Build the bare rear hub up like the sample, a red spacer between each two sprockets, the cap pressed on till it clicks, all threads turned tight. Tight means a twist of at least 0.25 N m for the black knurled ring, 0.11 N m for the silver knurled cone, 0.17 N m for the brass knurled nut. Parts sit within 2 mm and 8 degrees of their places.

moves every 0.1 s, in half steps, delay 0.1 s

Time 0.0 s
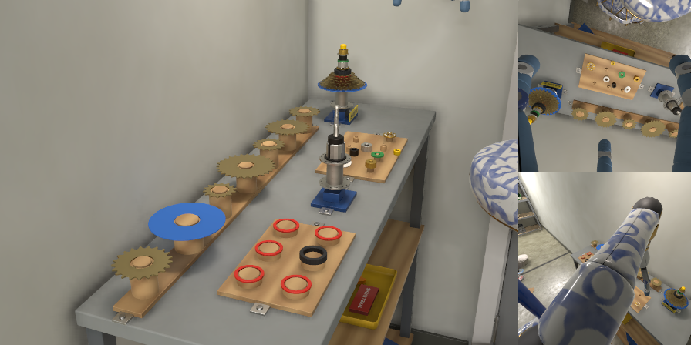C524 R591552576501600500438500421142t500418647i571541647m429541647e669505566

hold
B500502501
B500509505
B500518510
B500526515
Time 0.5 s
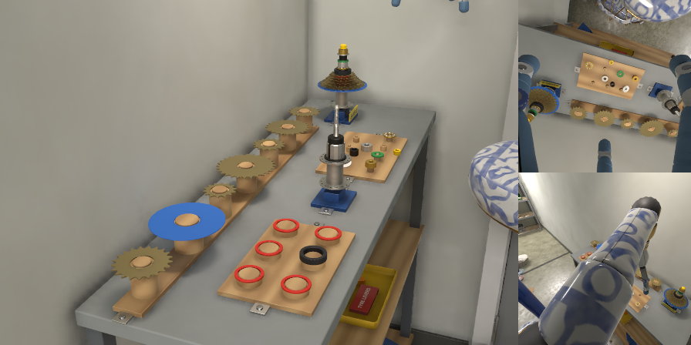C524 R588552572501600500439500421142t500418647i571541647m429541647e667505563

B500534519
B500540523
B500546525
B500550528
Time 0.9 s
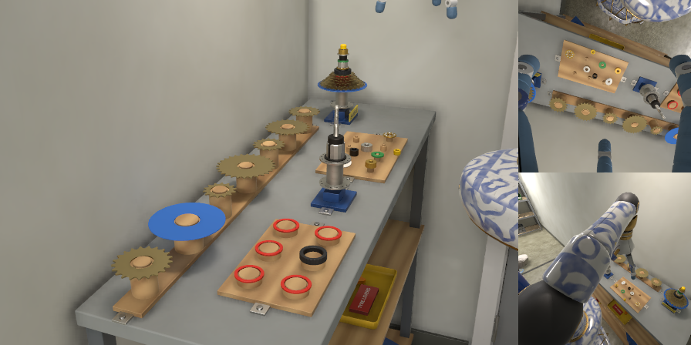C524 R575552554501600500445500417142t500418647i571541647m429541647e654505550

B500553529
B499553530
B499552530
B499550528
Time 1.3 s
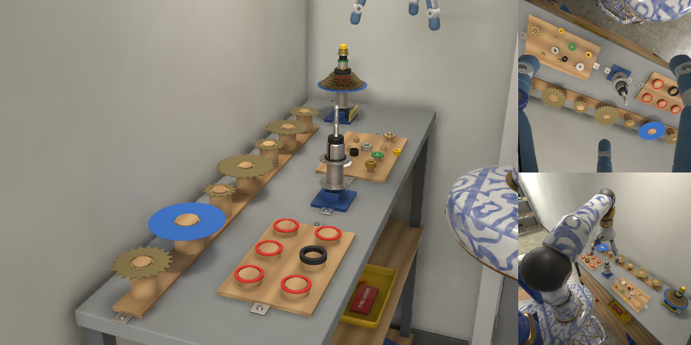C524 R557552525501600500453501412142t500418647i571541647m429541647e638505532

B500546526
B500541523
B500534519
B500527515
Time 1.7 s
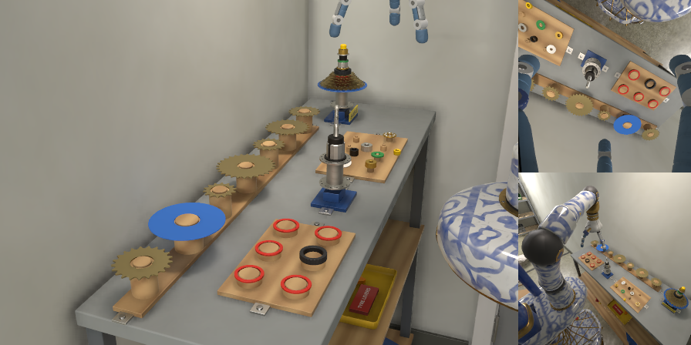C524 R548552506501600500458501409142t500418647i571541647m429541647e627505516

B500518510
B500510505
hold
hold
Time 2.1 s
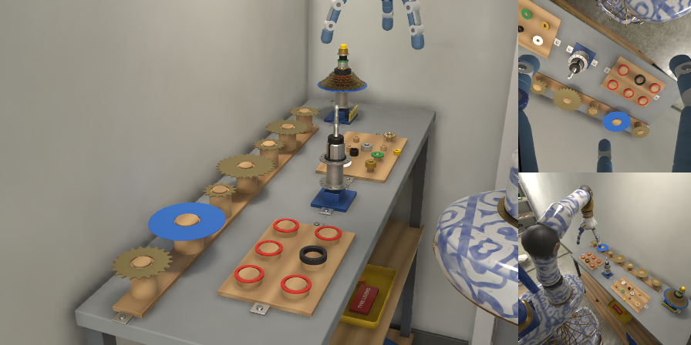C524 R545552500501600500460501408142t500418647i571541647m429541647e624505511

hold
hold
hold
R500494500
R500480500e500482500
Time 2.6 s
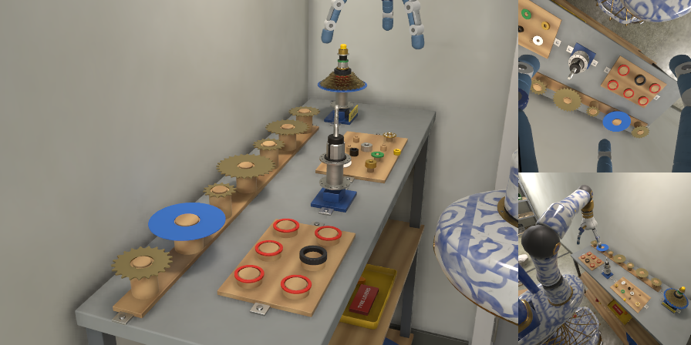C524 R545552500501600500460500408142t500418647i571541647m429541647e624505511

R500464500e500464500
R500452500e501454498
R500450500e499456498
R500452500e498458499
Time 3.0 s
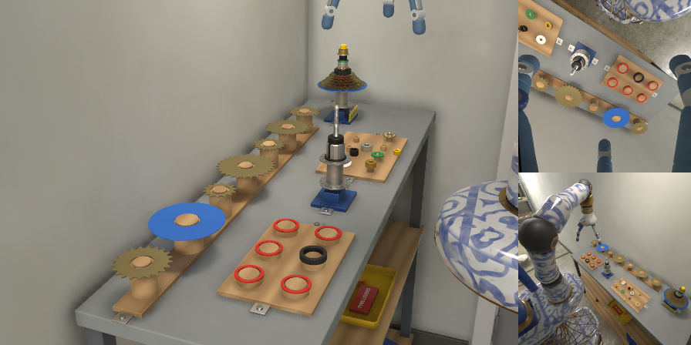C524 R545544500501600500460500408142t500418647i571541647m429541647e624497510

R500460500e500458500
R500472500e503460503
hold
hold
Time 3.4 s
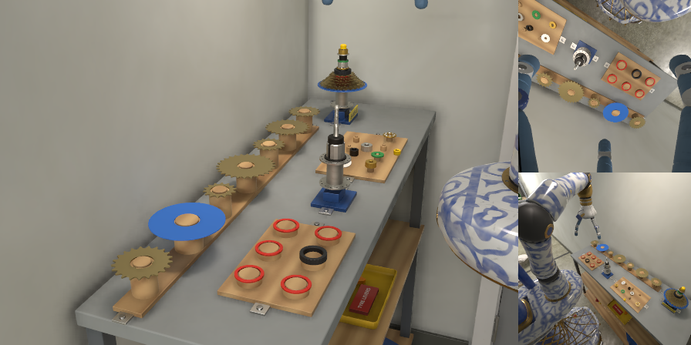C524 R545536500501600500460500408142t500418647i571541647m429541647e624489511

hold
hold
hold
Re502496492
Re508482465
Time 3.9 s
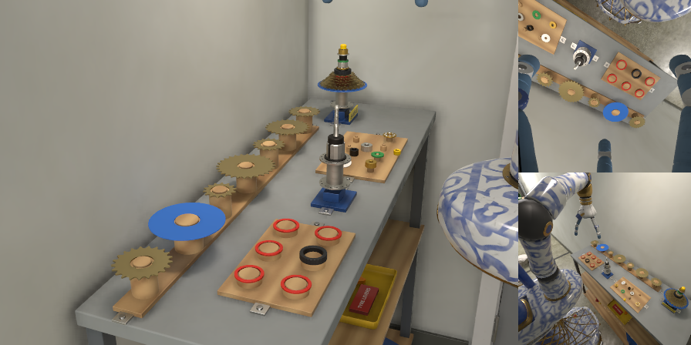C524 R545537500501600500460500408142t500418647i571541647m429541647e624489510

Re511472439
Re507472429
Re503476430
Re501480436
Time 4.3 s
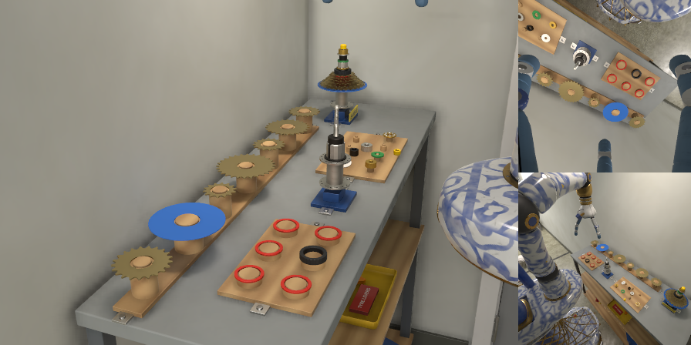C524 R545537500501600500460500408142t500418647i571541647m429541647e625484497

Re497484443
Re496488449
Re495492453
Re493492459
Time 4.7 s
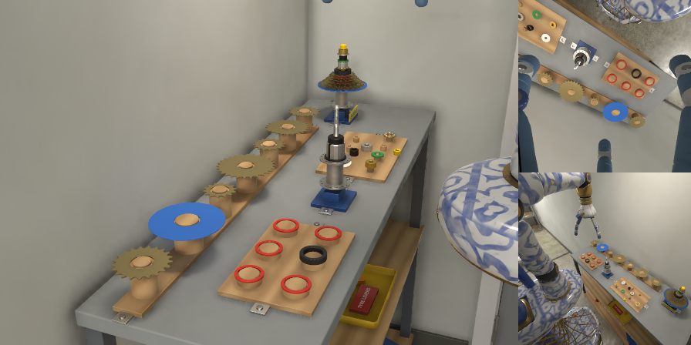C524 R545537500501600500460500408142t500418647i571541647m429541647e625481485

Re492494462
Re493494467
R492504498t500505500i496498500m504498500
R483510495500502500500
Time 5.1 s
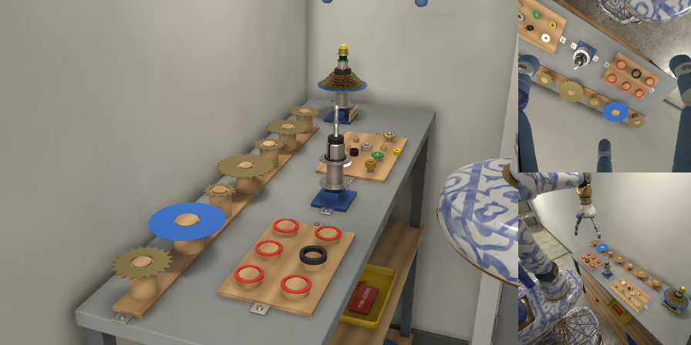C524 R545537500501600500460500408142t500419647i570540647m430540647e623480479

R463524490500506500500i496498500m504498500
R442538484500512500500t500504501i494496502m506496502
R422552476500516500500t500515503i480488504m520488504
R406562472500518500500t500502501i496497501m504497501
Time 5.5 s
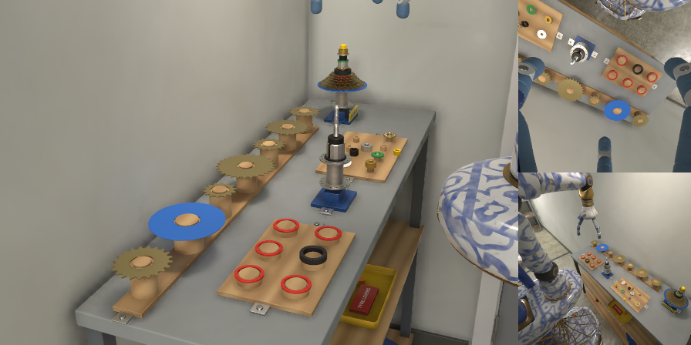C524 R533545497501600500453501412127t500427648i561535649m439535649e611479476

R398566470499520502500t500510502i486492502m514492502
R395568468499520502500t500492498i511507497m489507497
R395568468499520502500i510506497m490506497
R395568468501520502500
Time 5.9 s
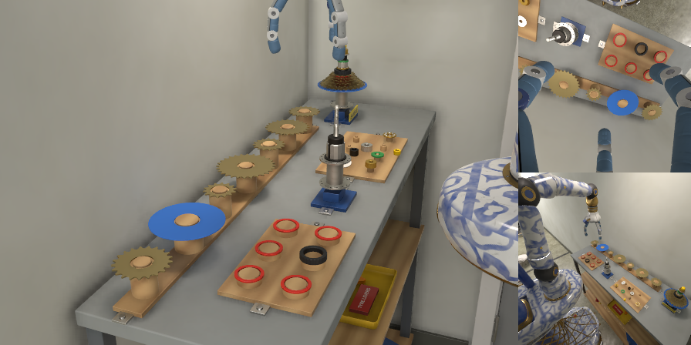C524 R514557491502600500442501418119t500430649i557533649m443533649e588483469

R394568470501520504500
R396568471499520504500
R397570469499520504500
R397572469499520502500
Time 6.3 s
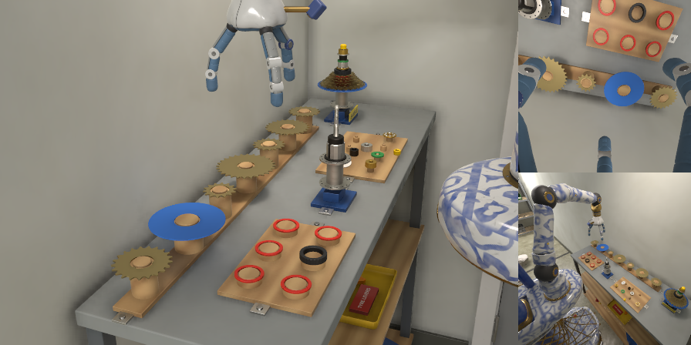C524 R492572486502600500431501428135t500424647i565538647m435538647e566494465

R404580471499518502500
R416592474499516504500
R433600481501514504500
R448606485501510504500
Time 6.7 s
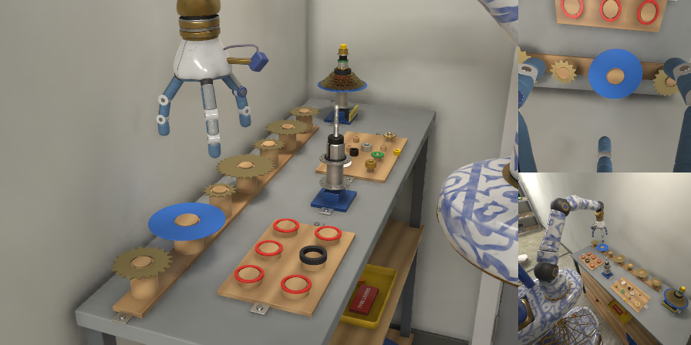C524 R473590480501600500422501437136t500424647i566538647m434538647e548511463

R466602488499506504500
R481588495499504502500
R492566498
R496546499
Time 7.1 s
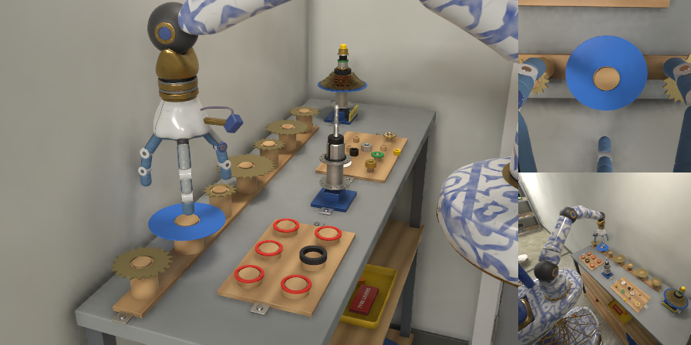C524 R467611478501600500419501441136t500424647i566538647m434538647e541521463

R500526500
R500514500
hold
hold
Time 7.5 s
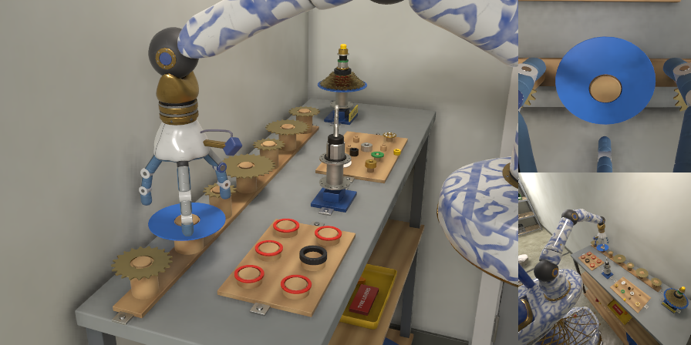C524 R466616478501600500419500441136t500424647i566538647m434538647e540523463

hold
hold
hold
R500510500
R500518500
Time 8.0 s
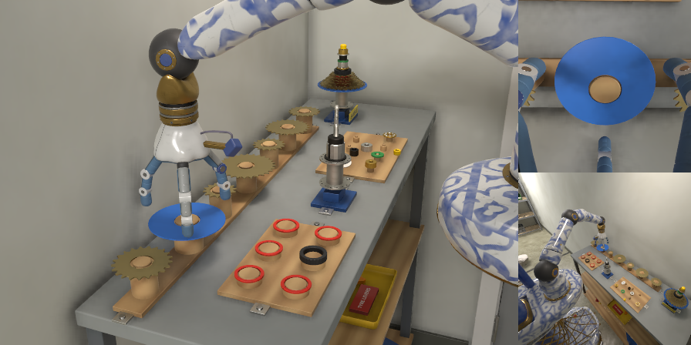C524 R466617478500600500419500441136t500424647i566538647m434538647e540523463

R500522500
R501520498502500499500
R502514499
R501508498
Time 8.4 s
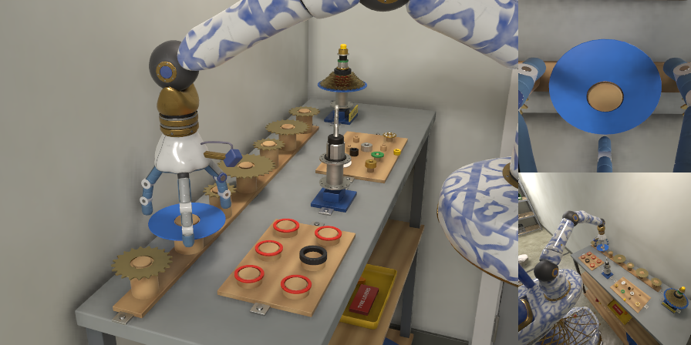C524 R466621478501600501420502441136t500424647i566538647m434538647e539525462

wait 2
Rt500504500i498499500m502499500
Rt500506500i496498500m504498500
Ri496498500m504498500
Ri496498500m504498500
Rt500501500i496498500m504498500
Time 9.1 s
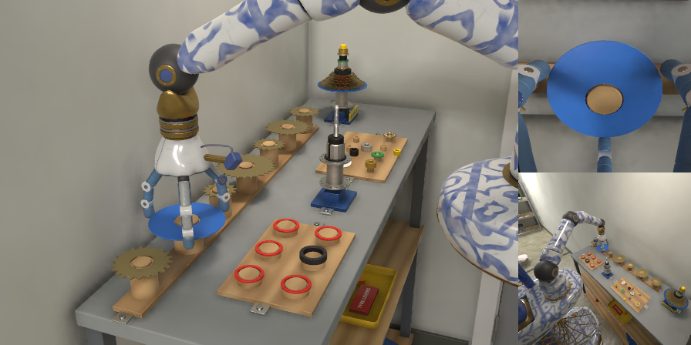C524 R466622478501600501419502441126t500430647i561536647m439536647e539525462

Rt500501500i496498500m504498500
Rt500498500i499499500m501499500
Rt500503500i495497501m505497501
Rt500505501i493496502m508496502
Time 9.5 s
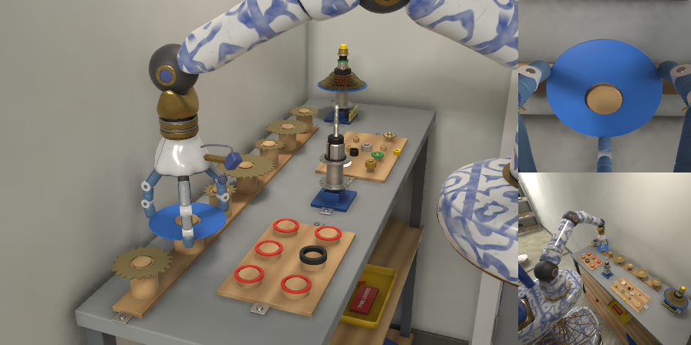C524 R466622478501600501419502441123t500430647i560534647m440534647e539525462

Rt500506501i491495502m510495502
Rt500506501i491495501
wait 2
R499488502i491496501
R503472503
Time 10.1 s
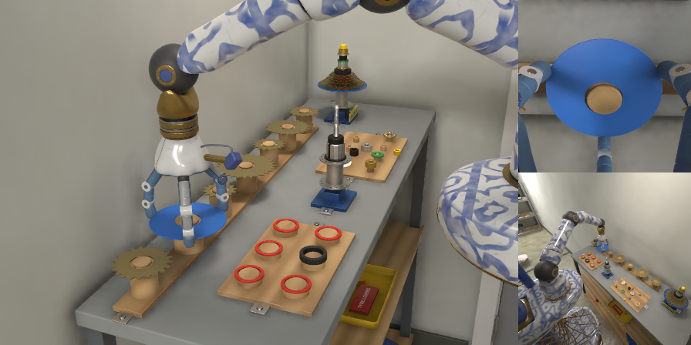C524 R466621478501600501419502441122t500430647i560534647m440534647e539525462

R516452511499500502500e519466497
R532440519
R554432536
R573430550
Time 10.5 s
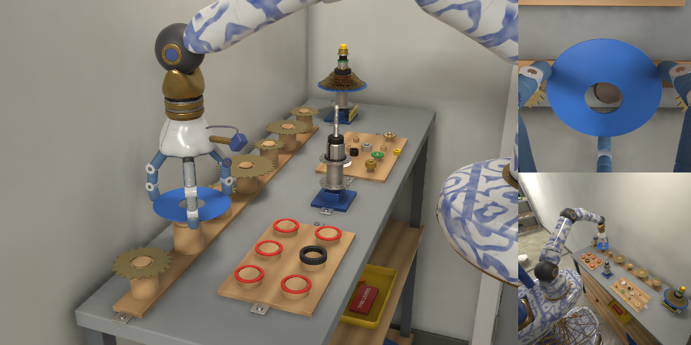C524 R471611481500600501419500441122t500430647i560534647m440534647e546514463

R586428557
R588426558
R588426558499500498500
R589428560
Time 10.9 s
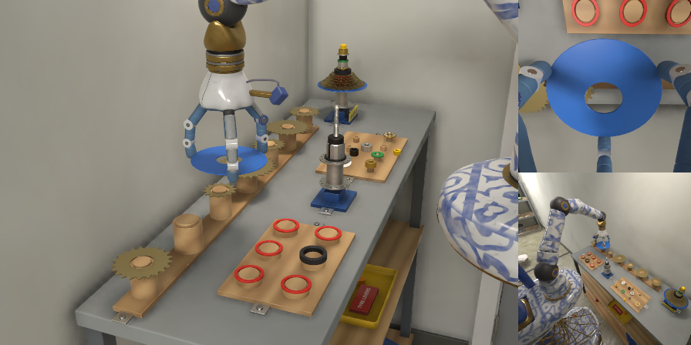C524 R489596492499600500419500441122t500430647i560534647m440534647e561497467

R593434561
R595440562e576454517
R600454567e574460517
R601472568
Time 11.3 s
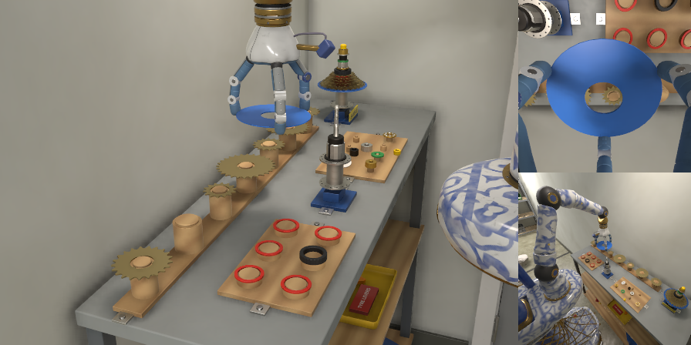C524 R509582505499600500419499441122t500430647i560534647m440534647e578487472

R598490567
R589508560i490497502m509496501
R566534546
R542558528
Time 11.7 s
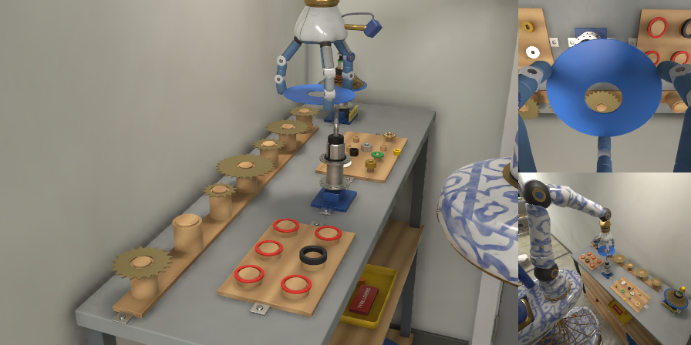C524 R529582518499600499419499441122t500430647i560534647m440534647e588483476

R521572514
R507572506
R500558500
R500538500
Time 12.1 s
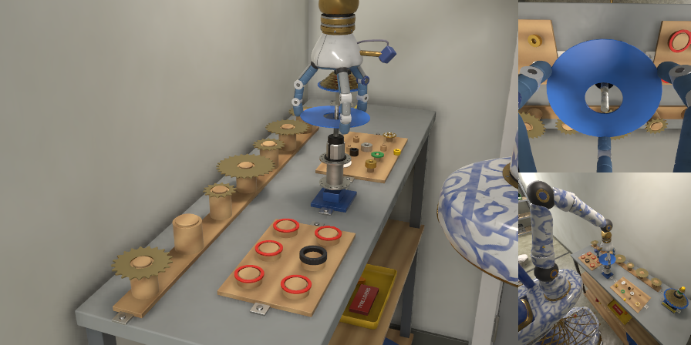C524 R533596520500600499419500441122t500430647i559535647m440534647e581486477

R500520500
R500510500
hold
hold
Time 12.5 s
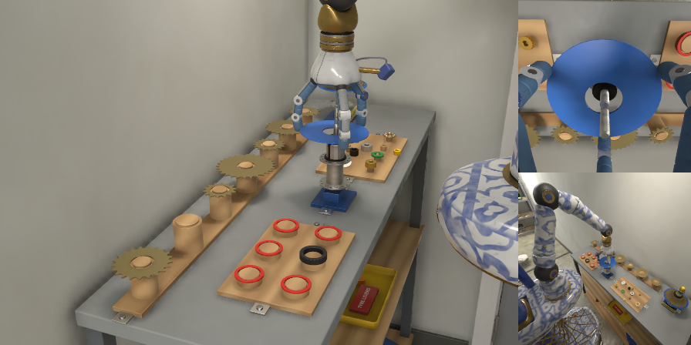C524 R533601520500600500419500441122t500430647i559535647m440534647e579487478

hold
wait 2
R502506499
R505514497
R505524497
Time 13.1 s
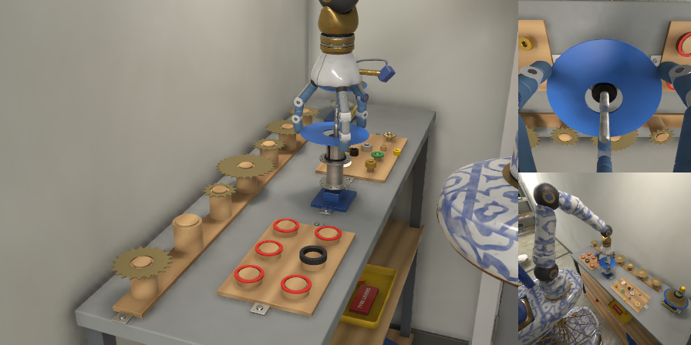C524 R533602520500600500419500441122t500430647i559535647m440534647e579487478

R502530499
R500534500
R500534500i491495501m510497501
R500528500
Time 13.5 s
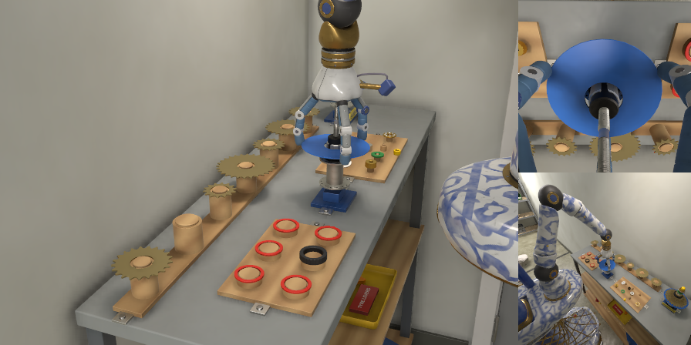C524 R533609520500600500419500441122t500430647i559535647m440534647e575489479

R500520500e484508498
R500512500
R500508500t500504500i493497501m507497501
Rt500501500i498499500m502499500
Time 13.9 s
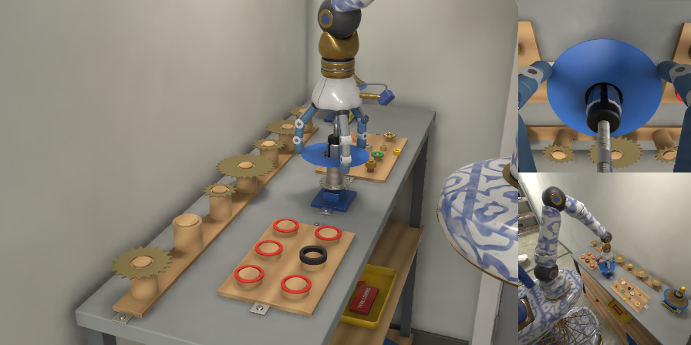C524 R533612520500600500419500441123t500430647i560534647m440535646e572490479

Rt500499500i501500500m499500500
Rt500499500i501501500m499501500
R500506500500500500500t500498500i501501500m498501500
Rt500497500i502501500m498501500
Rt500495500i504502500m496502500
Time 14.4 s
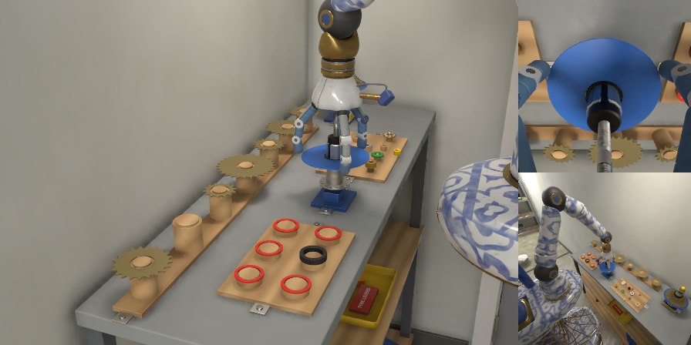C524 R533612520500600500419500441129t500427647i563535646m438536646e572490479

Rt500497500i503502500
hold
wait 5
R502494499
R502478499t500504500i497499500m503498500
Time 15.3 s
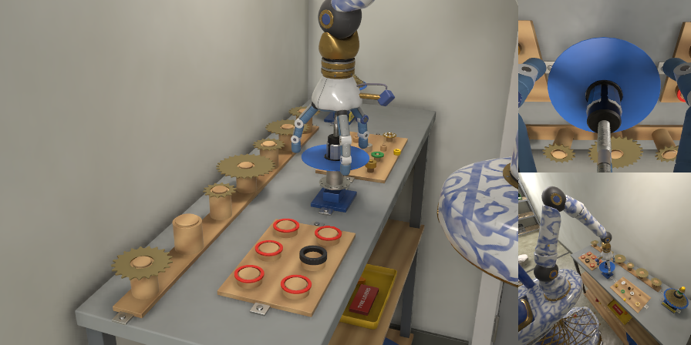C524 R533611520500600500419500441135t500425647i565537646m435538646e573490479

R500450500i496498501m504497501
R500422500t500507501i492495502m509495502
R500400500t500501500i499500500m501499500
R498392501t500502501i496498501m505497501
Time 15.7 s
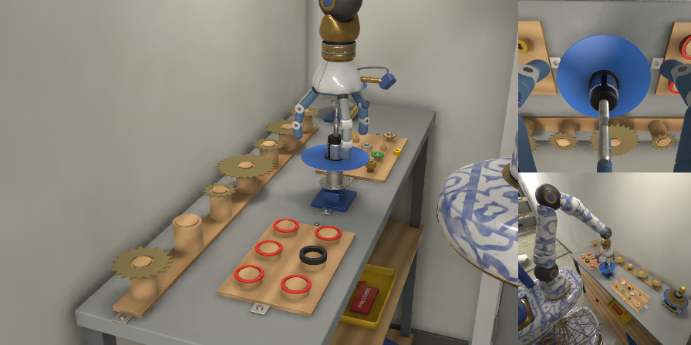C524 R533596520500600500419500441122t500430647i560534648m441534647e583485477

R482406505t500498499i501501499m499501499
R462428510t500499500i499499500m502499500
R433458518t500504501i493496501m506497501
R408484526t500501500i501501500m498501500
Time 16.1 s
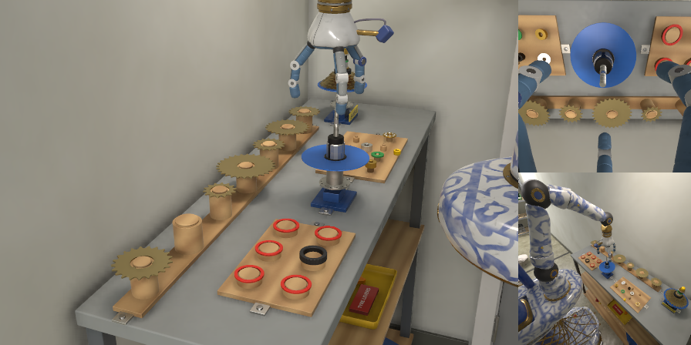C524 R528581521500600500419500441122t500429647i559534647m441534647e584485477

R390512529i502501499e395550510
R388534531e392562515
R396556529m498501499
R409576529
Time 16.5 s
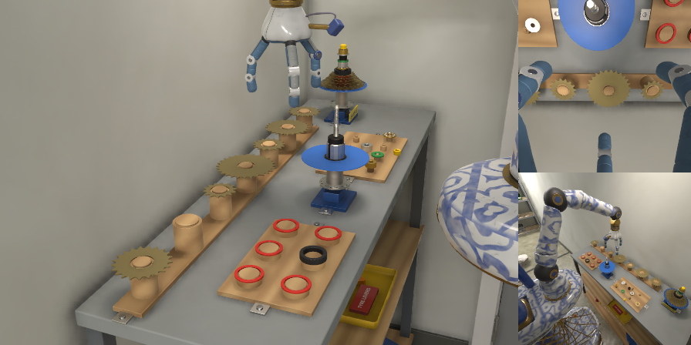C524 R505585528501600500419501441123t500430647i560535647m440535647e562497480

R428592521
R446598516
R468590510
R486576504
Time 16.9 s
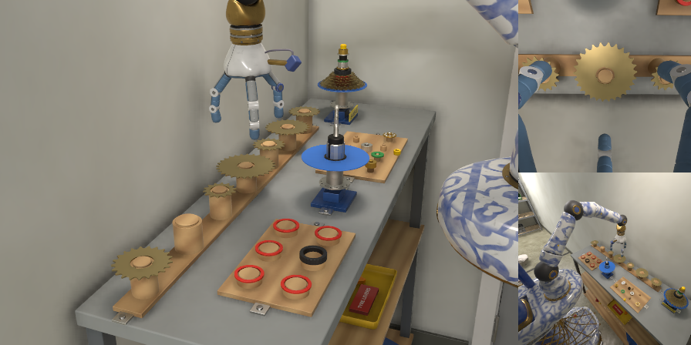C524 R491603532501600500419501441123t500430647i560535646m440535647e549511486

R496554501
R500536500
R500522500
R500512500
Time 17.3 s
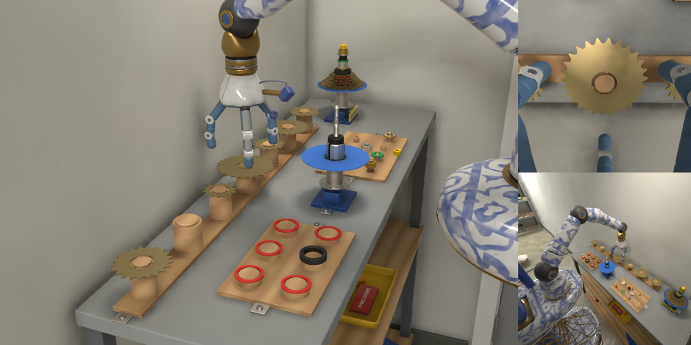C524 R490614532500600500419500441123t500430647i560535646m440535647e547514487

hold
hold
hold
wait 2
R502510501500496500500
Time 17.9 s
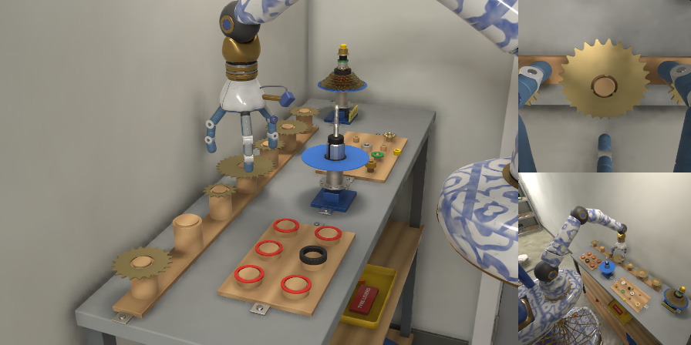C524 R490615532500600500419500441123t500430647i560535646m440535647e547514487

R502522501500490500500e492510498
R502528501500488500500
R502526499501490498500
R502518499501492498500
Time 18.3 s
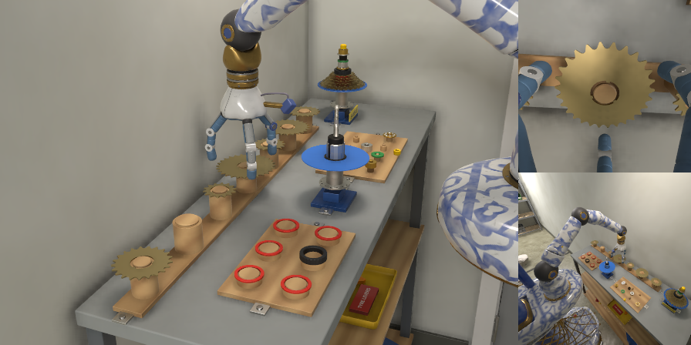C524 R491620532501600500424501435123t500430647i560535646m440535647e545517487

R500510500
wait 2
Rt500504500i497498500m503498500
Rt500506500i495497500m504497500
Rm504497500
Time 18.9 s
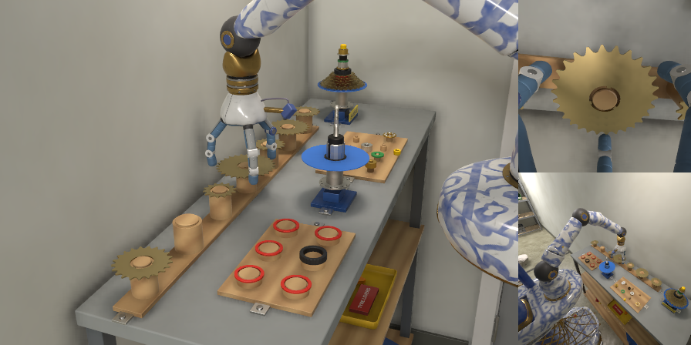C524 R491622532501600500425501434120t500432647i559534646m441534647e545517487

Ri495497500m505497500
Ri495497500m505498500
Rt500501500i495497500m505498500
Rt500502499i499500500m501500500
Rt500499500i498499501m502499501
Rt500503501i493496501m507496501
Rt500505501i490494501m510495501
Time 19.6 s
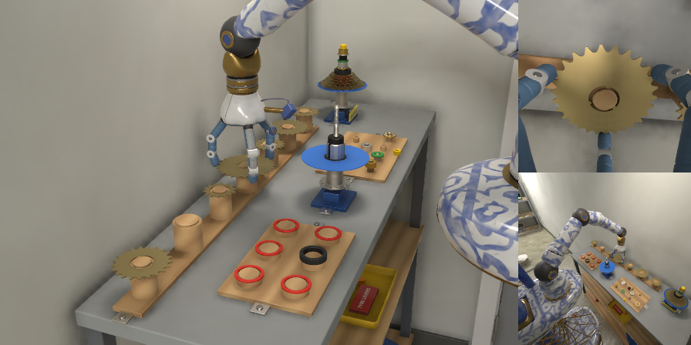C524 R491622532501600500425501434109t500436647i553530647m446530647e545517487

Rt500506500m510495500
hold
hold
Ri490496500
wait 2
R500498500
R499496498
R499492498
R500484500
R502474501
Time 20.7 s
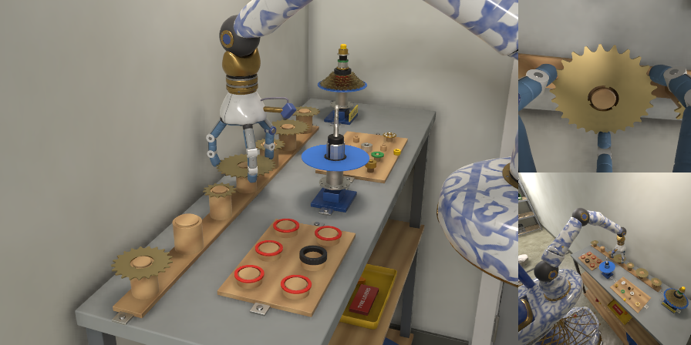C524 R491620532501600500425501434108t500436646i553530647m447530646e545517487

R504460501499498502500
R518438497499496502500
R533418493500494500500
R545400488500490500500
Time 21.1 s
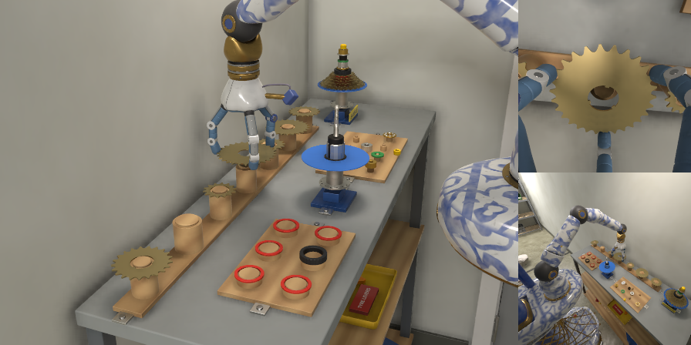C524 R494608531500600500427500432108t500436646i553530647m447530646e551508485

R552394485500488500500
R561394482501488498500e572434474
R572400479499490498500e578438472
R588424475499492498500
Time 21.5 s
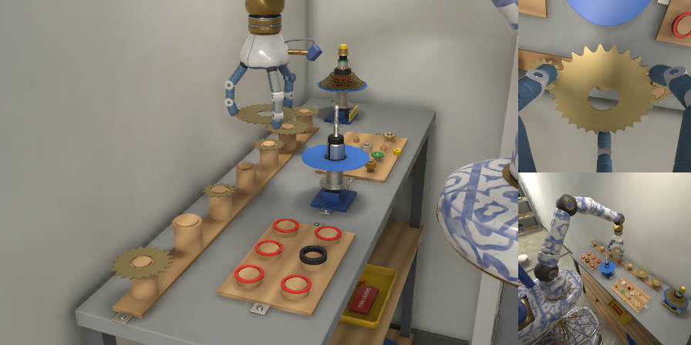C524 R505588528500600501432500426108t500436646i553530647m447530646e567494480

R601452472499494498500
R604482471
R593508472
R568538480501500498500
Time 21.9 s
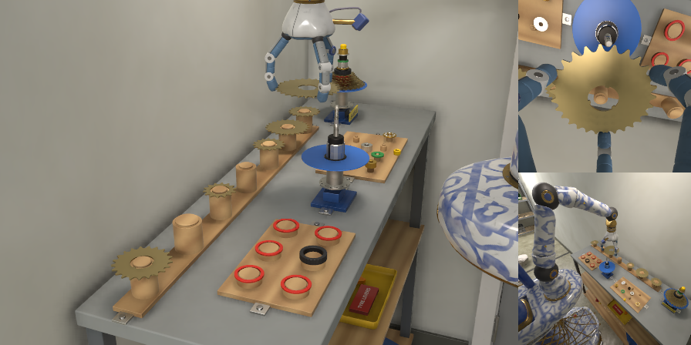C524 R525580522499600500435500424108t500436646i553530647m447530646e587484477

R543560487
R520572495
R507570498i492495501
R500552500
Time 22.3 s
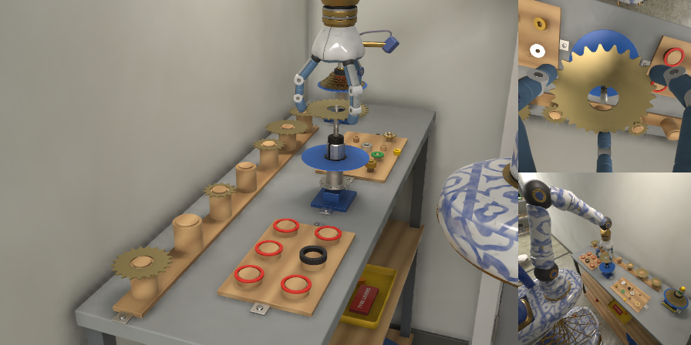C524 R533595520500600500435500424108t500436646i553530647m447530646e584485478

R500534500
R500518500
R500510500
hold
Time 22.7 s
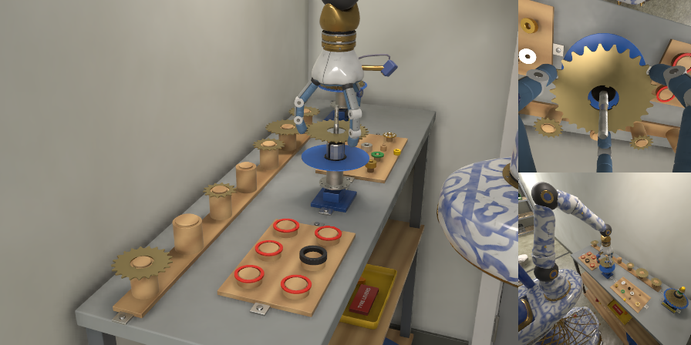C524 R533601520500600500435500424108t500436646i554530647m447530646e581486478

hold
hold
Rt500506501i490496500m508495501
hold
hold
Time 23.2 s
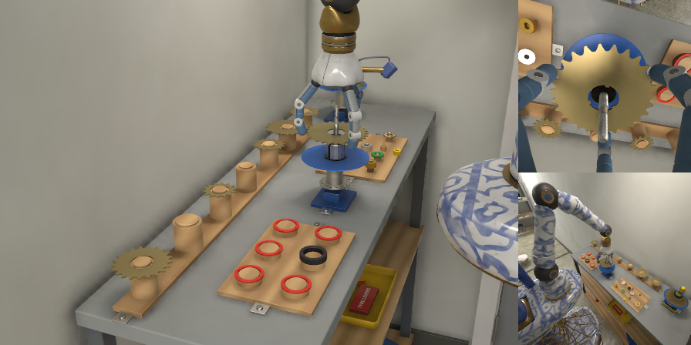C524 R533601520500600500435500424108t500436647i553530647m446530647e581486478

R500508500
R500520500
R499528502
R500532500
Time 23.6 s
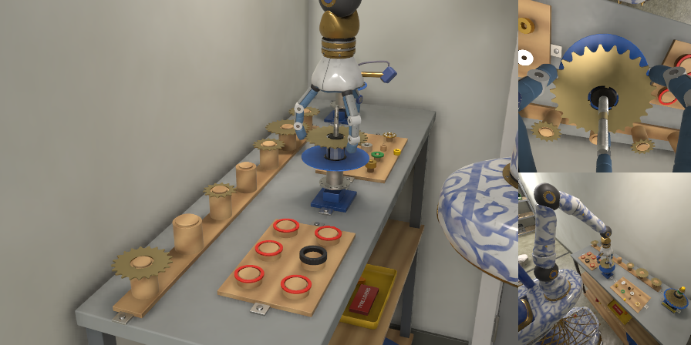C524 R533604520500600500435500424108t500436647i553530647m446530647e578487479

R500530500
R500526500e479510500
R500516500i492495500e484508498
R500508500t500504500i494496500m507497500
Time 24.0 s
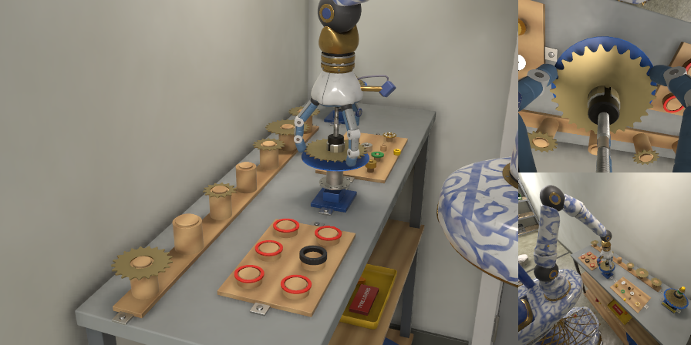C524 R533610520500600500435500424108t500436647i553530647m446530647e574489480

Rt500501500i498499500m502499500
R500500500t500499500i500501500m499500500
Rt500499500i501501500m499501500
Rt500498500i501501500m498501500
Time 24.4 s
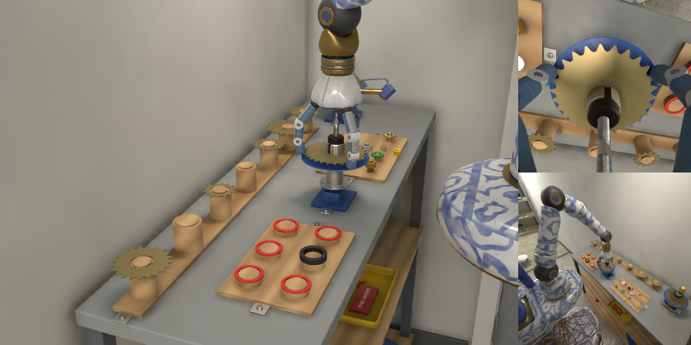C524 R533610520500600500435500424110t500435647i554531646m445530647e574489480

Rt500496500i504502500m497502500
Rt500495500i506504500m495503500
Rm496503500
hold
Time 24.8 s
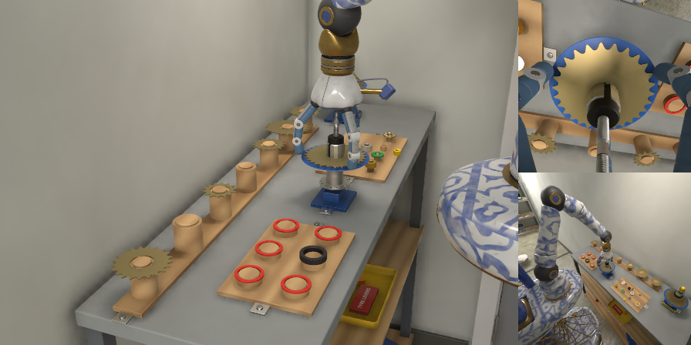C524 R533610520500600500435500424122t500430647i560535646m441534647e574489480

hold
Rm499501500
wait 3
R500488500
R500470500500502500500t500503500i497498500m502499500
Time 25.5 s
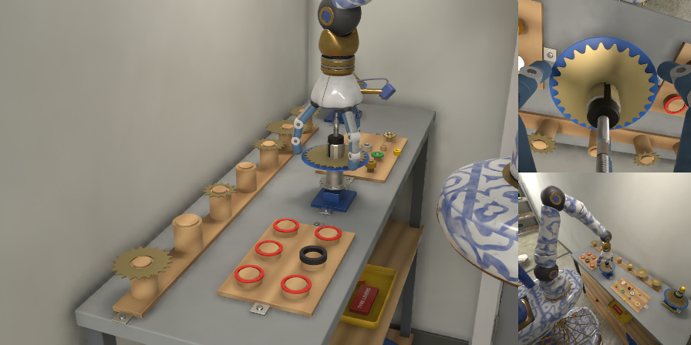C524 R533610520500600500435500424123t500430647i560535646m440534647e575489479

R500444500500504500500t500509500i493495500m507496500
R500420500500506500500t500512500i489494500m510494500
R501404498500508500500t500510500i489494500m510494500
R500398494498510499500t500506500i489494500m510494500
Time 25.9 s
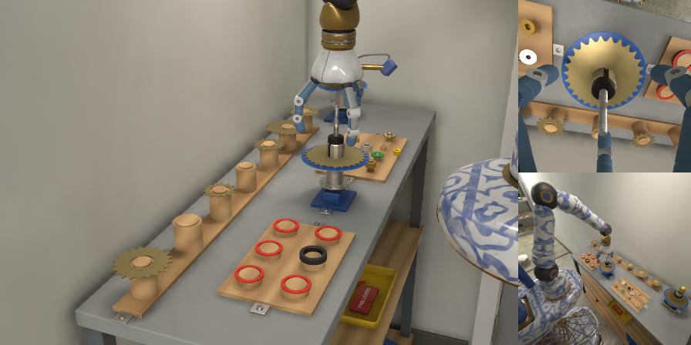C524 R533594520500600501432500427102t500441647i550529646m449529647e585484477

R495414474498510499500t500504500i489494500m510494500
R491440450500510500500t500504500i489494500m510494500
R485470419501510498500t500506500i490494500m510494500
R481498397499512498500t500508500i490494500m511494500
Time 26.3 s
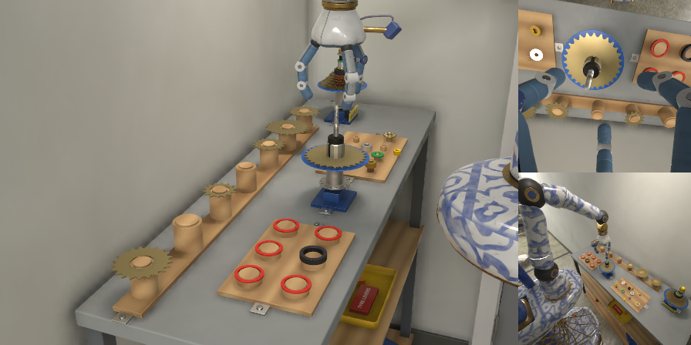C524 R531580506500600501426501433077t500448647i537522646m461522647e595481475

R480534395498512499500t500509500i496497500m510495500
R484566402498510499500t500511500i496497500m505498500
R486590417498508499500t500512500i497498500m504498500
R489602435498506501500t500501499m503498499
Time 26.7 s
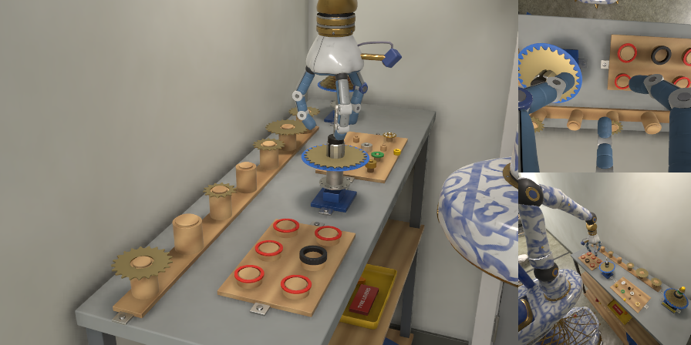C524 R527596487501600500421501439059t500461647i532518647m469518647e590482470

R493608452499504502500t500504499i491495498m508495498e427526471
R495608465499504502500t500504500i499500500m501500500e423534472
R496596478t500505499i497498499m503498499
R498580491t500501500i503502501m497502501
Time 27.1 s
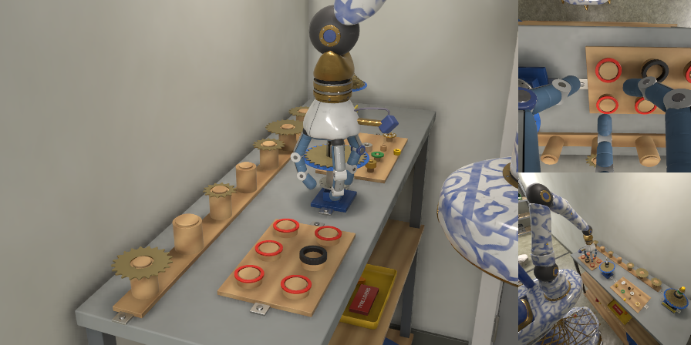C524 R526617480501600500419501441051t500464646i528516646m472516646e575489465

R501556498t500501501
R500536500t500501501
R500520500
R500510500
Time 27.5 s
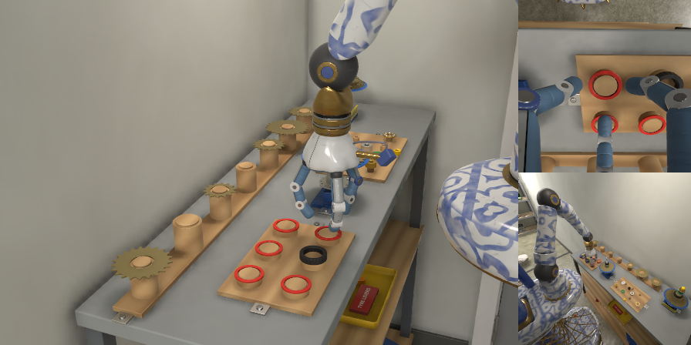C524 R526624480500600500420500441054t500465647i530517647m470517647e568493465

hold
hold
hold
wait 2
R500512500
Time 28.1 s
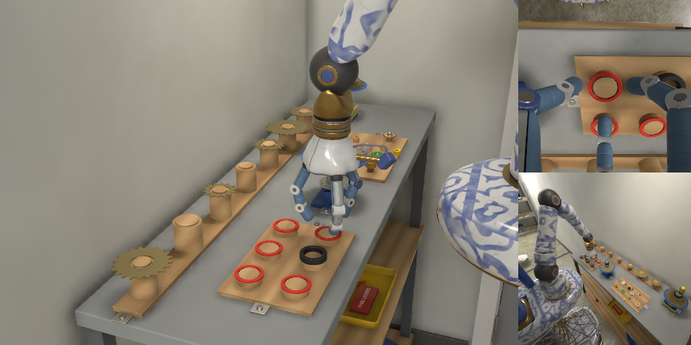C524 R526624480500600500420500441054t500465647i530517647m470517647e568493465

R500524500501500498500
R500528500
R501526498
R501518498
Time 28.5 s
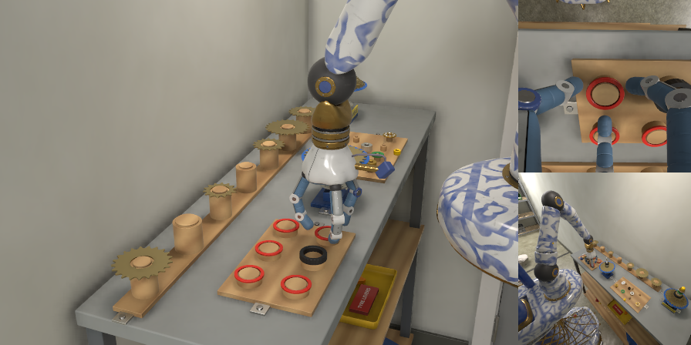C524 R526630480501600500420501441054t500465647i530517647m470517647e563496465

R500510500
hold
R500500500
hold
Rt500506500i496497500m504497500
hold
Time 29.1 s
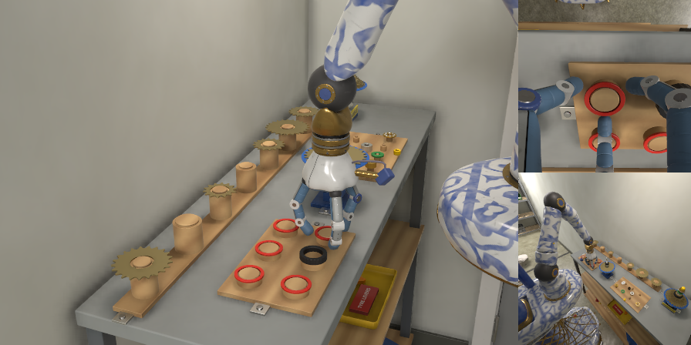C524 R526631480501600500420501441052t500466647i529517647m471517647e562497466

Rt500506500i496497500m504497500
Rt500506500i496498500m505498500
Rt500506500i496498500m505498500
Rt500501500i499500500m501499500
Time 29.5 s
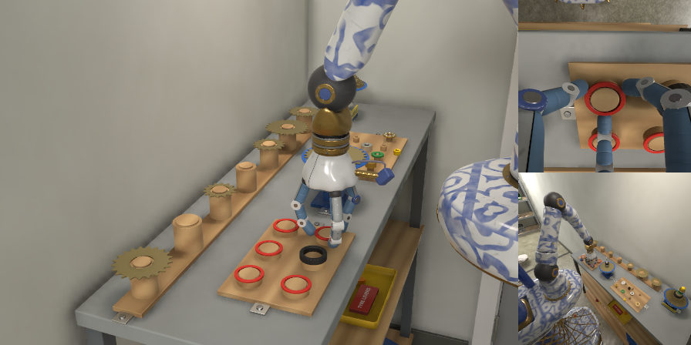C524 R526631480501600500420501441042t500472647i526515647m475515647e562497466

Rt500503498i495497498m504497498
hold
hold
hold
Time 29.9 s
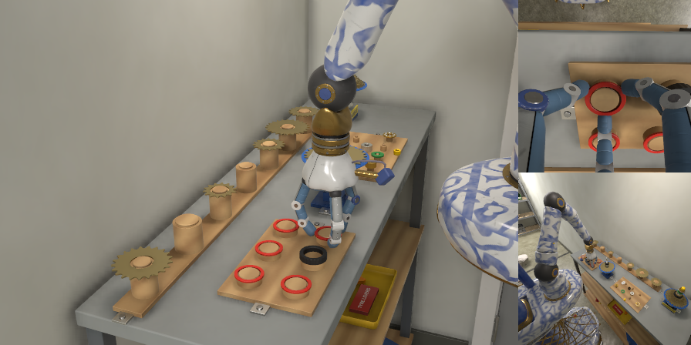C524 R526631480501600500420501441041t500472646i525514646m475514647e562497466

hold
R500488500
R500472500
R502448501
R501424504
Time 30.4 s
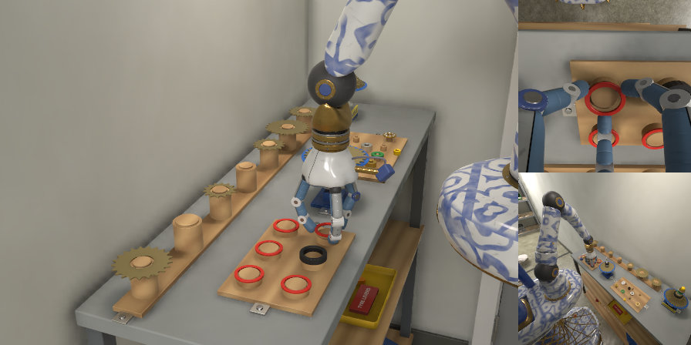C524 R526625480501600500420501441041t500472646i525514646m475514646e567494465

R502402515
R505390528
R508390546
R512396561
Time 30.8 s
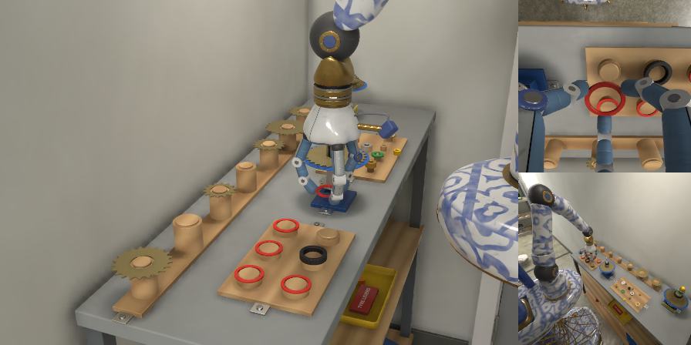C524 R527603485500600500420500441041t500472646i525514646m475514646e584485468

R513400572
R514406577
R515422587
R517444596500500500500
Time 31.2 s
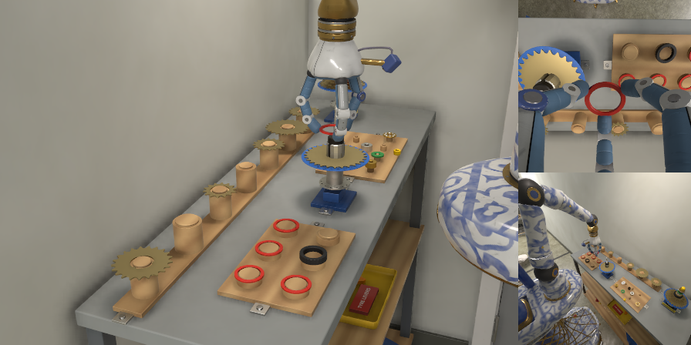C524 R530584501500600500420500441041t500472646i525514646m475514646e595481473

R517476594
R514508583
R509542558e457512505
R505564535
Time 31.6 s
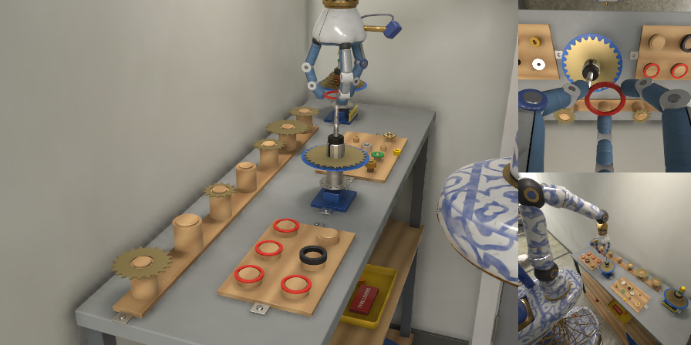C524 R533583517500600499419499441041t500472646i525514646m475514646e590483476

R502572515
R501568504
R500550500
R501532498
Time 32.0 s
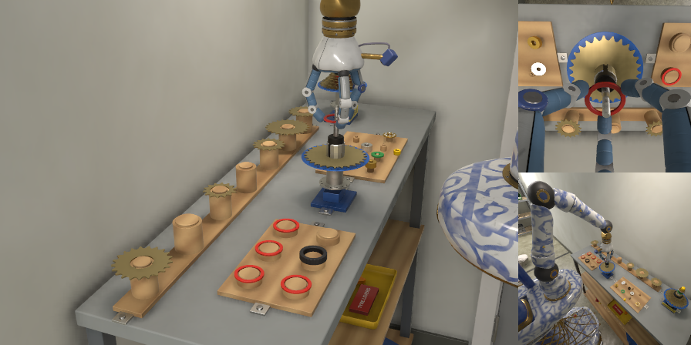C524 R533597520501600499420500441041t500472646i525514646m475514646e581486477

R502518501
R500510500
hold
hold
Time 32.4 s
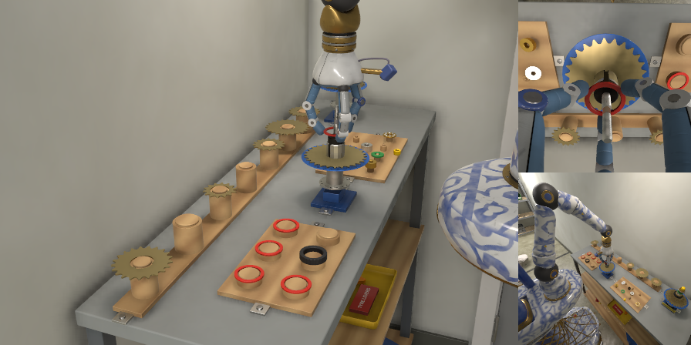C524 R533601520500600500420500441041t500472646i525514646m475514646e580487478

hold
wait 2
R500508500
R500518500
R500526500
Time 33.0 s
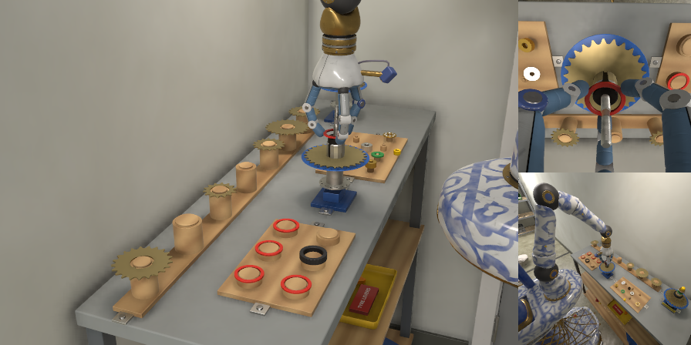C524 R533604520500600500420500441041t500472646i525514646m475514646e579487478

R500530500
R500528500
R500522500
R500512500
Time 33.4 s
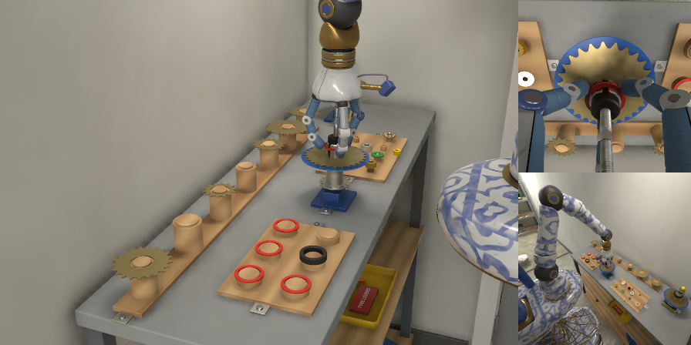C524 R533609520500600500420500441041t500472646i525514646m475514646e575489479

R500506500t500502500i497498499m503498499
Rt500501500i499499500m501499500
Rt500499500i501500500m499500500
Ri501501500m499501500
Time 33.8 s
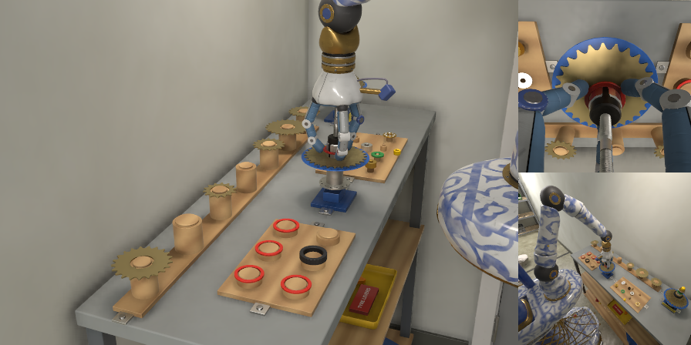C524 R533609520500600500420500441042t500471647i526514647m474514647e574489479

Rt500498500i502501500m498501500
Rt500497500i502502500m498502500
Rt500496500i503502500m497502500
Rt500496500
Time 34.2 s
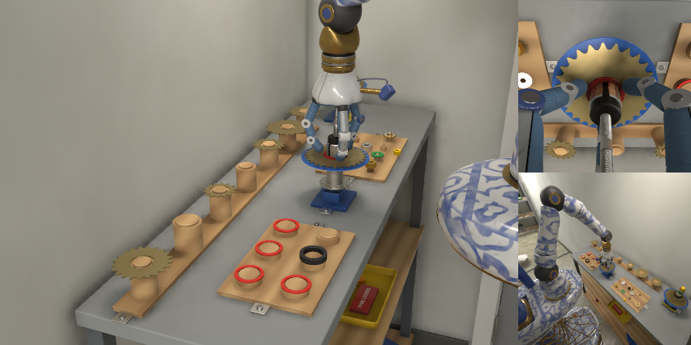C524 R533609520500600500420500441049t500468647i529516647m472516647e574489479

Rm498501500
hold
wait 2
R502488501t500495500i504503500m496503500
R502472501t500489500i509506500m491505500
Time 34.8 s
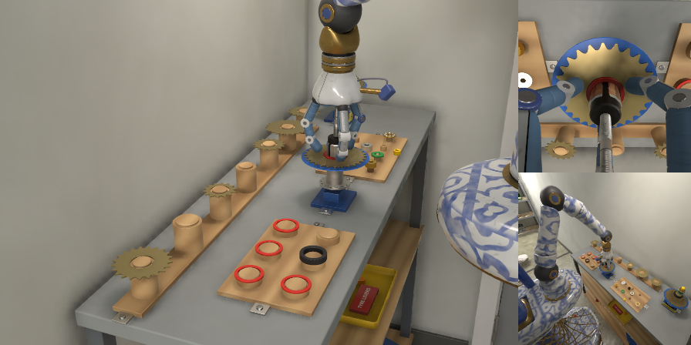C524 R534609520500600500420500441054t500465647i530517647m470517647e575489479

R500444500t500485500i514508500m486508500
R500420500t500483500i516509500m484509500
R499404502t500482500i517509500m483509500
R497400510m488507500
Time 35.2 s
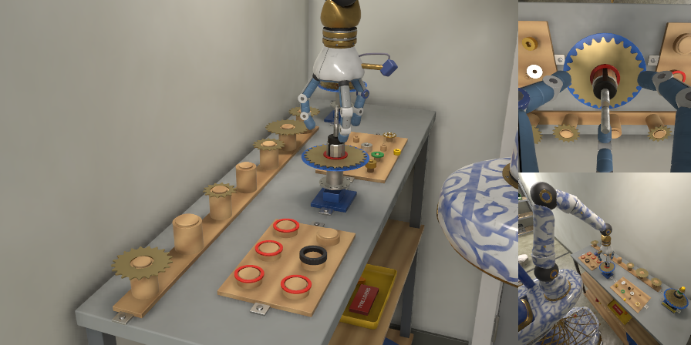C524 R533593520500600500420500441092t500445647i547527647m453527647e585484477

R492416529
R485444552
R475474582e445520518
R467496605
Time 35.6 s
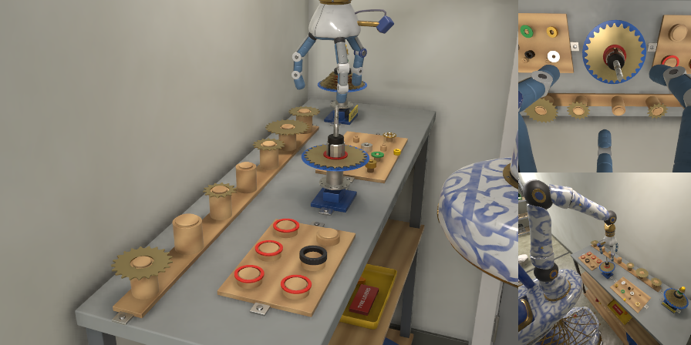C524 R531580531500600499419500441107t500438647i553530647m447531647e584485479

R461516616
R463530618
R466540615
R466544613
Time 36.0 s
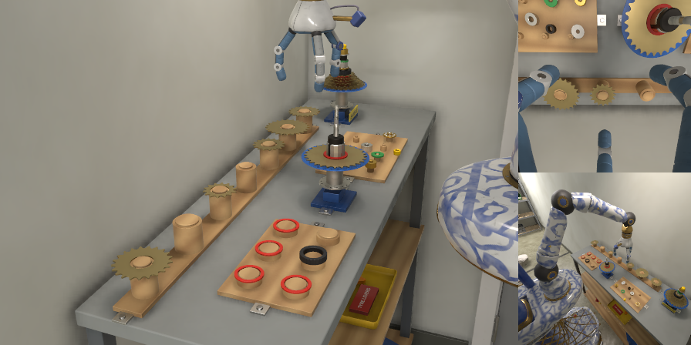C524 R523585555501600499420500441107t500438647i553530647m447531647e567497492

R466548613
R467554609
R472568594
R477580577
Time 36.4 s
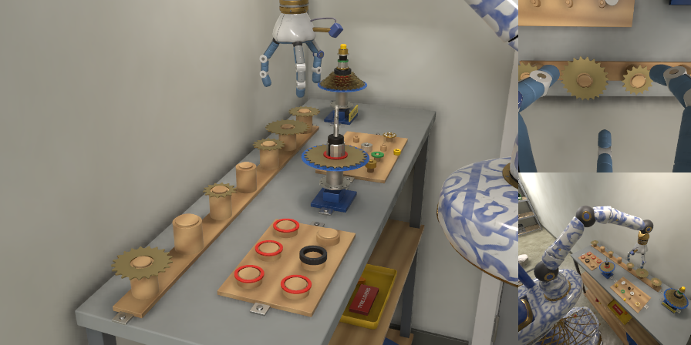C524 R517597577501600499420500440107t500438647i553530647m446531647e557514510

R484580550
R491574526
R495556511
R497538503e492516500
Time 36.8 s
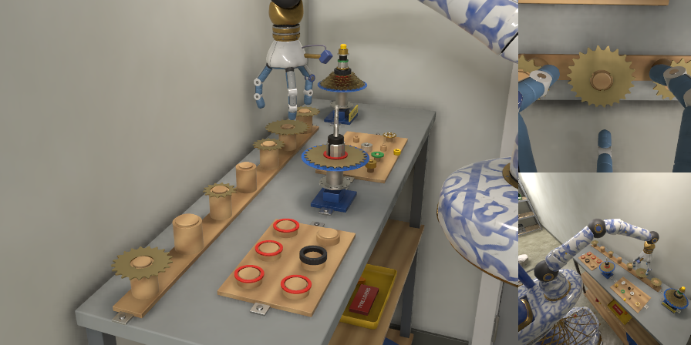C524 R514612585501600499420500440107t500438647i553530647m446531647e554526518

R500520500e493508496
R501510498
R500504500
hold
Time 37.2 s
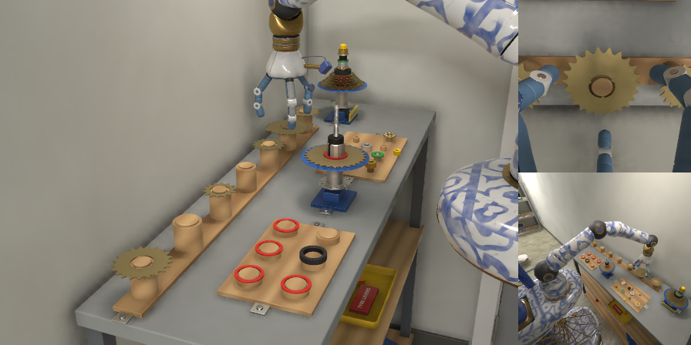C524 R514615585500600500420500441107t500438647i553530647m446531647e553527518

hold
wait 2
R502506501500506500500
R502512501500512500500
R501522502502516501500
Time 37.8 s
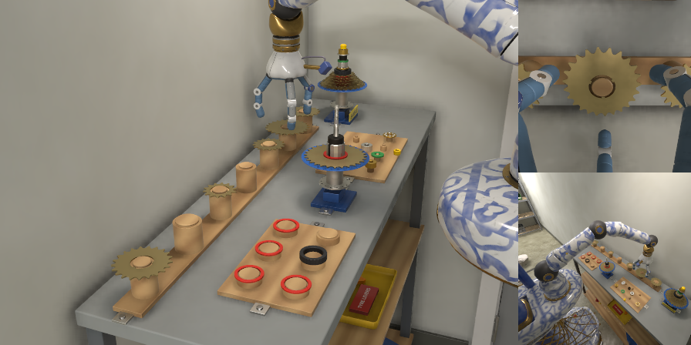C524 R514616585500600500418500443107t500438647i553530647m446531647e553528518

R503526503502520501500
R504522501500518500500
R502516501500514500500
R500510500
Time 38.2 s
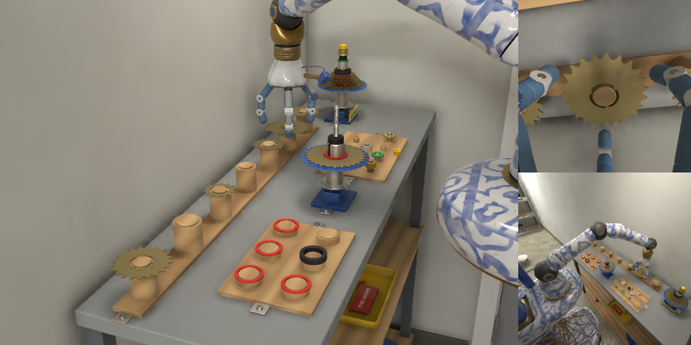C524 R515621585500600500411500454107t500438647i553530647m446531647e552530518

R500504500501504498500
hold
hold
hold
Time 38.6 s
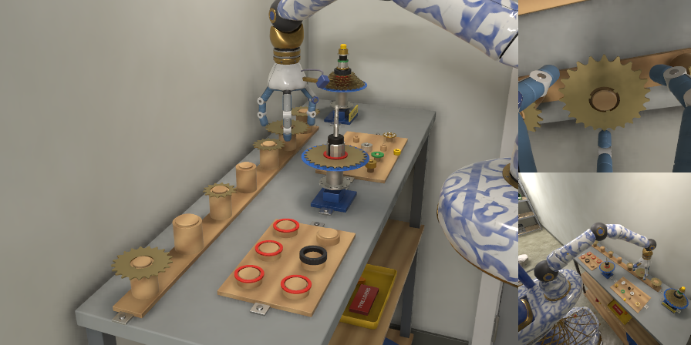C524 R515622585501600501410501456107t500438647i553530647m446531647e551530518

Rt500507500i496498500m503498500
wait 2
Rt500501500i496498500m503498500
R500500500i496498500m503498500
Ri496498500m503498500
Rt500502500i496498500m503498500
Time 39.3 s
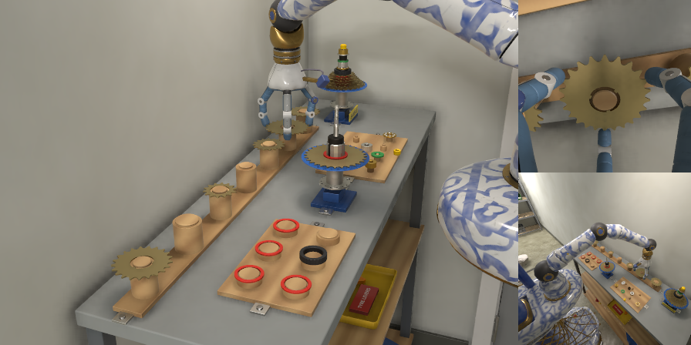C524 R515622585501600501410501456095t500444647i547527647m451528647e551530518

Rt500503500i501500500m504498500
Rm500501500
Rt500501500i496498500m504498500
Rt500503500i492496500m506497500
Rm506496500
hold
Rt500504500
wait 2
R500496500
R501492498
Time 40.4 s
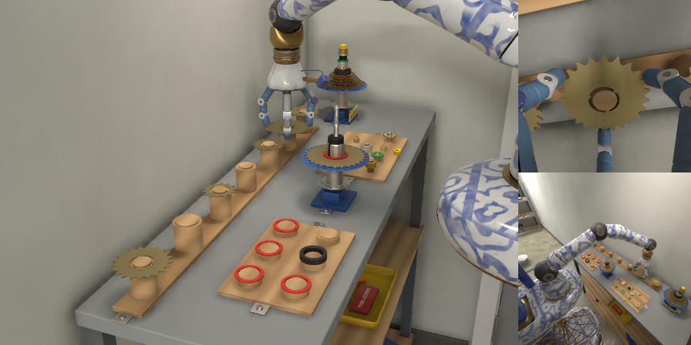C524 R515622585501600501410501456093t500445647i547527647m452527647e551530518

R501486498
R501480498
R501466496499496502500
R505454489499492502500
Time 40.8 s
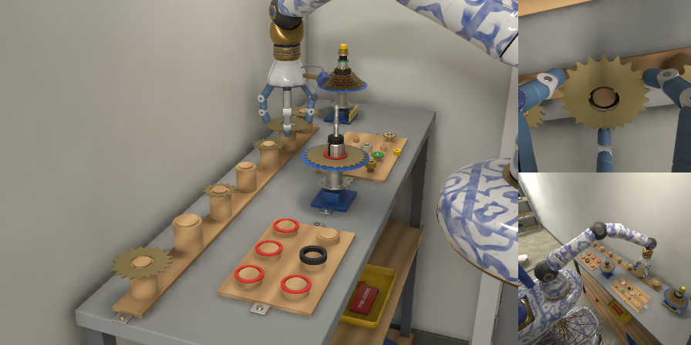C524 R515618585501600501410501456093t500445647i547527647m452527647e552527517

R511448470500480500500
R515446448500466500500
R520436427500452500500
R526426414501444498500e536412431
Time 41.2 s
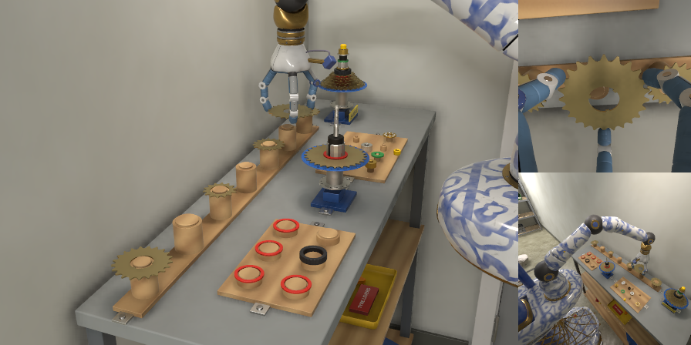C524 R518605575499600501423500436093t500445647i546527647m452527647e557513509

R529420404499438498500e547412428
R529420404499438498500e558418433
R531420403499438498500e568426436
R532426401499442498500
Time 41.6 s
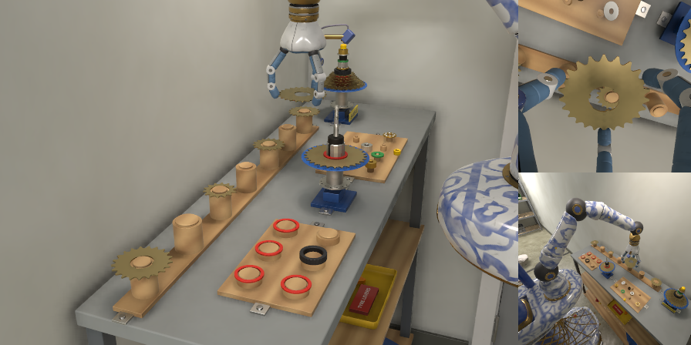C524 R523591557500600501454501411093t500445647i546527647m452527647e569495493

R532442393499456498500
R532460386498470499500
R533484391498484499500
R529506402
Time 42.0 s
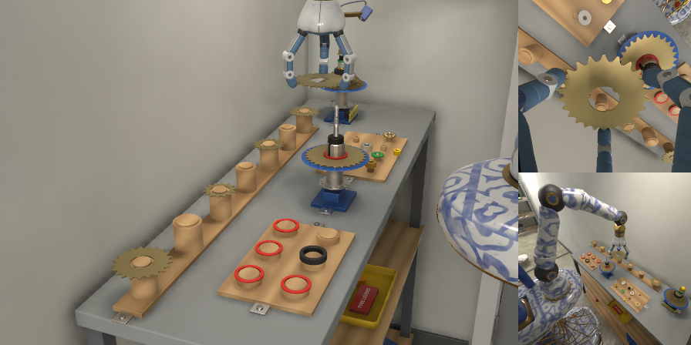C524 R530580531499600501482501402093t500445647i546527647m452527647e587484482

R520534427
R513558452
R506572477
R502570492
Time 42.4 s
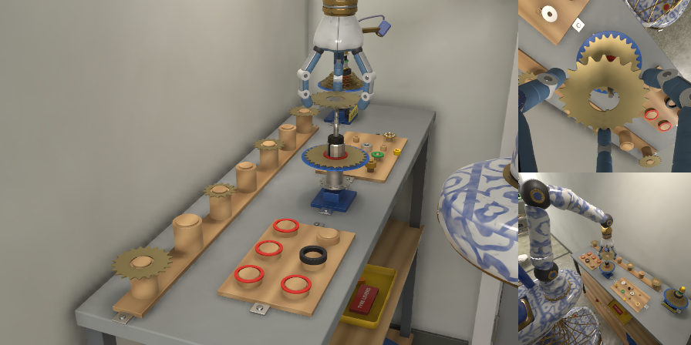C524 R533589520500600500482500402093t500445647i546527647m452527647e588484479

R500554500
R500538500
R500520500
R500510500
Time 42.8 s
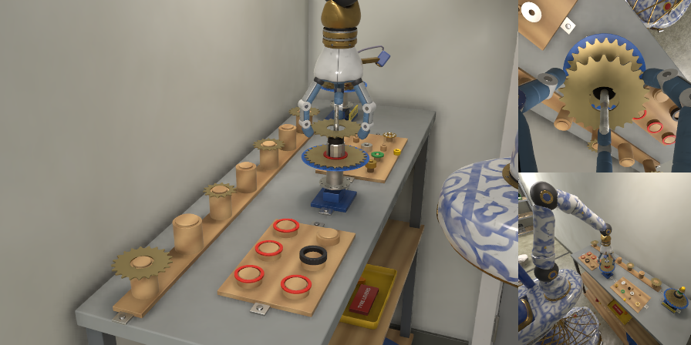C524 R534600520500600500482500402093t500445647i546527647m452527647e583486481

hold
hold
hold
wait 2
R501508498
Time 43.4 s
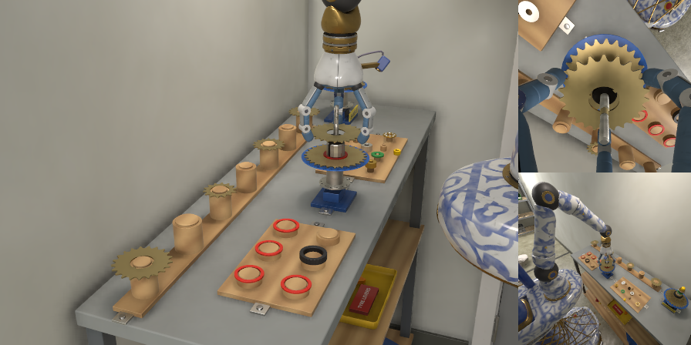C524 R534601520500600500482500402093t500445647i546527647m452527647e583486481

R501518498
R500526500
R500530500
R500528500
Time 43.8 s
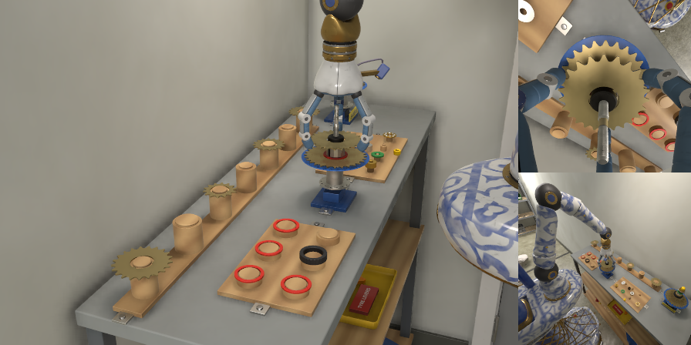C524 R534606520500600500482500402093t500445647i546527647m452527647e579487482

R500522500
R502514501
R502508501t500503500i496497500m504498500
Rt500501500i499499500m501499500
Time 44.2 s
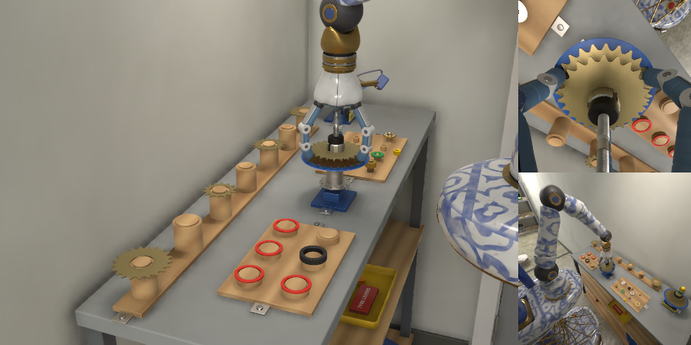C524 R534610520500600500482500402093t500445647i546527647m452527647e577488483

Rt500499500i501500500m499500500
Rt500499500i501501500m499501500
Rt500498500i502501500m498501500
Rt500497500i503502500m497502500
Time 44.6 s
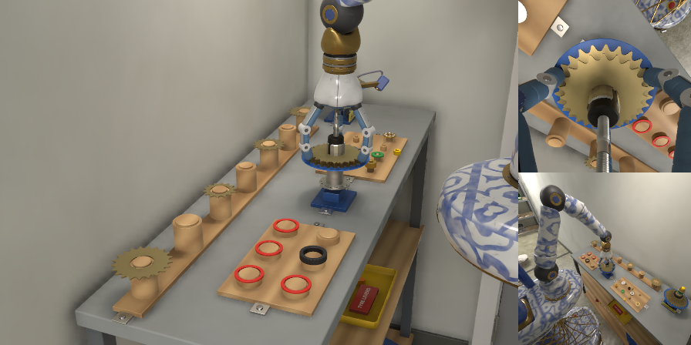C524 R534610520500600500482500402096t500444647i548527647m451528647e577488483

Rt500495500i505503500m496503500
hold
hold
hold
hold
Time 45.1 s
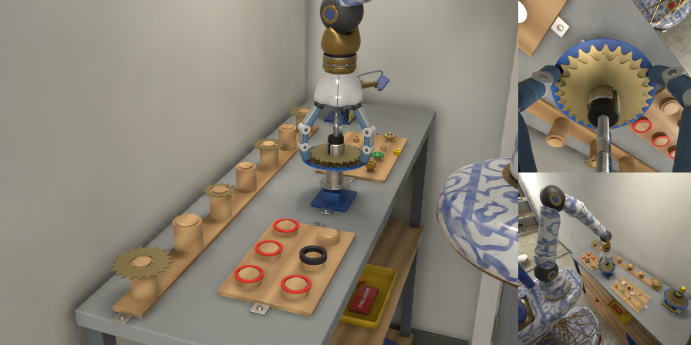C524 R534610520500600500482500402106t500439647i552530647m447530647e577488483

hold
R500488500
R500472500500502500500t500505500i498500500m501499500
R500446500500510500500t500510500i494497500m506496500
R500424500500520500500t500513500i491495500m510495500
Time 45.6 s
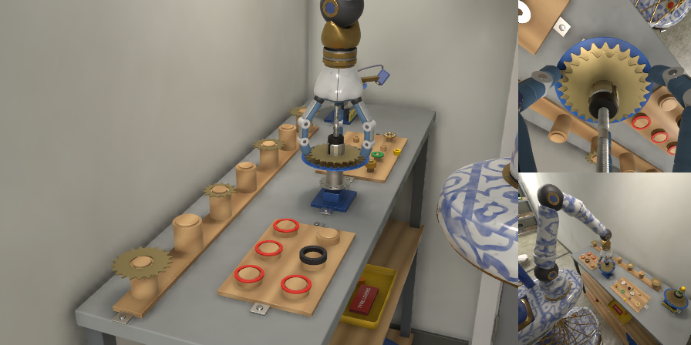C524 R534604520500600500479500402101t500443647i551530647m448530647e581486481

R500406500500526500500i491494500m510495500
R497400495498530499500i491494500m510495500
R485416481499534498500t500502500i490494500m510494500
R469440462501536498500t500504500i490494500m510494500
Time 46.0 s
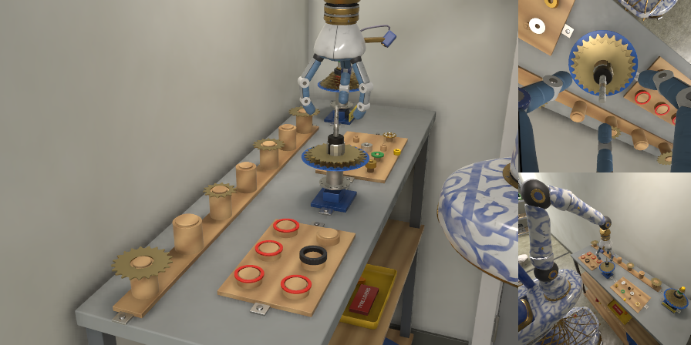C524 R532583517500600500455500411074t500453647i538522647m462522647e592482478

R451472437500536500500t500509500i490495500m509494500
R438502418498538499500t500512500i495497500m505497500e470506475
R434538415498538499500t500502499i497499499m503498499
R439566423500534500500t500505499i492496498m508495498
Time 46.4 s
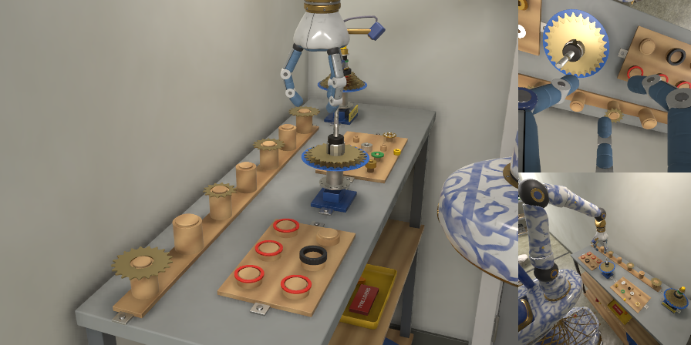C524 R520584503501600500435501424058t500462647i532518647m468518647e586484473

R450588434499528502500t500502499i498499499m502499499
R458602443498524501500t500507499i495497499m505497499
R466608457498520501500t500502501i503501501m497502501
R474608468499514502500t500500501
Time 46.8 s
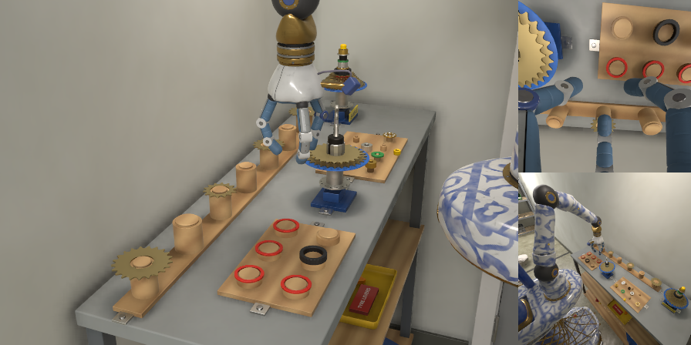C524 R510607490501600500421501438050t500466646i528516646m472516646e570491469

R486594482499508502500m497502501
R494578492499504502500
R499556498e468526497
R499538498e478518496
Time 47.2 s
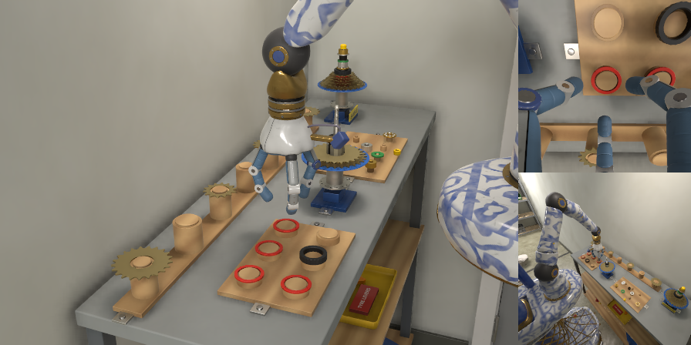C524 R509621488501600500419501441054t500465647i530517647m470517647e560499468

R500522500
R501510502
hold
R500500500
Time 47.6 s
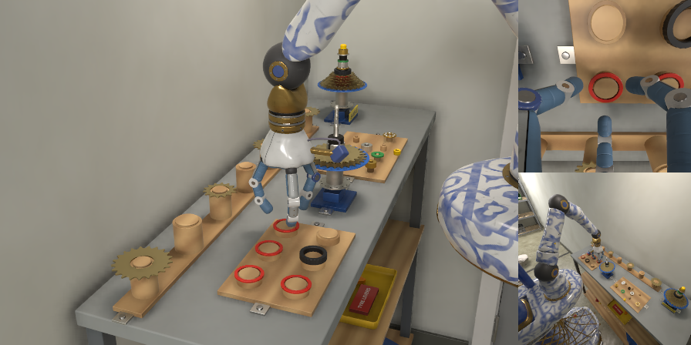C524 R509624488500600500420500441054t500465647i530517647m470517647e558500468

hold
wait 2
R500512500
R498522499
R498528499
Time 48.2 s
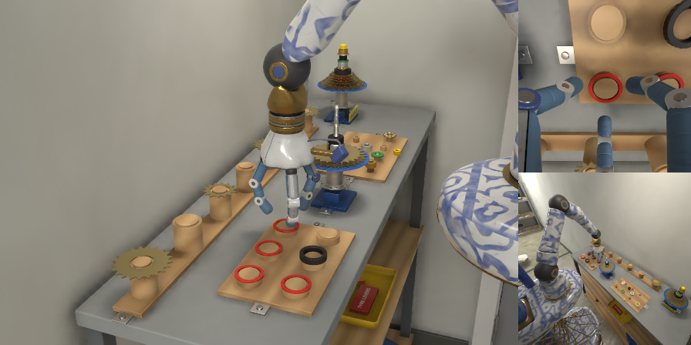C524 R509626488500600500420500441054t500465647i530517647m470517647e557501468

R498526499
R500518500
R500510500
hold
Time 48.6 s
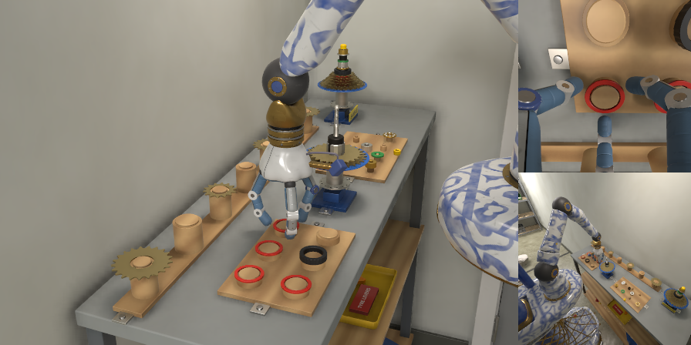C524 R508631488500600500420500441054t500465647i530517647m470517647e554504468

hold
Rt500504500i497499500m503498500
Rt500506500i495498500m504497500
Rm505497500
Rt500506500i495497500m505497500
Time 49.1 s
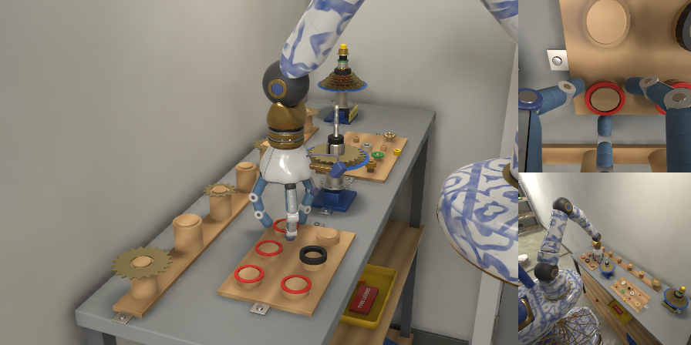C524 R508631488500600500420500441047t500469647i527516647m472516647e554504468

Rt500506500i496497500m505498500
Rt500502499i499499499m501499499
Rt500503498i495497498m505497498
hold
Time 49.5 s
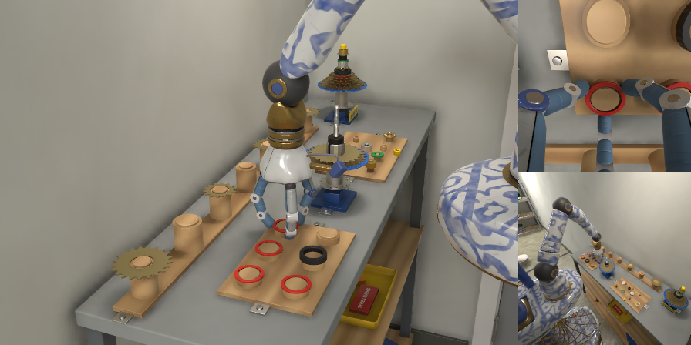C524 R508631488500600500420500441042t500472647i526515647m475515647e554504468

hold
hold
R500488500
R500472500
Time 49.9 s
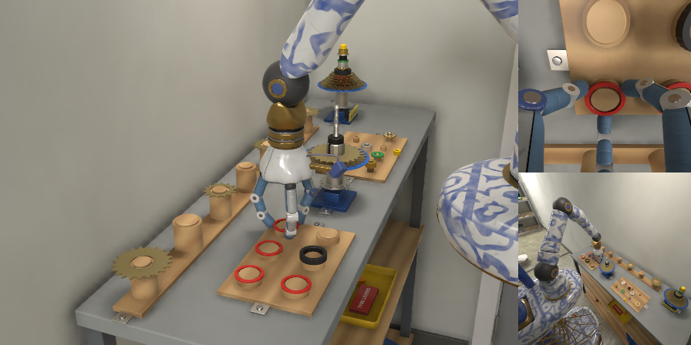C524 R508629488500600500420500441042t500472646i525515647m475514646e555503468

R500446500
R501424502
R509404511
R519390522
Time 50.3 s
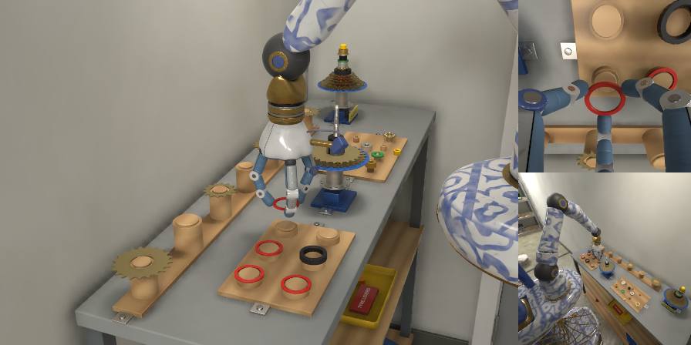C524 R509612489500600500420500441042t500472646i525515647m475514646e564495468

R529390537e573454508
R536396550
R542402557
R547406561
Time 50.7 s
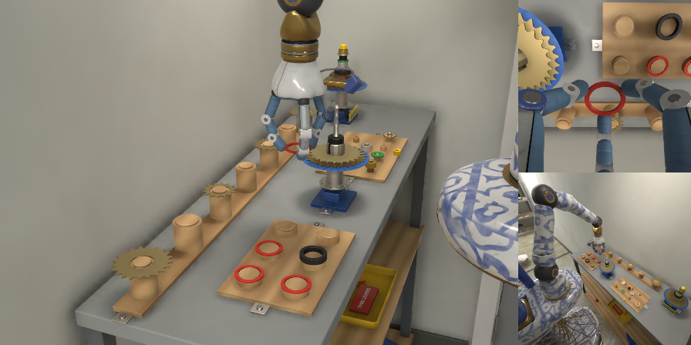C524 R516593498499600500420500441042t500472646i525515647m475514646e580486471

R553422571
R558444576
R558478576
R551508568
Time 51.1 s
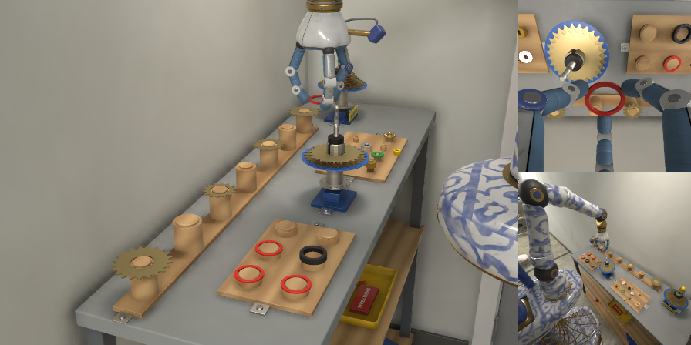C524 R529581515499600499420499441042t500472646i525515647m475514646e591482475

R537540548
R520564526
R507572512
R503566505
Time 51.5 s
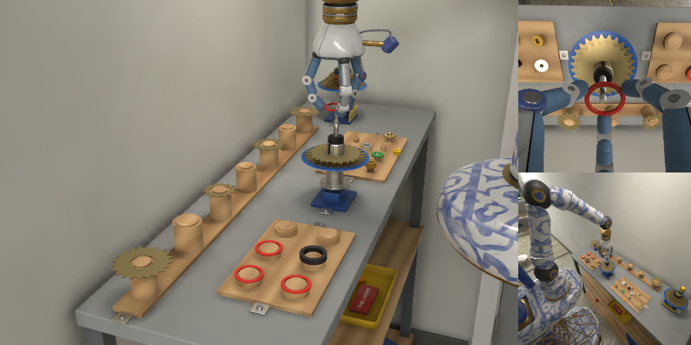C524 R533594520500600499420500441042t500472646i525515647m475514646e586484478

R500550500
R501534498
R500518500
R500510500
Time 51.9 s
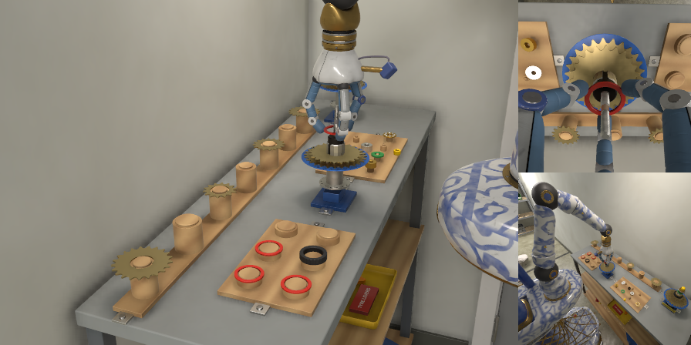C524 R533601520500600500420500441042t500472646i525515647m475514646e581486479

hold
hold
hold
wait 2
R500510500
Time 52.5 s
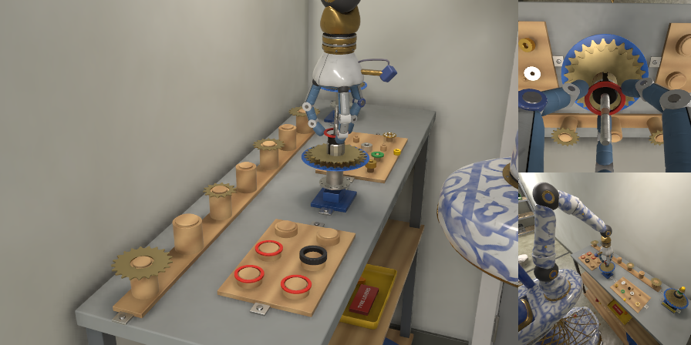C524 R533601520500600500420500441042t500472646i525515647m475514646e581486479

R500522500e482508497
R500530500
R500530500
R499522502
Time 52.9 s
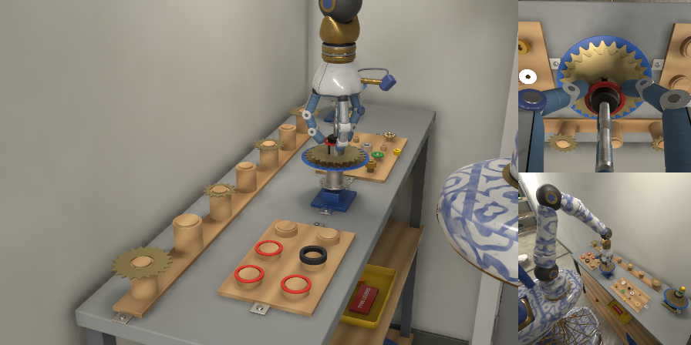C524 R533607520500600500420500441042t500472646i525515647m475514646e577488479

R500512500t500502500i497498499m503499499
Rt500501500i499499500m501499500
Rt500499500i501500500m499500500
Rt500499500i501501500m499501500
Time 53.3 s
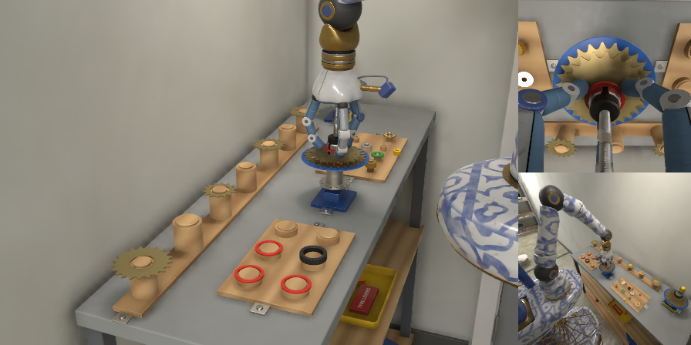C524 R533608520500600500420500441043t500471647i526515647m474514647e576489480

Rt500498500i502501500m498501500
Rt500497500i502502500m498502500
Rt500496500i503502500m497502500
hold
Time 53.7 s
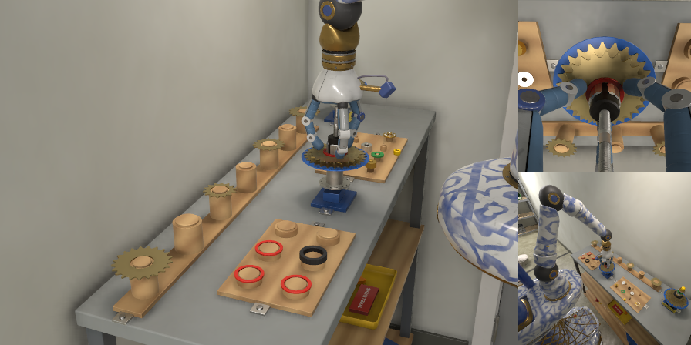C524 R533608520500600500420500441050t500467647i528517647m471516647e576489480

hold
Rt500499500
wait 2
R502488501t500495500i505502500m496503500
R502472501t500490500i509505500m491505500
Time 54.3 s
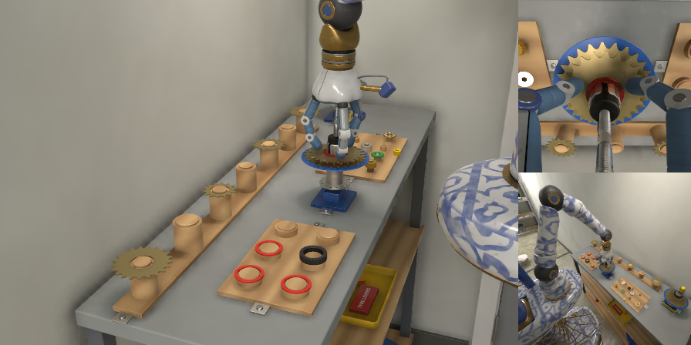C524 R533607520500600500420500441054t500465647i530518647m470517647e576488479

R500446500t500485500i514507500m486508500
R500422500t500483500i516509500m484509500
R499406498t500487500
R493404494
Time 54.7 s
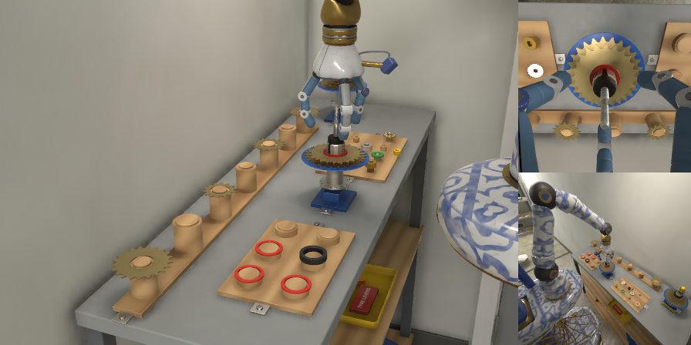C524 R533590520500600500420500441093t500445647i547527647m453527647e586484477

R477422479
R457446461
R436474440
R420496424
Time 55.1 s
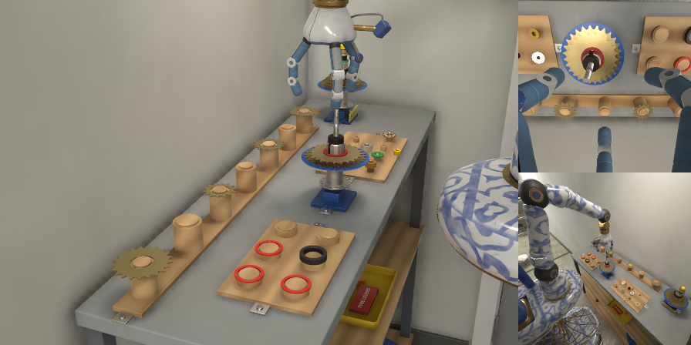C524 R522580510500600500419500441096t500444647i549528647m452528647e589483475

R411510417
R411518417e438524470
R413522418e434528467
R412524415e434534467
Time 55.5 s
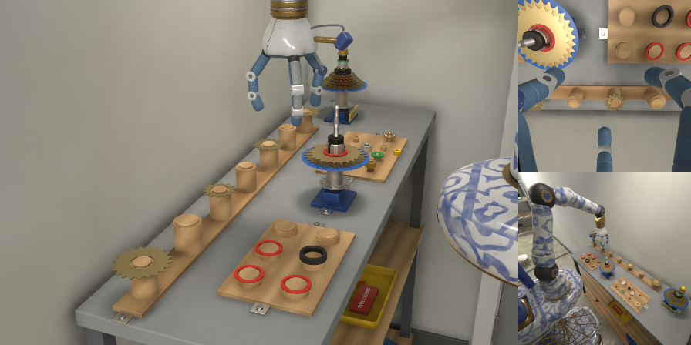C524 R506583495501600500419501441096t500444647i549528647m452528647e576488469

R411526417
R411526417
R411526417
R411524417
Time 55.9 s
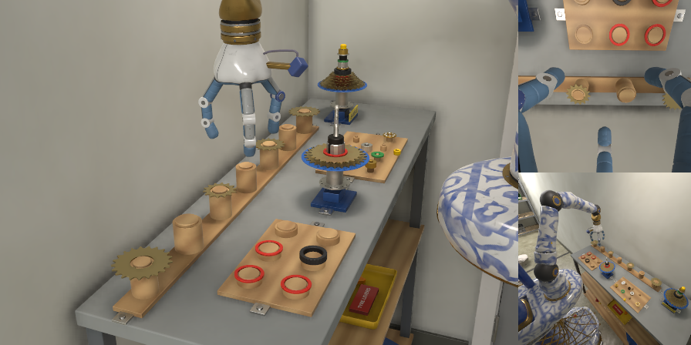C524 R487588477501600501419501441096t500444647i549528647m452528647e561498462

R411524419
R411526419
R411528417
R412532419
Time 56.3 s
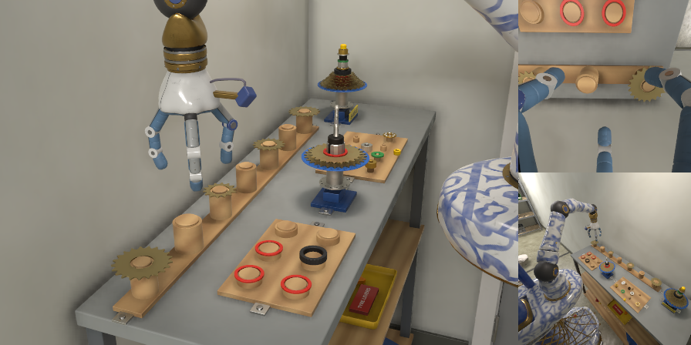C524 R467594460501600501420501441096t500444647i549528647m452528647e547514456

R423548433
R438566447
R460572466
R478568483
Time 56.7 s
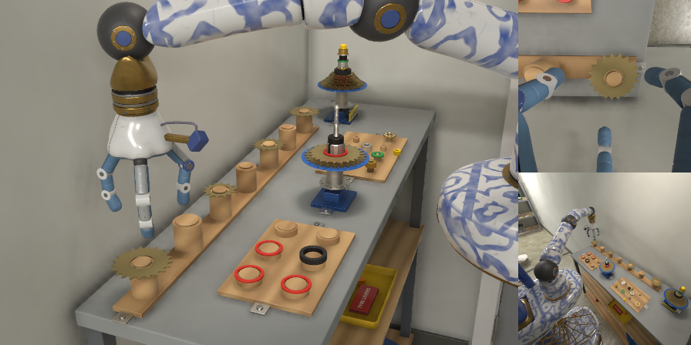C524 R454606448501600501420501441096t500444647i549528647m452528647e535538454

R489552495
R494536498498500501500
R498520499
R499510502
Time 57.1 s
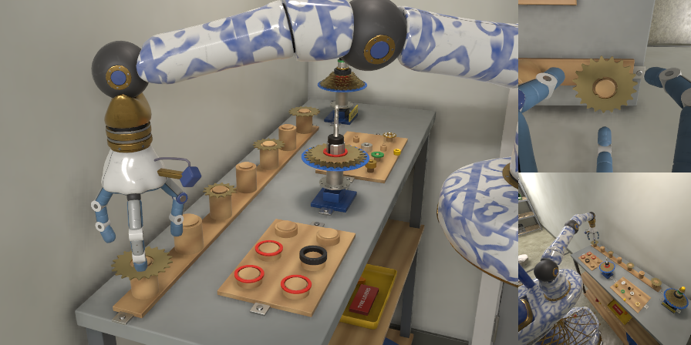C524 R453615447501600500420500441096t500444647i549528647m452528647e533543454

hold
hold
hold
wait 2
R500512500500498500500
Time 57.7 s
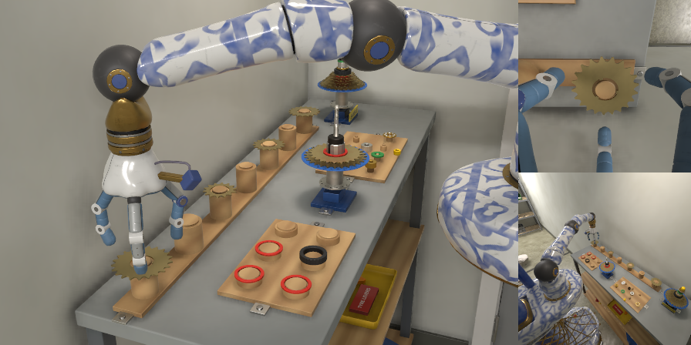C524 R453615447500600500420500441096t500444647i549528647m452528647e533543454

R498524499502494501500
R498530501502492501500
R496526501502492501500
R498518501
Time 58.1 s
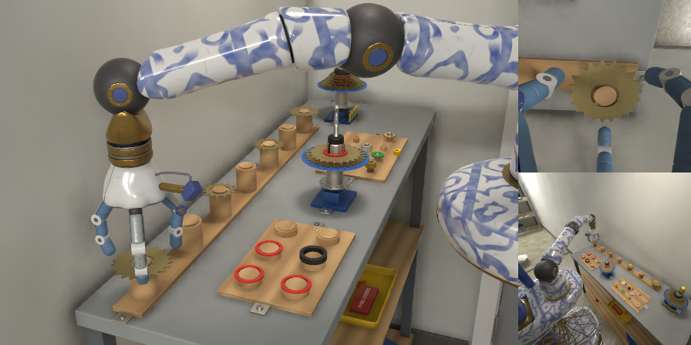C524 R452620447500600501423501437096t500444647i549528647m452528647e533546454

R498510499
R500504500
hold
Rt500503500i498499500m502499500
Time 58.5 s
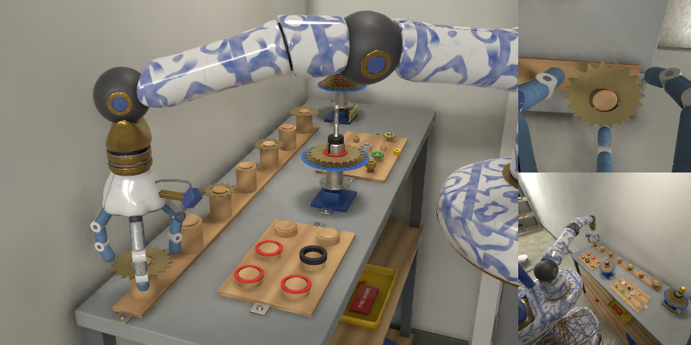C524 R452622447500600501423501436094t500445647i548528647m452527647e532547454

Rt500505500i496498500m504498500
hold
Rt500503500i496498500m504498500
Rt500503500i496498500m504498500
Rt500504500i496498500m504498500
Rt500504500i496498500m504497500
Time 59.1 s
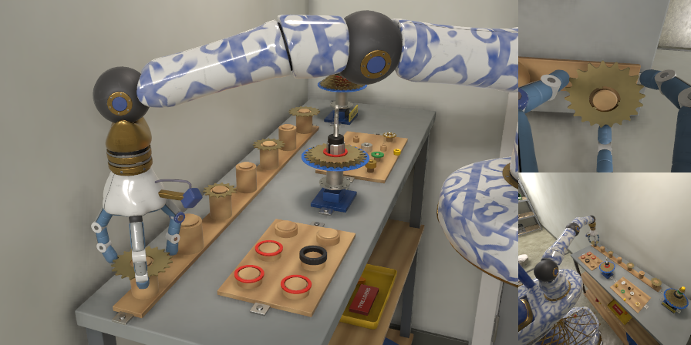C524 R452622447500600501423501436082t500451646i543524646m458524646e532547454

Rt500500499i500500499m500500499
Rt500503499i496497499m505497499
Rt500504499i495497499
Ri494497500m506497500
hold
Rt500504500
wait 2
R500494500
R500488500
R500478500
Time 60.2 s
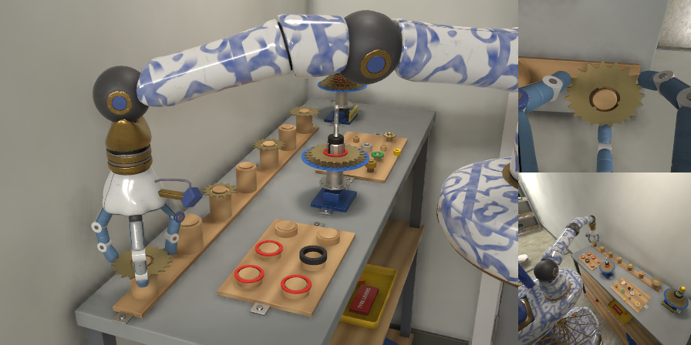C524 R452621447500600501423501436081t500451646i542524647m458524647e532547454

R503470503
R513462512
R528458525500504500500e525422492
R550454545500508500500e541394495
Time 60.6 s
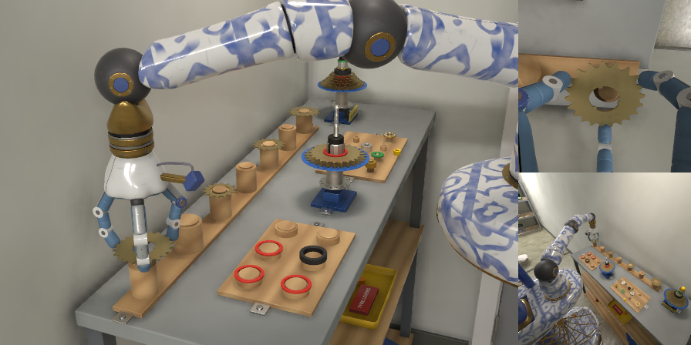C524 R456613451500600501422500438081t500451646i542524647m458525647e535537454

R570454563500510500500e553382504
R583454575500512500500e560386515
R588452579501514498500e562398522
R589450581501516498500e564410524
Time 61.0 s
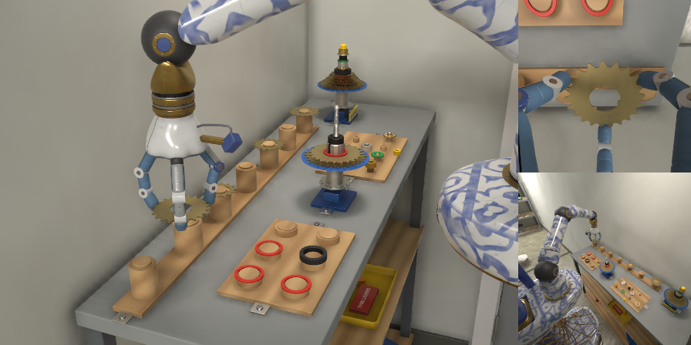C524 R471604464499600500417499444081t500451646i542524647m458525647e548513456

R589450583501514498500
R589450583501514498500
R587450582501514498500
R587450582501514496500
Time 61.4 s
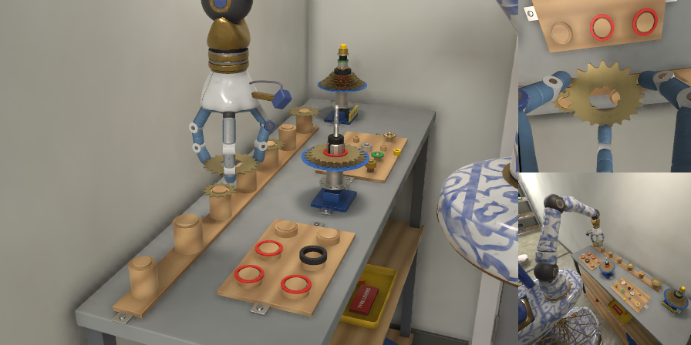C524 R493592483499600500411499454081t500451646i542524647m458524647e563497463

R588450585501514496500
R588450585501514498500
R589454583501514498500
R590462585501512498500
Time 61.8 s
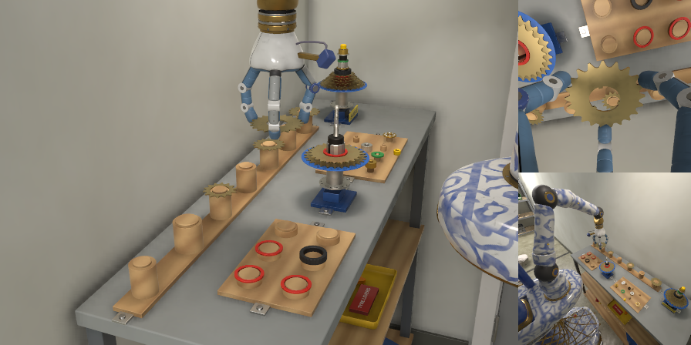C524 R512583500499600500407499464081t500451646i542524647m458524647e579487470

R590472587501508498500
R586486584
R577504573501502496500
R557532555
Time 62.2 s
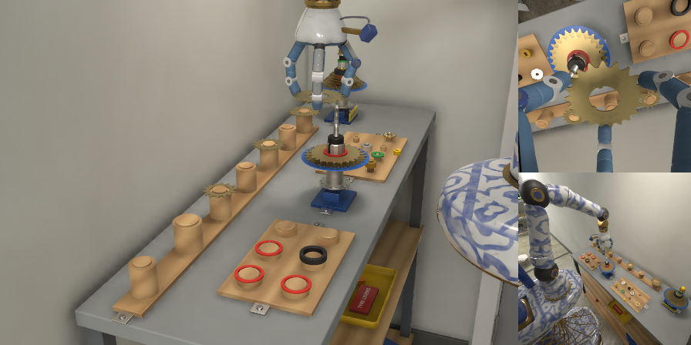C524 R528581515499600499406499466081t500451646i542524647m458524647e590483475

R537556539e480506505
R519570522e463512500
R507572506
R500558500
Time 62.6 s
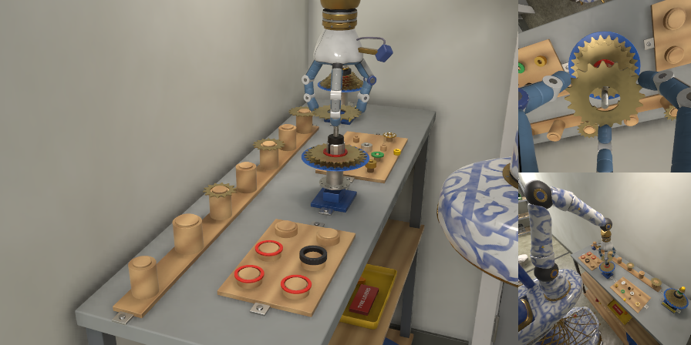C524 R534596520501600500406501466081t500451646i542524647m458524647e583485476

R500538500
R500522500
R500510500
hold
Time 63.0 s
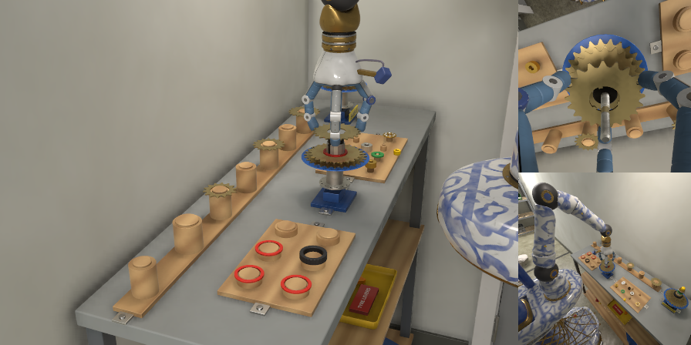C524 R534601520501600500406501466081t500451646i542524647m458524647e580487477

hold
hold
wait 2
R500512500
R498524499500502500500
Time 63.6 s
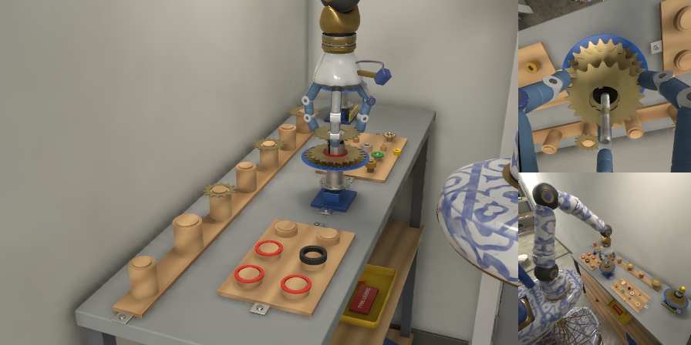C524 R534602520501600500406500466081t500451646i542524647m458525647e579487477

R498530499
R500528500
R502522501
R500512500t500503500i496497500m504497500
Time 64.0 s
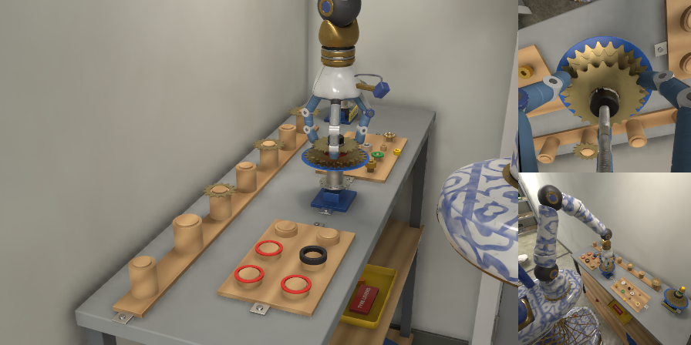C524 R533608520501600500406501467081t500451646i542524647m458525647e575489478

Rt500501500i499499500m501499500
Rt500499500i501500500m499500500
Rt500499500i501501500m499501500
Rt500498500i502501500m498501500
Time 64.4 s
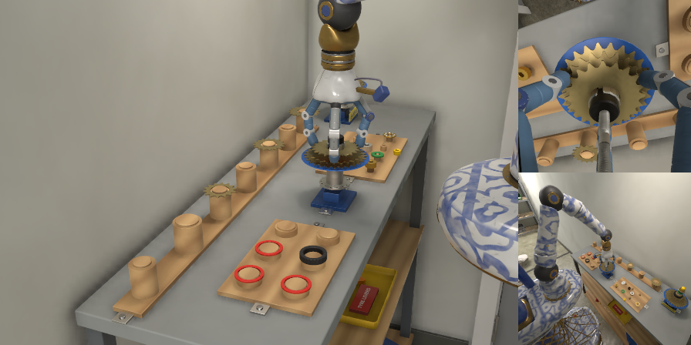C524 R533608520501600500406501467084t500450647i543525647m457525647e575489478

Rt500497500i502502500m498502500
R500500500t500494500i505503500m495503500
hold
Rt500497500
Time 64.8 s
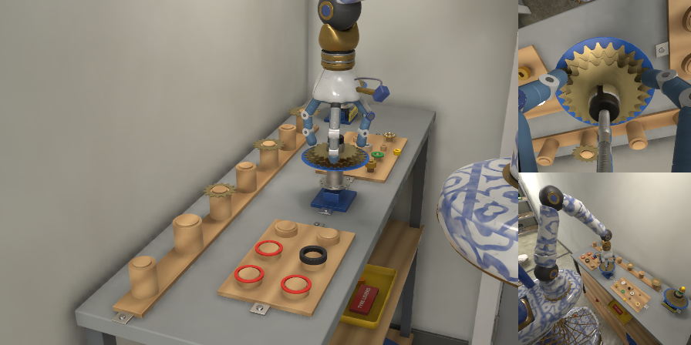C524 R533608520501600500406501467093t500445647i547527647m453527647e575489478

hold
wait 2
R500488500
R500472500t500503500i498499500m502499500
R500446500500496500500t500509500i493496500m507496500
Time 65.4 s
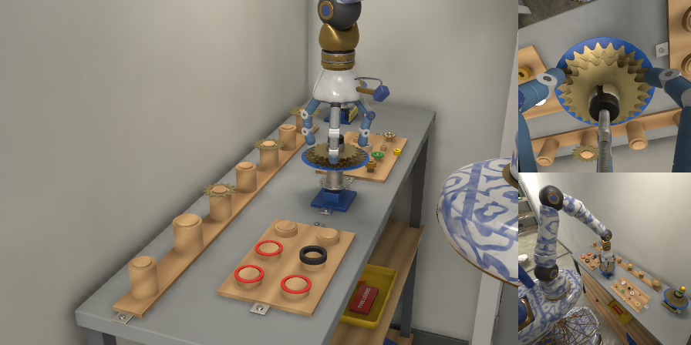C524 R533607520501600500406501467095t500445647i548528647m452528647e576488478

R500424500500492500500t500512500i490494500m510494500
R501408498500490500500t500511500i490494500m510494500
R496402493500490500500t500511500i490494500m510494500
R482420474500490500500t500501500i499499500m501499500
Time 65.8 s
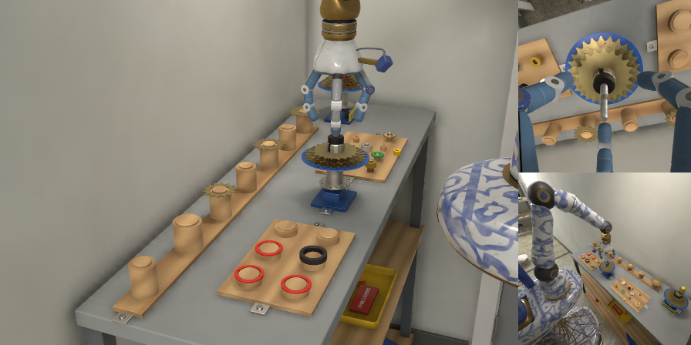C524 R533590520500600500408500462072t500457647i539522647m462522647e589483476

R470446452500490500500t500504499i494497499m506497499
R452478426500488500500t500502500i498499500m502499500
R442504411498488499500t500505500i495497500m504497500
R437532406499488498500t500504500i496498500m504498500
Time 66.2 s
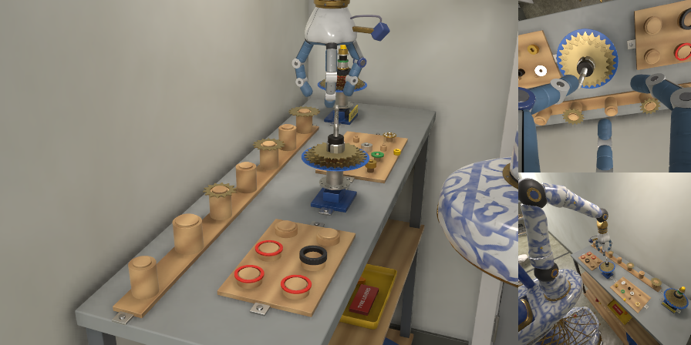C524 R524581505500600500411500454061t500462646i533519647m467519647e589483473

R439550408500490500500i495497499m505497499e445518466
R442562409499490502500i498499500m502499500
R444566412499490502500t500502499i497498499m503498499
R445572416498490501500t500501500i501500500m499500500
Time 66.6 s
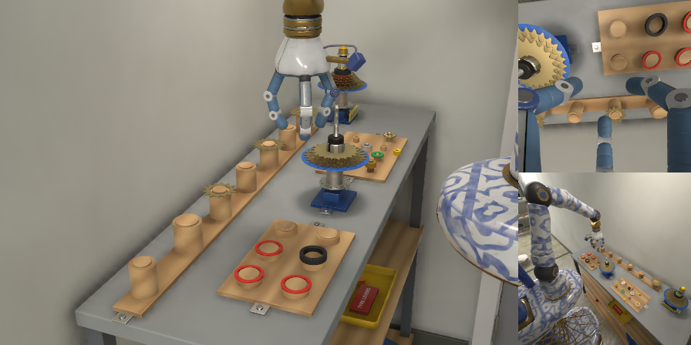C524 R512591488501600501415501448054t500465646i530517646m470517646e577488466

R447576421498490501500
R456584434499492502500i501501501
R467590447499494502500
R480586467499496502500
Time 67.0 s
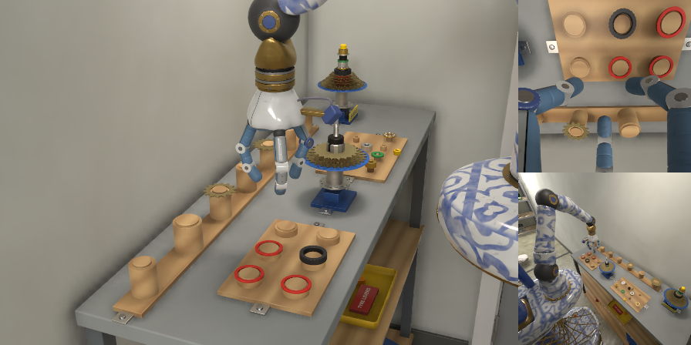C524 R501611472501600501419501442054t500465646i530518647m470517646e563497459

R488574484
R495552496
R498536499e483518495
R502520501e491510495
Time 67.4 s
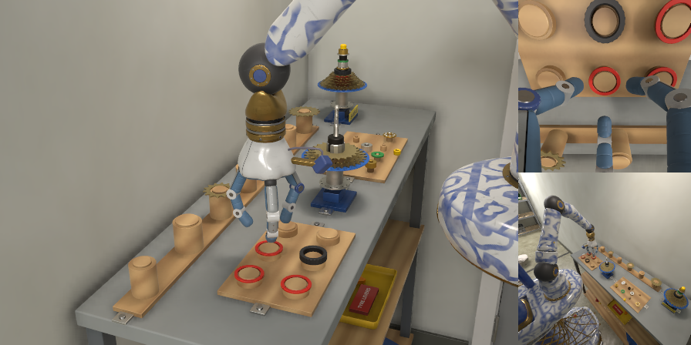C524 R499622470501600501419501441054t500465646i530518647m470517646e556503458

R502510501e496504499
Re498502501
hold
hold
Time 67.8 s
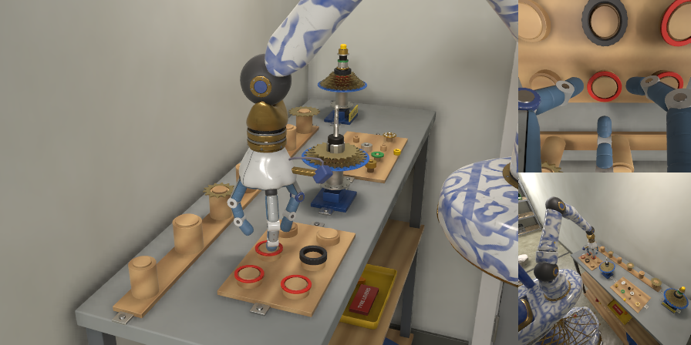C524 R500624470500600501419500441054t500465646i530518647m470517646e556504458

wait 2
R500510500
R500522500
R500528500
R500526500
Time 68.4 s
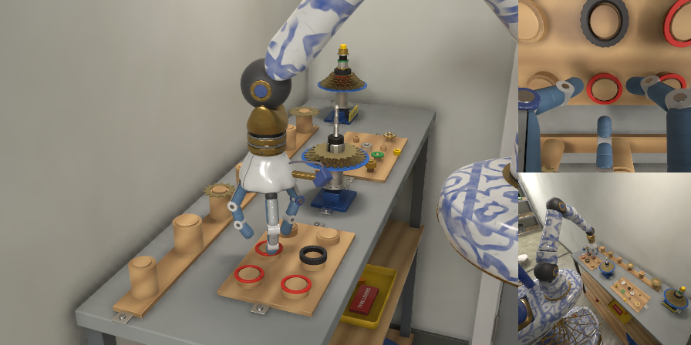C524 R500627470500600501419500441054t500465646i530518647m470517646e554505458

R502518501
R500510500
hold
hold
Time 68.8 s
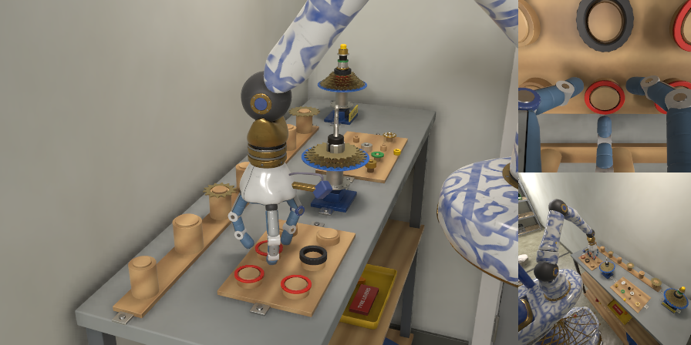C524 R500631470500600501419500441054t500465646i530518647m470517646e552507458

Rt500502501i497498500m502499501
Rt500504501i495497500m504498501
Rt500504500
Rt500506500i495497500m505497500
Rt500506500i495497500m505497500
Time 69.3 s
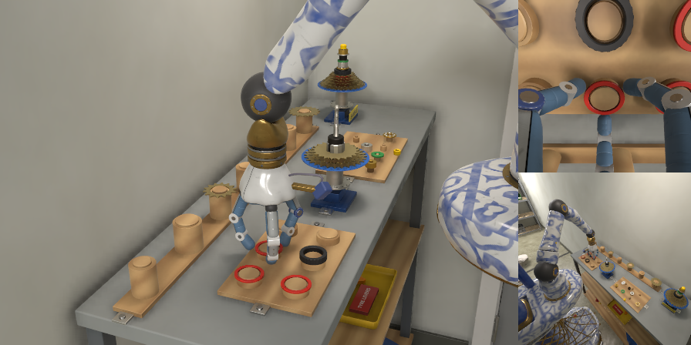C524 R500631470500600501419500441044t500470647i525515647m473515647e552507458

Ri495497500m505497500
Rt500502499i497498499m504498499
Rt500503498i495497497m505497497
hold
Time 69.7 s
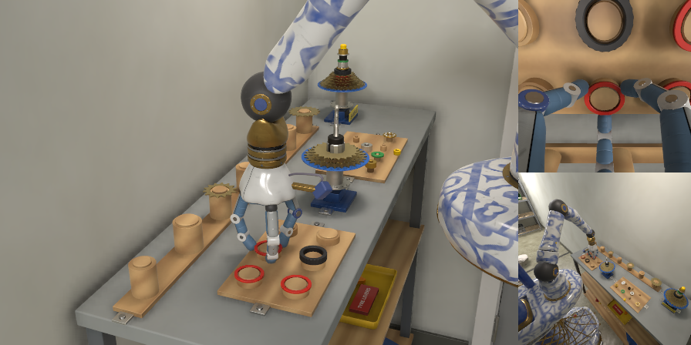C524 R500631470500600501419500441041t500471647i524514647m475514647e552507458

Ri495497498
Ri496498499m504498499
hold
hold
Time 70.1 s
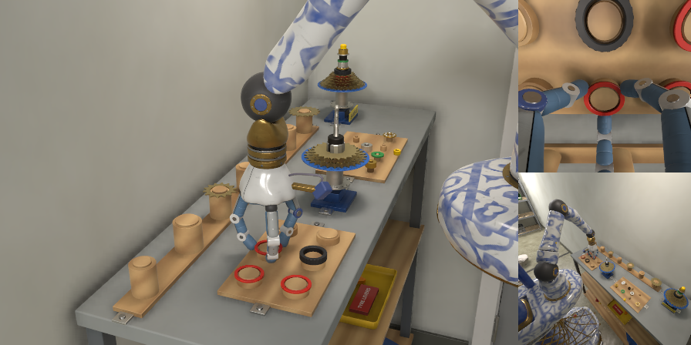C524 R500631470500600501419500441041t500471647i524514647m475514646e552507458

R502486501
R503470503
R510446515
R520428531
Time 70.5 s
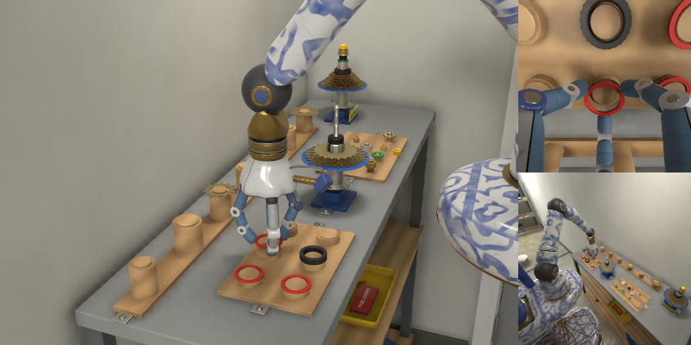C524 R501623472500600501419500441041t500472646i524514647m475515647e556503459

R534416551
R543408568
R549406576e570450530
R551406579
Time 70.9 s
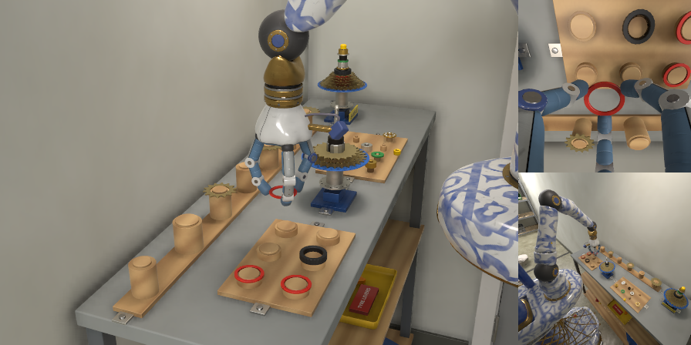C524 R511603486499600500419499441041t500472646i524514647m475515647e570491465

R549406576501498498500
R551408579
R553414584
R557426587
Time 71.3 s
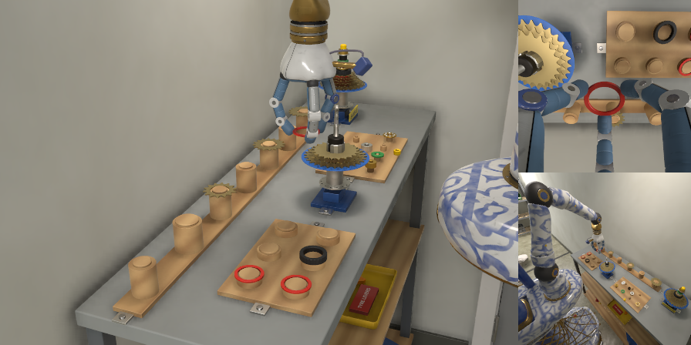C524 R522584502499600500420499440041t500472646i524514647m475515647e586484472

R558454589
R555488586
R543526568
R529554545
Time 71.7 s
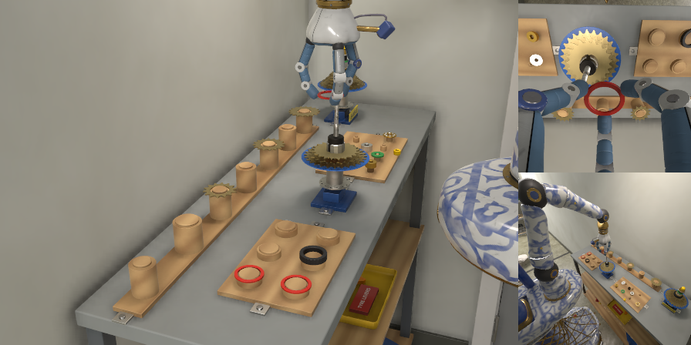C524 R532583517500600499420499440041t500472646i524514647m475515647e591482476

R512572524
R504574509
R500560500
R501540498
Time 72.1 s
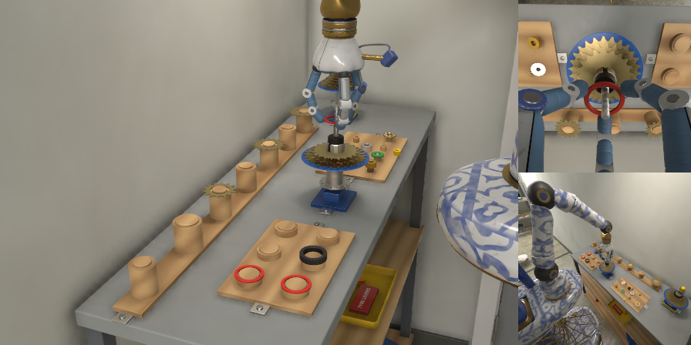C524 R533598520501600500420500440041t500472646i524514647m475515647e583485478

R500522500
R500510500
R500504500
hold
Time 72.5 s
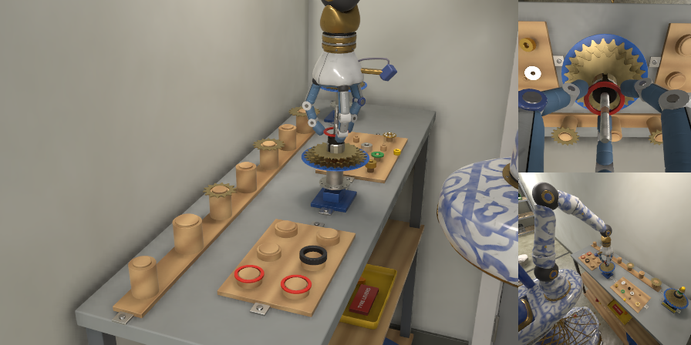C524 R533601520500600500420500440041t500472646i524514647m475515647e581486479

hold
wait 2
R500510500
R501520498e483506495
R501526498
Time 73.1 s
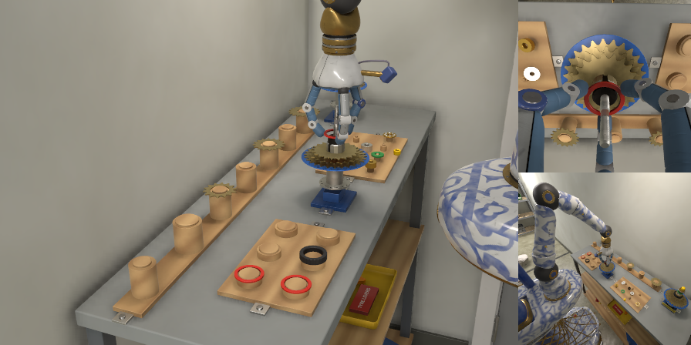C524 R533604520500600500420500441041t500472646i524514647m475515647e579487478

R500524500
R499518502
R500510500t500503499i496498499m503498499
Rt500501500i499499500m501499500
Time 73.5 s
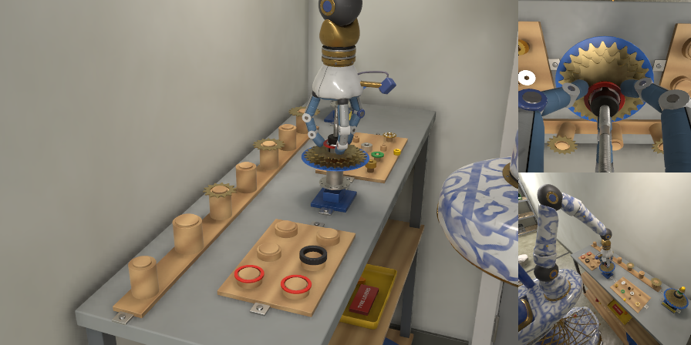C524 R533607520500600500420500440041t500472646i524514647m475515647e576488479

Rt500499500i501500500m499500500
Rt500498500i501501500m499501500
Rt500498500i502501500m498501500
Rt500497500i502501500m498502500
Rt500496500i504502500m497502500
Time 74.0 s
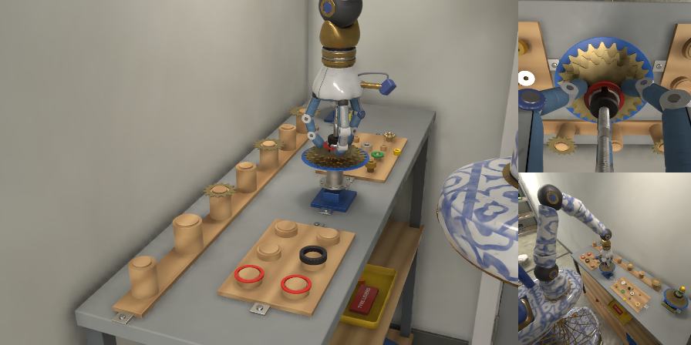C524 R533607520500600500420500440046t500469647i526515647m473516647e576488479

hold
hold
hold
hold
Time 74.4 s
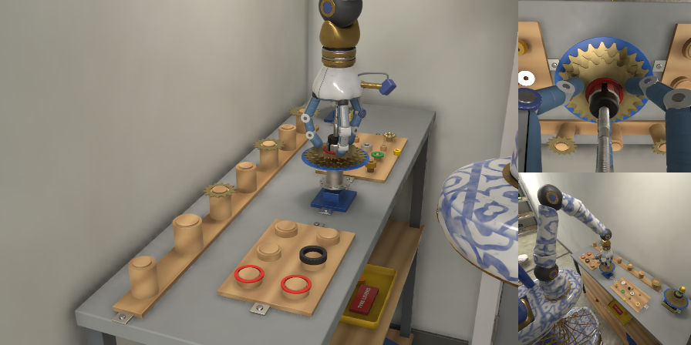C524 R533607520500600500420500440052t500466647i529517647m471517647e576488479

hold
R500486500t500495500i505503500m495502500
R500468500t500489500i509505500m491505500
R502440501t500485500i513508500m487508500
R501416502
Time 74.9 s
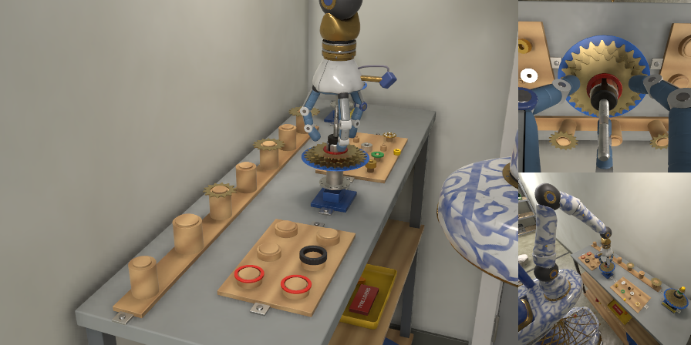C524 R533600520500600500420500440070t500456647i537521647m463521647e581486478

R500404506
R499408518
R495432548
R492462579
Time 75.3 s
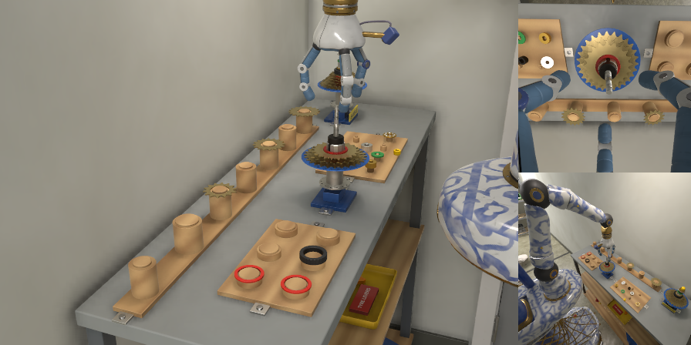C524 R533581527500600500420500441084t500450647i543525647m457525647e589483478

R489490605
R489508621
R489520628
R489528628
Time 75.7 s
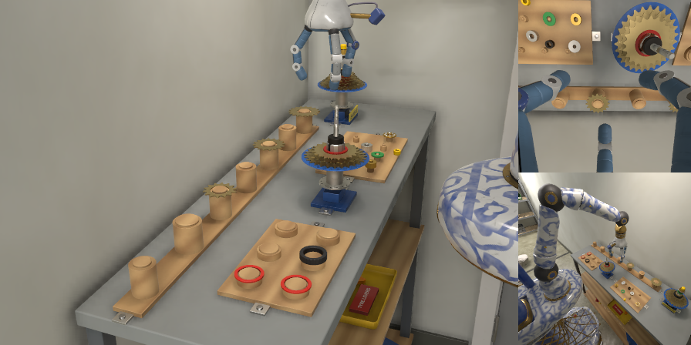C524 R531582549501600499420500440084t500450647i543525647m457525647e576490488

R489532628e437560576
R489534630e446568582
R489532630e458576590
R489532628
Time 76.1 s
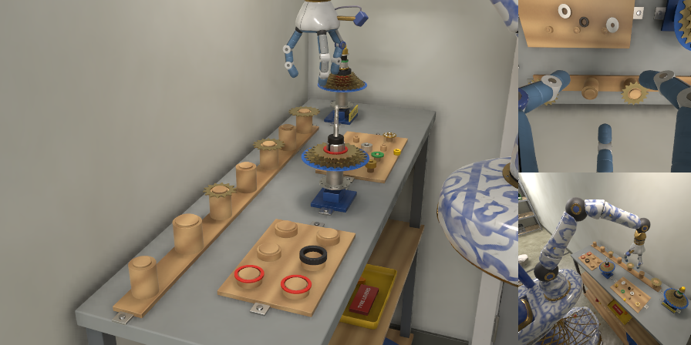C524 R529588576501600499420500440084t500450647i543525647m457525647e564505506

R489532628
R490534624
R491544606
R493552585
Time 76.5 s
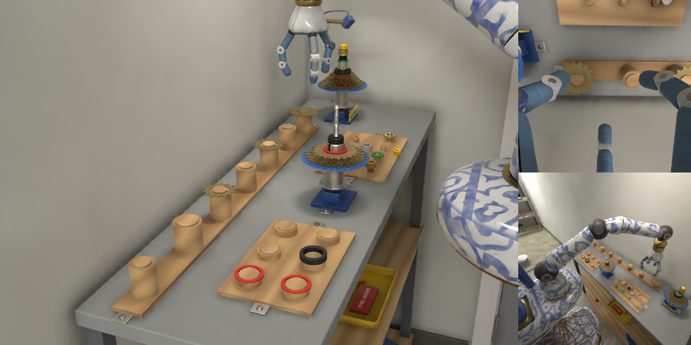C524 R527596601501600499420500440084t500450647i543525647m457525647e563528529

R494558567
R495568546
R498570529
R496554513
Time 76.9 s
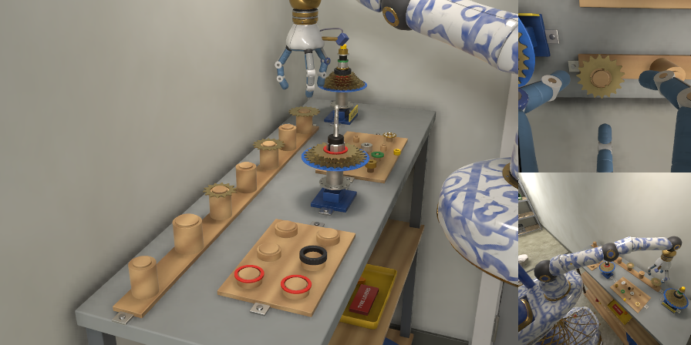C524 R527611612501600500420501440084t500450647i543525647m457525647e567552541

R498536506e502516501
R498520501e496492493
R498508499e496490493
Re497496495
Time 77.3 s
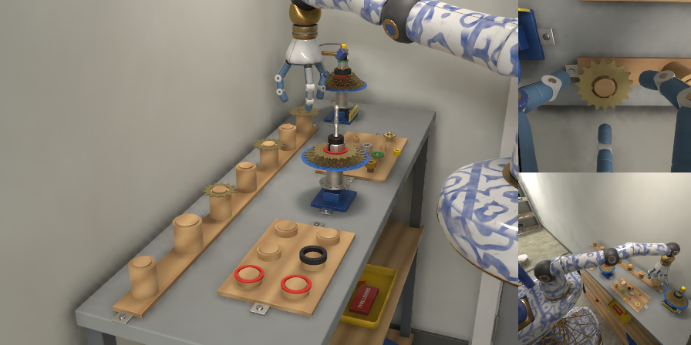C524 R526615612500600500420500440084t500450647i543525647m457525647e567554541

hold
hold
hold
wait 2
R500506500500506500500
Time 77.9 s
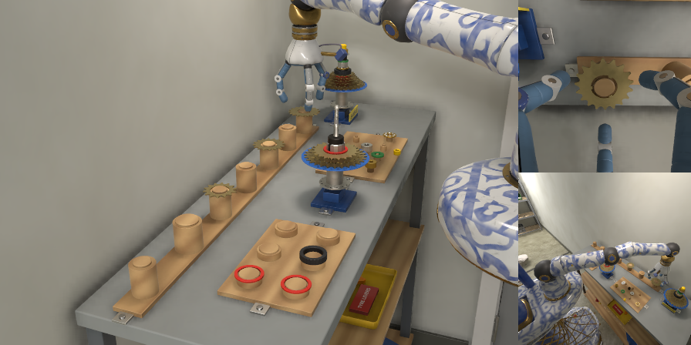C524 R526615612500600500420500440084t500450647i543525647m457525647e567554541

R500514500500514500500
R500522500500522500500
R502526501500524500500
R502524501500522500500
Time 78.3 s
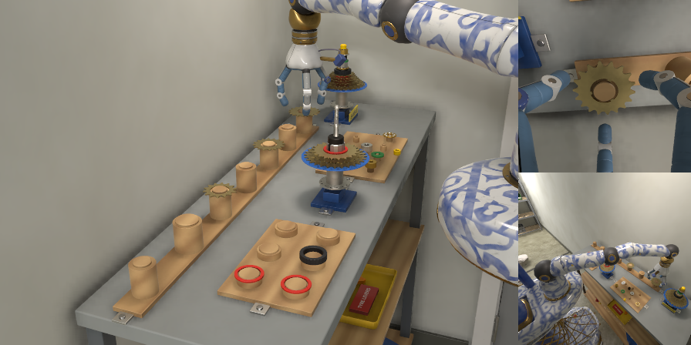C524 R527620612500600500411500454084t500450647i543525647m457525647e566554541

R500516500502514501500
R500510500502508501500
R498504499500504500500
hold
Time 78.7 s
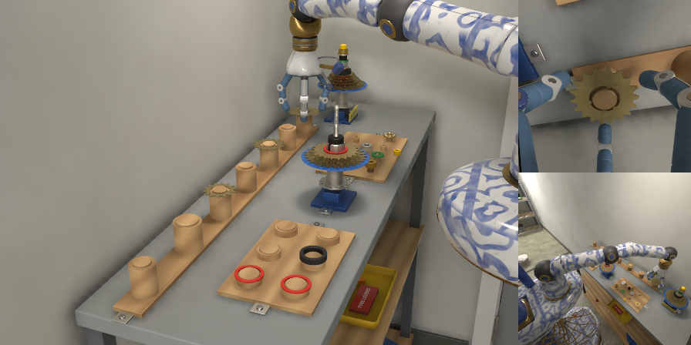C524 R526622612500600501409501459084t500450647i543525647m457525647e565554540

hold
hold
Rt500505500i496497500m504497500
hold
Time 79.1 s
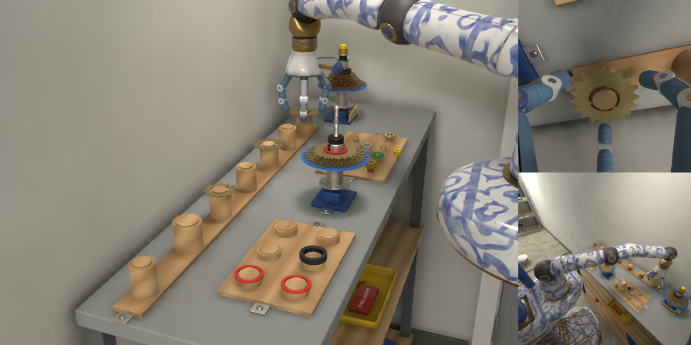C524 R526622612500600500409501459083t500451647i543525647m457525647e566554541

Rt500505500
Rt500505500i496497500m504497500
R500500500500502500500t500505500i495497500m505497500
Rt500505500
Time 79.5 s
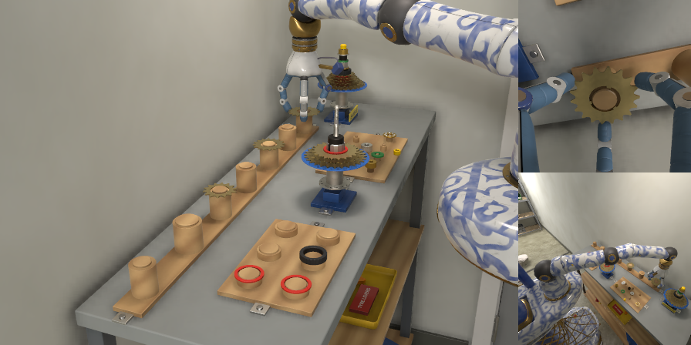C524 R526622612500600500409501459071t500457647i538522647m462522647e566555541

Rt500501500i499499500m501500500
Rt500504499i495497499m505497499
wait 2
R502496501
R502492499
R502486499
R501480498
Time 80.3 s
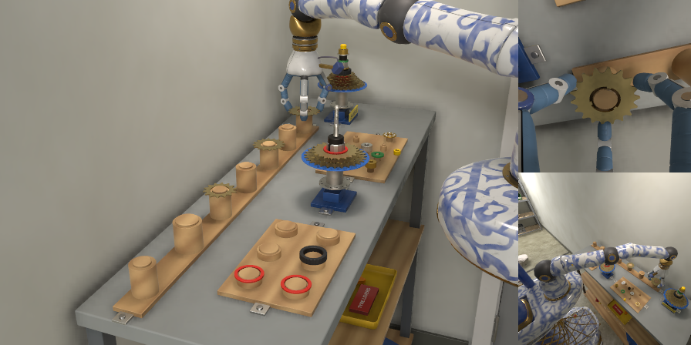C524 R527621612500600500408500460070t500458647i538522647m463521647e565553540

R500466494500498500500
R500454484500496500500
R502452457500492500500
R504456433500488500500
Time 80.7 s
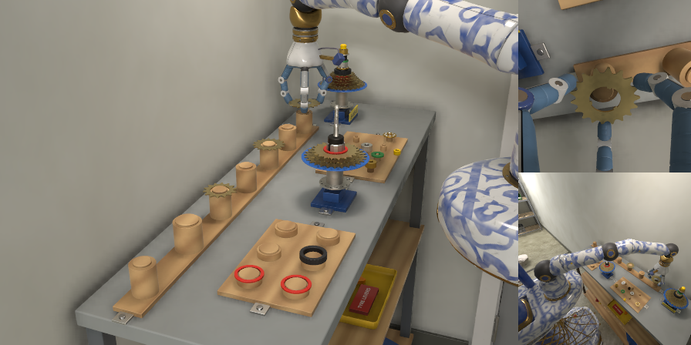C524 R527614610500600501409500458070t500458647i538522647m463521647e563540535

R507452407500482500500e477374411
R510446391499480498500
R512442383499478498500
R513440381499478498500
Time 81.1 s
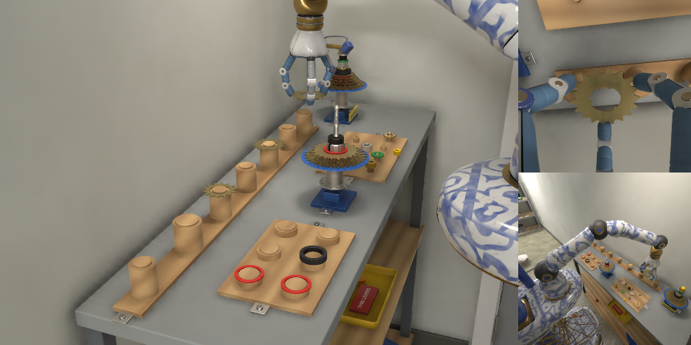C524 R528602586499600501417500445070t500458647i538522647m463521647e561514515

R513440381499478498500
R511442380499478498500
R511442380497478497500
R510440382497480497500
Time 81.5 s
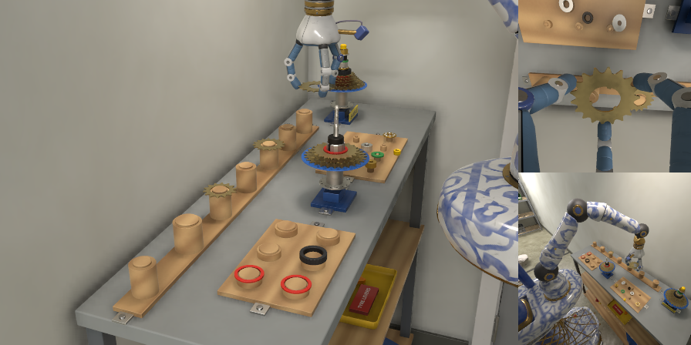C524 R530591564499600501426500433070t500458647i538522647m463521647e570495496

R511448380499482498500
R512458377499484498500
R511474380498490499500
R509492386
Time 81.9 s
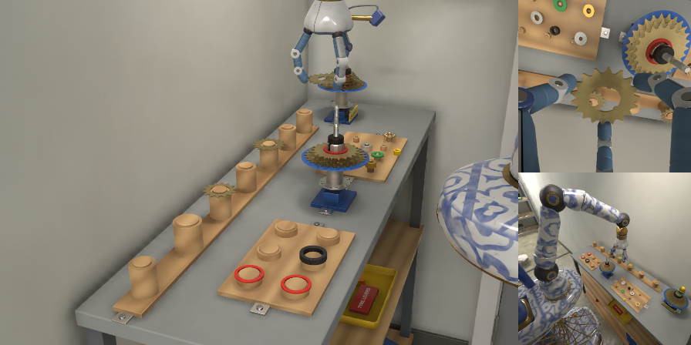C524 R532581538500600501435501424070t500458647i538522647m463521647e586485482

R507522408497498497500
R505550437
R501570467498500499500
R499576487e459514499
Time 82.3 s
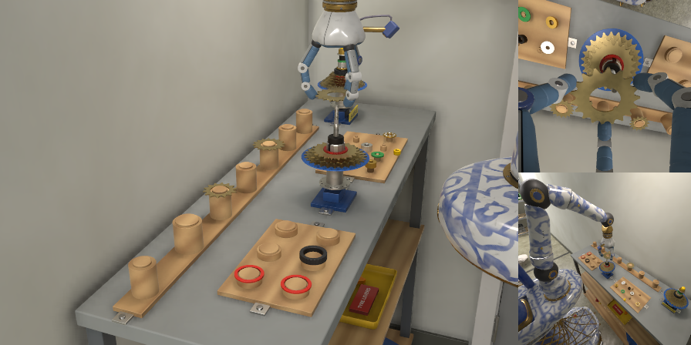C524 R533587521500600500436500423070t500458647i538522647m463521647e588483479

R501564498
R500544500
R502526501
R500512500
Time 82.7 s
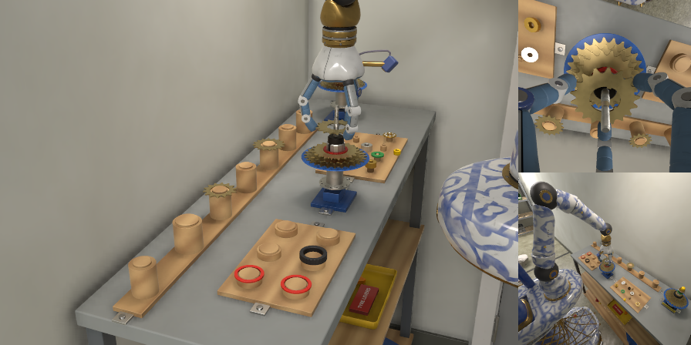C524 R534600520500600500436500423070t500458647i538522647m463521647e582486479

R500506500
hold
hold
hold
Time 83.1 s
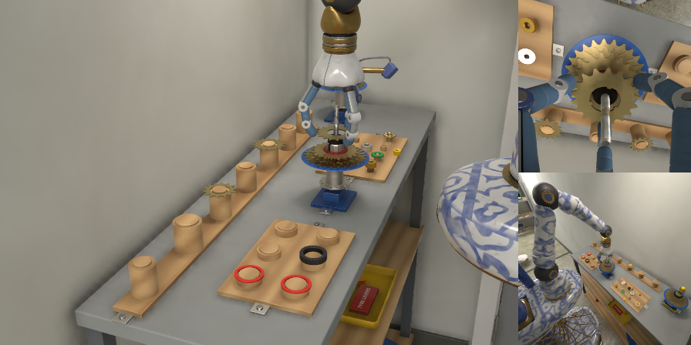C524 R534601520500600500436500423070t500458647i538522647m463521647e581486479

hold
R500508500500502500500
R498518499
R498524499
R500524500
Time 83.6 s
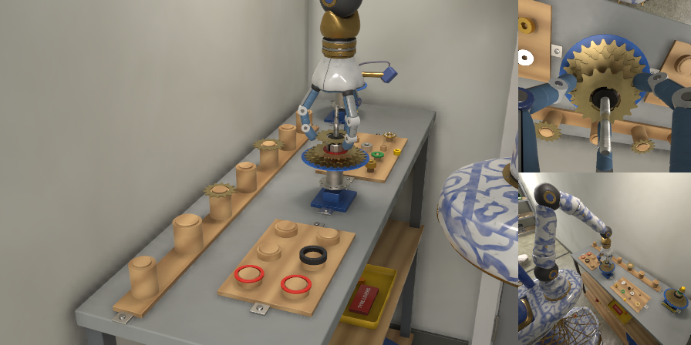C524 R533604520500600500435500424070t500458647i538522647m463521647e579487480

R502516501
R500508500t500502499i497498499m503498499
R500504500t500501500i499499500m501499500
Rt500499500i501500500m499500500
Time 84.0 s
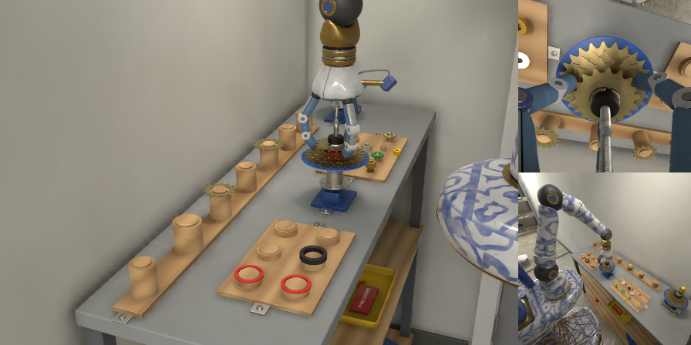C524 R533607520500600500435500424070t500457646i538522647m463521647e577488480

Rt500499500i501501500m499501500
Rt500498500i502501500m498501500
Rt500497500i502501500m498502500
Rt500495500i504503500m495503500
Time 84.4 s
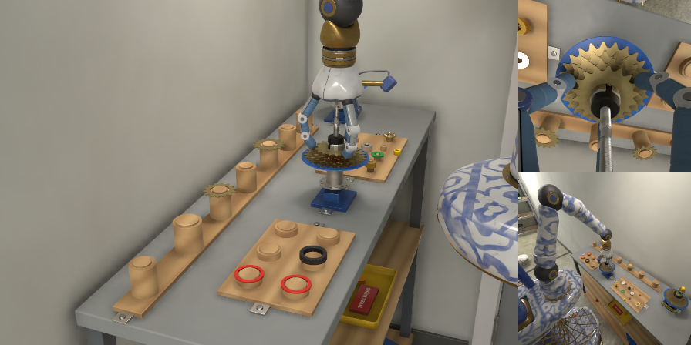C524 R533607520500600500435500424074t500455647i539523647m461522647e577488480

hold
Rt500497500m497502500
hold
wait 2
R500488500
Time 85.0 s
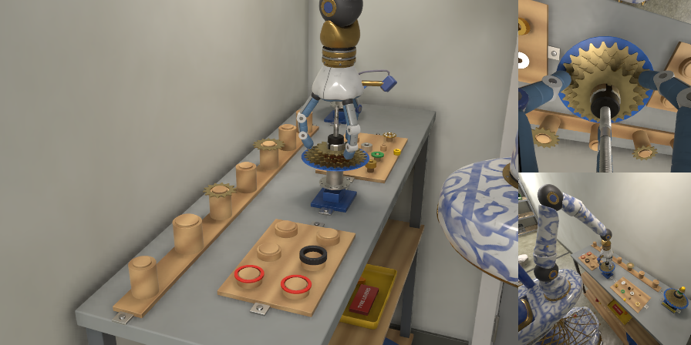C524 R533607520500600500435500424083t500451646i543525647m457525647e577488480

R500470500t500503500i498498500m502499500
R500444500500502500500t500508500i493496500m507496500
R500422500500506500500t500512500i490494500m510494500
R499408496500506500500t500511500i490494500m510494500
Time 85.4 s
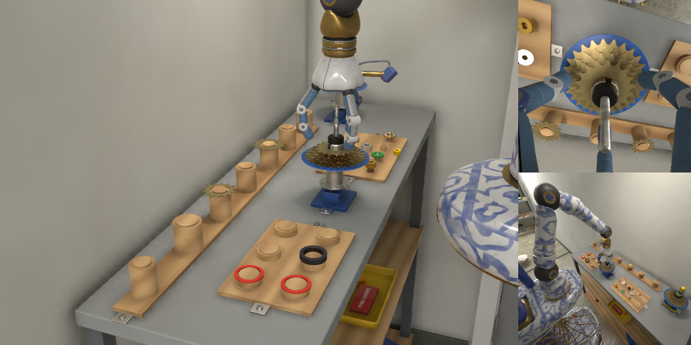C524 R533596520500600500434500425070t500458647i538522647m462522647e584485479

R496408486500506500500t500503499i496498499m504498499
R489428464501508498500t500504500i495497499m505497499
R482454439499508498500t500500501i499499500m501500500
R473484411498506499500t500504500i495497499m505497499
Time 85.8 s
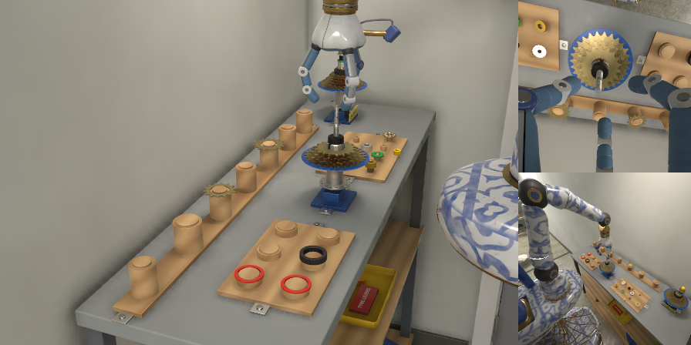C524 R532582515500600501430500428058t500463646i532518646m468518646e594482476

R468508393498506499500t500501500i499499500m501499500
R465528386498508499500t500504499i497498499m503498499
R465542388500508500500t500500501i501501501m499500501
R467550389500508500500t500499500
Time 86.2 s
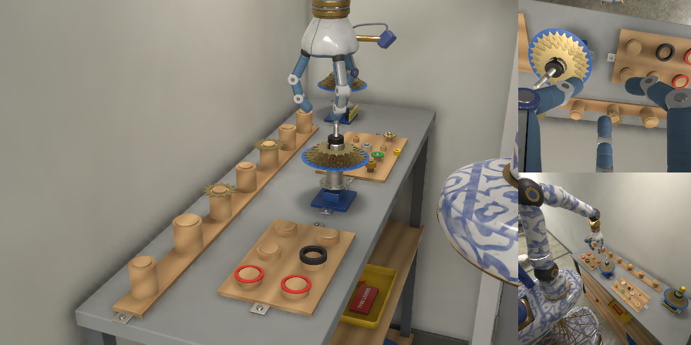C524 R525584493500600500426501432052t500466646i529517646m471517646e592482471

R467550389498506501500t500499500
R467550389498506501500e454518458
R467552389498508501500
R466554391498508501500
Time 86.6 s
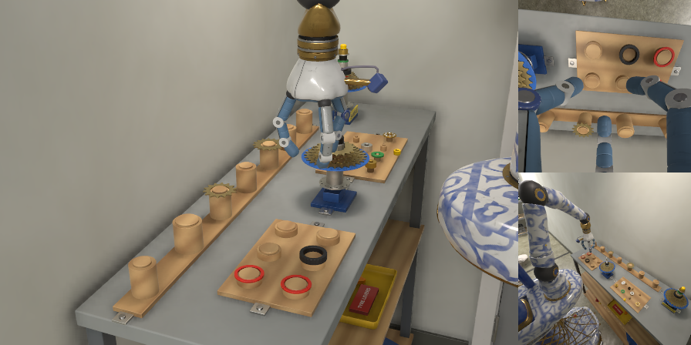C524 R517595469501600501423501436054t500465646i530518647m469517647e582486463

R467556395498506501500
R471568409498506501500
R479580428
R486582454498502501500
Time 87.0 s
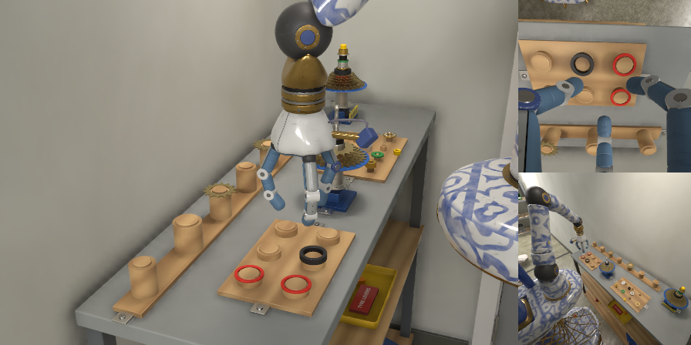C524 R511608449500600500420501440054t500465646i530518647m469517647e570493453

R492574477
R496556491499502502500
R498536499
R499520502
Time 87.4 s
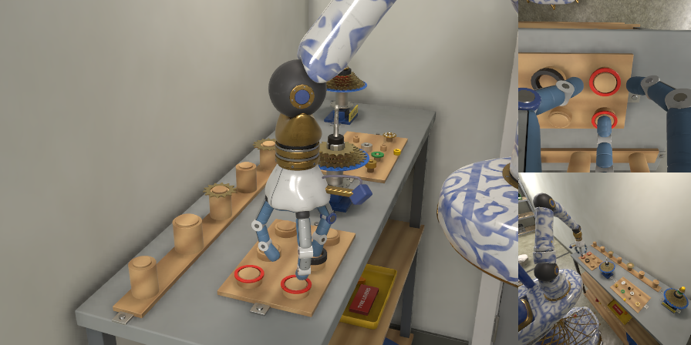C524 R509622444500600500419500441054t500465646i530518647m469517647e563499449

R499510502
hold
hold
hold
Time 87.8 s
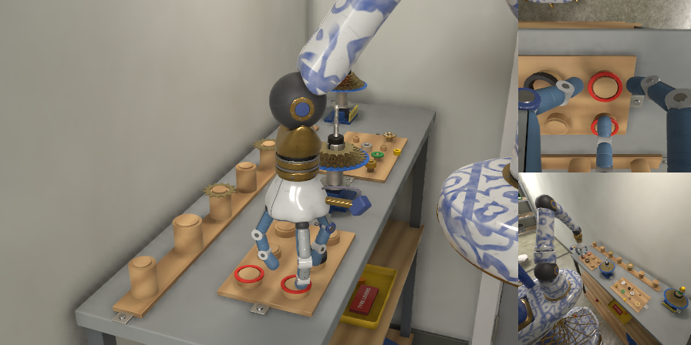C524 R509624444500600500419500441054t500465646i530518647m469517647e562500449

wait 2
R500510500
R500522500
R501528498501500498500
R499526498
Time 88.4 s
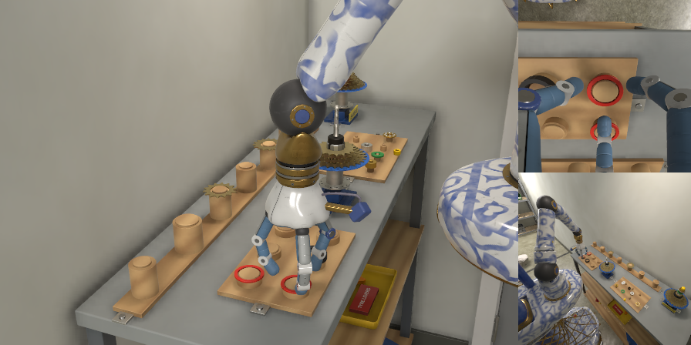C524 R509629444501600500419501441054t500465646i530518647m469517647e560502449

R498518499
R499510502
hold
hold
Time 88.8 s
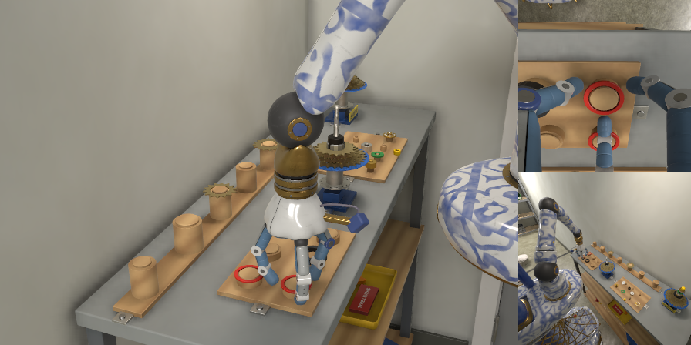C524 R509631444500600500419501441054t500465646i530518647m469517647e558504448

Rt500502500i497498500m503499500
Rt500505500i495497500m505498500
Rm505497500
Rt500505500i495497500m505497500
Rt500505500i495497500m505497500
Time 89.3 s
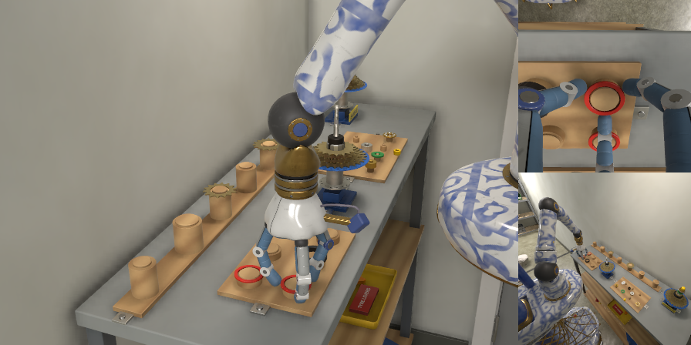C524 R509631444500600500419501441044t500470647i526515647m474515647e559504448

Rt500501500i499499499m501499499
Rt500503499i495497498m505497498
hold
hold
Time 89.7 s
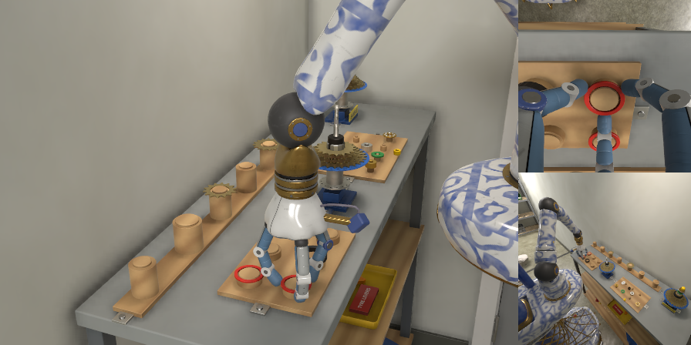C524 R509631444500600500419501441042t500471647i525515647m475514647e559504448

hold
R500486500
R501470502
R507450519e531470509
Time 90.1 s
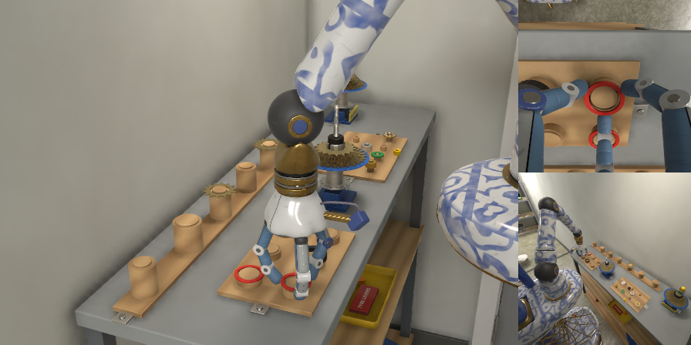C524 R509627444500600500419501441042t500471647i525515647m475514647e560502449

R512436539
R521428566
R527426591
R530426602
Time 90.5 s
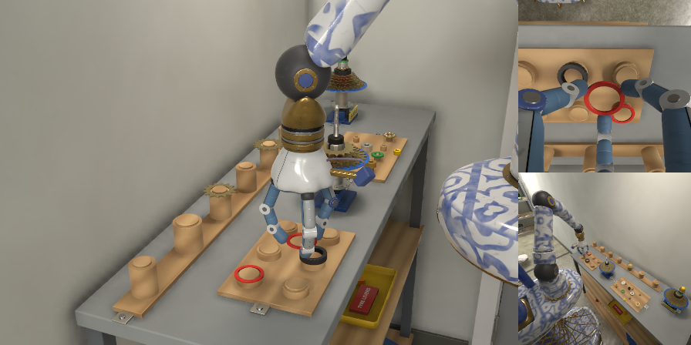C524 R513613457500600500419500441042t500471647i525515647m475514647e570492457

R532424607
R533424605
R533424605
R533424605
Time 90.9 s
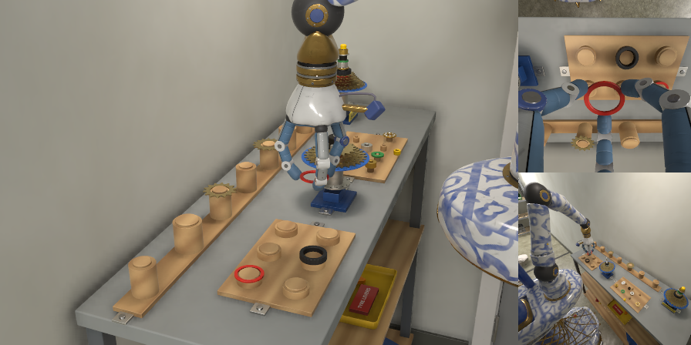C524 R520597479500600499419500441042t500471647i525515647m475514647e584485468

R531424606
R532428609
R533438611
R533462611502500501500
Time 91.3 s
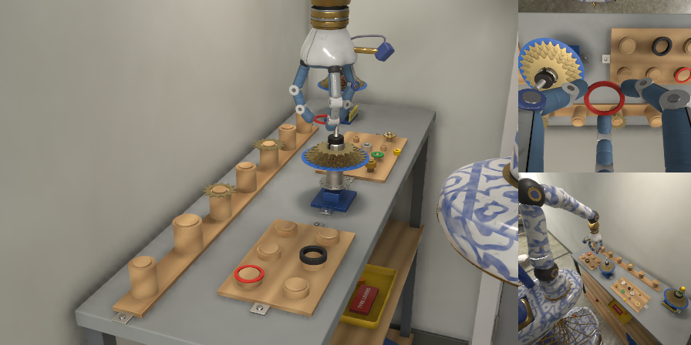C524 R528582501500600499419499441042t500471647i525515647m475514647e594481474

R531490604
R522522583
R515552556
R509572527
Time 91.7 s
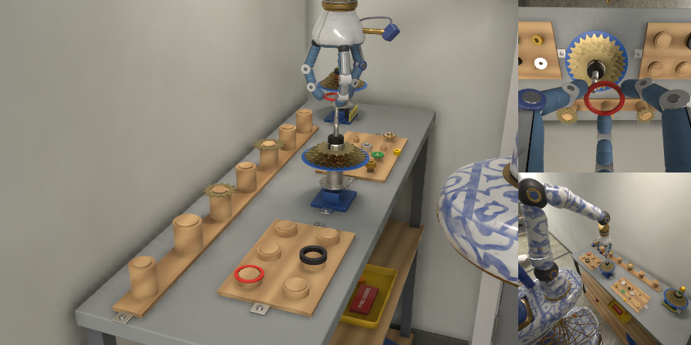C524 R533586519500600499419499441042t500471647i525515647m475514647e590483478

R503576511e451518503
R499560502
R499542498
R501524498
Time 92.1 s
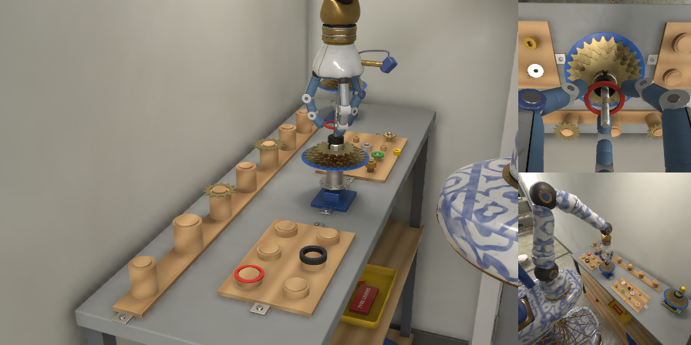C524 R533600520500600500419500441042t500471647i525515647m475514647e582486479

R500512500
R500504500
hold
hold
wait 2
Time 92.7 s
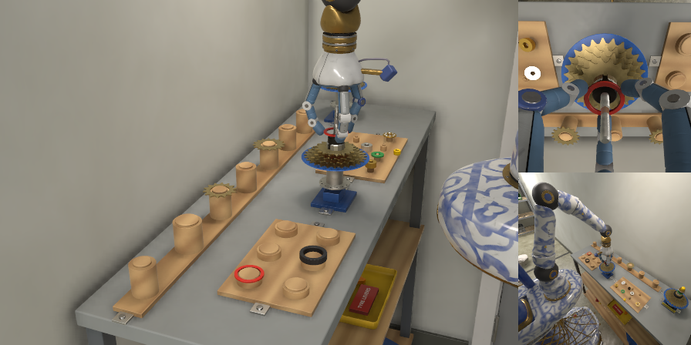C524 R533601520500600500419500441042t500471647i525515647m475514647e581486479

R500508500
R500518500
R500522500
R500518500
R500512500
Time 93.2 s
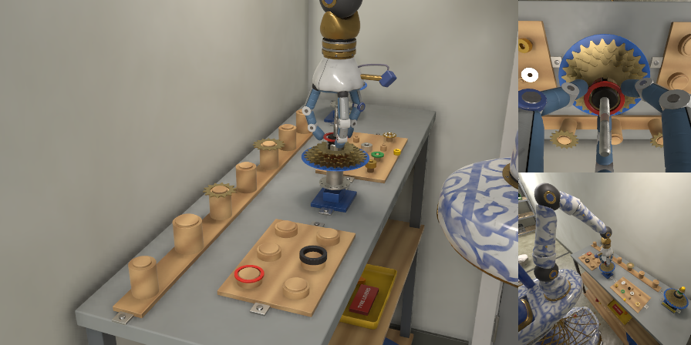C524 R533604520500600500419500441042t500471647i525515647m475514647e579487480

R500508500i498498499m503499499
Rt500501500i499499500m501500500
Rt500499500i501500500m499500500
Rt500498500i501501500m499500500
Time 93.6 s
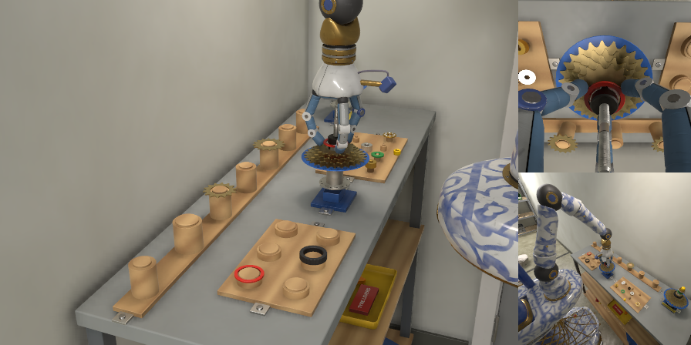C524 R533606520500600500419500441043t500470647i526515647m474515647e578488480

Rt500498500i502501500m498501500
Rt500497500i502502500m498501500
Rt500497500i504502500m497502500
Ri503502500
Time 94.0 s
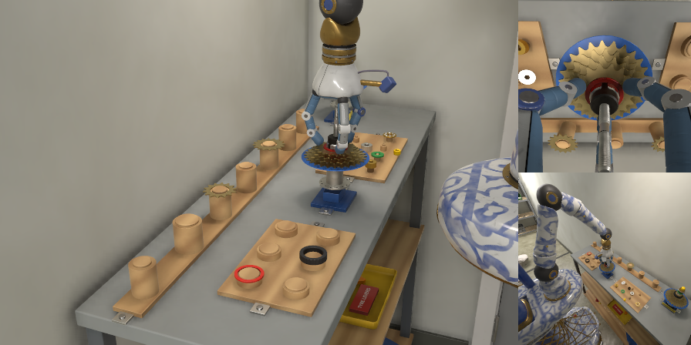C524 R533606520500600500419500441050t500467647i529517647m471516647e578488480

hold
hold
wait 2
R500488500t500495500i504502500m496503500
R500472500t500489500i509505500m491506500
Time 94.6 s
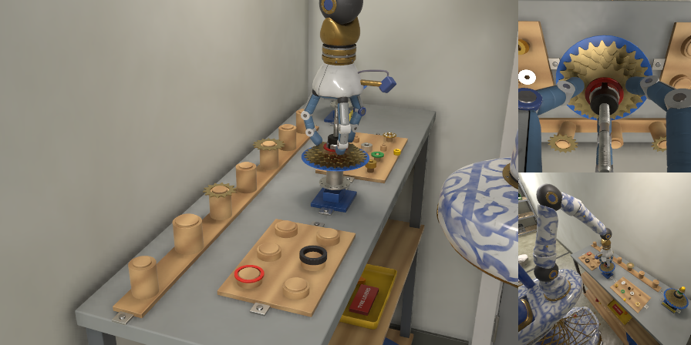C524 R533605520500600500419500441054t500465647i531518647m470517647e579487480

R500448500t500489500i509505500m490506500
R500428500
R499414504
R495412511
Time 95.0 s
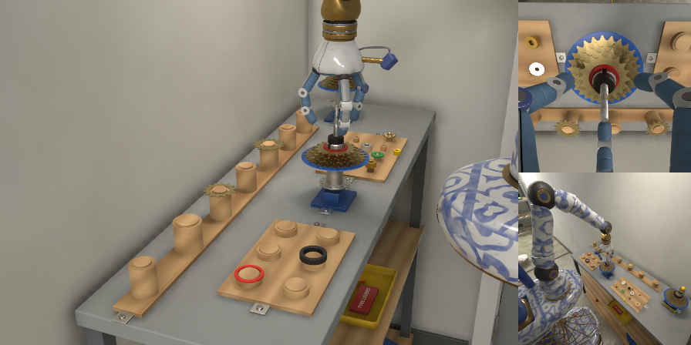C524 R533591520499600500419500441075t500455647i539522647m461523647e587484478

R480430528
R464456546
R447486570
R436510586
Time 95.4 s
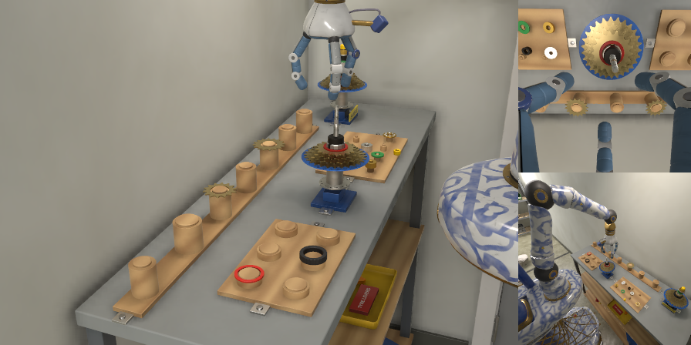C524 R526580530500600500419500441075t500454647i539523647m460523647e583486480

R433534591
R433550589
R436560586e414572555
R440568581
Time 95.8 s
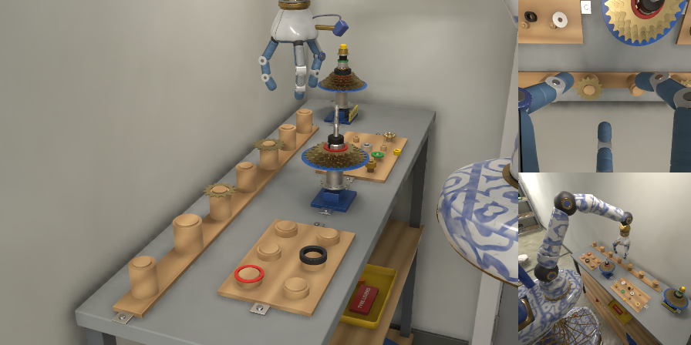C524 R511591551501600499419500441075t500454647i539523647m460523647e564499492

R450580567
R463586552
R478582533
R489570516
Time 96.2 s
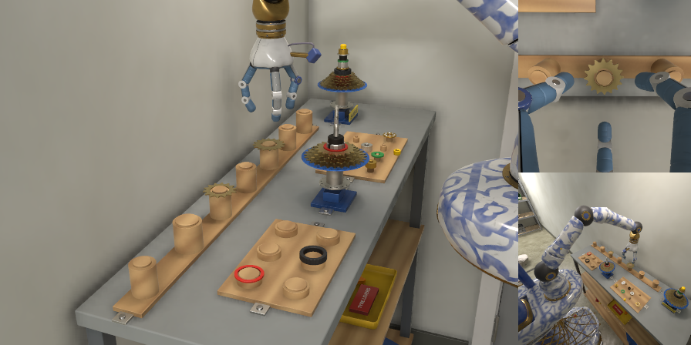C524 R504606560501600499419500441075t500454647i539523647m460523647e553513502

R496552505
R498534501
R500520500
R500510500
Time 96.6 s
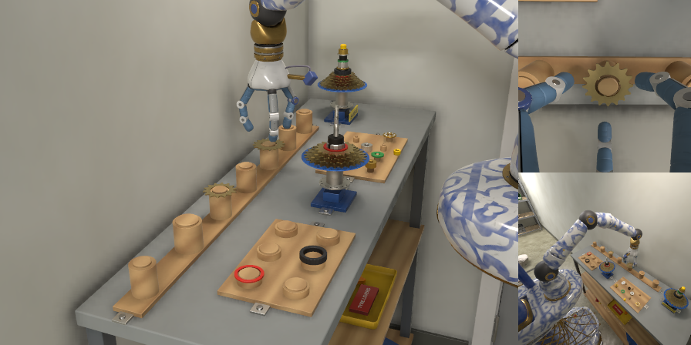C524 R504615561500600500419500441075t500454647i539523647m460523647e551517504

hold
hold
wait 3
R499512498500498500500
R499522498
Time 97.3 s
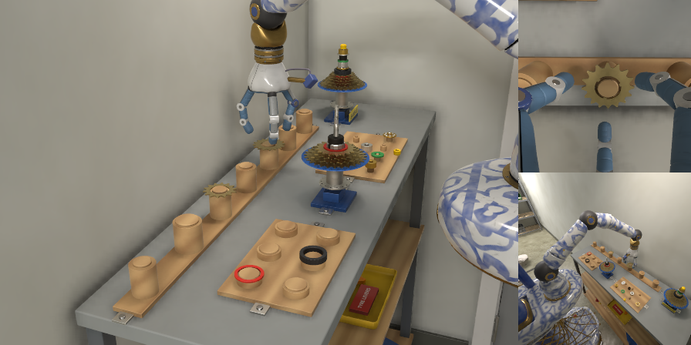C524 R504615561500600500419500441075t500454647i539523647m460523647e551517504

R499528498500496500500
R499526496
R499520496
R499510498500498500500
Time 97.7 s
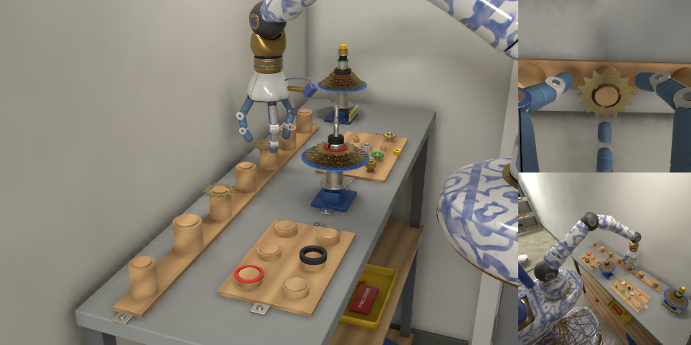C524 R503621560500600500421500439075t500454647i539523647m460523647e550520505

hold
R500500500
Rt500503500i497498500m503498500
Rt500505500i495497500m504497500
Rt500505500m504497500
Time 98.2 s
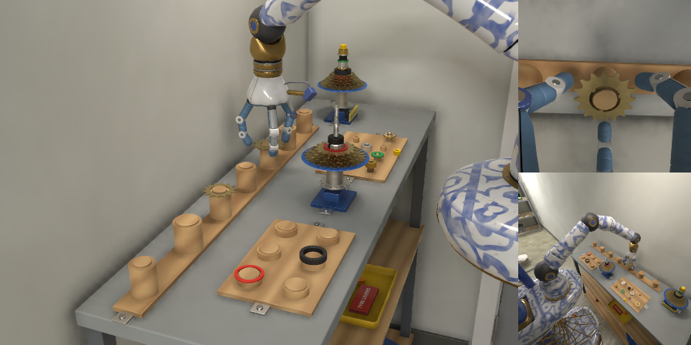C524 R503622560500600500421500438071t500456647i537522647m462522647e549520505

Rt500505500i495497500m505497500
Rt500506500i495497500m505498500
R500500500t500506500i495497500m505498500
Rt500502499i497498499m503499499
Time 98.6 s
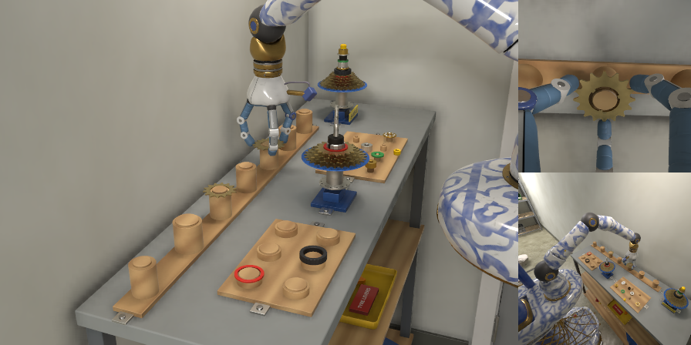C524 R503622560500600500421500438062t500462647i534520647m466520647e549520505

Rt500503498i495497498m505497498
Rt500503499
Rm504497499
hold
hold
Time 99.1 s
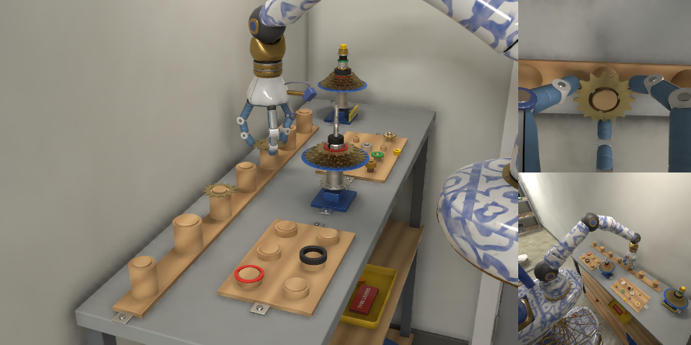C524 R503622560500600500421500438062t500461647i533519646m466519646e549520505

R501496498
R501492498
R501488498
R502480501
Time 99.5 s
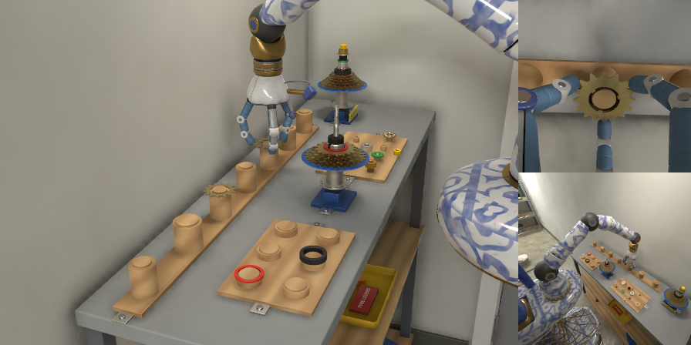C524 R503620559500600500421500438062t500461647i533519646m466519646e550519504

R502466499500504500500
R506450493500510500500
R517442478500522500500e514460466
R529436464500538500500
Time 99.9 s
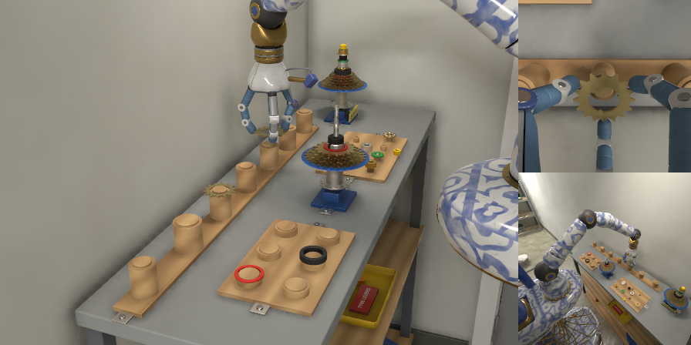C524 R505611558500600500416500445062t500461647i533519646m466519646e552513500

R539422451500552500500
R545410442499562498500
R549404437499568498500
R549408435499566498500
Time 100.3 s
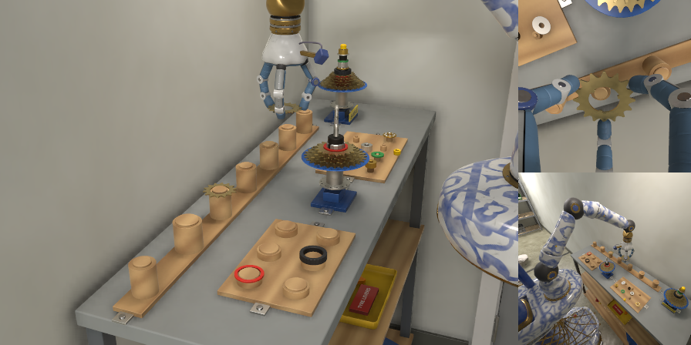C524 R514593546500600501401500485062t500461647i533519646m466519646e562499487

R555422430498556499500
R561440424498542499500
R564468420499524498500
R561496422499510498500
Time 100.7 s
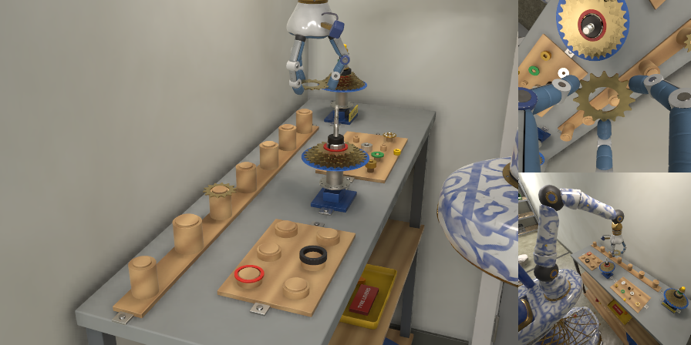C524 R526581530499600500401499517062t500461647i533519646m466519646e580486476

R548532439499504498500e548482478
R532558459
R512572479
R504572493
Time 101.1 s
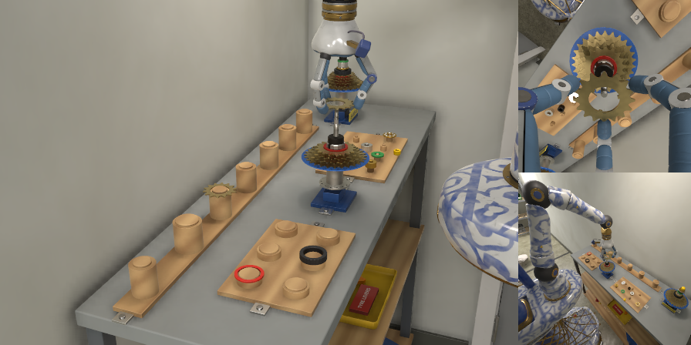C524 R533593520500600500402500519062t500461647i533519646m466519646e584485473

R502558499
R500538500
R500520500
R500510500
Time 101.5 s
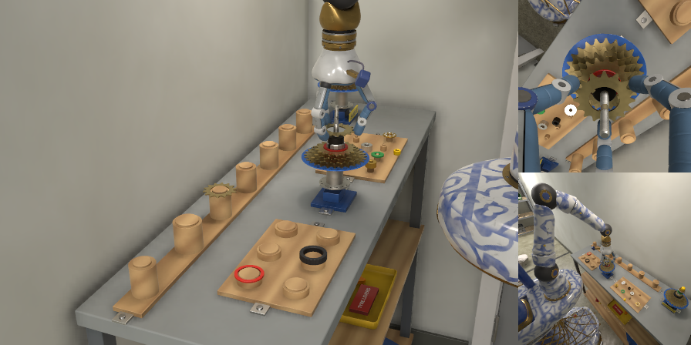C524 R533600520500600500402500519062t500461647i533519646m466519646e578487474

R500504500
hold
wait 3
R500506500500498500500
R500514500
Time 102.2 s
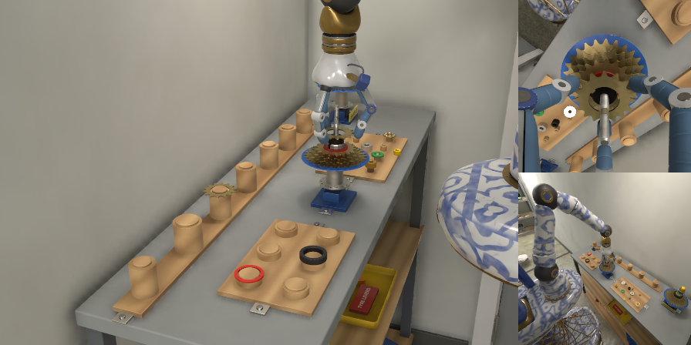C524 R533601520500600500402500519062t500461647i533519646m466519646e577487474

R500520500500498500500
R500520500
R500512500
R500506500t500503499i497498499m503498499
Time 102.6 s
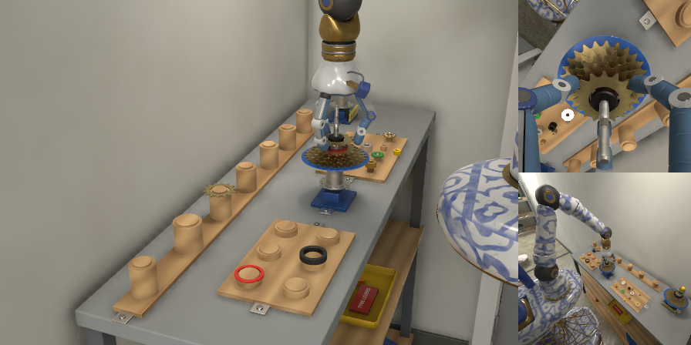C524 R533605520500600500401500517062t500461647i533519646m466519646e575489475

Rt500501500i499499500m501499500
Rt500499500i501500500m499500500
Rt500498500i501501500m499501500
Rt500498500i502501500m498501500
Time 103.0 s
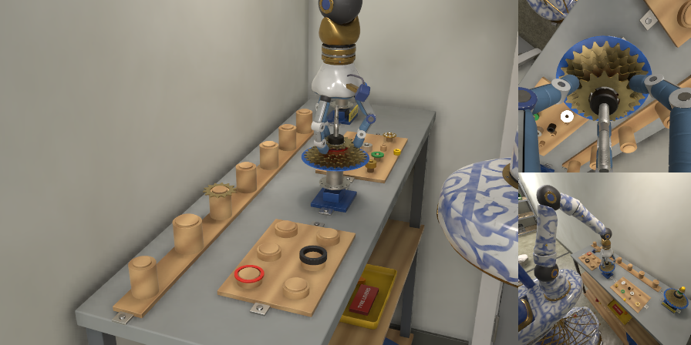C524 R533606520500600500402500517064t500459647i534520647m465520647e575489475

Rt500497500i502501500m498502500
Rt500495500i505503500m496503500
Rt500496500m497502500
hold
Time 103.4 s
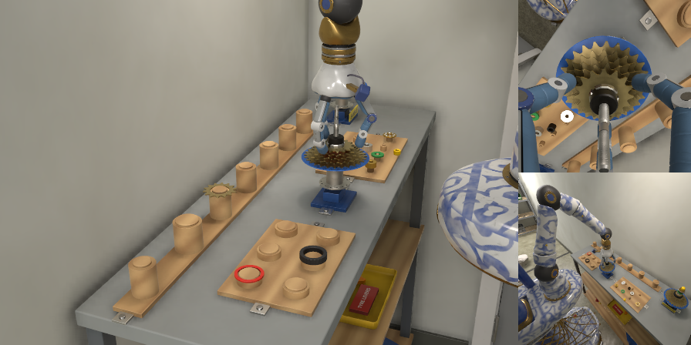C524 R533606520500600500402500517073t500455647i538522647m462522647e575489475

hold
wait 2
R502488501
R502472501500498500500t500503500i498499500m502499500
R502446501500492500500t500509500i493496500m504498500
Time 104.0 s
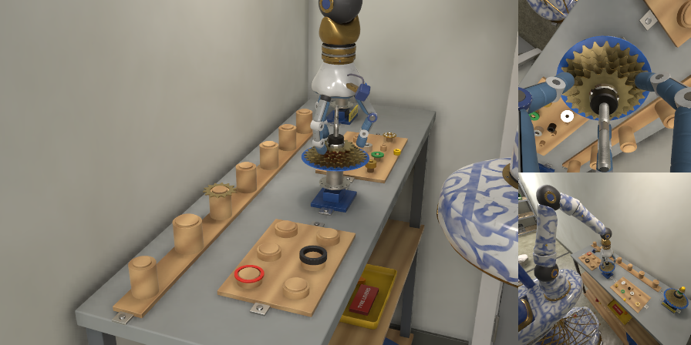C524 R533604520500600500401500517074t500455647i539523647m461522646e577488474

R500424500500484500500t500505500i491495500
R497412495500480500500t500505500i496498500m504498500
R493412488500478500500t500504500i496498500m504498500
R480430467501476498500m504498500
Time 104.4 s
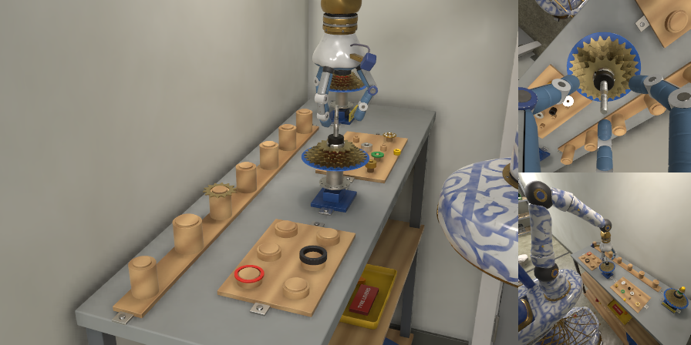C524 R533588519499600500400499506062t500461647i533519647m465520647e589483474

R466458443501476498500t500501500i499500500m501499500
R450488420500474500500t500504499i495497499m505497499
R442512405498474499500t500501500i499499500m502499500
R439532398498474499500t500503499i497498499m503498499e460512466
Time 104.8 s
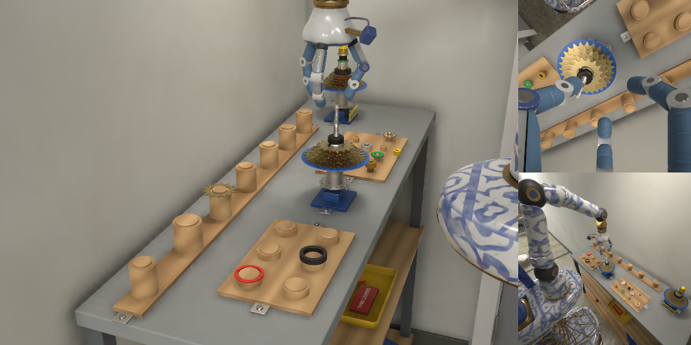C524 R525581506500600500401500487054t500465646i530517646m469518646e589483471

R441542398500474500500t500499500i501501500m500500501e453518462
R441548398499474502500e451522461
R443550401498474501500
R441550400498474501500
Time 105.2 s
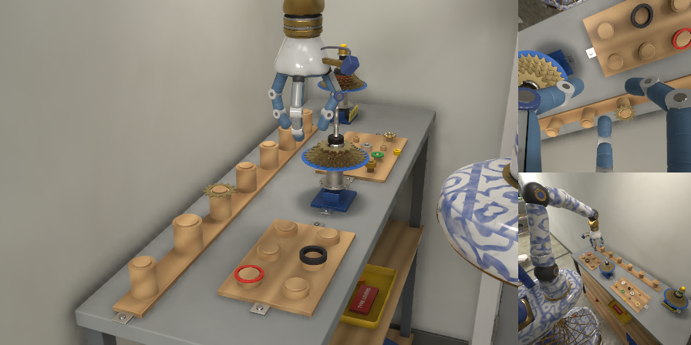C524 R512590485500600500405501468054t500465646i530517646m469518647e578488463

R441552400499474502500
R442552403499474502500
R443556405498474501500
R450568418498478501500
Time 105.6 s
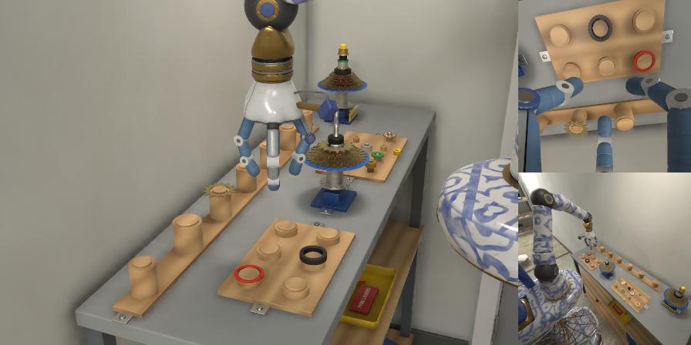C524 R499601464501600501413501451054t500465646i530518646m469518647e566496454

R461580437499484502500
R476582460499490502500e456548473
R487572480498494501500e464538482
R496554493
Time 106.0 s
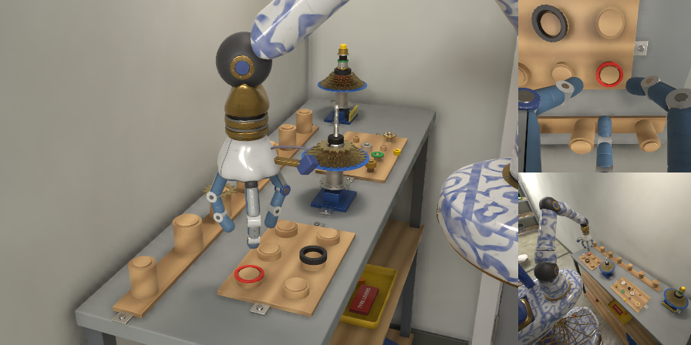C524 R492617452501600501419501441054t500465646i530518646m469518647e556506448

R498536499
R499522502
R499510502
hold
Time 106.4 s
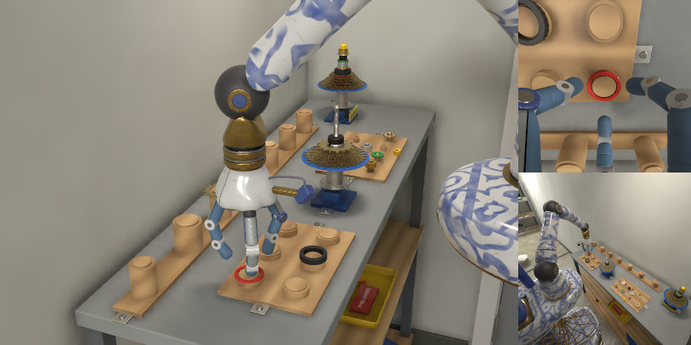C524 R491624451500600500419500441054t500465646i530518646m469518647e554509448

hold
hold
R500500500
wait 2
R500512500
R502522501502500501500
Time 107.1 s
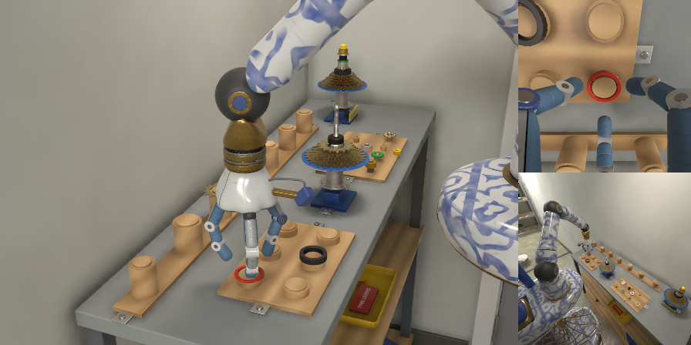C524 R491625451500600500419500441054t500465646i530518646m469518647e553509448

R502528501
R500526500
R499518502
R500510500
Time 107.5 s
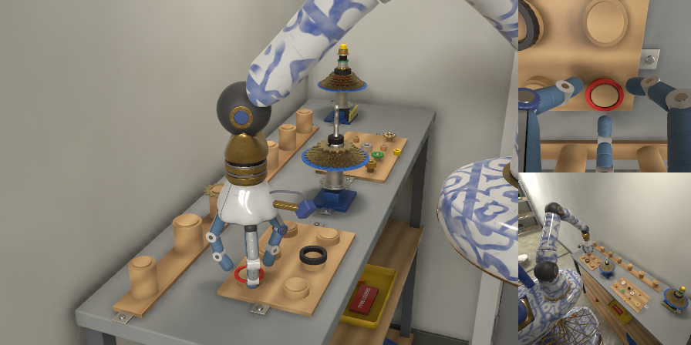C524 R491630452500600501419500441054t500465646i530518646m469518647e551512447

hold
R500500500
Rt500502500i499499500m503498499
Rt500504500i497498500m505497499
Rt500504500
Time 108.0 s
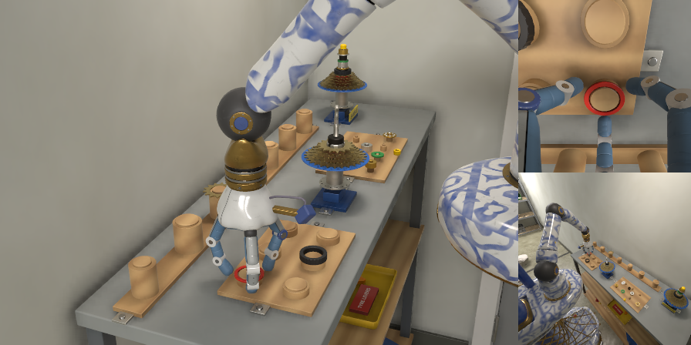C524 R491631452500600501419500441051t500467646i529517646m471516646e551512447

Rt500504500i497498500m504498500
Rt500504500i497498500m504498500
Rt500504500i497498500
Rt500499500i500500501m499500500
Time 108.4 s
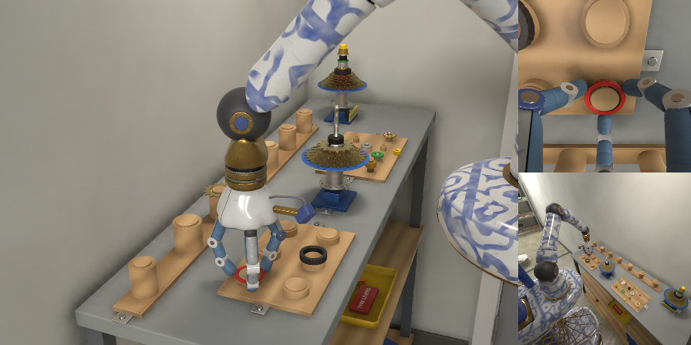C524 R491631452500600501419500441043t500471646i526515646m475515647e551512447

Rt500502499i497498499m504498499
Ri496498499
Rt500504499
Rm504498499
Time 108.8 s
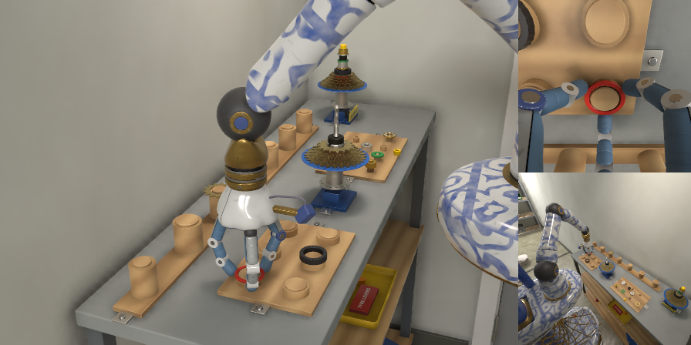C524 R491631452500600501419500441042t500471646i526515646m476514646e551512447

Ri497498499
hold
R500498500
R500486500
R503470503
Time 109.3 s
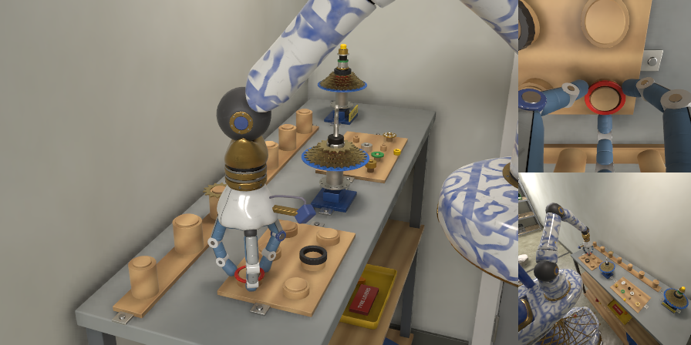C524 R491630451500600501419500441042t500471646i526515646m476514646e551512447

R512452518
R521436535
R535428562
R548426582
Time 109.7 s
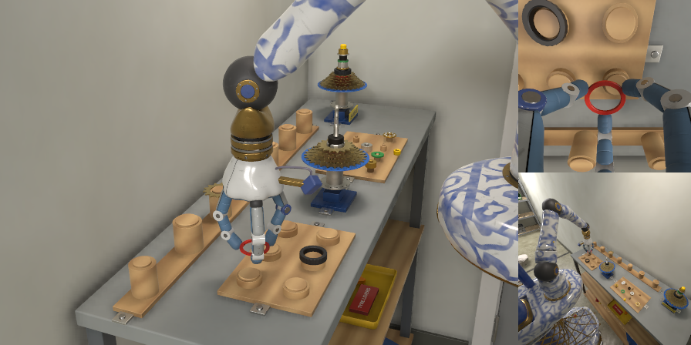C524 R496617459500600500419500441042t500471646i526515646m476514646e559502452

R553426592
R555424594e563448543
R557424595e566454539
R557424595e566460539
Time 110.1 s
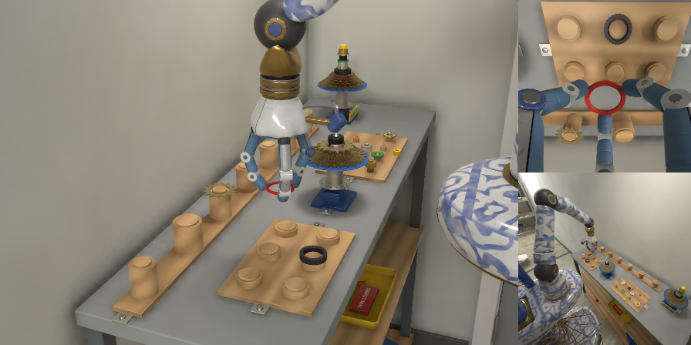C524 R508601478499600500419499441042t500471646i526515646m476514646e572491462

R555424594
R556424597
R557428599
R559436602
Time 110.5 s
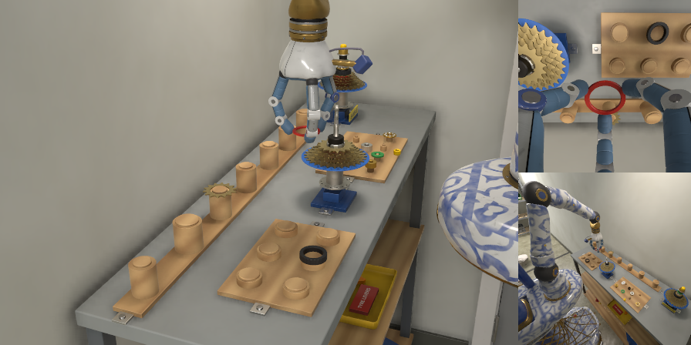C524 R522584501499600500419499441042t500471646i526515646m476514646e586484471

R557460599
R555488594
R544524574
R529552552
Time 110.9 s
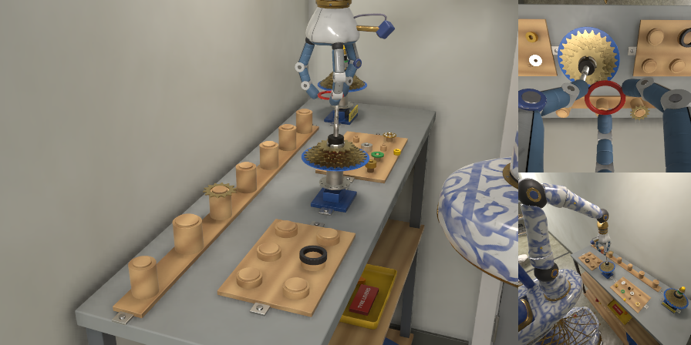C524 R532584518500600499419499441042t500471646i526515646m476514646e591482476

R513570527
R504574509
R499562502
R500542500
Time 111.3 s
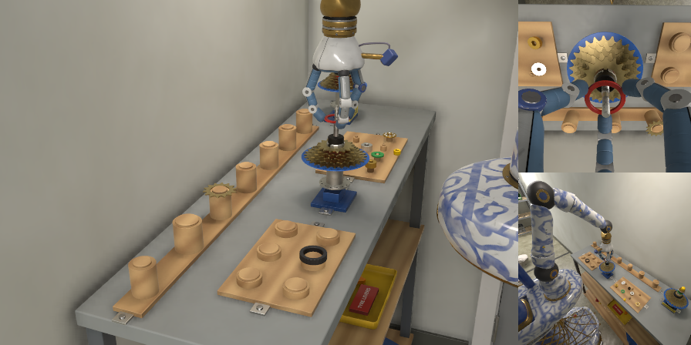C524 R533597520500600500419500441042t500471646i526515646m476514646e582485478

R500524500
R500512500
hold
hold
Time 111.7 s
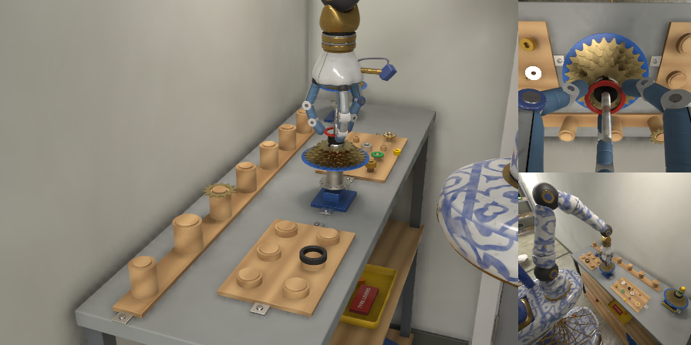C524 R533601520500600500419500441042t500471646i526515646m476514646e580486478

hold
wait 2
R500506500e491502493
R501512498
R499516498
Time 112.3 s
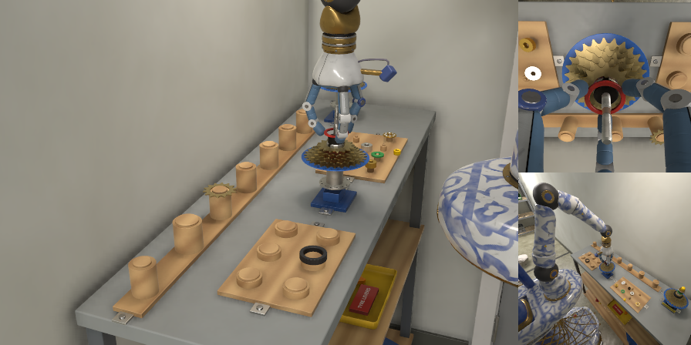C524 R533602520500600500419500441042t500471646i526515646m476514646e579487477

R500516500
R500510500
R500506500t500502500i497499499m503498499
Rt500501500i499500500m501499500
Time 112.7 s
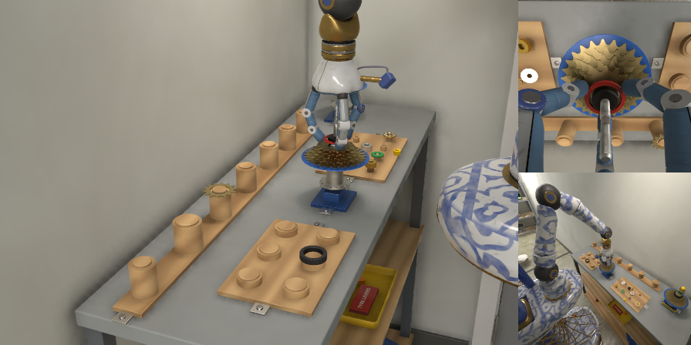C524 R533604520500600500419500441042t500471646i526515646m476514646e577488478

Rt500499500i501500500m499500500
Rt500499500i501501500m499501500
Rt500498500i502501500m498501500
Rt500497500i502501500m498502500
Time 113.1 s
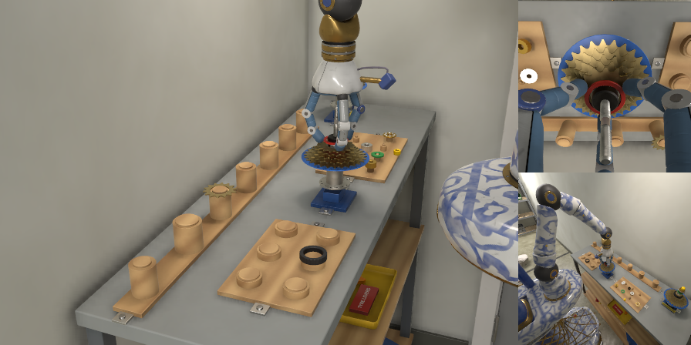C524 R533604520500600500419500441045t500470647i527516647m474515647e577488478

Rt500497500i503501500m497502500
Rt500497500i502501500m497502500
hold
hold
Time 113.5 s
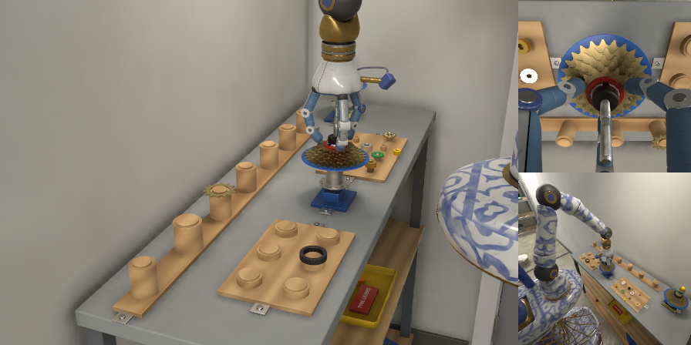C524 R533604520500600500419500441052t500466647i530517647m471517647e577488478

Rm499500500
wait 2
R500486500t500495500i505502500m495503500
R500470500t500492500i507504500m493504500
R500446500
R500424500
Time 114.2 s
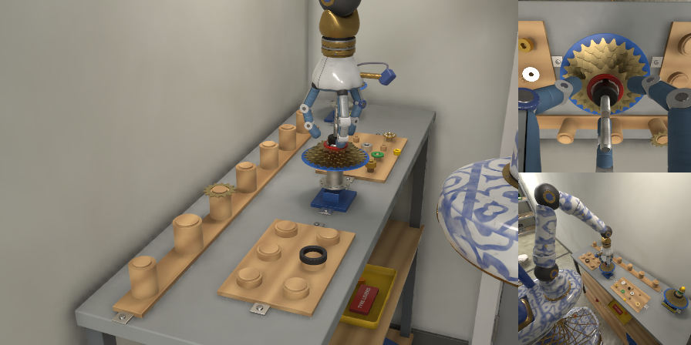C524 R533600520500600500419500441063t500460647i534520647m466520647e581486477

R494412498
R485416496
R460440489
R433466479
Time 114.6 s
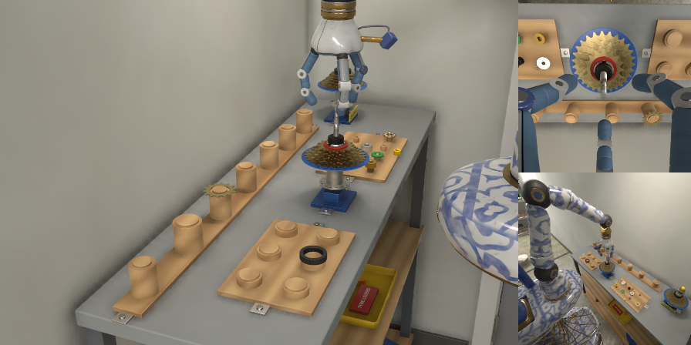C524 R531583520500600500419500441068t500458647i536521647m464521647e588483476

R406496472
R390518469
R386536468
R388548469e406556488
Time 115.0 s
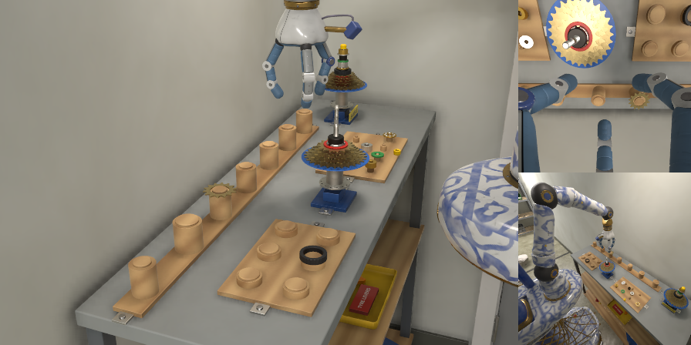C524 R510583514501600500419501441068t500458647i536521647m464521647e572490474

R390554469e410562489
R395560468e415568493
R410572473
R429584480
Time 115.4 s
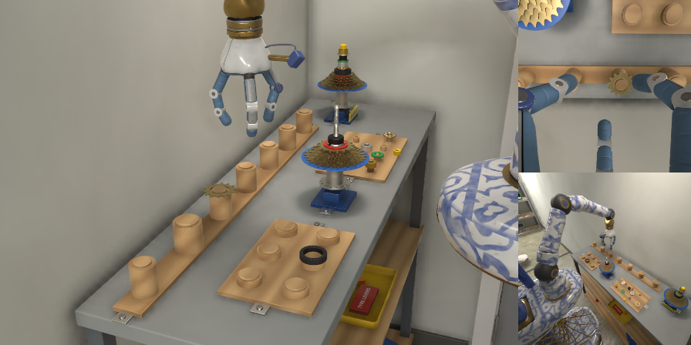C524 R488595508501600500419501441068t500458647i536521647m464521647e553505472

R454582487
R476574495
R492554498
R498536499
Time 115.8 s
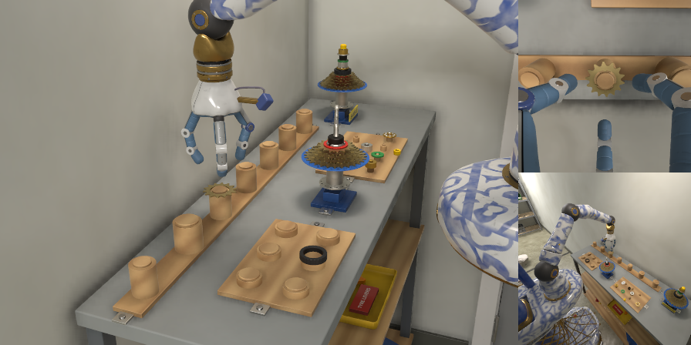C524 R479611506501600500419501441068t500458647i536521647m464521647e545514473

R500520500
R500512500
hold
hold
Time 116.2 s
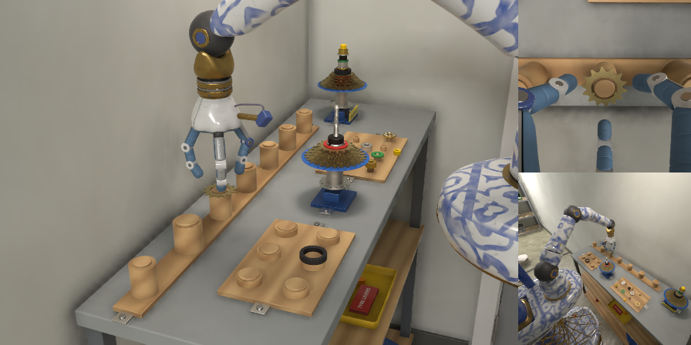C524 R479615505500600500419500441068t500458647i536521647m464521647e544515473

hold
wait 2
R499506502500506500500
R499512502500514500500
R498520501500522500500
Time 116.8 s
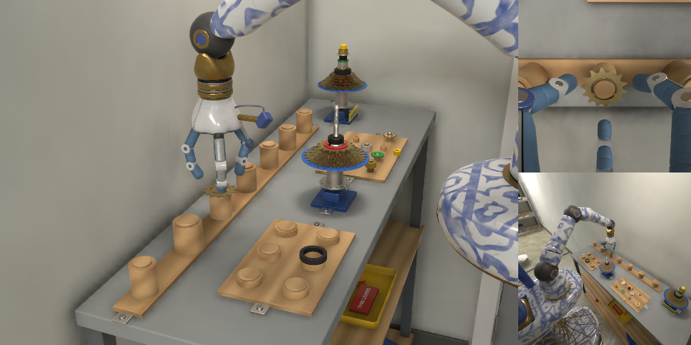C524 R479616506500600500417500444068t500458647i536521647m464521647e544516473

R498526501500528500500
R498524501499526502500
R499516502499518502500
R502508501500510500500
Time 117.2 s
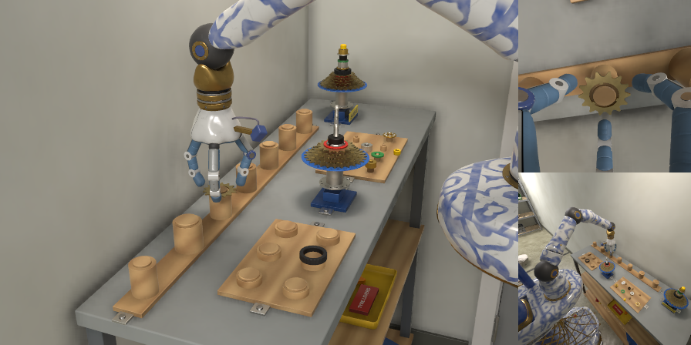C524 R479621506500600500409500459068t500458647i536521647m464521647e542519473

R500504500500506500500
hold
hold
Rt500503500i497499500m503498500
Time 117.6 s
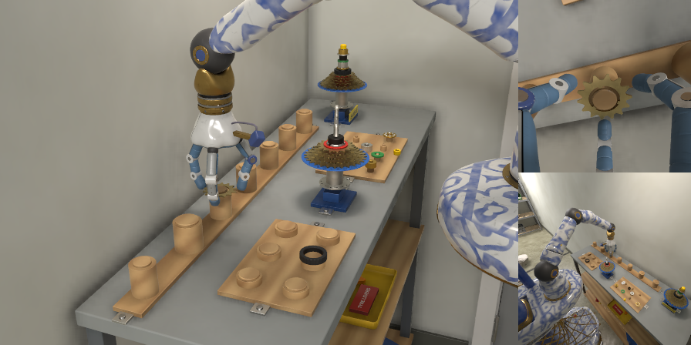C524 R479622506500600500407500463067t500458647i536521647m464521647e542519473

Rt500505500i496497500m505497500
Rt500505500i496497500
Rt500505500i496497500m505497500
Rt500505500i495498500m505497500
Rt500505500i495498500m505497500
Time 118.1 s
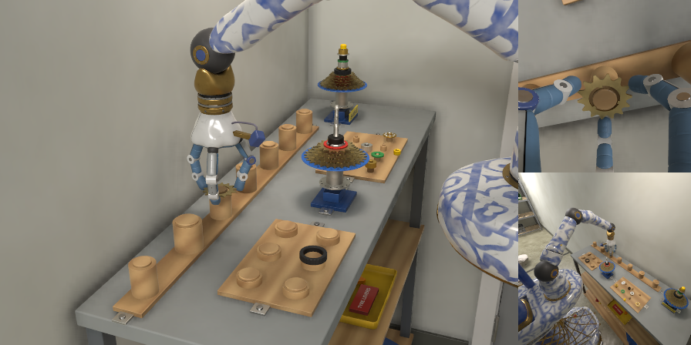C524 R479622506500600500407500463057t500464647i532518647m469518647e542519473

Rt500502499i498499499m502499499
Rt500503499i496497498m505497498
hold
hold
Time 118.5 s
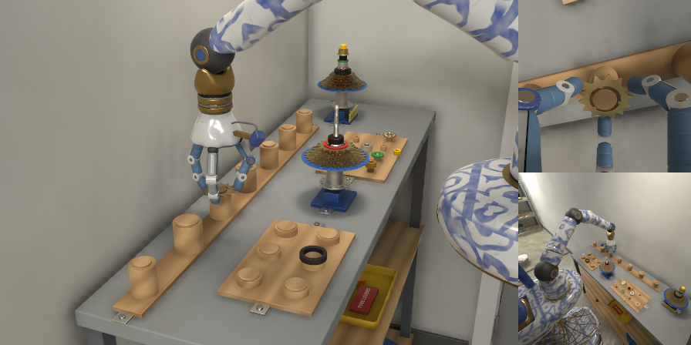C524 R479622506500600500407500463054t500465647i531518646m470517647e542519473

R502496501m504498499
R502492501
R502486501
R502480501e504494493
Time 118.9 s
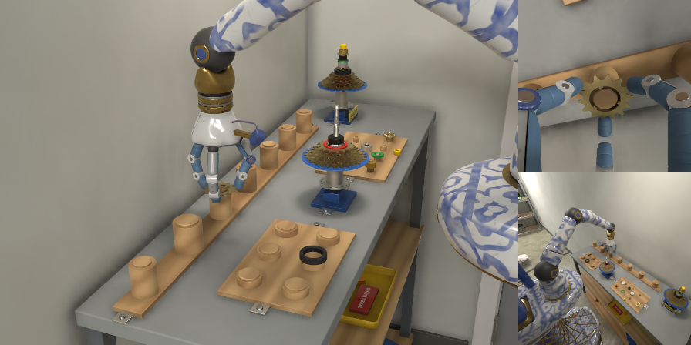C524 R479621506500600500407500463054t500465647i531518646m470517647e543518473

R506466502
R513450504
R539436511
R564430516501502498500
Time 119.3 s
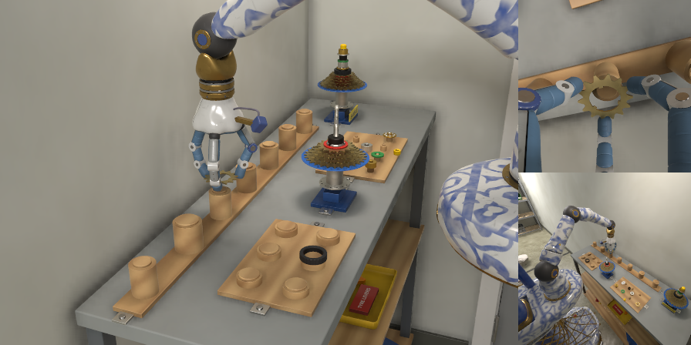C524 R481612507499600500407500463054t500465647i531517646m470517647e547511471

R580420520501504498500
R589414525
R591414525499502498500
R592414526499504498500
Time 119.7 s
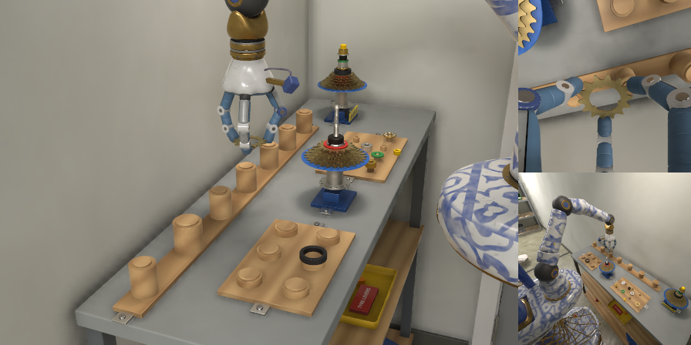C524 R501593511499600500406499465054t500465647i531517646m470517647e564496472

R598424527e587444501
R606440530501502498500
R604468529
R598498529
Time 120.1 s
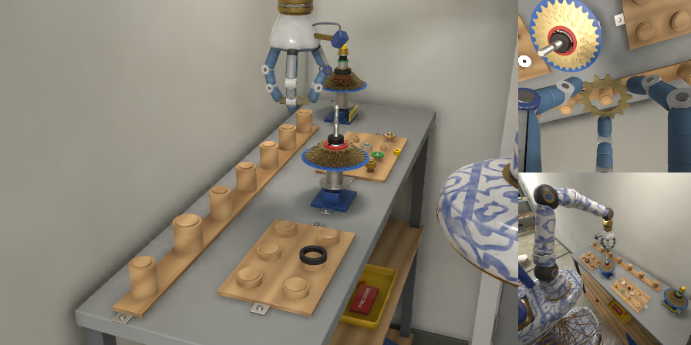C524 R522581517499600500406499466054t500465647i531517646m470517647e583485473

R575532523
R548558513
R523572506
R508572502
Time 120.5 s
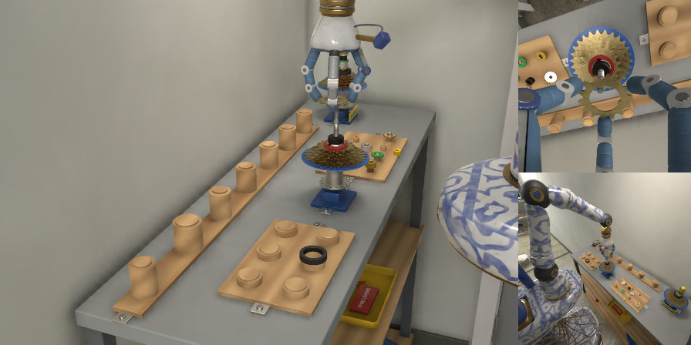C524 R533589520500600500406499466054t500465647i531517646m470517647e585484475

R500556500
R500538500
R502520501
R500510500
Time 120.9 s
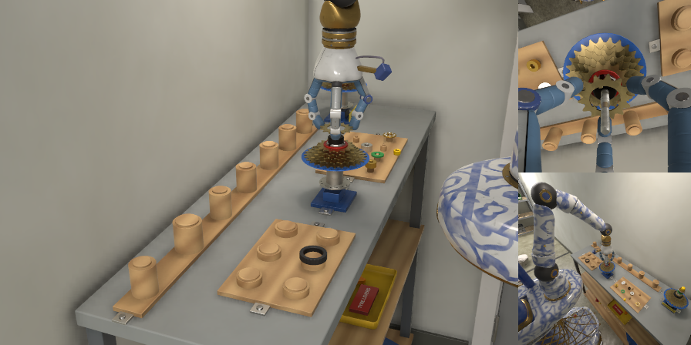C524 R534600520500600500406500466054t500465647i531517646m470517647e579487476

hold
hold
hold
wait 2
R500506500
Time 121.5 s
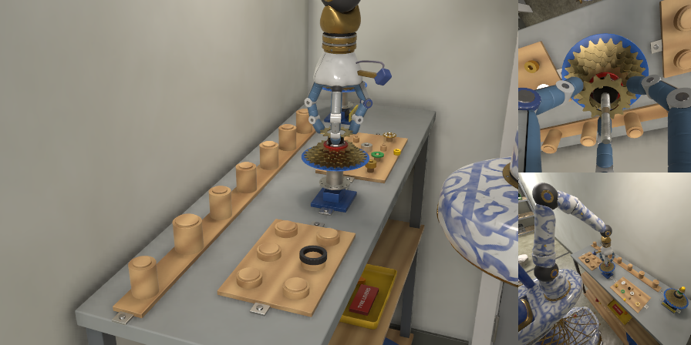C524 R533601520500600500406500466054t500465647i531517646m470517647e579487476

R500512500500502500500
R500514500
R500512500
R500510500
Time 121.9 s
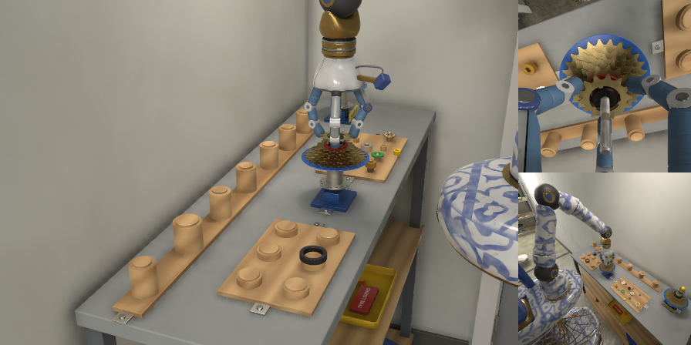C524 R533603520500600500406500467054t500465647i531517646m470517647e577488476

R500506500i497499500m503498499
Rt500501500i499500500m501499500
Rt500499500i501500500m499500500
Rt500498500i501500500m499501500
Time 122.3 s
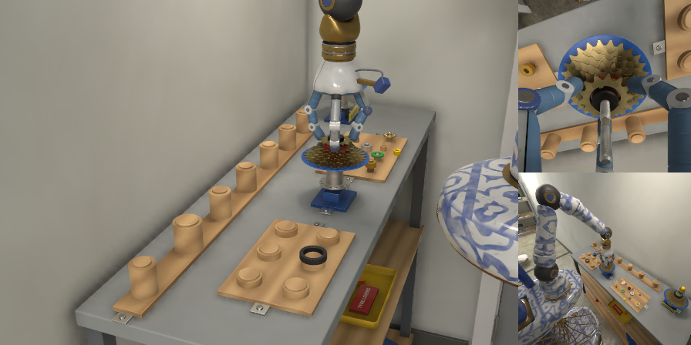C524 R533604520500600500406500467056t500464647i532518646m470517647e577488476

Rt500498500i502501500m498501500
Rt500497500i502501500m498501500
Rt500495500i504502500m495503500
Rt500496500i502502500
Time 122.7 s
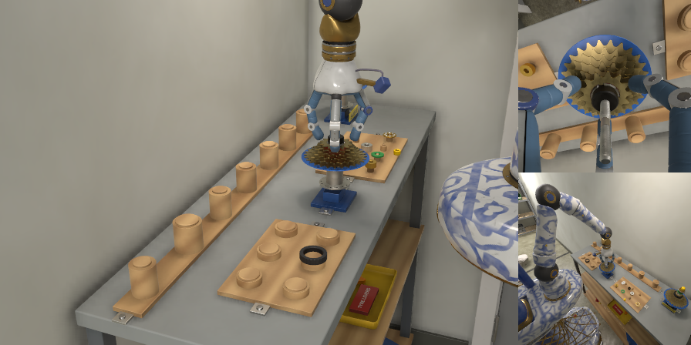C524 R533604520500600500406500467063t500460647i535519646m466519647e577488476

Ri502502500
hold
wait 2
R500486500
R500468500500498500500t500503500i498499500m503499500
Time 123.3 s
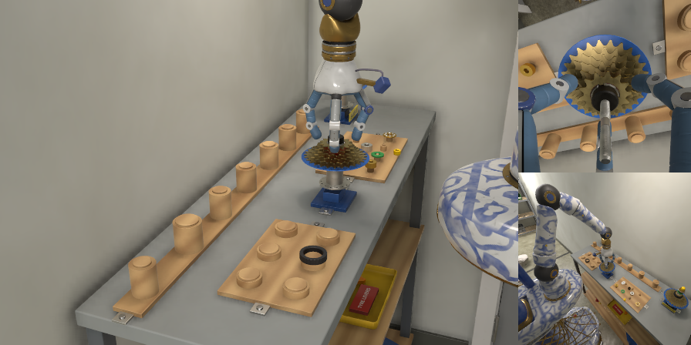C524 R533604520500600500406500467067t500459647i536521646m464521647e577487476

R500442500500496500500t500505500i496498500m504498500
R500418500500492500500t500505500m504497500
R498410491500490500500t500505500i496498500m504497500
R496418478500490500500t500502500i499499500m501499500
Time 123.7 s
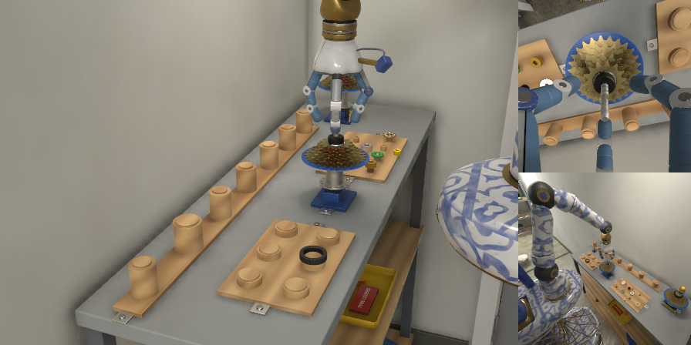C524 R533588519500600500407500462058t500464647i532519646m468518647e588483475

R487444449501488498500t500504499i495497499m505497499
R478474421501488498500t500501500i498499500m502499500
R470508398498488499500t500503499i497498499m504498499
R469534388498488499500t500499500i500500501m500501500
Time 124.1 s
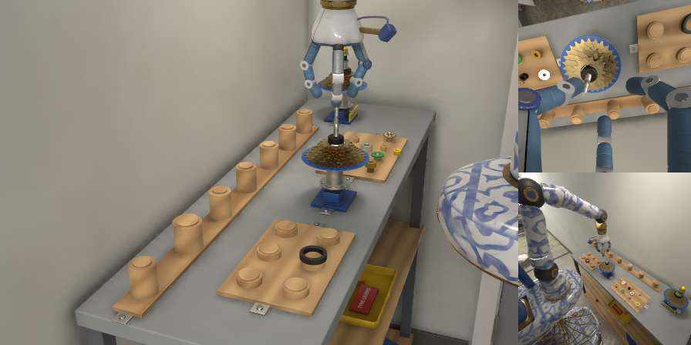C524 R530581507500600501410500456051t500466646i529517646m471517646e594481473

R470552386498486499500m500501500e474508468
R471562388500486500500e463512461
R472566391499488502500e456516458
R471570394498490501500
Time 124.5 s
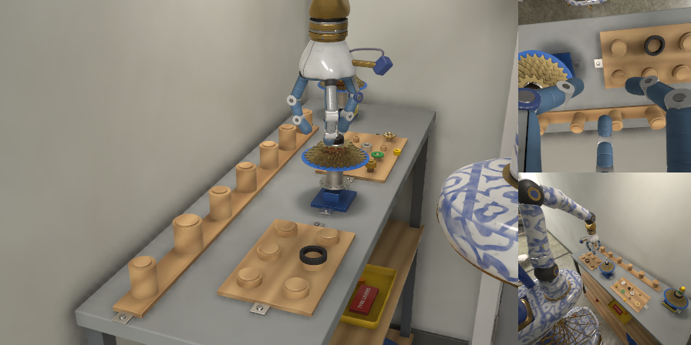C524 R522594480500600501416501446052t500466646i530517647m471517646e587484465

R476580408498490501500
R480592424498492501500
R487590449498494501500
R493580473
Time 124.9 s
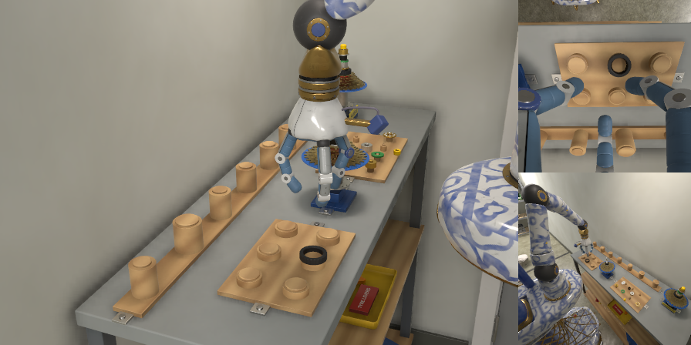C524 R518612464501600500419501441052t500466646i530517647m471517646e574491456

R496560491
R499542498
R500524500
R500512500
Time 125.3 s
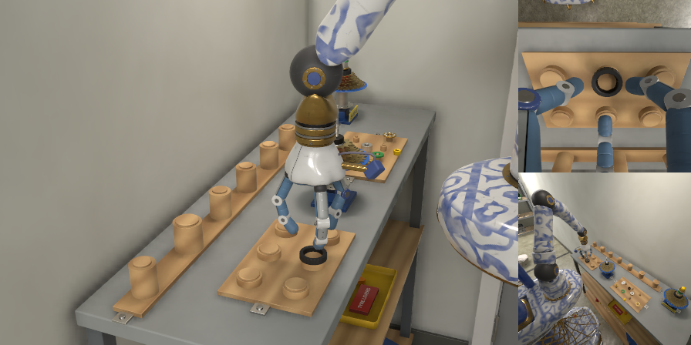C524 R517622463500600500419500441052t500466646i530517647m471517646e567495455

hold
hold
hold
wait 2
R500512500
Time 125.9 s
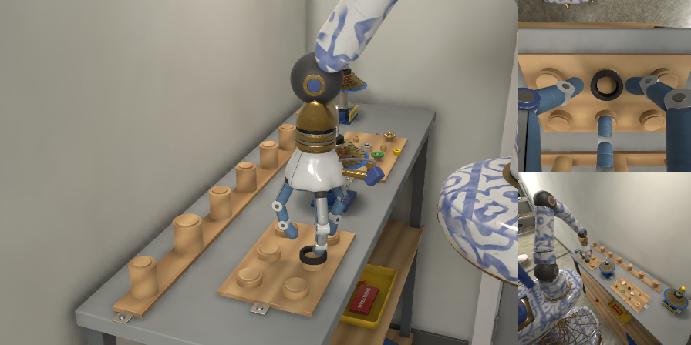C524 R517622463500600500419500441052t500466646i530517647m471517646e567495455

R501524498
R499528498502500501500
R499526498
R499518498
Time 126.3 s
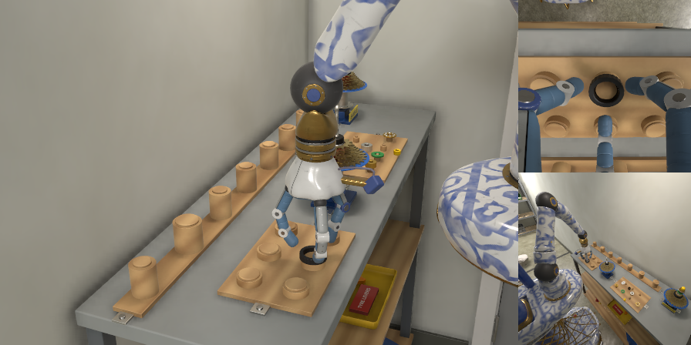C524 R517627462500600501419500441052t500466646i530517647m471517646e563498454

R501510498
hold
hold
Rt500502500i497498499m501498500
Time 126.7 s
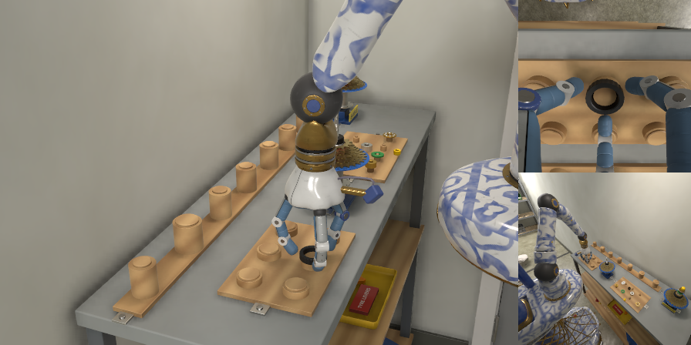C524 R517629462500600501419500441052t500466646i530517647m471517646e562499454

Rt500504500i495497499m503497500
hold
Rt500504500i496498500m504498500
Rt500504500i496498500m504498500
Rt500504500
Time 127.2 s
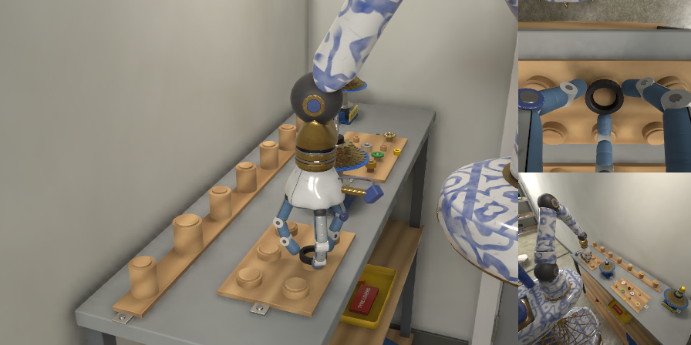C524 R517629462500600501419500441042t500471647i525514647m475514647e562499454

Rt500501500i499499500m501500500
Rt500503499i495497498m505497498
Rt500507497i490494496m510495496
Rt500508497i489494495m511494495
hold
Rm510494496
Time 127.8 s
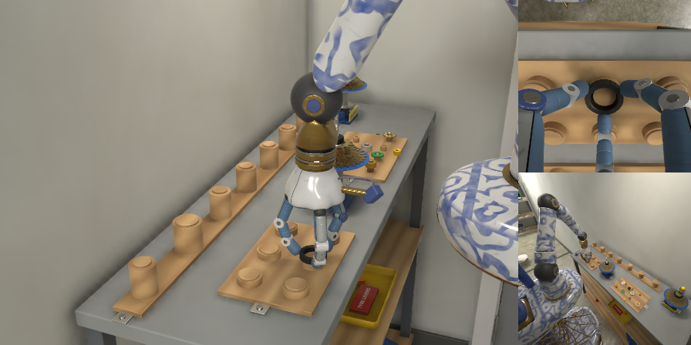C524 R517629462500600501419500441039t500472646i523513646m476514646e562499454

hold
hold
R500488500
R501474502500498500500
R503456511500490500500
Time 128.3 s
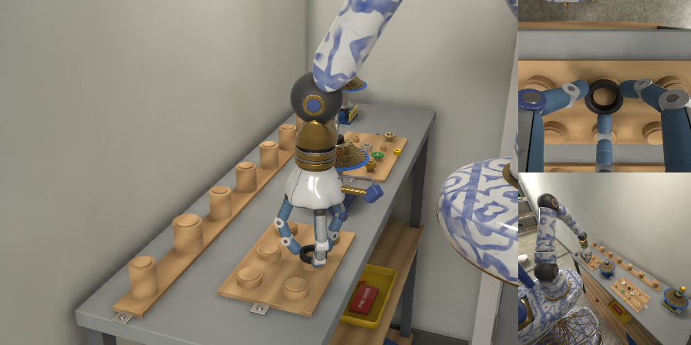C524 R517627462500600501420500441039t500472646i523513646m476514646e564497454

R506442522500480500500
R510436538501464498500
R515434556501448498500
R519426572500434500500e555466547
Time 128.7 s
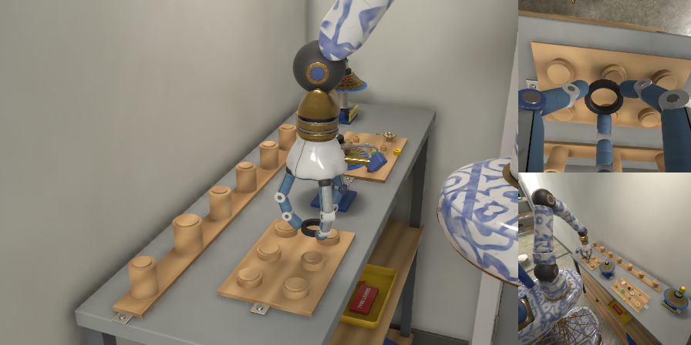C524 R519615468500600500433500426039t500472646i523513646m476514646e573490462

R521418581500424500500
R522414585502420499500
R523414588502420499500
R522416583502422499500
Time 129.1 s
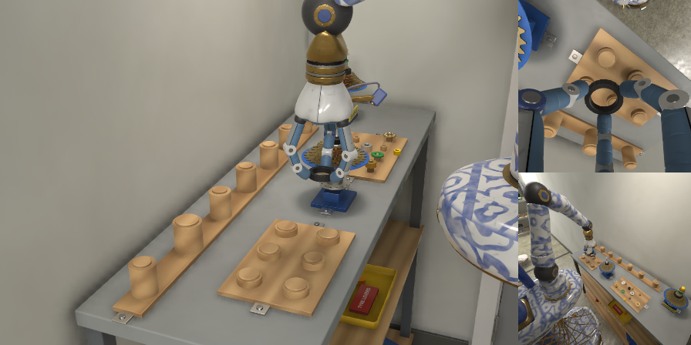C524 R524596487500600500489500401039t500472646i523513646m476514646e587483471

R521420581501426498500
R521432581501436498500
R521448583502452501500
R523472588502472501500
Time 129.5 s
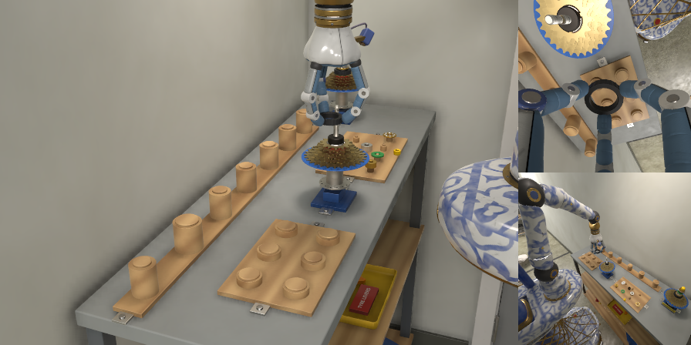C524 R529583502500600500532500405039t500472646i523513646m476514646e596481475

R525498588501488498500
R517528571501496498500
R511552549
R506566522
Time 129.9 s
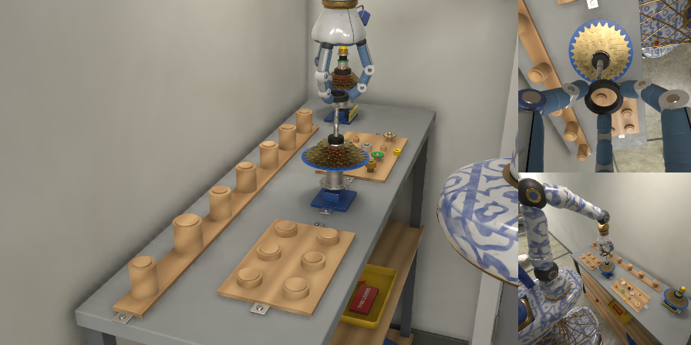C524 R533586519500600499540499409039t500472646i523513646m476514646e591483479

R502566507
R500554500
R500536500
R501520498
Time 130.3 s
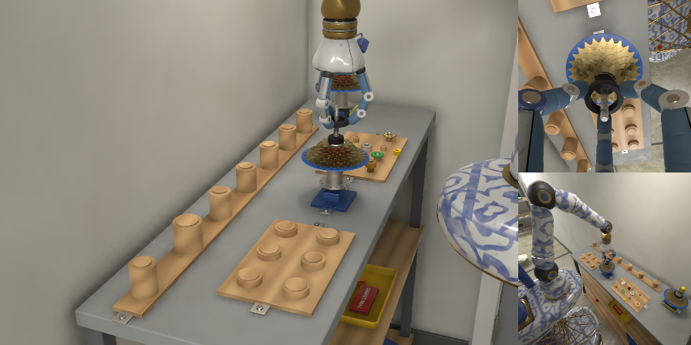C524 R534597520501600500540500409039t500472646i523513646m476514646e585485481

R501508498
R500502500
hold
hold
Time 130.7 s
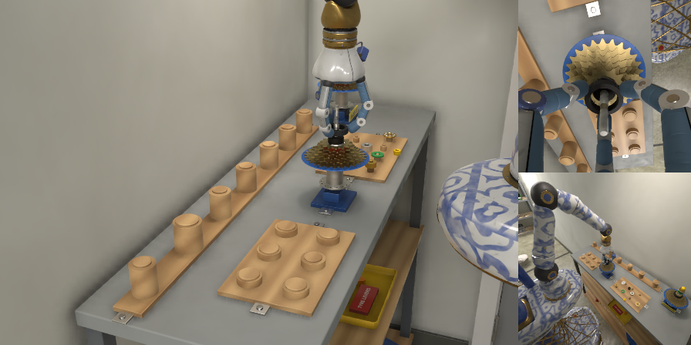C524 R534599520500600500540500408039t500472646i523513646m476514646e584485481

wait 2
R499506498
R499514498
R499518498e485506496
R500518500
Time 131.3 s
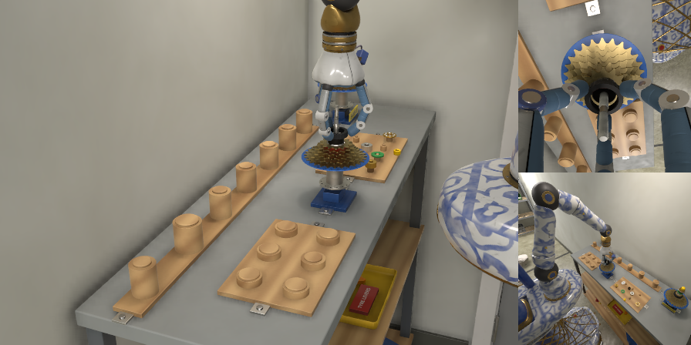C524 R533602520500600500540500408039t500472646i523513646m476514646e582486481

R500512500
R500506500500502500500
R500502500500520500500
R500500500500542500500
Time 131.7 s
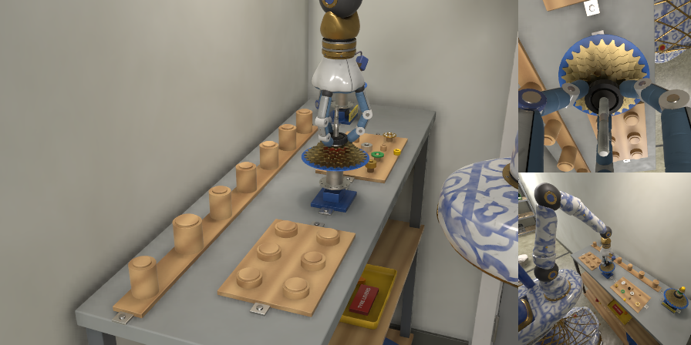C524 R533603520500600500535500406039t500472646i524513646m476514646e581487481

R500500500500572500500t500508497i490495497m509493497
R500500500500596500500
R500500500500606500500
R500500500500606500500e486504482
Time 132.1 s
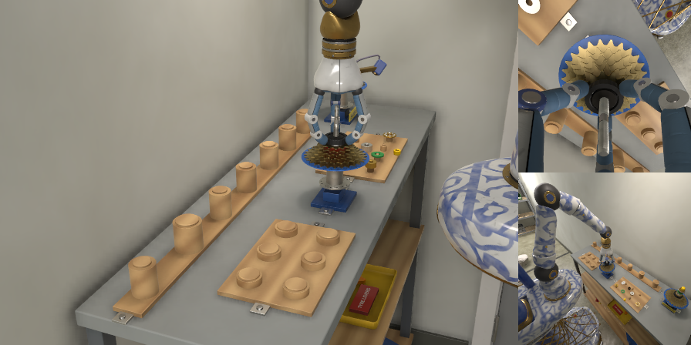C524 R533603520500600500473500404039t500472646i524513646m476514646e579487479

R500500500498608499500
R500500500498608499500
R500502500500608500500
R500502500500608500500e484508475
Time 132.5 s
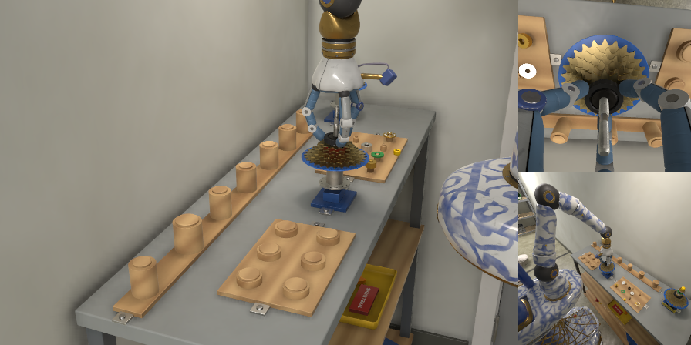C524 R533603520500600500412500452039t500472646i524513646m476514646e577488475

R500500500500608500500
R500500500500608500500
R502502501500606500500e478510473
R502502501500606500500
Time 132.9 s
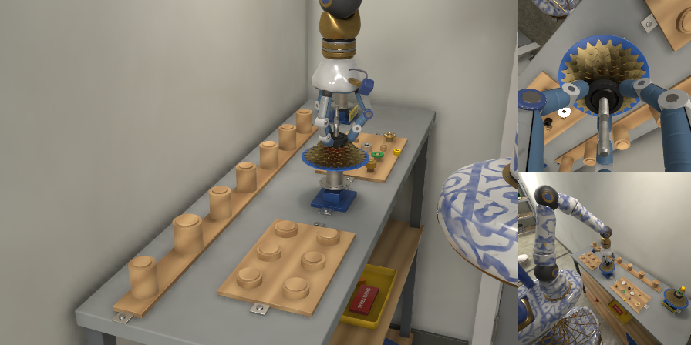C524 R533603520500600500404500529039t500472646i524513646m476514646e573490469

R501502498498608499500
R501502498498608499500e476518468
R501502498500606500500t500507498i489496496m509492496
R501502498500606500500
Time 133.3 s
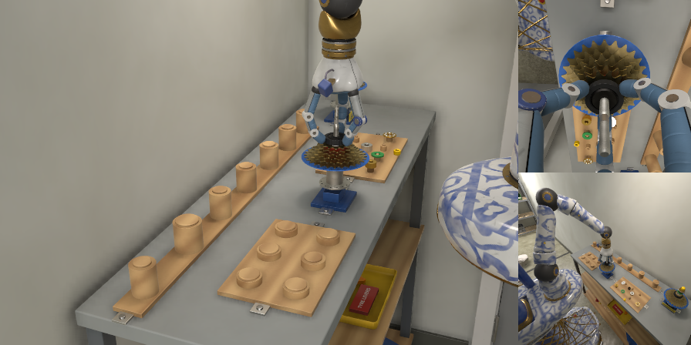C524 R533603520500600500454500589039t500472646i524513646m476514646e568493463

R502502501498608499500e470526465
R502502501498608499500
R501502498500608500500
R501502498500606500500
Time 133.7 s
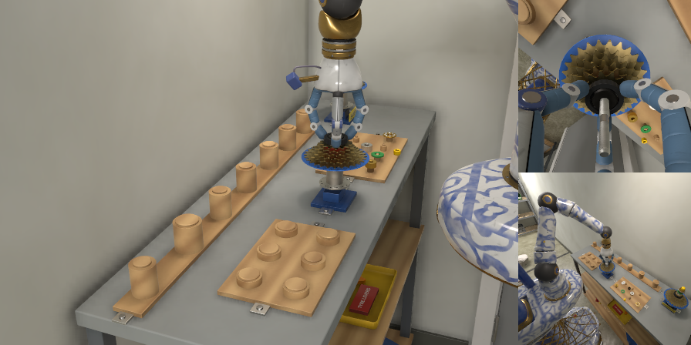C524 R533603520500600500531500595039t500472646i523514646m476514646e562498456

R501502498498608499500e465538463
R501502498498608499500
R501502498499606498500
R502502499500606500500
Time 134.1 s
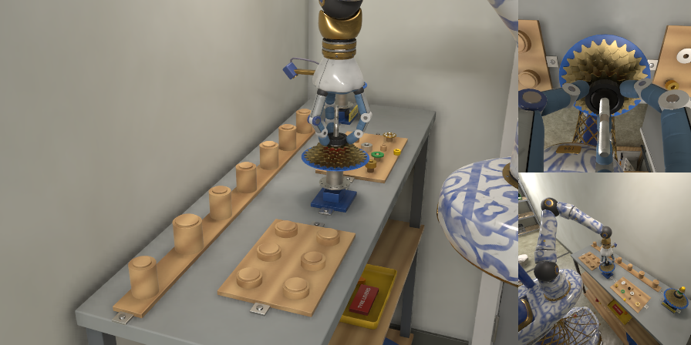C524 R533603520500600500593500536039t500472646i524514646m476514646e556506449

R501502498500608500500e472544474
R501502498498604499500
R501502498498586499500
R501502498500566500500t500506498i492496497m506495498
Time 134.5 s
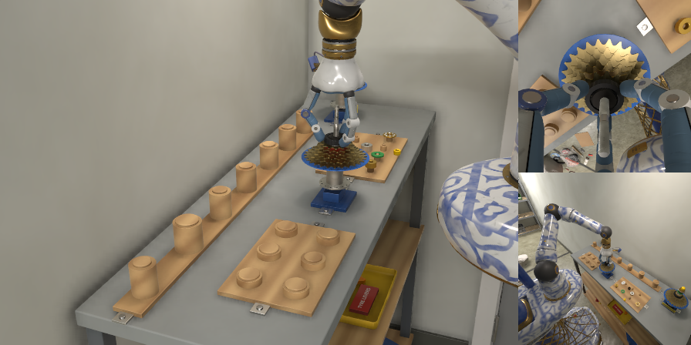C524 R533603520500600500596500473039t500472646i524514646m476513646e551514444

R500502500500544500500t500502499i497499499m502498499e486524490
R500502500500526500500t500499500i500501500m499500500
Rt500499500i501501500m499501500
Rt500498500i501501500m498501500
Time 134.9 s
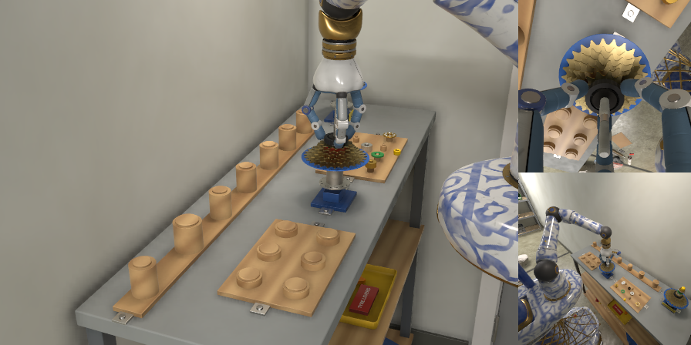C524 R533603520499600500588501452042t500471646i525514646m475514646e549518442

R502502501499500498500t500498500i502501500m498501500
Rt500497500i502502500m498501500
R500502500500500500500t500498500i502502500m498501500
R500500500t500499500i503502500m498501500
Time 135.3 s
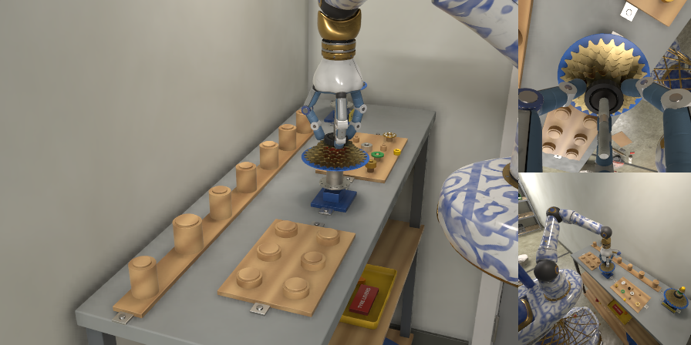C524 R533603520500600500588500452045t500468646i526515646m474515646e549518443

R500500500500496500500t500501500i503502501
R500500500500480500500t500501500i502502501
R500500500500458500500
R502500501499428502500t500499500
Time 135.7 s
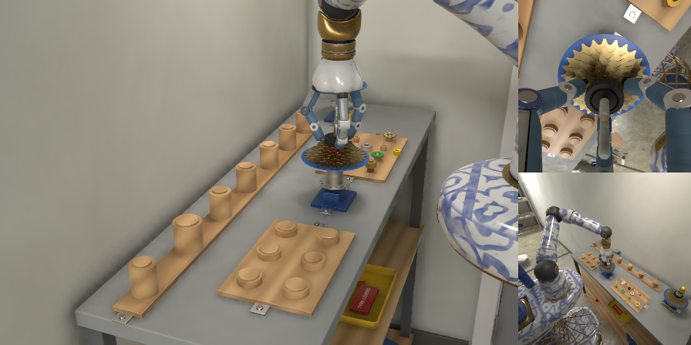C524 R533603520500600500594500466048t500469646i529517647m473516646e550516443

R501498502499404502500m499501501
R499498502500394500500e523462521
R498498499502390501500
R500498500500390500500
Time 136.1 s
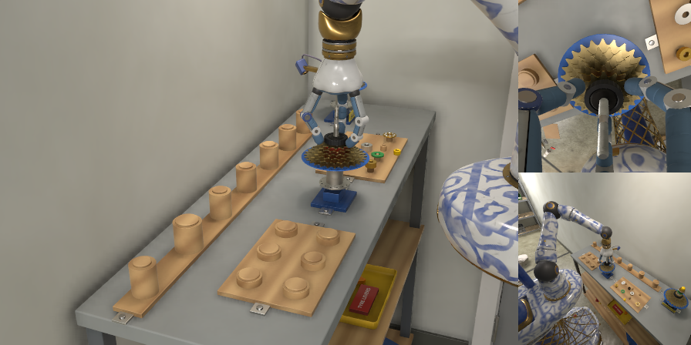C524 R533603520500600500587500549050t500467646i529517647m471517647e555507448

R502498501500392500500
R500498500500392500500e529464529
R500498500500392500500
R500498500500390500500
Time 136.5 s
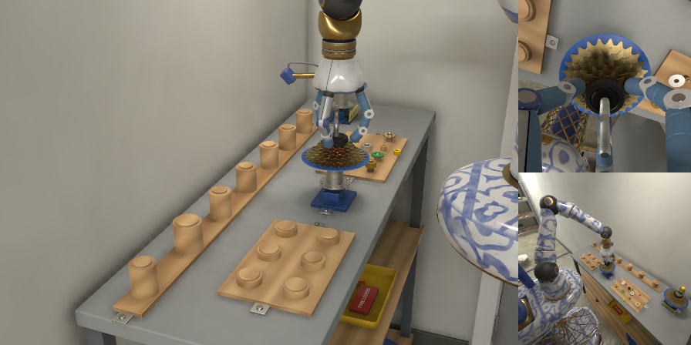C524 R533603520500600500526500597050t500467646i529517647m471517647e561499455

R500500500499392502500e530470533
R500500500499392502500
R500498500500392500500
R499498502502392501500
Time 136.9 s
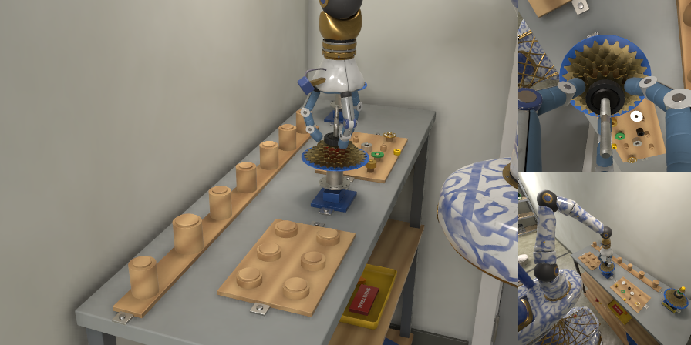C524 R533603520500600500448500586050t500467646i529517647m471517647e568493463

R500498500502392501500e523482529
R500498500500390500500
R500498500500392500500
R500500500500392500500
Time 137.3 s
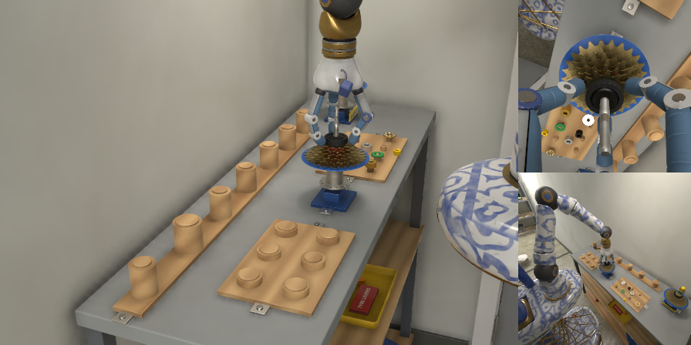C524 R533603520500600500405500531050t500467646i529517647m471517647e573489470

R500500500500392500500
R500498500500392500500e514494518
R500498500500392500500
R501498498502392501500
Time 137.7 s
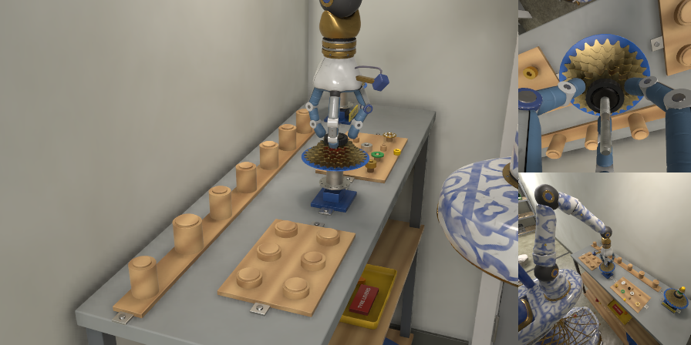C524 R533603520500600500411500454050t500467646i529517647m471517647e576488474

R500498500502392501500
R500500500500390500500
R499500502500390500500
R500500500500392500500
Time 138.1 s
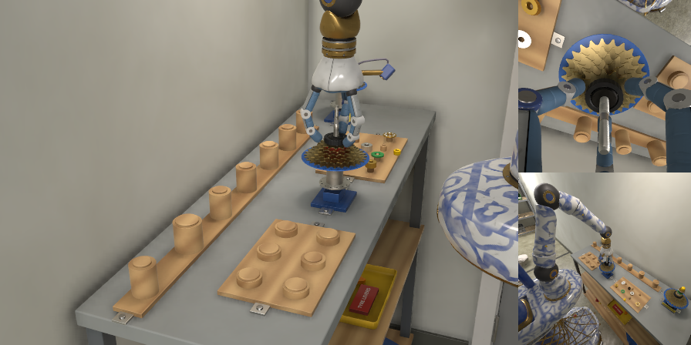C524 R533603520500600500482500402050t500467646i529517647m471517647e579487479

R502498501502396501500e508498508
R500498500502412501500
R500500500500432500500t500502501i498498500m503498500
R500500500500456500500t500504501i496497500m505497500
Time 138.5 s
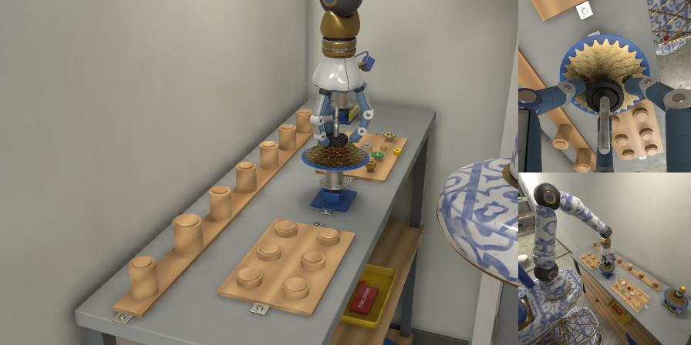C524 R533603520500600500536500407049t500468646i528517647m472516647e581486481

R500500500500476500500i496497500
R500500500500488500500t500506500i496498500m505497500
Rt500506500i495498500m505497500
Rt500502499i499499499m502499499
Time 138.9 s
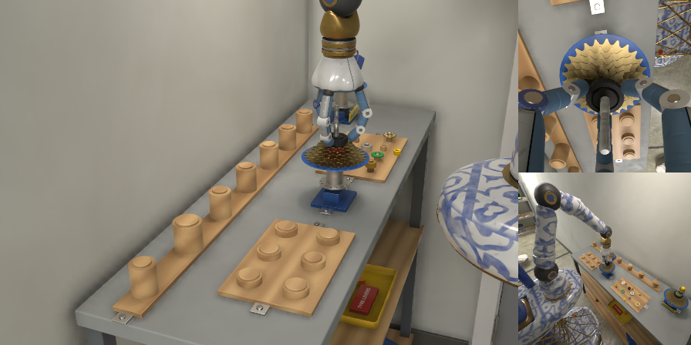C524 R533603520500600500547500412040t500473648i524515647m476514647e581486482

Rt500504498i495496498m506497497
R500500500500502500500t500507497i491494496m510494496
R500498500500506500500t500509496i488493495m513493494
R502498501500514500500m512493495
R502498501500530500500
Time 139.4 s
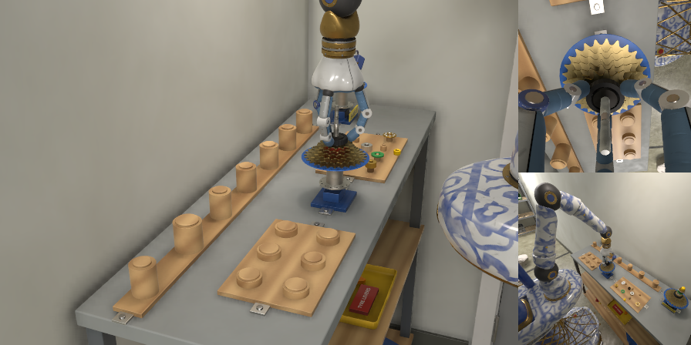C524 R533603520500600500544500410038t500473646i524514646m477514646e581486481

R500498500500548500500
R500498500500574500500
R500498500500596500500
R500498500500606500500t500507498i490495496m510494496
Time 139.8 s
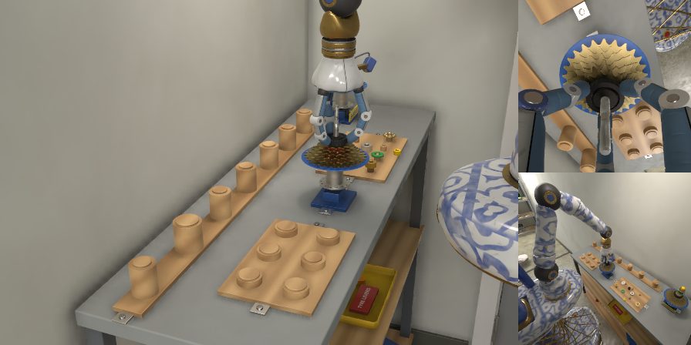C524 R533603520500600500502500400038t500473646i524513646m477514646e580487480

R500498500500608500500t500508498i488495496m511493496e487504480
R502498501498608499500
R501498498498606499500
R500500500500608500500t500509497
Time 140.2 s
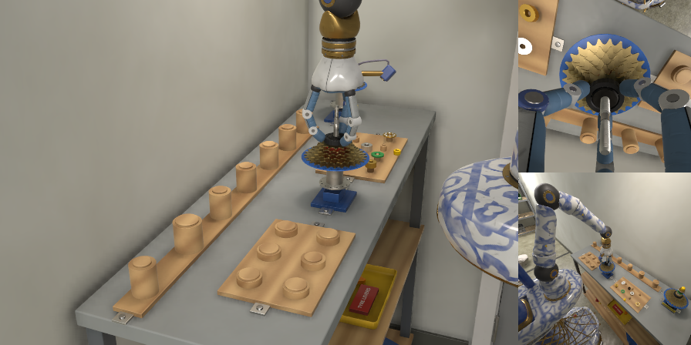C524 R533603520500600500431500428038t500473647i524513646m477514647e577487476

R500500500500610500500e484508475
R500500500500608500500
R500500500500608500500
R500500500498606499500e480510474
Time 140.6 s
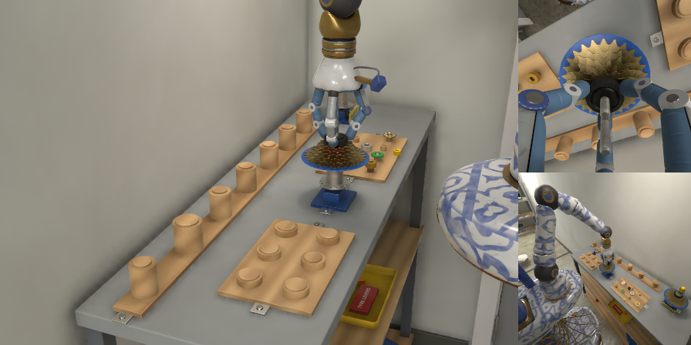C524 R533603520500600500400500509038t500473647i524513646m477513647e574489471

R500500500498608499500
R501500498500606500500
R500500500500608500500e478514467
R500500500500608500500
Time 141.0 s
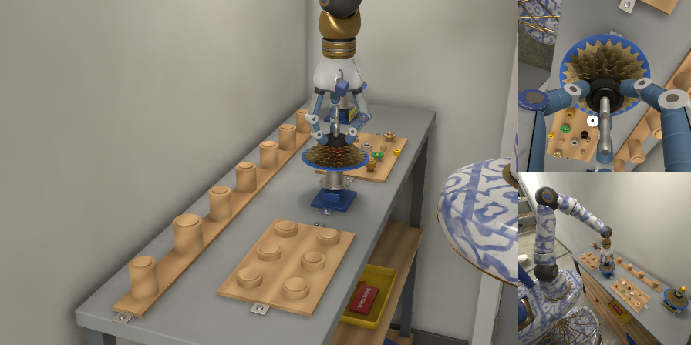C524 R533603520500600500430500571038t500473647i524513646m477514647e570492465

R500500500500606500500
R500500500500608500500e472524465
R500500500500608500500
R500500500500608500500
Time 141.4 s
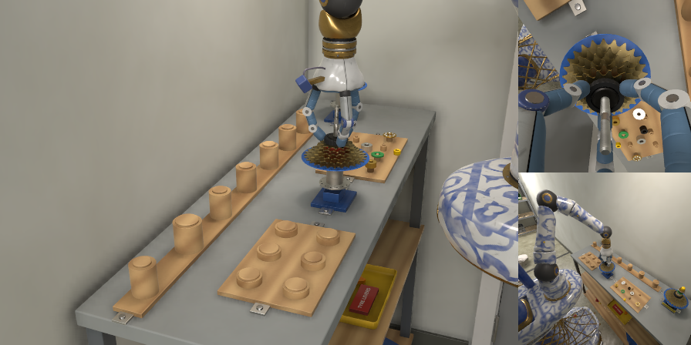C524 R533603520500600500502500600038t500473647i524513646m477514647e564497458

R500500500500608500500m510492495e468534464
R500500500500608500500
R500500500500606500500
R502502501500608500500e467542468
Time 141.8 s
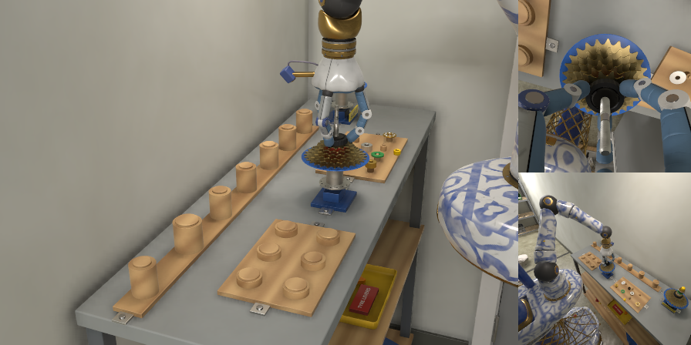C524 R533603520500600500572500569038t500473647i524514646m477513646e558504450

R500502500500608500500
R500500500500606500500
R502500501498604499500e473544478
R502502501498588499500
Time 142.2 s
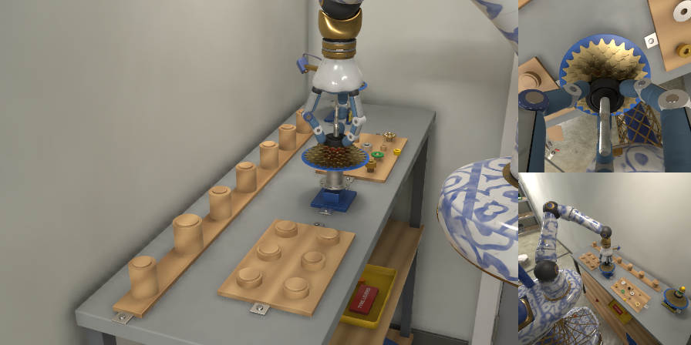C524 R533603520500600500600500497038t500473647i524513646m477513646e551513445

R502502501501568498500t500507498i491497497m508495497
R502500501500542500500t500502499i497499499m503498499
R502500501500524500500t500499500i501500500m500501500
R502500501500512500500t500499500i501501500m499501500
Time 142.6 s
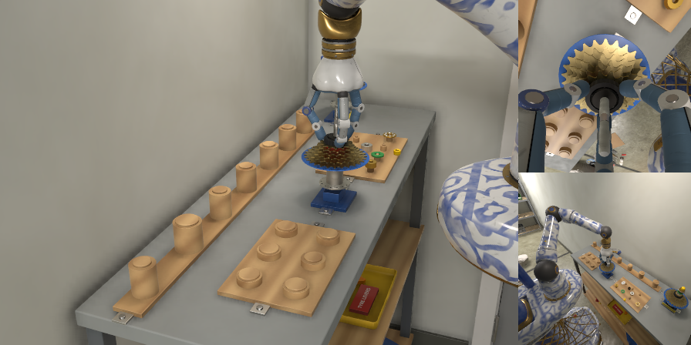C524 R533603520500600500589500455039t500472647i524514646m476513646e549517443

Rt500499500i502501500m498501500
Rt500498500i502502500m498501500
Rt500495500i504502500m496502500
Ri503502500
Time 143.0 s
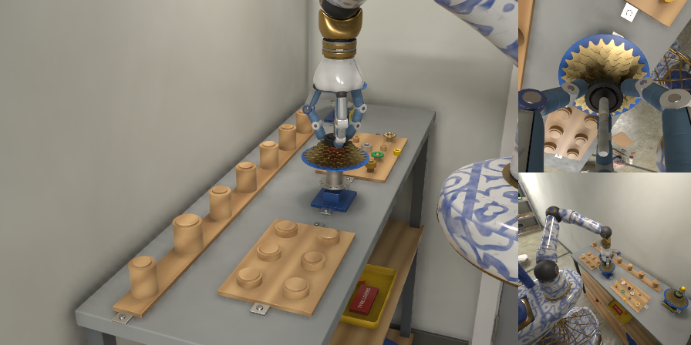C524 R533603520500600500588500452044t500470647i526515647m474515647e549517443

R500500500500496500500t500498500
R500500500500480500500m499501500
R500500500500458500500
R500500500500428500500e513476514
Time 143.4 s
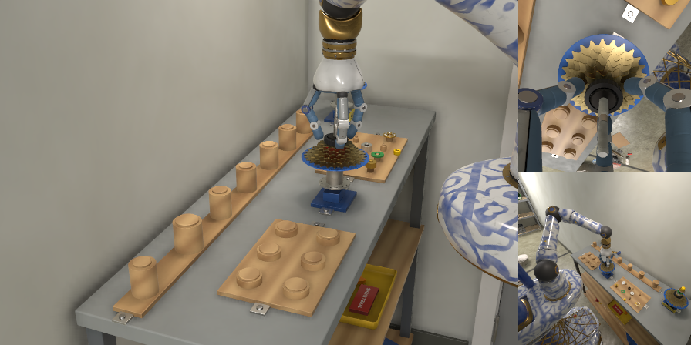C524 R533603520500600500594500466050t500467647i529516647m472516647e550515444

R499500502500404500500
R499498502500392500500
R500498500500390500500
R500498500500392500500e528462526
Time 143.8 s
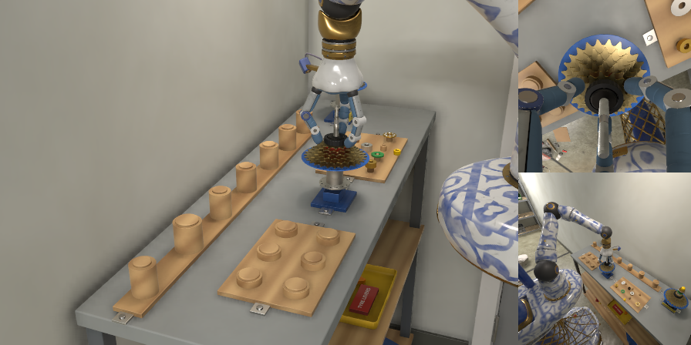C524 R533603520500600500592500540050t500467647i529516647m472516647e555507449

R500498500500392500500
R500498500500392500500
R500500500499392502500e529466531
R500500500499392502500
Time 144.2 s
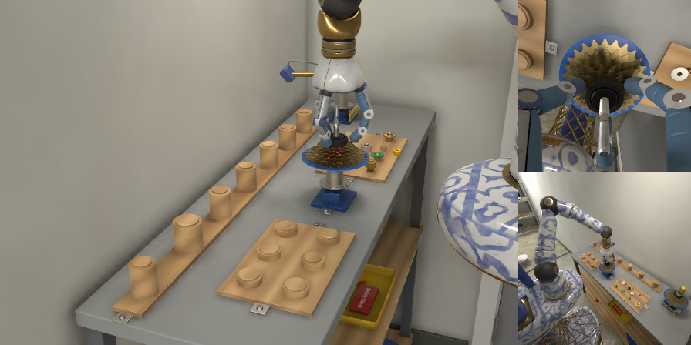C524 R533603520500600500545500590050t500467647i529516647m472516647e561499455

R500500500500392500500
R500498500502392501500
R500498500502392501500
R500498500500390500500e524480532
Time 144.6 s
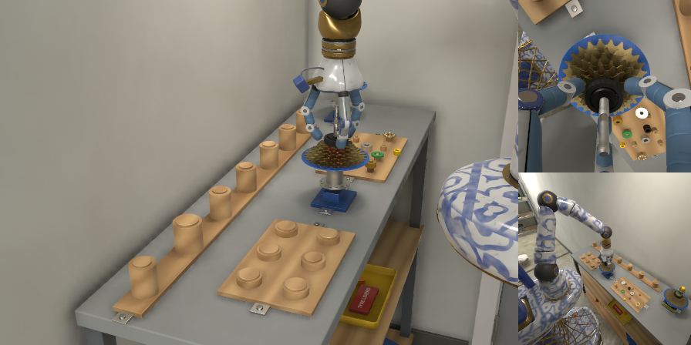C524 R533603520500600500457500590050t500467647i529516647m472516647e568493463

R499498502500392500500
R500500500500392500500
R502500501500392500500
R500498500500392500500e516490523
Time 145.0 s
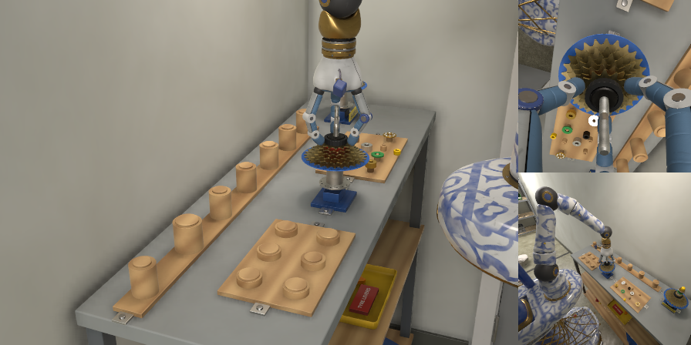C524 R533603520500600500409500541050t500467647i529516647m472516647e573490470

R500498500500392500500
R500500500500392500500
R500500500500392500500
R500500500502392501500
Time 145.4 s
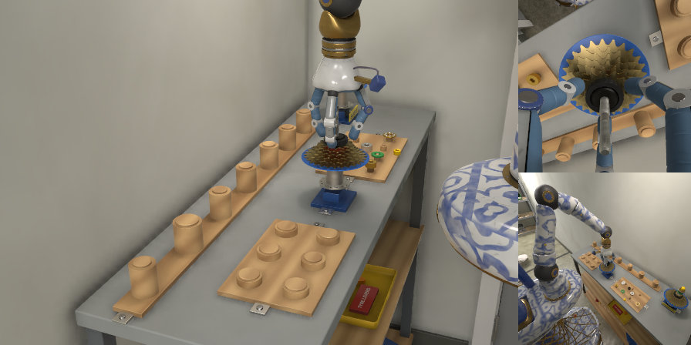C524 R533603520500600500407500463050t500467647i529516647m472516647e576488475

R500498500502392501500
R500498500500392500500
R500500500500392500500e507498512
R500500500500392500500
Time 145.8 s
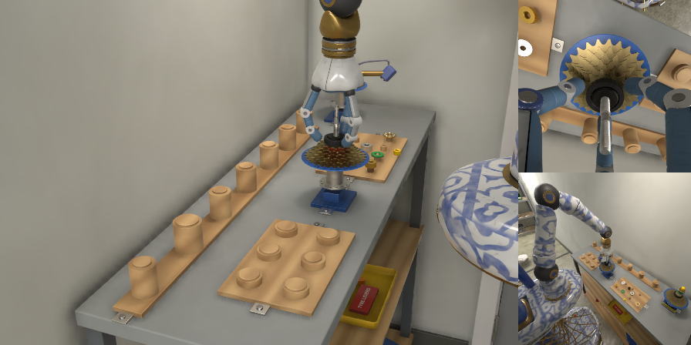C524 R533603520500600500462500408050t500467647i529516647m472516647e579487479

R500500500500394500500
R502500501500410500500
R502500501502434501500t500504500i497499500m502499500
R500498500502456501500t500506500i496498500m504498500
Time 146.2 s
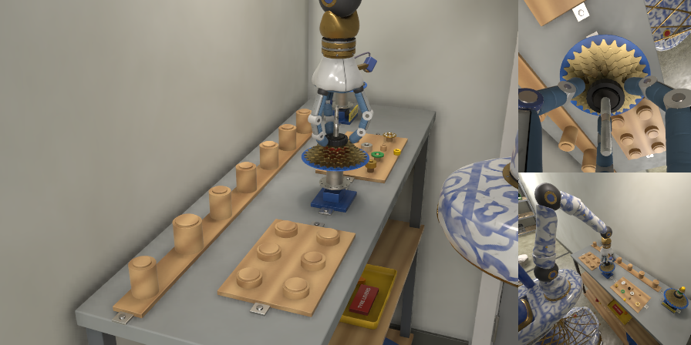C524 R533603520500600500531500405050t500467647i529516647m472516647e581486481

R500498500500474500500t500506500i496498500
Rt500506500i496498500m504497500
R500500500500498500500t500506500i496498500m504497500
Rt500501499i496497500m500499500
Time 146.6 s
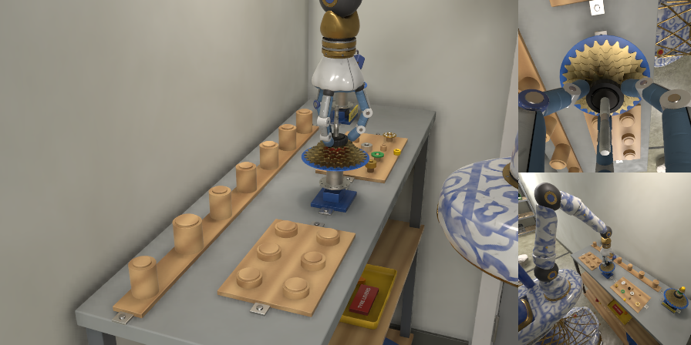C524 R533603520500600500547500412040t500473647i524514647m475514647e581486482

Rt500504498i497498498m504498498
Rt500507497i493496497m508495497
R500500500500506500500t500509497i493496497m509495497
R500500500500514500500
R500500500500530500500
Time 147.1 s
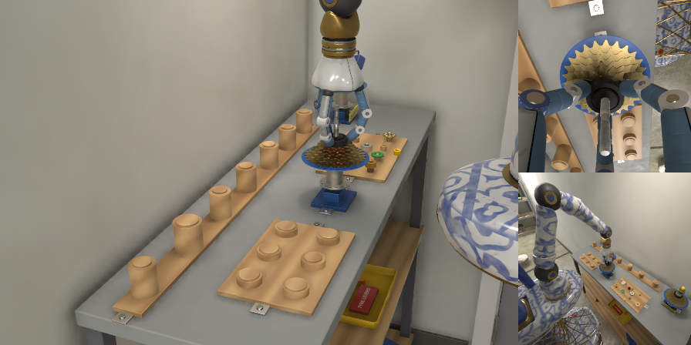C524 R533603520500600500542500409038t500474647i524513646m476514646e581486482

R500500500500548500500i492496497
R500500500500574500500
R500500500500596500500e488504482
R500500500498606499500
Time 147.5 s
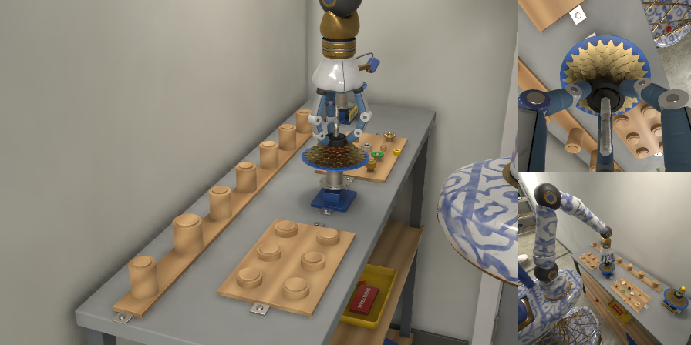C524 R533603520500600500482500402038t500474647i524513646m477515646e580487480

R501500498498608499500t500508497i490495496m508493496
R500500500500606500500t500509497i488495496m509492496
R500500500500608500500t500510497e486504477
R498500499500608500500
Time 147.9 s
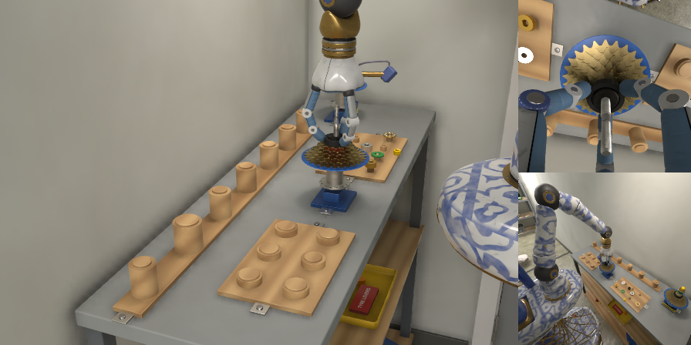C524 R534603520500600500417500444038t500474647i524513646m477514646e577488476

R498500499500606500500
R498500499500606500500t500510496
R499500502500608500500e482510474
R499500502500608500500
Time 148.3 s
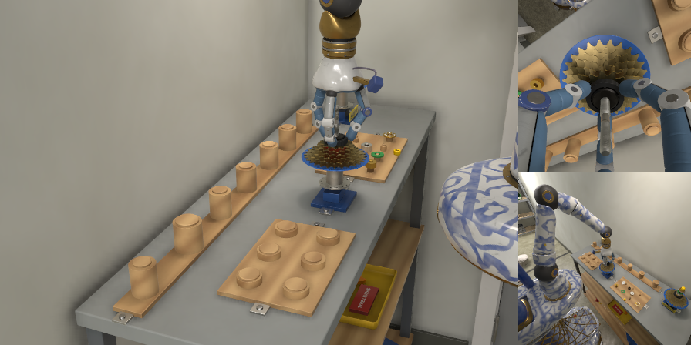C524 R534603520500600500400500509038t500474647i524513646m476514646e574489471

R499500502500608500500
R499500502500608500500e477514471
R499500502500608500500
R499500502500608500500
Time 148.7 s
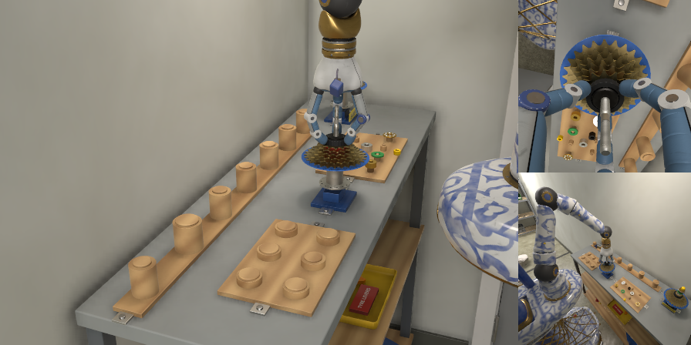C524 R533603520500600500445500584038t500474647i524513646m476514646e570492465

R499502502500606500500e472522465
R499502502500608500500
R501500502500608500500
R501500502500608500500e468532464
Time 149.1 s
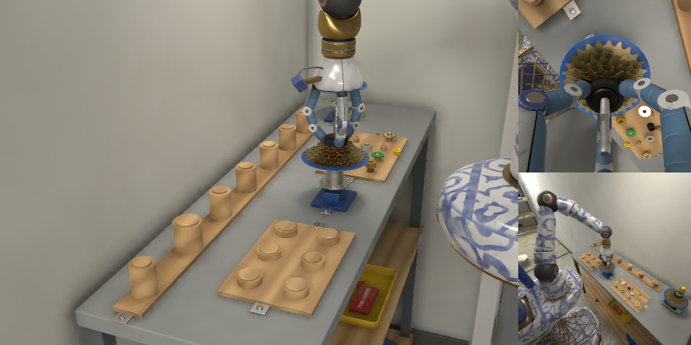C524 R533603520500600500511500599038t500474647i523513646m476513646e564497458

R501502502500608500500
R502502501500608500500
R502502501500608500500e468540466
R502502501500608500500
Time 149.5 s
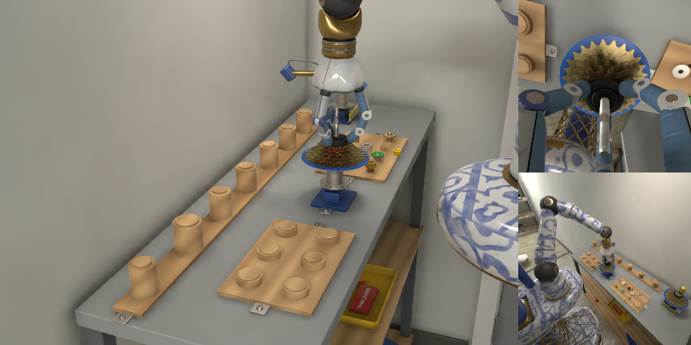C524 R533603520500600500579500562038t500474647i523513646m476513646e557504450

R502502501501608498500
R502502501498608499500
R502502501498604499500e471544477
R502502501500588500500
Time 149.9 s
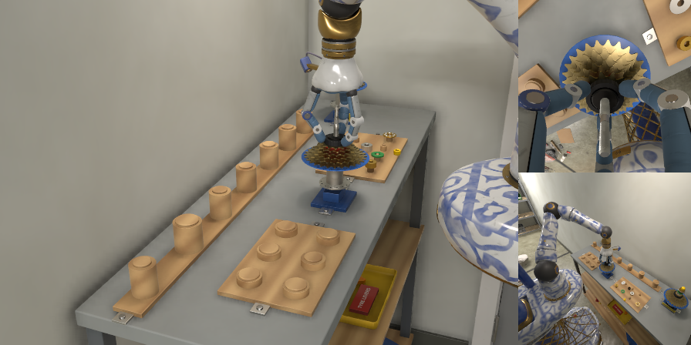C524 R533603520500600500598500480038t500474647i523513646m476513646e551513445

R502502501501566498500t500508497i492496497m508495497
R502500501498544499500t500502499i497499499m503498499
R502502501498524499500t500499500i501500500m499500500
R502502501500512500500t500499500i501501500m499500500
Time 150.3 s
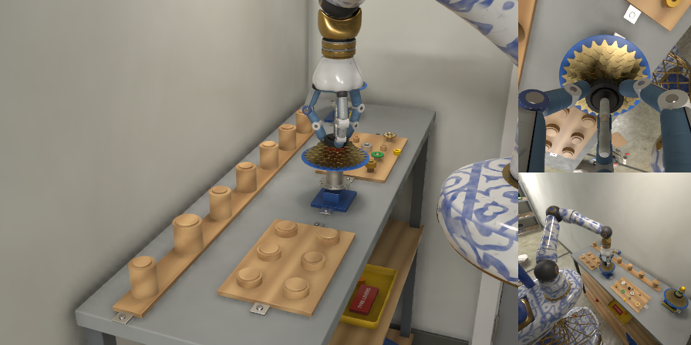C524 R533603520500600500588500453040t500472647i524513646m475514646e549517443

Rt500498500i502501500m498501500
R500500500t500498500i502502500m498501500
Rt500495500i504503500m496502500
R500500500500498500500m497502500
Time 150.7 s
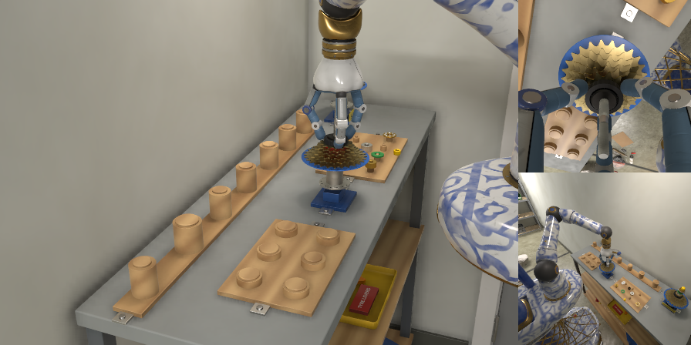C524 R533603520500600500588500452047t500468647i527515646m472516647e549517443

R500500500500482500500m498501500
R500500500500462500500
R500498500500432500500e512478510
R500498500500406500500
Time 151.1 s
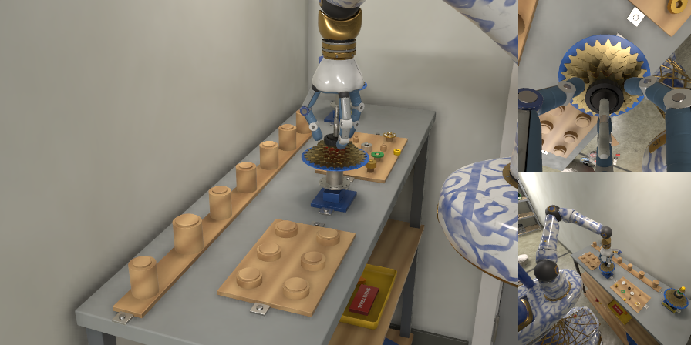C524 R533603520500600500598500478051t500466647i529516647m471516647e551514444

R500498500500394500500
R502498501502390501500
R502500501502390501500e528460525
R500500500500390500500
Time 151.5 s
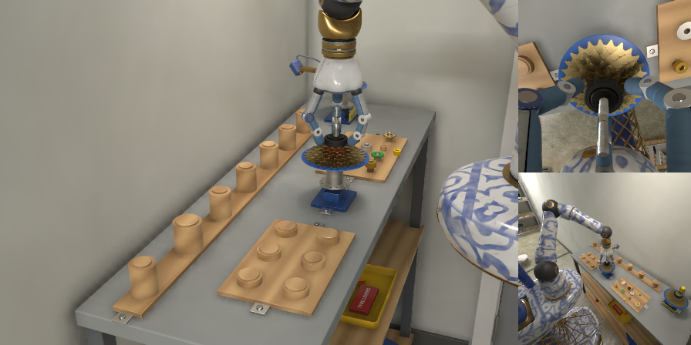C524 R534603520500600500578500563051t500466647i529516647m471516647e556505450

R498498499500390500500
R500498500500390500500e532466534
R502498501500390500500
R500500500500390500500
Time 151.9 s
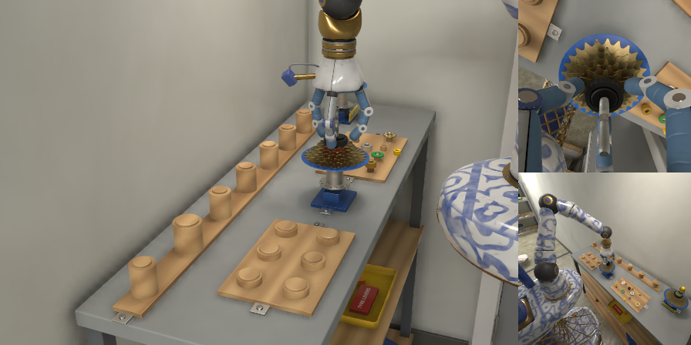C524 R533603520500600500508500600051t500466647i529516647m471516647e563498457

R500498500500390500500e528474535
R500498500500390500500
R500498500500390500500
R500500500500390500500
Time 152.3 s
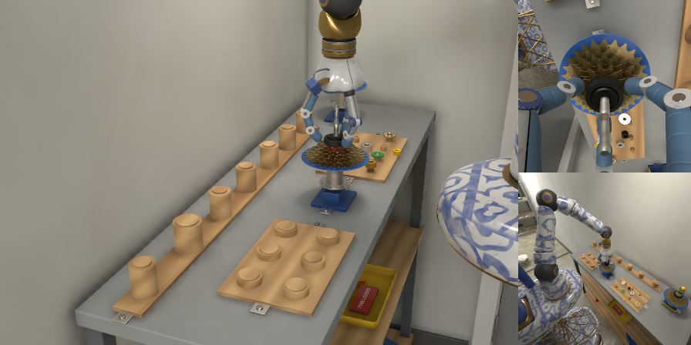C524 R533603520500600500440500580051t500466647i529516647m471516647e569492465

R500500500500390500500e519486528
R500498500500392500500
R500498500500408500500
R499500502500426500500t500503500i499499500m502500500
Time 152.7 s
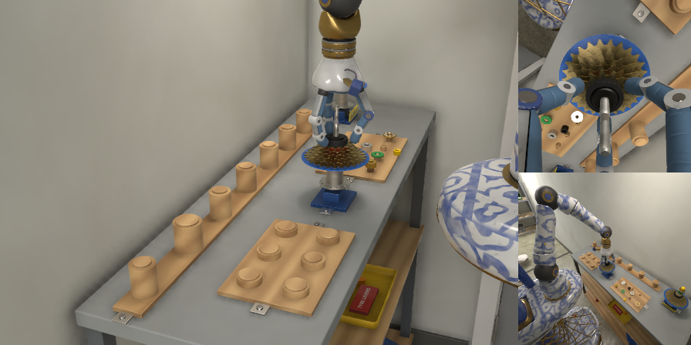C524 R533603520500600500400500510051t500466647i529516647m471516647e574489471

R500500500500450500500t500506500i496498500m505498500
R500500500500472500500
R500500500500488500500t500506500i496498500m504497500
R500500500500496500500t500506500i496498500m504497500
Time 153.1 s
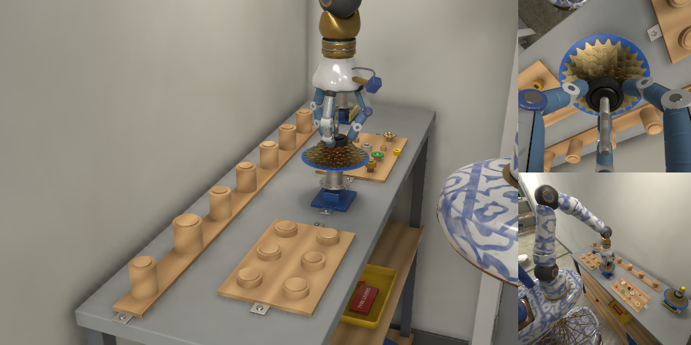C524 R533603520500600500400500491041t500472647i525515647m475514647e575489473

Rt500501499i496498500m504497500
Rt500504498i497498499m503498499
Rt500512495i487492494m513493494
R500500500500506500500t500521492i478487489m523487488
R500500500500512500500t500524489i474485485m527485484
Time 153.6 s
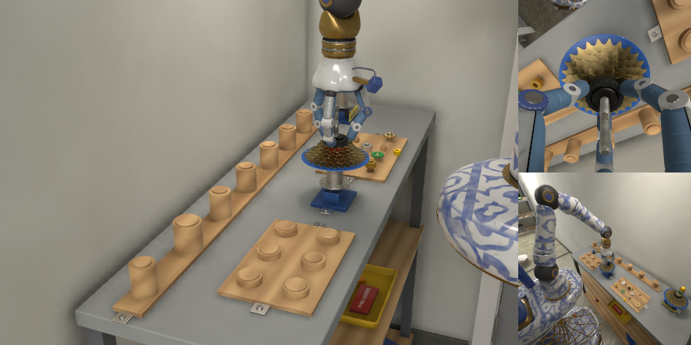C524 R533603520500600500400500492037t500474647i523513646m478513646e575489472

R500498500500528500500m526485485
R500500500500546500500m525484485e490506485
R500500500500570500500
R498502499500588500500t500522490m523484486
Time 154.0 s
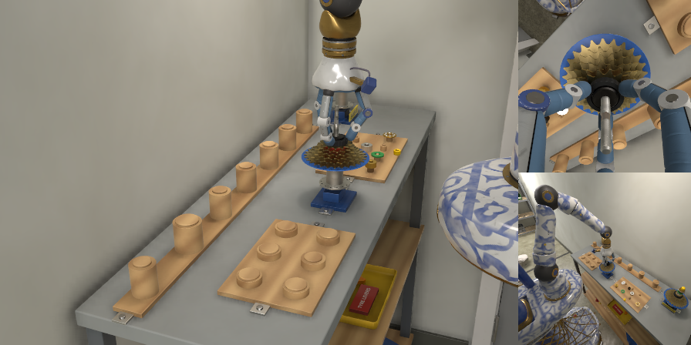C524 R533603520500600500403500524035t500475646i523512646m479513645e573489470

R500502500498598499500t500521491i476487487m521485488
R500506500498602499500t500516493m521488488e473518470
R500506500500602500500i478488488m522488488
R501508498500602500500t500517492i477488487m522488487
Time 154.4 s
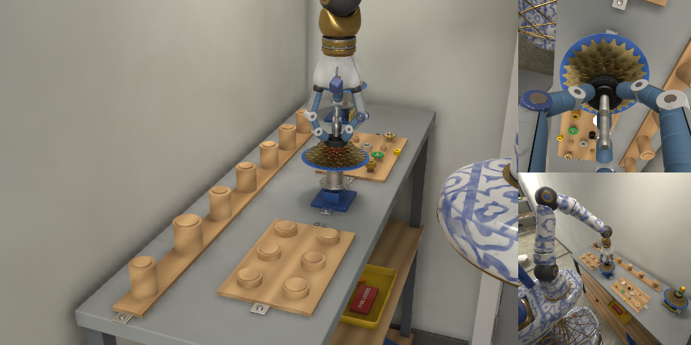C524 R533602520500600500444500583028t500479645i520511645m480511645e569492464

R500508500500604500500
R500508500500604500500e467528464
R500508500500602500500e465532463
R500508500500602500500e466534466
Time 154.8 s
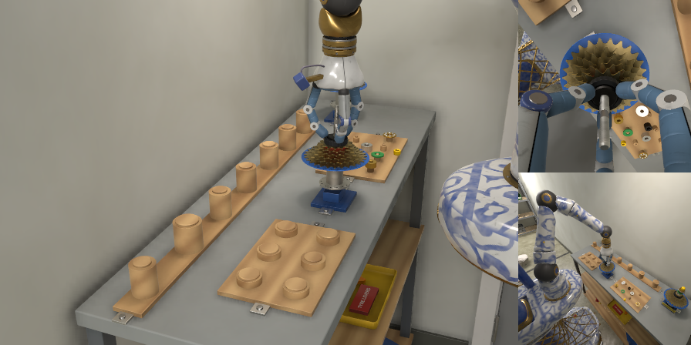C524 R534602520500600500516500599028t500479645i521511645m481511645e564497457

R498508499500590500500e471532471
R498508499500576500500e473528476
R498508501500560500500e480524484
R498508501500546500500e484520489
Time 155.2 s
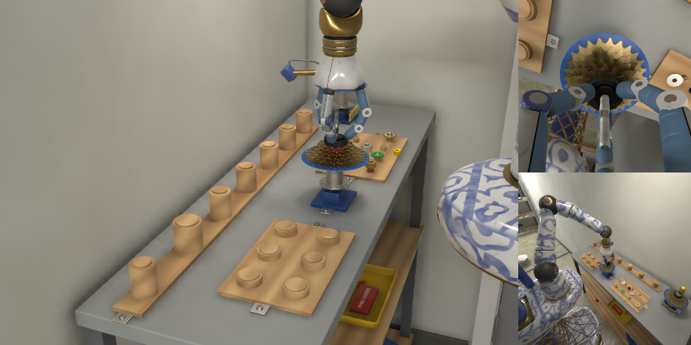C524 R534602520500600500562500578028t500479645i521511645m481511645e559502452

R499508502500538500500e486518490
R498508501498536499500
R498508501498538499500
R499508502500538500500
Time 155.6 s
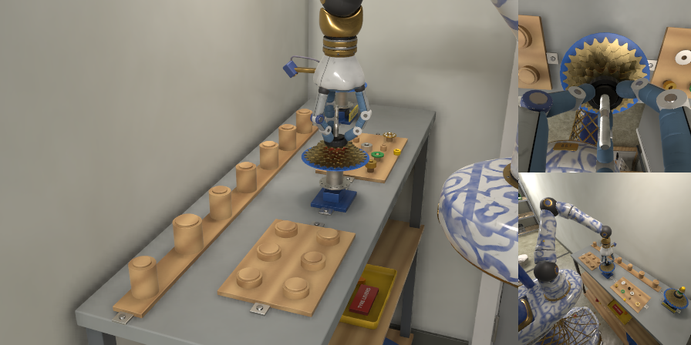C524 R534602520500600500581500559029t500479645i522511645m482512645e557505449

R499508502500538500500
R499508504498538499500
R499508504498538499500
R499508504501538498500
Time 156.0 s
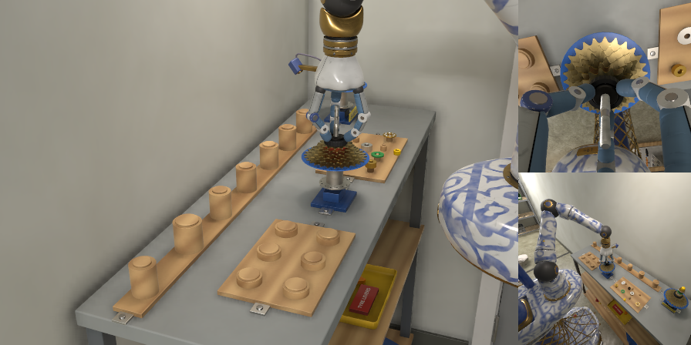C524 R533602520499600500594500534029t500479645i523510645m483514645e556507448

R499508504501538498500
R498508506498538499500
R500508506498538499500e481522495
R500508506498538499500
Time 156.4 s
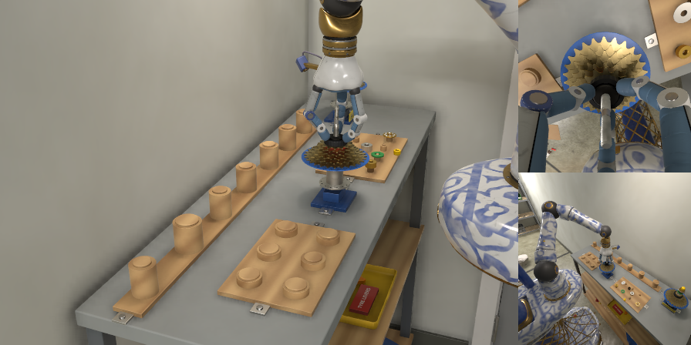C524 R533602519500600500599500513030t500479645i524509645m484514645e553510446

R500510506500538500500
R500508506500540500500
R500508508499528498500
R500508508499514498500
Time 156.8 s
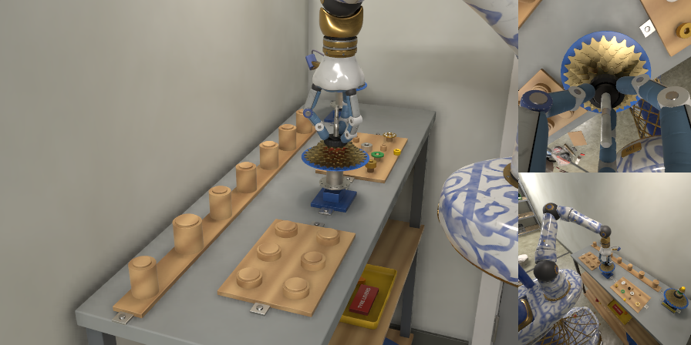C524 R533602519499600500599501489030t500479645i527508645m486515644e552513444

R502510509500508500500
hold
hold
Rt500515493i475490488m518485489
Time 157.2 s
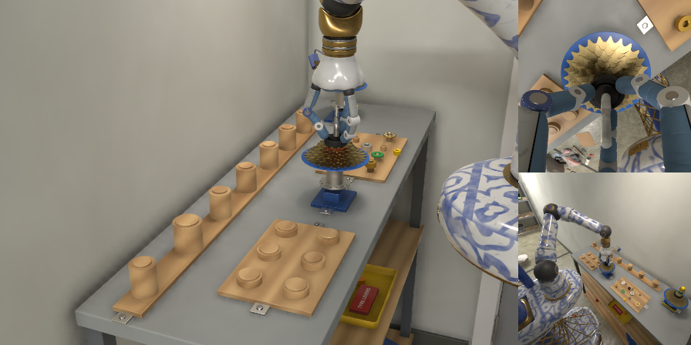C524 R533602519499600500599501486030t500479645i526507645m485516645e552513444

Rt500506497i484495494m509491495
Rt500493501i498503500m495499501
Rt500487502i505507501m488503502
Rt500485502i507508501m486504502
Rt500484503i508510502m485504502
Rt500483504i502506501m492500501
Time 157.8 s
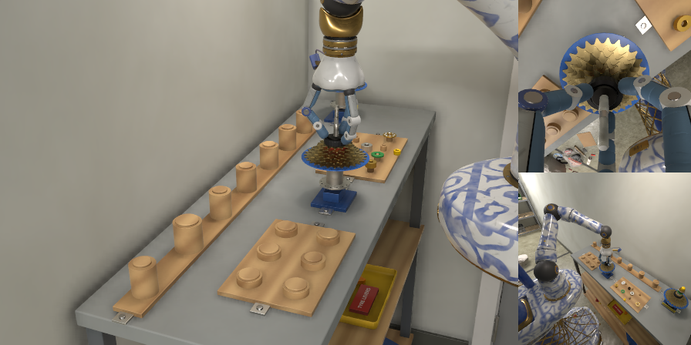C524 R534602520499600500599501485047t500472644i530514646m472519646e552513444

Rt500485504i499503501m498498501
Rt500500501m501498500
Rt500505500i499499500
hold
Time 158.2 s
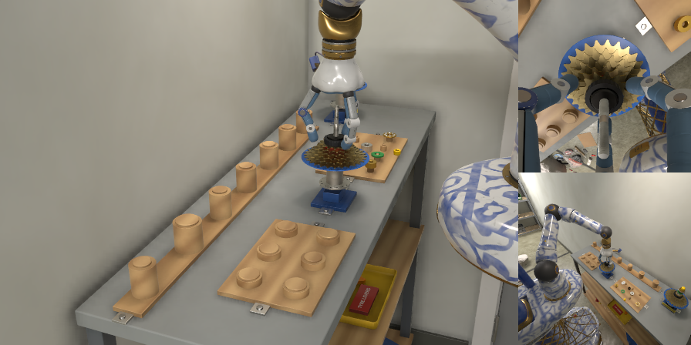C524 R533603520500600500599500485056t500461648i530518647m470517647e551514445

hold
hold
R500488500
R500476500500496500500t500504500i497498500m503499500
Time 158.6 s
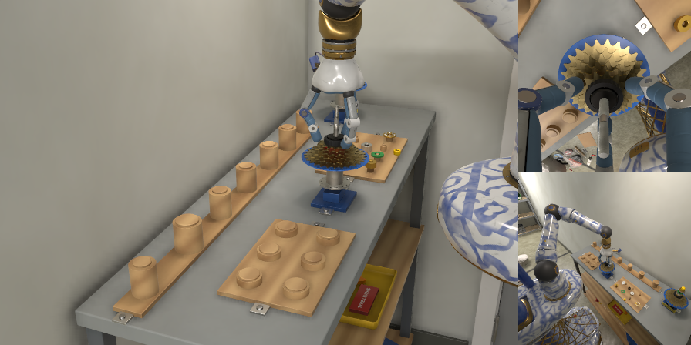C524 R533602520500600500599500485053t500465647i530517647m470517647e551513444

R502468501500482500500t500506500i495497500m504498500
R502462501500468500500t500506500m504497500
R500450500500448500500t500502500i499499500m501499500
R499438502500432500500t500507497i492496497m508495497e539458509
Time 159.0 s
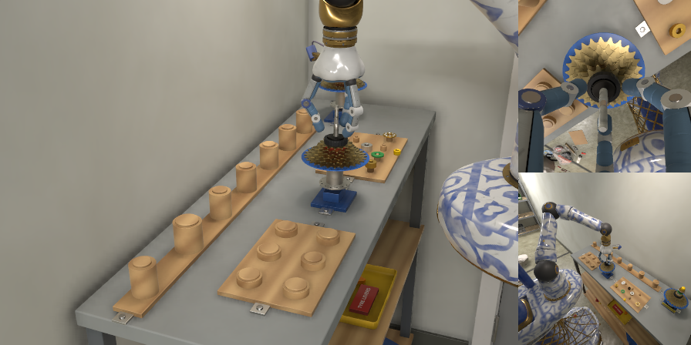C524 R533595520500600500600500502043t500471647i525515647m474515647e557507445

R502430507500418500500t500501500i499499500m502499500
R506434514500410500500i499500500
R520454533500406500500t500498501
R532478555501406498500
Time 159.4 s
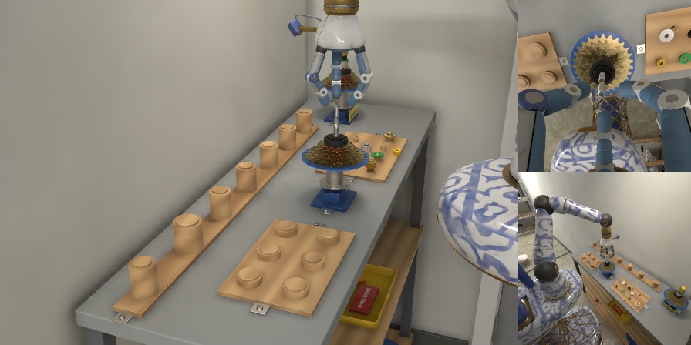C524 R534582522499600500580500560038t500473647i523513646m476513646e567496451

R538498571501404498500
R543510576500402500500e521474581
R545520577500402500500e515484579
R544528579502400501500e509492577
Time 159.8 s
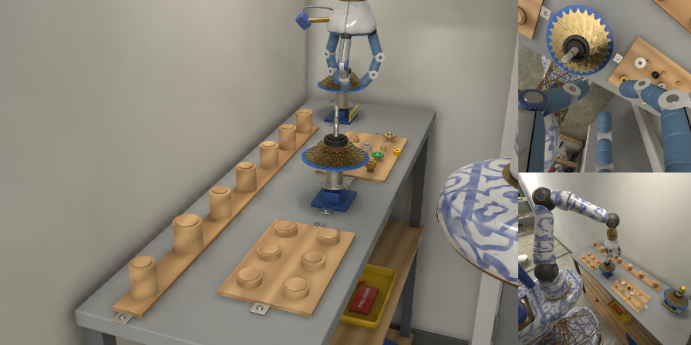C524 R543582537500600499521501598039t500473647i523514646m476514647e572490468

R544534579502400501500e504500576
R546536579502400501500e500506575
R546534579502400501500e500510575
R546534579502400501500e502514575
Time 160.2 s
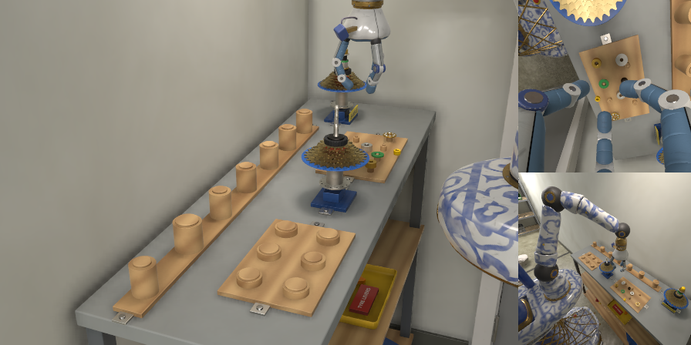C524 R554590556500600500442500582039t500473647i523514646m476514647e572491485

R547534577502400501500e504518576
R547534577502400501500
R544534579502400501500
R544536579502400501500
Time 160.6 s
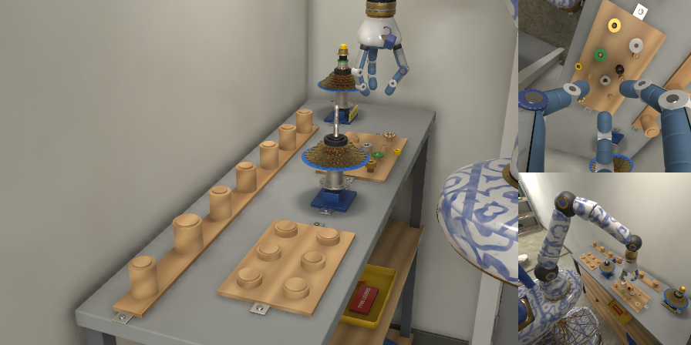C524 R563597570500600499405500531039t500473647i523514646m476514647e574496502

R545536577502402501500
R542538572502408501500
R535550560502424501500
R527566545502440501500
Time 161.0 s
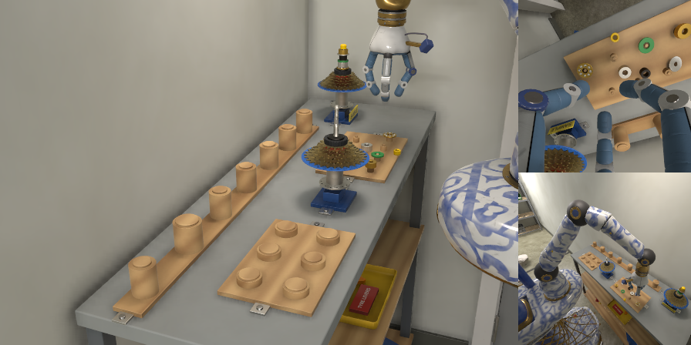C524 R572605586500600499407500463039t500473647i523514646m476514647e578502518

R517572528502462501500e496538543
R508568515502480499500e489534532
R503552505e492524521
R502536501502498501500e496516513
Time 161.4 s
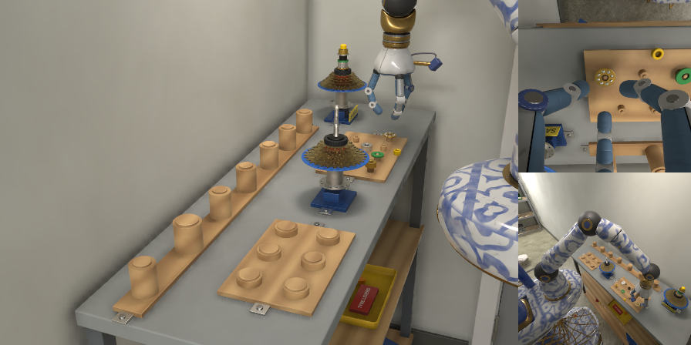C524 R575620591500600499419500441039t500473647i523514646m476514647e578510526

R501522498
R500510500
R500504500
hold
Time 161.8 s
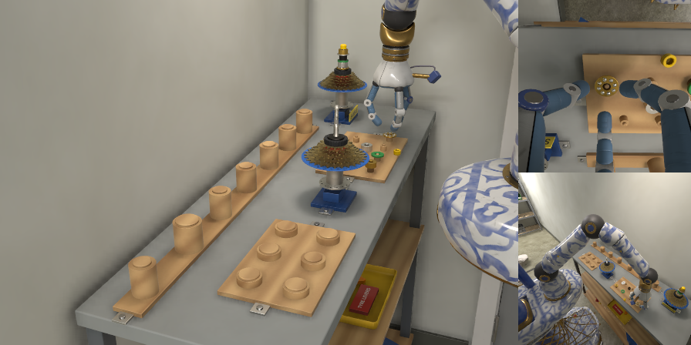C524 R576624591500600500420500441039t500473647i523514646m476514647e577511527

hold
hold
hold
R501510498
R499522496
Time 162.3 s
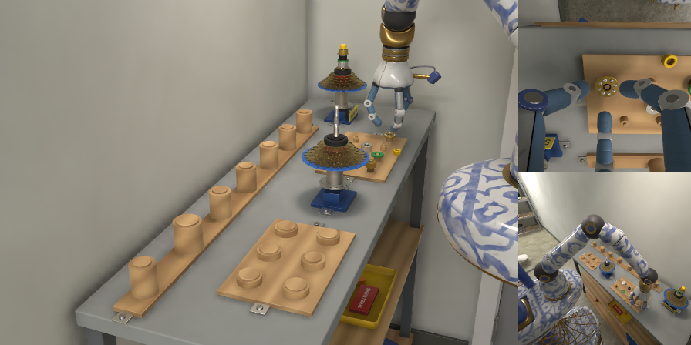C524 R576625591500600500420500441039t500473647i523514646m476514647e577511527

R499526496
R501524496
R501518496
R498510499
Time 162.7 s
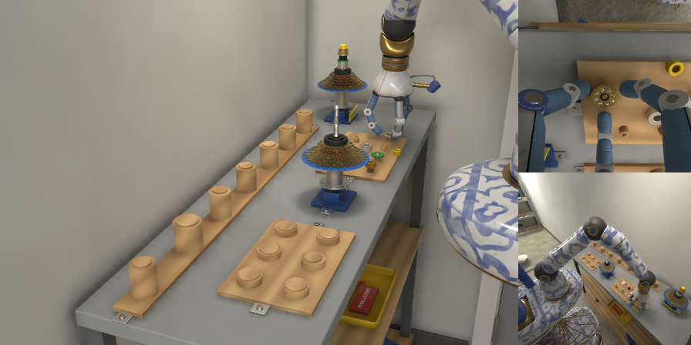C524 R576630590500600500420500441039t500473647i523514646m476514647e577513529

R498504499
hold
Rt500503500i498499500m502499500
Rt500505500i496498500m504498500
Rt500505500
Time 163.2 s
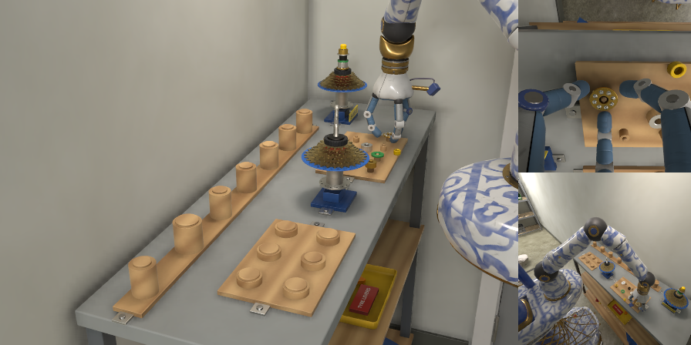C524 R576630590500600500420500441035t500475647i522513646m477513647e577514529

Rt500505500i496498500m504498500
Rt500505500i496498500m504498500
Rt500505500i496497500m504497500
Rt500502499i498498499m503498499
Rt500504498i495496497m506496497
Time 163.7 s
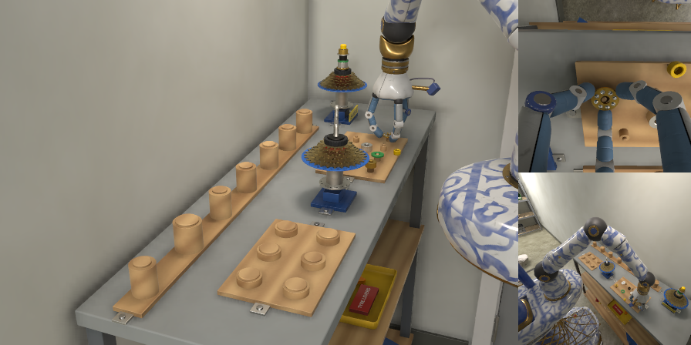C524 R576630590500600500420500441028t500479647i519512647m480512647e577514529

hold
Ri495497498
Ri495498498
hold
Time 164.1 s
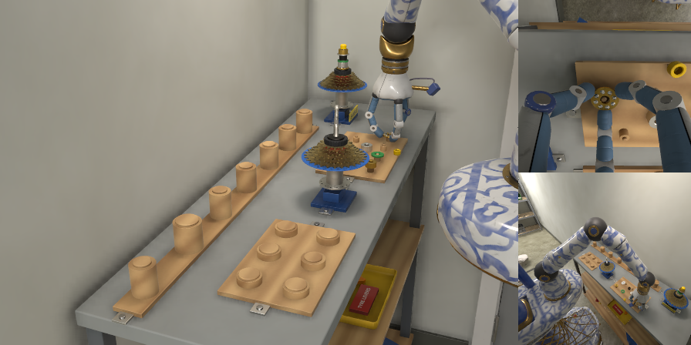C524 R575630590500600500420500441027t500479647i519511646m481511647e577514529

hold
R500486500
R499470498
R492452483
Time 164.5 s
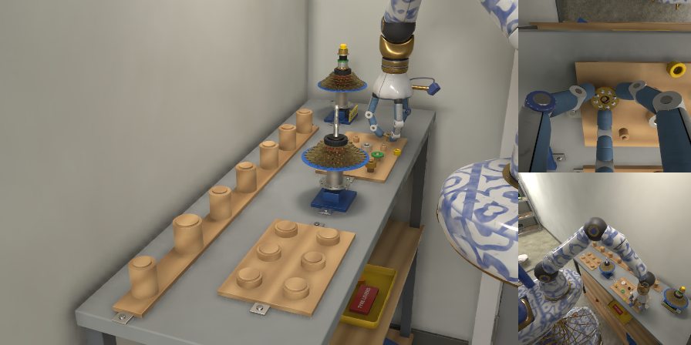C524 R575628590500600500420500441027t500479647i519511646m481511647e577512528

R482438468
R467432441
R454430421
R448430411e498442412
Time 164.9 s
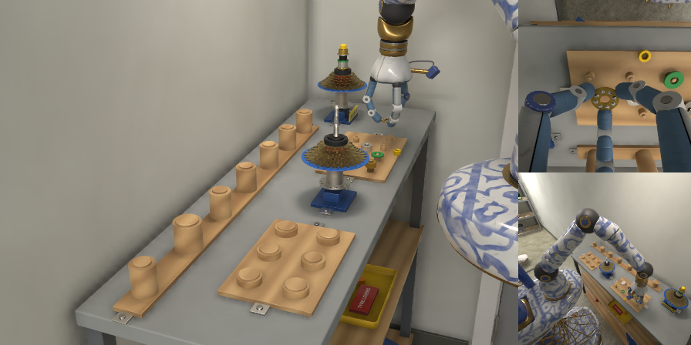C524 R570616581500600500420500441027t500479647i519511646m481511647e577501515

R447428408e504448410
R445428406e516450413
R447428406e527456418
R445426406
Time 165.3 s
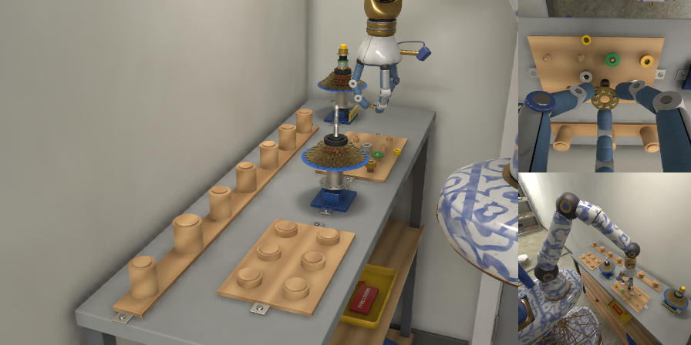C524 R559600562500600501419500441027t500479647i519511646m481511647e581490496

R445428406
R445430406
R444436403
R444454403
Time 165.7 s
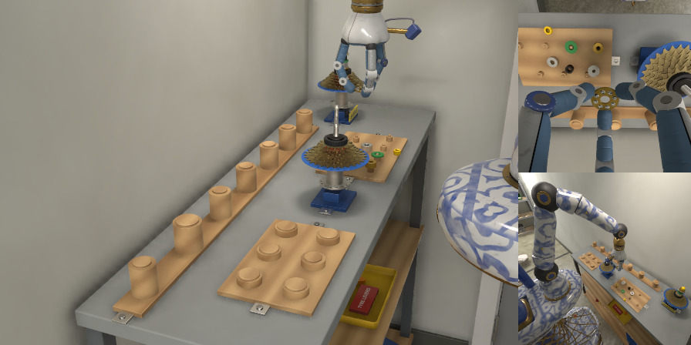C524 R545584539500600501419500441027t500479647i519511646m481511647e591483483

R445474406
R452494418
R462508435
R477520462
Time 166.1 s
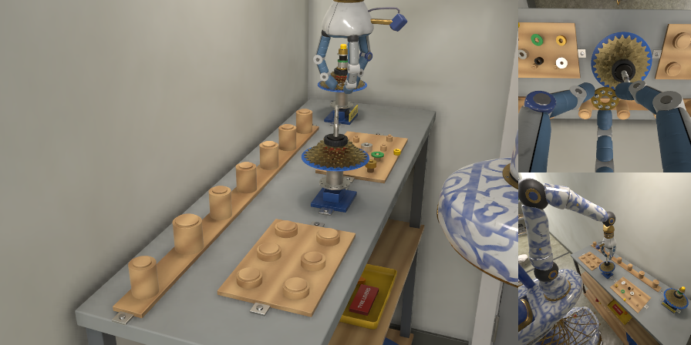C524 R536581524500600501419501441027t500479647i519511646m481511647e593482478

R490526485
R497520497
R500510500
R500504500
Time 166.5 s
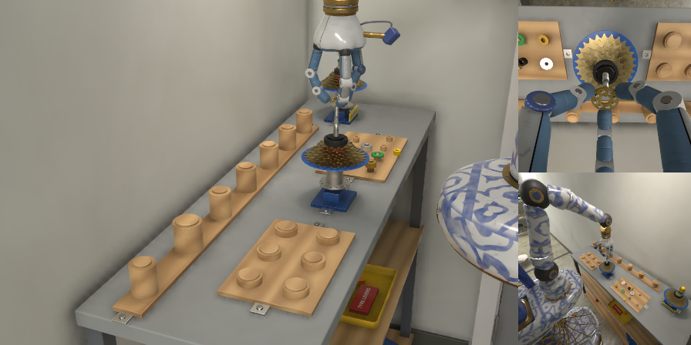C524 R534585520500600500420500441027t500479647i519511646m481511647e591483478

hold
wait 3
R500500500
R498502499
R498508499
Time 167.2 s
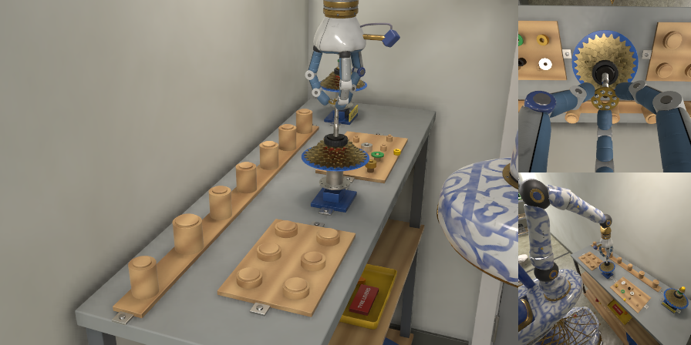C524 R533586520500600500420500441027t500479647i519511646m481511647e590483478

R500514500
R500526500
R500536500
R500544500
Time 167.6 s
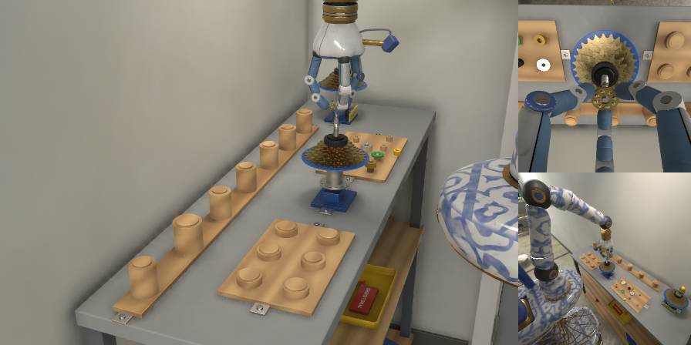C524 R533590520500600500420500441027t500479647i519511646m481511647e587484479

R500544500
R500538500
R500526500
R500516500
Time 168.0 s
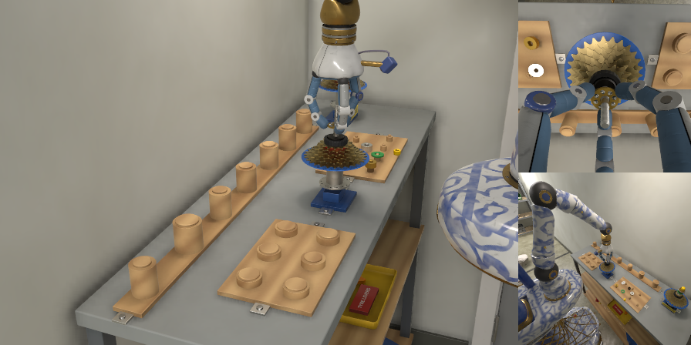C524 R533599520500600500420500441027t500479647i519511646m481511647e583486480

R500508500i497498498m503498498
Rt500501500i499499500m501499500
Rt500499500i501500500m499500500
Rt500498500i501501500m499501500
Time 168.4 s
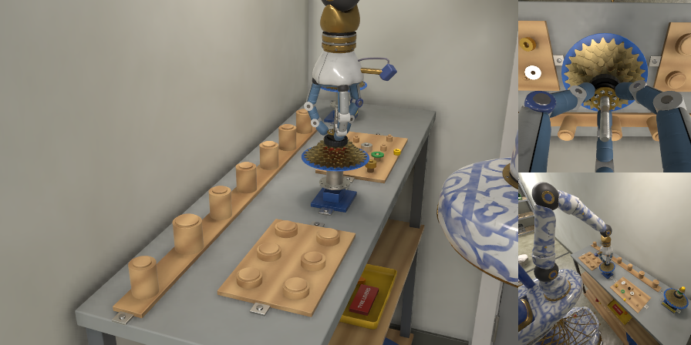C524 R533600520500600500420500441029t500478647i520511646m480511647e582486480

Rt500498500i502501500m498501500
Rt500498500i502502500m498501500
Rt500494500i504503500m496502500
Rt500495500i503502500
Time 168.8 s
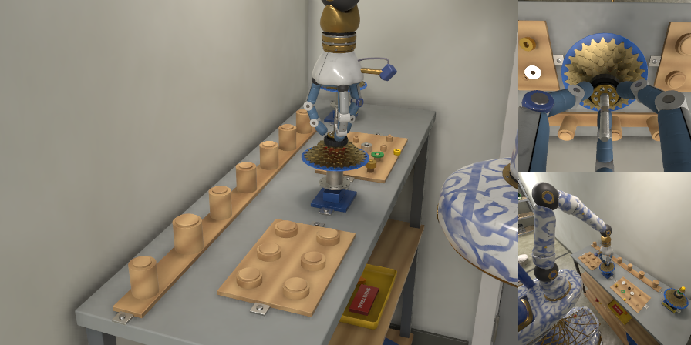C524 R533600520500600500420500441034t500475647i522513646m478513647e582486480

Rt500497499
hold
hold
hold
R500486500
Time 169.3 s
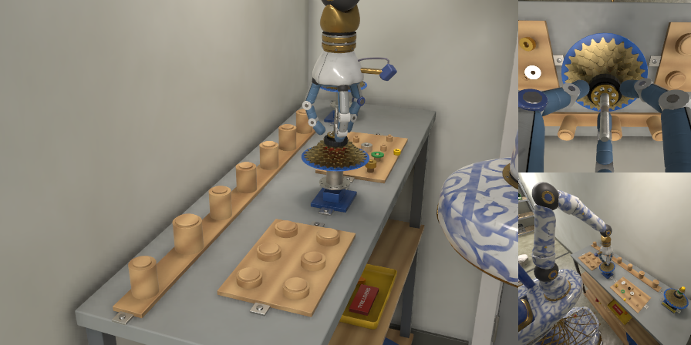C524 R533600520500600500420500441040t500472646i524514646m476514647e582486480

R500468500t500502500i498498500m503499500
R502440501i497498499m503498499
R501422502t500504499i495497498m506497498
R506422514t500499500i500500501m501500500
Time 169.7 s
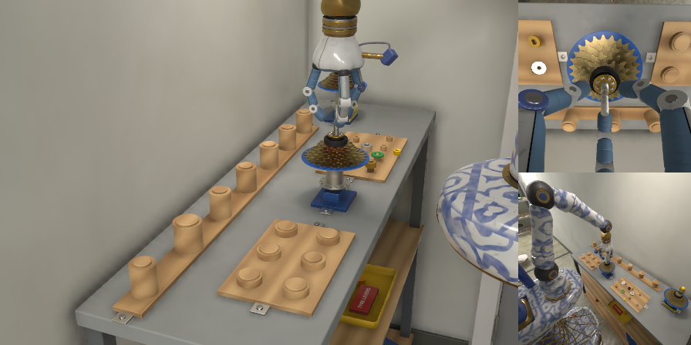C524 R533589520500600500419500441034t500474646i521512646m479512646e589483479

R514436531t500502499i497498499m504498499
R526466561t500500501i501500501m499500501
R538498587t500502500i498499499m502499499
R544530602t500503500i496498499m503498499e460514530
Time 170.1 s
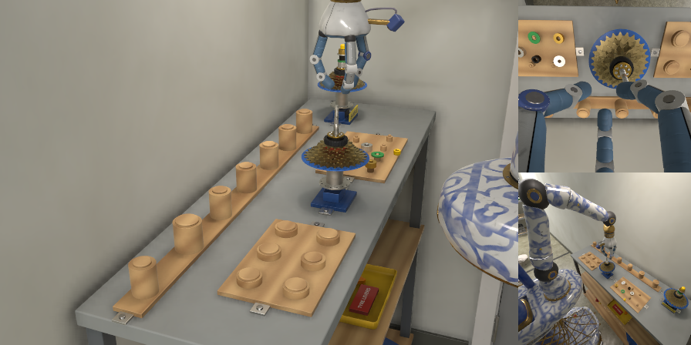C524 R539581532500600500419500441031t500475646i520512646m480511646e591483481

R545552606t500500501i501501501m498501501
R547562607
R547564607t500499500
R547566607
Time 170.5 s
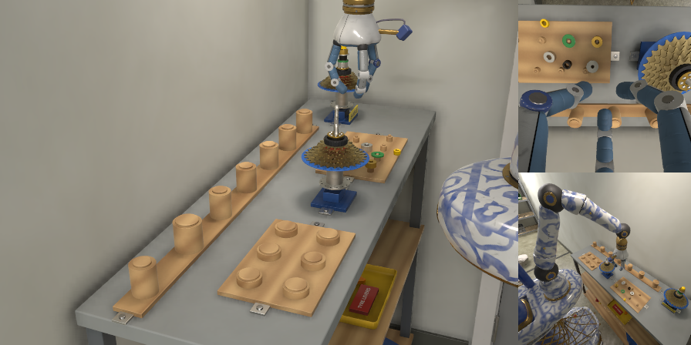C524 R549593554500600499420500441032t500476647i521512647m479512647e581489492

R546568604
R540578594
R534588578
R523590552e475554561
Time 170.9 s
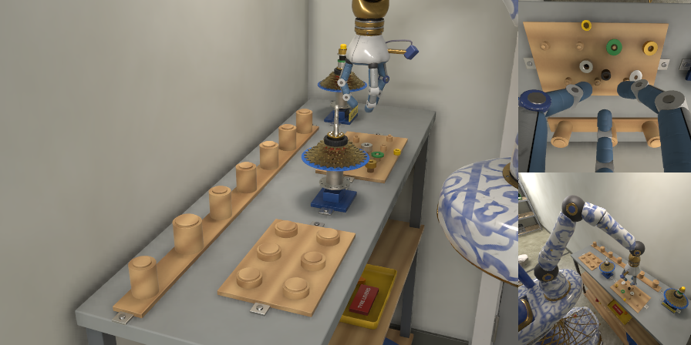C524 R558610574500600499420500441033t500476646i521512647m479512647e574500510

R513582529
R503564511
R501542504
R500524500
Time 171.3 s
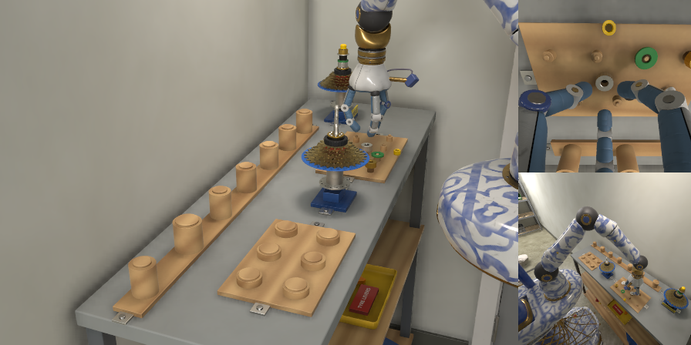C524 R560623578500600500420500441033t500476646i521512647m479512647e571507517

R499512498
hold
R500500500
hold
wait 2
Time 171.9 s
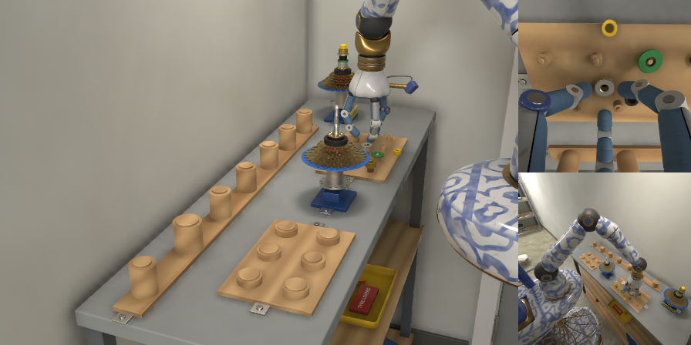C524 R560625578500600500420500441033t500476646i521512647m479512647e570508518

R500510500
R501522498
R501528498
R501528498
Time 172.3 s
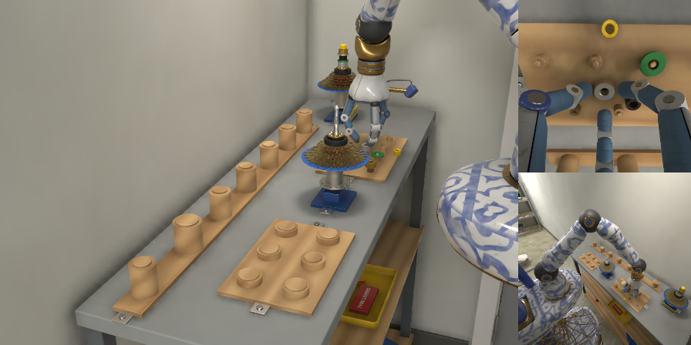C524 R560629578500600500420500441033t500476646i521512647m479512647e570510519

R500520500
R499510502
hold
hold
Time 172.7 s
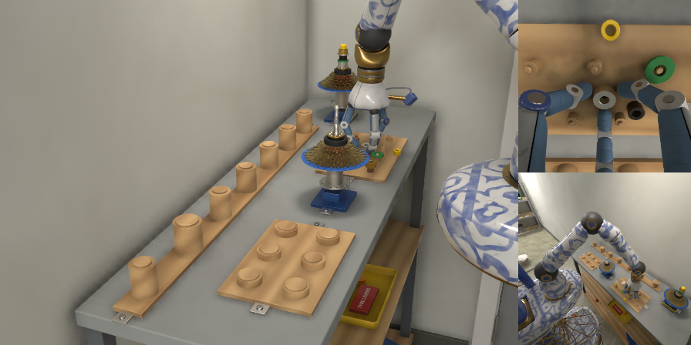C524 R560632578500600500420500441033t500476646i521512647m479512647e569511521

Rt500502501i497498500m503498500
Rt500504501i495497500m505497500
Rt500504500
Rt500506500i495497500m505497500
Rt500506500i495497500m505497500
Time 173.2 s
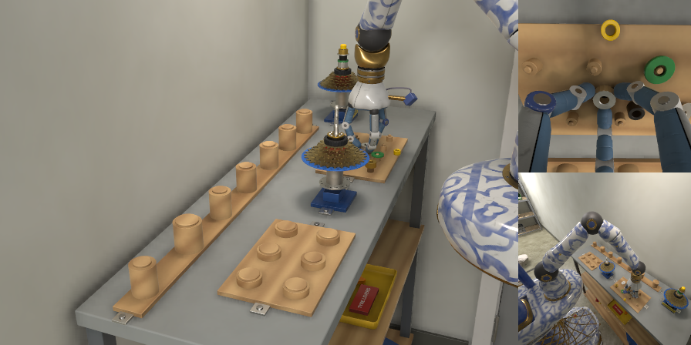C524 R560632578500600500420500441023t500481647i517510647m483510647e569511521

Rt500501500i499499500m501499500
Rt500503498i495497497m505497497
Rt500507496i491494494m510495494
Ri491495495m509495495
hold
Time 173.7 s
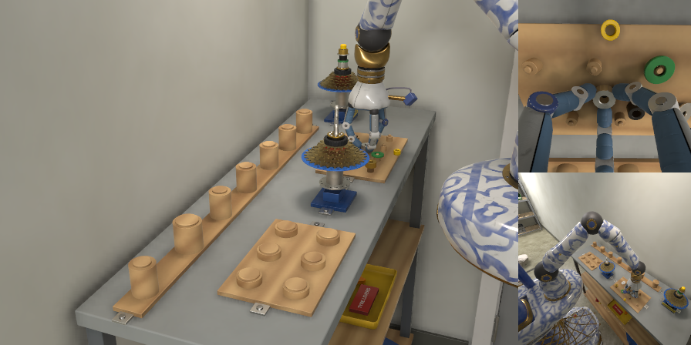C524 R560632578500600500420500441020t500481647i516509646m485509646e569511521

hold
R500488500t500506497
R501472498
R496454491500492500500
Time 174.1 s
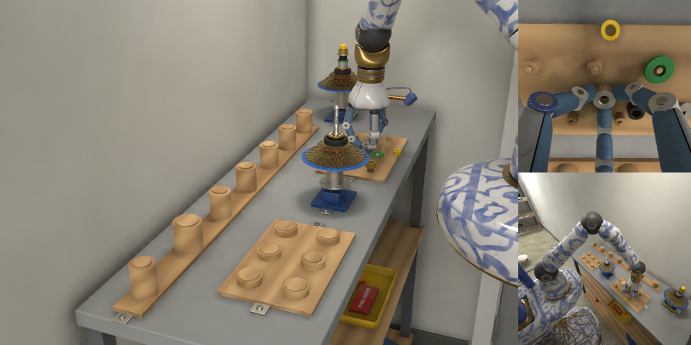C524 R560629578500600500420500441020t500481646i515509646m485509646e570510519

R491442479500482500500
R484434462500464500500
R476430445500448500500e520448443
R471422432501436498500
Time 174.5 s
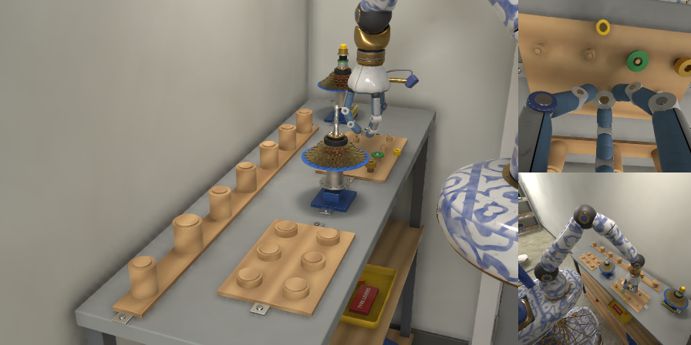C524 R556616570500600500437500423020t500481646i515509646m484509646e574500510

R467416424499428498500
R466412422498424499500
R464412419498424499500
R464412419500426500500
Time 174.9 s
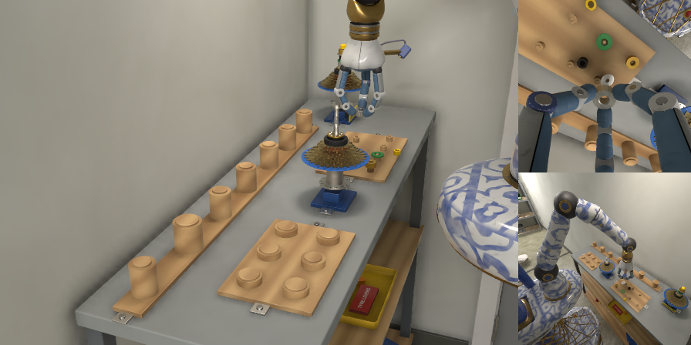C524 R550600556500600500479500402020t500481646i515509646m485509646e584489496

R466414420500428500500
R466424422498434499500
R464438421499446498500
R461460418498464499500
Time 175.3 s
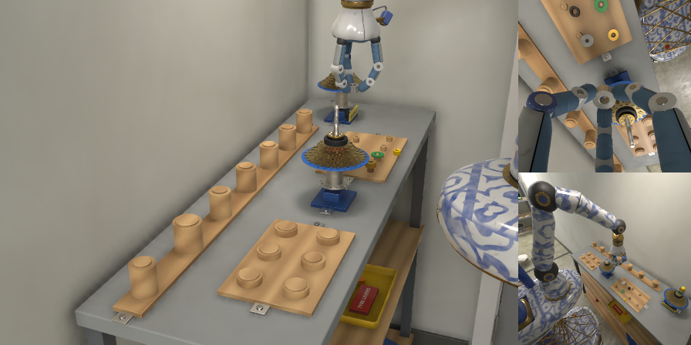C524 R542583539500600501529501404020t500481646i515509646m485509646e593483485

R462480414498482499500
R467500424498494499500
R474512443
R484520467
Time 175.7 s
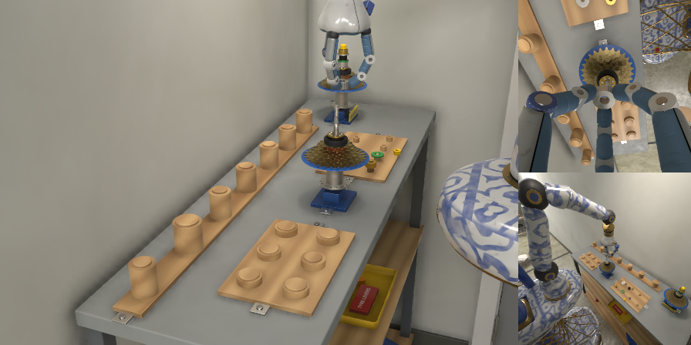C524 R534580522500600501540500408020t500481646i515509646m484509646e595482481

R494524486
R497518495
R498510499
hold
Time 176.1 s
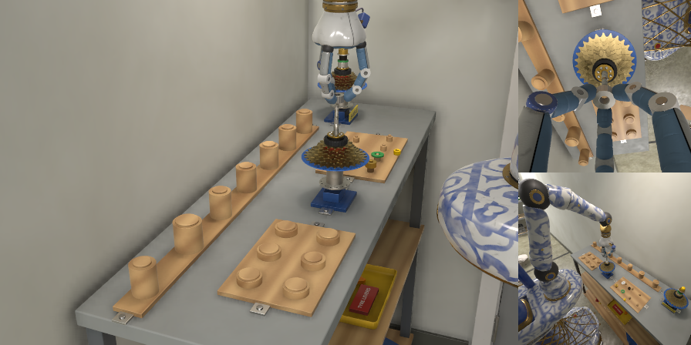C524 R533584520500600500540500408020t500481646i515509646m484509646e593482481

hold
hold
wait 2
R502504501t500508496i490494495m510495495
R502512501i490493495m510494495
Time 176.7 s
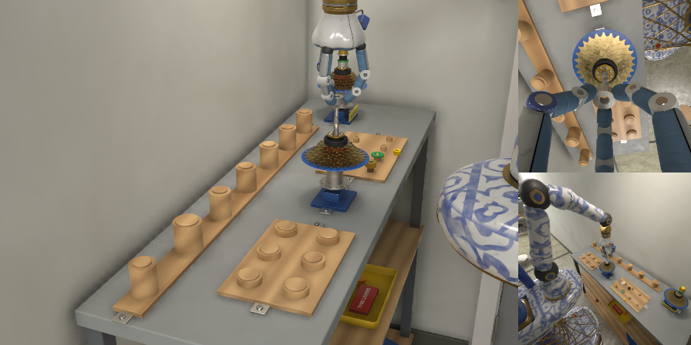C524 R533585520500600500540500408020t500481646i515509646m485509646e593482481

R502520501
R500528500t500508497
R500538500
R500546500
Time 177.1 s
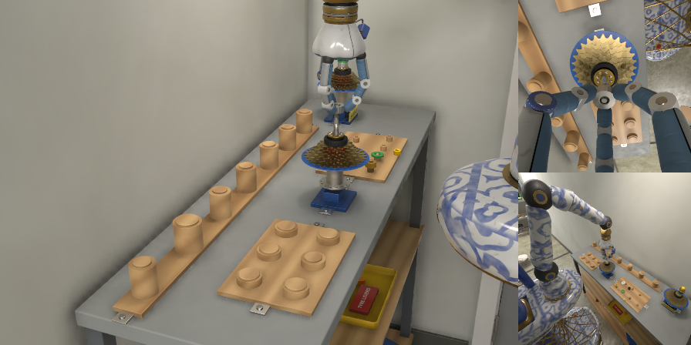C524 R533591520500600500540500408020t500481646i516509646m485509646e590483483

R500540500
R500530500
R500518500
R500508500500502500500
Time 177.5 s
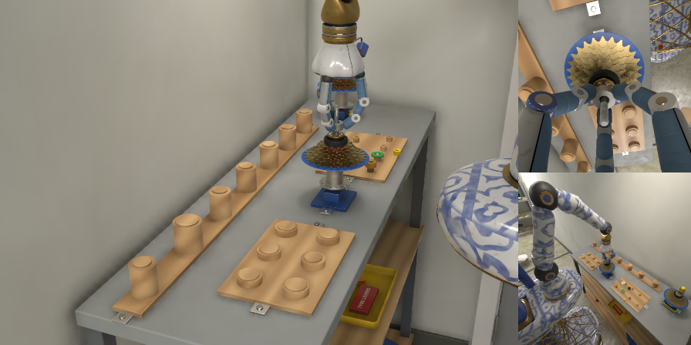C524 R533598520500600500540500408020t500482646i515509646m485509646e587485485

R502502501500520500500
R501502502500542500500
R501502502500572500500
R502502501500596500500e492500485
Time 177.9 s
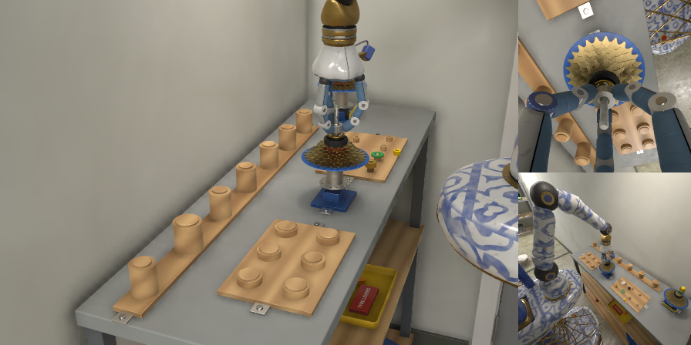C524 R533598520500600500512500401020t500482646i515508646m485509646e586485484

R502502501500606500500
R502502501500608500500
R502502501498610499500
R502502501498608499500
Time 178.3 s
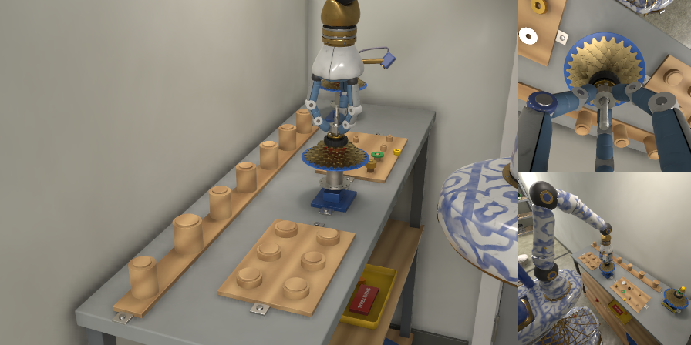C524 R533598520500600500438500422020t500482646i515509646m484509646e585485481

R502502501500608500500
R502502501500608500500
R502502501498610499500
R502502501498610499500
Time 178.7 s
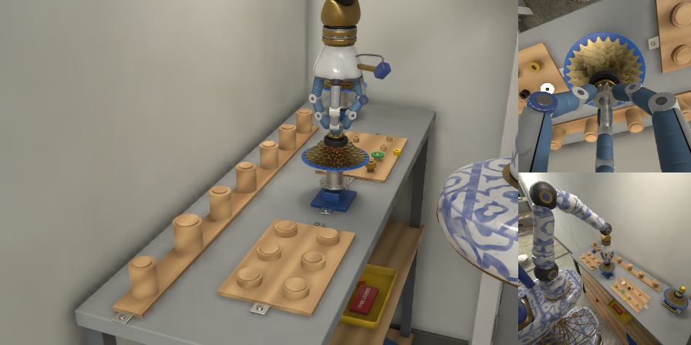C524 R533598520500600500400500499020t500482646i516509646m485509646e583485479

R502502499500608500500i489494495m510493495e488504482
R502502499500608500500
R502502499498608499500
R502502499498610499500
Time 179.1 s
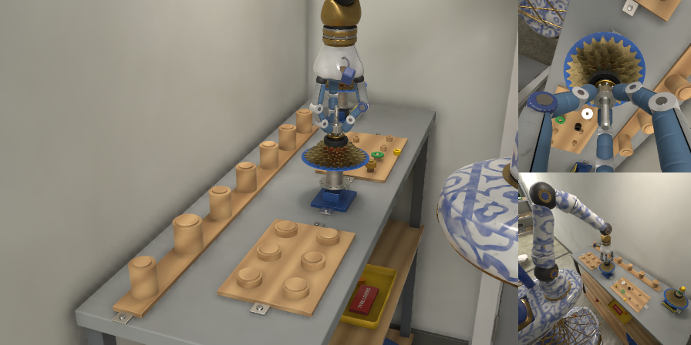C524 R534598520500600500429500571020t500482646i516509646m485509646e581486476

R501502498500610500500
R501502498500608500500
R500502500498608499500e482508476
R500502500498610499500
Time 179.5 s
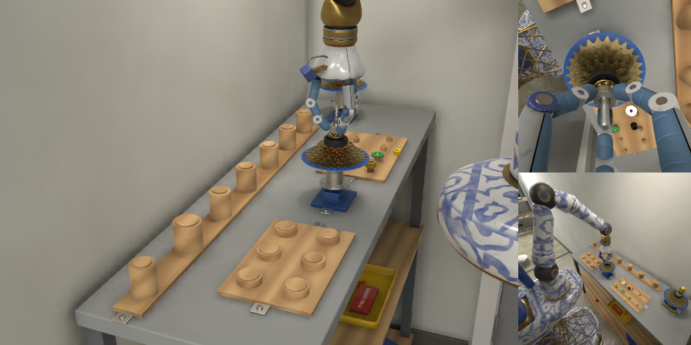C524 R534598520500600500501500600020t500482646i516509646m485509646e579487472

R501502498500608500500
R500502500500608500500
R500502500498608499500
R500502500500610500500e472516467
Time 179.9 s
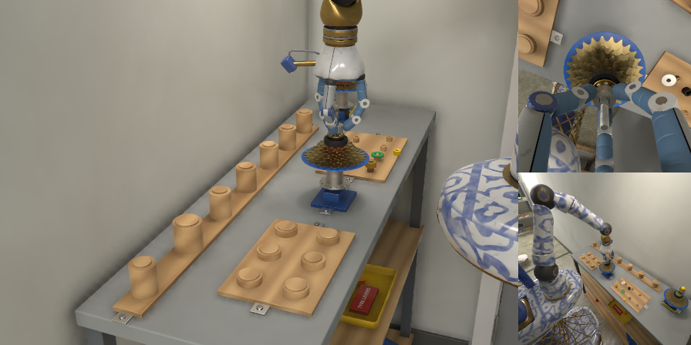C524 R534598520500600500572500569020t500481646i516508646m485509646e575489467

R500502500500608500500
R500502500500608500500
R500502500498610499500
R500502500498606499500
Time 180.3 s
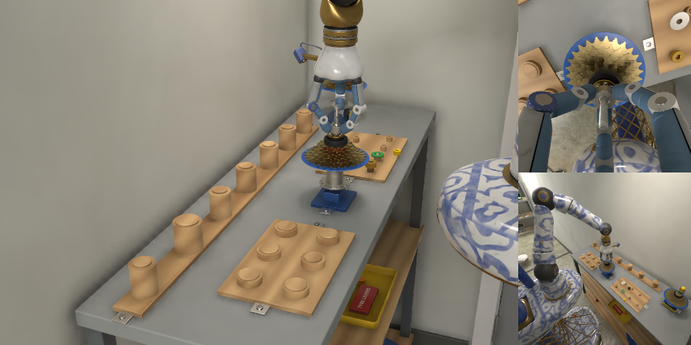C524 R534598520500600500600500507020t500481646i515508646m485508646e570492460

R500502500501588498500
R500502500501568498500t500506497i491496496m507496497
R500502500500544500500t500502499i497499499m503499499
R499502502500526500500t500499500i501500500m499500500
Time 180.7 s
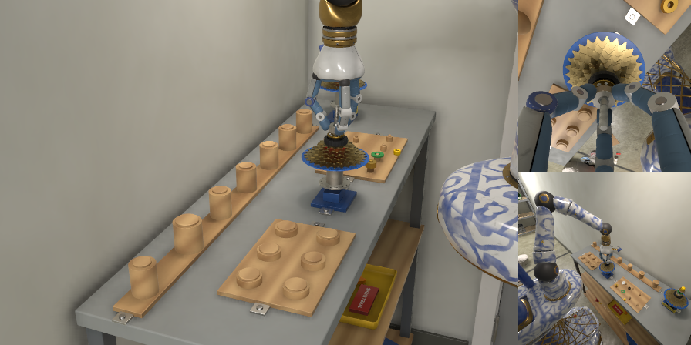C524 R534598520500600500590500456021t500481646i515509646m484509646e565496455

R500502500500514500500t500499500i501501500m499501500
Rt500498500i502501500m499501500
Rt500498500i502501500m498501500
Rt500496500i503502500m497502500
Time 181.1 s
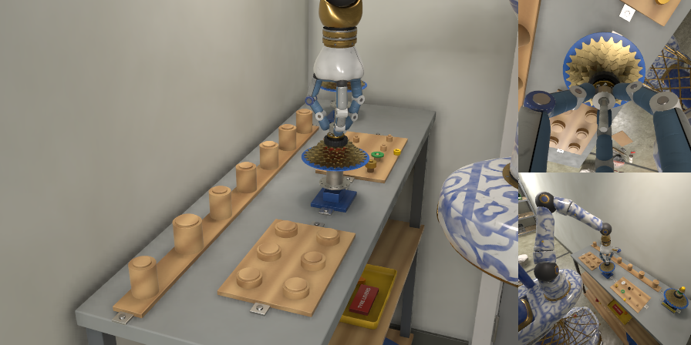C524 R534598520500600500588500452025t500479646i517510647m482510647e565497455

Rt500497500
R500500500500494500500i503502500
R499500502500478500500m499501500
R501500502500454500500m499501500
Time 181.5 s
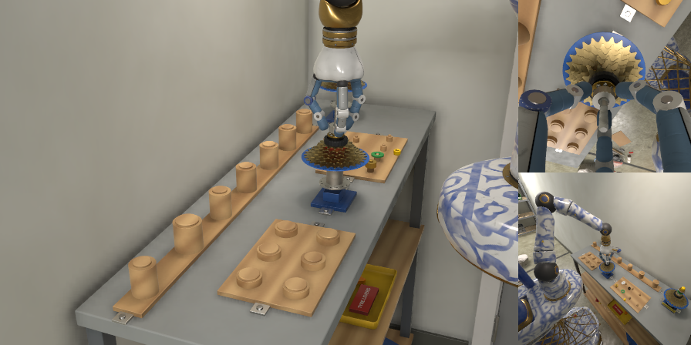C524 R533598520500600500591500458031t500476646i520512647m480511647e565496455

R501498502500426500500
R500498500500402500500
R500498500500392500500
R500498500500392500500
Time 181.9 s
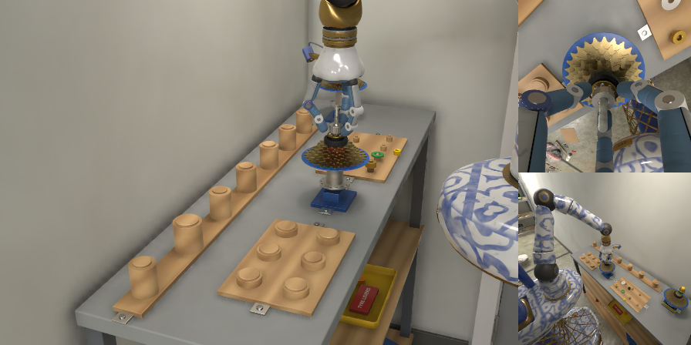C524 R534598520500600500597500523032t500476646i521512647m479512647e571492462

R500498500499392502500e524484527
R500500500499390502500
R500500500500392500500
R499498502502392501500
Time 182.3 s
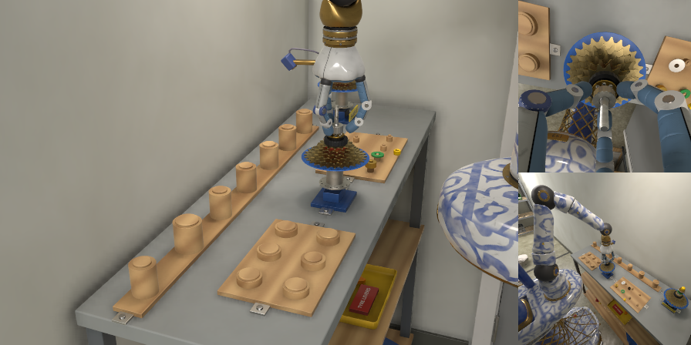C524 R534598520500600500552500586032t500476646i521512647m479512647e575488468

R499498502502392501500
R500498500500392500500
R500500500500392500500
R500500500500392500500
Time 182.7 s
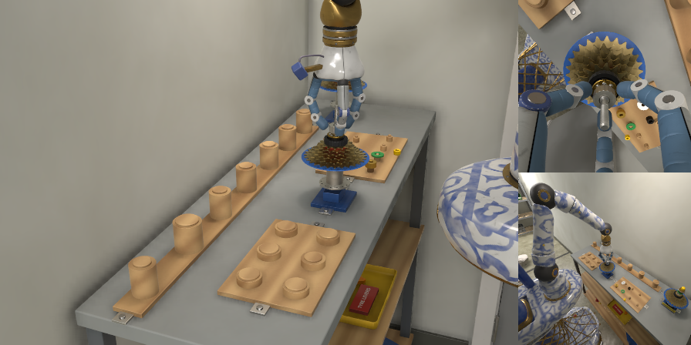C524 R533598520500600500465500594032t500476646i521512647m479512647e579486473

R501498498500392500500
R500498500500392500500
R500500500500392500500
R500500500500390500500
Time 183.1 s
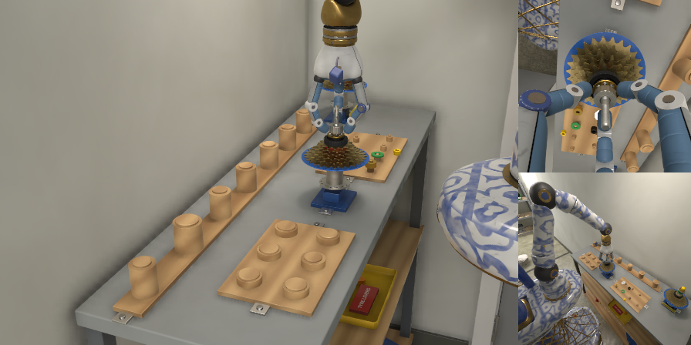C524 R533598520500600500413500549032t500476646i521512647m479512647e582485477

R500498500500390500500
R500498500500392500500
R500500500502392501500
R500500500502392501500
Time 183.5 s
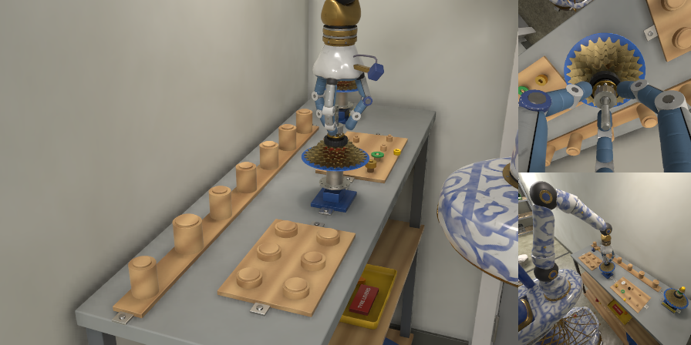C524 R533598520500600500408500461032t500476646i521512647m479512647e584485480

R500498500500392500500e503500505
R500498500501390498500
R500500500502390499500
R502500501502392501500
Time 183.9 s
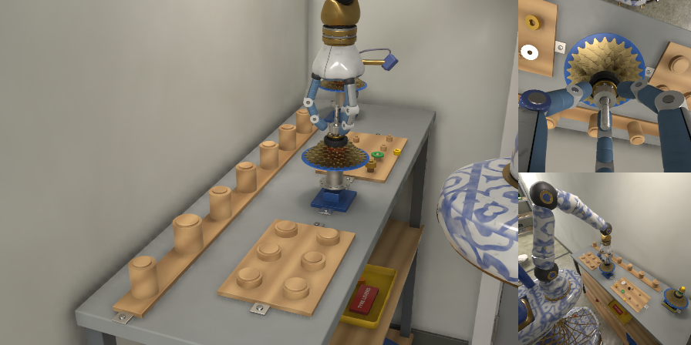C524 R533598520500600500455500411032t500476646i521512647m479512647e585485482

R502500501500392500500
R500498500500396500500
R498498499500414500500
R500500500500434500500t500503500i497498500m503498500
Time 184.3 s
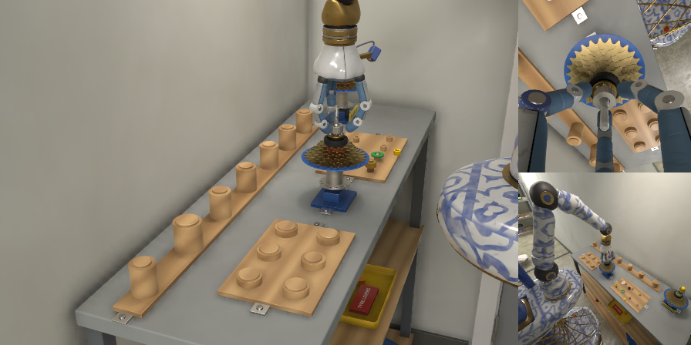C524 R534597520500600500526500404032t500476646i521512647m479512647e587485484

R500500500500458500500t500505500i496498500m504497500
R500500500500476500500i496498500m504497500
Rt500505500i495498500m505497500
Rt500505500i496497500m505497500
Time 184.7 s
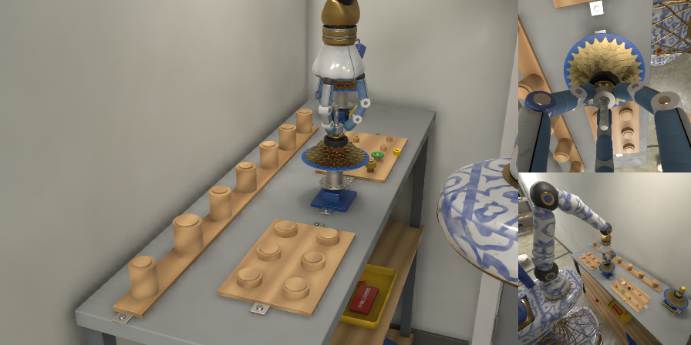C524 R533598520500600500547500412023t500481647i517510647m483510647e587485485

R501500502500500500500t500501500i495497500m501500500
Rt500502499i496498498m505498498
R500500500t500505497i493496496m509495495
Rt500508496i491494494m512493493
R500500500500506500500t500506497i493495496m509495495
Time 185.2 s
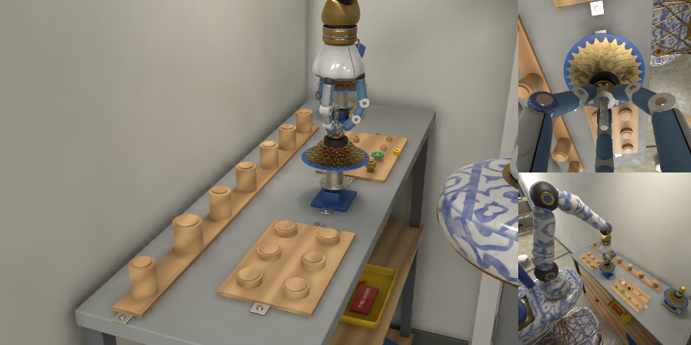C524 R534598520500600500546500411020t500482646i515509646m484509647e587485485

R499498502500516500500
R499498502500532500500
R500500500500550500500t500505498m508494496
R500500500500578500500t500506498i492495496m509493496
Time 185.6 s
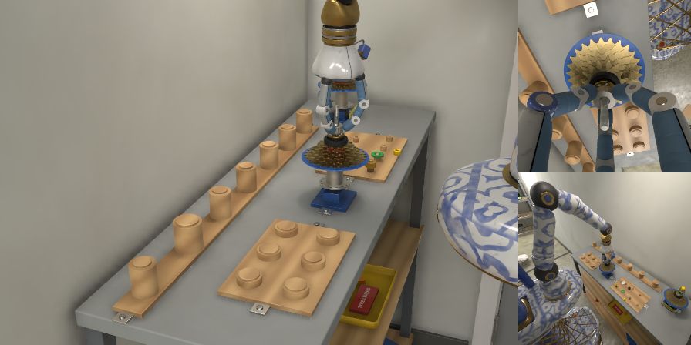C524 R533598520500600500519500402020t500482646i516509646m484510647e586485484

R502498501500598500500t500505498i493496496m507493496
R499498502500606500500i492496496m508493496
R499500502500608500500t500506497i491495495m509492495
R501500502500608500500t500507497i490494495m510492495e492500485
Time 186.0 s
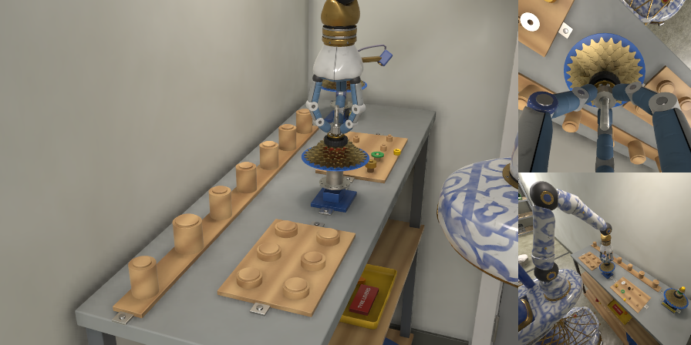C524 R533598520500600500444500417020t500482646i516509646m484510647e585485482

R502498501500608500500i489494494m510491494
R500498500500608500500t500507497
R501500502500608500500
R501500502500608500500i489494495
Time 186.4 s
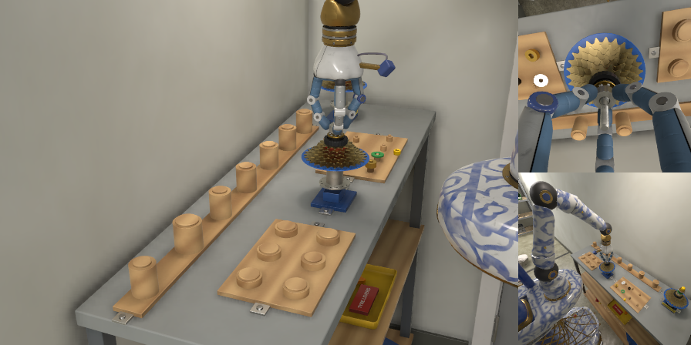C524 R533598520500600500404500472020t500483646i516509646m484510646e584485480

R502498501498608501500
R502498501498606501500
R502500501500606500500e488504482
R502500501500608500500
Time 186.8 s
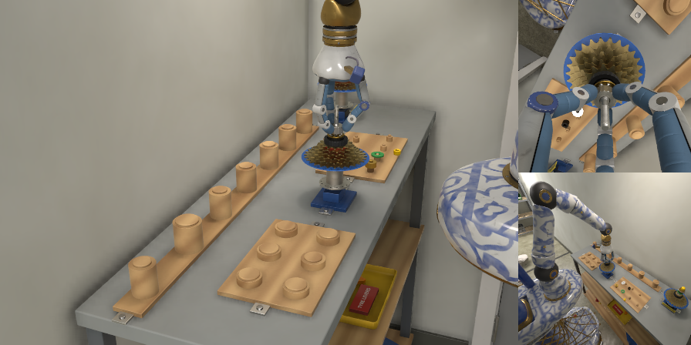C524 R533598520500600500418500557020t500482646i516509646m484509646e582486477

R502500501500608500500
R502500501498608499500
R502500501498608499500
R502500501500608500500e484506477
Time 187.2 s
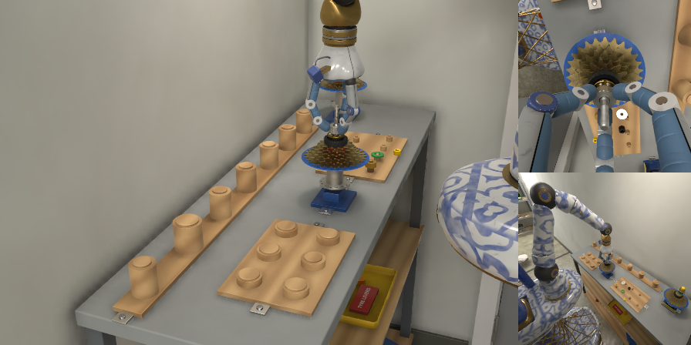C524 R533598520500600500474500597020t500482646i516509646m485509646e580486474

R502500501500608500500
R502500501500606500500i488496494m508491495
R502500501500606500500
R500500500500608500500
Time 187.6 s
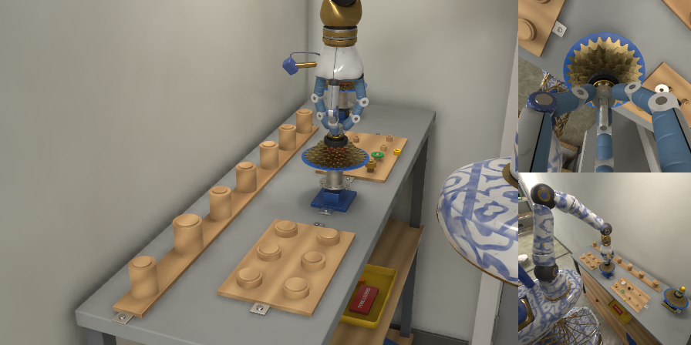C524 R533598520500600500551500586020t500481646i515509646m484508646e576488469

R501500498498608499500
R502500499498608499500e472518465
R502500499501606498500t500509496i490495495
R500500500501608498500
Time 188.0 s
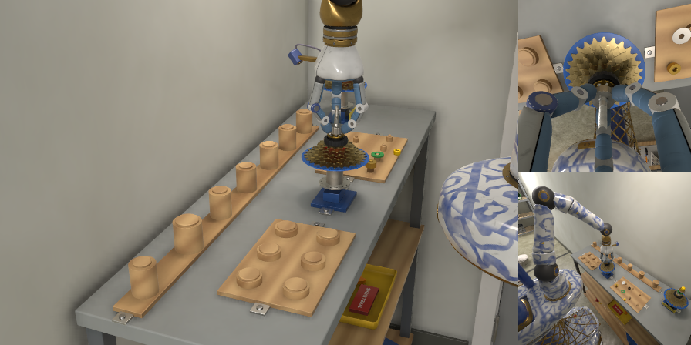C524 R534598520500600500597500524020t500481646i514509646m484508646e571491462

R500500500500602500500
R500500500500584500500
R500500500500564500500t500506498i494496497m507495497
R500500500500542500500t500502499i498499499m502498499
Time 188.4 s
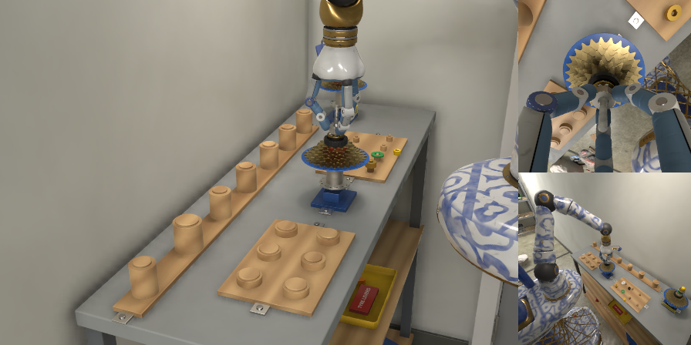C524 R534598520500600500591500459020t500481646i514509646m483508647e566496456

R500500500500524500500t500499500i501500500m499500500
Rt500499500i501501500m499500500
R500500500501502498500t500498500i501501500m498500500
Rt500497500i502501500m498501500
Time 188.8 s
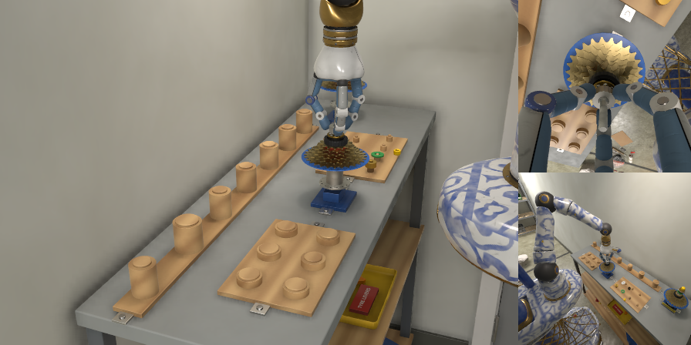C524 R534598520500600500588500452024t500480646i516510646m482509647e565497455

R500500500500500500500t500496500i502502500m497501500
Rt500498500i503502500
R500500500500494500500t500499500i503501500m498502500
R500500500500476500500
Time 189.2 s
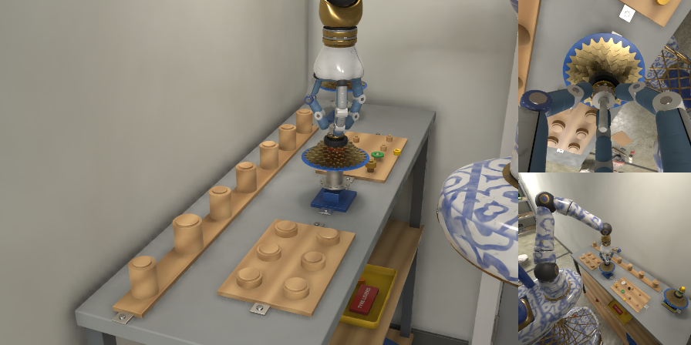C524 R534598520500600500588500453030t500477646i519512646m479510647e565497455

R500500500500452500500t500499500i502500500
R501500502500422500500m500501500
R499498502500400500500
R500498500500392500500
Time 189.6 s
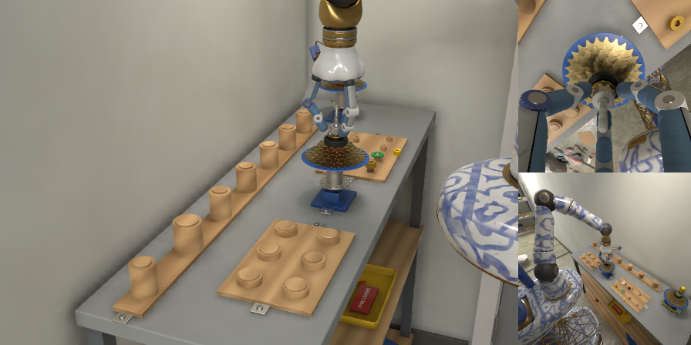C524 R534598520500600500600500504032t500476646i520512646m479512647e569493460

R500498500500392500500
R500498500500392500500
R500498500499392502500
R500500500499392502500
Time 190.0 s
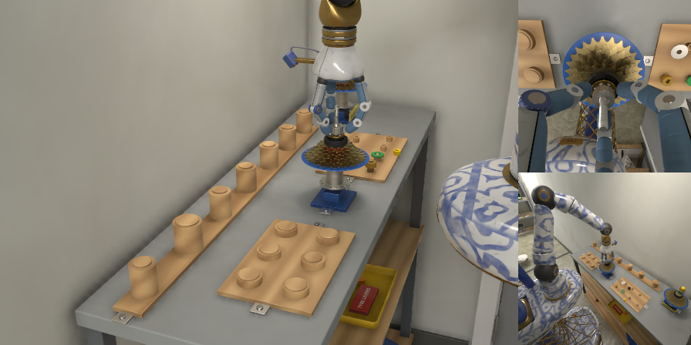C524 R534598520500600500566500575032t500476646i521512646m479512647e575488468

R500500500500392500500
R500500500500392500500
R500498500500392500500
R500498500500392500500e513496514
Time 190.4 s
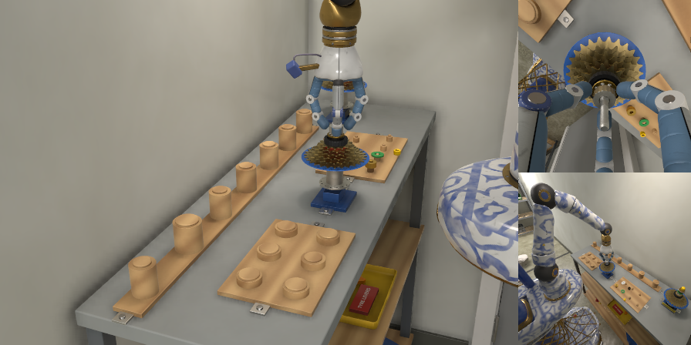C524 R534598520500600500492500600032t500476647i521512646m479512647e579487473

R500498500500392500500
R500500500500390500500
R499500502500390500500
R500500500500392500500
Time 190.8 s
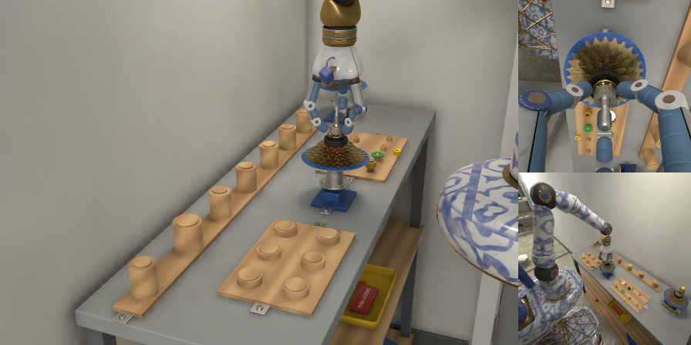C524 R533598520500600500423500563032t500476647i521512646m479512647e581486476

R500500500500392500500
R502500501500392500500
R500498500500392500500
R500498500500390500500
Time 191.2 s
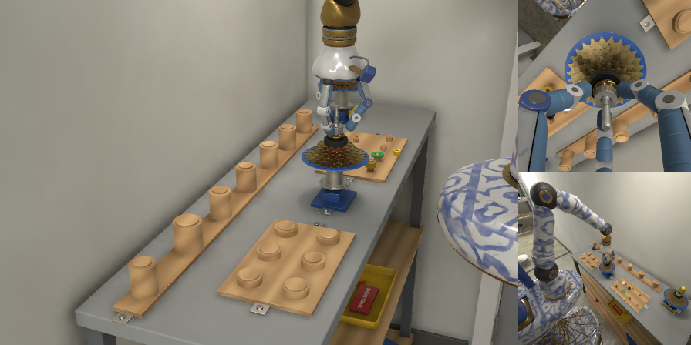C524 R534598520500600500401500488032t500476647i521512646m479512647e584485480

R500500500502392501500
R500500500500392500500
R500500500500392500500
R500500500500392500500
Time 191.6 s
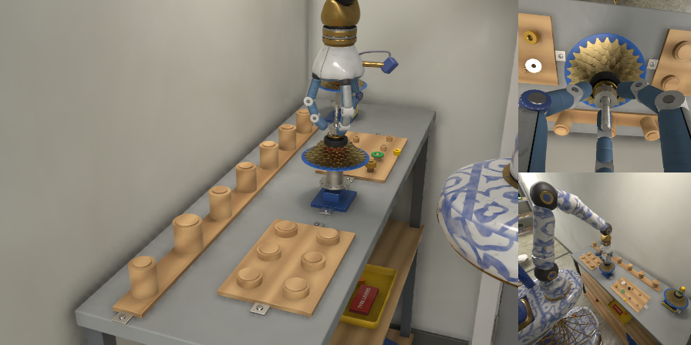C524 R533598520500600500439500420032t500476647i521512646m479512647e585485482

R500500500500392500500e503498505
R500498500500390500500
R500500500502396501500
R501500502502416501500
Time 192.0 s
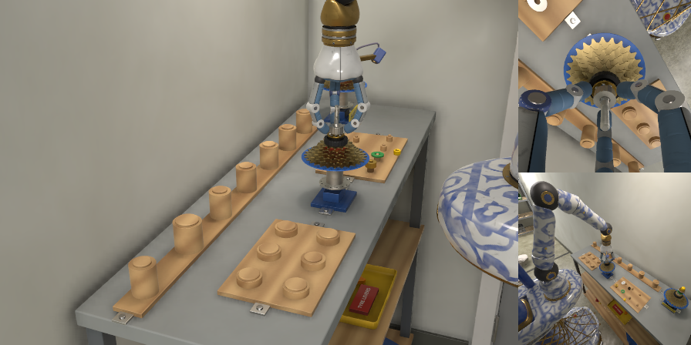C524 R533598520500600500514500401032t500476647i521512646m479512647e586485484

R500500500500438500500t500504500i497499500m504498500
R500498500500460500500t500505500i497498500m505497500
R500500500500478500500t500505500i497498500
R500500500500490500500t500505500i497498500m505497499
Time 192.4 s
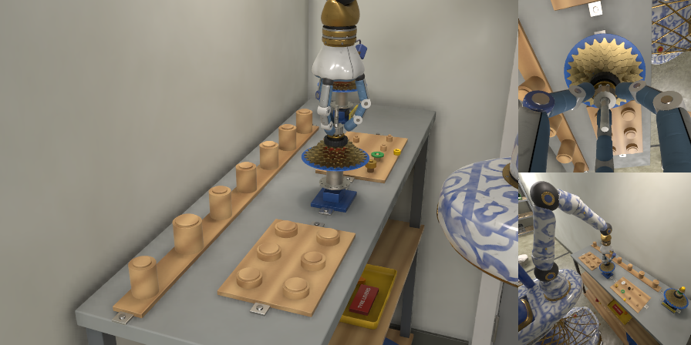C524 R533598520500600500546500411025t500480647i518510646m482510647e587485485

Rt500505500i496498500m501500499
Rt500501500
Rt500502499i498499499m504498498
R500500500500502500500t500505497i494496497m510495496
R500500500500508500500t500506497i493496496m510494496
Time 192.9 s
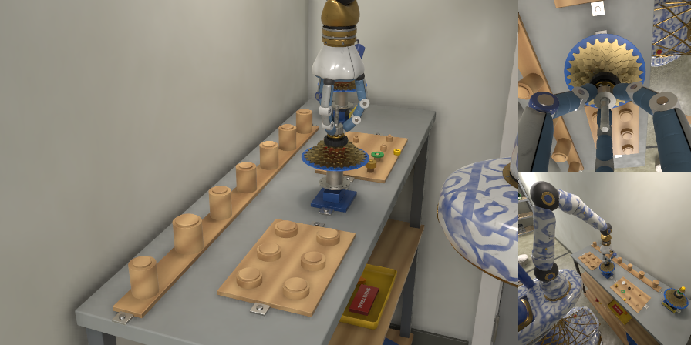C524 R533598520500600500547500412022t500482647i517510647m483510647e587485485

R502498501500516500500
R502498501500532500500
R500500500500554500500
R500500500500580500500
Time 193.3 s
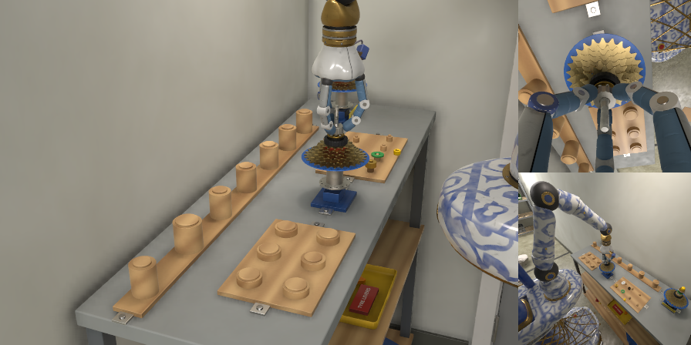C524 R533598520500600500530500405020t500483646i516509646m484509647e586485484

R500498500500600500500
R500500500500606500500t500506497i491497496m509493495
R500500500499606502500t500507497i490496496m510492495
R500498500499608502500t500508497i489496495m511492495e492502485
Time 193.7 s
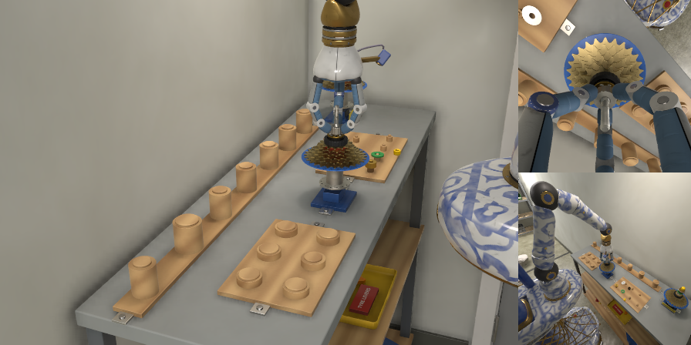C524 R533598520500600500460500408020t500483646i516509646m484509646e585485483

R499498502498608499500
R499500502498608499500
R499500502500608500500m510492494
R500500500500608500500
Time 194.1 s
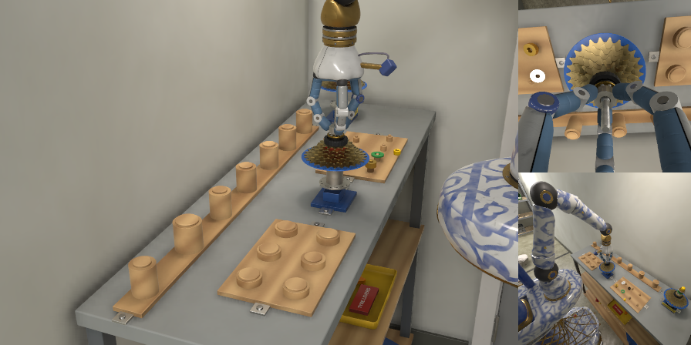C524 R534598520500600500406500465020t500483646i517509646m485509647e584485480

R499500502500606500500
R499500502500606500500
R499500502500608500500
R499500502498608499500e488504482
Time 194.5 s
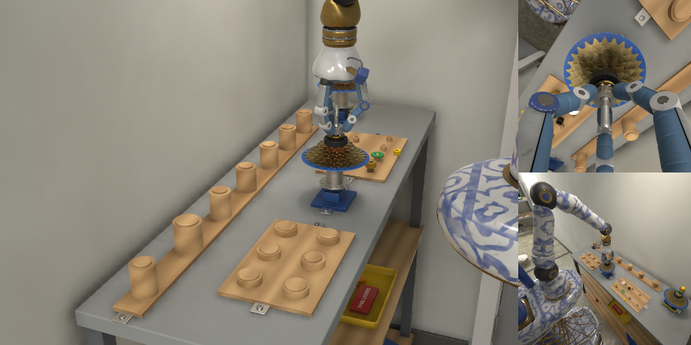C524 R533598520500600500409500542020t500483647i517509646m485509646e582486477

R499500502499608502500
R501500502500608500500
R501500502500608500500
R501500502500608500500
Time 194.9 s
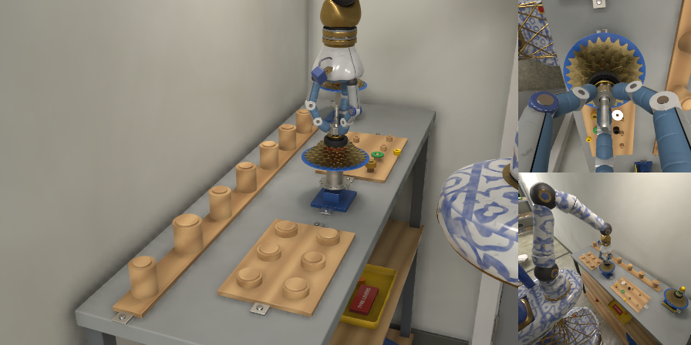C524 R533598520500600500466500594020t500482647i517508646m485508646e579487474

R502500501500606500500e482506476
R502500501500608500500t500509496i488498495m509493495
R502500501500608500500
R502500501500608500500
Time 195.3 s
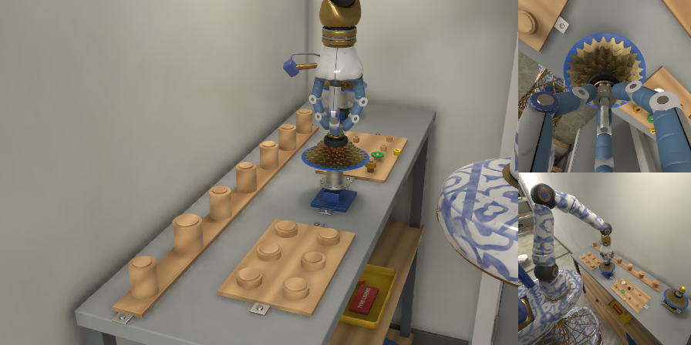C524 R533598520500600500544500590020t500482647i516509646m484508646e576488469

R502500501500606500500
R502500501500606500500e474518468
R502502501500608500500
R502502501500608500500
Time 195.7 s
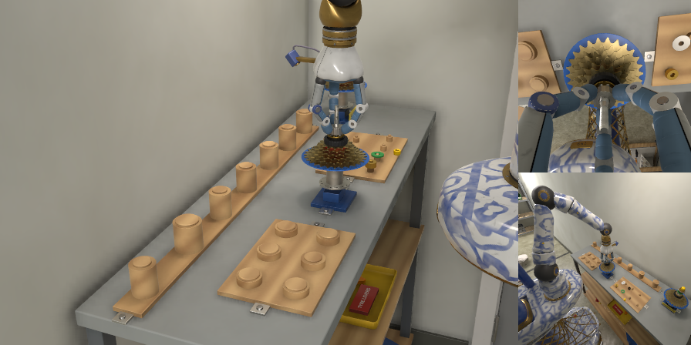C524 R533598520500600500595500532020t500482647i516509646m484508646e571491462

R502500501498602499500i490496495
R502500501499584498500
R502502501501560498500t500506497i494497497m507496497
R502500501500538500500t500501499i499500499m502499499
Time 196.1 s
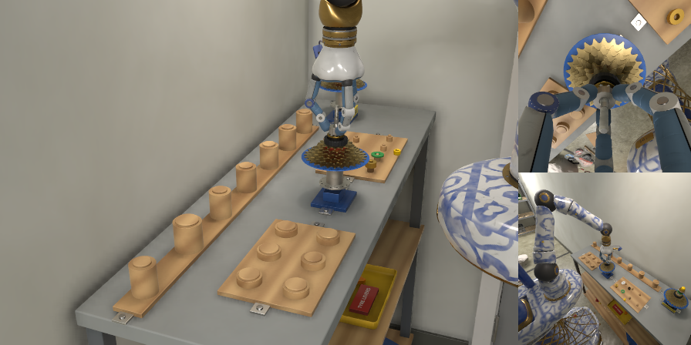C524 R533598520500600500592500461020t500483646i515509646m483508646e566496456

R502500501500522500500t500499500i501501500m499500500
R500502500500510500500t500499500i501501500m499500500
Rt500498500i502502500m499501500
R500500500t500497500i502502500m498501500
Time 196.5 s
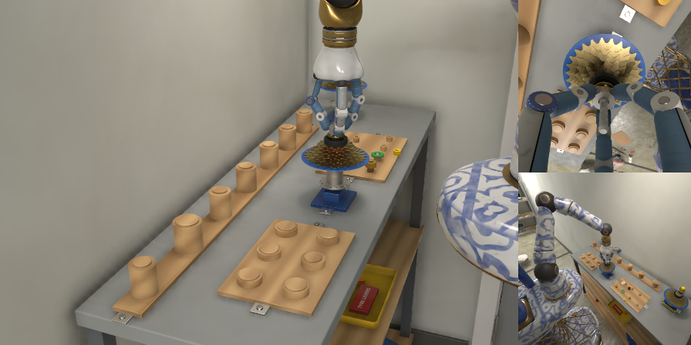C524 R533598520500600500588500452023t500481647i517510646m482509647e565496456

Rt500496500i503502500m496502500
R500500500500498500500i502501500
R500500500500482500500t500498500m498502500
R500500500500462500500t500499500i501500501m500501500
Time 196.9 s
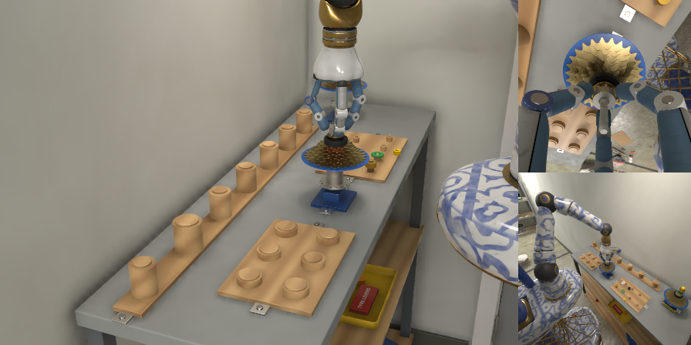C524 R533598520500600500589500454031t500477647i519512646m479511647e565496456

R502498501500436500500
R502498501500414500500i501500501
R500498500502404501500
R500500500500402500500
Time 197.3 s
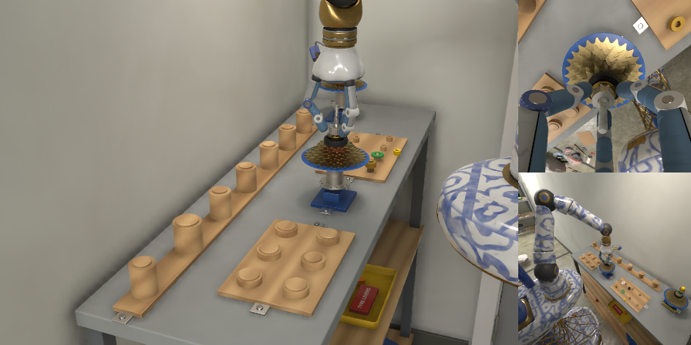C524 R534598520500600500599500513032t500476647i521512647m479512647e570492462

R500500500500402500500
R499498502500400500500
R500498500500400500500
R500500500500402500500
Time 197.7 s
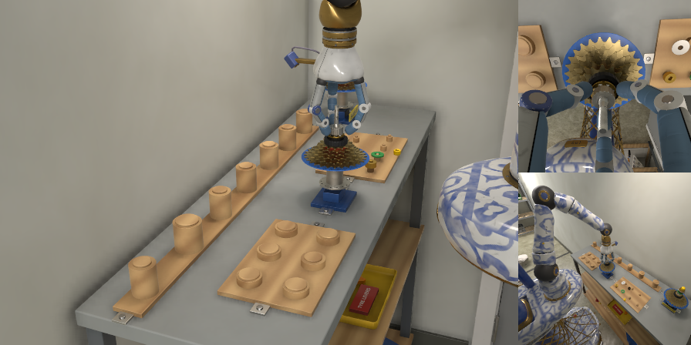C524 R534598520500600500565500576032t500476647i521512647m479512647e575488468

R500500500499402502500e515492519
R500500500500402500500
R500498500500402500500
R500500500500402500500
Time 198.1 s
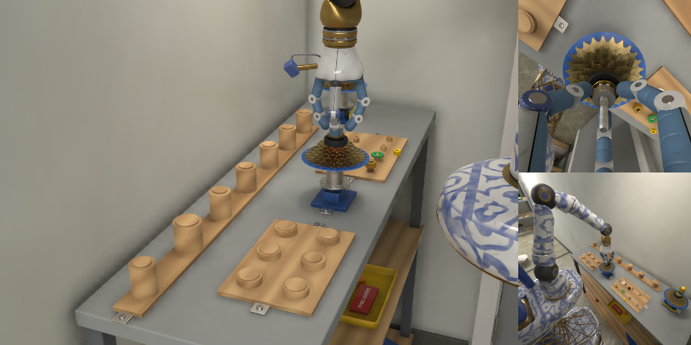C524 R533598520500600500498500600032t500476647i521512647m479512647e578487472

R500500500500400500500
R500500500500402500500
R500498500500416500500
R500498500500436500500t500502500i498499500m503499500
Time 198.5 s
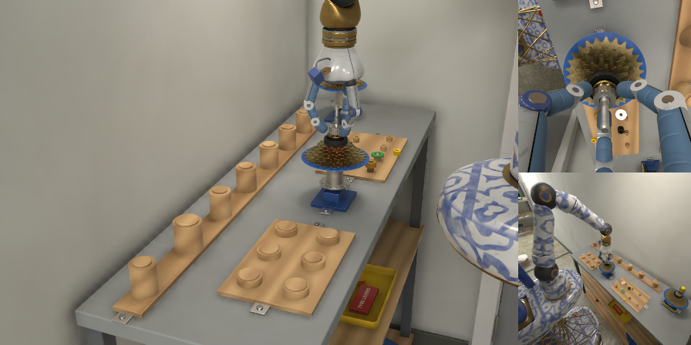C524 R533599520500600500440500580032t500476647i521512647m479512647e581486476

R500500500500458500500t500505500i495497500m505498500
R500500500500476500500t500505500
R500500500500488500500t500505500i495497500m505497500
Rt500505500i499500500m505497500
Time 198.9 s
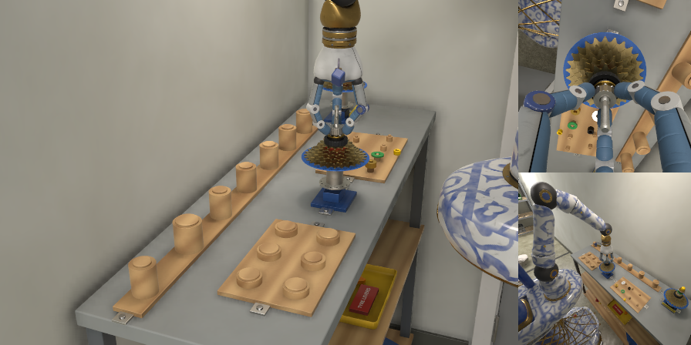C524 R533598520500600500420500560024t500480647i517510647m483510647e581486477

Rt500500499m502498500
Rt500506497i491494495m508495496
R500500500500502500500t500511494i484490491m514492491
R502500501500506500500t500513494i483489490m515491490
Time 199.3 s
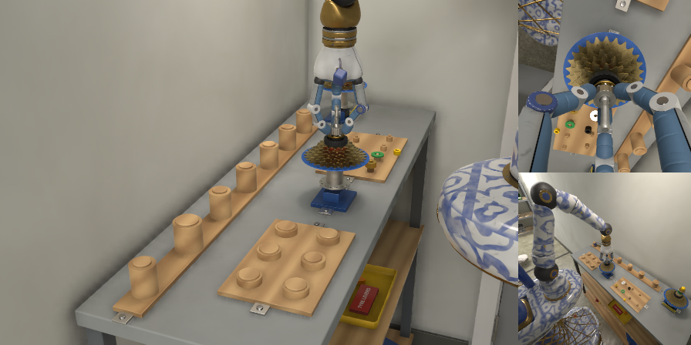C524 R533598520500600500420500559020t500482646i516509647m485509647e581486477

R502500501500512500500i484490491m514492491
R502498501500530500500
R500498500500548500500t500513494i482489490m515490491
R500498500500570500500t500512495i484491491m513490492
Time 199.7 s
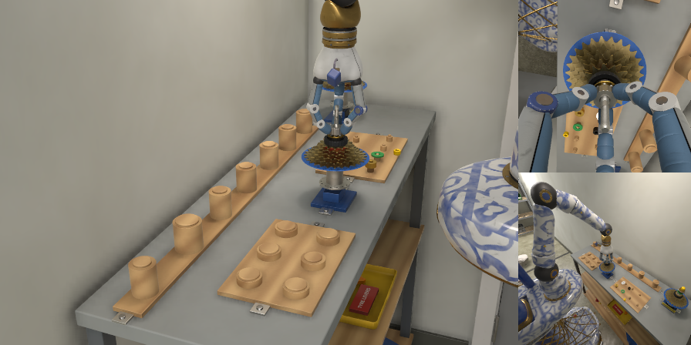C524 R533599520500600500439500579019t500482646i516509646m486509646e581486476

R500498500500588500500e488504482
R500498500500596500500t500513494i483491491
R500498500500598500500t500515493i481489489m516489490
R500498500500598500500t500516492i479488488m518488489
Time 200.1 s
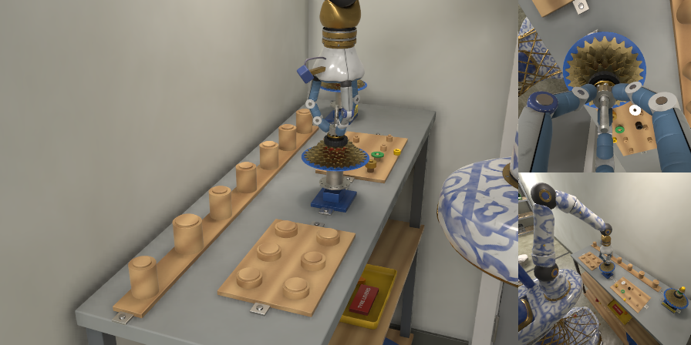C524 R534599520500600500496500600019t500482646i516509646m486509646e578487473

R500498500500596500500t500517492i479488487m519487488
R500498500500586500500t500517491e486508477
R500498500500572500500
R500498500500554500500
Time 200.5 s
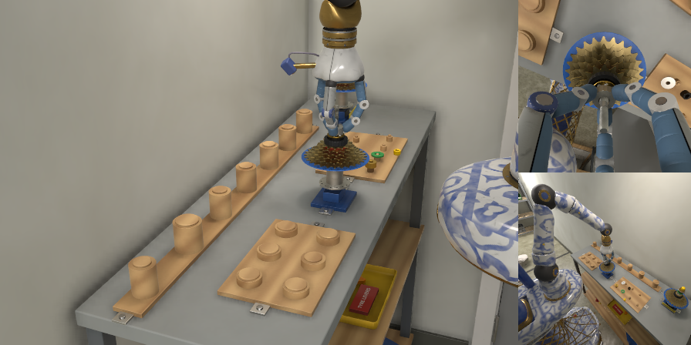C524 R534599520500600500556500583019t500482646i515509646m486509646e575488469

R500498500500540500500t500515493i482489489m517488489
R499498502500534500500t500513494i484491491m514489491
R499498502500532500500t500514493i482490490m515488490
R499498502502532501500t500516492i480489488m517486488
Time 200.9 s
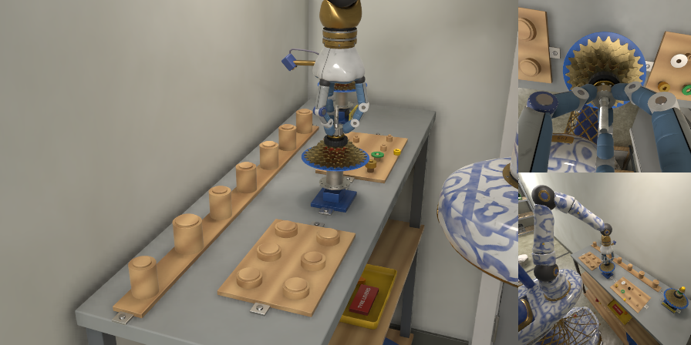C524 R534599520500600500578500563019t500482646i516508646m486510646e574489467

R499500502500532500500t500517491i478489487m518485487
R499500502500532500500
R499498502500532500500m517485488
R499498502500532500500
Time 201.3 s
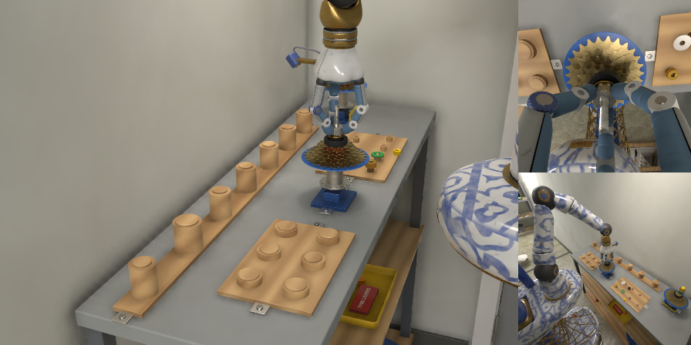C524 R534599520500600500589500546019t500482646i516507646m487510646e573490465

R499498502500532500500i477491487m516483488
R499498502500532500500
R499498502500534500500
R499498504500534500500
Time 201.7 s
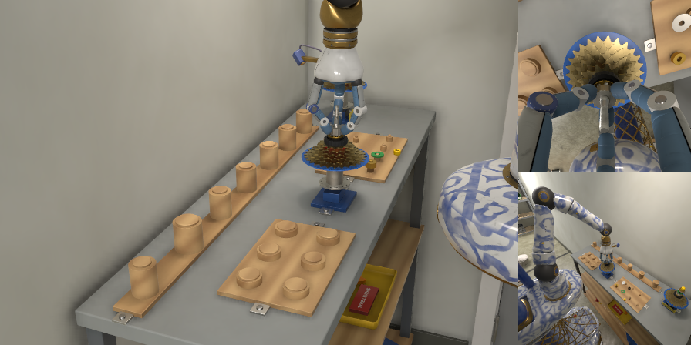C524 R534599520500600500597500524019t500482646i517506646m487511646e572491463

R499500504500532500500i475494487m515481488
R501500504501532498500e486510484
R501500504501534498500
R501500502500534500500t501517491i475497487
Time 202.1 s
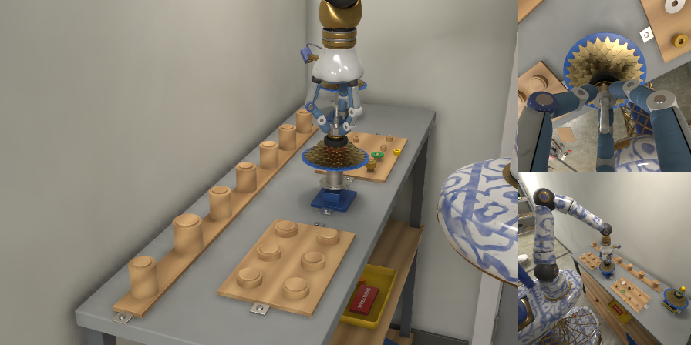C524 R533599520500600500600500500018t500483646i516504646m486510646e569493460

R502500501500532500500t501517492i476498488m516480487
R502500501500520500500
Ri475501489m515478487
hold
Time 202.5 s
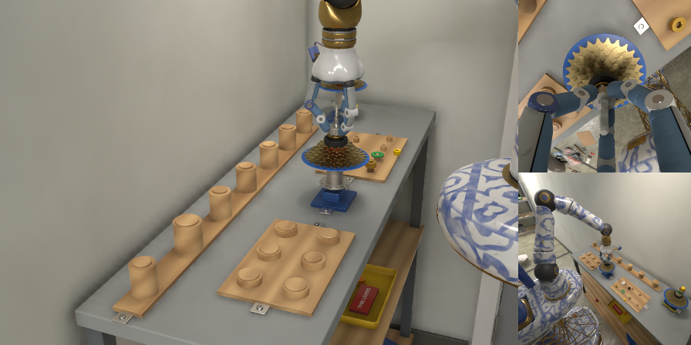C524 R533599520500600500599500485018t500483646i516502646m487511646e568494459

Ri475503488m514476486
hold
Rt501517491i474505488m514475486
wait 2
Rt500509496i486499494m508485493
Rt500501500i499500500m501499500
Rt500499500i501500500m500501500
Rt500499500i501502500m499501500
Rt500499500i501502500m498500500
Rt500498500i501503500m498501500
Rt500494500i505507500m494501500
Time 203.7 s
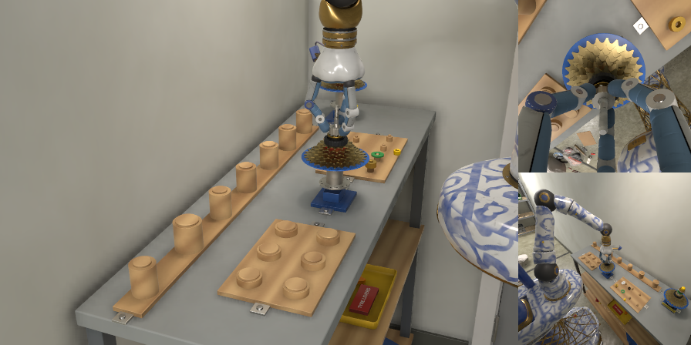C524 R534599520500600500599500485024t500480647i518504646m484512647e568494459

Rt500493499i504507500
Rt500496500i503506500m496500500
Rt500499500i501504500
Rt500501500
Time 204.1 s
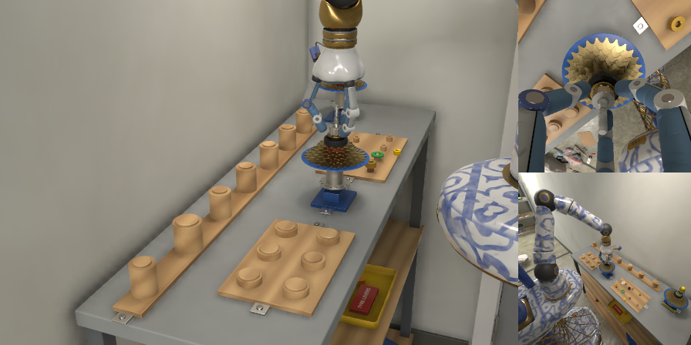C524 R534599520500600500599500485034t500474646i522511646m479513647e568494459

Rt500501500
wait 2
R500488500m499500500
R500476500500496500500
R500470500500480500500i500501500
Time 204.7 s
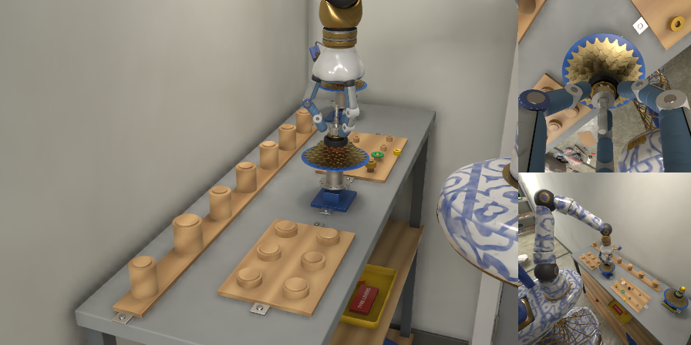C524 R534597520500600500599500485034t500475646i522512646m479513647e569493459

R500468500500462500500
R500460500500440500500
R500452500500420500500
R503446503500406500500
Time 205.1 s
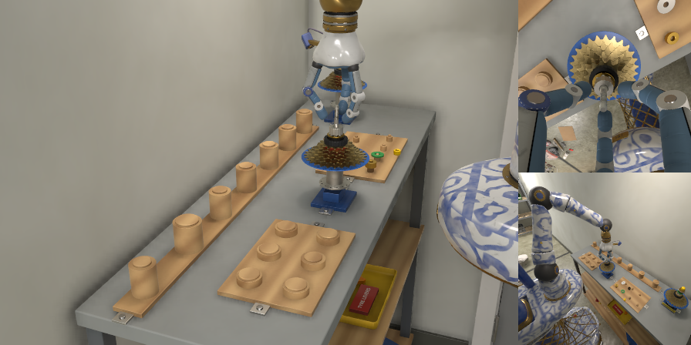C524 R533588520500600500596500528034t500475646i522513646m478513647e578488462

R507450510500400500500
R516464523500396500500
R525482538500396500500
R531498546500396500500
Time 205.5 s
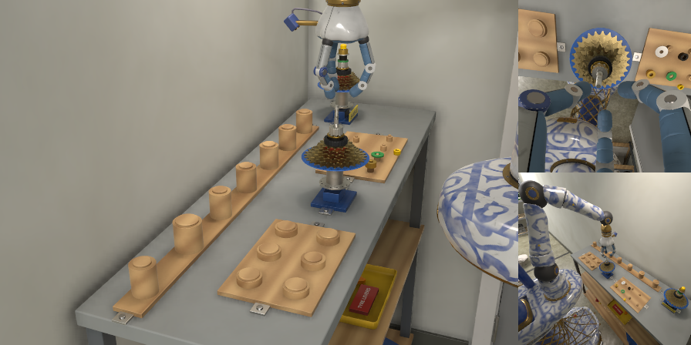C524 R537580525500600500551500586034t500475646i522513646m478513647e587483470

R532508548500394500500
R534518551502394501500
R534528551502396501500
R535536551502396499500
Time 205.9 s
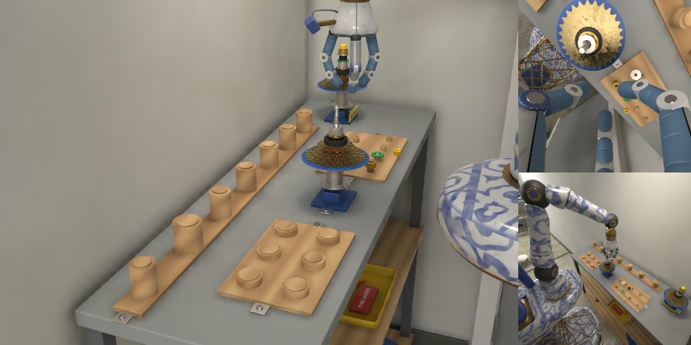C524 R543583534499600500486500599034t500475646i522513646m478513647e587484477

R535540551502394499500
R534542551500394500500e476512535
R534542551500394500500
R534542551502396501500
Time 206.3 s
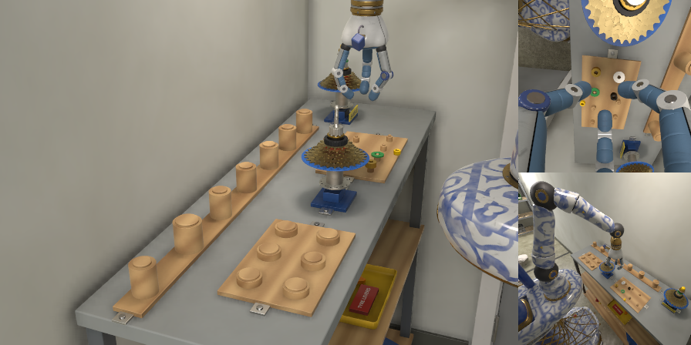C524 R551592545500600499420500561034t500475646i522513646m478513647e583486485

R536542550502394501500
R536542550502394499500
R534544549502398499500
R529554544500410500500
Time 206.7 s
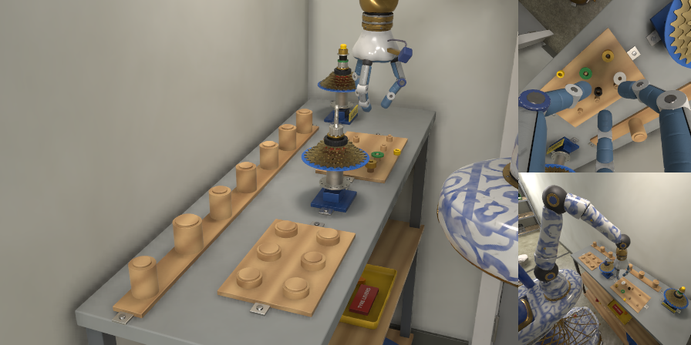C524 R558601555500600500401500488034t500475646i522513646m478513647e581490496

R523568536500424500500
R516576525502448501500
R509576513502472501500
R503558503502488501500e479526530
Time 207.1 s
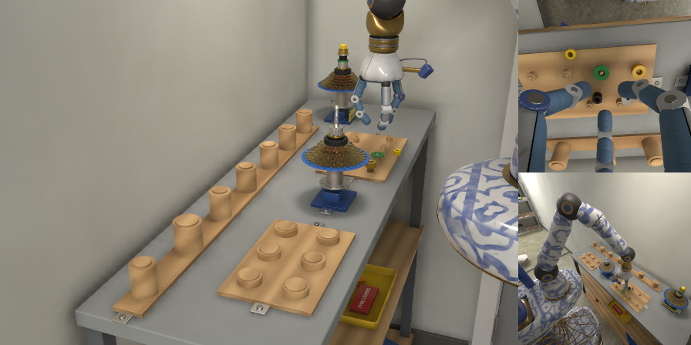C524 R563616562500600499418500443034t500475646i522513646m478513647e578496508

R500540500e483520516
R500522500
R502512501
hold
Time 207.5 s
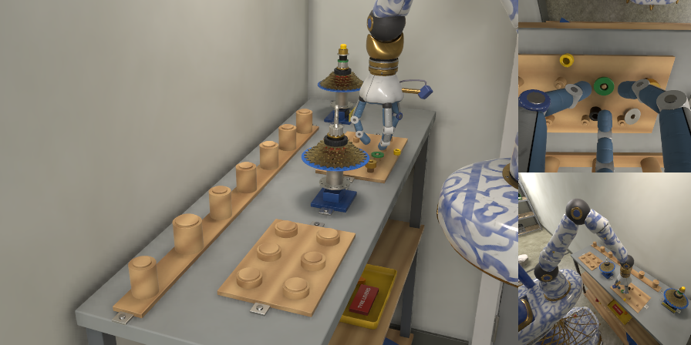C524 R563624562500600500420500440034t500475646i522513646m478513647e576499511

hold
hold
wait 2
R500512500
R498522499
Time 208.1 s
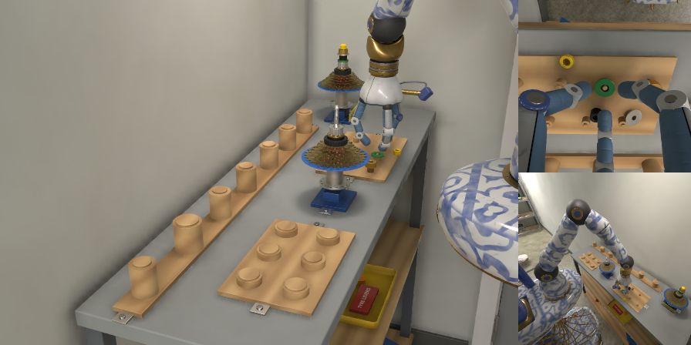C524 R563625562500600500420500441034t500475646i522513646m478513647e576500511

R498528499
R500526500
R500518500
R500510500
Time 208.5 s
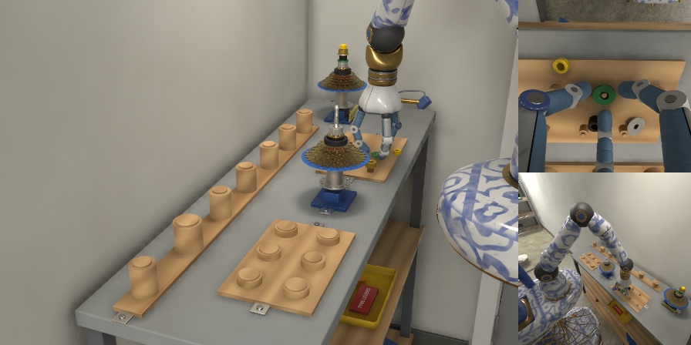C524 R563630562500600500420500441034t500475646i522513646m478513647e574502514

R500504500
hold
R500500500
Rt500504500i497498500m504497500
hold
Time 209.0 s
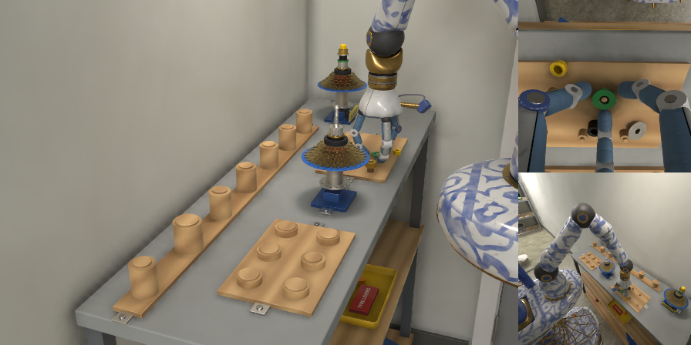C524 R563631562500600500420500441033t500476646i521513646m479513647e574503514

Rt500505500m504497500
Rt500505500i497498500m505497500
Ri497498500m505497500
Rt500501500i500499500m502499499
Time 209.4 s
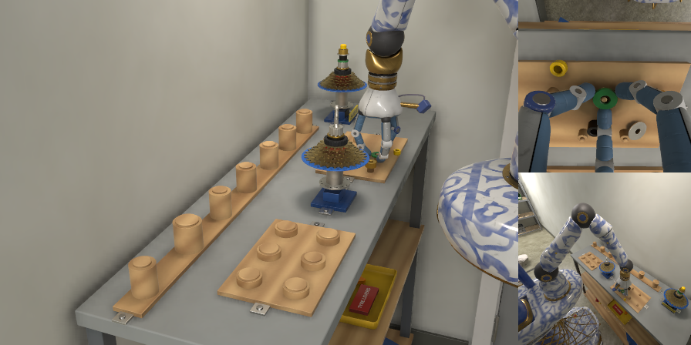C524 R563631562500600500420500441025t500480647i519511646m482510647e574503514

Rt500503498i496498498m505497497
hold
Rm504498498
hold
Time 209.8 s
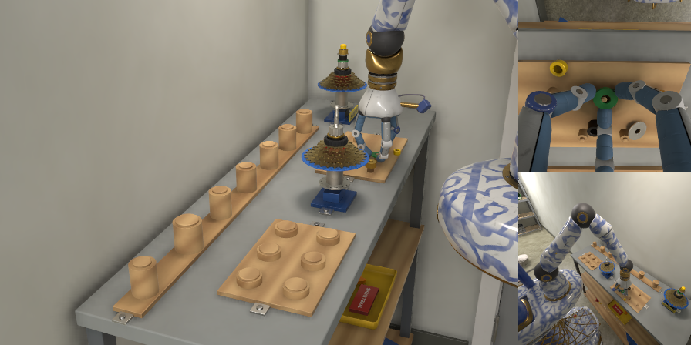C524 R563631562500600500420500441024t500480646i518511646m483509647e574503514

hold
R500486500
R499468498
R492442485
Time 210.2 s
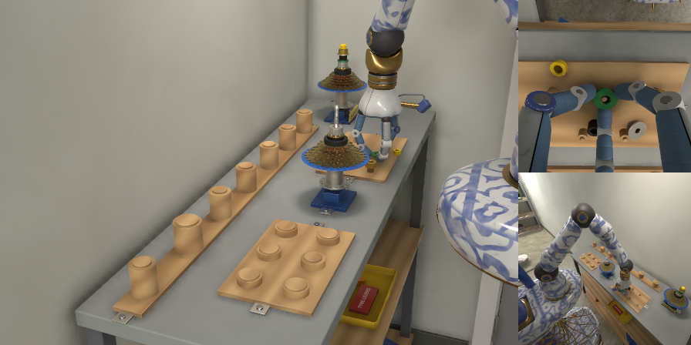C524 R563629562500600500420500441024t500481646i518511646m483510647e575501513

R481420472
R469406454
R460398441
R454394433
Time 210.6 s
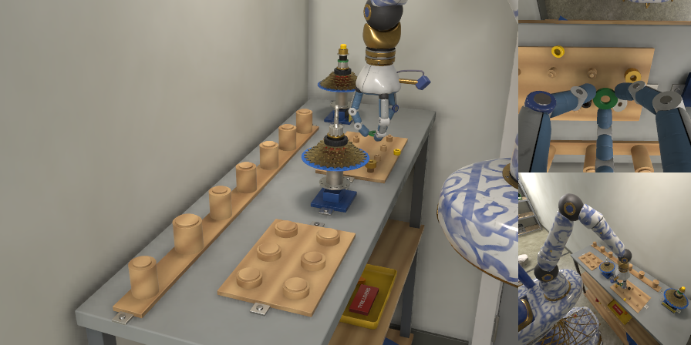C524 R556609553500600501420500441024t500481646i518511646m483510647e581491498

R455394431
R455398431
R452404428
R445426420
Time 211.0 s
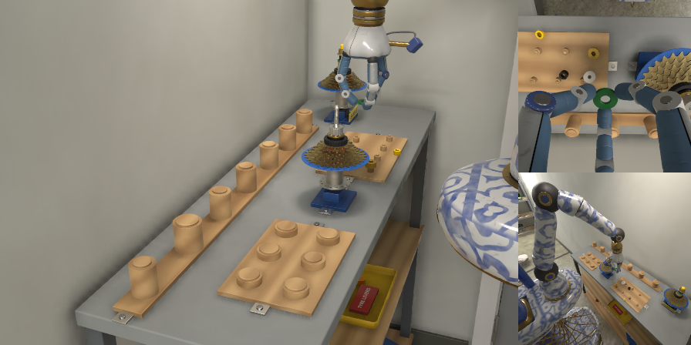C524 R546587539500600501419500441024t500481646i518511646m483510647e592483484

R441454415
R445484420
R456504436
R473520461
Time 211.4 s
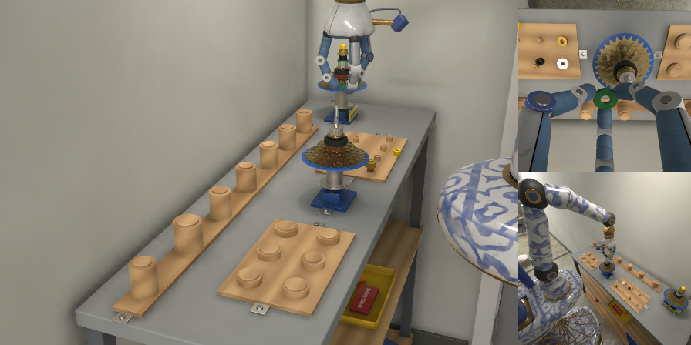C524 R536581524500600501419501441024t500481646i518511646m483510647e594482479

R486526482
R495520495
R498512499
hold
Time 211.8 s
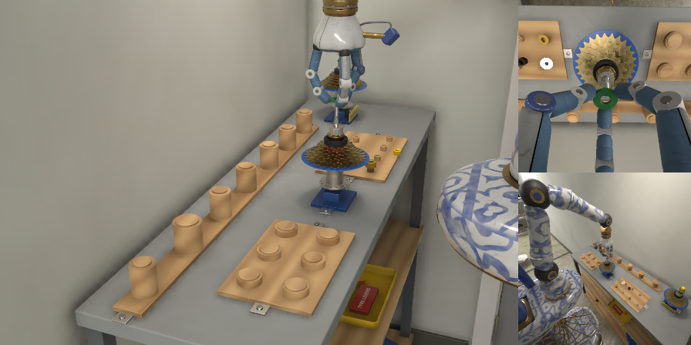C524 R533586520500600500419500441024t500481646i518511646m483510647e591483480

hold
hold
hold
Rt500502499i497497498
hold
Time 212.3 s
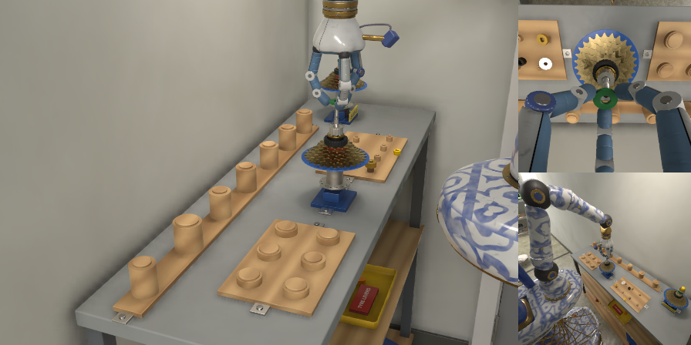C524 R533586520500600500420500441024t500481646i518511646m483510647e591483480

hold
R501502498
R501504498
R501508498
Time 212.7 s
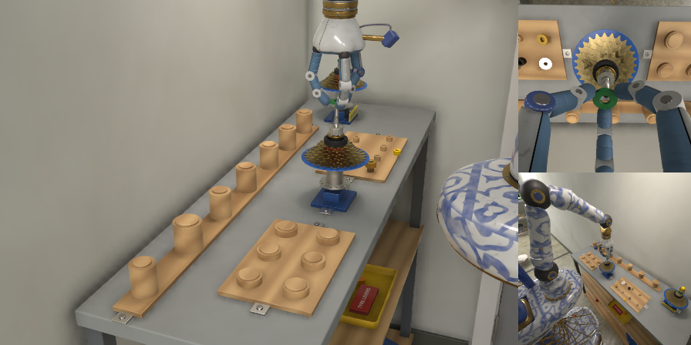C524 R533587520500600500420500441024t500480646i518510646m483510647e591483480

R501514498
R500526500
R500536500
R500536500e475506499
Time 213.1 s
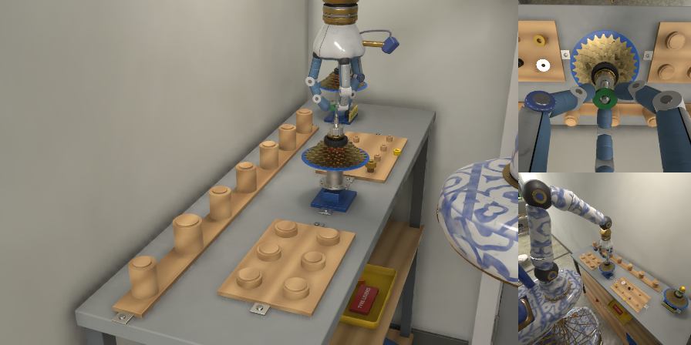C524 R533591520500600500420500441024t500480646i518510646m483510647e588484480

R500528500
R502518501
R502510501i498499500m503498499
R500504500t500501500i499500500m501499500
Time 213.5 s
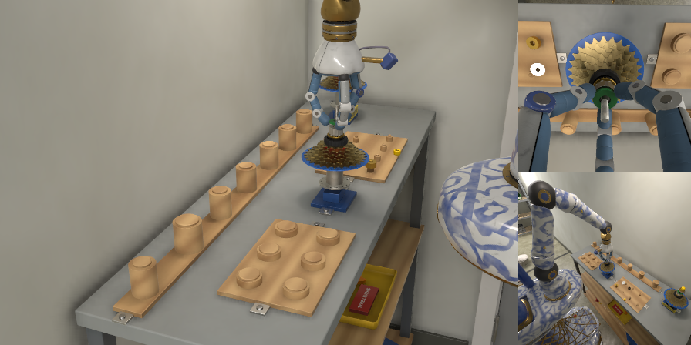C524 R534596520500600500420500441024t500480646i518510646m483510647e585484480

Rt500499500i501500500m499500500
Rt500498500i501500500m499501500
Rt500498500i502501500m498501500
Rt500497500i502501500m498502500
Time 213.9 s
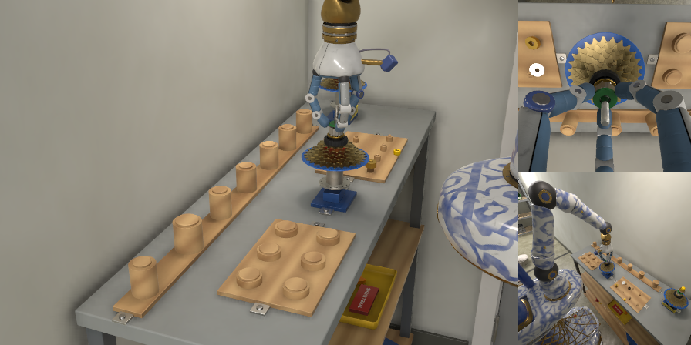C524 R533596520500600500420500441027t500479646i520511646m482510647e585485480

Rt500497500i502501500m498502500
Rt500497500m497502500
Ri501501500
hold
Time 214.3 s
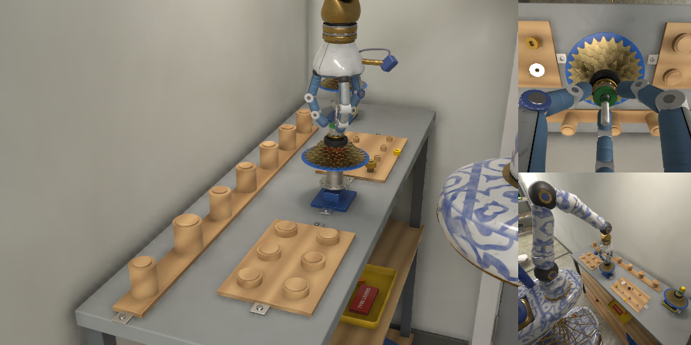C524 R533596520500600500420500441033t500475646i521512646m479512647e585485480

hold
hold
R500488500
R500472500t500502500i498499500m502499499
R502450501t500502499i497499499m504497498
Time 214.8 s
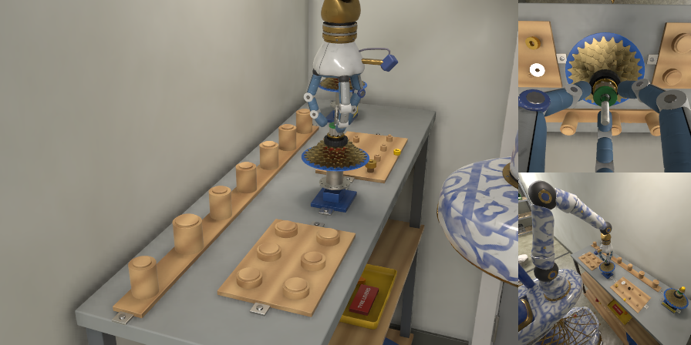C524 R533595520500600500420500441035t500475646i522512646m478513647e587484480

R503434503500498500500t500503499i496498499m505497498
R506436516500496500500t500501500i500501500m501500500
R511452534t500502500i498499500m502499500
R520480564498496499500t500500501i500500501m499500501
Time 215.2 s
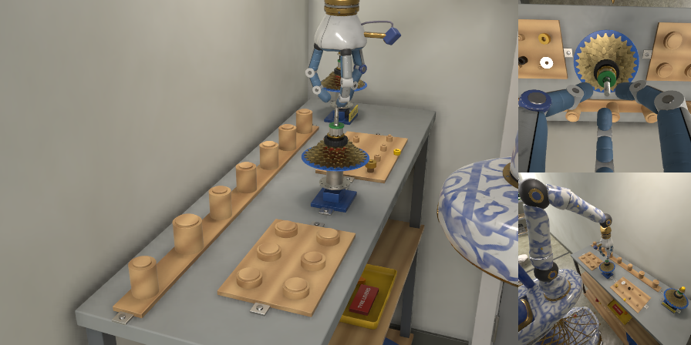C524 R535581523500600500421500439028t500477646i519511646m482511646e593482479

R528508587500496500500i499499500m501499500
R533536598500496500500t500502499i497498499m503498499
R533556598501496498500t500501500i499500500m501500500
R533566598t500503499i497498499m503499499
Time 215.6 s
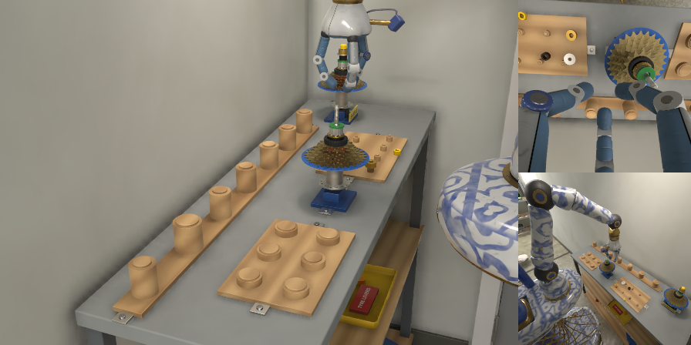C524 R541586540500600499422499437025t500478646i518510645m483510645e586485487

R533568597502496501500
R532570594t500500501i500500501m500500501
R529574589502498501500i502501501m497501501
R525584573502498501500
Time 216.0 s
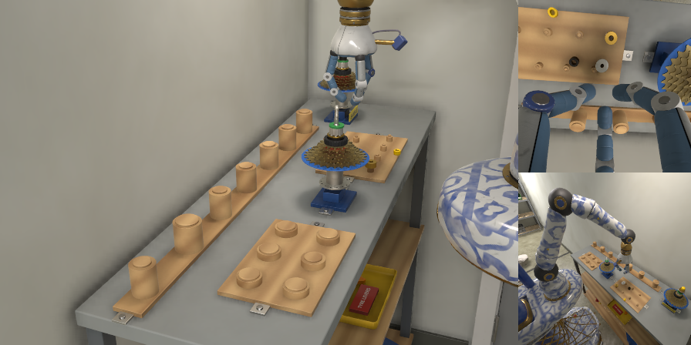C524 R548600560500600499424500435023t500480646i517510646m484510646e577494502

R520590555502498501500e469550560
R511584534e473544546
R503570518e478536533
R500550506
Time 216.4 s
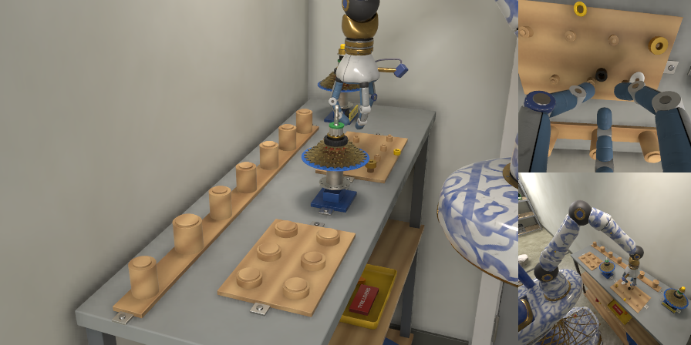C524 R551618571501600499425500434026t500479647i518510646m481510646e571504513

R502534501
R501520498502498501500
R498510499
hold
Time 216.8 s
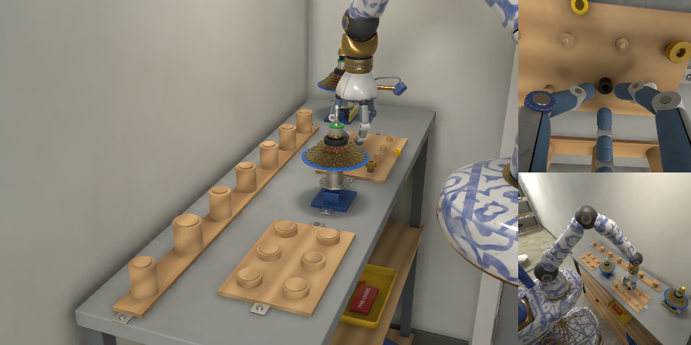C524 R552625571500600500425500434026t500479647i518511646m481510646e570506515

R500500500
hold
hold
hold
R500510500
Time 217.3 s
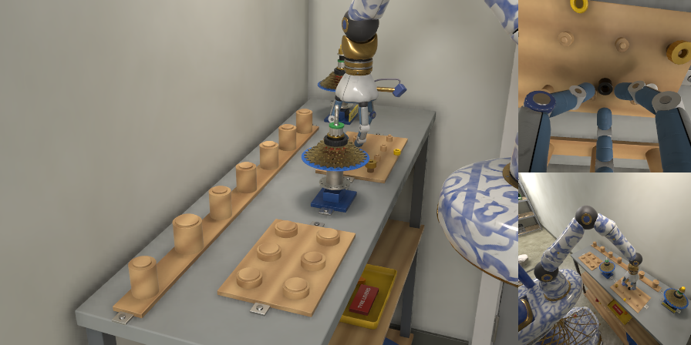C524 R552625571500600500425500434026t500479647i518511646m481510646e570506515

R500522500
R498528499
R499526498
R501518498
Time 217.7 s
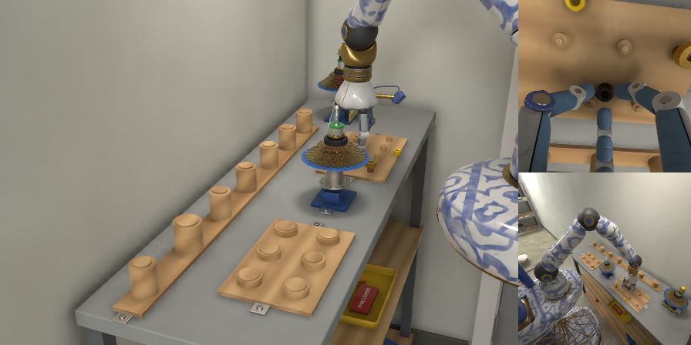C524 R551630571500600500425500434026t500479647i518511646m481510646e568509517

R500510500
hold
hold
Rt500503500i498499501m502499501
Rt500506500i496498501m504498501
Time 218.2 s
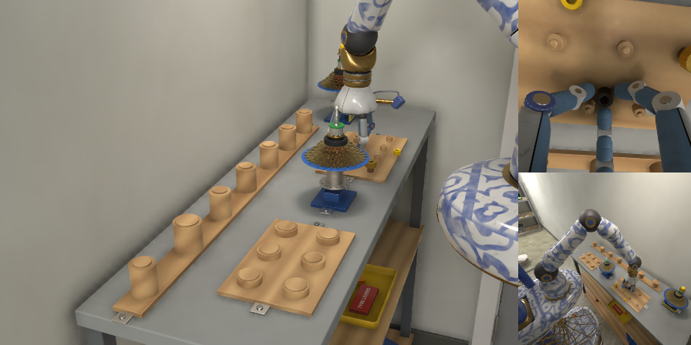C524 R551632571500600500425500434025t500480647i518510647m482510647e568509518

Ri496498500m504498500
Rt500506500i495497500m505497500
Rt500506500i495497500m505497500
Rt500501499i498499499m502499499
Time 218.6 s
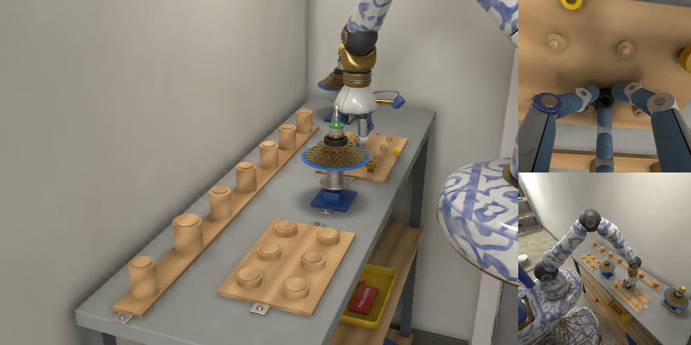C524 R551632571500600500425500434016t500485648i515509648m485508648e568509518

Rt500504497i494496496m506497496
Rt500506496i492495495m508495495
Rm507496496
hold
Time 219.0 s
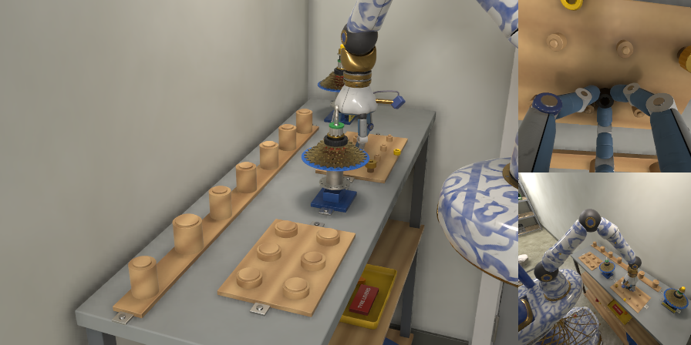C524 R551632571500600500425500434015t500485646i514508647m486508646e568509518

hold
R500488500
R501472498
R497448487500502500500
R492428475
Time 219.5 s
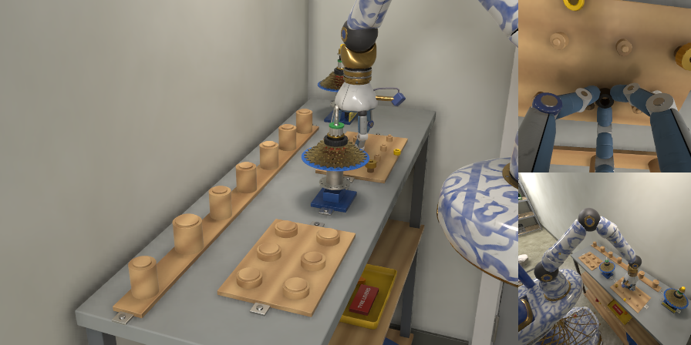C524 R551628571500600500425500434015t500485646i514508647m486508646e570506515

R486414454500504500500
R480408438
R476404429498504499500e526446420
R477402427498506499500
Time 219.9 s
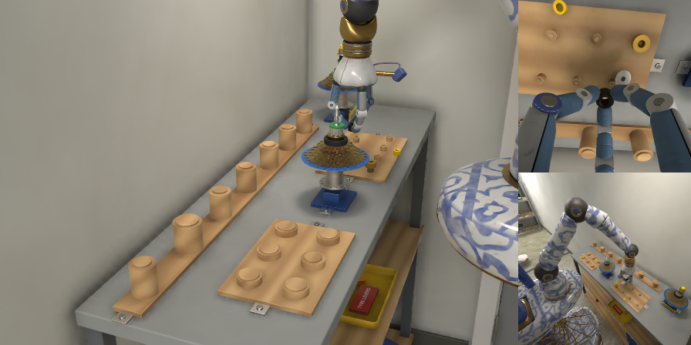C524 R548609560500600501423500436015t500485646i514508647m486508646e575494500

R477402427498506499500
R476404429498506499500
R475410425499506498500
R471420417499504498500
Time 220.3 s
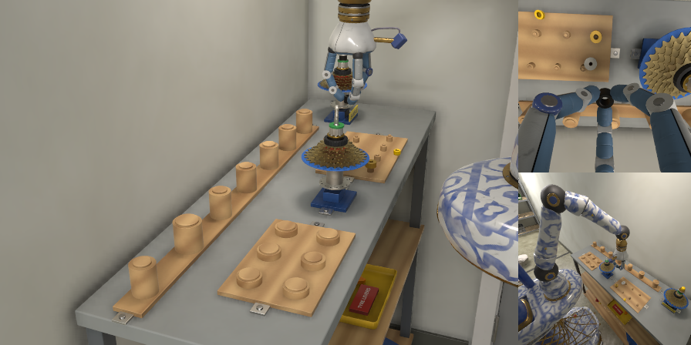C524 R543589545499600501420500439015t500485646i514508647m486508646e586485486

R469444410498502499500
R470472408
R474496422
R479512440
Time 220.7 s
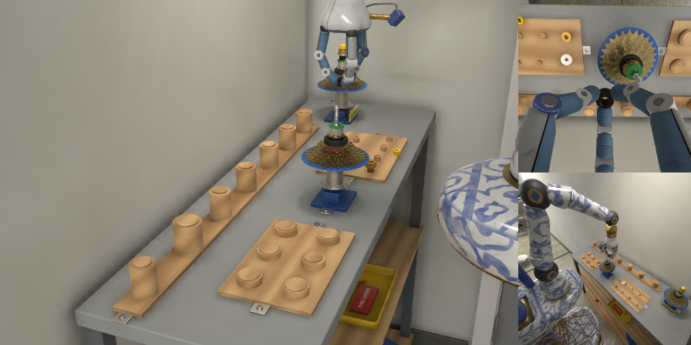C524 R536579525500600501420500441015t500485646i514508647m486508646e594482479

R487520465
R496524486
R499518496
R500510500
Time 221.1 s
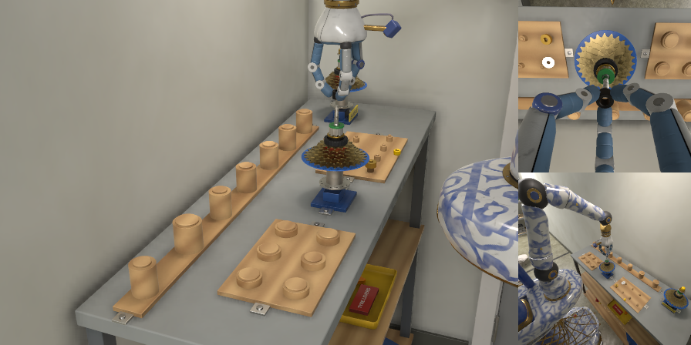C524 R534583520500600500420500441015t500485646i514508647m486508646e592482479

hold
hold
R500500500
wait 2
R500500500
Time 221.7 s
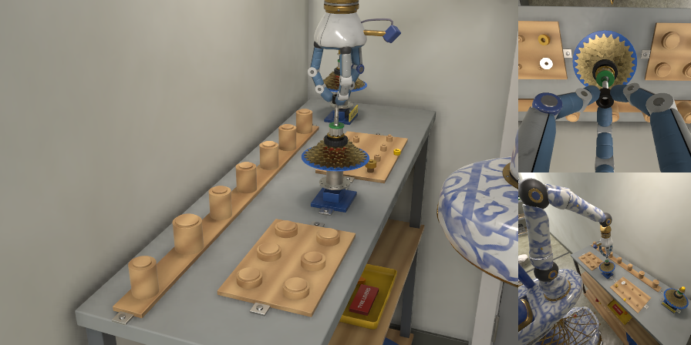C524 R534584520500600500420500440015t500485646i514508647m486508646e592482479

R501504498
R501510498
R500516500
R500526500
R500534500
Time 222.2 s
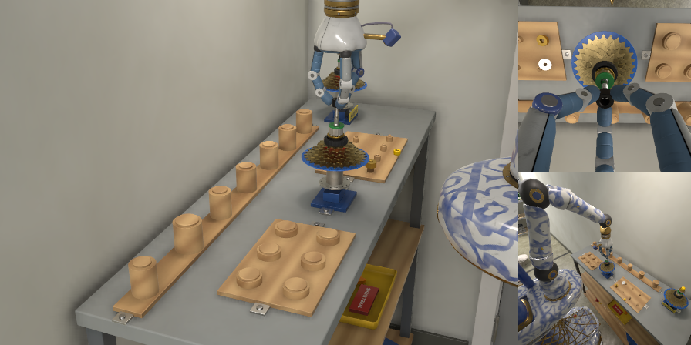C524 R534587520500600500420500440015t500485646i514508647m486508646e590483479

R500534500
R500526500
R500516500
R500510500i494495496m506495497
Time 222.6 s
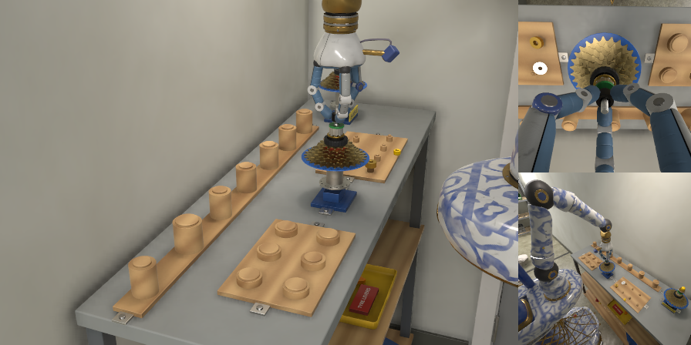C524 R534594520500600500420500440015t500485646i514508647m486508646e587484480

hold
hold
hold
Rt500502500i497497499m503498499
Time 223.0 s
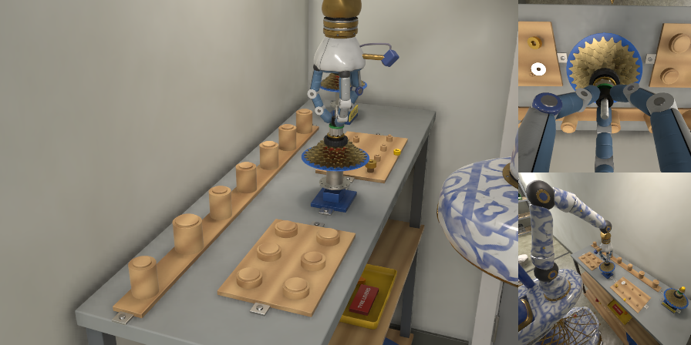C524 R534594520500600500420500440015t500485646i514508646m486507646e587484480

Rt500486504i512506504m488507504
Rt500460507i531518507m466520506
Rt500444502i551530502m457526504
Rt500452497i546527497m455527497
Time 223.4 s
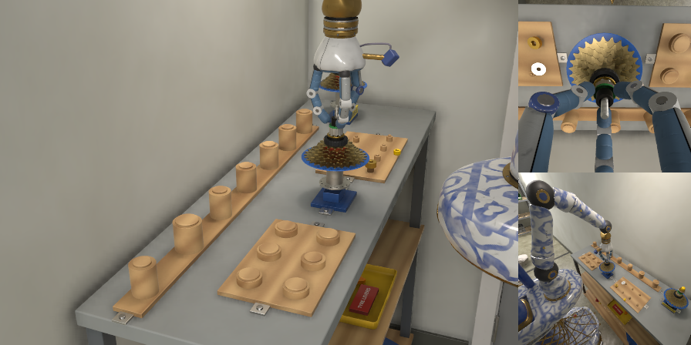C524 R534594520500600500420500440059t500461653i531517652m467518652e587484480

Rt500471494i531518493m470518493
Rt500485495m483510494
Rt500494498
Rt500497499
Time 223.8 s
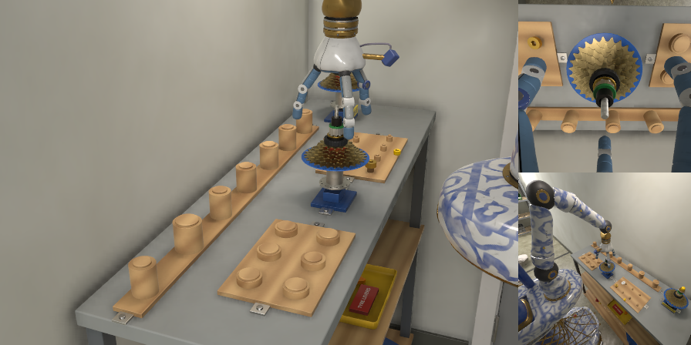C524 R534594520500600500420500440142t500420647i570540647m430540647e587484480

R500496500t500498500i501501500
R500484500
R500470500500502500500t500506499i496498500m504498500
R501448502t500512499i491495500m509495500
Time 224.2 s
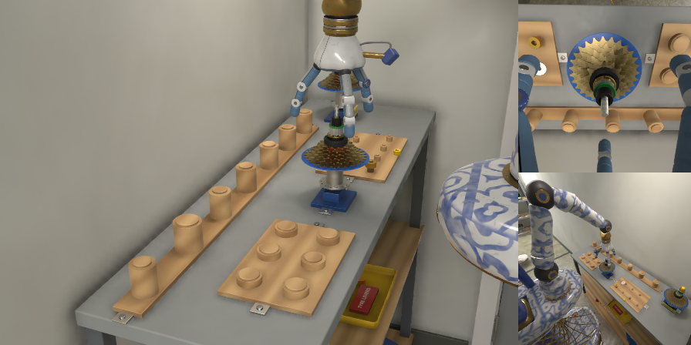C524 R534592520500600500419500441142t500418647i571541647m429541646e589483479

R504438509500502500500t500511499i490494500m510494500
R507450527500504500500t500509500i490495500m510494500
R511468549500504500500t500507500i490494500m510494500
R517486567500504500500i490494500m510494500
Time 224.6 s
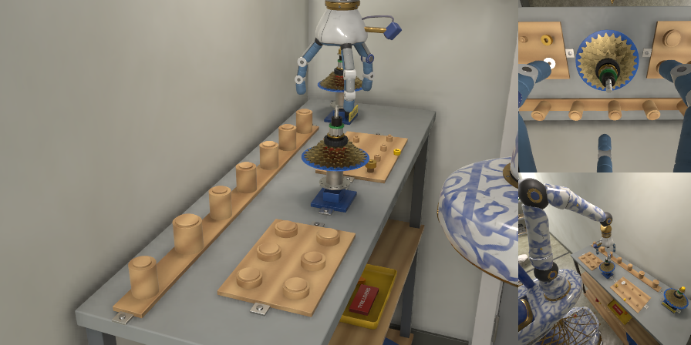C524 R535580525500600500418500443117t500433647i558533647m443533647e593482480

R520500576501504498500t500505500i490494500m510494500
R520516578501504498500t500506500i490494500m510494500
R519530574500504500500t500507500i490494500m510494500
R517546565t500508500i490494500m510494500
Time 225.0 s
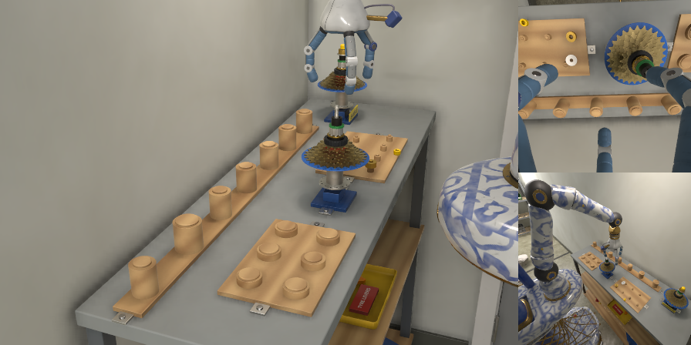C524 R539582539501600499417500445097t500439647i547527647m453527647e587485486

R515558556502502501500t500508500i490494496m510494496e456524529
R512568547502502501500t500509500i490494492m510494492
R510570540t500509500i490494489m510494488
R509574534502502501500t500509498i489494489m510494489
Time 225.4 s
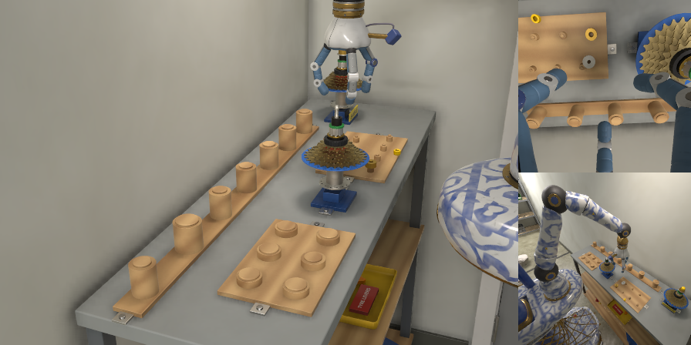C524 R542595551500600499416500446070t500449647i534520642m466519642e578490493

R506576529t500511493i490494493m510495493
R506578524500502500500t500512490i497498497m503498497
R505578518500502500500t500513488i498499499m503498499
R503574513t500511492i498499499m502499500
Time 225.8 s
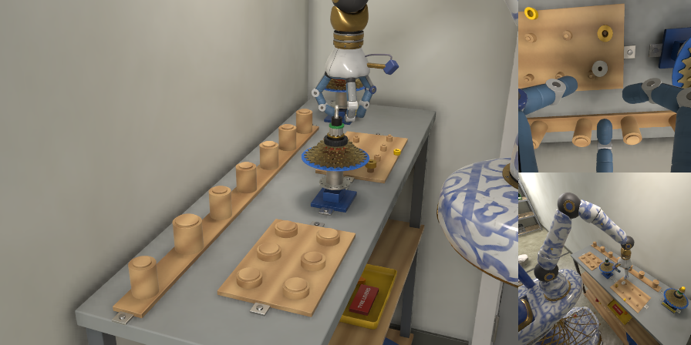C524 R544612557500600499415500447046t500464639i525514633m475514633e570498502

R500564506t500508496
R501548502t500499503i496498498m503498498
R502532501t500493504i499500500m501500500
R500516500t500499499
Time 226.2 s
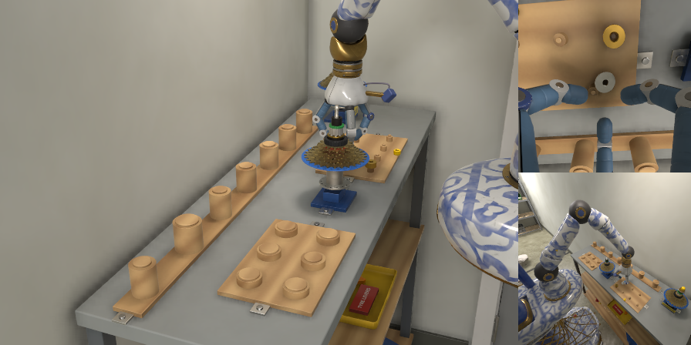C524 R544625558500600500415500447039t500469636i522513632m478513632e567503507

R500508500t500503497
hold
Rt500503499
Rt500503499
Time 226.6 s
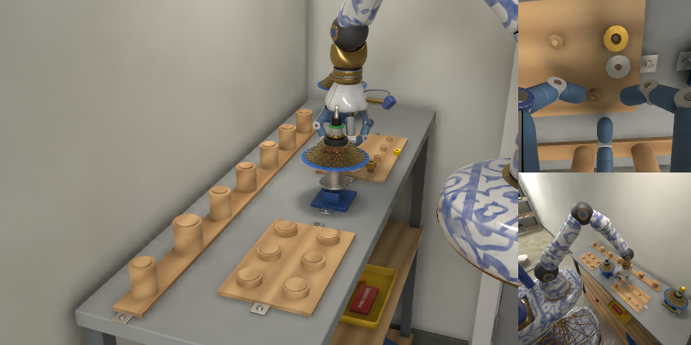C524 R544626558500600500415500447037t500472633i522513632m478513633e566504507

hold
hold
R508500488
R515500477
R516498471
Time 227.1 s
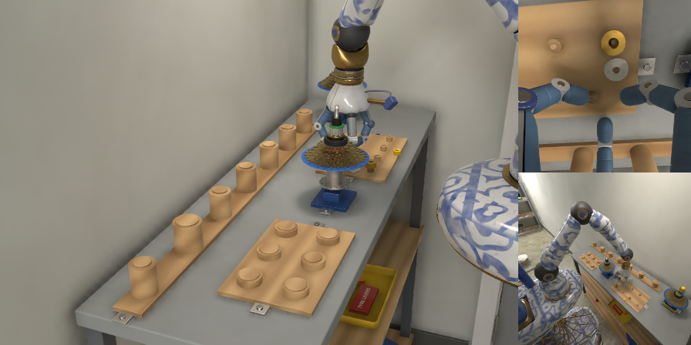C524 R546626556500600500415500447036t500474632i522513632m478513633e567502506

R516498471
R514500481
R507500490
R503500497
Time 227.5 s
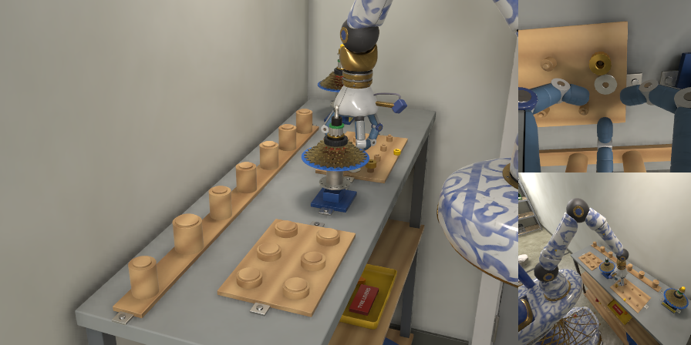C524 R548626551500600500415500447036t500474632i522513632m478513633e569500504

hold
hold
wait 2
R500510500
R498520499
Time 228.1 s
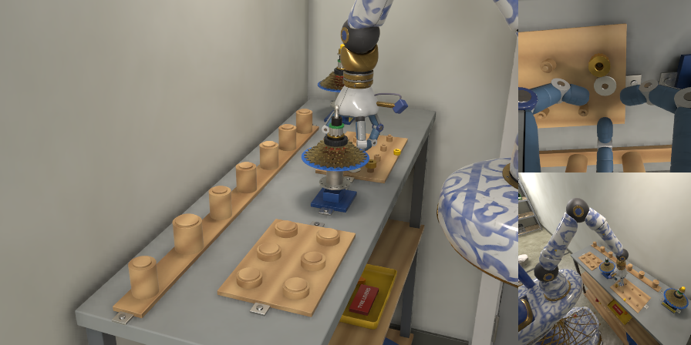C524 R548627551500600500415500447036t500474632i522513632m478513633e569500505

R498530499
R500534500e482520512
R500532500
R498524499
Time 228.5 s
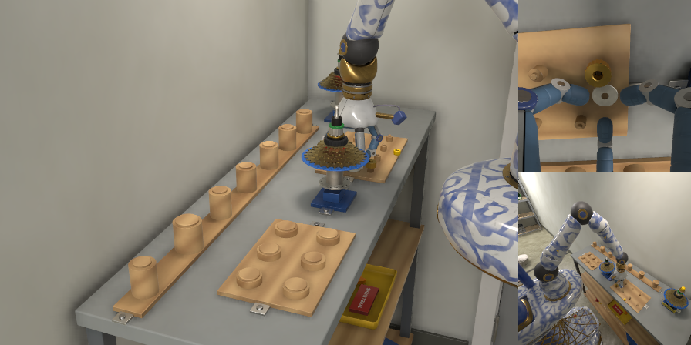C524 R548634551500600500415500447036t500474632i522513632m478513633e565504507

R500516500
R500508500
hold
hold
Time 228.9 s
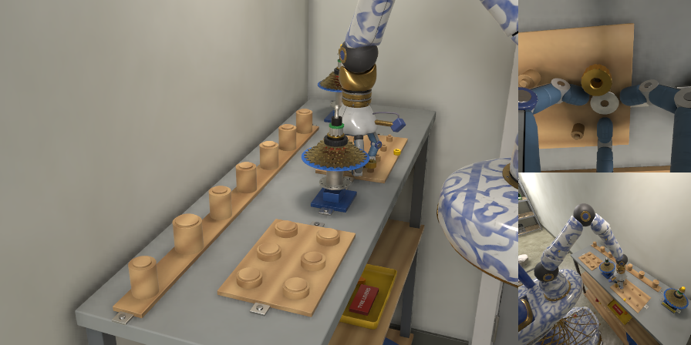C524 R548636551500600500415500447036t500474632i522513632m478513633e565506508

Rt500504500i496497500m504497500
hold
Rt500504500m504497500
Rt500503500i496498500m504498500
R500500500t500503500i496498500m504498500
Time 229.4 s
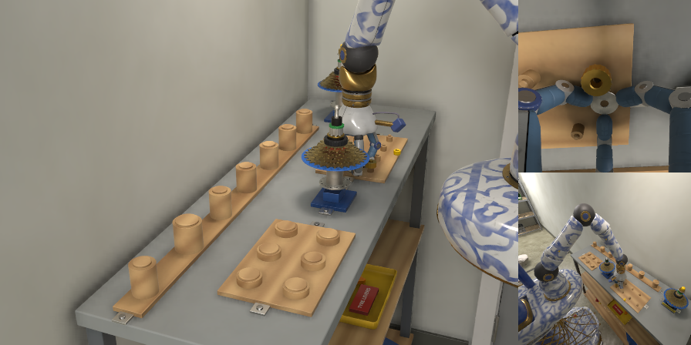C524 R548636551500600500415500447027t500478632i518510632m482510633e565506508

Rt500503500i496498500m504498500
Rt500499499i499499499m501499499
Rt500501498i496498497m504498497
Rt500502498i495497497m505497497
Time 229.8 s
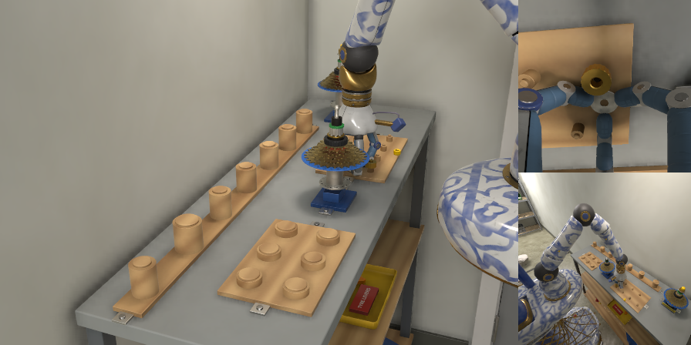C524 R548636551500600500415500447025t500478632i518510633m483509633e565506508

Ri495498497
hold
hold
R500494500
R500488500
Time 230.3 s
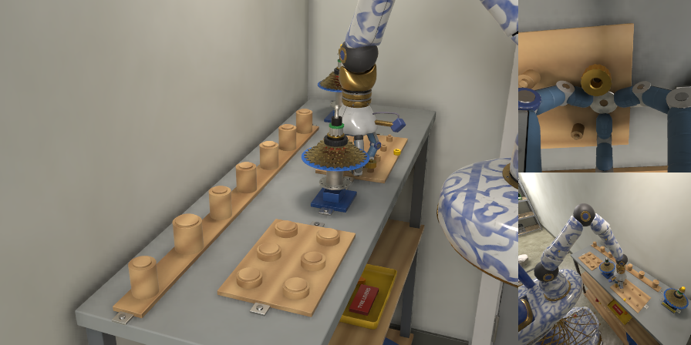C524 R548635551500600500415500447025t500478632i518509633m483509633e565505508

R500474500
R500458500
R501432498
R499410496
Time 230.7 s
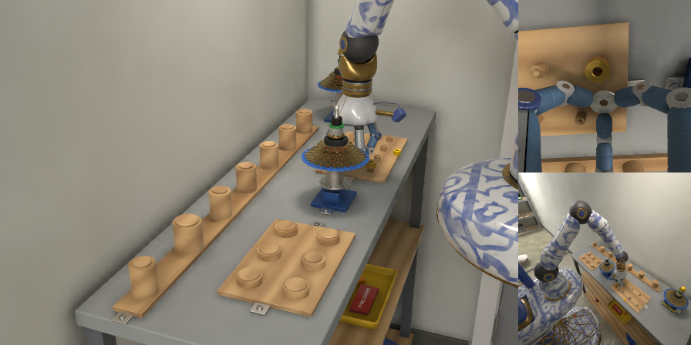C524 R548624551500600500415500447025t500478632i518509633m483509633e568500504

R492394483500498500500
R487386471500496500500
R484382460500494500500
R480388453499492498500
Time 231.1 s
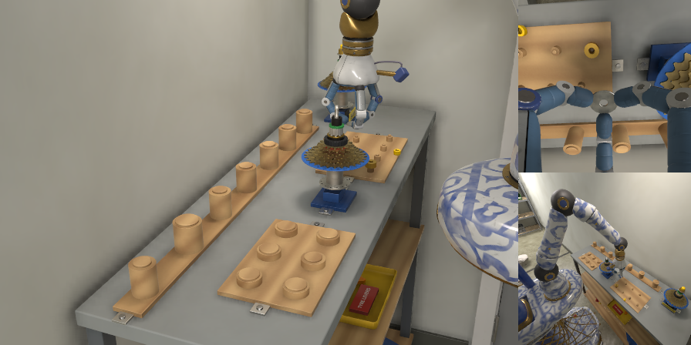C524 R545603546499600501416500445025t500478632i518509633m483509633e580489491

R476398445499492498500
R471410440498494499500
R467436426500494500500
R462466419
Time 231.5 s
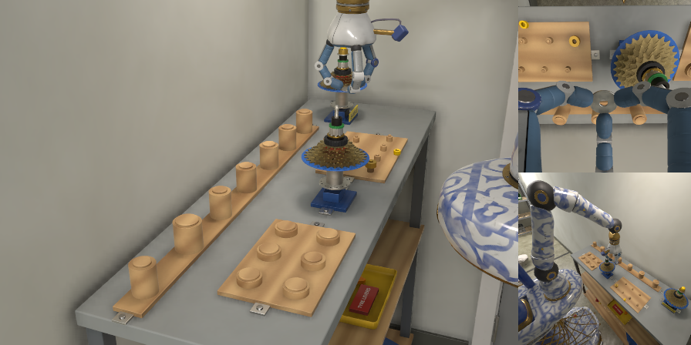C524 R539584533500600501419500441025t500478632i518509633m483509633e591483482

R465494426
R472512442
R485522465
R494524484
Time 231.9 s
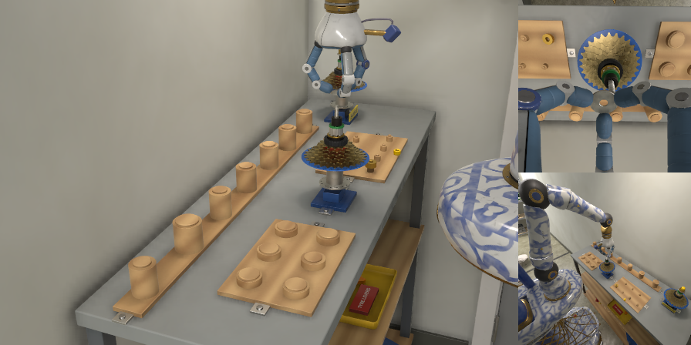C524 R534585520500600501419501441025t500478632i518509633m483509633e591483479

R497518495
R498510499
R500504500
hold
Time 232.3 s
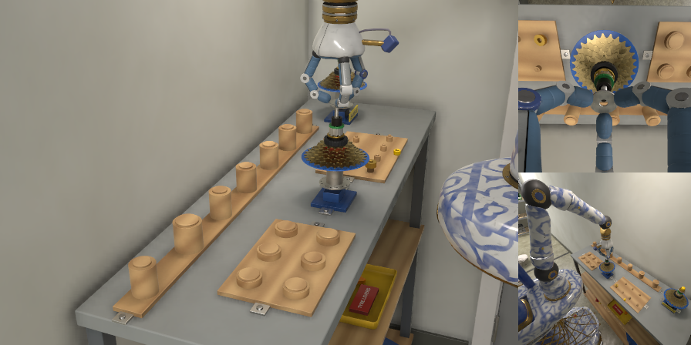C524 R533588520500600500419500441025t500478632i518509633m483509633e590483479

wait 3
R500500500
R498502501
R498504501
R498504499
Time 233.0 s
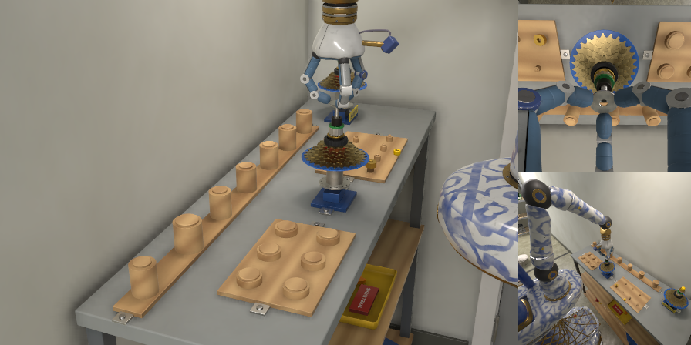C524 R533589520500600500420500441025t500478632i518509633m483509633e589483479

R500506500
R500506500
R500508500
R500512500
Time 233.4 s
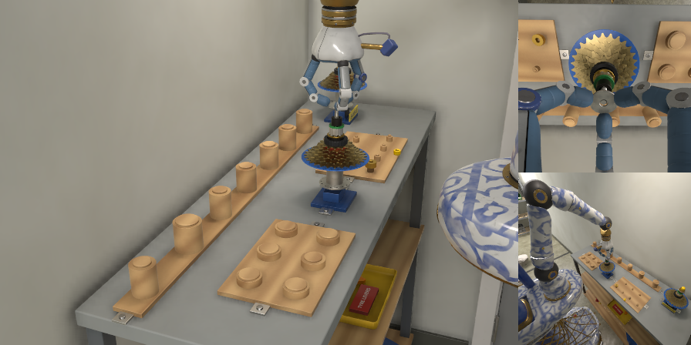C524 R533590520500600500419500441025t500478632i518509633m483509633e589483479

R500518500e484504498
R500522500
R500518500m504497496
R500512500
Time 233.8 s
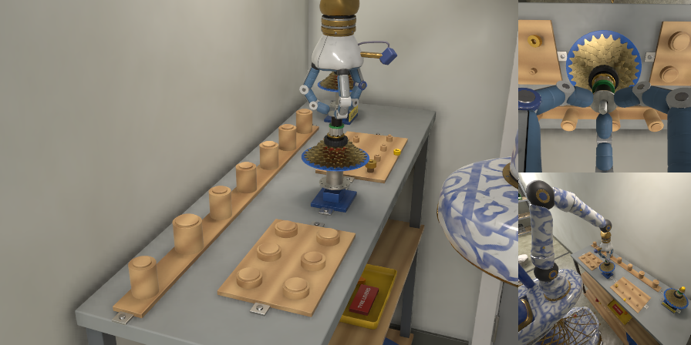C524 R533594520500600500419500441025t500478632i518509633m483509633e586484479

hold
R500500500
hold
hold
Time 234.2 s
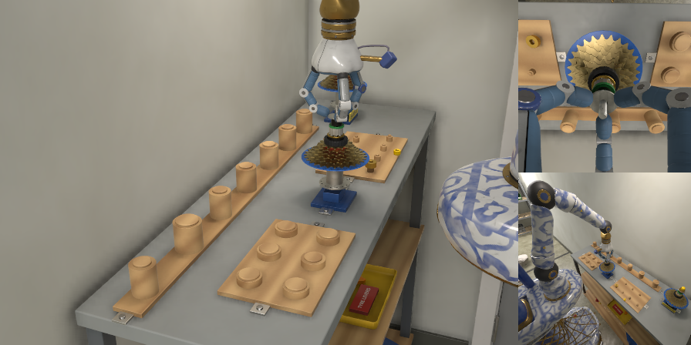C524 R533595520500600500419500441025t500478632i518509632m483509632e585484479

Rt500500501i498499500m502498500
Rt500488510i510506510m490505511
Rt500468516i531519517m469518518
Rt500448513i546527514m454528514
Rt500457506i543525505m457527505
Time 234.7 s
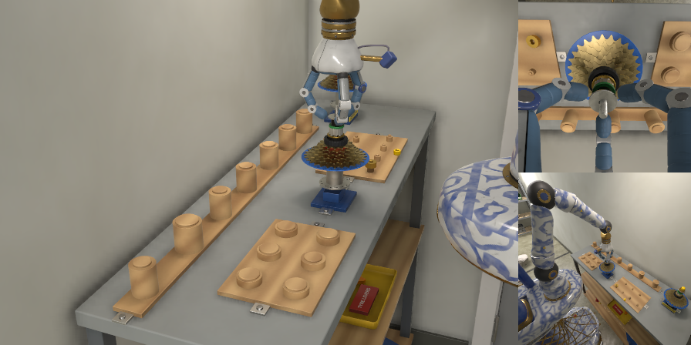C524 R533595520500600500419500441064t500458646i534520646m466518647e585484479

Rt500474499i527516498m473517498
Rt500487497i513508497m487508497
hold
Rt500495499
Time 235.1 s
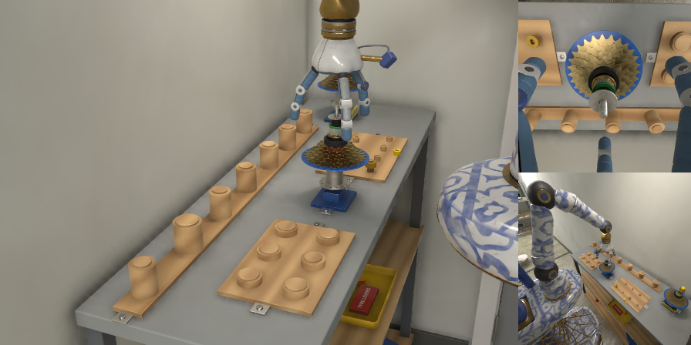C524 R533595520500600500419500441142t500421647i570540647m431540647e585484479

R500496500t500498500
R500486500
R502470501t500505500i497498500m502499500
R502446501t500511500i493496500m507496500
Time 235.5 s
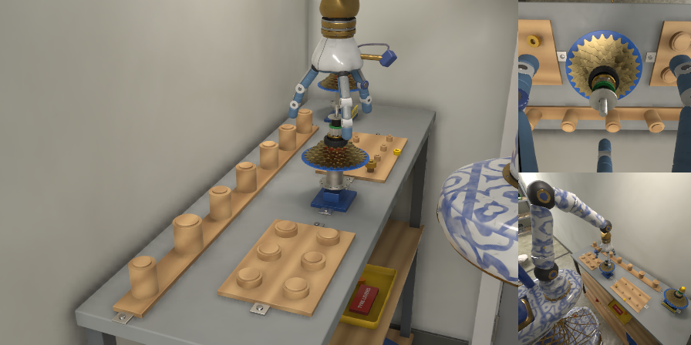C524 R533593520500600500419500441142t500418647i571541647m430541647e587484479

R506434508t500512500i490494500m509494500
R520444524t500510499i491495499m509495499
R532466542t500507499i491495499m508495499
R544488558t500506500i491495500m509495500
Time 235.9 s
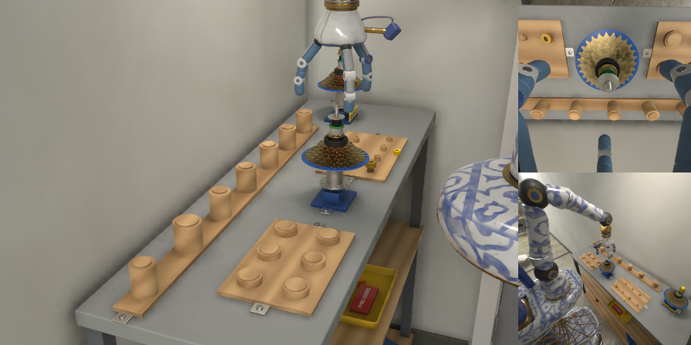C524 R537581525500600500419500441119t500432646i558534647m441534647e594482479

R550504566t500505500i490494500m510494500
R551520564t500506500i490494500m510494500
R548538559t500507500i490494500m510494500
R540554551t500508500i490494500m510494500
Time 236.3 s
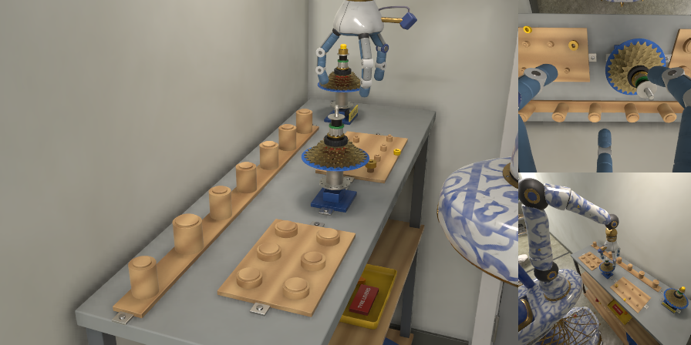C524 R546583536500600500420500441100t500439646i548528647m451528647e593482483

R534566543t500508500i490494500m510494500
R529574537t500508500i490494500m510494500
R524578532t500508500i490494500m510494500
R520580524t500508500i490494500m511494500
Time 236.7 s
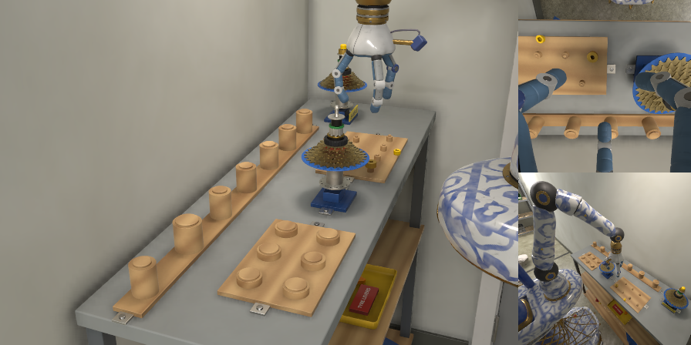C524 R553598545500600500420500441076t500448646i537521647m463521647e585486490

R515582519t500511500i489494500m511494500e454530537
R509580513t500512500i489494500m511494500
R506572508t500512500i491495500m509495500
R503554503t500512500i495497500m505497500
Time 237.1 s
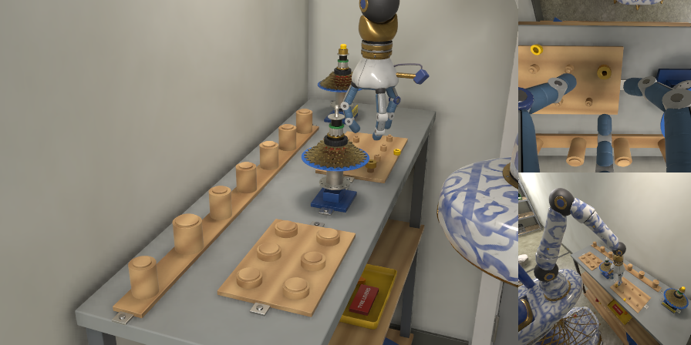C524 R556615549500600500420500441048t500461647i525514647m475515647e576493498

R502536501t500512500i497498500m503498500
R500520500t500501500i497498499m503498499
R500510500500500500500t500503498i493496497m507496497
Rt500503500i499500500m501500500
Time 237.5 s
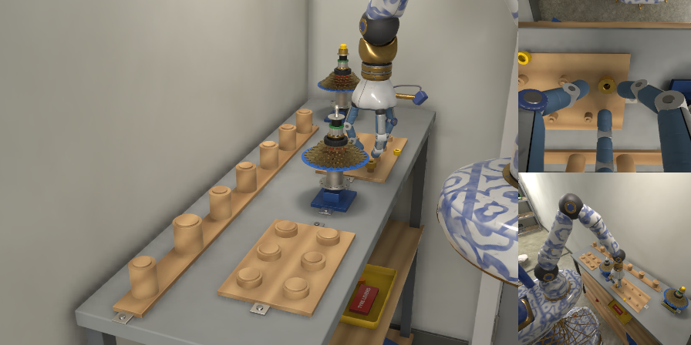C524 R557622549500600500419500441033t500470646i519511646m481511646e574496501

Rt500503500i499499500m501499500
Rt500504500i497498499m504498499
Rt500505499i495497498m505497498
Rt500499500i502501500m498501500
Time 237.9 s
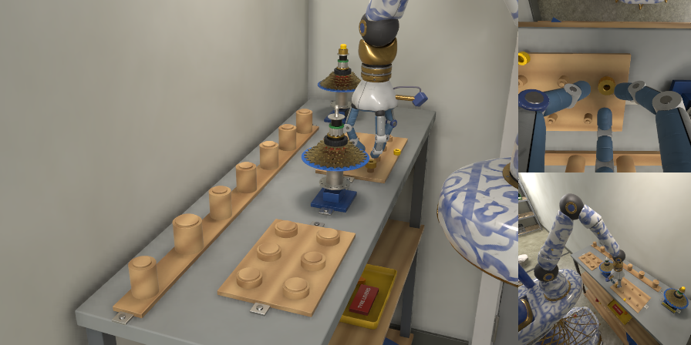C524 R557622549500600500419500441024t500476646i516509645m485509645e574496501

Rt500501501i505503502m495503502
hold
hold
R499512498
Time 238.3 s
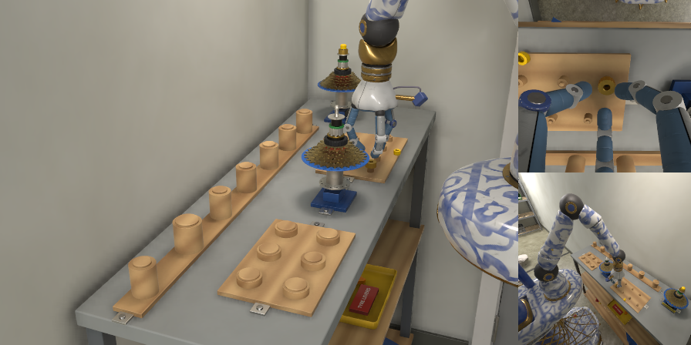C524 R557622549500600500419500441030t500476647i520512647m480512647e574495501

R499522496
R499528498
R501526498
R501518498
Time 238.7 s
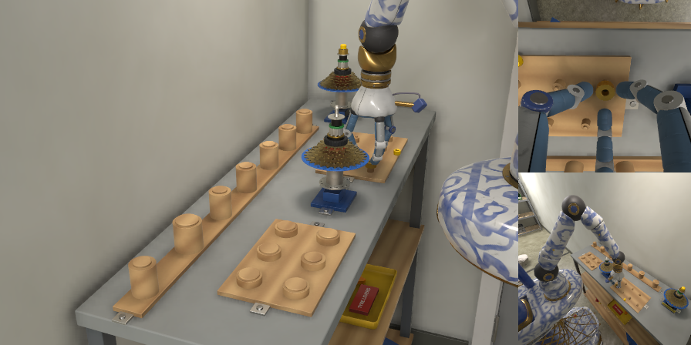C524 R556628548500600500419500441031t500477647i520512647m480512647e572498504

R501510498
hold
hold
R500500500t500503500i497498500m503498500
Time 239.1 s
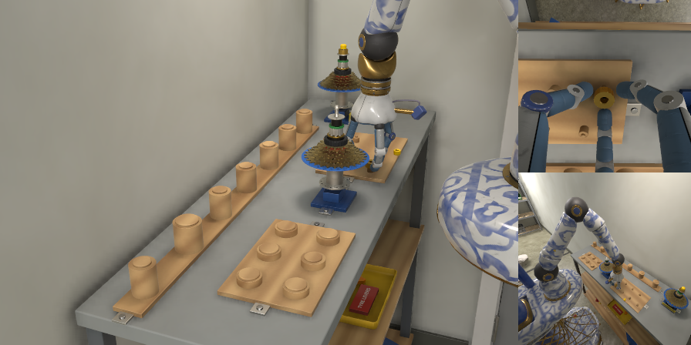C524 R556629548500600500419500441030t500477647i520512647m480512647e571499505

Rt500505500i495497500m505497500
Rt500505500
Rt500505500i495497500m505497500
Rt500505500i495497500m505497500
Rt500501499i499499499m502499499
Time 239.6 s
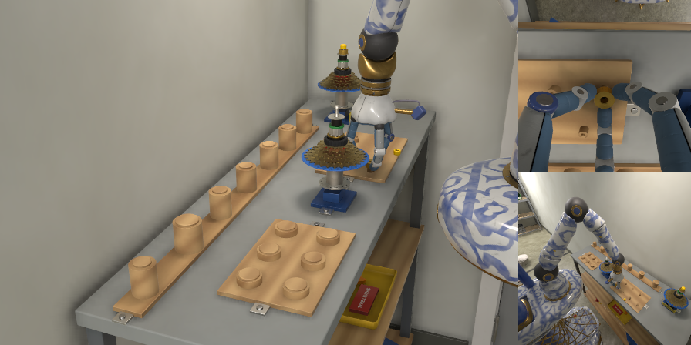C524 R556629548500600500419500441020t500482647i515509647m484509648e571499505

Rt500504498i495497497m506497497
Rt500507496i491495494m510494494
hold
Ri492495496m509495495
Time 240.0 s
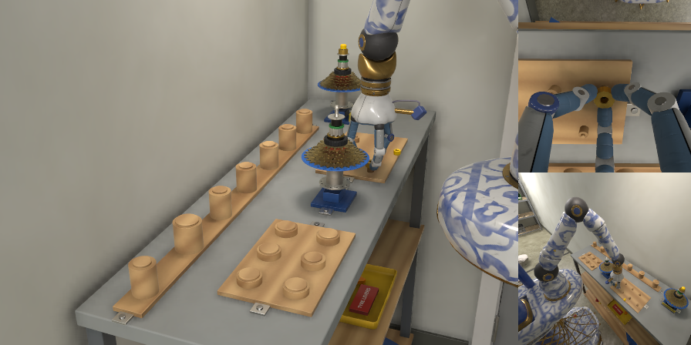C524 R556629548500600500419500441018t500482647i515508646m485509647e571499505

Rt500505498i495497498m506496497
hold
hold
R500486500
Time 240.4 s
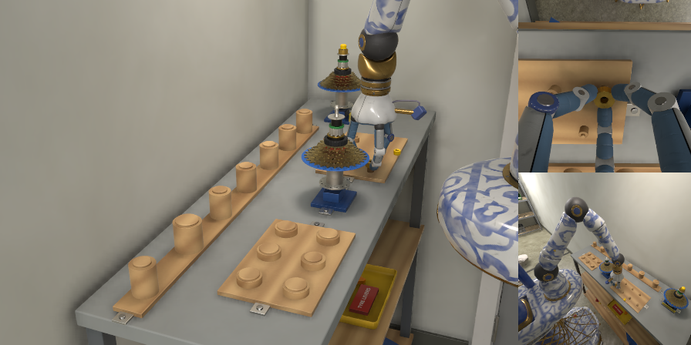C524 R556629548500600500419500441019t500482647i515508646m485509647e571499505

R500466500
R501436498500498500500
R499412498500494500500
R492398492500474500500e546456446
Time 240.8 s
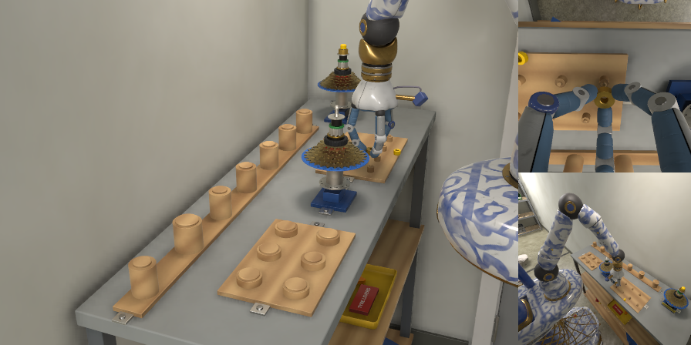C524 R556614548500600500422500438019t500482647i515508647m485509647e577492498

R486396484500452500500t500506498i493496497m507495497e552460448
R480404474501426498500t500507497i492495496m508495496
R476416466501406498500i491495496
R471422463499398498500
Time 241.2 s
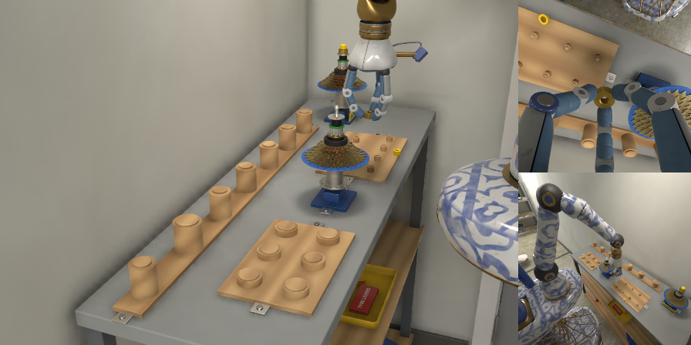C524 R552597543500600501460501408019t500483647i515508646m485509647e589485488

R470424465498400499500i492495496
R470432465500408500500m508494496
R471444463500422500500
R460460449498444499500
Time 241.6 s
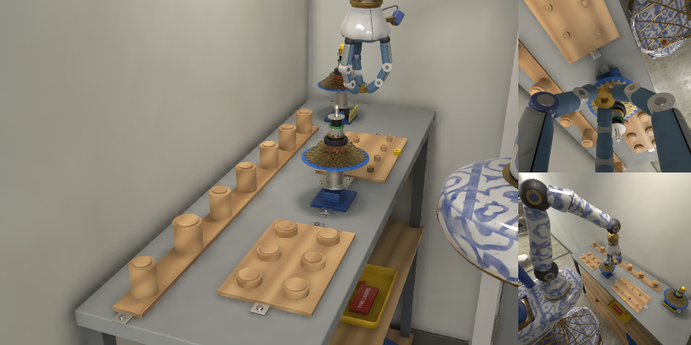C524 R546582535500600501526501403018t500483647i515508646m485508647e596482483

R449478436498468499500
R448494434500486500500
R454508441
R470520465
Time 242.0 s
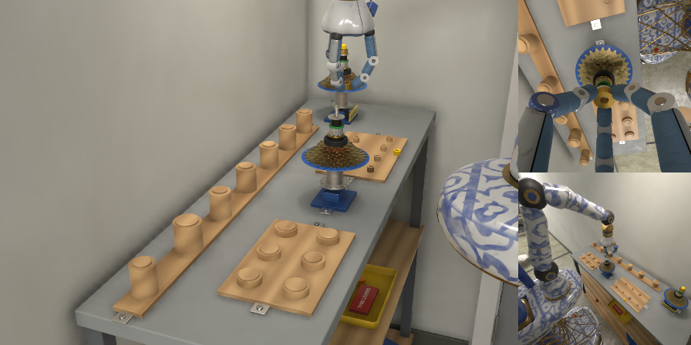C524 R535581521500600501540501409018t500483647i515508646m485508647e596482480

R484526483
R495520495
R501512498
hold
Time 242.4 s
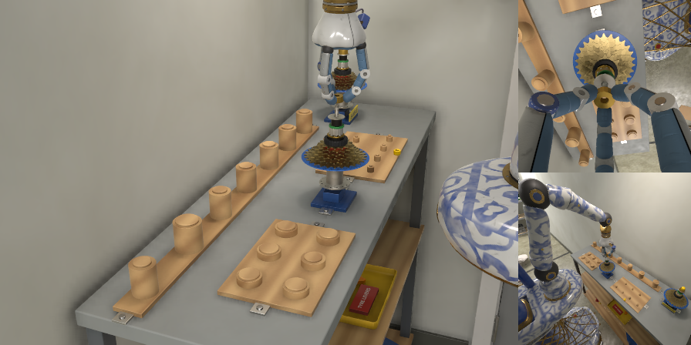C524 R533585520500600500540500408018t500483647i515508646m485508647e593482481

hold
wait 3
R500500500t500509496i490493495m511494494
R498502499
R498504499
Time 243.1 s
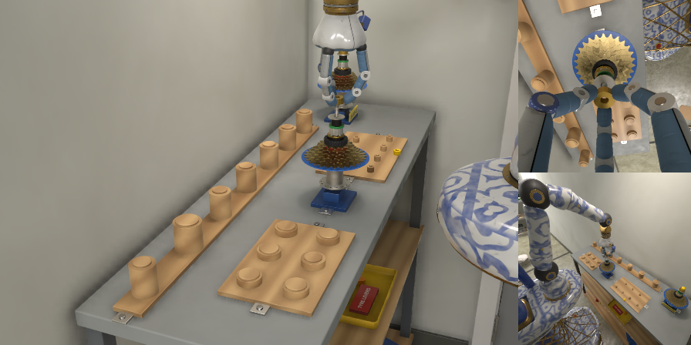C524 R533585520500600500540500408018t500483647i515508646m485508647e593482481

R500506500500498500500t500506497i493495496m507495496
R500510500
R500512500
R500516500t500507497i493496497m507495497
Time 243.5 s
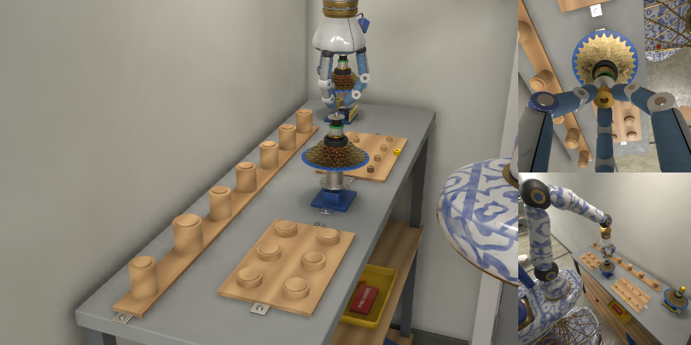C524 R533587520500600500541500409018t500482646i515508646m485508646e592483481

R500518500
R500514500
R500508500500504500500
R500502500500520500500
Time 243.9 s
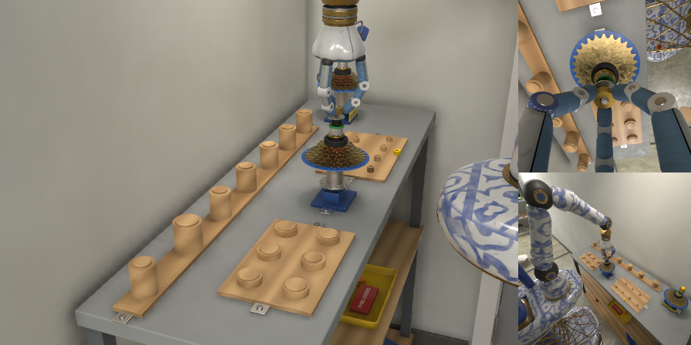C524 R533590520500600500540500409019t500483646i515509647m485509647e591483482

R500500500500542500500
R500502500500572500500
R500500500500596500500
R500500500498606499500i492495496m508494496
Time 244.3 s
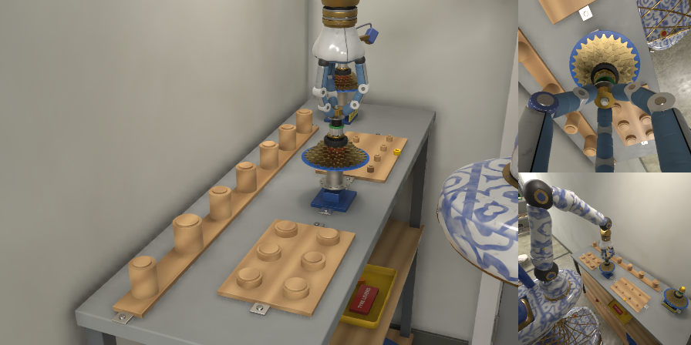C524 R533590520500600500492500400019t500483646i515508647m485509647e590483481

R502502501498606501500t500508497i490494495m509494495
R502500501500608500500i489494495m510493495
R500500500500608500500t500509496i489494494m510492494e491502487
R500502500500608500500
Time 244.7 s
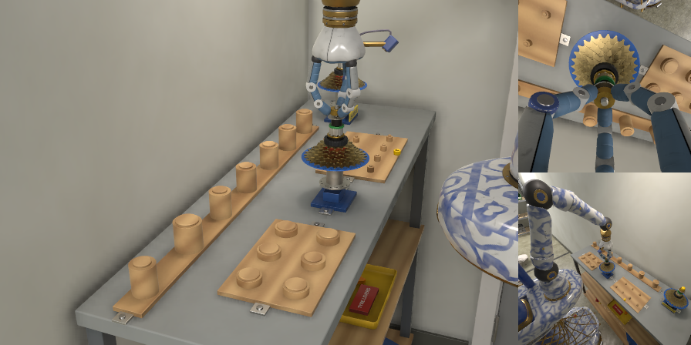C524 R533590520500600500430500428018t500483646i515508646m485509647e589483480

R501500498500608500500
R502500501498608499500i490494495
R500500500498608501500
R501500498500608500500
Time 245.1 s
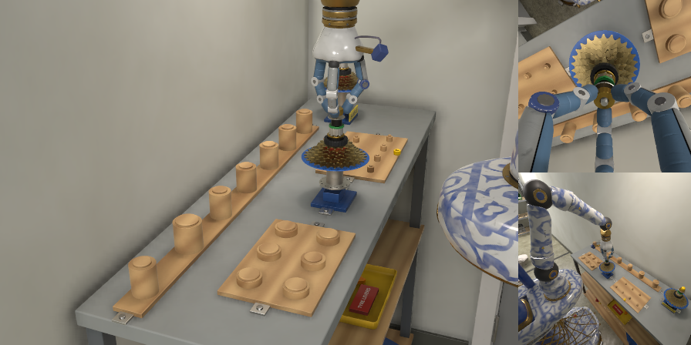C524 R533590520500600500400500499018t500483646i515508646m485508646e588483478

R501500498500608500500
R500500500500608500500
R500500500500608500500
R501500498500606500500
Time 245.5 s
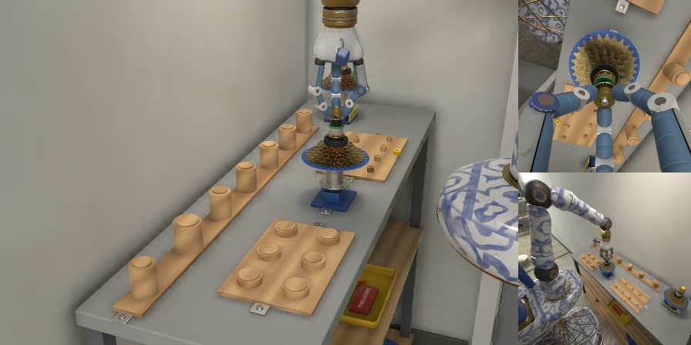C524 R533590520500600500430500571018t500483646i515508646m485508646e587484477

R501500498499606502500
R501500498499608502500e490502485
R500500500498608499500
R498500499498608499500
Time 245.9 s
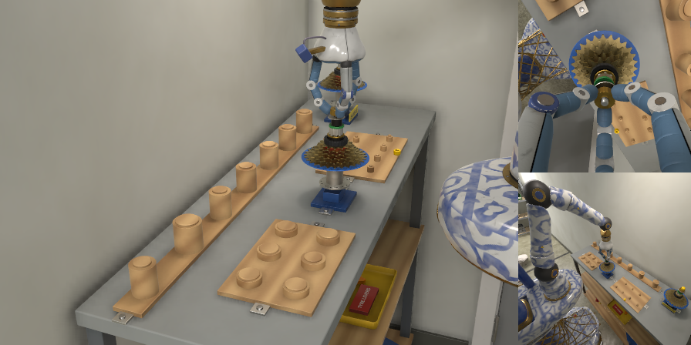C524 R533590520500600500501500600018t500483646i515508646m485508646e585484474

R500500500500608500500
R501500498500608500500
R498500499500608500500
R498500499500608500500
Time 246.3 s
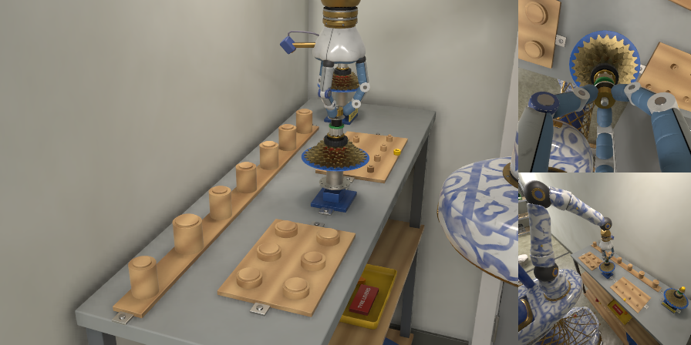C524 R533590520500600500573500569018t500483646i515508646m485508646e583485471

R500500500500606500500e482510474
R500502500500608500500
R500500500500604500500
R500500500500588500500
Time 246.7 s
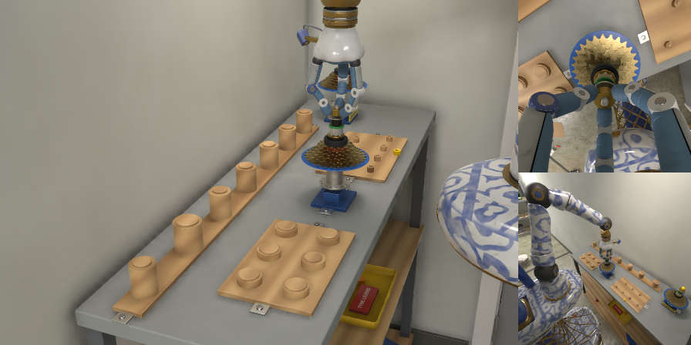C524 R533590520500600500600500497018t500483646i515508646m485508646e579487465

R500502500500568500500t500507497i492495496m508495496
R500500500500544500500t500502499i497498499m503498499
R500500500500524500500t500499500i501500500m499500500
R500502500500510500500t500499500i501501500m499500500
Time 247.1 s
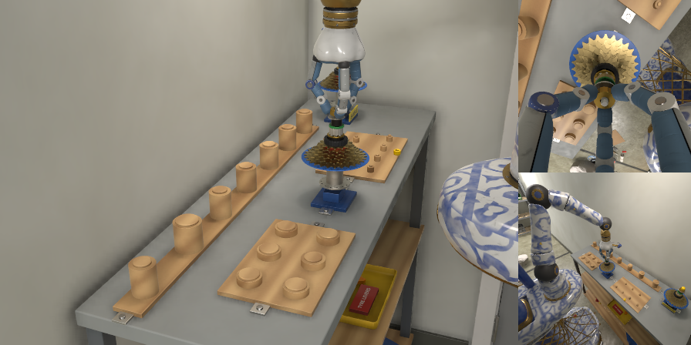C524 R533590520500600500589500455019t500482646i516508647m485509647e577488462

Rt500498500i502501500m498501500
Rt500498500i502502500m498501500
Rt500496500i503502500m496502500
Rt500497500
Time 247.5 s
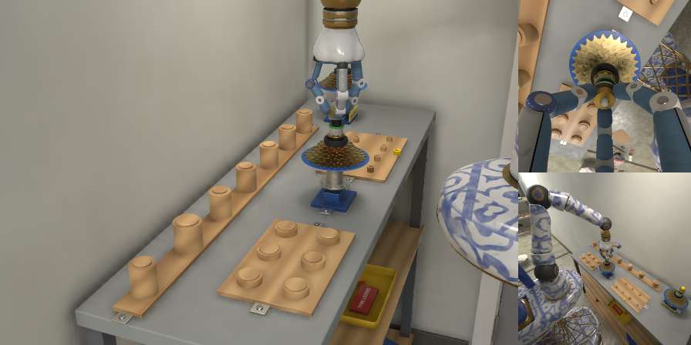C524 R533590520500600500588500452024t500480646i518510647m483510647e577488462

R500498500500496500500
R500498500500478500500i501501500
R500498500500454500500
R501500502500426500500
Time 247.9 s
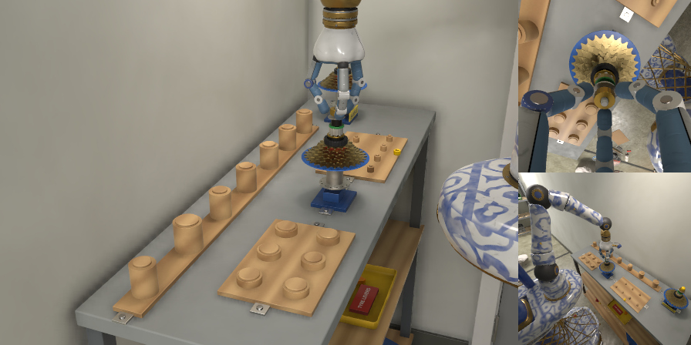C524 R533590520500600500595500468030t500477646i520511647m480511647e578488464

R501500502500402500500
R499498502500392500500
R500498500500392500500
R500500500500392500500
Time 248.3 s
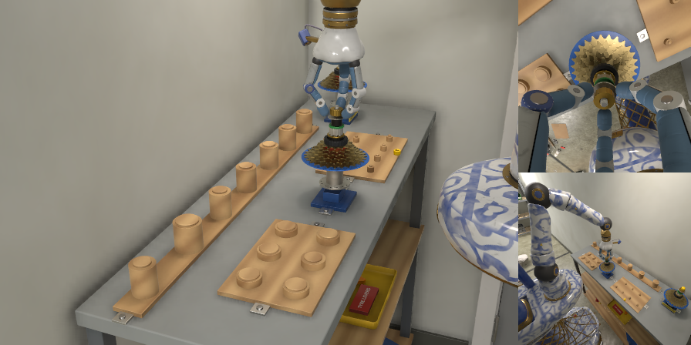C524 R533590520500600500595500532030t500477646i520511647m480511647e582485469

R500500500502390501500
R500498500502392501500
R502498501500392500500
R502498501500392500500
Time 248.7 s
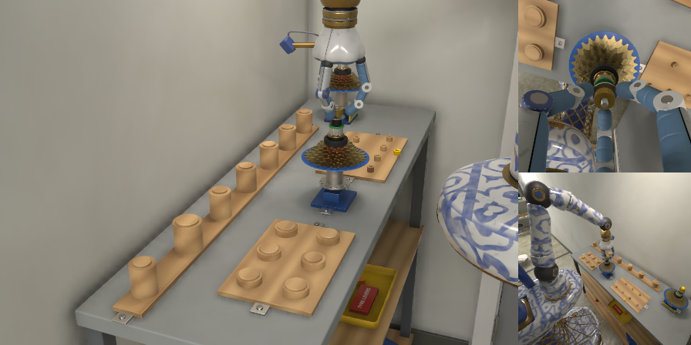C524 R533590520500600500534500594030t500477646i520511647m480511647e585484473

R499500502500390500500
R500500500500392500500
R500500500500392500500
R500498500500392500500
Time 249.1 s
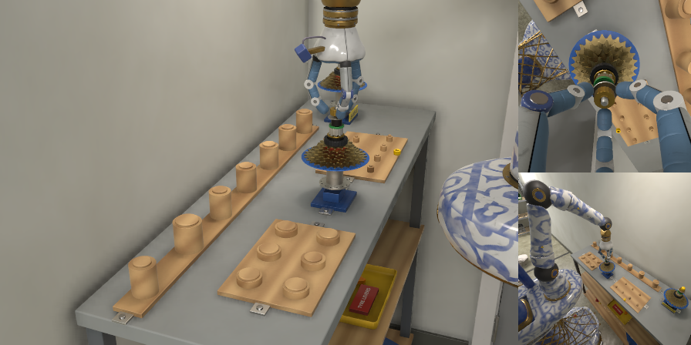C524 R533590520500600500465500594030t500477646i520511647m480511647e587484476

R500498500500392500500
R500500500500392500500
R500500500500390500500
R500498500500390500500
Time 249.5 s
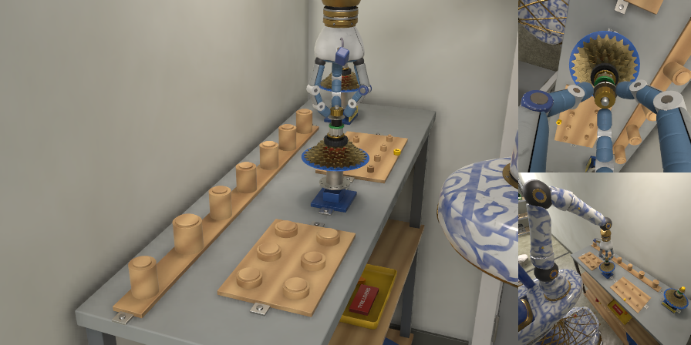C524 R533590520500600500408500539030t500477646i520511647m480511647e588483478

R500498500502392501500
R500500500502392501500
R500500500501390498500
R500500500501392498500
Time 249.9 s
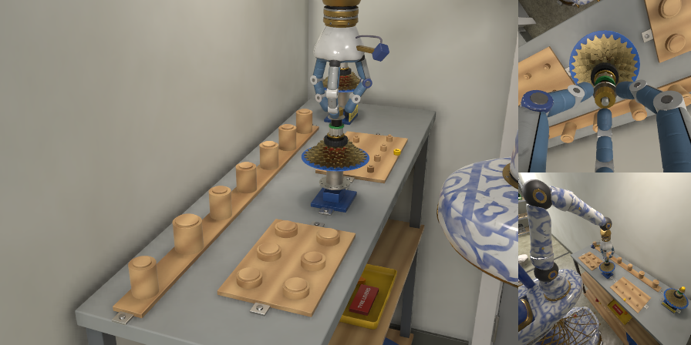C524 R534590520500600500412500452030t500477646i520511647m480511647e589483480

R500500500500392500500
R500498500500392500500
R500498500500392500500
R500500500500392500500e501500498
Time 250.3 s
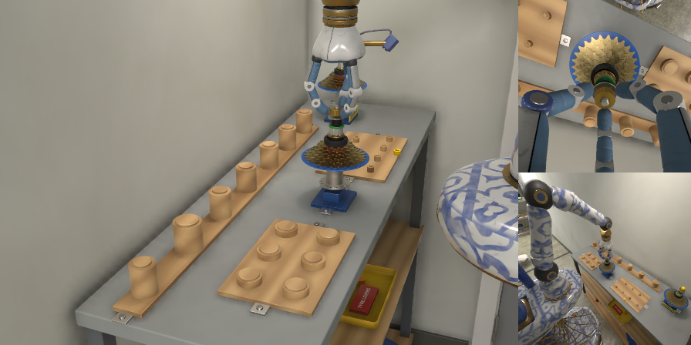C524 R533589520500600500464500407030t500477646i520511647m480511647e590483482

R500500500502394501500
R501500498502412501500
R500500500500436500500t500503500i497498500m503498500
R500500500500458500500t500505500i495498500m505498500
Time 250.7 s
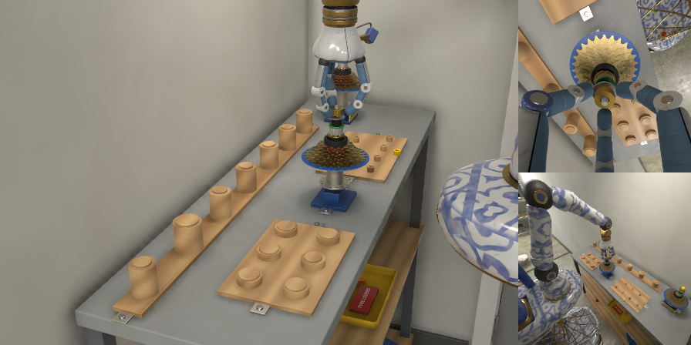C524 R534590520500600500532500405030t500477646i520511647m480511647e590483482

R500498500500476500500i495498500m505498500
R500498500500490500500t500505500i495497500m505497500
Rt500505500i495497500m501499500
R500500500500500500500t500501500i498498499m503498499
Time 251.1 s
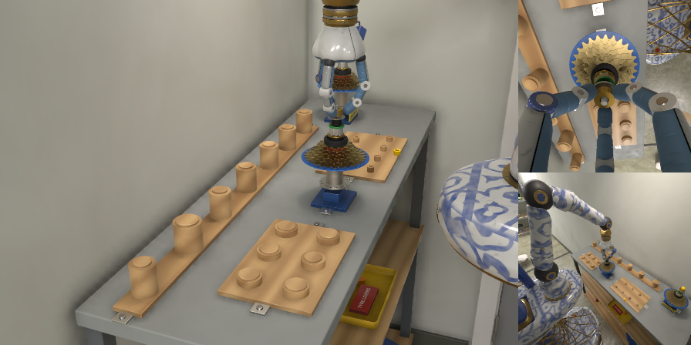C524 R533589520500600500547500412020t500482647i516509647m484510647e591483482

Rt500504498i494496496m507496496
Rt500507496i490494494m511493494
R500500500500506500500t500506497i492495496m509495496
R500500500500516500500m508495496
R500500500500532500500i492495496
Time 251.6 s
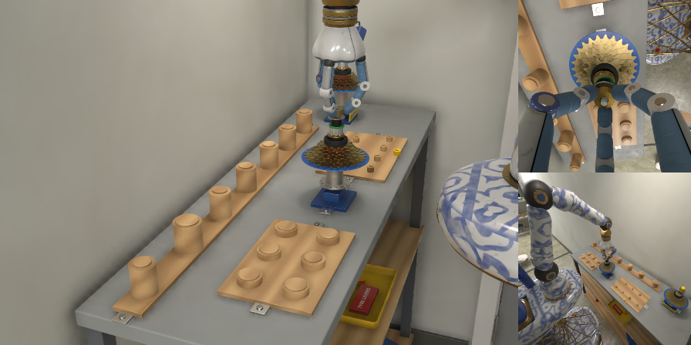C524 R533590520500600500544500410018t500483647i515509647m485509647e591483482

R500500500500550500500t500506497m508494496
R499500502500576500500
R499500502500598500500i491496496
R500500500500606500500t500507497i490495495m509493495
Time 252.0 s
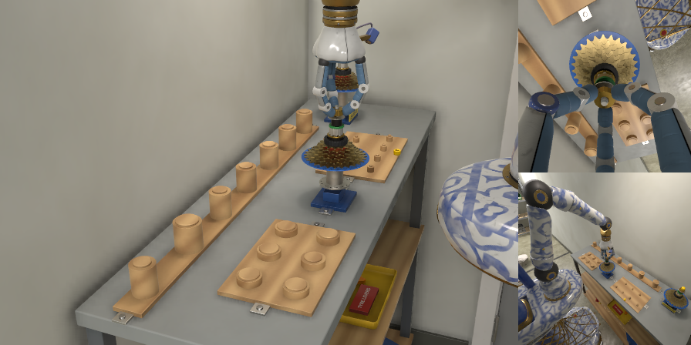C524 R533590520500600500500500400018t500483646i515509647m485510647e590483481

R500500500499608502500i489494495m509492495
R500500500499608502500t500508496i489494494m510492494
R500498500498608499500
R499500502498608499500
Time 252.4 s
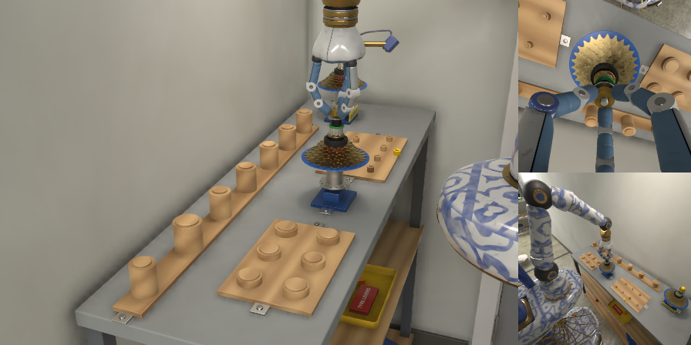C524 R533590520500600500429500430018t500483646i514509646m485509646e589483480

R501500502500608500500
R502498501500608500500
R502498501498608499500
R502500501498608499500e491500487
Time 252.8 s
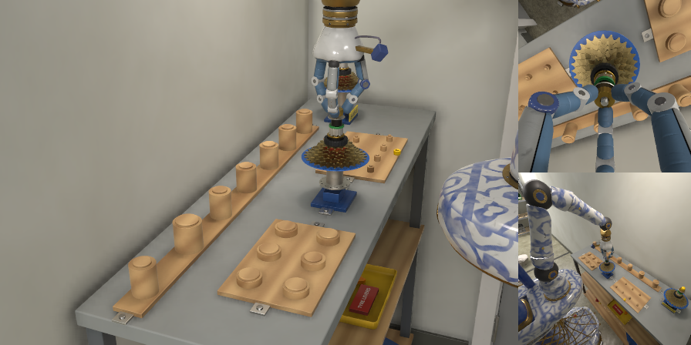C524 R533590520500600500400500501018t500483646i515508646m486509646e589483479

R502500501500608500500
R500498500500608500500m509492495
R502498501500608500500
R502500501500608500500
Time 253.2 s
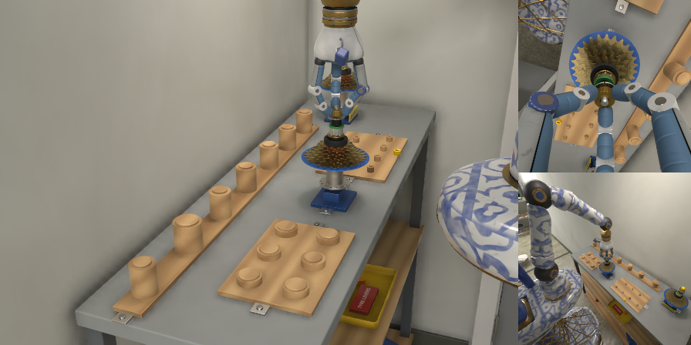C524 R533590520500600500431500572018t500483646i515508646m486509646e587484476

R502500501500608500500
R500498500500608500500
R500500500500608500500
R500500500500608500500
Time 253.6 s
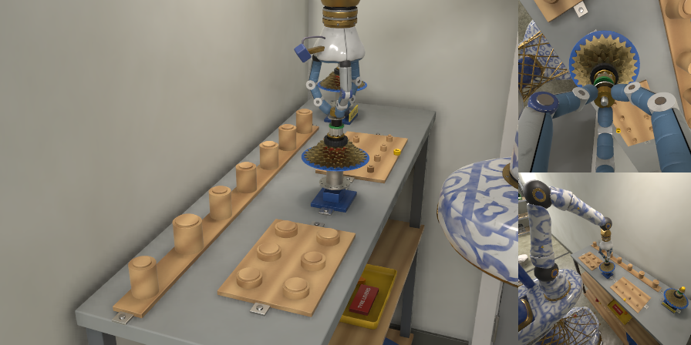C524 R533590520500600500503500600018t500483646i515508646m486509646e585484474

R500500500500606500500e488504482
R500500500499606502500
R500500500500608500500i489495495m508492495
R500500500500608500500
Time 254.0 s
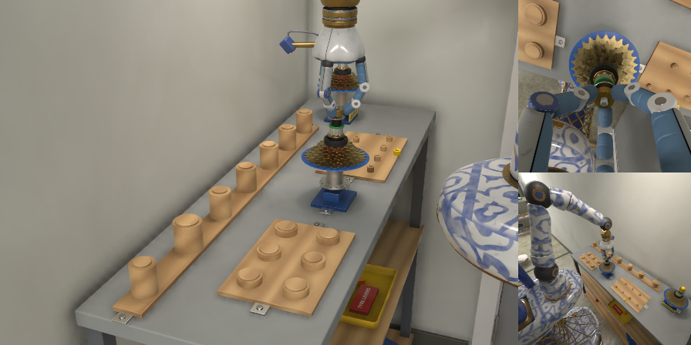C524 R533590520500600500573500568018t500483646i514508646m486509646e583485471

R500500500500608500500
R500500500500608500500e480508474
R500500500500604500500
R500500500500586500500
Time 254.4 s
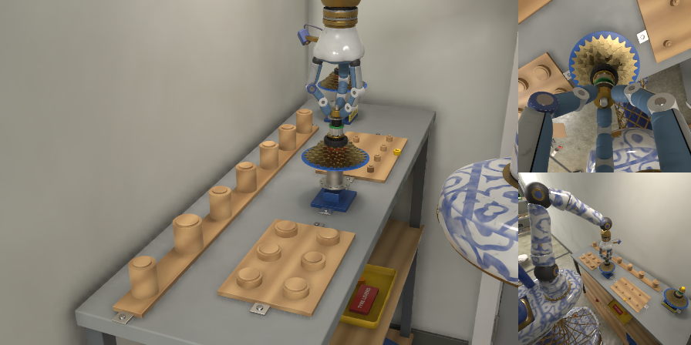C524 R533590520500600500599500486018t500483646i514509646m485508646e579486466

R500500500500564500500t500506498i493496497m507494497
R500500500500542500500t500502499i498499499m502498499
R500500500500524500500t500499500i501500500m499500500
R500500500500510500500t500499500i501501500m499501500
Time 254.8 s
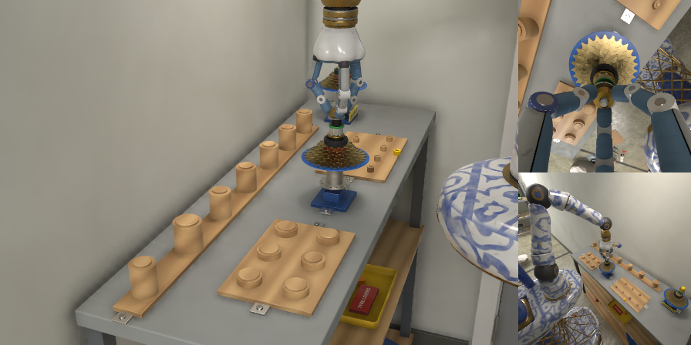C524 R533590520500600500589500454019t500482646i514509646m484509647e578488464

Rt500498500i501501500m498501500
R500500500t500498500i502501500m498501500
Rt500497500i503502500m497501500
hold
R500500500500496500500t500498500i503501500m498501500
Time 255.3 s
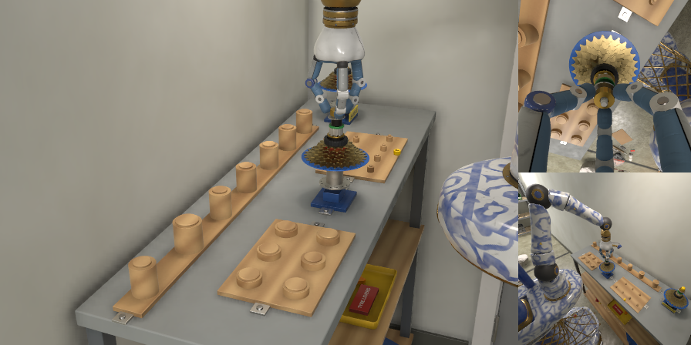C524 R533590520500600500588500452026t500479646i517511647m481511647e577488463

R500500500500478500500
R500500500500454500500t500499500
R500500500500424500500
R499498502500402500500
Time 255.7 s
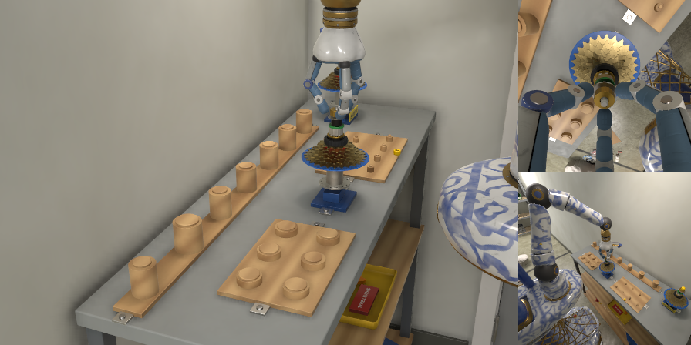C524 R533590520500600500599500483030t500477646i520511647m480511647e579487466

R500498500500392500500
R502498501500392500500
R502500501500392500500
R500500500500392500500
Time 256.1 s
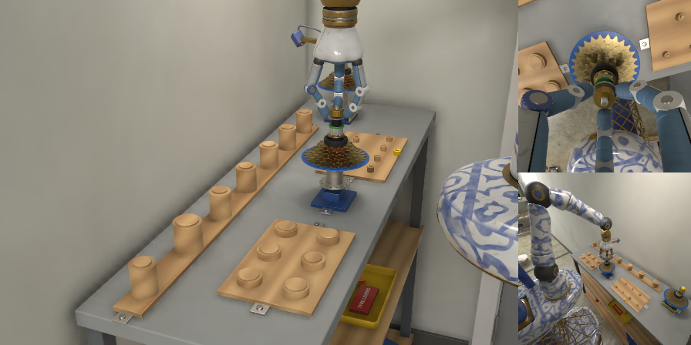C524 R534590520500600500581500559030t500477646i520511647m480511647e583485471

R500500500500392500500
R500498500500390500500
R500500500500392500500
R500500500500392500500
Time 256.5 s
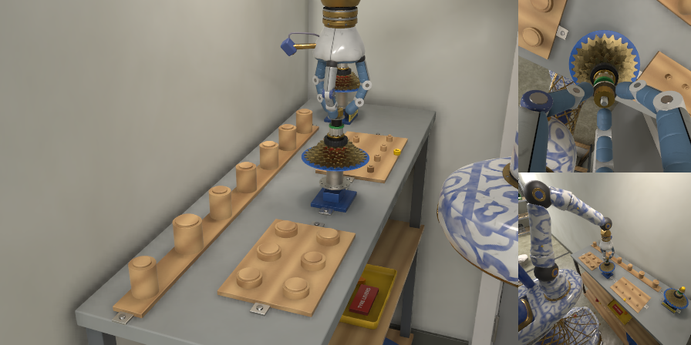C524 R534590520500600500524500597030t500477646i520511647m480511647e585484475

R500500500500392500500
R500498500500390500500
R500500500500392500500
R499500502500390500500
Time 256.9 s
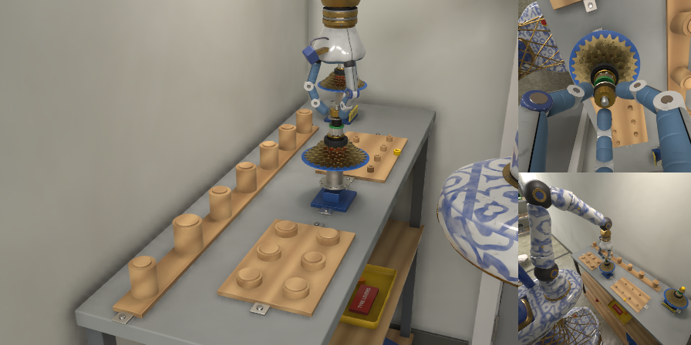C524 R533590520500600500447500585030t500477646i520511647m480511647e587484477

R499500502500392500500
R500498500500392500500
R500498500500392500500
R500500500500390500500
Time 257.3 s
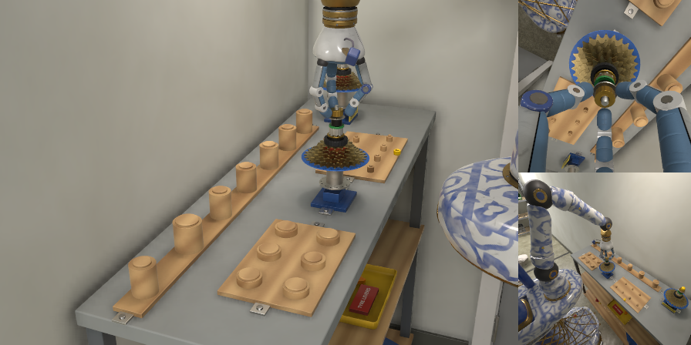C524 R533590520500600500402500521030t500477646i520511647m480511647e588483479

R500500500500390500500
R502500501500392500500e502500501
R502500501500392500500
R500500500502390501500
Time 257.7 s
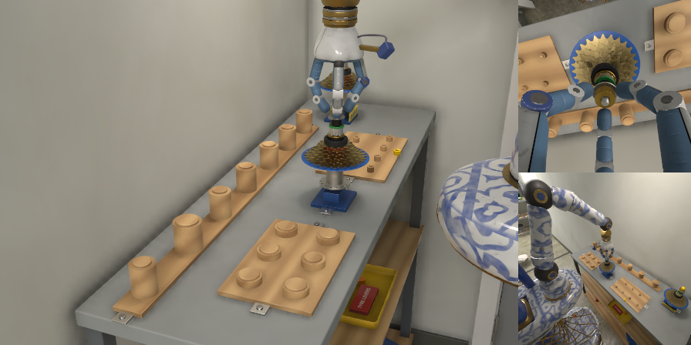C524 R534590520500600500417500444030t500477646i520511647m480511647e589483480

R500500500502392501500
R500500500500392500500
R500500500500390500500
R500500500502394501500
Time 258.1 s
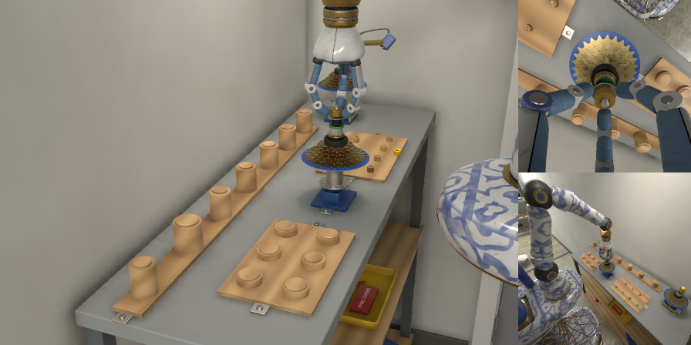C524 R533590520500600500483500401030t500477646i520511647m480511647e590483481

R500498500502414501500
R500498500500436500500t500503500i497498500m503498500
R500500500500458500500t500505500i496498500m505498500
R500500500500476500500i496498500m505498500
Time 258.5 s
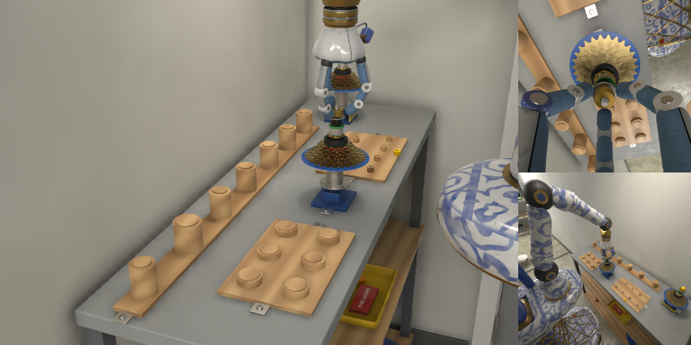C524 R533590520500600500542500409025t500479646i518510647m482510647e591483482

R500500500500490500500t500505500i495497500m505497500
Rt500505500i495497500m505497500
R500500500500500500500t500501500i498499499m502499499
Rt500503498i494497497m507496496
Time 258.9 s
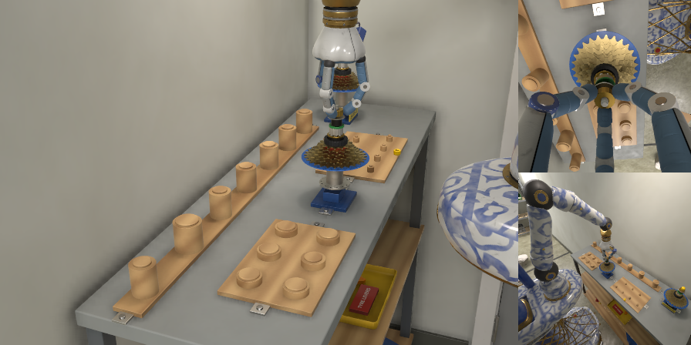C524 R533590520500600500547500412020t500482647i516509647m484509647e591483482

Rt500507496i490495494m511494493
R500500500500506500500t500508495i489494493m512493493
R500500500500516500500t500508496i489494494
R500498500500532500500
R500498500500550500500
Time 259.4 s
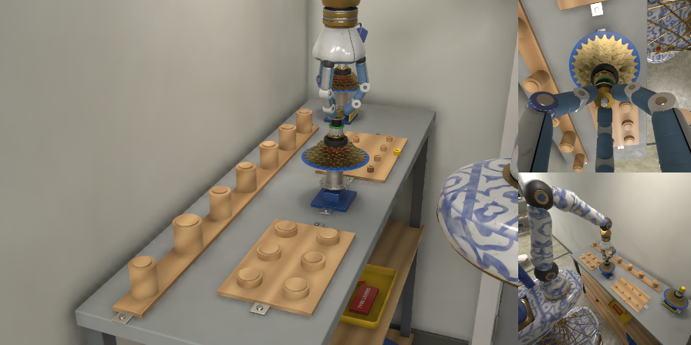C524 R533590520500600500535500407018t500483646i515508646m485509646e591483482

R499498502500576500500
R499498502500598500500
R500498500500606500500
R502498501500608500500
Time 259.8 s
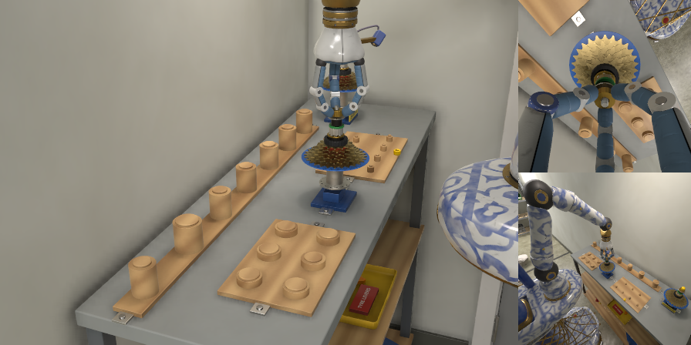C524 R533590520500600500481500402018t500483646i515508646m486509646e590483481

R500498500498608499500
R500498500498608499500
R499498502500610500500t500507497i488496494m510492494e493500488
R500500500500608500500
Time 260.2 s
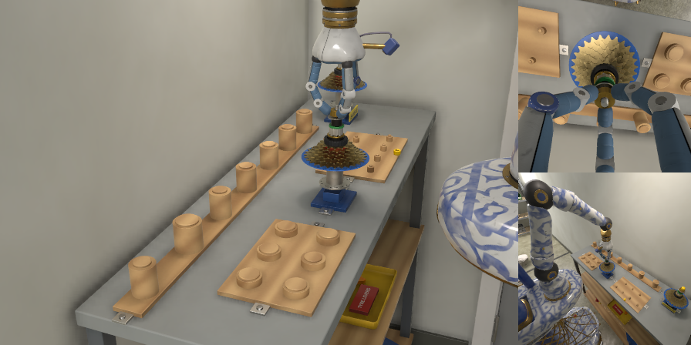C524 R533590520500600500416500445018t500483646i516508646m486509646e589483480

R500498500500608500500
R501498502500606500500
R501498502499608502500
R501498502499608502500
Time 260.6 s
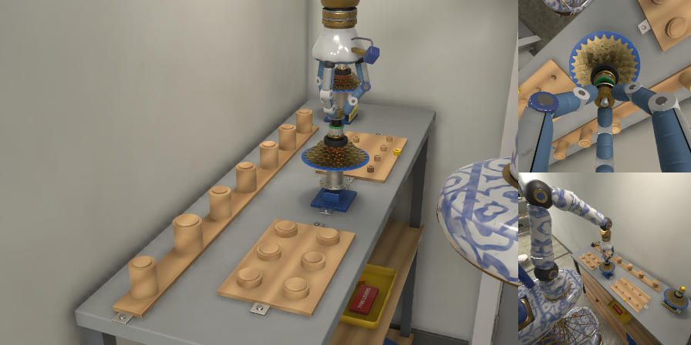C524 R533590520500600500405500531018t500483646i515508646m486509646e588483478

R501498502500608500500
R502500501500608500500
R502500501500608500500
R502498501498608499500e490502485
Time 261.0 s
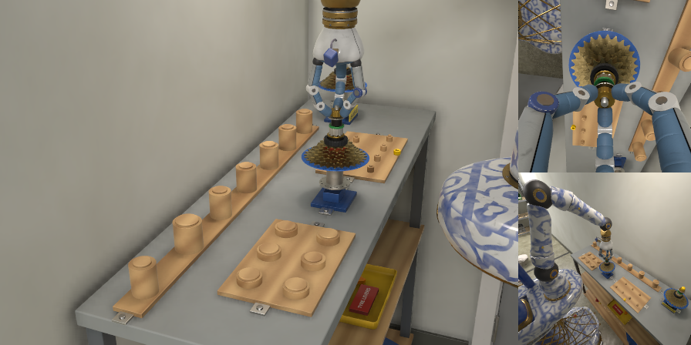C524 R533590520500600500455500589018t500483646i515508646m486509646e587484477

R500498500498608499500
R502500501500608500500
R502500501500608500500
R502498501500608500500
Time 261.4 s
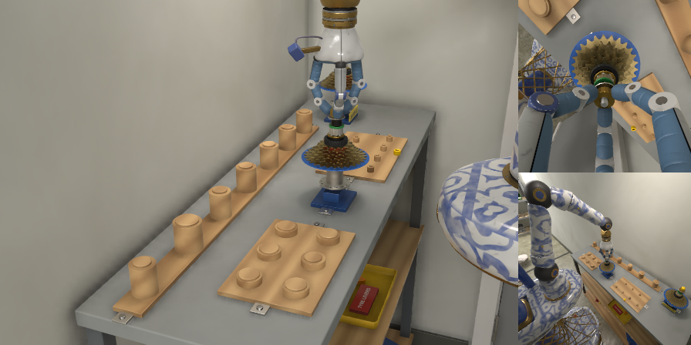C524 R533590520500600500523500597018t500483646i515508646m486509646e585484474

R502498501500606500500i488496495m509492495
R502500501500608500500
R500500500500608500500
R500500500500606500500e482508474
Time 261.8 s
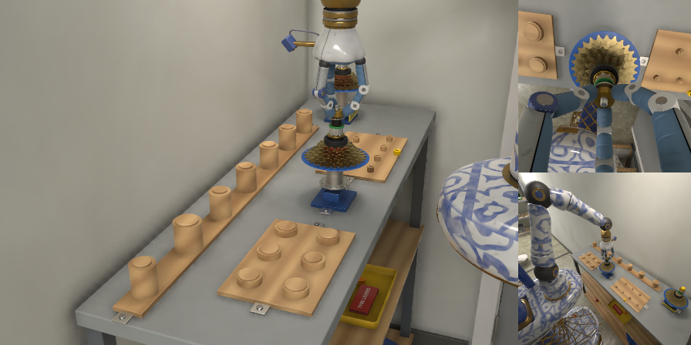C524 R533590520500600500586500552018t500483646i515508646m485508646e583485471

R500500500500606500500
R500500500500604500500
R500500500500586500500
R500500500500564500500t500506498i493497497m508495497
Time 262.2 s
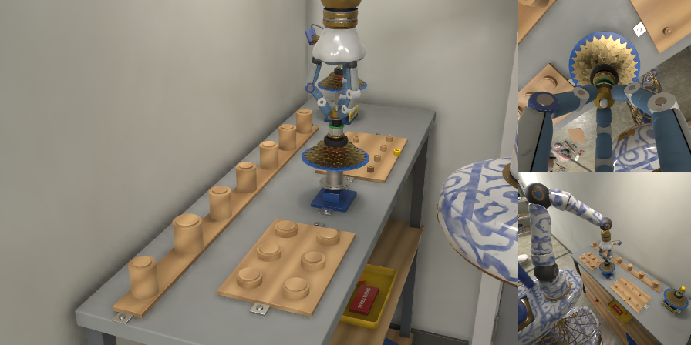C524 R533590520500600500596500472018t500483646i514509646m485508646e579487465

R500500500500540500500t500502499i498499499m502499499
R500500500500524500500t500499500i501500500m499500500
Rt500498500i501501500m499500500
Rt500498500i501501500m498500500
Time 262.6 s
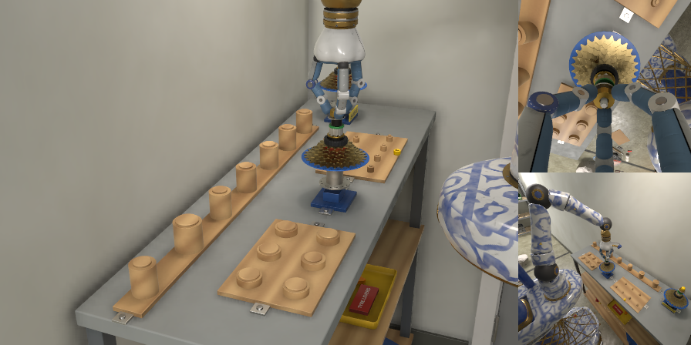C524 R533590520500600500588501452021t500481646i516509646m483509647e577488464

Rt500497500i502502500m498501500
Ri503502500m497501500
hold
R500500500500496500500t500499500m498502500
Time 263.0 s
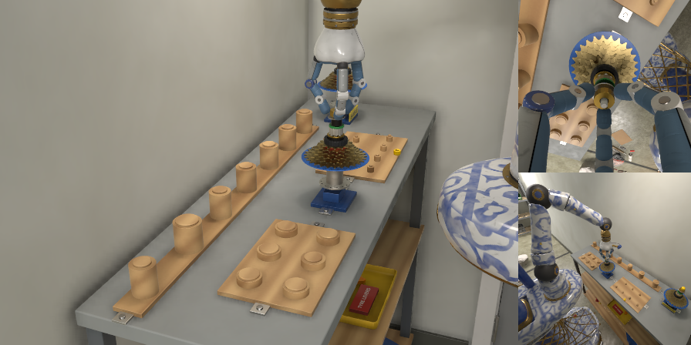C524 R533590520500600500588500452027t500478646i518511646m481510647e577488464

R500500500500478500500t500499500i501501500
R500498500500454500500t500499500
R500498500500426500500t500499500i501500500
R500500500500404500500i501500500
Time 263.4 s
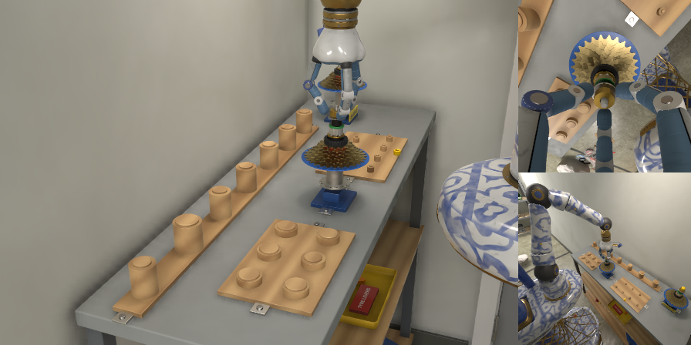C524 R533590520500600500600500492030t500477646i520511646m480511647e579487466

R502500501500394500500
R502498501500392500500
R500498500500390500500
R498498501502392501500
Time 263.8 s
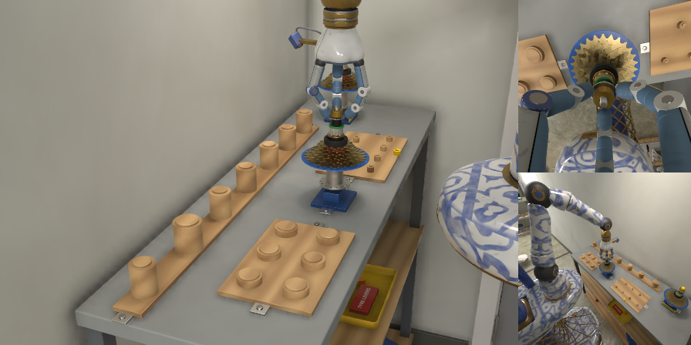C524 R533590520500600500575500566030t500477646i520511647m480511647e583485471

R499500502502390501500
R502500501500390500500
R500500500500392500500
R500498500500392500500
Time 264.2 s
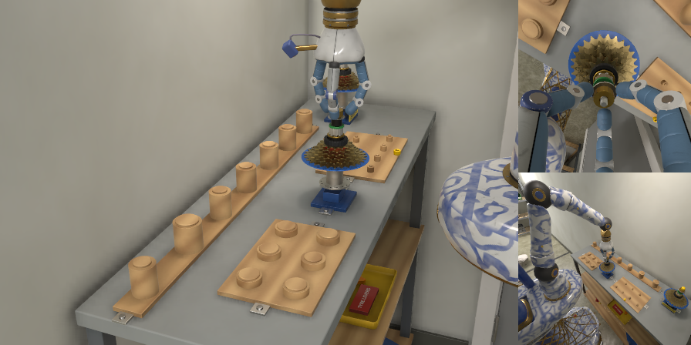C524 R533590520500600500514500599030t500477646i520511647m480511647e586484475

R500498500500392500500
R500500500500392500500
R500500500500390500500
R500500500500390500500
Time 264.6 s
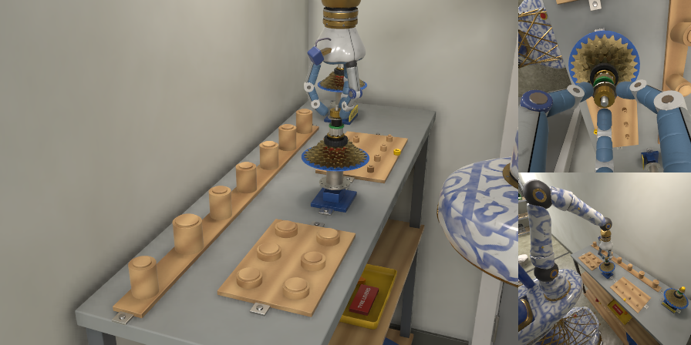C524 R533590520500600500439500579030t500477646i520511647m480511647e587484477

R500500500500390500500
R500500500500392500500
R500498500502392501500
R500498500502392501500
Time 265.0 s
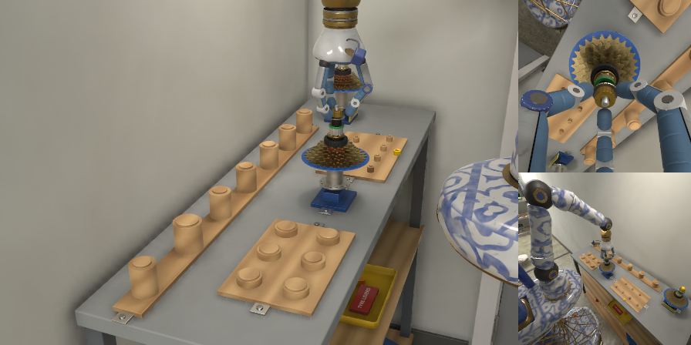C524 R533590520500600500401500510030t500477646i520511647m480511647e589483479

R500500500500392500500
R500500500501392498500
R500500500501390498500
R500500500500390500500
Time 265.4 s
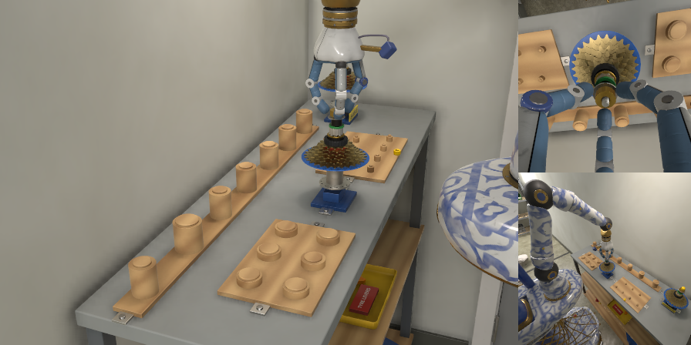C524 R533590520500600500424500436030t500477646i520511647m480511647e589483481

R500500500500392500500e502500501
R500500500502392501500
R500500500502390501500
R502500501500394500500
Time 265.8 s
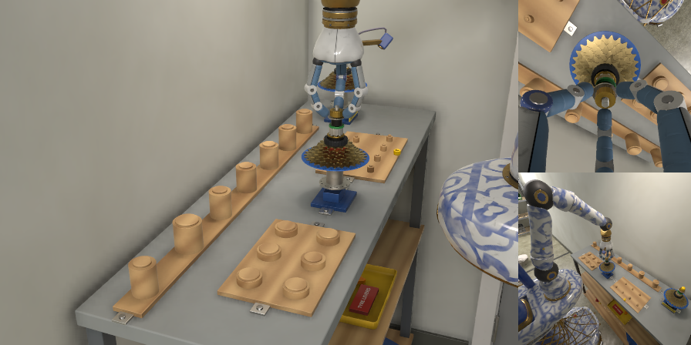C524 R533590520500600500493500400030t500477646i520511647m480511647e590483481

R500498500500412500500
R500498500500434500500t500503500i497499500m504498500
R500500500500460500500t500504500i496498500m505497500
R500500500500476500500t500504500i496498500m505497500
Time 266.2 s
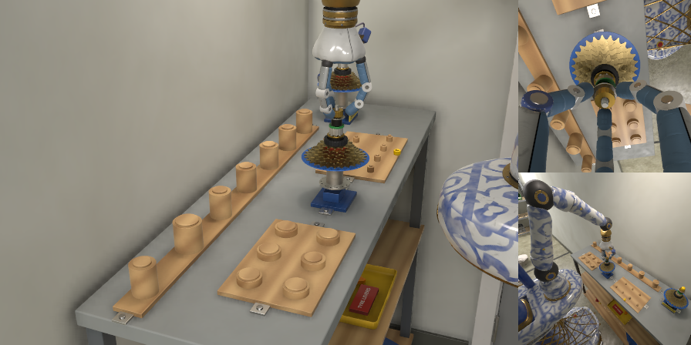C524 R533590520500600500544500410024t500480646i518510647m483510647e590483482

Rt500504500i496497500m505497499
Rt500504500i496497500m501500499
Rt500502500i496497500
Ri497499498m504498498
Rt500504497i494497496m509495496
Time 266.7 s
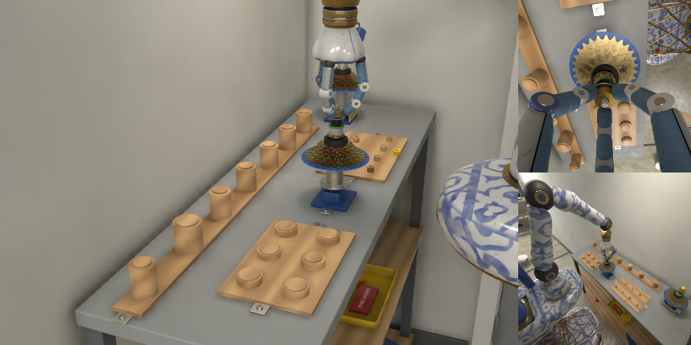C524 R533590520500600500547500412020t500482647i515509647m483510647e591483483

R500500500500506500500t500506497i493496495m511494495
R500500500500514500500i493496496m510494496
R500500500500532500500t500505498
R500498500500552500500m508494496
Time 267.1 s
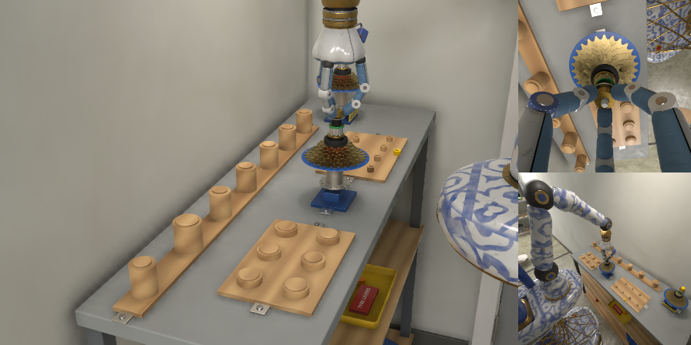C524 R533590520500600500531500405018t500483646i515508646m485509647e590483482

R500498500500578500500i492498497
R500500500500596500500
R502500501500606500500t500506497i490498496m509493495
R500500500500608500500t500507497i489497495m510493495
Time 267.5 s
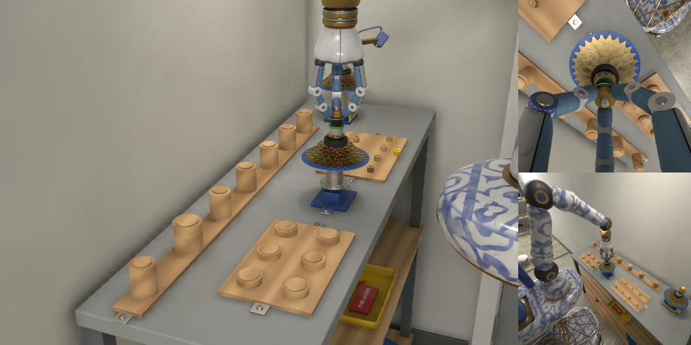C524 R533590520500600500471500404018t500483646i515508646m485509647e590483481

R500500500498608499500i488496495m511492494
R499500502498608499500t500507497
R499500502500608500500e493500488
R500500500500608500500
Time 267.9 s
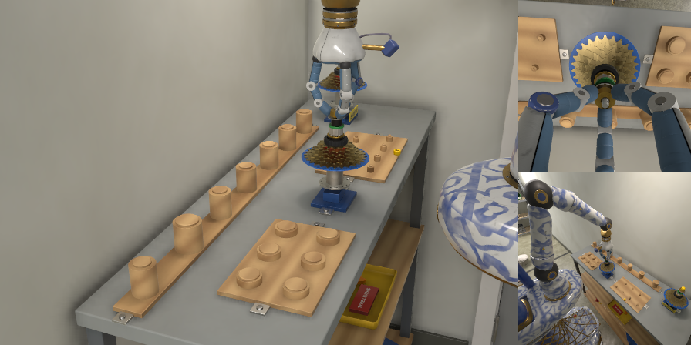C524 R534590520500600500412500453018t500483646i515508646m485509646e589483480

R500500500500608500500
R499500502500608500500
R499500502500608500500
R499500502500608500500
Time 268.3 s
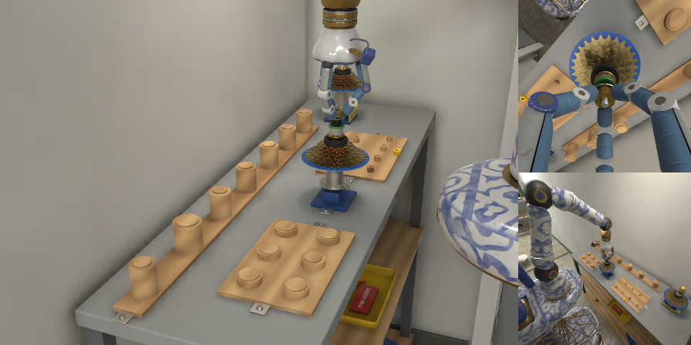C524 R533590520500600500405500531018t500483646i515508646m485509646e588484478

R501500502500608500500
R501500502499606502500
R501500502499608502500
R501500502500608500500i487498495m510492495
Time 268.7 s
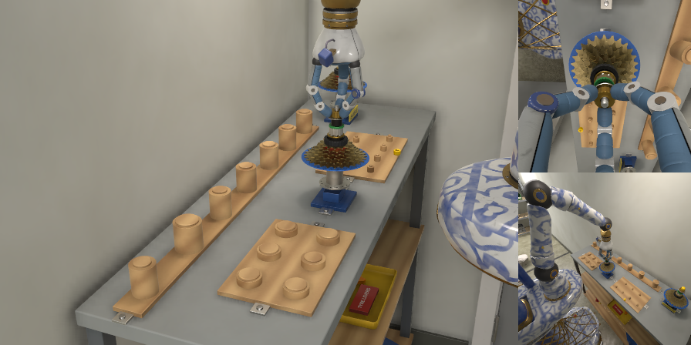C524 R533590520500600500455500590018t500483646i515507646m486508646e587484477

R501500502498608499500e488502484
R502500501500608500500
R502500501500608500500
R502500501500608500500
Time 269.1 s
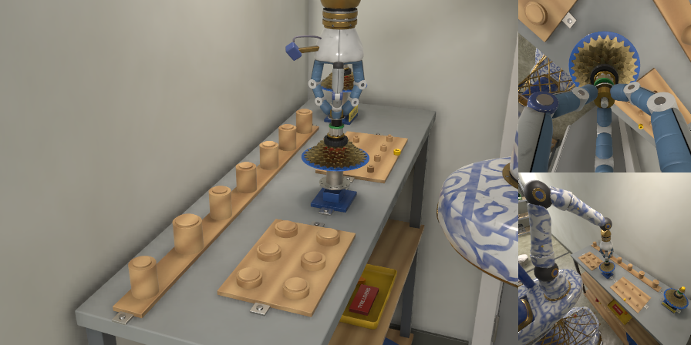C524 R533590520500600500533500595018t500483646i515508646m485508647e585484474

R502500501500608500500
R502500501498608499500
R502500501498606499500
R502500501500608500500
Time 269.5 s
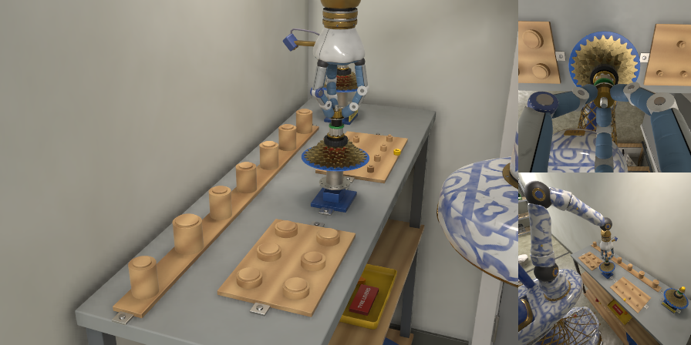C524 R533590520500600500590500543018t500482646i514508646m485508647e582485471

R502500501500608500500e481510472
R500500500500602500500
R500500500501586498500
R500502500500564500500t500506498i492498497m508495496
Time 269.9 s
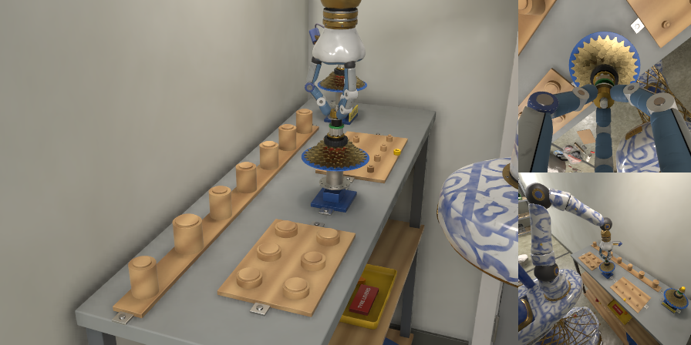C524 R533590520500600500596500472018t500483646i514508646m484507647e578487465

R500502500500542500500t500502499i498499499m502498499
R500500500500524500500t500499500i501500500m499500500
Rt500498500m499500500
R500502500500502500500t500498500i501501500m498500500
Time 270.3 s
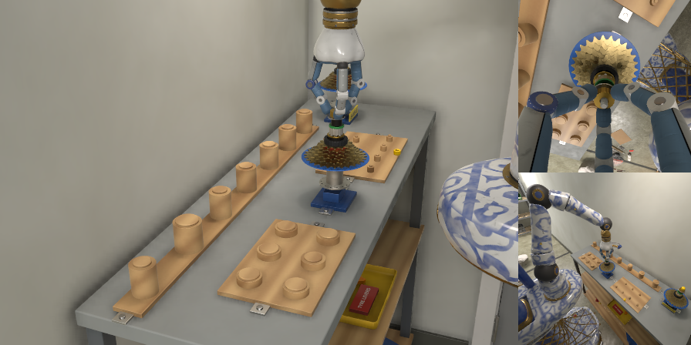C524 R533590520500600500588500452021t500481646i515508647m483509647e577488464

Rt500497500i502502500m498501500
R500500500t500497500i503503500m497502500
R500498500500498500500t500498500
R500498500500480500500i503502500
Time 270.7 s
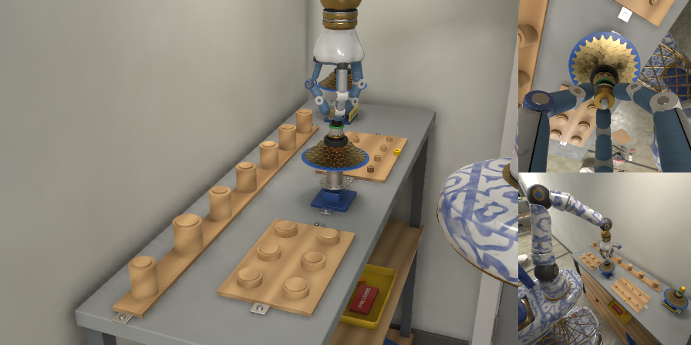C524 R533590520500600500588500452027t500478646i518510647m480510647e577488464

R500500500500458500500t500499500m499502499
R502500501500430500500
R500500500500404500500
R500500500500390500500
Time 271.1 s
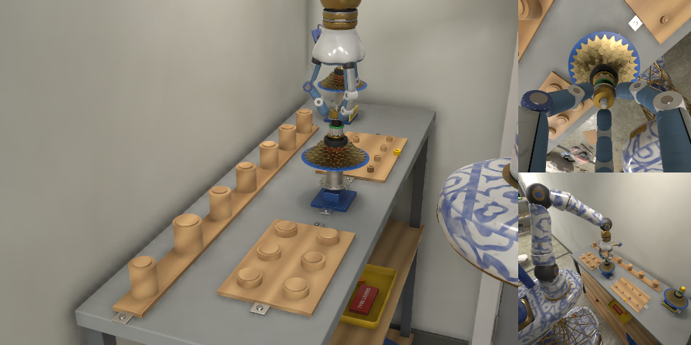C524 R533591520500600500600500510030t500477646i520512647m479512646e580486468

R500500500502388501500
R500498500502388501500m501500500
R500498500500390500500
R500500500500388500500
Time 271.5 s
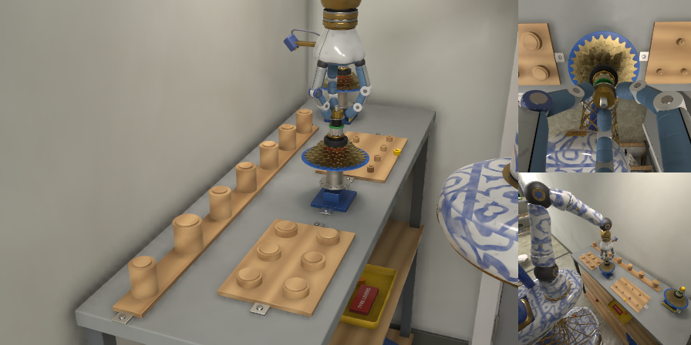C524 R533591520500600500568500573030t500477646i520512647m480512646e584485472

R500500500500388500500
R500500500500388500500
R500500500500388500500
R500500500500390500500
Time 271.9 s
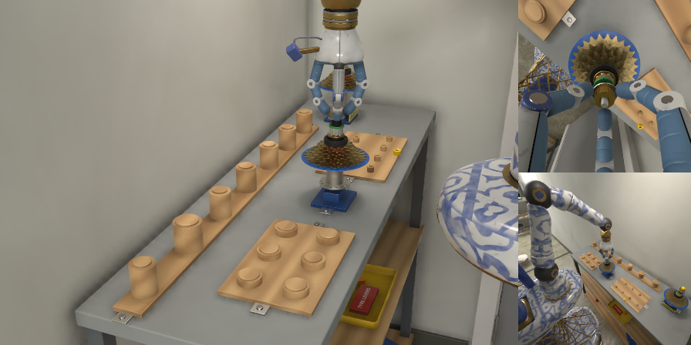C524 R533591520500600500493500600030t500477646i520512647m480512646e586484475

R500498500500388500500
R500498500500388500500
R500500500500388500500
R500500500500390500500
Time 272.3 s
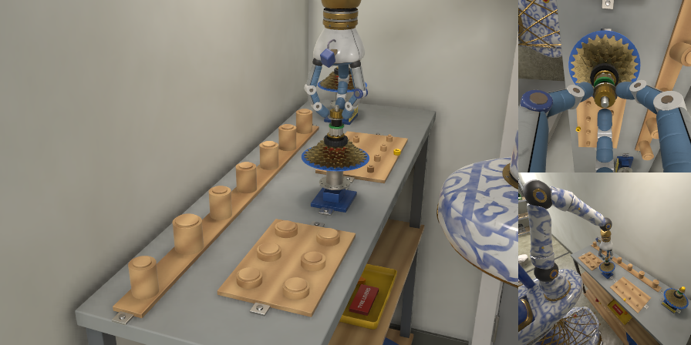C524 R533591520500600500416500554030t500477646i520512647m480512646e588484478

R500500500500388500500
R500500500500388500500
R500500500502392501500
R500500500502406501500
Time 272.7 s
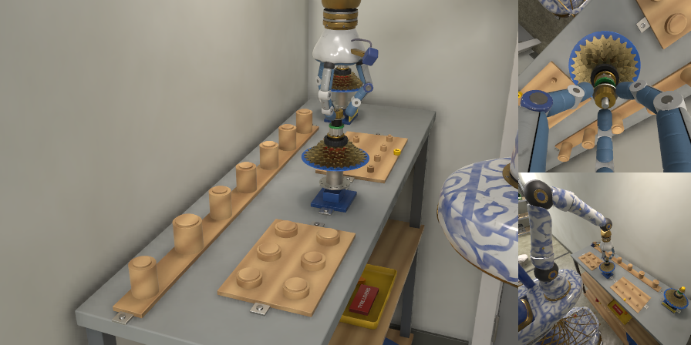C524 R533591520500600500401500486030t500477646i520512647m480512646e589483480

R500500500501428498500t500502500i498499500m501499500
R500500500501454498500t500504500i496497500m504498500
R500500500500472500500t500504500
R502498501500486500500t500504500i496497500m504498500
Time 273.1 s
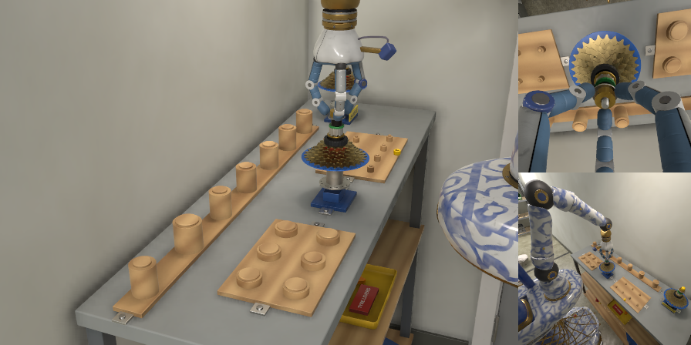C524 R533591520500600500414500449024t500480646i517510647m483510646e589483481

Rt500504500i495498500m504498500
R500500500t500504500i499500500m500499500
Rt500501500i498499499m501499500
Rt500506497i490494494m509495495
R500500500500506500500t500512493i481489489m518490490
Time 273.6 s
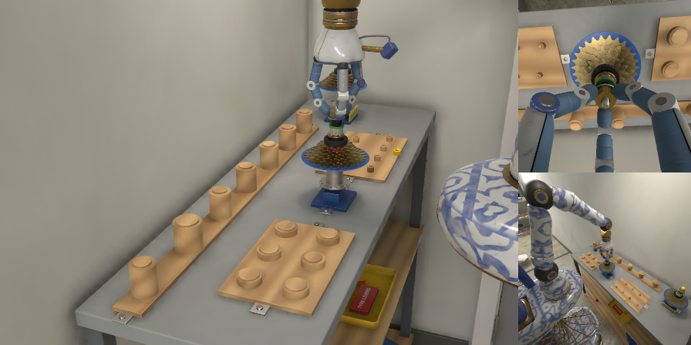C524 R534591520500600500415500447020t500483647i516509647m484509647e589483481

R500500500500514500500t500517490i476486484m523487485
R500500500500530500500i477487485
R500498500499548502500t500516492
R500498500499568502500m521488487e494500490
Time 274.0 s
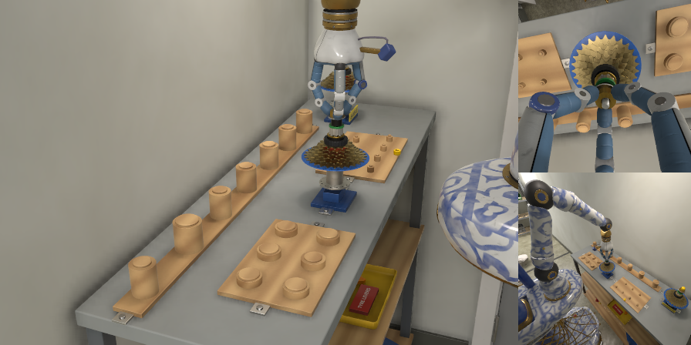C524 R534591520500600500406500466017t500485645i515508646m486508646e589483480

R500498500500584500500m521489487
R500498500500592500500
R500498500500594500500
R500498500498594499500
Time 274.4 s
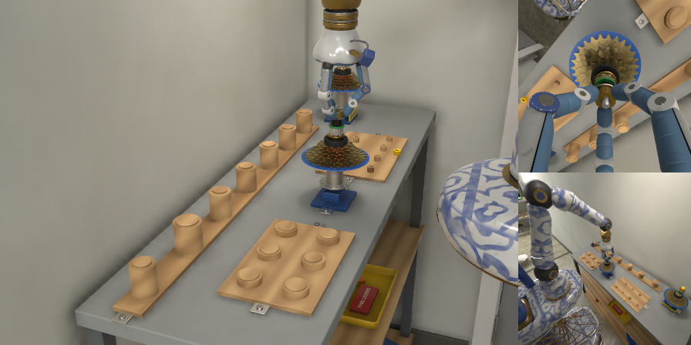C524 R534591520500600500408500538017t500484646i515508646m486508646e588483478

R500498500498596499500
R500498500500594500500
R500498500500594500500
R499498502500594500500
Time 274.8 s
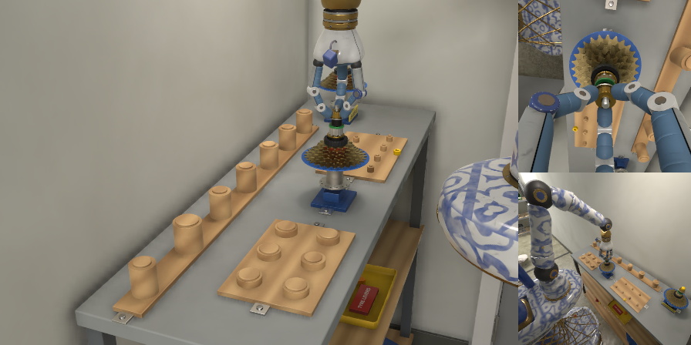C524 R534591520500600500446500584017t500484646i515508646m486508646e587484477

R499498502500594500500
R499498502500594500500
R499498502500594500500
R499498502500584500500e492502485
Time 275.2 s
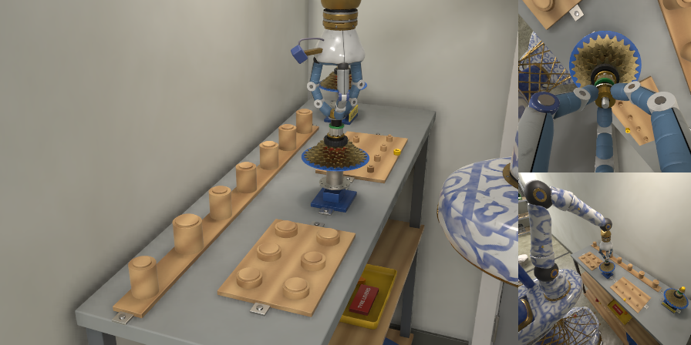C524 R534591520500600500520500598017t500484646i516507646m486508645e585484475

R499498502500570500500
R499498502500554500500t500517491i475490485m519489488
R501500502500538500500
R501500502500528500500
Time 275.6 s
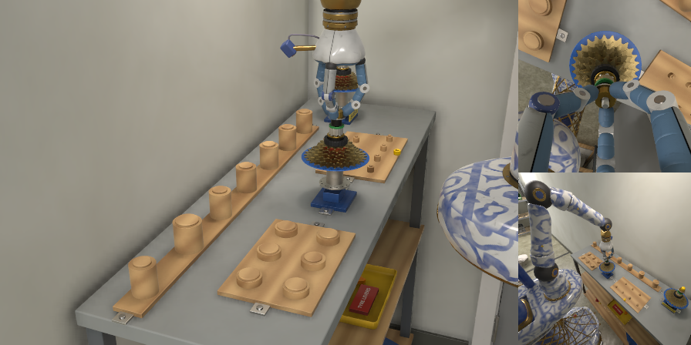C524 R533591520500600500551500586017t500484646i517505646m488510645e584484473

R501498502500526500500i474493485m517485488
R501498502500526500500
R502500501500526500500i474495486m517484488
R502500501501526498500
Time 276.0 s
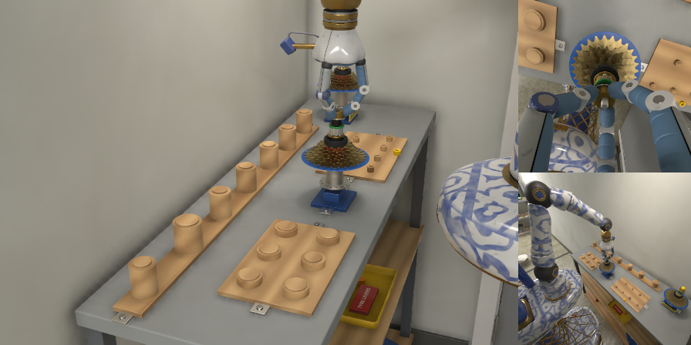C524 R533591520500600500569500572017t500484646i516504646m488511645e584485473

R502500501501524498500t501517491i474497486m516483488
R502500501500524500500
R502500501500526500500
R502500501500528500500t501517491i473498486m516481488
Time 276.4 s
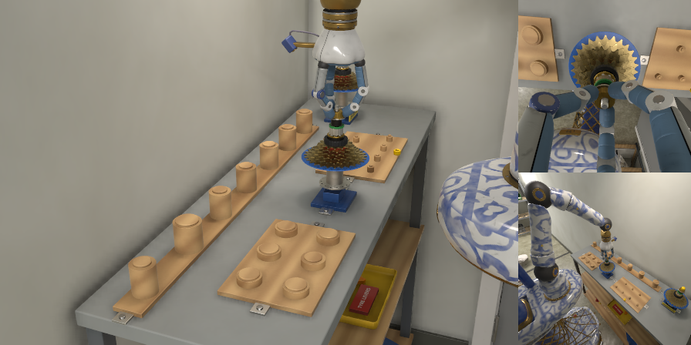C524 R533591520500600500580500561017t500484646i516504646m488511646e583485472

R502500501500526500500
R502500501498526499500
R502500501498526499500t501517490i473499486m515480487
R502500501500528500500
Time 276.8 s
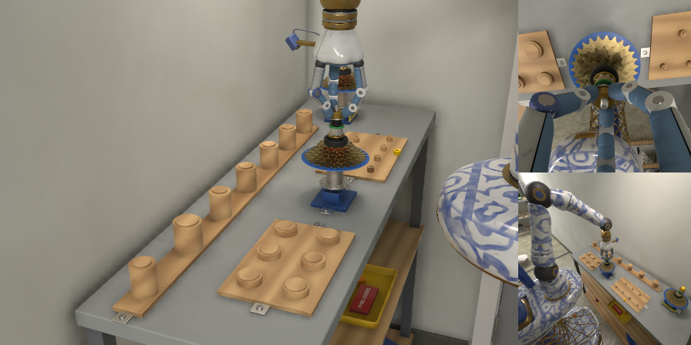C524 R533591520500600500591500542016t500484646i514505646m487510646e582485471

R502500499500528500500
R502500499500526500500
R502500499500526500500t501517491i474500487m516479487
R502500499500526500500
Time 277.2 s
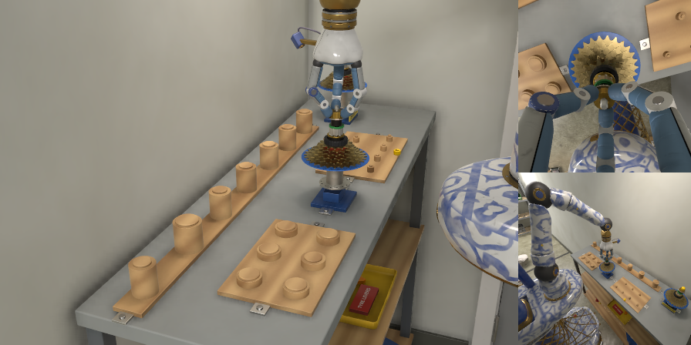C524 R533591520500600500597500526016t500484646i514505646m486510646e581485470

R502500499500526500500
R502500499500526500500
R502500499500528500500t501517491i473501487m515478487
R502500499500528500500
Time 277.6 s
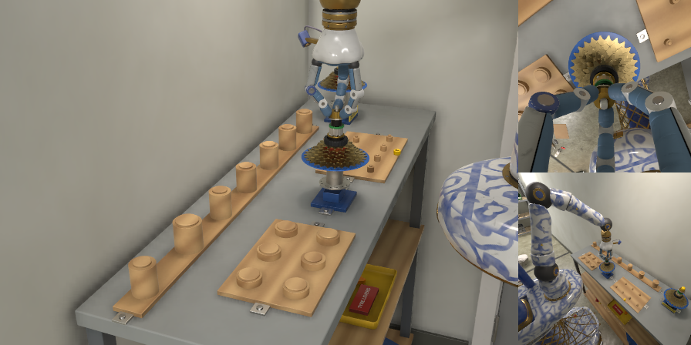C524 R533591520500600500600500507016t500484646i514505646m486510646e581486469

R502500499500526500500
R502500499500526500500e493504488
R501500498500526500500
R501500498500518500500t501518491i473502487m516478486
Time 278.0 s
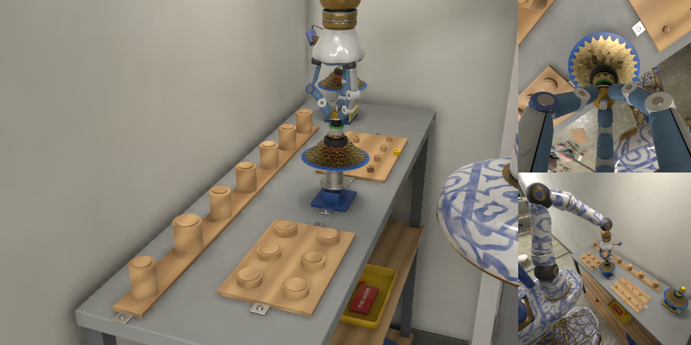C524 R533591520500600500599500486016t500484646i514506646m485510646e579487467

hold
hold
hold
Rt501517490m515477485
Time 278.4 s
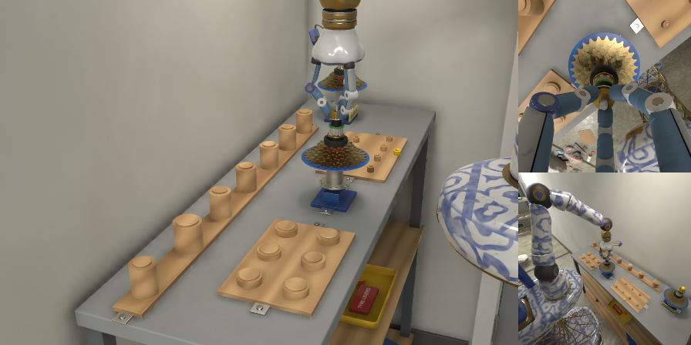C524 R533591520500600500599500485016t500484646i513506646m485510646e579487467

hold
hold
Rt501510495i485500493m510487493
Rt500501500i499500500m502499500
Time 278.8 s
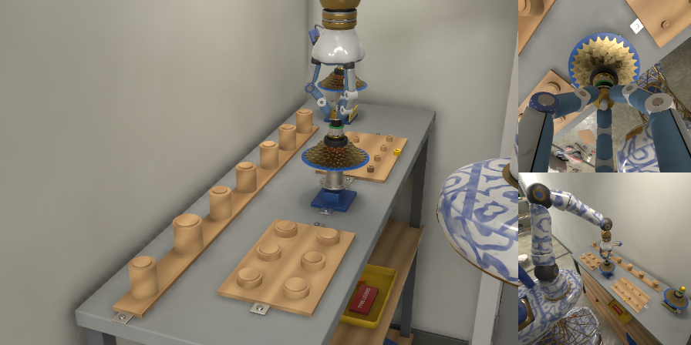C524 R533591521500600500599500485016t500484646i513507646m484509646e579487467

Rt500499500i501500500m500501500
Rt500498500i501501500m499501500
Ri501502500m498501500
Rt500498500m498501500
Rt500495500i505505500m496502500
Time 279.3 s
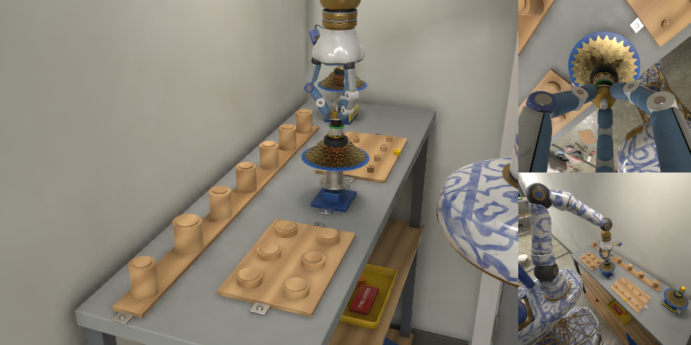C524 R533591520500600500599500485022t500481646i516507647m483511646e579487467

Rt500494500i506506499m497501500
Rt500496500i505504499
Ri502502500
Rm499500500
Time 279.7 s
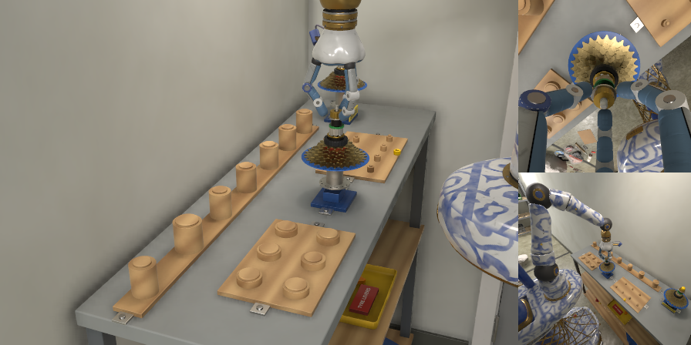C524 R533591520500600500599500485033t500476646i521512646m479512646e579487467

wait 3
R500500500500478500500t500501500i499499500m502499500
R500500500500458500500t500506498i492495497m508495497
R502500501500460500500t500502500i497499499m503499499
R500498500500472500500t500507498i490495496m509495496
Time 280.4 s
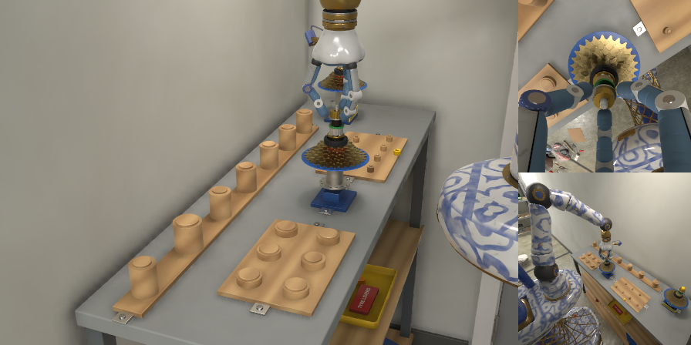C524 R533591520500600500600500504025t500479645i518510645m483510645e580486468

R500498500500482500500t500501502i499500502m501500502
R500500500499488502500t500502501m497502502
Rt500504498i496497498m506497497
Rt500516491i481489487m520489487
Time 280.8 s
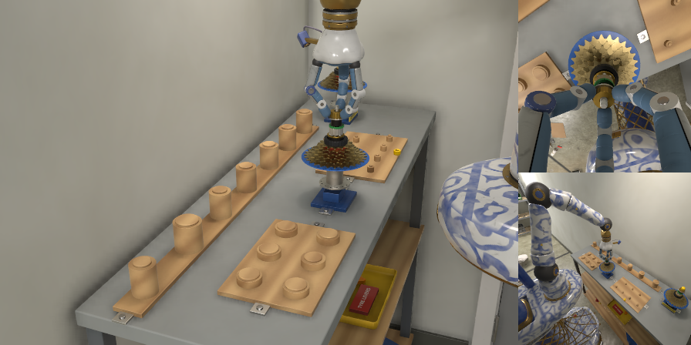C524 R534591520500600500599500516023t500480647i516510646m483510647e581486469

Rt500525484i471483476m531482476
Rt500525485i471483477m530483477
hold
Rt500523486
R499496502500506500500
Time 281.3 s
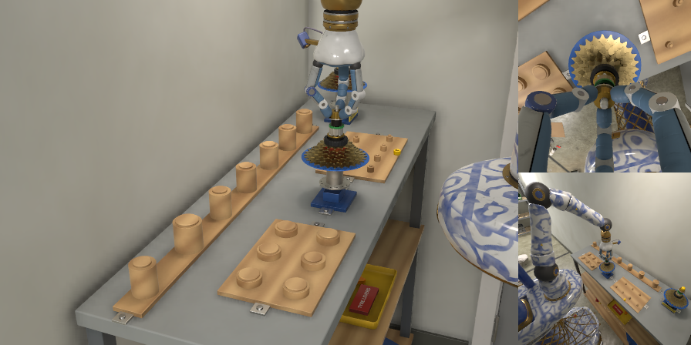C524 R534591520500600500599500516016t500483644i514508644m486507644e581486469

R499496502500516500500
R499496502500524500500
R499496502500528500500
R499498502500528500500
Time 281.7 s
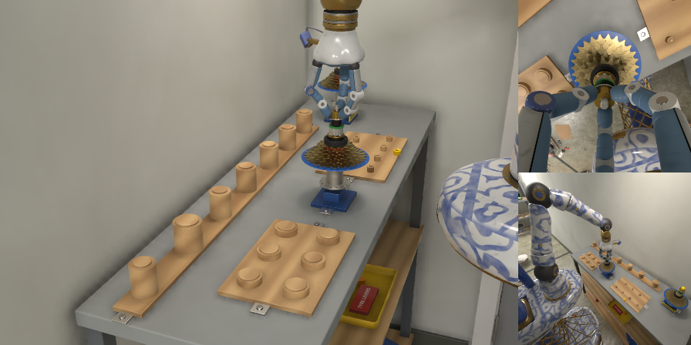C524 R533591520500600500600500504016t500483644i514507644m487509644e580486468

R501498502500528500500
R502496501500526500500i470486477m527481478
R500496500500526500500
R500498500500526500500t500521488i472490481m523481481
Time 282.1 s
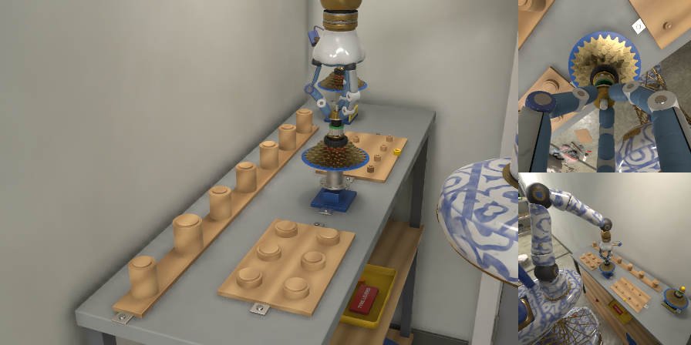C524 R533591520500600500599500485016t500483644i515505644m488510644e579487467

R500498500500526500500t500515493i478495488m516483488
R500496500500522500500i477496488
Rt500517491i474495484m519480484
R500498500t500520488i470493481m522477480
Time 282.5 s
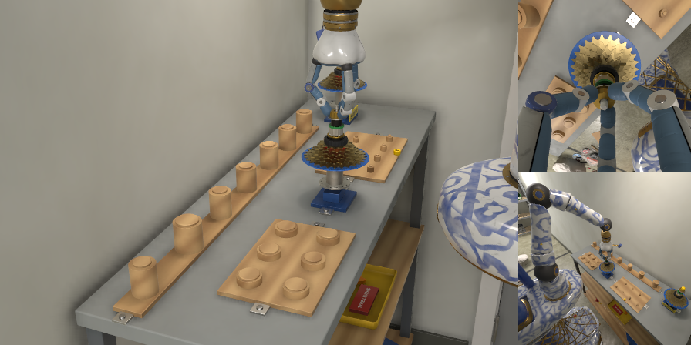C524 R533591520500600500595500468016t500484645i515504644m488511644e579487466

Rt500522486i468492477m525476476
Rm525475477
hold
Rt501522487i468493478m524475477
hold
Rt501522487i467494478m524474476
Rt500511494i483494491m515488490
Rt500500499i500499500m501500500
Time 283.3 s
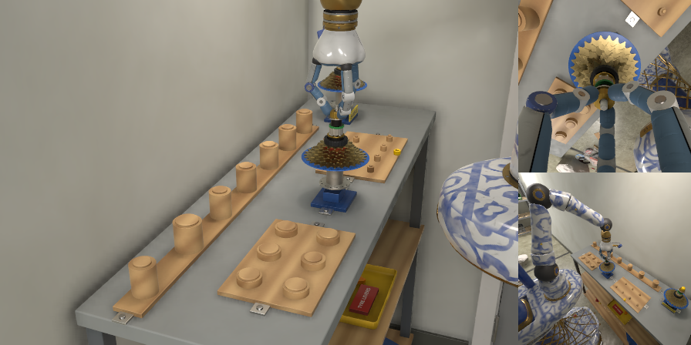C524 R533591520500600500595500468016t500484644i515504644m488511644e578487466

Rt500499500i501500500m499500500
Rt500499500i501501500m498500500
Rt500499500i500501499m498500500
hold
hold
Ri499501500
Ri499501500
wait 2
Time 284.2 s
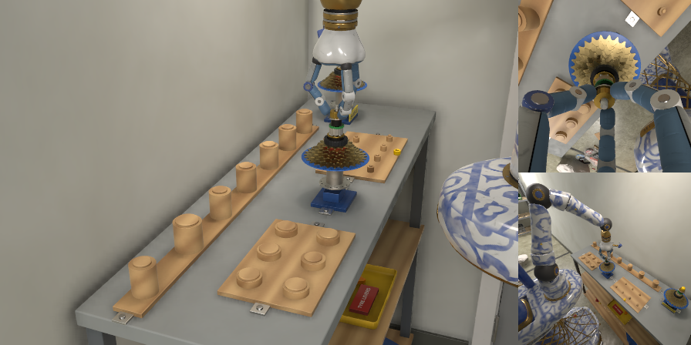C524 R533591520500600500595500468022t500481645i517506644m485513645e579487466

hold
R500500500500466500500t500501500i498500499m501500500
R500500500500436500500
R500498500500438500500
R500498500502456501500t500496502i502505502m496498501
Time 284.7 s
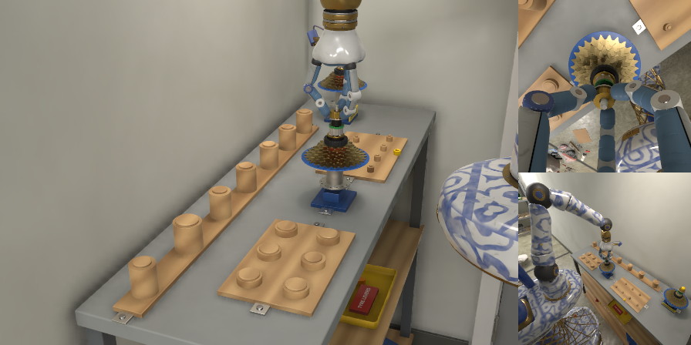C524 R533591520500600500600500501022t500481645i516507644m485513645e580486468

R500498500502472501500t500507497i490497496m509490494
R502500501500482500500t500516492i480490489m520485487
Rt500516492i481489489m520487488
R500498500500498500500t500516492i480489488m521487487
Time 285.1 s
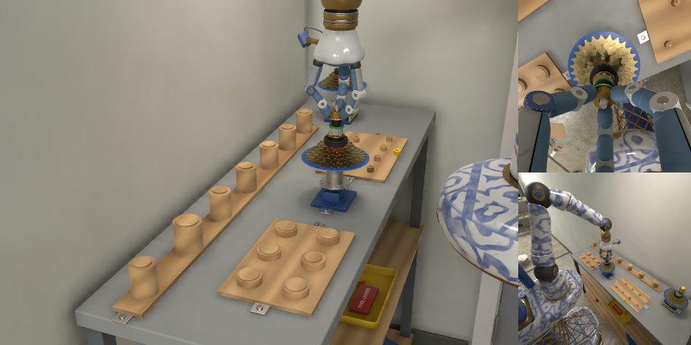C524 R534591520500600500599500516017t500482644i513507644m486509644e581486469

hold
Rt500517491i480489487m521487486
Ri479488486
Rt500518491m522486485
Rt500518490i478488485m523485484
Rt500519490i478487485
Ri477487484m523484483
Rt500521488i475486482m525483481
Rt500523487i473484479m528482478
Rt500524486i472484478m528481477
R498498501500506500500
R498498501500516500500
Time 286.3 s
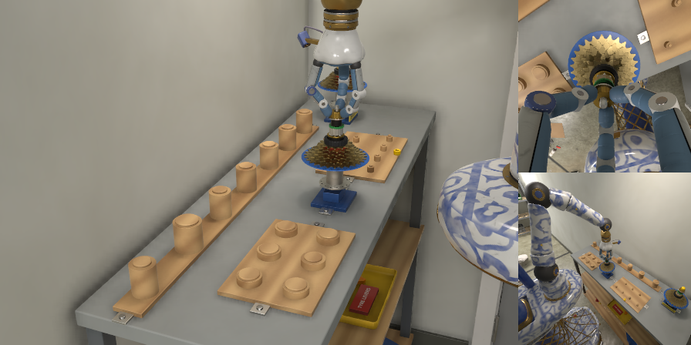C524 R534591520500600500599500515016t500483644i513507644m488510644e581486469

R500498500500524500500
R499498502500526500500
R499498502500528500500m525479478
R499498502500528500500
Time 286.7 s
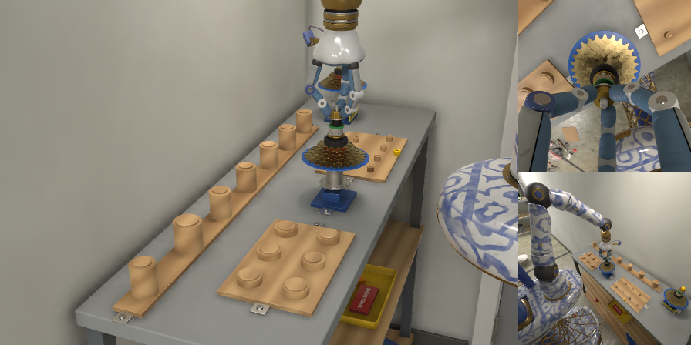C524 R534591520500600500600500497016t500483645i514506644m490512644e580486468

R499498502500528500500i470486478m523476478
R500498500500528500500
R499498498500526500500i472489479m522474478
R499498498500526500500
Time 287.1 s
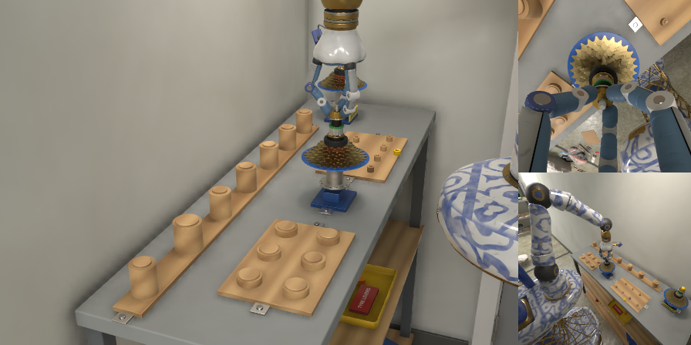C524 R534591520500600500597500477015t500483644i513503643m491513644e580487467

R499498498500520500500i472492480m521472478
hold
R497498497500504500500i471494480m519470477
hold
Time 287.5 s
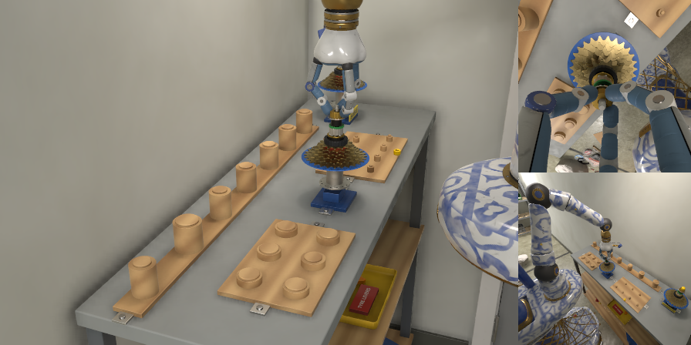C524 R534591520500600500595500468015t500483644i513502643m491514644e579487466

Rt501524485i471495480m519468477
hold
Rt501524485i471496481m518467476
R497498497
hold
Rt500513494i485496492m513482489
Rt500501500i500499500m501500500
Rt500499500i501500500m499500500
Rt500498500i500501500m498500500
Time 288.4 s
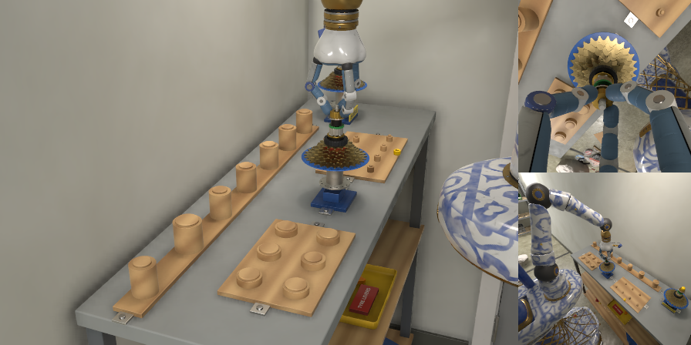C524 R534591520500600500595500468019t500482645i516503644m491516644e579487466

Ri499501499m498499500
hold
hold
Rt500501500
Ri497500498m499498499
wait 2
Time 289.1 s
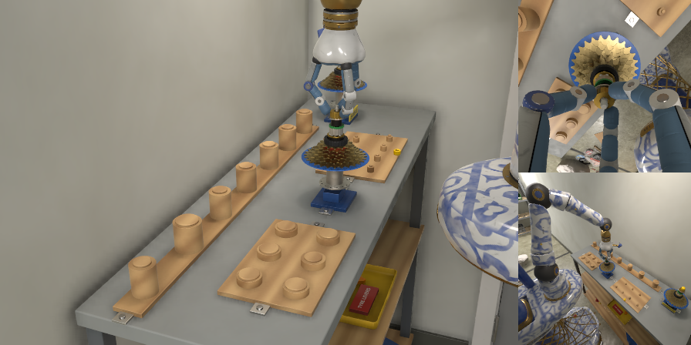C524 R533591520500600500595500468021t500481645i517504643m488515644e579487466

hold
R500498500500466500500i496500499m501498500
R500498500500434500500
R500498500500438500500t500501499i495499498m502499499
R500500500500456500500t500501500i497503501m499493500
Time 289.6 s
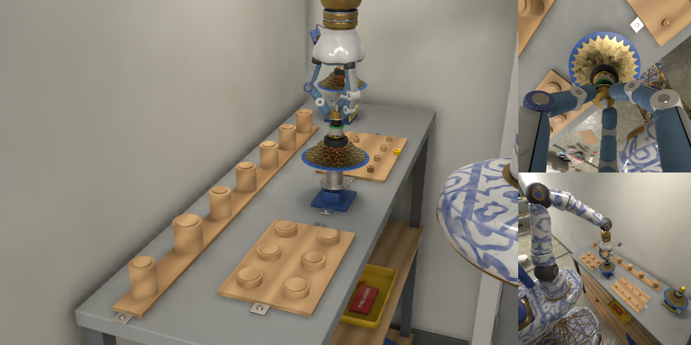C524 R533591520500600500600500497021t500481645i515506643m487514644e581486468

R500500500500472500500t500512495i487495494m511487493
R500500500500482500500t500518491i480489488m518484487
Rt500520489i478486485m522484484
Rt500520489i480486485m521485485
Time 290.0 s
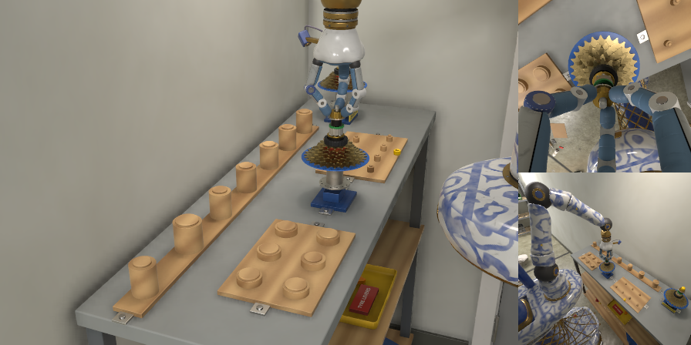C524 R534591520500600500599500516016t500482645i513506643m488511644e581486469

R499500498500500500500t500522487i477485482m524484482
Rt500525485i475483479m526483479
R498500499500502500500m524483480
R498504499500510500500t500521488i479485483m521483483
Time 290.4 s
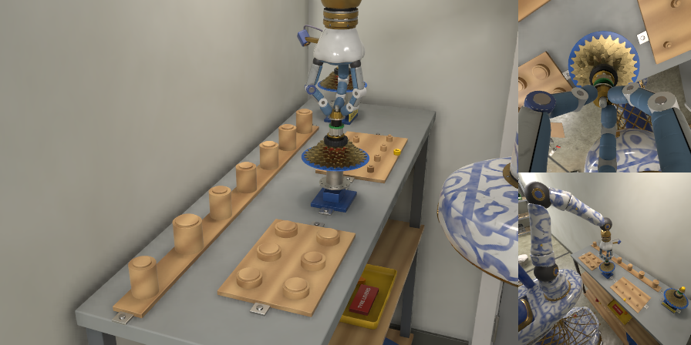C524 R534590520500600500599500516011t500487642i512505642m492512643e582485469

R498506499500520500500i476488482m521481481
R498506499500526500500i475488482m521480481
R498506499500528500500i474487481m522480480
R498506501498528499500t500518489
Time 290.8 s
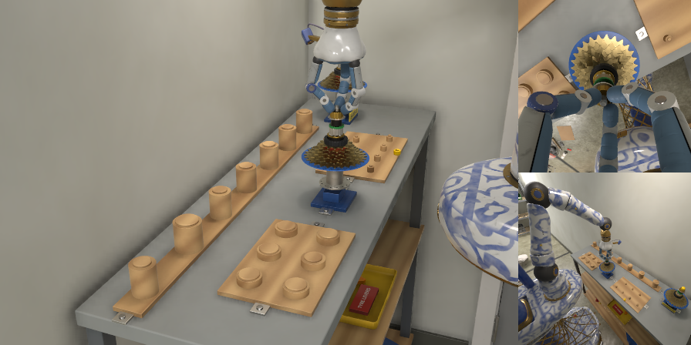C524 R534590520499600500600501502011t500487642i513504642m493513643e582486468

R498506501499528498500
R498506501501530498500
R499506502500530500500
R499506502498528499500e485508487
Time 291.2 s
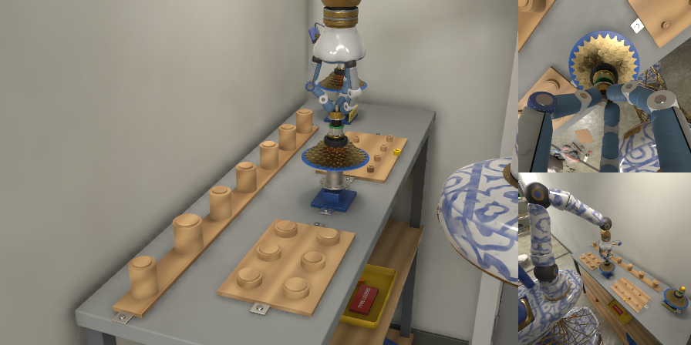C524 R534590520500600501598500483012t500487642i514503643m495513643e581486467

R499506502498526499500
R499506502500518500500
hold
hold
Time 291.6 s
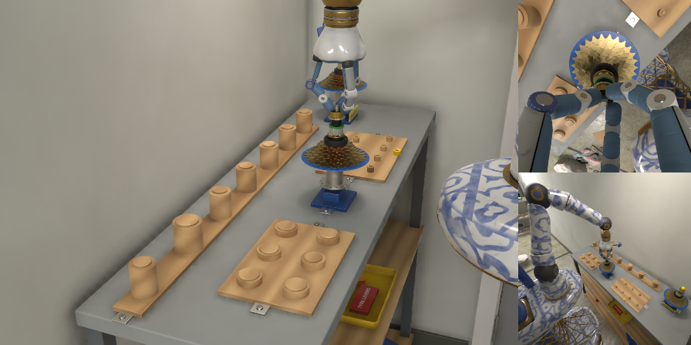C524 R534590520499600501595501469012t500488642i515502643m496514642e580487465

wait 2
Rt500515492i475490483m517483483
Rt500505498i487496493m507489493
Rt500493504i502505502m492498502
R499506502499502498500t500488505i507508504m485502505
Rt500486505i509509504m482502505
Rt500484506i508510504m484503505
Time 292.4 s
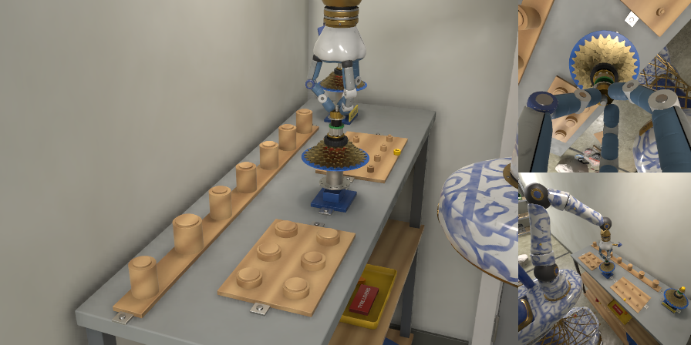C524 R534590520500600500595500469021t500486642i519508646m486515646e579487465

Rt500483506i502505501m492497501
Rt500492503i499502500m498496500
R500500500t500502499
Rt500505499
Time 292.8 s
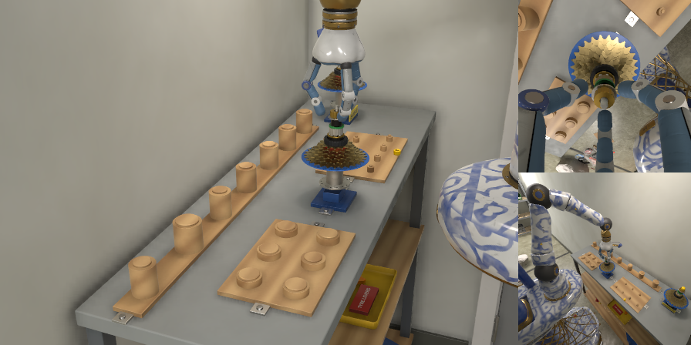C524 R533591520500600500595500468036t500471648i521512647m478512647e578487465

hold
hold
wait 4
R502502501
hold
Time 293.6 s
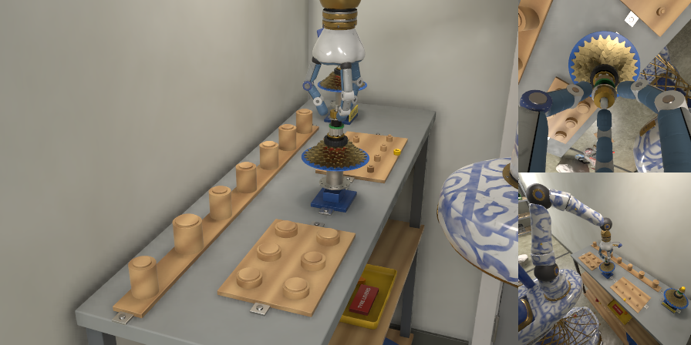C524 R534591520500600500595500468033t500476647i521512647m479512647e578487465

R500500500
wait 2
R500488500
R500478500500496500500t500502499i499499499m501499499
R500474500500482500500t500501500i499499500m501500500
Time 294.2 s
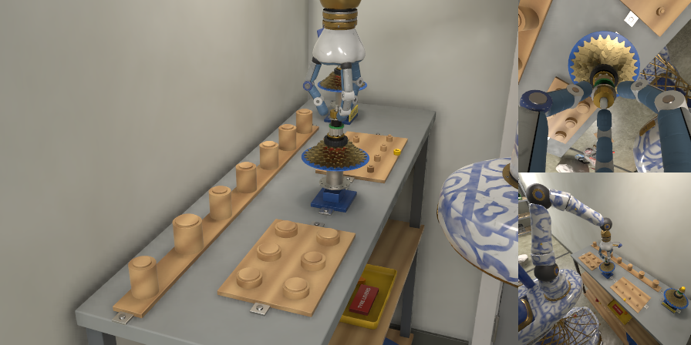C524 R533589520500600500595500468033t500476647i521512647m479512647e580487465

R502474501500466500500m501500500
R501470502500444500500
R506466508500426500500t500503500i498499500m502499500
R515472519500410500500t500504498i495498498m504497498
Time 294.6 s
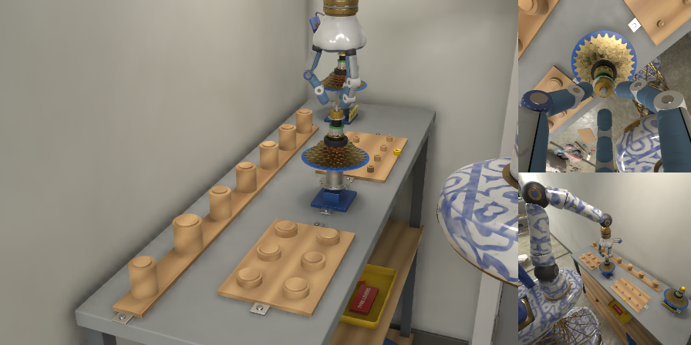C524 R534583521500600500600500500031t500477647i520511647m480512647e586484469

R526484532500404500500t500511496i487493494m513492494
R536496543500400500500t500503499i497498499m503498499
R538504548500400500500t500506498i492495497m508496497
R540514549502398501500t500495502i506503503m494504503
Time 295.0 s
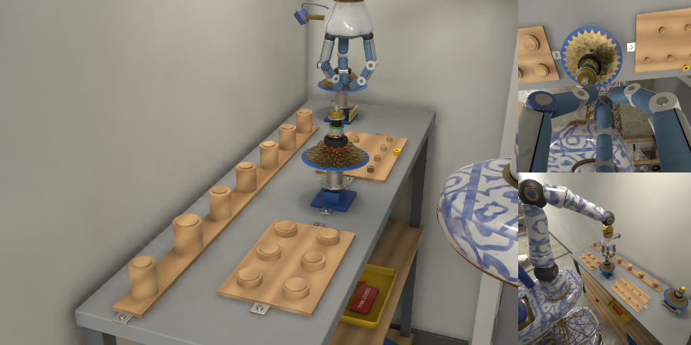C524 R541581529500600500570500572014t500484645i513507644m487507644e590483475

R540524549502398501500m495503503
R540530549500398500500
R540532551501398498500t500498501
R540532551502398499500
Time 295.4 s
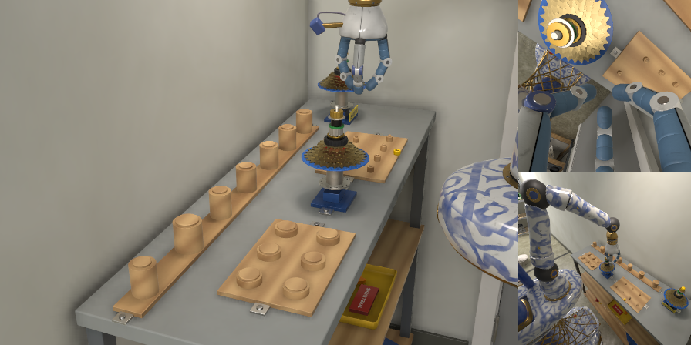C524 R549586538500600500511500599023t500480646i517510646m483510647e588484480

R540532549502400501500
R540532549500400500500
R540534549500398500500
R540534549502398501500
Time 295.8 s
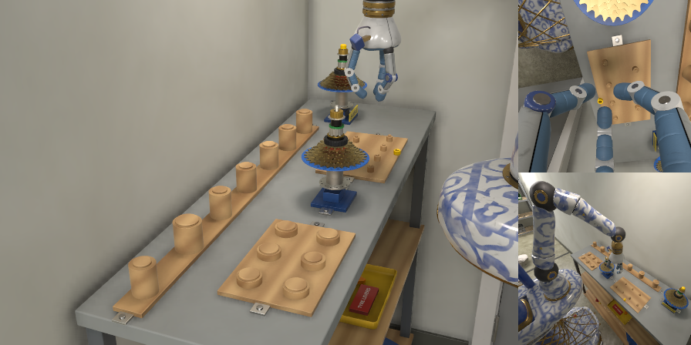C524 R558594550500600499434500575024t500480646i518510646m483510647e586486488

R540532549502398501500
R540532549502398499500
R540534549502398499500
R538534548502398501500
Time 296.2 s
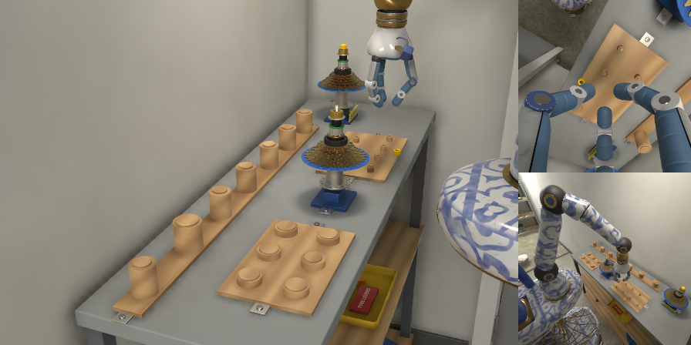C524 R567601560500600500400500510024t500480646i518510646m483510647e586488498

R539536546500402500500
R534550541501416498500e498524553
R526564532502434501500e491530554
R515572521502456501500e490532549
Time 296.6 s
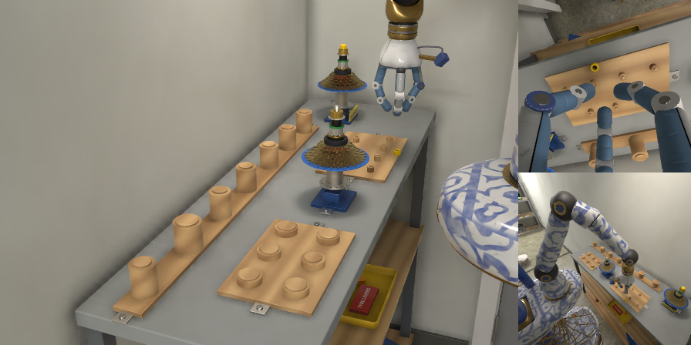C524 R574610568500600499411500455024t500480646i518510646m483510647e586494510

R509570511502476501500
R503554503
R500536500502498501500
R500522500
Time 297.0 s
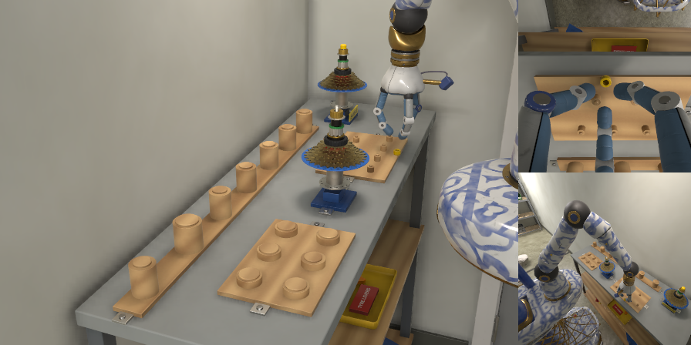C524 R575623570500600500419500441024t500480646i518510646m483510647e584499518

R500512500500500500500
hold
hold
hold
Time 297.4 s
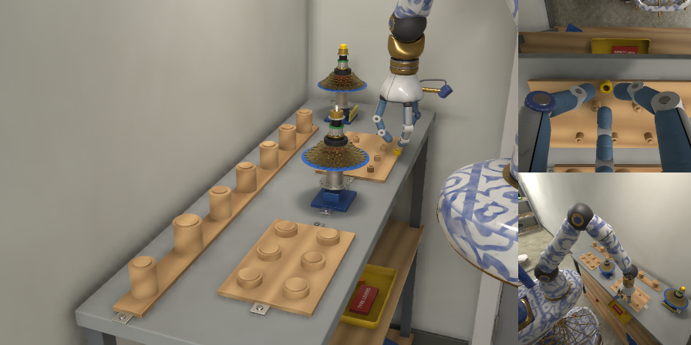C524 R575625570500600500419500441024t500480646i518510646m483510647e584500518

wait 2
R500500500500510500500
R500500500500524500500
R498500499500544500500
R496502501500564500500
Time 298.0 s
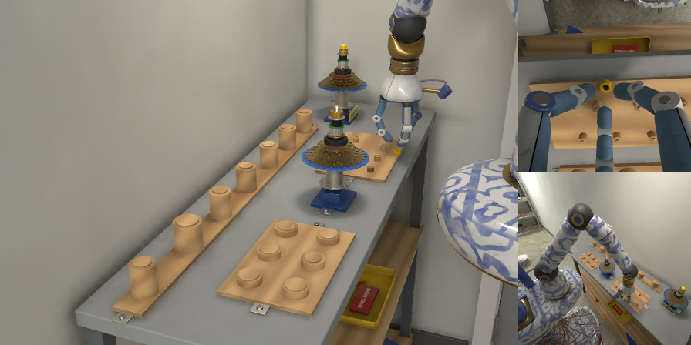C524 R575625570500600500410500456024t500480646i518510646m483510647e583500518

R494504500500584500500
R494502500500596500500
R496502501500602500500e460512487
R496502501498604499500
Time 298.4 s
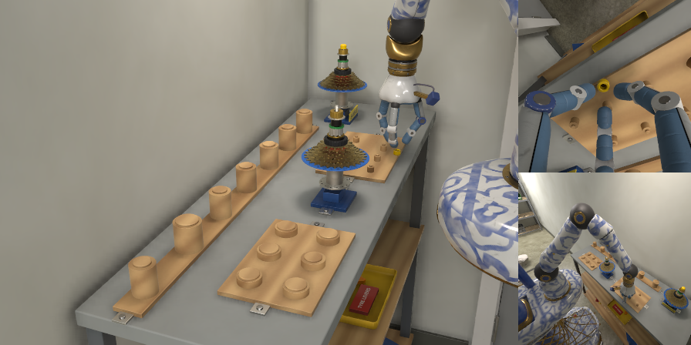C524 R574626570500600500401500512024t500480646i518510646m483510647e576502516

R494502500498602501500
R496504501500600500500
R496502499500590500500
R496502499500576500500
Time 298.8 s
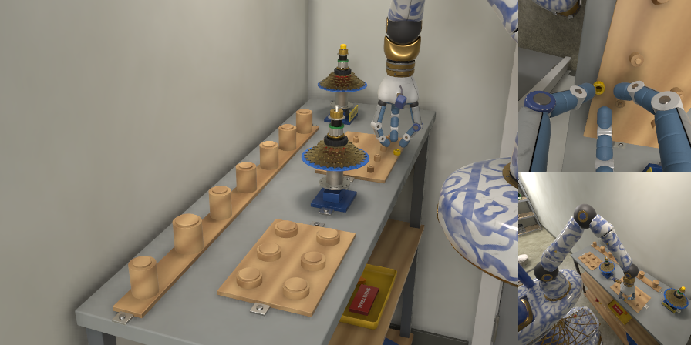C524 R573627570500600500436500577024t500480646i518510646m483510647e569505513

R498504499500558500500e476514491
R498510499500542500500
R498518499500524500500
R499524502
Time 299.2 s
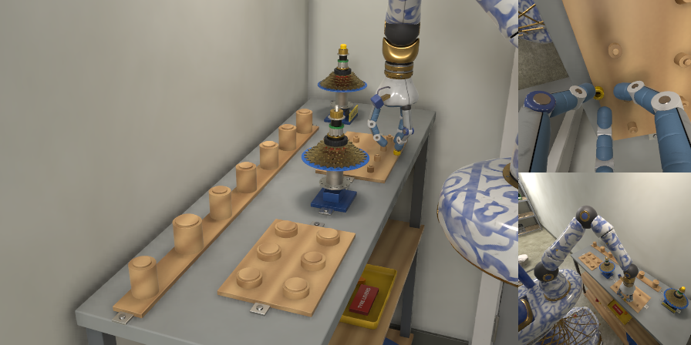C524 R573628570500600500470500595024t500480646i518510646m483510647e565508513

R500522500
R500512500t500502500i498499500m503499500
Rt500504500i496498500m504498500
Rt500501500i499500500m502499499
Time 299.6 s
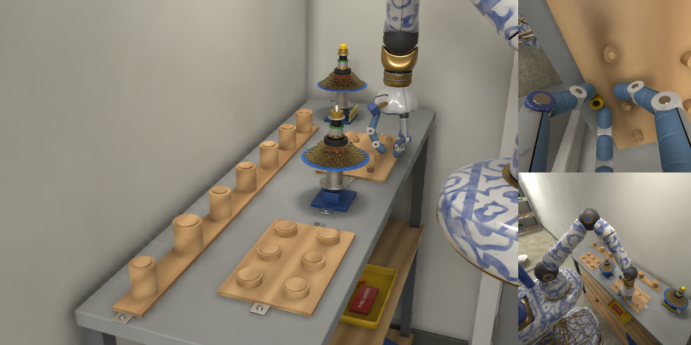C524 R573632570500600500472500596023t500481646i517510646m483510647e564510514

Rt500504498i495497498m506496497
Rt500505498i495497498m506496497
R500490500
R500476500
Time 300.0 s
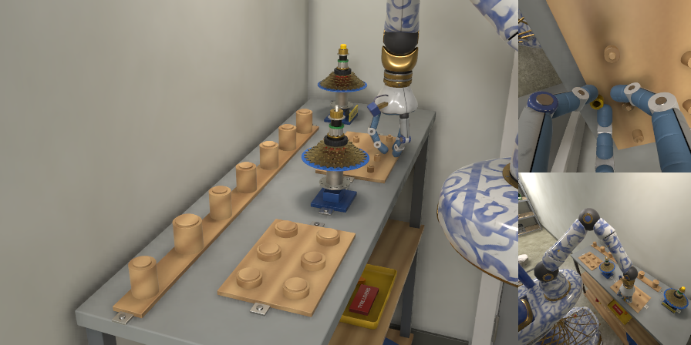C524 R573631570500600500471500596013t500484646i511507645m488508645e565510514

R501466498501502502500t500503499
R501464498502502507500
R502476499506502516500
R502490499509504525500
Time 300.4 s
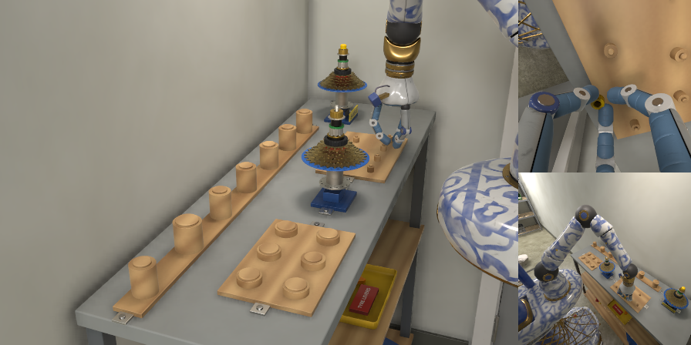C524 R572625570494600502473496596013t500484646i510506644m488509645e569504512

R503496497513504535500
R504496495515506542500e591466523
R506496493517506544500m502495499
R506498493518506547500
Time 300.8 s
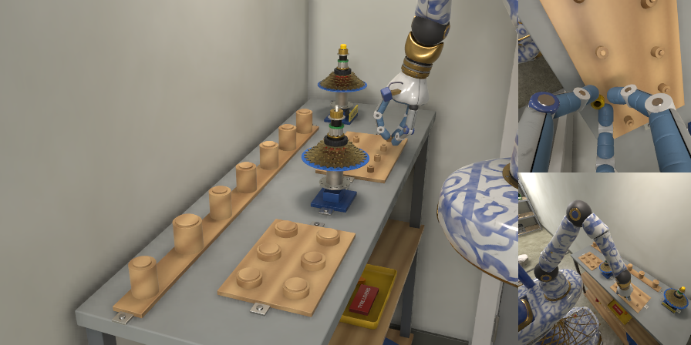C524 R572624569467593514480479596013t500484646i510506644m488509646e587497516

R504500493518506549500
R504500495516506548500
R504500495516504548500
R504502495518504549500
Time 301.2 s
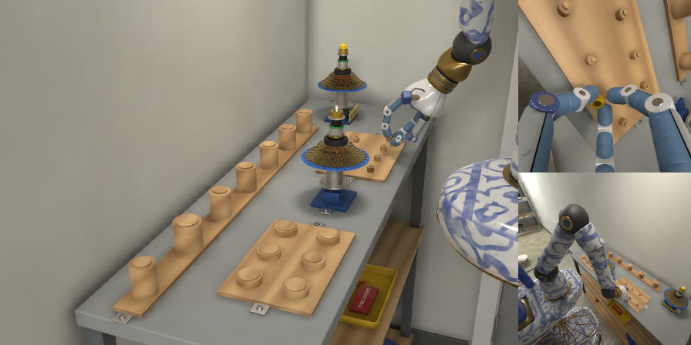C524 R572624568439575526494463593013t500484646i510506644m487508646e599500525

R504502495517504550500
R503502497515504550500
R504502495514502546500
R502502494513502543500
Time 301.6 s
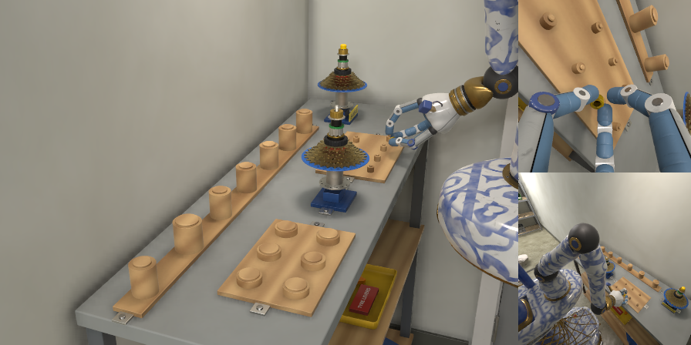C524 R572623567421550535510454588013t500484646i510506644m487508646e609514540

R501502496510502538500
R501504496508502529500
R501510496505500520500
R501518498503500513500
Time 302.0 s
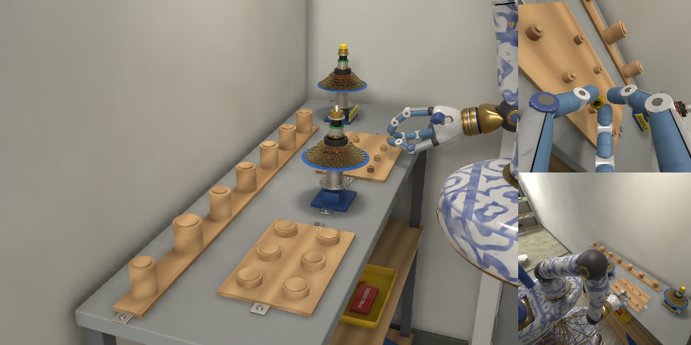C524 R572623567412527539523451584013t500484646i510506644m487508646e616527548

R500522500502500507500
R498522499m504496497
R499520498
R500520500
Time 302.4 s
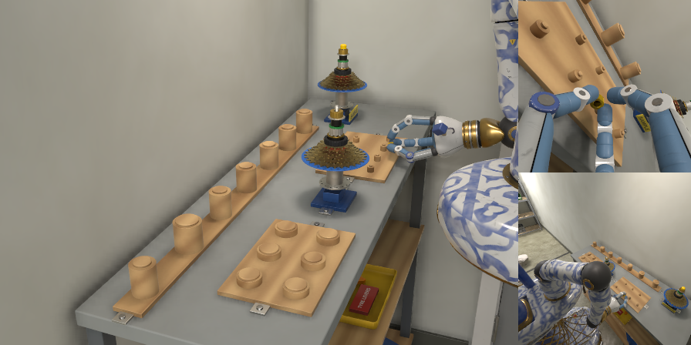C524 R572628566411522539525451584013t500484646i510506644m488508646e617534550

R500514500
R500510500
hold
hold
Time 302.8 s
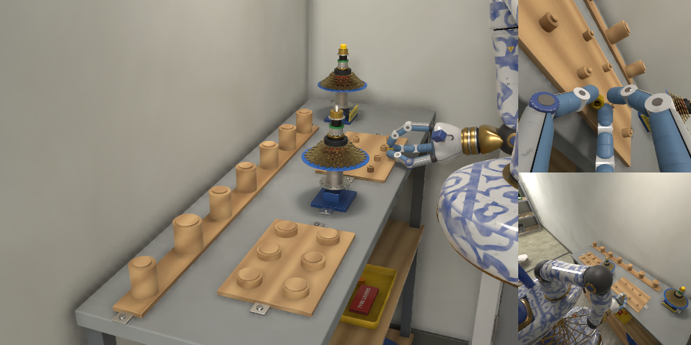C524 R572631566411522539525451584012t500484646i510506644m488508645e617536551

hold
Rm502495499
Rt500502499m501496499
Rt500501500m501499500
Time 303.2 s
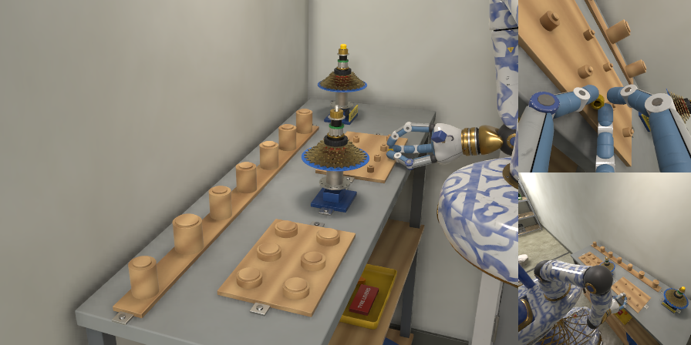C524 R572631566411523539525451584013t500484646i510506644m488508646e617536551

Rt500499500m500500499
Rt500499500i501501500m499501500
Rt500498499i502501500m498501499
Rt500498500i503502500m498501500
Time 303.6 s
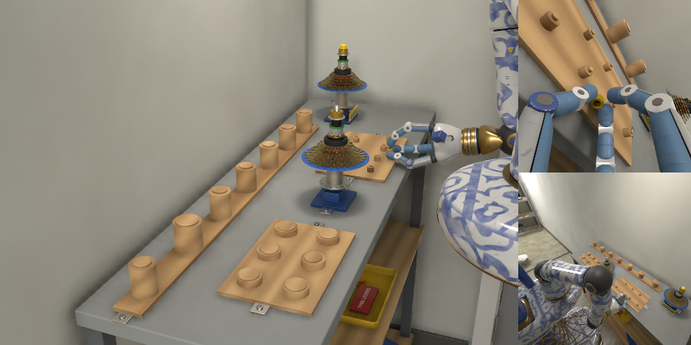C524 R572631566411523539524451584015t500482646i511506644m487509646e617536551

Rt500498500m498501500
Rt500499500m497501500
R500498500
R500488500
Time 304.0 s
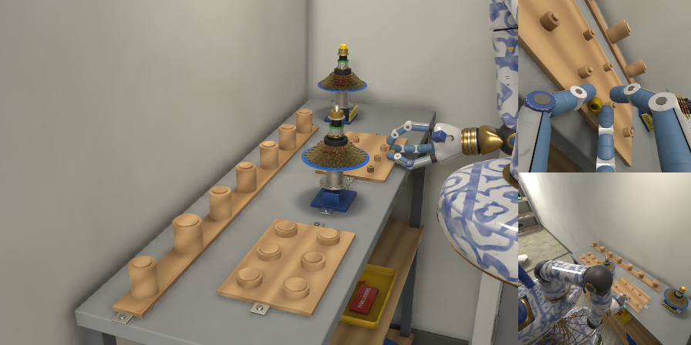C524 R572630567411523539524451584019t500480646i513508644m485510645e617536551

R500478500m498500501
R498468499498500499500i502501501m498500501
R498464499497500495500t500498500i505503501m497501501
R500474500494500486500t500498501i505503502
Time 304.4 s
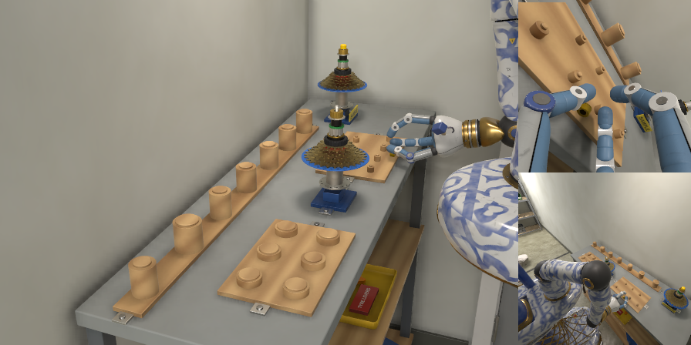C524 R572624566411524539524452584022t500480646i515509645m483510646e616529548

R500488500491500479500t500498501m498501501
R496496501486498469500i502501501
R495498503482498460500
R496498501481500455500i501501500m499500500
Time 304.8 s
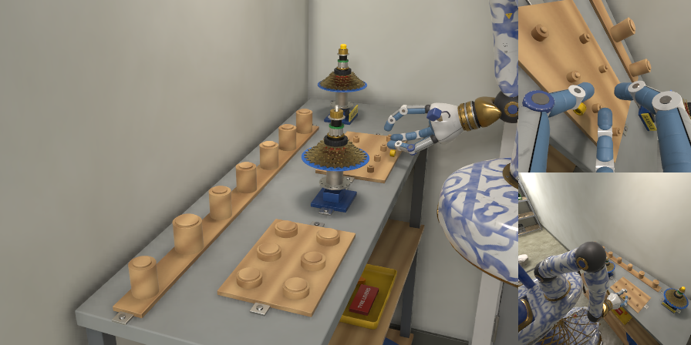C524 R572624567419546535513456589028t500478647i518511646m481511647e608514540

R496498501480500453500
R496498501480500453500
R493498502480500453500
R494500500480500453500
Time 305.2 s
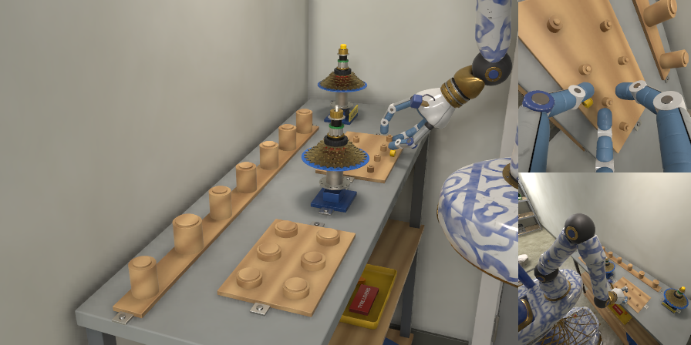C524 R571624566442578524498470595029t500478647i519511646m480511647e598500525

R493500502480500453500
R495500503482500453500
R495500505482502453500
R493502502481502455500
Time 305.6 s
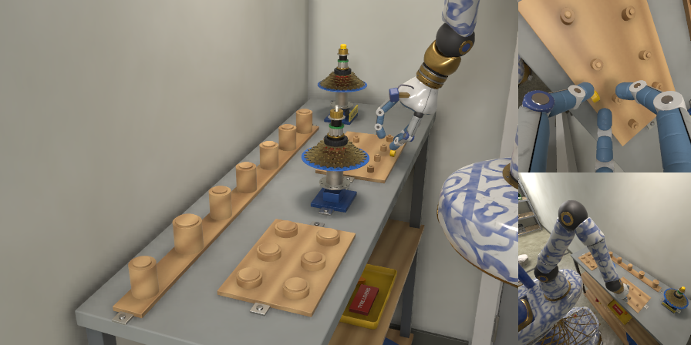C524 R571625567467594513491483598029t500478647i519511646m480511647e589496516

R493504502483500458500
R496504501485500465500
R498504499487502471500
R501502498491502479500
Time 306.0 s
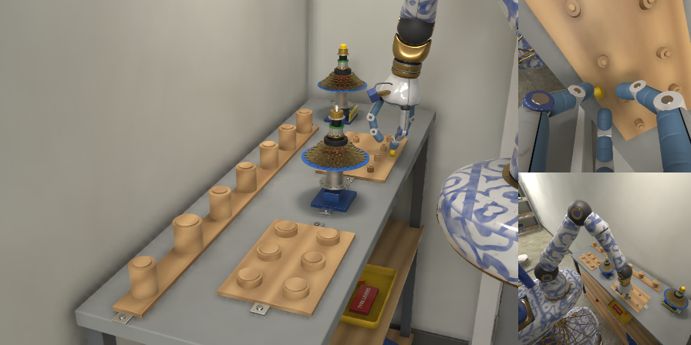C524 R571625567492600503489496599029t500478647i519511646m480511647e573501511

R500502500494500484500
hold
R501502498497500497500
hold
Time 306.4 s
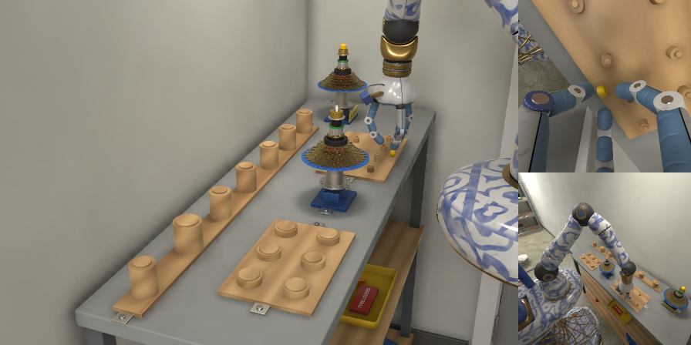C524 R571625567500600500489500599029t500478647i519511646m480511647e568504510

R500500500
hold
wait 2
R499510502500506500500
R499520502500510500500
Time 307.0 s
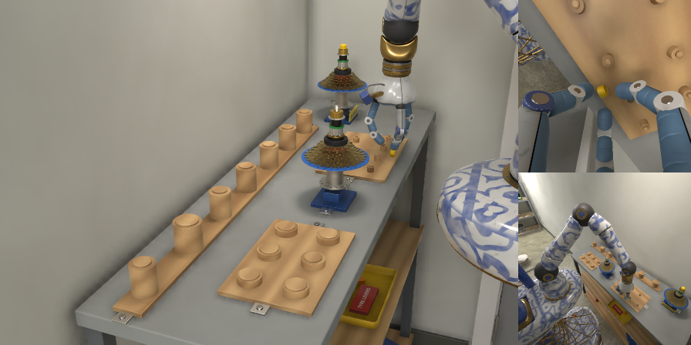C524 R571626567500600500491500600029t500478647i519511646m480511647e568505511

R501526504500512500500
R501524504500510500500
R499516502500508500500
R499508502
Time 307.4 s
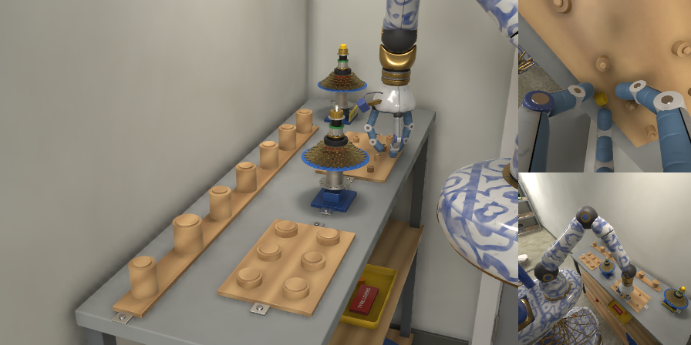C524 R571631568500600499498501600029t500478647i519511646m480511647e566508513

R500502500502502501500
hold
R500500500
Rt500503500i499499500m502499500
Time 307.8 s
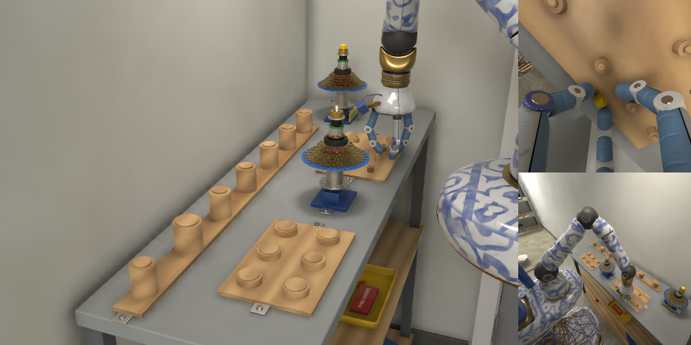C524 R571631568500600500499500600029t500478647i519511646m480511647e566508513

Rt500505500i497498500m504497500
Rt500505500
Rt500504500i496498500m504497500
Ri496498500m504498500
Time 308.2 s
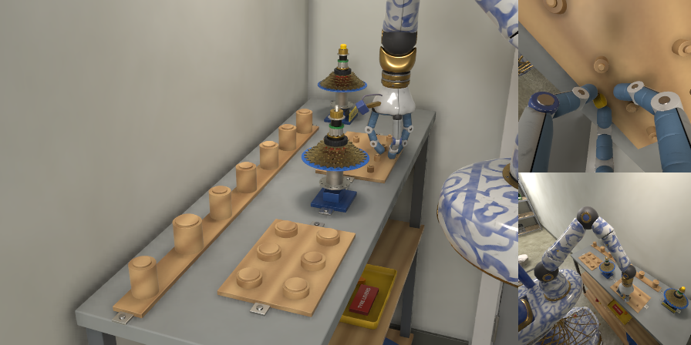C524 R571631568500600500499500600019t500483647i516509646m484509647e566508513

Rt500503499i498498499m503499499
R500498500t500504498i497498498m504498497
R500494500500502500500t500505498i497498498m504497497
R498490501500504500500i498499499m504496498
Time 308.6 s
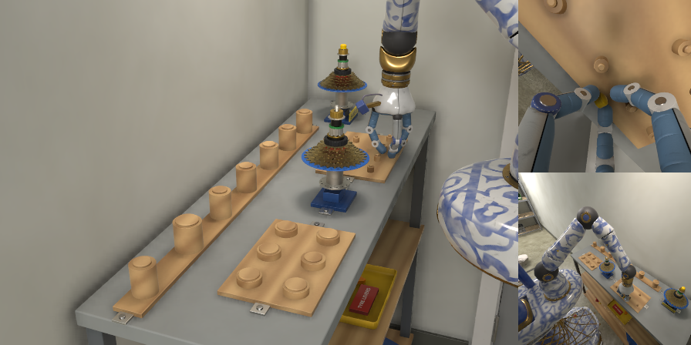C524 R571631568500600500500500600014t500485646i512507645m486509646e566508513

R494492507500512500500m503496499
R489496511498522499500t500503499
R487500515498528499500e478518498
R487502515500528500500
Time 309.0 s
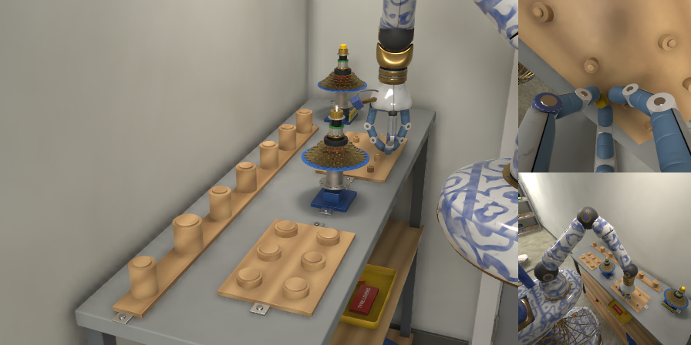C524 R569630570500600499514501599014t500485646i512507644m486509646e563510513

R489502511502520501500
R494506507500514500500
R496506505
R499506502t500502499m502497499
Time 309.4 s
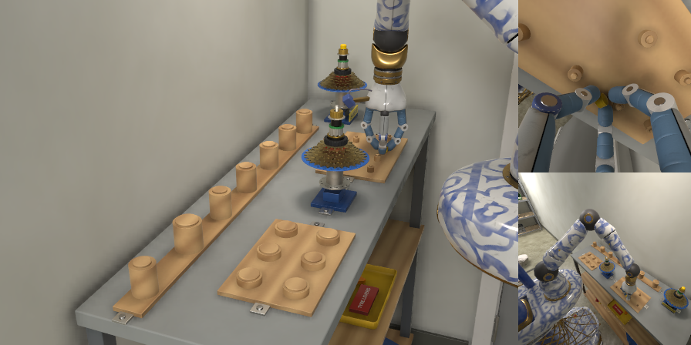C524 R567631572500600500525500597014t500485646i512507644m486509646e561512513

Rt500501500m501499500
Rt500499500m500501500
Rt500499500i501501500m499501500
Rt500498499i502501500m498501499
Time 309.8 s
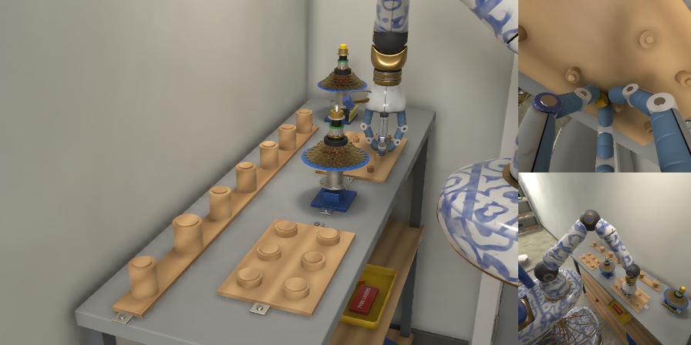C524 R567631572500600500525500597016t500484647i512507644m485510647e561512513

Rt500497500i503502500m497501500
Rt500494500i505503501m496502500
Rm497501500
Ri504502502
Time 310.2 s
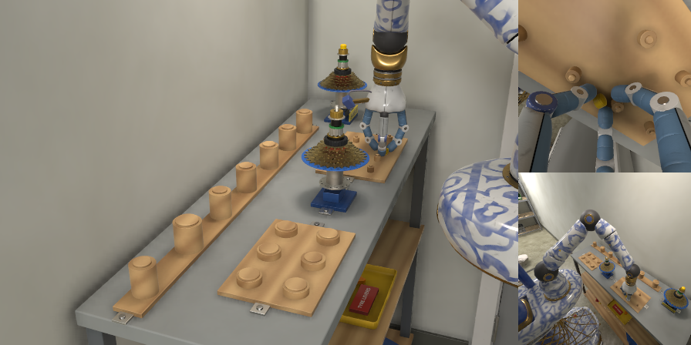C524 R567631572500600500525500597025t500479646i516509645m482511647e561512513

Rm499500500
Ri502501501m499500500
R508498494
R514494487
R514492485
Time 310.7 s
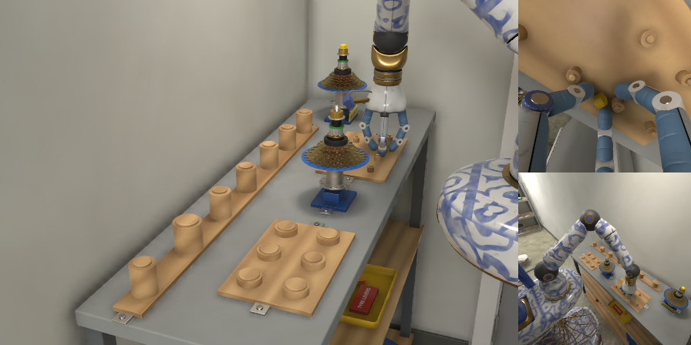C524 R568631571500600500524500597028t500478646i519511646m481511646e562511513

R512492487
R509490490
R510490493
R510490493
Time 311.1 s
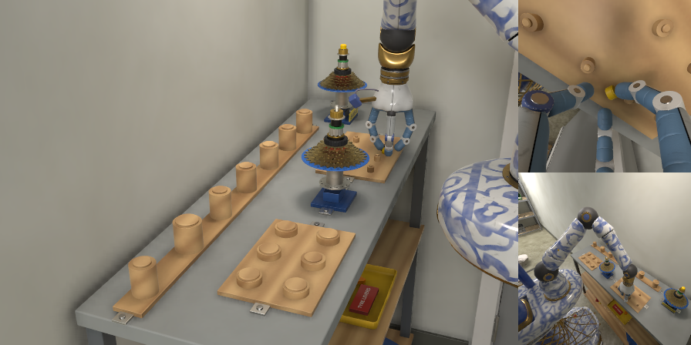C524 R571629568500600500525500597028t500478646i519511646m481511646e564508511

R511492491
R509494490
R506496493
R497492503
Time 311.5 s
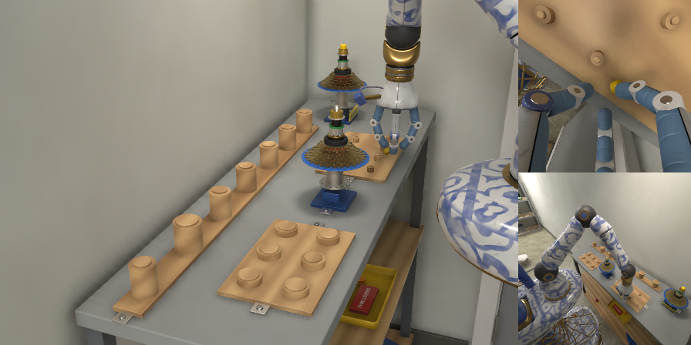C524 R573628567500600500525500597028t500478646i519511646m481511646e565507510

R489488511
R489490511
R492496506
R497498503
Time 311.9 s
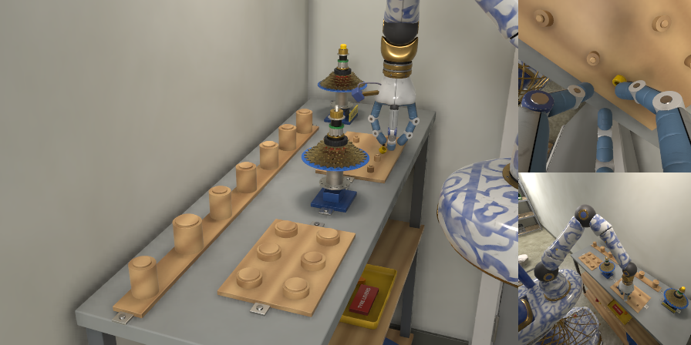C524 R571626568500600500525500597028t500478646i519511646m481511646e564507510

hold
hold
hold
hold
R498500501500492500500t500502499i498499499m502498499
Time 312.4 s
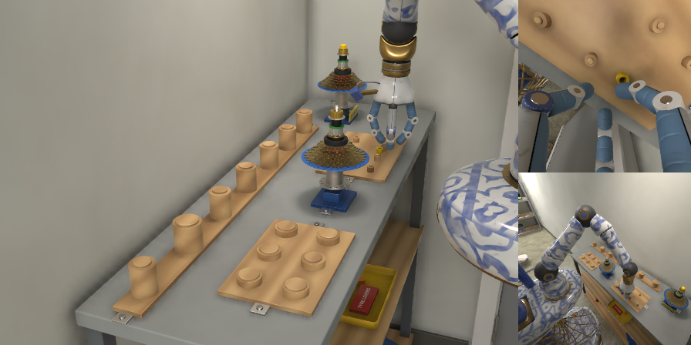C524 R571626569500600500525500597028t500478646i519511646m481511646e564507510

R496500501500480500500t500503499i496498498m504497498
R493498504500462500500t500501500i498499500m501499500
R490498506502446501500t500502499i497498499m503499499
R488500507502428501500m502499500
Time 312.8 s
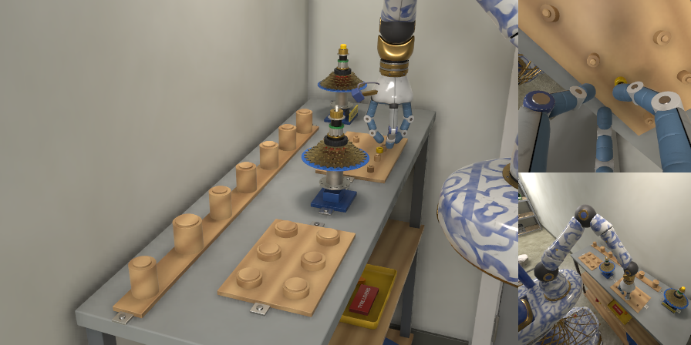C524 R569626570500600500499500600023t500480646i516510646m483510646e566506511

R483498508500414500500t500499501i502501501m499501501
R483498510500412500500e513498512
R485498510500418500500
R488498507500432500500
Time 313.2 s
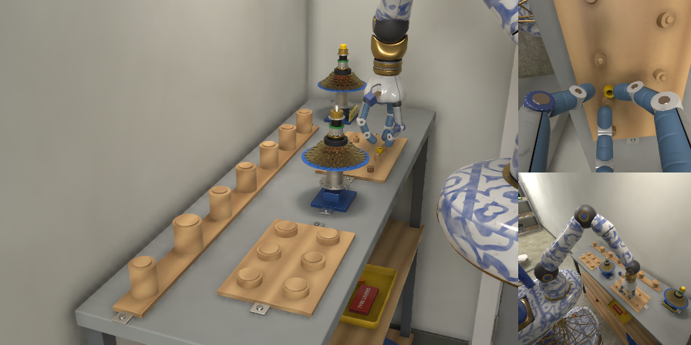C524 R566626572500600500435500576025t500479647i518510646m483510646e569505514

R490498506500446500500
R493500504500462500500
R495500503500474500500
R498500501500486500500
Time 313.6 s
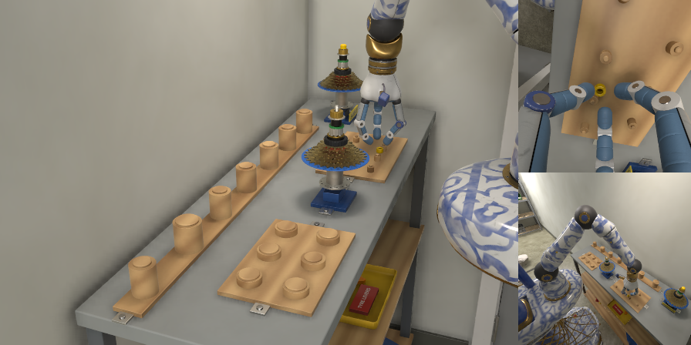C524 R564626572500600499418500557026t500479647i518510647m482510646e571505515

R500498500500494500500
R500500500
R500500500
hold
hold
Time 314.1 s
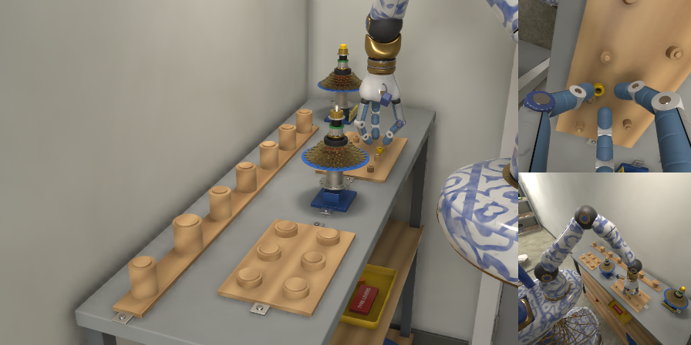C524 R564626573500600499417500556026t500479647i518510647m482510646e571505515

R500510500
R500522500
R500526500
R498524499
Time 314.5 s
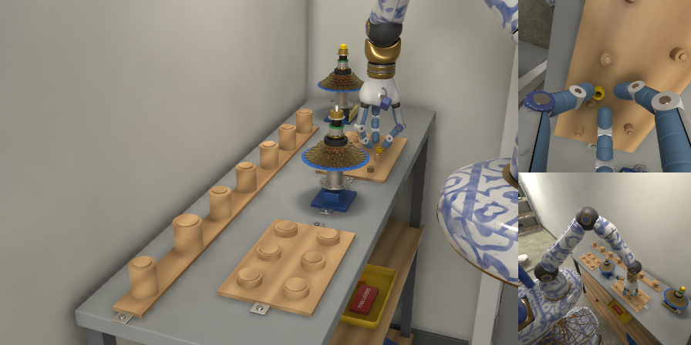C524 R564629573500600499417501556026t500479647i518510647m482510646e571507517

R498518499
R500510500t500503500i498499500m502499500
Rt500502499i498499499m502499499
Rt500505498i494497498m506496498
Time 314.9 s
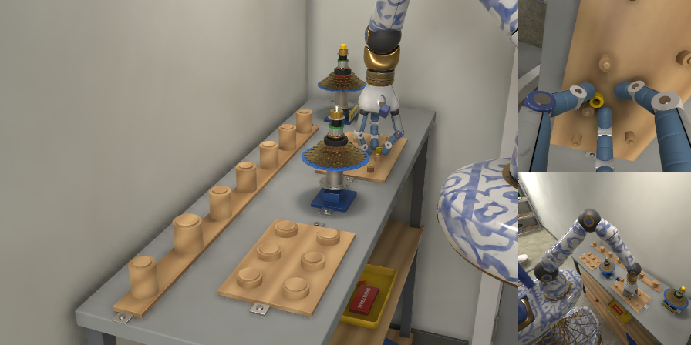C524 R564632572500600499417501556022t500481646i517510646m484510646e570509518

R500500500t500503500i497498500m503498500
Rt500503499i497498499m503498499
Rt500503499i497498499m503498499
R500498500t500505498i496498498m504497498
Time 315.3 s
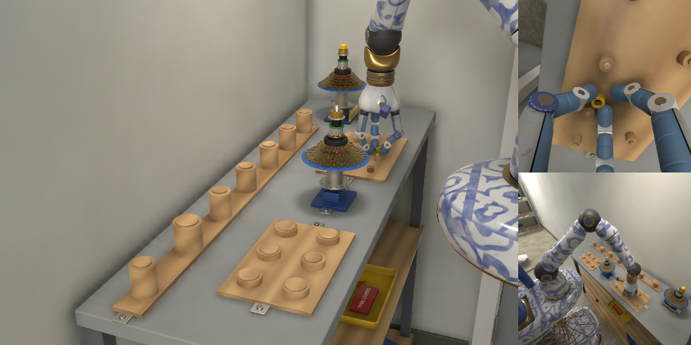C524 R564632573500600499417501556016t500483646i513507645m486509646e570509518

R500488500t500504499
R501476498
R502466499501502502500m503496498
R502464499504504507500
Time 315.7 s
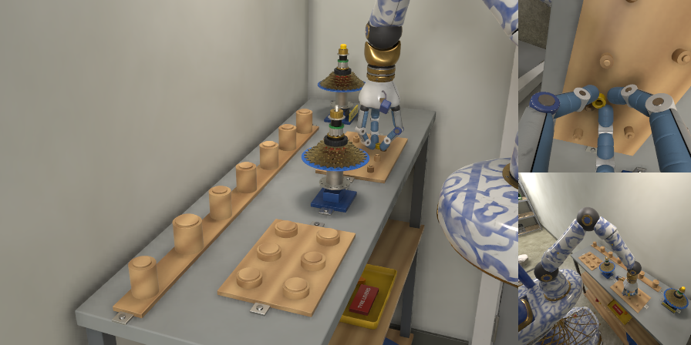C524 R564628572500600500417500556013t500484646i510506644m487509646e572506516

R505474497506510516500m504495498
R508490494509518525500
R512498495511524536500
R514498494510528544500
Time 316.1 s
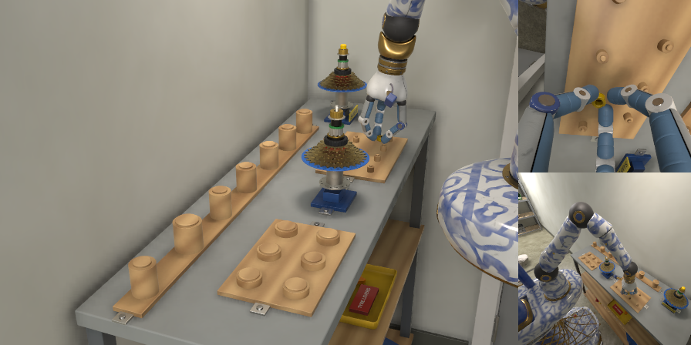C524 R565625571482598507426482565013t500484646i510506644m487509646e583499516

R517498492509530548500e624480533
R517498492509528550500e630494534
R517498492504528551500t500504498m502495498e617508535
R517498492504526553500e590518536
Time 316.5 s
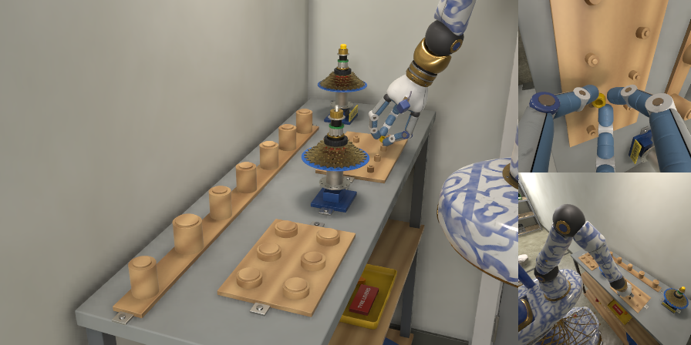C524 R567624570453586520453456576013t500484646i510506644m487509646e608497523

R514500494501524554500e568530540
R514502496501524554500
R516502496499522556500
R514502494497520555500
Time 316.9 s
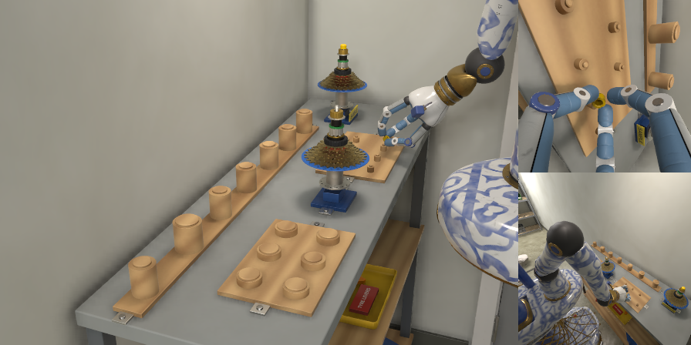C524 R569624569428562531487443581013t500484646i510506644m487509646e621505532

R514502494495516555500
R512502493494512550500
R510502493494508544500e567576533
R506504493496506536500
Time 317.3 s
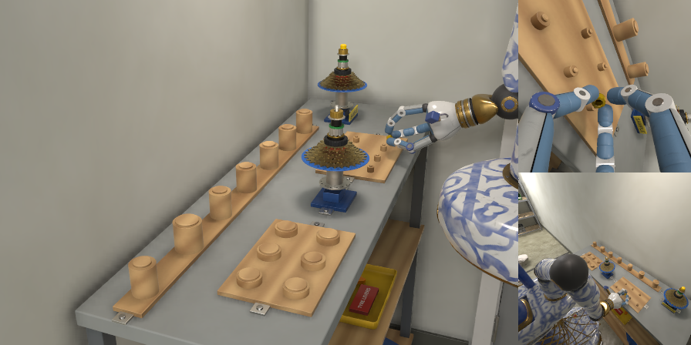C524 R572623567413532538517448584013t500484646i510506644m487509646e635521541

R505508495497504526500
R502516499498502516500
R501520498499500510500
R500522500
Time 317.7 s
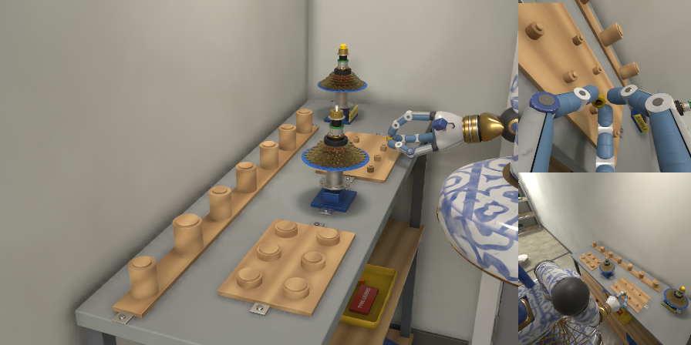C524 R572626567411522539524451584013t500484646i510506644m487509646e641531545

R500522500
R500522500
R500516500
R500510500
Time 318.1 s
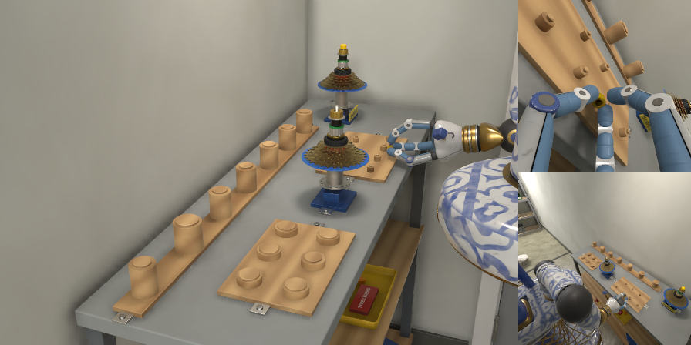C524 R572630567410522539524451584013t500484646i510506644m487509646e642536546

hold
Rt500503499m502496499
Rt500501500m500499500
Rt500499500m499500500
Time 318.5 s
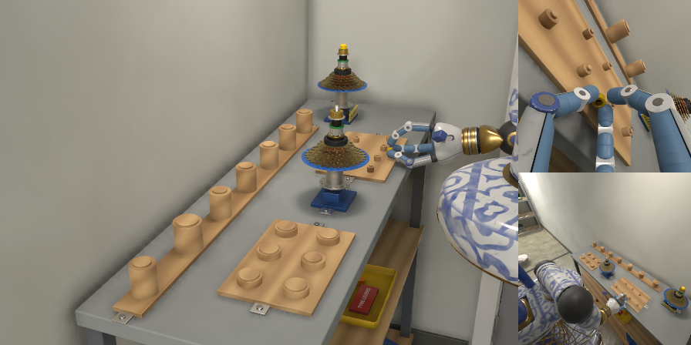C524 R572631567411522539524451584014t500484646i510506644m487509646e642536547

Rt500499500i501501500m499501500
Rt500498500i502501500m498501500
Ri503502500m497501500
hold
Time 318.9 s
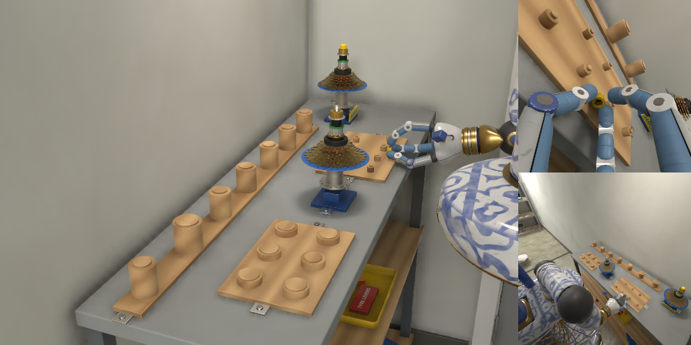C524 R572630567411522539524451584017t500481646i512507644m486510646e642536546

hold
R500498500m497500500
R500490500
R500478500
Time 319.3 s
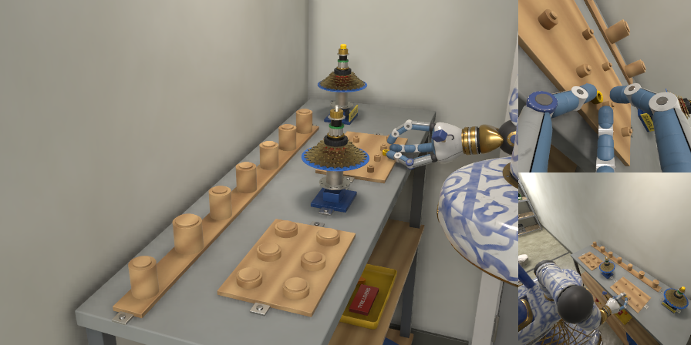C524 R572630567411522539524451584020t500481646i513508644m484510646e642535546

R500466500499500498500t500499500i502501501m499500501
R498464499497500495500t500497500i505502502m498501501
R498476499493500488500t500497500i505503502
R498488499489500478500i504502502
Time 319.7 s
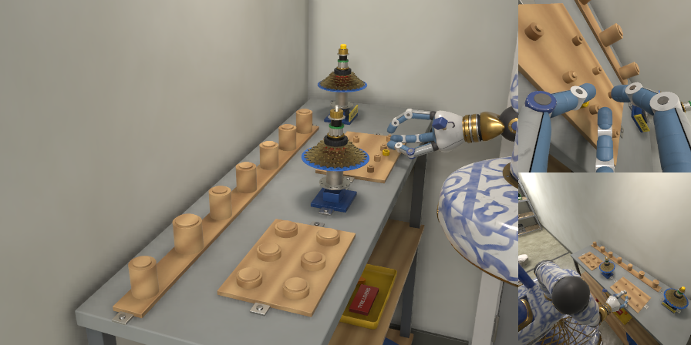C524 R572624567412527538522452585025t500479646i517510645m482511646e639526543

R498494501486500467500
R496498501486500463500t500499500i502501501m499500500
R498500501491500475500
hold
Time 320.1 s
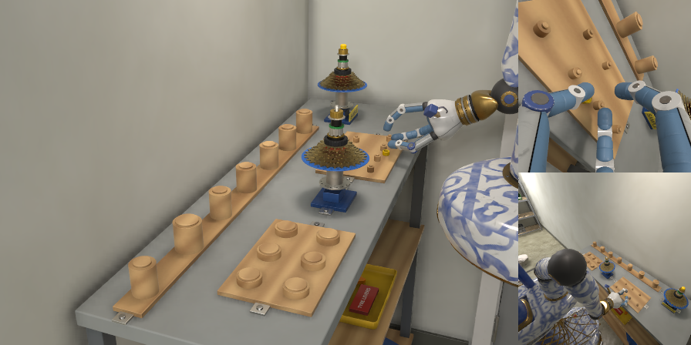C524 R572624567420549535512456589028t500478646i519511647m481511647e629512537

R500500500499500498500
hold
hold
R498498499491500481500
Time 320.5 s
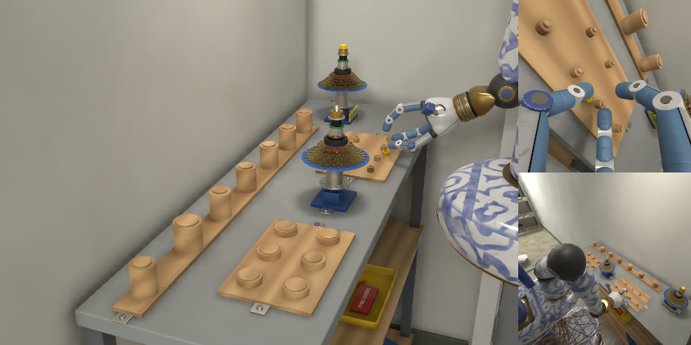C524 R572624567421550535512457589029t500478646i519511647m481511647e629512536

R496498501483500464500
R494498500481500455500e446438448
R495498503480500453500
R496498501480500453500
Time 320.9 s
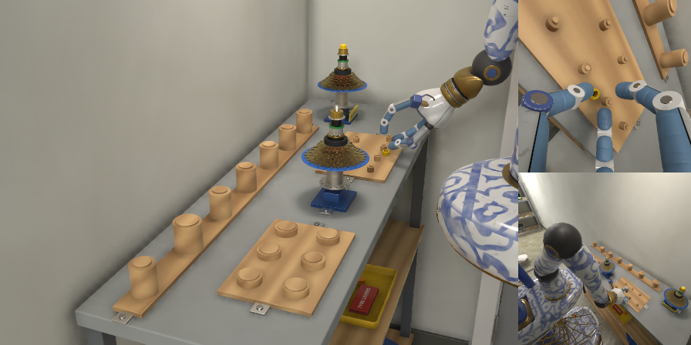C524 R572624567439575526500468595029t500477646i519511647m481511647e618500527

R494500500480500453500
R493502502481500455500
R492502506481500455500
R491502504481502455500
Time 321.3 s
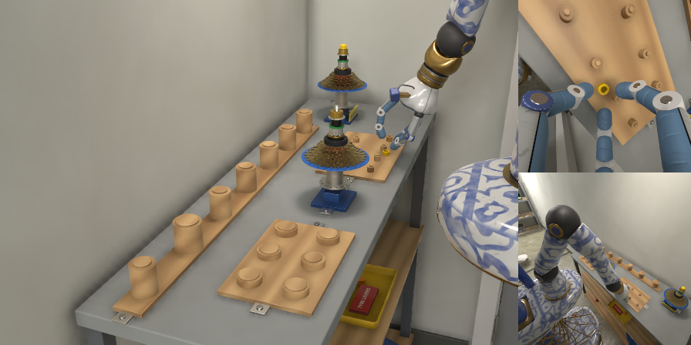C524 R571625567467593513491483598029t500477646i519511647m481511647e601495520

R494502500483502458500
R498502499486500463500
R500502500488500470500
R500502500490500476500
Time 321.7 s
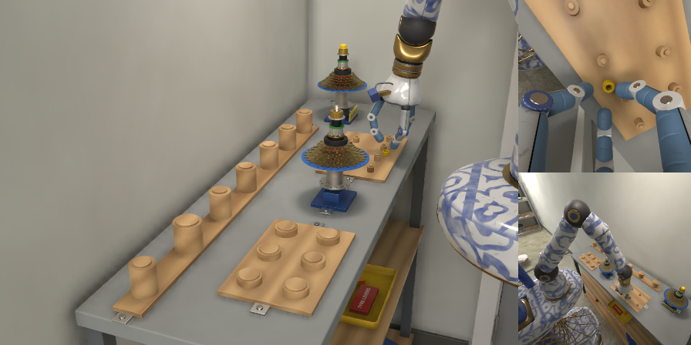C524 R571625568494600502489497599029t500477646i519511647m481511647e580499514

R501502498494502486500
R501502498496502491500
hold
hold
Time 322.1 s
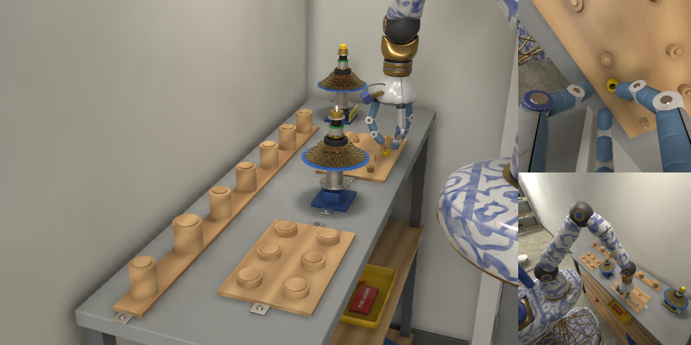C524 R571625567500600500489500599029t500477646i519511647m481511647e575501513

R500500500
hold
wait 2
R497500503500506500500t500501499i497499499m502499499
R492502506500514500500t500504499i494496498m506497498
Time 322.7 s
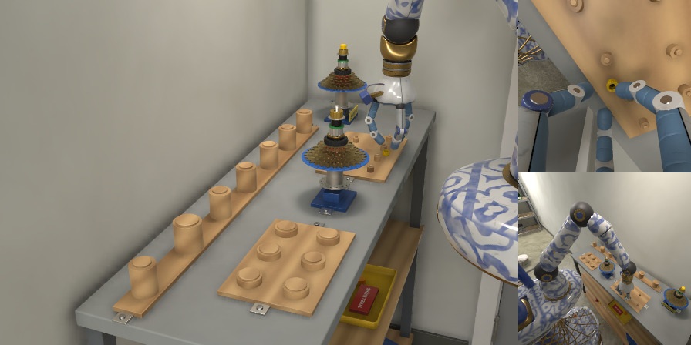C524 R571625568500600500491500600028t500478646i519511647m481511646e575501514

R487506511500524500500t500501500i498499499m501499500
R483508516500532500500t500503499i496497498m504498498
R486514515500528500500t500499501i502501501m498501501
R489520509500520500500
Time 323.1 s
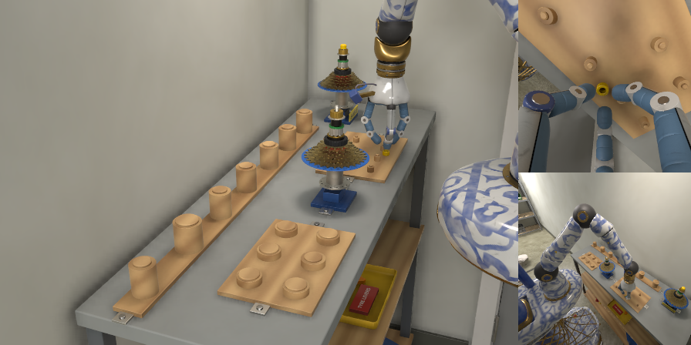C524 R568628571500600500512500599022t500480646i516509645m484509645e571505515

R495522505500510500500
R499520502i502501501
R502514501
R500508500t500503500i498499500m502499500
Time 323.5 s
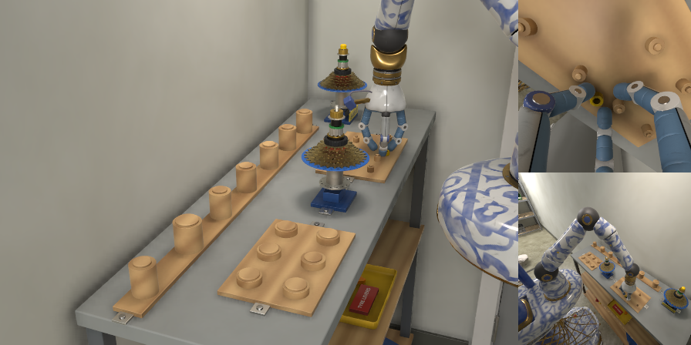C524 R567632571500600500515500599025t500479647i518510647m482510646e569508517

Rt500505500i496498500m504498500
hold
Rt500503498i495497498m504498498
R500498500t500505498i494496497m506497497
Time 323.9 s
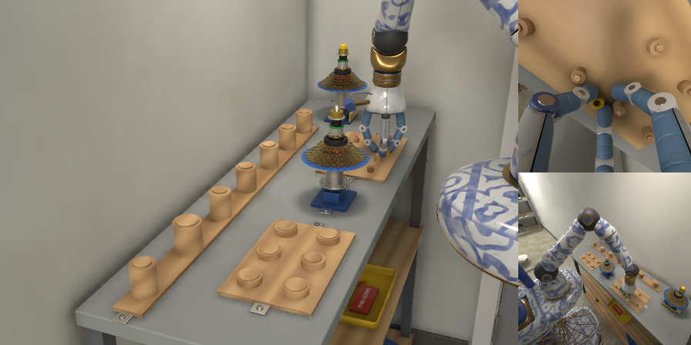C524 R567632571500600500515500599016t500483646i513508646m486509646e569508517

R500488500
R500476500m503497499
R502468499501500502500m502496499
R502466499502500507500
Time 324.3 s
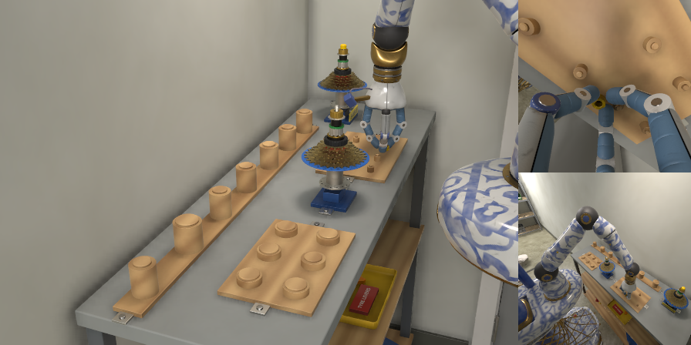C524 R567628571499600500515500599012t500485646i509505644m488509646e571505515

R505476497506496516500i499500500m502495499
R507488496511494526500
R510496494515494535500e587466516
R512498493519492543500e613470527
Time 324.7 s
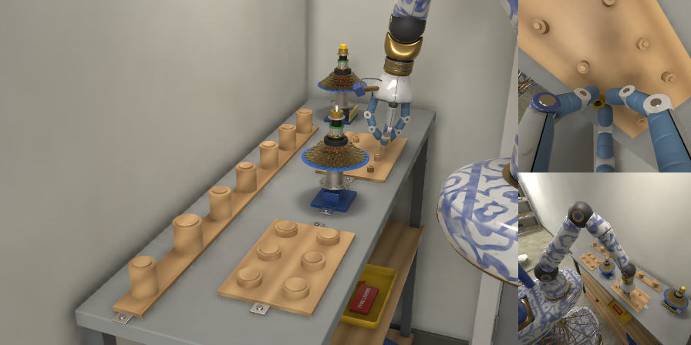C524 R568625570478597509511493599011t500485646i509505644m487509646e583498516

R512498493523490544500e637480536
R514498494523492544500e645496538
R515498492523492546500
R512500493524492546500
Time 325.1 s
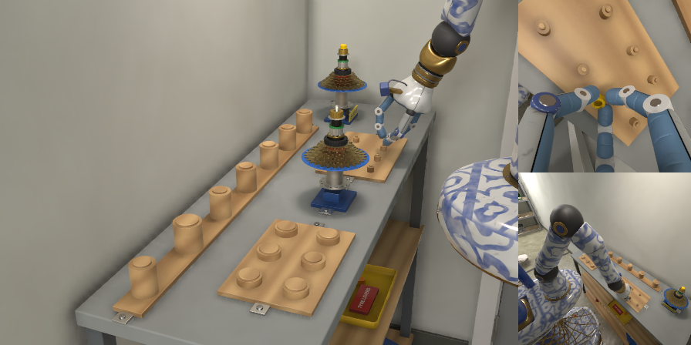C524 R569624568452585521509482598011t500485646i509505644m487508646e611497523

R512502495527492545500
R512502495527492545500
R514502496527494545500
R512504493527494545500
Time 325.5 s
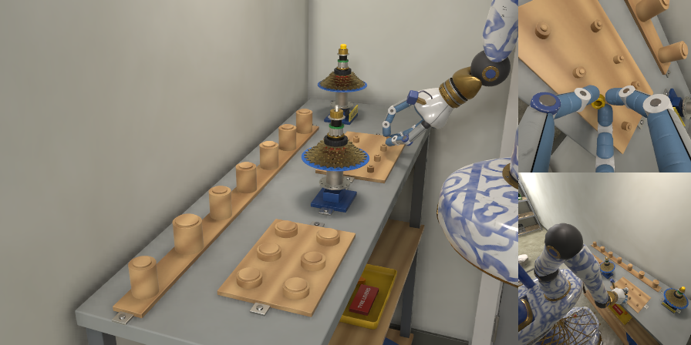C524 R571624568427560532513466593011t500485646i508505644m487508646e623506533

R510504493527496543500e572584553
R510504493527496539500e572588545
R508502494522498533500
R505504495517498528500t500502499
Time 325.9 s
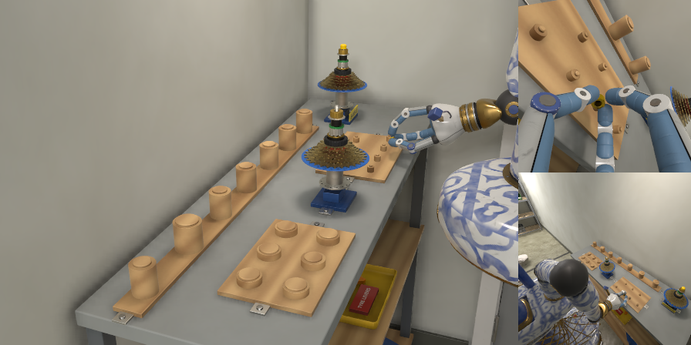C524 R573624566413531539522454586011t500485646i508505644m487508646e637523542

R503510497513498520500
R503518497509498513500
R501522498
R498522499t500504499m503495498
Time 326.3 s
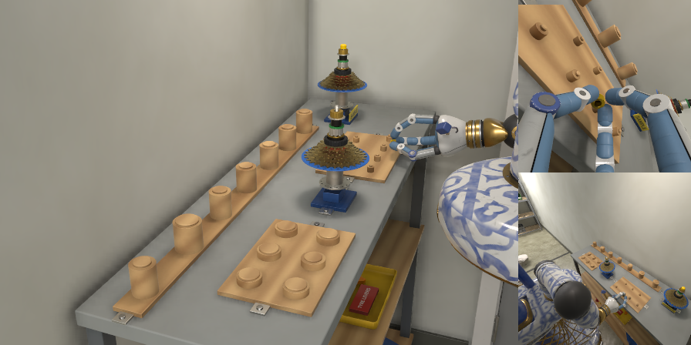C524 R573626566410519539526451583011t500484646i508505644m487508646e642534546

R500518500
R500512500
Rt500503499m503496498
Rt500502499i501501501m502497499
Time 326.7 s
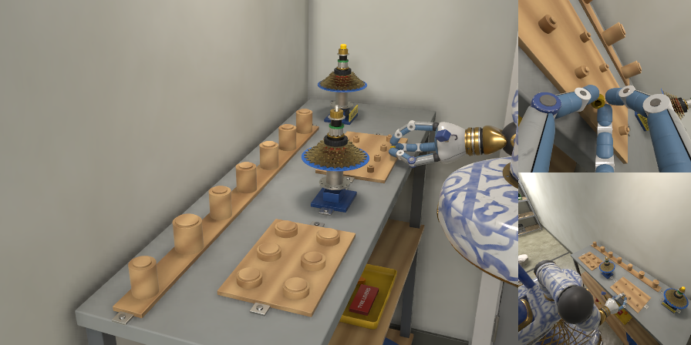C524 R573629566410519539526451583011t500484647i508505644m487508646e642537547

Ri502501501m501497499
Rt500501499i503501501m500498499
Ri503501501
R502504499i502501501m500498500
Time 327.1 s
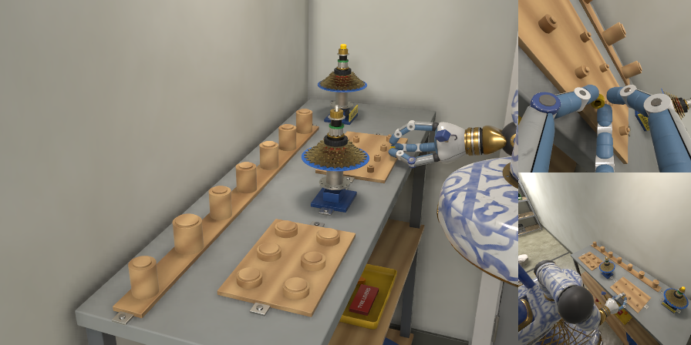C524 R573629566410520539526451583014t500484646i511506645m486508646e642537547

R505508497t500503499i499499500m503497499
R502508499t500504499i497499499m505496498
R500506500
R500506500
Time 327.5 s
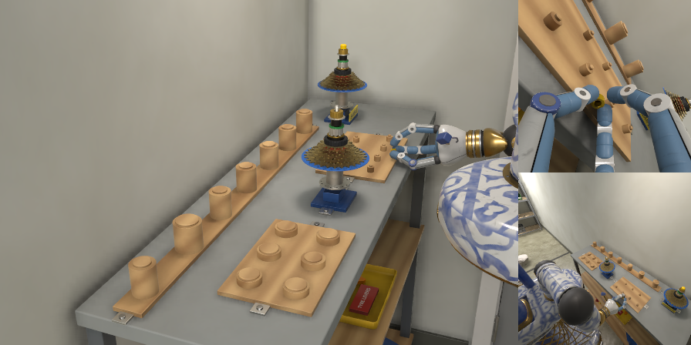C524 R573631566410520539526451583012t500484647i509505645m487508646e642538547

Rt500503499m503497498
R500502500t500502499i501500501m501497499
Ri502501501
Rt500501499m500497499
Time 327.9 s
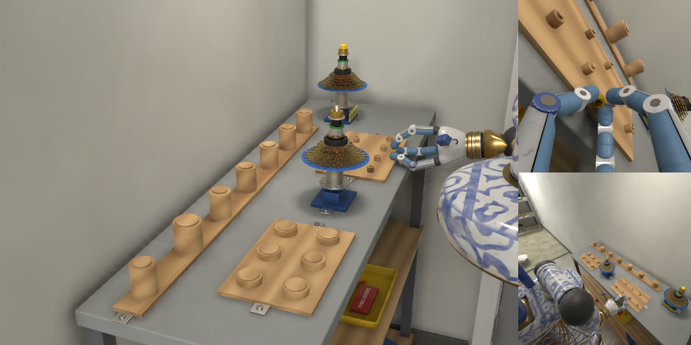C524 R574631566410520539526451583012t500484647i510506645m487508646e642539547

Ri502501501m500498500
Rm499498500
R500502500
Rt500503499m500497499
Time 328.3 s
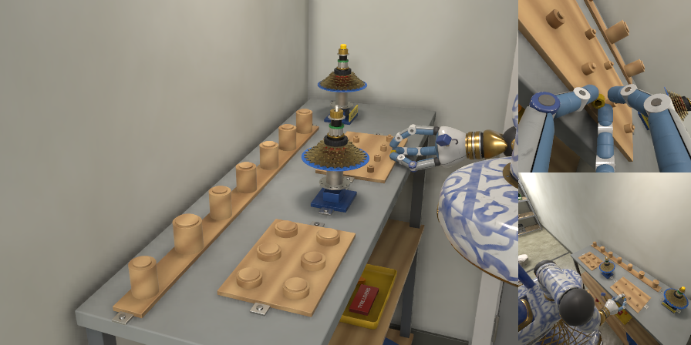C524 R574632565410520539526451583014t500484646i511506646m488509646e642539547

hold
Rt500502500
hold
hold
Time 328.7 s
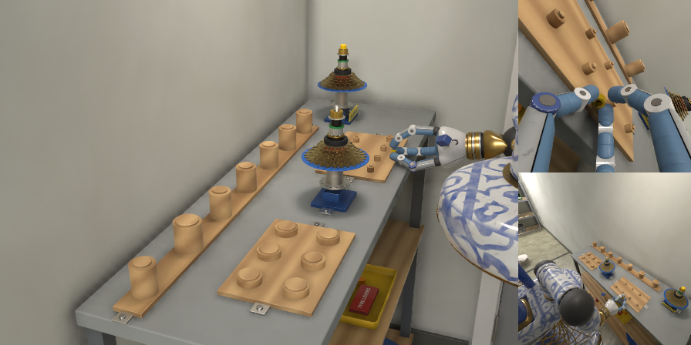C524 R574632565410520539526451583013t500484647i511506646m488509646e642539547

Rt500501500m500499500
Rt500500499m501500500
Rt500499500i501501500m499500500
Rt500498500i502501500m498501500
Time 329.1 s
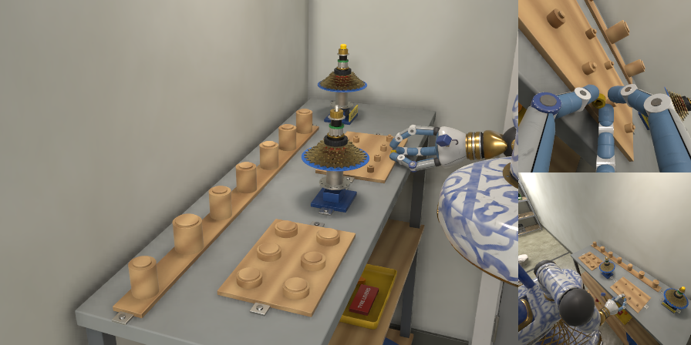C524 R574632566410520539526451583014t500484646i511507646m488510646e642539547

Rt500497500i503502500m497501500
Rt500496500i503502500m496501500
Rt500493500i504502500m495502500
R500502500m494502500
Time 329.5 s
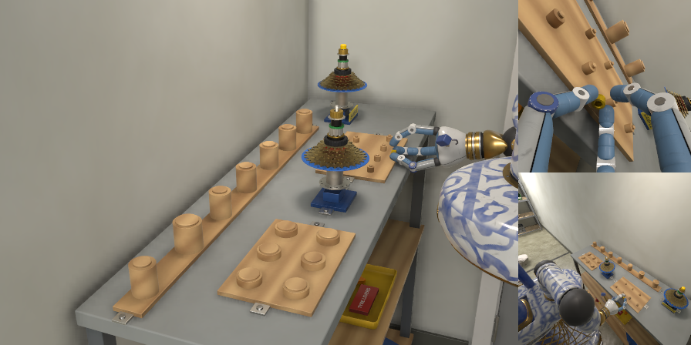C524 R574631566410519539526451583020t500482645i515509646m486511645e642539547

Rt500492501m494502501
Rm494501501
Rt500492502
Rt500492503
R502502499500500500500t500494503i502502501m495499502
R507500496t500498501i499499499m499498500
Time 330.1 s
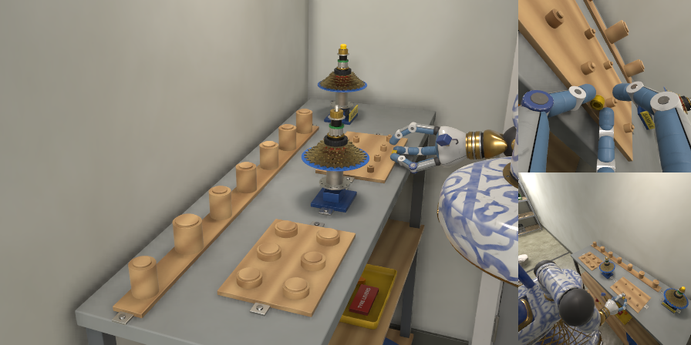C524 R574631566410519539526451583024t500480645i517509646m483512645e642539547

R510496494t500501500i496498498m502496499
R512490495t500502499
R509478496t500499501i503502501m499500501
R505466497
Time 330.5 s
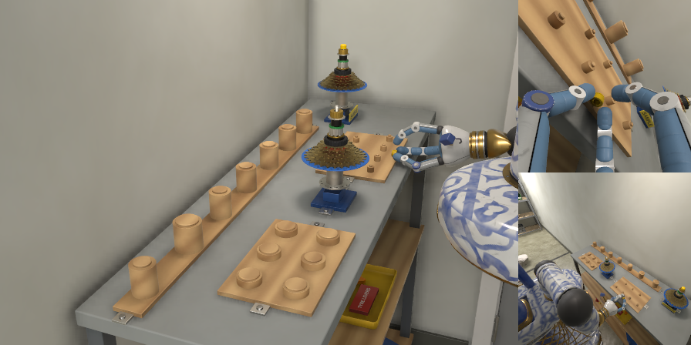C524 R576630565410519540526451583020t500480645i514508644m484509645e643536546

R501468498496500493500m497502502
R500482500492500483500
R498496501489500474500
R495502503485500465500
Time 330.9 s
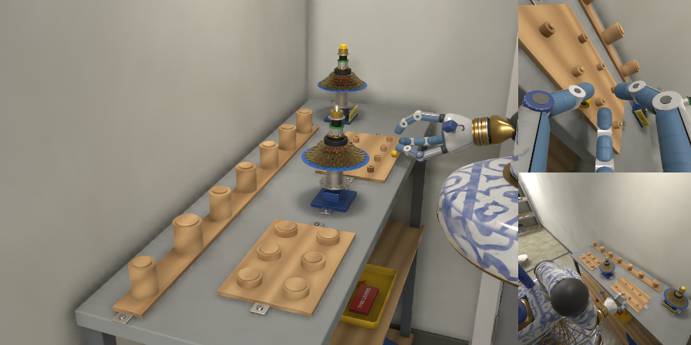C524 R576625564412528539522452585027t500478647i519511646m481511646e638524542

R493504504481500455500
R491504504480500453500
R491504504480500453500
R493504504480500453500e437438451
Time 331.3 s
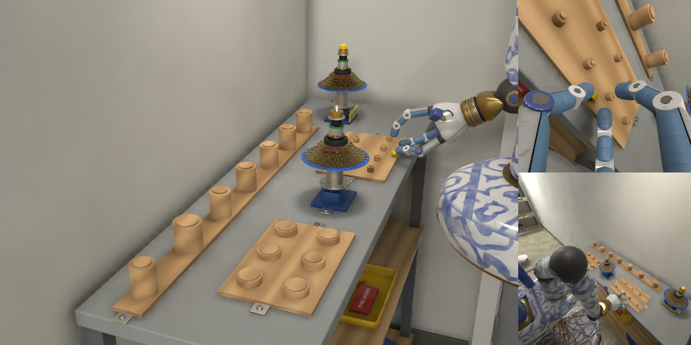C524 R575627565426559532508460591028t500478647i519511646m481511647e623507534

R491506504480500453500
R491506504478500452500
R491506502478500452500
R493506504482500453500e423484472
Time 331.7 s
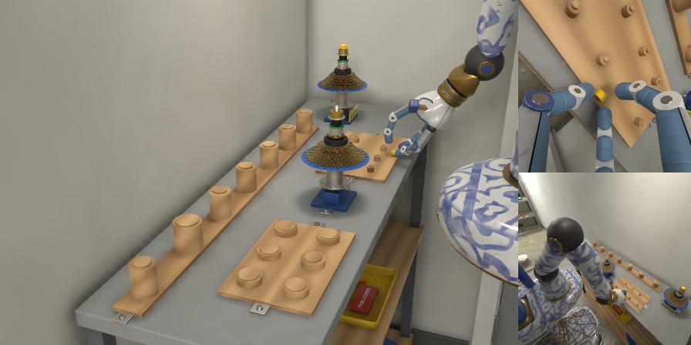C524 R574629565450584520496474596028t500478647i519511646m481511647e612499526

R490508507483500456500
R488510505481502455500
R491508502481502457500
R496506501486502463500
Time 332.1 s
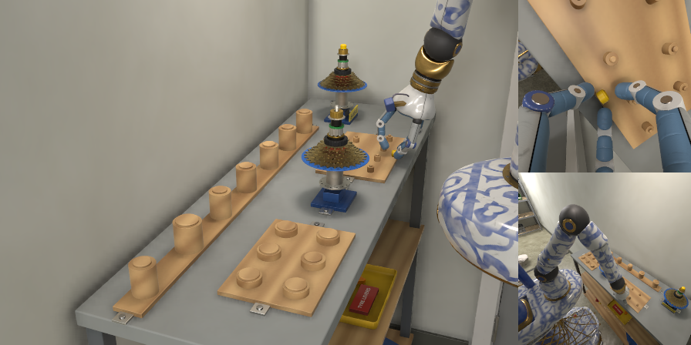C524 R573631566479597508490489599028t500478647i519511646m481511647e586500519

R499506502489500472500
R500506500491500479500
R500504500494500486500
hold
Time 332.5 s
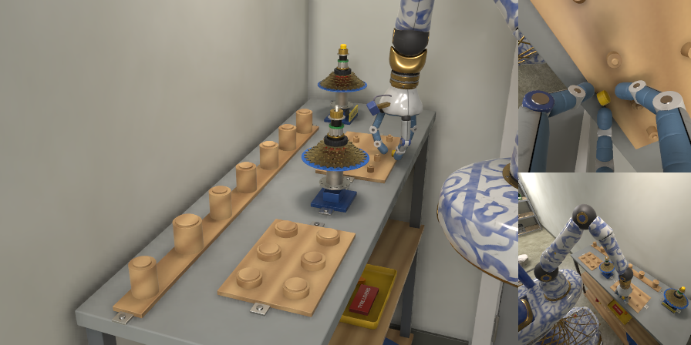C524 R573632567498600501489499599028t500478647i519511646m481511647e573505516

R501500498499502498500
hold
hold
hold
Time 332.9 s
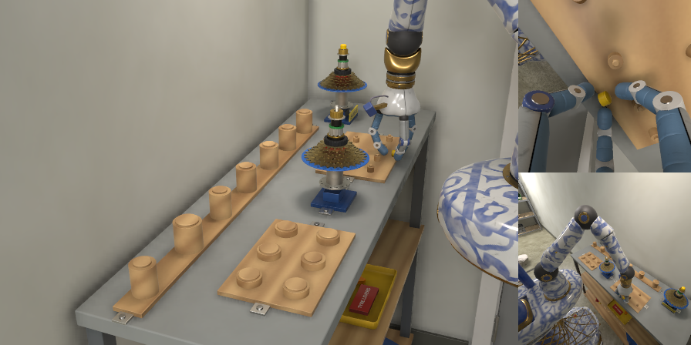C524 R573632567500600500489500599028t500478647i519511646m481511647e572505516

R497502503500498500500
R494502507
R494500507500498500500
R495500505t500503500i498499500m502499500
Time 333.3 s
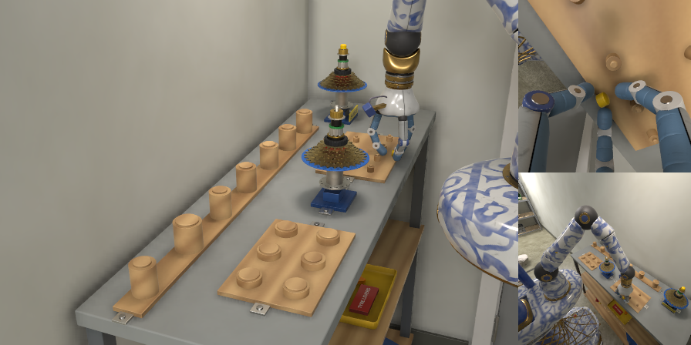C524 R572632567500600500488500599028t500478647i519511646m481511647e572506516

Rt500505500i496498500m504498500
Rt500505500
Ri496498500m504498500
Rt500503498i496498498m504498498
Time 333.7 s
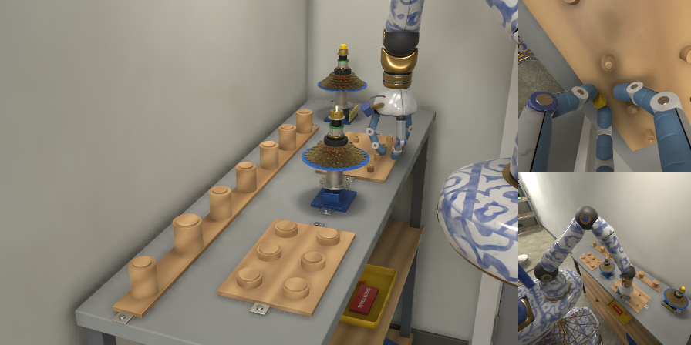C524 R572632568500600500488500599020t500483647i516509646m484509647e571506516

Rt500505498i495497497m506496497
R500498500i496497498
R500490500
R500480500
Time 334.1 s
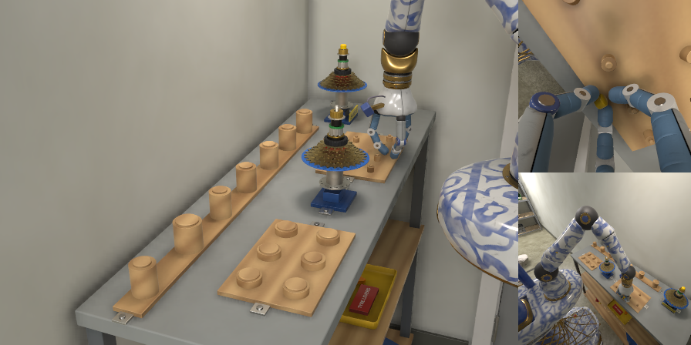C524 R572632568500600500488500599013t500485646i511506644m487509645e572505516

R501474498501500502500m503496499
R502476499504500509500
R502484501507500519500
R502494499511500528500
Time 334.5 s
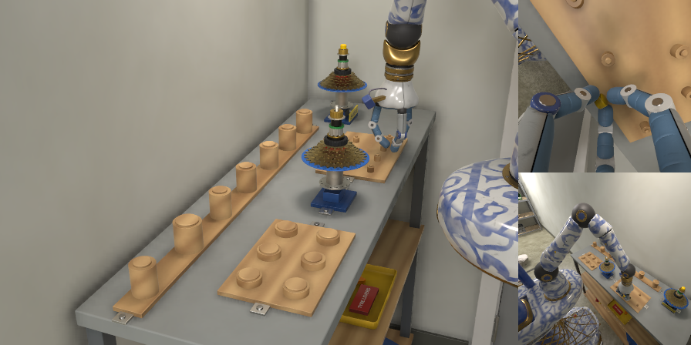C524 R572627568495600502488497599012t500485646i510506644m487509646e577501514

R502500499514500537500
R504500499519500545500
R506498500520500547500e642492542
R509498498518500547500
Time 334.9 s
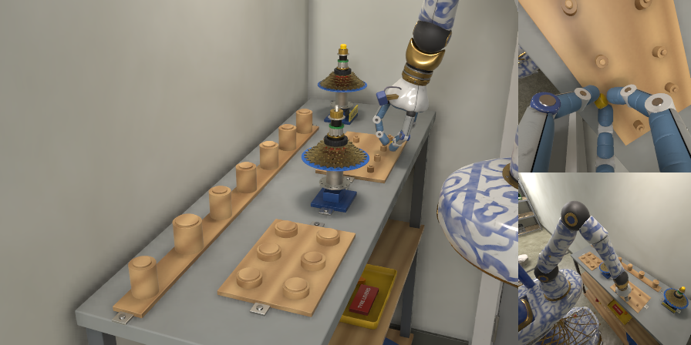C524 R571627567468594514491483598012t500485646i510506644m487509646e602497521

R505500497518500547500
R504502499520500547500m502495498
R504502501520502547500
R504504501520502547500e561556550
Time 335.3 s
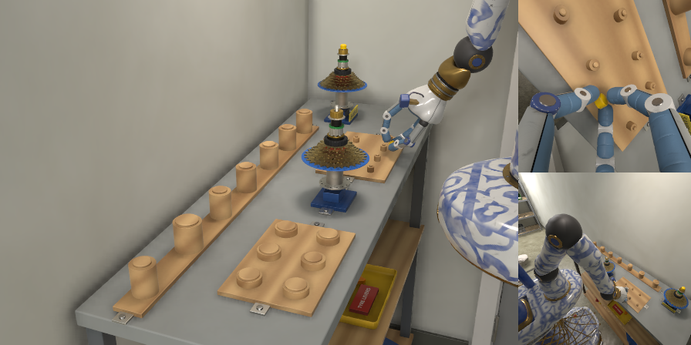C524 R571627567440576525499468595012t500485646i510506644m487508646e618503530

R504504501519500543500
R504504501516500538500
R501502498512500530500
R501504498510500524500
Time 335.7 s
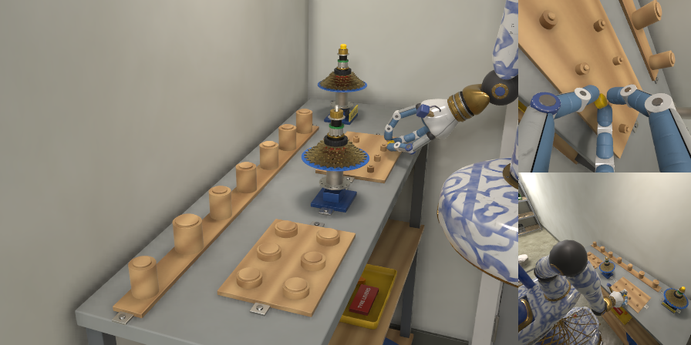C524 R571627567421552534511457590013t500485646i510506644m487508646e629515539

R501508498506500514500
R500514500504500507500
R500518500
R500518500499500502500
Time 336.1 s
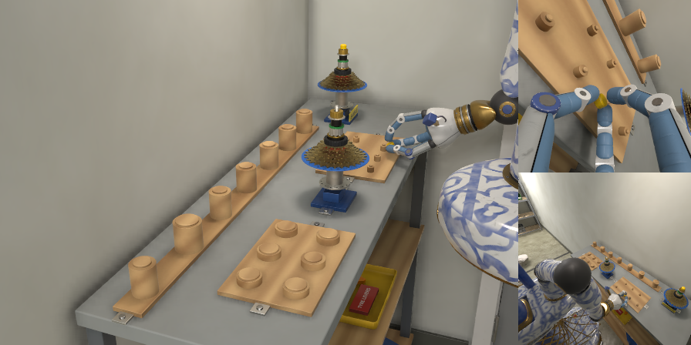C524 R571629567417542536515454588013t500485646i510506644m487508646e632522542

R500514500
R500508500
hold
hold
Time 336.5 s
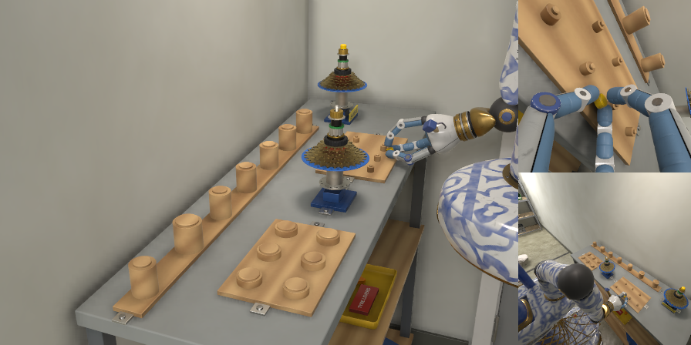C524 R571631567417542536515455588013t500485646i510506644m487508646e633524543

Rt500503499m502497499
Rt500501500m501499500
Rt500499500m499500500
Rt500499500i501501500m499501500
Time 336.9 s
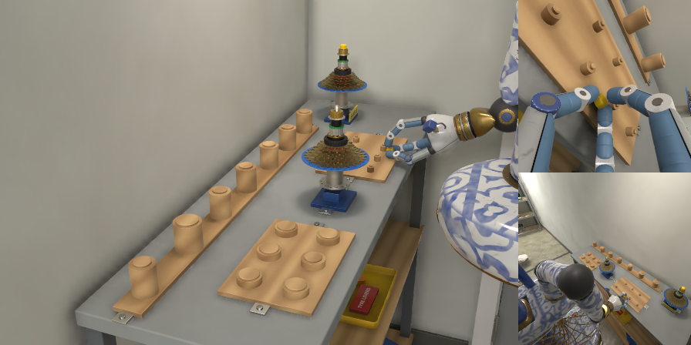C524 R571631567417542536515455588013t500484647i510506644m486509646e633524543

Rt500498499i502501500m498501499
R501498498t500498500i503502500m497501500
R505494497t500497500i503502500m496501500
R509492496
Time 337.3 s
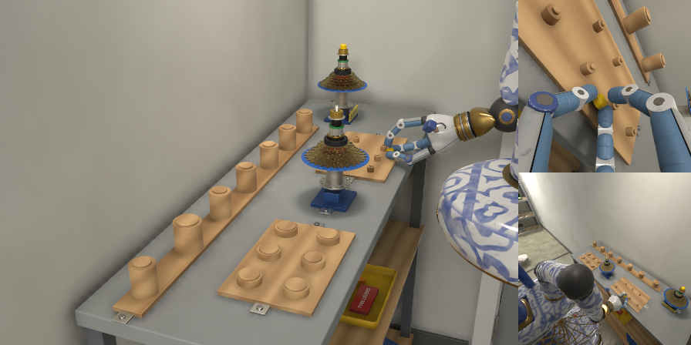C524 R571631567417542536515455588018t500482646i512507644m484510646e633523543

R510488494t500498500i504502501
R509484496i504502502
R507474498501500498500t500499500i504502502
R502466499501500496500t500501501i502501502m501499501e499460475
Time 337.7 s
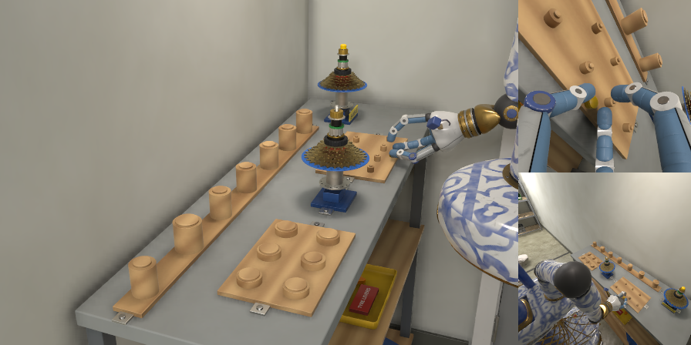C524 R573628566417542536515455588024t500479646i516509645m482510646e633519541

R500472500499498487500t500503499i498499499m503498499
R499486502500494477500t500501500i500500501m501500500
R495496503500490465500
R493498504498488456500
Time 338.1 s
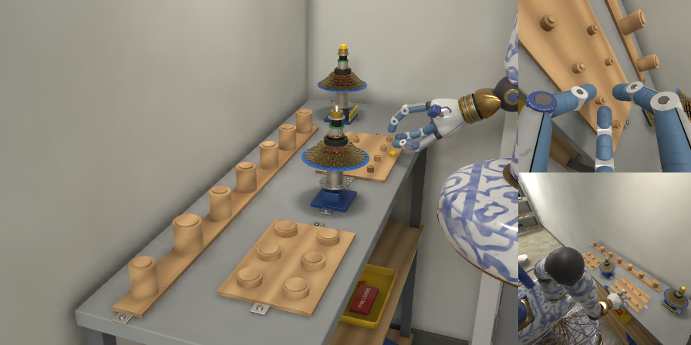C524 R574624566424556533504453588022t500481646i517510647m484510646e627508534

R493498504495488451500
R493500502496486449500
R491500502494482448500
R491500504491482450500
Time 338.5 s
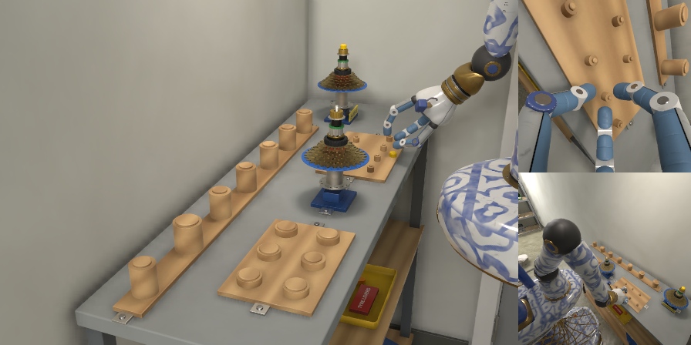C524 R573624567442578525482458589023t500480646i517510647m483510646e614498524

R492500506491482450500
R492502506491480452500
R492502506488480453500
R493504504488482455500
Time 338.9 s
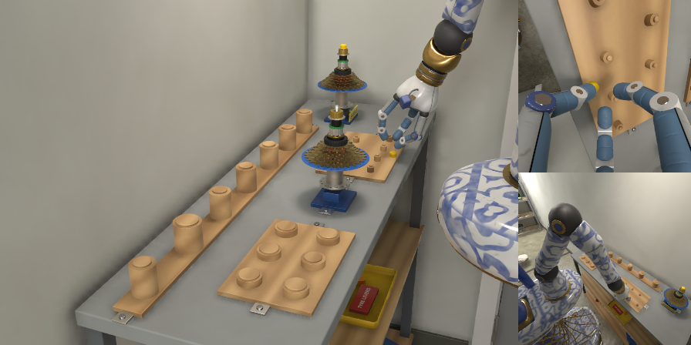C524 R572625568474596511454478586023t500480646i517510647m483510646e595496518

R496504501488484461500
R498504499488486468500
R500504500492490477500
R500502500494494486500
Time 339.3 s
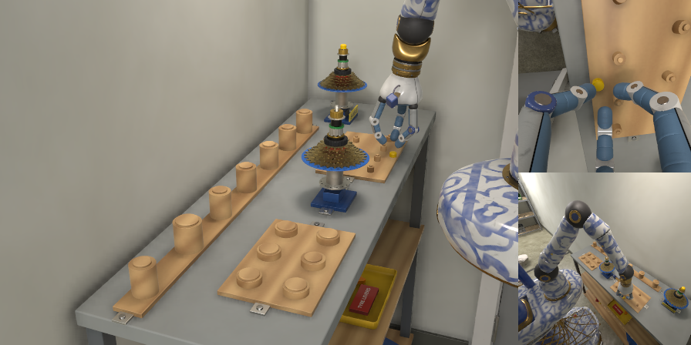C524 R572625568496600502442496582023t500480646i517510647m483510646e579500515

R500502500496496491500
R500500500
hold
hold
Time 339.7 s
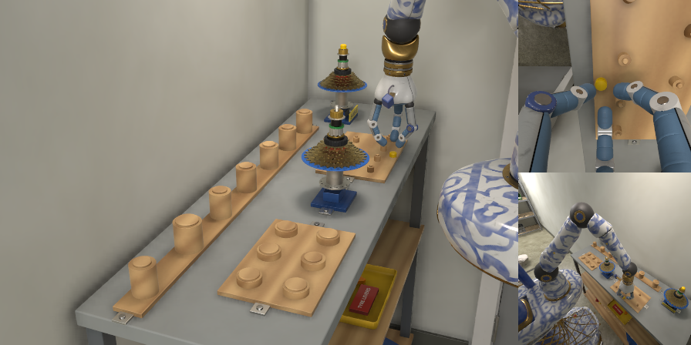C524 R572626568500600500441500580023t500480646i517510647m483510646e577501515

hold
hold
R501512498
R501522496
R504526495
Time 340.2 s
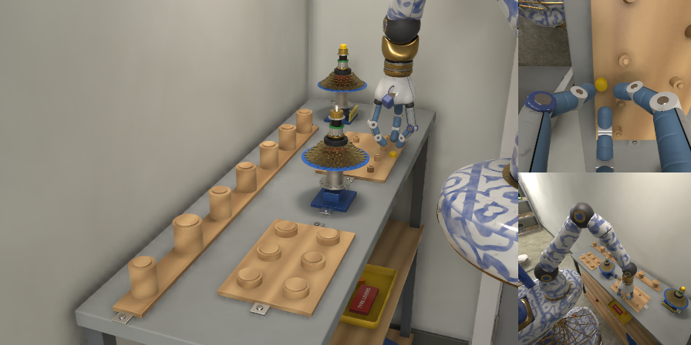C524 R572627568500600500441500581023t500480646i517510647m483510646e576502516

R504524495
R501518496
R501510498
R500504500
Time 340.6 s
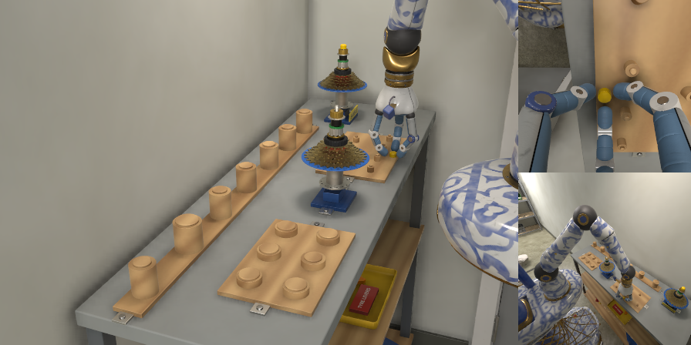C524 R573632567500600500441500580023t500480646i517510647m483510646e576504518

hold
Rt500502500i497498499m501499500
Rt500505500i495497499m503498500
Ri495498500
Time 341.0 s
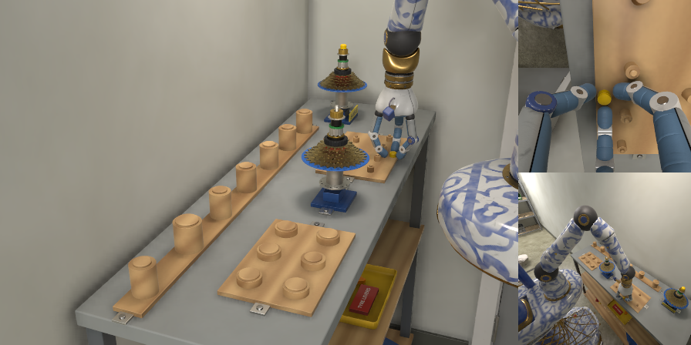C524 R573632567500600500441500581020t500482646i515508646m484509646e576504518

Rt500505500i496498500m503498500
Rt500505500i496498500m503498500
Rt500505500i496498500m503498500
Rt500501499i498499499m502499499
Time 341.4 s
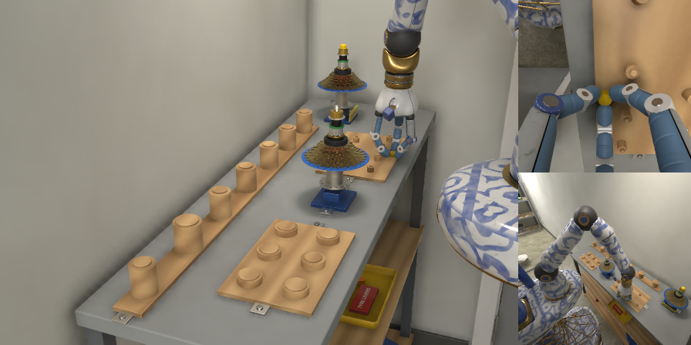C524 R573632567500600500441500581013t500487648i512507647m486508647e576504518

Rt500504497i494497496m505497497
hold
Ri495497497
hold
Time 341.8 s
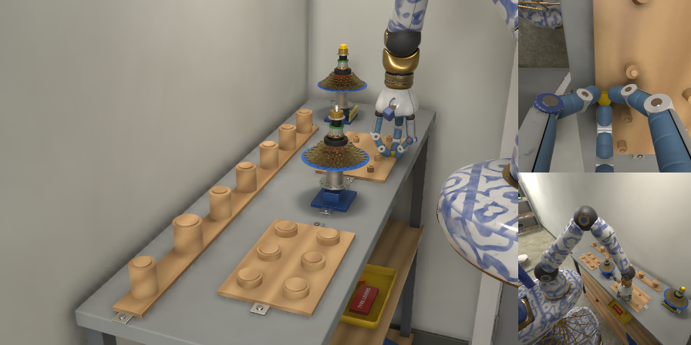C524 R573632567500600500441500581012t500487646i511507646m487508646e576504518

hold
R500488500
R498472499
R494456492498490499500
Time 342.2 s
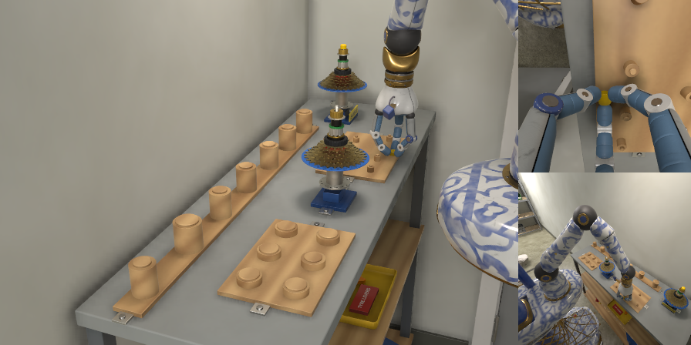C524 R572629567500600500441500581012t500487646i511506646m487508646e576503516

R488442484499478498500
R477436471499460498500
R465432455497442497500
R457424444497426497500
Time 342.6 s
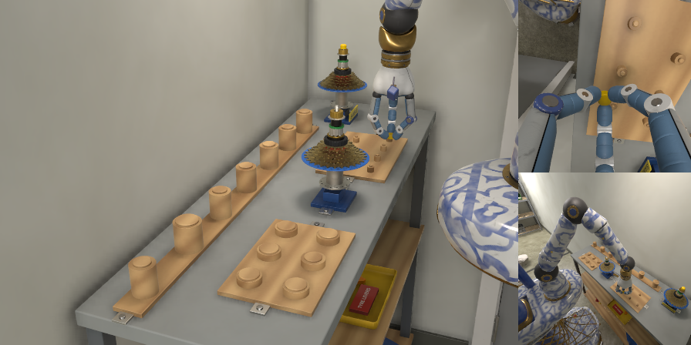C524 R568616561501600499421502561012t500487646i511506646m487508646e580495507

R451414438497416497500
R448410434495412496500
R448410434493410496500
R447412435492412498500
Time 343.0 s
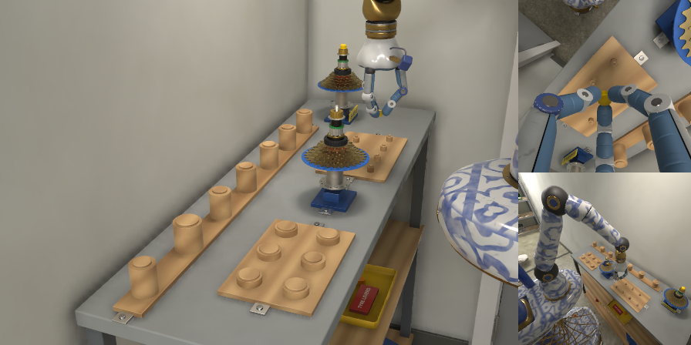C524 R555595546505600498400505493012t500487646i511506646m487508646e588486493

R449414438492416498500
R451424438492426498500
R450438440492438498500
R446460435494460500500
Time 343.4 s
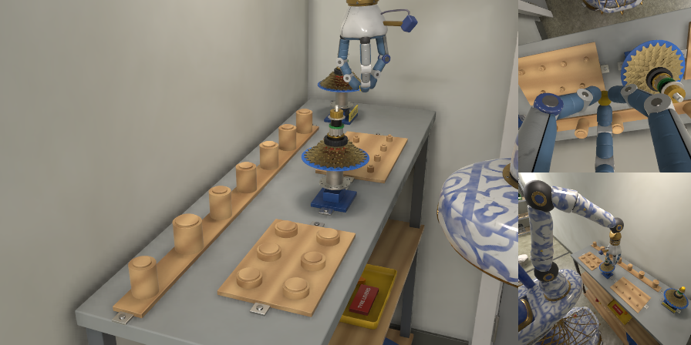C524 R545580533507600496416504446012t500487646i511506646m487508646e594483486

R441480428496478501500
R446500433
R458514449
R475522470
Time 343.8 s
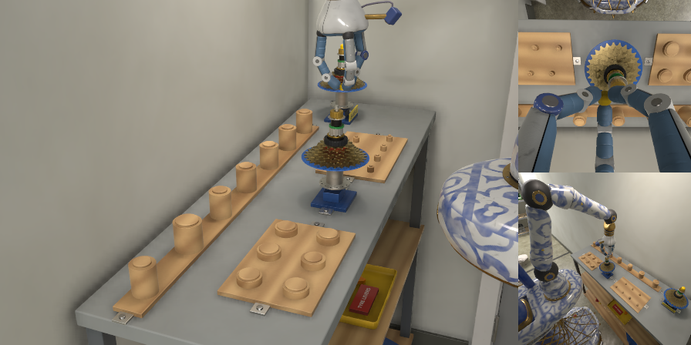C524 R535580522508600496420504441012t500487646i511506646m487508646e592483483

R489524487
R497518495i496498499
R500510500
hold
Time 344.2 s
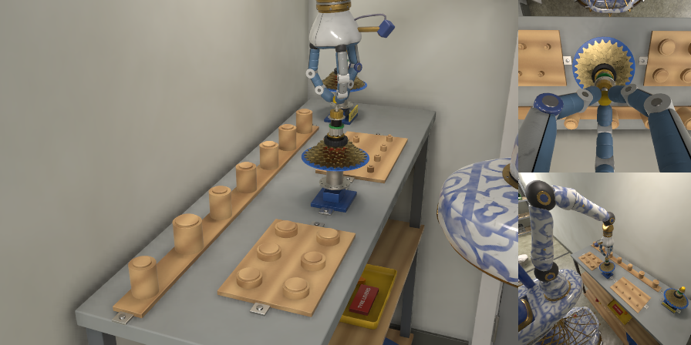C524 R534584520507600495419503441012t500487646i512507647m487508646e590484484

hold
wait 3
R498500499
R498502499
R498504499
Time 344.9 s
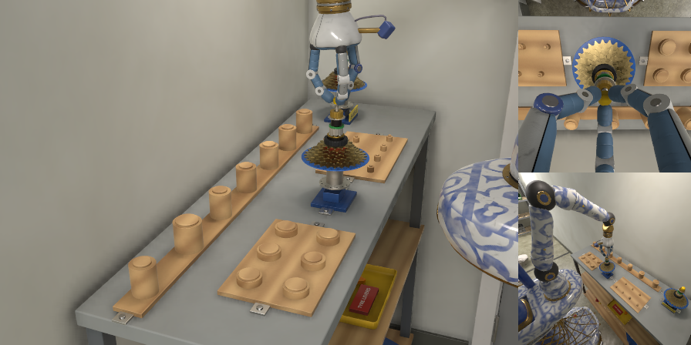C524 R533584520507600495419503441012t500487646i512507647m487508646e590484484

R500506500
R500508500
R500510500t500503499i495498497
R500508500
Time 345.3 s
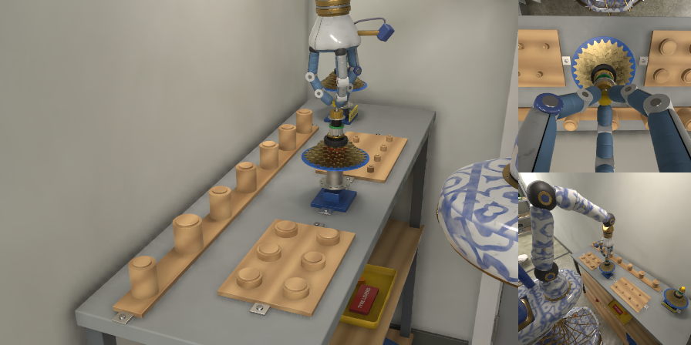C524 R533586520507600495419503441012t500487646i512507647m487508646e589484484

R500506500t500502499i496498498m504498498
R500502500501500502500t500501500i499499500m501499500
R500500500504500507500t500500499i501500501m500501500
R502500501506500510500t500499500i501501500m499501500
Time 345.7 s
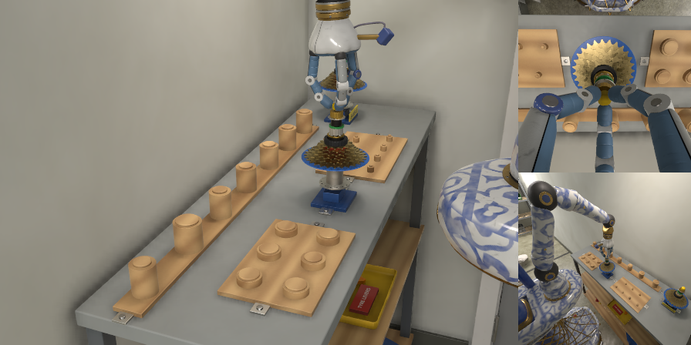C524 R533587520506600496419502441013t500486647i512507647m487508646e590484484

R502500499506500508500t500498500i502501500m498501500
R500500500505500505500t500497500i502502500m497501500
hold
R500498500t500498500i502502500m499500500
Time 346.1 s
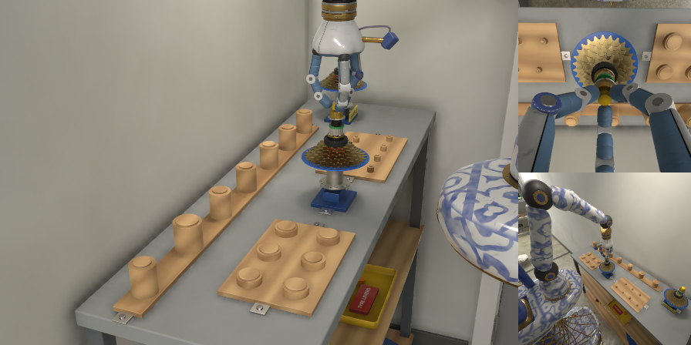C524 R533587520501600500419500441019t500483646i514508647m484509646e592483483

hold
Rt500499500
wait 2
R500494500
R500486500
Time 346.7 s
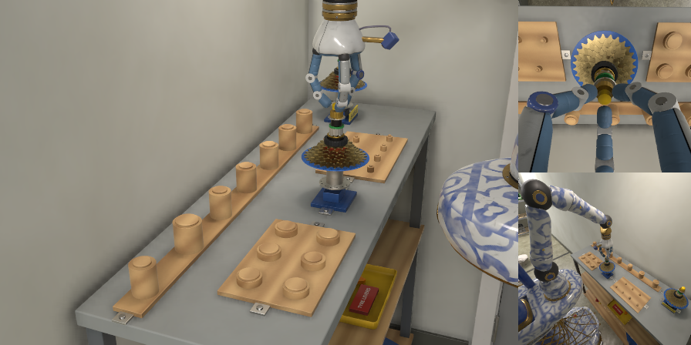C524 R533587520501600500419500441021t500482646i516509647m484509646e593483482

R502484501
R502486501
R500490500
R500494500
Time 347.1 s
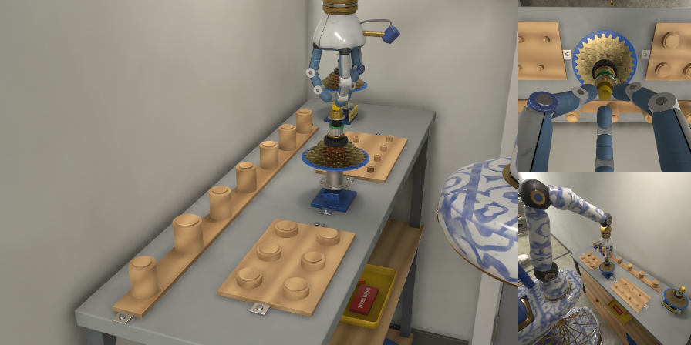C524 R533584520501600500419500441021t500482646i516509647m484509646e594482482

R500496500
hold
hold
Rt500502500i497498499m502499500
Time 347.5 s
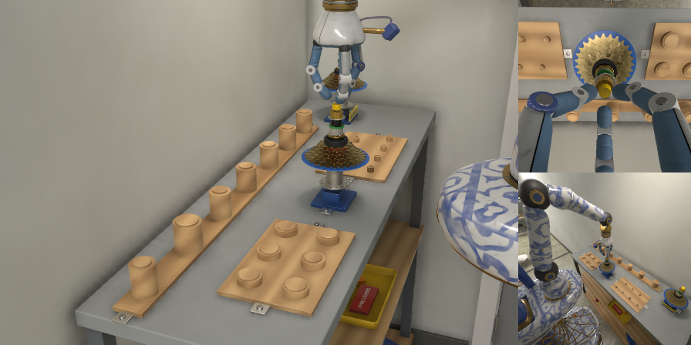C524 R533583520501600500419500441021t500482646i516509647m484509646e594482482

Rt500504500i495497499m504498500
Rt500504500
Rt500504500i496497500m504498500
Rt500504500i497498500m504498500
Rt500504500i497498500m504498500
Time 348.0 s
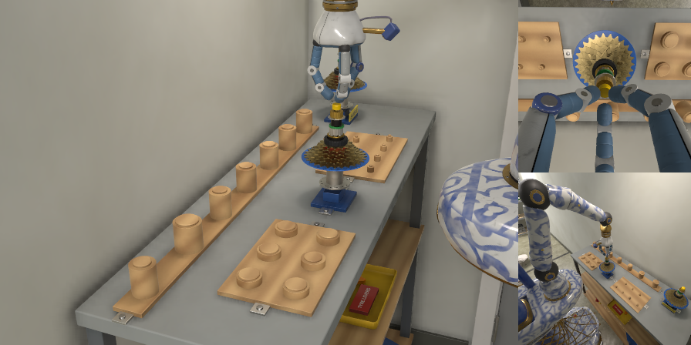C524 R533583520501600500419500441011t500487646i511506646m488507646e594482482

Rt500504500i496498500m504498500
Rt500504500i496498500m504498500
Rt500504500i496498500m504497500
Rt500504500i496498500m504497500
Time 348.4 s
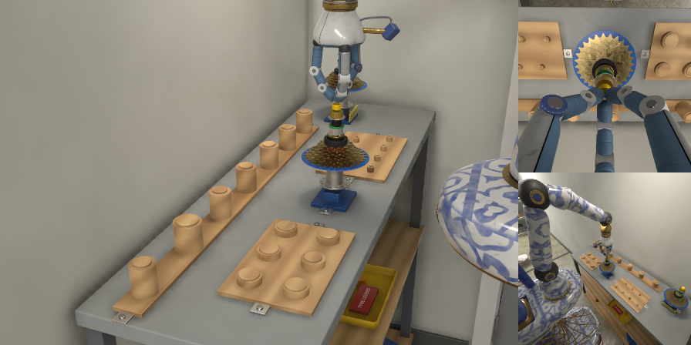C524 R533583520501600500419500441002t500491646i507504647m492505647e594482482

Rt500502499i497498498m503498498
R500504500t500504498i494496497m506497497
R500508500t500505498
R500512500m506497497
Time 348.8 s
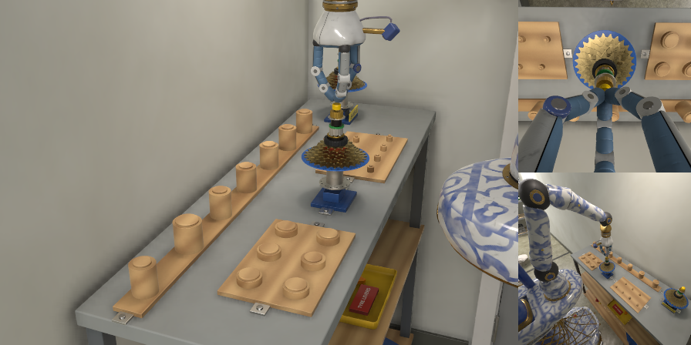C524 R533584520501600500419500441000t500492647i506504647m493504647e594482482

R500512500
R500514500
R502520501500500500500
R502524501
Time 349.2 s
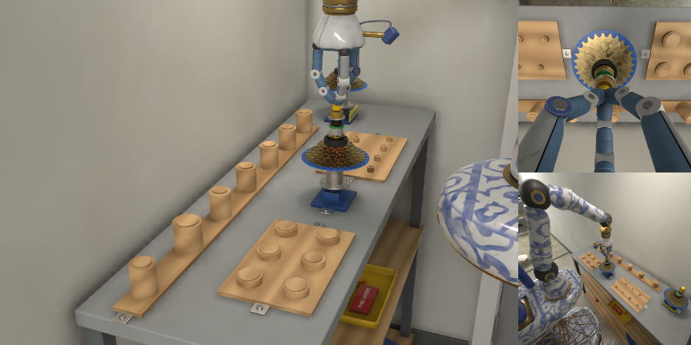C524 R533585520500600500419500441000t500493647i507503647m493504647e593482482

R501526502t500507497i491495496m509495496
R501528502
R501530502
R501532502i491496496
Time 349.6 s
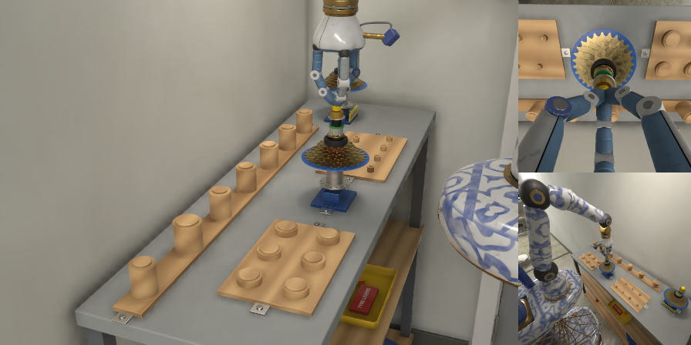C524 R533585520499600500419499441000t500493647i507503646m493503646e593482482

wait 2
R501522502
R503514503
R503504503
R502496501
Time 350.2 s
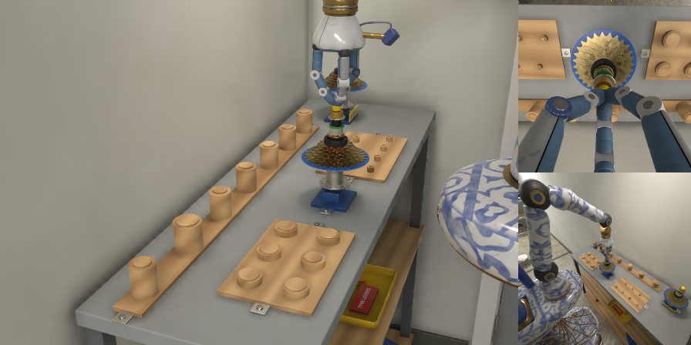C524 R533585520500600500419500441000t500493647i507504647m493504647e594483482

R502494501t500506496i491495495m509495495
R500494500t500507496
Rt500502497i495497496m505497496
Rt500495499i503502498m497502498
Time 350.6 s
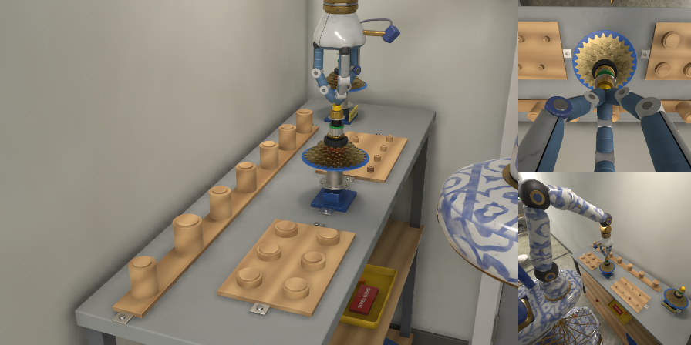C524 R533584520500600500419500441000t500493647i506504647m494504647e594482482

Rt500490500i509505500m491505500
Rt500490500i509505500m491505500
Rm493504501
Rt500497500
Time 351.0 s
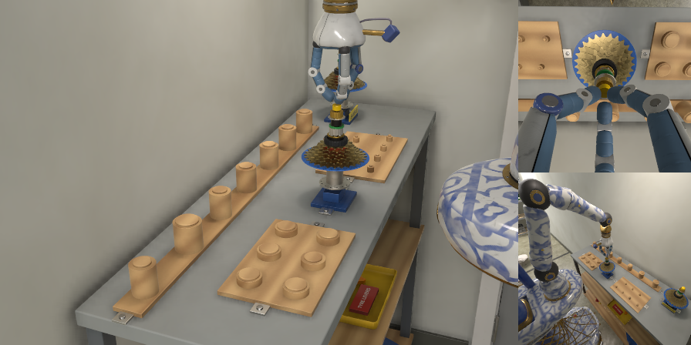C524 R533584520500600500419500441016t500483646i513508646m487508646e594482482

hold
hold
R500506500
R500512500
R500516500
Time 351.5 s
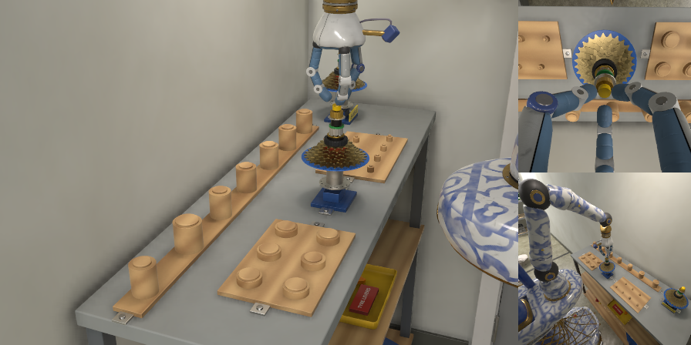C524 R533585520500600500419500441020t500482646i516509646m485509647e593483482

R500516500
R500510500
R500506500
hold
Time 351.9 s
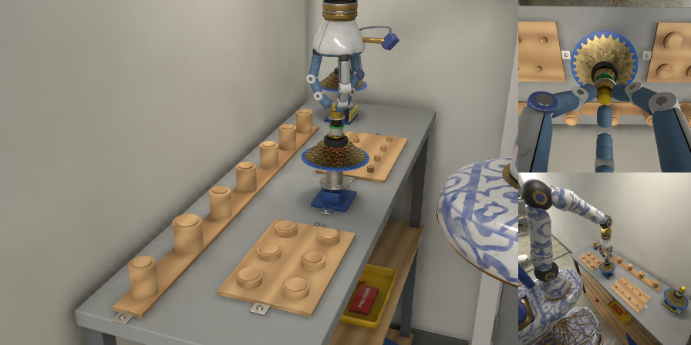C524 R533588520500600500419500441020t500482646i516509646m485509647e592483483

hold
hold
Rt500505500i496498500m504498500
hold
Rm505497500
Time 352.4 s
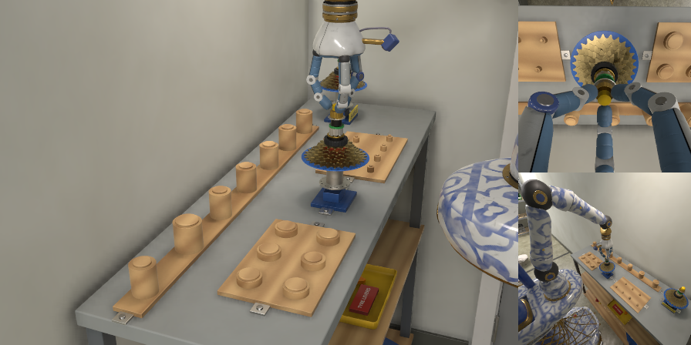C524 R533588520500600500419500441015t500485647i513508646m487508647e592483483

Rt500501500i496498500m501500500
Rt500502499i498499499m503498498
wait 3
R500498500
R500496500
R500494500
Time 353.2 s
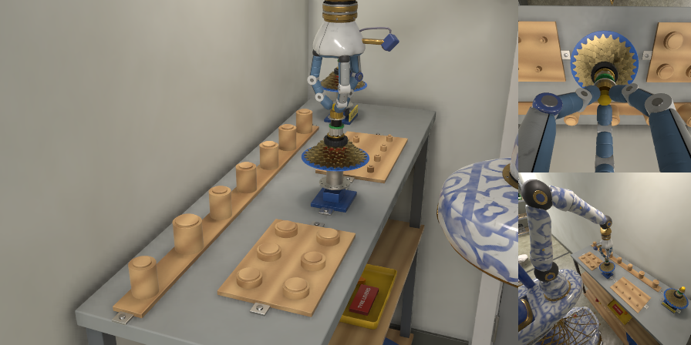C524 R533587520500600500419500441013t500485647i513507647m487507647e592483483

hold
hold
Rm502499499
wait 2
Rt500501500i499499500m501500500
Rt500499500i500500501m501500500
Ri501501500m499500500
Rt500498500i502501500m498501500
Rt500497500
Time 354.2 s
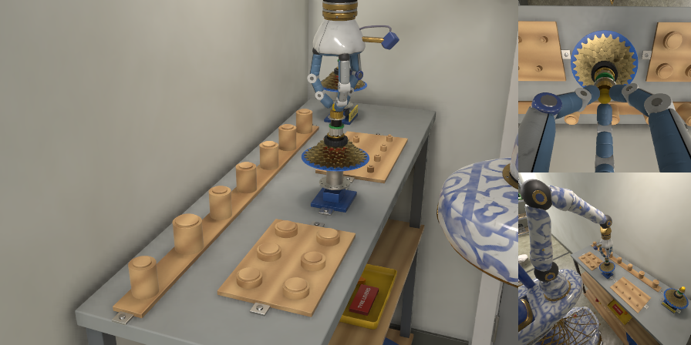C524 R533587520500600500419500441015t500484647i514508647m486508647e593483482

Rt500497500i503502500m497502500
Rt500496500i504502500m496503500
Rt500497500
hold
Rt500499500i501501500
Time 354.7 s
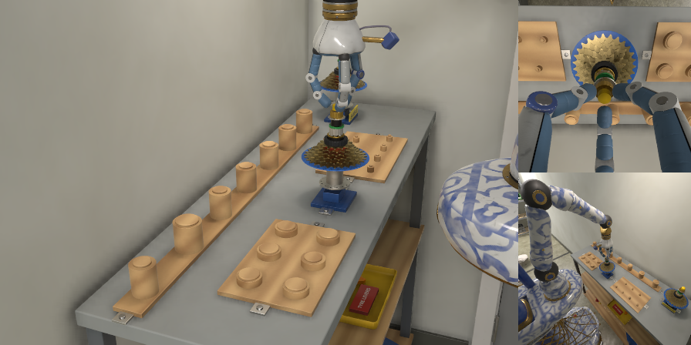C524 R533587520500600500419500441025t500480647i518510647m482511647e593483482

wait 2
R500494500t500495500i505503500m496502500
R500482500t500489500i509505500m491505500
R504460499t500488500i510506500m490506500
R507438498t500492500
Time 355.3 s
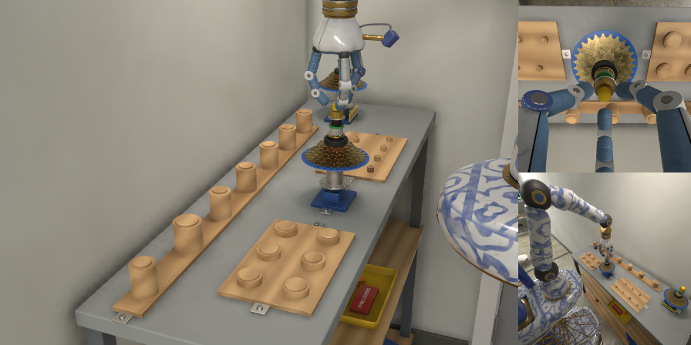C524 R533584520500600500419500441038t500473647i523513647m477513647e595482481

R521426493
R537426486
R552436479
R556450476
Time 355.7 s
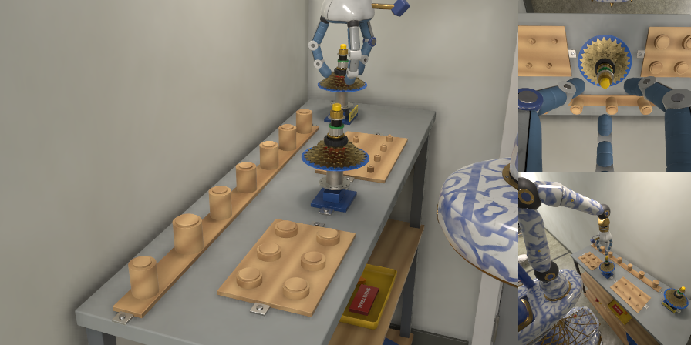C524 R539569518500600500419500441050t500467647i528516647m472517647e606480476

R550464479
R538476484
R523486492
R511494497
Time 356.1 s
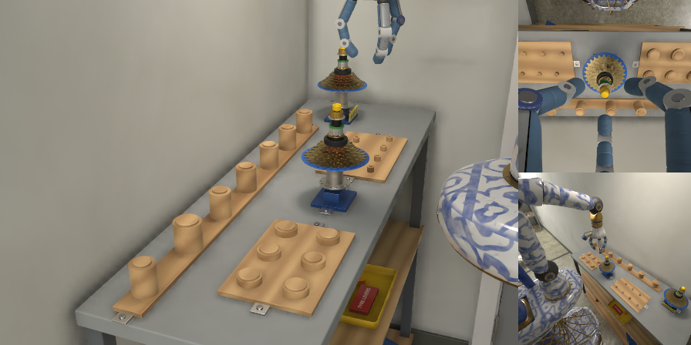C524 R548562513500600500419500441050t500467647i528517647m472517647e616479471

R505498497
R502498499
hold
hold
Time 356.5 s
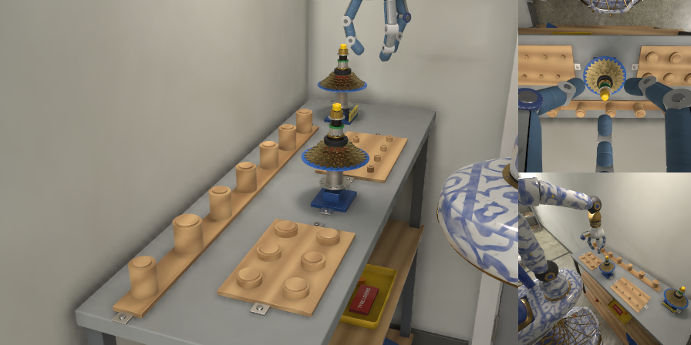C524 R549561513500600500419500441050t500467647i528517647m472517647e616479471

hold
hold
hold
hold
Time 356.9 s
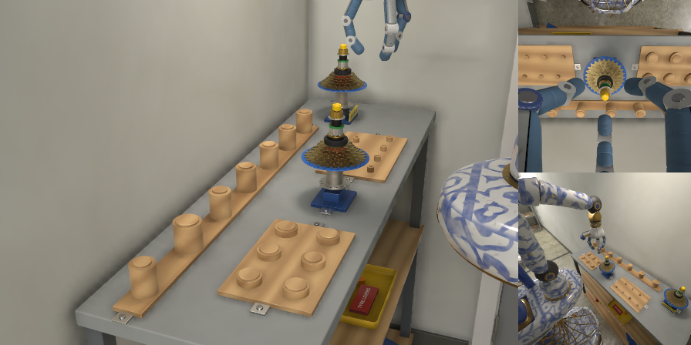C524 R549561513500600500419500441050t500467647i528517647m472517647e616479471

hold
hold
hold
hold
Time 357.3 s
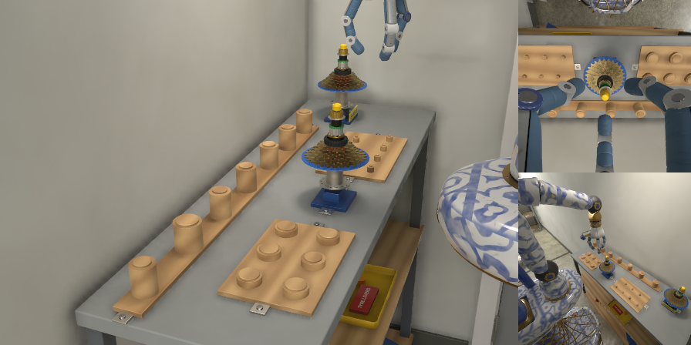C524 R549561513500600500419500441050t500467647i528517647m472517647e616479471

done
